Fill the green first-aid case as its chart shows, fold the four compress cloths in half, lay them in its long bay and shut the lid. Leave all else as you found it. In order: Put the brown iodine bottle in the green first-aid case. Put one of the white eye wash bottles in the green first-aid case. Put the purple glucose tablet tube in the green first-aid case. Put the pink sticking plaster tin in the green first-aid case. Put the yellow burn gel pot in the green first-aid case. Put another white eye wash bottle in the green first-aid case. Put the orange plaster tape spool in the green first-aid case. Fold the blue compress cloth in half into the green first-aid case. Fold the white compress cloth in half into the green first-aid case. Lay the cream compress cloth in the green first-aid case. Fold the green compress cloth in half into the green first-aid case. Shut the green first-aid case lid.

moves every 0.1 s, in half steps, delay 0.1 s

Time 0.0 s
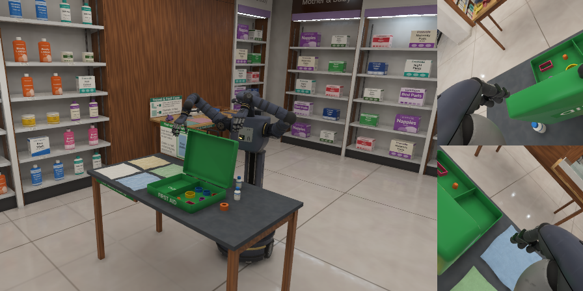C516 R434651838500600500451500413096t515488623i521606624m504606625r487607622l472604602e449599940 L534626781500600500549500587096t515512623i521394624m504394625r487393622l472396602e621608792

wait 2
Li501500500r500511501l500502501
Li502500500m501500500r500542494l502524507
Li502500500m502500500r502563467l506554496
Lr503549448l507560467
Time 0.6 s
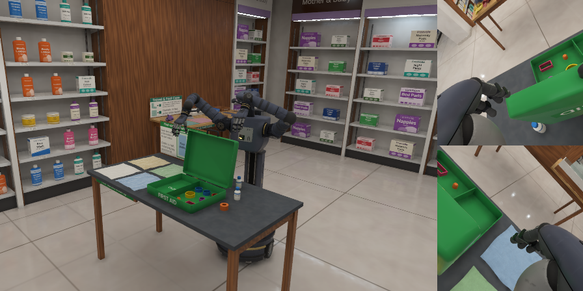C516 R434651838500600500451500413096t515488623i521606624m504606625r487607622l472604602e449599940 L534626781500600500549500587096t515512623i523395624m505394625r487426619l473413608e621608792

Ll504536455
Ll501509467
Ll500499486
Lt500499500i500502501m500501500r500499495l501499494
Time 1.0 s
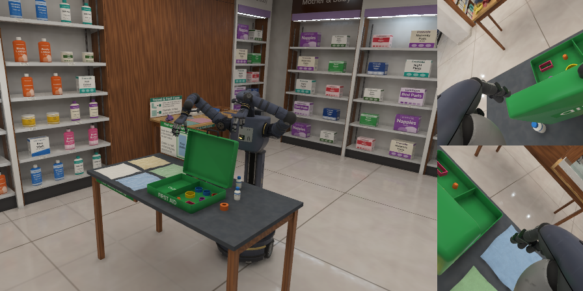C516 R434651838500600500451500413096t515488623i521606624m504606625r487607622l472604602e449599940 L534626781500600500549500587096t515512623i523394624m506394625r490461571l478462564e621608792

L499502506500502500500t500491501i500512501m500509500
L499508516500506500500t500489501i500514501m500512500
L495514532500514500500t500487501i501511500m500512500
L494520546500520500500t500494501i501500500m500502500
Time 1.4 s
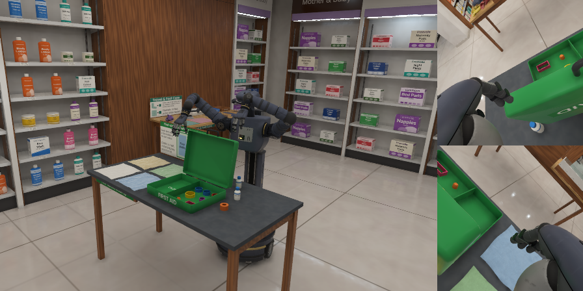C516 R434651838500600500451500413096t515488623i521606624m504606625r487607622l472604602e449599940 L533627784500600500552500586081t515502624i523408626m506404625r490460566l479461560e621608792

L493526558500524500500t501479500i500508500m500509499r500499498l500499498
L490530567500528500500t500495500i500502500m500502500r500499500l500499500
L486536571502530500500t501482499i499509500m500510500r500500498l500500499
L482542569502530500500t499508499i500498499m501500500r500500501l500501501
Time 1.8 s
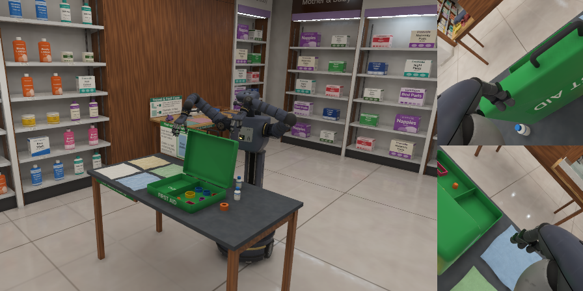C516 R434651838500600500451500413096t515488623i521606624m504606625r487607622l472604602e449599940 L531633797500600499567501574062t516488625i524413626m506411625r490459565l479460559e621610791

L476550564500530500500
L471558560500530500500i500495500l500500501e477516490
L467562557502528500500e471518489
L465564557502528500500e465522489
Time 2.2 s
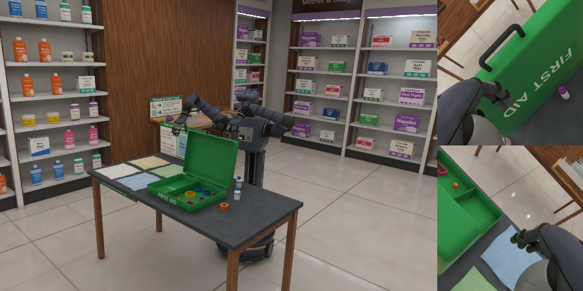C516 R434651838500600500451500413096t515488623i521606624m504606625r487607622l472604602e449599940 L526645811500600499582500557069t515495624i523411625m507411625r490459566l479461559e617614789

L465564555500528500500
L465562555500530500500
L470556552500526500500
L474548544500522502500
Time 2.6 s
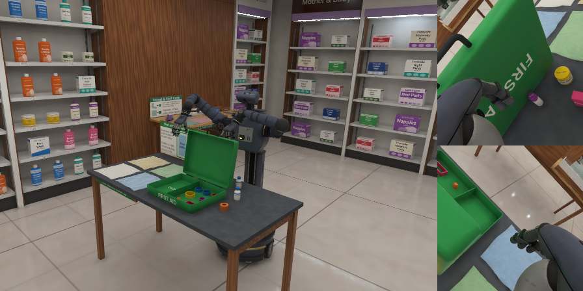C516 R434651838500600500451500413096t515488623i521606624m504606625r487607622l472604602e449599940 L518659823500600500593500538070t515495624i523410626m507411625r490459566l479461560e608619786

L481534531502516502500
L490522519502510500500
L495514512500506500500
hold
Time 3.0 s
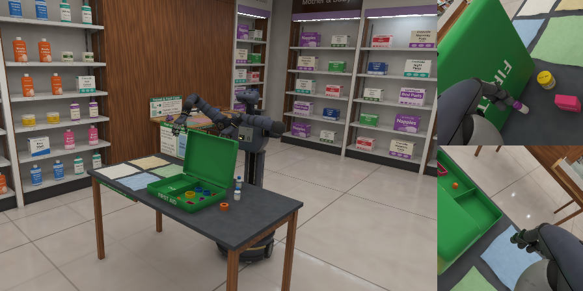C516 R434651838500600500451500413096t515488623i521606624m504606625r487607622l472604602e449599940 L514665829500600500596500528070t515495624i523410626m507411625r490459566l479461560e602623785

hold
hold
hold
L493506507500502500500t500496501i500504500m500503501
L485514517500504500500
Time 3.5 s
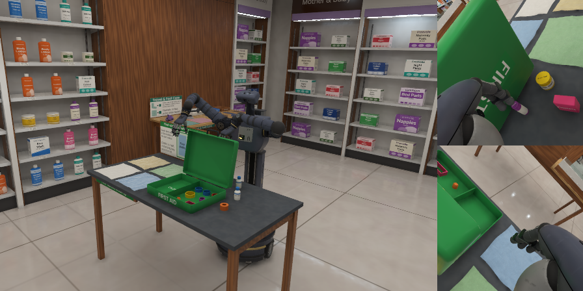C516 R434651838500600500451500413096t515488623i521606624m504606625r487607622l472604602e449599940 L514666830500600500596500527070t515495624i523410626m507411625r490459566l479461560e601624785

L476524526500508500500t500498500i500499500m499500500
L467534535500512500500t501491499i500502500m499503499r500500499l500500499
L458544545500516500500t500500499i500502500m500501500r500501500l501500500e443514509
L453548552500518500500t500493500i500506500m500506500r500500499l500500499
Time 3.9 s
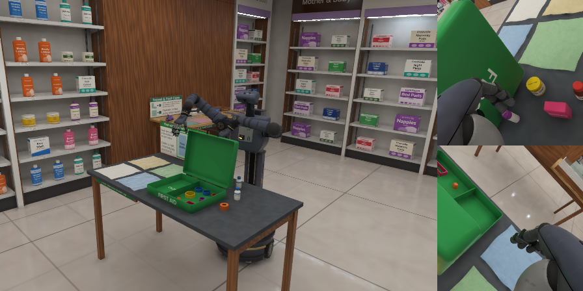C516 R434651838500600500451500413096t515488623i521606624m504606625r487607622l472604602e449599940 L508672836500600500598500520059t515488624i523414626m506415625r490460566l479461559e594626786

L451550556500518500500t500504500i500501500m501500500r500500501l500500501
L451550556500516500500m500499500
L451552554502518502500
L452554550502518502500i500499500
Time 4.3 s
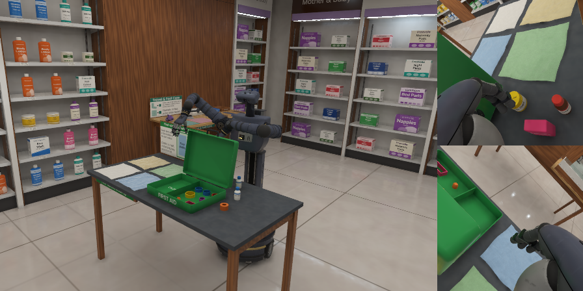C516 R434651838500600500451500413096t515488623i521606624m504606625r487607622l472604602e449599940 L497683848501600500600499506060t515491624i523416626m506415625r490460566l479461560e579631790

L454560544500518500500
L459564539500516500500e452538524
L465558531500514502500e464542519
L472546524500512502500e475562512
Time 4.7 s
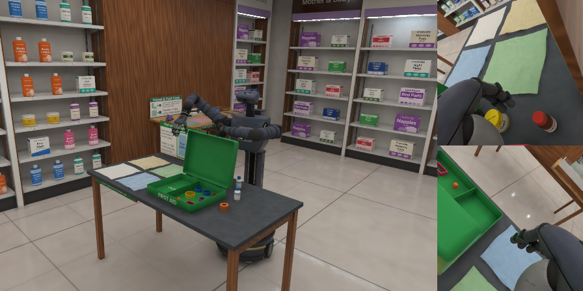C516 R434651838500600500451500413096t515488623i521606624m504606625r487607622l472604602e449599940 L487697857501600500600499493062t515492624i523415626m506415625r490460567l479461560e566640795

L481532514e483560511
L489520507500504502500e491540507
L496510504
hold
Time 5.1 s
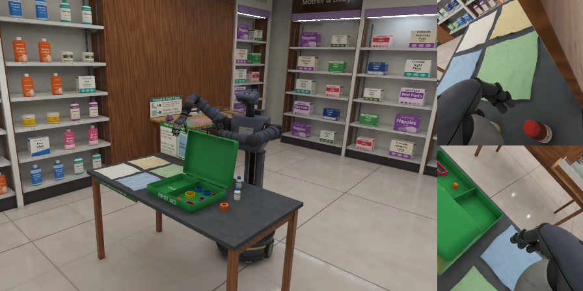C516 R434651838500600500451500413096t515488623i521606624m504606625r487607622l472604602e449599940 L483703860500600500599500488062t515492624i523415626m506415625r490460567l479461560e562651797

hold
hold
L500504500t500495500i500503500m500504500e500510500
L500508500t500494500i500510500m500505500e500524502
L498514502t500494500i500504500m500505500e500534504
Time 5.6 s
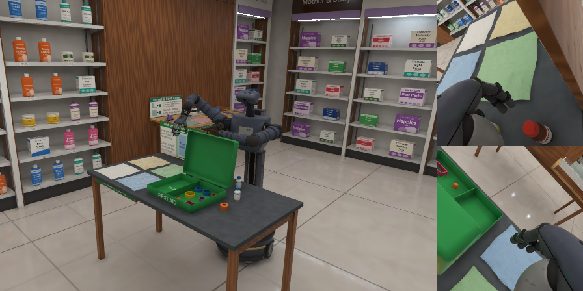C516 R434651838500600500451500413096t515488623i521606624m504606625r487607622l472604602e449599940 L483704860500600500599500488060t515491624i523416626m506416625r490460567l479461560e562652797

L498520502t500496500i500505500m500505500e500530504
L498528502t500496500i500503500m500505500e500528504
L498530502500500498500m500502500r500500499l500500499e501540506
L498530504t501484497i500509498m500507498r500500497l500500498e503550508
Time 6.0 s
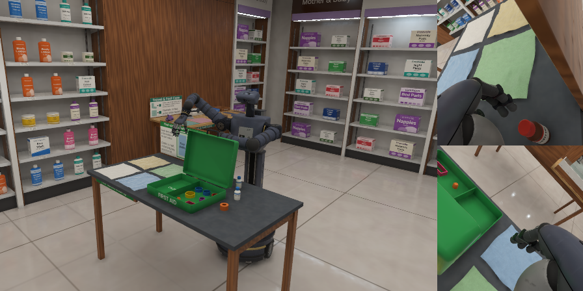C516 R434651839500600500451500413096t515488623i521606624m504606625r487607622l472604602e449599940 L482708861500600500599500488046t515484624i523423626m506423625r490460567l479461560e562659798

L498530502t500497500i500503500m500503500r500500499l500500499
L498528502t500503500i500498500m500499500r500500501l500500501
L498522502t499507502m500497501
L498514502e502518504
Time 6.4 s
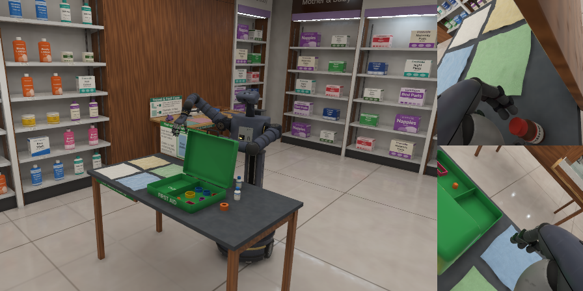C516 R434651838500600500451500413096t515488623i521606624m504606625r487607622l472604602e449599940 L482714861501600500599499488036t515478624i523427625m506426625r490460565l478461559e562666800

L500508500t500501500e504522504
L500504500
hold
hold
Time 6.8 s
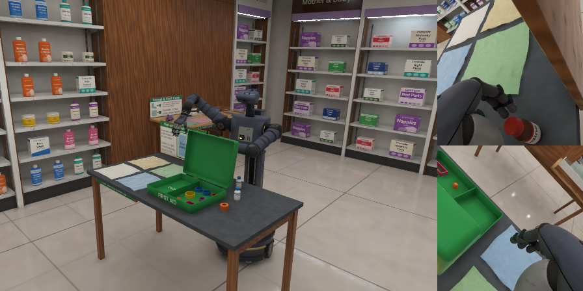C516 R434651838500600500451500413096t515488623i521606624m504606625r487607622l472604602e449599940 L481717861501600500599499488042t515482624i523425625m506425625r490460566l478461560e563670801

Lt500496500i500504500m500504500
Lm500505500
Lt500496500i500504500m500505500
Lt500497500i500504500m500505500
Lt500497500i500504500m500505500
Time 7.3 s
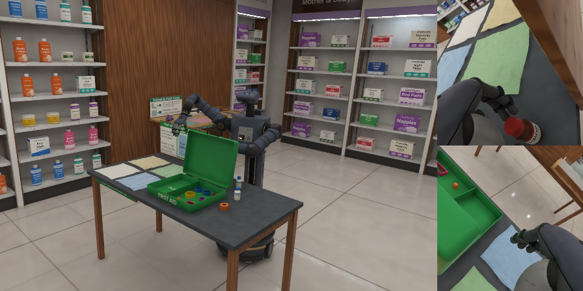C516 R434651838500600500451500413096t515488623i521606624m504606625r487607622l472604602e449599940 L481717861501600500599499488034t515478624i523429625m506429625r490460566l478461560e563670801

Lt500497500i500504500m500505500
Lt500497500i500504500m500505500
Lt500496500i500504500m500505500
Lt500496500i500504500m500505500
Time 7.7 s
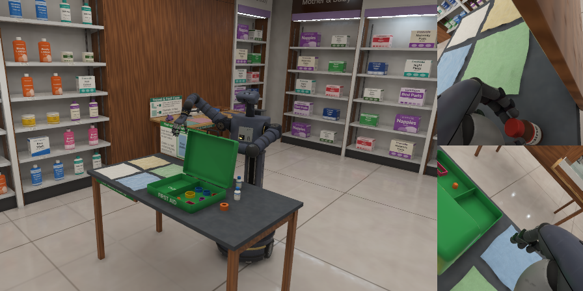C516 R434651838500600500451500413096t515488623i521606624m504606625r487607622l472604602e449599940 L481717861500600500599500488025t515475624i523434625m506436625r490460566l478461560e563670801

Lt500496500i500504500m500501500
Lt499501500i500505500
Lt500498500i500501500m500502499
Lt500492498i500502499m500505498r500500499l501500499
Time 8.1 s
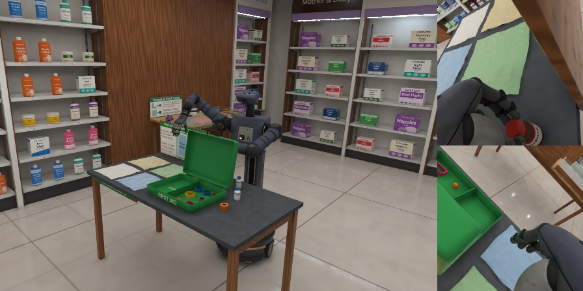C516 R434651838500600500451500413096t515488623i521606624m504606625r487607622l472604602e449599940 L481717861500600500599500488020t515473625i524438626m506437626r490460566l478461560e563670801

Lt501487497i499503499m500506498r500500497l501500497
Lt501489497i499504499
Lt501489497i499505498m500507497r500500497l501500497
Lr500500497
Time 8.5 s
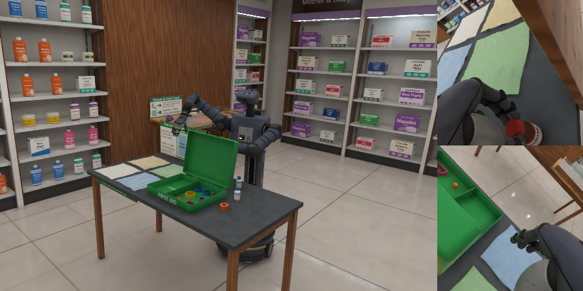C516 R434651838500600500451500413096t515488623i521606624m504606625r487607622l472604602e449599940 L481717861501600500599499488018t516471624i523438626m506438626r490460564l479461557e563670801

Ll500500498
Lr500500497l500500498
L500498500t500488497i499505499l500500498
L502488498m499507498r499500497l500499498
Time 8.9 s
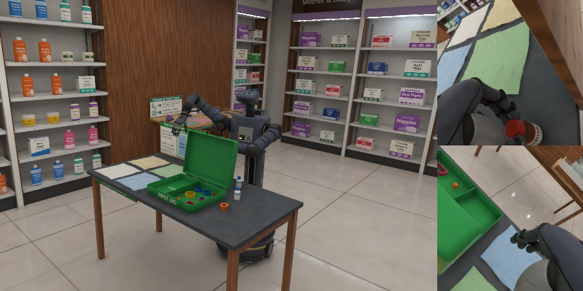C516 R434651838500600500451500413096t515488623i521606624m504606625r487607622l472604602e449599940 L481717861501600500599499488018t516472624i524438625m507438625r491460561l479461555e563670801

L504472498l500499498
L504454496500502500500t501487497i499506498m499508497r500499498l500499498
L507438493m500508497
L509424491r500499499l500499499e503450484
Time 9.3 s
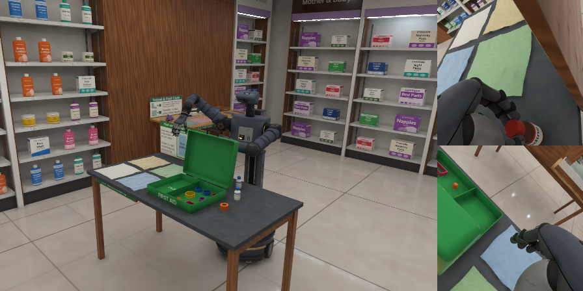C516 R434651838500600500451500413096t515488623i521606624m504606625r487607622l472604602e449599940 L482711861500600500599500488018t515471624i523438625m506439626r490460558l479460552e563667800

L513418487t501485496i499506498r499499499e508424479
L528430478r499499499e524430472
L543450466500498500500r500498499e543462468
L558466453502496500500e561484463
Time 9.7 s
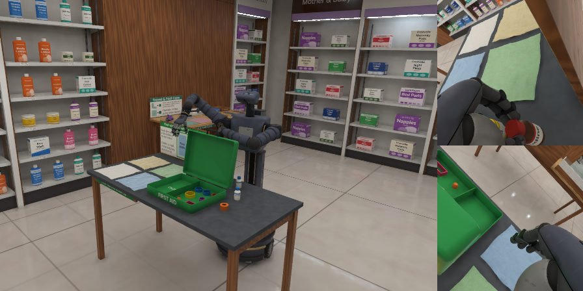C516 R434651839500600500451500413096t515488623i521606624m504606625r487607622l472604602e449599940 L486695858500600500599500487018t516471624i523439625m506439626r490458556l478459551e565654795

Re500500500 L567476445502496500500e576490458
L569480442500496500500e579496463
L569482444e583508467
L567480443500496500500
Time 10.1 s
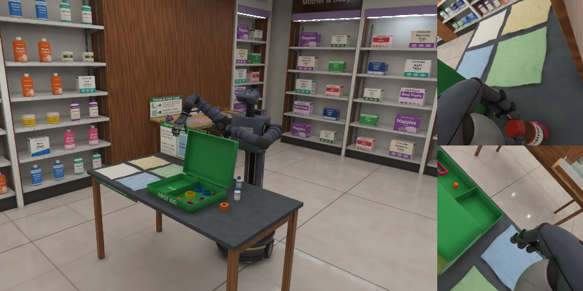C516 R434651838500600500451500413096t515488623i521606624m504606625r487607622l472604602e449600940 L499689846500600501600501490018t516471624i523439625m506439626r490457556l478459551e581652787

L569482444500496498500
L571480442500496498500
L569480442500496500500
L567482443500496500500
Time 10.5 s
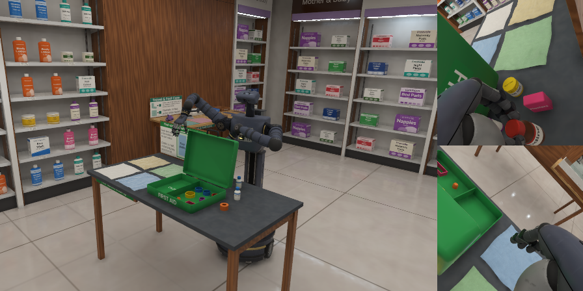C516 R434651838500600500451500413096t515488623i521606624m504606625r487607622l472604602e449599940 L515685834500600501600500493018t516471624i523439625m506439626r490457556l478459551e601652782

L567482443500496498500
L567486439500496498500
L566490437
L566494437500496500500
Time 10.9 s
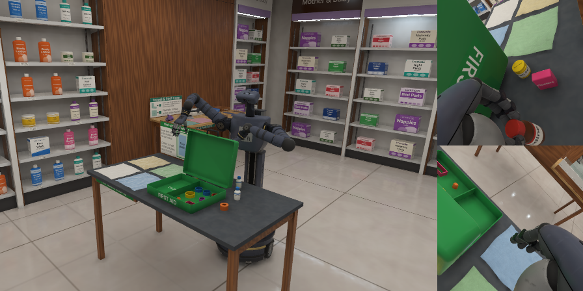C516 R434651838500600500451500413096t515488623i521606624m504606625r487607622l472604602e449599940 L530681821500600501600500496018t516471624i523439625m506439626r490457556l478459551e623652782

L564496437e596498526
L564496435500496498500e586492531
L564494435500496498500
L564496435500496500500
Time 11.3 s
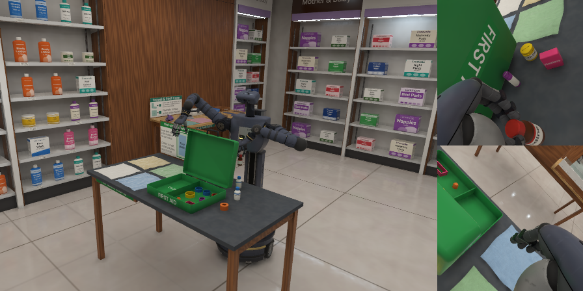C516 R434651838500600500451500413096t515488623i521606624m504606625r487607622l472604602e449599940 L544680807500600501600500499018t516471624i523439625m506439626r490457556l478459551e644651788

L564498435500496500500
L564496435500496500500
L562496435498496500500
L555496444498496498500
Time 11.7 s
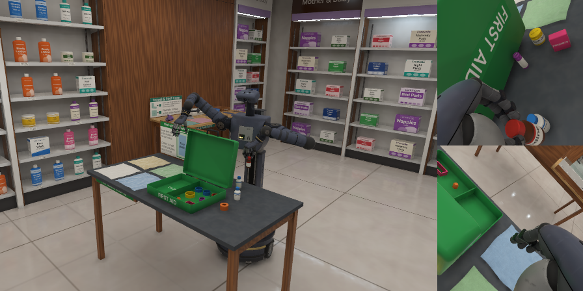C516 R434651838500600500451500413096t515488623i521606624m504606625r487607622l472604602e449598940 L558679793499600501600501502018t516471624i523439625m506439626r490457556l478459551e659651797

L544496456500496498500
L531498470m499509496
L518500481
L509500491
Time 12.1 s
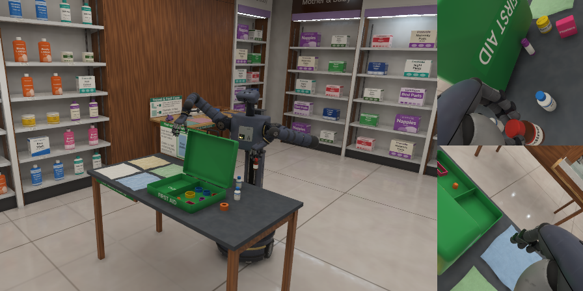C516 R434651838500600500451500413096t515488623i521606624m504606625r487607622l472604602e449598940 L568679783500600501600500504018t516471624i523439625m506439626r490457556l478459551e666650803

hold
hold
hold
R500498500 L498496502
R500492500e500492500 L500490500e500492500
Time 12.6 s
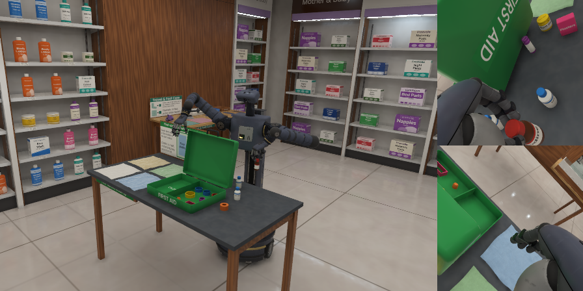C516 R434651838500600500451500413096t515488623i521606624m504606625r487607622l472604602e449598940 L570679782500600501600500504018t516471624i523439625m505439626r490457556l478459551e667650803

R500482500e500482500 L500482500e502482502
R500474502e500474500 L500474500e502472502
R502466502e500466500 L500466502e502466500
R502458500e500460500 L500460500e500462500
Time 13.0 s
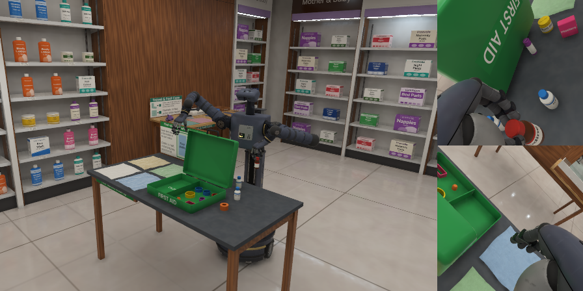C516 R434648838500600500451500413096t515488623i521606624m504606625r487607622l472604602e449595940 L569675782500600500600500504018t516471624i523439625m505439626r490457556l478459551e667646803

R500452500e500458500 L500452500e500458500
R500450500e502456500 L500448500e500458500
R500454500e502458500 L500454500e500458500
R500460502e500460500 L500460500e500462500
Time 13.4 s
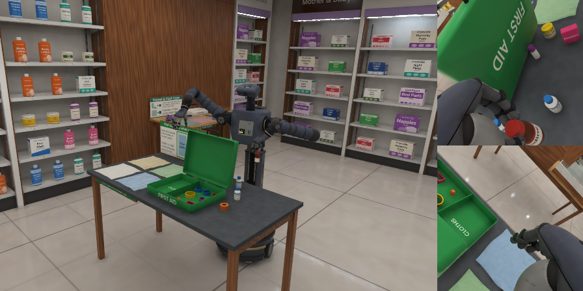C516 R434637838500600500451500413096t515488623i521606624m504606625r487607622l472604602e450586940 L569665782500600500600500505018t516471624i523439625m505439626r490457556l478459551e667637803

R500460502e500460500 L500460500e502460500
R500460500e500460500 L500458500e502460500
R500462500e500460500 L500460500t500485496e502460502
R500460500e500460500 L500460500e502460500
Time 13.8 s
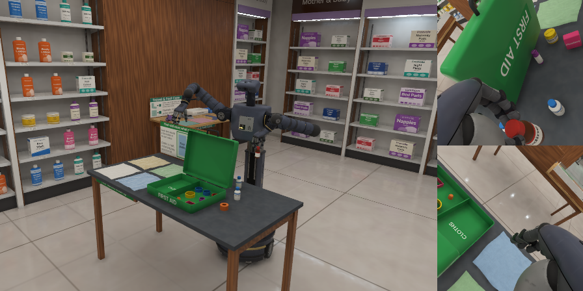C516 R434628838500600500451500413096t515488623i521606624m504606625r487607622l472604602e450577941 L569656782500600500600500504018t516471624i523439625m505439626r490457556l478459551e667628803

R500460500e500460500 L500460500e502460500
R500462500e500460500 L500462502e502462502
R500460500e500460500 L500460502e502460500
R500460500e500460500 L500458500e500460500
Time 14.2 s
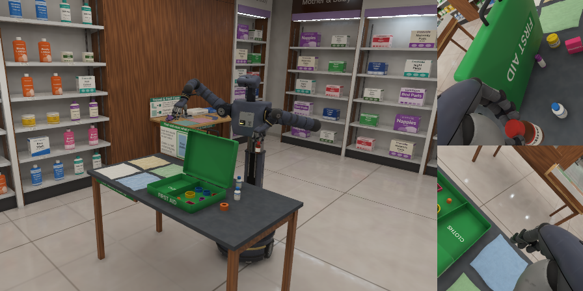C516 R434620838500600500451500413096t515488623i521606624m504606625r487607622l472604602e450568940 L569647782500600500600500504018t515471624i523439625m505439626r490457556l478459551e667620803

R500460500e500460500 L500460500e500462500
R500462500e500462500 L500462500e502462502
R500464500e500464500 L500462500e502462502
R500464502e500464502 L500464500e502464502
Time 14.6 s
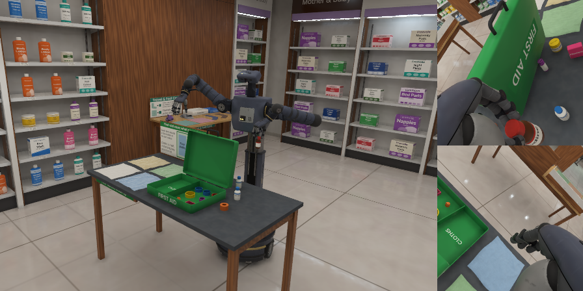C516 R434611838500600500451500413096t515488623i521606624m504606625r487607622l472604602e450559940 L569638782500600500600500504018t515471624i523439625m505439626r490457556l478459551e667611803

R500460502e500462502 L500462500e500464500
R502462500e500460500 L500460500e502462500
R502462500e500460500 L500460500e502460502
R500458500e500460500 L500458500e502460500
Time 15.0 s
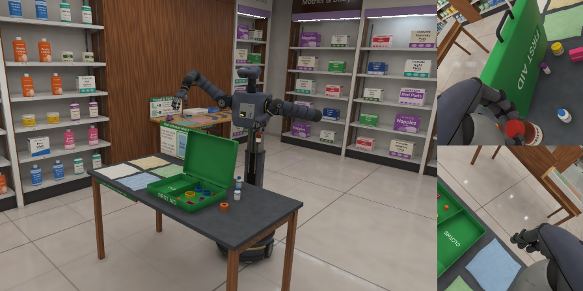C516 R434602838500600500451500413096t515488623i521606624m504606625r487607622l472604602e450551941 L569630782500600500600500504018t515471624i523439625m505439626r490457556l478459551e666603803

R500458500e500460500 L500460500e502460500
R500462500e500460500 L500460500e502460502
R500462500e500460500 L500460500e502460502
R500460502e500460500 L500460502e502462500
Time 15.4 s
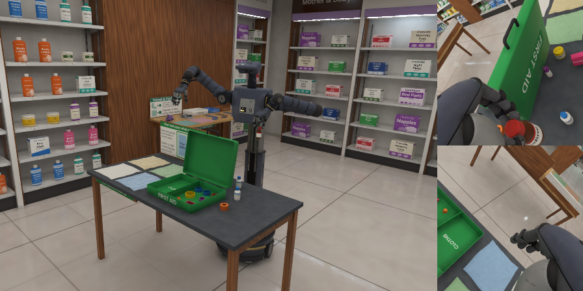C516 R434594838500600500451500413096t515488623i521606624m504606625r487607622l472604602e450542940 L569621782500600500600500504018t515471624i523439625m505439626r490457556l478459551e667594803

R500460502e500460500 L500460502e502462500
R500464500e498462500 L500464500e502460502
R500470500e498462500 L500470500e504462502
R500480500e498472500 L500478500e504472502
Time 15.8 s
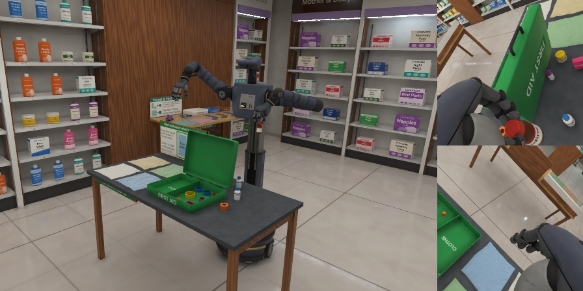C516 R434585838500600500451500413096t515488623i521606624m504606625r487607622l472604602e449533940 L569613782500600500600500504018t515471624i523439625m505439626r490457556l478459551e667585803

R500490500e500486500 Le502486502
R500496500 L500496500
hold
hold
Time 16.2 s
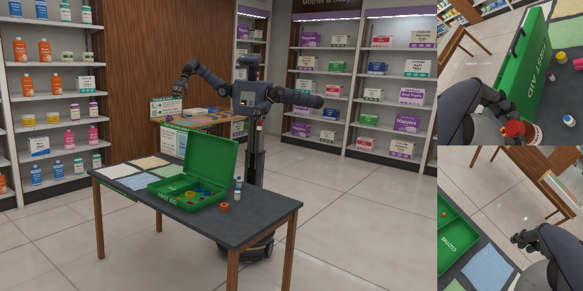C516 R434583839500600500451500413096t515488623i521606624m504606625r487607622l472604602e449529940 L569610782500600500600500504018t515471624i523439625m505439626r490457556l478459551e667581803

Lt499485496
hold
B500500503
B502500512
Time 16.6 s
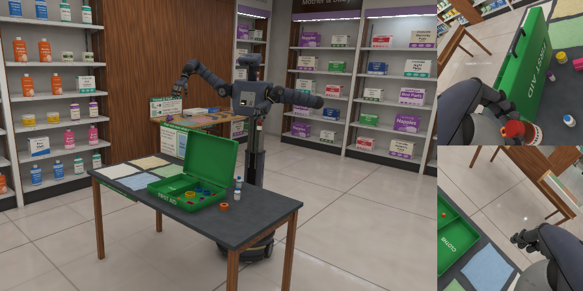C516 R434583838500600500451500413096t515488623i521606624m504606625r487607622l472604602e449529940 L569610782500600500600500504018t515471624i523439625m505439626r490457556l478459551e667581803

B504500526
R502500496 L502500498 B507500540
R503500492 B508500552
L504502496 B510501562
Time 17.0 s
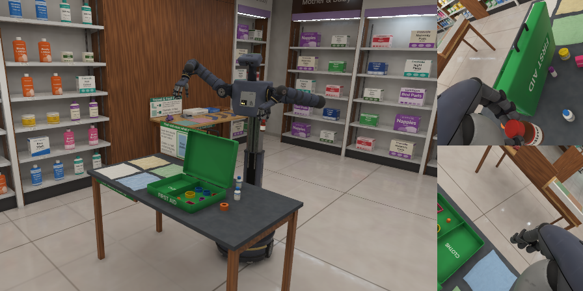C516 R438582828500600500457500409096t515488623i521606624m504606625r487607622l472604602e447529930 L577610782500600500599500511018t514471624i523439625m505439626r490457556l478459551e673581809

R504498496 L504500498 B511501569
L504498500 B511501572
B511501571
B511501569
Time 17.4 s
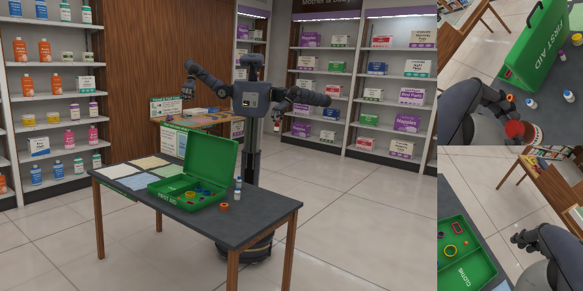C516 R456582798500600500477500403096t515488623i521606624m504606625r487607622l472604602e443529900 L601610781500600501595500531018t514471624i523439625m505439626r490457556l478459551e689581828

B511501564
B509501556
B507500545
B505500533
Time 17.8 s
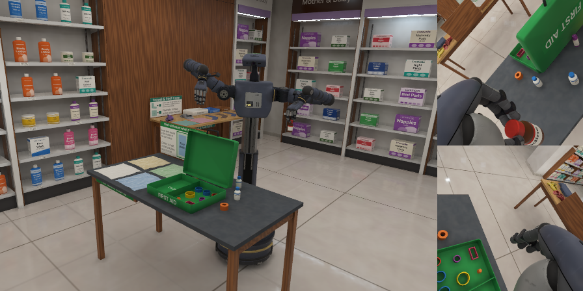C516 R477582773500600500496500400096t515488623i521606624m504606625r487607622l472604602e445529871 L624610785500600501587500549018t514471624i523439625m505439626r490457556l478459551e701581848

R496498506 L496498504 B503500520
Lt501485496 B504500507
R494500503 B512500500
B527500498
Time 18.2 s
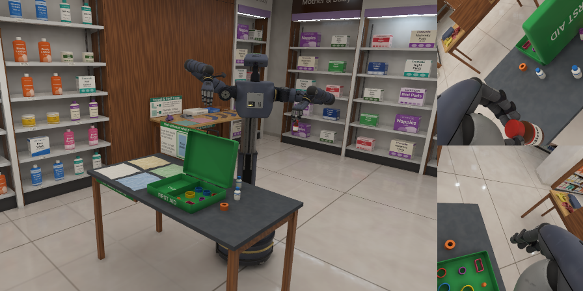C516 R486582766500600500503500400096t515488623i521606624m504606625r487607622l472604602e447529861 L631610787500600500583500555018t514471624i523439625m505439626r490457556l478459551e704581855

B541500499
B551500499
B555500499
B554500499
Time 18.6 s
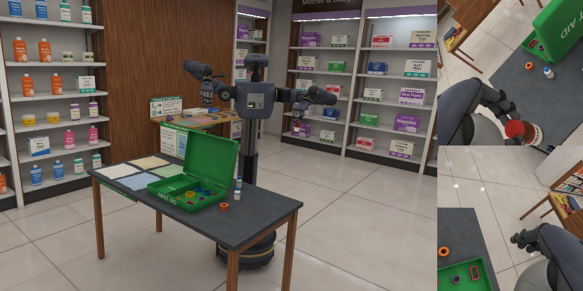C516 R486582751500600499503499400096t515488623i521606624m504606625r487607622l472604602e447529845 L631610772500600500583500555018t515471624i523439625m505439626r490457556l478459551e704581839

B547500499
B535500499
B520500500
L499494514 B507500498
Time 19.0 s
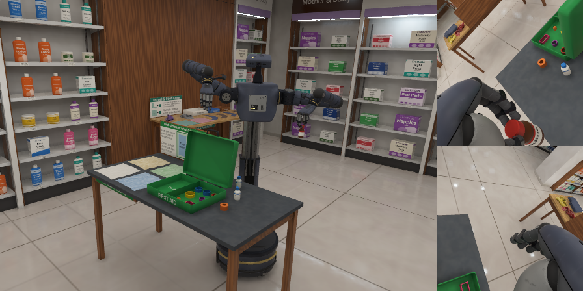C516 R486583728500600501503501400096t515488623i521606624m504606625r487607622l472604602e447529825 L631611749500600501584499555018t515471624i523439625m505439626r490457556l478459551e704581818

B501500491
B501500480
R498500504 B504500469
L495502494500500500500 B507500458
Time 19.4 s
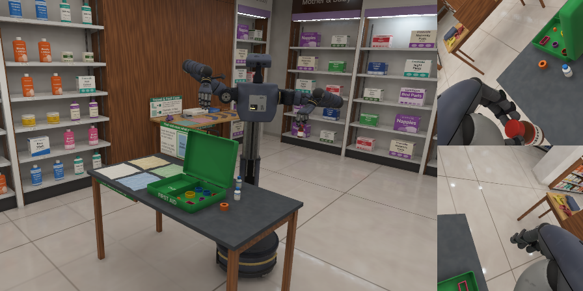C516 R483582731500600500500500400096t515488623i521606624m504606625r487607622l472604602e446529826 L629610747500600500585500552018t515471624i523439625m505439626r490457556l478459551e703581812

B509500448
R494502496 B509500440
L498498500 B510499433
B511499428
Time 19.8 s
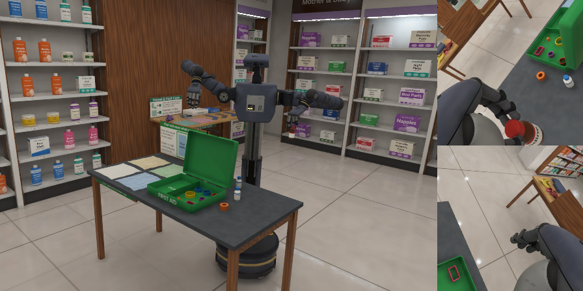C516 R464583740500600500485500401096t515488623i521606624m504606625r487607622l472604602e443530842 L611610735500600501592500539018t515471624i523439625m505439626r490457556l478459551e695581789

L498496506 B511499425
B512499423
B512499421
B512499423
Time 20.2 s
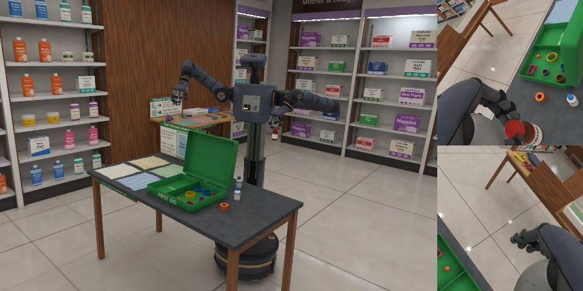C516 R440582763500600500463500407096t515488623i521606624m504606625r487607622l472604602e443530866 L582610724500600500598500517018t515471624i523439625m505439626r490457556l478459551e676581757

B511499426
B511499431
B510499437
Lt502485495 B508499445
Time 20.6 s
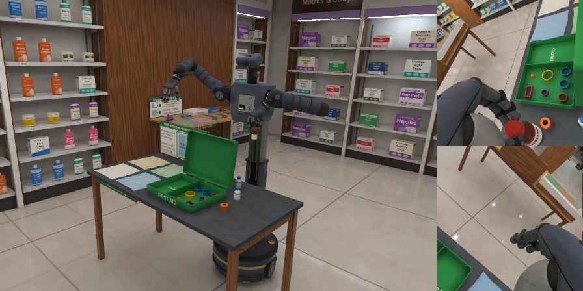C516 R422583789500600500443500418096t515488623i521606624m504606625r487607622l472604602e448530889 L551610719500600501600500494018t515471624i523439625m505439626r490457556l478459551e650581730

L502500498 B507499454
L504500498 B506500464
R502498498 B504500475
B502500485
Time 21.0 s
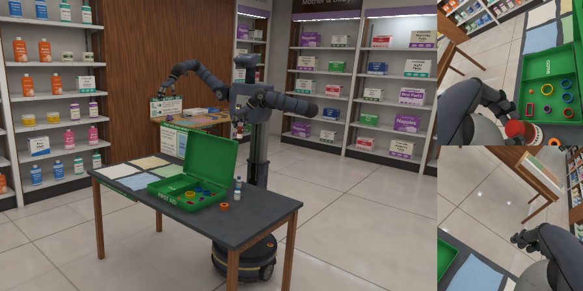C516 R413582808500600500432500427096t515488623i521606624m504606625r487607622l472604602e454530903 L531610720500600500598500480017t516471624i523439625m505439626r490457556l478459551e631581716

R504498498 L506498501
hold
hold
hold
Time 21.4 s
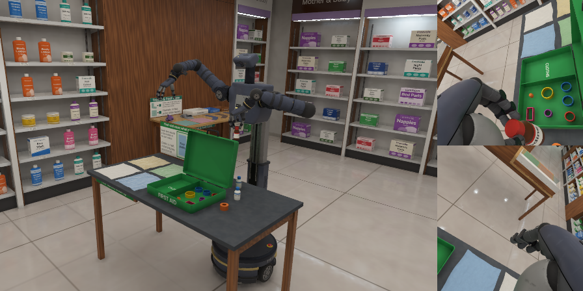C516 R412582812500600500430500429096t515488623i521606624m504606625r487607622l472604602e455530906 L528610721500600500597500477017t516471624i523439625m505439626r490457556l478459551e627581715

hold
R498502500 L498500500
hold
hold
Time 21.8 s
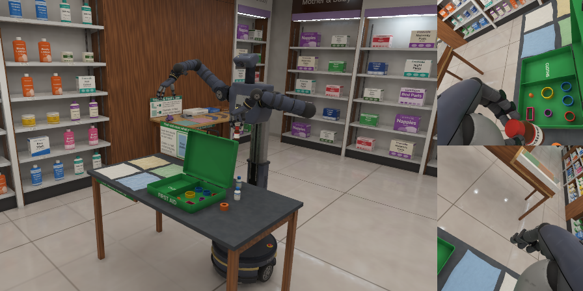C516 R413582811500600500430500429096t515488623i521606624m504606625r487607622l472604602e455529905 L528610721500600500597500477017t516471624i523439625m505439626r490457556l478459551e628581715

Lt500486496m501509496
hold
L498504500500502500500
L494514498500506500500
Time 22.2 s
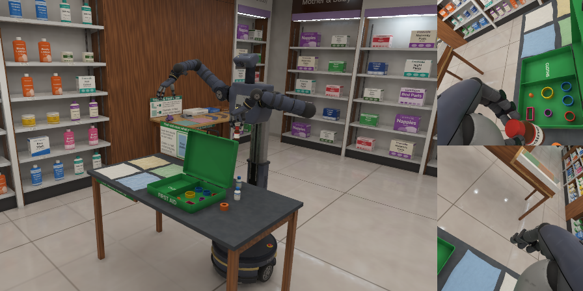C516 R413582811500600500430500429096t515488623i521606624m504606625r487607622l472604602e455529905 L528610721500600500597500478018t516471624i523439625m507439626r490457556l478459551e628581715

L490528495500510500500
L485546491500516500500
L479560488500522500500
L473572486500526500500
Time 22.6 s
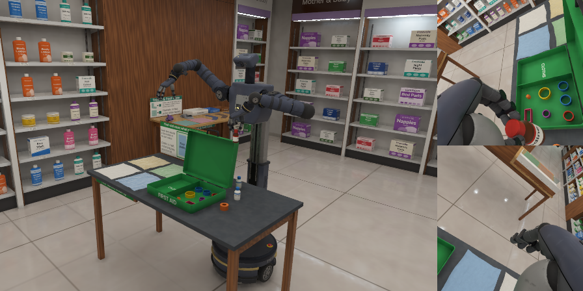C516 R413582811500600500430500429096t515488623i521606624m504606625r487607622l472604602e455529905 L526616720500600500595500470018t516471624i523439625m507439626r490457556l478459551e625583714

L471582486500528500500
L471584486498530502500
L471584486498530502500
L471584486500530500500e451534492
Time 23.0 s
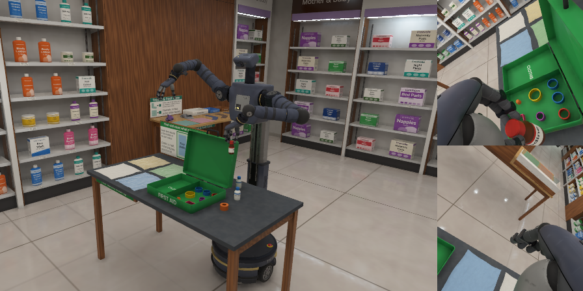C516 R413582811500600500430500429096t515488623i521606624m504606625r487607622l472604602e455529905 L520633716500600500587500450018t516471624i523439625m507439626r490457556l478459551e617591711

L471582489500530500500e448532494
L472580500498528500500
L473576516498524500500
L473572534498520500500
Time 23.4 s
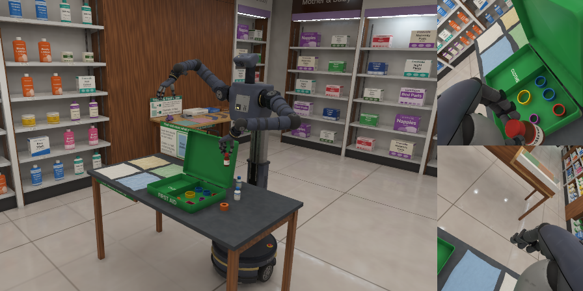C516 R413582811500600500430500429096t515488623i521606624m504606625r487607622l472604602e455529905 L513652714500600500574500432018t516471624i523439625m507439626r490457556l478459551e606598710

L474568546496516500500
L476568552496516498500
L476568552498516498500
L476570550498516498500e457530510
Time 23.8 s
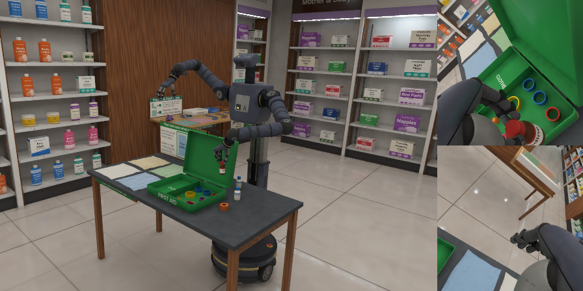C516 R413582811500600500430500429096t515488623i521606624m504606625r487607622l472604602e455529905 L508668723502600499564498423018t516471624i523439625m507439626r490457556l478459551e597607711

L476570550496514498500
L474568550496514500500
L478572548498514500500
L483576539500510500500
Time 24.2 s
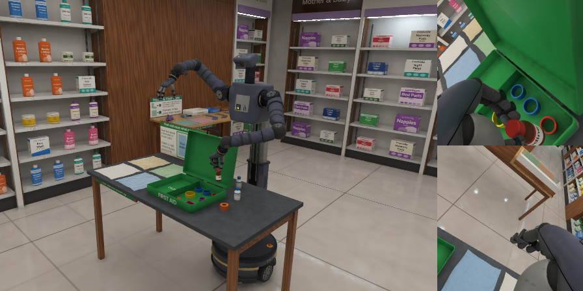C516 R412583811500600500430500429096t515488623i521606624m504606625r487607622l472604602e455529905 L502683734503600496554495416018t516471624i523439625m507439626r490457556l478459551e587614714

L488576527
L493566517498502500500
L497554510
L499536506e489512509
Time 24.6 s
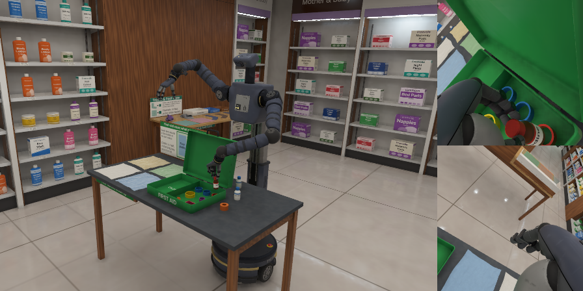C516 R413582811500600500430500429096t515488623i521606624m504606625r487607622l472604602e455529905 L499699740503600496550495413018t516471624i523439625m507439626r490457556l478459551e580623720

L500520504e494504503
hold
L500502500
hold
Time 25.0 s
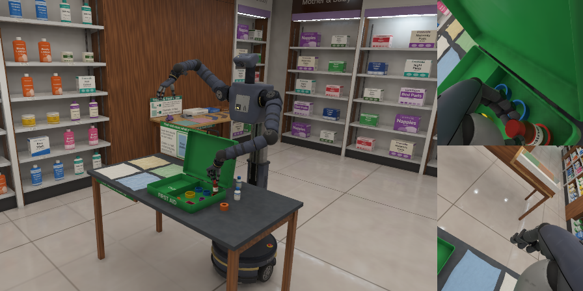C516 R413582811500600500430500429096t515488623i521606624m504606625r487607622l472604602e455529905 L499705741503600495550494413018t516471624i523439625m507439626r490457556l478459551e578624721

hold
hold
L500502500502500502500
L500504500504500502500t501486496m499509496
L500508500504500504500
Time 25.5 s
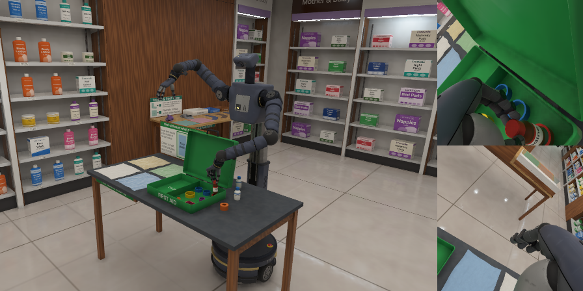C516 R413582811500600500430500429096t515488623i521606624m504606625r487607622l472604602e455529905 L498705741502600496550496413018t516471624i523439625m507439626r490457556l478459551e578625721

L500508500504500504500
L502506500504500504500
L500504500
L500506500
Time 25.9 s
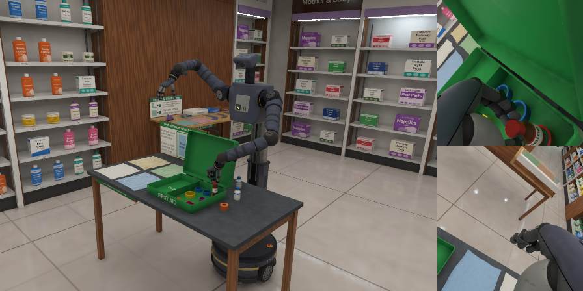C516 R413582811500600500430500429096t515488623i521606624m504606625r487607622l472604602e455529905 L498707741499600499550499413018t516472624i523439625m507439626r490457556l478459551e579626722

L500506500
L500506500
L500506502
L500506502
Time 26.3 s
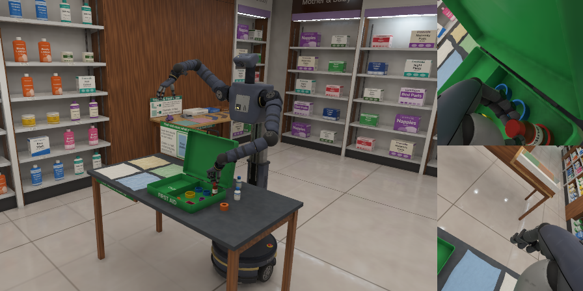C516 R413582811500600500430500429096t515488623i521606624m504606625r487607622l472604602e455529905 L498708741499600499550499413018t516472624i523439625m507439626r490457556l478459551e579627723

L500506500
L500506500
L500506500
L500504500
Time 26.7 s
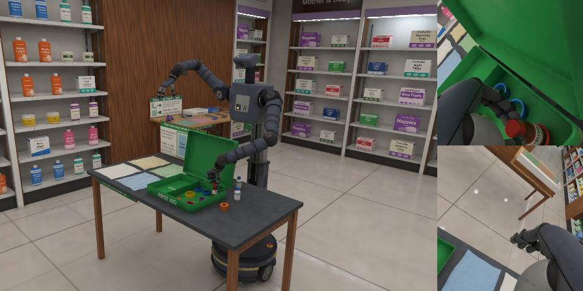C516 R413582811500600500430500429096t515488623i521606624m504606625r487607622l472604602e455529905 L498710742499600499550499413018t516472624i523439625m507439626r490457556l478459551e578628724

L500504500
L500506500
L500506500
L500506500
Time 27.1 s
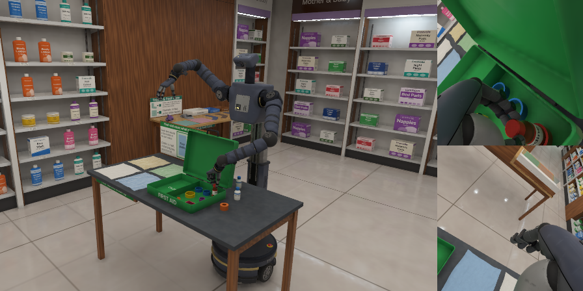C516 R413582811500600500430500429096t515488623i521606624m504606625r487607622l472604602e455529905 L498711741499600499550499413018t516472624i523439625m507439626r490457556l478459551e578628724

L500506500
L502506500
L502506500
L500506500
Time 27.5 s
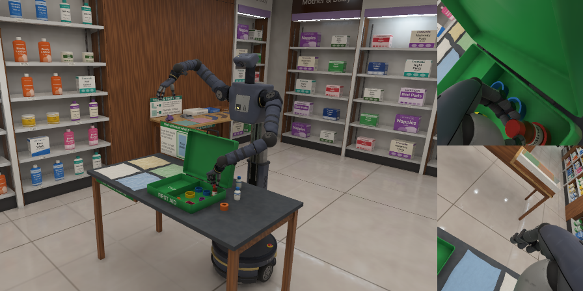C516 R413582811500600500430500429096t515488623i521606624m504606625r487607622l472604602e455529905 L498713741499600499550499413018t516472624i523439625m507439626r490457556l478459551e578629725

L500506500
L500506500
L500506500
L500506500
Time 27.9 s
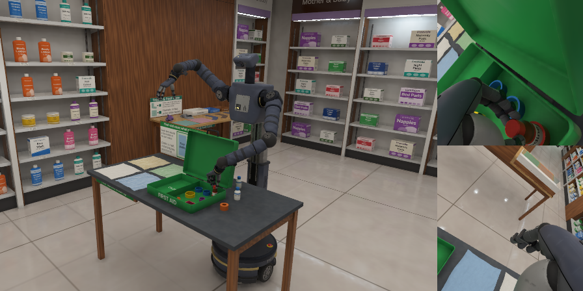C516 R413582811500600500430500429096t515488623i521606624m504606625r487607622l472604602e455529905 L498714741499600499550499413018t516472624i523439625m507439626r490457556l478459551e577630725

L500506500
L500506500
L502506500
hold
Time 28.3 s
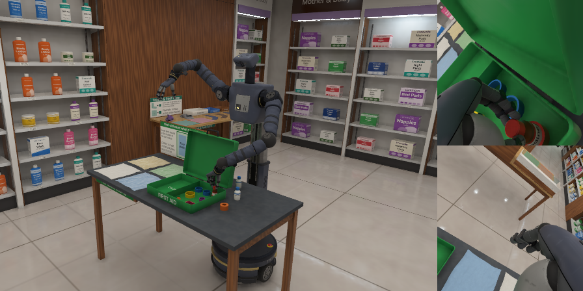C516 R413582811500600500430500429096t515488623i521606624m504606625r487607622l472604602e455529905 L498715741499600499550500413018t516472624i523439625m507439625r490457556l478459551e577630726

hold
L500500500
hold
hold
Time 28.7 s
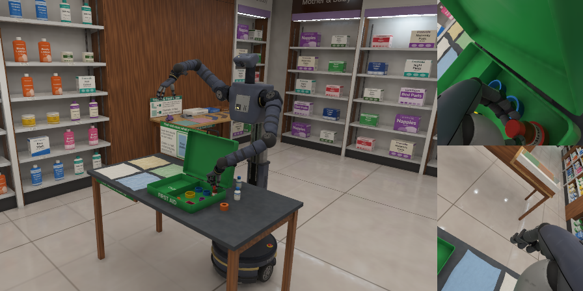C516 R413583811500600500430500429096t515488623i521606624m504606625r487607622l472604602e455529905 L498715742499600499550499413018t516472624i523439625m507439625r490457556l478459551e577630726

hold
L500500500
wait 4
Lt500492498i500503499m499505498
Lt500499500i500501500m500501500
Lt500501500i500499500m500499500
Lt500502500i500497500m501497500
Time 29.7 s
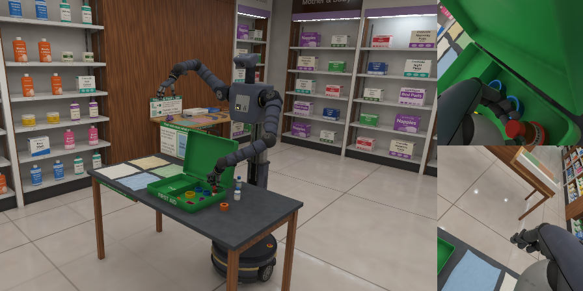C516 R413582811500600500430500429096t515488623i521606624m504606625r487607622l472604602e455529905 L498715742499600499550499413020t516473624i524438625m506439626r490457556l478459551e577630726

Lt500503500i500496500m500496500
Lt500507500i500492500m500490500r500501502l500501501
Lt500510500i500487500m500486500r500502504l500501503
Lt499507500r500501503
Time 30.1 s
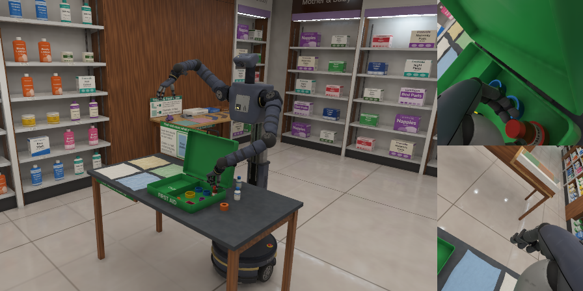C516 R413582811500600500430500429096t515488623i521606624m504606625r487607622l472604602e455529905 L498715742499600499550499413033t516479624i524431625m507431626r490458557l478459552e577630726

Lr500501506l501501505
hold
Lr500501505l500500503
Lr500500502l500500502
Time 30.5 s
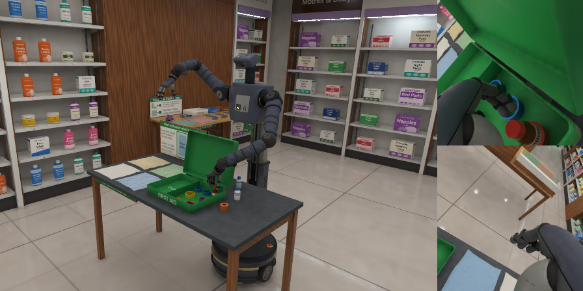C516 R413582811500600500430500429096t515488623i521606624m504606625r487607622l472604602e455529905 L498715742499600499550499413046t515484624i524423625m507422626r490459563l479461557e577630726

Lr500500502
hold
Ll501500501
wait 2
L500490500
L502478498
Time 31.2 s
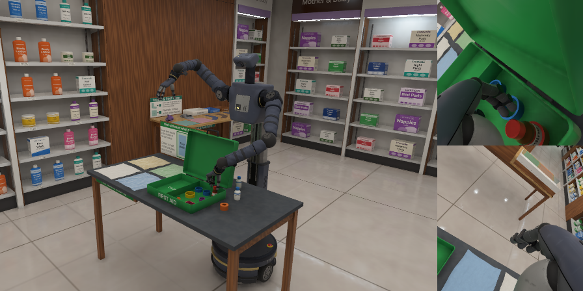C516 R413582811500600500430500429096t515488623i521606624m504606625r487607622l472604602e455529905 L498715742499600499550499413046t515484624i524423625m507422626r490460566l479461559e577630726

L502460498
L504448496500498500500
L518446481500494500500
L531450466502492498500
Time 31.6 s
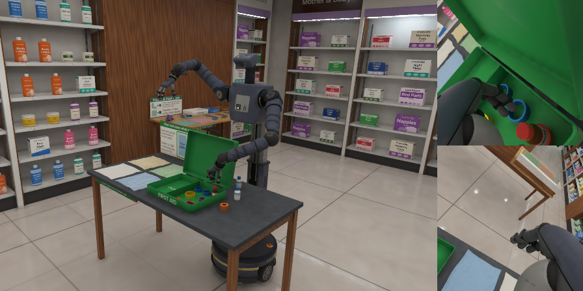C516 R412582811500600500430500429096t515488623i521606624m504606625r487607622l472604602e455529905 L499706741499600499551499414046t515484624i524423625m507422626r490460566l479461559e580627723

L546462452502488498500
L557476443502486500500
L565484443502484500500e566472483
L568486450502484498500
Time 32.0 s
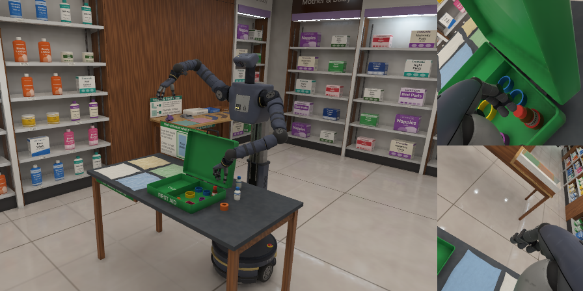C516 R413583811500600500430500429096t515488623i521606624m504606625r487607622l472604602e455529905 L510698730500600500559500419046t515484624i524423625m507422626r490460566l479461559e592622718

L575490464500484498500
L584498477500484500500
L588500483500484500500
L588500485500484500500
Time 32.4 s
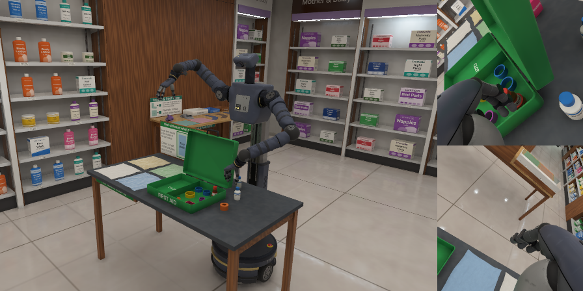C516 R412583811500600500430500429096t515488623i521606624m504606625r487607622l472604602e455530905 L527697723500600500568500427046t515484624i524423625m507422626r490460566l479461559e608616717

L585500491500484500500
L580500499500484500500
L570500524500482500500
L556500551500480498500
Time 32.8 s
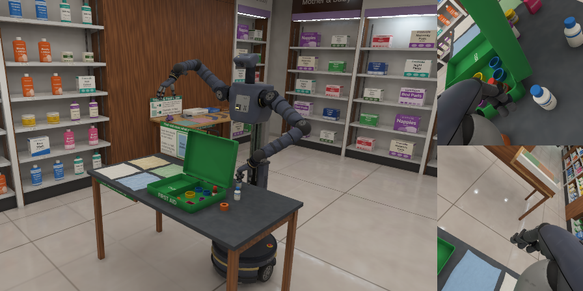C516 R413582811500600500430500429096t515488623i521606624m504606625r487607622l472604602e455530905 L545696722500600500577500436046t515484624i524423625m507422626r490460566l479461559e625608720

L548500570500480498500
L544500576500482500500
L544500578500482500500
L542502578500480500500
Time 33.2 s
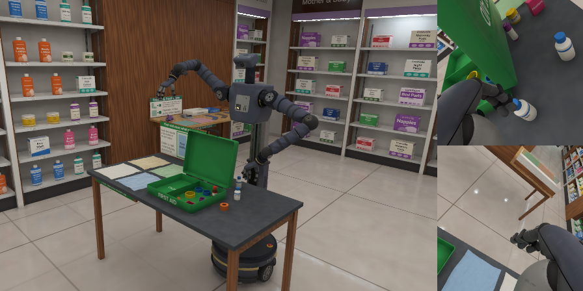C516 R413582811500600500430500429096t515488623i521606624m504606625r487607622l472604602e455529905 L556696737500600499585499448046t515484624i524423625m507422626r490460566l479461559e636601724

L538500573502482500500
L532500569502484500500
L516500570500486500500e522510522
L496502574500486500500e518536528
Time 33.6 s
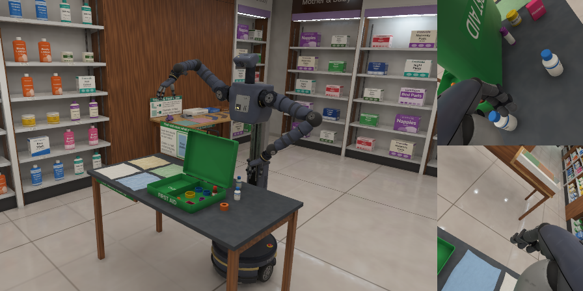C516 R413582811500600500430500429096t515488623i521606624m504606625r487607622l472604602e455529905 L563697753500600500592500460046t515484624i524423625m507422626r490460566l479461559e642596727

L478504574500488500500e509556531
L462502573500488500500e503574538
L454502572500488500500e496584544
L452504574500490500500
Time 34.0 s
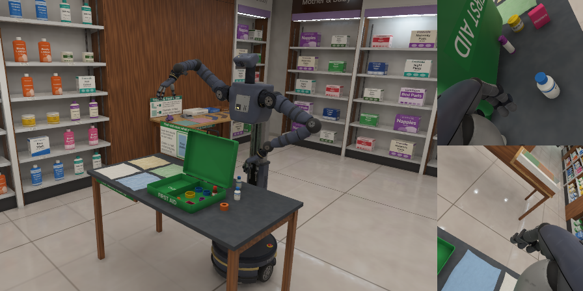C516 R413582811500600500430500429096t515488623i521606624m504606625r487607622l472604602e455529905 L557697770500600501595500469046t515484624i524423625m507422626r490460566l479461559e644607734

L452506574500492500500
L452510572498490500500
L455516560498490500500
L462524545500492500500
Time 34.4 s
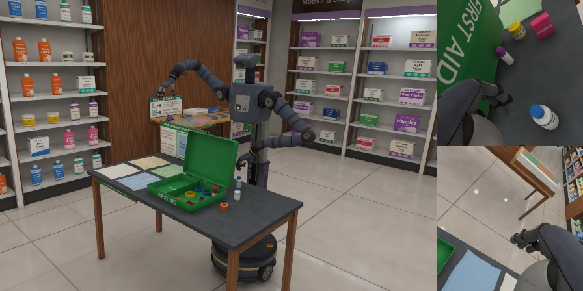C516 R413582811500600500430500429096t515488623i521606624m504606625r487607622l472604602e455530905 L546699785500600500597500476046t515484624i524423625m507422626r490460566l479461559e641627746

L471526530
L481520516500498500500
L489512507
hold
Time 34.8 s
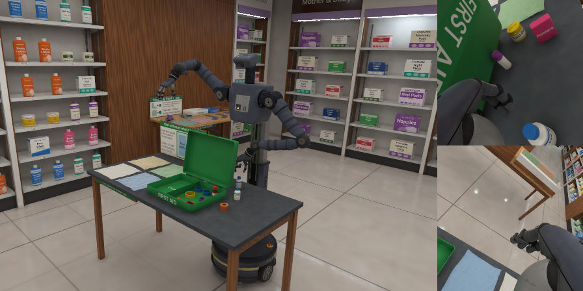C516 R412582811500600500430500429096t515488623i521606624m504606625r487607622l472604602e455529905 L541703791501600500598499479046t515484624i524423625m507422626r490460566l479461559e636637755

hold
hold
L500506502t500498500m500502499
L498512500t500493499i500503500m499504499r500500499l500500499
L498520500t500498500i500501500m500501500r499500500l500501500
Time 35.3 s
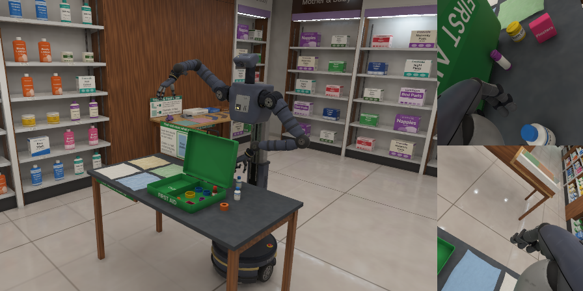C516 R413582811500600500430500429096t515488623i521606624m504606625r487607622l472604602e455530905 L541705791500600500598500479045t515483624i524423625m507423625r490460566l479461559e636638755

L500524500t500494500i500503500m500503500r500500499l500500499
L500530502t500499500i500501500m500501500r500500501l500500501
L498536502t500494499i500504500m500504499r500500499l500500499
L498532500t500503500i500500501m500499500r500500501l500500501
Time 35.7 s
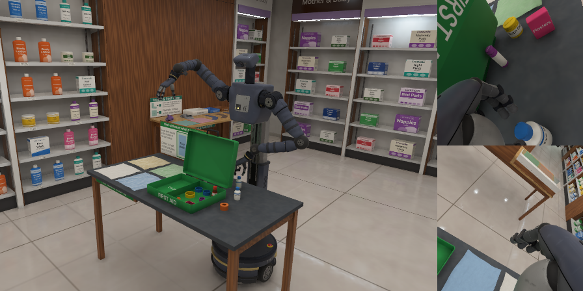C516 R413582811500600500430500429096t515488623i521606624m504606625r487607622l472604602e455530905 L540711791500600500598500479037t515478624i524426625m506426625r490460566l479461559e635640757

L498526500m500499501
L500518500500500502500i500499500
L500510500
L500506500
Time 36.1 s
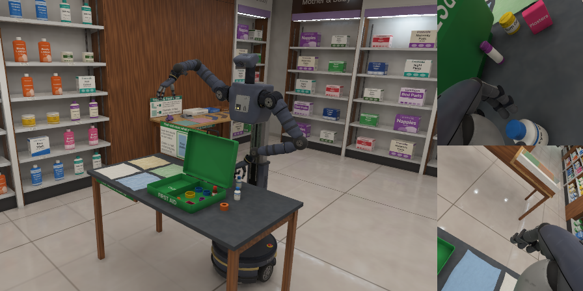C516 R413583811500600500430500429096t515488623i521606624m504606625r487607622l472604602e455530905 L540716791500600500598500479039t515480624i524426626m506426626r490460567l479461560e634641758

hold
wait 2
Lt500495501i500505500m500506500
hold
Lt500495500i500505500m500506500
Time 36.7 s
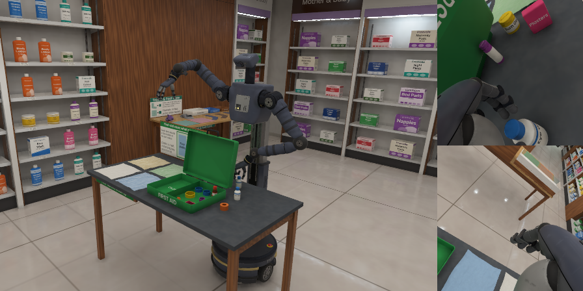C516 R413582811500600500430500429096t515488623i521606624m504606625r487607622l472604602e455530905 L540716791500600500598500479037t515480624i524427626m506427626r490460567l479461560e634641758

Lt500494500i500505500m500506500
Lt500495500i500505500m500506500
Lt500495500i500506500m500506500
Lt500495500i500506500m500506500
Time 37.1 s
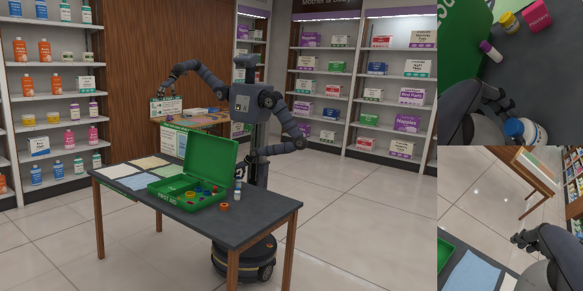C516 R413582811500600500430500429096t515488623i521606624m504606625r487607622l472604602e455530905 L540716791500600500598500479023t515473625i524434626m506436626r490460567l479461560e634641758

Lt500499499i500506499m500501499
Lt500493498i499502499m500503498r500500499l500500499
Lt501486496i499503498m500505497r500500497l500500497
Lt502484496i499504498m500506498l501500497
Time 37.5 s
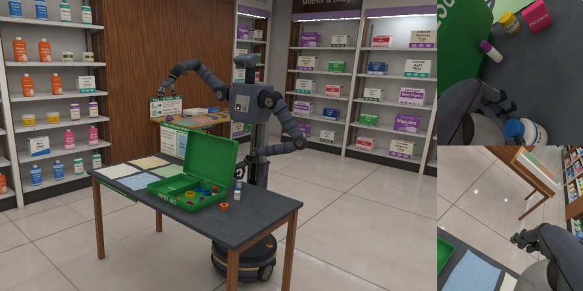C516 R413582811500600500430500429096t515488623i521606624m504606625r487607622l472604602e455530905 L540716791500600500598500479020t515473625i524438626m506438625r490460566l479461560e634641758

Li499506498r500500497
Lt501487496r500500497l501499498
Lt501487496i499507498m499507497r500500497l501500498
Lr500500497l500500498
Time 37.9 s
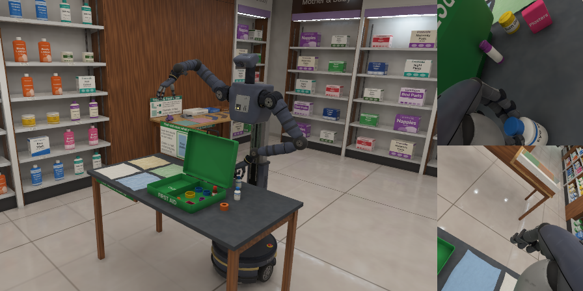C516 R413582811500600500430500429096t515488623i521606624m504606625r487607622l472604602e455530905 L540716791500600500598500479018t515470624i524437625m507438626r490460562l479460556e634641758

Lt501486496r500500497l500500498
Ll500500498
L500492500r500499497l500499498
L502480498t501485496i499508498m500507497l500499498
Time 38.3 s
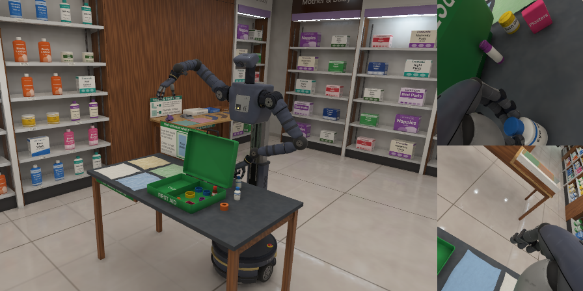C516 R413582811500600500430500429096t515488623i521606624m504606625r487607622l472604602e455530905 L540716791500600500598500479018t515470624i524437625m506438625r490460559l479460553e634641758

L504462496
L504446496r499499499l500499499
L511438487
L525440470500502500500
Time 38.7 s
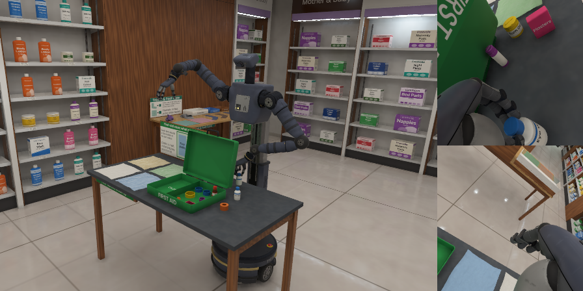C516 R413582811500600500430500429096t515488623i521606624m504606625r487607622l472604602e455530905 L540709791499600500598501479017t515470624i524438625m506438625r490459557l478459551e636639756

L538452451502506500500r500498499
L550466436502508500500
L556474428500508498500
L558476427500510498500
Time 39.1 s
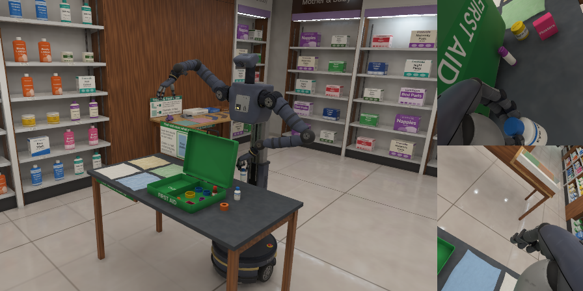C516 R413582811500600500430500429096t515488623i521606624m504606625r487607622l472604602e455530905 L548698781499600500597501475017t515470624i524438625m506438625r490457556l478458551e642625745

L556476427500510500500
L554476428500510500500
L540480429500510500500
L516486429500512500500
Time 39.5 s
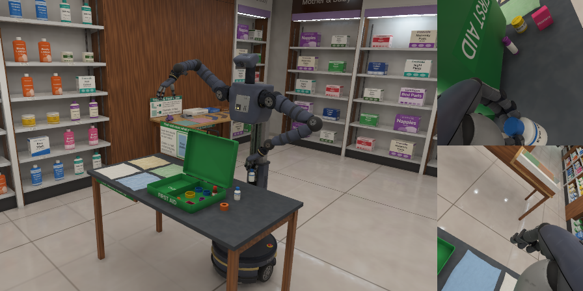C516 R413582811500600500430500429096t515488623i521606624m504606625r487607622l472604602e455530905 L561693765500600500595500468017t515470624i524438625m506438625r490457556l478458551e646602732

L496492429500514498500
L478496428500514498500
L470498427500516500500
L464496425500518500500
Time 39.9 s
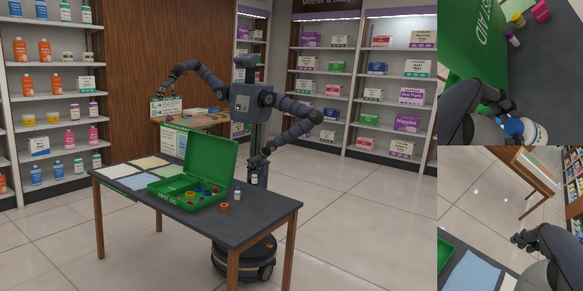C516 R413582811500600500430500429096t515488623i521606624m504606625r487607622l472604602e455530905 L561691749501600500591499459017t515470624i524438625m506438625r490457556l478458551e644594727

L461496420500518500500
L457496418502520500500e461530481
L457496418502520502500e459534483
L446494431500520502500e451542484
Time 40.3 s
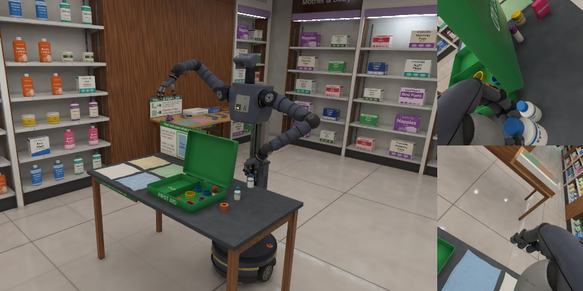C516 R413582811500600500430500429096t515488623i521606624m504606625r487607622l472604602e455529905 L553690732501600501585500447017t515470624i524438625m506438625r490457556l478458551e637599724

L434498450498520500500e437550483
L418496467498522500500e423550479
L410496478500522500500
L407496484500522500500
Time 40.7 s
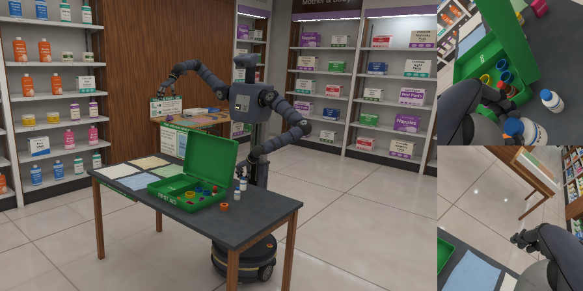C516 R413582811500600500430500429096t515488623i521606624m504606625r487607622l472604602e455529905 L539689720500600500575500434017t515470624i524438625m506438625r490457556l478458551e624610720

L407496486498522500500t503485496
L407496486498522500500
L409498488500522500500
L415498509500520500500
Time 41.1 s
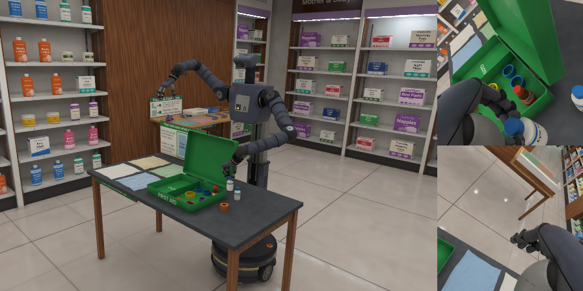C516 R413582811500600500430500429096t515488623i521606624m504606625r487607622l472604602e455529905 L518689716500600500563500422017t516470624i524437625m506439625r490457556l478458551e602618717

L425498534500518502500
L433500555500518502500e433508508
L438502569500518502500e439506511
L440502573500516502500
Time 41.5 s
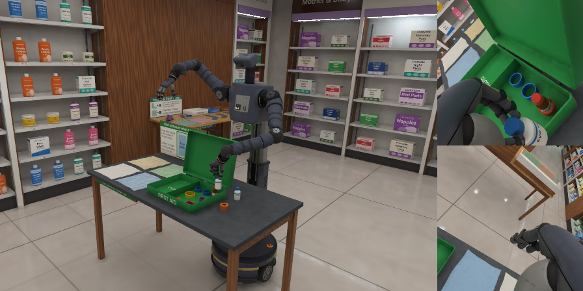C516 R412583811500600500430500429096t515488623i521606624m504606625r487607622l472604602e455529905 L501689722500600501551501414017t516470624i524437625m506439625r490457556l478458551e583621718

L440502573500516502500
L444506572500516502500
L452510572500514500500
L472526572500510500500t501485496i498508497m500506498
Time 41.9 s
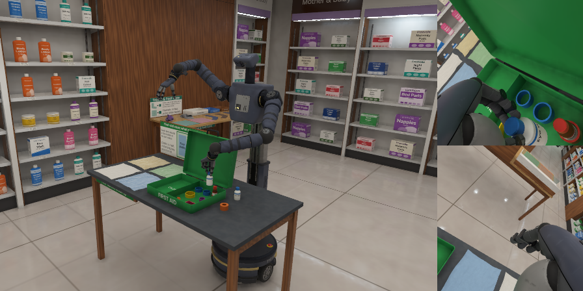C516 R413582811500600500430500429096t515488623i521606624m504606625r487607622l472604602e455529905 L488690738499600501539502408017t516470624i524437625m506439625r490457556l478458551e570624723

L494542568
L508552549500502502500
L508550529e498520518
L505542512e495512512
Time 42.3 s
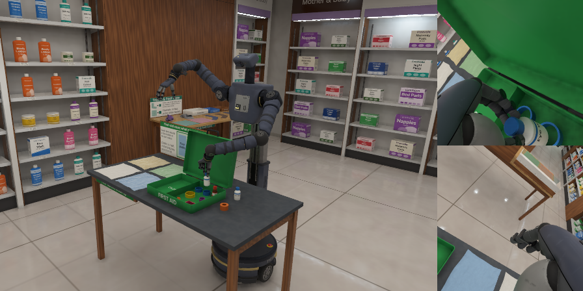C516 R412583811500600500430500429096t515488623i521606624m504606625r487607622l472604602e455529905 L484698751499600501535501406018t516470624i524437625m507438625r490457556l478458551e565629728

L502528504
L500516502
hold
hold
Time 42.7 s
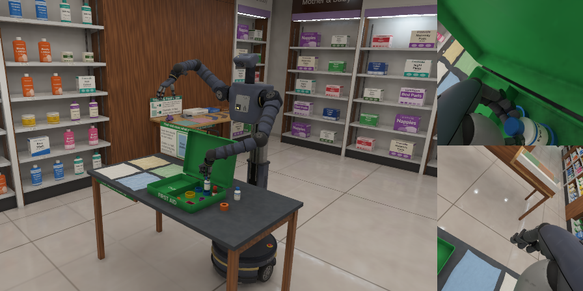C516 R412583811500600500430500429096t515488623i521606624m504606625r487607622l472604602e455529905 L485705753498600501534502406018t516470624i524437625m507438625r490457556l478458551e564631730

L502498498
hold
hold
L500500500
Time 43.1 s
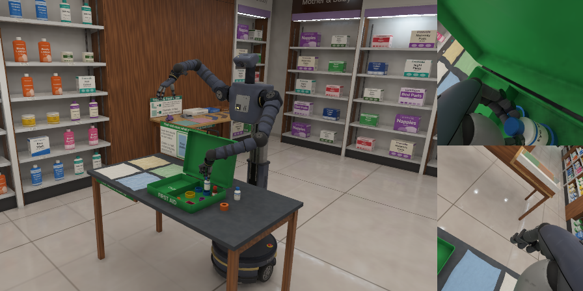C516 R413582811500600500430500429096t515488623i521606624m504606625r487607622l472604602e455529905 L485705753498600501535502406018t516470624i524437625m507438625r490457556l478458551e565631730

L500502500
L500504500
L500506502
L502506502502500502500
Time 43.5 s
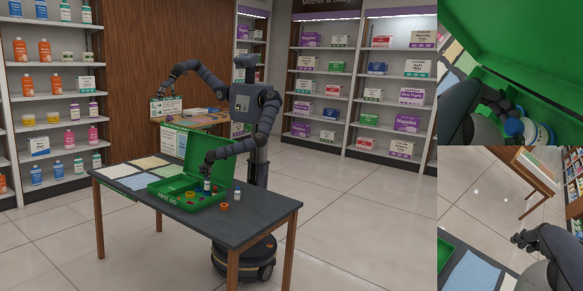C516 R413582811500600500430500429096t515488623i521606624m504606625r487607622l472604602e455529905 L485706753498600501535502406018t516470624i524437625m507438625r490457556l478458551e564631731

L502506500
L500504498
L500504500
L500504502
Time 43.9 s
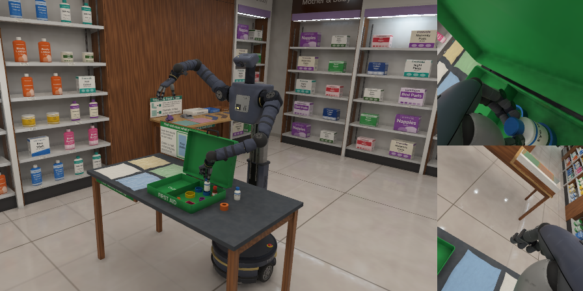C516 R413582811500600500430500429096t515488623i521606624m504606625r487607622l472604602e455529905 L485707753497600502535503406018t516470624i524437625m507438625r490457556l478458551e565632731

L500506502
L500506500t500485496
L500506500
L500506500
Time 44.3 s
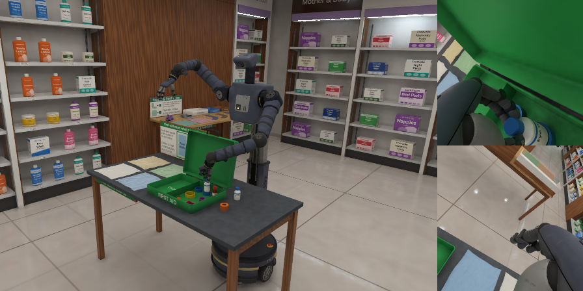C516 R413582811500600500430500429096t515488623i521606624m504606625r487607622l472604602e455529905 L485708753498600502535503406018t515470624i524437625m507438625r490457556l478458551e564632732

L500506500
L500506500
L502506500
L502506500
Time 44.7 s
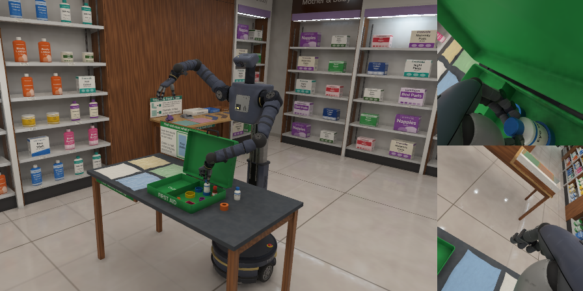C516 R413582811500600500430500429096t515488623i521606624m504606625r487607622l472604602e455529905 L485710753497600502535503406018t515470625i524438625m507438625r490457556l478458551e563633733

L500506500
L500506500
L500506500
L500506500
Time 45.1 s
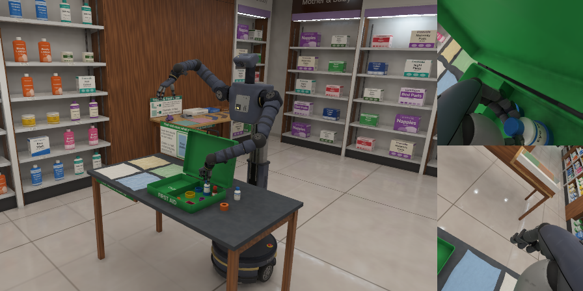C516 R413582811500600500430500429096t515488623i521606624m504606625r487607622l472604602e455529905 L485711753497600502534503406018t515470625i524438625m507438625r490457556l478458551e563633733

L500506502
L500506502
L500506500
L502506498
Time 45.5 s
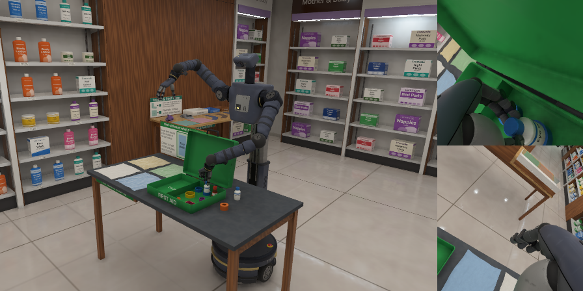C516 R413582811500600500430500429096t515488623i521606624m504606625r487607622l472604602e455529905 L485713753498600502535503406018t515470625i524438625m507438625r490457556l478458551e563634734

L502506500
L500506500t502485496
L500506500
L500504500
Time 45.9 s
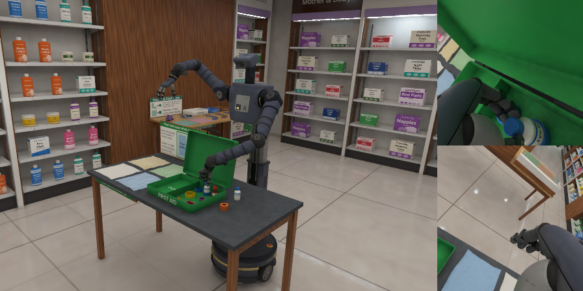C516 R413582811500600500430500429096t515488623i521606624m504606625r487607622l472604602e455529905 L485714753497600502534503406018t515470625i524438625m507438625r490457556l478458551e562635735

hold
L500500500
hold
hold
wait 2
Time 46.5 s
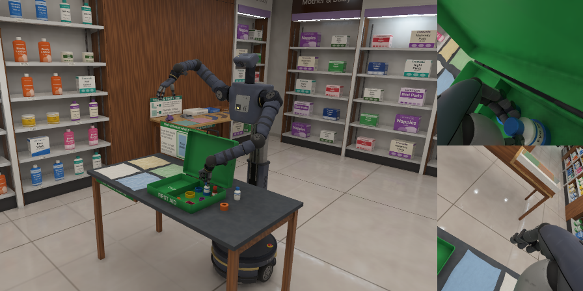C516 R413582811500600500430500429096t515488623i521606624m504606625r487607622l472604602e455529905 L485715753497600502534503406018t515470625i524438625m507438625r490457556l478458551e562635735

hold
Lt501492498i499504499m500503499
Lt501500500i500501500m500501500
Lt500502500i500499500m500499500
Lt500502500i500497500m500497500
Lt500503500i500496500m500496500
Lt500507500i500492500m500490500r500501502l500501501
Lt500511500i500489500m500487500r500504503l501503503
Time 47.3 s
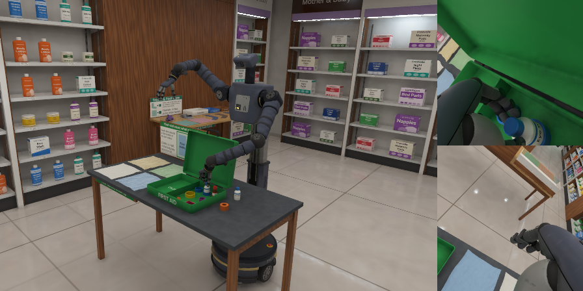C516 R413582811500600500430500429096t515488623i521606624m504606625r487607622l472604602e455529905 L485715753497600502534503406026t515474625i524433625m507434626r490457556l478458551e562635735

Lt500508500r500501505l501502505
Lr500501503
Lr500500502l500500502
Lr500499504l500500502
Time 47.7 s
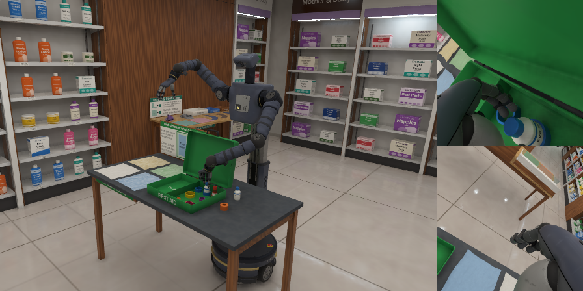C516 R413582811500600500430500429096t515488623i521606624m504606625r487607622l472604602e455529905 L485715753497600502534503406046t515483625i524423625m507422626r490459561l479461556e562635735

Lr500499504
Lr500500502l500500502
Lr500501501
Lr500501501l501500502
hold
Lr500500501
L502492498
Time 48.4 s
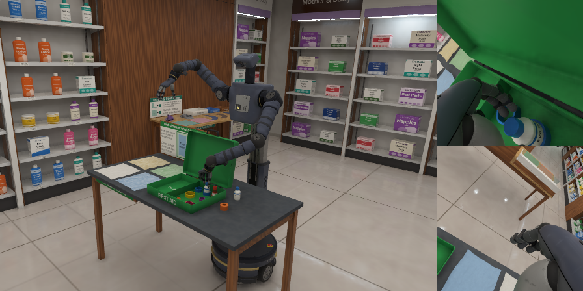C516 R413582811500600500430500429096t515488623i521606624m504606625r487607622l472604602e455529905 L485715753497600502534503406046t515484625i524423625m507422626r490460565l479461559e562635735

L502478498
L500460498
L500444500
L511440487498498500500
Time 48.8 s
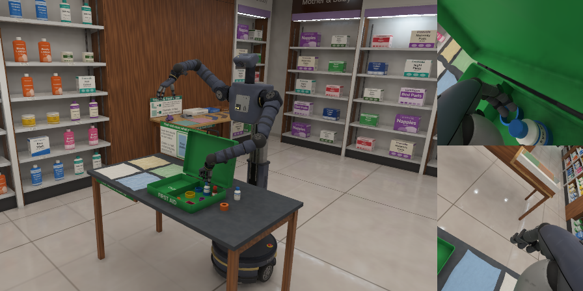C516 R413582811500600500430500429096t515488623i521606624m504606625r487607622l472604602e455529905 L485710753497600502535503406046t515484625i524423625m507422626r490459566l479461560e564633733

L525448464498494500500
L539464441500492498500
L550480428500490498500
L555488420500488498500e555480471
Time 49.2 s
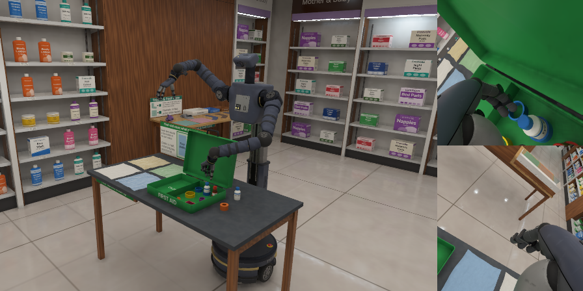C516 R412583811500600500430500429096t515488623i521606624m504606625r487607622l472604602e455530905 L490699746498600501538501408046t515484625i524423625m507422626r490459566l479461560e572629726

L557490417500488498500e553478472
L557490421500488498500e552480478
L562492429498486498500e556482483
L573494446498486498500e569482488
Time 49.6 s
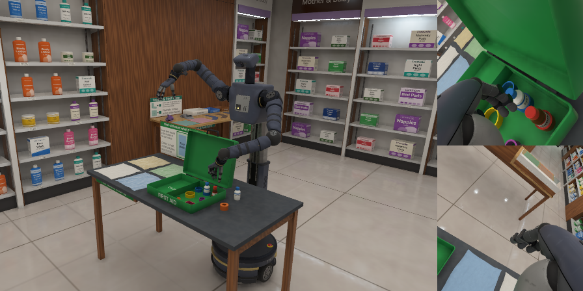C516 R413582811500600500430500429096t515488623i521606624m504606625r487607622l472604602e455530905 L503696728499600500546501411046t515484625i524423625m507422626r490459566l479461560e584625720

L587498469500484498500e587482491
L596500486500484500500
L601500493500484500500
L601500494500484500500
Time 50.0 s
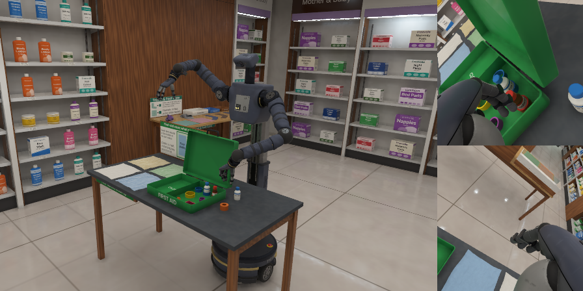C516 R412583811500600500430500429096t515488623i521606624m504606625r487607622l472604602e455530905 L521696721500600500556500417046t515484625i524423625m507422626r490459566l479461560e602621719

L599500496500484500500
L591502512500484502500
L580504533498484504500
L565506558494486503500
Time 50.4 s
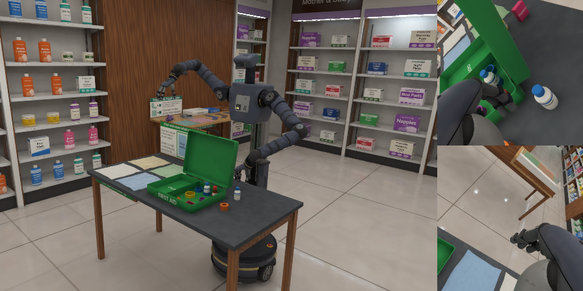C516 R413582811500600500430500429096t515488623i521606624m504606625r487607622l472604602e455530905 L542696721499600499566500425046t515484625i524423625m507422626r490459566l479461560e623613721

L552506579492488505500
L545506590491488507500
L544506592491488507500
L541506586493490507500
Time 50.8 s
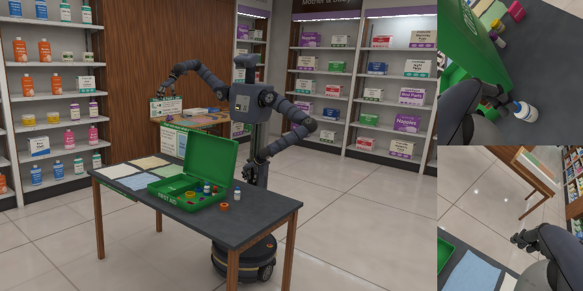C516 R413582811500600500430500429096t515488623i521606624m504606625r487607622l472604602e455530905 L554697736495600493574499432046t515484625i524423625m507422626r490459566l479461560e637604725

L532506575493490507500
L526506568493492507500
L506506567493496509500
L480508565491500511500
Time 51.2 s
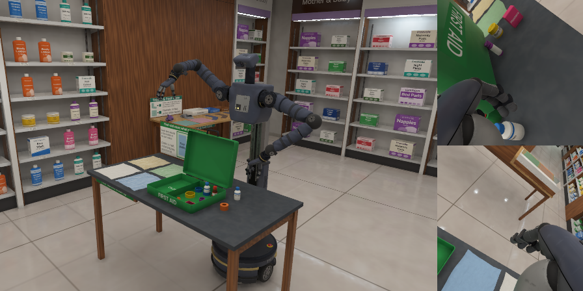C516 R413582811500600500430500429096t515488623i521606624m504606625r487607622l472604602e455530905 L562698753490599487578499438046t515484625i524423625m507422626r490459566l479461560e643600729

L459508563487504511500
L442510563483506513500
L430512566481506516500
L428512568481506516500
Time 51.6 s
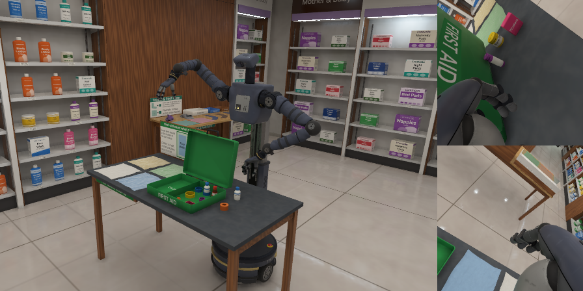C516 R413582811500600500430500429096t515488623i521606624m504606625r487607622l472604602e455530905 L553700767481596479577501436046t515484625i524423625m507422626r490459566l479461560e644614738

L428510568483508517500
L428510568483508517500
L428512568483508517500
L428512568483508515500
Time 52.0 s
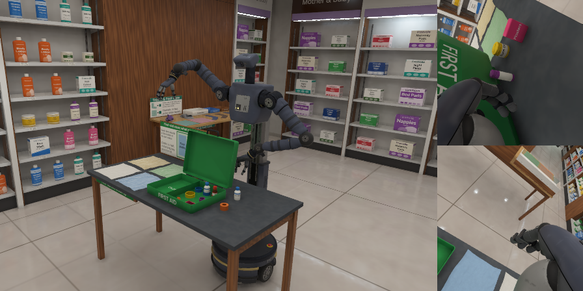C516 R413582811500600500430500429096t515488623i521606624m504606625r487607622l472604602e455530905 L537702782468589467574501432046t515484625i524423625m507422626r490459566l479461560e640635754

L426514568483508515500
L425518562485508515500
L423524556487506515500
L420530545489506513500
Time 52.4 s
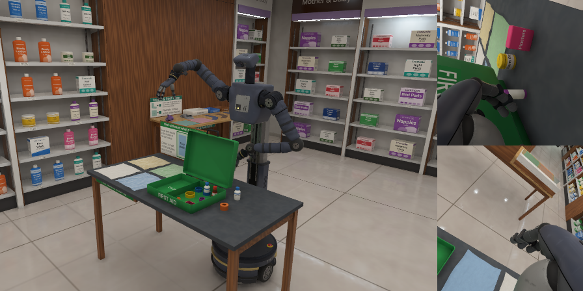C516 R413582811500600500430500429096t515488623i521606624m504606625r487607622l472604602e455530905 L520705796457580458570500428046t515484625i524423625m507422626r490459566l479461560e629649772

L418536541491506511500
L417538537491506511500
L421534535491506509500
L433530530493506507500
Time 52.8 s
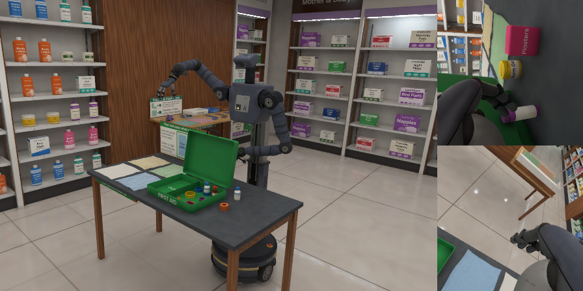C516 R413582811500600500430500429096t515488623i521606624m504606625r487607622l472604602e455530905 L501712805448572454567500425046t515484625i524423625m507422626r490459566l479461560e614657784

L448522524495504508500
L467516515498502506500
L483510509
L494504503
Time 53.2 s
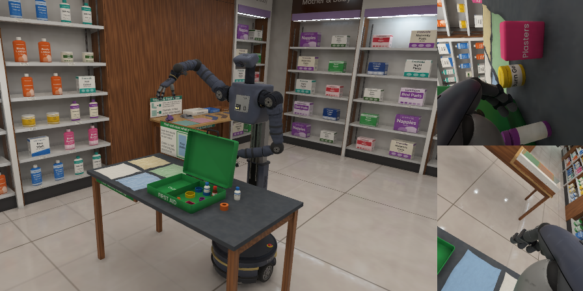C516 R412583811500600500430500429096t515488623i521606624m504606625r487607622l472604602e455530905 L489718810443567452564500424046t515484625i524423625m507422626r490459566l479461560e603659792

hold
hold
hold
L496500496
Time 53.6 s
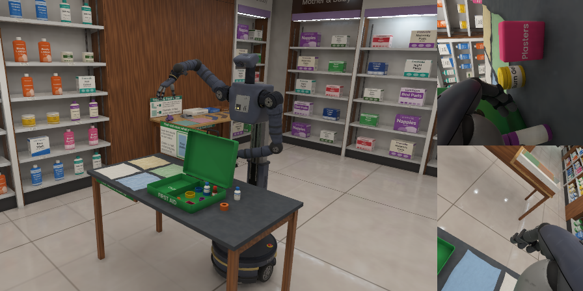C516 R413582811500600500430500429096t515488623i521606624m504606625r487607622l472604602e455530905 L488718811443567452564500423046t515484625i524423625m507422626r490459566l479461560e602660793

L493500491
L489502487498500500500
L485504485
L481504482
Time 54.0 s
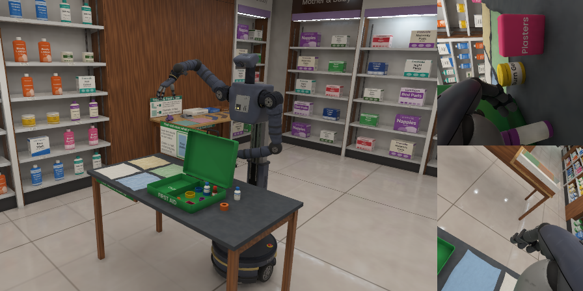C516 R413582811500600500430500429096t515488623i521606624m504606625r487607622l472604602e455530905 L486718808443567452564500423046t515484625i524423625m507422626r490459566l479461560e601660791

L478504480
L479504482
L483504485
L491502491
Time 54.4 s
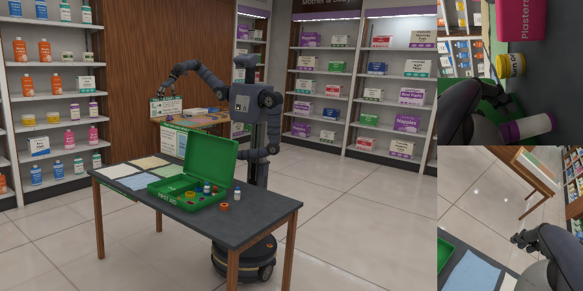C516 R412583811500600500430500429096t515488623i521606624m504606625r487607622l472604602e455530905 L482719804443567452564499423046t515484625i524423625m507422626r490459566l479461560e596660788

L495500494
L498500498500502500500
hold
hold
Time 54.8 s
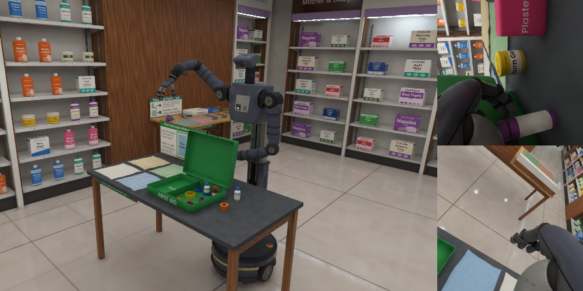C516 R413582811500600500430500429096t515488623i521606624m504606625r487607622l472604602e455530905 L480720803443567452564499423046t515484625i524423625m507422626r490459566l479461560e594660786

Lt500495500i500504500m499505500
Lt500494500i500505500m499506500
Lt500494500i500505500m500506500
Lt500495500i500505500m500506500
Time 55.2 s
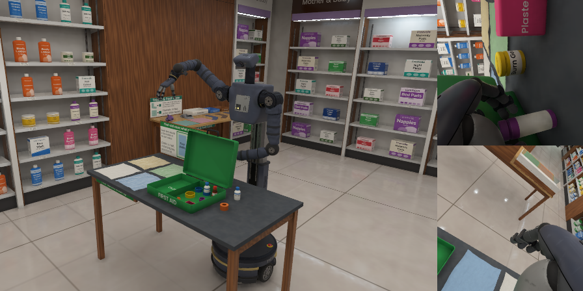C516 R413582811500600500430500429096t515488623i521606624m504606625r487607622l472604602e455530905 L480720803443567452564499423037t515479625i524427625m506427626r490459566l479461560e594660786

Lt500495500i500505500m500506500
Lt500495500i500505500m500506500
Lt500495500i500505500m500506500
Lt500494500i500505500m500506500
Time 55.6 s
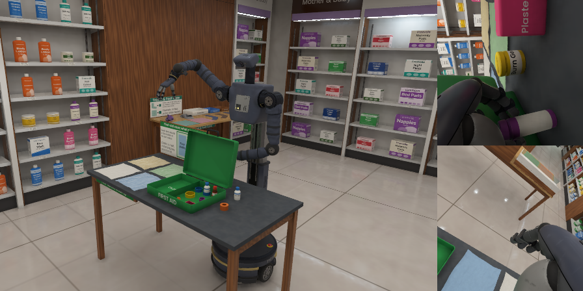C516 R413582811500600500430500429096t515488623i521606624m504606625r487607622l472604602e455530905 L480720803443567452564499423025t515474625i524433625m506435626r490459566l479461560e594660786

Lt500498499i500501500m500502499
Lt500492498i499502499m500503498r500500499l500500499
Lt501486496i499505498m500505497r500500497l500500497
Lt501484495i499507498m500507497
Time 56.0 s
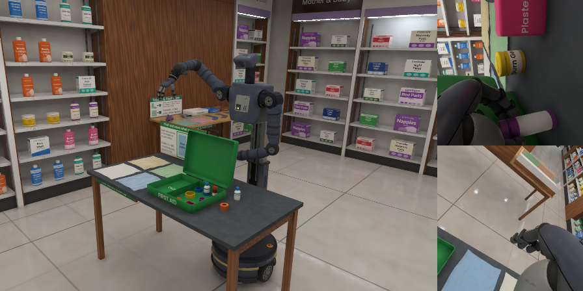C516 R413582811500600500430500429096t515488623i521606624m504606625r487607622l472604602e455530905 L480720803443567452564499423022t515472625i524435625m506436626r490459565l479461559e594660786

Lr500500497l501500497
Li499508498m500507497r500500497
Lr500500497l501499498
Lr500500497l500500498
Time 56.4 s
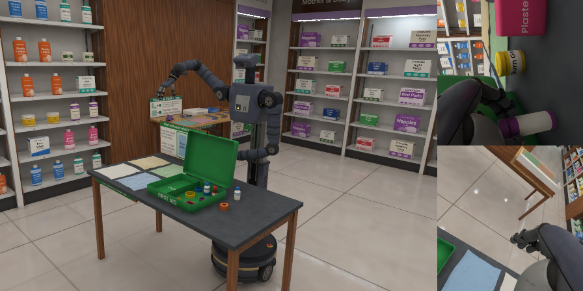C516 R413582811500600500430500429096t515488623i521606624m504606625r487607622l472604602e455530905 L480720803443567452564499423021t515471624i524435625m507437625r490460561l479461555e594660786

hold
Li499507498r500499497l500500498
L509494507
L521488516
L534482521t502485496r499499499l500499499
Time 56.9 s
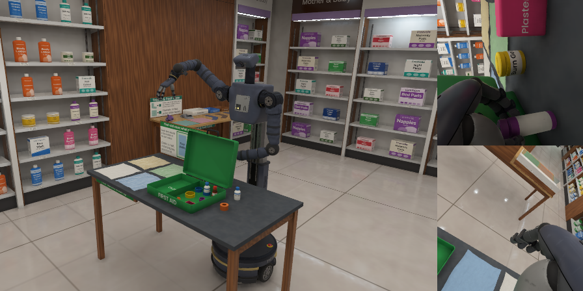C516 R412583811500600500430500429096t515488623i521606624m504606625r487607622l472604602e455530905 L481719804443567452564499423021t515471624i524435625m507437625r491459558l479460553e595660786

L547476516
L561470491
L573468466r500499499l500499499
L576468452
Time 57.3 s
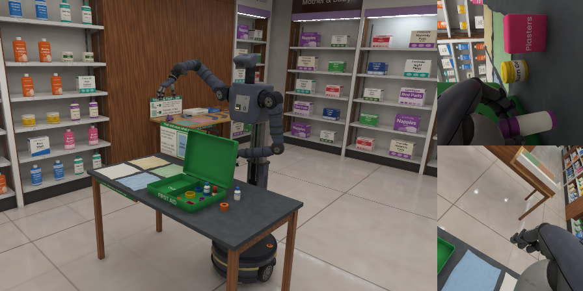C516 R412582812500600500430500429096t515488623i521606624m504606625r487607622l472604602e455530905 L491714806443567452564499423021t515471624i524435625m507437625r490458557l478460552e606659786

L577468448
L577468446
L577468448
L577470448
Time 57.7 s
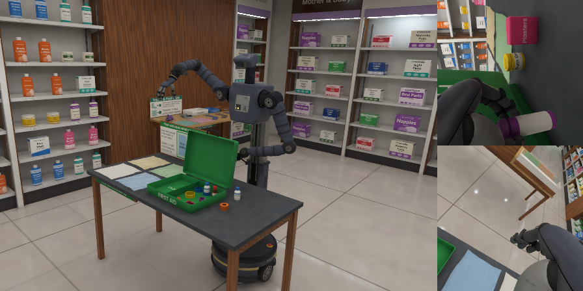C516 R413582811500600500430500429096t515488623i521606624m504606625r487607622l472604602e455530905 L508707795443567453564500423021t515471624i524435625m507437625r490457556l478459551e623653775

L575472446
L575480444500498500500
L575486440
L575488438502496500500
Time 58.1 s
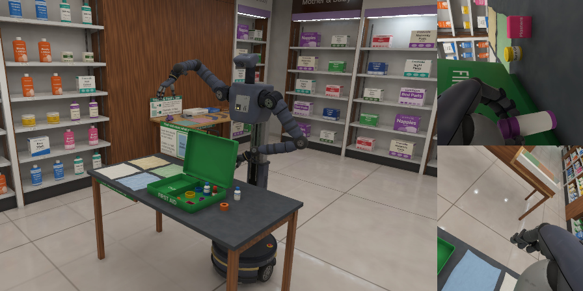C516 R413582811500600500430500429096t515488623i521606624m504606625r487607622l472604602e455530905 L525701784443567452564500423021t515471624i524435625m507437625r490457556l478459551e638641765

L575490438502496498500
L575492438
L573490438500498498500
L574490436500496498500
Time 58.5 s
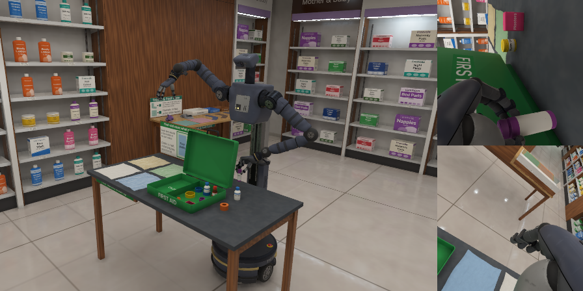C516 R413582811500600500430500429096t515488623i521606624m504606625r487607622l472604602e455530905 L542699770444568453565500424021t515471624i524435625m507437625r490457556l478459551e651626759

L572490436
L558492433500502500500
L536490427500506500500
L505490416500514500500
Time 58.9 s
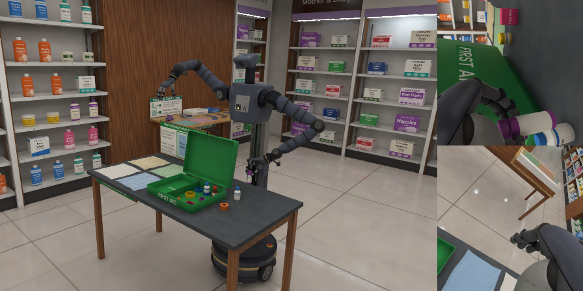C516 R413582811500600500430500429096t515488623i521606624m504606625r487607622l472604602e455530905 L557696756445569453565501424021t515471624i524435625m507437625r490457556l478459551e659611757

L480488408500520500500
L468488401500522498500
L468488403500524498500
L470486407498524500500
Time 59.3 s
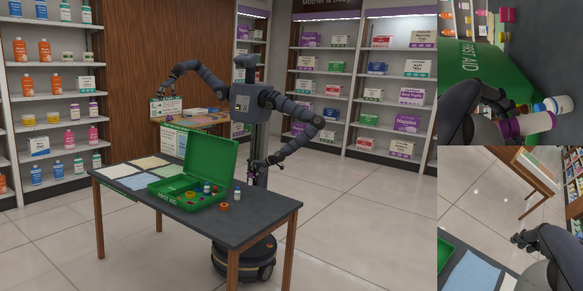C516 R413582811500600500430500429096t515488623i521606624m504606625r487607622l472604602e455530905 L555694737439569461554501416021t515471624i524435625m507437625r490457556l478459551e651603739

L465486415498524500500
L445494435500522498500
L426500454500518498500
L410504468500516498500
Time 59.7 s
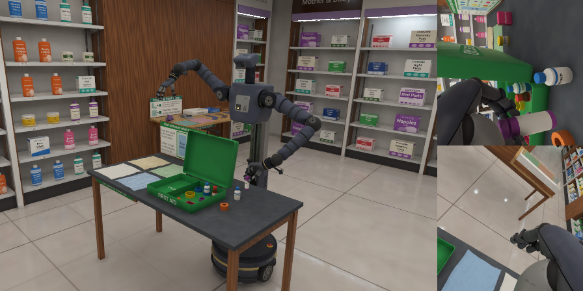C516 R413582811500600500430500429096t515488623i521606624m504606625r487607622l472604602e455530905 L546692719434570472538500408021t515471624i524435625m507437625r490457556l478459551e642606730

L404506478500514498500
L401508482500514498500
L403508484500514498500
L403508484498514496500
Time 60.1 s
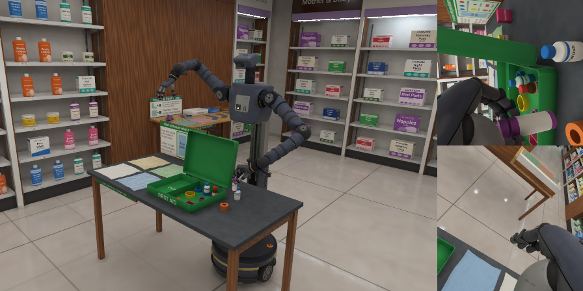C516 R412583811500600500430500429096t515488623i521606624m504606625r487607622l472604602e455530905 L526694714432571481527500404021t516471624i524435625m507437625r490457556l478459551e625618725

L405508484498514496500
L406508492500514498500
L409510506500510498500
L413510529
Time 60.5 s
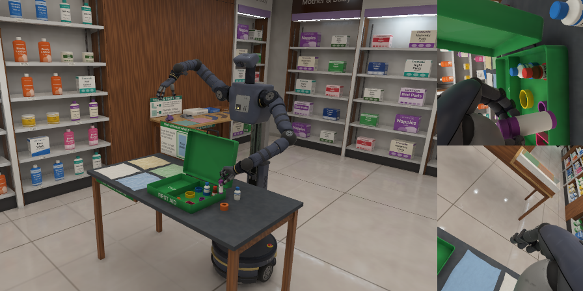C516 R413582811500600500430500429096t515488623i521606624m504606625r487607622l472604602e455530905 L505696711432572488516500401021t516471624i524435625m507437625r490457556l478459551e603626722

L420510547500502500500
L427514556
L433520555
L451528538
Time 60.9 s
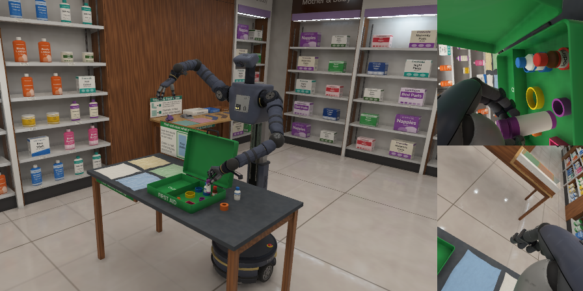C516 R413582811500600500430500429096t515488623i521606624m504606625r487607622l472604602e455530905 L487699720432573490514500401021t516471624i524435625m507437625r490457556l478459551e587630724

L472536524
L489534513
L496524506
L500512500
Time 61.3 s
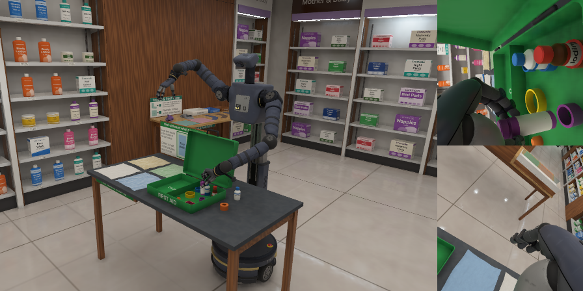C516 R412583811500600500430500429096t515488623i521606624m504606625r487607622l472604602e455530905 L479706726432573490514499401021t516471624i524435625m507437625r490457556l478459551e579634729

hold
hold
hold
L500502500
L500506500500500502500
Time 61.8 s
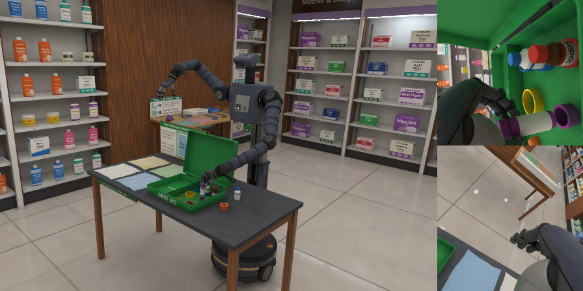C516 R413583811500600500430500429096t515488623i521606624m504606625r487607622l472604602e455530905 L479707726432573490514499401021t516471624i524435625m507437625r490457556l478459551e578635729

L502508500
L502508500502500502500
L500508502502500504500
L500508502
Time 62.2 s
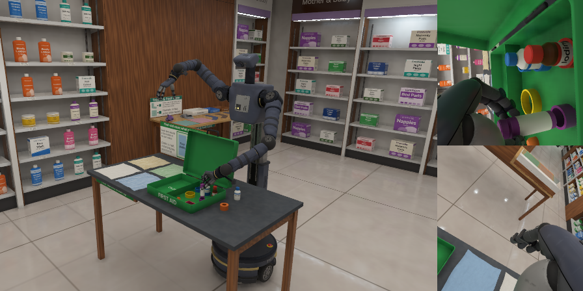C516 R413582811500600500430500429096t515488623i521606624m504606625r487607622l472604602e455530905 L479709726431572491514500401021t516471624i524435625m507437625r490457556l478459551e577635730

L500506500t503485496i499508498m499506498
L500504500
L500506500
L502506500
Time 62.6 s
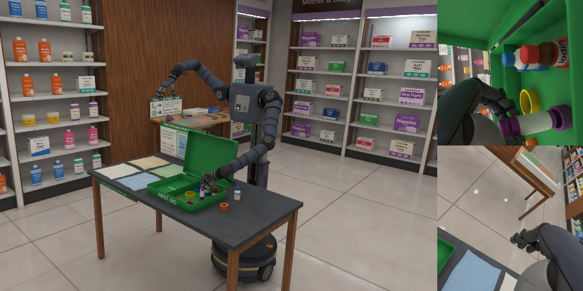C516 R413582811500600500430500429096t515488623i521606624m504606625r487607622l472604602e455530905 L479711726430571491514500401020t516471624i524435625m506437625r490457556l478459551e577636731

L502506500
L500506500
L500506500
L500506500t501486496
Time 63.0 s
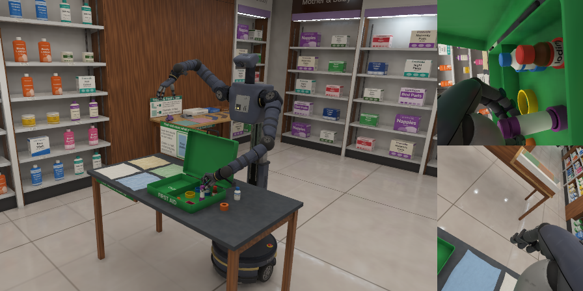C516 R413582811500600500430500429096t515488623i521606624m504606625r487607622l472604602e455530905 L479712726430571491514500401020t517471624i524435625m506437625r490457556l478459551e576637732

L500506500
L500506500
L500506500
L500506500
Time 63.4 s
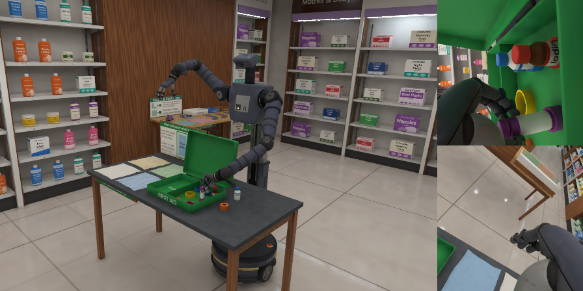C516 R413582811500600500430500429096t515488623i521606624m504606625r487607622l472604602e455530905 L479714726430571491514500401020t516471624i524435625m506437625r490457556l478459551e575637733

L502506500
L502506500
L500506500
L500506500
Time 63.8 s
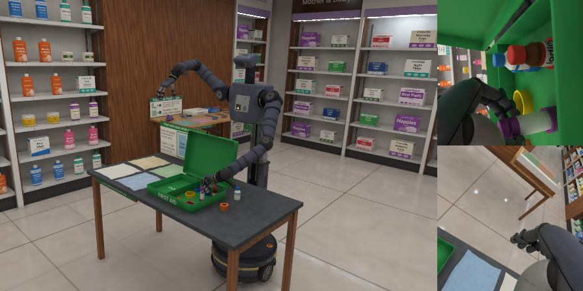C516 R413582811500600500430500429096t515488623i521606624m504606625r487607622l472604602e455530905 L479715726430571491514500401020t516471624i524435625m506437625r490457556l478459551e574638734

L500506500
L500506500
L500506500
L500506500
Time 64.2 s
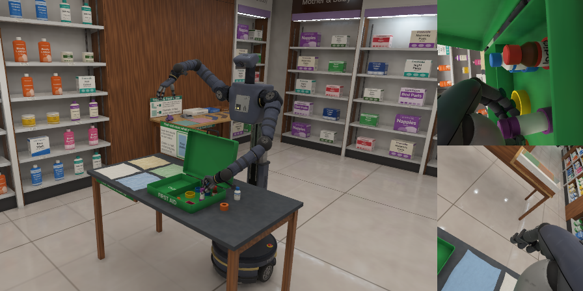C516 R413582811500600500430500429096t515488623i521606624m504606625r487607622l472604602e455530905 L479717726430571491514501401020t516471624i524435625m506437625r490457556l478459551e573638734

L500506500t500486496
L500508500
hold
L502504500
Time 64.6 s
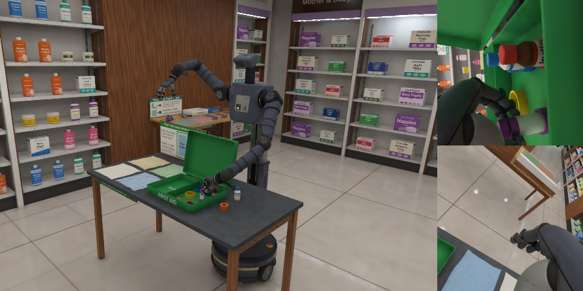C516 R413582811500600500430500429096t515488623i521606624m504606625r487607622l472604602e455530905 L479718726430571491514501401020t515471624i524435625m506437625r490457556l478459551e571638735

L502504500500500500500
hold
hold
Lt501492498i499505498m500503499
Lt500499500i500501500m500501500
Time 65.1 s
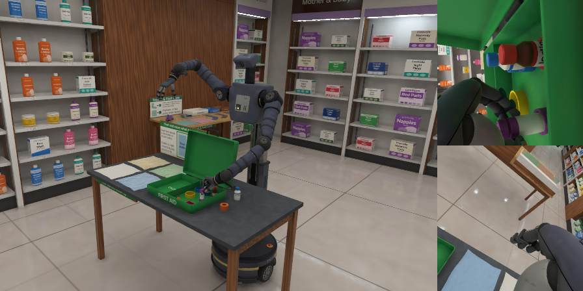C516 R413582811500600500430500429096t515488623i521606624m504606625r487607622l472604602e455530905 L479718726430571491514501401020t515471624i524435625m506437625r490457556l478459551e571639736

Lt500501500i500498500m500499500
Lt500502500i500497500m500497500
Lt500503500i500496500m500496500
Lt501506500i500493500m500492500r500501502l500501501
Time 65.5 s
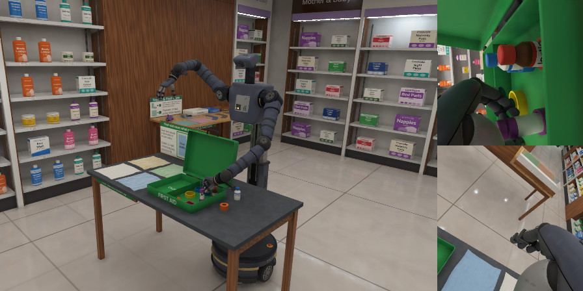C516 R413583811500600500430500429096t515488623i521606624m504606625r487607622l472604602e455530905 L479718726430571491514501401025t514474624i524433625m506435625r490457556l478459551e571639736

Lt501509500i500491500m500489500r500501504l500501503
hold
Lr500501506l501501505
hold
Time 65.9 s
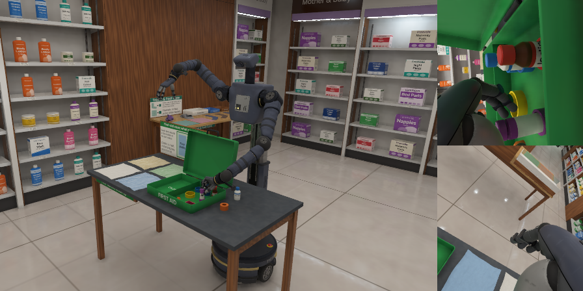C516 R413582811500600500430500429096t515488623i521606624m504606625r487607622l472604602e455530905 L479718726430571491514501401044t515482624i524423625m506423625r490459560l478460554e571639736

Lr500501505l500500503
Lr500500502l500500502
Li499500500r500500502l500500502
hold
hold
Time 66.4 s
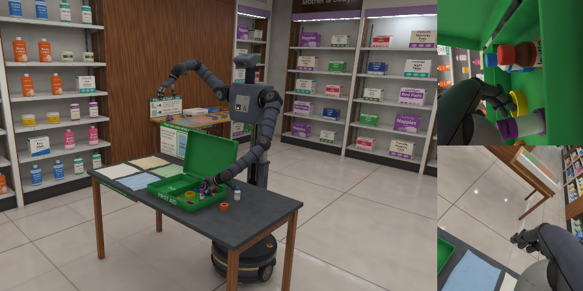C516 R413582811500600500430500429096t515488623i521606624m504606625r487607622l472604602e455530905 L479718726430571491514501401046t515483624i523423625m506423625r490460566l478461559e571639736

hold
Ri501500500r500494501l500499500
Ri502500500m501500500r500467498l502482507
Rm502500500r502439474l505451500
Ri502500500m502500500r502447453l507439474
Rr504473453l505459452
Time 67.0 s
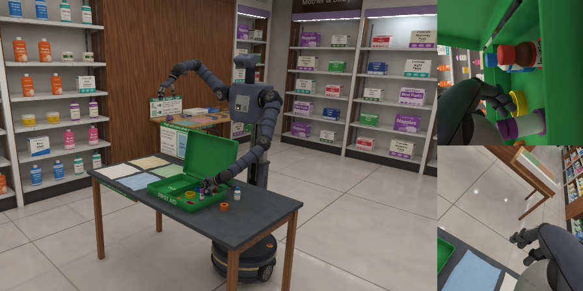C516 R413582811500600500430500429096t515488623i523605624m505606625r486567616l473580609e455530905 L479718726430571491514501401046t515483624i523423625m506423625r490460566l478460559e571639736

Rl503487463
Rr500499492l500500483
Rr500500498
R500502502500498500500t500507501i500492501m500492500r500501496l500501497 L502494500t500503500i500497500m500497500
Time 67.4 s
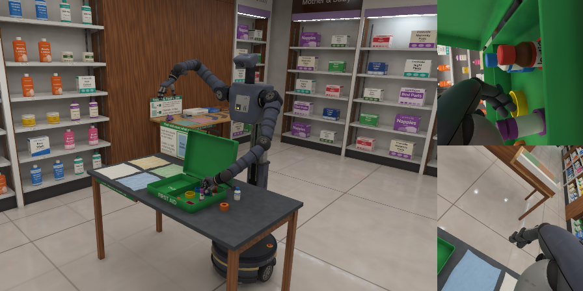C516 R413582811500600500430500429096t515488623i524605624m506606625r490540570l478538563e455530905 L479718726430571491514501401046t515483624i523423625m506423625r490460566l478460559e571639736

R499506506500496500500t500512501m500488500 L504480500
R499514512500494500500t500508501i500494500m500495500r500500498 L508464501
R498520518500488500500t500504500i500496500m500496500l501500500 L512446501
R496526524500484500500t500508501i500495501m500496500r500500499l501500499 L524436496
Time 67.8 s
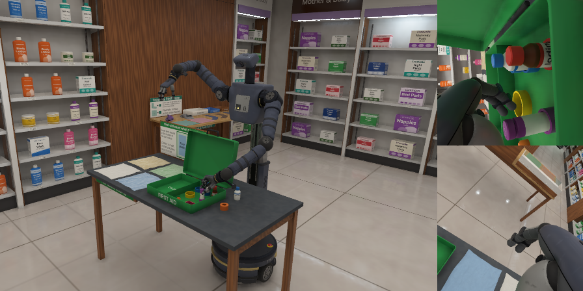C516 R412584812500600500432500427084t515498624i524597625m506597625r490540566l478539560e454532907 L480714726430571490514500401051t515486624i523420625m506420626r490460566l478460559e575638733

R496532528500482500500t500501500i500498500m500498500r500500499l501500500 L539436485500498500500
R495536530500482500500m500499500r501500500 L557444473502496500500
R495536532500480500500r500500501 L570458460502494500500
R495536530500480500500 L578468452500492498500
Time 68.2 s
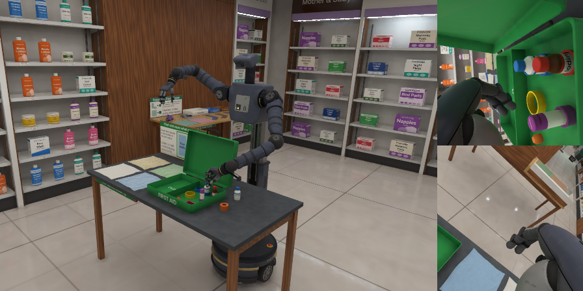C516 R411591818500600500442500419078t515500625i524593625m506594625r490540566l479539559e452542914 L488701723430571489516501401051t515486624i523420625m506420626r490460566l478460559e590632726

R493536530500480500500 L582472451500492498500
R493536532502480500500 L584478461500492500500
R493538532502480500500 L586484477500490500500
R493536532500480500500e496582520 L589492495500486500500
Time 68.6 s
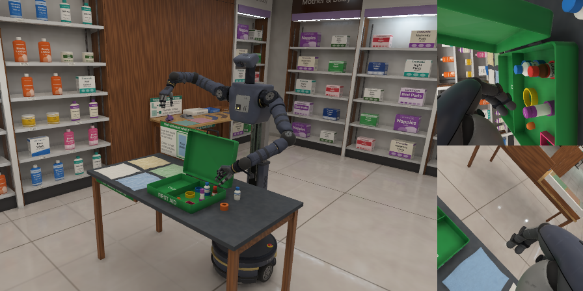C516 R410599825500600500455500411079t515499624i524594625m506594625r490540566l479539560e450557920 L506695713432572485522500402051t515486624i523420625m506420626r490460566l478460559e607625723

R496534528500480500500e503556516 L592496510500486500500
R498534528500480500500e513508515 L591498516500486500500
R497534530500482500500 L595500516500486500500
R495536532502482500500 L597502518500484500500
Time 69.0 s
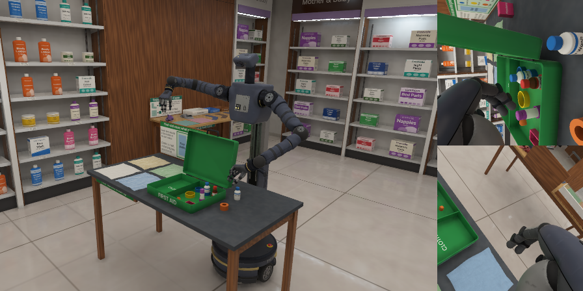C516 R408607831500600500469500405079t515499624i524594625m506594625r490540566l479539560e451568924 L526693714434572478532500405051t515486624i523420625m506420626r490460566l478460559e626617725

R495538532502480500500 L594502524500484500500
R493536532500480500500 L583502535500484500500
R491536531500480500500 L563504558500482500500
R491538531500480500500 L546506578500480500500
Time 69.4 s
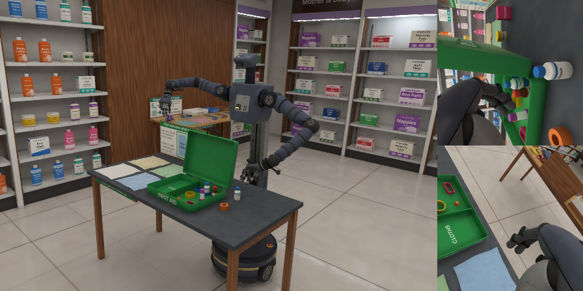C516 R408615838500600500484500401079t515499624i524594625m506594625r490540566l479539560e454564927 L546694719437572470543500410051t515486624i523420625m506420626r490460566l478460559e642606730

R493538530500480500500 L536506591500480500500
R495536530500480500500 L534506597500480500500
R502536526500480502500 L532508597502480500500
R506536523500480504500 L528508597502480500500
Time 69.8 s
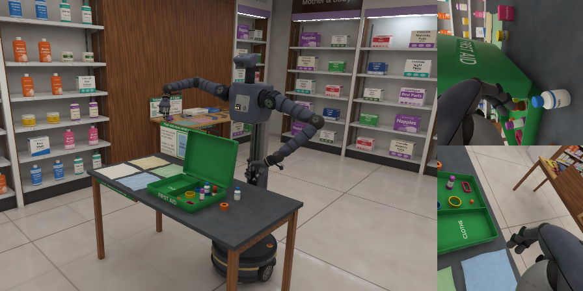C516 R406623844500600500499500400079t515499624i524594625m506594625r490540566l479539560e455564927 L555695738443572461557500418051t515486624i523420625m506420626r490460566l478460559e651603738

R510536519500480504500 L510508591500482498500
R513538515500480504500 L485506587502486496500
R515540511498480504500 L457504581506490495500
R515540509498480504500 L437504575506494495500
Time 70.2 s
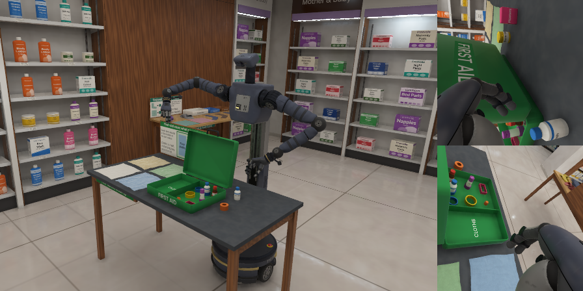C516 R408631849497600499514499401079t515499624i524594625m506594625r490540566l479539560e455565928 L557696758449573454567500426051t515486624i523420625m506420626r490460566l478460559e658610754

R517540509499480506500 L431504574507496493500
R519540510499482506500 L433504575507494493500
R519538512498482506500 L433504575508494495500e448578520
R519536512498480506500 L433502577508496495500e443578529
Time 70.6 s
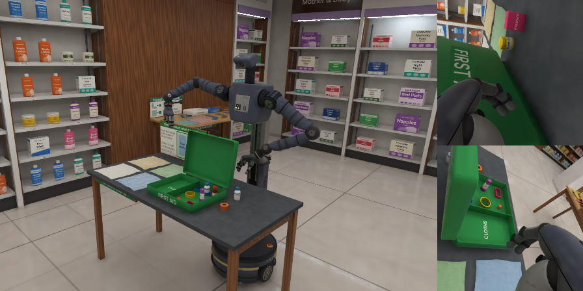C516 R411640851494600497529499404079t515499624i524594625m506594625r490540566l479539560e455565928 L543697774456577455571500430051t515486624i523420625m506420626r490460566l478460559e649625756

R517538511498480504500 L433502577509494493500e442576543
R517540511498480504500 L433502577511492491500e437574557
R517540511499480506500 L435500577513492489500
R519538510499480506500 L441498579517490485500
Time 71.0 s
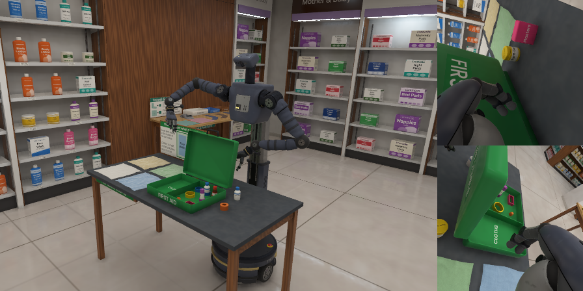C516 R415648853491599494543498410079t515499624i524594625m506594625r490540566l479539560e455566928 L528698790462582458575501434051t515486624i523420625m506420626r490460566l478460559e636642765

R519538510498482504500 L443496581521486484500
R519536512498482504500 L445498578521486484500
R515532511500484504500 L452498566519488486500
R511524507500488504500 L464498551515490489500
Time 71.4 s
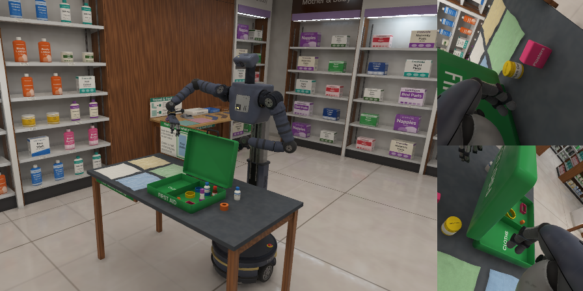C516 R419657856488599491555499417079t515499624i524594625m506594625r490540566l479539560e454568927 L516698808476591468581501441051t515486624i523420625m506420626r490460566l478460559e620654781

R508516503500492502500 L475498534511494493500
R506508501500494502500 L486498519506496497500
R504504500
L500500500
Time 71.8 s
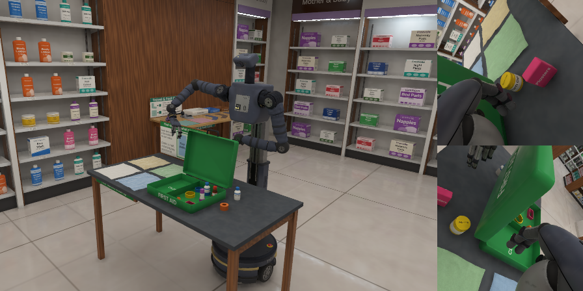C516 R421661857486599490561500421079t515499624i524594625m506594625r490540566l479539560e454569927 L510698817483595474584500445051t515486624i523420625m506420626r490460566l478460559e612657789

hold
L500500500
L498502502
L491502509502500498500
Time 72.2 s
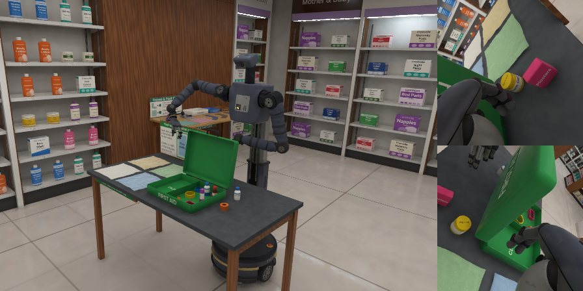C516 R421661857486598490562500421079t515499624i524594625m506594625r490540566l479539560e454569927 L510698817483595474584501446051t515486624i523420625m506420626r490460566l478460559e612657789

L482504521506498497500
L469506532511496493500
L460510543513494491500
L449510552515492489500
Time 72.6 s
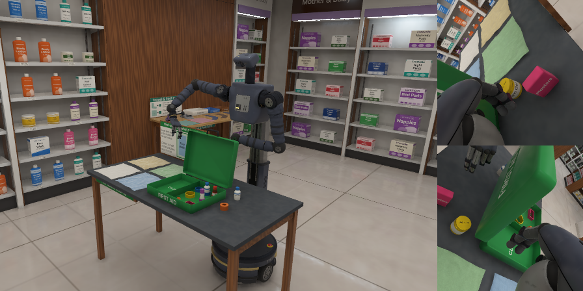C516 R421661857486598490562501421079t515499624i524594625m506594625r490540566l479539560e454569927 L505699822487597480585500447051t515486624i523420625m506420626r490460566l478460559e607659793

L445514558517492489500
L445520558519492490500e427504514
L451526552519494492500e427504488
L461532539515494493500e439502483
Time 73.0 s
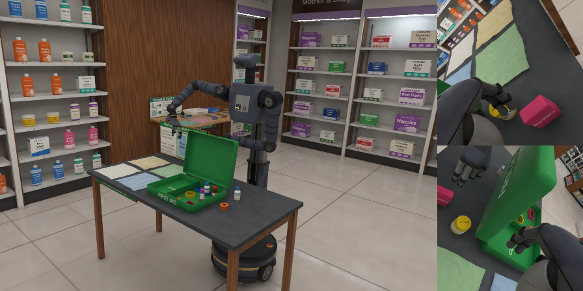C516 R421661857486598490562500421079t515499624i524594625m506594625r490540566l479539560e454569927 L493703835496600492588499453051t515486624i523420625m506420626r490460566l478460559e592660800

L472532528512496495500e453498484
L482522519508498497500e469498485
L491514513504498498500e481500490
hold
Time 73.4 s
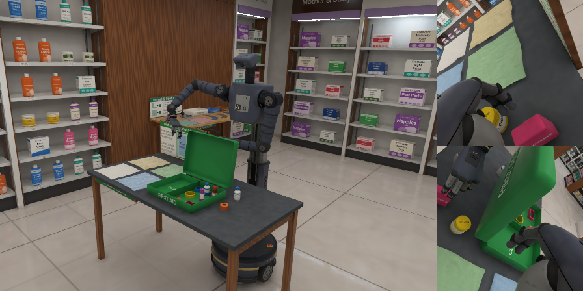C516 R421661857486598490562500421079t515499624i524594625m506594625r490540566l479539560e454569927 L487709841500600499589500455051t515486624i523420625m506420626r490460566l478460559e581659797

L500502500502500500500
hold
hold
hold
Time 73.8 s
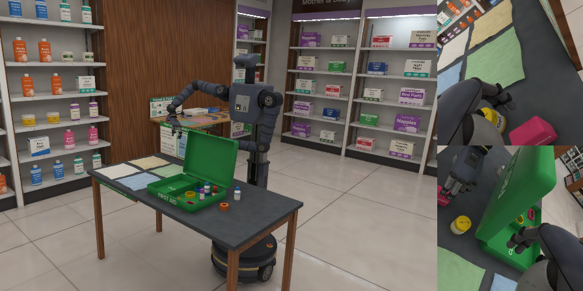C516 R421661857486598490562500421079t515499624i524594625m506594625r490540566l479539560e454570927 L487710842500600500589500455051t515486624i523420625m506420626r490460566l478460559e580660796

L500506500t500498500i500501500m500502500e497500494
L500514500t500497500e493500487
L500524500t500492499i500503500m500504499r500500498l501500499e488500479
L500532500500498500500t500499500i501500500m500501500r500501500l501500500e484498475
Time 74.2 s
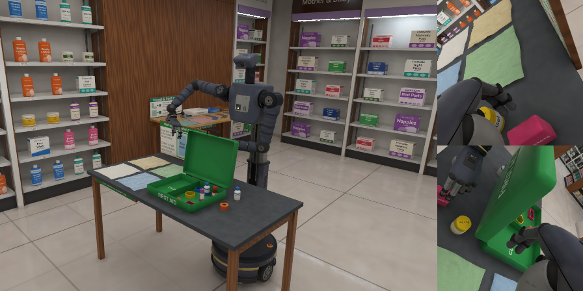C516 R421661857486598490562500421079t515499624i524594625m506594625r490540566l479539560e454569927 L487712842500600500589500455048t515484624i523421625m506422625r490460566l478460559e580660795

L500534498t500495500i500503500m500503500r500500499e482498472
L500532498t500501500i500503500m500501500r500500501e482498474
L502524500t500497500m500502500r500499500e486498481
L502516500t500502500r500500501e489498487
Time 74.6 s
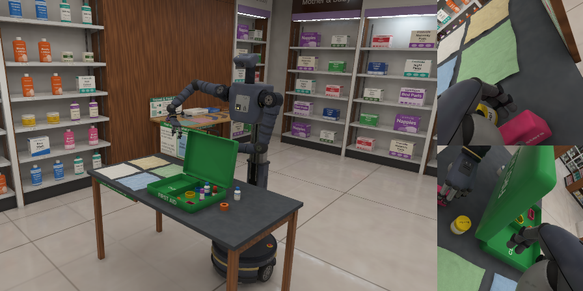C516 R421661857486598490562500421079t515499624i524594625m506594625r490540566l479539560e454569927 L487719842500600500590500456041t515480624i524424625m506424625r490460566l479460559e576659789

Le495498494
L500502500
Lm500499500
hold
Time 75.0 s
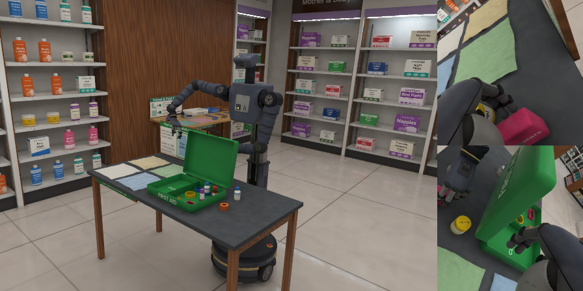C516 R421661857486598490562500421079t515499624i524594625m506594625r490540566l479539560e453569927 L487721842500600500590500456042t515482624i524425625m506425625r490460566l479460559e574659787

Lt500497500i500504500m500504500
Lt500496500
Lt500496500i500505500m500505500
Lt500496500i500505500m500505500
Lt500497500i500504500m500505500
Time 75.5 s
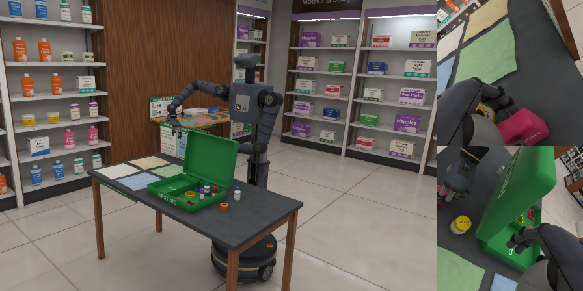C516 R421661857486598490562500421079t515499624i524594625m506594625r490540566l479539560e453569927 L487720842500600500590500456033t515478624i524430625m506430625r490460566l479460559e574659787

Lt500497500i500505500m500505500
Lt500496500i500505500m500505500
Li500505500m500505500
Lt500498500i500501500m500501500
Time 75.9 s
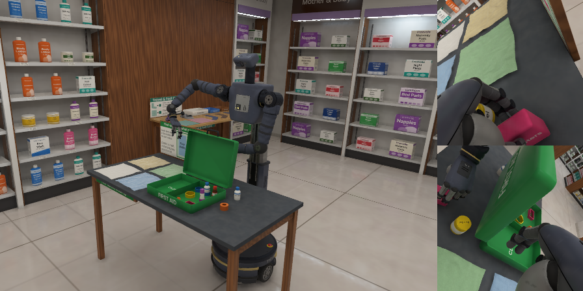C516 R421661857486598490562500421079t515499624i524594625m506594625r490540566l479539560e453569927 L487720842500600500590500456025t515476625i524435626m506436626r490460566l479460559e574659787

Lt500493498i500502499m500502498r500500498l500500499
Lt500491498r500500497l500500497
Lt500491498i499504499m500505498r500500497
Li499505499r500500497l500500498
Lr500500497l500500498
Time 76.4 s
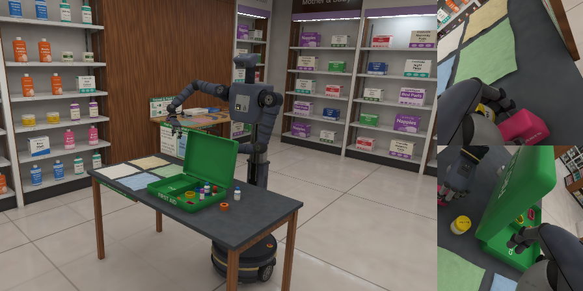C516 R421661857486598490562500421079t515499624i524594625m506594625r490540566l479539560e453569927 L487721842500600500590500456024t515474624i524435625m506435625r490460563l479460556e574659787

Lr500500497l501499498
hold
Lt501492499r500500497l500499498
Ri500499500 L500498498
R502504500498500500500t500506501i500496501m500497500r500500499l500500499 L502486498e495500484
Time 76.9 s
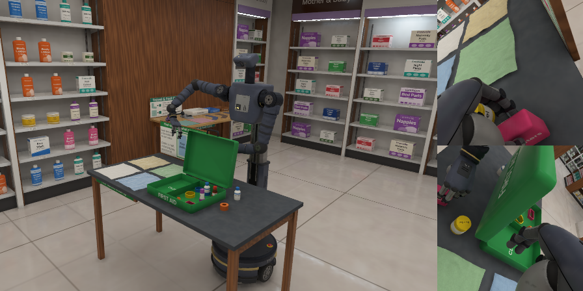C516 R421661857486598490562500421079t515499624i524594625m506594625r490540566l479539560e453569927 L487720842500600500590500456024t515475624i524436625m506436625r491460560l479459554e574659787

R506508501498498500500t500502500i500499500m500498500l500499500 L504470496t501491498m500504499r499499499l500499498e492498473
R512512499498496502500t500507500i500496500m500497500r500500499l500500499 L507450493e506500482
R516516499498494504500t500498500i500501500m501500500r500500501l500500501 L513438489e515502487
R520522502496492504500t500498500m500501500 L530444474500498500500r500498499
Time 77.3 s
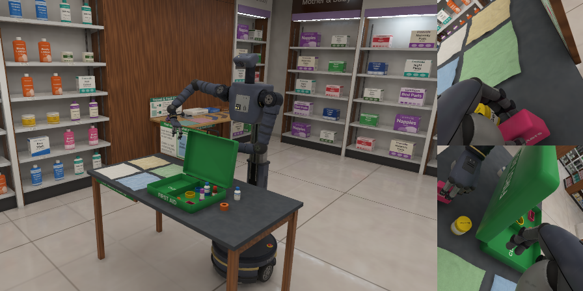C516 R422663857486598488563500422073t515504625i524591626m506592625r490540566l479539559e453570927 L488714841500600500590500456024t515475624i524436625m506436625r490459558l478458552e575659784

R522526502496490504500i500502500m500501500 L548456456
R524526500496490504500 L563474439498498500500
R524526500496492506500r500500499l500500499 L570486432500496500500
R522526502496492506500 L574492430500496498500
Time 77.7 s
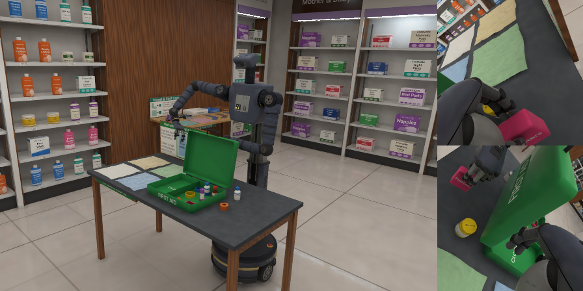C516 R426668857484597484568499426075t515502625i524592626m506592625r490540567l479539560e453571927 L497704832500600500590500457024t515475624i524436625m506436626r490458557l478458551e585659776

R522526502496490504500 L576492430
R522526502496490504500 L574492430500498500500
R522528502496492504500 L572492430500496500500
R522526502496492504500 L574492430500496500500e577458438
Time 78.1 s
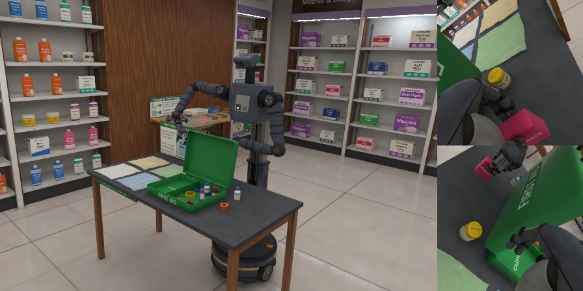C516 R431674857482596479573499431075t515502625i524592626m506592625r490540566l478539559e453572926 L514702817500600500591500459024t515475624i524436625m506436626r490458557l478458551e603655763

R522526500496492504500 L574494428498496500500e575450438
R522526500496492504500 L572494428500496500500
R522526500496492504500 L570494428500496498500
R522524498498492504500 L567494423500496498500
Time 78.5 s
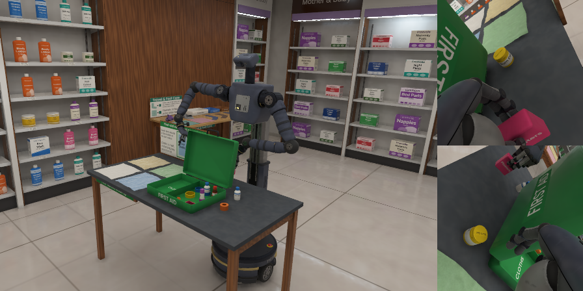C516 R436680857481595475577499436075t515502625i524592626m506592625r490540566l478539559e452574926 L530701801499600500593501462024t515475624i524436625m506436626r490458557l478458551e620644750

R523524494498492504500 L563494421
R523522490496492504500 L561496419500496500500
R523520488496494504500 L561496417
R523520486496496502500 L563496419500496500500
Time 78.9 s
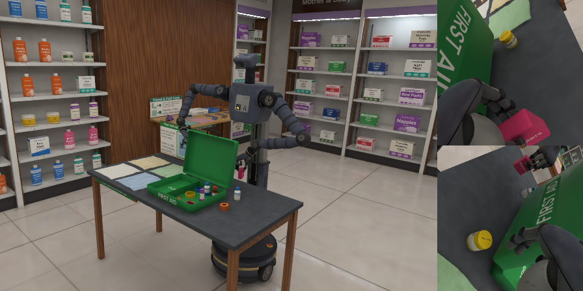C516 R441685856480594471581499441075t515502625i524592626m506592625r490540566l478539559e451577925 L545700784500600500594500465024t515475624i524436625m506436626r490458557l478458551e634627739

R523520486498496502500 L561494417498496500500
R523520486498496502500 L563496419500496500500
R523520486498494502500 L559496419500496500500
R521520486496494502500 L545492418500496498500
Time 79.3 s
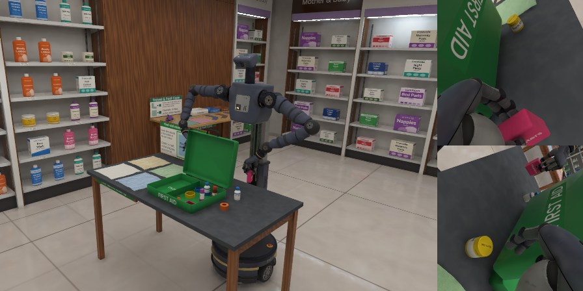C516 R446689853479593468582499443075t515502625i524592626m506592625r490540566l478539559e450581924 L558698767499600500595500467024t515475624i524436625m506436626r490458557l478458551e643607731

R521518484496496502500 L527488416500496498500
R521518486498496502500 L499482416500496500500
R521518486498496502500 L475478418498496500500
R521518486498496502500 L461474418500496500500
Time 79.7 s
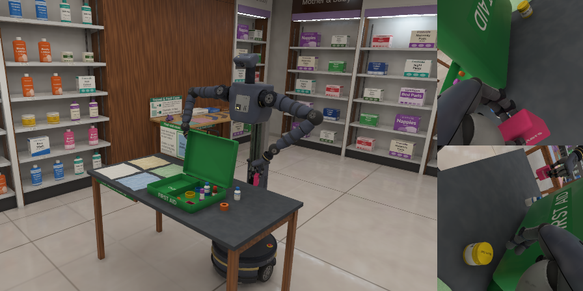C516 R451693849479591465585499447075t515502625i524592626m506592625r490540566l478539559e449585922 L565696748500600500595500470024t515475624i524436625m506436626r490458557l478458551e643593727

R523520484496496502500 L457472416500496500500
R523520484496496502500 L457470414500496500500
R521520486498496502500 L457470414500496500500
R521520484498494502500 L455464418500494500500
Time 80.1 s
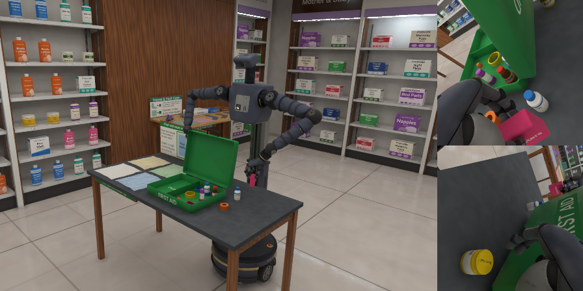C516 R456698846479590462586499449075t515502625i524592626m506592625r490540566l478539559e448590920 L556690729500600499596500473024t515475624i524436625m506436626r490458557l478458551e640592724

R519520484498496502500 L456458426500494500500
R516520481498498502500 L455442444500492500500
R514522481498498502500e504532494 L455424462500490500500
R512522481e506534495 L454412474500488500500
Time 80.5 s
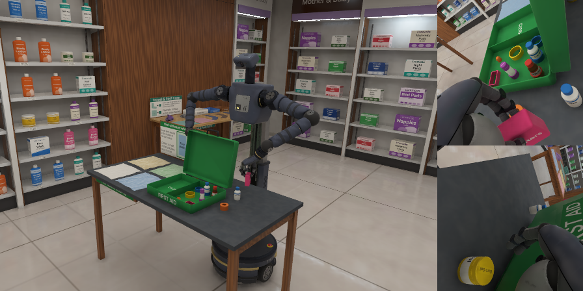C516 R460702842479589461588500452075t515502625i524592626m506592625r490540566l478539559e447596918 L546680713500600500598500478024t515475624i524436625m506436626r490458557l478458551e636593722

R510524481500498500500 L456410476500488500500
R504524476 L456410476500490500500
R504524476 L454414474500490500500e477488484
R504520478 L458424476500490500500
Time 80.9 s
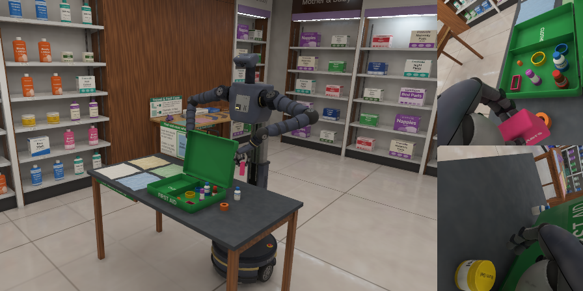C516 R462707837479589460588500453075t515502625i524592626m506592625r490540566l478539559e448603916 L536661708500600499599500486024t515475624i524436625m506436626r490458557l478458551e634591719

R504516482 L467436481500492500500
R501512490 L477454488500494500500
R502508494 L486470495
L494484498
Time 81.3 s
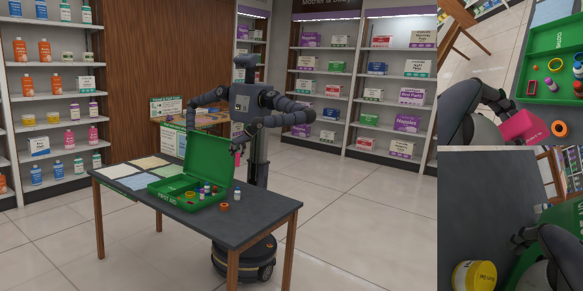C516 R462711833479589460588500453075t515502625i524592626m506592625r490540566l478539559e448607913 L529647703500600500600500492024t515475624i524436625m506436626r490458557l478458551e630590717

hold
hold
R498504498
R498508498 L500500500500498500500
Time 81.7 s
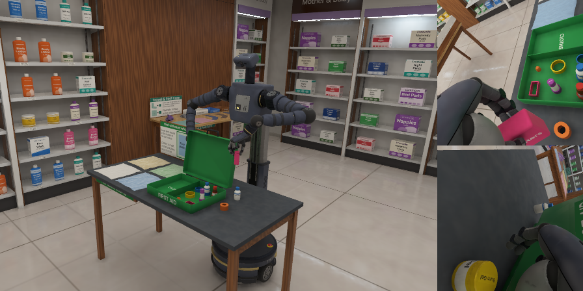C516 R462712833479589460588500453075t515502625i524592626m506592625r490540566l478539559e448608912 L528645703500600500600500493024t515475624i524436625m506436626r490458557l478458551e629590716

R498512498
R496516498
R494522498
R494524496
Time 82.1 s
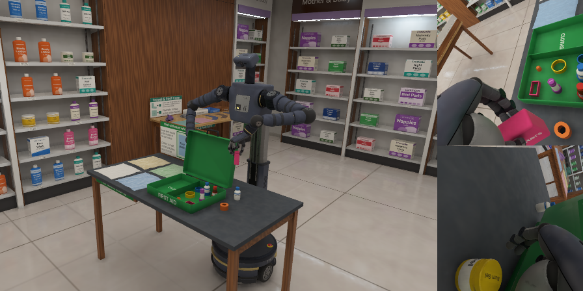C516 R462715832479589460588500453075t515502625i524592626m506592625r490540566l478539559e448610911 L528645703500600500600500493024t515475624i524436625m506436626r490458557l478458551e629590716

R496526496
R496526498 Lt502491498i500504499
R498522498
R498518500
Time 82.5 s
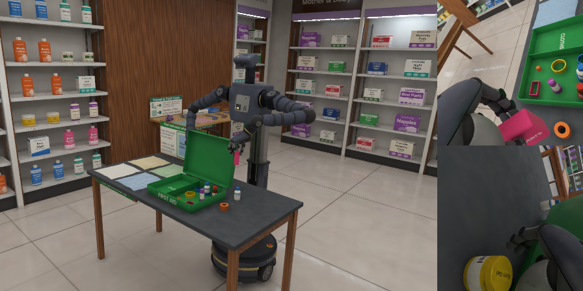C516 R461721831479589460588500453075t515502625i524592626m506592625r490540566l478539559e450615910 L528645703500600500600500493024t516475624i524436625m506436626r490458557l478458551e629590716

R500512500
R500508500
hold
hold
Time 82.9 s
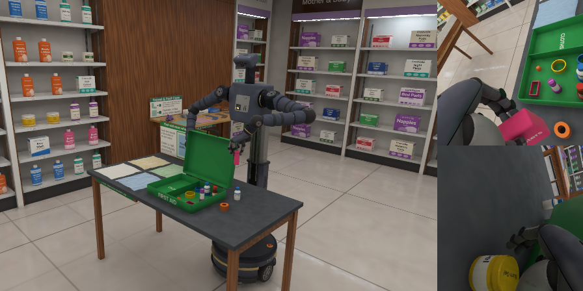C516 R461723831479589460588500453075t515502625i524592626m506592625r490540566l478539559e451618909 L528645703500600500600500493024t516475624i524435625m506436626r490458557l478458551e629590716

hold
Rt500503500i500496500m500495500
hold
Rt500503500i500496500m500495500
Rt500503500i500496500m500495500
Rt500503500i500496500m500495500
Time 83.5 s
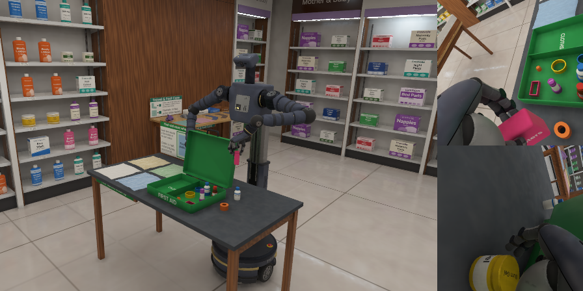C516 R461723831479589460588500453068t515504625i524588626m506587625r490540566l478539559e451618909 L528645703500600500600500493024t516475624i524435625m506436626r490458557l478458551e629590716

Rt500503500i500496500m500495500
Rt500503500i500496500m500495500
Rt500503500i500496500m500495500
Rt500503500i500495500m500495500
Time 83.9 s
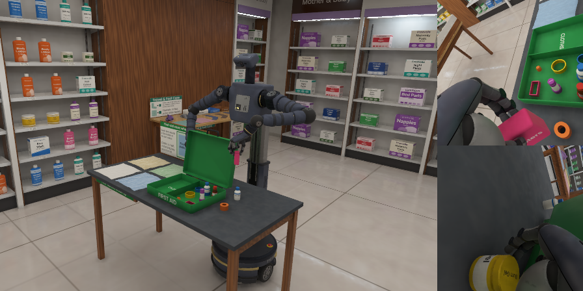C516 R461723831479589460588500453059t515508625i524583626m506581625r490540566l478539559e451618909 L528645703500600500600500493024t516475624i524435625m506436626r490458557l478458551e629590716

Rt500503500i500495500m500495500
Rt500504500i500495500m500499500
Rt500504500i500494500m500501500
Rt500499500i500494500 Lt500491498
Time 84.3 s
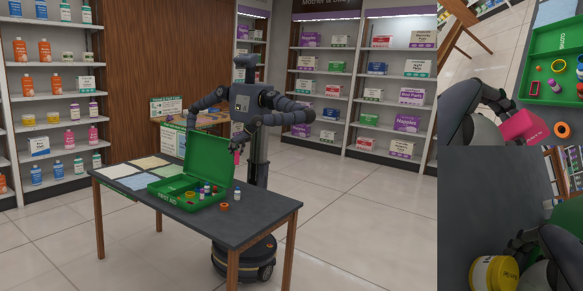C516 R461723831479589460588500453051t515511625i524577626m506577626r490540566l478539559e451618909 L528645703500600500600500493024t516475624i524435625m506436626r490458557l478458551e629590716

Rt500504499i499497499m500496499
Rt501514498i499495498m500492498r500501498l501500498
Rt502523496i499492498m500489497r500500497
Rt501523497i499490499r500500497l501500497
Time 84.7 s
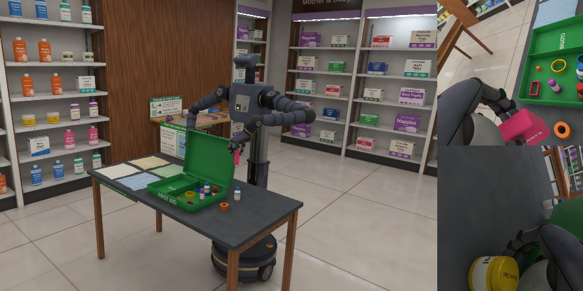C516 R461723831479589460588500453048t515512624i524575625m506576625r490540565l479539559e451618909 L528645703500600500600500493024t516475624i524435625m506436626r490458557l478458551e629590716

Rt501523496i499488498m500488497r500500497
Rr500500497l501500498
Rr500500497l500500498
Rr500500497l500500498
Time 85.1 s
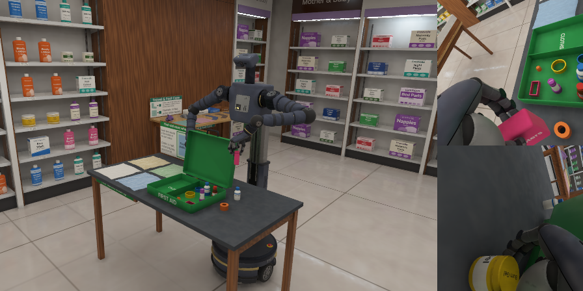C516 R461723831479589460588500453047t515513624i524575625m507576625r490540561l479539556e451618909 L528645703500600500600500493024t516475624i524435625m506436626r490458557l478458551e629590716

R500494504 L500498502
R499484510r500501498l500501498 L500494502
R498468520 L500490502
R499452532 L498486504
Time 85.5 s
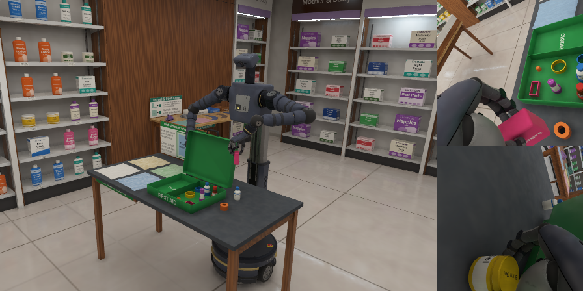C516 R461722832479589460588500453047t515513624i524575625m507576625r490540558l479540553e451616910 L528645703500600500600500493024t516475624i524435625m506436626r490458557l478458551e629589716

R490444541500502500500r499501498l500501499 L498480506500498500500
R472440546500504500500e505442541 L497476508
R454442546500506500500e509444539 L497476508500498500500
R442446547500506500500r500502499l500501499e507444533 L497476508500498500500
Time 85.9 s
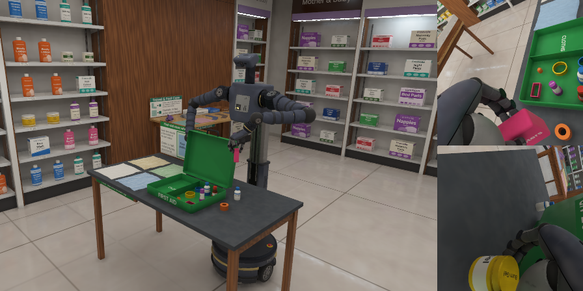C516 R457710840478589460587500452047t515513624i524575625m507576625r490542556l478541552e450605918 L527641704500600500600500494024t516475624i524435625m506436626r490458557l478458551e629589716

R436446543500506500500e502440524 L498476506500498500500
R435444539500508500500 L498474506500498500500
R438440527500512500500 L498474506
R441436509500516502500 L498476506500498500500
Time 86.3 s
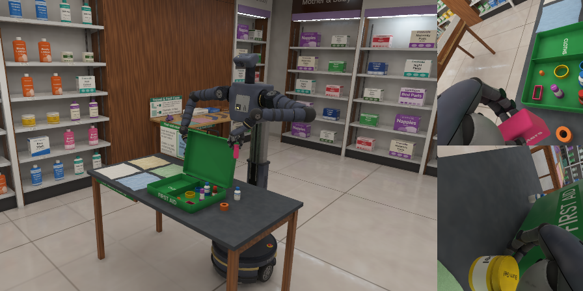C516 R444698850476589462585500447047t515513624i524575625m507575625r490543556l478542551e451591923 L527635706500600499600500496024t516475624i524435625m506436626r490458557l478458551e629587716

R442430493500518502500 L498476506
R443428485500520500500 L498476506500498500500
R443426481498520500500 L499476508502496500500
R443426481498520500500 L497476508
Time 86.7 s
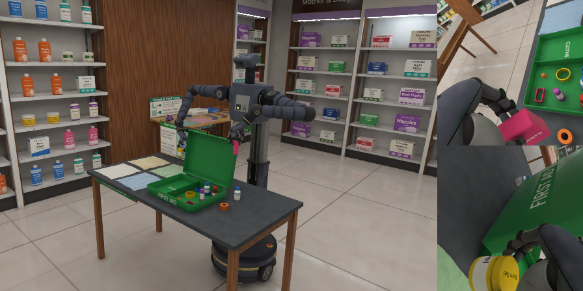C516 R431683850471589465577500436047t515513624i524575625m507575625r490543556l478542551e449578923 L526630707500600499600500497024t516475624i524435625m506436626r490458557l478458551e629587716

R443426481500522500500e506466502 L497476508500498500500
R443426481500522500500e511474509 L497476508
R449422482500522500500e511470507 L497474508500498500500
R461420481500524500500e513464507 L498474506
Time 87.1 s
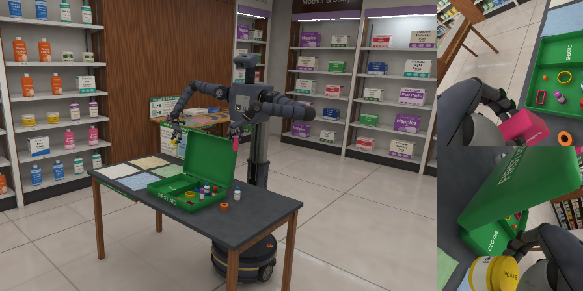C516 R418667845466589470566500425047t515513624i524575625m507575625r490543556l478542551e450570924 L526625709500600500600500499024t516475624i524435625m506436626r490458557l478458551e628586715

R474416474500526502500e517462509 L498476506500498500500
R482410470500528502500e517456507 L499476508
R486408471500530500500 L499476508500498500500
R488408473498530500500e515442493 L498476506
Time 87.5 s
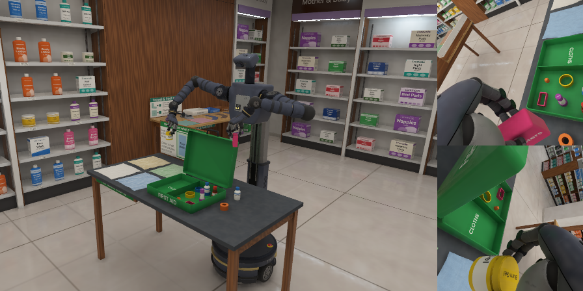C516 R411648841460589477550501413047t515513624i524575625m507575625r490543556l478542551e453561925 L525620710500600500600500501024t516475624i524435625m506436626r490458557l478458551e627585715

R488410473498530500500e515434485 L498476506500498500500
R488410473500530500500e514418471 L498474506
R488410471500528498500e517408461 L498476506500498500500
R489408469498528500500e522412458 L498476506500496500500
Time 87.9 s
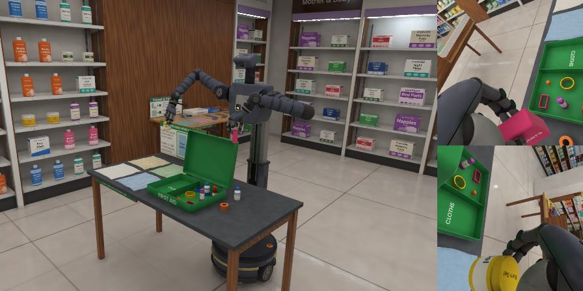C516 R408629835456589487529500404047t515513624i524575625m507575625r490543556l478542551e457546922 L524614712500600500600500502024t516475624i524435625m506436626r490458557l478458551e626584714

R490416471498526500500e526420458 L498478506
R492428477500522500500e525432460 L499480506
R493446483500518500500e521452470 L499486506
R495464490498512500500 L498490504
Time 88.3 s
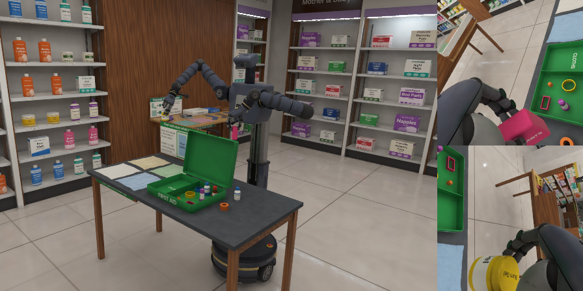C516 R406611829454589495511500401047t515513624i524575625m507575625r490543556l478542551e462528912 L524610713500600500600500504024t516475624i524435625m506436626r490458557l478458551e624583713

R496482496498506500500 L498494502
L500496502500498500500
R500498502
hold
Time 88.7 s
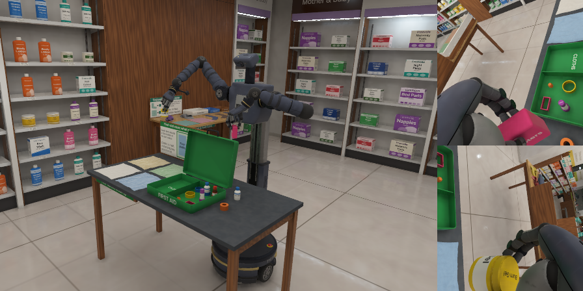C516 R405606828454589498505500400047t515513624i524575625m507575625r490543556l478542551e464524910 L524608713500600500600500505024t516475624i524435625m506436626r490458557l478458551e624583713

hold
hold
B499500501
B492500508
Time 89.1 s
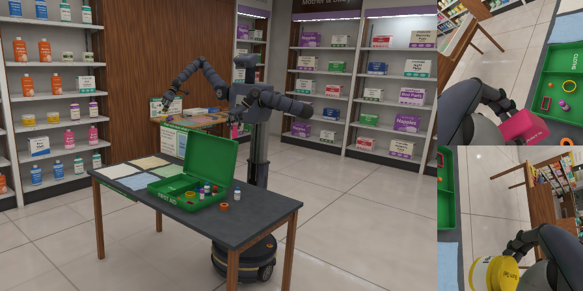C516 R405606828454589497505499400047t515513624i524575625m507575625r490543556l478542551e464524910 L524608713500600500600500505024t516475624i524435625m506436626r490458557l478458551e624583713

B480500520
R506496502 B466499535
L515494509500500502500 B454498548
R517490507 L519494510 B445497555
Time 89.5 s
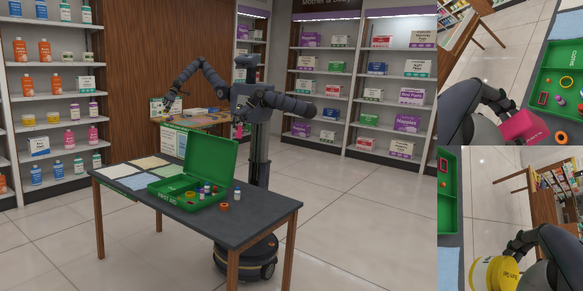C516 R410607824455589495510500401047t515513624i524575625m507575625r490543556l478542551e466524910 L534609716501600500599499510024t516475624i524435625m506436626r490458557l478458551e636583722

B441497558
B441497558
B445497554
B452498547
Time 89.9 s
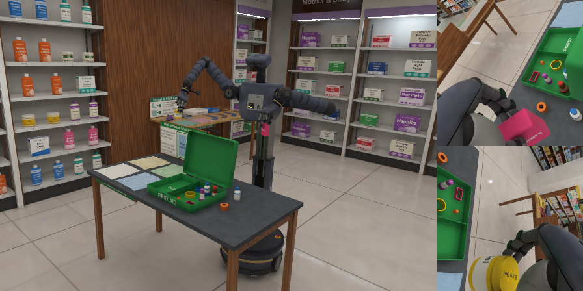C516 R434605818456589487527500404047t515513624i524575625m507575625r490543556l478542551e471524911 L576608734499600500596501527024t516475624i524435625m506436626r490458557l478458551e672583757

B463498535
B476499523
R497502494 L495502492 B490499509
R493504493 B499500504
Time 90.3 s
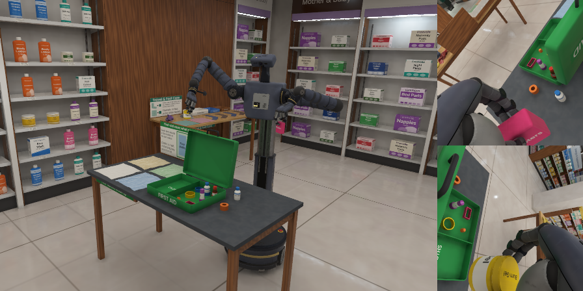C516 R448605817458589482538499408047t515513624i524575625m507575625r490543556l478542551e475524913 L598608750500600500592501538024t516475624i524435625m506436626r490458557l478458551e692583783

B501500509
B500500519
B500500527
R512494505 B500500534
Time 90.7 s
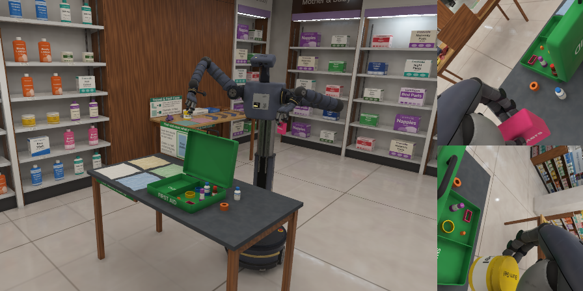C516 R448606811459589481541500409047t515513624i524575625m507575625r490543556l478542551e474524910 L600609748500600500591500541024t516475624i524435625m506436626r490458557l478458551e695583785

L510498505 B500500541
B500500548
B500500554
B500500559
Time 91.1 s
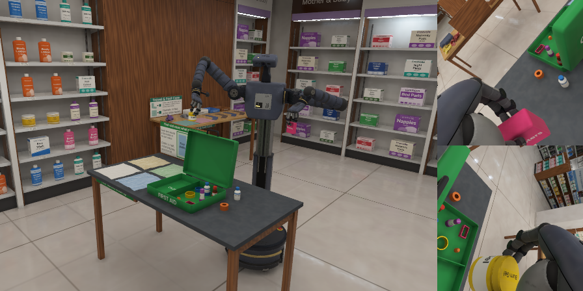C516 R459605796461589476552499414047t515513624i524575625m507575625r490543556l478542551e471524895 L618608751500600500586500552024t516475624i524435625m506436626r490458557l478458551e706583799

R500498500 L500500502 B500500564
L504498504 B500500569
L506498504 B500500573
R504498500 B500500576
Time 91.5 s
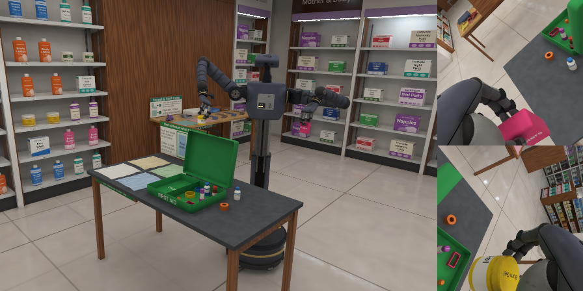C516 R478606771467589469567499426047t515513624i524575625m507575625r490543556l478542551e471524872 L642608759500600500574500567024t516475624i524435625m506436626r490458557l478458551e720583823

B500500579
B500500581
B500500583
B500500583
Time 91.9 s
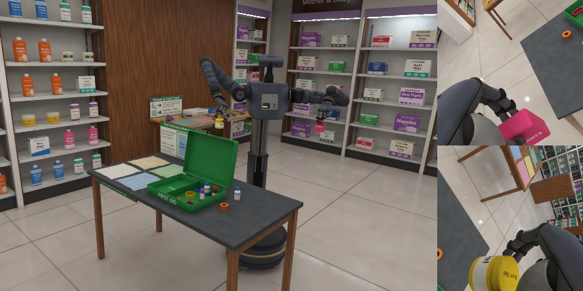C516 R508606747475589462583500444047t515513624i524575625m507575625r490543556l478542551e477524843 L670608774500600500556500583024t516475624i524435625m506436626r490458557l478458551e730583855

B500500583
B500500582
B500500581
B500500578
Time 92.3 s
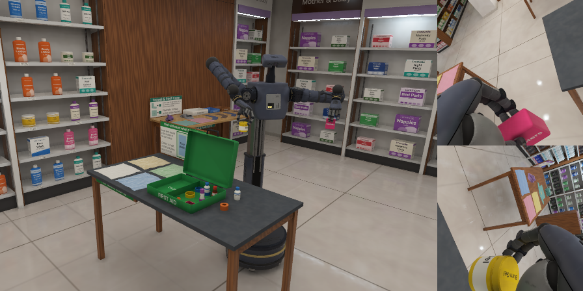C516 R544606731485589457594500467047t515513624i524575625m507575625r490543556l478542551e490524816 L694608798500600500533500594024t516474624i524435625m506436626r490458557l478458551e732583891

B500500575
Lt499491498i499504499m500504499 B500500571
B500500566
B500500561
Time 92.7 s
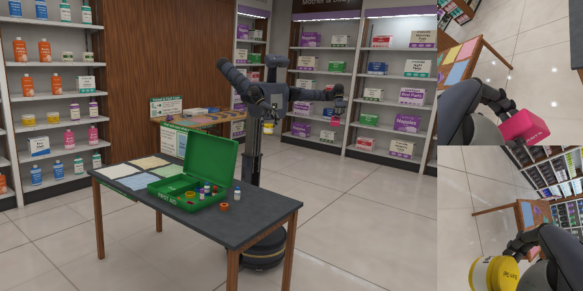C516 R580606724495589455599500489047t515513624i524575625m507575625r490543556l478542551e508524794 L711608824500600500511500599024t516474624i524435625m506436626r490458557l478458551e726583923

B500500556
B500500550
R496498500 B500500544
B500500537
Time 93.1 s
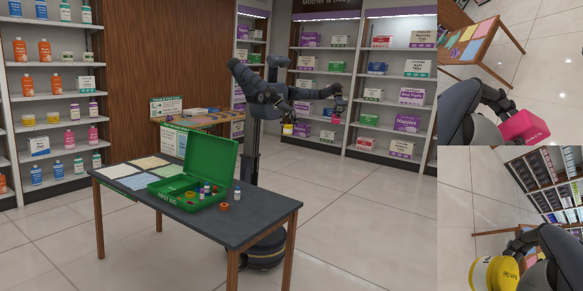C516 R607606724503589454600500507047t515513624i524575625m507575625r490543556l478542551e524524781 L719608845500600500493500600024t515474624i524435625m507435626r490458557l478458551e717583946

L498498498 B500500530
R498500500 B500500522
Lt502491498 B500500514
R496500500 L498500498 B500500507
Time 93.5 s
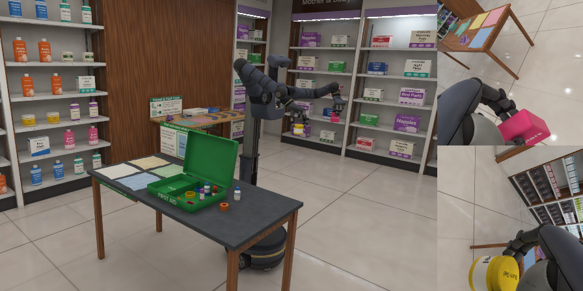C516 R622605727508589455599500516047t515513624i524575625m507575625r490543556l478542551e533524775 L722608858500600500484500599024t515474624i524435625m507435626r490458557l478458551e710583957

B503500502
B509500500
B518500499
B527500499
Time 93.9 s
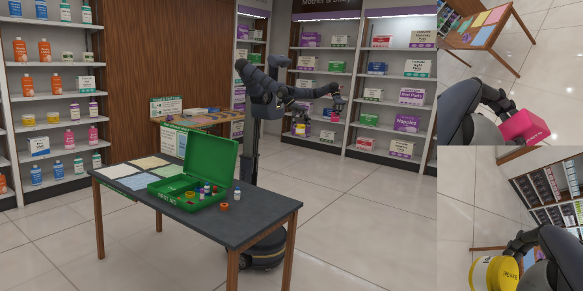C516 R624605726509589455598499517047t515513624i524575625m507575625r490543556l478542551e536524774 L722608858500600500483500598024t516474624i524435626m507435626r490458557l478458551e711583958

B535500500
B542500500
B549500500
B555500500
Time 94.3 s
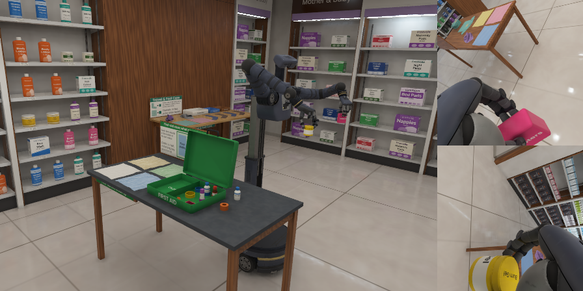C516 R636605717508589455599499517047t515513624i524575625m507575625r490543556l478542551e547524765 L735608849500600500483500598024t516474624i524435626m507435626r490458557l478458551e722583949

B560500500
B564500500
Rt502523496i499489498m499488496 B567500500
B569500500
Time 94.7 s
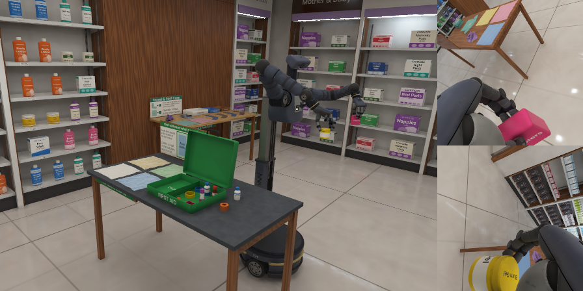C516 R656605702509589455599499517047t515513624i524575625m507575625r490543556l478542551e568524749 L755608833500600500483500598024t516474624i524435626m507435626r490458557l478458551e743583933

B569500500
B569500500
B568500500
B566500500
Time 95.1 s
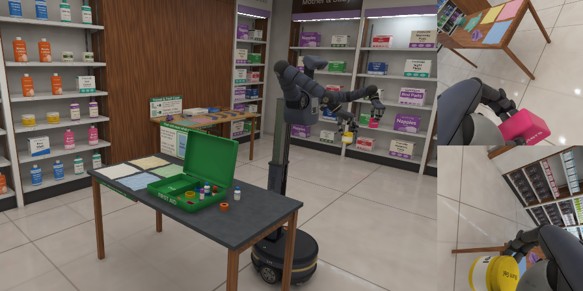C516 R681606683508589455599500517047t516513624i524575625m506575625r490543556l478542551e592524731 L780608814500600500483500598024t516474624i524435626m507435626r490458557l478458551e767583914

B562500500
B558500500
B552500500
B546500500
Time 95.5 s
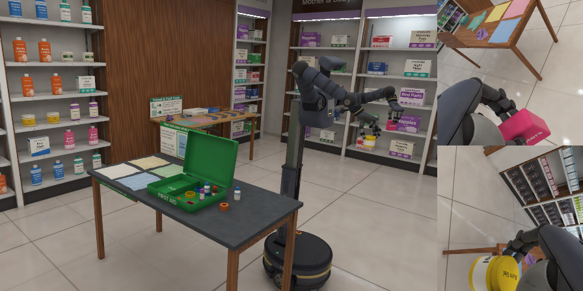C516 R703606666508589455599500517047t516513624i524575625m506575625r490543556l478542551e614524714 L802609797500600500483500598024t516474624i524435626m507435626r490458557l478458551e789583898

B539500500
B531500500
B523500500
B515500500
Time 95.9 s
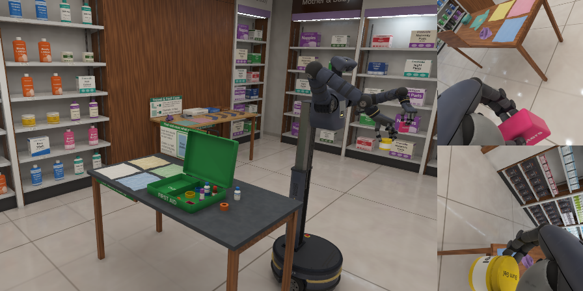C516 R717606655508589455599500517047t516513624i524575625m506575625r490543556l478542551e628524703 L816609787500600500483500598024t516474624i524435626m507435626r490458557l478458551e803583887

Rt500523496 B507500500
B503500498
B504500492
B509500485
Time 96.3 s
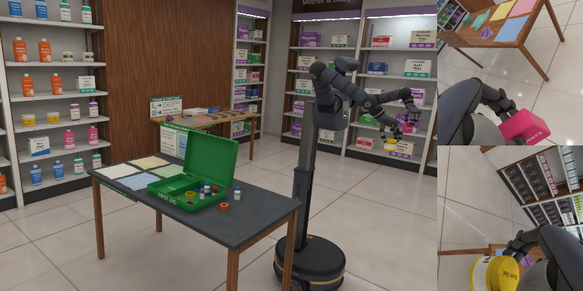C516 R720606652508589455599500517047t516513624i524575625m506575625r490543556l478542551e631524701 L819609784500600500483500599024t516474624i524435626m507435626r490458557l478458551e806583884

B514500478
R505504492 B518499472
B521499465
L501500494 B525499461
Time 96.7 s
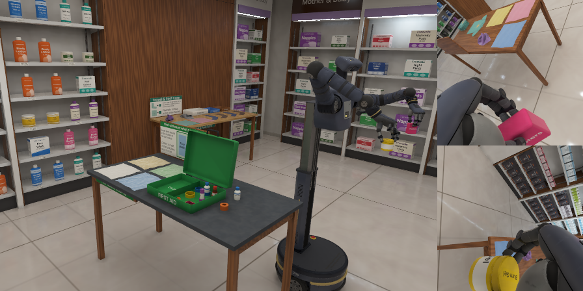C516 R714605648505589454599499511047t516513624i524575625m506575625r490543556l478542551e629524701 L821608773500600500489500599024t516474624i524435626m507435626r490458557l478458551e815583873

B529499457
B532498450
B535498444
R500500496 B538498441
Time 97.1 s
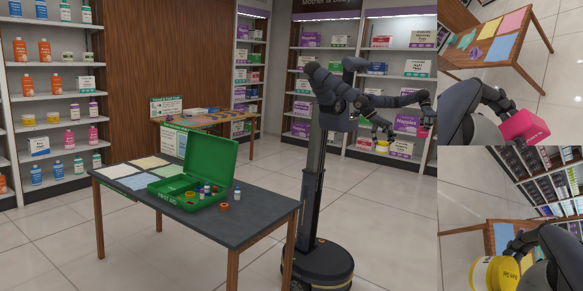C516 R701605638499589454600499497047t516513624i524575625m506575625r490543556l478542551e624524702 L824608747500600500503500600024t516474624i524435626m507435626r490458557l478458551e832583847

R498502496 B541498438
B544497432
L498500498500502500500 B546497427
B548496425
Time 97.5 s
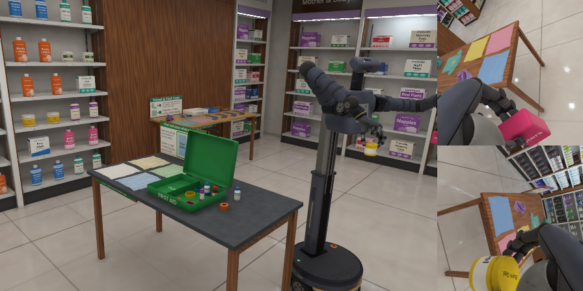C516 R681606626490589455598500478047t516513624i524575625m506575625r490543556l478542551e617524704 L824608709500600500522500598024t516474624i524435626m507435626r490458557l478458551e850583806

B549496423
B551496422
B552496421
L498498500 B553496418
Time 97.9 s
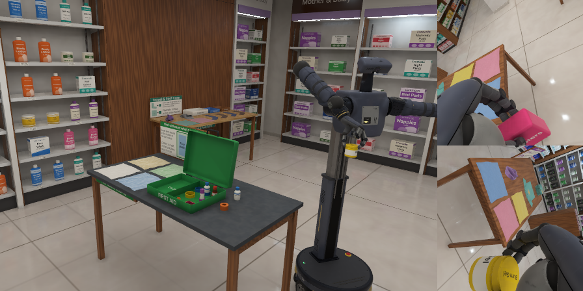C516 R654606617480589459590499456047t516513624i524575625m506575625r490543556l478542551e611524709 L812608665500600500545500589024t516474624i524435626m507435626r490458557l478458551e861583752

B553495417
R496500502 B554495417
B553495418
L496498502 B553495419
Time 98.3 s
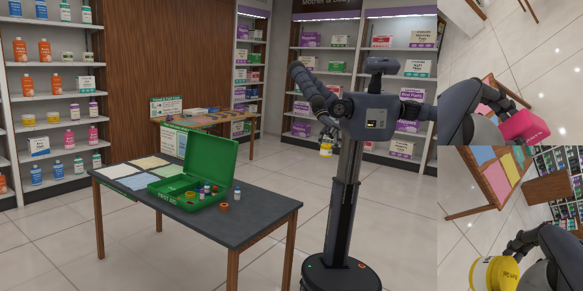C516 R623606616470589465575500434047t516513624i524575625m506575625r490543556l478542551e605524715 L788608621500600500567500575024t516474624i524435626m507435626r490458557l478458551e858583693

B552495420
B551496422
B549496424
Lt500492498m499505498 B548496426
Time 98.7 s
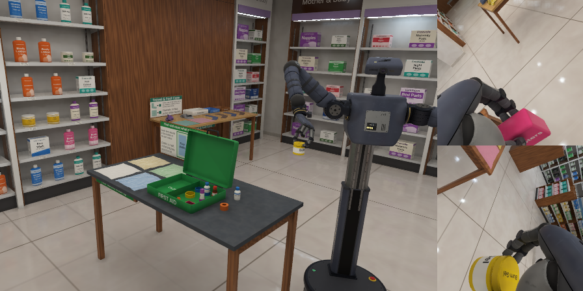C516 R594606621463589474556500417047t516513624i524575625m506575625r490543556l478542551e601524723 L754608585500600500583500556024t516474624i524435626m507435626r490458557l478458551e840583638

B546496428
B544496433
B541497437
R500498502 B539497443
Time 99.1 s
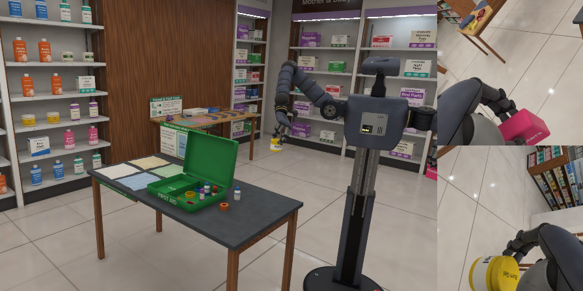C516 R569606633458589483536500407047t516513624i524575625m506575625r490543556l478542551e599524730 L717608562500600500594500535024t516475624i524435626m506436626r490458557l478458551e813583593

B536497447
B532498452
L504498502 B529498459
R504498502 B526498464
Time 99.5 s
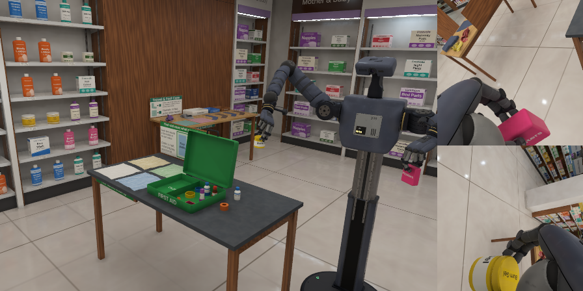C516 R552606646455589491519500402047t516513624i524575625m506575625r490543556l478542551e599524736 L685608549500600500598500518024t516475624i524435626m506436626r490458557l478458551e785583563

B522499470
B518499477
R504496500 B514499481
Rt499522496m500488497 B510499486
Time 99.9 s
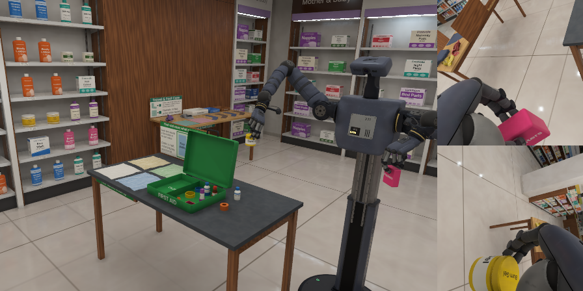C516 R542606655455589496509499400047t516513624i524575625m506575625r490543556l478542551e599524739 L665608544500600500600500508024t516475624i524435626m506436626r490458557l478458551e766583548

R504498500 L506498502500498500500 B506499491
hold
B504499498
Rt502523497 B510499498
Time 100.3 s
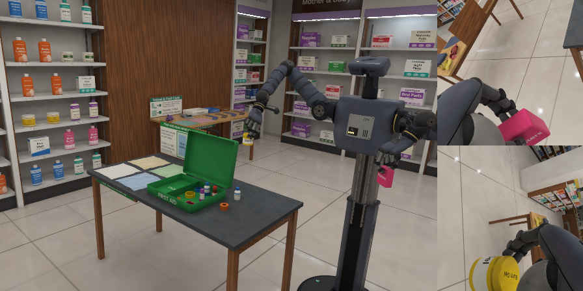C516 R540606656454589497506500400047t514513624i524574625m506575625r490543556l478542551e598524739 L660608543500600500600500506024t516475624i524435626m506436626r490458557l478458551e760583544

B517499499
B524499503
B532500507
B539500510
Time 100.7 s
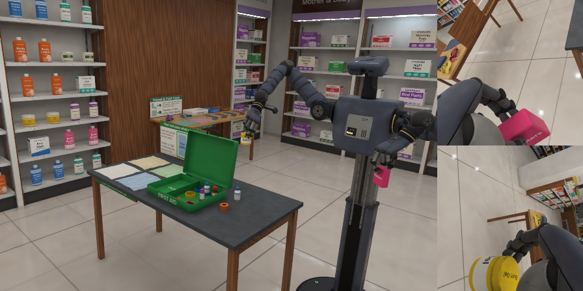C516 R536605656454589498504499400047t514513624i524574625m506575625r490543556l478542551e595524737 L653608540500600500600500504024t516475624i524435626m506436626r490458557l478458551e753583538

B545500510
B550501509
B554501510
B559501508
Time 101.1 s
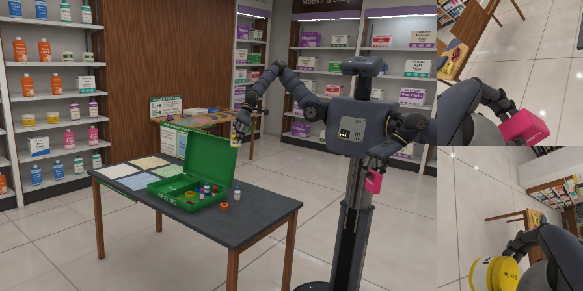C516 R522606641454589498504499400047t514513625i524574625m506575625r490543556l478542551e581524723 L639608526500600500600500504024t516475624i524435626m506436626r490458557l478458551e740583525

B563502506
Rt503523496 B566502506
B569502504
B571502502
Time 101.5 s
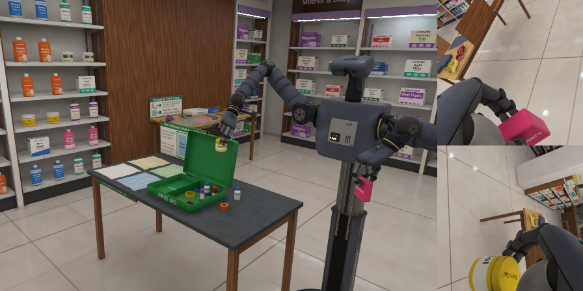C516 R503606621454589497505499400047t515513625i524574625m506575625r490543556l478542551e561524703 L621608506500600500600500505024t516475624i524435626m506436626r490458557l478458551e722583506

B571502501
L500500500 B571502499
B571502498
B570501497
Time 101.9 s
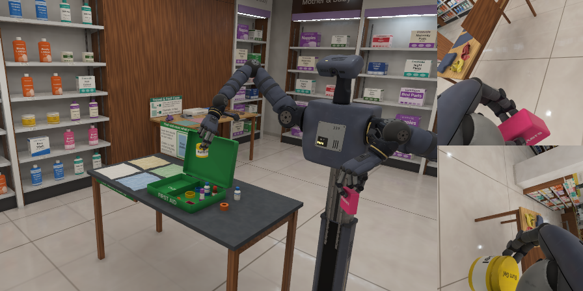C516 R481606597454589497506500400047t516513625i524574625m506575625r490543556l478542551e539524679 L600608483500600500600500506024t516475624i524435626m506436626r490458557l478458551e701583484

B567501496
B564501497
B561501498
B557501497
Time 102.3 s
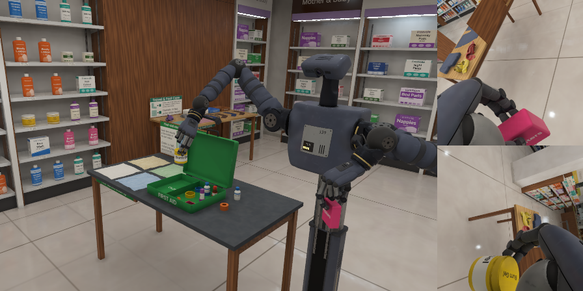C516 R460606575454589497505500400047t516513625i524574625m506575625r490543556l478542551e518524658 L579609462500600500600500506024t516475624i524435626m506436626r490458557l478458551e680583463

B552501497
B546501498
B540501498
B534501498
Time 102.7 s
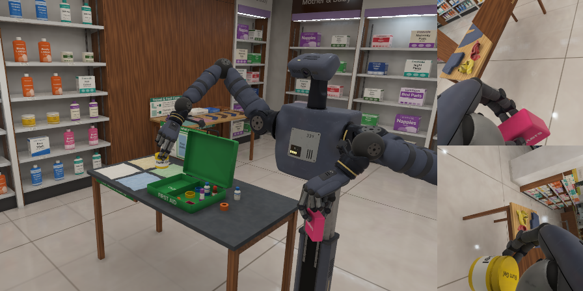C516 R443606559454589497505500400047t516513625i524574625m506575625r490543556l478542551e502524642 L563609445500600501600500506024t516475624i524435626m506436626r490458557l478458551e663583446

B527501497
Lt499491498 B520501497
B513500497
B506501498
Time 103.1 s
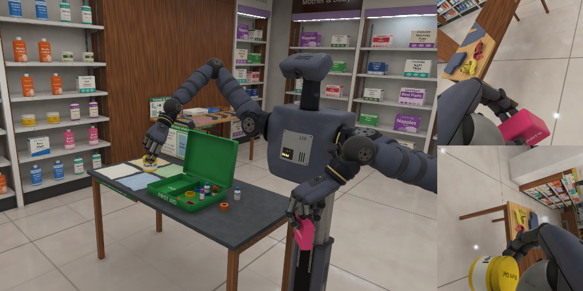C516 R435606550455589497505500400047t516513625i524574625m506575625r490543556l478542551e493524633 L554609436500600501600500505024t515475624i524435626m506436626r490458557l478458551e655583437

hold
hold
hold
hold
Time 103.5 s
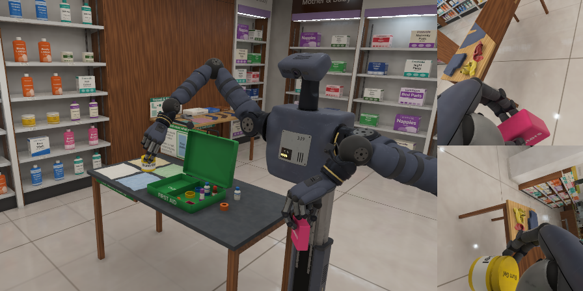C516 R434606551454589497505499400047t516513625i524574625m506575625r490543556l478542551e493524633 L552608436500600500600500505024t515474624i524435625m506436626r490458557l478458551e653583435

hold
hold
hold
hold
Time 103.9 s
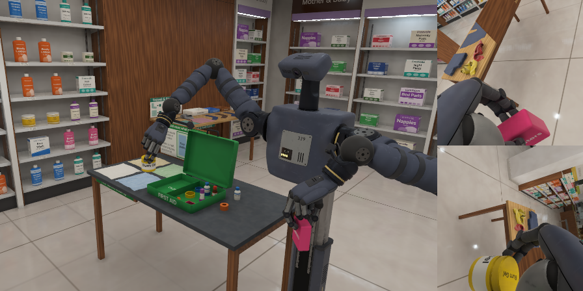C516 R434606550454589497505500400047t516513625i524574625m506575625r490543556l478542551e493524632 L553608435500600500600500505024t515474624i524435626m506436626r490458557l478458551e653583436

hold
B500500500
Rt500523496 B507500500
B522500500
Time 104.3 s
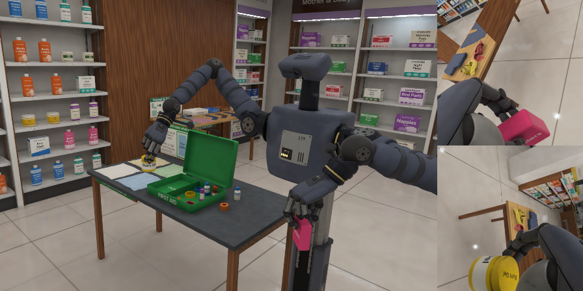C516 R434606550454589497505499400047t516513625i524574625m506575625r490543556l478542551e493524632 L553608436500600500600500505024t515474624i524435625m506436626r490458557l478458551e653583436

B537500497
Lt501492498 B545499492
B546499491
B539499493
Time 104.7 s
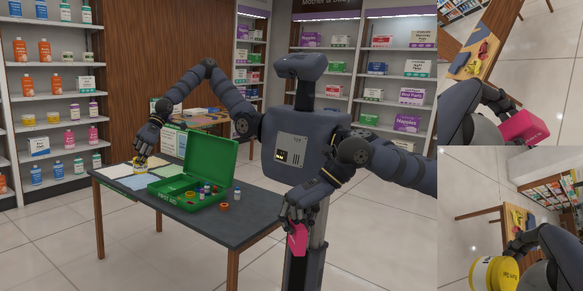C516 R426605539454589496506499400047t515513625i524574625m506575625r490543556l478542551e482524621 L546608426500600500600500506024t515475624i524435625m506436626r490458557l478458551e645583427

B525499495
B509499495
B503499494
B506499490
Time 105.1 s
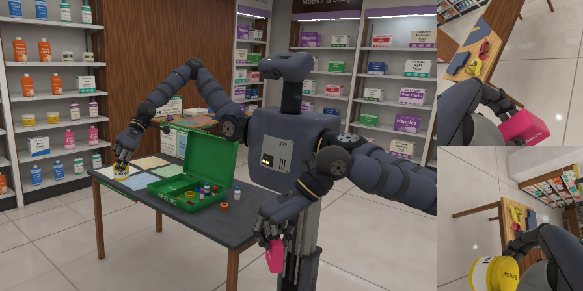C516 R414607530455589498504500400047t515513625i524574625m506575625r490543556l478542551e476524615 L532609415501600501600499505024t515475624i524435625m506436626r490458557l478458551e635583417

B511499484
B516499476
R477512482 L475512482 B522498468
B526498461
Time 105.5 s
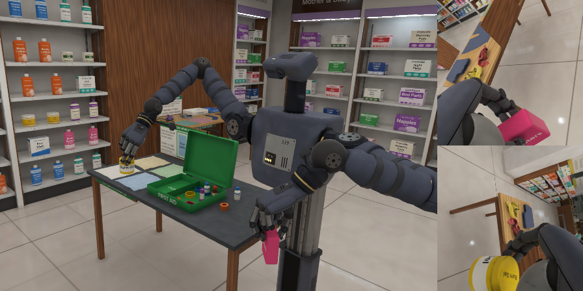C516 R415604539454589499500499400047t515513625i524574625m506575625r490543556l478542551e476524616 L528607418499600500600501500024t515475624i524435625m506436626r490458557l478458551e626583411

R496502502 B530498456
B533498452
L509492511 B536497445
B539497440
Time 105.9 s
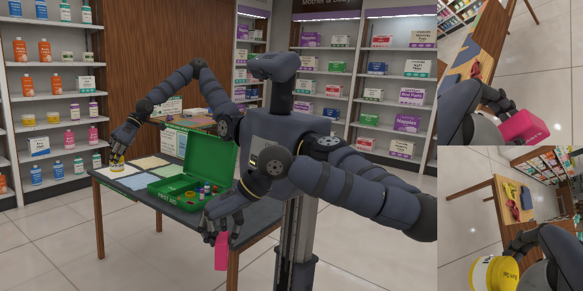C516 R403606550455589506486500401047t515513625i524574625m506575625r490543556l478542551e476524620 L499609415500600501599500486024t515475624i524435625m506436626r490458557l478458551e597583397

R492502497 B542497438
B545496434
B548496429
L499498506 B550496427
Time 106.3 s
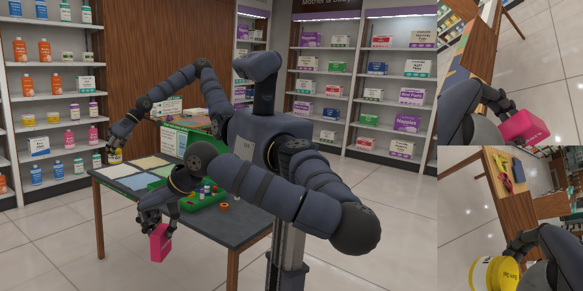C516 R394606572457589515467500406047t515513625i524574625m506575625r490543556l478542551e480524626 L461608421500600500594500467024t515475624i524435625m506436626r490458557l478458551e554583383

B551496425
B552495421
R502500502t502523496 B554495419
B555495419
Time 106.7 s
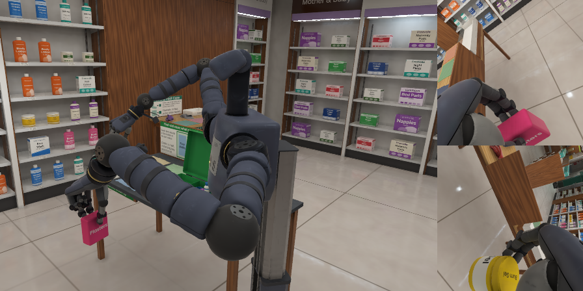C516 R389606600461589525445499416047t515513625i524574625m506575625r490543556l478542551e484524632 L417608438500600500584500446024t515475624i524435625m506436626r490458557l478458551e498583379

B555495420
B554495419
B553495420
B553495421
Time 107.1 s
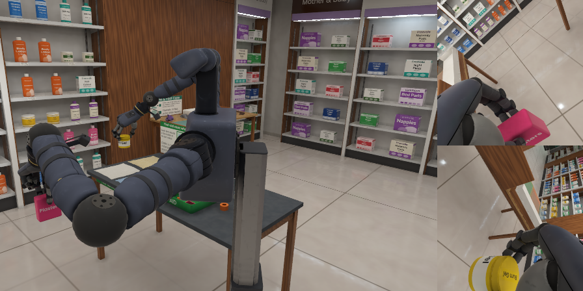C516 R389606630469589534426500433047t516513625i524574625m506575625r490543556l478542551e490524638 L375609466501600500567500426024t515475624i524435625m506436626r490458557l478458551e439583389

B552495423
B550495425
B548496429
B547496434
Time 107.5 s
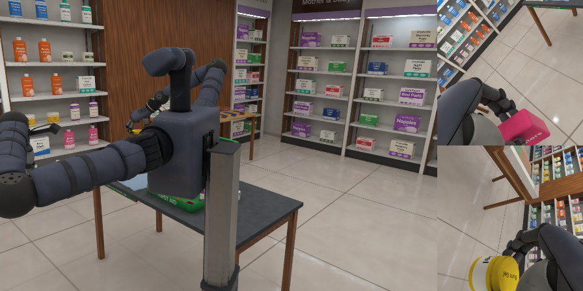C516 R398606659478589540412500453047t516513625i524574625m506575625r490543556l478542551e498524641 L344608503501600500547500412024t515475624i524435625m506436626r490458557l478458551e387583412

B544496438
B541497442
B537497448
R502498498 B534498453
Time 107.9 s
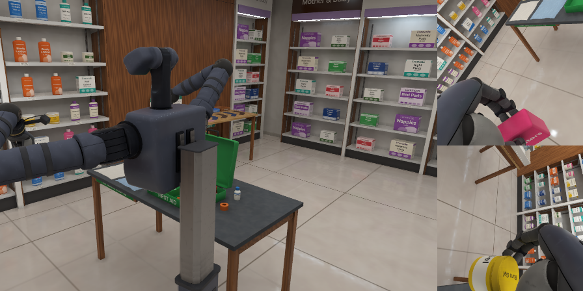C516 R411606681487589544404500473047t516513625i524574625m506575625r490543556l478542551e504525642 L325608540501600500527500404024t515475624i524435625m506436626r490458557l478458551e348583442

L502498496 B531498459
B527498465
B523499471
L502498496 B519499479
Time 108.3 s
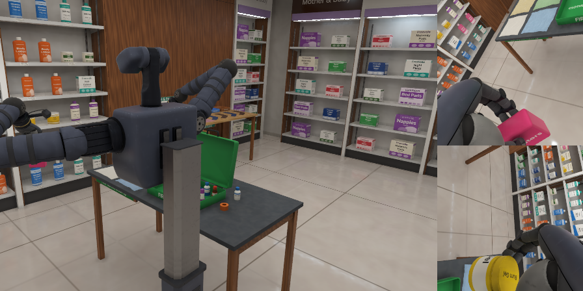C516 R423606695494589545401500488047t516513625i524574625m506575625r490543556l478542551e509524642 L317608568500600500512500401024t515475624i524435625m506436626r490458557l478458551e324583468

B514499483
R498496496 L502498494 B510499487
R501496494 B506499492
B503499497
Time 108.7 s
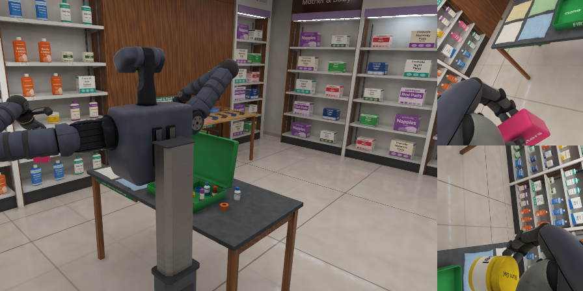C516 R427606701497589545400499494047t516513625i524574625m506575625r490543556l478542551e510524643 L314608581500600500506500400024t515475624i524435625m506436626r490458557l478458551e315583480

B507499499
R500498498 B516499499
B528499502
B538500507
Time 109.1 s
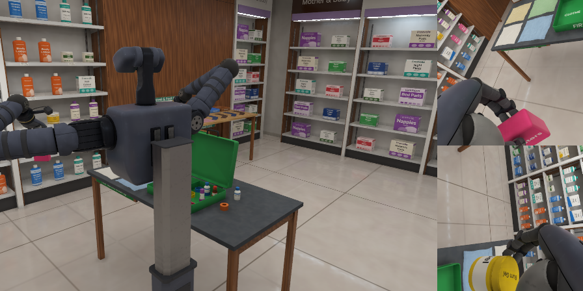C516 R428605702497589546400499496047t516513625i524574625m506575625r490543556l478542551e509524644 L313608584500600500504500400024t515475624i524435625m506436626r490458557l478458551e311583485

B547500510
B554501510
B559501510
B563502509
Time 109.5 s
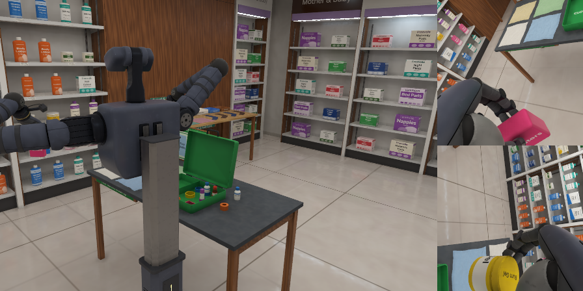C516 R414606717498589546400499496047t516513625i524574625m506575625r490543556l478542551e495524658 L298608600500600500504500400024t515475624i524435625m506436626r490458557l478458551e297583499

B566502507
B566502506
B565502504
B562502503
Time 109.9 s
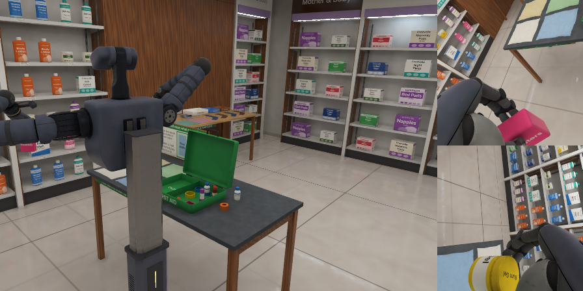C516 R392606737497589546400499495047t516513625i524574625m506575625r490543556l478542551e474524679 L278608618500600500505500400024t515475624i524435625m506436626r490458557l478458551e278583518

B557502501
B551502499
B543502498
B534502497
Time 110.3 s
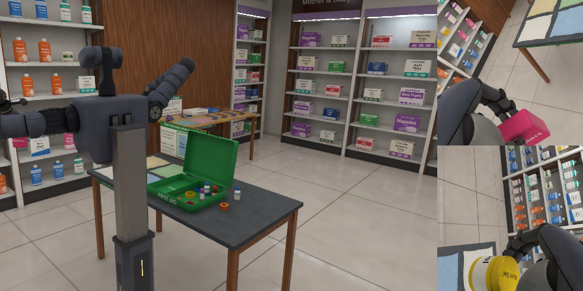C516 R371606755497589545400500494047t516513625i524574625m506575625r490543556l478542551e455524697 L258609635501600500506500400024t515475624i524435625m506436626r490458557l478458551e260583534

B523502497
B513501496
B504501495
B501501493
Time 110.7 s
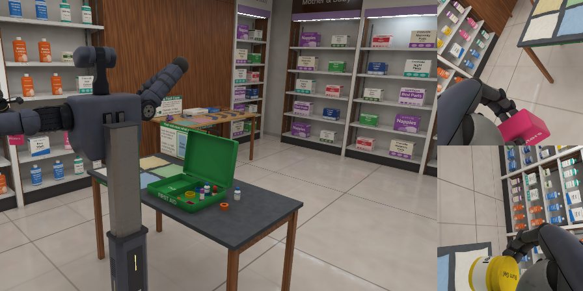C516 R363606763497589545400500494047t516513625i524574625m506575625r490543556l478542551e447524705 L250609643501600500506500400024t515475624i524435625m506436626r490458557l478458551e252583542

B502501489
Lt502492499i499505499 B504501482
B505501474
R498502506 B506501467
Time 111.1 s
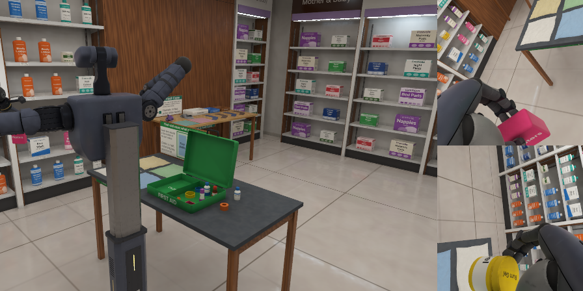C516 R370605762498589546400499498047t516513625i524574625m506575625r490543556l478542551e450524703 L252608647500600500503500400024t516475624i524436626m506436626r490458557l478458551e249583547

B507501460
L504498500 B509501454
R506498497 B510501448
Lt500491498 B511501442
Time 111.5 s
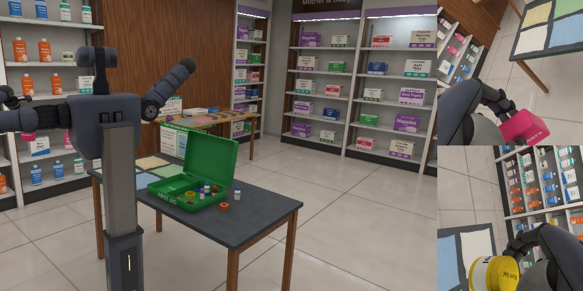C516 R385606766504589546400500509047t516513625i524574625m506575625r490543556l478542551e458524696 L255608664500600500491500400024t516475625i523436626m506436625r490458557l478458551e241583565

L500500502 B512501436
B513501431
R502500502 B513500426
B514500421
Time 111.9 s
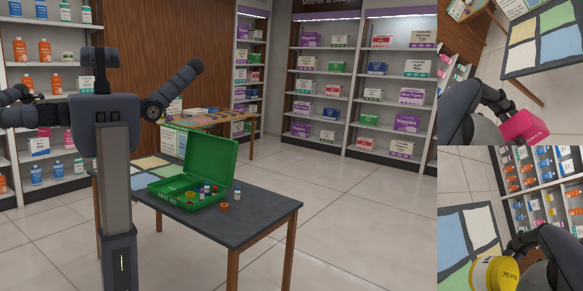C516 R410606765512589544404500526047t516513625i524574625m506575625r490543556l478542551e470524684 L264608689500600500474500403024t516475625i523436626m506436625r490458557l478458551e233583593

L504498498 B515500418
B516500415
R500500498 B516500412
B517500409
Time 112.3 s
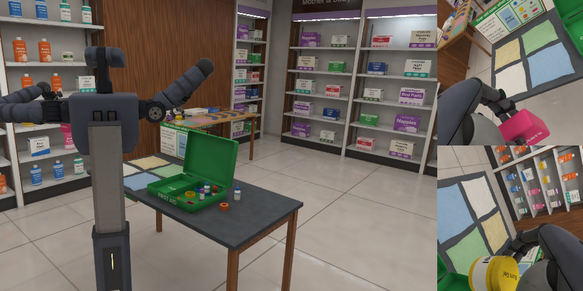C516 R442606759521589541412499547047t516513625i524574625m506575625r490543556l478542551e482525666 L282608717500600500453500412024t516475625i523436626m506436625r490458557l478458551e230583631

Lt499492498m501504498 B517499408
L502498500 B517499407
L504498498 B517499408
B517499409
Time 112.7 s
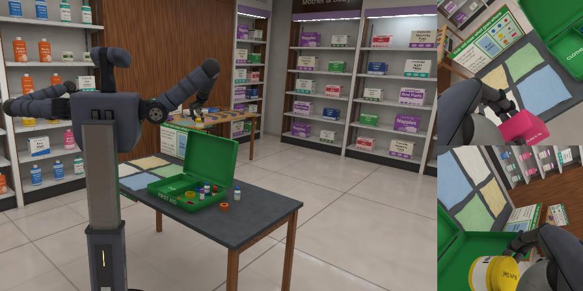C516 R474606743531589534427500568047t516513625i524574625m506575625r490543556l478542551e490525643 L309608743500600500432500427024t515475624i523436626m507436625r490458557l478458551e237583673

B517499410
B516499412
B516499415
B515499419
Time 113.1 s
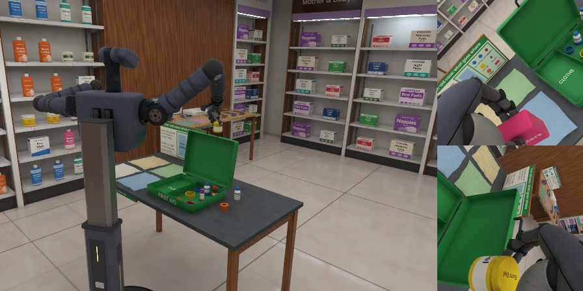C516 R501606720538589525446499584047t516513625i524574625m506575625r490543556l478542551e491525620 L342608761500600500416500446024t515475624i523436626m507436625r490458557l478458551e255583712

B515499422
B514499427
Rt500523496 B513499432
B512500437
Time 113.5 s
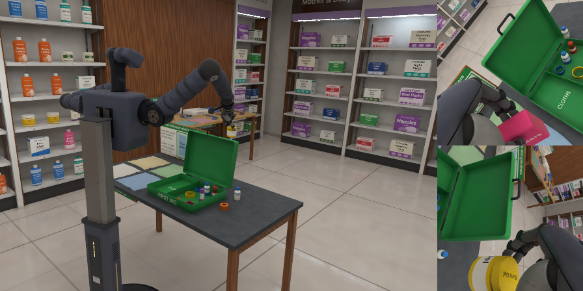C516 R520606695543589516466499594047t516513625i524574625m506575625r490543556l478542551e488525599 L374608770500600500406500466024t515475624i523436626m507436625r490458557l478458551e277583741

R498498500 L496498500t501491498i500503499m499504499 B511500443
B510500449
B508500455
R498498500 B507500462
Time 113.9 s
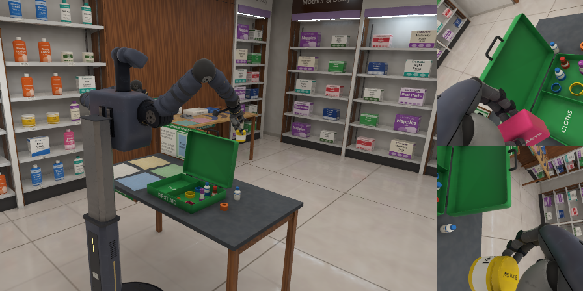C516 R530606674545589509482499598047t515513624i524574625m506575625r490543556l478542551e482525584 L398608772500600500402500482024t515475624i524436626m506436626r490458557l478458551e298583760

R498498500 L496500498 B506500470
B505500478
R498498502 B503500485
R498498504 L496500502 B502500492
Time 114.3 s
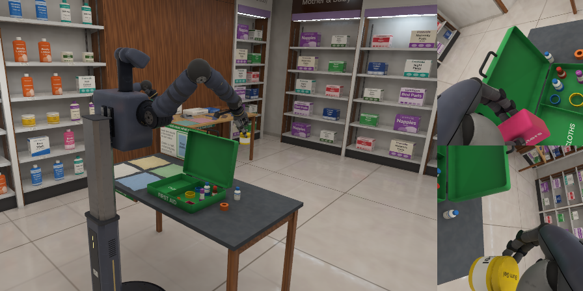C516 R534606661545589504492499600047t515513624i524574625m506575625r490543556l478542551e478525576 L412608771500600500400500492024t515475624i524436626m506436626r490458557l478458551e311583768

hold
L498498500
hold
hold
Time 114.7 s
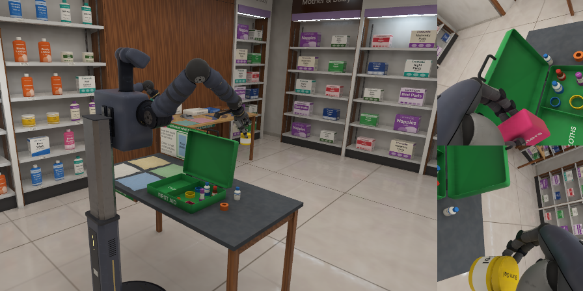C516 R534606659546589504493499600047t515513624i524574625m506575625r490543556l478542551e477524576 L414608771500600500400500493024t515475624i524436626m506436626r490458557l478458551e313583769

hold
B500500500
R500504500 L500504500
R498512500e500514500 L498512500e500514500
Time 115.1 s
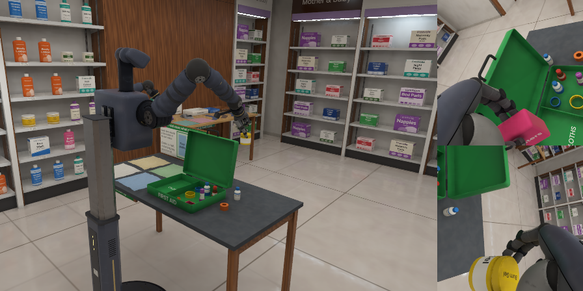C516 R534606659546589504493499600047t515513624i524574625m506575625r490543556l478542551e478524576 L414608771500600500400500493024t515475624i524436626m506436626r490458557l478458551e313583769

R498522500e498526498 L498522500e500526500
R500530500t502523496e498534500 L500532500e500534500
R500538500e500538500 L500540500e500538500
R500548500e504542502 L500548500e498542500
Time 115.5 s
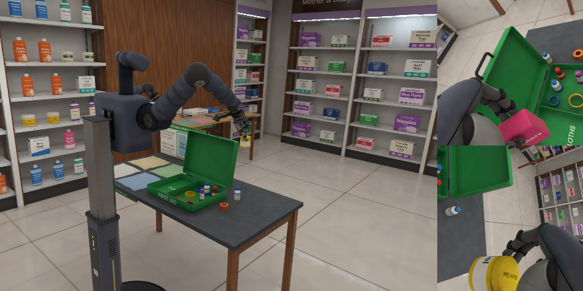C516 R534611659546589504493499600047t515513624i524574625m506575625r490543556l478542551e478529576 L414613771500600500400500493024t515475624i524436626m506436626r490458557l478458551e313588769

R500550500e504542502 L500548500e498542500
R500544500e500542500 L500544500t502492499i499505499e500542500
R498542500e500542500 L498542500e500544500
R498540500e500540500 L498542500e500542500
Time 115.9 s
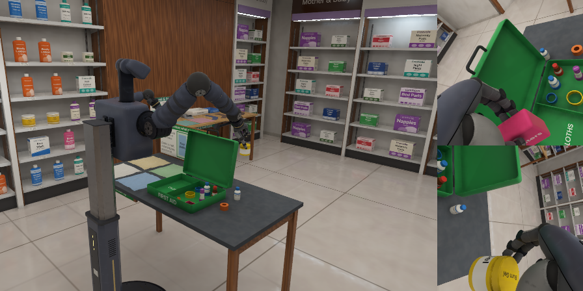C516 R535621659546589504493499600047t516513625i524574625m506575625r490543556l478542551e478538576 L414624771500600500400500493024t516475624i524436626m506436626r490458557l478458551e313597769

R498538498e498540500 L500538500e500538500
R500538498e498542500 L500538500e500540500
R500540500e500542500 L500542498e500544500
R500540500e500540500 L500540498e500542500
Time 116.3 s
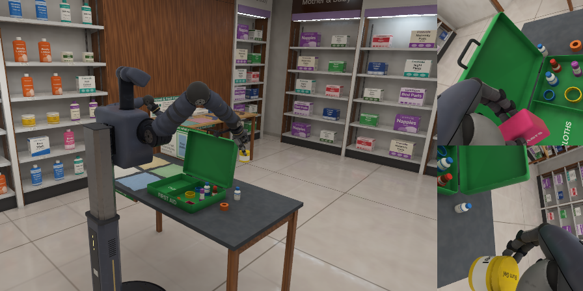C516 R534630659546589504493499600047t516513625i524574625m506575625r490543556l478542551e478547576 L414633771500600500400500493024t516475625i524436626m506436625r490458557l478458551e313606769

R500540500e500540500 L500540500e500540500
R500538500e498540500 L498538500t500491498e500540500
R498542500e500542500 L498542500e500542500
R498540500e500542498 L500540500e500542500
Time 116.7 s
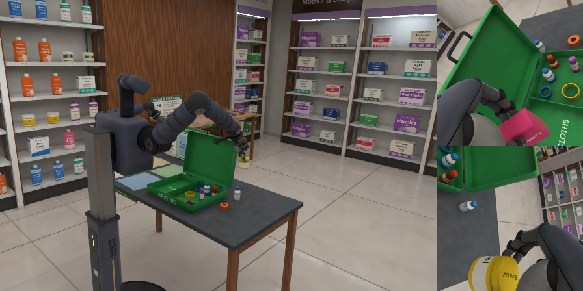C516 R535639659546589504493499600047t516513625i524574625m506575625r490543556l478542551e478556576 L414642771500600500400500493024t516475625i524436626m506436625r490458557l478458551e313615769

R498538500e500540500 L500540500e500540500
R500536500e498538500 L500538500e500540500
R500540500e500540500 L500540500e500540500
R500538500e500540500 L500538500e500540500
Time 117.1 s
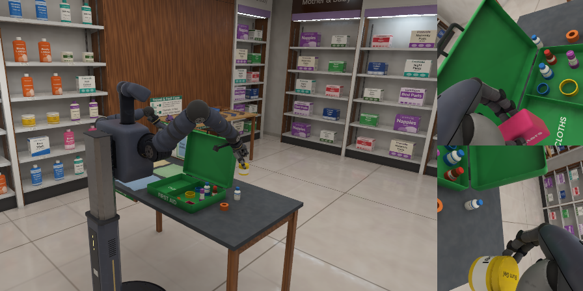C516 R534648659546589504493499600047t516513625i524574625m506575625r490543556l478542551e478565576 L414651771500600500400500493024t516475625i524436626m506436625r490458557l478458551e313624769

R500538500e500540500 L498538500e500540500
R500538500e498540500 L498538500e500540500
R498538500e498542498 L500538500e500540500
R498534500e496540498 L500534500e502540500
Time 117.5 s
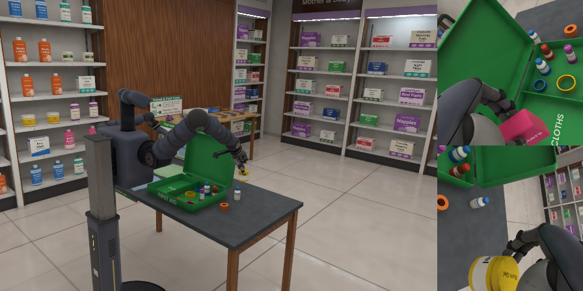C516 R534657659546589504493499600047t516513625i524574625m506575625r490543556l478542551e478574576 L414660771500600500400500493024t516475625i524436626m506436625r490458557l478458551e313633769

R500526500e494534498 L500526498e504536502
R500514498e496522498 L500516498e502522500
R500504500 L500506500
hold
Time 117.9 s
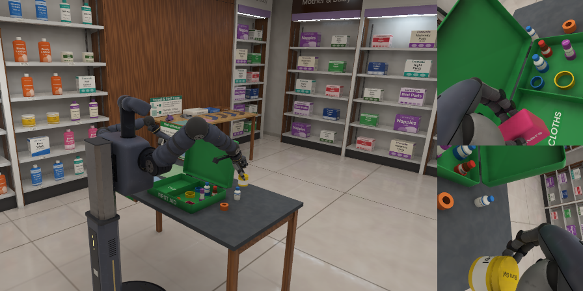C516 R535663659546589504493500600047t516513625i524574625m506575625r490543556l478542551e477582576 L414666771500600500400500493024t516475625i524436626m506436625r490458557l478458551e313640769

hold
Lt499491498m500503499
hold
L500500498
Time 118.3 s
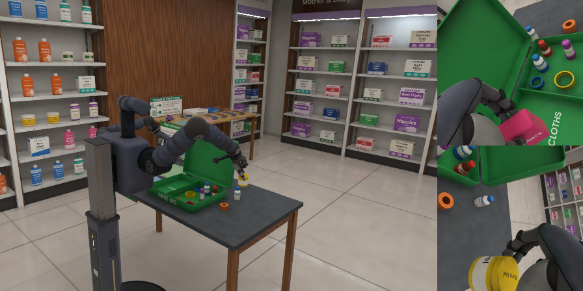C516 R535663659546589504493499600047t516513625i524574625m506575625r490543556l478542551e478582576 L414666771500600500400500493024t516475625i524436626m506436626r490458557l478458551e313640769

L505504490500496500500
L512510479500494500500
L523516468500490500500
L532520457500484500500
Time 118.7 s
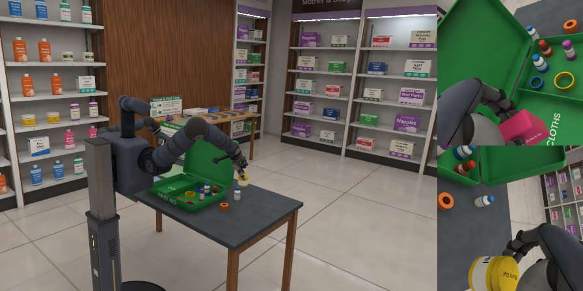C516 R534663659546589504493499600047t516513625i524574625m506575625r490543556l478542551e478582576 L415667769500600500400500491024t515475625i524436626m506436626r490458557l478458551e314641770

L541526445500480500500
L546530436500478500500
L546532432502478500500
L546532434502478500500
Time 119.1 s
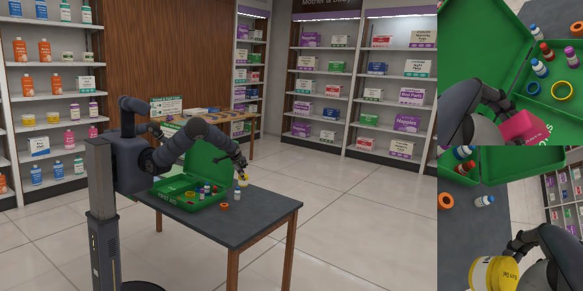C516 R534663659546589504493499600047t516513625i524574625m506575625r490543556l478542551e478582576 L423672758500600499403500477024t515475625i524436626m506436626r490458557l478458551e324644773

L546532434500476500500
L548532434500476500500
L548532432500478500500t502492498e608520499
L548532432500478500500
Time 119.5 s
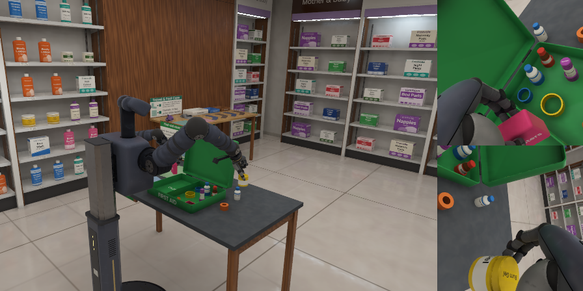C516 R534663659546589503493500600047t516513625i524574625m506575625r490543556l478542551e478582576 L434679743500600500408500460024t515475625i524436626m506436626r490458557l478458551e345649776

L546532434500476500500
L546534436500476500500
L547536438500478500500
R498500500 L549538438500478500500
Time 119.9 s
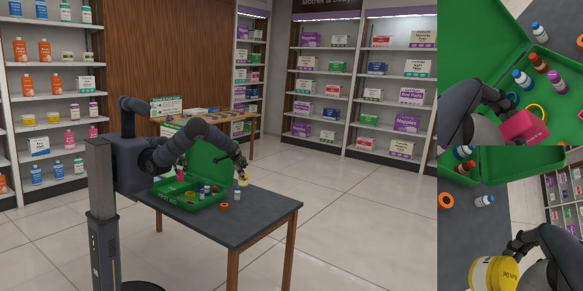C516 R535663659546589504493500600047t516513625i524574625m506575625r490543556l478542551e478582576 L445687729500600500417500445024t516475624i524436626m506436626r490458557l478458551e369655773

L547538438500478500500
L547540440500478500500e586510451
L545544446500480500500e578486456
L538546453500484498500e566480459
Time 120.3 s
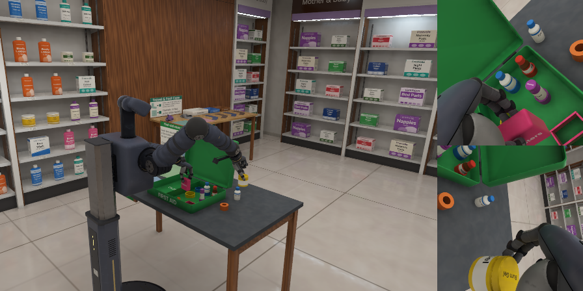C516 R534663659546589503493500600047t516513625i524574625m506575625r490543556l478542551e477582576 L455695715500600500427499432024t516475624i524436626m506436626r490458557l478458551e389660762

L525548468500490498500e539496471
L511548485500496500500e516514481
L502538494
L502524498
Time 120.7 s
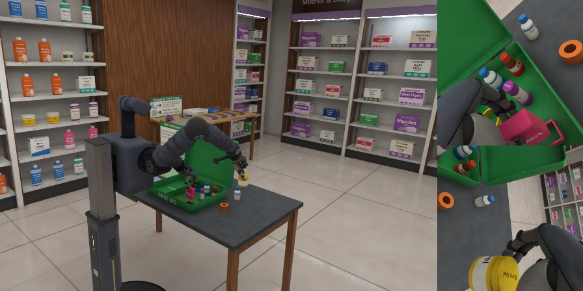C516 R535663659546589504493499600047t516513625i524574625m506575625r490543556l478542551e478582576 L462706708500600500433500426024t516475624i524436626m506436626r490458557l478458551e399660756

L500510498
hold
hold
L500500502
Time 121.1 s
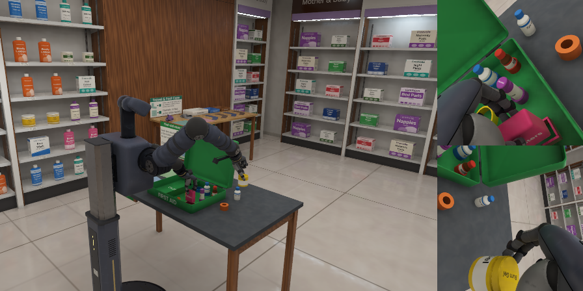C516 R534663659546589504493499600047t516513625i524574625m506575625r490543556l478542551e478582576 L462709708500600500433500426024t516475624i524436626m506436626r490458557l478458551e399661755

hold
L500502502
L500504500
L500506500500500498500
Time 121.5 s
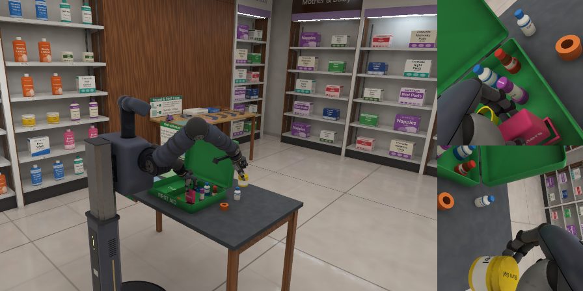C516 R534663659546589504493499600047t516513625i524574625m506575625r490543556l478542551e478582576 L462710708500600500433500426024t516475624i524436626m506436626r490458557l478458551e398661755

L500506502500502498500
L500506502
L500504502
L500504500
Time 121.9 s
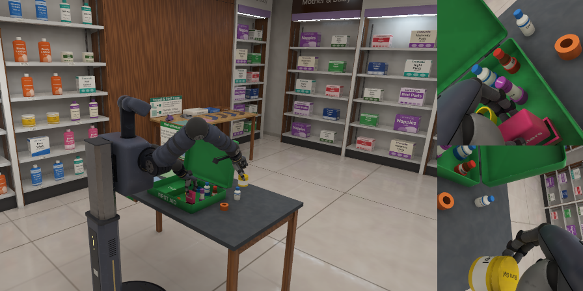C516 R534663659546589504493499600047t516513625i524574625m506575625r490543556l478542551e478582576 L462711708501600500432501426024t516475624i524436626m506436626r490458557l478458551e398662756

L500506500
L500506500
L498506500t500492498
L498506500
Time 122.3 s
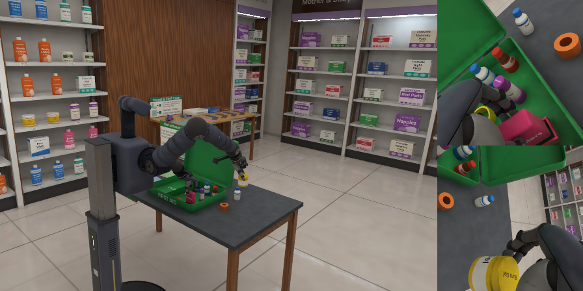C516 R534663659546589504493499600047t516513625i524574625m506575625r490543556l478542551e478582576 L462712708501600500432500427024t516475624i524436626m506436626r490458557l478458551e398663756

L498506500
L500506500
L500506500
L500506500
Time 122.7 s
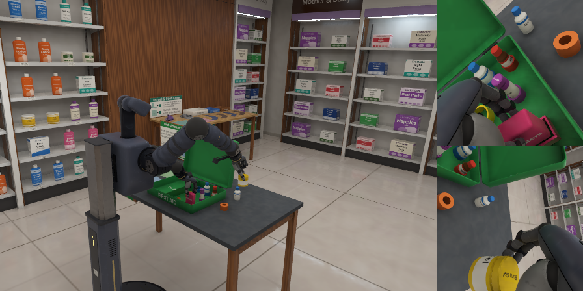C516 R534663659546589504493499600047t516513625i524574625m506575625r490543556l478542551e478582576 L462714708501600500432501426024t515475624i524436626m506436626r490458557l478458551e397664755

L498506500
L498506500
L500506500
L500504500
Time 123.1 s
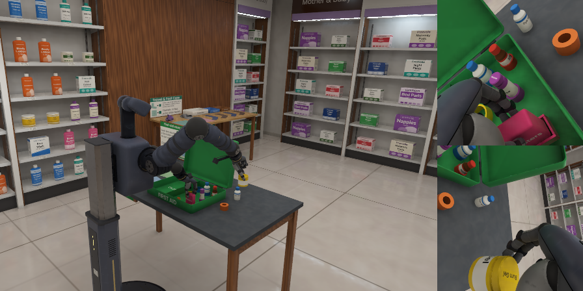C516 R534663659546589504493499600047t516513625i524574625m506575625r490543556l478542551e478582576 L462715708501600500432500426024t515475624i524436626m506436626r490458557l478458551e397664755

L500504500
L500506500
L500506500
L498506500
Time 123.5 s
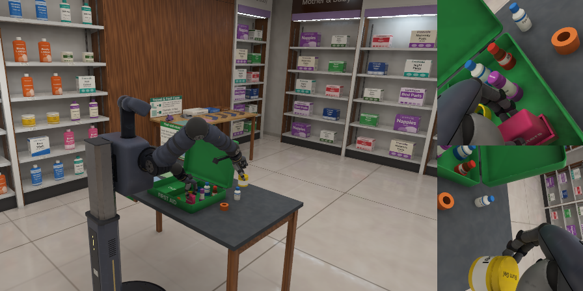C516 R534663659546589504493499600047t516513625i524574625m506575625r490543556l478542551e478582576 L462717708501600500432501427024t515475624i524436626m506436626r490458557l478458551e397665755

L498506500
L500506500
L500506500
L498506500
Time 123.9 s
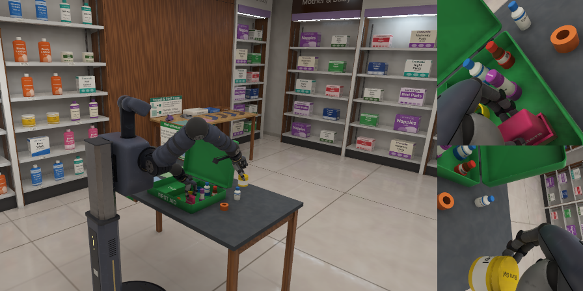C516 R534663659546589504493499600047t516513625i524574625m506575625r490543556l478542551e478582576 L462718708501600500432501426024t515475624i524436626m506436626r490458557l478458551e397666755

L498506500
hold
hold
L500500500
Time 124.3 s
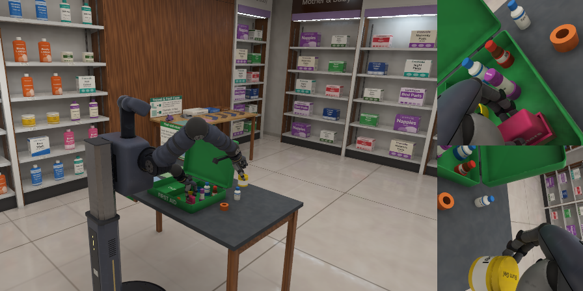C516 R534663659546589504493499600047t516513625i524574625m506575625r490543556l478542551e478582576 L462719708501600500432501426024t515475624i524436626m506436625r490458557l478458551e396666755

hold
hold
hold
L500500500
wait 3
Lt501492499i500504499
Lt500496499i500502499m500502499
Lt500500499i500499500m500499500
Lt500502500i500498500m500498500
Lt500503500i500497500m500497500
Lt500504500i500496500m500496500
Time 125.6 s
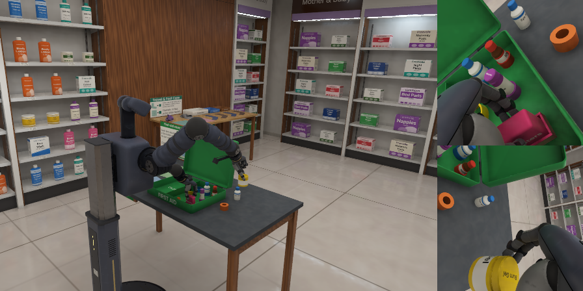C516 R534663659546589504493499600047t516513625i524574625m506575625r490543556l478542551e478582576 L462719708501600500432501426027t515477624i524435626m506435626r490458557l478458551e397666755

Lt500508500i500489500m500490500r500501502l500501502
Lt500506500i500490500m500490500l501502503
Lt500503501r500502506l501503504
Lr500500504l500501505
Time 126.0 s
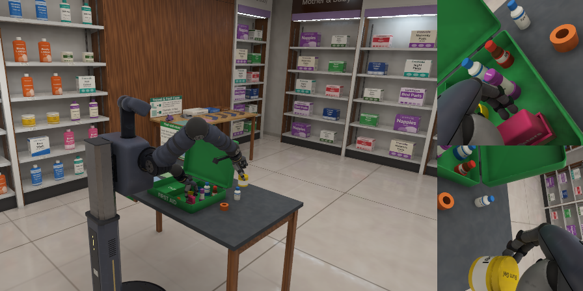C516 R534663659546589504493499600047t516513625i524574625m506575625r490543556l478542551e478582576 L462719708501600500432501426044t515484624i524425626m506425626r490458558l478459553e397666755

Lr500500503
Lr500500502l500500503
Lr500500502
Lr500500502
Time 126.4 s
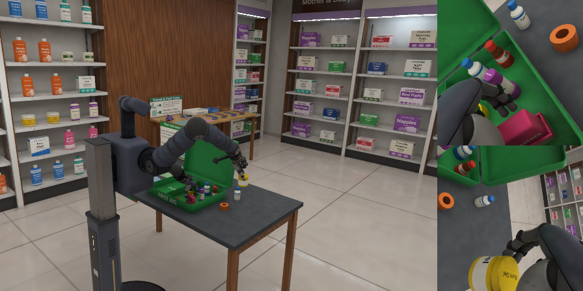C516 R534663659546589504493499600047t516513625i524574625m506575625r490543556l478542551e478582576 L462719708501600500432501426047t515484625i524423626m506423626r490459564l478461559e397666755

Lr500500502l501500501
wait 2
Re505516486
Re508528477
Re510532475
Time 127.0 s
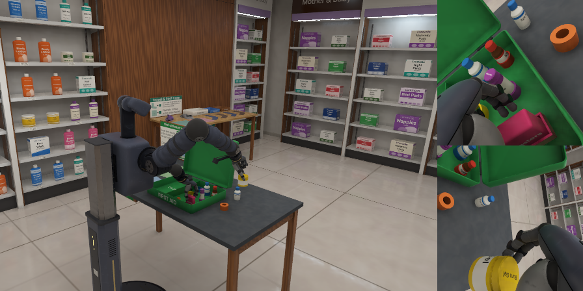C516 R534663659546589504493500600047t516513625i524574625m506575625r490543556l478542551e478583575 L462719708501600500432500426047t515484625i524423626m506423626r490459566l479461560e397666755

Re510534475
Re510538475
Re512544473
Re514550473
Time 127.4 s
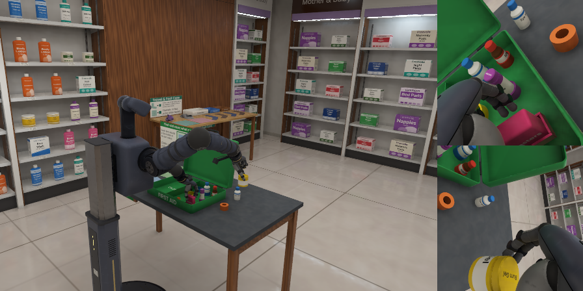C516 R534663659546589504493499600047t516513625i524574625m506575625r490543556l478542551e480591569 L462719708501600500432500426047t515484625i524423626m506423626r490459566l479461560e397666755

Re514554473
Re516560475
Re516564477
Re516566481
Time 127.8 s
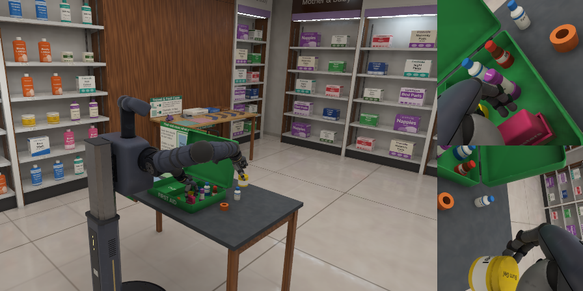C516 R534663659546589504493499600047t516513625i524574625m506575625r490543556l478542551e484603563 L462719708501600500432501426047t515484625i524423626m506423626r490459566l479461560e397666755

Re513566483
Re513562489
Re512556495
Re510544499 L498496500
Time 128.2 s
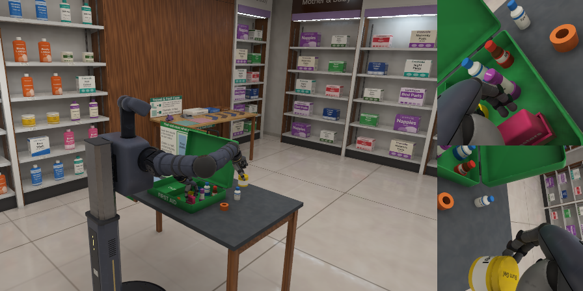C516 R534663659546589504493499600047t516513625i524574625m506575625r490543556l478542551e487617560 L462719708501600500432500426047t515484625i524423626m506423626r490459566l479461560e397666755

R496502504e510536503 L498488502
R491504509 L500474502
R487506517500502500500 L500456502
R486508523500504500500 L496442506500502500500
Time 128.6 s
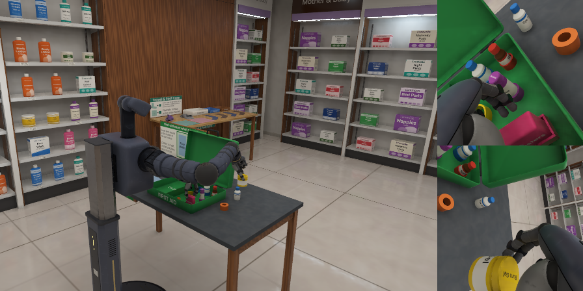C516 R533664661546589504493499600047t516513625i524574625m506575625r490543556l478542551e489625560 L462715708501600500432501426047t515484625i524423626m506423626r490459566l479461560e397665755

R484512527500504500500 L484442521500506500500
R481512531500504500500 L471452538500510500500e462466541
R479512532 L457466555500514500500e437466553
R477510532500504500500 L448478568498516500500e413474557
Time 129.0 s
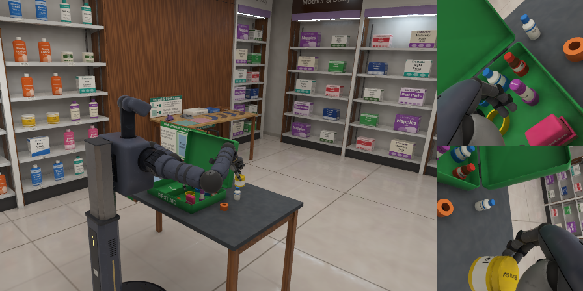C516 R530667666545589502497499600047t516513625i524574625m506575625r490543556l478542551e494635564 L458703714501600500428501430047t515484625i524423626m506423626r490459566l479461560e393659760

R477512530498504500500 L446482572498516500500e399476556
R477512530498504500500 L446482572500518502500e393474549
R479512530500504500500 L446482572500518502500e390470539
R479512530500504500500 L446484570500518500500e383474530
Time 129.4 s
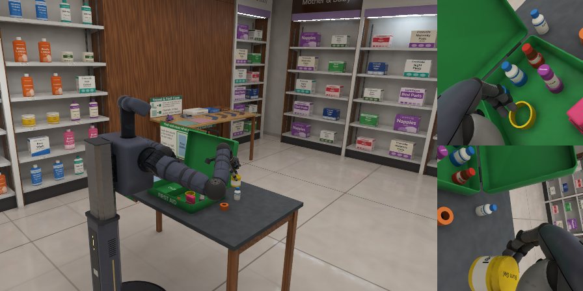C516 R525669673546589500499500600047t516513625i524574625m506575625r490543556l478542551e498647572 L446699730500600500420500440047t515484625i524423626m506423626r490459566l479461560e372653772

R477512530500504500500 L444488570500518500500e378474522
R475512530500504500500 L440492567500520500500e377474510
R476512528500504500500 L436496565500520500500e374478499
R478512528500504500500 L432500563500520500500e377478488
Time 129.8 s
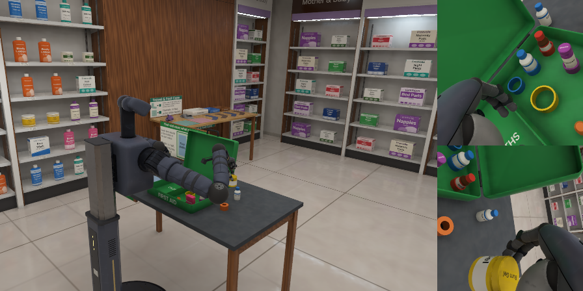C516 R520672680545589499503500600047t516513625i524574625m506575625r490543556l478542551e502655581 L433697744500600500412500453047t515484625i524423626m506422626r490459566l479461560e346647777

R478512528500506500500 L432502563500520500500
R478512528500506500500 L433502561500522500500
R476512528500504498500 L432504563500522500500
R476512528500504498500 L432504563500520500500
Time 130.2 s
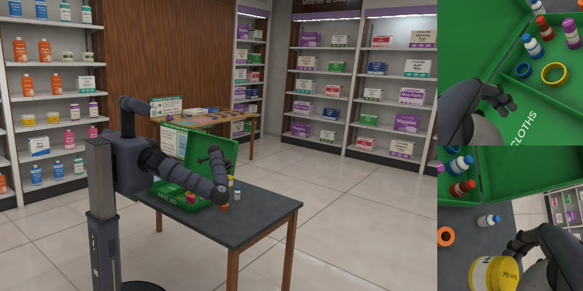C516 R515675686545589497507500600047t516513625i524574625m506575625r490543556l478542551e504661589 L418697758500600500405500467047t515484625i524423626m506422626r490459566l479461560e320643772

R476512528500506500500 L433504561500520500500
R478512528500506500500 L433502561500522500500
R478512528500504500500 L434502563500522500500
R478512528500504500500 L434504563500522500500
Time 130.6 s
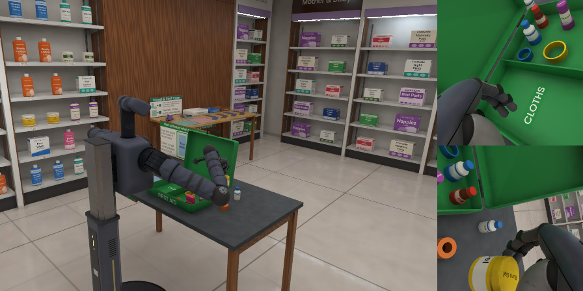C516 R510678692545589495511500599047t516513625i524574625m506575625r490543556l478542551e504666599 L403698771500600500402500482047t515484625i524423626m506422626r490459566l479461560e302639763

R478512528500506500500 L433504561500522500500
R476512528500506500500 L433502561500522500500
R476512528500504500500 L432502563502522500500
R478512526500504500500 L437502559502522500500
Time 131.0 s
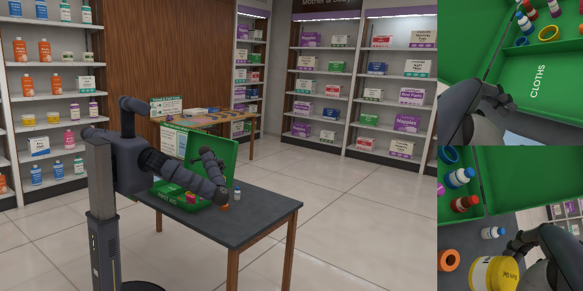C516 R505681698545589494515500599047t516513625i524574625m506575625r490543556l478542551e504671608 L389699785501600499400501498047t515484625i524423626m506422626r490459566l479461560e293637756

R482510523500504500500 L446504550500518500500
R487506517500504500500 L459502539500514500500
R491504511 L472500526500510502500
R494504505 L483500515500506502500
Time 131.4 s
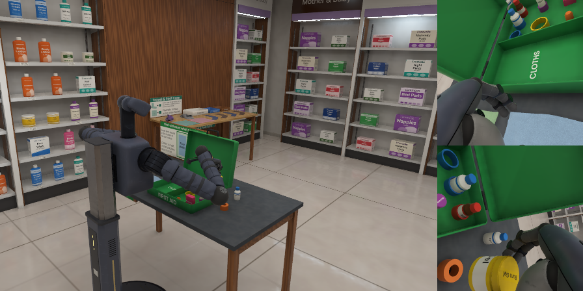C516 R501683703545589492517500598047t516513625i524574625m506575625r490543556l478542551e503674615 L377699795501600500401501510047t515484625i524423626m506422626r490459566l479461560e291636754

L492500505
Rt500523496i499490499
R500498500
hold
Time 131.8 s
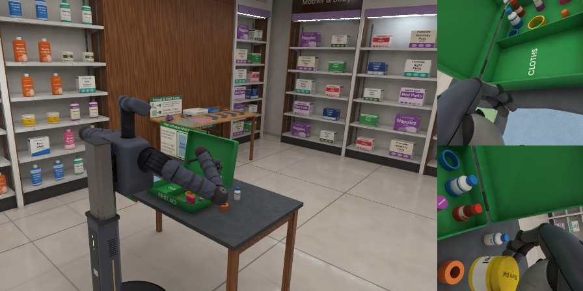C516 R501683703545589492517500598047t515513625i524574626m506575625r490543556l478542551e503674616 L376699796500600499401500512047t515484625i524423626m506422626r490459566l479461560e292636755

R498498504500502500500
R489500509
R478504518500504500500
R467506531500506500500
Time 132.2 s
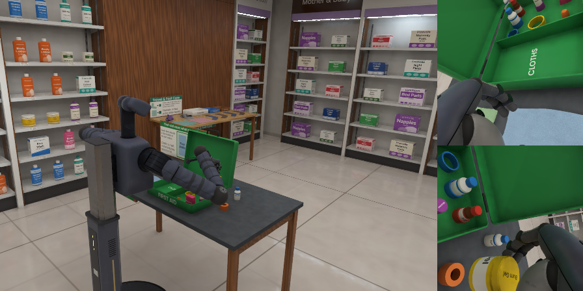C516 R499683704545589492519500598047t515513624i524574626m506575625r490543556l478542551e503675618 L376699796500600499401500512047t515484625i524423626m506422626r490459566l479461560e292636755

R456508544500508500500
R447510554500510500500
R441512559500512500500
R439512559500512500500
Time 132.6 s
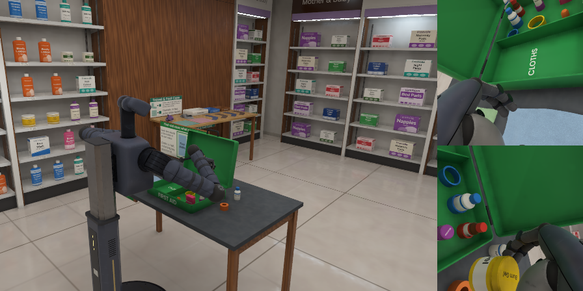C516 R489686714544589489525500597047t515513624i524574626m506575625r490543556l478542551e499678633 L376699796500600499401500512047t515484625i524423626m506422626r490459566l479461560e292636755

R439510559500512500500
R439510559500512500500
R439512561500512500500e459494579
R439514559500510502500t502523496e470476574
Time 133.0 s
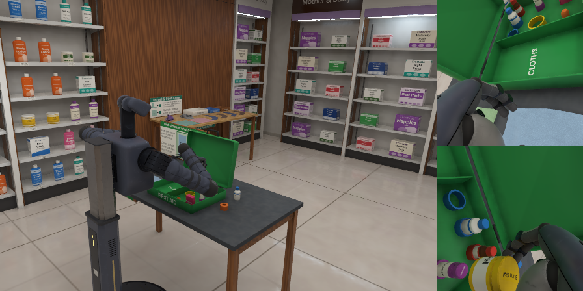C516 R476688727542589484534500594047t515513624i524574626m506575625r490543556l478542551e491680652 L376699796500600499401500512047t515484625i524423626m506422626r490459566l479461560e292636755

R441518557500510500500e476466566
R447530552502508500500e473476554
R454544544
R461560537
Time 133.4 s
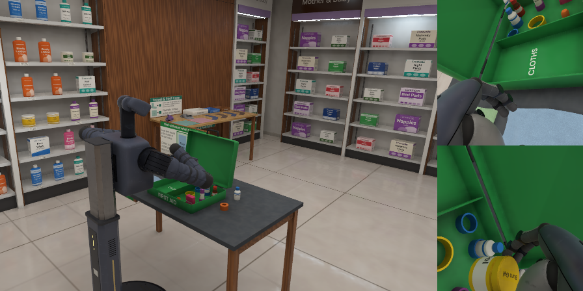C516 R463694739541589481541500591047t515513625i524574626m506575625r490543556l478542551e484675666 L376699796500600499401500512047t515484625i524423626m506422626r490459566l479461560e292636755

R469564530500500500500
R483560517
R492550505
R498536500
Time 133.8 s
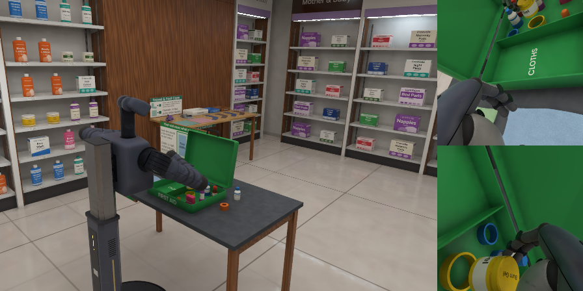C516 R458708745541589481541501591047t515513625i524574626m506575625r490543556l478542551e477679670 L376699796500600499401500512047t515484625i524423626m506422626r490459566l479461560e292636755

R500522500
hold
hold
hold
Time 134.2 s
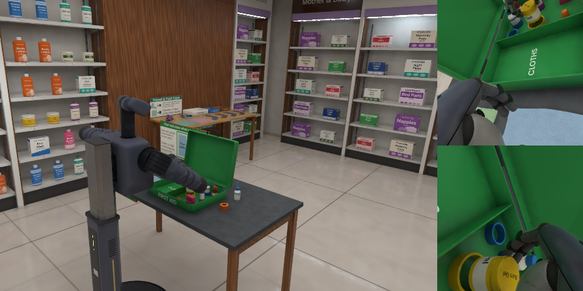C516 R457712745541589481541500591047t515513625i524574626m506575625r490543556l478542551e476682668 L376699796500600499401500512047t515484625i524423626m506422626r490459566l479461560e292636755

hold
R500500498
R500502498502500502500
R502504500
R502504500502500502500
R502506500502500504500
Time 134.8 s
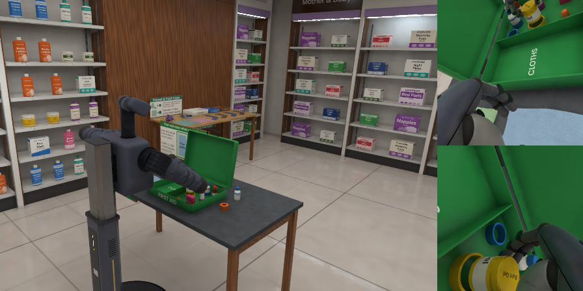C516 R458712745540590482541500591047t515513625i524574626m506575625r490543556l478542551e476682668 L376699796500600499401500512047t515484625i524423626m506422626r490459566l479461560e292636755

hold
R500504500502500502500
R500504500
R500506500
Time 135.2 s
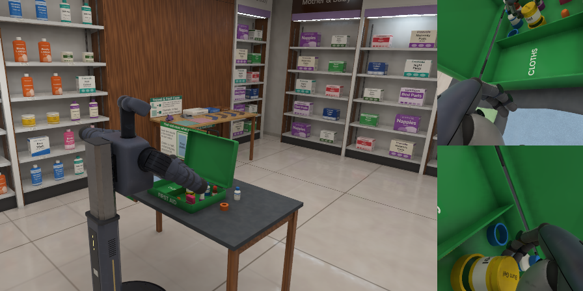C516 R458713745538591483541500591047t515513625i524574626m506575625r490543556l478542551e477683667 L376699796500600499401500512047t515484625i524423626m506422626r490459566l479461560e292636755

R500506500
R500506500
R500506498
R500506498
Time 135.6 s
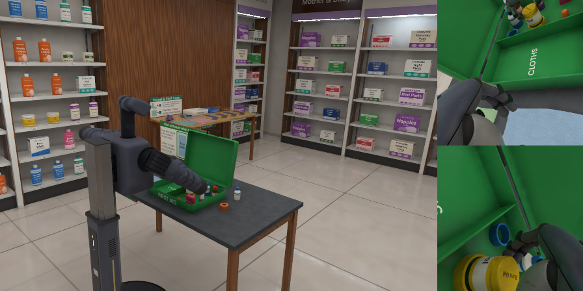C516 R458715745538591484541500591047t515513625i524574626m506575625r490543556l478542551e476684666 L376699796500600499401500512047t515484625i524423626m506422626r490459566l479461560e292636755

R500504500e502496500
R500506500e502496502
R500506500
R500506500
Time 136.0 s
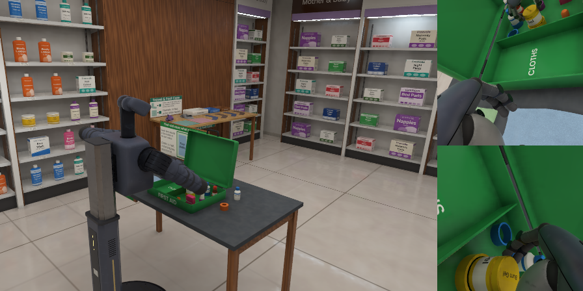C516 R458716745538591483541500591047t515513625i524574626m506575625r490543556l478542551e477683666 L376699796500600499401500512047t515484625i524423626m506422626r490459566l479461560e292636755

R500504500
R498506498
R498506498
R500506500t502523496i498489498
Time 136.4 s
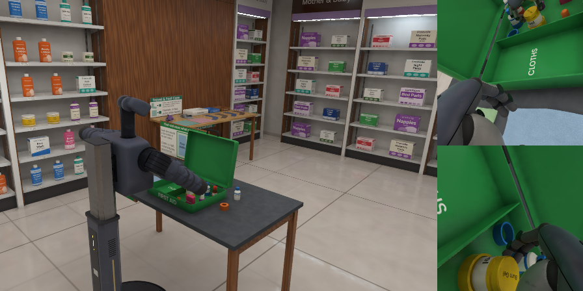C516 R458718745538591483541500591047t515513625i524574626m506575625r490543556l478542551e477684666 L376699796500600499401500512047t515484625i524423626m506422626r490459566l479461560e292636755

R500506500
R500506500
R500506500
R500506500
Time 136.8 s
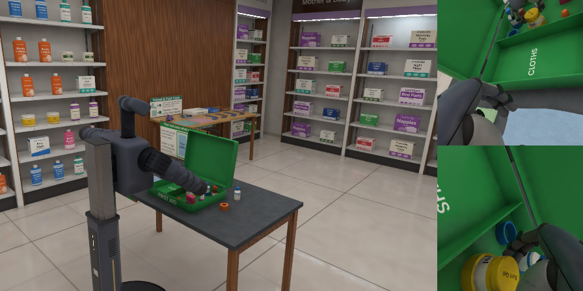C516 R458719745538591483541500591047t516513625i524574626m506575625r490543556l478542551e476685665 L376699796500600499401500512047t515484625i524423626m506422626r490459566l479461560e292636755

R500506498
R500504498
R500504500
R500506500
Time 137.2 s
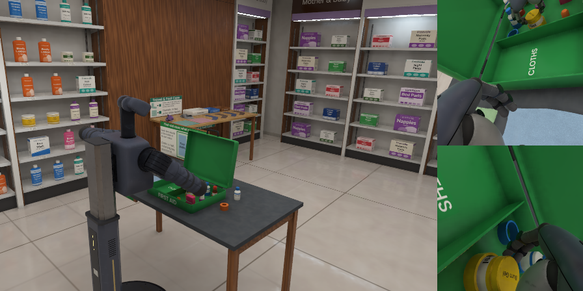C516 R458721745538591483541500591047t516513625i524574626m506575625r490543556l478542551e476685665 L376699796500600499401500512047t515484625i524423626m506422626r490459566l479461560e292636755

hold
hold
R500500500
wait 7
Rt501520497i499491498m500490497
Rt500508499i500496499m500496499
Rt500499500i500501500m500501500
Rt500498500i500502500m500502500
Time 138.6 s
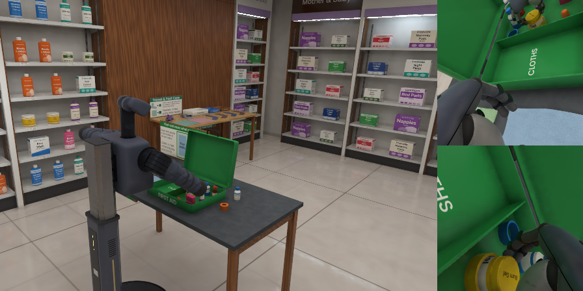C516 R458721745538591483541500591048t515512624i524575626m506576625r490543556l478542551e476685665 L376699796500600499401500512047t515484625i524423626m506422626r490459566l479461560e292636755

Rt500498500i500503500m500503500
Rt500497500i500504500m500504500
Rt500492500i500512500m500510500r500498504l500499503
Rt500495500m500509500
Rt500498500r500498507l501498506
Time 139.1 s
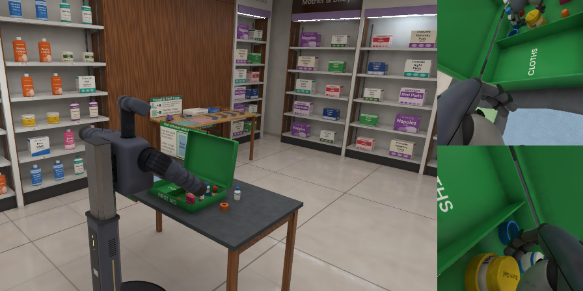C516 R458721745538591483541500591060t515507625i524582626m506582625r490543557l478542551e476685665 L376699796500600499401500512047t515484625i524423626m506422626r490459566l479461560e292636755

Rr500500504l500499503
Rm500501500r500500504l500500503
Rl500500502
Rr500500502
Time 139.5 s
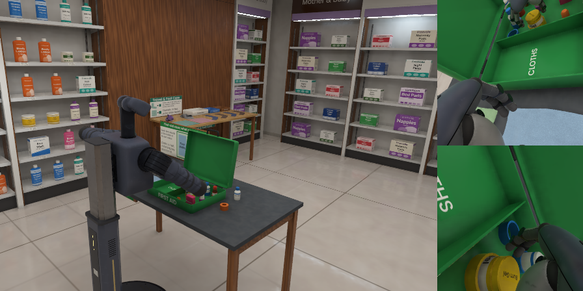C516 R458721745538591483541500591068t515505624i524589626m506588625r490541564l478540557e476685665 L376699796500600499401500512047t515484625i524423626m506422626r490459566l479461560e292636755

Rr500500502
Rl501500501
R500498500r500499501
R500490500
R498480502l500499501
R496462502
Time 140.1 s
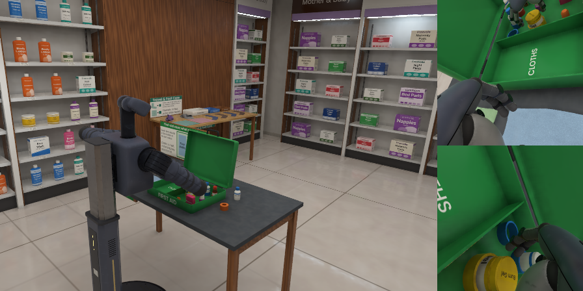C516 R458720745538591483541500591068t515505624i524589626m506588625r490540566l479540559e476685665 L376699796500600499401500512047t515484625i524423626m506422626r490459566l479461560e292636755

R496444502
R508438497502502502500
R527442486504502504500
R551456470503502508500
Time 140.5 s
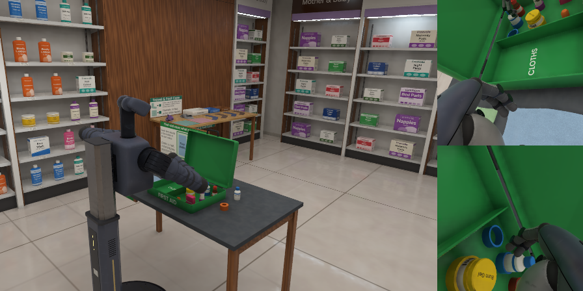C516 R458708745537592484541499591068t515505624i524589626m506588625r490540566l478539560e477682667 L376699796500600499401500512047t515484625i524423626m506422626r490459566l479461560e292636755

R570466458505502512500e555490444
R578474452505502514500e558492433
R578474452507502513500e552494430
R578476454507502513500e544494427
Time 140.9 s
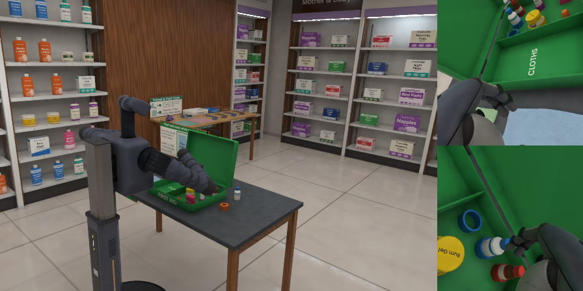C516 R473701736528595487543499590068t515505625i524589626m506588625r490540566l478539560e488680657 L376699796500600499401500512047t515484625i524423626m506422626r490459566l479461560e292636755

R578476456505502512500e540490429
R581482465505504514500
R586490477505504514500
R589498489507504513500
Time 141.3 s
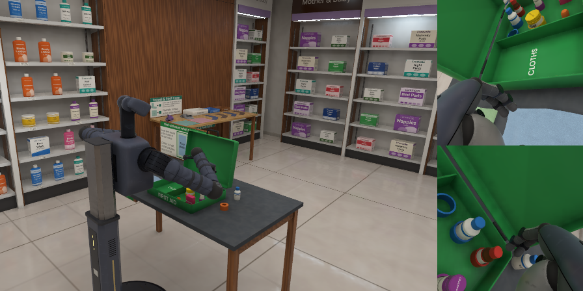C516 R490697728518598491545500589068t515505625i524589626m506588625r490540566l478539560e497678641 L376699796500600499401500512047t515484625i524423626m506422626r490459566l479461560e292636755

R593504498507504511500
R594506502507504511500
R594504502507506513500
R592506504507506513500
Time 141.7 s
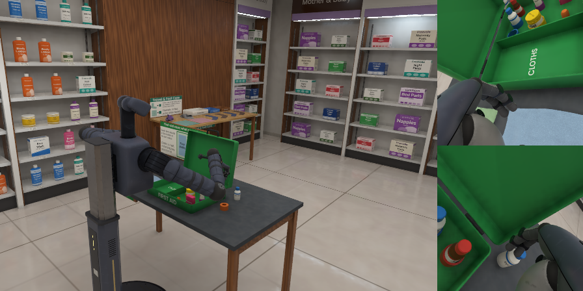C516 R510697728509600496547500588068t515505625i524589626m506588625r490540566l478539560e500676633 L376699796500600499401500512047t515484625i524423626m506422626r490459566l479461560e292636755

R590508508507504511500
R576514523505504506500
R561522541504502504500
R544524550
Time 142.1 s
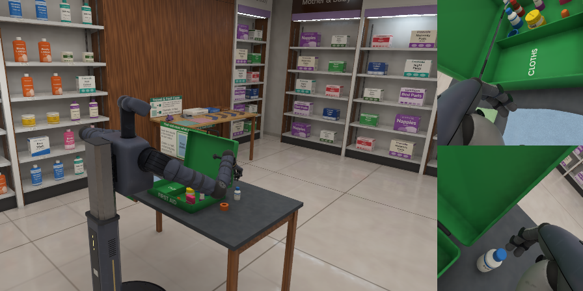C516 R528700732501600499550500586068t515505625i524589626m506588625r490540566l478539560e502674634 L376699796500600500401500512047t515484625i524423626m506422626r490459566l479461560e292636755

R530524551
R519518540
R512512525
R505504512
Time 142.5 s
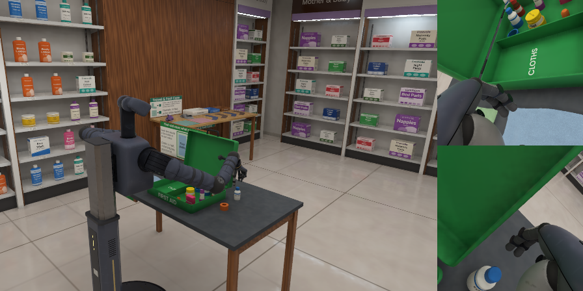C516 R535705742500600500550500587068t515505625i524589626m506588625r490540566l478539560e499672645 L376699796500600499401500512047t515484625i524423626m506422626r490459566l479461560e292636755

hold
hold
R500504500t500502500i500499500m500497500
R500510500t500511500i500490500m500489500
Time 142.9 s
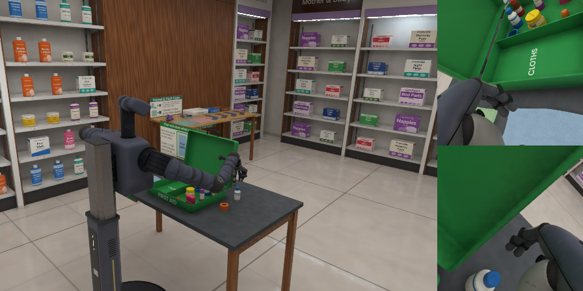C516 R535705742500600500550500587068t515505625i524589626m506588625r490540566l478539560e499671646 L376699796500600499401500512047t515484625i524423626m506422626r490459566l479461560e292636755

R500514500t500512500i500489500m500488500
R500518500t500511500i500489500m500494500
R500520502t500503500m500496500
R500524502t500502500m500497500
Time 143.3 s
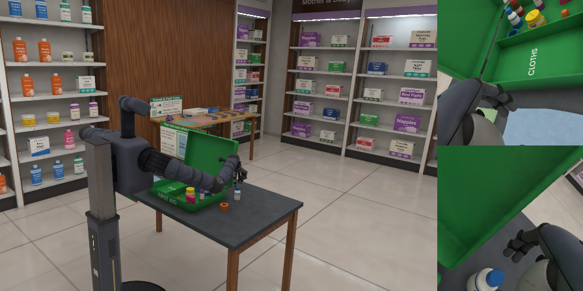C516 R535708743500600500550500586044t515517625i524576626m506577625r490540566l478539560e498672646 L376699796500600499401500512047t515484625i524423626m506422626r490459566l479461560e292636755

R502526502i500498500
R502526500t500509499i500494499m500495499r500500498l501500498
R500522500t500501500i500500499m500499500r500501500l501500500
R500518500i500502500m500501500r500500501
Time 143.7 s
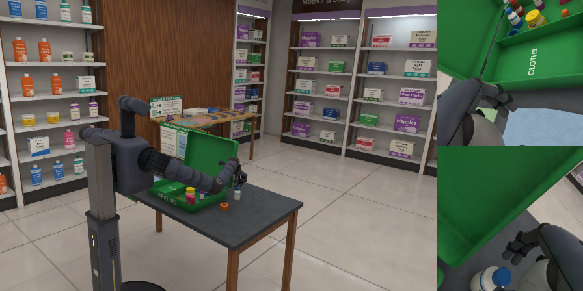C516 R535714743500600500550500587035t515522624i524571625m506572625r490540565l479539559e497674647 L376699796500600499401500512047t515484625i524423626m506422626r490459566l479461560e292636755

R500512500r500500501l500500501
R500506500
R500502500
hold
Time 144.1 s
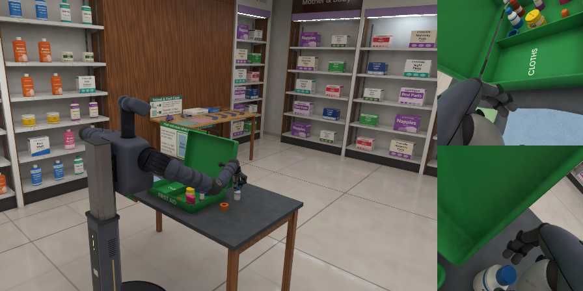C516 R535716743500600500550500587040t515519625i524575625m506574625r490540566l479539560e496675647 L376699796500600499401500512047t515484625i524423626m506422626r490459566l479461560e292636755

R500500500
hold
Rt500505500i500495500m500496500
Rt500506500m500495500
Rt500506500i500495500m500495500
Rt500505500i500495500m500495500
Rt500505500i500495500m500495500
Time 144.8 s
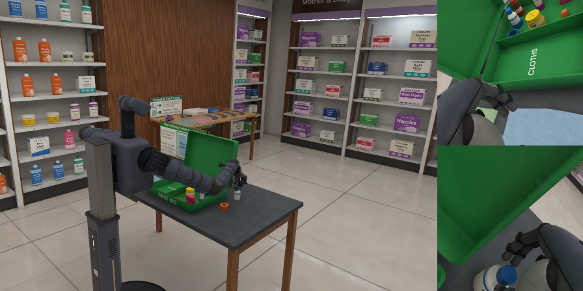C516 R535716743500600500550500586030t515524625i524570625m506569625r490540566l479539560e496675647 L376699796500600499401500512047t515484625i524423626m506422626r490459566l479461560e292636755

Rt500505500i500494500m500495500
Rt500505500i500494500m500495500
Rt499500500i500494500m500499500
Rt500503499i500499499
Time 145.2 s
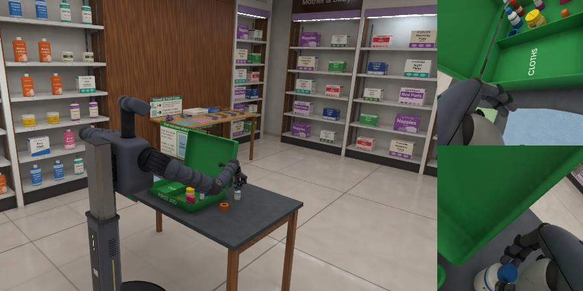C516 R535716743500600500550500587020t516528625i524563626m506564625r490540566l479539560e496675647 L376699796500600499401500512047t515484625i524423626m506422626r490459566l479461560e292636755

Rt500509498i499498499m500497499r500500499l500500499
Rt501515496i499496498m500495498r500500497l500500497
Rt501512497l501500497
Ri499494498m500494498r500500497
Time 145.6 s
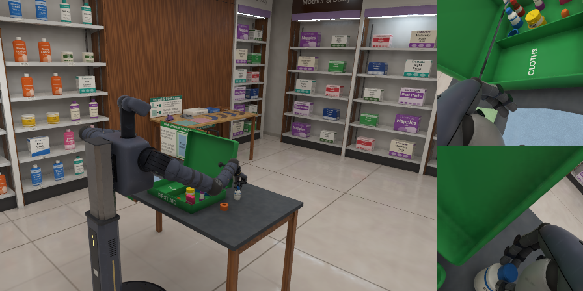C516 R535716743500600500550500586018t515530625i524562625m506564625r490540565l479539558e496675647 L376699796500600499401500512047t515484625i524423626m506422626r490459566l479461560e292636755

Rr500500497l501501497
Rt501511497r500500497
hold
Rt501512497r500500497l500500498
R500498500m499493498l500500498
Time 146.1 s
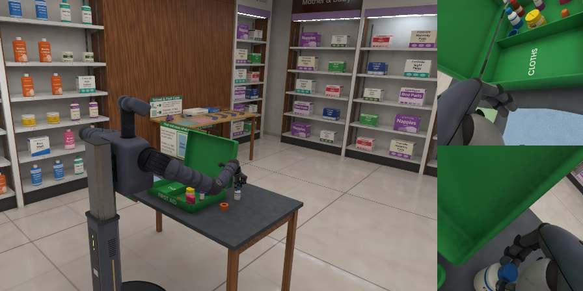C516 R535716743500600500550500586018t515530625i524562625m507564625r490540561l479540554e496675647 L376699796500600499401500512047t515484625i524423626m506422626r490459566l479461560e292636755

R500488496t501513496r500501497l500500498
R501474494i499494498l500501499
R503454490m500493497l500501499e515482487
R501440484i499493498r499501499e519476484
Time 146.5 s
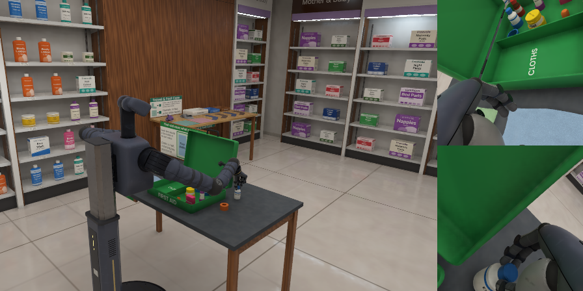C516 R535714743501600500550500586017t515530624i524562625m506564626r491541557l479540552e497675646 L376699796500600499401500512047t515484625i524423626m506422626r490459566l479461560e292636755

R496430478500500502500t502515496l500501499
R487428469i499493498r499501499
R472436455r500502499
R456450446500500500500t501515496
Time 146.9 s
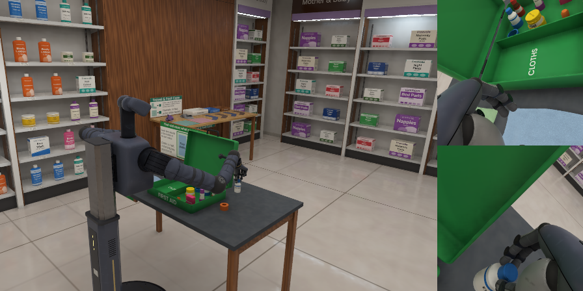C516 R534700738500600500550500586017t516530625i524562625m506563625r490542556l478542551e501670642 L376699796500600499401500512047t515484625i524423626m506422626r490459566l479461560e292636755

R449456441
R444460445
R439470467500504500500
R430480492500506500500
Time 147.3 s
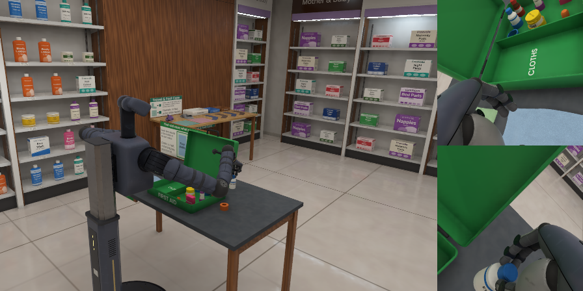C516 R524689726501600501550499586017t516530625i524562625m506563625r490543556l478542551e504671630 L376699796500600499401500512047t515484625i524423626m506422626r490459566l479461560e292636755

R420490515498506500500
R415494531498508500500
R417494537500510498500
R418494539500508498500e483502557
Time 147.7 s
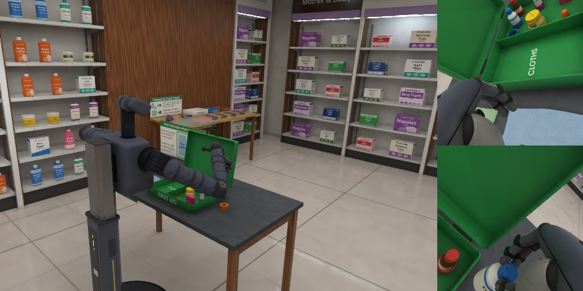C516 R507686727501600501555499584017t516530625i524562625m506563625r490543556l478542551e502673634 L376699796500600499401500512047t515484625i524423626m506422626r490459566l479461560e292636755

R424498546500506500500
R429500554
R434500563
R438502567
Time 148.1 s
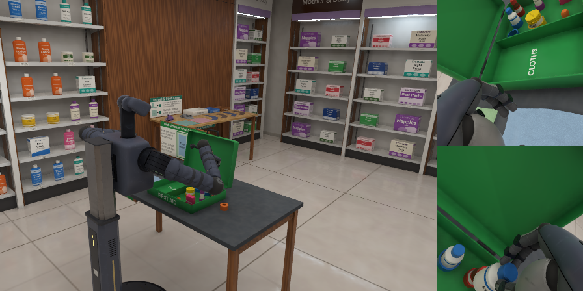C516 R491686737502600501559498581017t516530625i524562625m506563625r490543556l478542551e497674648 L376699796500600499401500512047t515484625i524423626m506422626r490459566l479461560e292636755

R440502569
R442504567
R446508566
R453518562
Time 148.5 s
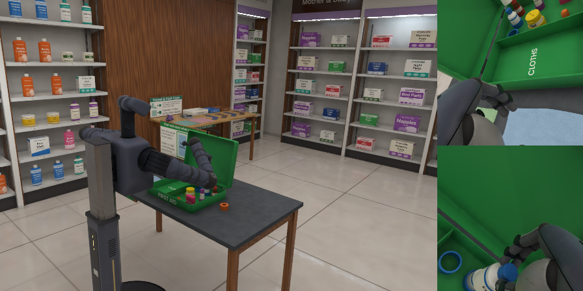C516 R477687752502600500559499581017t516530625i524562625m506563625r490543556l478542551e488672663 L376699796500600499401500512047t515484625i524423626m506422626r490459566l479461560e292636755

R471540554e469498536
R488558543
R500562528
R501556514
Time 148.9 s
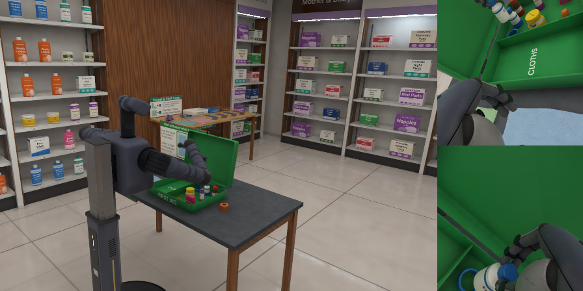C516 R470695764502600500559499581017t516530625i524562625m506563625r490543556l478542551e481672672 L376699796500600499401500512047t515484625i524423626m506422626r490459566l479461560e292636755

R500542504
R500526500t500515495m500492496
R500512500
hold
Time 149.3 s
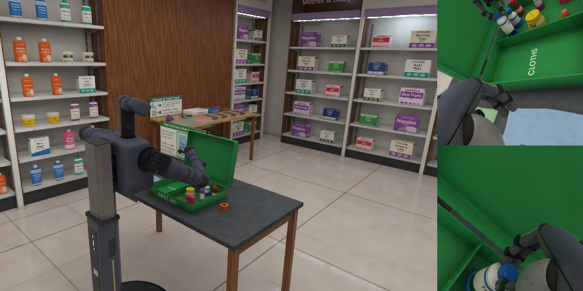C516 R470704766502600500559498581017t516530625i524562625m506563625r490543556l478542551e478676671 L376699796500600499401500512047t515484625i524423626m506422626r490459566l479461560e292636755

hold
R500498498500500498500
hold
hold
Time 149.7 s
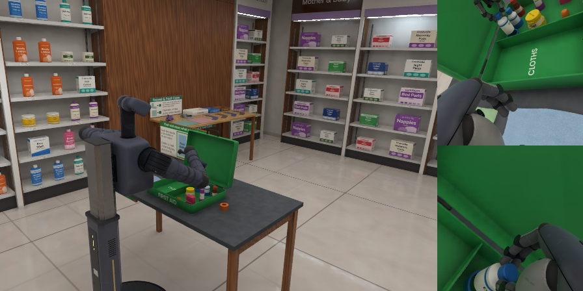C516 R470705766503600501559498581017t516530624i524562625m506563625r490543556l478542551e478676671 L376699796500600499401500512047t515484625i524423626m506422626r490459566l479461560e292636755

hold
R502502500
R502504500
R500508498500500502500
R500508498
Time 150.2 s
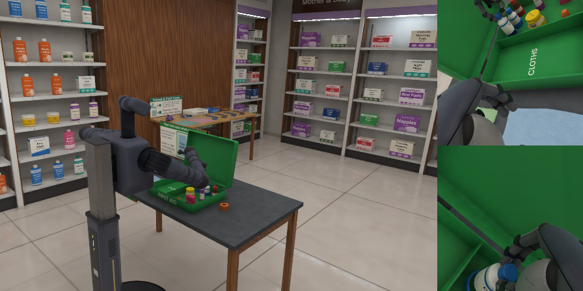C516 R470705766503600501559498581017t515530624i524562625m506563625r490543556l478542551e478676671 L376699796500600499401500512047t515484625i524423626m506422626r490459566l479461560e292636755

R502506498
R502506498
R500506498
R500506500
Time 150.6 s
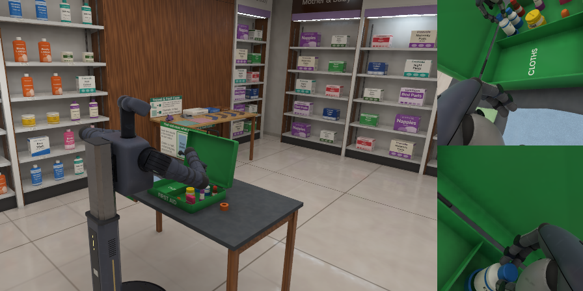C516 R471707766502600501559498581017t515530624i524562625m506563625r490543556l478542551e478677670 L376699796500600499401500512047t515484625i524423626m506422626r490459566l479461560e292636755

R500506500
R500506500
R500506500
R500506500
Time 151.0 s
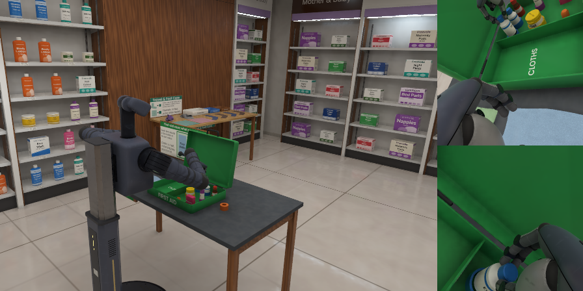C516 R471709766502600501559498581017t515530624i524562625m506563625r490543556l478542551e478678670 L376699796500600499401500512047t515484625i524423626m506422626r490459566l479461560e292636755

R498504498
R498504498
R500506500
R500506500
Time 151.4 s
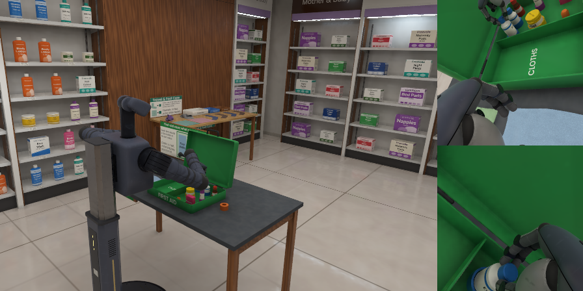C516 R471710766502600501559498581017t515530624i524562625m506563625r490543556l478542551e478678669 L376699796500600499401500512047t515484625i524423626m506422626r490459566l479461560e292636755

R500506500
R500506500
R500506500
R500506498
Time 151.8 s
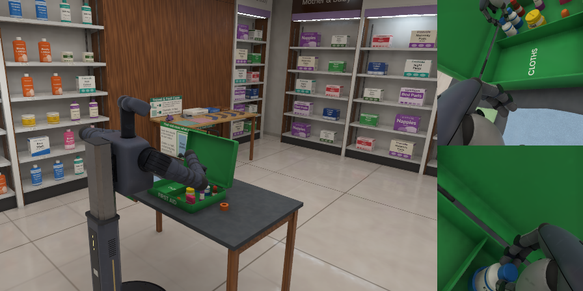C516 R471711766502600501559498581017t515530624i524562625m506563625r490543556l478542551e477679669 L376699796500600499401500512047t515484625i524423626m506422626r490459566l479461560e292636755

R500506498
R500506500
R500506500
R500504500
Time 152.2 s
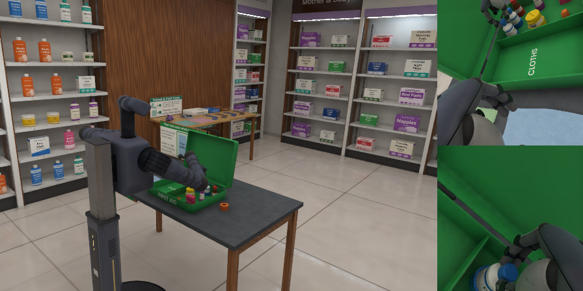C516 R471713766502600501559498581017t515530624i524562625m506563625r490543556l478542551e477680669 L376699796500600499401500512047t515484625i524423626m506422626r490459566l479461560e292636755

R500504500
R500506500
R500506498
R500506498
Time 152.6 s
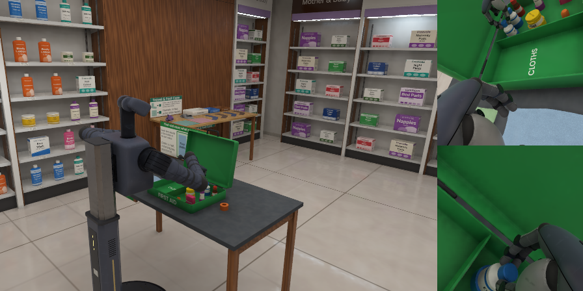C516 R470714766502600501559498581017t515530624i524562625m506563625r490543556l478542551e477680669 L376699796500600499401500512047t515484625i524423626m506422626r490459566l479461560e292636755

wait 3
Rt501507498i499496499m500496499
Rt501500500i500500501m500499500
Rt500499500i500502500m500502500
Rt500498500i500503500m500503500
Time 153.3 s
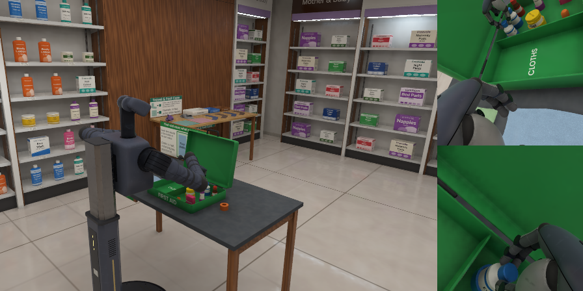C516 R471715766502600501559498581019t516529624i524563626m507564625r490543556l478542551e477680669 L376699796500600499401500512047t515484625i524423626m506422626r490459566l479461560e292636755

Rt500497500i500504500m500504500
Rt500493500i500508500m500508500r500499502l500499501
Rt500489500i500512500m500510500r500497503l501497503
Rr500499505l500498505
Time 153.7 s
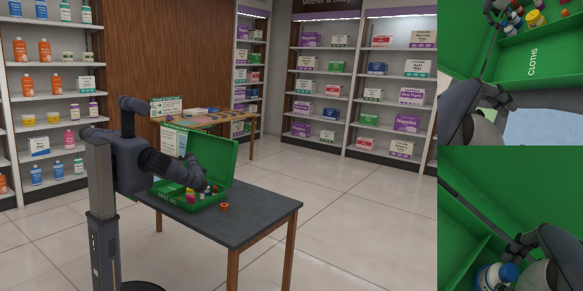C516 R470715766502600501559498581032t516523625i524570626m507571625r490542557l478541551e477681669 L376699796500600499401500512047t515484625i524423626m506422626r490459566l479461560e292636755

Rm500504500r500499503
Rr500500502l500500502
Rr500500502l501500502
Rr500500502
R500500500r500500502
Rt499500500r500500502l500500502
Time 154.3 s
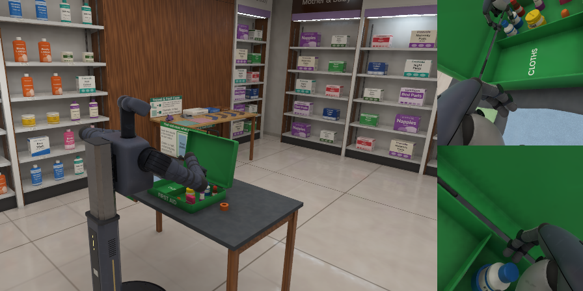C516 R471715766502600501559498581046t516516624i524577626m507577625r490541563l479539557e477681669 L376699796500600499401500512047t515484625i524423626m506422626r490459566l479461560e292636755

Rr500500502
Rr500500502l500500502
hold
R500492500t500492500i500508500m500508500r500499501
R498480498t500484500i500516500m500516500
R498464498
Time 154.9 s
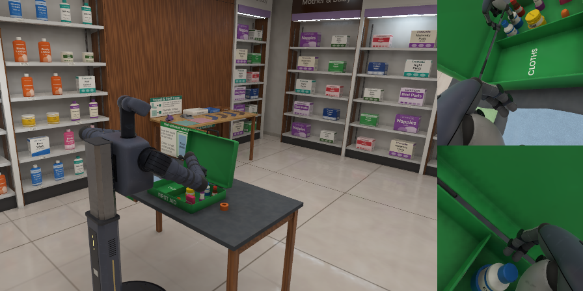C516 R470714766502600501559498581055t515512625i524582626m507582625r490540566l478539560e477680669 L376699796500600499401500512047t515484625i524423626m506422626r490459566l479461560e292636755

R498448496e513478507
R503440486e520476500
R513444469e527484486
R526458450500500502500e535496465
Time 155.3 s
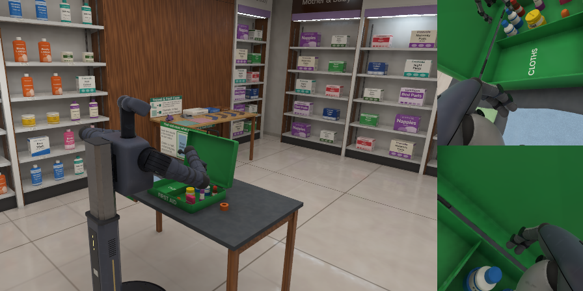C516 R471703764502600501559498581077t515500624i524593626m507593625r490540566l479539560e479677669 L376699796500600499401500512047t515484625i524423626m506422626r490459566l479461560e292636755

R540476435500498502500e543506445
R547488424e546510434
R549492420498498502500
R549492422498496504500
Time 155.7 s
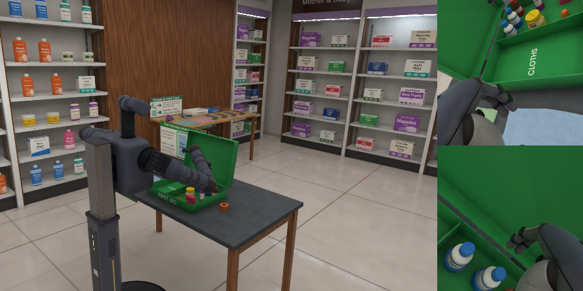C516 R479698749501600501558498581078t515500624i524593626m507593625r490540566l479539560e488677659 L376699796500600499401500512047t515484625i524423626m506422626r490459566l479461560e292636755

R549492424
R549498424
R552508426
R554516428
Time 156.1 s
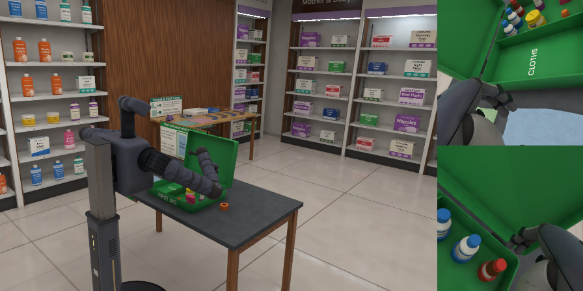C516 R490697733500600501557500582078t515500624i524593626m507593625r490540566l479539560e496679642 L376699796500600499401500512047t515484625i524423626m506422626r490459566l479461560e292636755

R554518428e521494413
R556520430
R556522430
R549530438
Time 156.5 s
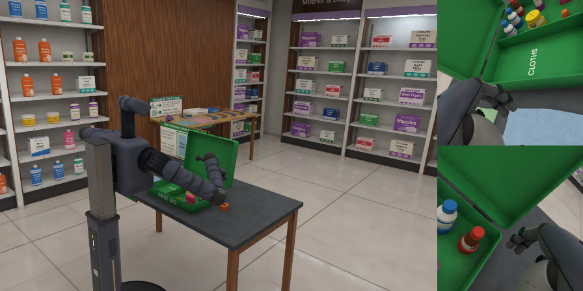C516 R503701717500600500557500582078t515500624i524593626m507593625r490540566l479539560e501678623 L376699796500600499401500512047t515484625i524423626m506422626r490459566l479461560e292636755

R542544449
R533554465
R524558478
R515550487
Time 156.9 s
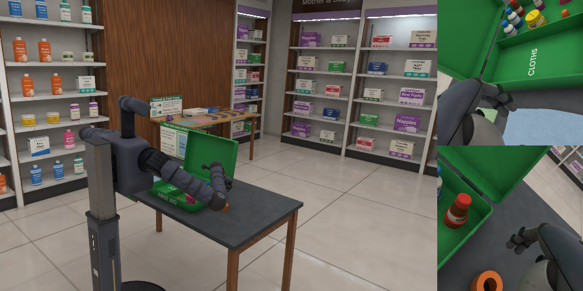C516 R511711707500600500557500582078t515500624i524593626m507593625r490540566l479539560e500678609 L376699796500600499401500512047t515484625i524423626m506422626r490459566l479461560e292636755

R507534493
R504518496
hold
R500502500500498500500
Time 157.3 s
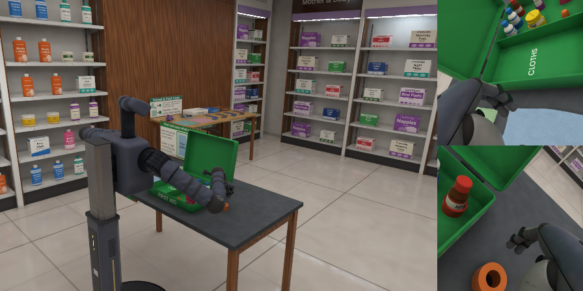C516 R513717706500600500557500582078t515500624i524593626m507593625r490540566l479539560e499680605 L376699796500600499401500512047t515484625i524423626m506422626r490459566l479461560e292636755

hold
R500500500500500500500
R500500500t500505500i500496500m500495500
R500506500
R500514500t500505500i500496500m500496500
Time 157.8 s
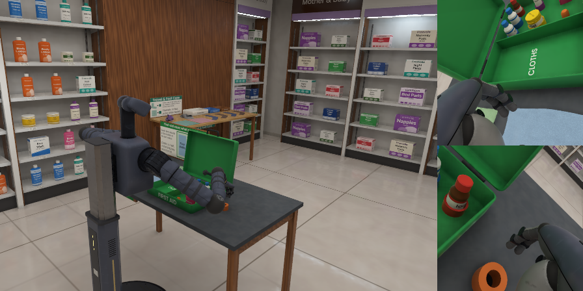C516 R513718706500600500556500583075t515501624i524592626m507592625r490540566l479539560e499680605 L376699796500600499401500512047t515484625i524423626m506422626r490459566l479461560e292636755

R500522502t500502500i499500500
R502528502t500507500i499497500m500496500r500500499l500500499
R502534502t500502500i500499500m500499500r500501500l501500500
R500534502t500507500i500496500m500496500r500501499l501500499
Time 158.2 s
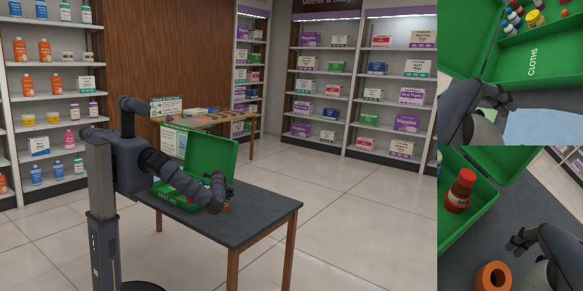C516 R513722706500600500556500583066t515507624i523589626m507587625r490540566l478539559e498682605 L376699796500600499401500512047t515484625i524423626m506422626r490459566l479461560e292636755

R500528500t500497500i501500500m500501500r500500501l500500501
R500520500m500502500
R500514500i500501500
R500508500
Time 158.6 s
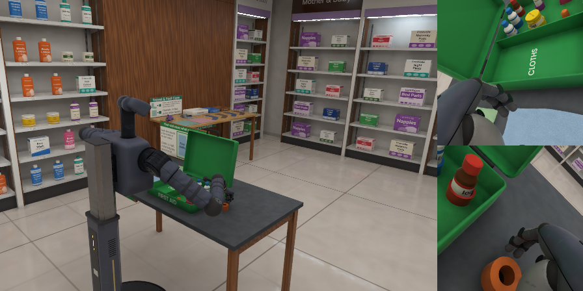C516 R513728707500600500556500583064t515508625i524587626m507586625r490540566l479539560e496684605 L376699796500600499401500512047t515484625i524423626m506422626r490459566l479461560e292636755

hold
hold
Rt500504500i500497500m500496500
Rt500505500i500496500m500495500
Rt500505500i500496500m500495500
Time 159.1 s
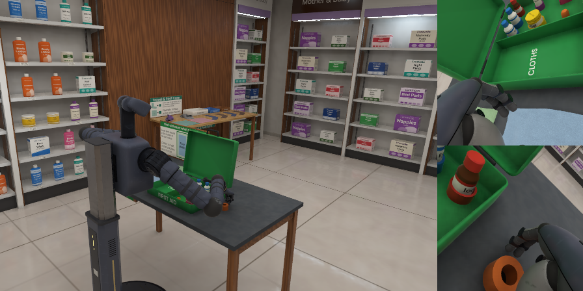C516 R513729707500600500556500583064t515507624i524586626m507587625r490540566l478539560e496684605 L376699796500600499401500512047t515484625i524423626m506422626r490459566l479461560e292636755

Rt500504500i500496500m500495500
Rt500504500i500495500m500495500
Rt500504500i500495500m500495500
Rt500504500i500495500m500495500
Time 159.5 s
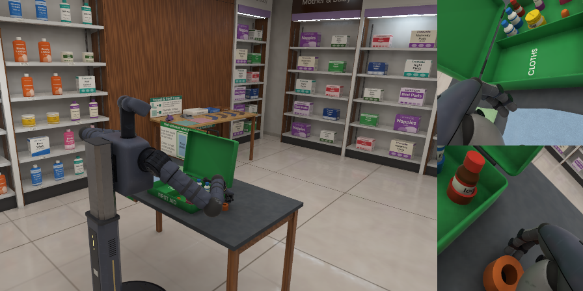C516 R513729707500600500556500583052t515513624i524581626m507580625r490540566l478539560e496684605 L376699796500600499401500512047t515484625i524423626m506422626r490459566l479461560e292636755

Rt500504500i500494500m500495500
Rt500499500i500494500m500501500
Rt500501500i500499500m500499500
Rt501507499i500498499m500497499r500500499l500500499
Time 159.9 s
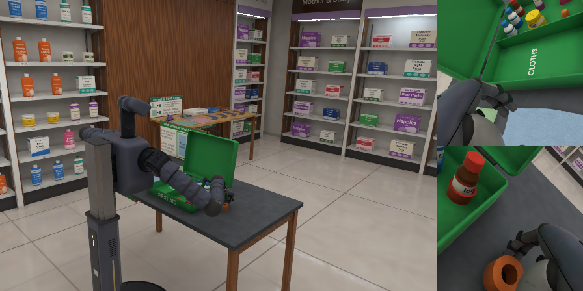C516 R513729707500600500556500583047t515514625i524575626m507577626r490540566l478539560e496684605 L376699796500600499401500512047t515484625i524423626m506422626r490459566l479461560e292636755

Rt501514498i499496498m500494498r500500497l501500497
Rt501516498i499493499m500493498
Rr500500497l501501497
Ri499492499m500492498r500500497l501500497
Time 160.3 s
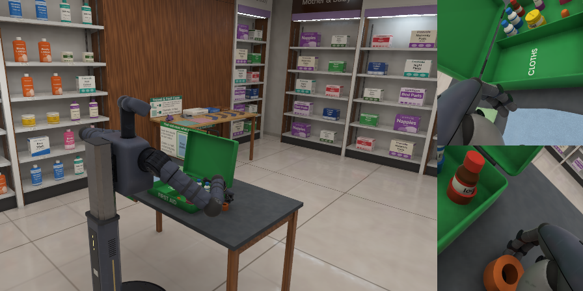C516 R513729707500600500556500583045t515516624i524575625m507576625r490540564l479539558e496684605 L376699796500600499401500512047t515484625i524423626m506422626r490459566l479461560e292636755

Rr500500497l500500498
Rt501515498r500500497l500500498
R500498500
R500488500r500501497l500501498
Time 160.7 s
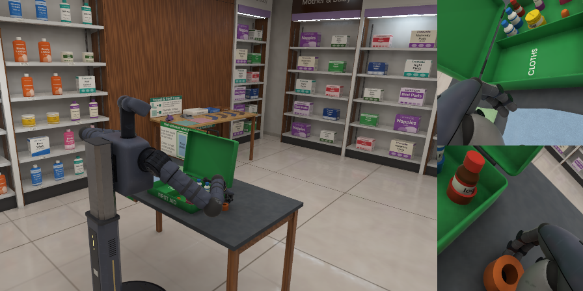C516 R513729707500600500556500583044t515515624i524574625m507576625r491540560l479540555e496684605 L376699796500600499401500512047t515484625i524423626m506422626r490459566l479461560e292636755

R500472498
R498454498
R496440498r499501499l500501498
R490428497500498500500e518472502
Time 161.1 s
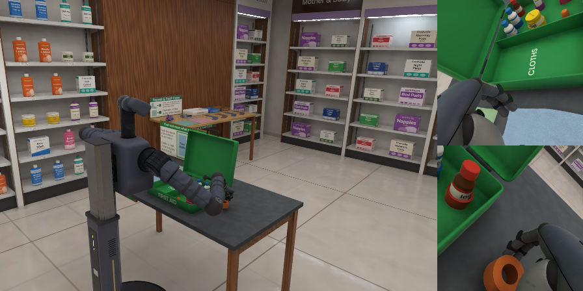C516 R513724706500600500556500583044t515515624i524574625m507576625r491541558l479540553e497682605 L376699796500600499401500512047t515484625i524423626m506422626r490459566l479461560e292636755

R480424500500496500500e520470506
R457436504500492500500r500501499
R435452511498488500500
R423462514498484500500
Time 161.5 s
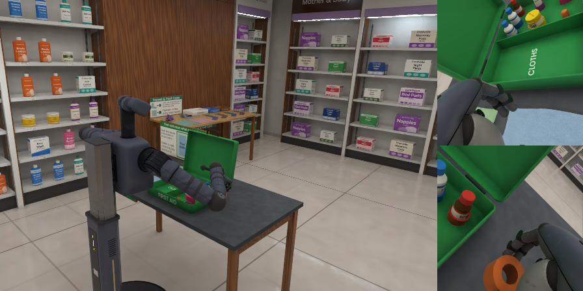C516 R508709706500600500554500584044t515515624i524574625m507576625r490542557l478541551e501677607 L376699796500600499401500512047t515484625i524423626m506422626r490459566l479461560e292636755

R416466515500484500500
R414468515500484500500
R414470517500482500500
R416478521500484502500
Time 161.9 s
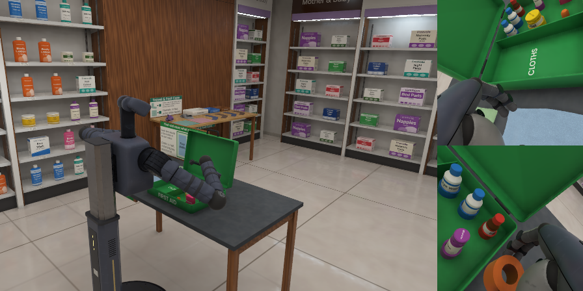C516 R490701709501600500543500590044t515515624i524574625m507576625r490542556l478541551e501678614 L376699796500600499401500512047t515484625i524423626m506422626r490459566l479461560e292636755

R415488527500484502500
R415498531500484502500
R415504531500486502500
R415506531500486502500
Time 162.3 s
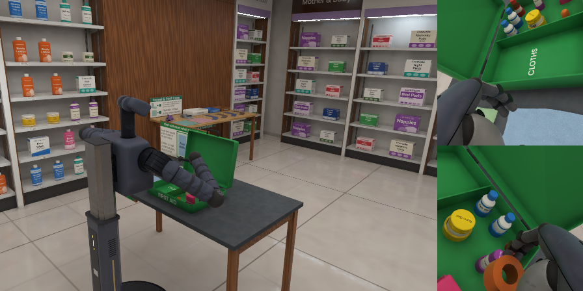C516 R471698715500600500532500595044t515515624i524574625m507576625r490542556l478541551e498682626 L376699796500600499401500512047t515484625i524423626m506422626r490459566l479461560e292636755

R415506533500486500500
R417510533500486500500
R421518529500486502500
R436540525e471518534
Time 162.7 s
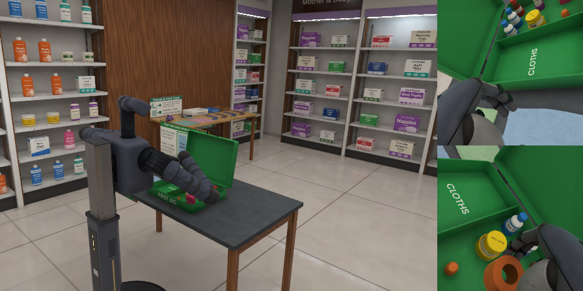C516 R453700722500600500522500598044t515516624i524574625m507576625r490542556l478541551e492686640 L376699796500600499401500512047t515484625i524423626m506422626r490459566l479461560e292636755

R452558518500496500500
R471562510
R486556505
R496542502
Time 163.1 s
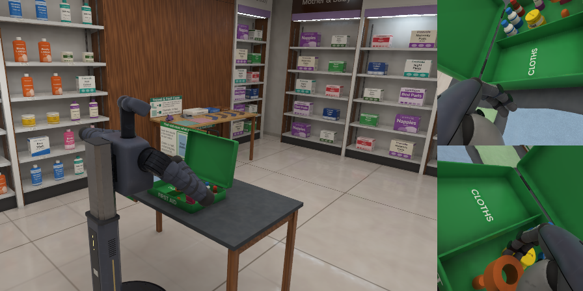C516 R442710726500600499517501599044t515516624i524574625m507576625r490542556l478541551e486690644 L376699796500600499401500512047t515484625i524423626m506422626r490459566l479461560e292636755

R500528500
hold
hold
hold
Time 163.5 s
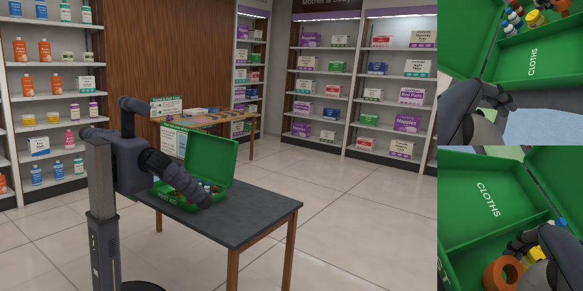C516 R441717726499600499517501598044t515516624i524574625m507576625r490542556l478541551e485693641 L376699796500600499401500512047t515484625i524423626m506422626r490459566l479461560e292636755

R500500500
hold
R500502498
R500506498
R500508498
R500510500
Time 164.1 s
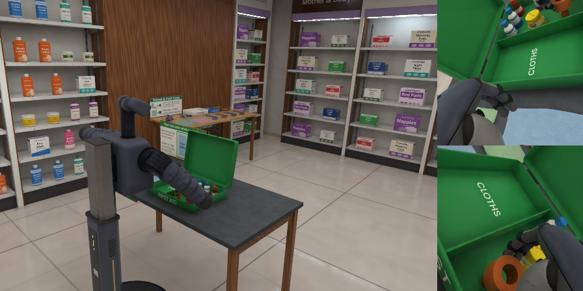C516 R441718726499600499517501598044t515516624i524574625m507576625r490542556l478541551e485693641 L376699796500600499401500512047t515484625i524423626m506422626r490459566l479461560e292636755

R500508500
R498506500
R500506498
R500506500
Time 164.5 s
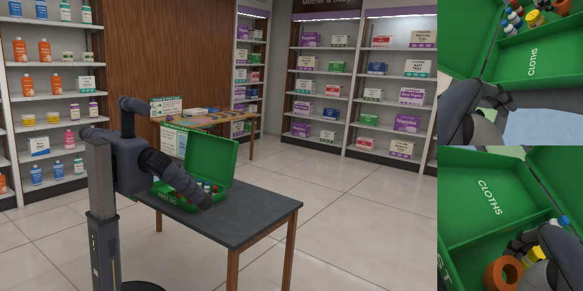C516 R441719726499600499517501598044t515516624i524574625m507576625r490542556l478541551e484694640 L376699796500600499401500512047t515484625i524423626m506422626r490459566l479461560e292636755

R500506500
R500506500
R500506500
R500506500
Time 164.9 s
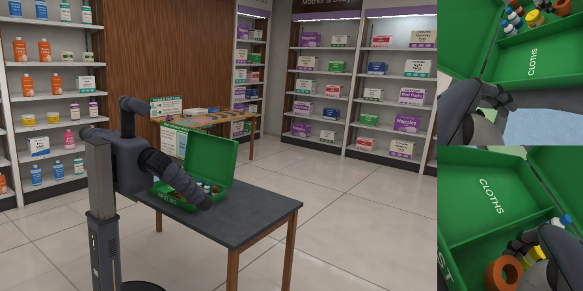C516 R441721726499600499517501598044t515516624i524574625m507576625r490542556l478541551e484694639 L376699796500600499401500512047t515484625i524423626m506422626r490459566l479461560e292636755

R500504500
R500504498
R500506498
R500506500
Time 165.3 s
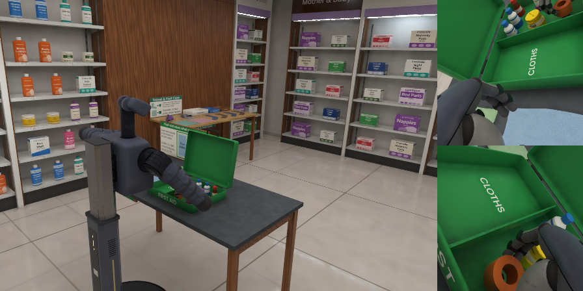C516 R441722726499600499517501598044t515516624i524574625m507576625r490542556l478541551e484695639 L376699796500600499401500512047t515484625i524423626m506422626r490459566l479461560e292636755

R502506500
R500506500
R500506500
R500506500
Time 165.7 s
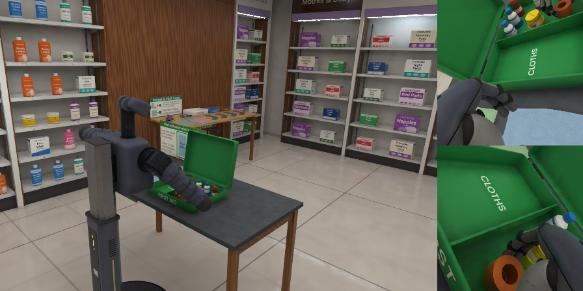C516 R441724726499600499517501598044t515516624i524574625m507576625r490542556l478541551e484695638 L376699796500600499401500512047t515484625i524423626m506422626r490459566l479461560e292636755

R500506498
R500506498
R500506500
R500506500
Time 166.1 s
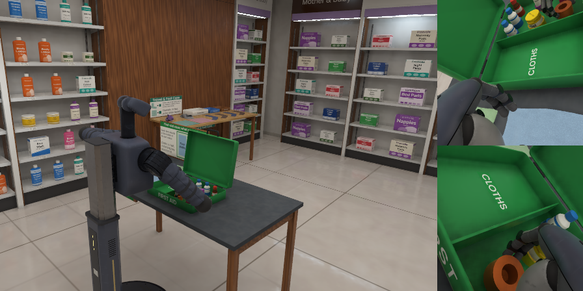C516 R441725726499600499517501598044t515516624i524574625m507576625r490542556l478541551e483695638 L376699796500600499401500512047t515484625i524423626m506422626r490459566l479461560e292636755

R500506500
R500506500
R500506500
R500506500
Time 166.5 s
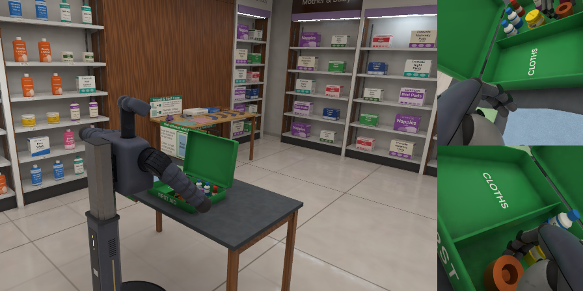C516 R441726726499600499517501598044t515516624i524574625m507576625r490542556l478541551e483696637 L376699796500600499401500512047t515484625i524423626m506422626r490459566l479461560e292636755

R500506500
R500506498
Rt500515498i500493499m499493499r500501499
hold
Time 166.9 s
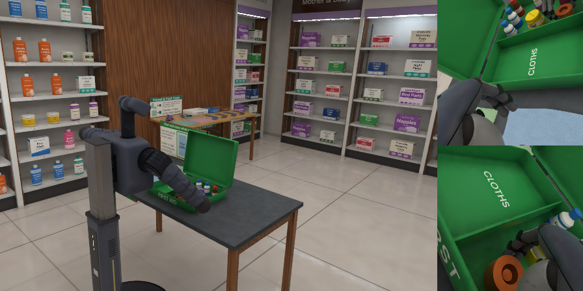C516 R441727726499600500517501598044t515515624i524574625m507576625r490542556l478541551e483696637 L376699796500600499401500512047t515484625i524423626m506422626r490459566l479461560e292636755

hold
Rt501508499i499496499m500496499
Rt500501500i499500500m500499500
Rt500499500i500501500m500501500
Rt500498500i500503500m500503500
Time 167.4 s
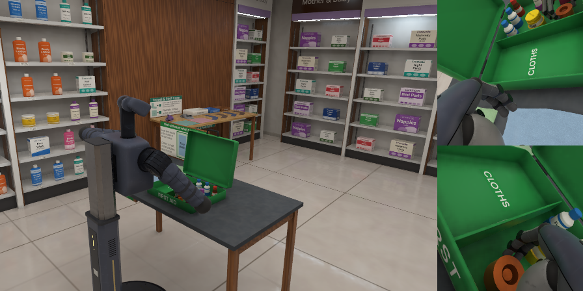C516 R441728726499600500517500598046t514514624i524575625m506576625r490543556l478541551e483696637 L376699796500600499401500512047t515484625i524423626m506422626r490459566l479461560e292636755

Rt501497500i500504500m500504500
Rt501494500i500509500m500507500r500499502l500499501
Ri500508500m500506500r500500504l500499503
Rt500497500r500499503l501497504
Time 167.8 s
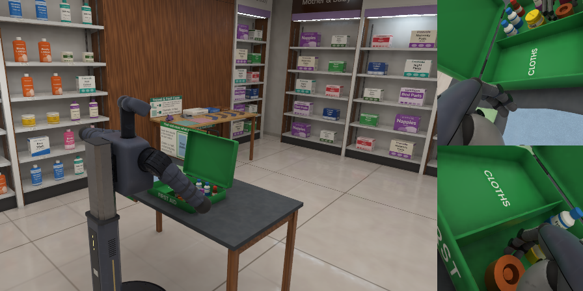C516 R441728726499600499517501598057t515510624i524582625m506582625r490542557l478541551e483696637 L376699796500600499401500512047t515484625i524423626m506422626r490459566l479461560e292636755

Rm500502500r500498506l501499505
hold
Rr500500503l500500502
Rt500501500r500500502l500500502
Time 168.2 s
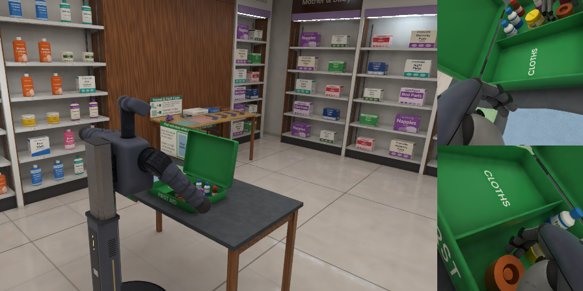C516 R441728726499600499517501598062t515508624i524585625m506585625r490541563l479539557e483696637 L376699796500600499401500512047t515484625i524423626m506422626r490459566l479461560e292636755

Rr500500502
Rl500500502
Rr500500502
R500494500 L502500498
R500484500 L504500496
R500468500 L509498491500502500500
R500450500e512480521 L513498487500504500500
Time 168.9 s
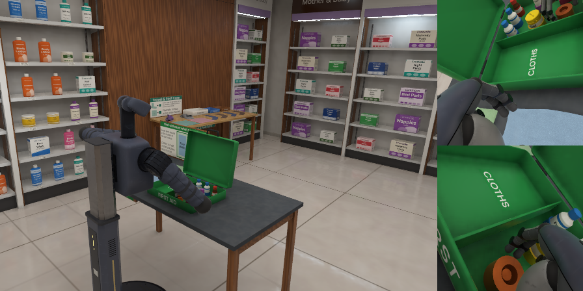C516 R441726726499600500517501598062t515508624i524585625m506585625r490541566l478539559e483696637 L376699796500600499401500512047t515484625i524423626m506422626r490459566l479461560e292636755

R498436502500498500500 L517498483
R496432502500496500500 L520498480502504500500
R490440499500488500500 L522498478
R482456498500480500500 L524498478500504500500
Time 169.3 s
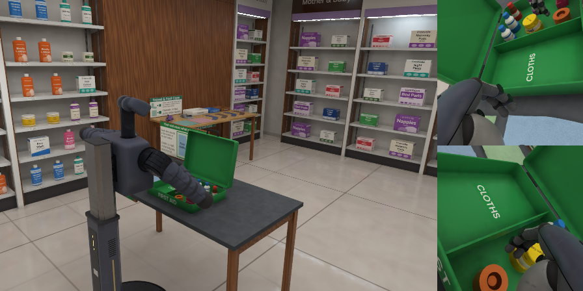C516 R441714726499600500516500599062t515508624i524585625m506585625r490541566l478539559e485692642 L380699792500600500401500515047t515484625i524423626m506422626r490459566l479461560e292636755

R476470496500474500500 L524498476498506500500
R472476496500470500500 L522498476
R472478498500470500500 L522498476500504500500
R472478498500470502500 L522496478500504500500
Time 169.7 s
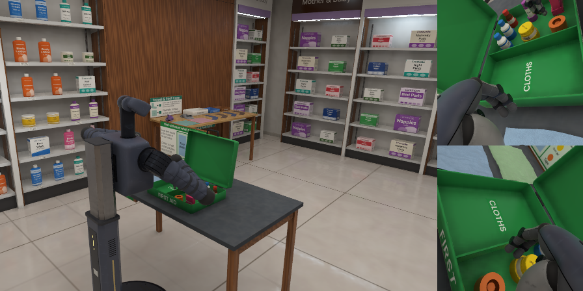C516 R436706725500600500497500600062t515508624i524585625m506585625r490541566l478539559e487688646 L385698787500600500402500518047t515484625i524423626m506422626r490459566l479461560e294637757

R472478498500470502500 L522496478500504500500
R472478498500470500500 L524498478500504498500
R472480496500470500500 L524498476500504498500
R470482495500470500500 L522498476500504500500
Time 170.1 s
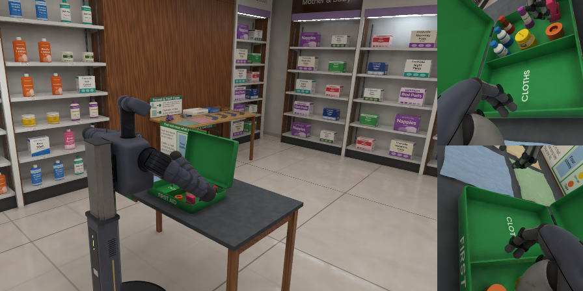C516 R429701725500600500475500597062t515508624i524585625m506585625r490541566l478539559e488685649 L390698783500600500402500521047t515484625i524423626m506422626r490459566l479461560e296637758

R468486495500470500500 L522498478500504500500
R466490495500470500500 L524496478500506500500
R462494495500470502500 L524498478
R462496495500470502500 L522498478500504500500
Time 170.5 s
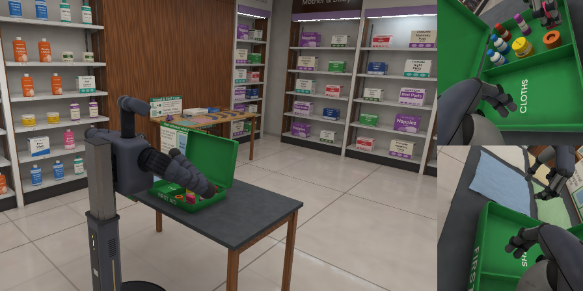C516 R423698724500600500453500588062t515508624i524585625m506585625r490541566l478539559e488683653 L395697778500600500403500525047t515484625i524423626m506422626r490459566l479461560e299638761

R462496495500470500500 L522498476500504500500
R462496495500470500500 L522496476500504500500
R462498495500470500500 L522496478500504500500
R462498495500470500500 L522498478500506500500
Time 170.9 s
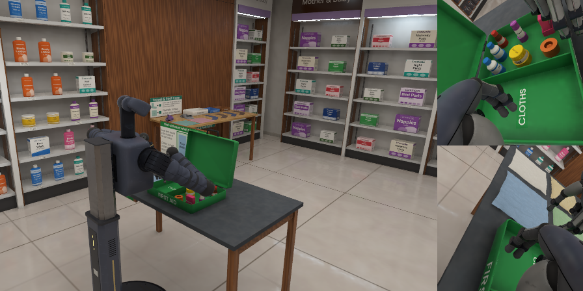C516 R414697723500600499434500575062t515508624i524585625m506585625r490541566l478539559e486681658 L400697773500600500404500527047t515484625i524423626m506422626r490459566l479461560e302639763

R460496493500470502500 L524498476
R462496493500470502500 L524498478500504500500
R462496495500470500500 L524496478
R462496495500470500500 L522496476500504500500
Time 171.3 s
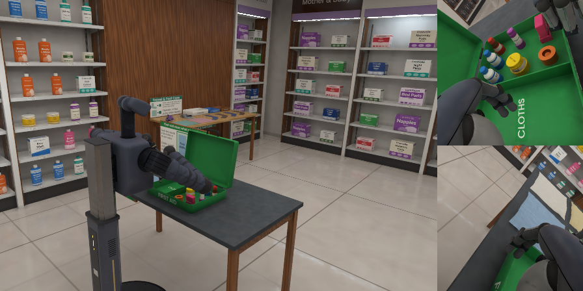C516 R406696721500600499419500558062t515508624i524585625m506585625r490541566l478539559e483680663 L405696768500600500405500531047t515484625i524423626m506422626r490459566l479461560e306640765

R464496495500472500500 L520498478500504498500e517496509
R470498495500476500500 L517498483500504498500
R476498496500482500500 L513498487
R484498499500488502500 L509500489500502500500
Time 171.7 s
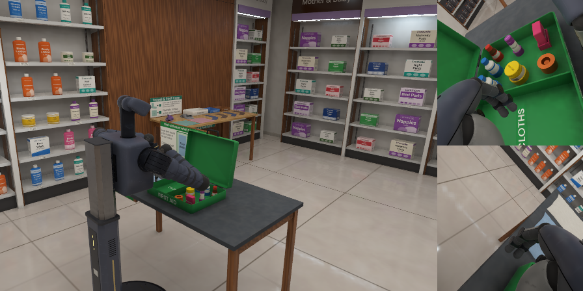C516 R398696720500600499408500540062t515508624i524585625m506585625r490541566l478539559e478678669 L410696763501600500406501533047t515484625i524423626m506422626r490459566l479461560e309640767

R492498499 L504500494
R496500498500498500500 L502500498
hold
R500500500
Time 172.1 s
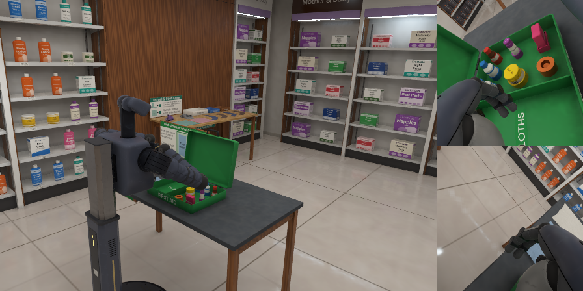C516 R396696720500600499406500534062t515508624i524585625m506585625r490541566l478539559e477678670 L411696762501600500406501534047t515484625i524423626m506422626r490459566l479461560e310641768

hold
B500500501
B500500505
B500500512
B500500520
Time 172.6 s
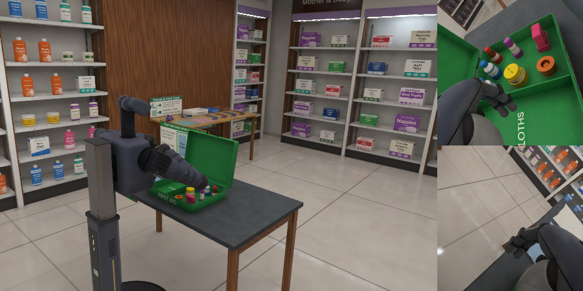C516 R395696720500600499406500533062t515508624i524585625m506585625r490541566l478539559e477678671 L410696762501600500406501533047t515484625i524423626m506422626r490459566l479461560e310641768

B500500527
B500500533
B500500539
B500500544
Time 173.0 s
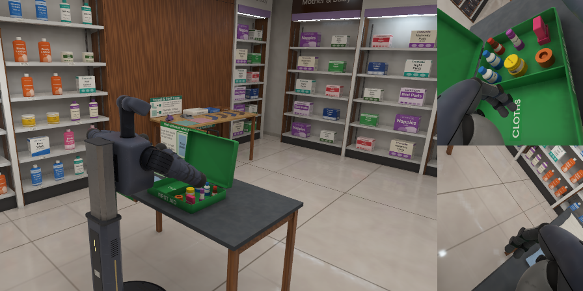C516 R388696721500600499403500525062t515508624i524585625m506585625r490541566l478539559e474678678 L399696765501600500403501525047t515484625i524423626m506422626r490459566l479461560e300641762

L498498500 B500500550
B500500556
R498498500 B500500561
B500500565
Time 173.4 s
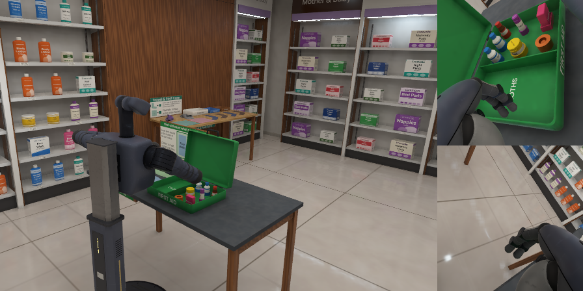C516 R376696722500600499400500509062t515508624i524585625m506585625r490541566l478539559e468678692 L380696767501600500400501509047t515484625i524423626m506422626r490459566l479461560e283641749

B500500569
L498500498 B500500572
B500500575
B500500578
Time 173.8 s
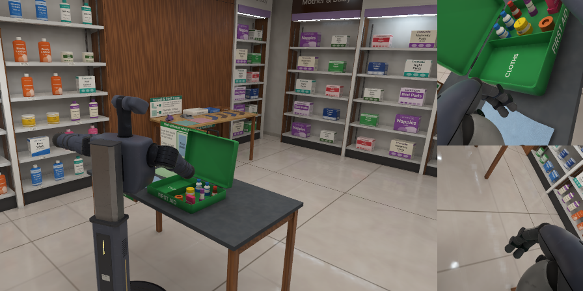C516 R359696720500600499401500488062t515508624i524585625m506585625r490541566l478539559e456678710 L353696764501600500401501488047t515484625i524423626m506422626r490459566l479461560e263641727

L500500500 B500500581
B500500583
B500500584
R500500498 B500500584
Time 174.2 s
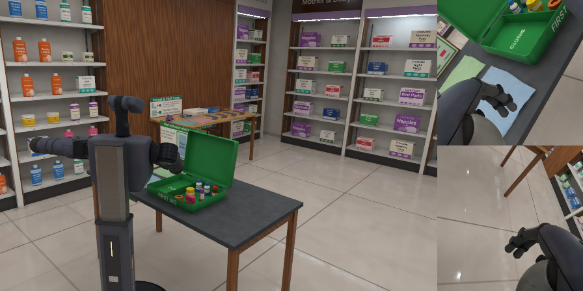C516 R341696713501600499407500464062t515508624i524585625m506585625r490541566l478539559e437678727 L324696755501600500407501464047t515484625i524423626m506422626r490459566l479461560e246641697

B500500584
B500500583
B500500582
R500500500 B500500581
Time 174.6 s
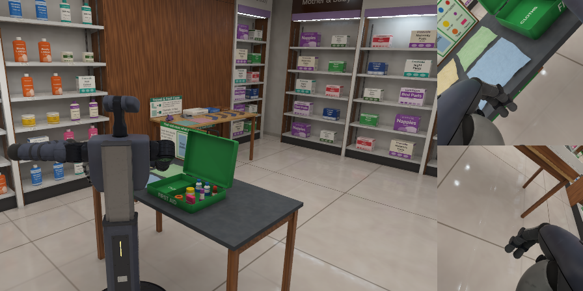C516 R324696701501600500419500441062t515508624i524585625m506585625r490541566l478539559e414678740 L298696738500600501419501442047t515484625i524423626m506422626r490459566l479461560e237641662

B500500579
B500500575
B500500572
B500500568
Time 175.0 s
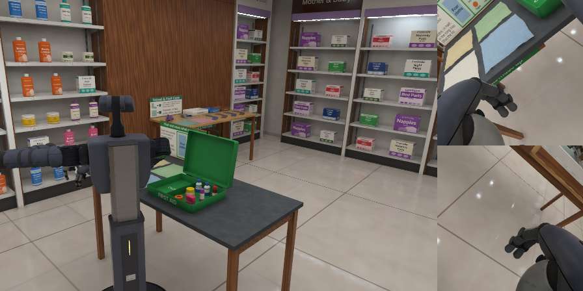C516 R312696687501600500435500424062t515508624i524585625m506585625r490541566l478539559e390678746 L278696716500600501435501424047t515484625i524423626m506422626r490459566l479461560e237641628

B500500564
B500500559
B500500554
B500500549
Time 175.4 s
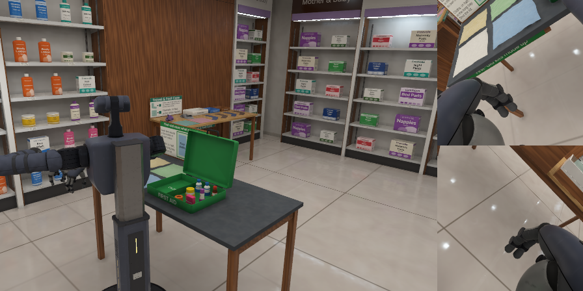C516 R305696674501600500451500413062t515508624i524585625m506585625r490541566l478539559e369678746 L266696696500600501451501413047t515484625i524423626m506422626r490459566l479461560e243641600

R502500502 L502500502 B500500543
B500500537
B500500531
B500500524
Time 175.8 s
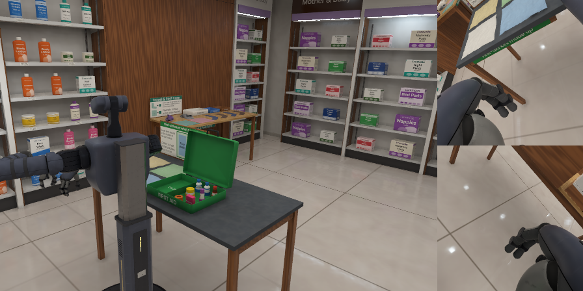C516 R302696665501600500462500407062t515508624i524585625m506585625r490541566l478539559e356678744 L260696682500600501462501408047t515484625i524423626m506422626r490459566l479461560e250641583

B500500517
L502500502 B500500511
hold
B505500500
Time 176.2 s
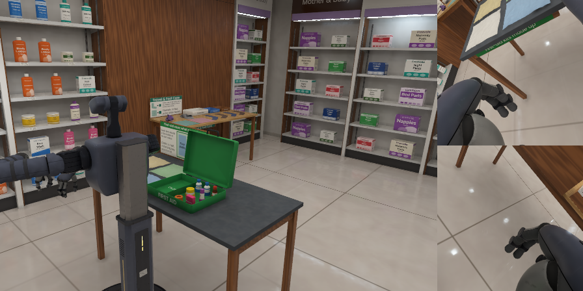C516 R301696661501600500467500406062t515508624i524585625m506585625r490541566l478539559e350678743 L259696676500600501466501406047t515484625i524423626m506422626r490459566l479461560e253641576

B513500499
R498500504 L498500504 B522500499
B531500500
B539500500
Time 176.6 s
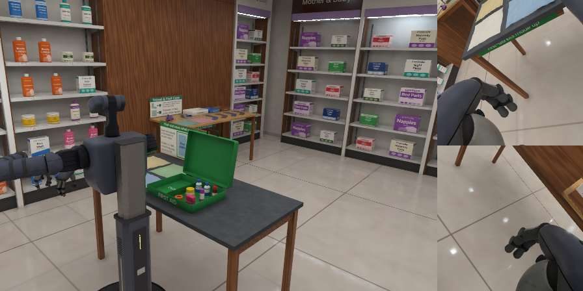C516 R296695666500600500466500406062t515508624i524585625m506585625r490541566l478539559e346678746 L254696681500600501466501406047t515484625i524423626m506422626r490459566l479461560e250641579

B546500500
B553500499
B559500499
B563500499
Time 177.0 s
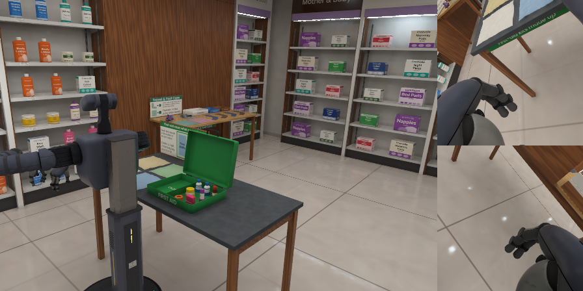C516 R281695680501600500466500406062t515508624i524585625m506585625r490541566l478539559e332678760 L239695695500600501466501406047t515484625i524423626m506422626r490459566l479461560e235641593

B566500500
B568500500
B569500500
B568500499
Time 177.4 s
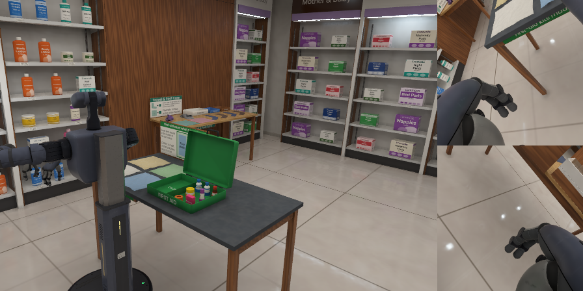C516 R259696701501600500466500406062t515508624i524585625m506585625r490541566l478539559e311678780 L217696716500600501466501406047t515484625i524423626m506422626r490459566l479461560e214641613

B567500499
B564500500
B560500500
B554500500
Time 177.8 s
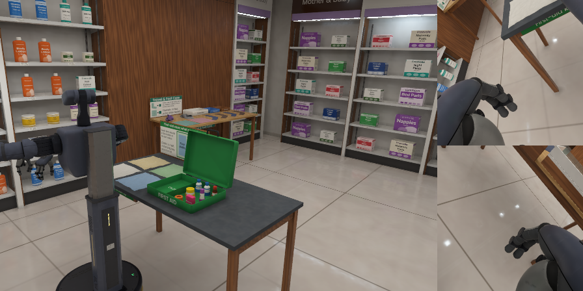C516 R238696721501600500466500406062t515508624i524585625m506585625r490541566l478539559e290678800 L196696736500600501466501406047t515484625i524423626m506422626r490459566l479461560e193641633

B548500500
B541500500
B533500499
B524500499
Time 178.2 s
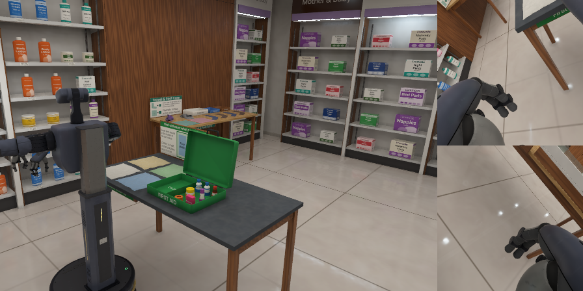C516 R223696735501600500466500406062t515508624i524585625m506585625r490541566l478539559e274678815 L181696750500600501466501406047t515484625i524423626m506422626r490459566l479461560e177641648

B516500500
hold
B501500498
B499500493
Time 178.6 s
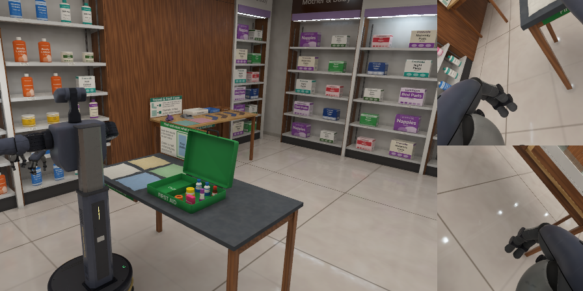C516 R219696739501600500466500406062t515508624i524585625m506585625r490541566l478539559e269678820 L177696754500600501466501406047t515484625i524423626m506422626r490459566l479461560e171641653

B500500487
B501500481
B501500475
B501500470
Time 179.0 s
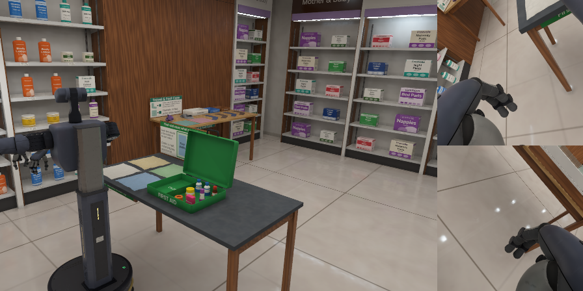C516 R220696742501600500462500408062t515508624i524585625m506585625r490541566l478539559e272678821 L179696759500600501462501408047t515484625i524423626m506422626r490459566l479461560e169641657

B501500465
B501500460
R502500502 L502500502 B501500455
B501500451
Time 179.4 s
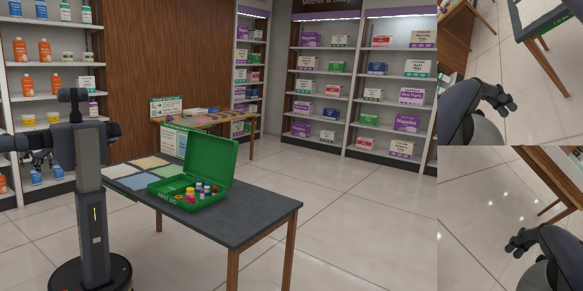C516 R223696751501600500452500412062t515508624i524585625m506585625r490541566l478539559e283678823 L184696772500600501452501412047t515484625i524423626m506422626r490459566l479461560e163641671

L502500502 B501500446
B502500442
B502500438
B502500434
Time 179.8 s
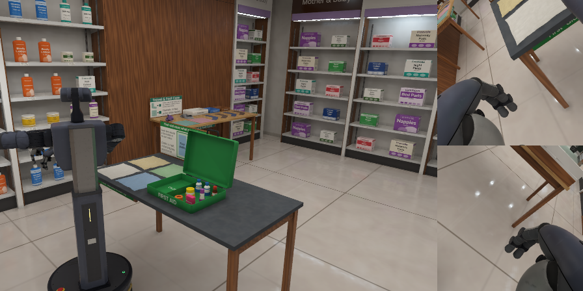C516 R229696763501600500438500422062t515508624i524585625m506585625r490541566l478539559e299678824 L194696791500600501438501422047t515484625i524423626m506422626r490459566l479461560e156641694

B501500430
B502500428
B502500425
B502500422
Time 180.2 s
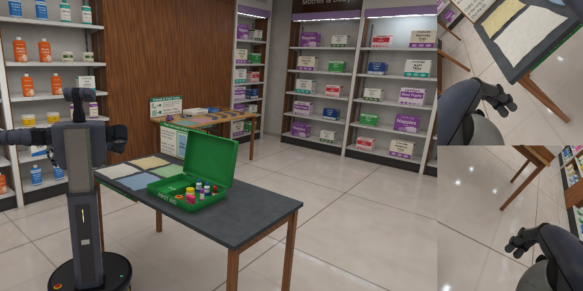C516 R239696777501600500422500437062t515508624i524585625m506585625r490541566l478539559e320678822 L211696812500600501422501437047t515484625i524423626m506422626r490459566l479461560e154641725

L502500502500502500500 B502500420
R502500500 B502500418
B502500417
B502500416
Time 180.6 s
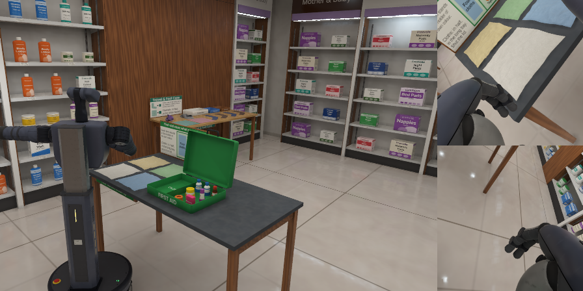C516 R254696790501600499409500458062t515508624i524585625m506585625r490541566l478539559e344678814 L235696831501600500409501459047t515484625i524423626m506422626r490459566l479461560e158641760

B503500415
B503500414
B502500414
B502500415
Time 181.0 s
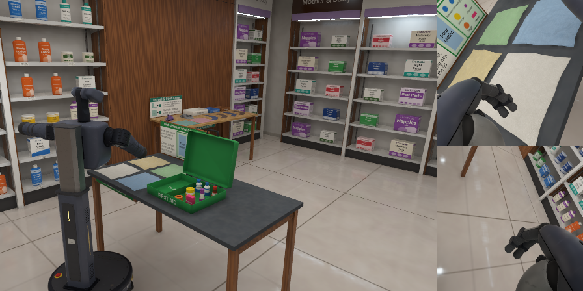C516 R273696799500600499402500483062t515508624i524585625m506585625r490541566l478539559e366678799 L265696844501600500401501484047t515484625i524423626m506422626r490459566l479461560e173641795

B502500416
B502500417
B502500418
B503500420
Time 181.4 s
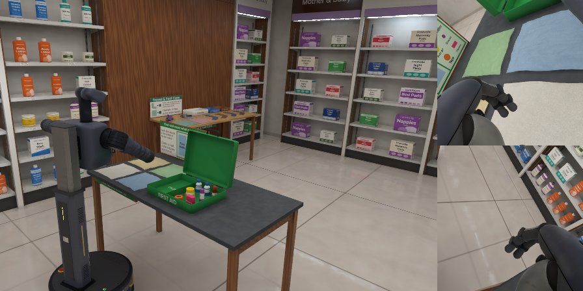C516 R293696803500600499400500508062t515508624i524585625m506585625r490541566l478539559e383678779 L297696848501600500400501509047t515484625i524423626m506422626r490459566l479461560e195641824

B503500422
B502500425
B502500428
B502500431
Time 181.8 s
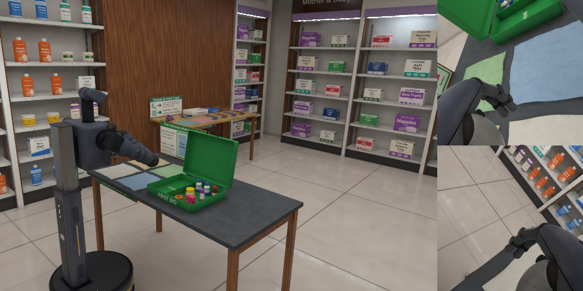C516 R312696802500600499405500531062t515508624i524585625m506585625r490541566l478539559e394678758 L326696845501600500405501532047t515484625i524423626m506422626r490459566l479461560e222641846

B502500435
L498500500 B501500439
B501500443
B502500447
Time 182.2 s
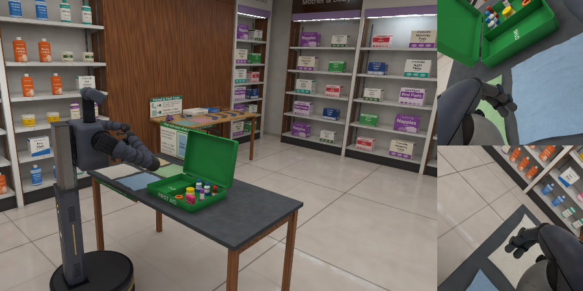C516 R327696798500600499413500549062t515508624i524585625m506585625r490541566l478539559e399678738 L349696837501600500413501550047t515484625i524423626m506422626r490459566l479461560e248641859

B502500452
B501500456
B501500461
R498498500 B501500467
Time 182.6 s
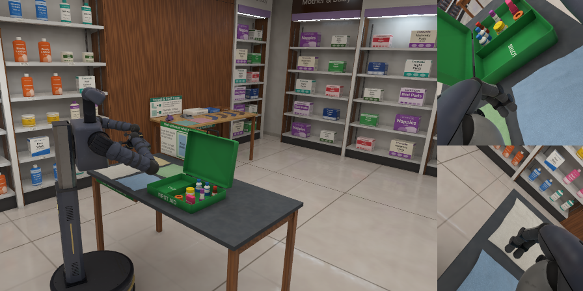C516 R338696793500600499421500561062t515508624i524585625m506585625r490541566l478539559e400678723 L365696829501600500421501562047t515484625i524423626m506422626r490459566l479461560e269641865

B501500472
B501500477
L498500502 B501500483
R498500500 L498500502500498500500 B500500489
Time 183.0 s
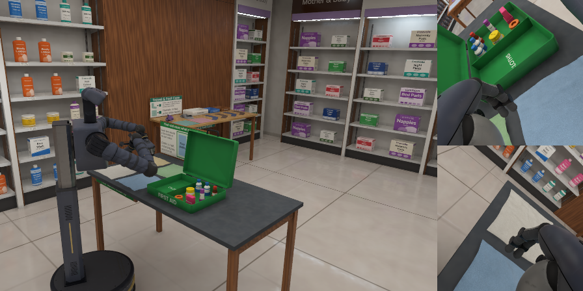C516 R343696790500600499426500567062t515508624i524585625m506585625r490541566l478539559e399678714 L373696823501600500427501568047t515484625i524423626m506422626r490459566l479461560e282641867

B500500494
hold
hold
hold
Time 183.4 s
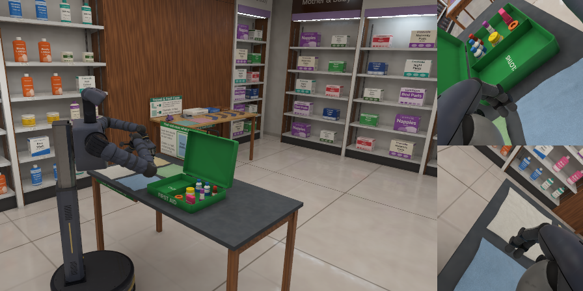C516 R344696789500600499427500569062t515508624i524585625m506585625r490541566l478539559e399678712 L375696822501600500427501569047t515484625i524423626m506422626r490459566l479461560e285641867

R502508500t500505500i500495500m500495500 L502508500
R502520500 L502520500
R502534500t500505500i500495500m500495500 L502532498
R502544500t500504500i500496500m500496500 L504542498
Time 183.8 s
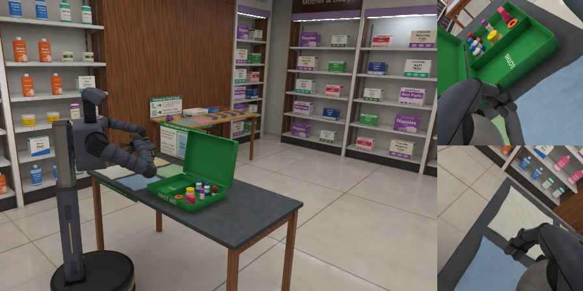C516 R344698789500600499427500568053t515512624i524581625m506581625r490541566l478539559e399679711 L375699822501600500427501569047t515484625i524423626m506422626r490459566l479461560e285641867

R504554500500502500500i500498500m500498500r500500499 L506554501500502500500
R506562501t500508499i499496500m500496499r500500498l501500498 L506562501
R504566500t500501500i500499500m500499500r500499500l501500500 L506564501
R504566500r500500501 L506564501
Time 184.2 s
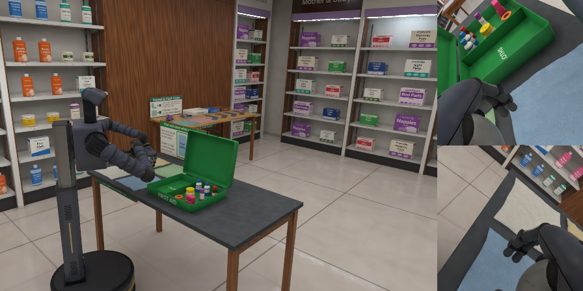C516 R345711790500600499428500569043t515519624i523577625m506577625r490540565l479539558e397684707 L376711822500600500428500569047t515484625i524423626m506422626r490459566l479461560e287645867

R504564500502502498500l500500501 L506564501502502500500
R504562500 L506564499
R506554501 L506556499
R504546500 L504544500e516510497
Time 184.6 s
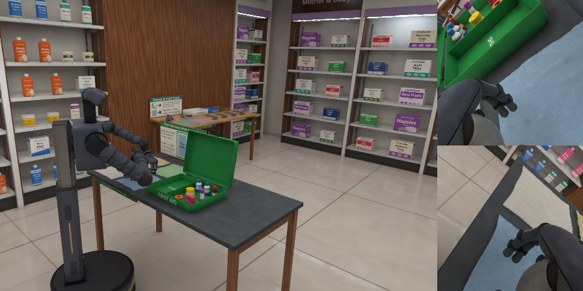C516 R346725790500600500428500570045t515516624i524577625m506577625r490540566l479539559e394690703 L378725822500600500429500570047t515484625i524423626m506422626r490459566l479461560e292650866

R502532500500502500500 L502530500
R500518500 L502516500
R500508500 L500508500500500500500
hold
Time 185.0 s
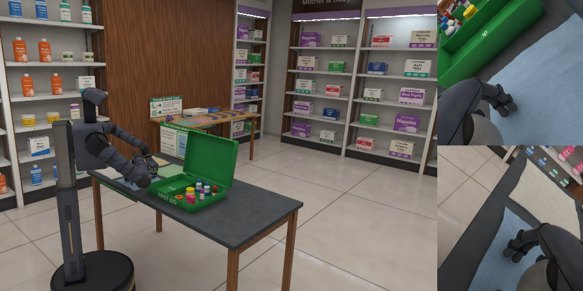C516 R347731790500600500429500570046t515516624i524577625m506577625r490540566l479539559e392692701 L378731822500600500429500570047t515484625i524423626m506422626r490459566l479461560e294652866

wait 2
R500500498
R500504498 L500502500
R500506500
R500506500 L500502500
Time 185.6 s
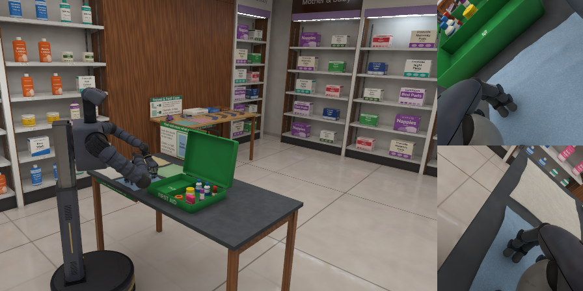C516 R347732790500600500429500570046t515516624i524577625m506577625r490540566l479539559e392692701 L378731822500600500429500570047t515484625i524423626m506422626r490459566l479461560e294652866

R500506500 L500502500
R500508500
R500508500 L500502498
R500508500
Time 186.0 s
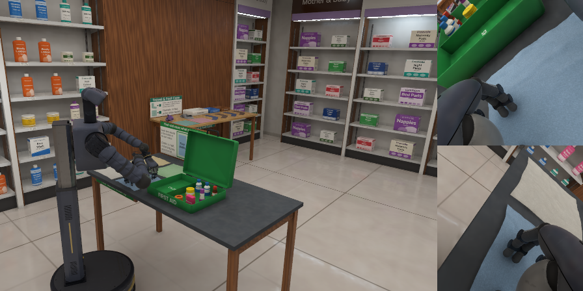C516 R347733790500600500429500570046t515516624i524577625m506577625r490540566l479539559e391693701 L378732822500600500429500570047t515484625i524423626m506422626r490459566l479461560e294653866

L500502500
L500504502
R500506500t500501500i500501500
Rm500502500
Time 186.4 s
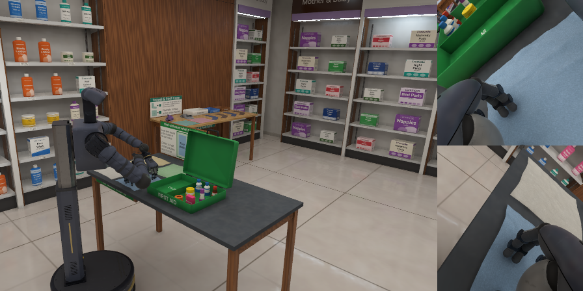C516 R346733790500600500429500570046t515516624i524576625m506576625r490540566l479539559e391693701 L378732822500600500429500570047t515484625i524423626m506422626r490459566l479461560e294653866

hold
Ri500502501m501502501
hold
Rt500502500
Rt500501500 L500504500
hold
Ri499503500m500501500 L500504500
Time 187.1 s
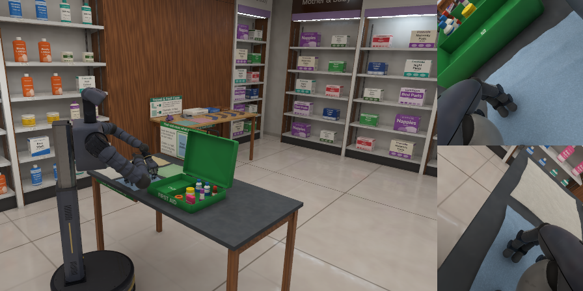C516 R346733790500600500429500570045t515516624i524576626m507577625r490540566l479539559e391693701 L378733822500600500429500570047t515484625i524423626m506423625r490459566l479461560e295653866

Lt500499499
L500506502
Ri500503500
hold
R502506500 L500506500
Ri500503500m500501501
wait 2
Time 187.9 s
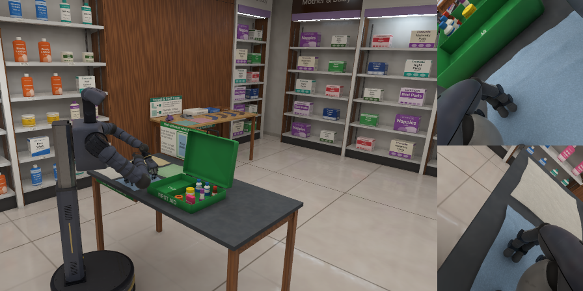C516 R346733790500600500429500570046t515516624i523577625m507578625r490540566l479539559e391693701 L378733822501600500429500570045t515483624i524423625m506423625r490459566l479461560e295653865

Rt500505500i500496500m500495500 Lt500496500i500505500m500505500
hold
Ri500495500m500495500 Lt500496500i500505500m500505500
Rt500505500i500495500m499500500 Lt500496500i500506500m500505500
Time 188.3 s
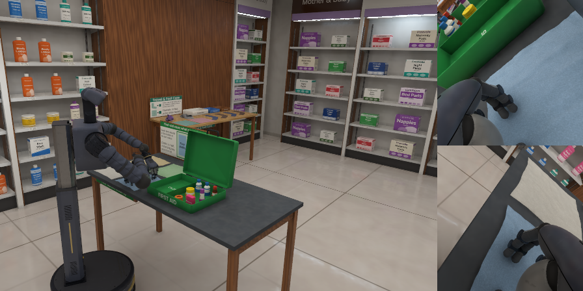C516 R346733790500600500429500570044t515517625i523576625m507577626r490540566l479539559e391693701 L379733822501600500429501570040t515481624i524425626m506426625r490459566l479461560e295653865

Ri500495500 Lm500505500
Rt500505500i500495500 L496506504t500497500i500501499m500505500
Rt500506500i500495500 L496508504t500497500i500501499m500505500
Rt500506500i500495500 Lt500497500m500505500
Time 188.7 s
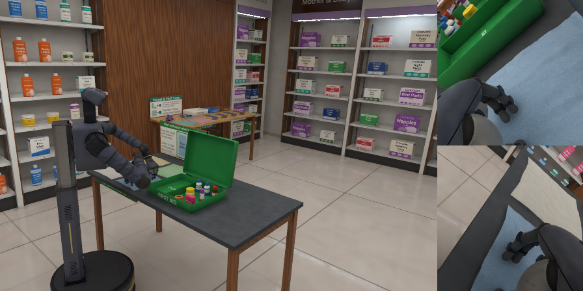C516 R347733790500600500429500570040t515519625i523570625m506577625r490540566l479539559e391693701 L379733822501600500429501570033t515477624i524426626m506433625r490459566l479461560e295653865

Rt500502500i500494500 Lt500497500i499500500m500505500
R500508500i500494500 Lt500496500i500499500m500501500
Rt500504499i500498499 Lt500496500
Rt501517496i499492497m500493498r500500498l500500499
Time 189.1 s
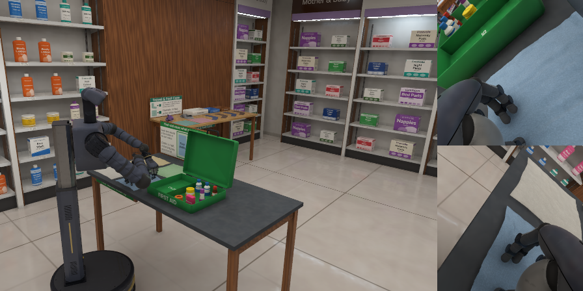C516 R346732790500600500429500570038t515519625i524568626m506577625r490540566l479539559e391693701 L379733822501600500429501570029t515474624i523426625m506434626r490459566l479461560e295653865

Rt503530491i498486495m500487496r500500497l500500497 Lt500496500
Rt504538486i498483494m500483494l501500497 L498506502t500496500m500501500
Rt503525489i499488496m500488496r500500497l501501497 Lt500495500
Rt502515494i499490497m500492498r500500497 Lt500495500
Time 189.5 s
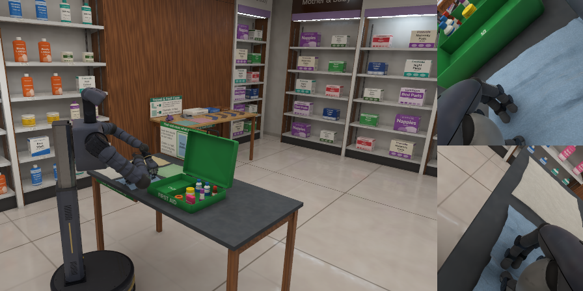C516 R346733790500600500429500570000t516544618i522556622m506564621r490540564l479539557e391693701 L378733822500600500429500570028t515472625i524425625m506433626r490459566l479461560e295653866

R502504500i498488497l500500498 Lt500495500
R502506500t502513494i498487496m500495499r500500497l500500498 Lt500494500
R502508500t503515493i498485495m500494499l500500498 L502506500t500493499
Rt503516492i498485494m500494498r499500497l500501498 L502506500t500492499
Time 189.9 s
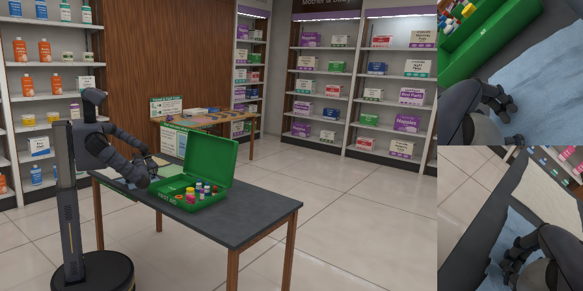C516 R346733790500600500429500570000t516548618i523556624m506558620r491540560l479540554e391693701 L378733822500600501429500570025t515470625i524425625m506434626r490459566l479461560e294653866

Rt503517492i497484494m500494499l500501498 Lt500492499
Rt503518491r500501498 Lt500492499
Rt503519491i497484494m499495499l500501499 L502506498t500491499
Rt504520490i497483493m499494498r500501499 Lt500490499
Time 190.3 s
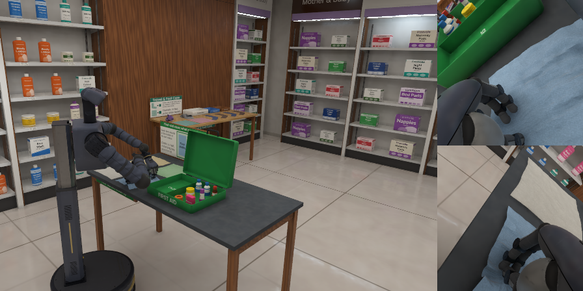C516 R346733790500600500429500570000t515548619i523554624m506554621r490541557l479541552e391693701 L378732822500600501429499570023t515468626i524425625m506434626r490459566l479461560e295653866

Rm500492497r500501499 Lt500490498
L502506498t500487498
Rt504516491i495488495r499501499 L502504496t500486496i500503500m500504499
Ri495487495r499501499 Lt502474490i499509499m500510496r500500498l500500498
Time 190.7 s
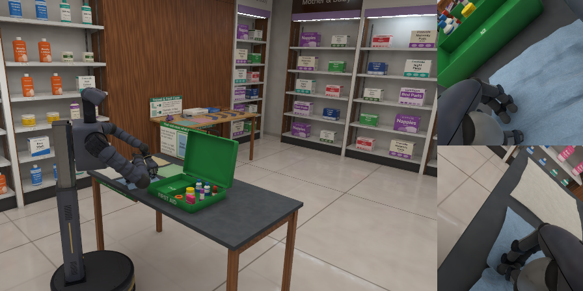C516 R346733791500600500429500570000t515552618i524549623m506555622r490542556l478541551e391693701 L378732822500600501429499570020t515464626i524425625m506434626r490459566l479461560e294653866

R506506497t504517491i497486494m499491496 Lt504469483i498515496m499515493r500500497l500500497
Rt506518490i499485493 L502504502t504474484i498515496m499514493r500500497
R502508498t505518490i496487494m499490495r500501500 L500504502t502480488m499513495r500500497l501500497
Rt504518490m500490495 L500504502r500500497
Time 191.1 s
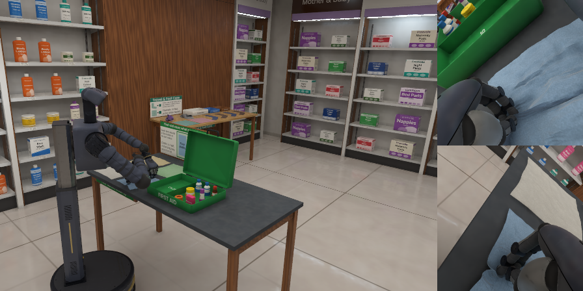C516 R346733790500600500429500570000t515553619i524546623m505555622r490543556l478542551e391693701 L378733822500600500429500570000t518444619i523433624m505441623r490459563l479461557e295653866

Lr500500497l501499498
Lt502481488r500500497l500500498
Ri496488494m500489495 Lt502480488l500500498
Lr500499497l500500498
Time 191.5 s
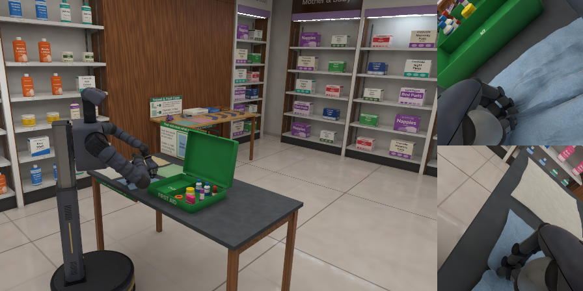C516 R346733790500600500429500570000t514553619i523546624m506555622r490543556l478542551e391693701 L378733822500600500429500570000t518444619i523433624m505442623r490459559l479460554e295653865

L500506502i499512497l500499498
R502510498t504519489 Lm501511495
R502508498 Lr499499499l500499499
Lt501480488l500499499
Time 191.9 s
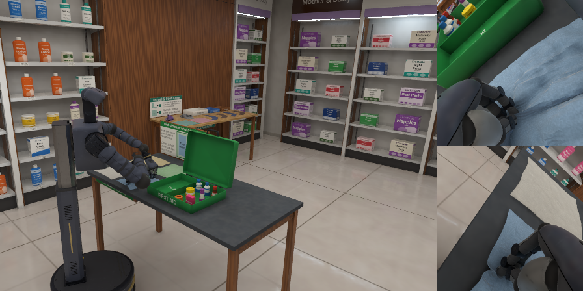C516 R346733790500600500429500570000t515553619i523546623m506555623r490543556l478542551e391693701 L378733822501600500429500570000t518443620i523433624m505442623r490459557l479460552e294653865

R502508496 L500506500i498513497r499498499
Ll500499500
L500504500t501479488
Li498513496m499512494
hold
Lt501479487
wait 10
R502506496 L500502500
R502500496 L500498500
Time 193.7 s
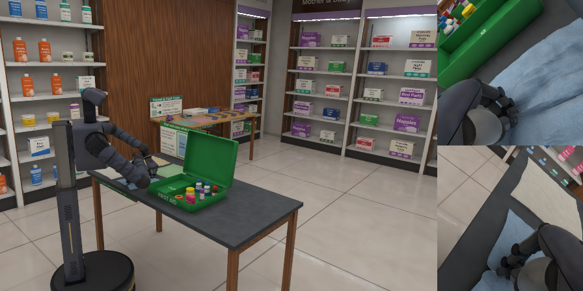C516 R346733790500600500429500570000t515553619i524546624m506555623r490543556l478542551e391693701 L378733822500600500429500570000t518442620i523432625m506442624r489457556l478458551e294653865

R502494498 L500490500
R502484498i495488494 L500482500
R500476500 L500476500
R498474500 L500472500
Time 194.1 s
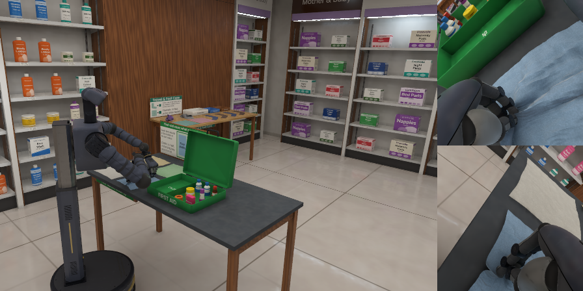C516 R347731790500600500429500570000t515553619i524546624m506554623r490543556l478542551e392692701 L378730822500600500429500570000t518442620i523431625m506442624r489457556l478458551e294653866

R500472500 L500472500
R500472500 L500474500
R500482500 L502484498
Ri495489494 L500494500
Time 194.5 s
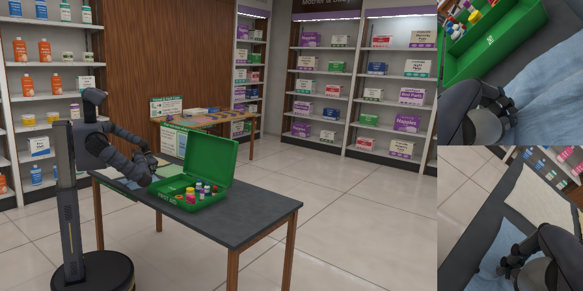C516 R346725790500600500429500570000t515553619i524546624m506554623r490543556l478542551e393690702 L378725822500600500429500570000t518442620i523432625m506442624r489457556l478458551e292650866

hold
R500500500t504517490r500500499l500501499 L500500500
Rt502510494i498492497m499494497r500501498l500501498
Rt501508495i500495499m499495498
Rt499495501i502509503m500503501r500499501l500499500
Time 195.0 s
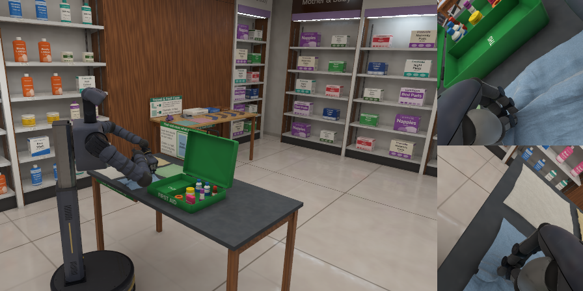C516 R347725790500600500429500570000t515553619i523547624m505554623r490543555l478542550e393690703 L378724822500600500429500570000t518442620i523432625m506442624r489457556l478458551e292650866

Rt497471507i502533505m500516505r500492519l503493509
Rt497447505i501547502m499538506r498509554l503495535
Rt499444501i499546497m498541503r497548564l499523555
Rt502463497i498525496m499534498r497569542l491564542
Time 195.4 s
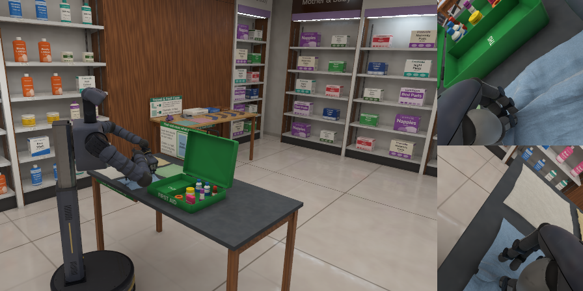C516 R347725790500600500429500570034t512525626i527577630m505573628r490535580l481534564e393690703 L378724822500600500429500570000t518442620i523432625m506442624r489457556l478458551e292650866

Ri496514497r499553511l491560517
Ri497510497m500508498l497535496
Rt501498500m500502499r500507498l500511495
Rt500512501i499495501m500494499r500496499l501490503
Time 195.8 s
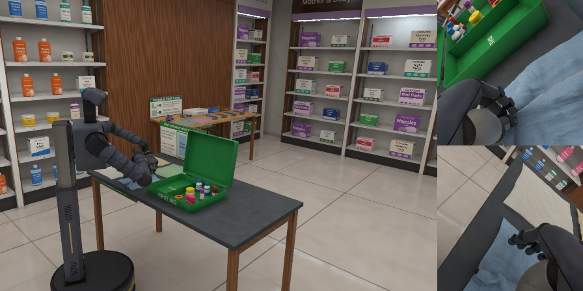C516 R347725790500600500429500570096t514489623i523603625m504607626r487604622l472597606e393690703 L378724822500600500429500570000t518442620i523432625m506442624r489457556l478458551e292650866

Rt501518502i499489501m500487499r500489500l500489504
Ri499487501r500488500l499488502
Rt501512500i499490499m500488500r500488500l499492499
Rt500511500i500490500m500488500r500489500l499493499
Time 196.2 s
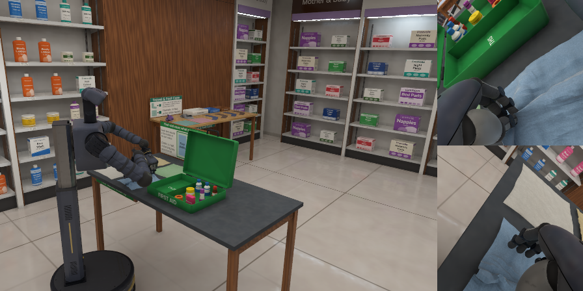C516 R347725790500600500429500570076t515504625i521594626m504596625r487595622l473585610e393690703 L378724822500600500429500570000t518442620i523432625m506442624r489457556l478458551e292650866

Rt500511500i500489500m500488500r500488500l500498499
Rt500510500i500488500m500488500r500488500l500496500
Rt500507500i500489500m500488500r500489500
Rt500502500i500495500m500495500r500495500
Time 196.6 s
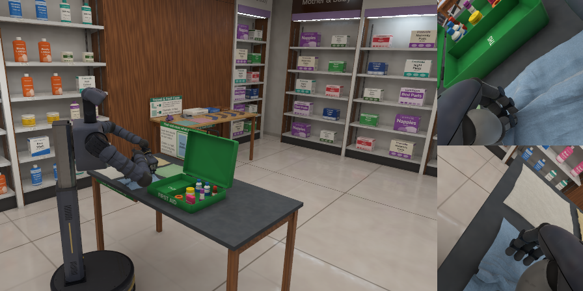C516 R347725790500600500429500570048t515517625i521579626m504580625r487580622l472578609e393690703 L378724822500600500429500570000t518442620i523432625m506442624r489457556l478458551e292650866

Rt500499500r500497500
Rt501509498i500494499m500498499
Rt500501500i500498500m500499500
Rt500510498i500494499m500496499
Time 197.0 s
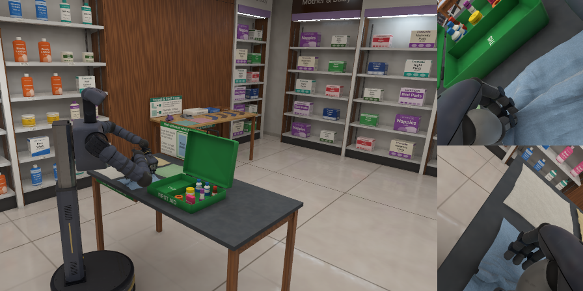C516 R347725790500600500429500570037t515521624i521573625m504574625r487574622l472575609e393690703 L378724822500600500429500570000t518442620i523432625m506442624r489457556l478458551e292650866

Rt499497500i500502500m500499500
Ri500502500
Rt500495501
hold
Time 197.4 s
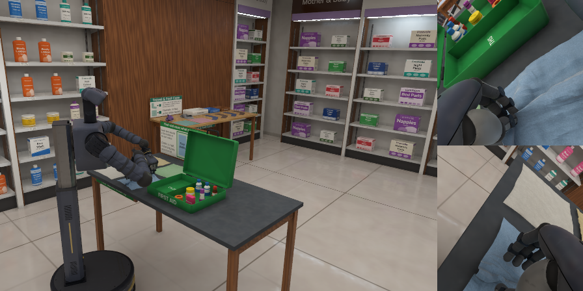C516 R347725790500600500429500570033t515523624i521571625m504572625r487573622l472575609e393690703 L378724822500600500429500570000t518442620i523432625m506442624r489457556l478458551e292650866

hold
R500506500
R500514500
R498524500
R498528502500498500500
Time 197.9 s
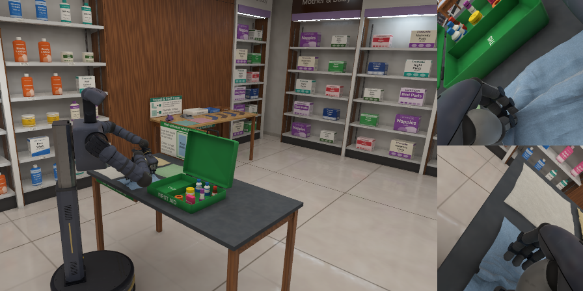C516 R347726790500600500429500570036t515521624i521572625m504572625r487573622l472575609e393691702 L378724822500600500429500570000t518442620i523432625m506442624r489457556l478458551e292650866

R500524502
R500516500
hold
hold
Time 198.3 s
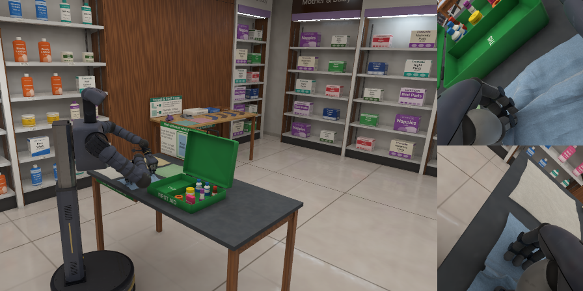C516 R346731790500600500428500570036t515521624i521572625m504572625r487573622l472575609e392692702 L378724822500600500429500570000t518442620i523432625m506442624r489457556l478458551e292650866

hold
R500502500
R500504500
R500506500
R500506500
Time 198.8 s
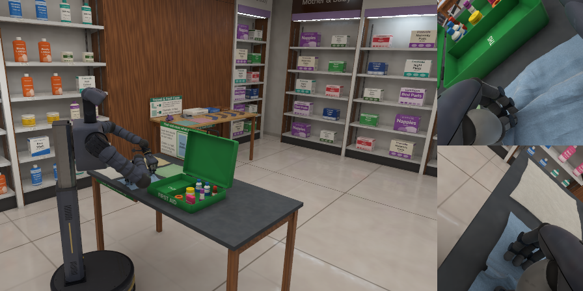C516 R346732790500600500428500570036t515521624i521572625m504572625r487573622l472575609e391692702 L378724822500600500429500570000t518442620i523432625m506442624r489457556l478458551e292650866

R498506500
R498506500
R500508500
hold
R500506498
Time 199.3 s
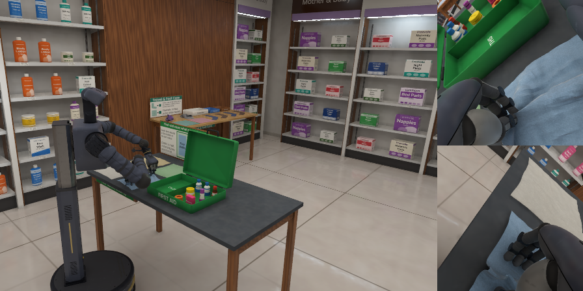C516 R346733791500600500428500570036t515521624i521571625m504572625r487573622l472575609e391693702 L378724822500600500429500570000t518442620i523432625m506442624r489457556l478458551e292650866

Rt500501500
Ri500501500
hold
Ri501502500
Ri501502501
hold
Rt501501500
hold
Rt500505500i500495500m500496500r500494500l500495500
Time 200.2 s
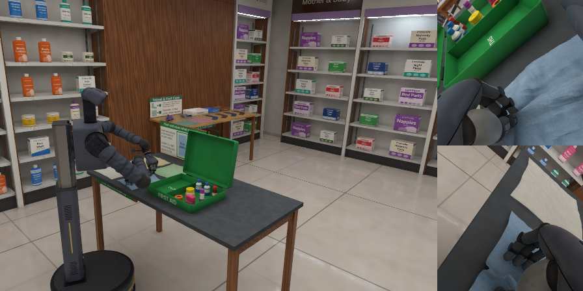C516 R346733791500600500428500570036t515521624i521572625m504572625r487573622l472575609e391693702 L378724822500600500429500570000t518442620i523432625m506442624r489457556l478458551e292650866

hold
R500506498t500505500i500494500m500496501r500494500l500495500
R500506498t500505500i500493500m500496501r500494500l500495500
Rt500505500i500492499m500495500r500494500l500495500
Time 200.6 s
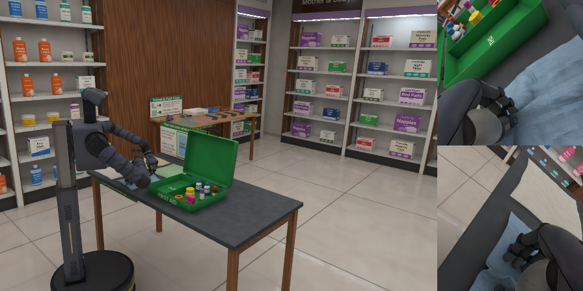C516 R346733791500600500428500570029t515524625i521570626m504568626r487567622l472569609e391693702 L378724822500600500429500570000t518442620i523432625m506442624r489457556l478458551e292650866

Rt500505500i500494499m500494500r500494500l500495500
Rt500505500i500497499m500494500r500494500l500495500
Rt500505500m500494500r500494500l500495500
R502506498t500506500m500494500r500494500l500495500
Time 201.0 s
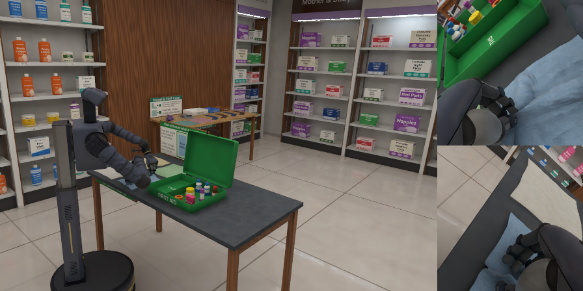C516 R346733791500600500428500570019t515529625i521566626m504561626r487559622l472563609e391693702 L378724822500600500429500570000t518442620i523432625m506442624r489457556l478458551e292650866

Rt500506500m500494500r500494500l501495500
Rt500507499m500494499r500494500l501495500
Rt500503499m500493499r500494499l500495500
Rt500502499m500494500r500495499l500495500
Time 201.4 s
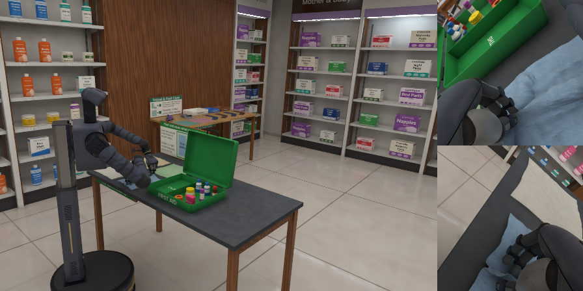C516 R346732790500600500428500570013t515531625i521566625m504554625r487551622l473556609e391692702 L378724822500600500429500570000t518442620i523432625m506442624r489457556l478458551e292650866

Rm500495500l500495500
Rt500507498i500498499m500499499r500505500l500501500
Rt501515496i500494498m501498498
Rt502522493i499491498m501497498r500504500
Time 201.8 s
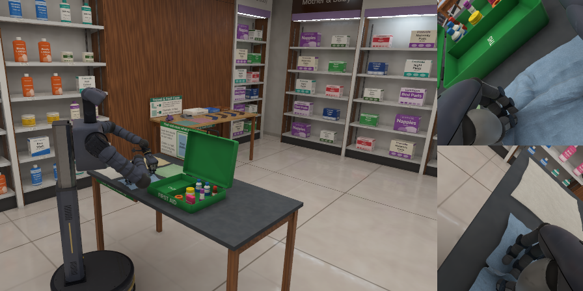C516 R346733790500600500428501570010t515532625i521564625m504549625r487550621l472553609e391693702 L378724822500600500429500570000t518442620i523432625m506442624r489457556l478458551e292650866

Rt502521493i499492498
Rm500496498
R498504500i500496499r500499500l500499500
R500506500m500495498
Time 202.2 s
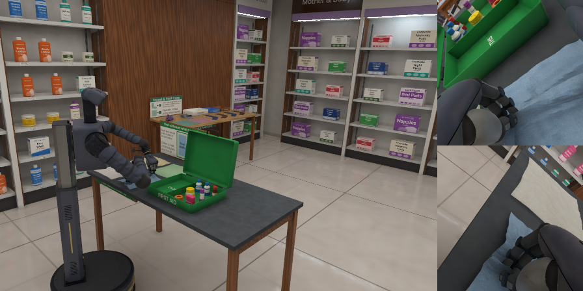C516 R346733790500600500428500570000t516543622i520558623m504549624r487552621l472554609e391693702 L378724822500600500429500570000t518442620i523432625m506442624r489457556l478458551e292650866

R500506500
Rt501514494l501499500
hold
R500508500
hold
hold
Rr500499500
R500506500
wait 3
R500502500 L500496500
R500494500 L500490500
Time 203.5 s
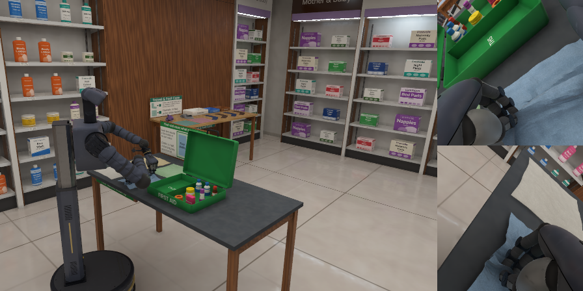C516 R346733790500600500428500570000t516543622i520557624m504549624r487551621l473553609e391693701 L378724822500600500429500570000t518442620i523432625m506442624r489457556l478458551e292650866

R500482500i500496499m501495498 L502482502
R500472500 L500478500
R500464500 L500472500
R500458500i500495498m501494497 L500468500
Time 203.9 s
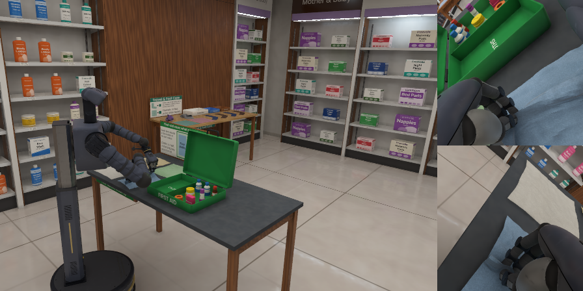C516 R346729790500600500428500570000t517544622i521558624m504550625r487551621l473553609e392692702 L378720822500600500429500570000t518442620i523432625m506442624r489457556l478458551e292649866

R500456500 L500468500
R498458500 L500468500
R500458500 L500466500
R500456500 L500466500
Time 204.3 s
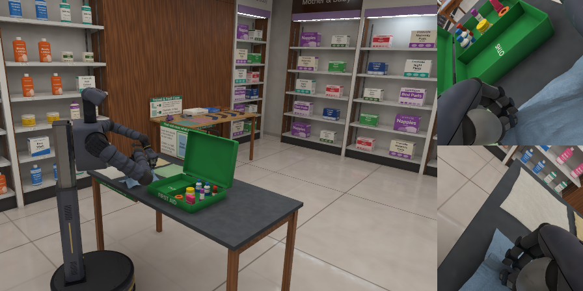C516 R346719790500600500428500570000t517544622i521558624m504550625r487551621l473553609e394689704 L378713822500600500429500570000t518442620i523432625m506442624r489457556l478458551e290647867

R500456500 L500468498
R500458500 L500468498
R500458500 L500468500
R500458500 L500468500
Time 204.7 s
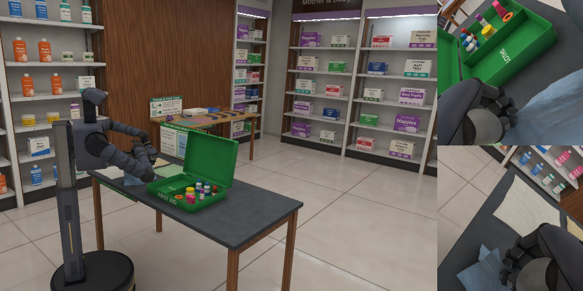C516 R346710791500600500428500570000t517544622i521558624m504550625r487551621l473553609e396685707 L378706822500600500429500570000t518442620i523432625m506443624r489457556l478458551e289645867

R500458498 L500468500
R500458500 L500468500
R500464500 L500472500
R500470500 L500478500
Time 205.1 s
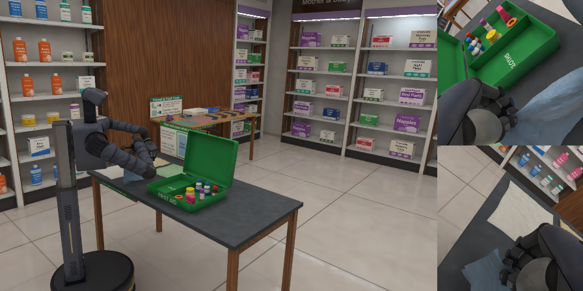C516 R346701790500600500428500570000t517544622i521558624m504550625r487551621l473553609e398681709 L378699822500600500429500570000t518442620i523432625m506443624r489457556l478458551e289643867

R500480500 L500484500
R500488500 L500490500
R500494500
L500498500
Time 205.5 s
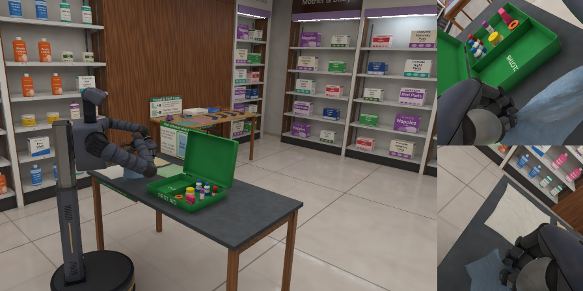C516 R346697791500600500428500570000t517544622i521558624m504550625r487551621l473553609e399679711 L378696822500600500429500570000t518442620i523432625m506443624r489457556l478458551e288642867

hold
hold
hold
hold
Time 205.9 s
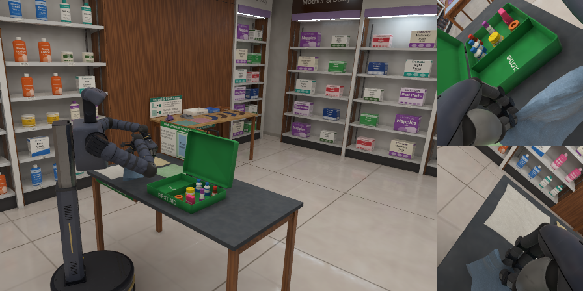C516 R346697791500600500428500570000t517544622i521558624m504550625r487551621l473553609e399678711 L378696822500600500429500570000t518442620i523432625m506443624r489457556l478458551e288642867

hold
hold
hold
hold
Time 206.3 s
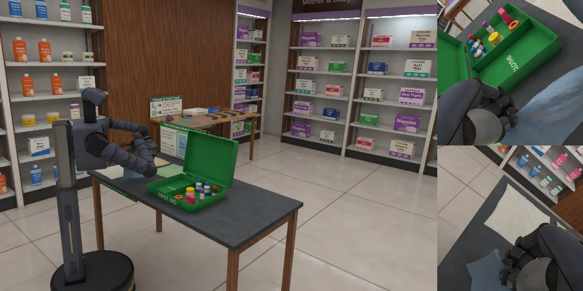C516 R346697791500600500428500570000t517544622i521558624m504550625r487551621l473553609e399678711 L378696822500600500429500570000t518442620i523432625m506443624r489457556l478458551e288642867

hold
hold
hold
hold
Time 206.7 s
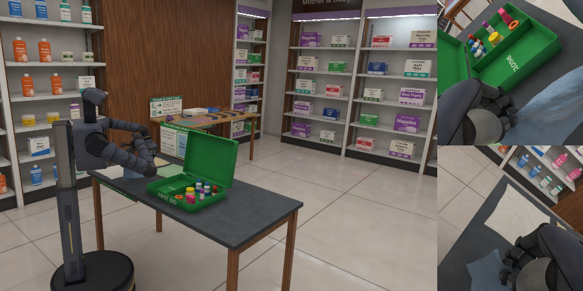C516 R346697791500600500428500570000t517544622i521558624m504550625r487551621l473553609e399679711 L378696822500600500429500570000t518442620i523432625m506443624r489457556l478458551e288642867

R508498497 L508500497
R516498495 L516500495
R529500492 L529500494
R539502489500498500500 L539500491500498500500e538498499
R547500488 L547500490
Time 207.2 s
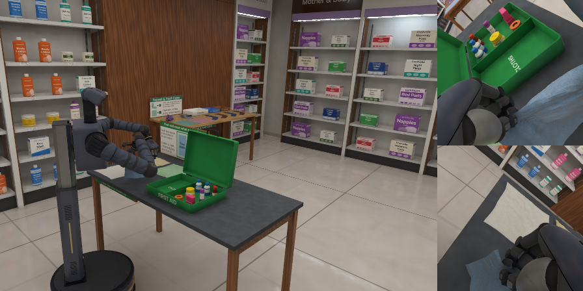C516 R350697790500600500428500570000t517544622i521558624m504550625r487551621l473553609e400678709 L381696822500600500429500570000t518442620i523432625m506443624r489457556l478458551e292643867

R553500486 L551502488500498500500
R557500487500498500500 L555502487
R557500487 L555500489500498498500
R557500487500498500500 L555500489
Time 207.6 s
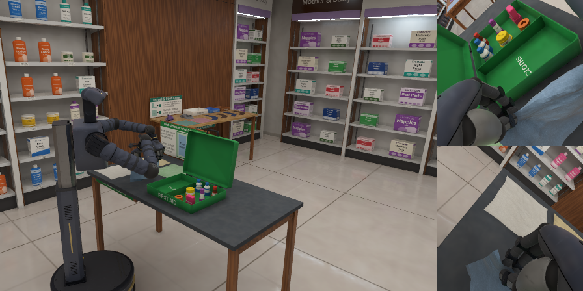C516 R361697787500600500427500568000t517544622i521558624m504550625r487551621l473553609e403677703 L393696819500600500428500569000t518442620i523432625m506443624r489457556l478458551e303644866

R555500487 L553500488500498500500
R555500485500498500500 L553502486500498500500
R554500482 L554502484500498498500
R552502480 L552504480
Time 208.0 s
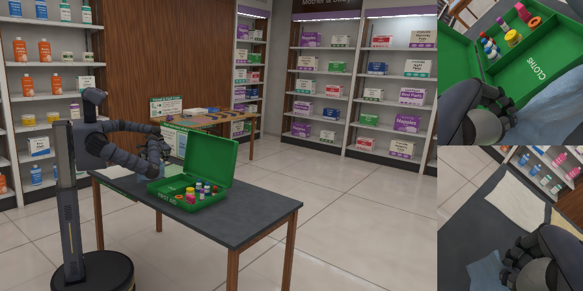C516 R374697784500600500426500567000t517544622i521558624m504550625r487551621l473553609e406675697 L405696817500600500427500568000t518442620i523432625m506443624r489457556l478458551e315645863

R550502476 L548504476e550500480
R547506470 L543506469500498500500e546500480
R543508464 L541506463e546500478
R541508461 L541508461
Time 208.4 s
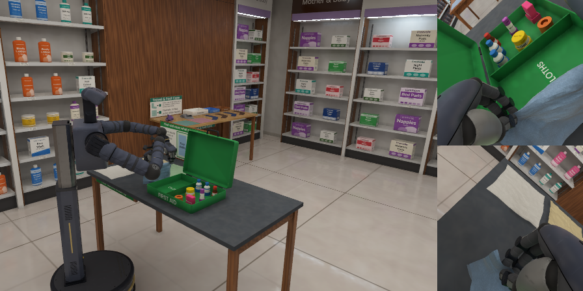C516 R385697779500600500426500567000t517544622i521558624m504550625r487551621l473553609e407674691 L415697812500600500426500567000t518442620i523432625m506443624r489457556l478458551e326646859

R541508461 L541508461
R541512463 L539512463
R541516463 L537516465
R539520463 L537518465
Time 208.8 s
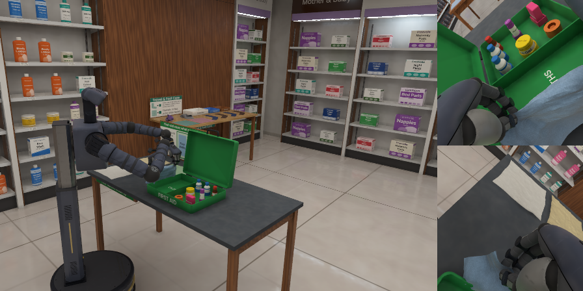C516 R394700771500600500426500567000t517544622i521558624m504550625r487551621l473553609e408674682 L424700803500600500426500567000t518442620i523432625m506443624r489457556l478458551e336647853

R537522465 L537520465
R533520471 L533520471
R526518476 L524516478
R515512483 L515512485
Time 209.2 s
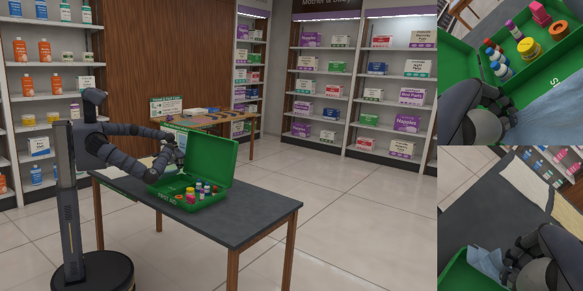C516 R402704763500600500426500567000t517544622i521558624m504550625r487551621l473553609e407675675 L432704796500600500426500567000t518442620i523432625m506443624r489457556l478458551e344650846

R509506489 L509508491
R504502496 L504502494
hold
hold
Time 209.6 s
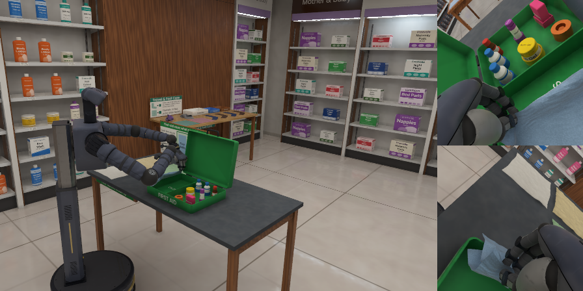C516 R405706761500600500426500567000t517544622i521558624m504550625r487551621l473553609e407675673 L435706794500600500426500567000t518442620i523432625m506443624r489457556l478458551e347651844

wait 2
L500500500
hold
R502502498 L500502500
R504506498 L504506498
R506510497 L508510497
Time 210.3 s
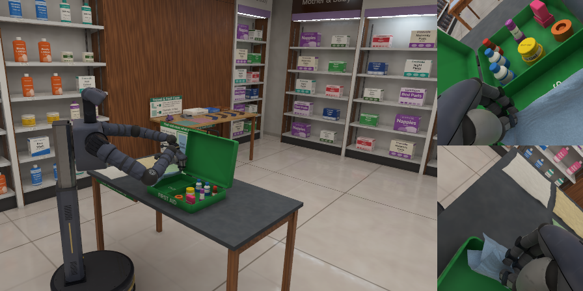C516 R405706761500600500426500567000t517544622i521558624m504550625r487551621l473553609e407675673 L435706794500600500426500567000t518442620i523432625m506443624r489457556l478458551e347651844

R510514495500498500500 L510514495
R515518491 L515518493
R519524492 L519524494e518504481
R521526490 L519526492e518506479
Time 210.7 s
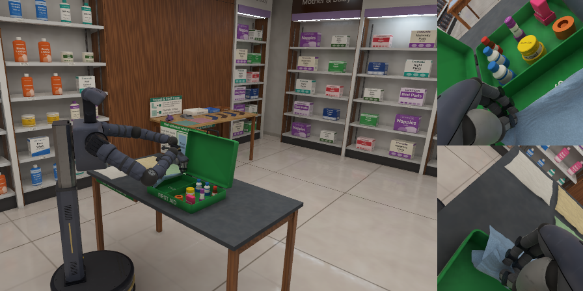C516 R408710760500600500425500567000t517544622i521558624m504550625r487551621l473553609e407676673 L438710793500600500426500567000t518442620i523432625m506443624r489457556l478458551e349653841

R519526488 L519526488
R519524486 L519524486
R519524484 L519524486
R519524484 L519524486
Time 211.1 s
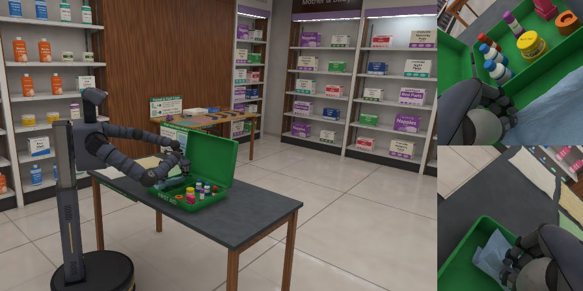C516 R413715757500600500425500567000t517544622i521558624m504550625r487551621l473553609e406677671 L442715790500600500426500567000t518442620i523432625m506443624r489457556l478458551e352655836

R517524485 L517524485
R517522485 L517524483
R517522483 L519524484
R518522481 L519522484
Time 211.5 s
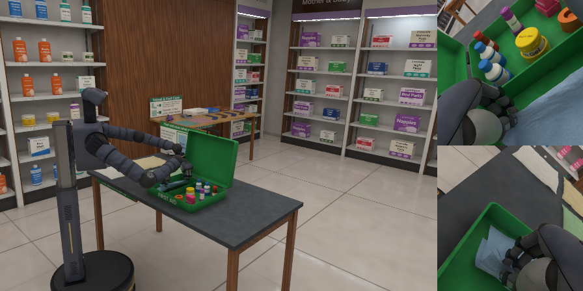C516 R417721754500600500425500567000t517544622i521558624m504550625r487551621l473553609e405678670 L447721787500600500426500567000t518442620i523432625m506443624r489457556l478458551e356658830

R520524482 L518522481
R517522485 L515522483
R513520487 L513520487
R511514491 L511514491
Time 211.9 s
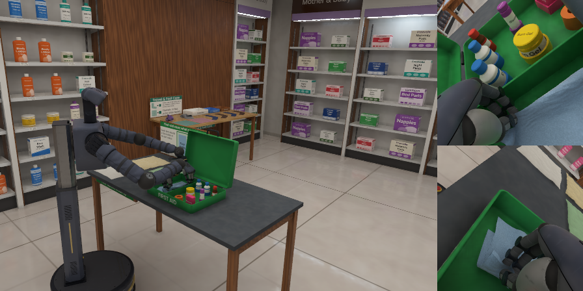C516 R420726750500600500425500567000t517544622i521558624m504550625r487551621l473553609e404679668 L450726783500600500426500567000t518442620i523432625m506443624r489457556l478458551e359661823

R507510493 L506510495
R502504496 L504506496
hold
hold
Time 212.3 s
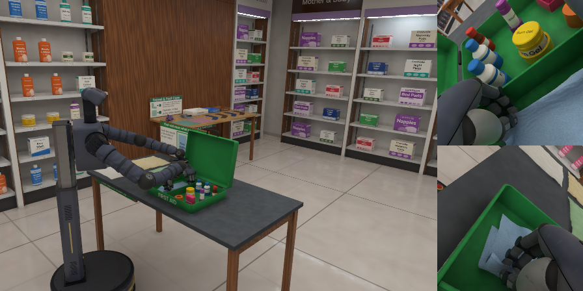C516 R422728749500600500425500567000t517544622i521558624m504550625r487551621l473553609e404679668 L452728782500600500426500567000t518442620i523432625m506443624r489457556l478458551e361662819

hold
R500500500t500511496i500496499m500495498r500501501l499501500 Lt501482489m500510494r500500501
Rt499501499i500501500m500503499r500507501l499506500 Lt499499498i499509498m500503498r500500503l501501503
Rt498488502i500507501m500513500r500511500l499510500 Lt497522504i500503500m501494501r501504506l501503505
Rt498482502i500509501m500516500r500515500l500511500 Lt497527504i500501501m501490502r500503508l501502507
Rt499484502i500507501m500514500 Lt496532504m501489502
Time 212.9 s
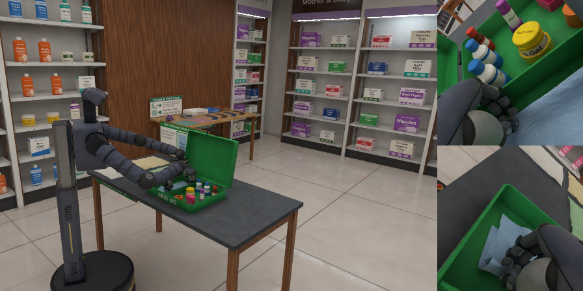C516 R422728749500600500425500567007t516538623i521562624m504558625r487559622l472561609e404679668 L452728782500600500426500567001t517453622i523434625m506440624r490459561l479460555e361662819

Rm500506500l501507500 Lt498517501r500499503l500500503
Lt500506500r500500502
hold
Lt500499500
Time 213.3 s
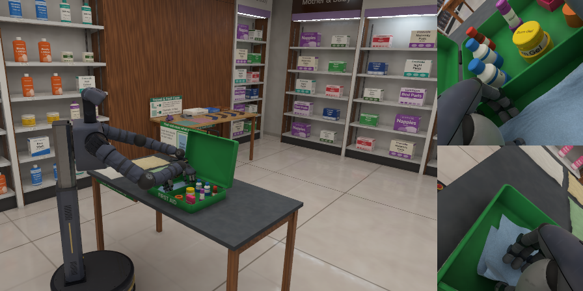C516 R422728749500600500425500567026t515526624i521567625m504567625r487568622l473569609e404679668 L452728782500600500426500567027t515475624i523433626m507433625r490460566l478461559e361662819

Lt500499500m500497501
hold
hold
Lm499498500
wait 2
R500492500 L500492500
R500480500 L500480500m500499500
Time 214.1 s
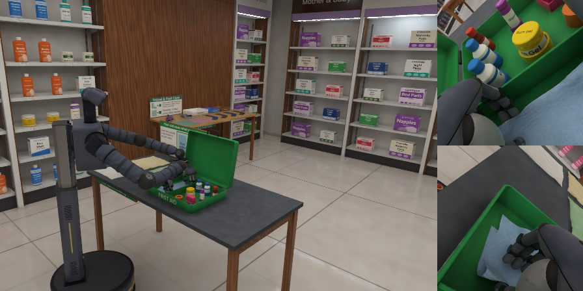C516 R422728749500600500425500567026t515526624i521567625m504567625r487568622l473569609e404679668 L452728782500600500426500567027t515474624i523433626m506432625r490460566l478461559e361662819

R500466502 L500466500m501501500
R498456502 L498456502
R496446504 L496446502e500468522
R494440505 L494440503502502502500m500501500e498462522
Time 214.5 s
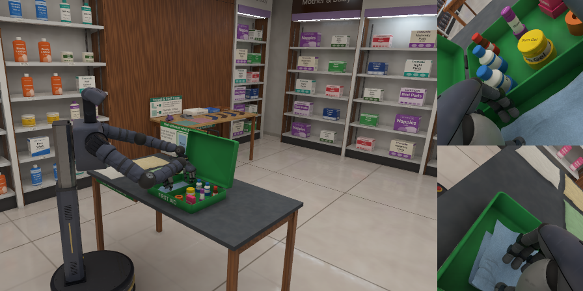C516 R422721749500600500426500567026t515526624i521567625m504567625r487568622l473569609e405677667 L452721782500600500426500567027t515474624i523433626m506432625r490460566l478461559e361659822

R491438507e514474499 L493436507e498462524
R491436507 L491436507500500500500
R489436509 L489436509
R489440511 L489438509
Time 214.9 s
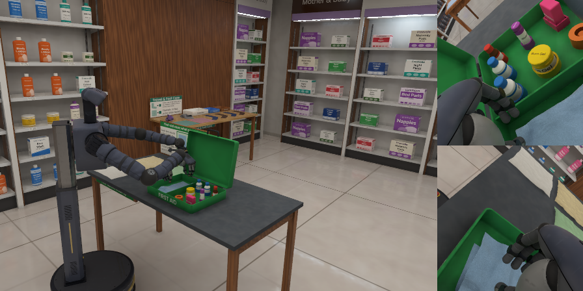C516 R420707750500600500425500567026t515526624i521567625m504567625r487568622l473569609e408672667 L450707783500600501426499567026t515474624i523433626m506433625r490460566l478461559e360651827

R491448509 L491446509
R494458505 L491458507
R494470503 L496470506
R496482504 L498480502
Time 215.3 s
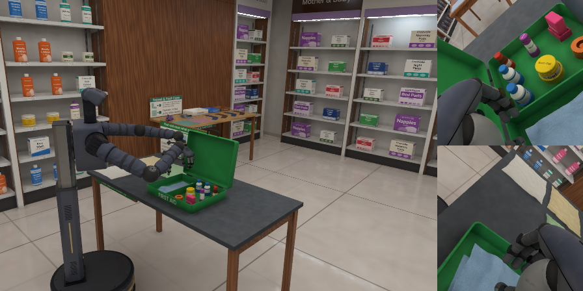C516 R418696752500600500426500567026t515526624i521567625m504567625r487568622l473569609e410668669 L448696785500600501426500567026t515474624i523433626m506433625r490460566l478461559e358646832

R500490502
hold
R500500500
hold
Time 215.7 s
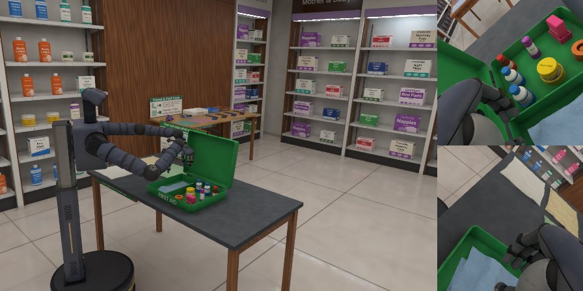C516 R418693752500600500425500567026t515526624i521567625m504567625r487568622l473569609e411667670 L448693785500600501426500567026t515474624i523433626m506433625r490460566l478461559e358645832

R498500500500502500500
R498502502500504498500
R498504502500508498500
R494506501498514498500
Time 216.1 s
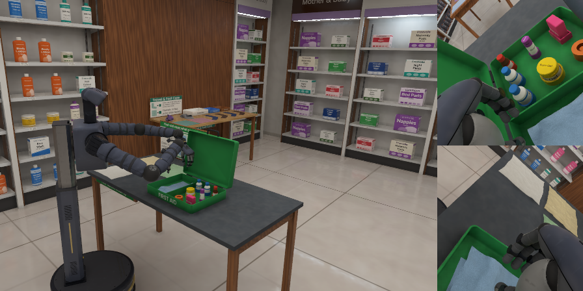C516 R418694753501600500427500568026t515526624i521567625m504567625r487568622l473569609e410668669 L448693785500600501426500567026t515474624i523433626m506433625r490460566l478461559e358645832

R494508501498520496500
R492510503499524494500
R490512505499526492500
R490514505499528492500
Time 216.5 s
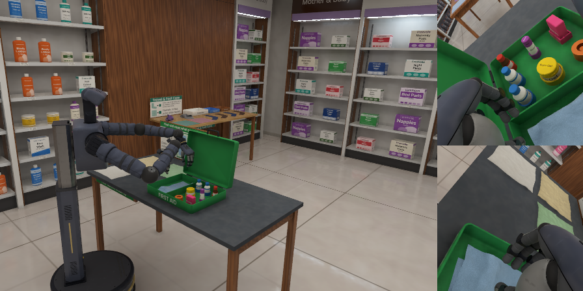C516 R416696753504600498439504579026t515526624i521567625m504567625r487568622l473569609e409669666 L448693785500600501426499567026t515474624i523433626m506433625r490460566l478461559e358645832

R490514505501528494500
R490514505501528494500
R490514505499528492500
R490512503499528492500
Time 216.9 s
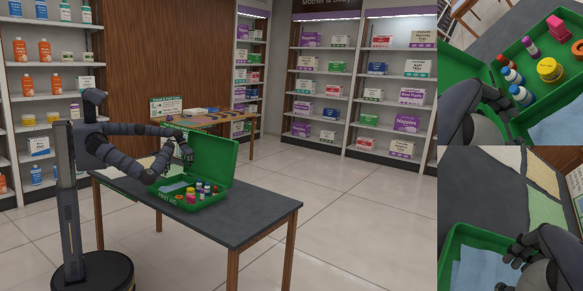C516 R414699754509600496457507590026t515526624i521567625m504567625r487568622l473569609e407671662 L448693785500600501426499567026t515474624i523433626m506433625r490460566l478461559e358645832

R490512505499528494500
R490512505499528494500
R490514505499528492500
R490514505499528492500e496504498
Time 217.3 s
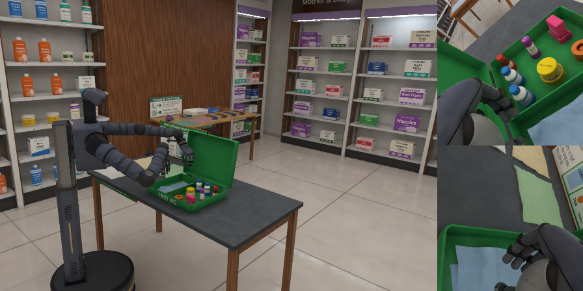C516 R412701755513599493478510597026t515526624i521567625m504567625r487568622l473569609e406672661 L448693785500600501426500567026t515474624i523433626m506433625r490460566l478461559e358645832

R489512507499528494500
R492512505499528494500
R490514505499528494500
R490514505499528492500
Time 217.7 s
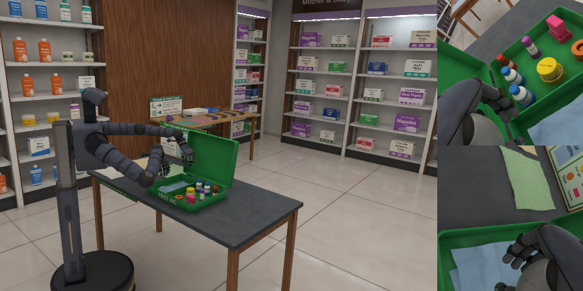C516 R410704756516598489500511599026t515526624i521567625m504567625r487568622l473569609e405674661 L448693785500600501426500567026t515474624i523433626m506433625r490460566l478461559e358645832

R492514505499528492500
R490512505499528494500 L498498500
R490512505499528494500
R489514507499528492500
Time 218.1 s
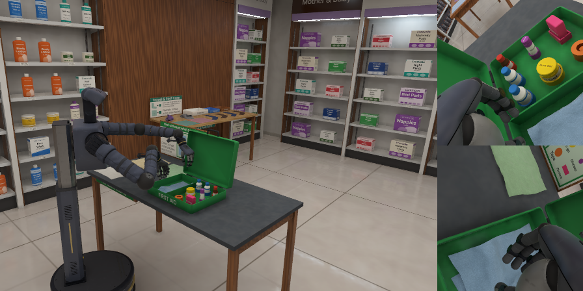C516 R408707757518597484522512597026t515526624i521567625m504567625r487568622l473569609e404678664 L448693785500600501426500567026t515474624i523433626m506433625r490460566l478461559e358645832

R491514507497528492500
R492514505497528494500
R492514505499528494500
R490516505499528492500 L500500500
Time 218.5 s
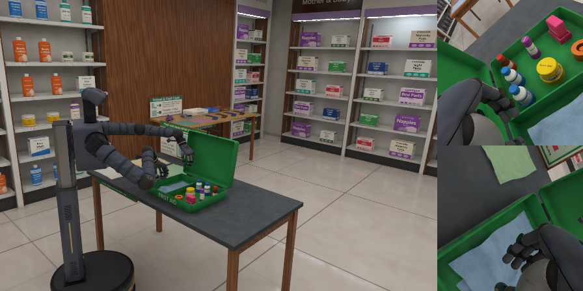C516 R406710758519596478543512590026t515526624i521567625m504567625r487568622l473569609e402682670 L448693785500600501426500567026t515474624i523433626m506433625r490460566l478461559e358645832

R490520505499526492500
R489538509498518496500
R487554511498510498500
R487558509
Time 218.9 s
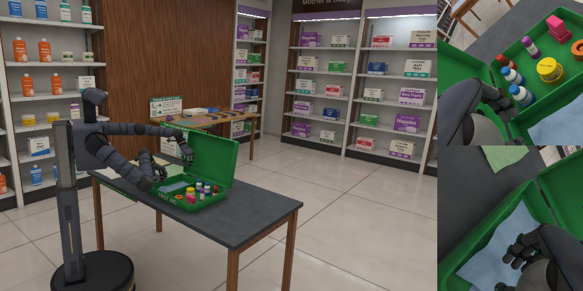C516 R404717760519595474558510581026t515526624i521567625m504567625r487568622l473569609e400687676 L448693785500600501426500567026t515474624i523433626m506433625r490460566l478461559e358645832

R489552509
R493538507e492510499
R494526503e496504500
R498512502
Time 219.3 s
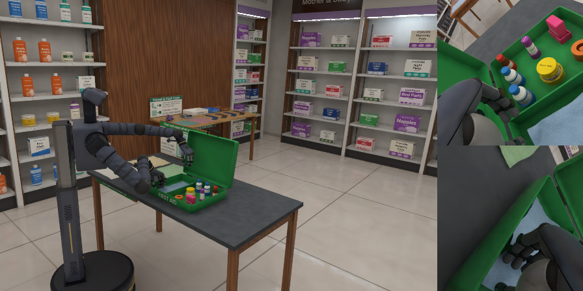C516 R402727762519595474558510581026t515526624i521567625m504567625r487568622l473569609e396691677 L448693785500600501426500567026t515474624i523433626m506433625r490460566l478461559e358645832

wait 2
R500500500
R500504498
R502510498
R502510498
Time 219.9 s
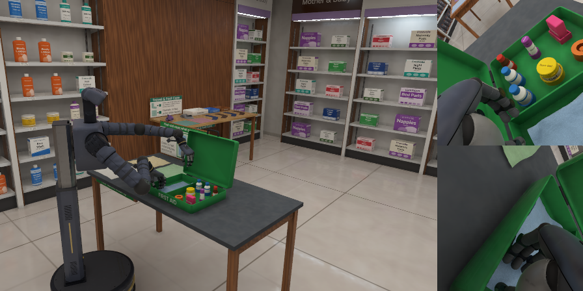C516 R402728762519595474558510581026t515526624i521567625m504567625r487568622l473569609e396691676 L448693785500600501426500567026t515474624i523433626m506433625r490460566l478461559e358645832

R500508498
R500506500
hold
Ri500501501
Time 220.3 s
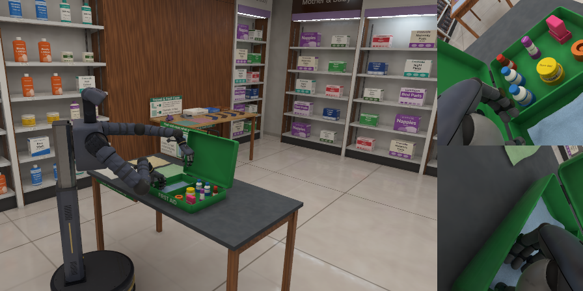C516 R402730762520595474558510581026t515526624i521566625m504567625r487568622l473569609e395691676 L448693785500600501426500567026t515474624i523433626m506433625r490460566l478461559e358645832

R498506498
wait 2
R500506496
R503504492
R505506490i501502500
R507506489
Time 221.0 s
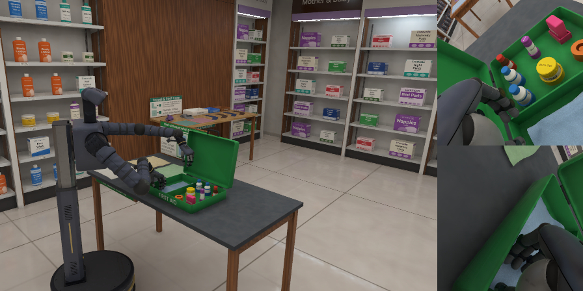C516 R402730761520595475558509581026t515526624i521567625m504567625r487568622l473569609e395691675 L448693785500600501426500567026t515474624i523433626m506433625r490460566l478461559e358645832

R509506487
R509506487i500501501
R509506487
R509506485498502500500
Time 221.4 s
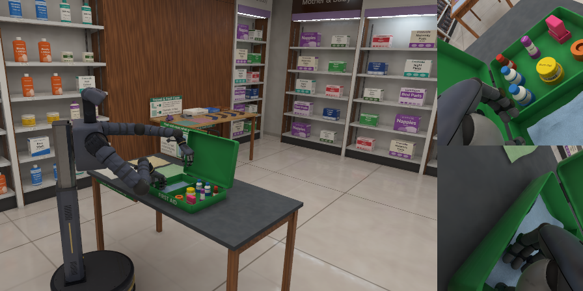C516 R404730760520595475558509581026t515526624i522567625m504567625r487568622l473569609e396691673 L448693785500600501426500567026t515474624i523433626m506433625r490460566l478461559e358645832

R509506485
R509506489
R507506491
hold
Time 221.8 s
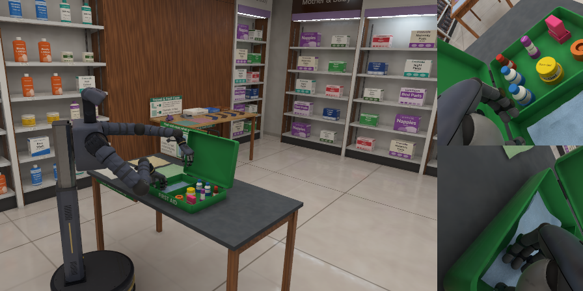C516 R405730758520595475558509581026t515526624i522567626m504567625r487568622l473569609e396690671 L448693785500600501426500567026t515474624i523433626m506433625r490460566l478461559e358645832

Ri499501500
R502506494
hold
R502506496
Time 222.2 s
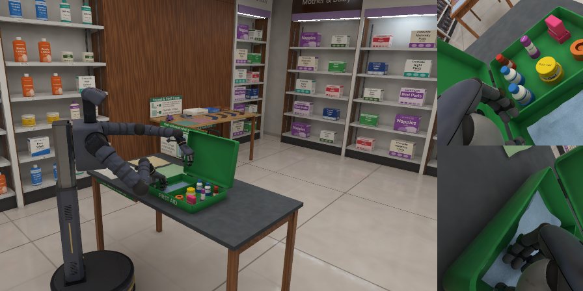C516 R405730757520595475558509581026t515526624i521568625m504567625r487568622l473569609e396690671 L448693785500600501426500567026t515474624i523433626m506433625r490460566l478461559e358645832

hold
hold
hold
hold
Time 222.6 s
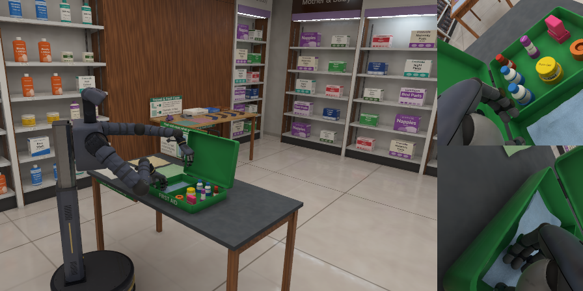C516 R406730757520595475559509580026t515526624i520567625m504567625r487568622l473569609e396690671 L448693785500600501426500567026t515474624i523433626m506433625r490460566l478461559e358645832

hold
hold
Ri501501500
hold
hold
Ri501501501
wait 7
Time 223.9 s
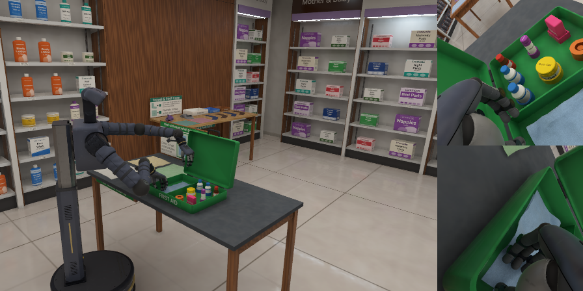C516 R406730757520595475559509580026t515526624i521568626m504567625r487568622l473569609e396690671 L448693785500600501426500567026t515474624i523433626m506433625r490460566l478461559e358645832

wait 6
Ri500500499
hold
hold
hold
Ri501499501
hold
hold
hold
hold
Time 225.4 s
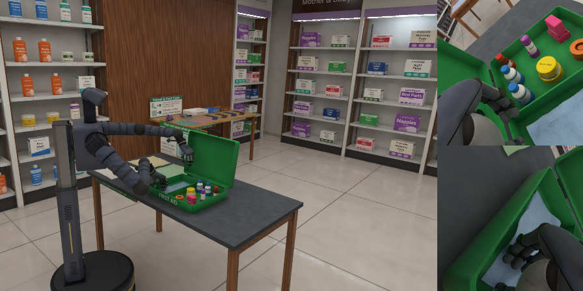C516 R406730757520595475559509580026t515526624i521567625m504567625r487568622l473569609e396690671 L448693785500600501426500567026t515474624i523433626m506433625r490460566l478461559e358645832

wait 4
R498494498t500496500i500505500m500505500r501505500l500505500 L496502502500502500500
R498480498t500492500i500510500m500508500r501508500l500509500 L492502505500506500500
R500460500t500493500i500508500l500507500 L485504511500510500500
R498446502502498502500i500503500 L481504512498514500500
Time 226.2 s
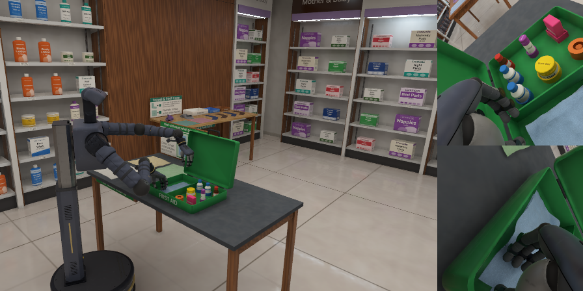C516 R406728757520595474559510580035t515522624i521572626m504572625r488572622l473574610e396690671 L447694786500600501427499569026t515474624i523433626m506433625r490460566l478461559e357645833

R496438506504492504500 L475506514500518500500
R495436510507486507500 L472508518500520500500
R493440513509482509500 L470508518500520502500e482504519
R488448519511480511500 L470508518500520502500e489502515
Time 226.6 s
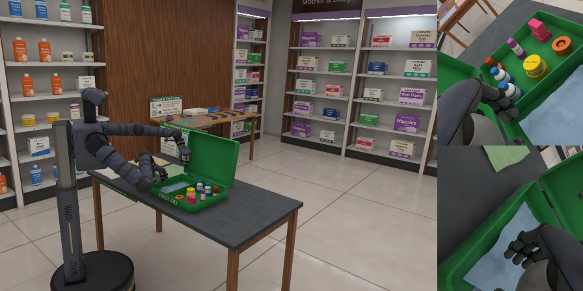C516 R405715758518596478554509584042t515518624i521575626m504575625r488576622l473578609e400686672 L442695789500600500437500577026t515474624i523433626m506433625r490460566l478461559e354647836

R481460531511478511500 L472506518500520500500
R474474542509478511500 L472508518500520500500
R467486557507480511500 L470508520500520500500
R460496569505480508500 L470508518498520500500
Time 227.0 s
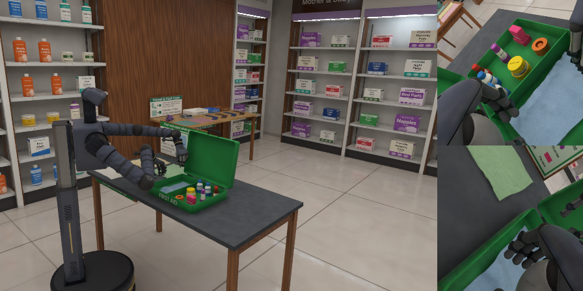C516 R401706765513598488539506592042t515518624i521575626m504575625r488576622l473578609e402684674 L436696793500600501449500586026t515474624i523433626m506433625r490460566l478461559e351648840

R458502575503480508500e501502562 L470508518498520502500
R458504573503480508500 L470508518500520502500
R460502573505480506500 L472508518500520500500
R458502573505478506500 L472508518500520500500
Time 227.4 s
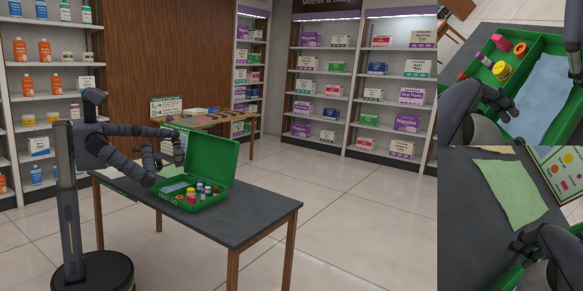C516 R392706781508599493524505597042t515518624i521575626m504575625r488576622l473578609e402684688 L429698797500600500463500593026t515474624i523433626m506433625r490460566l478461559e348650843

R458502573505480508500 L470506518500522500500
R460502571505480508500 L470506518500520500500
R467502561505482506500 L477508516500516500500
R472500548506486504500 L481506512500514500500
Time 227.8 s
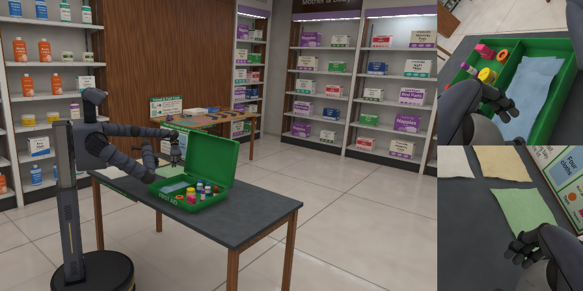C516 R382707797503600497508503600042t515518624i521575626m504575625r488576622l473578609e399684701 L423700801500600500478500598026t515474624i523433626m506433625r490460566l478461559e345652845

R479500532504492504500 L485504507500510502500
R488500521502494502500 L492502503500506502500
R495500510
hold
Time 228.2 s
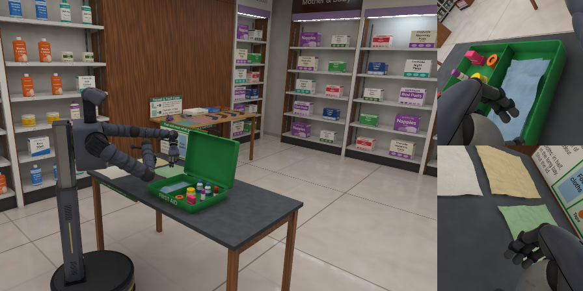C516 R377707805500600499500501600042t515518624i521575626m504575625r488576622l473578609e397684708 L419701803500600500486500599026t515474624i523433626m506433625r490460566l478461559e344653846

hold
hold
Lt500501500i500498500
Lt500509502i500489502m500494501r500501505l501501501
Lt500522502i499475502m499481502r499499524l501503515
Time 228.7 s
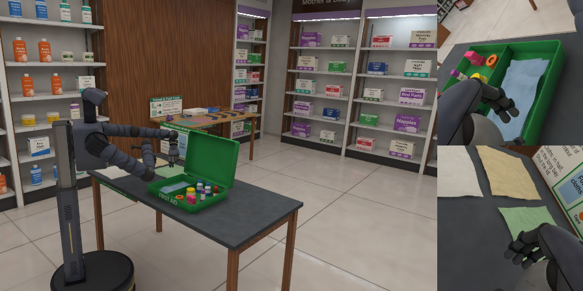C516 R377707805500600499500501600042t515518624i521575626m504575625r488576622l473578609e396684708 L419701803499600500486500599028t515475624i523431626m506432625r490460566l478461559e344653846

Lt500532499i498471499m498474502r498473549l499490538
Lt500528497i498475496m498474500r498440547l495457545
Lm498479498r499442526l492435525
Lr500467506l493448502
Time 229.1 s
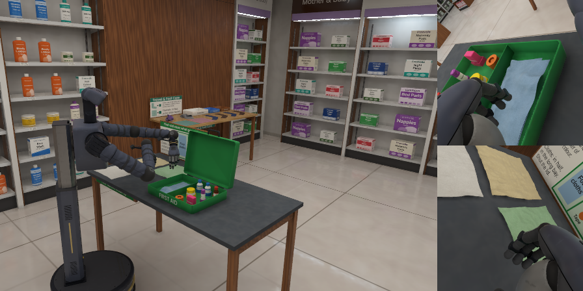C516 R377707805500600499500501600042t515518624i521575626m504575625r488576622l473578609e396684708 L419701803499600500486500599094t515508624i522398625m504402627r488419622l475435607e344653846

Lr500486498l498476493
Lr500492498l500492496
B500500502
Ll501499500 B500500510
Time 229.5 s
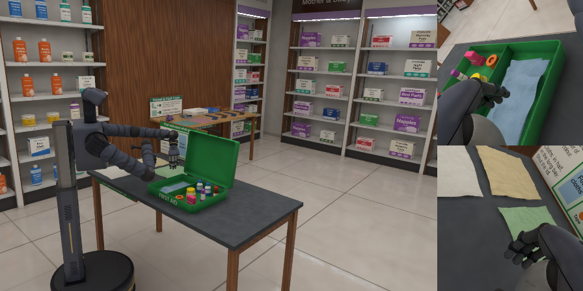C516 R377707805500600499500501600042t515518624i521575626m504575625r488576622l473578609e396684708 L419701803499600500486500599096t515512623i521394624m504394626r488395621l471395602e344653846

B500500521
R498500502 L498500504 B500500533
B500500543
B500500552
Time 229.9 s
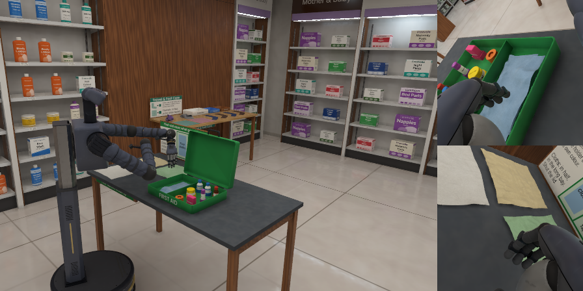C516 R371707811500600499493501600042t515518624i521575626m504575625r488576622l473578609e397684714 L414701812499600500479500598096t515512623i521394624m504394626r488393621l473397603e337653848

R498500502 B500500560
L498498500 B500500566
B500500571
B500500575
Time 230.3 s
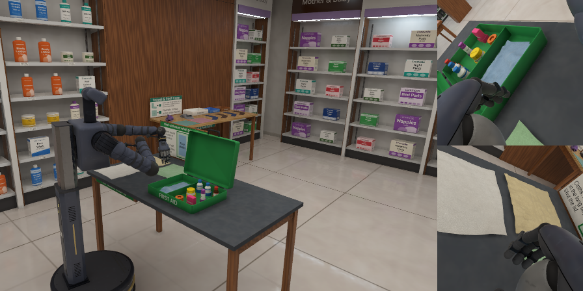C516 R354707824500600499474501597042t515518624i521575626m504575625r488576622l473578609e398684732 L395701832499600500461500592096t515512623i521394624m504394626r488393621l473397603e315653854

L498500500 B500500578
B500500579
B500500577
B500500575
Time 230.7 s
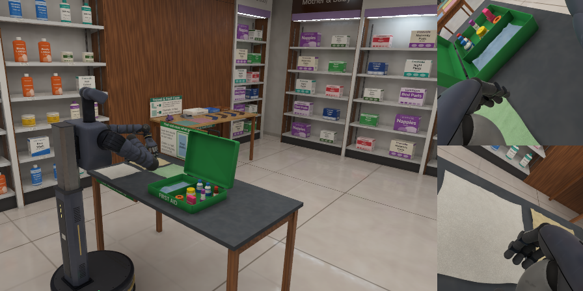C516 R329707834501600499452501588042t515518624i521575626m504575625r488576622l473578609e394684755 L367701852500600499440500580096t515512623i521394624m504394626r488393621l473397603e284653854

Ll499498499 B500500571
B500500565
B500500558
B500500550
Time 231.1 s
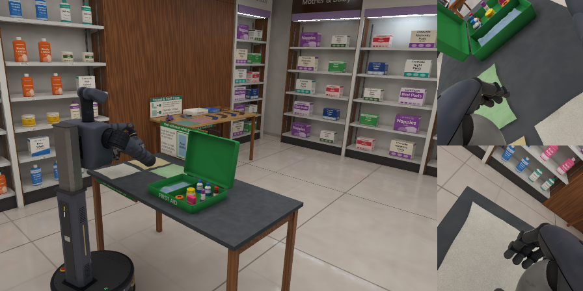C516 R306707839501600500435501576042t515518624i521575626m504575625r488576622l473578609e385684776 L339701864500600499425500566096t515512623i521394624m504394626r488393621l472396602e257653848

B500500541
L504500498 B500500531
R502500498 B500500520
B500500509
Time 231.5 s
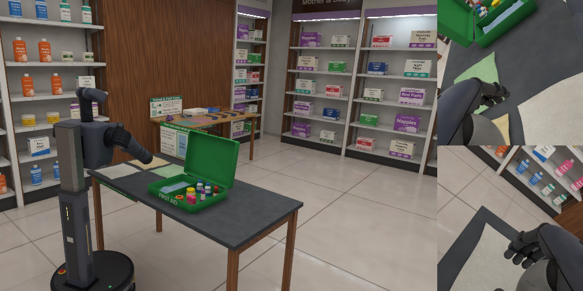C516 R293707839501600500426501568042t515518624i521575626m504575625r488576622l473578609e378684787 L323701868500600499418500557096t515512623i521394624m504394626r488393621l472395602e241653842

R504500500
hold
L502500500
hold
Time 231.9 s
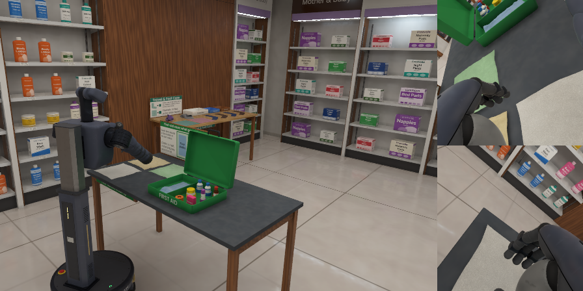C516 R292707839501600500426501567042t515518624i521575626m504575625r488576622l473578609e377684788 L322701868500600499417500556096t515512623i521394624m504394626r488393621l472395602e240653841

hold
R500504500 L500504500t500498500i500504501m500502499r500504500l500502501
R500508500 L500510500500502500500t500490501i500515501m500511499r500512500l501508504
R500514498 L500518502500504500500t500485501i500515501m500512500r500513500l501508504
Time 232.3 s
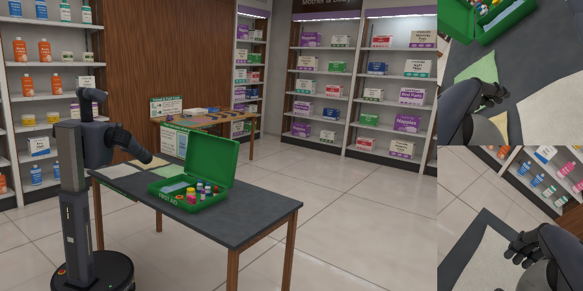C516 R292707839501600500426501567042t515518624i521575626m504575625r488576622l473578609e377684788 L323702868500600499417500556096t515510623i521398625m504396625r488396621l472397603e240653841

R500518498 L500524504500504500500t500485501i500512500m500513500r500513500
R498524500 L498530506500506500500t500487500i500512500m500512500r500513500l500505503
R498526500 L498532504500506500500t500487500i500512500m500512500r500513500l500509503
R498528498 L500534504502506500500t500488500i500510500m500512500r500512500l500509502
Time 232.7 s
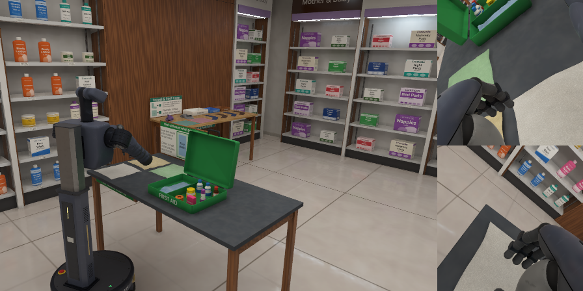C516 R292712839501600500426501567042t515518624i521575626m504575625r488576622l473578609e377686786 L322707869500600499420500560062t515491624i521417625m504413625r488415621l472406607e242655841

R500528498 L499534506502508500500t500496500m500506500r500505500l500512501
R500528500502500502500 L498534506500508500500t500498500m500505500r500503500
R500528500 L500534504500506500500t500502500m501500500l499505498
R500528498500500500500 L500534504500506500500t500492499i500505499m500502500
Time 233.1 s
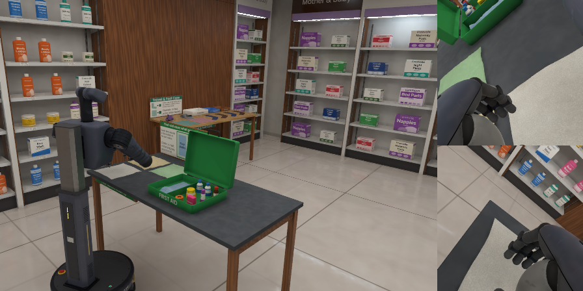C516 R292718839500600500426500567042t515518624i521575626m504575625r488576622l473578609e377688784 L322715871500600500423500564046t515484625i521424625m504422625r488423621l473421610e245659840

R498528498 L498536504500506500500t500498500i500501500m500502500
R498528500 L498536504t501491499i500504500m500504500
R500528500 L500534504502502500500t500502500i500498500m500501500
R500528500 L500534502t500502500
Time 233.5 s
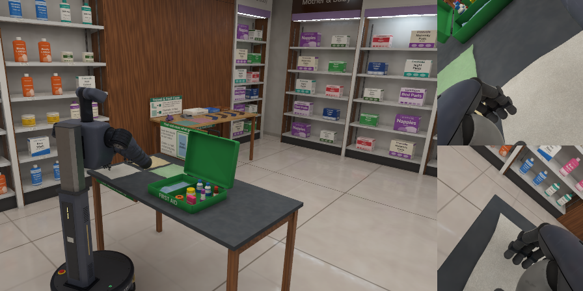C516 R292724839500600500426500567042t515518624i521575626m504575625r488576622l473578609e377691782 L322723872500600500425500566037t515478624i521428625m504425625r488424621l472422609e248662839

R502528500 L500534500e510508497
R500524500 L500528500
R500518498 L500522500
R500512498 L500516498
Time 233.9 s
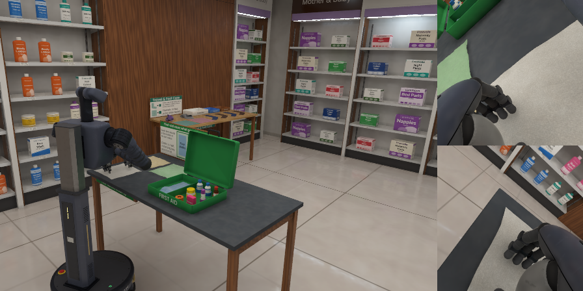C516 R292730839500600500426500567042t515518624i521575626m504575625r488576622l473578609e377693780 L322729872500600500425500567041t515481624i521425625m504424625r488424621l472422609e251664838

R500508500 L500510500
hold
L500502500
R500500500
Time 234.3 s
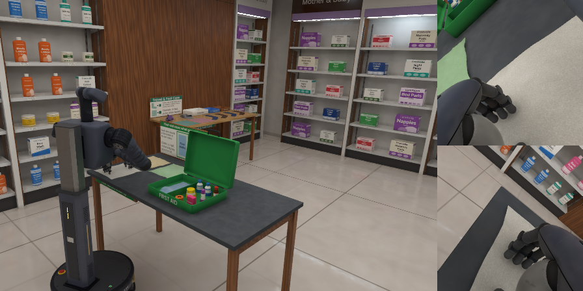C516 R292732839500600500426500567042t515518624i521575626m504575625r488576622l473578609e377693779 L322731872500600500425500567041t515481624i521425625m504424625r488424621l472422609e252665838

hold
hold
R500502500 L500500500
R500506500 L500502500
R500508500 L500504498
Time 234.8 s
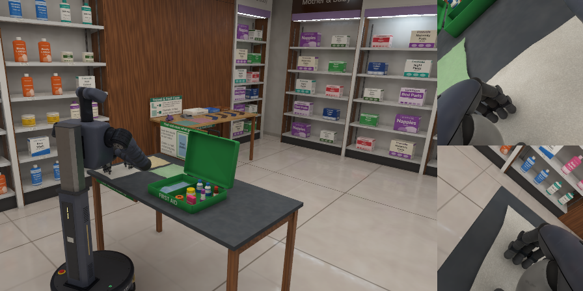C516 R292732839500600500426500567042t515518624i521575626m504575625r488576622l473578609e377693779 L322732872500600500425500567041t515481624i521425625m504424625r488424621l472422609e252666838

R500506500 L500504498
R500508498 L500502500
R500510498 L500502502
L500502500
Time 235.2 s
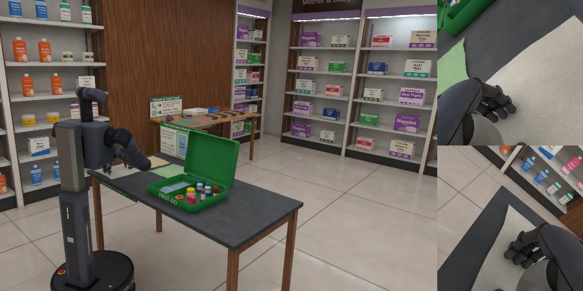C516 R292733839500600501426499567042t515518624i521575625m504575625r488576622l473578609e376694779 L322732872500600500425500567041t515481624i521425625m504424625r488424621l472422609e252666838

Ri500501500 L500504500
Rt500501500
hold
Ri500501500 L500504502
R502508500
Li499499501
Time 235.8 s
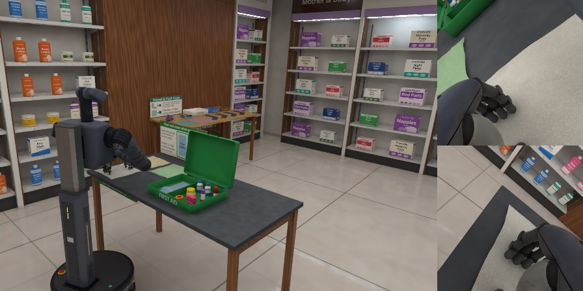C516 R292733839500600500426500567042t515518624i521575625m504575625r488576622l473578609e376694779 L322733871500600500425500567041t515481624i521425625m504425625r488424621l472422609e252666838

hold
Lm500500501
Rt501501501
Rt501504500i500497500m500496500r500495500l500497500 Lt500496500i500505500m500504500r500504500l500505500
Rt500505500i500496500r500494500l500496500 Li500506500m500506500l500506500
Rt500505500i500496500m500495500r500494500l500496500 Lt500496500i500507499r500504500l501506500
Ri500495500m500495500r500494500l500496500 Lt500497500i500508499m500505500r499504500l501506500
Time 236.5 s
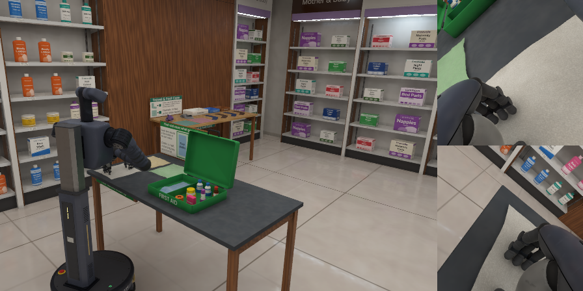C516 R292733839500600500426500567039t515519624i521574625m504572625r488572622l473575609e376694779 L322733871500600500426500567036t515479624i521427626m504428626r488427621l472426609e252666838

Rt500506500m500496500r500494500l500496500 Lt500497500m500506499r499504500l500505500
Rt500506500i500495500m500495500r500494499l500496500 Lt500497500i500505500m500506500r500504500l500505500
Rt500502499i500494500m500496500r500494499l500495500 L498506504t500496500i500504500m500505500r500504500l500505500
Ri500494500m500495500r500495500l500495500 Li500505500m500505500r500504500l500505500
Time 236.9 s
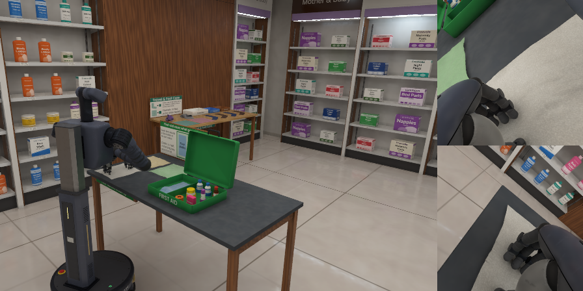C516 R292733838500600500426500567034t515519625i521571626m504567625r488564622l472570609e376694779 L322733871500600500426500567027t515476624i521434625m504434625r487432621l472433609e252666838

Ri500493499m500495500r500496500l500494500 L496508504t500496500i500505500m500506500r500504500l500504500
Ri500493499m500495500r500495500l500494500 L496508504t500496500i500506500m500506500r500504500l500504500
Ri500498499m500495500r500495500l500494500 Lt500496500i500502499m500506500r500504500l500504500
Rm500495500r500495500l500494500 Lt499496500m500506500r500504500l500504500
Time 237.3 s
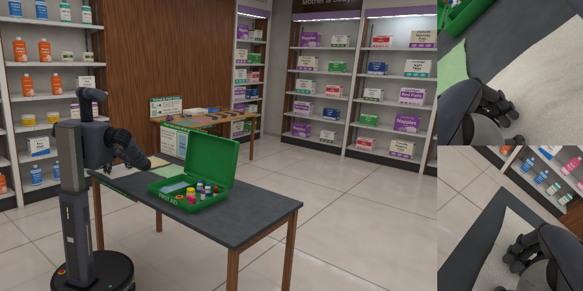C516 R291733839499600501426499567028t515521624i521568626m504560625r488558621l472563610e376694779 L322732871501600500425500567018t516471624i521435626m504440626r487437621l472439609e252666838

Rm500495500r500495500l500494500 Lt499496500m500506500r500505500l500504500
Ri500499500m500495500r500495500l500494500 Lt500496500m500504499r500505500l500505500
R502510498i500499500m500495500r500495500l501494500 Lt500496500m500501499r500505500l500505500
Rt500504500i500499500m500499499r500505500l500499500 L496508504t500496500i500499500r500505500l501505500
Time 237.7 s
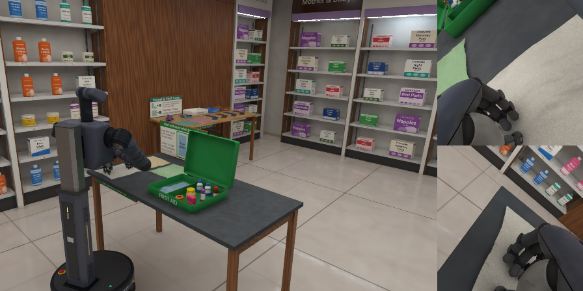C516 R292733839499600501426499567025t515522624i521568625m504555626r488551622l472555610e376694779 L322733871501600500426500567010t515466624i521437625m504444626r487443621l472444609e252666838

Rt501513498i500495499m500497498r500506500l500504499 Lt500496500r500505500l501505500
Rt502520496i500491498m500495498r500505500 Lt500496500r500505500
Rt502521495i500488497m500495498r500501500 L500506500500502500500t500495500r500505500
R504510498t501513496i500488497m500495499r500498500l500499500 Lt500495500r500504500
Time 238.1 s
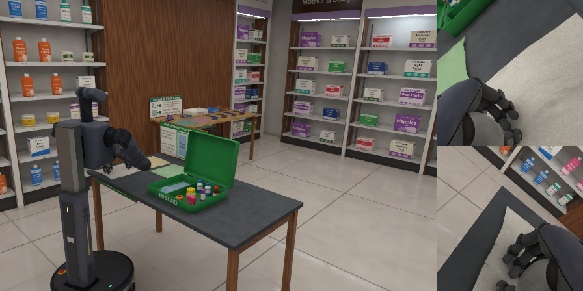C516 R291733839499600501426499567011t516533622i521567625m504552624r488555622l472556609e376694779 L322733872500600501425500567007t515462625i521436625m504445625r487449622l473450609e252666838

Rt500507498i500491498m500496499r500496500l500497500 L500508498t500494500
R502500500500500500500t500504499i500493498m500496499 L502500500t500496499i500501500r500494500l500494500
Rt500503500i500494499m501496500r500496500l501497500 Lt500494498i499503500m500501500l500493500
Rt500504499i499495499m501496499l501497500 Lm500502500
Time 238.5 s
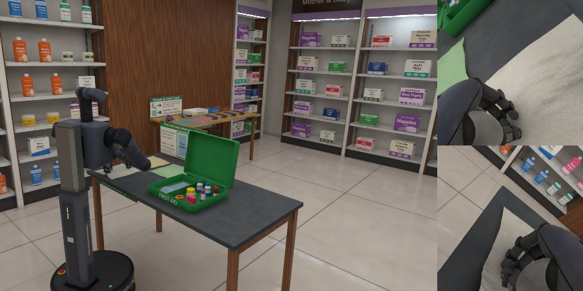C516 R291733839500600501426499567000t517545619i521556623m504547623r488552622l472554609e376694779 L321732872500600501426499567003t515458625i521436625m504445625r487451622l473450609e252666838

Rt500505499i499495499m501495499r500497500l500497500 L500500500
Rt500506498i500494499l500497500
Rr500498500 Lt501494498i500503499m500502499r500501500l500501500
R500498500t500504499i500497499m499499499r499501500l499501501 L500498500t501496498i500501499m500500499r500498500l499499501
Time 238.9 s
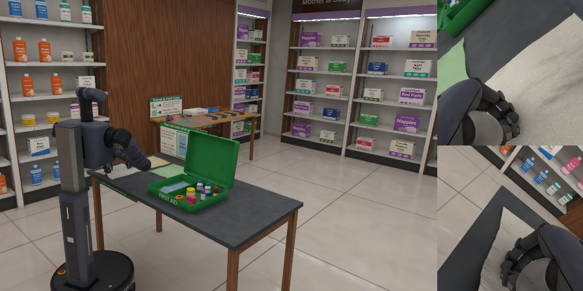C516 R292733839499600501426499567000t517544620i521555624m505544624r488549622l472550609e376694779 L322733872500600500426500567000t515454624i520439625m504446625r487446622l473444609e253666838

R500492500t499489503i500510502m499514503r498516502l496513503 L500492498t500513502i501491501m500490501r500489501l498487503
R500484498t498470504i501525502m499535503r498534502l498530502 L500484498t500529503i501479502m500477502r500477501l498477502
R500476498t498463503i500529501m498540501r500533500l501534499 L500478500t499537502i500476501m500475501r501475500l500476500
R500476498498500498500i500521499m500526498r502518498l504521498 L500478500t499528499l502482498
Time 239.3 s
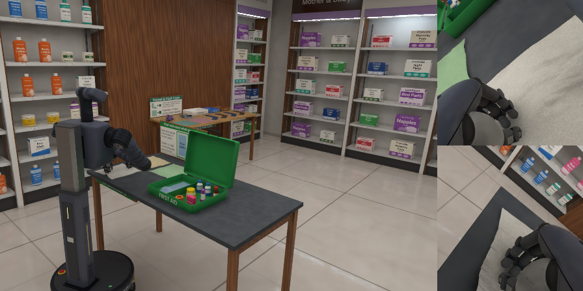C516 R292731839500600501426499567015t516533623i521566626m504560627r486565624l468565612e377693779 L322731872500600500426500567019t516466625i521429626m504435626r487434623l470431612e252665838

R502482500m501512498r502510498l503511498 L500484498500498500500m500487499r500488499l502488497
R500490500r501505499l501505499 L500492498t500506499r500493499
hold
hold
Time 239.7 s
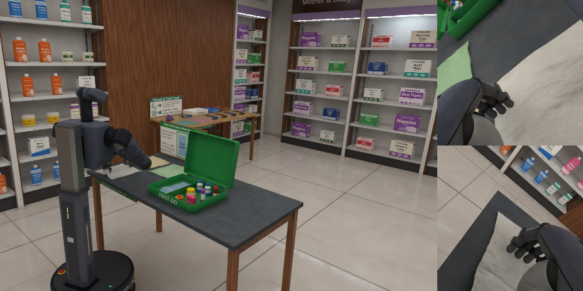C516 R292727839500600500426500567065t515507624i521587625m504587625r488587622l472589609e377692781 L322727872500600501425500567064t515493624i521413626m504414626r488414622l473413610e250664838

hold
L500500500
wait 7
L500500500
hold
hold
R500504500 L500504500
R502512498500500502500 L500512500498500500500
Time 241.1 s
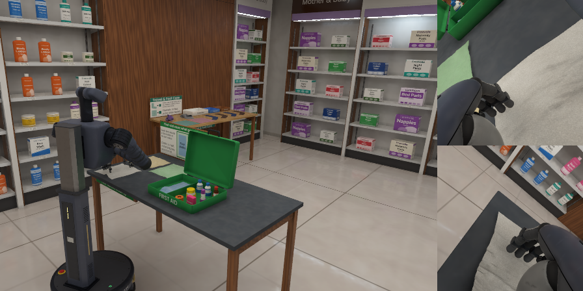C516 R292727839500600500426500567066t515506624i521587625m504588625r488588622l472590609e377692781 L322727872500600501425500567066t515494624i521413626m504412626r488412621l473414610e250664838

R504520496502500502500 L498520498498500498500
R506528495502500502500 L498526498498502498500
R504528494502500502500 L498520500498502498500
R504522494502500502500 L500508500498500498500
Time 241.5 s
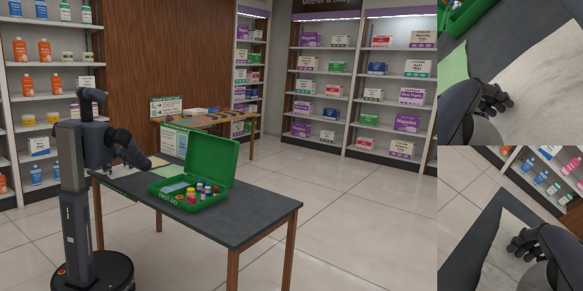C516 R293732838499600501426499567066t515506624i521587625m504588625r488588622l472590609e378694778 L321732872501600499426502567066t515494624i521413626m504412626r488412621l473414610e251666838

R504518496
L500504500
R504514498t502500501 L500506502
R504512498 L500508502
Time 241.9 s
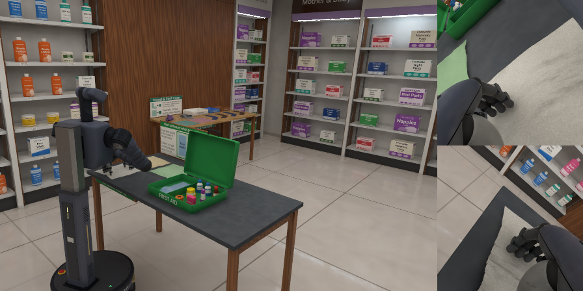C516 R292733837499600501426498567066t514507624i521587625m504588625r488588622l472590609e378694777 L321733871502600499426503567066t515494624i521413626m504412626r488412621l473414610e252667837

R504510500 L500510502
R504510500t503499501
L498508500
R502510500
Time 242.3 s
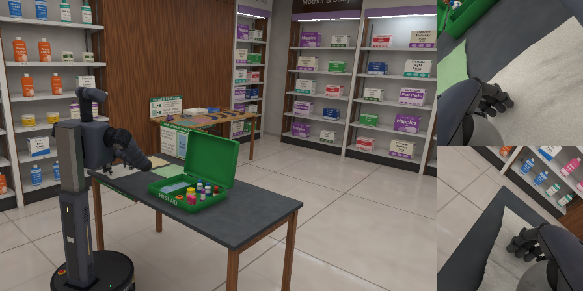C516 R293733837499600501426498567064t514508625i521587625m504588625r488588622l472590609e378694778 L322733871502600499426502567066t515494624i521413626m504412626r488412621l473414610e252667837

R502510500500502502500t503498500
hold
Rt503498500
Rt504497500
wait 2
Rt502506500i500491500m500493500r500493500l501493500 Lt500491500i500505499m500508499r500508500l499503499
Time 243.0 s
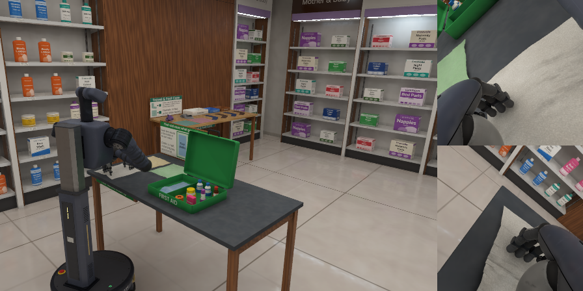C516 R293733837498600501426498567065t514507624i521587625m504588625r488588622l472590609e378695777 L322733871502600499426502567066t515494624i521413626m504412626r488412621l473414610e252667837

Rt501511500i500487500m500488500r500488500l501488500 Lt500487500i500509499m500512499r500512500l499507499
Rt501512500i500487500m500488500r500488500l500489500 Lt500487500i500511500m500512500r500512500l500508499
Rt501512500i500488500m500488500r500488500l500489500 L502510500t500499500i500512500m500512500r500512500l500510499
Rt501503500i499500500m499500500r500494500l500495500 Lt500499500m500507500r500504500l500506500
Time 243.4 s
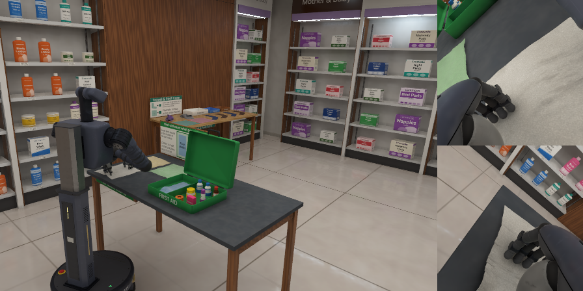C516 R293733837499600501426499567050t514509624i521573625m504575625r488576622l473577609e378695777 L321733872501600500426501567051t515491624i521424625m504425625r488425621l472422609e252667837

Rt502513499i499498499m500500499r500496500l500496500 L502508498t500490500i500502500m501500500r500503500l500504500
R500508502t503521498i500493499m500497499r500497500l500497500 Lt500479498i500504499m500500499r500502500l500502500
R500508502t503525497i500490498m500494499 Lt501473497i500507498m500502499l500502500
Rt503523496i500492498m500495499r500497500l500498500 L502510498t501474496i500508498m500505499r500503500l500503500
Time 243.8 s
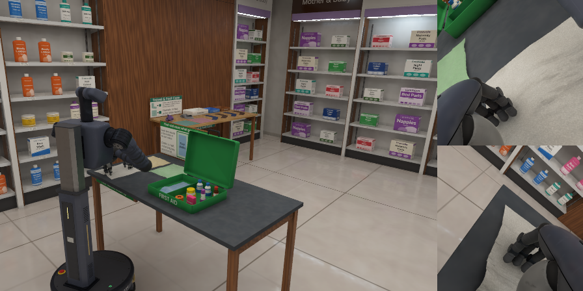C516 R293733837499600501426499567039t514515624i521566624m504571624r488569622l473571609e378695777 L321733872501600500426501567040t515486624i521431625m504429624r488430621l472428609e252667837

Rt502521496i500493499m500494499r500495500l500495500 Lt501481496i500507498m500506499r500505500l500506500
R500500502500500500500t501514497i500494500m500494500r500494500l500494500 L500500502500500500500t501487497i500506499m500506499r500506500l500506500
Rt501510498i500495500m500495500r500495500l500495500 Lt501491498i500505500m500506500r500506500l500506500
Rt501506499i500495499m500494500r500495500l500495500 Li500505500m500505500r500505500l500505500
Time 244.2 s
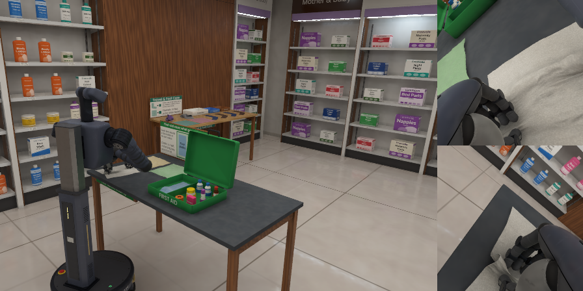C516 R293733837499600500426499567008t516537620i521557623m504564624r488563622l472565610e378695777 L321733872501600500426501567009t516462620i521441623m504436623r488436621l472434609e252667837

Rt500505499i500495499m500495499r500495500l500495500 Lt500496500i500505500m500505500r500504500l500504500
Rt500505499i500495499m500495499r500495500l500495500 Lt500496499i500505499m500505499r500504500l500504500
Rt500503500m500497500r500495500l500496500 Lt500498500i500503500m500504500r500505500l500504500
Ri499495499m500497500l500496500 Lt500497499i500504499m500503500l501504500
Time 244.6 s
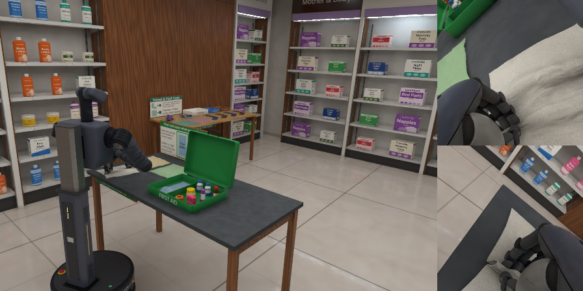C516 R293733837499600501426499567001t516540620i521554623m504558623r488557622l472559610e378695777 L321733872501600500426501567000t517459620i521445623m504443623r488442622l472440609e252667837

Rt500504499i499494499m500497500r500497499l500497500 Lm500503500r500503500l501504500
Rt500502500i500495499m500498500r500497499l500497500 Lt499498500i500503499m500502500r500503500
Rt500499501i500497500m500499501r500497500l500497500 Lt499502501i500502500l500502500
Rt500498501 L500502500t499504502i500500501m500500501r500502500l500502500
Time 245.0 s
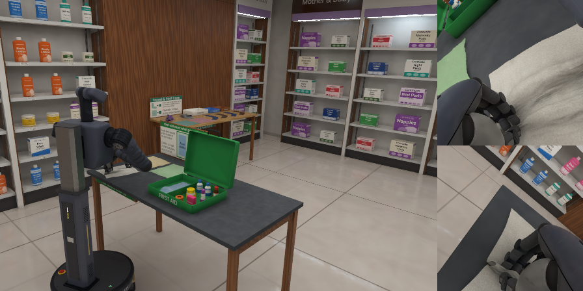C516 R293733837499600501426498567000t516539622i521553624m504556624r488553621l472555610e378695777 L321733872501600499426501567000t516459621i521446623m504445624r488447622l473445609e252667837

Rt500497501r500498500l501498500 Lt499505502
Rt500498501i500499500r500498500l501498500 Lm500500501r500502500l500502500
Lm500501500
Rt500498501i500501501m500501501r500501500l499501500 Lt500502501i500498501m500499501r499499500l499499501
Rt500489501i501513502m500512502r499514502l497512502 L500500500t500511502i500488502m500488502r499489502l497488503
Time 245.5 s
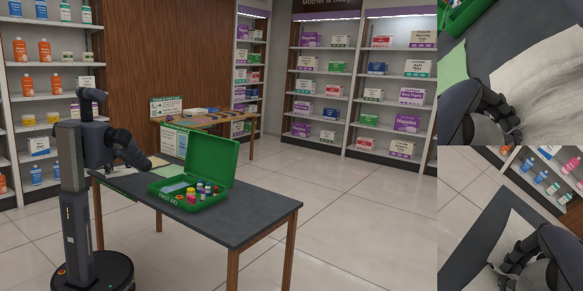C516 R293733837499600501426499567003t515536623i521552624m504555624r488550622l473552610e378695777 L321733872501600499426501567004t515464623i521446624m504445625r488449622l472447609e252667837

R500498500t500477502i501525502m500525502r499525502l498528502 Lt500523502i500476502m500478502r499472501l499472502
Rt500473501i500533500m500528500r500532500l501530500 Lt500527501i500474501m500476501r500469500l502472499
Ri500527499m500522499r501522498l502519498 L500502500t500523500i500475499m500475499r501480499l502480497
Rm500514498r501513498l502512497 Lt500517499i500481498m500480498r501489498l502490497
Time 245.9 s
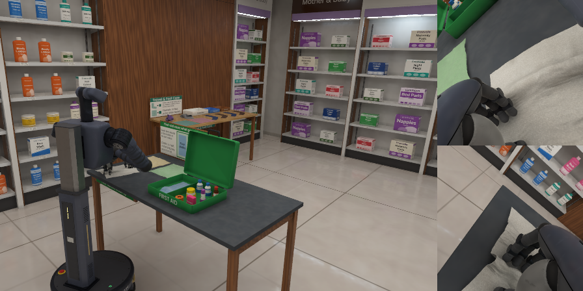C516 R293732837499600501426499567046t515516625i521576626m504578626r487575624l470578612e378695777 L321733872501600500426501567042t515482625i521425626m504426626r487423623l471421612e252667837

Ri500503500m500504500 Lt500512498i500493499l500492498
Rt500498500m500499500 Lt500508498i500501500m500499500l500495499
Ri500498500 Li500504501m500504501r500499500l500496499
L500502500t500502500m500501501l500499500
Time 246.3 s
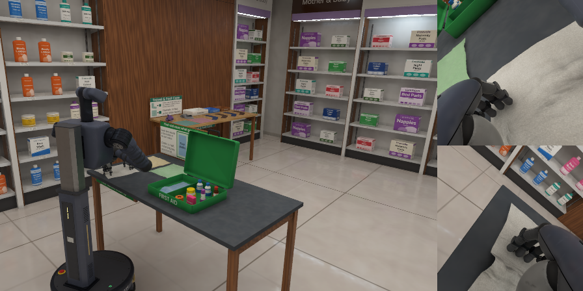C516 R293733837499600501426499567067t515507625i521588626m504589625r488587622l472590609e378695777 L321733872501600500426501567075t515499623i521410625m504408625r488413621l473412609e252667837

R500502500 L500504500t500489501i500505500m500502500r500503500l500503500
R500504500 Lt500480501i500508500m500504500l500503500
R500508500 L500506500t500497501i500499500m500501500r500500501l500499500
R502510500 Lt500490501i500503500m500504500r500504500l500503500
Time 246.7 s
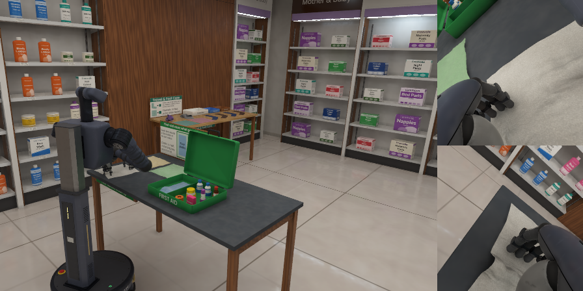C516 R293733837499600501426498567066t515506625i521587625m504588625r488588622l472590609e378695777 L321733872501600500426501567067t515495624i521416625m504411625r488415621l473414609e252667837

Lt501486500i500506500m500505500r500505500l500505500
Lt501489500i500505500m500504500
R502510500t500501500 Lt501492500r500503500l500502500
Lm500501500r500503500l500503500
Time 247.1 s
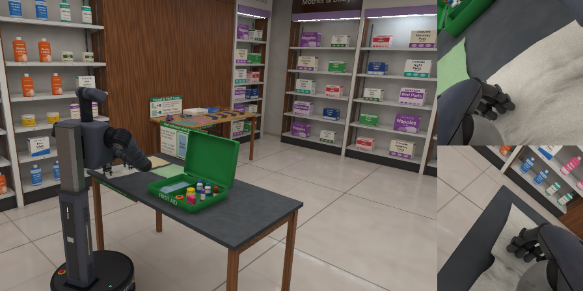C516 R293733837499600501426499567067t515506624i521587625m504588625r488588622l472590609e378694778 L321733872501600500425501567058t515491625i521419626m504416625r488419622l473418609e252667837

Rt501501500 Lt500495500
R502506500t501503500i500498500m500499500r500495500l500495500 L502504498t500496500i500501500l500501500
R502498500t501511500i500494500m500497500r500494500l500494500 L502496498t500497500i500499500r500498500l500497500
R500492502500502502500t501519499i500490500m500494500 L502490496498504500500t500499500i500496500m500499500r500494500l500494500
R491488507500510500500t501519498i500490499m500493499r500496500l500497500 L505488490498510500500t500503500i500495500m500498500r500493500l500493500
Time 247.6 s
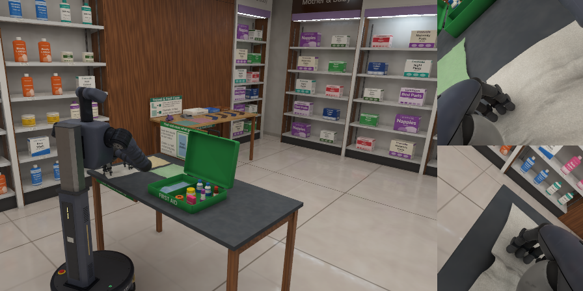C516 R293733837499600500426499567062t515509624i521585625m504587625r488584622l472585609e378694778 L321733872501600500426501567056t515489625i521420626m504416625r488421622l473419610e252667837

R483492513502514500500t500492500i500504500m500501500r500504500l501501500 L507492485498514500500
R481498512 L507498483
R487502509500502500500 L505502488
Rl500501500
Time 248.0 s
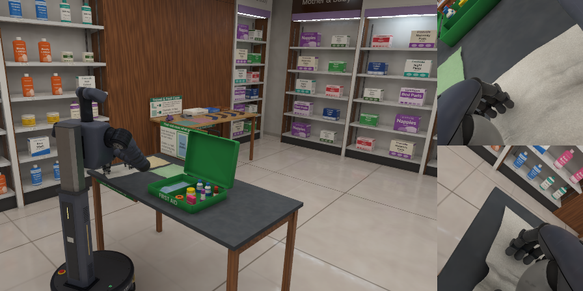C516 R290731839499600501431499572056t515513624i521583625m504584625r488585622l473585609e374695779 L323731869501600499431502572062t515492625i521415626m504415625r488415622l472412610e253666837

Rl500501500
Rl500501500
R500502500l500501500
R500506500l500502500 L500504500
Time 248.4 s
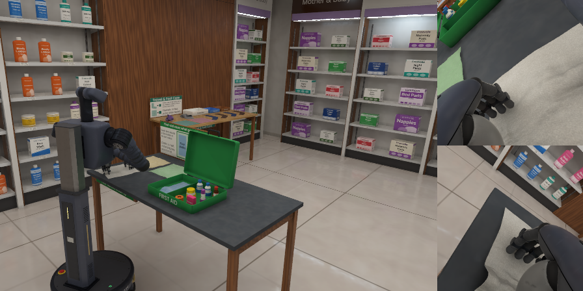C516 R290731840499600500431499572062t515508624i521585625m504585625r488586622l473586609e374695779 L323731869501600499431502572062t515492625i521415626m504415625r488414622l472412610e253667837

R500508500 L500508500
R500508500 L500508500
R500510498 L500506500
R500510498 L500506498
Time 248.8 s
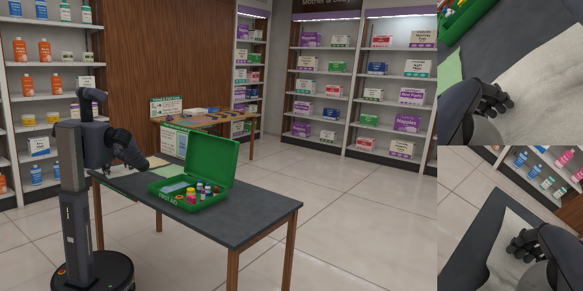C516 R290733840499600501431499572062t515508624i521585625m504585625r488586622l473588609e373695779 L323732869501600498431502572062t515492625i521415626m504415625r488414622l472412610e254667837

R500512498
L500508500
R502512500 Lt501499500
hold
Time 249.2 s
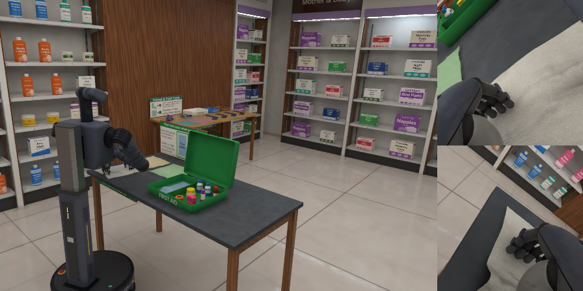C516 R289733840499600501431499572062t514508624i521585625m504585625r488586622l473588609e373695779 L323733869501600499431501572063t515493625i521415626m504415625r488414622l472412610e254667837

Rt501500501 L498508502t501498500
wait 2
Lt501498500
hold
Rt501504500i500495500m500495500r500495500l500495500 Lt500494500i500504500m500505500r500505500l500504500
hold
R502510500i500495500m500495500r500495500l500495500 Li500504500m500505500r500505500
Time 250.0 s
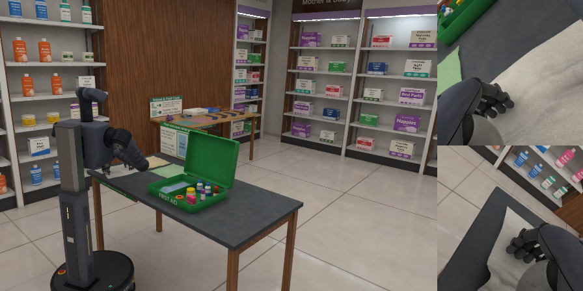C516 R289733840500600500431500572061t514508625i521584625m504584625r488585622l473586609e373695779 L323733869500600499431501572062t515492624i521416626m504415625r488416622l473414610e254667837

Ri500495500m500495500r500495500l500495500 Li500504500m500505500r500505500l500503499
Rt501505500i500495500m500495500r500495500l500495500 Li500505500m500505500r500505500
Ri500495500m500495500r500495500l500495500 Lt500499500i500505500m500505500r500505500l500504500
Ri500495500m500495500r500495500l500495500 Li500505500m500505500r500505500l500506500
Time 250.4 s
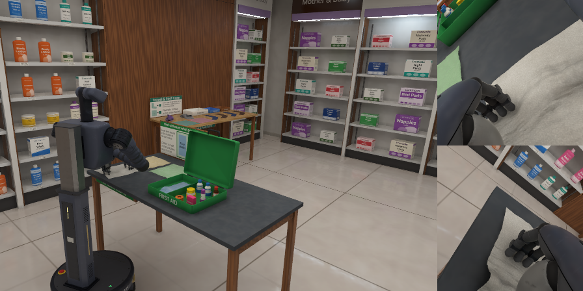C516 R289733840499600500431499572055t514508624i521579626m504579625r488578622l473579609e373695779 L323733869501600499431501572056t515492624i521421626m504421625r488423622l473419609e254667837

Ri500495500m500495500r500495500l500495500 L500510500i500506500m500505500r500505500l500506500
R502512500t501501500i500494500m500495500r500495500l500495500 Li500506500m500505500r500505500l500505500
Ri500494500m500495500r500495500l500495500 Li500507499m500505499r500505500l500505500
Ri500494499m500495500r500495500l500495500 Li500508499m500506499r500505500l500505500
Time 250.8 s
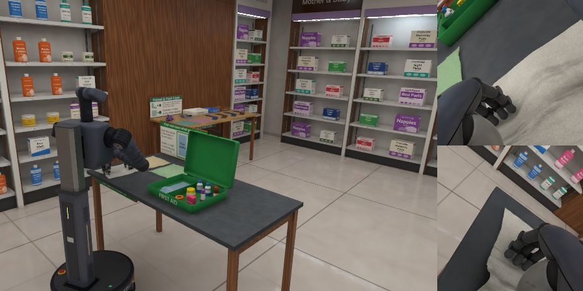C516 R289733840499600501431499572051t514508624i521576626m504573625r488571622l473572609e373695779 L323733869501600499431501572054t515494624i521424626m504426626r488429622l472425609e254667837

Ri500498499m500495500r500495500l500495500 Lm500505500r500505500l500505500
Rm500495500r500495500l500495500 Lt500498500i500505500m500504500r500505500l500505500
Ri500501500m500495500r500495500l500495500 Li500504500m500504500r500505500l500505500
Rm500495500r500495500l500495500 Li500505500m500505500r500505500l500505500
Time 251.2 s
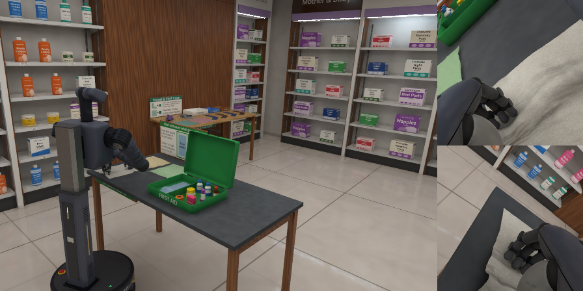C516 R289733840499600501431499572047t514508624i521574625m504567625r488565622l472566609e373695779 L323733869501600499431501572047t515493624i521431625m504432625r488436622l472432609e254667837

Rt501504500m500499500r499500500l500499500 Li500506500m500504500r500505500l500505500
Rt501510500i500498500m500499499r500503500l500504500 L496512502i500501499m500505500r500505500l500505500
Rt501514499i500495499m500497499 L496512502i500501499m500505500r500505500l500505500
Rt501516499i500494499 Lm500505500r500505500l500505500
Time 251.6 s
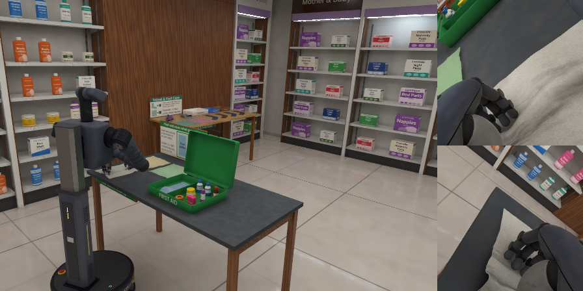C516 R289733840499600501431499572047t515508624i521574625m504567625r487563622l472564609e373695779 L323733869501600498431502572042t515492624i521433626m504437625r488442622l472439609e254668837

Rt501515499i500494499m500496499r500499500l500499500 Li500499500m500505500r500505500l500505500
Rt501515499r500498500l500498500 L496512504m500505500r500505500l501505500
Rt501515499i500497500m500497500r500498500l500498500 Lt500489500i500501500m500501500r500495500l501496500
R498510504t501515499r500498500l500498500 Lt501485499i500505499m500502499
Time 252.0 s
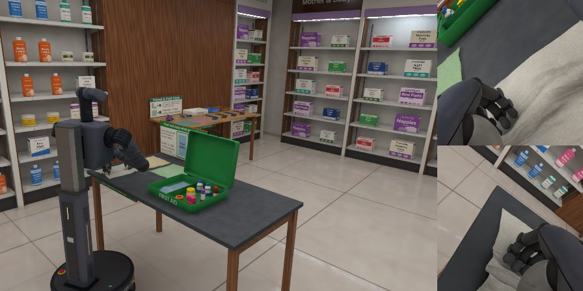C516 R290733839500600500431500572038t514512624i521567624m504562624r488563622l472565609e373695779 L324733868501600499431502572041t515493624i521432625m504441625r488448622l472445609e254668837

Rt501516499i500498500m500498500r500498500 Lt501482499i500507499m500503499r500495500l500496500
Ri500498500m500498500r500498500l500498500 Lt501484499i500506499m500505499r500500499l500501500
R500508504t502516498i500498500m500497500r500498500l500498500 Lt501485499i500504500m500505499r500502500l500503500
Rt502516498i500497500r500498500l500498500 Lt501486499i500503500r500503500l500503500
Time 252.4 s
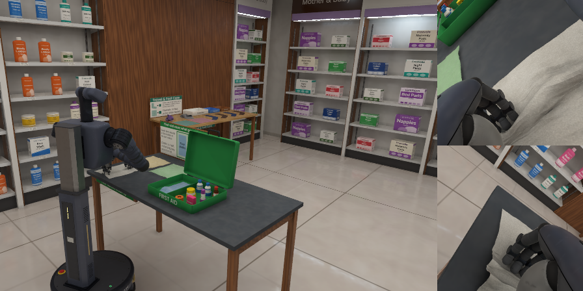C516 R290733839500600500431500572033t514513624i521565624m504560624r488561622l472563609e373695779 L323733869501600500430501572028t515485624i521439624m504444625r488443622l473441609e254667837

R500508504t502515498m500497500r500497500l500497500 Lt501486499i500503500m500503500r500503500l500503500
Ri500497500m500497500r500497500l500497500 L502510496t501485498i500503499m500503500r500503500l500503500
Rt501510499i500497500m500497500r500497500l500497500 Lt501485498i500503500m500503500r500503500l500503500
Rt501508499i500497500m500497500r500497500l501497500 Lt501485498i500503500m500503500r500503500l500503500
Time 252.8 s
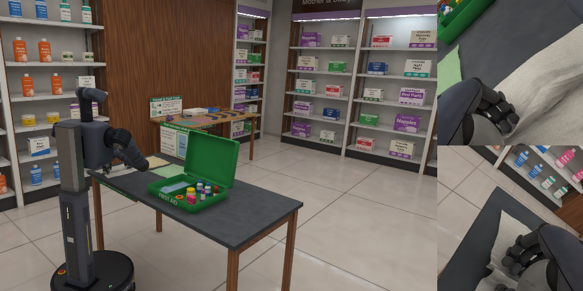C516 R289733840499600500431499572018t515526623i521562624m504556624r488558622l472559609e373695779 L322733870500600500430500572021t515481624i521443624m504448624r488446622l472445609e254667837

R502510500t501508499i499496500m500497500r500497500l501497500 L504508494i500503500m500503500r500503500l500503500
Rt501508498m500496499r500497500l500497500 Lt501487498i500503500m500503500r500503500l500503500
Rt501509498i500497499r500497500l500497500 L502510498t501489498i500503499m500504499r500504500l500503500
Ri500497499m500497500r500497500l500497500 Lt501490498i500504499m500504499
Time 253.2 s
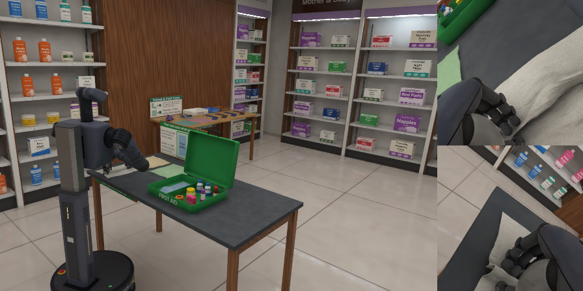C516 R290733839499600501431499572012t515528623i520558625m504553624r488554622l473556609e373695779 L323733869500600500430501572008t515472624i521446624m504452624r488450622l472449609e254667837

Rt500504500i500497500m500497500r500497500
R504510498t500503500l500498500
Rt500503500i500497500m501497500r500498500l500498500 Lt501492498i499502500
Rt500504499i500496499m501496499r500497500l500497500
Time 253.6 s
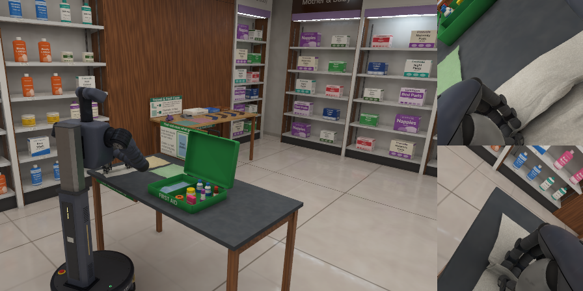C516 R289733840499600501431498572001t516536622i521555624m504550624r488550622l472553609e373695778 L323733869501600499431501572002t515469623i521450623m504454624r488453622l472451609e254667837

R504512498t500504499 Lt501491498
Rt500505499i500496499l500498500 Li500501500
Li500502500
Rm500496499 Lm501502500
R504510498t500505499i500496499 L500508496
R504506498 L500502498t500491498
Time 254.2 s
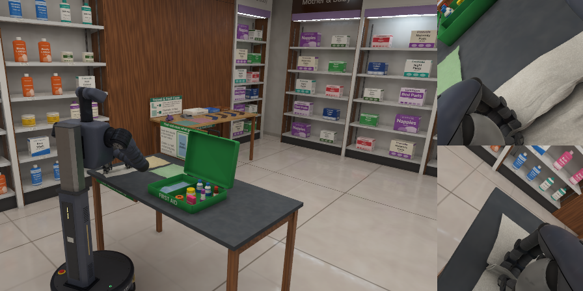C516 R289733840499600502431498572000t516536623i521554625m504549625r488548622l472549609e373695778 L323733869501600499431501572001t516469623i520451624m504454624r488453622l472451609e254667837

R504498498496502498500t500506499i500495499m500496499 L500494498500502500500i500502499
R504484498496504498500m500495499 L500482498500504500500
R500470498498506500500t500507498 L498470500500504500500t500493498i500503499
R498460498t500508498i499495498 L500462500500504500500
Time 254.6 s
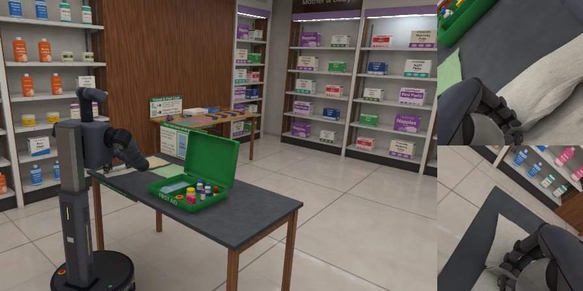C516 R290732840500600500432500573000t516536623i521553625m504548626r488547622l472549609e373695779 L323731869501600499432501573000t516466623i520451624m505454625r488453622l472451609e253667837

R500456496498502498500 L500456500
R502456496 L500454498
R502456494i500494498 L500456498
R505454492500496500500 L500456496500498502500
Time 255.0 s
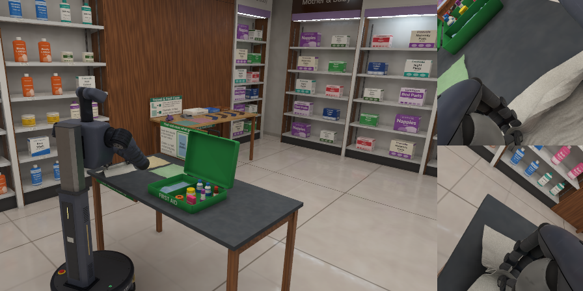C516 R290722839500600499433501575000t516536624i521553625m503548626r488547622l472549609e373692782 L323722869501600499433501574000t516465623i521451624m505454625r488453622l472451609e251663839

R505454490500494500500 L500456496500496502500
R505456490500494500500t500509497 L500456496500494500500e481478506
R505458490500494500500 L498456496500494500500
R505456490500494500500 L496456496500494500500
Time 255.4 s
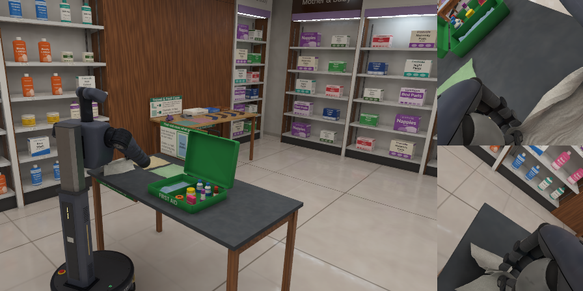C516 R291712837500600499431501572000t516536624i521552625m503548626r488547622l472549609e374689784 L323712868500600499431500572000t516465623i521451624m505454625r488453622l472451609e248659840

R505456488500494500500 L498456496498494500500
R505458486498494500500 L498456496498494500500
R505456488498492500500 L496456496500492500500
R505456488500492500500 L496456496500492500500
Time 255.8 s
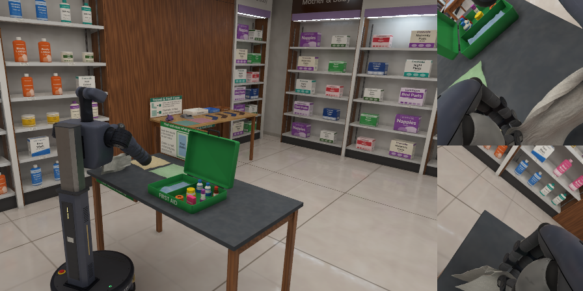C516 R292703835500600499428501569000t516536624i521552625m503548626r488547622l472549609e376686787 L322703867500600499428501569000t516465623i521451624m505454625r488453622l472451609e244656841

R503458486500492500500 L497458494500492500500
R505464488500494500500 L497464494500494500500
R503472490500494500500 L498472496500496500500e490482503
R502480494 L498480500500496500500
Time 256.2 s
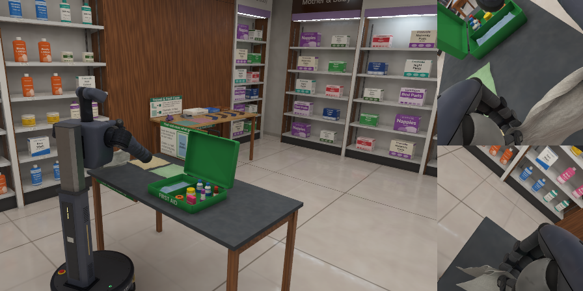C516 R293694832500600499424501565000t516536624i521552625m503548626r488547622l472549609e377682789 L321694866500600499424501565000t516465623i521451624m505454625r488453622l472451609e241652841

R502488498 L498488500
R500494498
L500498498
hold
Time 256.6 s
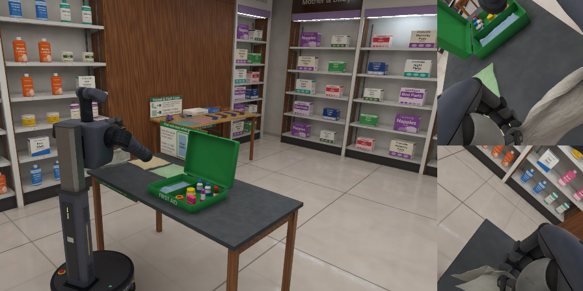C516 R293691832500600499423501564000t516536624i521552625m503548626r488547622l472549609e377681790 L321691866500600499423501563000t516465623i521451624m505454625r488453622l472451609e239650842

hold
hold
hold
hold
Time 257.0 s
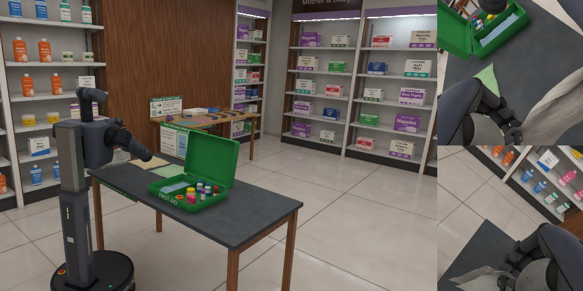C516 R293691831500600499423501564000t516536624i521552625m503548626r488547622l472549609e377681790 L321691866500600499423501563000t516465623i521451624m505454625r488453622l472451609e239650842

B500500498
B500500492
R500500500 B500500482
L502500500 B500500471
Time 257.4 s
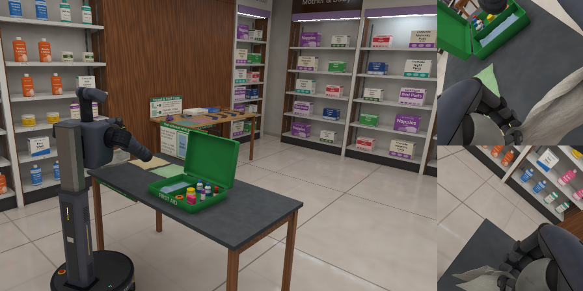C516 R294691831501600499423501564000t516536624i521552625m503548626r488547622l472549609e377681790 L322691865500600499423501564000t516465623i521451624m505454625r488453622l472451609e240650842

R504500500 L504500500 B500500461
L504500498 B500500453
B500500445
L502500498 B500500437
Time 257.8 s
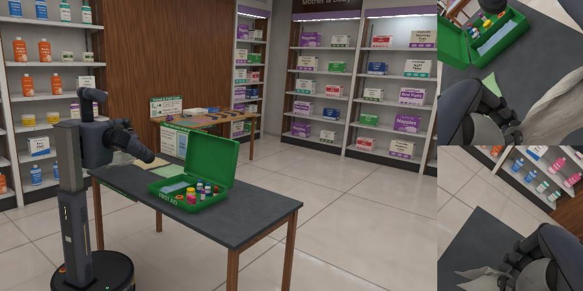C516 R306691831500600499431501572000t516536624i521552625m503548626r488547622l472549609e384681780 L338691862500600499431501572000t516465623i521451624m505454625r488453622l472451609e254650848

B500500431
R502500498 B500500427
B500500424
B500500422
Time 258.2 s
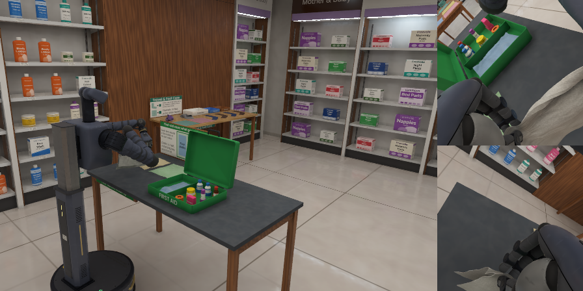C516 R327691827500600499447501585000t516536624i521552625m503548626r488547622l472549609e393681761 L365691851500600499447501585000t516465623i521451624m505454625r488453622l472451609e280650854

B500500421
L500498498 B500500421
B500500424
B500500428
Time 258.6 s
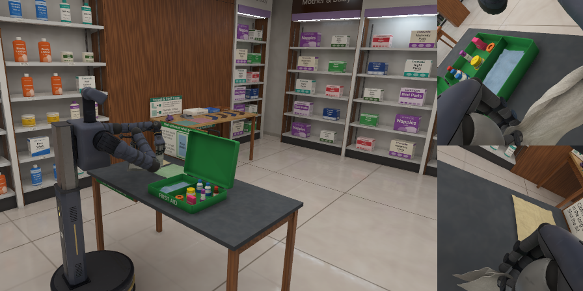C516 R351691817500600499469501595000t516536624i521552625m503548626r488547622l472549609e399681737 L392691831500600499469501595000t516465623i521451624m505454625r488453622l472451609e311650854

B500500433
L498500502 B500500439
B500500446
B500500455
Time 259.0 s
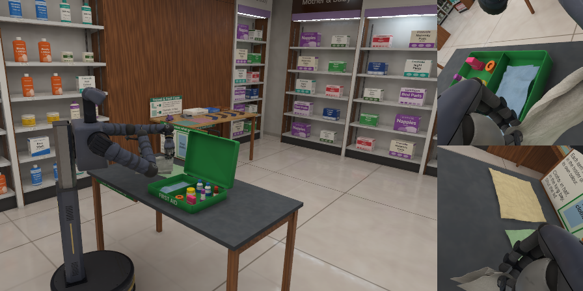C516 R368691804499600499489501599000t516536624i521552625m503548626r488547622l472549609e399681716 L412691809499600499489500599000t516465623i521451624m505454625r488453622l472451609e337650849

B500500464
R498500502 L498500502 B500500474
B500500484
L498498504
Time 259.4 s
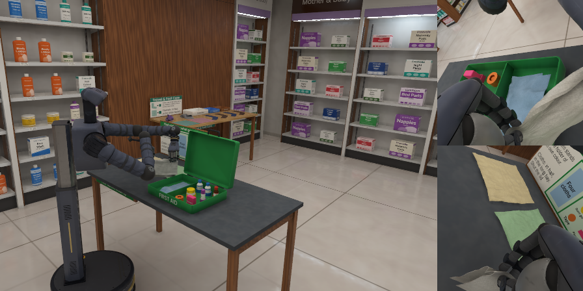C516 R377691795499600499501501600000t516536624i521552625m503548626r488547622l472549609e397681704 L421691795499600500501500600000t516465623i521451624m505454625r488453622l472451609e351650843

R498500502
hold
hold
hold
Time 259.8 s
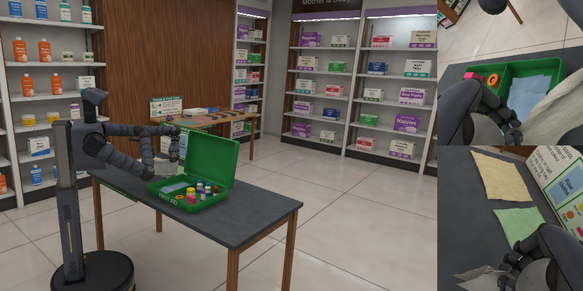C516 R377691795499600499502501600000t516536624i521552625m503548626r488547622l472549609e397681704 L421691794499600499502501600000t516465623i521451624m505454625r488453622l472451609e352650843

hold
hold
hold
hold
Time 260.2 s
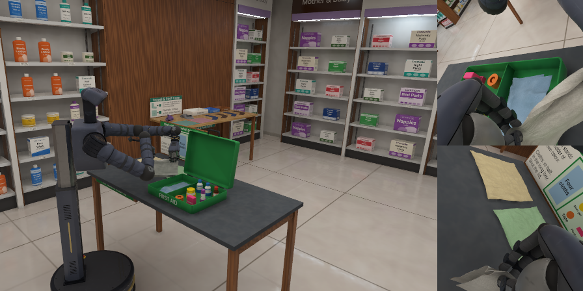C516 R377691795499600499502501600000t516536624i521552625m503548626r488547622l472549609e397681704 L421690794499600499501501600000t516465623i521451624m505454625r488453622l472451609e352650843

hold
hold
hold
hold
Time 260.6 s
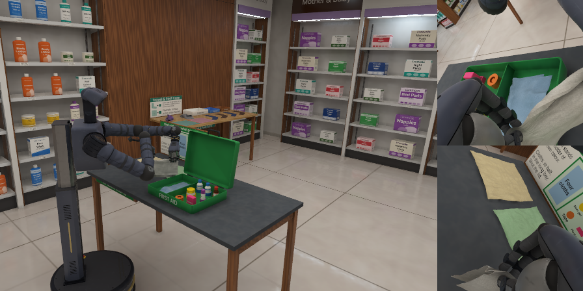C516 R377691795499600499502501600000t516536624i521552625m503548626r488547622l472549609e397681704 L421691794499600499501501600000t516465623i521451624m505454625r488453622l472451609e352650843

hold
hold
hold
hold
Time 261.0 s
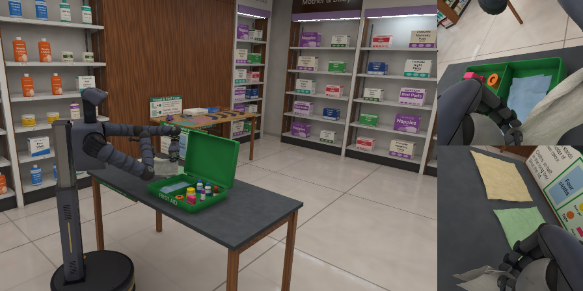C516 R377691795499600499502501600000t516536624i521552625m503548626r488547622l472549609e397681704 L421691794499600499501501600000t516465623i521451624m505454625r488453622l472451609e352650843

R505496492500496500500 L504496498500496500500
R509492485500492500500 L508492497500494500500
R516486475502488500500 L515488493500490500500
R523480468502484500500 L521484492500484500500
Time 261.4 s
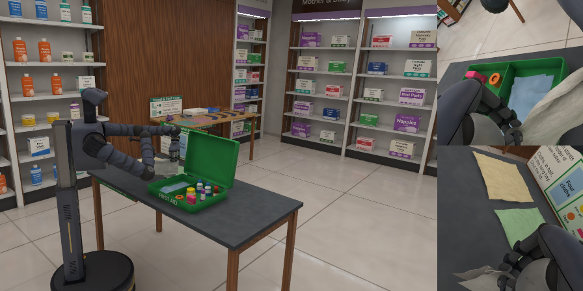C516 R378690793500600499499501600000t516536624i521552625m503548626r488547622l472549609e397681702 L422690794499600499499501600000t516465623i521451624m505454625r488453622l472451609e352650843

R532480459500480500500 L525482488502480498500
R536482453500478500500 L527484486502478498500
R538488449500476500500 L529490486500478500500
R540494449500476500500 L529494486500478500500
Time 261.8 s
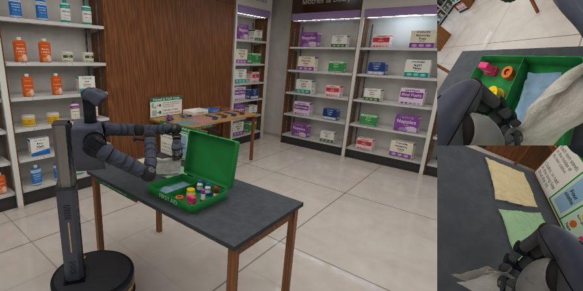C516 R384686785500600500485500599000t516536624i521552625m503548626r488547622l472549609e401678694 L427686792500600500485500599000t516465623i521451624m505454625r488453622l472451609e354648842

R544498450500476500500 L529496486500478500500
R544498450500476500500 L529498488500478500500
R542498449500476500500 L527498486500478498500
R542498449500476500500 L527498486500478498500
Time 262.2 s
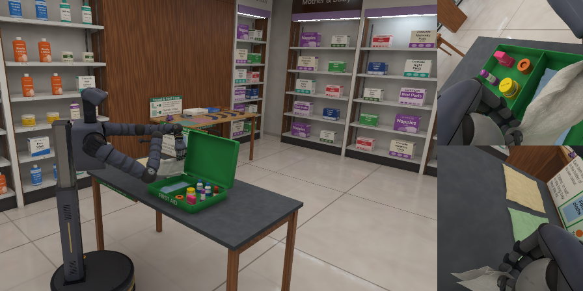C516 R394685774500600500467500594000t516536624i521552625m503548626r488547622l472549609e403677684 L434685789499600500469500595000t516465623i521451624m505454625r488453622l472451609e356647839

R544500450498476500500 L529498484500476500500
R546500450498476500500 L531498485500476500500
R548500450500478500500 L532500481500478500500
R550500450500478500500 L532500477500478500500e516488481
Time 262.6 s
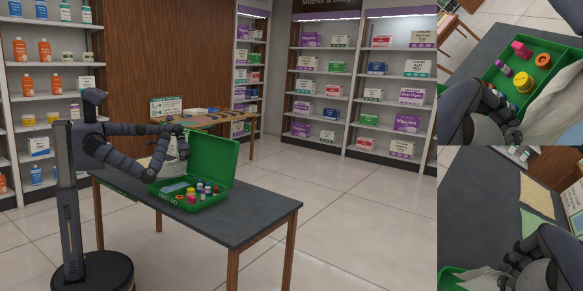C516 R404685763500600500450500587000t516536624i521552625m503548626r488547622l472549609e405675676 L440685786500600500453500588000t516465623i521451624m505454625r488453622l472451609e359647836

R550500450500478500500 L532500475500478498500
R550500450500480500500 L534500475500478498500
R550502450498482500500 L534502473500478500500
R550502450498482500500 L537500471500480500500
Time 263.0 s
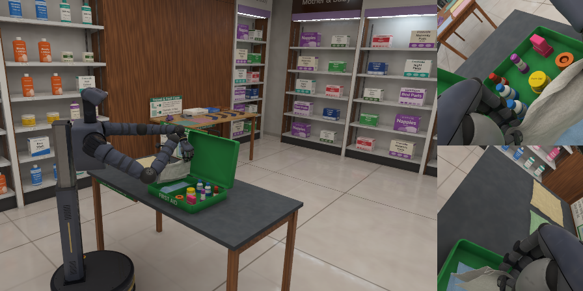C516 R415685752500600501437499577000t516536624i521552625m503548626r488547622l472549609e406672671 L448685781500600500439500579000t516465623i521451624m505454625r488453622l472451609e363645831

R552504450500486500500 L541502465500484498500
R550506452500488500500e508470473 L543506464500486500500
R544506458498492500500e508470475 L539506465500490500500
R535502467498494498500e505482486 L531504470502492498500
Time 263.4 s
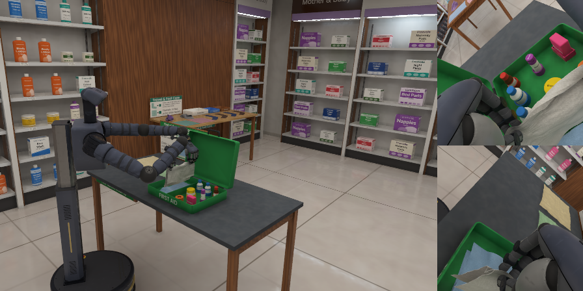C516 R426686741499600500428499570000t516536624i521552625m503548626r488547622l472549609e407667666 L457686774500600500429500570000t516465623i521451624m505454625r488453622l472451609e368643822

R524502478 L522502480
R515500487500498500500 L513500489500498500500
R506500495 L506500495
hold
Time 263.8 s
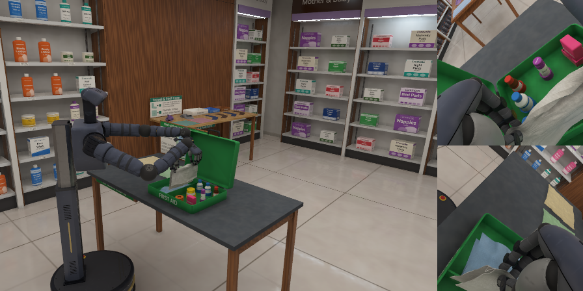C516 R432687736500600500426500567000t516536624i521552625m503548626r488547622l472549609e408665664 L462687769500600500426500567000t516465623i521451624m505454625r488453622l472451609e372643814

hold
hold
hold
hold
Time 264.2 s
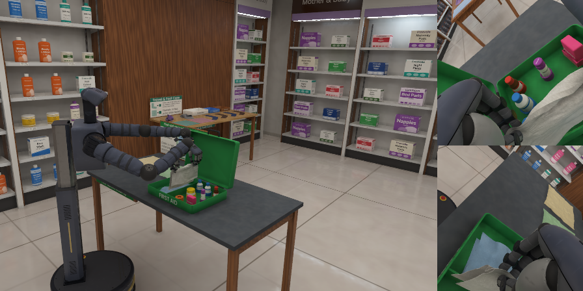C516 R433687735500600500426500567000t516536624i521552625m503548626r488547622l472549609e408665664 L462687768500600500426500567000t516465623i521451624m505454625r488453622l472451609e372643813

hold
hold
hold
hold
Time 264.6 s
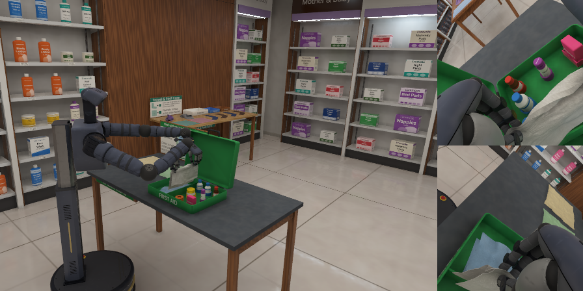C516 R433687735500600500426500567000t516536624i521552625m503548626r488547622l472549609e408665664 L462687768500600500426500567000t516465623i521451624m505454625r488453622l472451609e372643813

hold
hold
R500506502 L500504502
R500512504 L500512504
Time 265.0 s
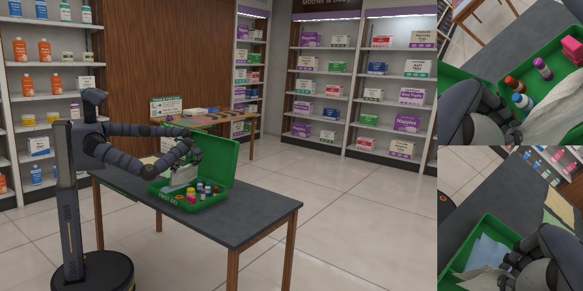C516 R433687735500600500426500567000t516536624i521552625m503548626r488547622l472549609e408665664 L462687768500600500426500567000t516465623i521451624m505454625r488453622l472451609e372643813

R499522508 L499522508500498498500
R499528514 L499528512
R494532518 L493532517
R488532521 L486532521
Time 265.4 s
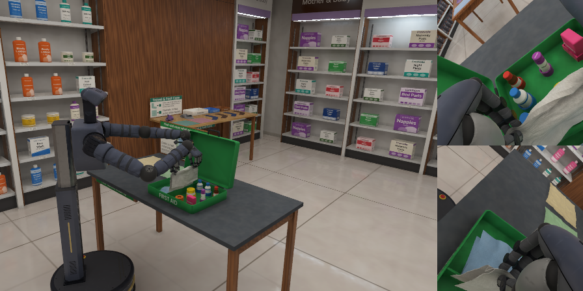C516 R432692738500600500426500567000t516536624i521552625m503548626r488547622l472549609e408666665 L462692770501600500425500567000t516465623i521451624m505454625r488453622l472451609e371645815

R480528524 L480530524e485512533
R474524526 L474524526
R470522528 L470520528
R470522528 L470522528
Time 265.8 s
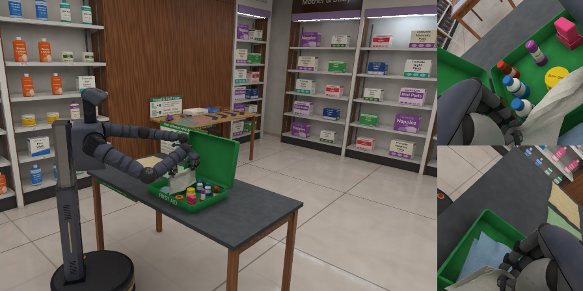C516 R428698743500600500426500567000t516536624i521552625m503548626r488547622l472549609e406670667 L457698776501600500425500567000t516465623i521451624m505454625r488453622l472451609e368648821

R470522526 L472524526
R472524526 L472524526
R472524526 L472524524
R472526526 L472526524
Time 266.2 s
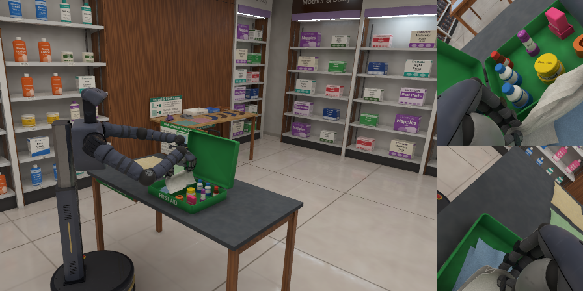C516 R421703749500600500426500567000t516536624i521552625m503548626r488547622l472549609e405674669 L451703781501600500425500567000t516465623i521451624m505454625r488453622l472451609e362652830

R472528524 L474528524
R476528522 L474530524
R476530520 L476532522
R476534520 L478534520
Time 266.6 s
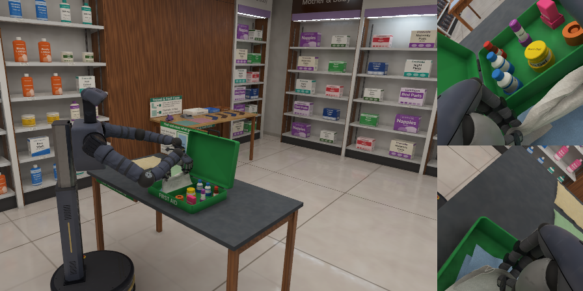C516 R416710754500600500426500567000t516536624i521552625m503548626r488547622l472549609e403678672 L445710787501600500425500567000t516465623i521451624m505454625r488453622l472451609e357655836

R478534520 L478534520
R478534520 L478532520e478510518
R478534520 L478534520e481510516
R480536518 L480534518e483512513
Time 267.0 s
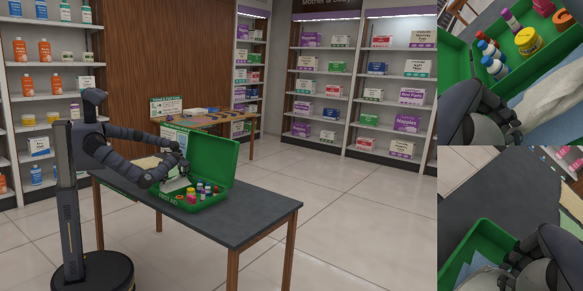C516 R411717758500600500426500567000t516536624i521552625m503548626r488547622l472549609e400682674 L440717791501600500425500567000t516465623i521451624m505454625r488453622l472451609e352659840

R483532515 L483532513
R489526509 L487526509
R494518505 L493518507
R496512504 L496512504
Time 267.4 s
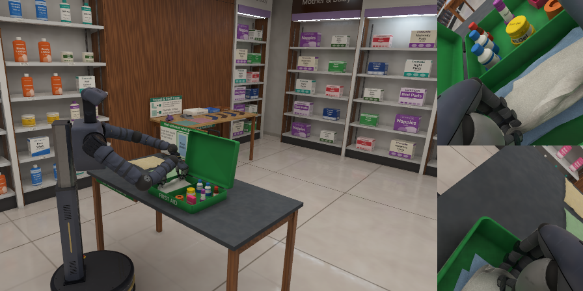C516 R408724761500600500426500567000t516536624i521552625m503548626r488547622l472549609e398685676 L437724794501600500425500567000t516465623i521451624m505454625r488453622l472451609e349661842

L498506502
R498500500
hold
hold
R502494498 L502492496
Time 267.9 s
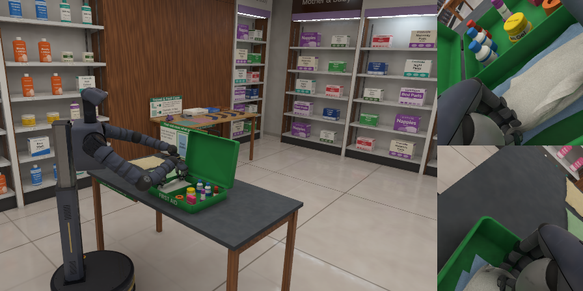C516 R407725762500600500426500567000t516536624i521552625m503548626r488547622l472549609e398686676 L437725794501600500425500567000t516465623i521451624m505454625r488453622l472451609e348662842

R506486495 L506482495
R511474491 L511472491
R513466487 L513464487500502502500
R515458485 L517456483
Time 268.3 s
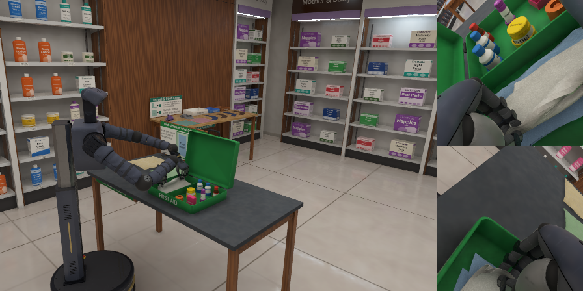C516 R408722761500600500426500567000t516536624i521552625m503548626r488547622l472549609e399684676 L438721793501600500425500567000t516465623i521451624m505454625r488453622l472451609e349661841

R520454482 L522450482500504500500
R522454480500498500500 L522450480500506500500
R524456478 L524450478500506500500
R526456478 L526450476500508500500
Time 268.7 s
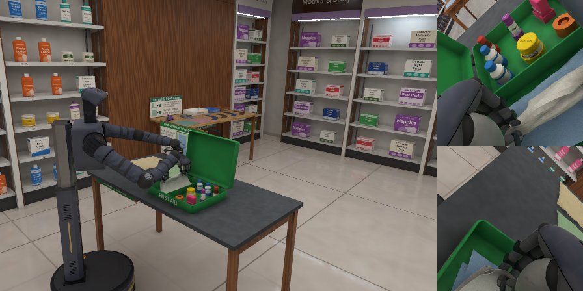C516 R412712757500600500426500567000t516536624i521552625m503548626r488547622l472549609e401680674 L442711789500600500428500569000t516465623i521451624m505454625r488453622l472451609e354657838

R524456476 L526450476500510500500e528472474
R524456476e515470487 L526452476500510500500e528472472
R526456476 L526452476500510500500e531474466
R526456476 L526454474500512500500e529476462
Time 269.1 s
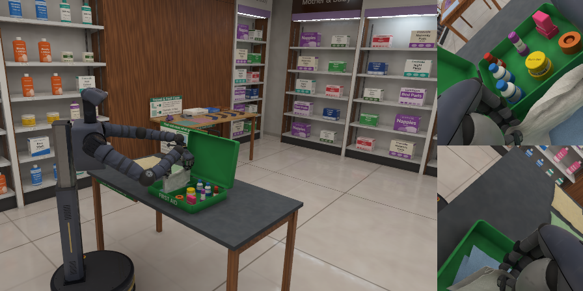C516 R418702752500600500426500567000t516536624i521552625m503548626r488547622l472549609e404675671 L448700784500600500432500574000t516465623i521451624m505454625r488453622l472451609e360651833

R526458476 L526456474500514500500e530474458
R526460476 L530458472500514498500
R526464474 L533464469500514498500
R531474468 L535476465500516500500
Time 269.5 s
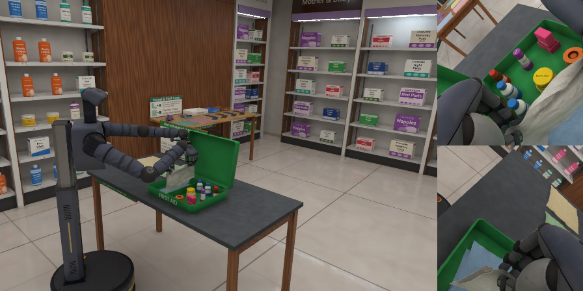C516 R424693747500600500426500567000t516536624i521552625m503548626r488547622l472549609e407669669 L454691779500600500440500580000t516465623i521451624m505454625r488453622l472451609e367646823

R533486467 L537484463500516500500
R529496470 L531492466500512500500
R520498478 L524496476500508500500
R515498483 L515496485502506500500
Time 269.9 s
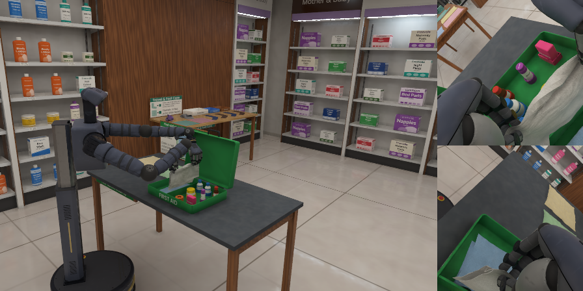C516 R431690740500600500426500567000t516536624i521552625m503548626r488547622l472549609e408666667 L462687771500600500449500586000t516465623i521451624m505454625r488453622l472451609e375641805

R511500489 L507496493502504498500i500504499
R509500491
L500502504
Le501496490
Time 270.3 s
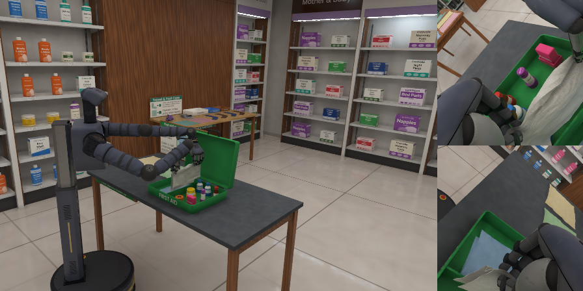C516 R434689737500600500426500567000t516536624i521552625m503548626r488547622l472549609e408665666 L464686768500600500452500588000t516465623i521451625m505454625r488453622l472451609e377637792

Le501494484
Le502492482
Le501494484
Le501494484
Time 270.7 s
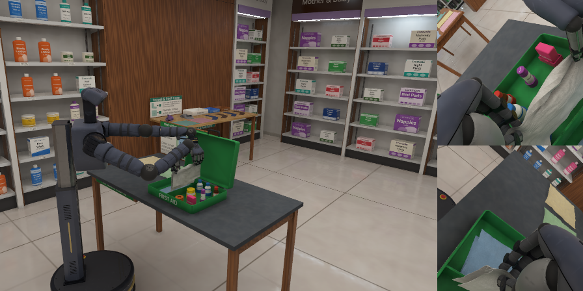C516 R434689737500600500425500567000t516536624i521552625m503548626r488547622l472549609e408665666 L464686769500600500452500588000t516465623i521451625m505454625r488453622l472451609e377638793

R500500500 L500500502498500500500e501496486
R500500500 L500500500500500500500e500500500
hold
hold
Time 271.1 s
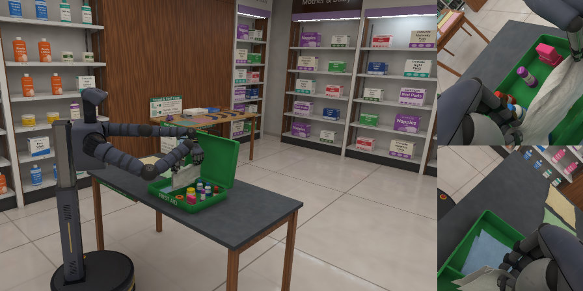C516 R434689737500600500425500567000t516536624i521552625m503548626r488547622l472549609e408665666 L464686768500600500452500588000t516465623i521451625m505454625r488453622l472451609e377637792

hold
hold
hold
hold
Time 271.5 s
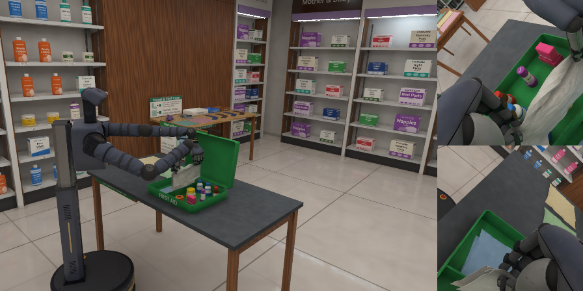C516 R434689737500600500425500567000t516536624i521552625m503548626r488547622l472549609e408665666 L464686768500600501452500588000t516465623i521451625m505454625r488453622l472451609e377638793

hold
hold
hold
R500504502 L500504502
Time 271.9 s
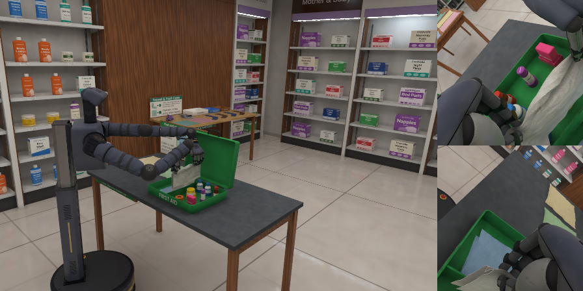C516 R434689737500600500425500567000t516536624i521552625m503548626r488547622l472549609e408665666 L464686768500600500452500588000t516465623i521451625m505454625r488453622l472451609e377638793

R502512502 L499510506498498500500
R504520502 L501518508498496502500e501504488
R503526506 L503526512500496502500e502504482
R503530506498502500500 L499528510500496500500e496524526
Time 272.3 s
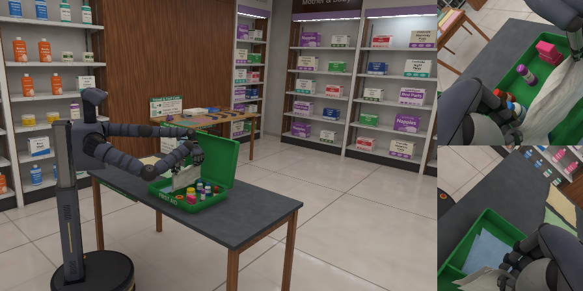C516 R434692737500600500425500567000t516536624i521552625m503548626r488547622l472549609e408666666 L464689770500600500451500587000t516465623i521451625m505454625r488453622l472451609e377639792

R499532508 L493530515500496500500e490536565
R489528515 L484524523
R478520520 L474518524500498500500
R470510520 L468510523500496500500
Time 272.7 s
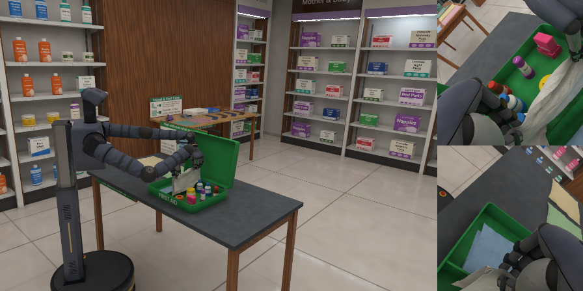C516 R434699739500600499426500567000t516536624i521552625m503548626r488547622l472549609e407669668 L463695773500600500449500586000t516465623i521451625m505454625r488453622l472451609e375645802

R466506519 L464506521498496500500
R464504519 L464504521498496500500
R466504521 L466506523500496500500
R466506521 L468506523500496500500
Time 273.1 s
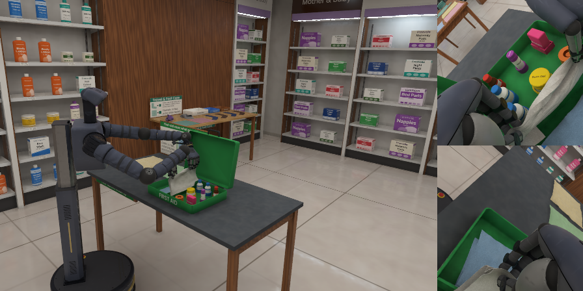C516 R427700744500600499426501567000t516536624i521552625m503548626r488547622l472549609e406672668 L455697777500600499446501584000t516465623i521451625m505454625r488453622l472451609e369650819

R466508521 L468510521500494502500
R468512519 L468514519500494502500e472506542
R472516520 L470516520500494500500e473506540
R476516518 L476516518500494500500e475508532
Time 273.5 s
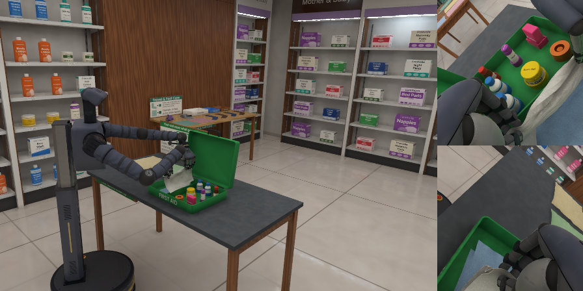C516 R420702748500600499426501567000t516536624i521552625m503548626r488547622l472549609e404674669 L448699782500600499442500582000t516465623i521451625m505454625r488453622l472451609e362652829

R479512514 L481514514500494500500e480508524
R487508509 L487510509e485504517
R492504505 L492506505500498500500
R496502502
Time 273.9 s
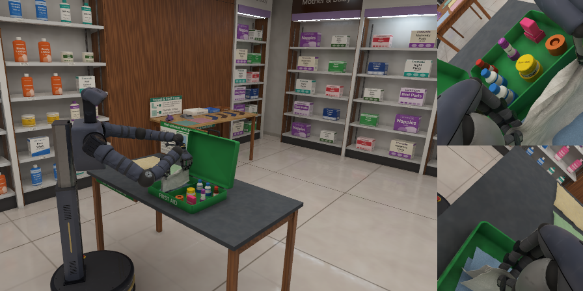C516 R415705752500600499426501567000t516536624i521552625m503548626r488547622l472549609e403677670 L444702785500600499439500579000t516465623i521451625m505454625r488453622l472451609e358653835

hold
L500500500
hold
hold
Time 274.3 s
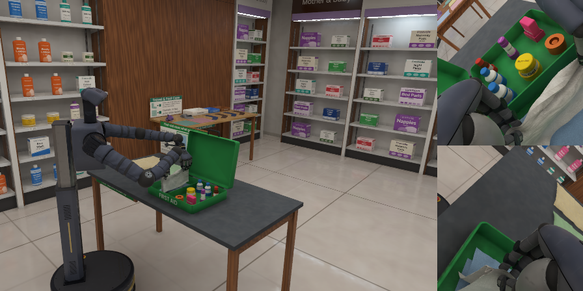C516 R415705752500600499426501567000t516536624i521552625m503548626r488547622l472549609e403677671 L443702786500600500439500579000t516465623i521451625m505454625r488453622l472451609e358654836

hold
hold
hold
hold
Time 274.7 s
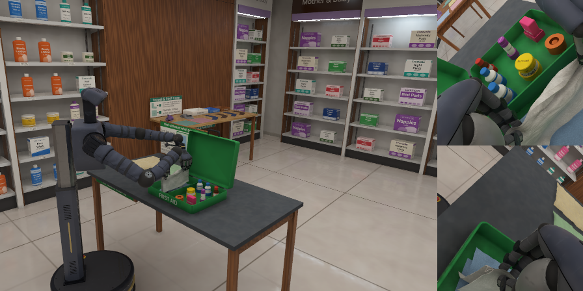C516 R415705752500600499426500567000t516536624i521552625m503548626r488547622l472549609e403677671 L443703786500600500439500579000t516465623i521451625m505454625r488453622l472451609e358654836

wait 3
R500494500 L500492500500498500500
R500488498 L500484498500496500500
R500478498502502500500 L502474498500496500500
R500470496 L502466496500494500500
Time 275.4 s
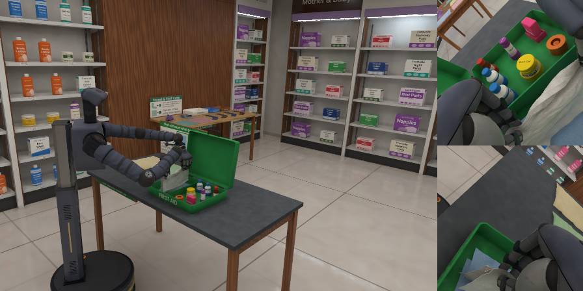C516 R415704752500600499426500567000t516536624i521552625m503548626r488547622l472549609e403677671 L444701785500600499438500578000t516465623i521451625m505454625r488453622l472451609e358653836

R502464494500502500500 L507458493500492500500
R505462492500504500500 L509456487500492500500
R507464489 L516462479500494500500
R511468483500504500500 L522470472502496500500
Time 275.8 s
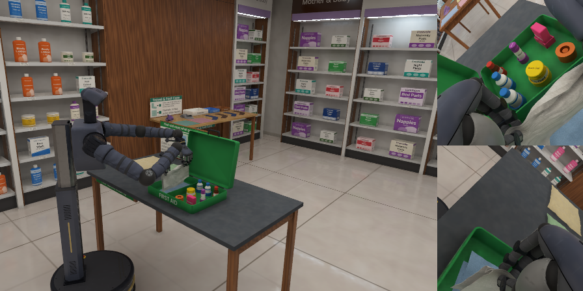C516 R416697751500600500428500569000t516536624i521552625m503548626r488547622l472549609e405674670 L445693784500600499434500575000t516465623i521451625m505454625r488453622l472451609e359649836

R518472477 L529476466502496500500
R520478474500504500500 L531478463
R522482472 L531482463500498500500
R525484470500504500500 L533484463500498500500
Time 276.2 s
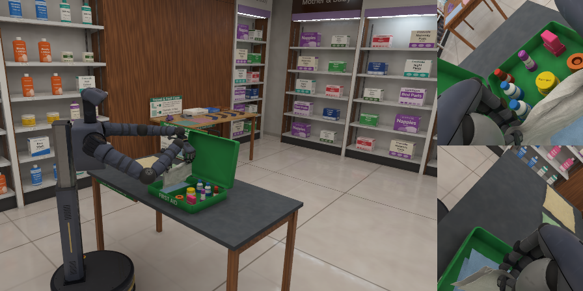C516 R419691746500600500429500571000t516536624i521552625m503548626r488547622l472549609e406671667 L451687777500600500432500573000t516465623i521451625m505454625r488453622l472451609e364645828

R527488470500504500500 L535490463
R529494470500506500500 L535496463500498500500
R530498472500506500500 L537500463500496498500
R530502472500506500500 L537500465
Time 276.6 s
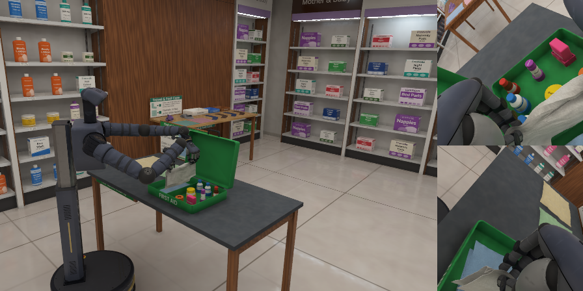C516 R425688740500600500432500573000t516536624i521552625m503548626r488547622l472549609e406669663 L458685769499600500431499572000t516465623i521451625m505454625r488453622l472451609e371643817

R526502476500506500500 L531500470e521484442
R522502482 L524500476500500500500e515482447
R515502487500504500500 L517500483e510488459
R509502493 L511502491e504492474
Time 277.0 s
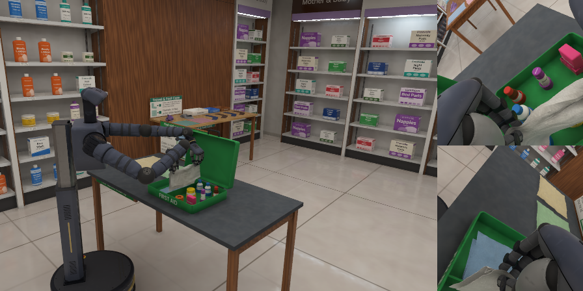C516 R431689735500600501435499576000t516536624i521552625m503548626r488547622l472549609e406668660 L466685762499600500430500571000t516465623i521451625m505454625r488453622l472451609e375640804

L506500497e501492488
hold
hold
R500498500
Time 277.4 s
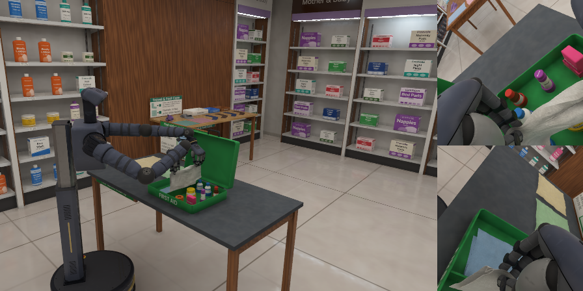C516 R432689734500600501436499577000t516536624i521552625m503548626r488547622l472549609e406668660 L467685761500600500430500571000t516465623i521451625m505454625r488453622l472451609e376639800

hold
hold
hold
hold
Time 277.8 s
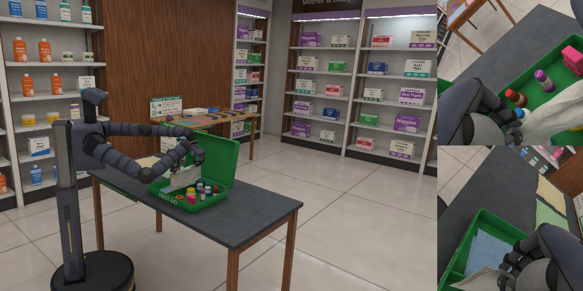C516 R432689734500600501436499577000t516536624i521552625m503548626r488547622l472549609e406668660 L467685761500600500430500571000t516465623i521451625m505454625r488453622l472451609e376639800

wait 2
L500500500500498500500
R498502502 L502500496
R496504504500502500500 L503500492500496500500
R494506505498504498500 L505502486500494500500
R494510505498506498500 L507506485500492498500
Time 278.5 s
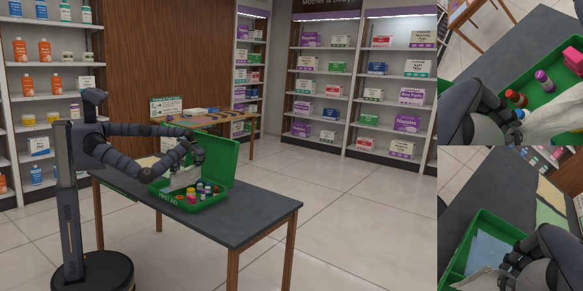C516 R432689734500600501436499577000t516536624i521552625m503548626r488547622l472549609e406668660 L468685760500600500428500570000t516465623i521451625m505454625r488453622l472451609e376639799

R496516504500504500500 L507518487
R498522502 L502528494500498500500
R498528500 L498532502
R498528502 L493532509
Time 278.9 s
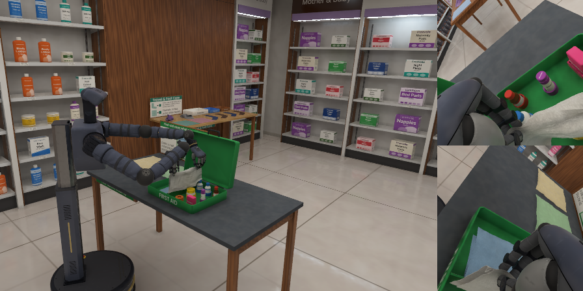C516 R431693735500600500438500579000t516536624i521552625m503548626r488547622l472549609e405670659 L469689757500600500426500567000t516465623i521451625m505454625r488453622l472451609e376640796

R496526504500498500500 L489530517500502500500
R494526505500496500500 L484526521500504500500
R491524507500494500500 L482524523500504500500
R489522511500494500500 L482522523500504500500
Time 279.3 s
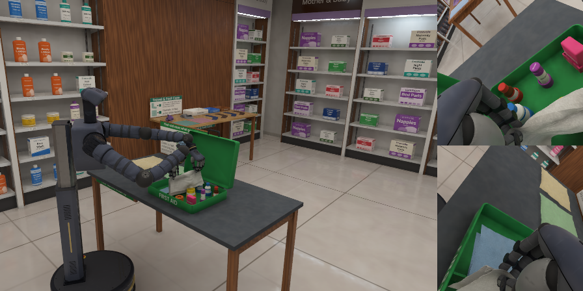C516 R430699735500600500437500578000t516536624i521552625m503548626r488547622l472549609e403673659 L467695760500600500427500568000t516465623i521451625m505454625r488453622l472451609e375645802

R487520515500494500500 L480518524500504500500
R487516517500492500500 L478518526500504500500
R484514519500492500500 L478518526
R484514519500492500500e501502510 L478516526500504500500
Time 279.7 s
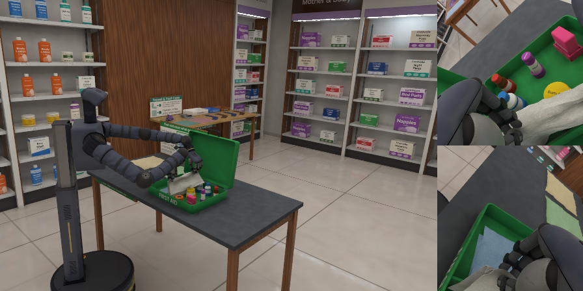C516 R428703738500600500433500574000t516536624i521552625m503548626r488547622l472549609e403675661 L462700766500600500429500570000t516465623i521451625m505454625r488453622l472451609e372648811

R482514519500494500500 L478514526
R482512519500494500500 L478514526e485504537
R482514519500494500500 L478514526
R484512521500494500500 L478514526
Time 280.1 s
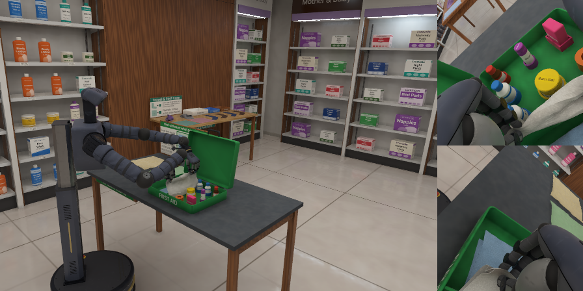C516 R424706742500600500429500571000t516536624i521552625m503548626r488547622l472549609e403676664 L457703771500600500430500571000t516465623i521451625m505454625r488453622l472451609e369650819

R484512521 L478516524
R484512519500496500500 L478516524
R482512519500496500500 L476516526
R482512519500496498500 L476514526
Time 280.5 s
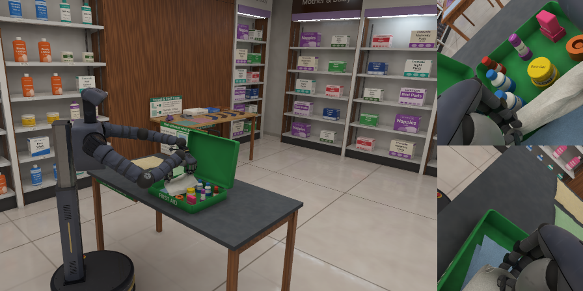C516 R420709747500600500427500568000t516536624i521552625m503548626r488547622l472549609e402677667 L453707777500600500430500571000t516465623i521451625m505454625r488453622l472451609e365652826

R482514519 L478516524
R482514519 L478518524500498502500
R485514517 L478518524
R485514517 L480518522500498500500
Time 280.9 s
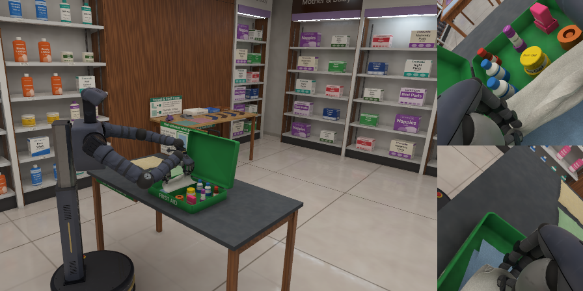C516 R417712751501600500426501567000t516536624i521552625m503548626r488547622l472549609e402679670 L447710782500600500430500571000t516465623i521451625m505454625r488453622l472451609e360654832

R487512515 L482516521500498500500e482504521
R489510513 L485512517500496500500e484498519
R491506509 L489508511
R496504506 L493506507
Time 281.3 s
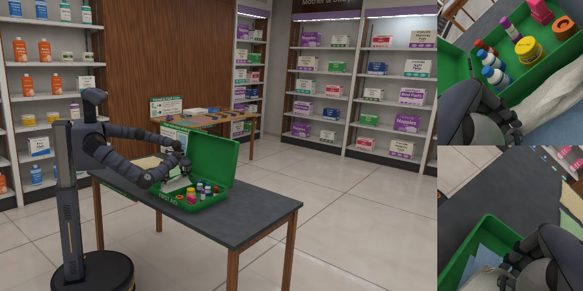C516 R414715754501600500426501567000t516536624i521552625m503548626r488547622l472549609e401681672 L443714787500600500428500570000t516465623i521451625m505454625r488453622l472451609e356655837

R498502502
hold
hold
R498502502 L498502502
R496504506 L496506506
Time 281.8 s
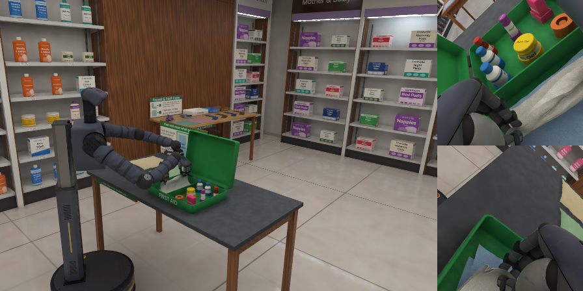C516 R413716755501600500426501567000t516536624i521552625m503548626r488547622l472549609e400681672 L443715788500600500428500569000t516465623i521451625m505454625r488453622l472451609e355656838

R491508509500500502500 L491510509500498500500
R487512511 L487514513
R483516513 L485518515500496500500
R483518515 L485520515
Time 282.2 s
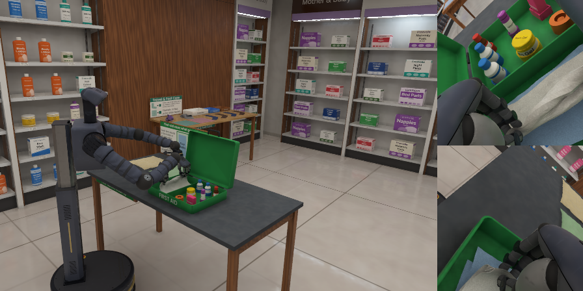C516 R411717757500600500426500567000t516536624i521552625m503548626r488547622l472549609e400682673 L441717790500600500427500569000t516465623i521451625m505454625r488453622l472451609e353657839

R485520515 L485522517500498500500
R485520515 L483524515
R487520511 L487522513
R491516507 L491516509
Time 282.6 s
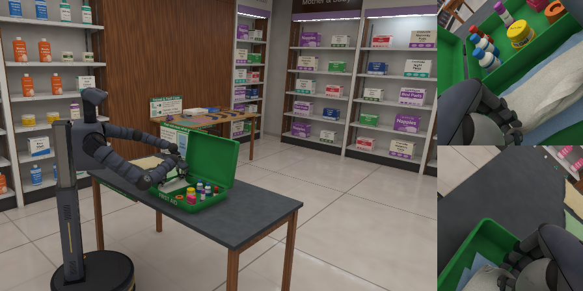C516 R408722760500600500426500567000t516536624i521552625m503548626r488547622l472549609e398685675 L437722793500600500426500567000t516465623i521451625m505454625r488453622l472451609e350659842

R496512506 L494512505
R496508504 L496508504
hold
hold
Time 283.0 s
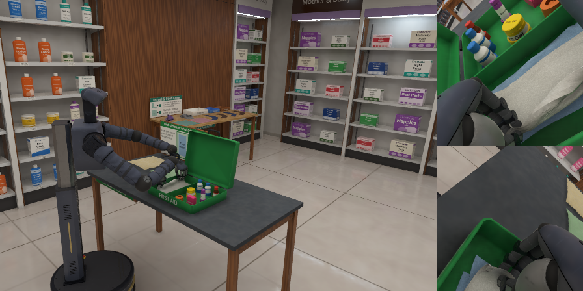C516 R406725761500600500426500567000t516536624i521552625m503548626r488547622l472549609e397686676 L436725794500600500426500567000t516465623i521451625m505454625r488453622l472451609e348660843

hold
R500498498t500507498i499496499m501498498r500501500l500502500 L500498500t500494499i500502499m499500499r500498500l500499500
R502496498t499501499i499503500m500506499r499508500l499507500 L500496500t500499500i500494500m499492500r499492500l499492501
R502494498502502500500t499494500i500511500m500515500r500515500l499517501 L500494498t499506501i500486501m500485501r500484501l499485501
R502494498t499491501i500513500m500513500r500516500l500517500 L500492498t499509501i500484500m500481501r500482501l500484500
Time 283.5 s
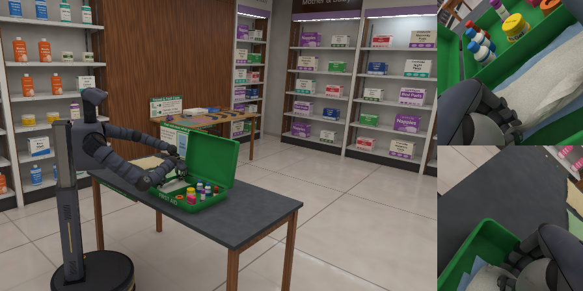C516 R406724761500600500426500567000t516536623i521553625m504550625r487550622l472552609e397686676 L436725794500600500426500567000t516464623i521449625m504452625r487450622l472448610e348660843

R502496498m500512500 L500494498500498500500m500487500r501489500
R500496498r500506500l501505499 L502496500i500495500r500495499l501494499
R500498500 L500498500
hold
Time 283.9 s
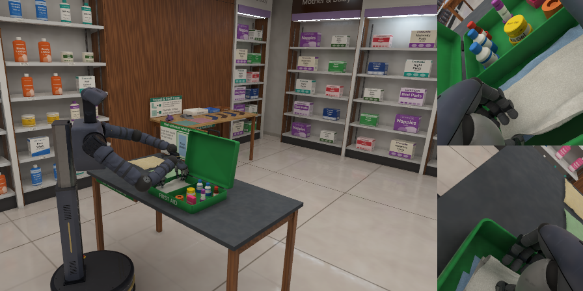C516 R407723761500600501426499568022t515528624i521566625m504566625r487566622l472568609e397686675 L436723794500600500425500567024t515472624i521434625m504434625r488434622l472432610e348660843

hold
hold
R500492500 L500492500
R500482500 L500482498
R500470498500498500500 L502470498
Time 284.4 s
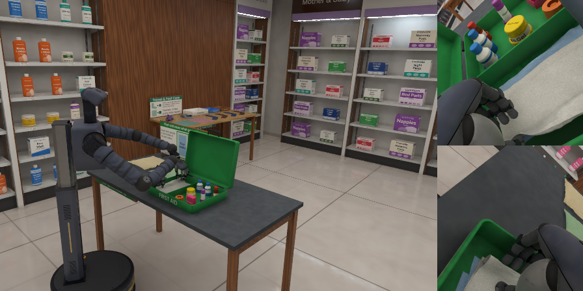C516 R407723761500600501426499568024t515527624i521566625m504567625r487567622l472569609e398686675 L436723794500600500425500567025t515473624i521434625m504433625r487433621l472431609e348659843

R502460498 L502462498500502498500e501476508
R502452498 L502452498
R500446498498500500500 L500444498
R500442500 L500442500
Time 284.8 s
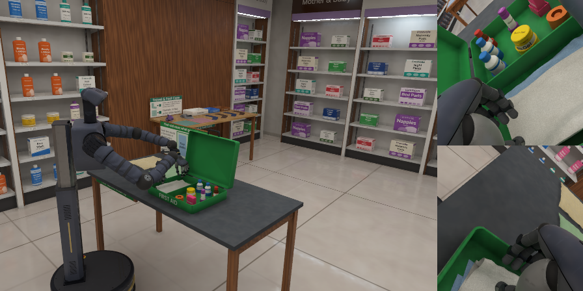C516 R407715761500600501426499567024t515527624i521566625m504567625r487567622l472569609e400683676 L436715794501600500426501567025t515473624i521434625m504433625r487433621l472431609e349655845

R500442502 L498444500
R500450500 L500450500
R500460500 L500460500
R500474500 L500474500
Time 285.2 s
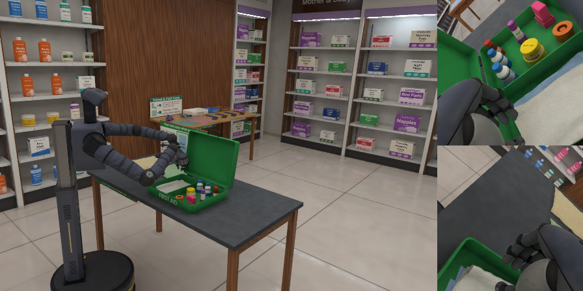C516 R407702761500600500426500567024t515527624i521566625m504567625r487567622l472569609e403678677 L436702794501600500426501567025t515473624i521434625m504433625r487433621l472431609e349650846

R500482500 L500482500
hold
hold
L500500500
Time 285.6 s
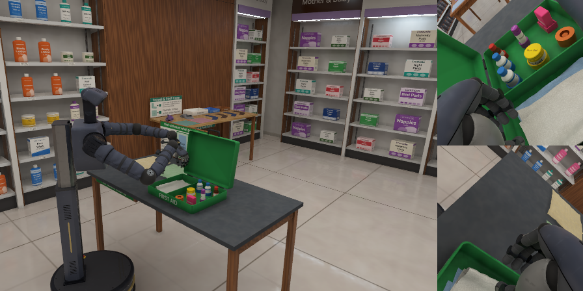C516 R407698761500600500426500567024t515527624i521566625m504567625r487567622l472569609e404676678 L436698794501600500426501567025t515473624i521434625m504433625r487433621l472431609e349648847

hold
R498500502t500496500i500504500m500504500r500504500l500504500 Lt500505500i500495500m500495500r500495500l500495500
R493500509500502500500t500488500i500513500m500512500r500511500l500512500 L496500506500502500500t500513500i500487500m500487500r500488500l501489500
R486502519500506500500t500482500i500518500m500517500r500518500l500517500 L491502511500506500500t500518500i500482500m500483500r500483500l501485500
R475502532500510500500i500514500m500514500r500513500 L484504521500510500500i500487500m500487500r500487500
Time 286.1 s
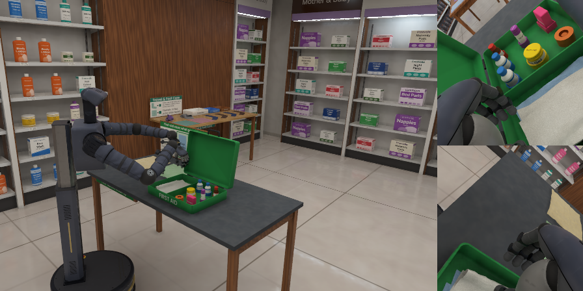C516 R406698762500600500427500568040t515520625i521575625m504575625r487575622l472578609e404677678 L436698795501600500427500568042t515482624i521424625m504424625r487424622l473423609e348648847

R466504545500512500500r500507499l501506500 L478504528500514500500e483502515
R459506557500516500500 L473504536500516500500l500497500e478500518
R453506562500520500500r500501500l500501500 L471506538500518502500e476500518
R450504566500520500500 L469508539500520502500l500498500
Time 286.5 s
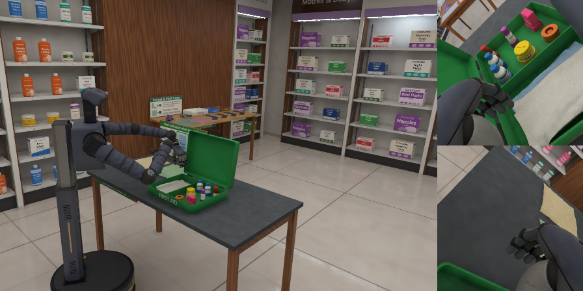C516 R399700772500600499434500575061t515509624i521585625m504585625r487585621l473588609e402679684 L431699801501600500435500576062t515492624i521415625m504415625r487415622l473413609e344648850

R452506566502520500500 L468506541500520500500
R452506566502520500500 L468506541500520500500
R450506566500520500500 L468506541500520500500
R452506566500520500500 L471506540500520502500
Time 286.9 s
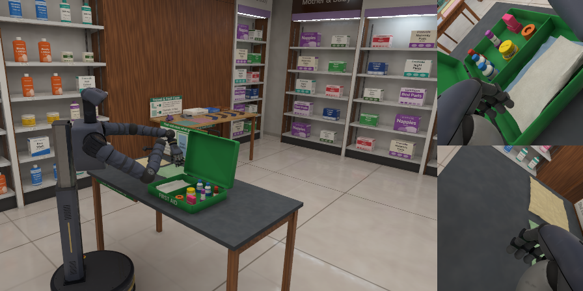C516 R388701787500600500447500585062t515508624i521585625m504586625r487586622l472588609e399681694 L424701810501600500447500585062t515492624i521415625m504415625r487415622l473412609e339650854

R452506566502520500500 L471506540500520502500
R452506566502520500500e482500551 L471506540500518500500
R452506564500518500500e490486547 L469506539500518500500
R457504555500516500500e499476540 L473506534500516502500
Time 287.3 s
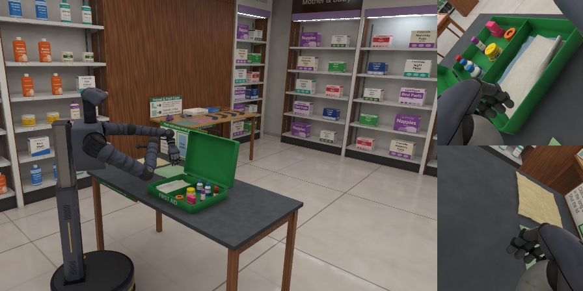C516 R377702802499600500460500592062t515508624i521585625m504586625r487586622l472588609e395682705 L417702819500600500460500592062t515492624i521415625m504415625r487415622l473412609e334651856

R466504543502514500500e501476530 L480504528500514502500
R479502530502510500500e504480522 L486502519500510500500
R489500517500506500500e503484514 L491502511500506500500
R493500507e501492506
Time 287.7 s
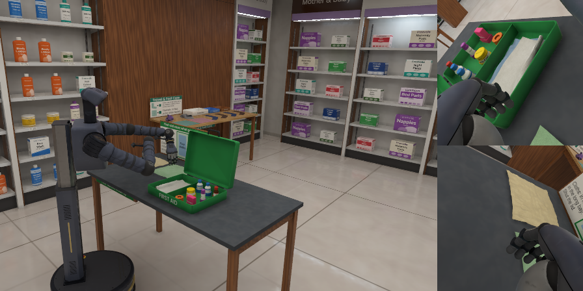C516 R371703810499600500468500595062t515508624i521585625m504586625r487586622l472588609e395677713 L413703824500600500469500595062t515492624i521415625m504415625r487415622l473412609e331651858

hold
hold
hold
R500500500
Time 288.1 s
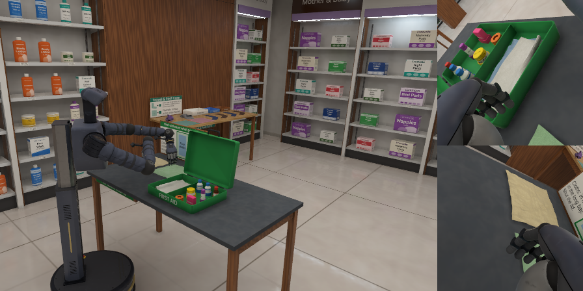C516 R370703811499600500469500595062t515508624i521585625m504586625r487586622l472588609e395676714 L413703825500600500469500595062t515492624i521415625m504415625r487415622l473412609e331651858

hold
B500500504
B500500512
B500500521
B500500530
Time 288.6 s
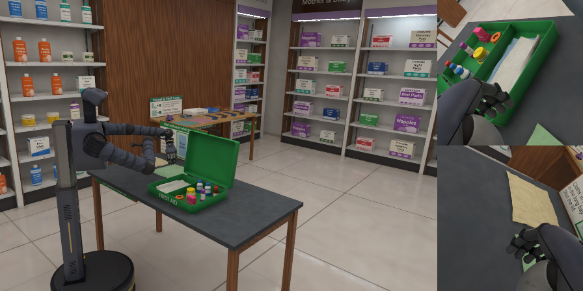C516 R369703812499600500468500595062t515508624i521585625m504586625r487586622l472588609e396676715 L411703826499600500468500595062t515492624i521415625m504415625r487415622l473412609e329651858

R498500502 L498498504 B500500537
B500500545
B500500551
R498498500 L498500500 B500500558
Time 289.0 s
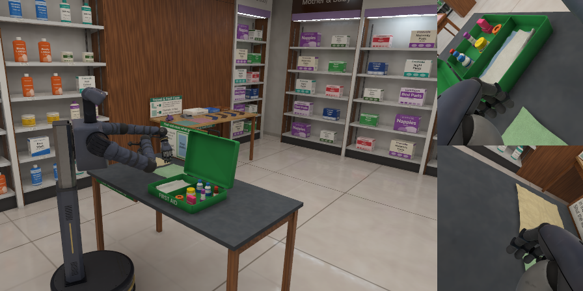C516 R359703819499600500458500591062t515508624i521585625m504586625r487586622l472588609e396676726 L400703838500600500458500591062t515492624i521415625m504415625r487415622l473412609e315651861

B500500563
B500500569
R498500500 L498500500 B500500573
B500500577
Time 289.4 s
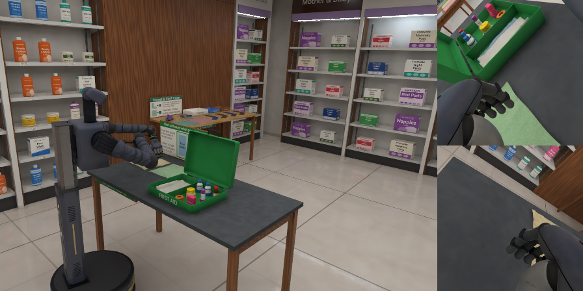C516 R340703830499600499441500581062t515508624i521585625m504586625r487586622l472588609e394676745 L376703856500600500441500581062t515492624i521415625m504415625r487415622l473412609e289651862

B500500579
B500500581
B500500582
B500500582
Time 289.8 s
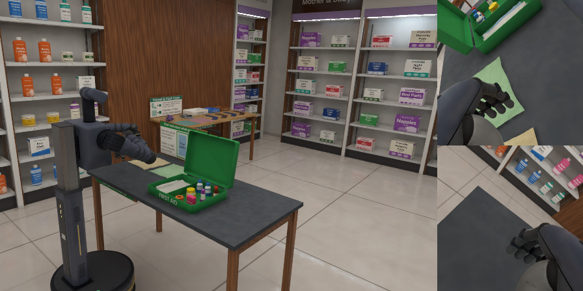C516 R314703837499600499424500564062t515508624i521585625m504586625r487586622l472588609e387676768 L343703871500600499424500565062t515492624i521415625m504415625r487415622l473412609e256651856

B500500581
B500500579
B500500577
B500500573
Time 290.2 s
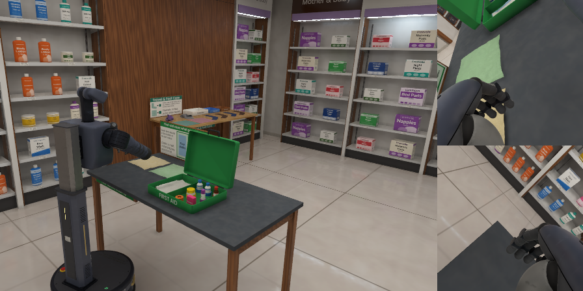C516 R286703838500600499410500544062t515508624i521585625m504586625r487586622l472588609e374676789 L306703878500600499410500544062t515492624i521415625m504415625r487415622l473412609e226651842

B500500569
B500500564
B500500558
B500500551
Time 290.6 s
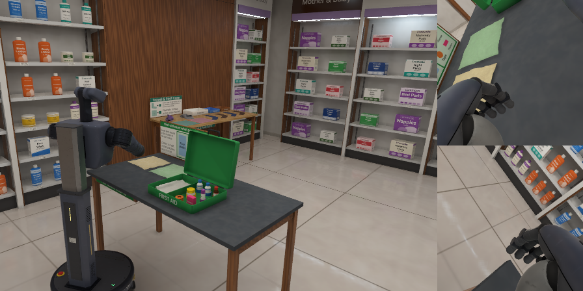C516 R263703833500600499403500524062t515508624i521585625m504586625r487586622l472588609e359676803 L274703876500600499403500524062t515492624i521415625m504415625r487415622l473412609e203651824

B500500545
R502500500 B500500538
L504500500 B500500529
B500500521
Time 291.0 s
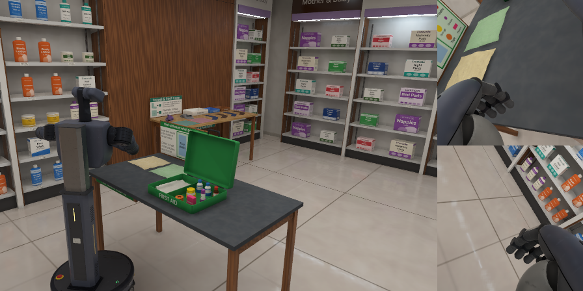C516 R248703827500600499400500510062t515508624i521585625m504586625r487586622l472588609e348676812 L253703871500600499400500510062t515492624i521415625m504415625r487415622l473412609e190651810

B500500513
R504500502 B501500505
L502498500 B510500500
B525500499
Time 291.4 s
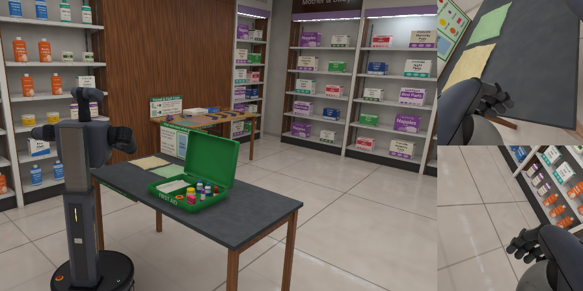C516 R244703825500600499400500505062t515508624i521585625m504586625r487586622l472588609e344676814 L247703869500600500400500506062t515492624i521415625m504415625r487415622l473412609e187651805

B540500499
B549500499
B553500499
B551500499
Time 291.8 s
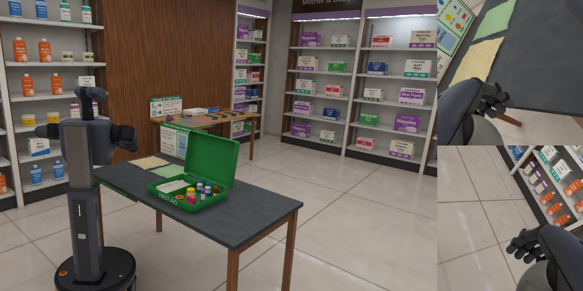C516 R245703840500600499400500505062t515508624i521585625m504586625r487586622l472588609e345676829 L248703885500600500400500506062t515492624i521415625m504415625r487415622l473412609e187651821

R501496494 B544500499
R501496494502500500500 B531500499
B514500500
B503500496
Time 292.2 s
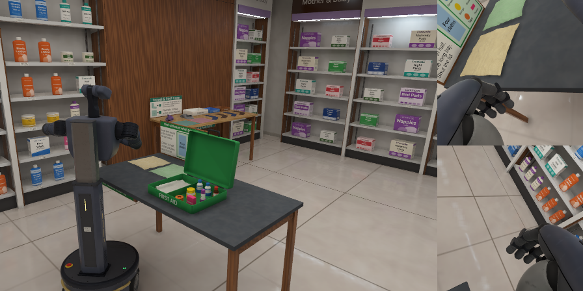C516 R246703861500600499400500506062t515508624i521585625m504586625r487586622l472588609e345676848 L249704905500600499400500506062t515492624i521415625m504415625r487415622l473412609e188651840

B501500486
B504500473
L505504506 B506500461
R505504510 B509500450
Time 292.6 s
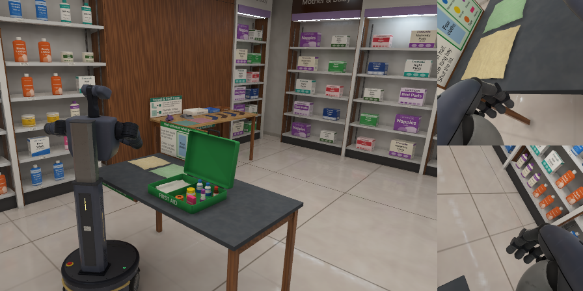C516 R249703862500600500400500510062t515508624i521585625m504586625r487586622l472588609e349676848 L254702907500600500400500510062t515492624i521415625m504415625r487415622l473412609e191651846

L504502502 B510499441
L502496496 B511499434
R502498496 B512499430
B513499426
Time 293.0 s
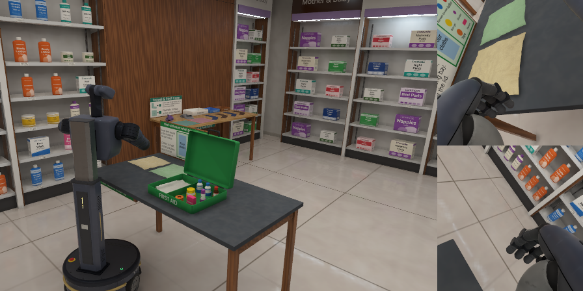C516 R269703874500600500404500527062t515508624i521585625m504586625r487586622l472588609e364676842 L281703917500600499404500527062t515492624i521415625m504415625r487415622l473412609e209652868

L502502502 B513499424
R502500500 B513499424
B512499427
B511499431
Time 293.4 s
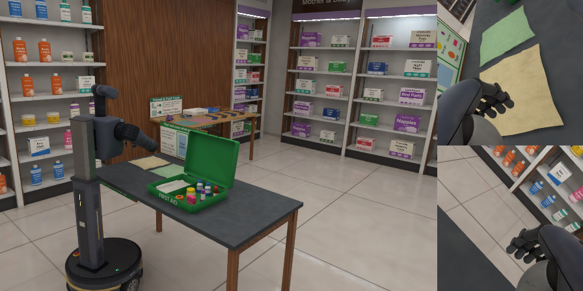C516 R297703884500600500412500548062t515508624i521585625m504586625r487586622l472588609e381676830 L318704923500600499412500548062t515492624i521415625m504415625r487415622l473412609e236652891

B511499437
B510499444
B508499454
R498500500 B506499464
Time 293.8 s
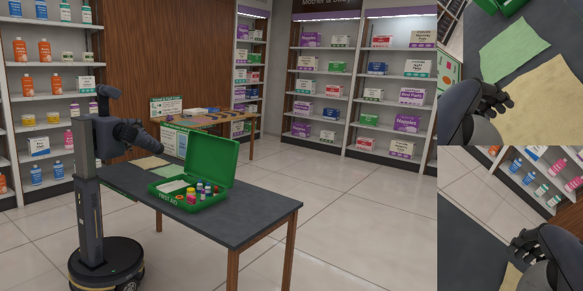C516 R321703886500600500423500564062t515508624i521585625m504586625r487586622l472588609e394676817 L350703920500600499424500565062t515492624i521415625m504415625r487415622l473412609e263652905

L496498500 B504500476
B502500488
R496500500 L494498501
R496500502
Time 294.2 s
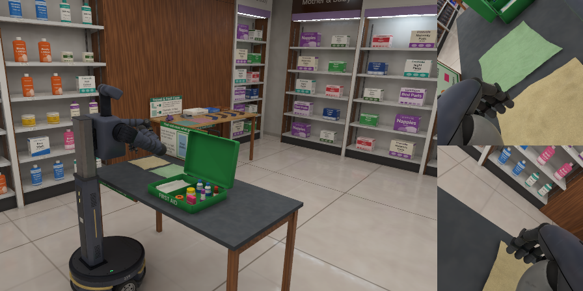C516 R331703886500600500429500570062t515508624i521585625m504586625r487586622l472588609e398676811 L363703918499600500429500570062t515492624i521415625m504415625r487415622l473412609e275651910

hold
hold
L502500500
R504506502 L504506502
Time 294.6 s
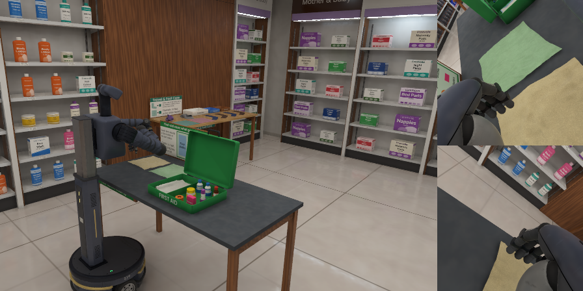C516 R331703886500600500429500570062t515508624i521585625m504586625r487586622l472588609e398676811 L362703918500600500429500570062t515492624i521415625m504415625r487415622l473412609e274651910

R507514507e508492501 L507514507
R513526513e514484501 L513524513
R519534518e516480501 L519534518
R522540520e516478503 L522542522
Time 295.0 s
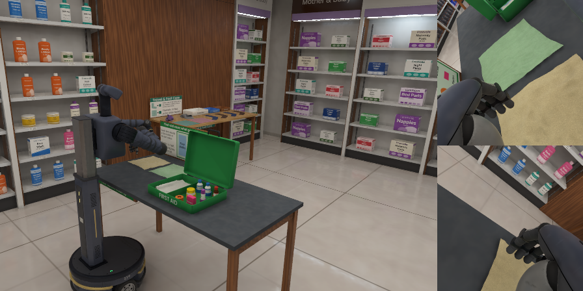C516 R332706888500600500429500570062t515508624i521585625m504586625r487586622l472588609e399674812 L364706920500600499429500570062t515492624i521415625m504415625r487415622l473412609e277653909

R524546522e516474503 L526546524
R524548524502500500500e511474507 L526548526
R524550524e502488504 L526550524
R518552520e492510499 L520552520502500498500
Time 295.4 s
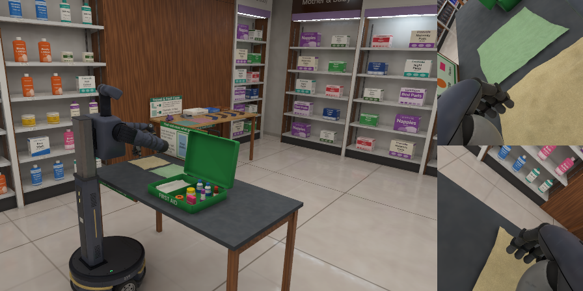C516 R337716893500600500429500570062t515508624i521585625m504586625r487586622l472588609e402669813 L369716925500600499429500570062t515492624i521415625m504415625r487415622l473412609e287657908

R513552513e486522497 L515552513
R505548506e488522495 L507546509
R502540502 L502538502
R500528500 L500528500
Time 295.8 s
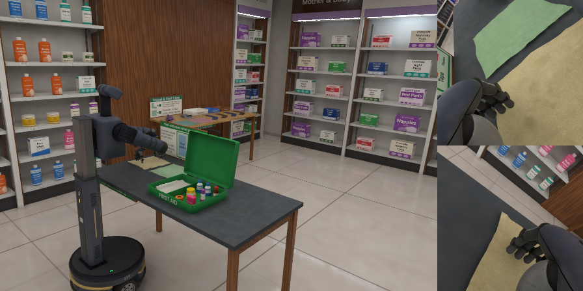C516 R340727896500600500429499570062t515508624i521585625m504586625r487586622l472588609e400672813 L372727928500600500429500570062t515492624i521415625m504415625r487415622l473412609e295662904

R500516498 L500518500
R500508498
L500502500
R500500500 L500500500
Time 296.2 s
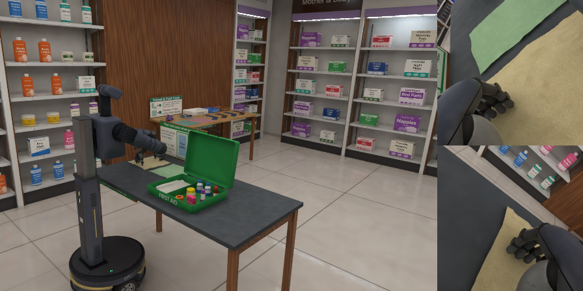C516 R340732896500600500429499570062t515508624i521585625m504586625r487586622l472588609e398674812 L372732928500600500429500570062t515492624i521415625m504415625r487415622l473412609e297664903

hold
hold
R500502500 L500502500
R500506500 L500506500
R500510500 L500508498
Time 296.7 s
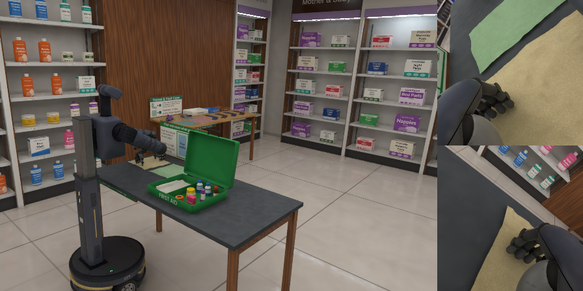C516 R340732896500600501429499570062t515508624i521585625m504586625r487586622l472588609e398674812 L372732929500600500429500570062t515492624i521415625m504415625r487415622l473412609e297664903

R500510500 L500506500
R500510498 L500506500
L500508500
Rm501500500
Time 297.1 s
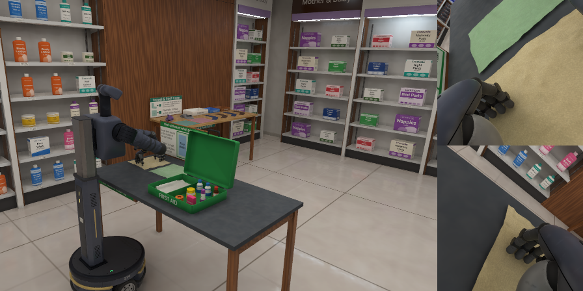C516 R340733896500600501429499570062t514508624i521585625m503585625r487586622l472588609e398675812 L372733928501600500429501570062t515492624i521415625m504415625r487415622l473412609e298664903

hold
Rt501501500 L500510502t501499501
Lm501499501
R500510500500500502500
Lt500499500
Lt500498500
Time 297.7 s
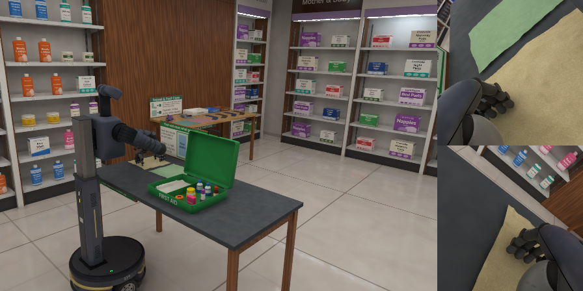C516 R340733896500600501429499570062t514507624i521585625m504585625r487586622l472588609e398675812 L373733928501600500429500570062t515492625i521415625m505415625r487415622l473412609e298664903

Lm500498501
Rt501506500i500496500m500496500r500496500l500496500 L498510500t500496500i500504500m500504500r500504500l500504500
Ri500495500m500495500r500495500l500495500 L498510500498500500500t500495500i500505500m499505500r500505500l500505500
Ri500495500r500495500l500496500 Li500505500r500505500
Rt501501500i500495500m500495500r500495500l500496500 Lt500499500i500505500m500505500r500505500l500504500
Ri500495500m500495500r500495500l500495500 Li500505500m500505500r500505500l500504500
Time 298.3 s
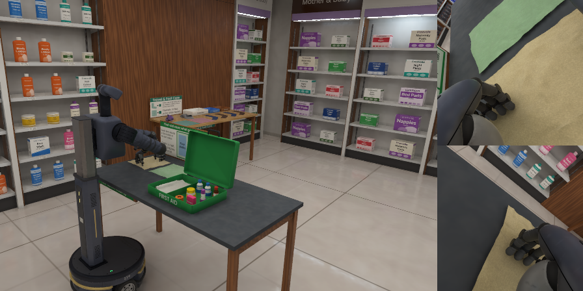C516 R340733896500600501429499570059t514508624i521581625m504583625r487581622l472583609e398675812 L372733928501600500429501570059t515492624i521419625m504418625r487419622l473417609e298664903

Ri500495500m500495500r500495500 Li500505500r500505500l500504500
R502510498i500495500m500495500r500495500l500496500 Lt500499500i500505500m500505500r500505500l500504500
Ri500495500m500495500r500495500l500495500 Li500505500m500505500r500505500l500504500
Ri500495500m500495500r500494500 Li500505500m500505500r500505500l500504500
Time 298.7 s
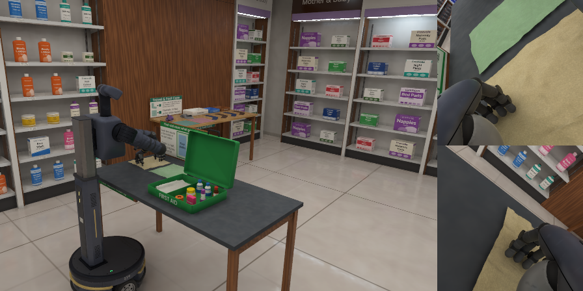C516 R340733896499600501429499570056t514507624i521578626m504579625r487575622l472578609e398675812 L373733928501600500429501570057t515494624i521424626m504420625r487425622l473422609e298665903

Ri500495500m500495500r500494500l500495500 Li500506500m500506500r500505500l500504500
Ri500494500m500495500r500494500l500495500 Li500506500r500505500l500504500
R504512498i500494500m500495500r500494500l500495500 Li500502499m500506499r500505500l500504500
Ri500493500m500494500r500494500l500495500 Li500502499m500506500r500505500l500504500
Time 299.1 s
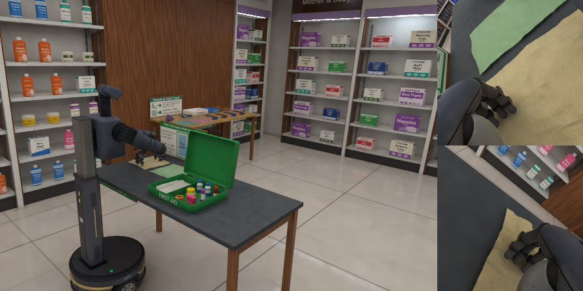C516 R340733896499600501429498570053t514506624i521575626m504575626r487567622l472571609e398675812 L373733928502600499429502570054t515494624i521425626m504425626r487432622l473427609e298665903

Ri500492499r500494500l501495500 Lm500505500r500505500l500505500
Ri500491499m500494499r500494500l501494500 Lm500505500r500505500l500505500
Ri500492499m500499499r500494500l500494500 Lm500505500r500505500l500505500
Ri500495500r500494500l500495500 Lt500495500m500501500r500495500l500498500
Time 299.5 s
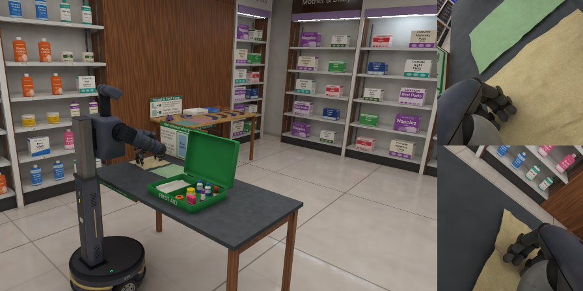C516 R340733896499600502429498570049t514506624i521568626m504573626r487559622l473564609e398675812 L373733928501600500429501570050t515493624i521427625m504429626r487439622l473433609e298665903

Ri500495500r500494500l500495500 Lt501490500i500503500m500502499
Rt501505501i500499500r500499500l500498500 Lt501485499i500505499m500503499l500497500
Rt501511500i500497499m500498500r500509499l500505500 Lt501484499i500505499m500505499r500499500
Rt501515499i500495498m500497499 Lt501485499i500506499m500504499r500502500l500502500
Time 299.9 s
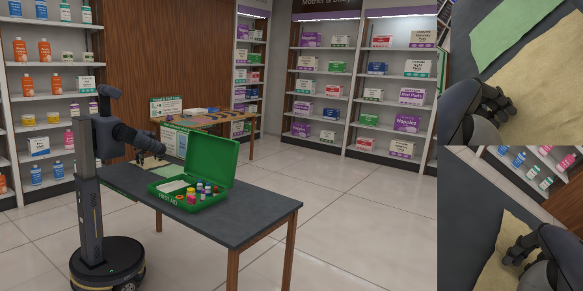C516 R340733896499600502429498570046t515507624i521564626m504572625r487553622l472558609e398675812 L372733928501600500429501570046t515491624i521428625m504431625r487434622l472432609e298664903

Rt501517499i500493498m500496500r500506500 Lt501485499i500505500m500504500r500503500l500503500
R502510498t501517499i500492499m500496500r500501500l500500499 Lt501485499r500503500l500503500
Rt501516499r500498500l500498500 L502508498t501486499i500504500m500503500r500503500l500503500
R498508504t501516498i500496499m500496499r500497500l500497500 L502508498t501487499i500504500m500504500r500504500l500504500
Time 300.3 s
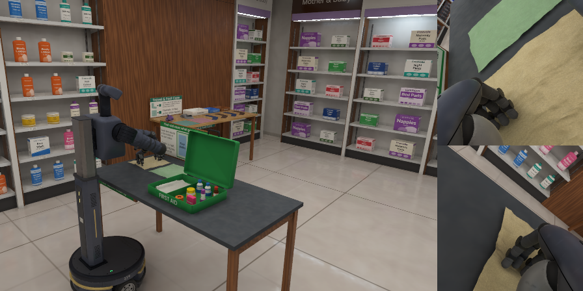C516 R340733896500600500429500570035t515513624i521559624m504568625r487562621l472564609e398675812 L372733929500600501429500570034t514484624i521435624m504436625r487437622l472434609e297664903

Rt501515498i500495499m500496499r500496500l500497500 Lt501487498i500504499r500504500l500504500
R500506502t501514498i500495499l500497500 L502506498t501487498i500504499m500504499r500504500l500504500
Rm500498500r500497500l500497500 Lt501489498i499504499m500504499r500503500l500504500
Rt501509499i500496500m500497501r500497500l500497500 Lt501492499r500503500
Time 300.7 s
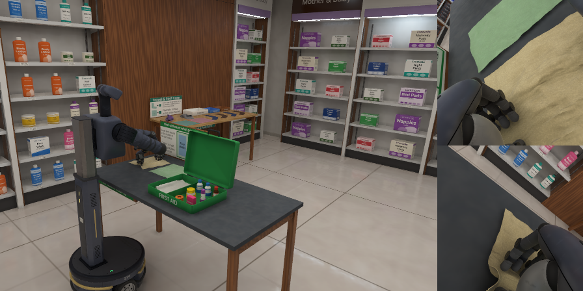C516 R340733896500600500429500570021t515523623i521554624m504564624r487558621l472560609e398675812 L372733929500600500429500570020t515475623i521440624m504440624r487441622l472439609e297664903

R498506500t501507499m500497500l500497500 Li500502500m501502500l500502500
Rt500507499i500496499m500497500r500497500l500497500 Lt500493499i500502500m501502500r500502500l500502500
Rt500506499i500496499m500496500r500497500l500497500 L502506498i500502500m500503500r500502500l500502500
Ri500495499r500497500l501497500 Lt500494499i500503500m500503500r500503500l501503500
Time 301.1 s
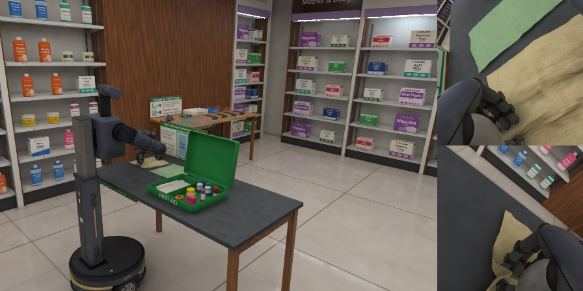C516 R340733896499600501429499570010t516530623i521551624m504561624r487555621l472556609e398675812 L372733929501600500429501570012t515471623i521443623m504443624r487445622l472443609e298664903

R502508498t501506499m500496499r500497500l501497500 Lt500493499m500504500r500503500
R502508498t501506499i499495499r500497500l500497500 Li500503500r500503500l500502500
Ri499495499m500497500r500497500l500497500 L500508500t501493499i500503500m500504500r500503500l500503500
Rt501506499i499494499r500497500 Lm500504500
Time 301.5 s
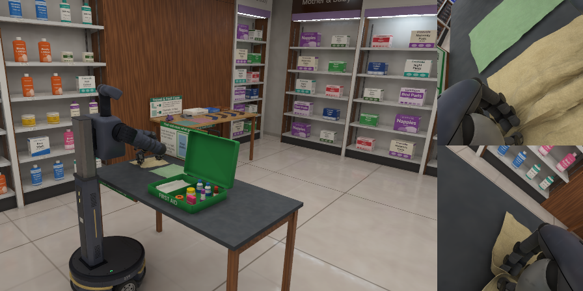C516 R340733896499600501429498570005t515533623i521549624m504557624r487551622l472552609e398675812 L372733928501600500429501570006t515467623i521446624m504446624r487448622l473446609e298665903

Rt501506499i500494498m500497500r500497500l500498500 Lt501494499i500503500m500504500r500502500l500503500
Rt501507499i500493498l500498500 Lt501494498i500504499m500504499r500503500
Rt501508498i500493497m500497499 Lt500496499m500504499l500503500
Lt500496499i500503499m500504499
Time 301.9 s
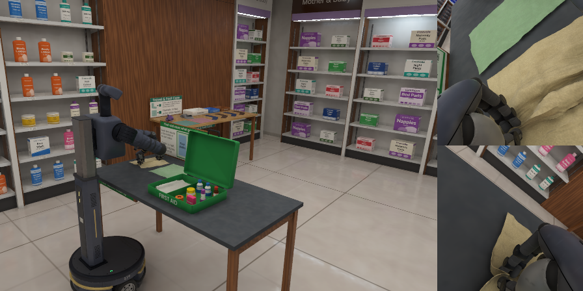C516 R340733896499600501429498570002t515534623i521548625m504554624r487548622l472549609e398675812 L373733928501600499429501571000t516463622i521449624m504448624r487451622l472449610e298665903

hold
Rm501498500 Lt500496499i500504499m500504499
Rt500503499i499498499m500503501r500505501l499505501 Lt499500500i500498500m500498500r500495501l499495501
Rt500490501i500516502m500516502r499519502l497518503 Lt499513502i500484502m500485502r499482502l497481502
Rt500478502i500532502m500528502r498528501l499532501 Lt499525502i500474502m500474502r498468500l499468501
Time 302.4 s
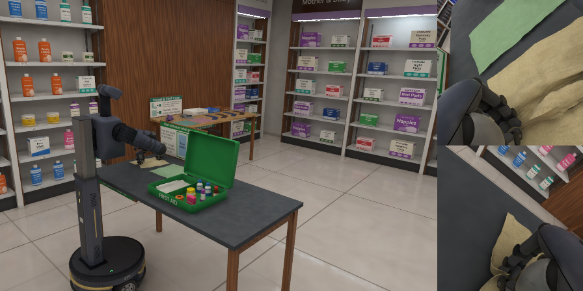C516 R340733896499600501429498570001t515534623i521549625m504553624r487549622l472550610e398675812 L373733928501600499429501571000t516463622i521449624m504449624r487451622l472450610e298665903

Rt500476501i500534501m500522500r500526500l502530498 L498506502t499527501i500470501m500471501r500474500l501475500
Rt500477500i499531499m500521499r502514498 Lt500525500i500472499m500476499r502487498l502485498
Rt500482499i499525497m500513499r502510498l502508498 L500508502t500519499i500479498m500480498r502491498l502492498
Rt500484499i500512498m500505500 Lt500517499i500490499m500490499r501494499l501494498
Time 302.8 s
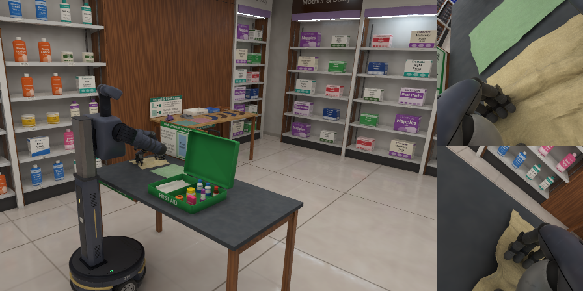C516 R340733896499600501429498570049t515516624i521580626m504581625r487579623l472584610e398675812 L372733928501600499429501570049t515483624i521419625m504420625r487421623l471419611e297665903

Rt500485500i501499501m500499501 Lt500515500i500502501m500500501
Rm500499501 Lt500503501m500501502r500501500l500501500
Rt500503501i500494501r500497500l500497500 Lt500493501i500507501m500502501
Rt500512500i500494500m500498499 Lt500487500i500507500m500502500
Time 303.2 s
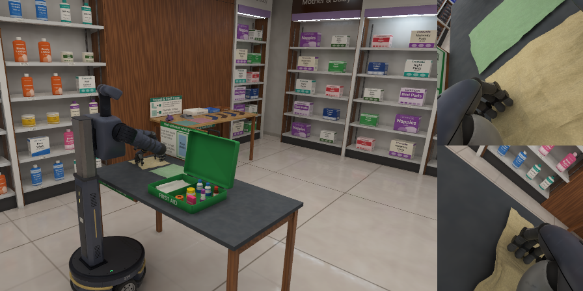C516 R340733896499600501429499570067t515506624i521588625m504587625r488584621l473587609e398675812 L373733928501600500429501570067t515494624i521412625m504412625r488416622l472414609e298665903

Rt500516499i500494500m500497499 Lt500486499
Lt500487499i500504500m500504500r500502500l500501500
Ri500497500m500497500r500499500l500498500 Lm500505500r500504500l500503500
R500508502t500509500r500498500l500497500 L500508500t500496500i500502500m500505500r500505500l500504500
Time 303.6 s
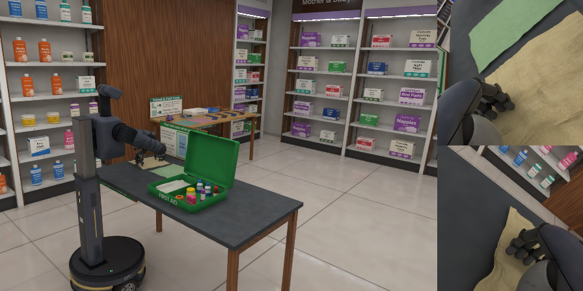C516 R340733896500600500429499570057t515511624i521582625m504585625r488581621l473584609e398675812 L372733928501600500429501570053t515484624i521420625m504412625r488417621l472416610e298664903

R500506502t500506500r500497500l500497500 Lm500505500l500504500
Rt500505500i500498500r500497500l500498500 Lt500499500r500503500
Rt500504500l500498500 Ll500502500
Lt500500501
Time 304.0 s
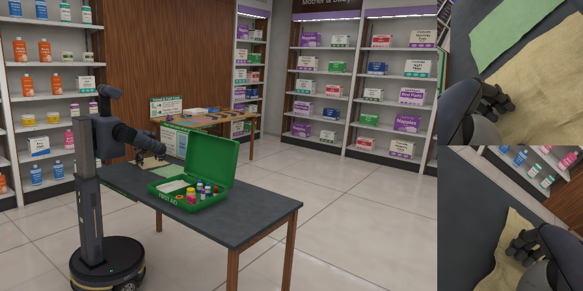C516 R340733896500600500429499570053t515513624i521580625m504583625r488578621l472580609e398675812 L372733928501600500429501570049t515483624i521421625m504416625r488423622l472421610e298665903

Rt500503500i500501500r500499500
Lr500501500
Lm500502500l501501500
Rt500502500 Lr500502500l501502500
hold
R500504502 Li500501500
R500500502 L498504502
R500492502 L498496502
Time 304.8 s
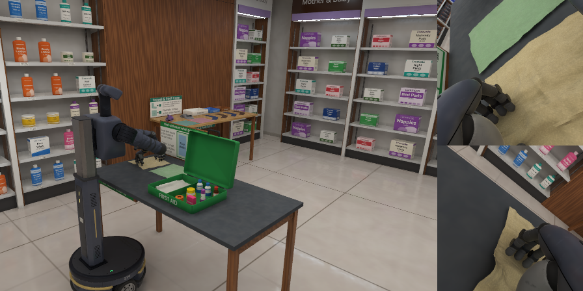C516 R340733896500600500429500570054t515513624i521581625m504583625r488577621l472579609e398675812 L372733928501600500429500570047t515482625i521422625m504419625r488425622l473423610e298664903

R498488504500502500500 L500492498498502500500t500499500m500501500l500501500
R496490506500504500500t500495500i500503500m500501500r500508500l500508500 L507490491498504500500t500503500m500503500r500497500l500497500
R494496505 L509494485498504500500t500509499i500494500m500496500r500490500l500492500
R496500506 L509500487t500509500
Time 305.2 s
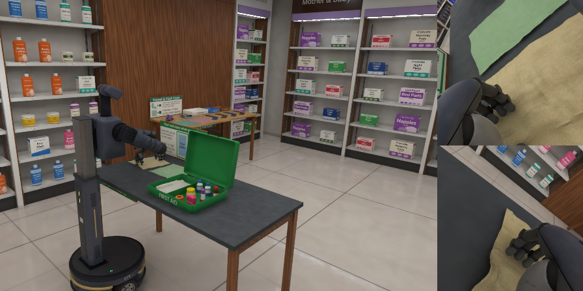C516 R340731897500600500430500571054t515514624i521582625m504583625r488579622l472582609e398674813 L373732928500600499430501571046t515482625i521422625m504420625r488425622l473423610e297664903

R496506506 L507508491m500496500l500495500
R496512502 L502512496l500496500
R498510500
L500504498
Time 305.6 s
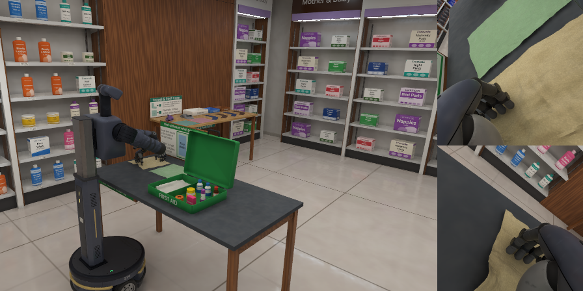C516 R339732898499600500430499572059t515510624i521584625m504584625r488585621l472587609e396674813 L374733926500600498430501572060t515491625i521416625m504416625r488416622l473414610e298665902

hold
hold
Lt501499499
R502504500
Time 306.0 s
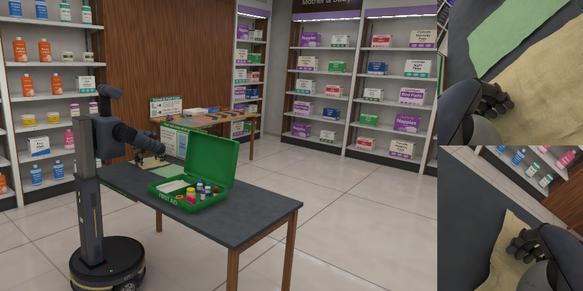C516 R339733898499600500430499572059t515510624i521584625m504584625r488585621l472587609e396675813 L374733925500600499430501572061t514492625i521416625m504416625r488416622l473413610e299665902

R502506500 L498504500
R502508500 L498504500t501498500
L500506500
Lt501499501
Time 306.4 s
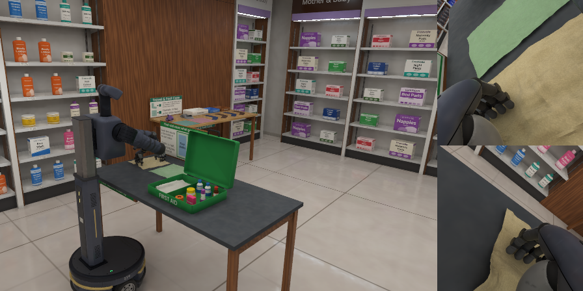C516 R339733898500600500430499572059t516509624i521584625m504584625r488585621l472587609e396675814 L374733925501600499430501572060t515491624i521416625m504415625r488416622l473413610e298665902

Lt501498501
Rt499500501 L500508500
hold
hold
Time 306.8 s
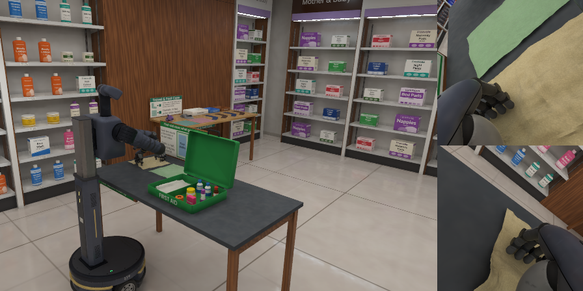C516 R339733898500600500430499572059t515510624i521584625m504584625r488585621l472587609e396675814 L374733925500600499430501572060t515491624i521416625m504416625r488416622l473413610e299665902

R502510500
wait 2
Rt500503499i500495500m500496500r500495500l500494500 Lt501494500i500506500m500505500r500505500l500503500
Lt500495500
R502508500t500504500i500495500m500496501r500495500l500495500 Lm500505500r500505500l500503499
Rt500506500i500495500m500496500r500495500l500495500 Li500505500m500505500r500505500l500503499
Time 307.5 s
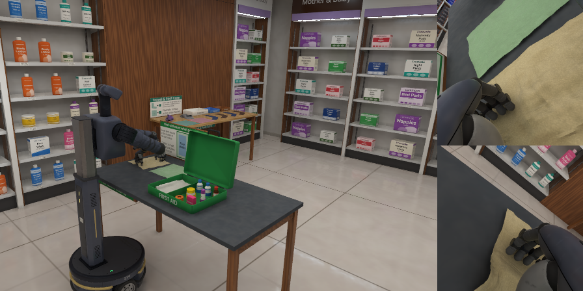C516 R339733898500600500430500572058t515509624i521582625m504581625r488581621l472582609e396675814 L374733925500600499430501572057t515491624i521421625m504418625r488420622l473415610e299665902

Ri500495500m500495500r500495500l500495500 Li500505500m500505500r500505500l500504500
Ri500495500r500495500l500495500 Lm500505500r500505500l500506500
R502508500t500506500i500495500m500495500r500495500l500495500 Lt500499500i500504500m500505500r500505500l500506500
Rm500495500r500495500l500495500 Li500504500m500505500r500505500l500505500
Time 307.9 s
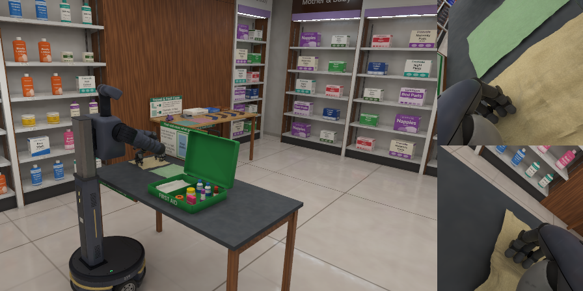C516 R339733898500600500430499572052t515510624i521577625m504577625r488575622l472576609e396675814 L374733925501600499430501572053t515491624i521426625m504421625r488425622l473421609e299665902

Rt500501500i500495500m500495500r500495500l500495500 Li500504500m500505500r500505500l500505500
Ri500495500m500495500r500495500l500495500 L498508502i500504500m500505500r500505500l500505500
Ri500495500m500496500r500495500l500495500 Lt500498500i500504500m500506500r500505500l500505500
Ri500494500m500496500r500495500l500495500 Li500504500m500501499r500505500l500505500
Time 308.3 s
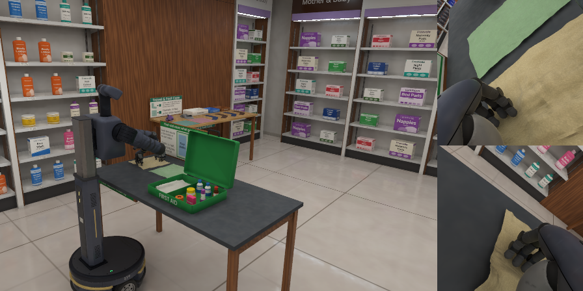C516 R339733898499600501430499572048t515510624i521575626m504571625r488569622l472569609e396675813 L375733925501600499431501572050t515492624i521431625m504423626r488432622l473428609e299665902

Rm500496500r500495500l500495500 Li500504500r500505500l500505500
Ri500498499m500496500r500495500l500495500 Li500504500r500505500l500505500
R504510498m500496500r500495500l500495500 Li500504500r500505500l500505500
Rm500496500r500495500l500495500 Li500505500r500505500l500505500
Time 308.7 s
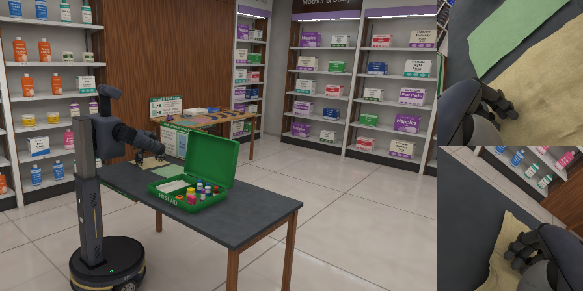C516 R338733898499600501430499572045t515509624i521574626m504566625r488562622l472563609e396675813 L374733925501600499430501572046t514491624i521436625m504424625r488438622l472434609e299665902

R502510500i500501500m500495500r500495500l501495500 Li500505500r500505500l500505500
Rm500495500r500495500l501495500 Li500506500r500505500l500505500
Rm500495500r500495500l500495500 Lt501494500i500502499r499497500l500499500
Rt500507500m500499500r500507500l499504500 Lt501489499i500505498m500502500r500493500l500495500
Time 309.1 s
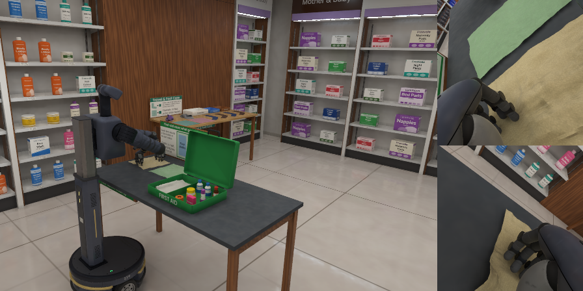C516 R338733898499600501430499572043t515510624i521573625m504562625r488556622l473556609e396675814 L375733925501600498431502572045t515491624i521438626m504424625r488445622l472441609e299665902

Rt501512500i500497500m500499499r500508500l500509500 Lt501485499i500508498m500503500
Rt501517499i500494500m500497499 Lt501485499i500507498m500504500r500497500l500498500
Rt501518498i500494499r500501500 L502510498t501486499i500505499m500504500r500501500l500501500
R502508500t501517498i499493499m500496499r500498500l500499500 Lt501486498i500504499m500504499r500503500l500503500
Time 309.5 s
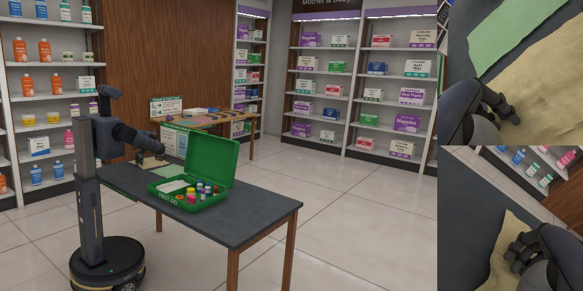C516 R339733898500600501430499572038t515513625i521572625m504560625r488562622l472563609e396675814 L374733926500600499430501572033t514484624i521446624m504427625r488438622l472436609e299665902

Rt501513498i499492499m500496499r500496500l500497500 L502508496i500503500m500503500r500503500
R502508500m500496500l500497500 Lt501487498i500503500m500502500r500503500l500503500
Rt500507499i500494499m500496500r500497500l500497500 Lt501489499i500503500m500502500r500503500
R504510498t500504500i500494499m500496500r500497500l500497500 Lt501490499m500503500l501503500
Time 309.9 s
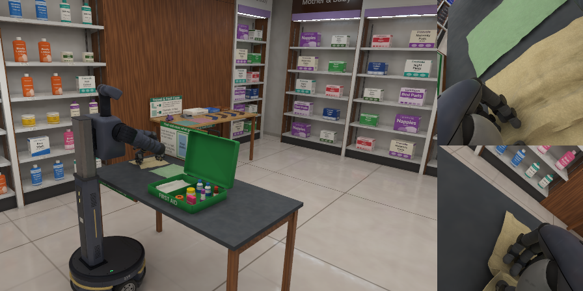C516 R338733898499600501430499571016t516530622i521566625m504556624r488558622l472561609e396675813 L374733926500600499430500572022t515477623i521450624m504431625r488442622l472440609e298665902

Rt500504500m500496500r500497500l500496500 Lt501490499i499503500m500503500r500503500l501503500
Ri500495499m500496499r500497500 Li499503500m500503500r500503500l500503500
Rt500505499i500494499m501496499r500497500l500497500 L504508496t501491499i500504500m500503500r500503500l500503500
R504512498i500494499r500497500l500497500 Lt501491498i500504499m500503500r500503500l500503500
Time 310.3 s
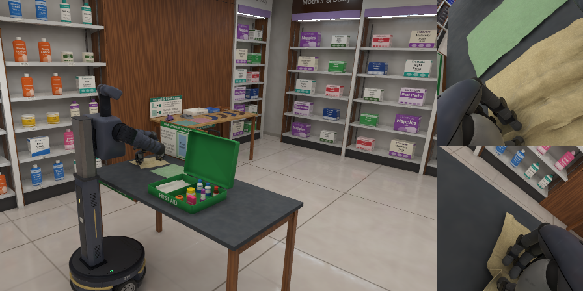C516 R338733898499600501430499572010t516533623i521563624m504552624r488555622l472557609e396675813 L374733926500600499430501572014t515473623i520453624m504435624r488445622l473443609e298665902

Rt500505499i500494499m500497500r500497500 Lt501490498i500504499m500504500r500503500l500503500
Rl501498500 Lt501490498i500503499r500503500l500503500
Ri500494499m500498500r500498500 Lt501490498i500503498m500503499r500503500l500503500
Rt500505499m500498500r500498500l500498500 L502510496t501489498i500503499m500503500r500503500l500503500
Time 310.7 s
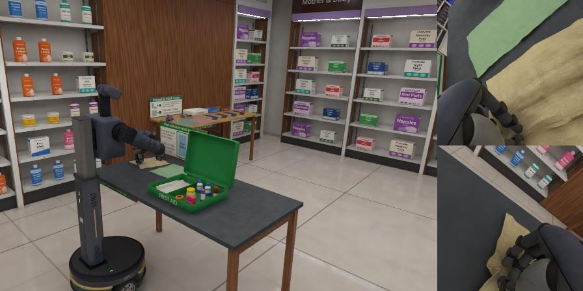C516 R338733898499600501430498572005t516534623i521562625m504548624r488551622l472554609e396675813 L374733926500600499430501572008t515471623i521457623m504439625r488449622l472447609e299665902

Ri500493499
Rt500506499m500497500r500498500l500498500
Ri500493498 L504510496t501489498m500502500r500502500l500501500
Rt501505499i500492498m500496499r500498500l500498500
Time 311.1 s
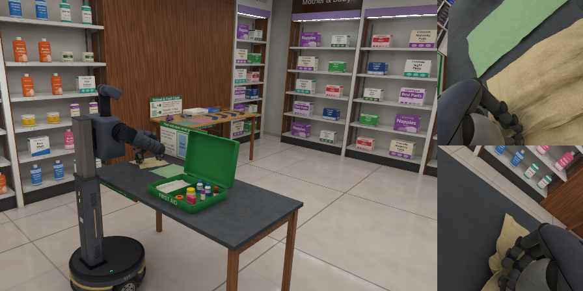C516 R338733898499600501430498572002t515536622i521561625m504547625r488549622l472551609e396675813 L374733926500600499430501572006t515470624i521457623m504441625r488452622l472450609e298665902

Rt501506499l500498500
Lt501488497m500501500
Ri500496499 Lm500501500
Rt501507498i499495499 Li499502499r500499500
L504508496t500497499i500492502m500493501r499491501l497491502
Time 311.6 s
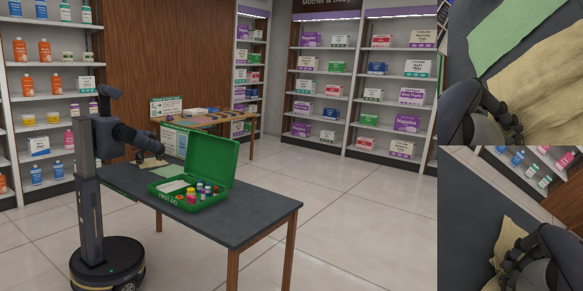C516 R338733898499600501430498571000t515537623i521556624m503547625r488547622l472549609e396675813 L374733926500600499430501572005t515469624i521456623m504444624r488453622l472451609e299665902

L504504494500502500500t500513501i501469505m500481502r498472503l498478503
L506496495500504500500t500525500i501462503m500476501r498463501l500464500
L506490497t500524500i499463500m500474500r500474499l502473498
L506488495500504500500i498473496r502489498
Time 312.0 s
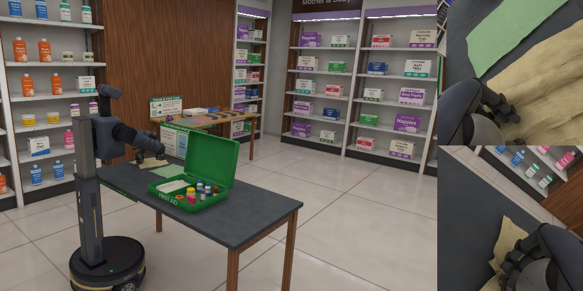C516 R338733898499600501430498571000t515537623i520555625m503547625r488547622l472549609e396675813 L374732925500600500431500573036t515481625i522433627m504427626r486427625l469427612e298665902

L506486495t500505500i499491498m500493499r502493498l502493498
L506492495500502500500i500499500
L504496496500502500500i501503501
hold
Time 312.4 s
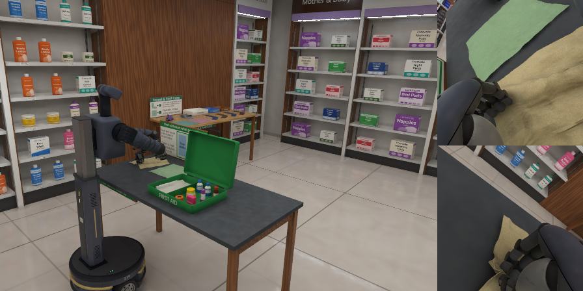C516 R338733898499600501430498571000t515537623i520555625m503547625r488547622l472549609e396675813 L375730924500600500433500574069t515495624i520410625m504411625r488412622l472410609e299664903

L502500500
hold
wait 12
L502504502
hold
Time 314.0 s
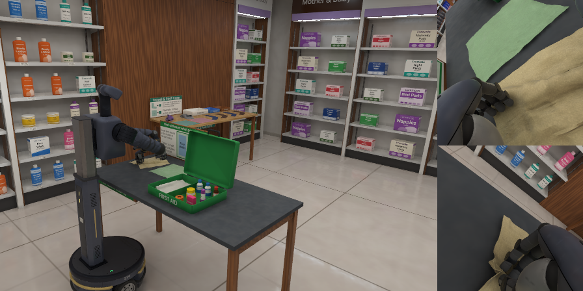C516 R338733898499600501430499571000t515537623i520555625m503547625r488547622l472549609e396675813 L376729923500600500433500575068t515495625i521412625m504411625r488411622l472409609e299664903

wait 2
L502502500
L502508500502502502500
L502512498502504502500
L504512496
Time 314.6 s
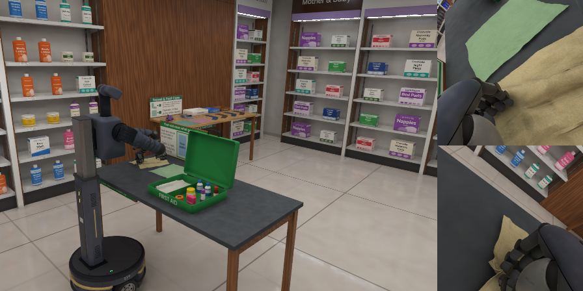C516 R338733898499600501430499571000t515537623i520555625m503547625r488547622l472549609e396675813 L376730924499600501434499575068t515495625i521412625m504411625r488411622l472410609e300664902

L504510498500504500500
L502506498
L502504498
hold
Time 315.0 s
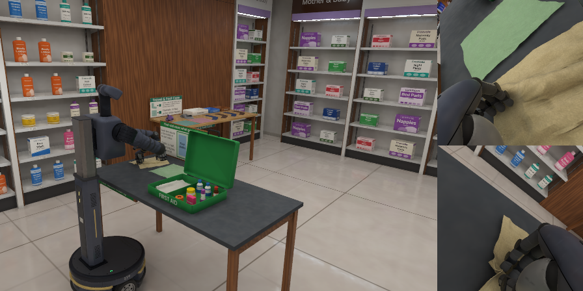C516 R338733898499600501430499571000t515537623i520555625m503547625r488547622l472549609e396675813 L376732923499600501436499577068t515495625i521412625m504411625r488411622l472410609e301665901

L502504502
L502506502
L500508500
L500508500
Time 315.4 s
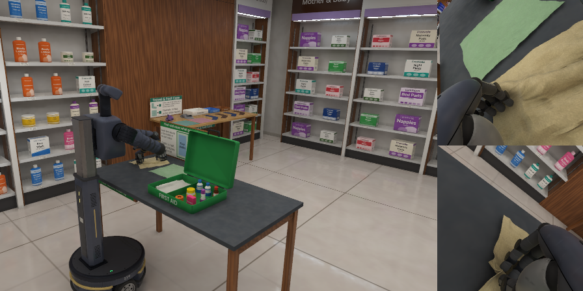C516 R338733898499600501430499571000t515537623i520555625m503547625r488547622l472549609e396675813 L376733923499600501436499577068t515495625i521412625m504412625r488411622l472410609e302665901

L500508502502500502500m500500501
hold
L500510502
L500510502
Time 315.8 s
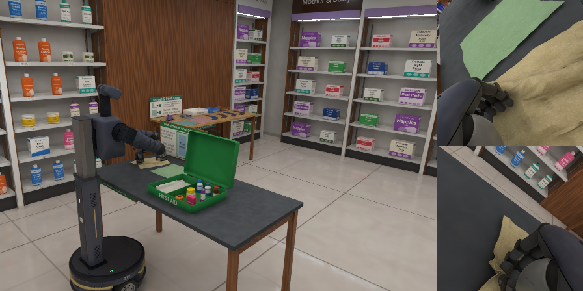C516 R338733898499600501430498571000t515537623i520555625m503547625r488547622l472549609e396675813 L377733923500600501436499577068t515495625i521412625m504412625r488411622l472410609e302665901

Li499499500m500499501
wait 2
Lt500495500i500504500m500505501r500505500l500505500
Lm500505500
Li500505500m500505500r500505500l500504500
Lt500496500i500505500m500505500r500505500l500505500
Lt500496500r500505500l500506500
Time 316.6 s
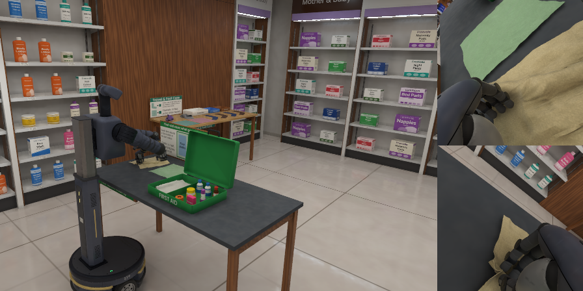C516 R338733898499600501430498571000t515537623i520555625m503547625r488547622l472549609e396675813 L377733922500600501436499577061t515490625i521415625m504414625r488416622l472415609e302665901

Lt500496500i500505500m500505500r500505500l500505500
Lt500496500r500505500l500505500
Lt500496500i500505500m500505500r500505500l500505500
Lt500496500r500505500l500505500
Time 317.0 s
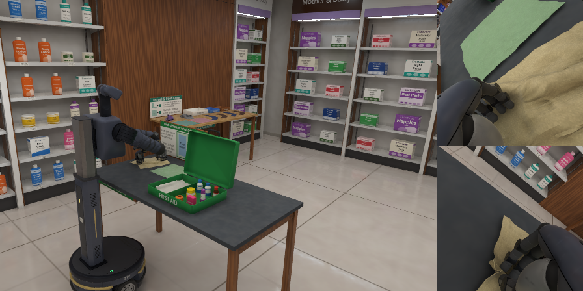C516 R338733898499600501430498571000t515537623i520555625m503547625r488547622l472549609e396675813 L377733922500600501436499577055t515486625i521416625m504415625r488422622l472422609e302665901

L496512506t500496500m499500500r500505500l500505500
Lt500496500i500505500m500499500r500505500l500505500
Lt500495500r500505500l500505500
Li501500500r500505500l500505500
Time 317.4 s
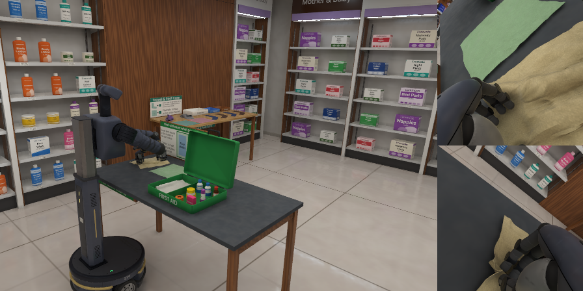C516 R338733898499600501430498571000t515537623i520555625m503547625r488547622l472549609e396675813 L377733922500600501436499577052t515483625i521416625m504416625r488429622l472429609e302665901

Lt500494500r500505500l500505500
Lr500505500l500505500
L498510504t500494499i500501500m500500501r500505500l500505500
Lt500493499i500501500r500505500l500505500
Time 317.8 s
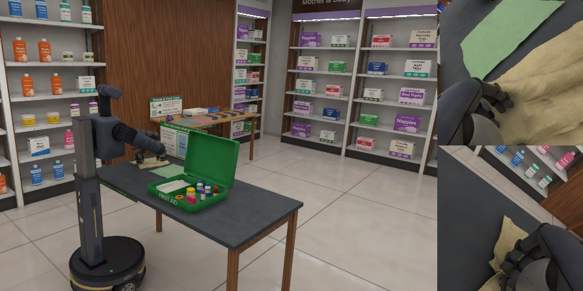C516 R338733898499600501430498571000t515537623i520555625m503547625r488547622l472549609e396675814 L377733923500600501436499577052t515481625i521415625m504414625r488436622l472435609e302665901

Lr500506500l501505500
Lt500496500r500506500l501505500
Lr500506500l500505500
Lt500497500r500506500l500505500
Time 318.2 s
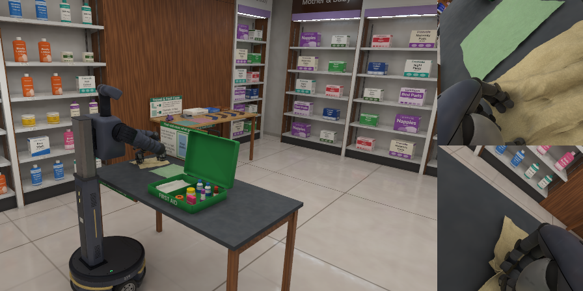C516 R338733898499600501430498571000t515537623i520555625m503547625r488547622l472549609e396675813 L377733922500600501436499577045t515475624i521415625m505414625r488443622l473442609e302665901

L498508502t500497500r500506500l500505500
Lt500496500r500506500l500505500
L498510502t500496500r500505499l500505500
Lt500496500
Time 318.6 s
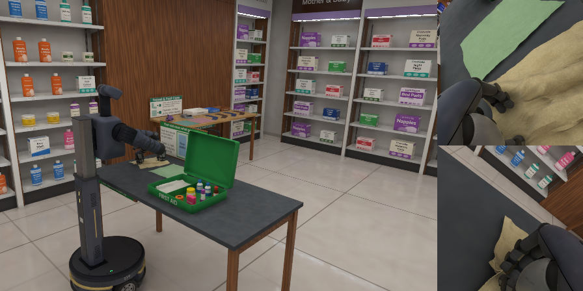C516 R338733898499600501430498571000t515537623i520555625m503547625r488547622l472549609e396675813 L377733922500600501436499577042t515471624i521415625m504414625r488450622l472448609e302665901

Lt500496500
Lt500496500
Lt500496500
Lt500495500
L500512502t500494500
L500512502t500493499
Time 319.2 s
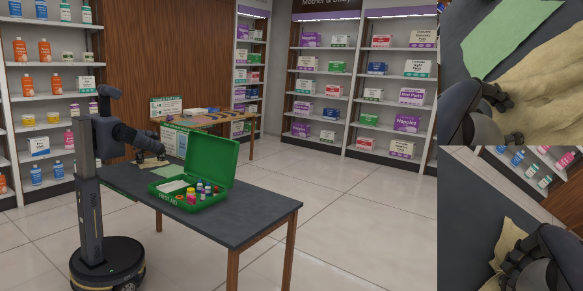C516 R338733898499600501430498571000t515537623i520555625m503547625r488547622l472549609e396675813 L377733923500600501436499577037t515467625i521415625m504413625r488453621l472452609e302665901

Lt500495498i500502500m500502500r499481502l497486502
L500510502t500491497i500505500m500504500r500468500l500467500
Lt500489496i500507500m500504500
L498510504500500502500
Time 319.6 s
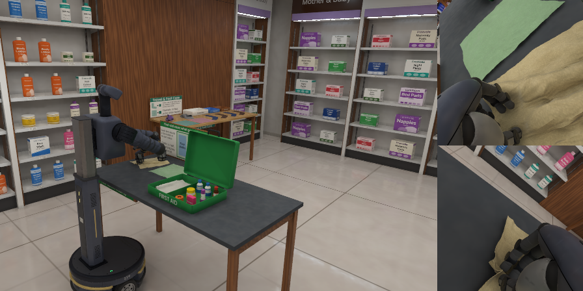C516 R338733898499600501430498571000t515537623i520555625m503547625r488547622l472549609e396675813 L377733922500600501436499577028t516459623i521418625m504414625r487429622l470428611e302665901

Lm500503500
Lm500503500
hold
hold
Ll500501500
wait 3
L496512504
hold
L496510506
hold
hold
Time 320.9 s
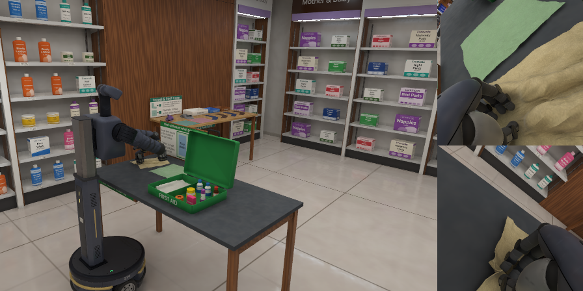C516 R338733898499600501430498571000t515537623i520555625m503547625r488547622l472549609e396675813 L377733922500600500436500577020t516452621i521419625m504416625r488421621l472419609e302665901

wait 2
Lt501495498i500507500m500504500
Lt501492496i500508499m500505499
Li500509499
L496508506m500503500r500501500
Lt500498500
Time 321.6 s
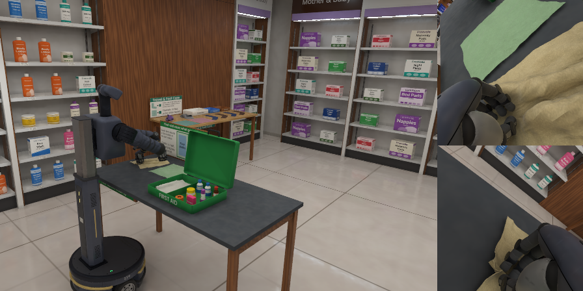C516 R338733898499600501430498571000t515537623i520555625m503547625r488547622l472549609e396675813 L377733922500600500436500577009t517445617i521421625m504420624r488421621l472419609e302665901

Li500508499l500501500
Lt500498500m500502500r500501500
L498510504i500507499r500502500l500502500
L498510504t500497500m500504500l501502500
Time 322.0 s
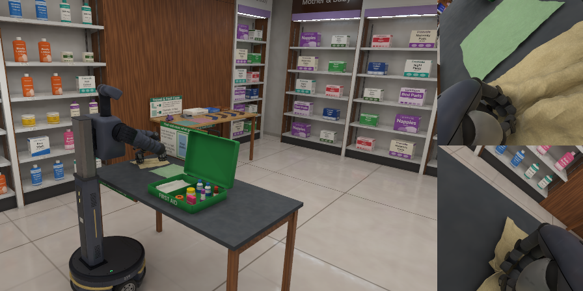C516 R338733898499600501430498571000t515537623i520555625m503547625r488547622l472549609e396675813 L377733922500600501436499577004t517444618i521429624m504420625r488422621l472420609e302665901

Lr500502500l501502500
Lt500497499i500502500m500504500r500502500l500502500
Lt500496499i500503500m500506500r500503500l500503500
hold
L498502504t500501501i499500500m500504500r500500501l500500501
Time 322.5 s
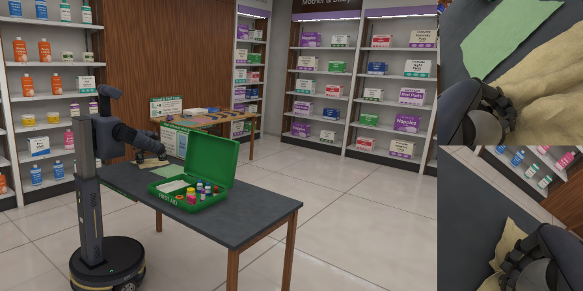C516 R338733898499600501430498571000t515537623i520555625m503547625r488547622l472549609e396675813 L377733922500600501436499577001t517442618i521432624m504421625r488426621l472424609e302665901

L498490504502502502500t498522506i500492501m500498500r500493501l500493501
L500472502t499540507i500483501m500490500r500486500l500487499
L502452500500504500500t500542505i500482501m500488501r500486499l500487498
L502452500498504500500t499534500i500488500
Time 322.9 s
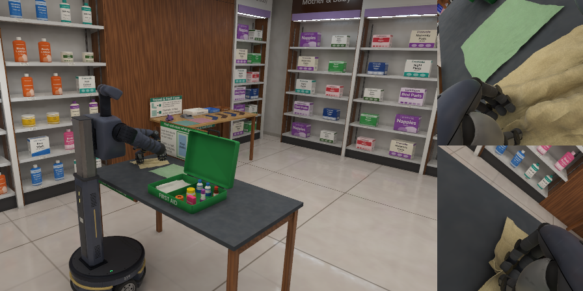C516 R338733898499600501430499571000t515537623i520555625m503547625r488547622l472549609e396675813 L377729922499600501437498578038t516470625i521419626m504416625r488416622l472414610e301664902

L502466500
L502482500r500499500
hold
hold
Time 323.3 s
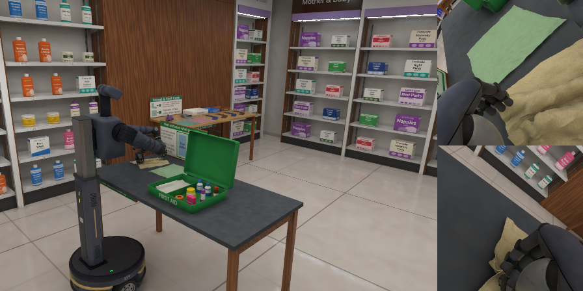C516 R338733898499600501430499571000t515537623i520555625m503547625r488547622l472549609e396675814 L377722922499600501438499579069t515495624i521411625m504411626r488410621l472409608e300661903

hold
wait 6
L500502502498500498500
L498504502494500496500
L496506504491500493500
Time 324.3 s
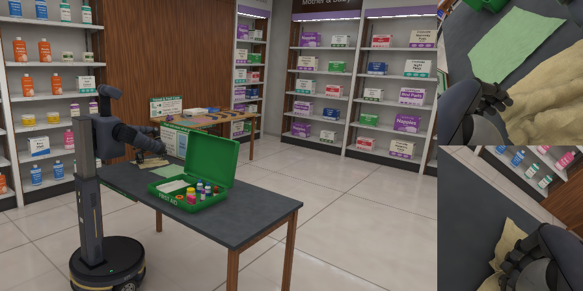C516 R338733898499600501430498571000t515537623i520555625m503547625r488547622l472549609e396675813 L377722922500600500438500579070t515496624i521411625m504411626r488410621l472409608e299661903

L494508503487500491500
L492510505485500489500
L492510505483500487500
L492512505481500486500
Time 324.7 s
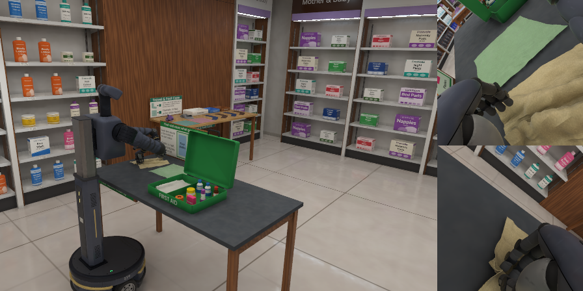C516 R338733898499600501430499571000t515537623i520555625m503547625r488547622l472549609e396675813 L375723923508599490439513578070t515496624i521411625m504411626r488410621l472409608e299663903

L492512505483500489500
L492516505487500491500
L496518504491502493500
L498518502494500496500
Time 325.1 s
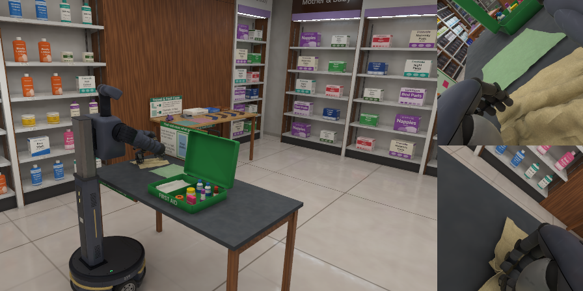C516 R338733898499600501430499571000t515537623i520555625m503547625r488547622l472549609e396675813 L373726923517596478441527576070t515496624i521411625m504411626r488410621l472409608e302666900

L502516500
hold
L502502502
hold
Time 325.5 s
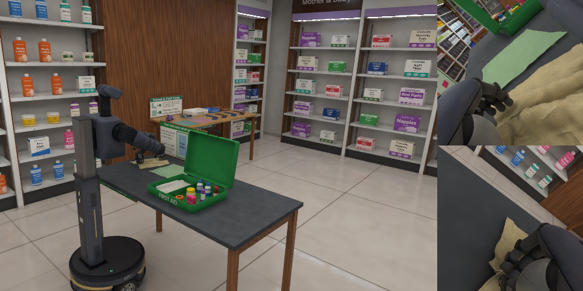C516 R338733898499600501430499571000t515537623i520555625m503547625r488547622l472549609e396675813 L374729923518596477441529575070t515496624i521411625m504411626r488410621l472409608e306667899

hold
L500502500
L500506500
L500510502
L502510502
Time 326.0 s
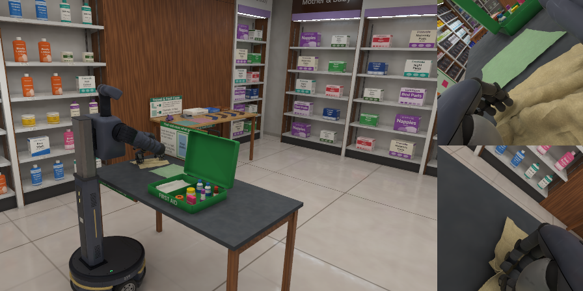C516 R338733898499600501430499571000t515537623i520555625m503547625r488547622l472549609e396675814 L373729923518596477441529575070t515496624i521411625m504411626r488410621l472409608e306667899

hold
hold
hold
L498504502
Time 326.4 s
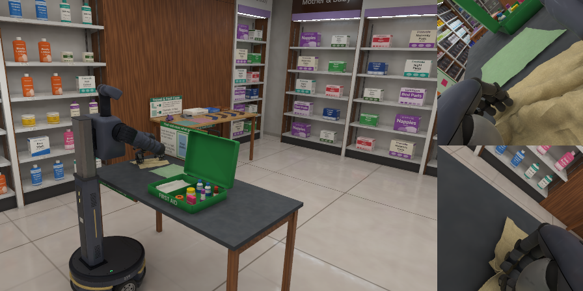C516 R338733898499600501430498571000t515537623i520555625m503547625r488547622l472549609e396675814 L373730923518596477441529575069t515495624i521411625m504411626r488410621l472409608e307667898

L496506506
L493506509
L491504511
L491504509t499505500
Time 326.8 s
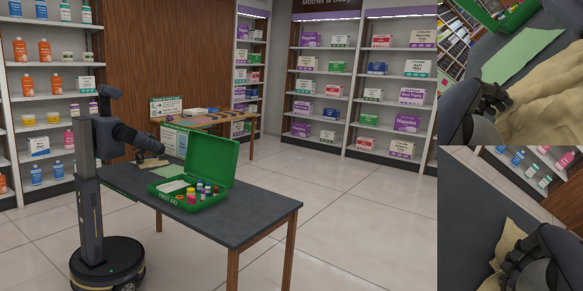C516 R338733898499600501430498571000t515537623i520555625m503547625r488547622l472549609e396675813 L372730924518596477441529575066t515492624i521411625m504411626r488410621l472409608e309666897

Lt499506500
hold
L498504502t500507500
Lt500507499
Lt500507499
Lt500508499
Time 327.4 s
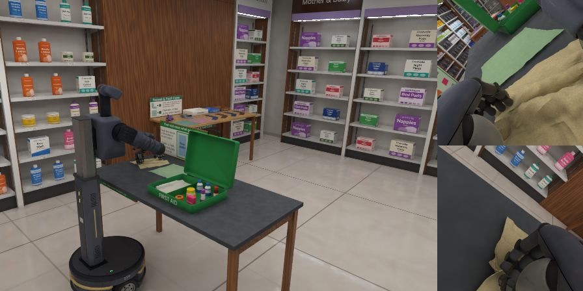C516 R338733898499600501430498571000t515537623i520555625m503547625r488547622l472549609e396675813 L372730925518596477441529575068t515494624i521411625m504411626r488410621l472409608e310666897

L500506504500494502500
L501506506500486502500
L499508510500480500500
L497508510502476500500
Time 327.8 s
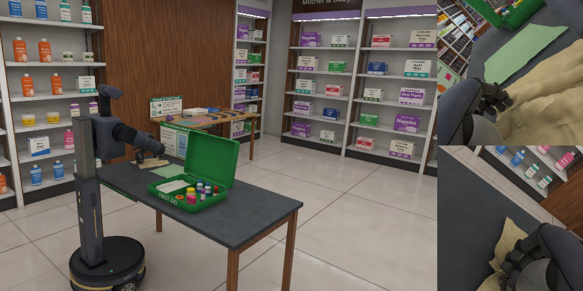C516 R338733898499600501430498571000t515537623i520555625m503547625r488547622l472549609e396675813 L372730926519596479436528572069t515495624i521411625m504411626r488410621l472409608e305667899

L497508512502476502500
L495508516500476502500t500507500
L493506517500478502500
L490508519500482502500
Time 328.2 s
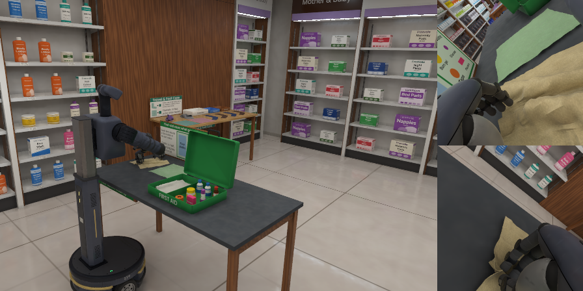C516 R338733898499600501430498571000t515537623i520555625m503547625r488547622l472549609e396675813 L372730928521596483424527560069t515495625i521411625m504411626r488410621l472409608e293670901

L490508519500486500500t500507499
L488508519500488500500t500507499
L487508517
L487508513
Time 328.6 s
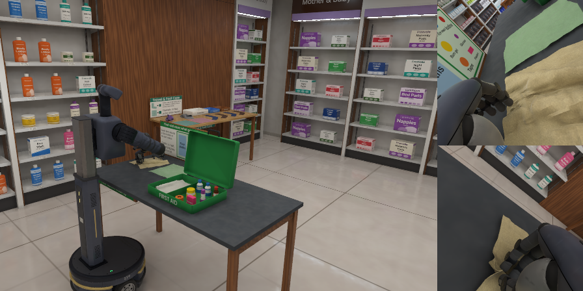C516 R338733898499600501430498571000t515537623i520555625m503547625r488547622l472549609e396675813 L370730932522597486419526552070t516496625i521411625m504411626r488410621l472409608e288671902

L489508513t499507499
L489508513
L491508509
L491508507t498508499
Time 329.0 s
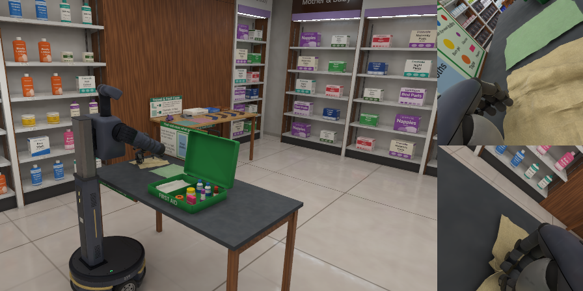C516 R338733898499600501430498571000t515537623i520555625m503547625r488547622l472549609e396675813 L369730934522597486419526552069t516495624i521411625m504411626r488410621l472409608e288671902

hold
Lt498508499
hold
hold
L498504502502502502500t498508499
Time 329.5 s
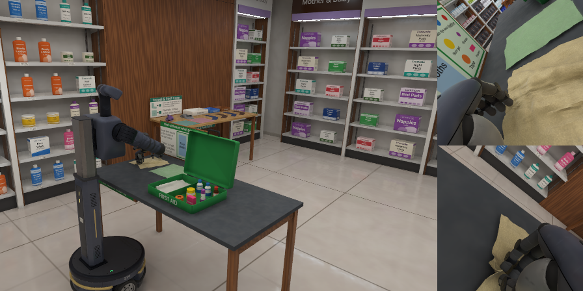C516 R338733898499600501430498571000t515537623i520555625m503547625r488547622l472549609e396675813 L368730934522597486419526552070t516496624i521411625m504411626r488410621l472409608e288671902

L500500500502504504500
L502492496503508506500t498505499
L507486491505510506500t499500500
L511490485507514509500t501494501
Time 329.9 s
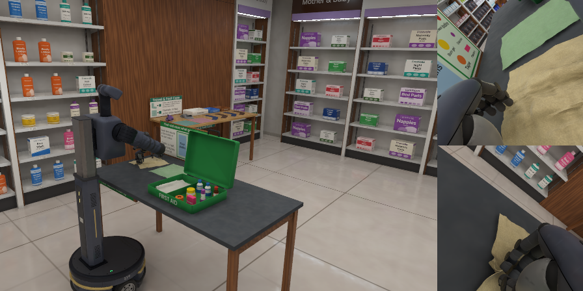C516 R338733898499600501430499571000t515537623i520554625m503547625r488547622l472549609e396675813 L368729933518598487420522556077t513503623i521411625m504411626r488410621l472409608e288670903

L514498481509516511500
L518502479509516511500t501495501
L518504479509516511500
L516504479509516511500
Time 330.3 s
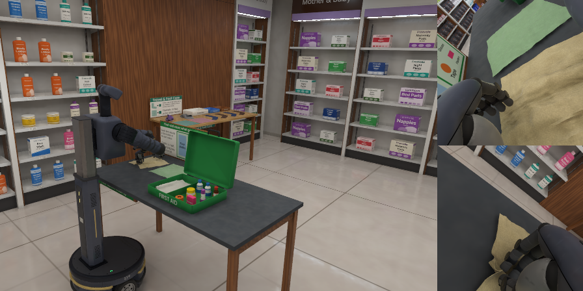C516 R338733898499600501430499571000t515537623i520554625m503547625r488547622l472549609e396675813 L371728929509599492426512566071t515497624i521411625m504411626r488410621l472409608e292667903

L516502479509516511500
L513508483509514509500
L511514485505512506500
L507516491504508504500
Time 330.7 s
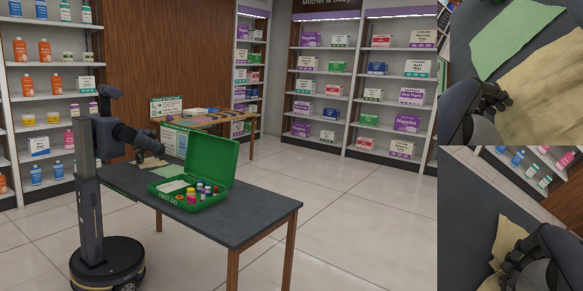C516 R338733898499600501430499571000t515537623i520554625m503547625r488547622l472549609e396675813 L373730925501600499433502574070t515496625i521411625m504411626r488410621l472409608e297666902

L504516494502504502500
hold
L502504500
hold
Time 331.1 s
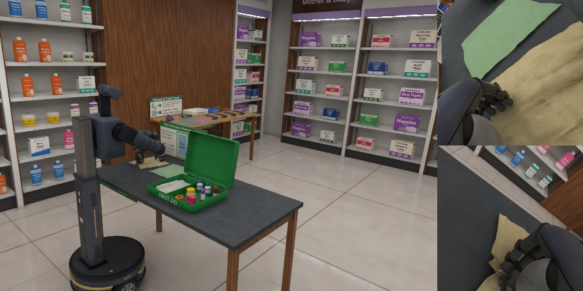C516 R338733898499600501430499571000t515537623i520554625m503547625r488547622l472549609e396675813 L374732924500600500435500576070t515496625i521411625m504411626r488410621l472409608e299667901

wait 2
L502504500500502500500
L502508500
hold
L502504500
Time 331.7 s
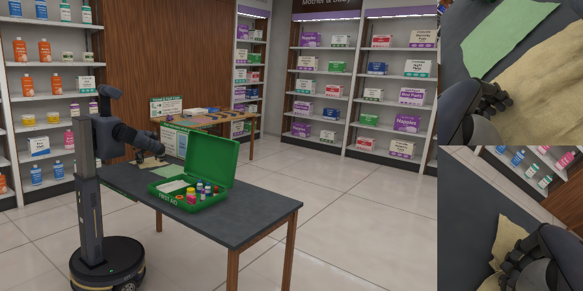C516 R338733898499600501430499571000t515537623i520554625m503547625r488547622l472549609e396675813 L374733924500600500436500577070t515496625i521411625m504411626r488410621l472409608e300667901

L502506500
hold
L500508502m499499500
hold
Lm499499500
hold
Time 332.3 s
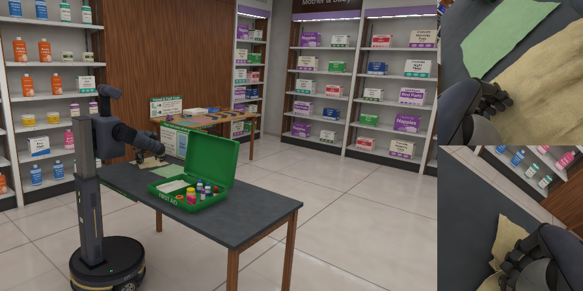C516 R338733898499600501430498571000t515537623i520554625m503547625r488547622l472549609e396675813 L374733924500600500436500577070t515496625i521411625m504411625r488410621l472409608e301667901

L500510500t501500499m499498500
hold
L500510502
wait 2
Lt503486501i500514500m500512501r500514500l498504501
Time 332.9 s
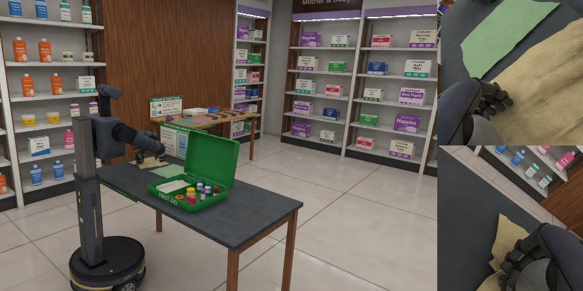C516 R338733898499600501430498571000t515537623i520554625m503547625r488547622l472549609e396675813 L374733924500600500436500577070t515496624i521411625m504411625r488410621l472409608e301667901

hold
Lm500513500l499504501
Ll500504500
Lt501493500l501504500
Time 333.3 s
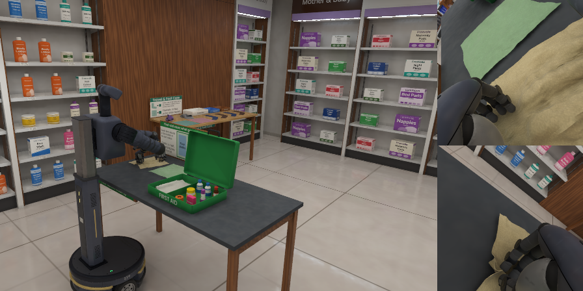C516 R338733898499600501430498571000t515537623i520554625m503547625r488547622l472549609e396675813 L375733924501600500436500577053t516489625i521424625m504418626r488423621l470413609e301667901

Ll501504500
Ll501505500
Ll501505500
hold
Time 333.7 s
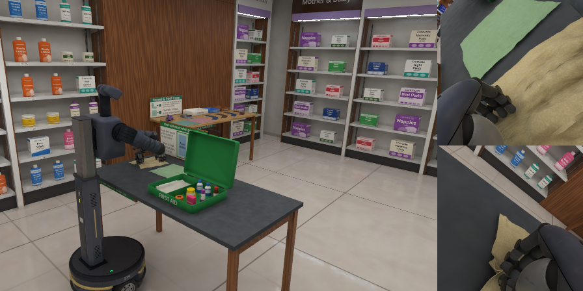C516 R338733898499600501430498571000t515537623i520554625m503547625r488547622l472549609e396675813 L375733924500600500436500577050t517488625i521424625m504422625r488424621l472420610e301667901

hold
Lt502485500i500510500m500511500r500511500l500511500
Lt502478500
Li500509500m500511500
Lt502476498
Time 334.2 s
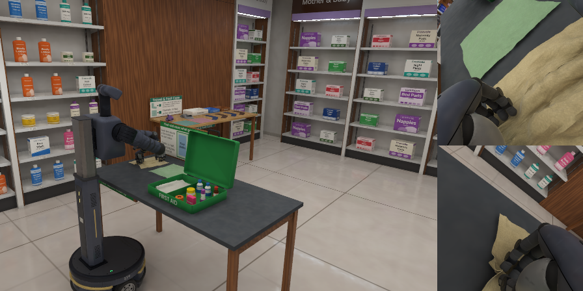C516 R338733898499600501430498571000t515537623i520554625m503547625r488547622l472549609e396675813 L374732924500600501436499577039t517484626i521431626m504430626r487432622l472431610e300667901

Lt504465492
Lt503465492
Lt503470490
Lt500502500
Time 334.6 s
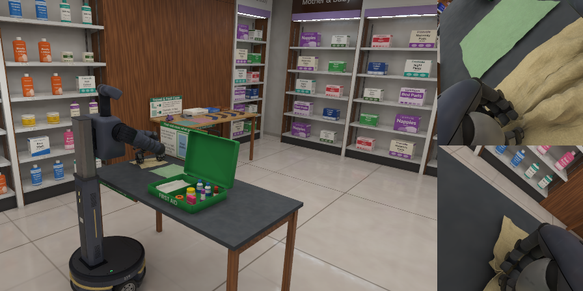C516 R338733898499600501430499571000t515537623i520554625m503547625r488547622l472549609e396675813 L374733924500600501436499577003t519455622i521437625m504436625r488435621l472433609e301667901

Lt499511502
Lt499513503
Lt499510503
hold
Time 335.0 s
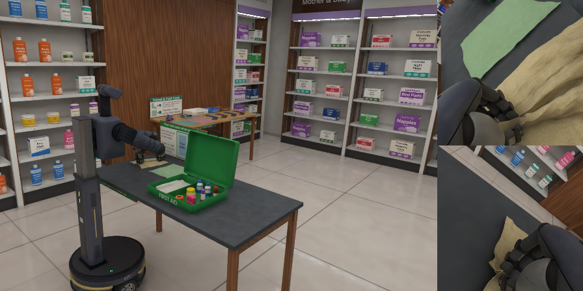C516 R338733898499600501430498571000t515537623i520554625m503547625r488547622l472549609e396675813 L375733924500600500436500577009t519461623i521438625m504437625r488435621l472433609e301667901

hold
Lt496501501i501501501m500502501r500502500l501504500
L500510500t496498500i501503500m500504500r500505500l501506500
Li500504500m500505500l500506500
Lt497496500i500505500m500505500r500505500l500506500
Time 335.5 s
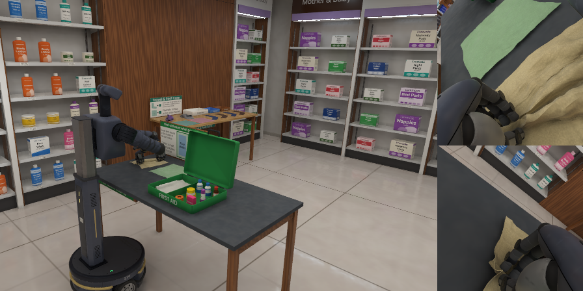C516 R338733898499600501430498571000t515537623i520554625m503547625r488547622l472549609e396675813 L375733924500600500436500577009t518463624i521439625m504438626r488437621l473436610e301667901

Lm500506500r500505500l500506500
Lt498496500i500505500m500500499r500505500l500506500
Lt498495499i500505500m500499499r500505500l500506500
Lt497498499i500506500r500505500l500506500
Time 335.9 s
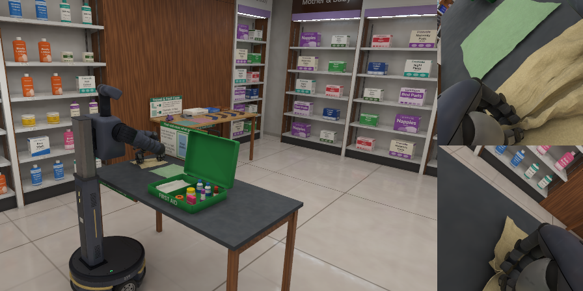C516 R338733898499600501430498571000t515537623i520554625m503547625r488547622l472549609e396675813 L375733924500600500436500577004t518462625i521444626m504442626r488444622l472444610e300667901

Lt498497499i500504499l500503500
Lt498491498i499504498m500502500l501499499
Lt499486495i499506497m500503499r500501500
Lt500483494i499508497m500504499
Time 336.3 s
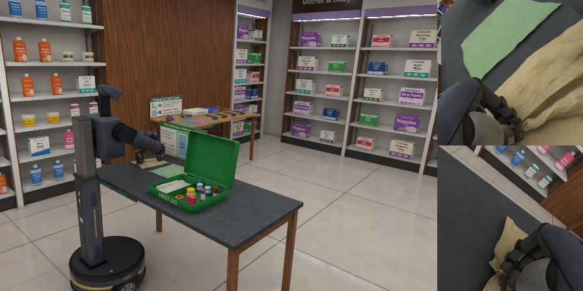C516 R338733898499600501430498571000t515537623i520554625m503547625r488547622l472549609e396675813 L375733924500600500436500577003t517461625i521446626m504440625r487448622l472449609e301667901

Lr500501500
hold
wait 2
R506508499498502500500 L500508502l500501500
R506504499 L500502502502502502500
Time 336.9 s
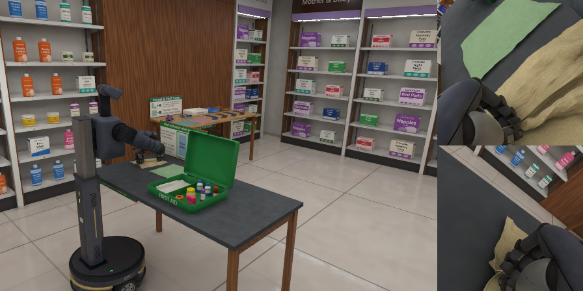C516 R338733898499600501430498572000t515537623i520554625m503547625r488547622l472549609e396675813 L374733924500600500436500577001t517460625i521445626m504443625r487449622l473447609e301667901

R504494498496504498500m501496498 L502492502
R504484498496506498500i500496499 L502482500500504500500
R500472500 L500472498500504500500
R498468498500504500500 L498466498
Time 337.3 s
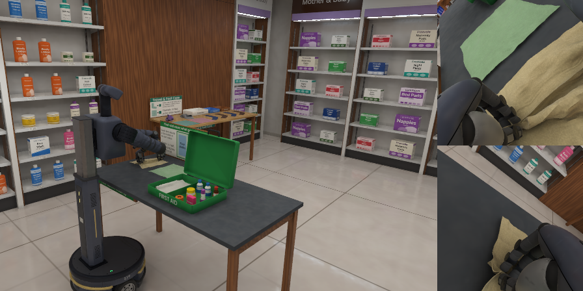C516 R339730898500600499432501574000t516538623i520554625m503547626r488547622l472549609e397674814 L375730924500600500438500578000t517459625i521444626m504443625r487449622l473448609e300666901

R498466498t500507498 L496466500
R498466498500502500500 L496468500
R498472498 L498472498
R498478498500502500500 L498478500
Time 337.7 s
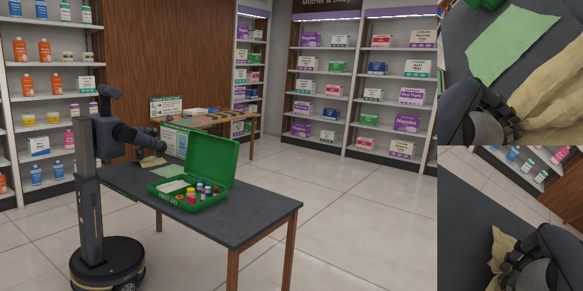C516 R339723897500600499434501575000t516538623i520554625m503547626r488547622l472549609e399671814 L374723924499600500438499578000t516459625i521444626m504443625r487449622l473448609e298664903

R500484498i500496498 L500484500
R500490498 L500490498
L500496498
Ri500496499
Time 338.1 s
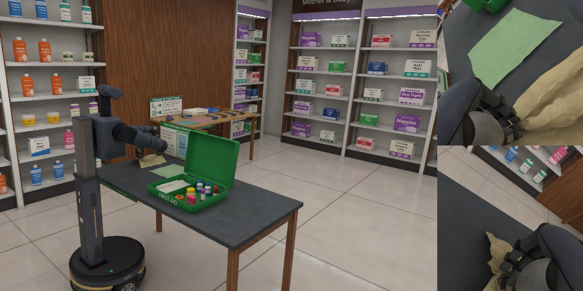C516 R339720897500600500434501576000t516538623i521554624m503547626r488547622l472549609e400669814 L374720924499600500438499578000t516459625i521444626m504443625r487449622l473448609e296662904

hold
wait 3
L500500498
hold
hold
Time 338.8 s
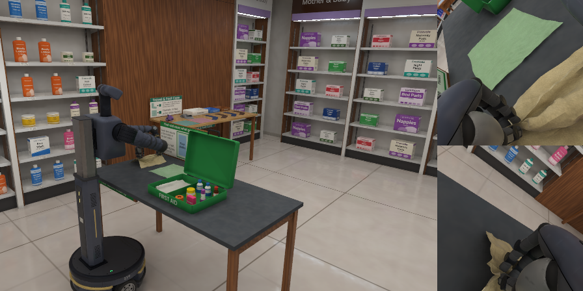C516 R339720897500600499434501576000t516538623i521554625m504547626r488547622l472549609e400669814 L374720923499600500438499578000t516459625i521444626m504443625r487449622l473448609e296662904

hold
R498492498 L498494500
R498484498 L498486498
R498474496e511472507 L498476498
R499468494e517458509 L498470498
R499460494e515462507 L498462498
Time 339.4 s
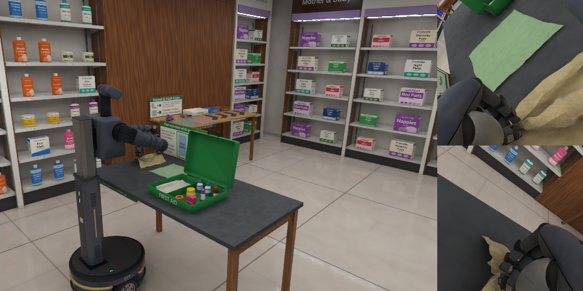C516 R338717897500600499434501576000t516538623i521554625m504547626r488547622l472549609e401667815 L374717923499600500438499578000t516459625i521444626m504443625r487449622l473448609e295662904

R499454492 L496458496
R497450492 L497456494
R497452490 L497456494500498498500e481482508
R499454484e518466498 L497456492498496498500e481480510
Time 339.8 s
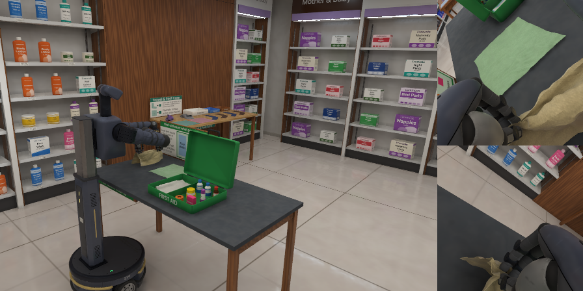C516 R338707895500600500434501576000t516538623i521554625m504547626r488547622l472549609e404660816 L373708922499600500438499578000t517459625i521444626m504443625r487449622l473448609e293658906

R500456478500498502500e522460496 L495458488
R500460472e523462494 L494460481500496500500
R501460470500496500500e521468492 L494460479500494500500
R501462468500496500500 L492462479500494500500
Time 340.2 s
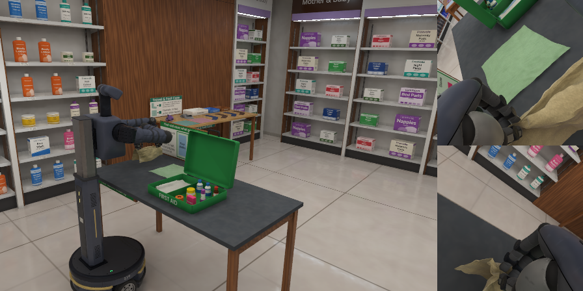C516 R338698891500600500434500575000t516538623i521554625m504547626r488547622l472549609e408652815 L372699920500600500436500577000t516459625i521444626m504443625r487449622l473448609e288655908

R499466468500496500500 L492464479500494500500
R499476462498494500500 L492470473500492500500
R500482458498492500500 L493478469500492500500
R502490454500492500500 L491486463498492500500
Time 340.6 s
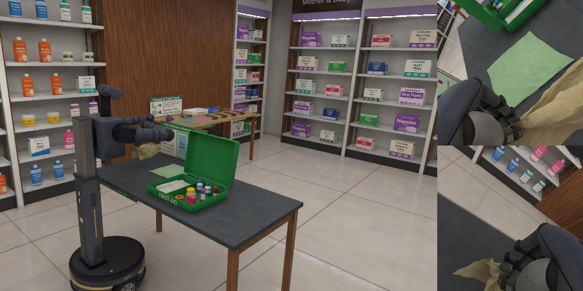C516 R338691883500600500431500572000t516538623i521554625m504547626r488547622l472549609e413648812 L370691915500600500432500573000t516459625i521444626m504443625r487449622l473448609e283653909

R500494450500490500500 L487492459498490500500
R500496450500490500500 L488494457500490500500
R500496452500490500500 L487494459500490502500
R500496458498492500500 L489496465500490500500
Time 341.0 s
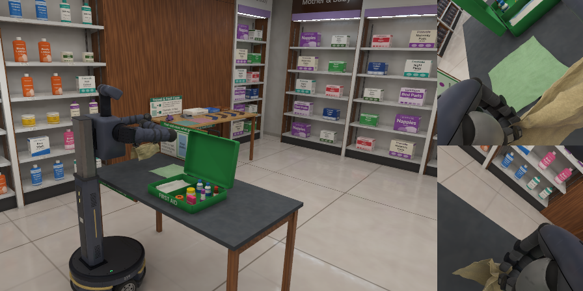C516 R338689873500600500426500568000t516538623i521554625m504547626r488547622l472549609e418648807 L368689906500600500427500568000t516459625i521444626m504443625r487449622l473448609e276653909

R499496466498494500500 L492498471500492500500
R500498478500496500500 L494498479
R501498486500496502500 L497498488498498500500
L499500494
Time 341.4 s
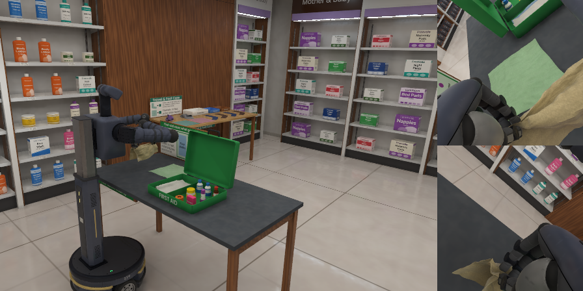C516 R338688865500600500423500564000t516538623i521554625m504547626r488547622l472549609e421648803 L366688899500600501423500564000t516459625i521444626m504443625r487449622l473448609e273653909

R500500498 L500500498
hold
hold
hold
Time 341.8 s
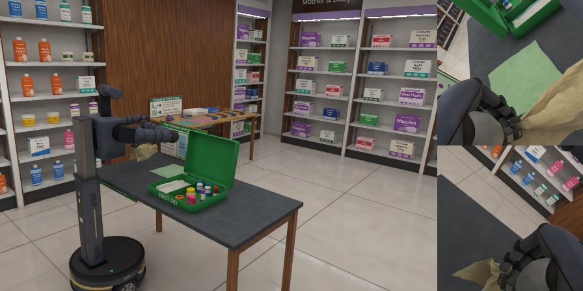C516 R338688864499600500422500563000t516538623i521554625m504547626r488547622l472549609e421649803 L366688899500600500423500564000t516459625i521444626m504443625r487449622l473448609e272653909

hold
hold
B500500496
B500500486
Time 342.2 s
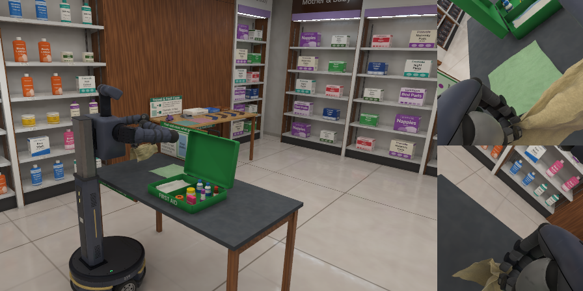C516 R338688864499600499422500563000t516538623i521554625m504547626r488547622l472549609e421649803 L366688899500600500423500564000t516459625i521444626m504443625r487449622l473448609e272653909

B500500472
B500500459
L504500496 B500500448
L504500496 B500500439
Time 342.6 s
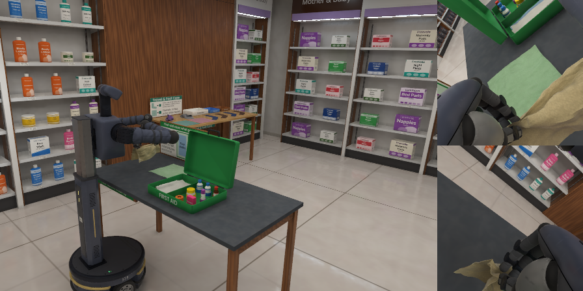C516 R344688862500600499427500569000t516538623i521554625m504547626r488547622l472549609e423649794 L375688894500600499428501569000t516459625i521444626m504443625r487449622l473448609e282653911

R502500498 B500500432
B500500428
R500498498500502500500 B500500426
B500500427
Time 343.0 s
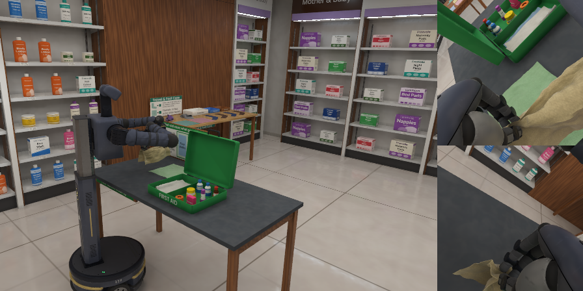C516 R361688852499600500443500582000t516538623i521554625m504547626r488547622l472549609e424649770 L397688877500600499443501582000t516459625i521444626m504443625r487449622l473448609e310653913

B500500430
B500500436
B500500444
B500500454
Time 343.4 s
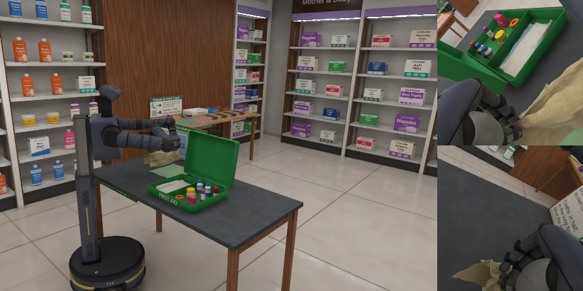C516 R375688838499600500462500593000t516538623i521554625m504547626r488547622l472549609e420648745 L416688855500600500462500592000t516459625i521444626m504443625r487449622l473448609e338653909

B500500466
R498500502 L498500502 B500500480
B500500492
R498500504500498498500 L498500504i500510496
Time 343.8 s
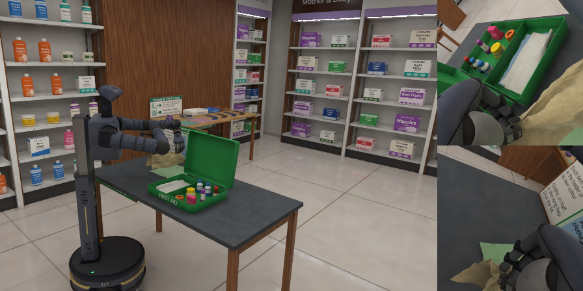C516 R382688830499600500472500596000t516538623i521554625m504547626r488547622l472549609e415648732 L424688842500600500472500596000t516459625i521444626m504443625r487449622l473448609e353653904

hold
hold
R500500498
hold
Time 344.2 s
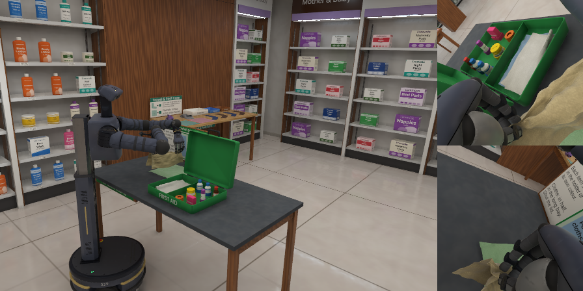C516 R381688830500600500472500596000t516538623i521554625m504547626r488547622l472549609e415648732 L424688843500600499472500596000t517459625i522444626m504443625r487449622l473448609e353653904

hold
hold
hold
hold
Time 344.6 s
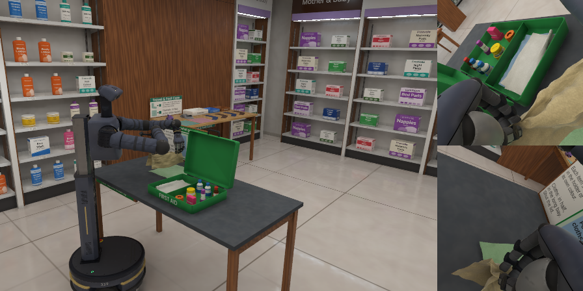C516 R381688830500600500472500596000t516538623i521554625m504547626r488547622l472549609e415648732 L424688842500600500472500596000t517459625i522444626m504443625r487449622l473448609e353653904

hold
hold
hold
R497502494500498500500 L494502496500498500500
R493504487500496500500 L489504491500496500500
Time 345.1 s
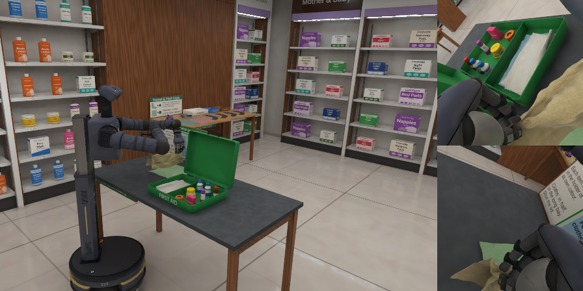C516 R381688830500600500472500596000t516538623i521554625m504547626r488547622l472549609e415648732 L424688842500600500472500596000t517459625i522444626m504443625r487449622l473448609e353653904

R488506477500494500500 L481506486500492500500
R482508470500490500500 L477508482500488500500
R479512464500488500500 L472512478500486500500
R477514458500486500500 L466514475500486500500
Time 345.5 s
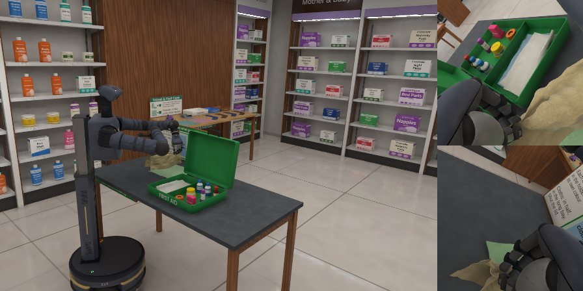C516 R379689826500600500467500594000t516538623i521554625m504547626r488547622l472549609e415650729 L420690840500600500467500594000t517459625i522444626m504443625r487449622l473448609e350654906

R476514456500486500500 L466514475500484500500
R476514456500486500500 L468514475500484500500
R480516454498486502500 L470518475500484500500
R484518454498484502500 L474518476500484500500
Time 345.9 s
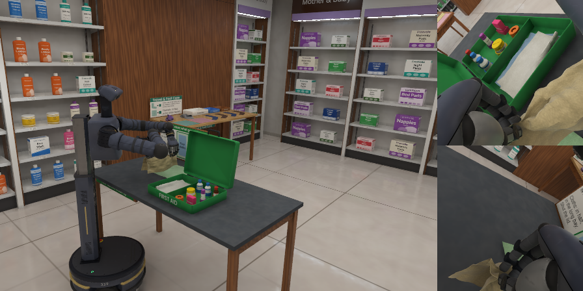C516 R374692816500600501458500591000t516538623i521554625m504547626r488547622l472549609e415652721 L413693834500600500456500590000t517459625i522444626m504443625r487449622l473448609e345655908

R488518455500482500500 L478518478500484500500
R490520455500482500500 L478520478500484500500
R492522453500484500500 L478520478500484500500t500486495
R494522453500484500500 L480520478500484500500
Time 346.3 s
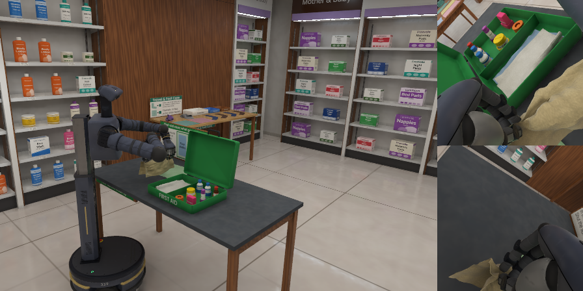C516 R371697806500600500446500584000t516538623i521554625m504547626r488547622l472549609e413655713 L408697829500600500445500584000t517459625i522444626m504443625r487449622l473448609e343656909

R496520453500482500500 L484520477500484500500
R498520456498484500500 L488520475500486500500
R508518456498486500500 L498518472500486500500
R516516457500486502500e485498459 L509518467500486500500
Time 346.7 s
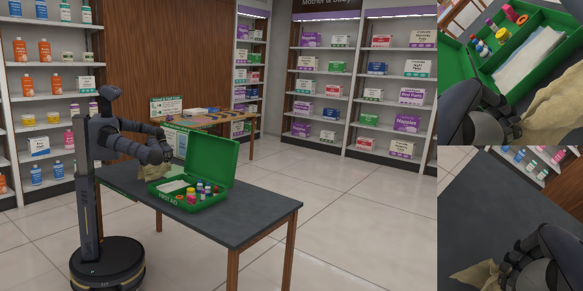C516 R370701796500600500436500577000t516538623i521554625m504547626r488547622l472549609e410657703 L405701824500600500436501577000t517458625i522444626m504443625r487449622l473448609e343659908

R524514458500488502500e486494457 L517516463500486500500
R529514460500490500500 L525514464500488500500
R531512463500490500500 L531510468500492500500e539510471
R533510465498492500500 L533508471500496500500
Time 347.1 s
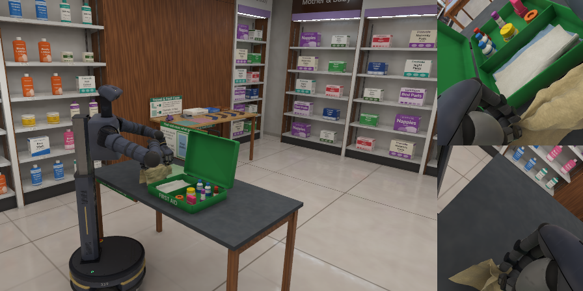C516 R375705787500600500429500571000t516538623i521554625m504547626r488547622l472549609e407656694 L408705817500600500428500569000t516458625i522444626m504443625r487449622l473448609e350664902

R537506467 L536504473500496500500
R541504467500498500500 L536504473
R543504469500498500500 L538504473
R541504469 L538504473
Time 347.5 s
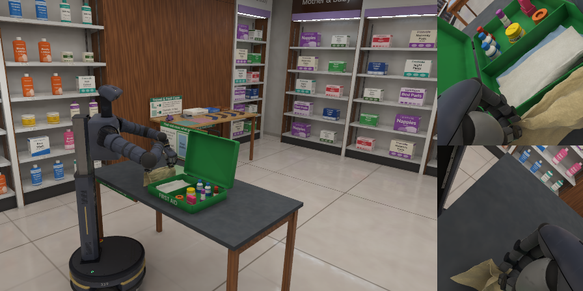C516 R383706780500600500427500568000t516538623i521554625m504547626r488547622l472549609e404655687 L416706810500600500426500567000t516458625i522444626m504443625r487449622l473448609e358666896

R541504471 L536506473
R541506469 L536508473
R541510469500498498500 L537508471
R541512469 L537508471
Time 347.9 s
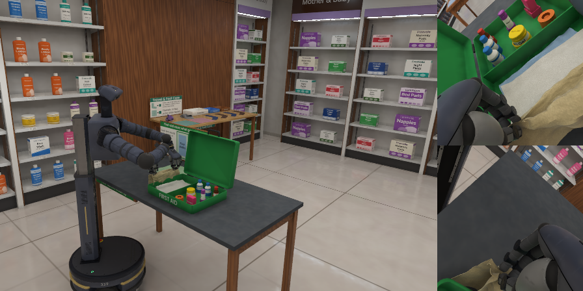C516 R392707773500600500426500568000t516538623i521554625m504547626r488547622l472549609e401655682 L424708805500600500426500567000t516458625i522444626m504443625r487449622l473448609e364667889

R539512469 L535510471
R539512469e491492485 L534512473
R537512469 L535514471
R537516469 L533514471
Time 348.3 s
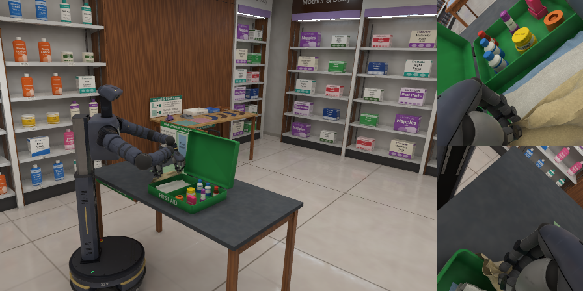C516 R401710766500600500426500567000t516538623i521554625m504547626r488547622l472549609e398654678 L432710798500600500426500567000t516458625i522444626m504443625r487449622l473448609e370668882

R535518467 L533516471
R535518467 L530516472
R530516472 L526514474
R524512480 L522512480
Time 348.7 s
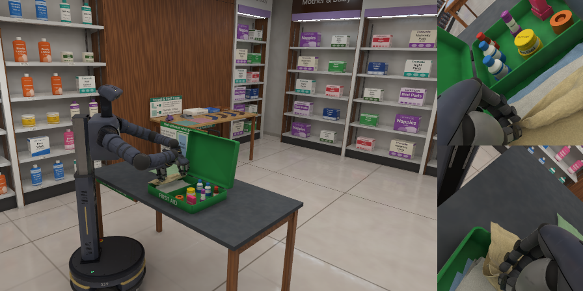C516 R409714759500600500426500567000t516538623i521554625m504547626r488547622l472549609e396654676 L439714792500600500426500567000t516458625i522444626m504443625r487449622l473448609e375669873

R515508485 L515508487
R509504491 L509504493
R504502496
hold
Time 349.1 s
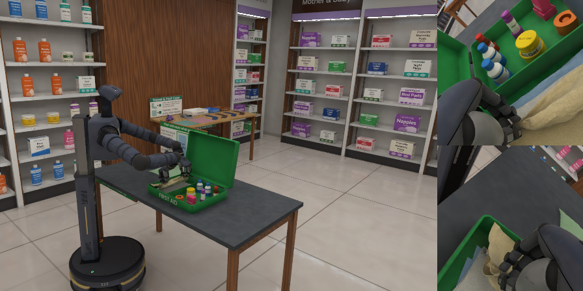C516 R413716756500600500426500567000t516538623i521554625m504547626r488547622l472549609e396655675 L443716788500600500426500567000t516458625i522444626m504443625r487449622l473448609e377670869

hold
L500500500
hold
hold
R502500498 L502502498500498500500
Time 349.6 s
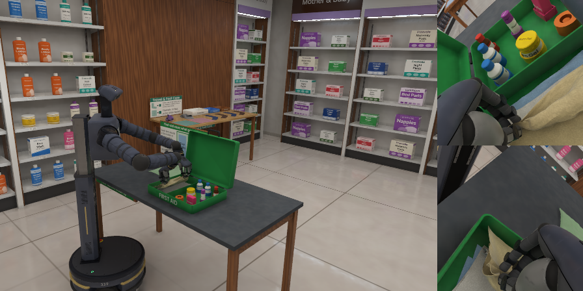C516 R413716755500600500426500567000t516538623i521554625m504547626r488547622l472549609e396655675 L443716788500600500426500567000t516458625i522444626m504443625r487449622l473448609e377670869

R506502495 L506504495
R509506489 L509506491
R513508487500500502500 L511508487
R515510483 L515510483
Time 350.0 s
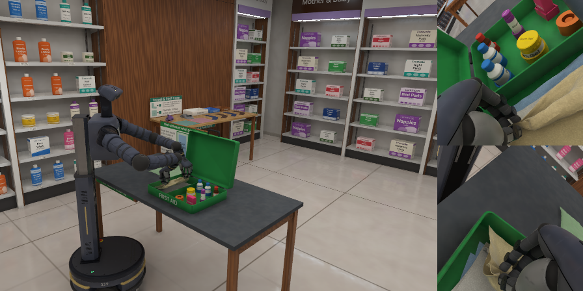C516 R415717754500600500426500567000t516538623i521554625m504547626r488547622l472549609e395655675 L445717787500600500425500567000t516458625i522444626m504443625r487449622l473448609e378670867

R517512483 L517512483
R520514482 L517514483
R517516483 L517516483
R513514485 L515514485502500498500
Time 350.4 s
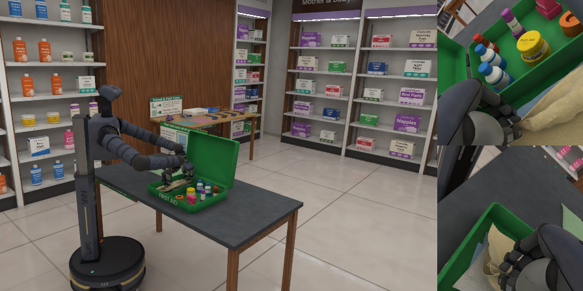C516 R419719750499600500426500567000t516538623i521554625m504547626r488547622l472549609e395656675 L449720783500600500426500567000t516458625i522444626m504443625r487449622l473448609e380671862

R511510489 L513510489
R507506493 L509506493
R504506496 L504504496
L502502498
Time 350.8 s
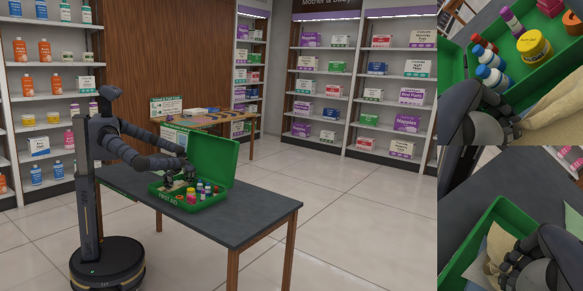C516 R421722748499600500426499567000t516538623i521554625m504547626r488547622l472549609e395656675 L451722781500600501426500567000t516458625i522444626m504443625r487449622l473448609e381671858

R500500500500502500500
hold
hold
hold
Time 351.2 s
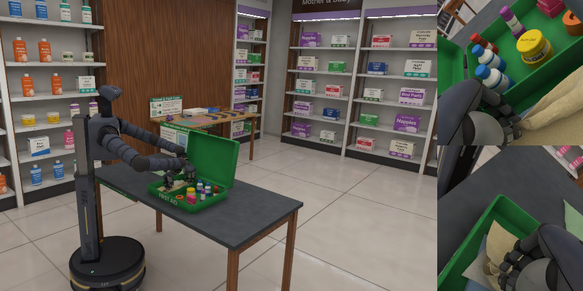C516 R421722748499600500426500567000t516538623i521554625m504547626r488547622l472549609e395656675 L451722781500600501426500567000t516458625i522444626m504443625r487449622l473448609e381671857

R500500500
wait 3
R500498500t500505499i500497499m501498499r500501500l500502500 L500498502t500489496i499508497m500501499r500499500l499498501
R500496500t500499500i500503500m500507500r499508500l499507500 L500496502498500502500t499499498i499501498m500497500r500493500l499492501
R500492500500498498500t499492501i500510501m500515501r500515500l499516500 L500492500t499510499i499493499m500493500r500489500l499489500e504490504
R500492500t499489501i500512501m500517500r500517500l500518500 L500492498t499514500i500490500m500492501r500486500l500488500
R502494500l502508500 L498492498t499514501l501491500
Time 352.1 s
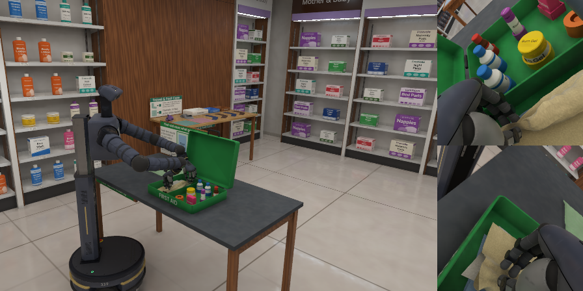C516 R421721748500600500426500567010t515534624i521560625m504558626r487558622l471561610e395656675 L452721781500600500426500567009t516463624i521440625m504438625r487441622l472439609e381670858

R502496498l501505500e504490500 Lt500507500i500496500
R500498500 Lt500502500
hold
hold
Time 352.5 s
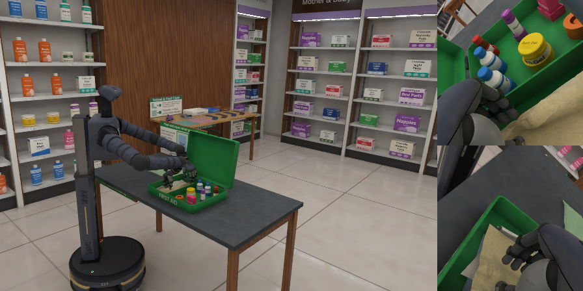C516 R422720748500600500426500567023t515528624i521566626m504566626r487567622l472568610e395655674 L451720781500600500426500567024t515473624i521434625m504434626r487433622l473432609e381670858

hold
R500492500 L500490500
R500482500 L500480500
R498468502 L500470500
R496460502 L498462502
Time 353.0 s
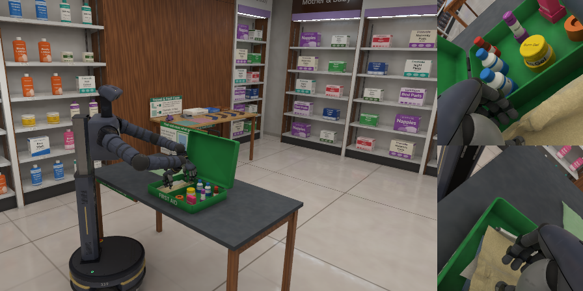C516 R422718748500600500426500567023t515527624i521566626m504566626r487567622l472569610e395654674 L451718781500600500426500567024t515473624i521434625m504434626r487433622l473432609e382669858

R494450505498500500500 L494450505
R489444509 L489444511
R485444515 L485444515
R483446517 L483446517
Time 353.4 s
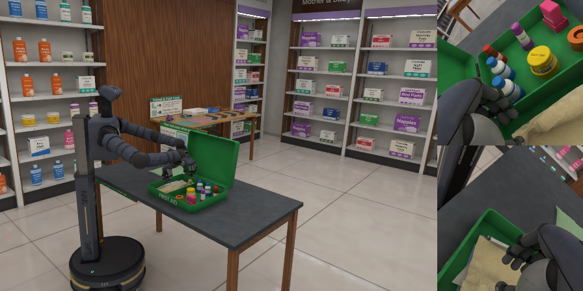C516 R420708749501600499426501567023t515527624i521566626m504566626r487567622l472569610e395651673 L450708782500600500425500567024t515473624i521434625m504434626r487433622l473432609e383665861

R485454517 L485452515
R487464513 L487462511
R489474509 L491474509
R494484505 L494484505
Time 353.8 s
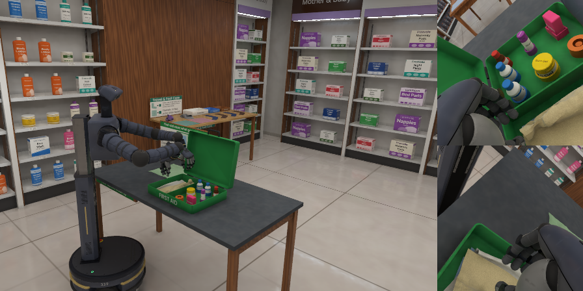C516 R417698752501600499426501567023t515527624i521566626m504566626r487567622l472569610e396648673 L447698785500600500425500567024t515473624i521434625m504434626r487433622l473432609e382661866

R498492502 L496492502500502500500
hold
R500500500
hold
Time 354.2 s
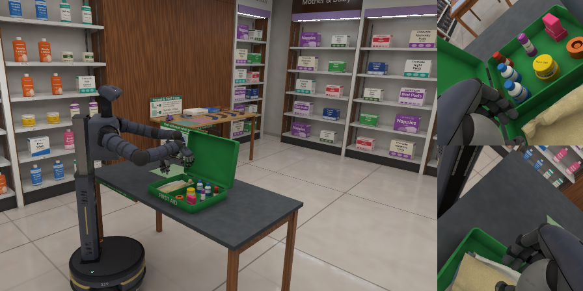C516 R416696753500600499426501567023t515527624i521566626m504566626r487567622l472569610e396647673 L446696786500600500426500567024t515473624i521434625m504434626r487433622l473432609e382660867

R498500502t500496500i500504499m500504499r500504500l500504500 Lt500504500i500496500m500496500r500496500l500495500
R489500509t500488500i500512499m500512499r500511500l500512500e502492500 L491500507t500513500i500487500m500487500r500488500l500487500
R478500518t500480500i500520500m500517500r500518500l500519500 L478500518t500520500i500480500m500480500r500481500l500480499e490496525
R465500529t500483500i500517500m500517500r500517500l501513500 L463500531i500484500m500484500r500484500l500485499
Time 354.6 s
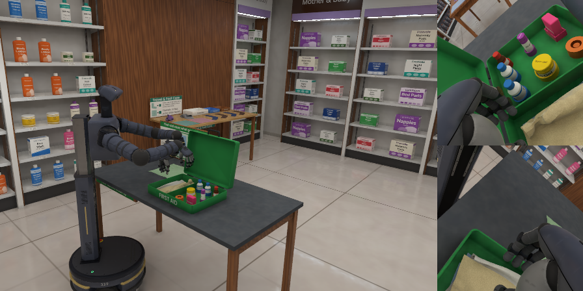C516 R415696754500600499426501567039t515520624i521574625m504574625r487574622l472578610e396646673 L445696787500600500426500567041t515481624i521425625m504425626r487425622l473422610e382660867

R452500540 L450500540t500509500
R440500549502502502500m500505500l500503499 L440502549
R431498556 L433500557l500499500
R429498560 L429500558502500500500
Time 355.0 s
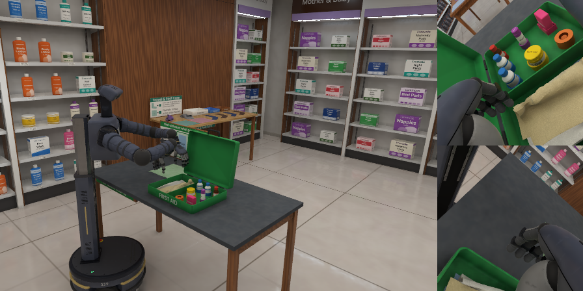C516 R403696763500600500426500567066t515506624i521588625m504588625r487588622l472589609e398647675 L433696796500600500426501567066t515494624i521413625m504413626r487412622l472410609e376661878

R431500560 L429500560
R436504565 L436504565
R446506572e535508559 L448508572
R459510579e538508571 L459512579
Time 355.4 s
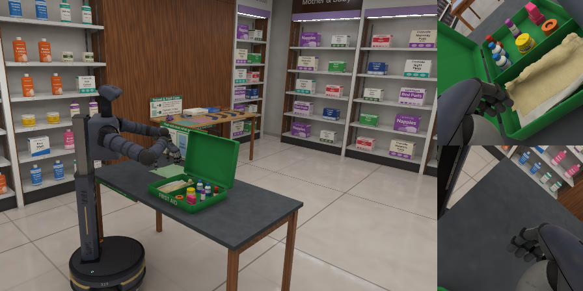C516 R389696777499600500426500567067t515506624i521588625m504588625r487588622l472590609e403650683 L418696810501600500426500567066t515494624i521413625m504413626r487412622l472410609e363662893

R469514584e535514579 L467516583500500502500
R473516586e531516585 L473516586
R475516586e527514589 L473516586
R473518586e520514590 L473516586
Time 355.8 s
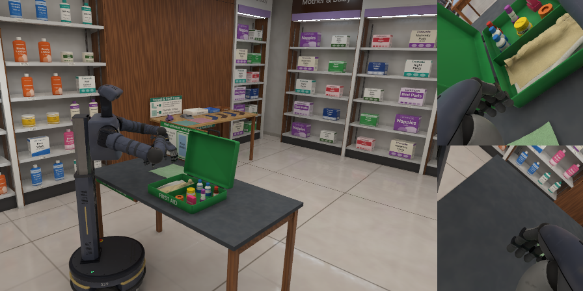C516 R382699795499600500426500567067t515506624i521588625m504588625r487588622l472590609e411652701 L411700828500600500426500567066t515494624i521413625m504413626r487412622l472410609e347660906

R475518586e514514590 L475518586
R487520583e507516585 L489520583
R505524579e502516576 L503524581
R526528574e498514568 L526528574500498500500
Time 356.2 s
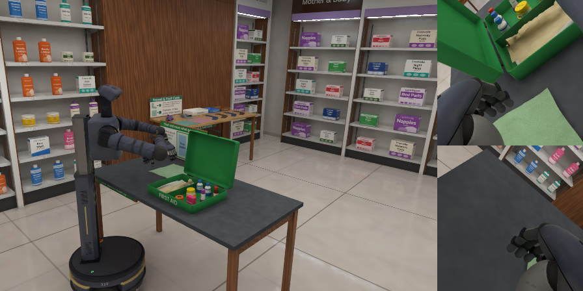C516 R377704814499600499426500567067t515506624i521588625m504588625r487588622l472590609e414655721 L407704847500600500426500567066t515494624i521413625m504413626r487412622l472410609e330655914

R542532570 L542534572
R550536568 L548536570
R550536568 L548536568
R550534568 L548536568
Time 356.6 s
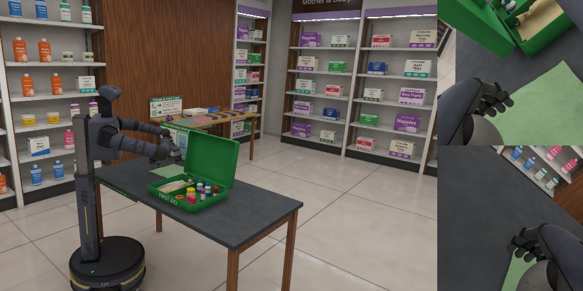C516 R387711830499600500426499567067t515506624i521588625m504588625r487588622l472590609e412659736 L416711863500600500425500567066t515494624i521413625m504413626r487412622l472410609e328656914

R549536566502498498500 L548536568
R541544558 L541544560e525514488
R534552545 L532552545
R520556526 L518554526
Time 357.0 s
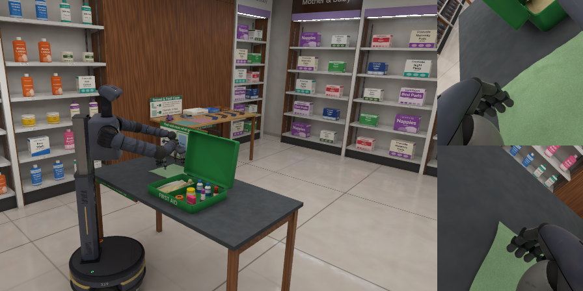C516 R396720844499600500425499567067t515506624i521588625m504588625r487588622l472590609e407663751 L425720877500600500425500567066t515494624i521413625m504413626r487412622l472410609e332659912

R507554509 L507554509
R500542500 L500540500
R500526498 L500526500
R500512498
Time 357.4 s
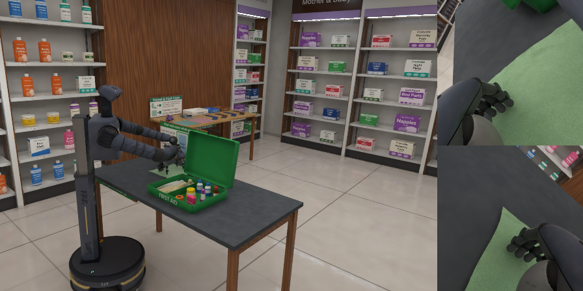C516 R398731846499600500426499567067t515506624i521588625m504588625r487588622l472590609e403669756 L427730879500600500425500567066t515494624i521413625m504413626r487412622l472410609e335664909

hold
hold
L498500498
hold
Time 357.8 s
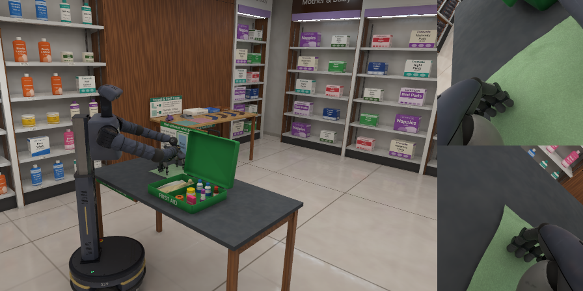C516 R398732846500600501426499567067t515506624i521588625m504588625r487588622l472590609e403670756 L427731879500600500425500567066t515494624i521413625m504413626r487412622l472410609e335664909

R494500501 L498502504
R490502503498500500500e501494506 L497502508498498500500
R492502503
L498500502
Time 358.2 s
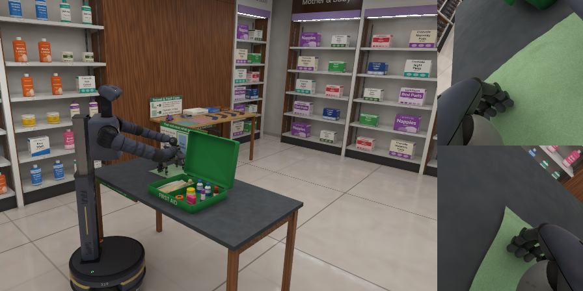C516 R396732846500600500426500567067t515506624i521588625m504588625r487588622l472590609e403669757 L426732880500600499425500566066t515494624i521413625m504413626r487412622l472410609e335665909

hold
hold
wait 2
R500502500 L500502500
R500504500 L500504498
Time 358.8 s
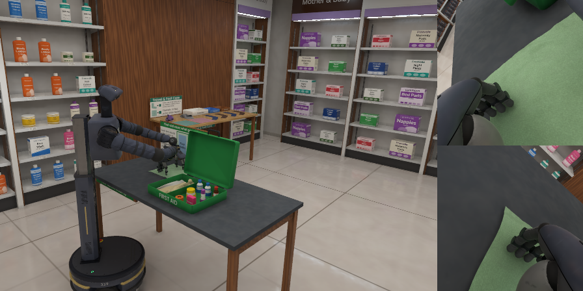C516 R396732846500600500426500567067t515506624i521588625m504588625r487588622l472590609e403669757 L426732880500600499425500566066t515494624i521413625m504413626r487412622l472410609e334665909

R500506500 L500508498
R500508500 L500508500
R500510500 L498510500m500499500
R500510498
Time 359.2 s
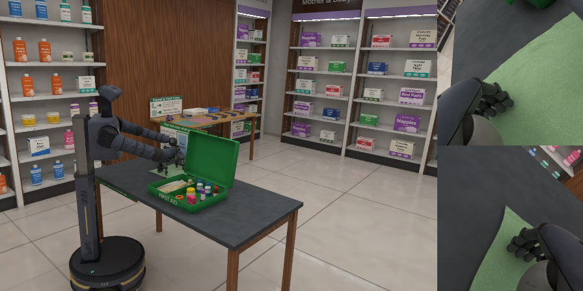C516 R396733846500600500426500567067t515506624i521588625m504588625r487588622l472590609e402669757 L426733880501600499425501566066t515494624i521413625m504413625r487412622l472410609e334665909

R500510498
hold
L498512500
Rm501501501 Lm500498500
hold
Rt500501501i500500501
Rt500502501m501502502 Lt501500500
Lm501498501
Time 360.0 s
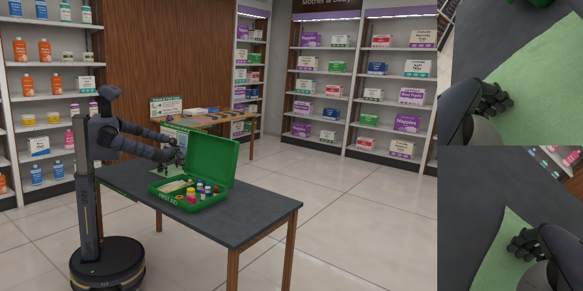C516 R396733847500600500426500567067t515505625i521587626m504587625r487588622l472590609e402669757 L426733880501600500425501566066t515494624i521413625m504413625r487412622l472410609e335665909

hold
Rt500505500i500498500m500498500r500494500l500495500 Lt502488500i500512500m500512500r500512500l498502500
Rt501514499i500494499m500496499 L498510500
Rt501524498i499489499m500493499 Lm500511500l499503501
Ri500490499m500492499r500497500l500498500 Lt502490500l501506501
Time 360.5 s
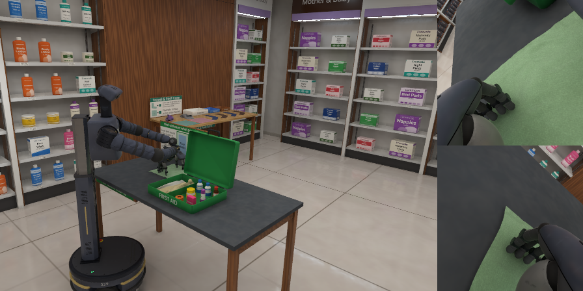C516 R396733846500600501426500567065t515506625i521585626m504587625r487584622l472585609e402669757 L427733879501600500425501566056t515491624i521421626m504419625r487421622l471412609e335665909

Rt501517499m500493500r500495500l500495500 Lt503484500l501505501
Rt501511499i500495500m500494500r500492500l500491500 Lt504478498
Rt501508499m500495500r500492500l500492500 Lt505473497l500503500
Rt501505499r500494500l500494500 Lt505471494
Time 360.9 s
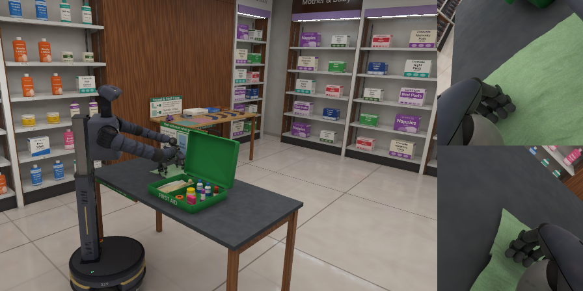C516 R397733846501600500426501567046t515516625i521577625m504578625r487578622l472579609e402669757 L426733880500600500425500566047t516485625i521423626m504424625r487424622l472417610e334665909

Rm500497500r500496500l500496500 Lt503484496
Rt500503500 Lt498510501l501502499
Rr500498500 Lt497519504l501503499
Rt500502500l500499500 Lt497517503
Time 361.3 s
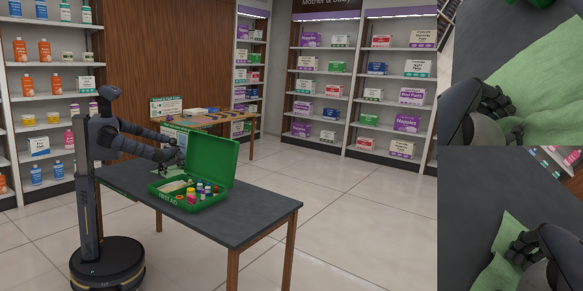C516 R396733846500600500426500567042t515517624i521575625m504573625r487571622l472573609e402669757 L427733879501600499425501566023t520464621i521425625m504426625r487424622l472420610e334665909

Rl500498500 Lt499510501
Ri501500501m500502501r500506500l500505500
hold
Lt499506501
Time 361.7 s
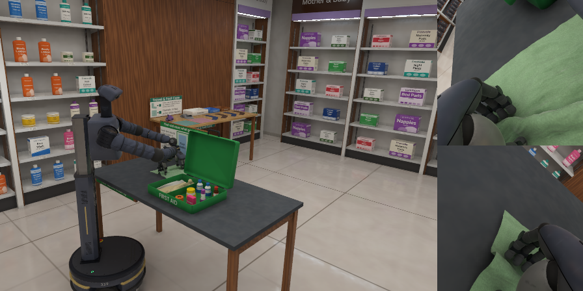C516 R396733846500600500426500567042t515517624i521575625m504573625r487571622l472573609e402669758 L427733879501600499425501566035t518476623i521426625m504426625r487424622l473423609e335665909

hold
Ri501501500
hold
Ri501502500
hold
Ri500502499
hold
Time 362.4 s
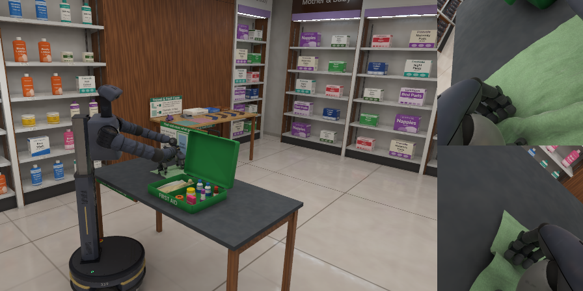C516 R396733846500600500426500567043t515517624i521575625m504574625r487576622l472577609e402669757 L427733879501600499425501566036t518477623i521426625m504426625r487424622l473423609e335665909

Ri499501500
Ri500499500
hold
Rt501511500i500491501m500491500r500489500l501490500
Rt502517500
Rt502517500i500491500m500491500
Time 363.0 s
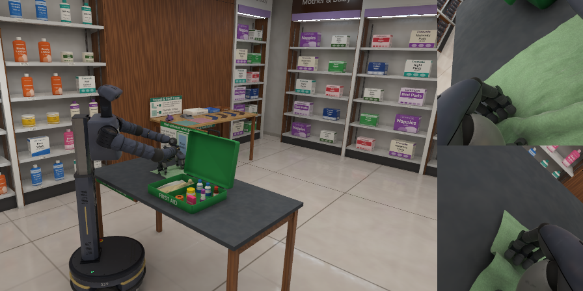C516 R396733846500600500426500567042t515517624i521574625m504574625r487573622l472575609e402669757 L427733879501600499425501566036t518477623i521426625m504425625r487424622l473423609e335665909

Ri500488499l500498500
Rt502513499i500487498
Rt502517497i500497499
Rt503521495i500503500
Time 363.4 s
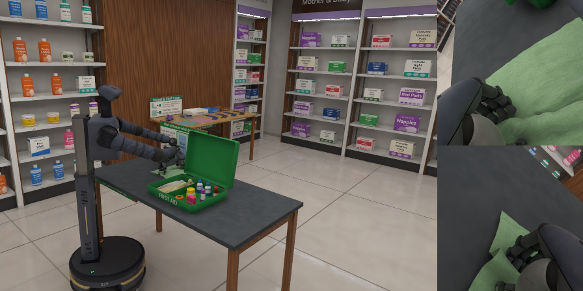C516 R397732846500600500426500567019t516529625i521561625m504565625r487565622l473567609e402669757 L427733879501600500425501566036t517477624i521426625m504425625r487424622l473423609e335665909

Rt503524493
Rt503523492
Rt501503499
Rt499491502
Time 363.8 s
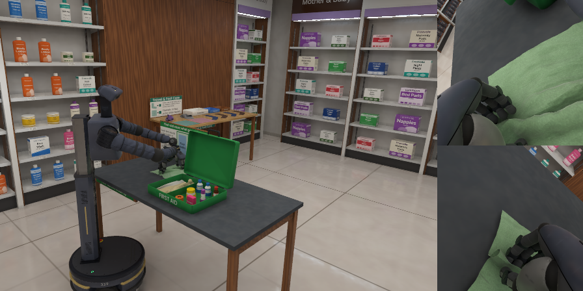C516 R397733846500600500426500567000t518547621i521561624m504563624r487565622l473567609e402669757 L427733879501600499425501566036t518477624i521426625m504425625r487424622l473423609e335665909

Rt499489503
Rt499490502
Lt501496501i500507500m500507500r500507500l500507500
Rt499488503 Lt501492501i500509500m500510500r500511500l500510500
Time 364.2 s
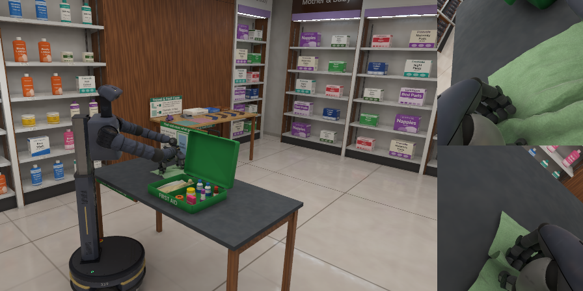C516 R396733846500600500426500567005t517541623i521560624m504562624r487565622l473567609e402670757 L427733879501600499425501566036t518477624i521426625m504425625r487424622l473423609e335665909

Rt499492502 Li500509500
Rt499491502
Rt499488503i500503501
Rt498485503 Lt500495499
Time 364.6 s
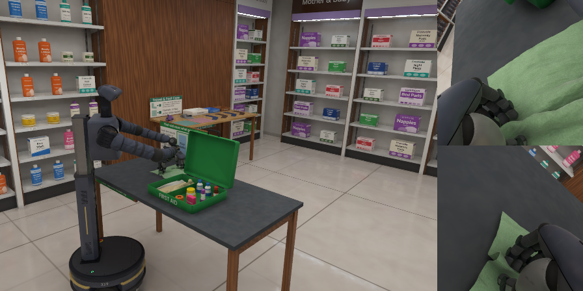C516 R396733847500600500425500567010t516537623i521562624m504563625r487565622l473567609e402669758 L426733880500600500425500566023t518473625i521435625m504435625r487435622l472432609e334665909

Rt497482504 L502512498500502500500
Rt497480503 Lt500496499
Lt500497500
Rt497483501
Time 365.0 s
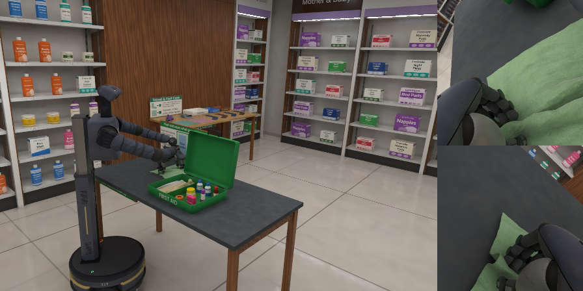C516 R395732847500600500425500567016t516533625i521564625m504564625r487565622l473567609e402669758 L426733880500600500425500566022t518472625i521435625m504435625r487435622l472433609e335665909

Rt498487501
Rt498492500
Rt499497500
Rt500501499
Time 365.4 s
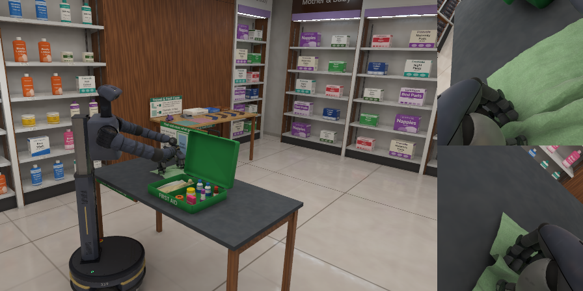C516 R395733847500600500425500567019t515530625i521564625m504564625r487565622l473567609e402669758 L426732880500600500425500566023t518473625i521435625m504435625r487435622l472433609e335665909

Rt500505499 L502512498503500506500
Rt501504500 L502512496509500513500
Rt501502501i500498500 L502510498507500511500
Rt501500501i500497500 L500510500503500506500
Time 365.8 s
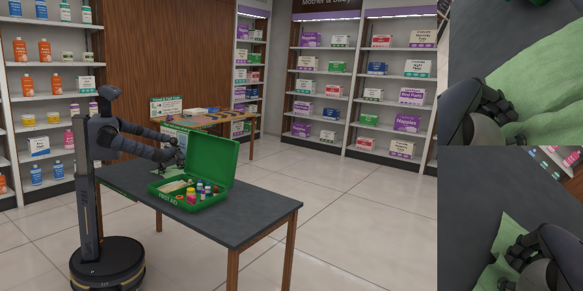C516 R395733847499600500425499567016t515534624i521566625m504565625r487565622l473567609e402670758 L427733879496600504425495566019t518470625i521437625m504436625r487435622l472433609e337665908

Ri499496500
Ri499494499 L498512502
Rt501499500i499493498
hold
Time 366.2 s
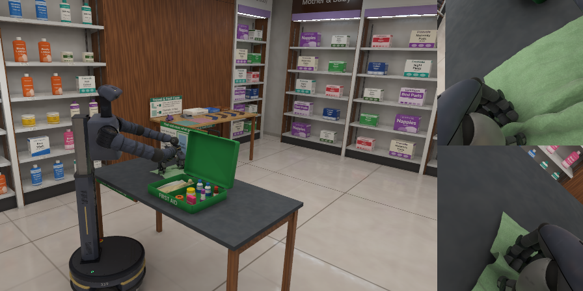C516 R396733847499600500425499567015t515535624i521565626m504565625r487565622l473567609e402670757 L427733879494600505425493566018t518469625i521437625m504436625r487435622l472433609e338664908

Rt501498500
Rt501496501i500502500
Rt500495502i501505501 Li500505501m500505501r500504500l500504500
Rt500493502 Li500508500m500509501r500509500l500509500
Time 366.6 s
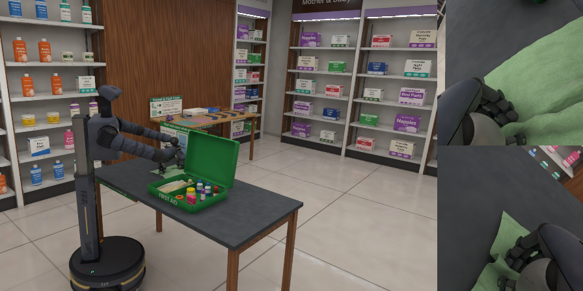C516 R396733847500600500425500567012t516535624i520560624m504565625r487565622l473567609e402670758 L427733879494600505425493566018t518469625i521437625m504436625r487435622l472433609e338664908

Rt500492502
Rt499491502
Rt499490502
Rt499489502 Li500504500
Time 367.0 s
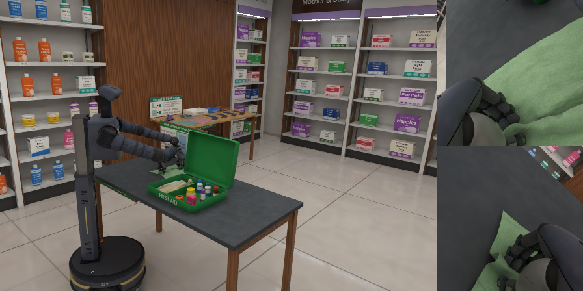C516 R396733847500600500426500567014t516535624i521564625m504565625r487565622l473567609e402669758 L427732879495600504425493566012t518469625i521440626m504444626r487444622l472441609e338665908

hold
Rt499489502 Li500504499
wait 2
Rt499495501m500499500r500497500l500499500 Lt497496500m500503500r500502500l500501500
Rt500503500i500496500m500495500r500494500l500495500 Lt497493500m500506500r500505500l500505500
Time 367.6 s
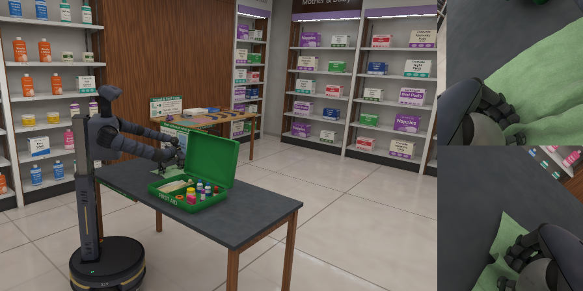C516 R396733847500600500425500567014t515535624i521564625m504564625r487565622l473567609e402669758 L427732879495600504425493566011t518469625i521441626m504445626r487444622l472442609e338665908

Rr500494500 Lt498493499m500506499r500505500
Ri500495500m500495500r500494500l500495500 Lt499493499m500507499r500506500l500505500
Rt499504500i500499500m500495500r500494500l500495500 Lt500494499r500505500l500505500
Rm500495500r500494499l500495500 Lt500495500
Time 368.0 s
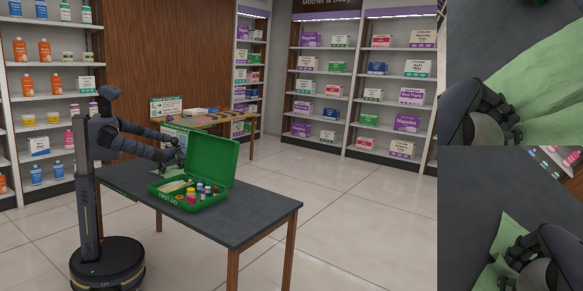C516 R396733847500600500426500567010t516536624i521564626m504560625r487558622l472562609e402669758 L427732879495600504425493566002t515462624i521441626m504450626r487449622l472447609e338665908

Rt499505500m500495500r500494499l500495500 Lt500494500m500502499l501503500
Rt499500499m500495500r500494500l500495500 Lt500493499
Rm500495500r500495500l500495500 Lt500493497i500506498m500504498
Rm500494499l500495500 Lt500488495i500509497m501506497
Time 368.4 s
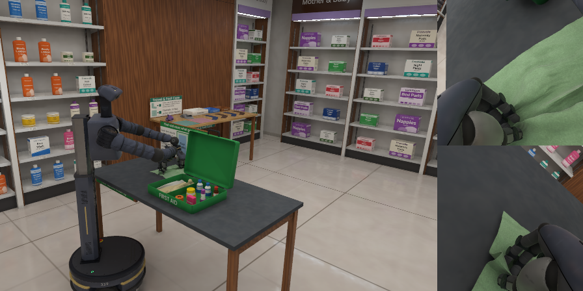C516 R396733846500600500426500567006t516538625i521565626m504554626r487551622l472556609e402669757 L427732879495600505425493566000t516461626i521441626m504450627r487453622l473451609e338664908

Rm500494500r500498500l500495500 Lt501484494i500511497m501507497
Rt500504499i500497499m500499499r500504500l501501500
Rt501509497i500495498m500499498r500504500
Rt501513496i499493498m501498498r500503500
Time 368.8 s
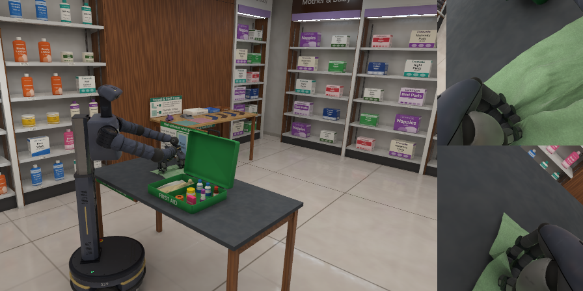C516 R395733847500600501425499567003t515537624i521562625m504550626r487548622l472551609e402670758 L427732879495600505425493566000t516460625i521442626m504450627r487453622l473451609e338665908

hold
hold
hold
hold
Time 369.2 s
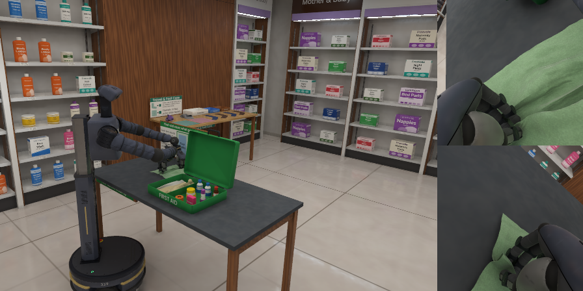C516 R396733847500600501425499567000t516543622i521560625m505551625r487551622l473553609e402670758 L427732879495600505425493566000t516460625i521442626m504450627r487453622l473451609e338664908

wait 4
R506506497 L496510506
R506500497 L496504506500500502500
R504492496 L496496504498500500500
R502482498 L496488504498500498500i499508497
R500474500 L498476502496502496500
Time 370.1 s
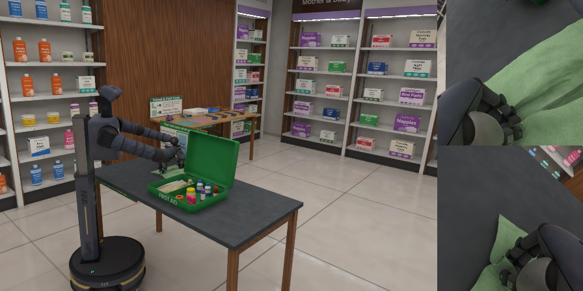C516 R396732846500600500426500567000t516543622i520558625m505552625r487551622l473553609e403669757 L427732879495600504425493566000t516460625i521444626m504450627r487453622l473451609e337664909

R500470500 L498470502496502496500
R500472500 L498474500496500496500
R500478500 L500480500496500498500
R500486498 L500488500
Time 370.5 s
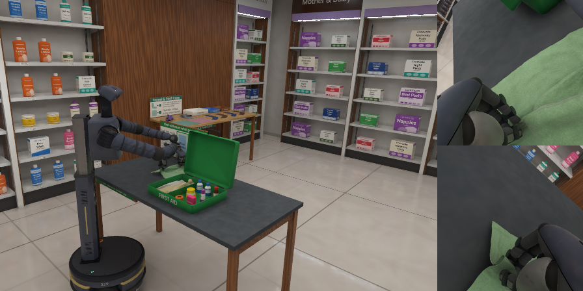C516 R396726846500600500425500567000t516543622i520558624m505552625r487551622l473553609e404666756 L426727880498600502426497567000t517459625i521444626m504450627r487453622l473451609e335662910

R500492498 L500492500
R500496500 L500496500
L500498500500500498500
hold
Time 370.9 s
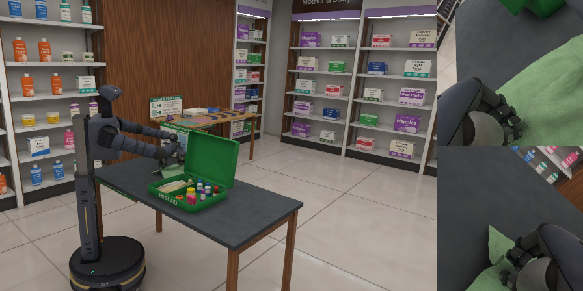C516 R396724846500600500426500567000t516543622i520558624m505552625r487551622l473553609e405665756 L426725880498600501426498567000t517459625i521444626m504450627r487453622l473451609e334662910

hold
R500492500 L500492500
R500484498 L500482498
R498472498 L498470498
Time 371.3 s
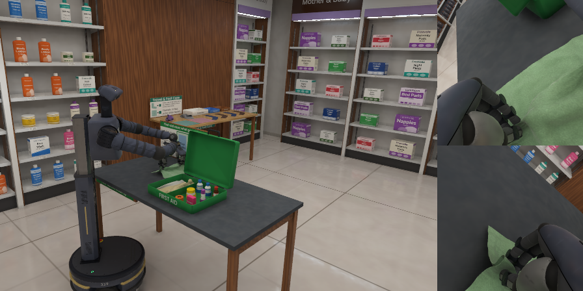C516 R396723846500600500426500567000t516543622i520558624m505552625r487551622l473553609e405665756 L426724880499600501426499567000t517459625i521444626m504450627r487453622l473451609e334662911

R498462498 L498462498498500500500
R496450498e514468495 L500450498
R496444498500502500500 L498444498
R496444496 L496444496
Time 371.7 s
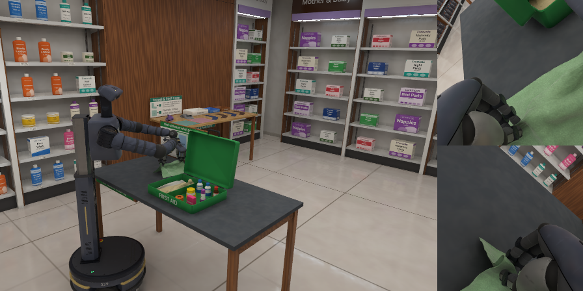C516 R396715846500600500426500567000t516543622i520558624m505552625r487551622l473553609e407661755 L426716880499600500426499567000t517459625i521444626m504450627r487453622l473451609e333659912

R495446492 L495444494
R487452485 L489450485
R480456478 L484454477e489476509
R476460470 L476460470
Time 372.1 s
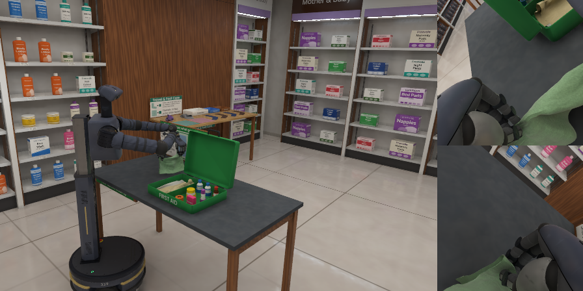C516 R395704844500600500426500567000t516543622i520558624m505552625r487551622l473553609e410655752 L425704878499600500426500567000t517459625i521444626m504450627r487453622l473451609e332655913

R473464466 L473462466
R471468461 L473468462
R471472459 L473470462
R471480457e509486463 L471478457
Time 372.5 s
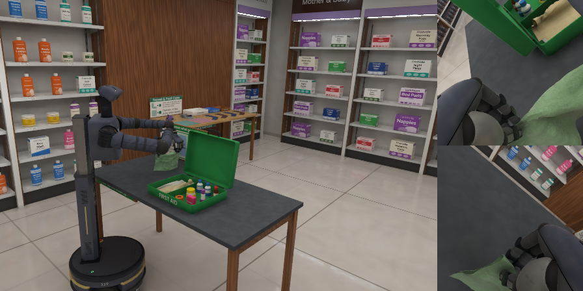C516 R389695837500600500426500567000t516543622i520558624m505552625r487551622l473553609e413652745 L419696871499600500426499567000t517459625i521444626m504450627r487453622l473451609e329651915

R472488455e510484459 L472486453
R474496452e508492455 L472494451
R474500450e504504454 L474500450
R474500450 L474502448
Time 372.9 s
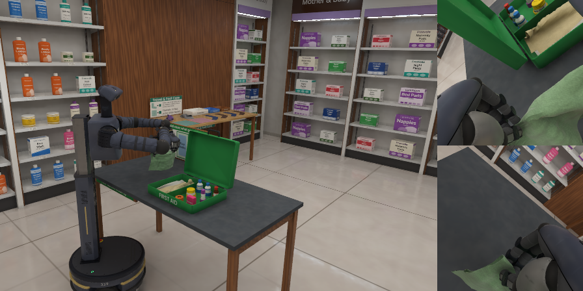C516 R383693827500600500426500567000t516543622i520558624m505552625r487551622l473553609e415649735 L413692861499600500426499567000t517459625i521444626m504450627r487453622l473451609e327650916

R472502447 L473502445
R472504447 L472502447
R472502449 L472502447
R472502449 L472502447
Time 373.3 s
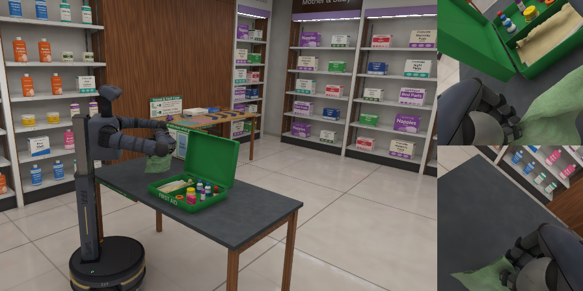C516 R377693816500600500426500568000t516543622i520558624m505552625r487551622l473553609e415650725 L408692849499600500426500567000t517459625i521444626m504450627r487453622l473451609e329650915

R474502448 L474502448
R474502448 L474500448
R474500450 L474500450
R475500458e495492463 L476502456
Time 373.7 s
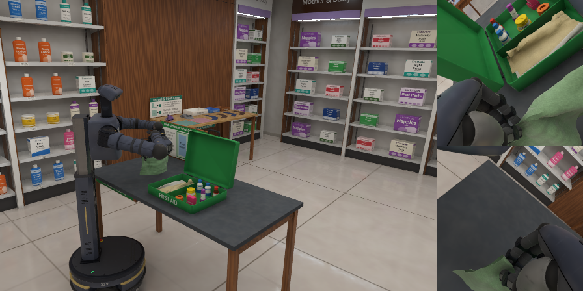C516 R371693804500600500426500568000t516543622i520558624m505552625r487551622l473553609e414651715 L402693838499600500426500567000t517459625i521444626m504450627r487453622l473451609e332652914

R481500466 L481502464
R488500477 L488500477
R493502485 L491500485
R497502494
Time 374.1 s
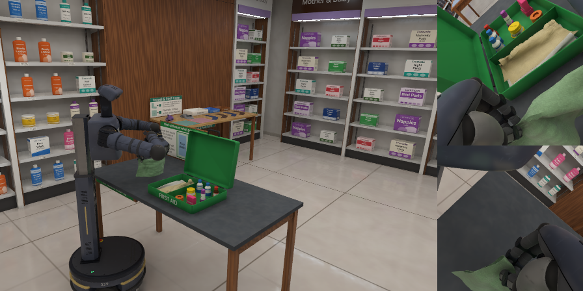C516 R367693796500600500426500567000t516543622i520558624m505552625r487551622l473553609e413650708 L398693830499600500426500567000t517459625i521444626m504450627r487453622l473451609e336654912

R498500498
hold
hold
hold
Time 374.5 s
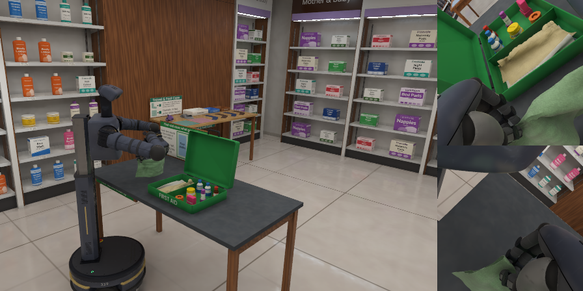C516 R367693795500600500426500567000t516543622i520558624m505552625r487551622l473553609e413650707 L397693829499600500426500567000t517459625i521444626m504450627r487453622l473451609e336655912

hold
L500500498
R504504496 L504504496
R509508493 L507508493
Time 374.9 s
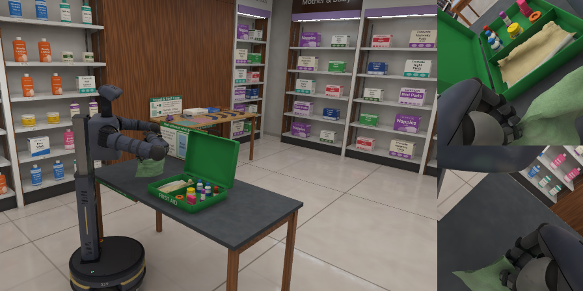C516 R367693795500600500426500567000t516543622i520558624m505552625r487551622l473553609e413650707 L397693829499600500426500567000t517459625i521444626m504450627r487453622l473451609e336655912

R513512487 L513512489500500498500
R517516483 L517516483
R522520480 L520522480
R524524478500500498500 L524526478
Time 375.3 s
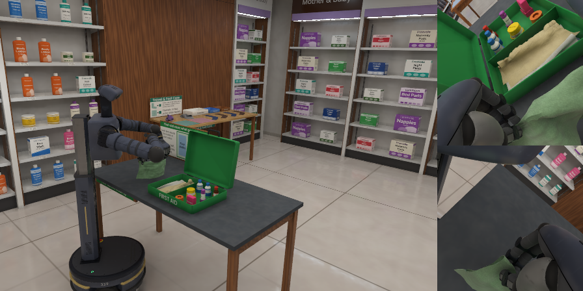C516 R370696793500600500426500567000t516543622i520558624m505552625r487551622l473553609e411651703 L401696826500600500426500567000t517459625i521444626m504450627r487453622l473451609e339657910

R526526476 L524526476
R526524476 L524524476
R526522476 L526522476
R526520476 L526522474
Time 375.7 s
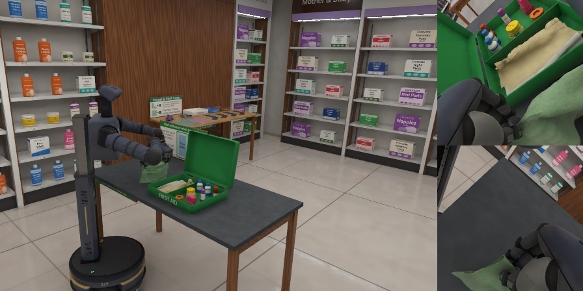C516 R376702787501600500426500567000t516543622i520558624m505552625r487551622l473553609e409654697 L406702821500600500426500567000t517459625i521444626m504450627r487453622l473451609e345661906

R528518474500498500500 L528518474
R530514472 L528514474
R530510472 L528510472
R530508472 L530508472
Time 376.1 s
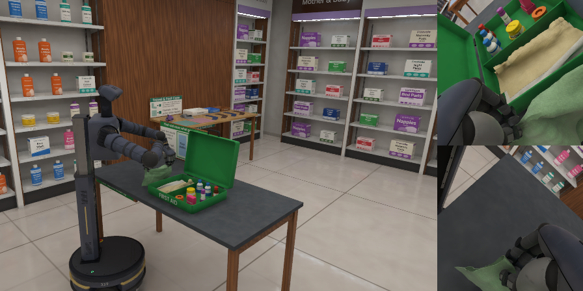C516 R382706782501600500426500567000t516543622i520558624m505552625r487551622l473553609e406655690 L412706815500600500426500567000t517459625i521444626m504450627r487453622l473451609e352665900

R530506472 L530506472e532502475
R531506470 L531506470
R531508470 L531506470500500498500
R530508472 L530508472
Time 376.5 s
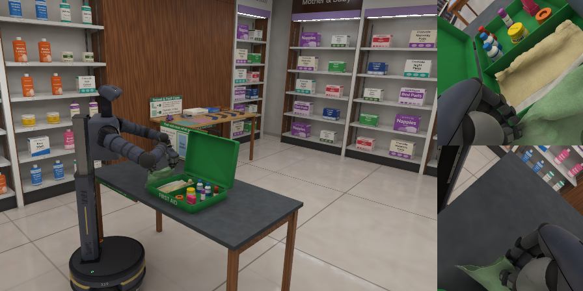C516 R389707776501600500426500567000t516543622i520558624m505552625r487551622l473553609e402654684 L419707809500600500426500567000t517459625i521444626m504450627r487453622l473451609e359666894

R530510472 L530510472
R530512472 L530510472
R530512472e491492485 L530512472
R530512472 L528512472
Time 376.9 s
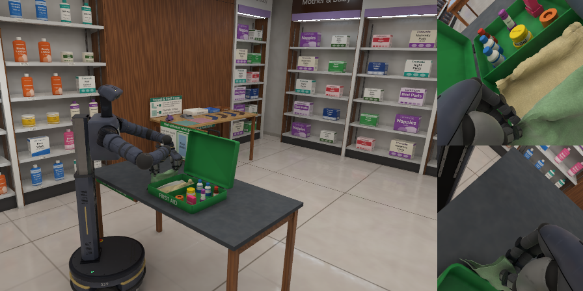C516 R396709770500600500426500567000t516543622i520558624m505552625r487551622l473553609e400654680 L426709803500600500426500567000t517459625i521444626m504450627r487453622l473451609e365668888

R528514472 L528514472
R526518474 L528516474
R528522476 L526520476
R526524478 L524524476
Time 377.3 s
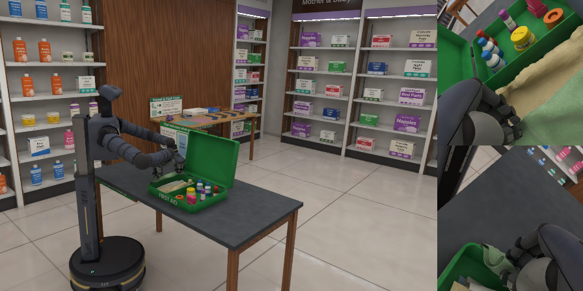C516 R402713764500600500426500567000t516543622i520558624m505552625r487551622l473553609e397654677 L433713797500600500426500567000t517459625i521444626m504450627r487453622l473451609e370670881

R524524478 L524526478
R524526476 L524528478
R524526476 L524528478
R526524478 L526524476
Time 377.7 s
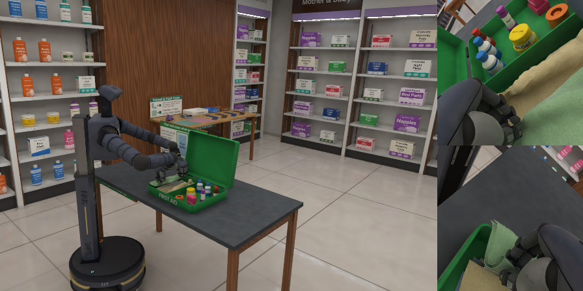C516 R408719759500600500426500567000t516543622i520558624m505552625r487551622l473553609e396655676 L438719792500600500426500567000t517459625i521444626m504450627r487453622l473451609e373672874

R526522476 L526522476
R526522476 L526520476
R528518474 L528516474
R528512474 L528512474
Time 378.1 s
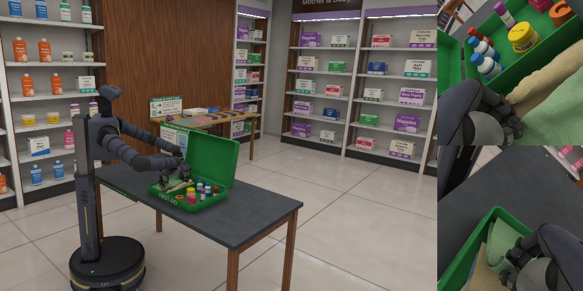C516 R414724753500600500426500567000t516543622i520558624m505552625r487551622l473553609e395657675 L444724787500600500426500567000t517459625i521444626m504450627r487453622l473451609e376674867

R526508476 L524508476
R520506482 L520504482
R513502487 L515502487
R509500493 L509500493
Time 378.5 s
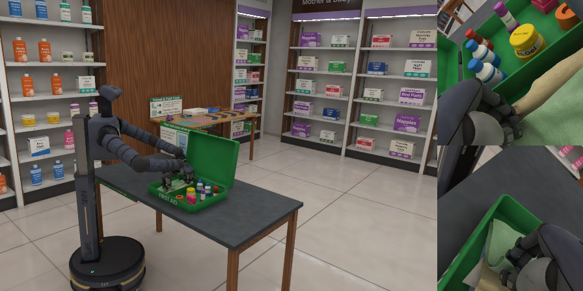C516 R419725749501600500426500567000t516543622i520558624m505552625r487551622l473553609e395657675 L449725782500600500426500567000t517459625i521444626m504450627r487453622l473451609e379674860

R504500496 L504500496
hold
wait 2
Rt500505498i500498499m500497498r500501500l499501500 Lt500488496i500506498m501505497r500498500l499498500
Rt499496500i500502500m499504500r500507500l499507500 Lt499498498i500499499m500496498r500492500l499494500
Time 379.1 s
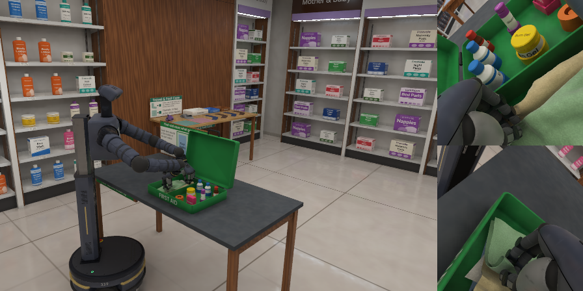C516 R420725748501600500426500567000t516543622i520558624m505552625r487551622l473553609e395657675 L450725781501600500426500567000t517459625i521444626m504450627r487453622l473451609e379674858

Rt499487502i500506501m499512500r500511500l499510500 Lt498510500i500492500m500484501r500485500l499486501
Rt499484502i500507501m500513500r500514500l500513500 Lt498514500i500490500m500487500r500482501l500485500
Rm500510500l501508500 Lt499513500m500489499r500489500
Rl501505500 Ll501493499
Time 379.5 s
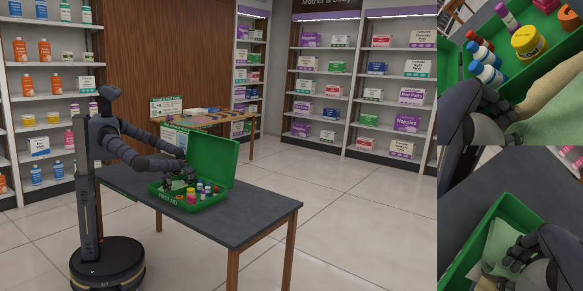C516 R420725748501600500426500567018t515530624i521565625m504564625r487564622l472566609e395657675 L450725781501600500426501567018t515469624i521436626m504437627r487436622l472437610e379674858

Rr500501500 Lt500502500r500499499
hold
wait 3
R500498500 L500498500
R502498498 L502496498
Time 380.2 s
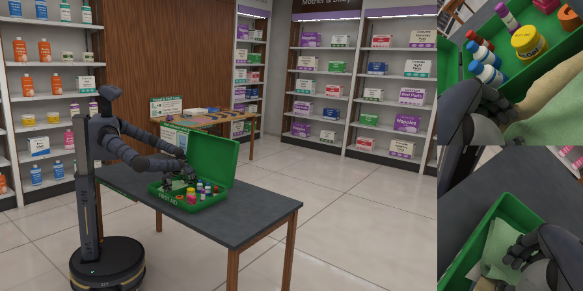C516 R420725748501600500426500567024t515527624i521566625m504566625r487567622l473569609e395657675 L450726781501600500426500567024t515473624i521434626m504433625r487433621l473432609e379674858

R506496495 L504494494
R511492489e502490498 L507490491
R515486483e504486498 L509482489500500502500
R517478483500502502500 L509472489e513478491
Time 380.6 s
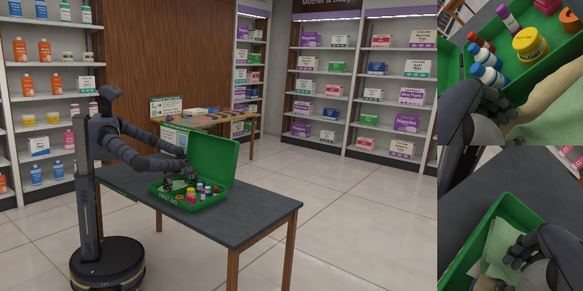C516 R421724747501600500426500567024t515527624i521566625m504566625r487567622l473569609e395656674 L451724780501600500426501567024t515473624i521434626m504433625r487433621l473432609e380673857

R515468485 L505462492
R511458489 L498456496
R503454492 L492456501
R499454494 L490456505
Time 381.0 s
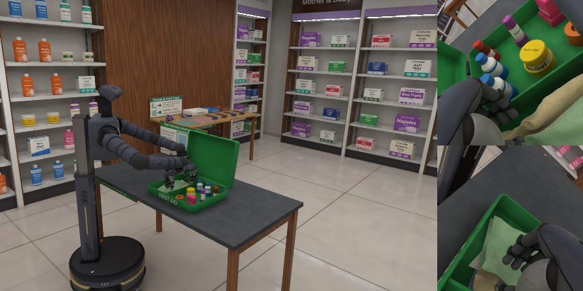C516 R425718743500600500426500567024t515527624i521566625m504566625r487567622l473569609e395653673 L452717778500600500426500567024t515473624i521434626m504433625r487433621l473431609e383669856

R496452496 L489456507
R496452498 L490454505
R496454496 L488456503
R496458496 L490460503
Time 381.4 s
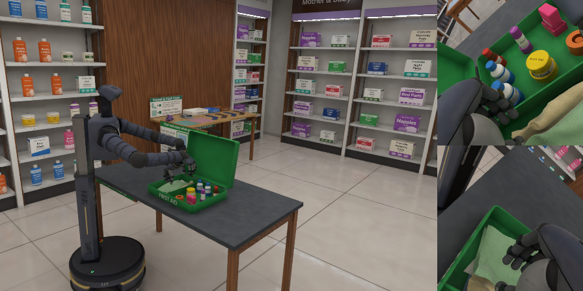C516 R424707742500600500426500567024t515527624i521566625m504566625r487567622l473569609e394649671 L450707779500600500426500567024t515473624i521434626m504433625r487433621l473431609e383665859

R496464498 L492466505
R498472498 L494474503
R498482498 L496482502
R498490500 L498490500
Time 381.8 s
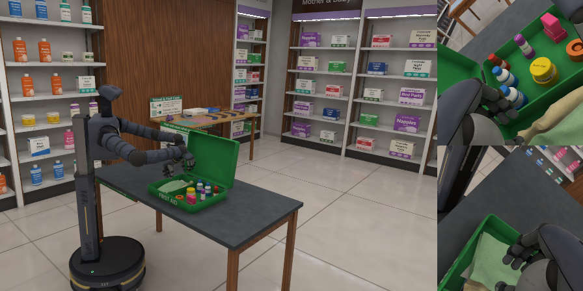C516 R423700742500600500426500567024t515527624i521566625m504566625r487567622l473569609e393647670 L448699780500600500426500567024t515473624i521434626m504433625r487433621l473431609e384662861

hold
hold
hold
R500498500e502490500 L500498500
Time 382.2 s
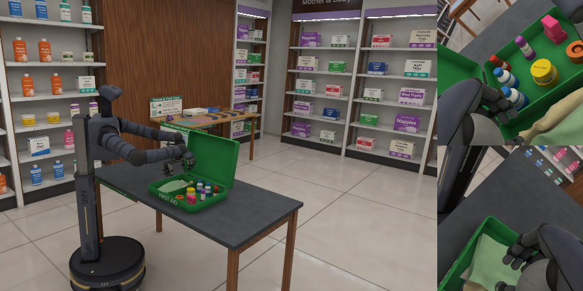C516 R423698741500600500426500567024t515527624i521566625m504566625r487567622l473569609e393646669 L448698780500600500426500567024t515473624i521434626m504433625r487433621l473431609e384662861

R500490500e502484500 L500490500e502486504
R500480500e500478500 L500480502e502474504
R500470500e500470500 L498470502e500468502
R500462500e500464500 L498462500e500464500
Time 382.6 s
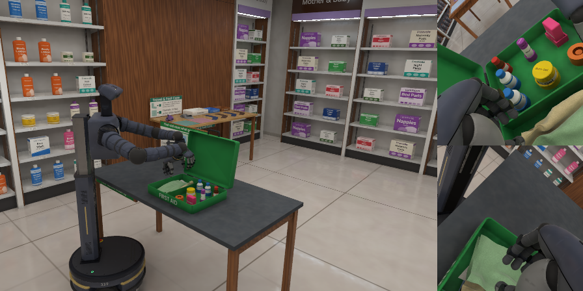C516 R423695742500600500426500567024t515527624i521566625m504566625r487567622l473569609e393643669 L448695780500600500426500567024t515473624i521434626m504433625r487433621l473431609e384659862

R498454500e500462500 L500452500e502460500
R498458500e500464500 L500458500e500462500
R500462500e500462500 L500462500e500462500
R500462500e502462502 L500462500e500462500
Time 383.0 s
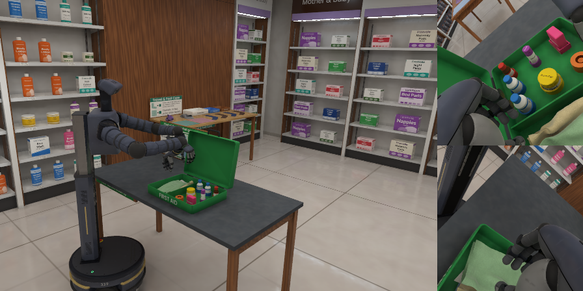C516 R423686741500600500426500567024t515527624i521566625m504566625r487567622l473569609e393635669 L447686780500600500426500567024t515473624i521434626m504433625r487433621l473431609e384650862

R500462500e500464502 L500462500e500462500
R500462500e500462500 L500462500e500462500
R500462500e500462500 L500462500e500464500
R500464500e500464500 L500464500e500464500
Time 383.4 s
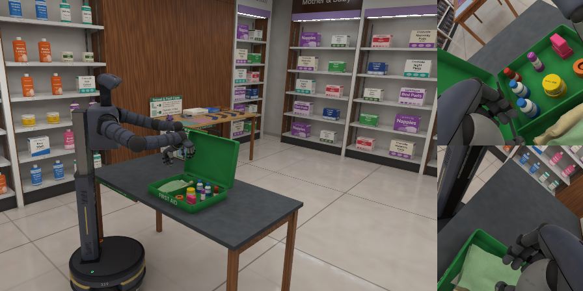C516 R423677741500600500426500567024t515527624i521566625m504566625r487567622l473569609e393627669 L448677780500600500426500567024t515473624i521434626m504433625r487433621l473431609e384642862

R500464502e500464500 L500464500e500464500
R500464502e500464500 L500464500e500464500
R498464500e500464500 L498462500e500464500
R498464500e500464500 L498462500e500464500
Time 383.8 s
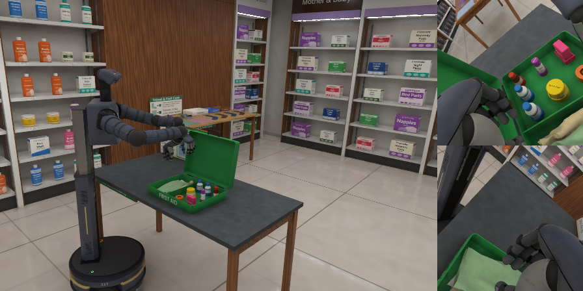C516 R423669742500600500426500567024t515527624i521566625m504566625r487567622l473569609e393619669 L448669780500600500426500567024t515473624i521434626m504433625r487433621l473431609e384634861

R500464500e500464500 L500464502e500464500
R500464500e500464502 L500466502e500464500
R500462500e500462500 L500462500e500462500
R500464500e500462500 L500464500e500462500
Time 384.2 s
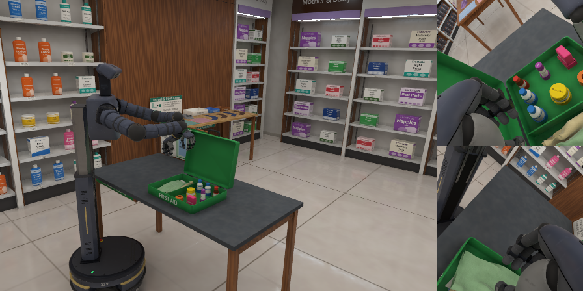C516 R423661741500600500426500567024t515527624i521566625m504566625r487567622l473569609e393611669 L447661780500600500426500567024t515473624i521434626m504433625r487433621l473431609e384626862

R500464500e500462500 L500464500e500462500
R500462500e500462500 L500462500e500462500
R500460500e500462500 L500460500e500462500
R498462502e500462500 L498462500e500462500
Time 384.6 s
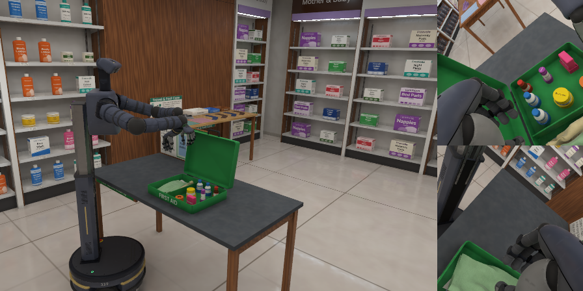C516 R423653741500600500426500567024t515527624i521566625m504566625r487567622l473569609e393602669 L448653780500600500426500567024t515473624i521434626m504433625r487433621l473431609e384618862

R498462502e500462500 L498462500e500462500
R500464500e500464500 L500464502e500464500
R500470500e500466500 L500470500e498468500
R500480500e500472502 L500482500e498474500
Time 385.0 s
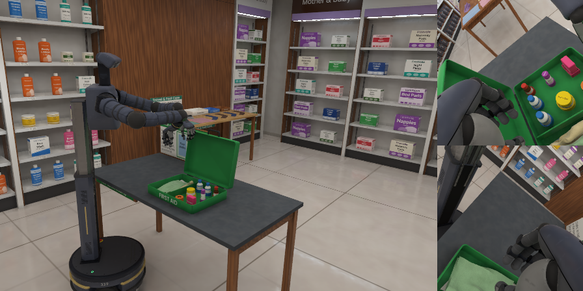C516 R423645741500600500426500567024t515527624i521566625m504566625r487567622l473569609e393594669 L448645780500600500426500567024t515473624i521434626m504433625r487433621l473431609e384609862

L500492500
hold
hold
hold
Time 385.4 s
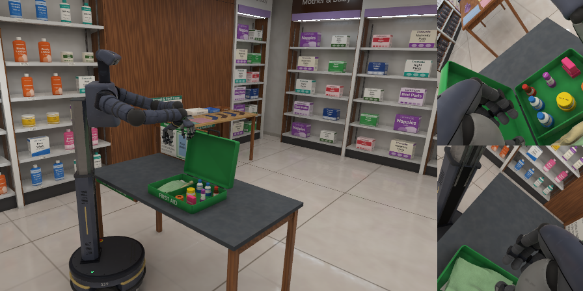C516 R423644741500600500426500567024t515527624i521566625m504566625r487567622l473569609e393591669 L448643780500600500426500567024t515473624i521434626m504433625r487433621l473431609e384606861

hold
R504496502500504498500t500498500i500502500m500502500r500502500l500502500 L492500503
R509492507502508498500 L485502509
R515488511504514498500 L477506514
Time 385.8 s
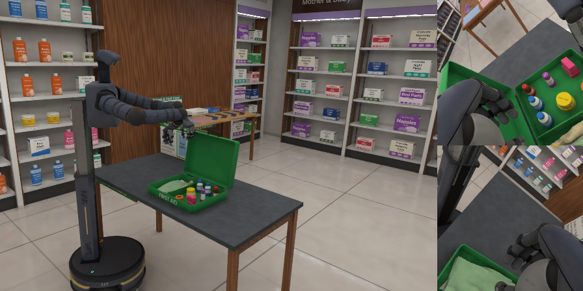C516 R424643742500600500427500569026t515526624i521567625m504568625r487568622l473570609e393591669 L447643781500600500426500567024t515473624i521434626m504433625r487433621l473431609e384606862

R521486516506520499500l500501500 L470508518
R527482518506526497500 L462510523
R530480523508530497500 L458512527
R532480523508530497500 L456512526
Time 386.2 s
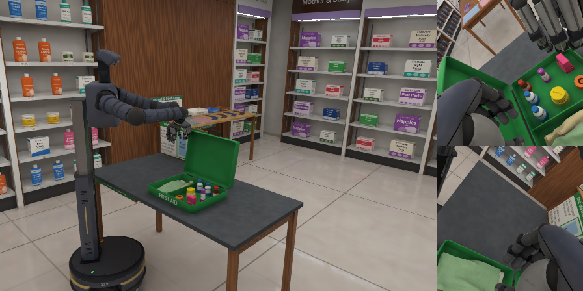C516 R429640746502600505440498580027t515526624i521568625m504568625r487569622l473571609e393590669 L440646785500600500426500567024t515473624i521434626m504433625r487433621l473431609e381608868

R532480523508530497500 L454512524
R532480523508530497500 L456512526
R532480521508532497500 L456514526
R532480521508532495500 L456514526
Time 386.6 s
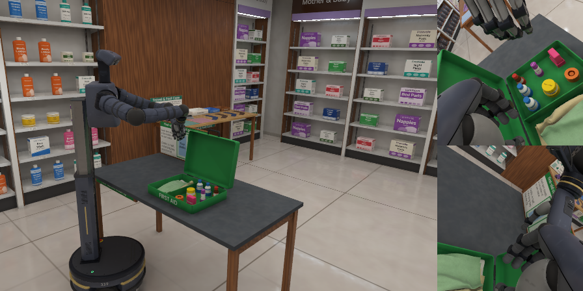C516 R437636751506599510460493591027t515526624i521568625m504568625r487569622l473571609e393590669 L430648790500600500426500567024t515473624i521434626m504433625r487433621l473431609e375611876

R532480523508530495500e500488498 L456516526
R530478523508530497500 L460518525
R530480523508530497500 L462522525
R532480523508530497500 L462524527
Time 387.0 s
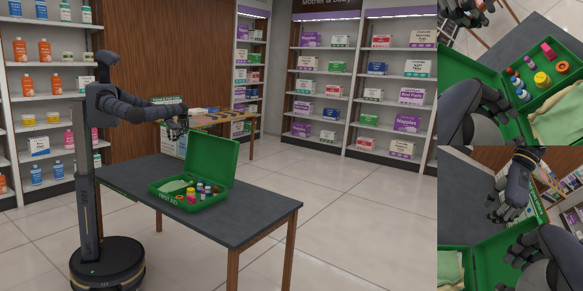C516 R444631756511598514482488598027t515526624i521568625m504568625r487569622l473571609e393588669 L420652796500600500426500567024t515473624i521434626m504433625r487433621l473431609e368614884

R532480523508530495500 L464528527
R530480523508530495500 L464528527
R530480523508530497500 L464528527e465504529
R532480525508532497500 L464528525e466502527
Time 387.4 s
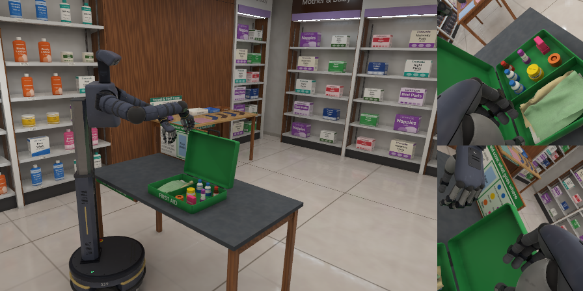C516 R451627761518597517504482598027t515526624i521568625m504568625r487569622l473571609e393588669 L412658802500600500426500567024t515473624i521434626m504433625r487433621l473431609e361617890

R534482527508532495500 L464530525
R537486535509530493500 L464530527
R542488544507530493500 L464528527
R548492554505530490500 L464528527
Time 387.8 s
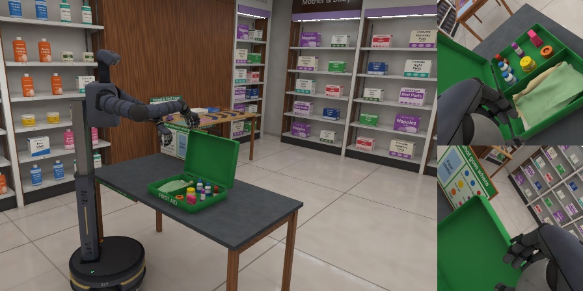C516 R459623768525595518526476593027t515526624i521568625m504568625r487569622l473571609e396586672 L404665807500600500426500567024t515473624i521434626m504433625r487433621l473431609e352618896

R551494561503530490500 L466528527
R551494565503530488500 L464530527
R551496565503530488500 L464528527
R551496565505530488500 L464528525
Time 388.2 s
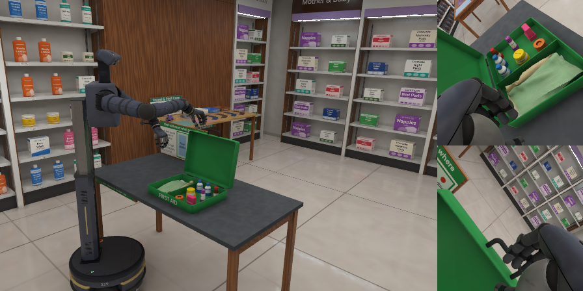C516 R471622781536592513544471585027t515526624i521568625m504568625r487569622l473571609e404585682 L396671813500600500426500567024t515473624i521434626m504433625r487433621l473431609e343619901

R551496563505530488500 L464528525
R544496554503528490500 L470524522
R536498543503522492500e521508558 L476520518
R526500528502516494500 L483514513
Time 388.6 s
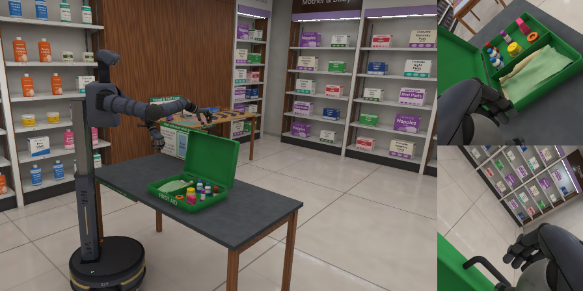C516 R481621794544589508558465573027t515526624i521568625m504568625r487569622l473571609e411588698 L389677818500600500426500567024t515473624i521434626m504433625r487433621l473431609e334619905

R517498515500510496500 L489508507
R508500505 L494502501
R502500500
hold
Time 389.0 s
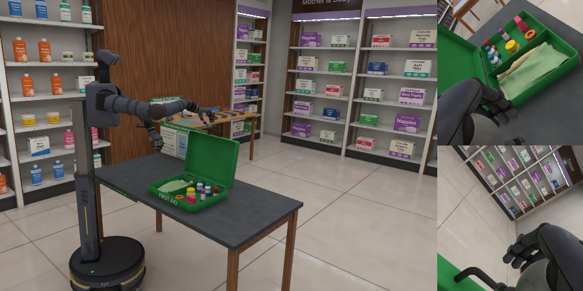C516 R484620797547588506562463569027t515526624i521568625m504568625r487569622l473571609e413589704 L387678820500600500426500567024t515473624i521434626m504433625r487433621l473431609e331618906

hold
R502504500
R504510500 L500500500500500498500
R508518501
R512522501
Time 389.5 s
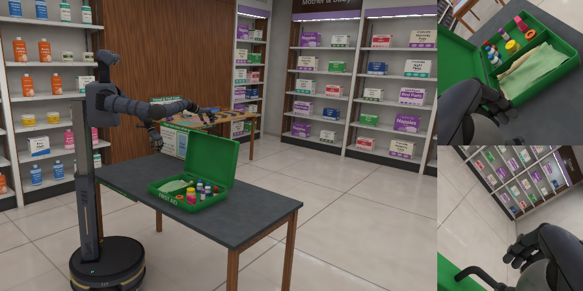C516 R485621797547588506562463569027t515526624i521568625m504568625r487569622l473571609e413590705 L387678820500600500426500567024t515473624i521434626m504433625r487433621l473431609e331618906

R516528501
R518532502
R518534502500500498500
R518532502
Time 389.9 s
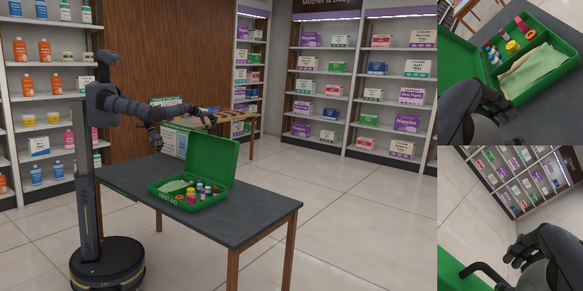C516 R488627797547588506562463569027t515526624i521568625m504568625r487569622l473571609e413593707 L387678820501600500426501567024t515473624i521434626m504433625r487433621l473431609e331618906

R514528501 L500500500
R512522501
R508516499
R506510499
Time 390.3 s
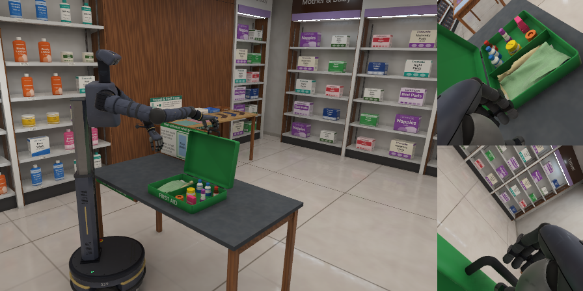C516 R492634798547588506562462569027t515526624i521568625m504568625r487569622l473571609e413596709 L387678820501600500426501567024t515473624i521434626m504433625r487433621l473431609e331618906

R502504500
hold
hold
hold
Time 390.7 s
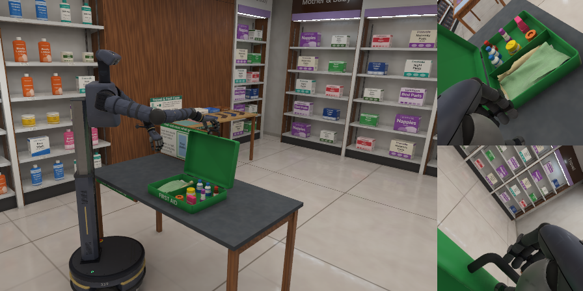C516 R492635798547588506562462569027t515526624i521568625m504568625r487569622l473571609e413597709 L387678820501600500426501567024t515473624i521434626m504433625r487433621l473431609e331618906

Rt500505500i500495500m500495500r500495500l500495500
hold
Ri500495500m500495500r500495500l500495500
Rt500504500i500495500m500495500r500495500l500495500
Ri500495500m500495500r500495500l500495500
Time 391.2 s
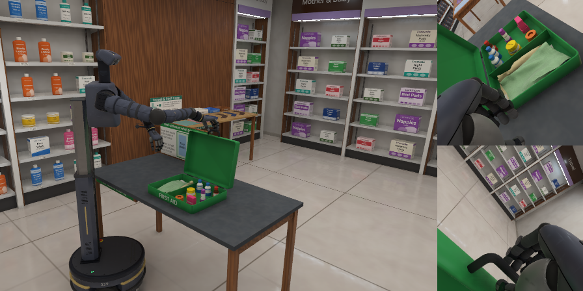C516 R492635798547588506562462569017t516530624i521562625m504563625r487563622l472565609e413597709 L387678820501600500426501567024t515473624i521434626m504433625r487433621l473431609e331618906

Rt499504500i500495500m500495500r500495500l500495500
Rt499504500i500495500m500495500r500495500l500495500
Rt500504500i500494500m500495500r500495500l500495500
R500500500t500504500i500494500m500500499r500499500l500494500
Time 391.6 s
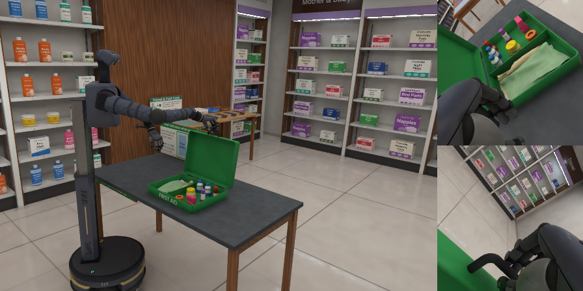C516 R492635798547588506562462569006t515535624i521556626m504557626r487557622l472558609e413597709 L387678820501600500426501567024t515473624i521434626m504433625r487433621l473431609e331618906

Rt500502499i500498499m500498499r500498499l500494500
Rt501509497i500496498m500497499r501497499
Rt502515494i500493496m500495498
Rt502516494i500493497m501495498
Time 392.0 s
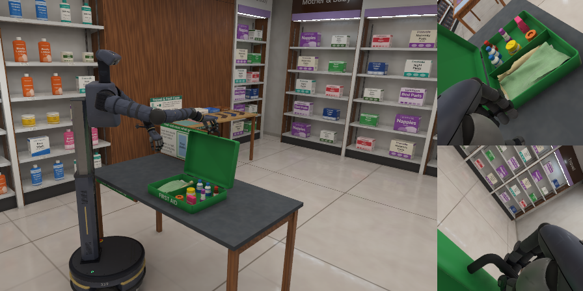C516 R493635798547588506562462569002t515537624i521553625m504556625r487556622l472552609e413597710 L387678820501600500426501567024t515473624i521434626m504433625r487433621l473431609e331618906

Rm501494498r500496499
R498498500502502500500r500496498
Rt501514495
hold
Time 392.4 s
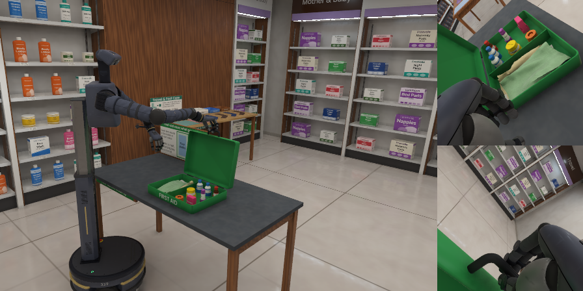C516 R493635798548588506562462569000t515538623i521552625m504555626r487557622l472552609e413597710 L387678820501600500426501567024t515473624i521434626m504433625r487433621l473431609e331618906

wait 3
R496496498
hold
hold
R492494495
R487490491
R481488482
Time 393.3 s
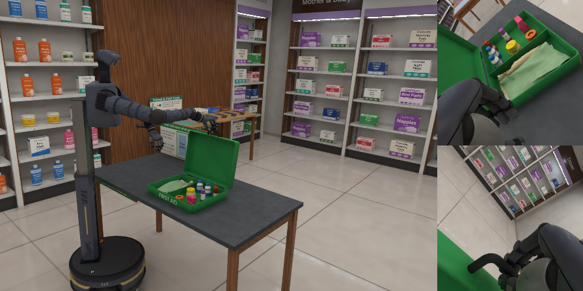C516 R492635797547588506562462569001t515538623i521552625m504555626r487557622l472552609e413597709 L387678820500600500426501567024t515473624i521434626m504433625r487433621l473431609e331618906

R474488476502500500500
R468486469504500498500e489496459
R463486465
R459488460504500498500
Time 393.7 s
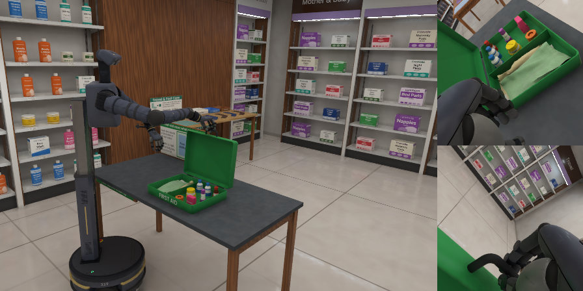C516 R488634793548588507562461568001t515538624i521552625m504555626r487556621l472552609e411597702 L387678820500600500426501567024t515473624i521434626m504433625r487433621l473431609e331618906

R459490458504500496500
R457490458
R457492458502500498500
R461492463504500498500
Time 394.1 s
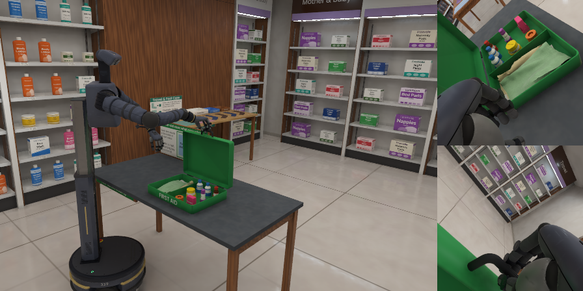C516 R480633784550586509561458567001t516537624i521552624m504555626r487556621l472552609e406598690 L388678820500600500426501567024t515473624i521434626m504433625r487433621l473431609e331618906

R465492467504502498500
R470494473
R474492480500500498500
R483492489t500516494i499496498m500495497r501498499
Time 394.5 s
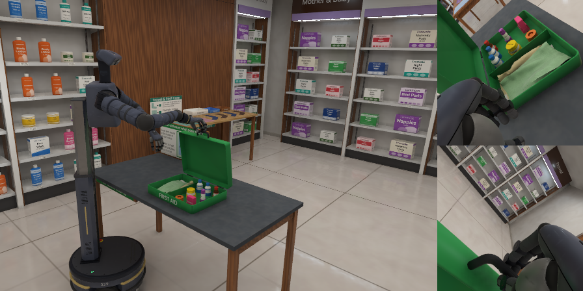C516 R473633776551585511560456566001t516537624i521551624m504555626r487555621l472552609e400599681 L388678820500600500426500567024t515473624i521434626m504433625r487433621l473431609e331618906

R490490495
hold
hold
R487492493502500498500
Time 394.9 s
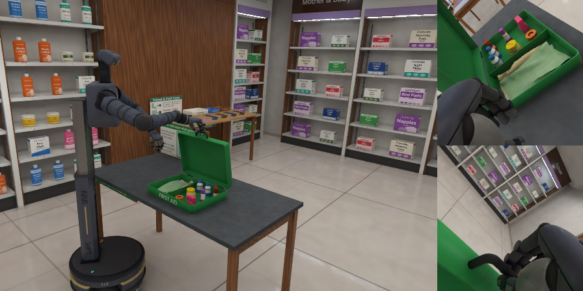C516 R472633775551585511560455566001t516536624i521551624m504555625r488555621l472552609e399600680 L388678820500600500426500567024t515473624i521434626m504433625r487433621l473431609e331618906

R479494486t499516494i500496499r500499500
R468498475504500498500e478498472
R461502465504500498500e469500463
R454508456504500496500e460502456
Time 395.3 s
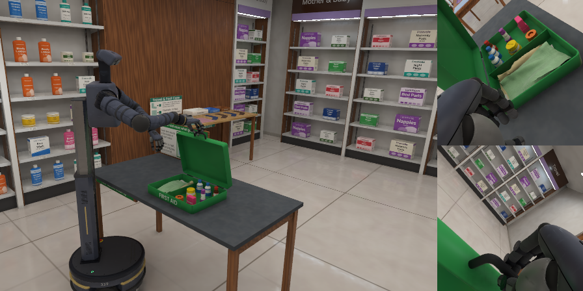C516 R468634771553584513559453565001t515537624i521551625m504555625r488556621l472552609e396600676 L388678820500600500426500567024t515473624i521434626m504433625r487433621l473431609e331618906

R448512451e452502452
R446516449504500498500e448500453
R446518449504500496500e446496455
R446520449504500496500t500516494r500498499
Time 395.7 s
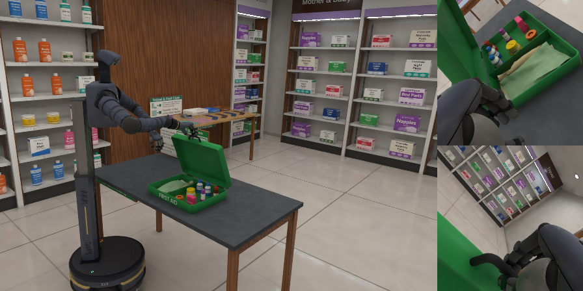C516 R459637761555582515558449564001t515537624i521551625m504555625r488556621l472552609e386601666 L388678820500600500426500567024t515473624i521434626m504433625r487433621l473431609e331618906

R448524449504500496500
R448526451
R448530451504502498500
R450534454504502496500
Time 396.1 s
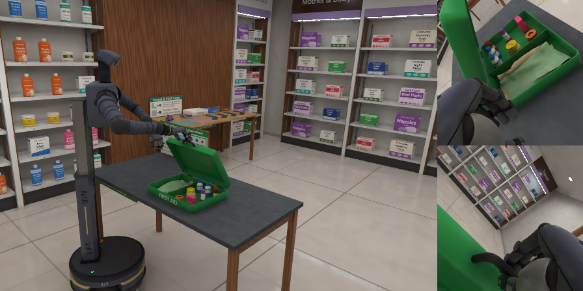C516 R450643750557580517556446563001t515537624i521551625m504555625r487556621l472552609e374600657 L388678820500600500426500567024t515473624i521434626m504433625r487433621l473431609e331618906

R452536454504500496500
R452540454504500498500
R454544456504500498500
R455546458504500498500
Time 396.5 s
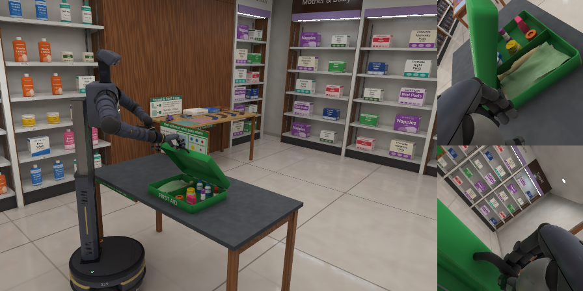C516 R441652741560578520555442561001t515537624i521551625m504555625r487556621l472552609e364598651 L388678820500600500426500567024t515473624i521434626m504433625r487433621l473431609e331618906

R455548458504502498500
R457552460504502498500
R459554460504500498500
R459556462504500498500
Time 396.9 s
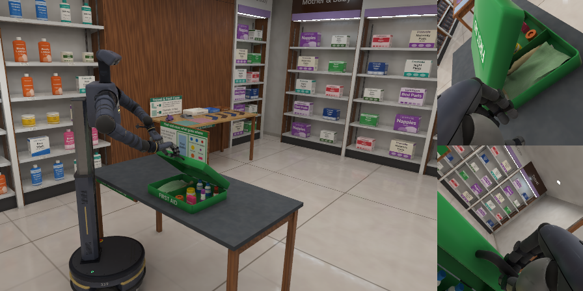C516 R434663733562575522553439559000t515538624i521551625m504555625r487557621l472552609e358597649 L388678820500600500426500567024t515473624i521434626m504433625r487433621l473431609e331618906

R461560465504500498500
R463562467502500498500
R465564467502502498500
R466566471504502498500e501532510
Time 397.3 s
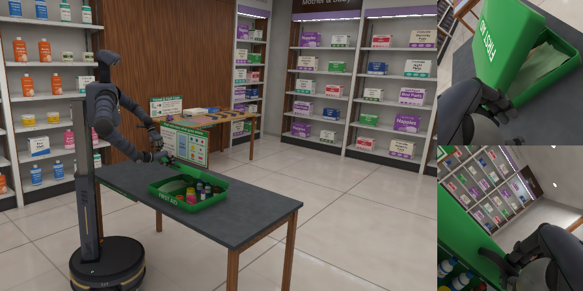C516 R428675726564573525551436557000t515539623i521551625m504555625r487557621l472552609e356600649 L388678820500600500426501567024t515473624i521434626m504433625r487433621l473431609e331618906

R468566473504500498500
R470568475504500498500m500494497r501495498l500499500
R472572476504502498500
R474572478504502498500
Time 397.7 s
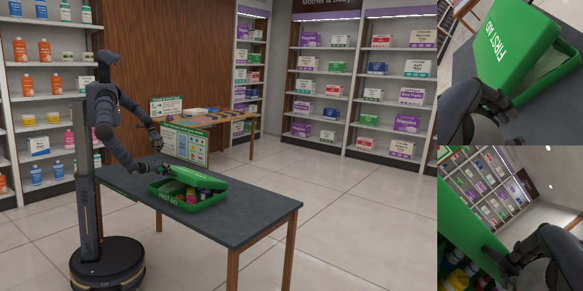C516 R423689721566570527549432555000t514540623i521551625m504554625r487558622l472551609e356607651 L387678820500600500426501567024t515473624i521434626m504433625r487433621l473431609e331618906

R476570480504500498500
R479562484502500498500
R483552489502502500500
R485540491m501496498
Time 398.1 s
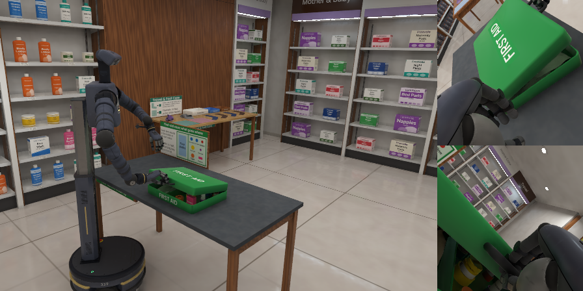C516 R420702718568567529547429553000t514541623i521551625m504553624r488558621l472551609e355618656 L387678820500600500426501567024t515473624i521434626m504433625r487433621l473431609e331618906

R489528493500502500500t502512496i500495499
hold
R490506497i499495498
Ri499494497l501499500
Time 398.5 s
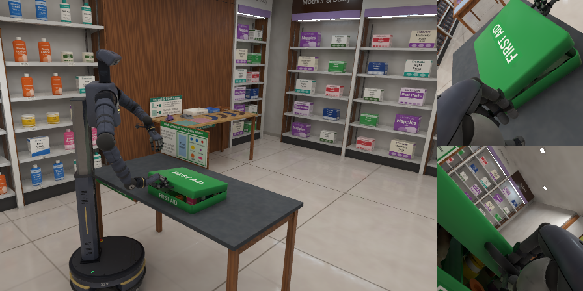C516 R420706718569567529547429552000t514541623i521551625m505552624r488558621l472551609e355622658 L387678820501600500426501567024t515473624i521434626m504433625r487433621l473431609e331618906

R490504497500500502500t503513495
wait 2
Rm500496499
R490508497
R490514495i499495498
R490516495t504512495
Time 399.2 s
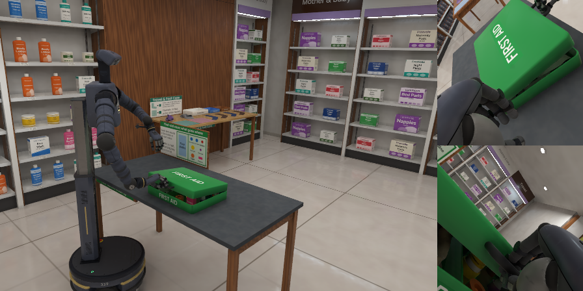C516 R420706718568567530547429552000t514541623i521551625m505552625r488558621l473550609e355622658 L387678820500600500426501567024t515473624i521434626m504433625r487433621l473431609e331618906

R490516497
R490514497
R490516497r501494497
R490516497
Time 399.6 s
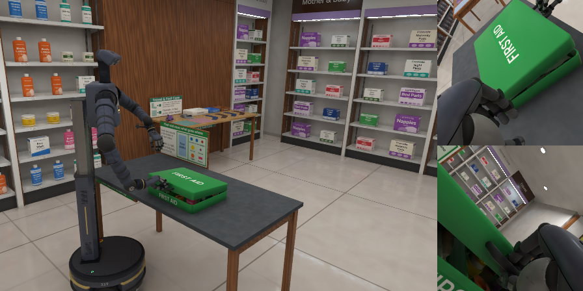C516 R419709717568567530547429552000t514541623i520551625m505552625r488558621l473550609e355624660 L387678820501600500426501567024t515473624i521434626m504433625r487433621l473431609e331618906

R490516497t504512496
R490514497r500495498
R490514497
R490514497
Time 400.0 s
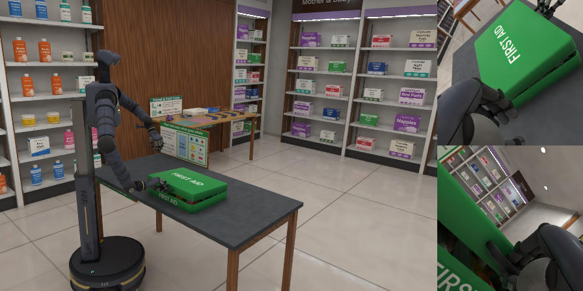C516 R419711717568567530547429552000t514541623i520551625m505552625r488558621l473550609e355626661 L387678820501600500426501567024t515473624i521434626m504433625r487433621l473431609e331618906

R492514497
R492514497i500494498
R492514497
R492512497
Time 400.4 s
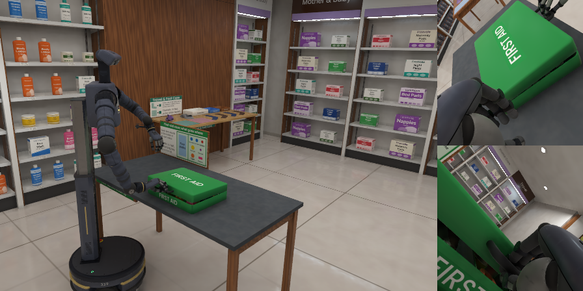C516 R419713717568567530547429552000t514542623i521551625m505551625r487559621l473550609e355628662 L387678820501600500426501567024t515473624i521434626m504433625r487433621l473431609e331618906

R492514497i499493498l500499500
R490514497
R492516497i499492497
R492518497i500490497l501498499
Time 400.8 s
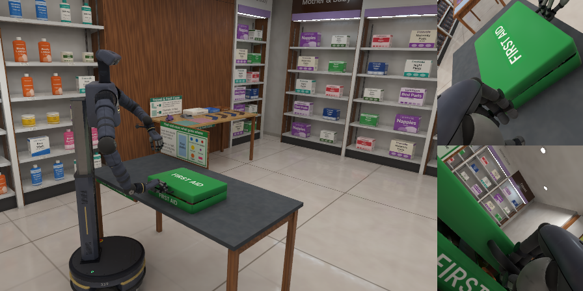C516 R419714717569566530546428552000t515543623i521552626m505551624r487559621l472550610e355629663 L387678820501600500426501567024t515473624i521434626m504433625r487433621l473431609e331618906

R498494498500500500500
R498494498t504511496i499490496
Rt503512496i498488495
Rm500499500
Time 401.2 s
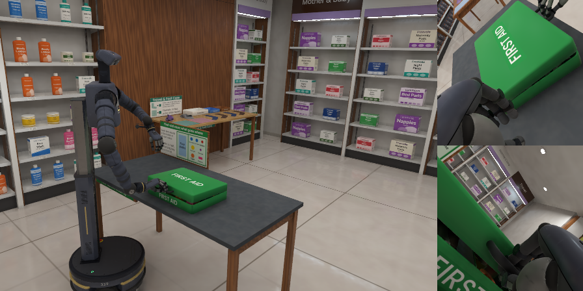C516 R419713717569566530546428552000t516542623i522552626m505550624r487557621l473548609e355628662 L387678820501600500426501567024t515473624i521434626m504433625r487433621l473431609e331618906

Rt502513495i499491496
hold
R496504498t503518492i499488495m500497498r501495498
R496506498t505529484i498482491m500493496r501493497
R496510498t506534481i497479489m500492496l501498499
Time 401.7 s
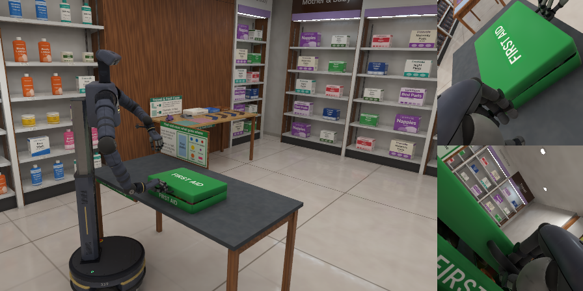C516 R419713717569566530546428552000t516543623i522551625m504550624r488558621l473548609e355628662 L387678820501600500426501567024t515473624i521434626m504433625r487433621l473431609e331618906

R496514498i497478489r501492497
R496514498m501494497l502498499
R496516498t506533481m501493497
R498518498i498477488l503497499
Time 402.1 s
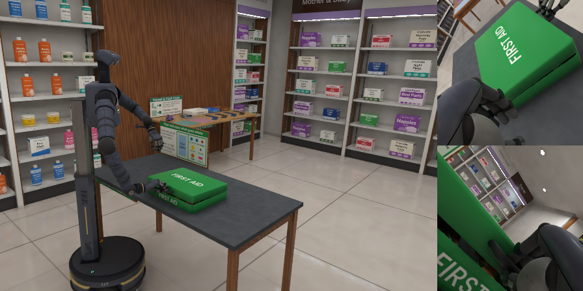C516 R419714717570565529545428553000t515544623i521551626m504549624r488558621l472549609e355629663 L387678820501600500426501567024t515473624i521434626m504433625r487433621l473431609e331618906

R498520498i498476488
R498520498l504497498
R498522498
R498522498
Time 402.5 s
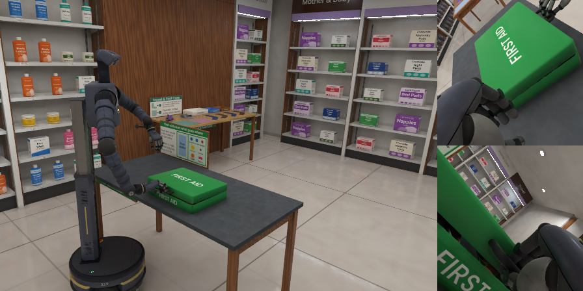C516 R419715717571565529545428553000t515545622i521552626m504549624r488558621l472549609e355631664 L387678820501600500426501567024t515473624i521434626m504433625r487433621l473431609e331618906

R498522498i498475487l505498498
R498520498
R498520498
R498520498t506531482l506499499
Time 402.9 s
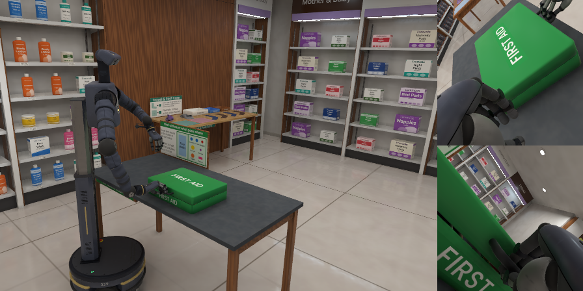C516 R419717717570565529545428553000t515545622i521552626m504549624r488558621l472551608e355632665 L387678820501600500426501567024t515473624i521434626m504433625r487433621l473431609e331618906

hold
Rm501491495l506499499
Rt506530483l505499499
Rm502492495l505499499
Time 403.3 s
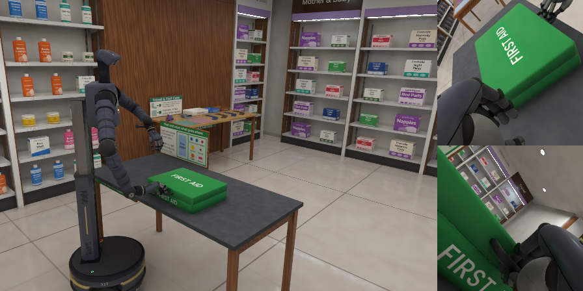C516 R419718717570565529545428553000t515546622i521552626m503548624r488558621l473552609e355632666 L387678820501600500426501567024t515473624i521434626m504433625r487433621l473431609e331618906

R498516498t504522489i498482492m502495497r500495498l502500499
R496510498t501507497i500495498m501499499r500499499l501499500
R496504496t500499500i499501500m499501500r500501500l500500501
R496498496t500497500i498502500m499502500r500502500l499501500
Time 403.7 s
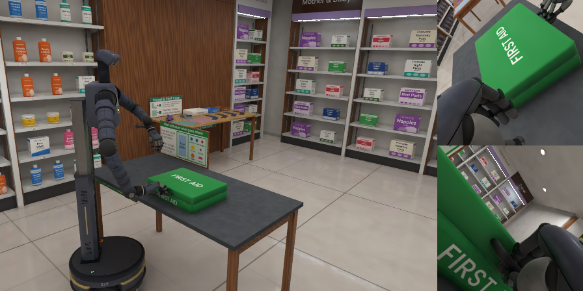C516 R419718717570565529545428553000t515546622i523552626m503548624r487558621l473554609e355632666 L387678820501600500426501567024t515473624i521434626m504433625r487433621l473431609e331618906

R496494496t500496500i499502500m499503500r500503500l501502500
R495492494t500495500i499504499m499505499r500504500l501504500
R495492494t500485501i500512499m498519501r500512500l501514500
R496494496t500484502m500516500r500508500l500511500
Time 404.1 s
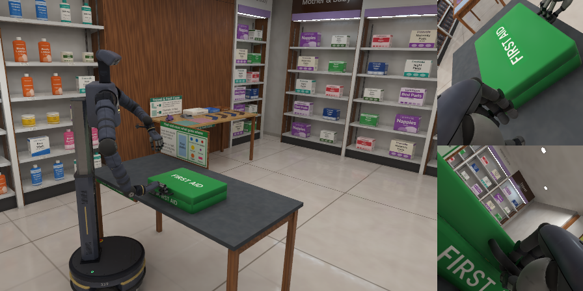C516 R419717717569566529546429552000t515541622i521556626m502553625r487563621l473557609e355631664 L387678820501600500426501567024t515473624i521434626m504433625r487433621l473431609e331618906

R496496498t500490502m503515500r501502500
R494496499t500497501m502503500r501496500l499502500
R492492497m502498500
R487486493m501496501l500501500
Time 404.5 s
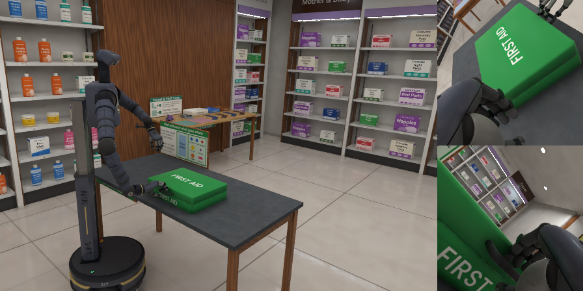C516 R418716716569566529546428552026t515527624i521566625m503570625r488569622l473568609e355630663 L387678820501600500426501567024t515473624i521434626m504433625r487433621l473431609e331618906

R479480490
R471472489
R467468487
R465466485
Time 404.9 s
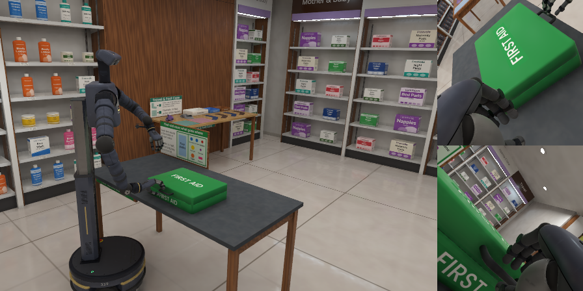C516 R413712714569566529547429552024t515527624i521567625m504566626r488567622l473569609e353625660 L387678820501600500426501567024t515473624i521434626m504433625r487433621l473431609e331618906

R465468485
R471472488
R477478490
R486488495
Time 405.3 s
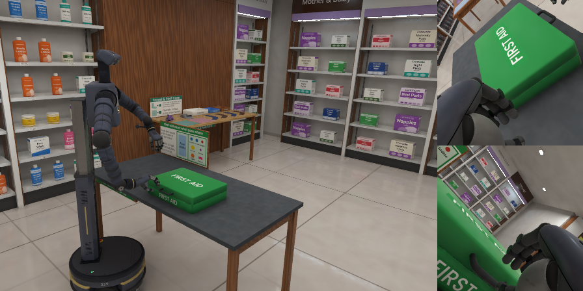C516 R406705711569566529547429552024t515527624i521567625m504566626r488567622l473569609e351618655 L387678820501600500426501567024t515473624i521434626m504433625r487433621l473431609e331618906

hold
hold
hold
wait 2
R502502500
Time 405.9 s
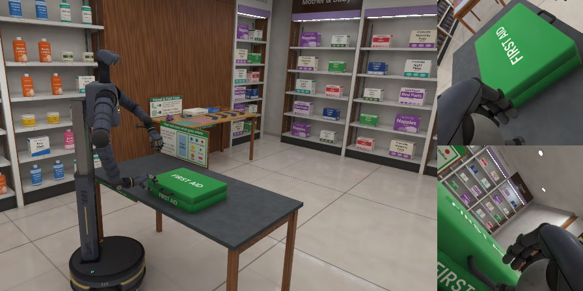C516 R404703710569566529546428552024t515527624i521567625m504566626r488567622l473569609e351616654 L387678820501600500426501567024t515473624i521434626m504433625r487433621l473431609e331618906

hold
hold
Rt500499500i500501500m500501500r500501500l500501500 Lr500499500l500499500
R498494500t500491500i500509500m500509500r500509500l500510500 L500498502t500509500i500491500m500491500r500491500l500491500
R496486498t500482500i500517500m500516500r500513500l500517500 L498496502t500517500i500483500m500483500r500484500l500483500
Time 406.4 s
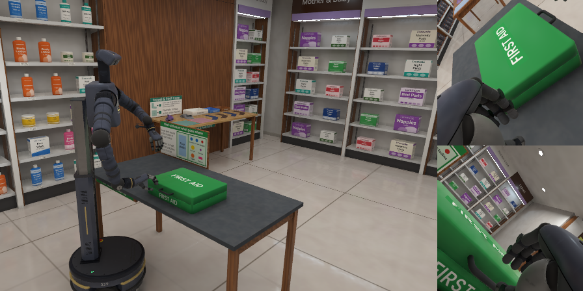C516 R405704710569566530546428552026t515526624i521568625m504567626r488568622l473570609e351617654 L387678820501600500426501567025t515473624i521433626m504433625r487432621l473431609e331618906

R494476496t500476500i500523500m500519500r500518501l500520499 L498492504t500524500i500477500m500478500r500478500l499478499
R494470496t500481500i500518500m500519500r500517501l500515498 L498490506t500520500i500481500m500481500r500483500l500483497
R493462493r500514500 L497486508r500488500
R491456493r500508499l500504498 L497484508
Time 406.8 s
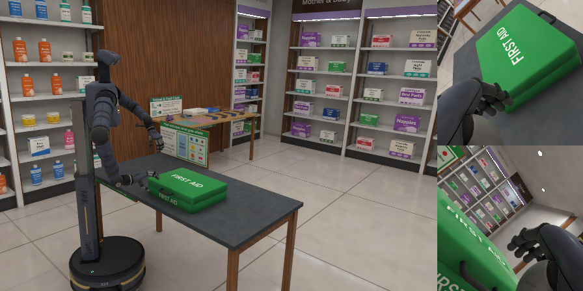C516 R404698709569566529546428552075t515502625i521592625m504591626r488590623l472593608e351612652 L387676820501600500426501567076t515498625i521408626m504408625r487409622l472407608e331617907

R489454491i500501500 L497484508
R489454491 L497486508
R489454491 L497484508
R489454493 L497484508
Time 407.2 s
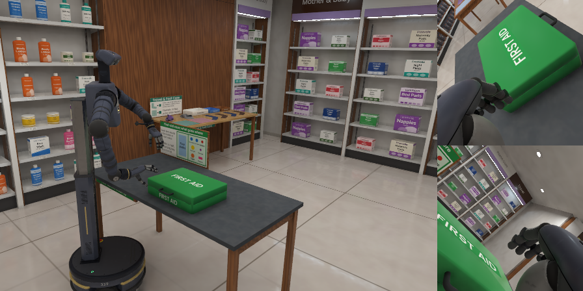C516 R401688707569566529547429552080t515499625i521594625m504594626r488595622l473592608e351603649 L386673822501600500426501567081t515501624i521406626m504406625r487405622l473408608e329615909

R489454493 L497484508
R491456491 L495486508
R493462491 L497488508
R492468495 L498490506
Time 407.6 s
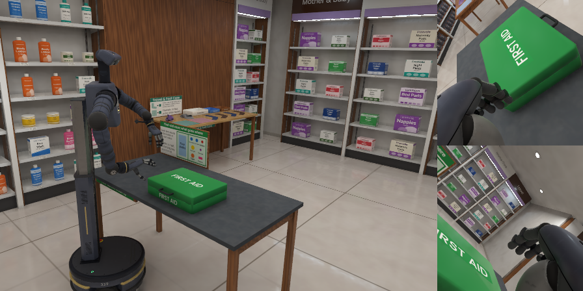C516 R399678705569566529547429552080t515499625i521594625m504594626r488595622l473592608e351592646 L385670824501600500426501567081t515501624i521406626m504406625r487405622l473408608e328612910

R494478498 L498492504
R498488498
R498494498 L500498502
hold
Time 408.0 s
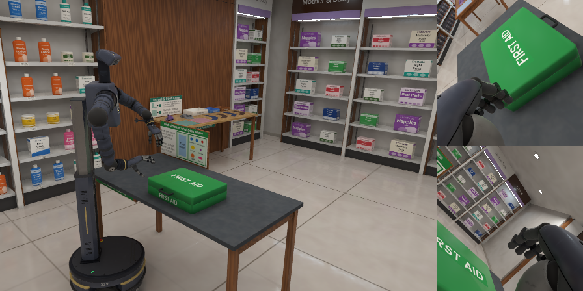C516 R398674705569566529546428552080t515499625i521594625m504594626r488595622l473592608e352587646 L385668825501600500426501567081t515501624i521406626m504406625r487405622l473408608e327611911

R500500500
hold
hold
hold
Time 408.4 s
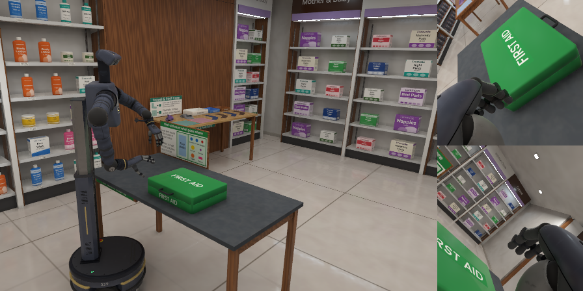C516 R398674705569566529546428552080t515499625i521594625m504594626r488595622l473592608e352587646 L385668825501600500426501567081t515501624i521406626m504406625r487405622l473408608e327611911

hold
hold
hold
hold
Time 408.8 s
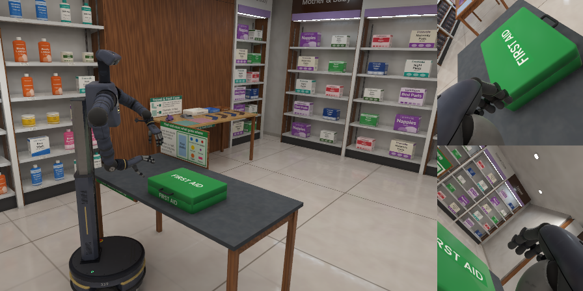C516 R398674705569566529546428552080t515499625i521594625m504594626r488595622l473592608e352587646 L385668825501600500426501567081t515501624i521406626m504406625r487405622l473408608e327611911

done
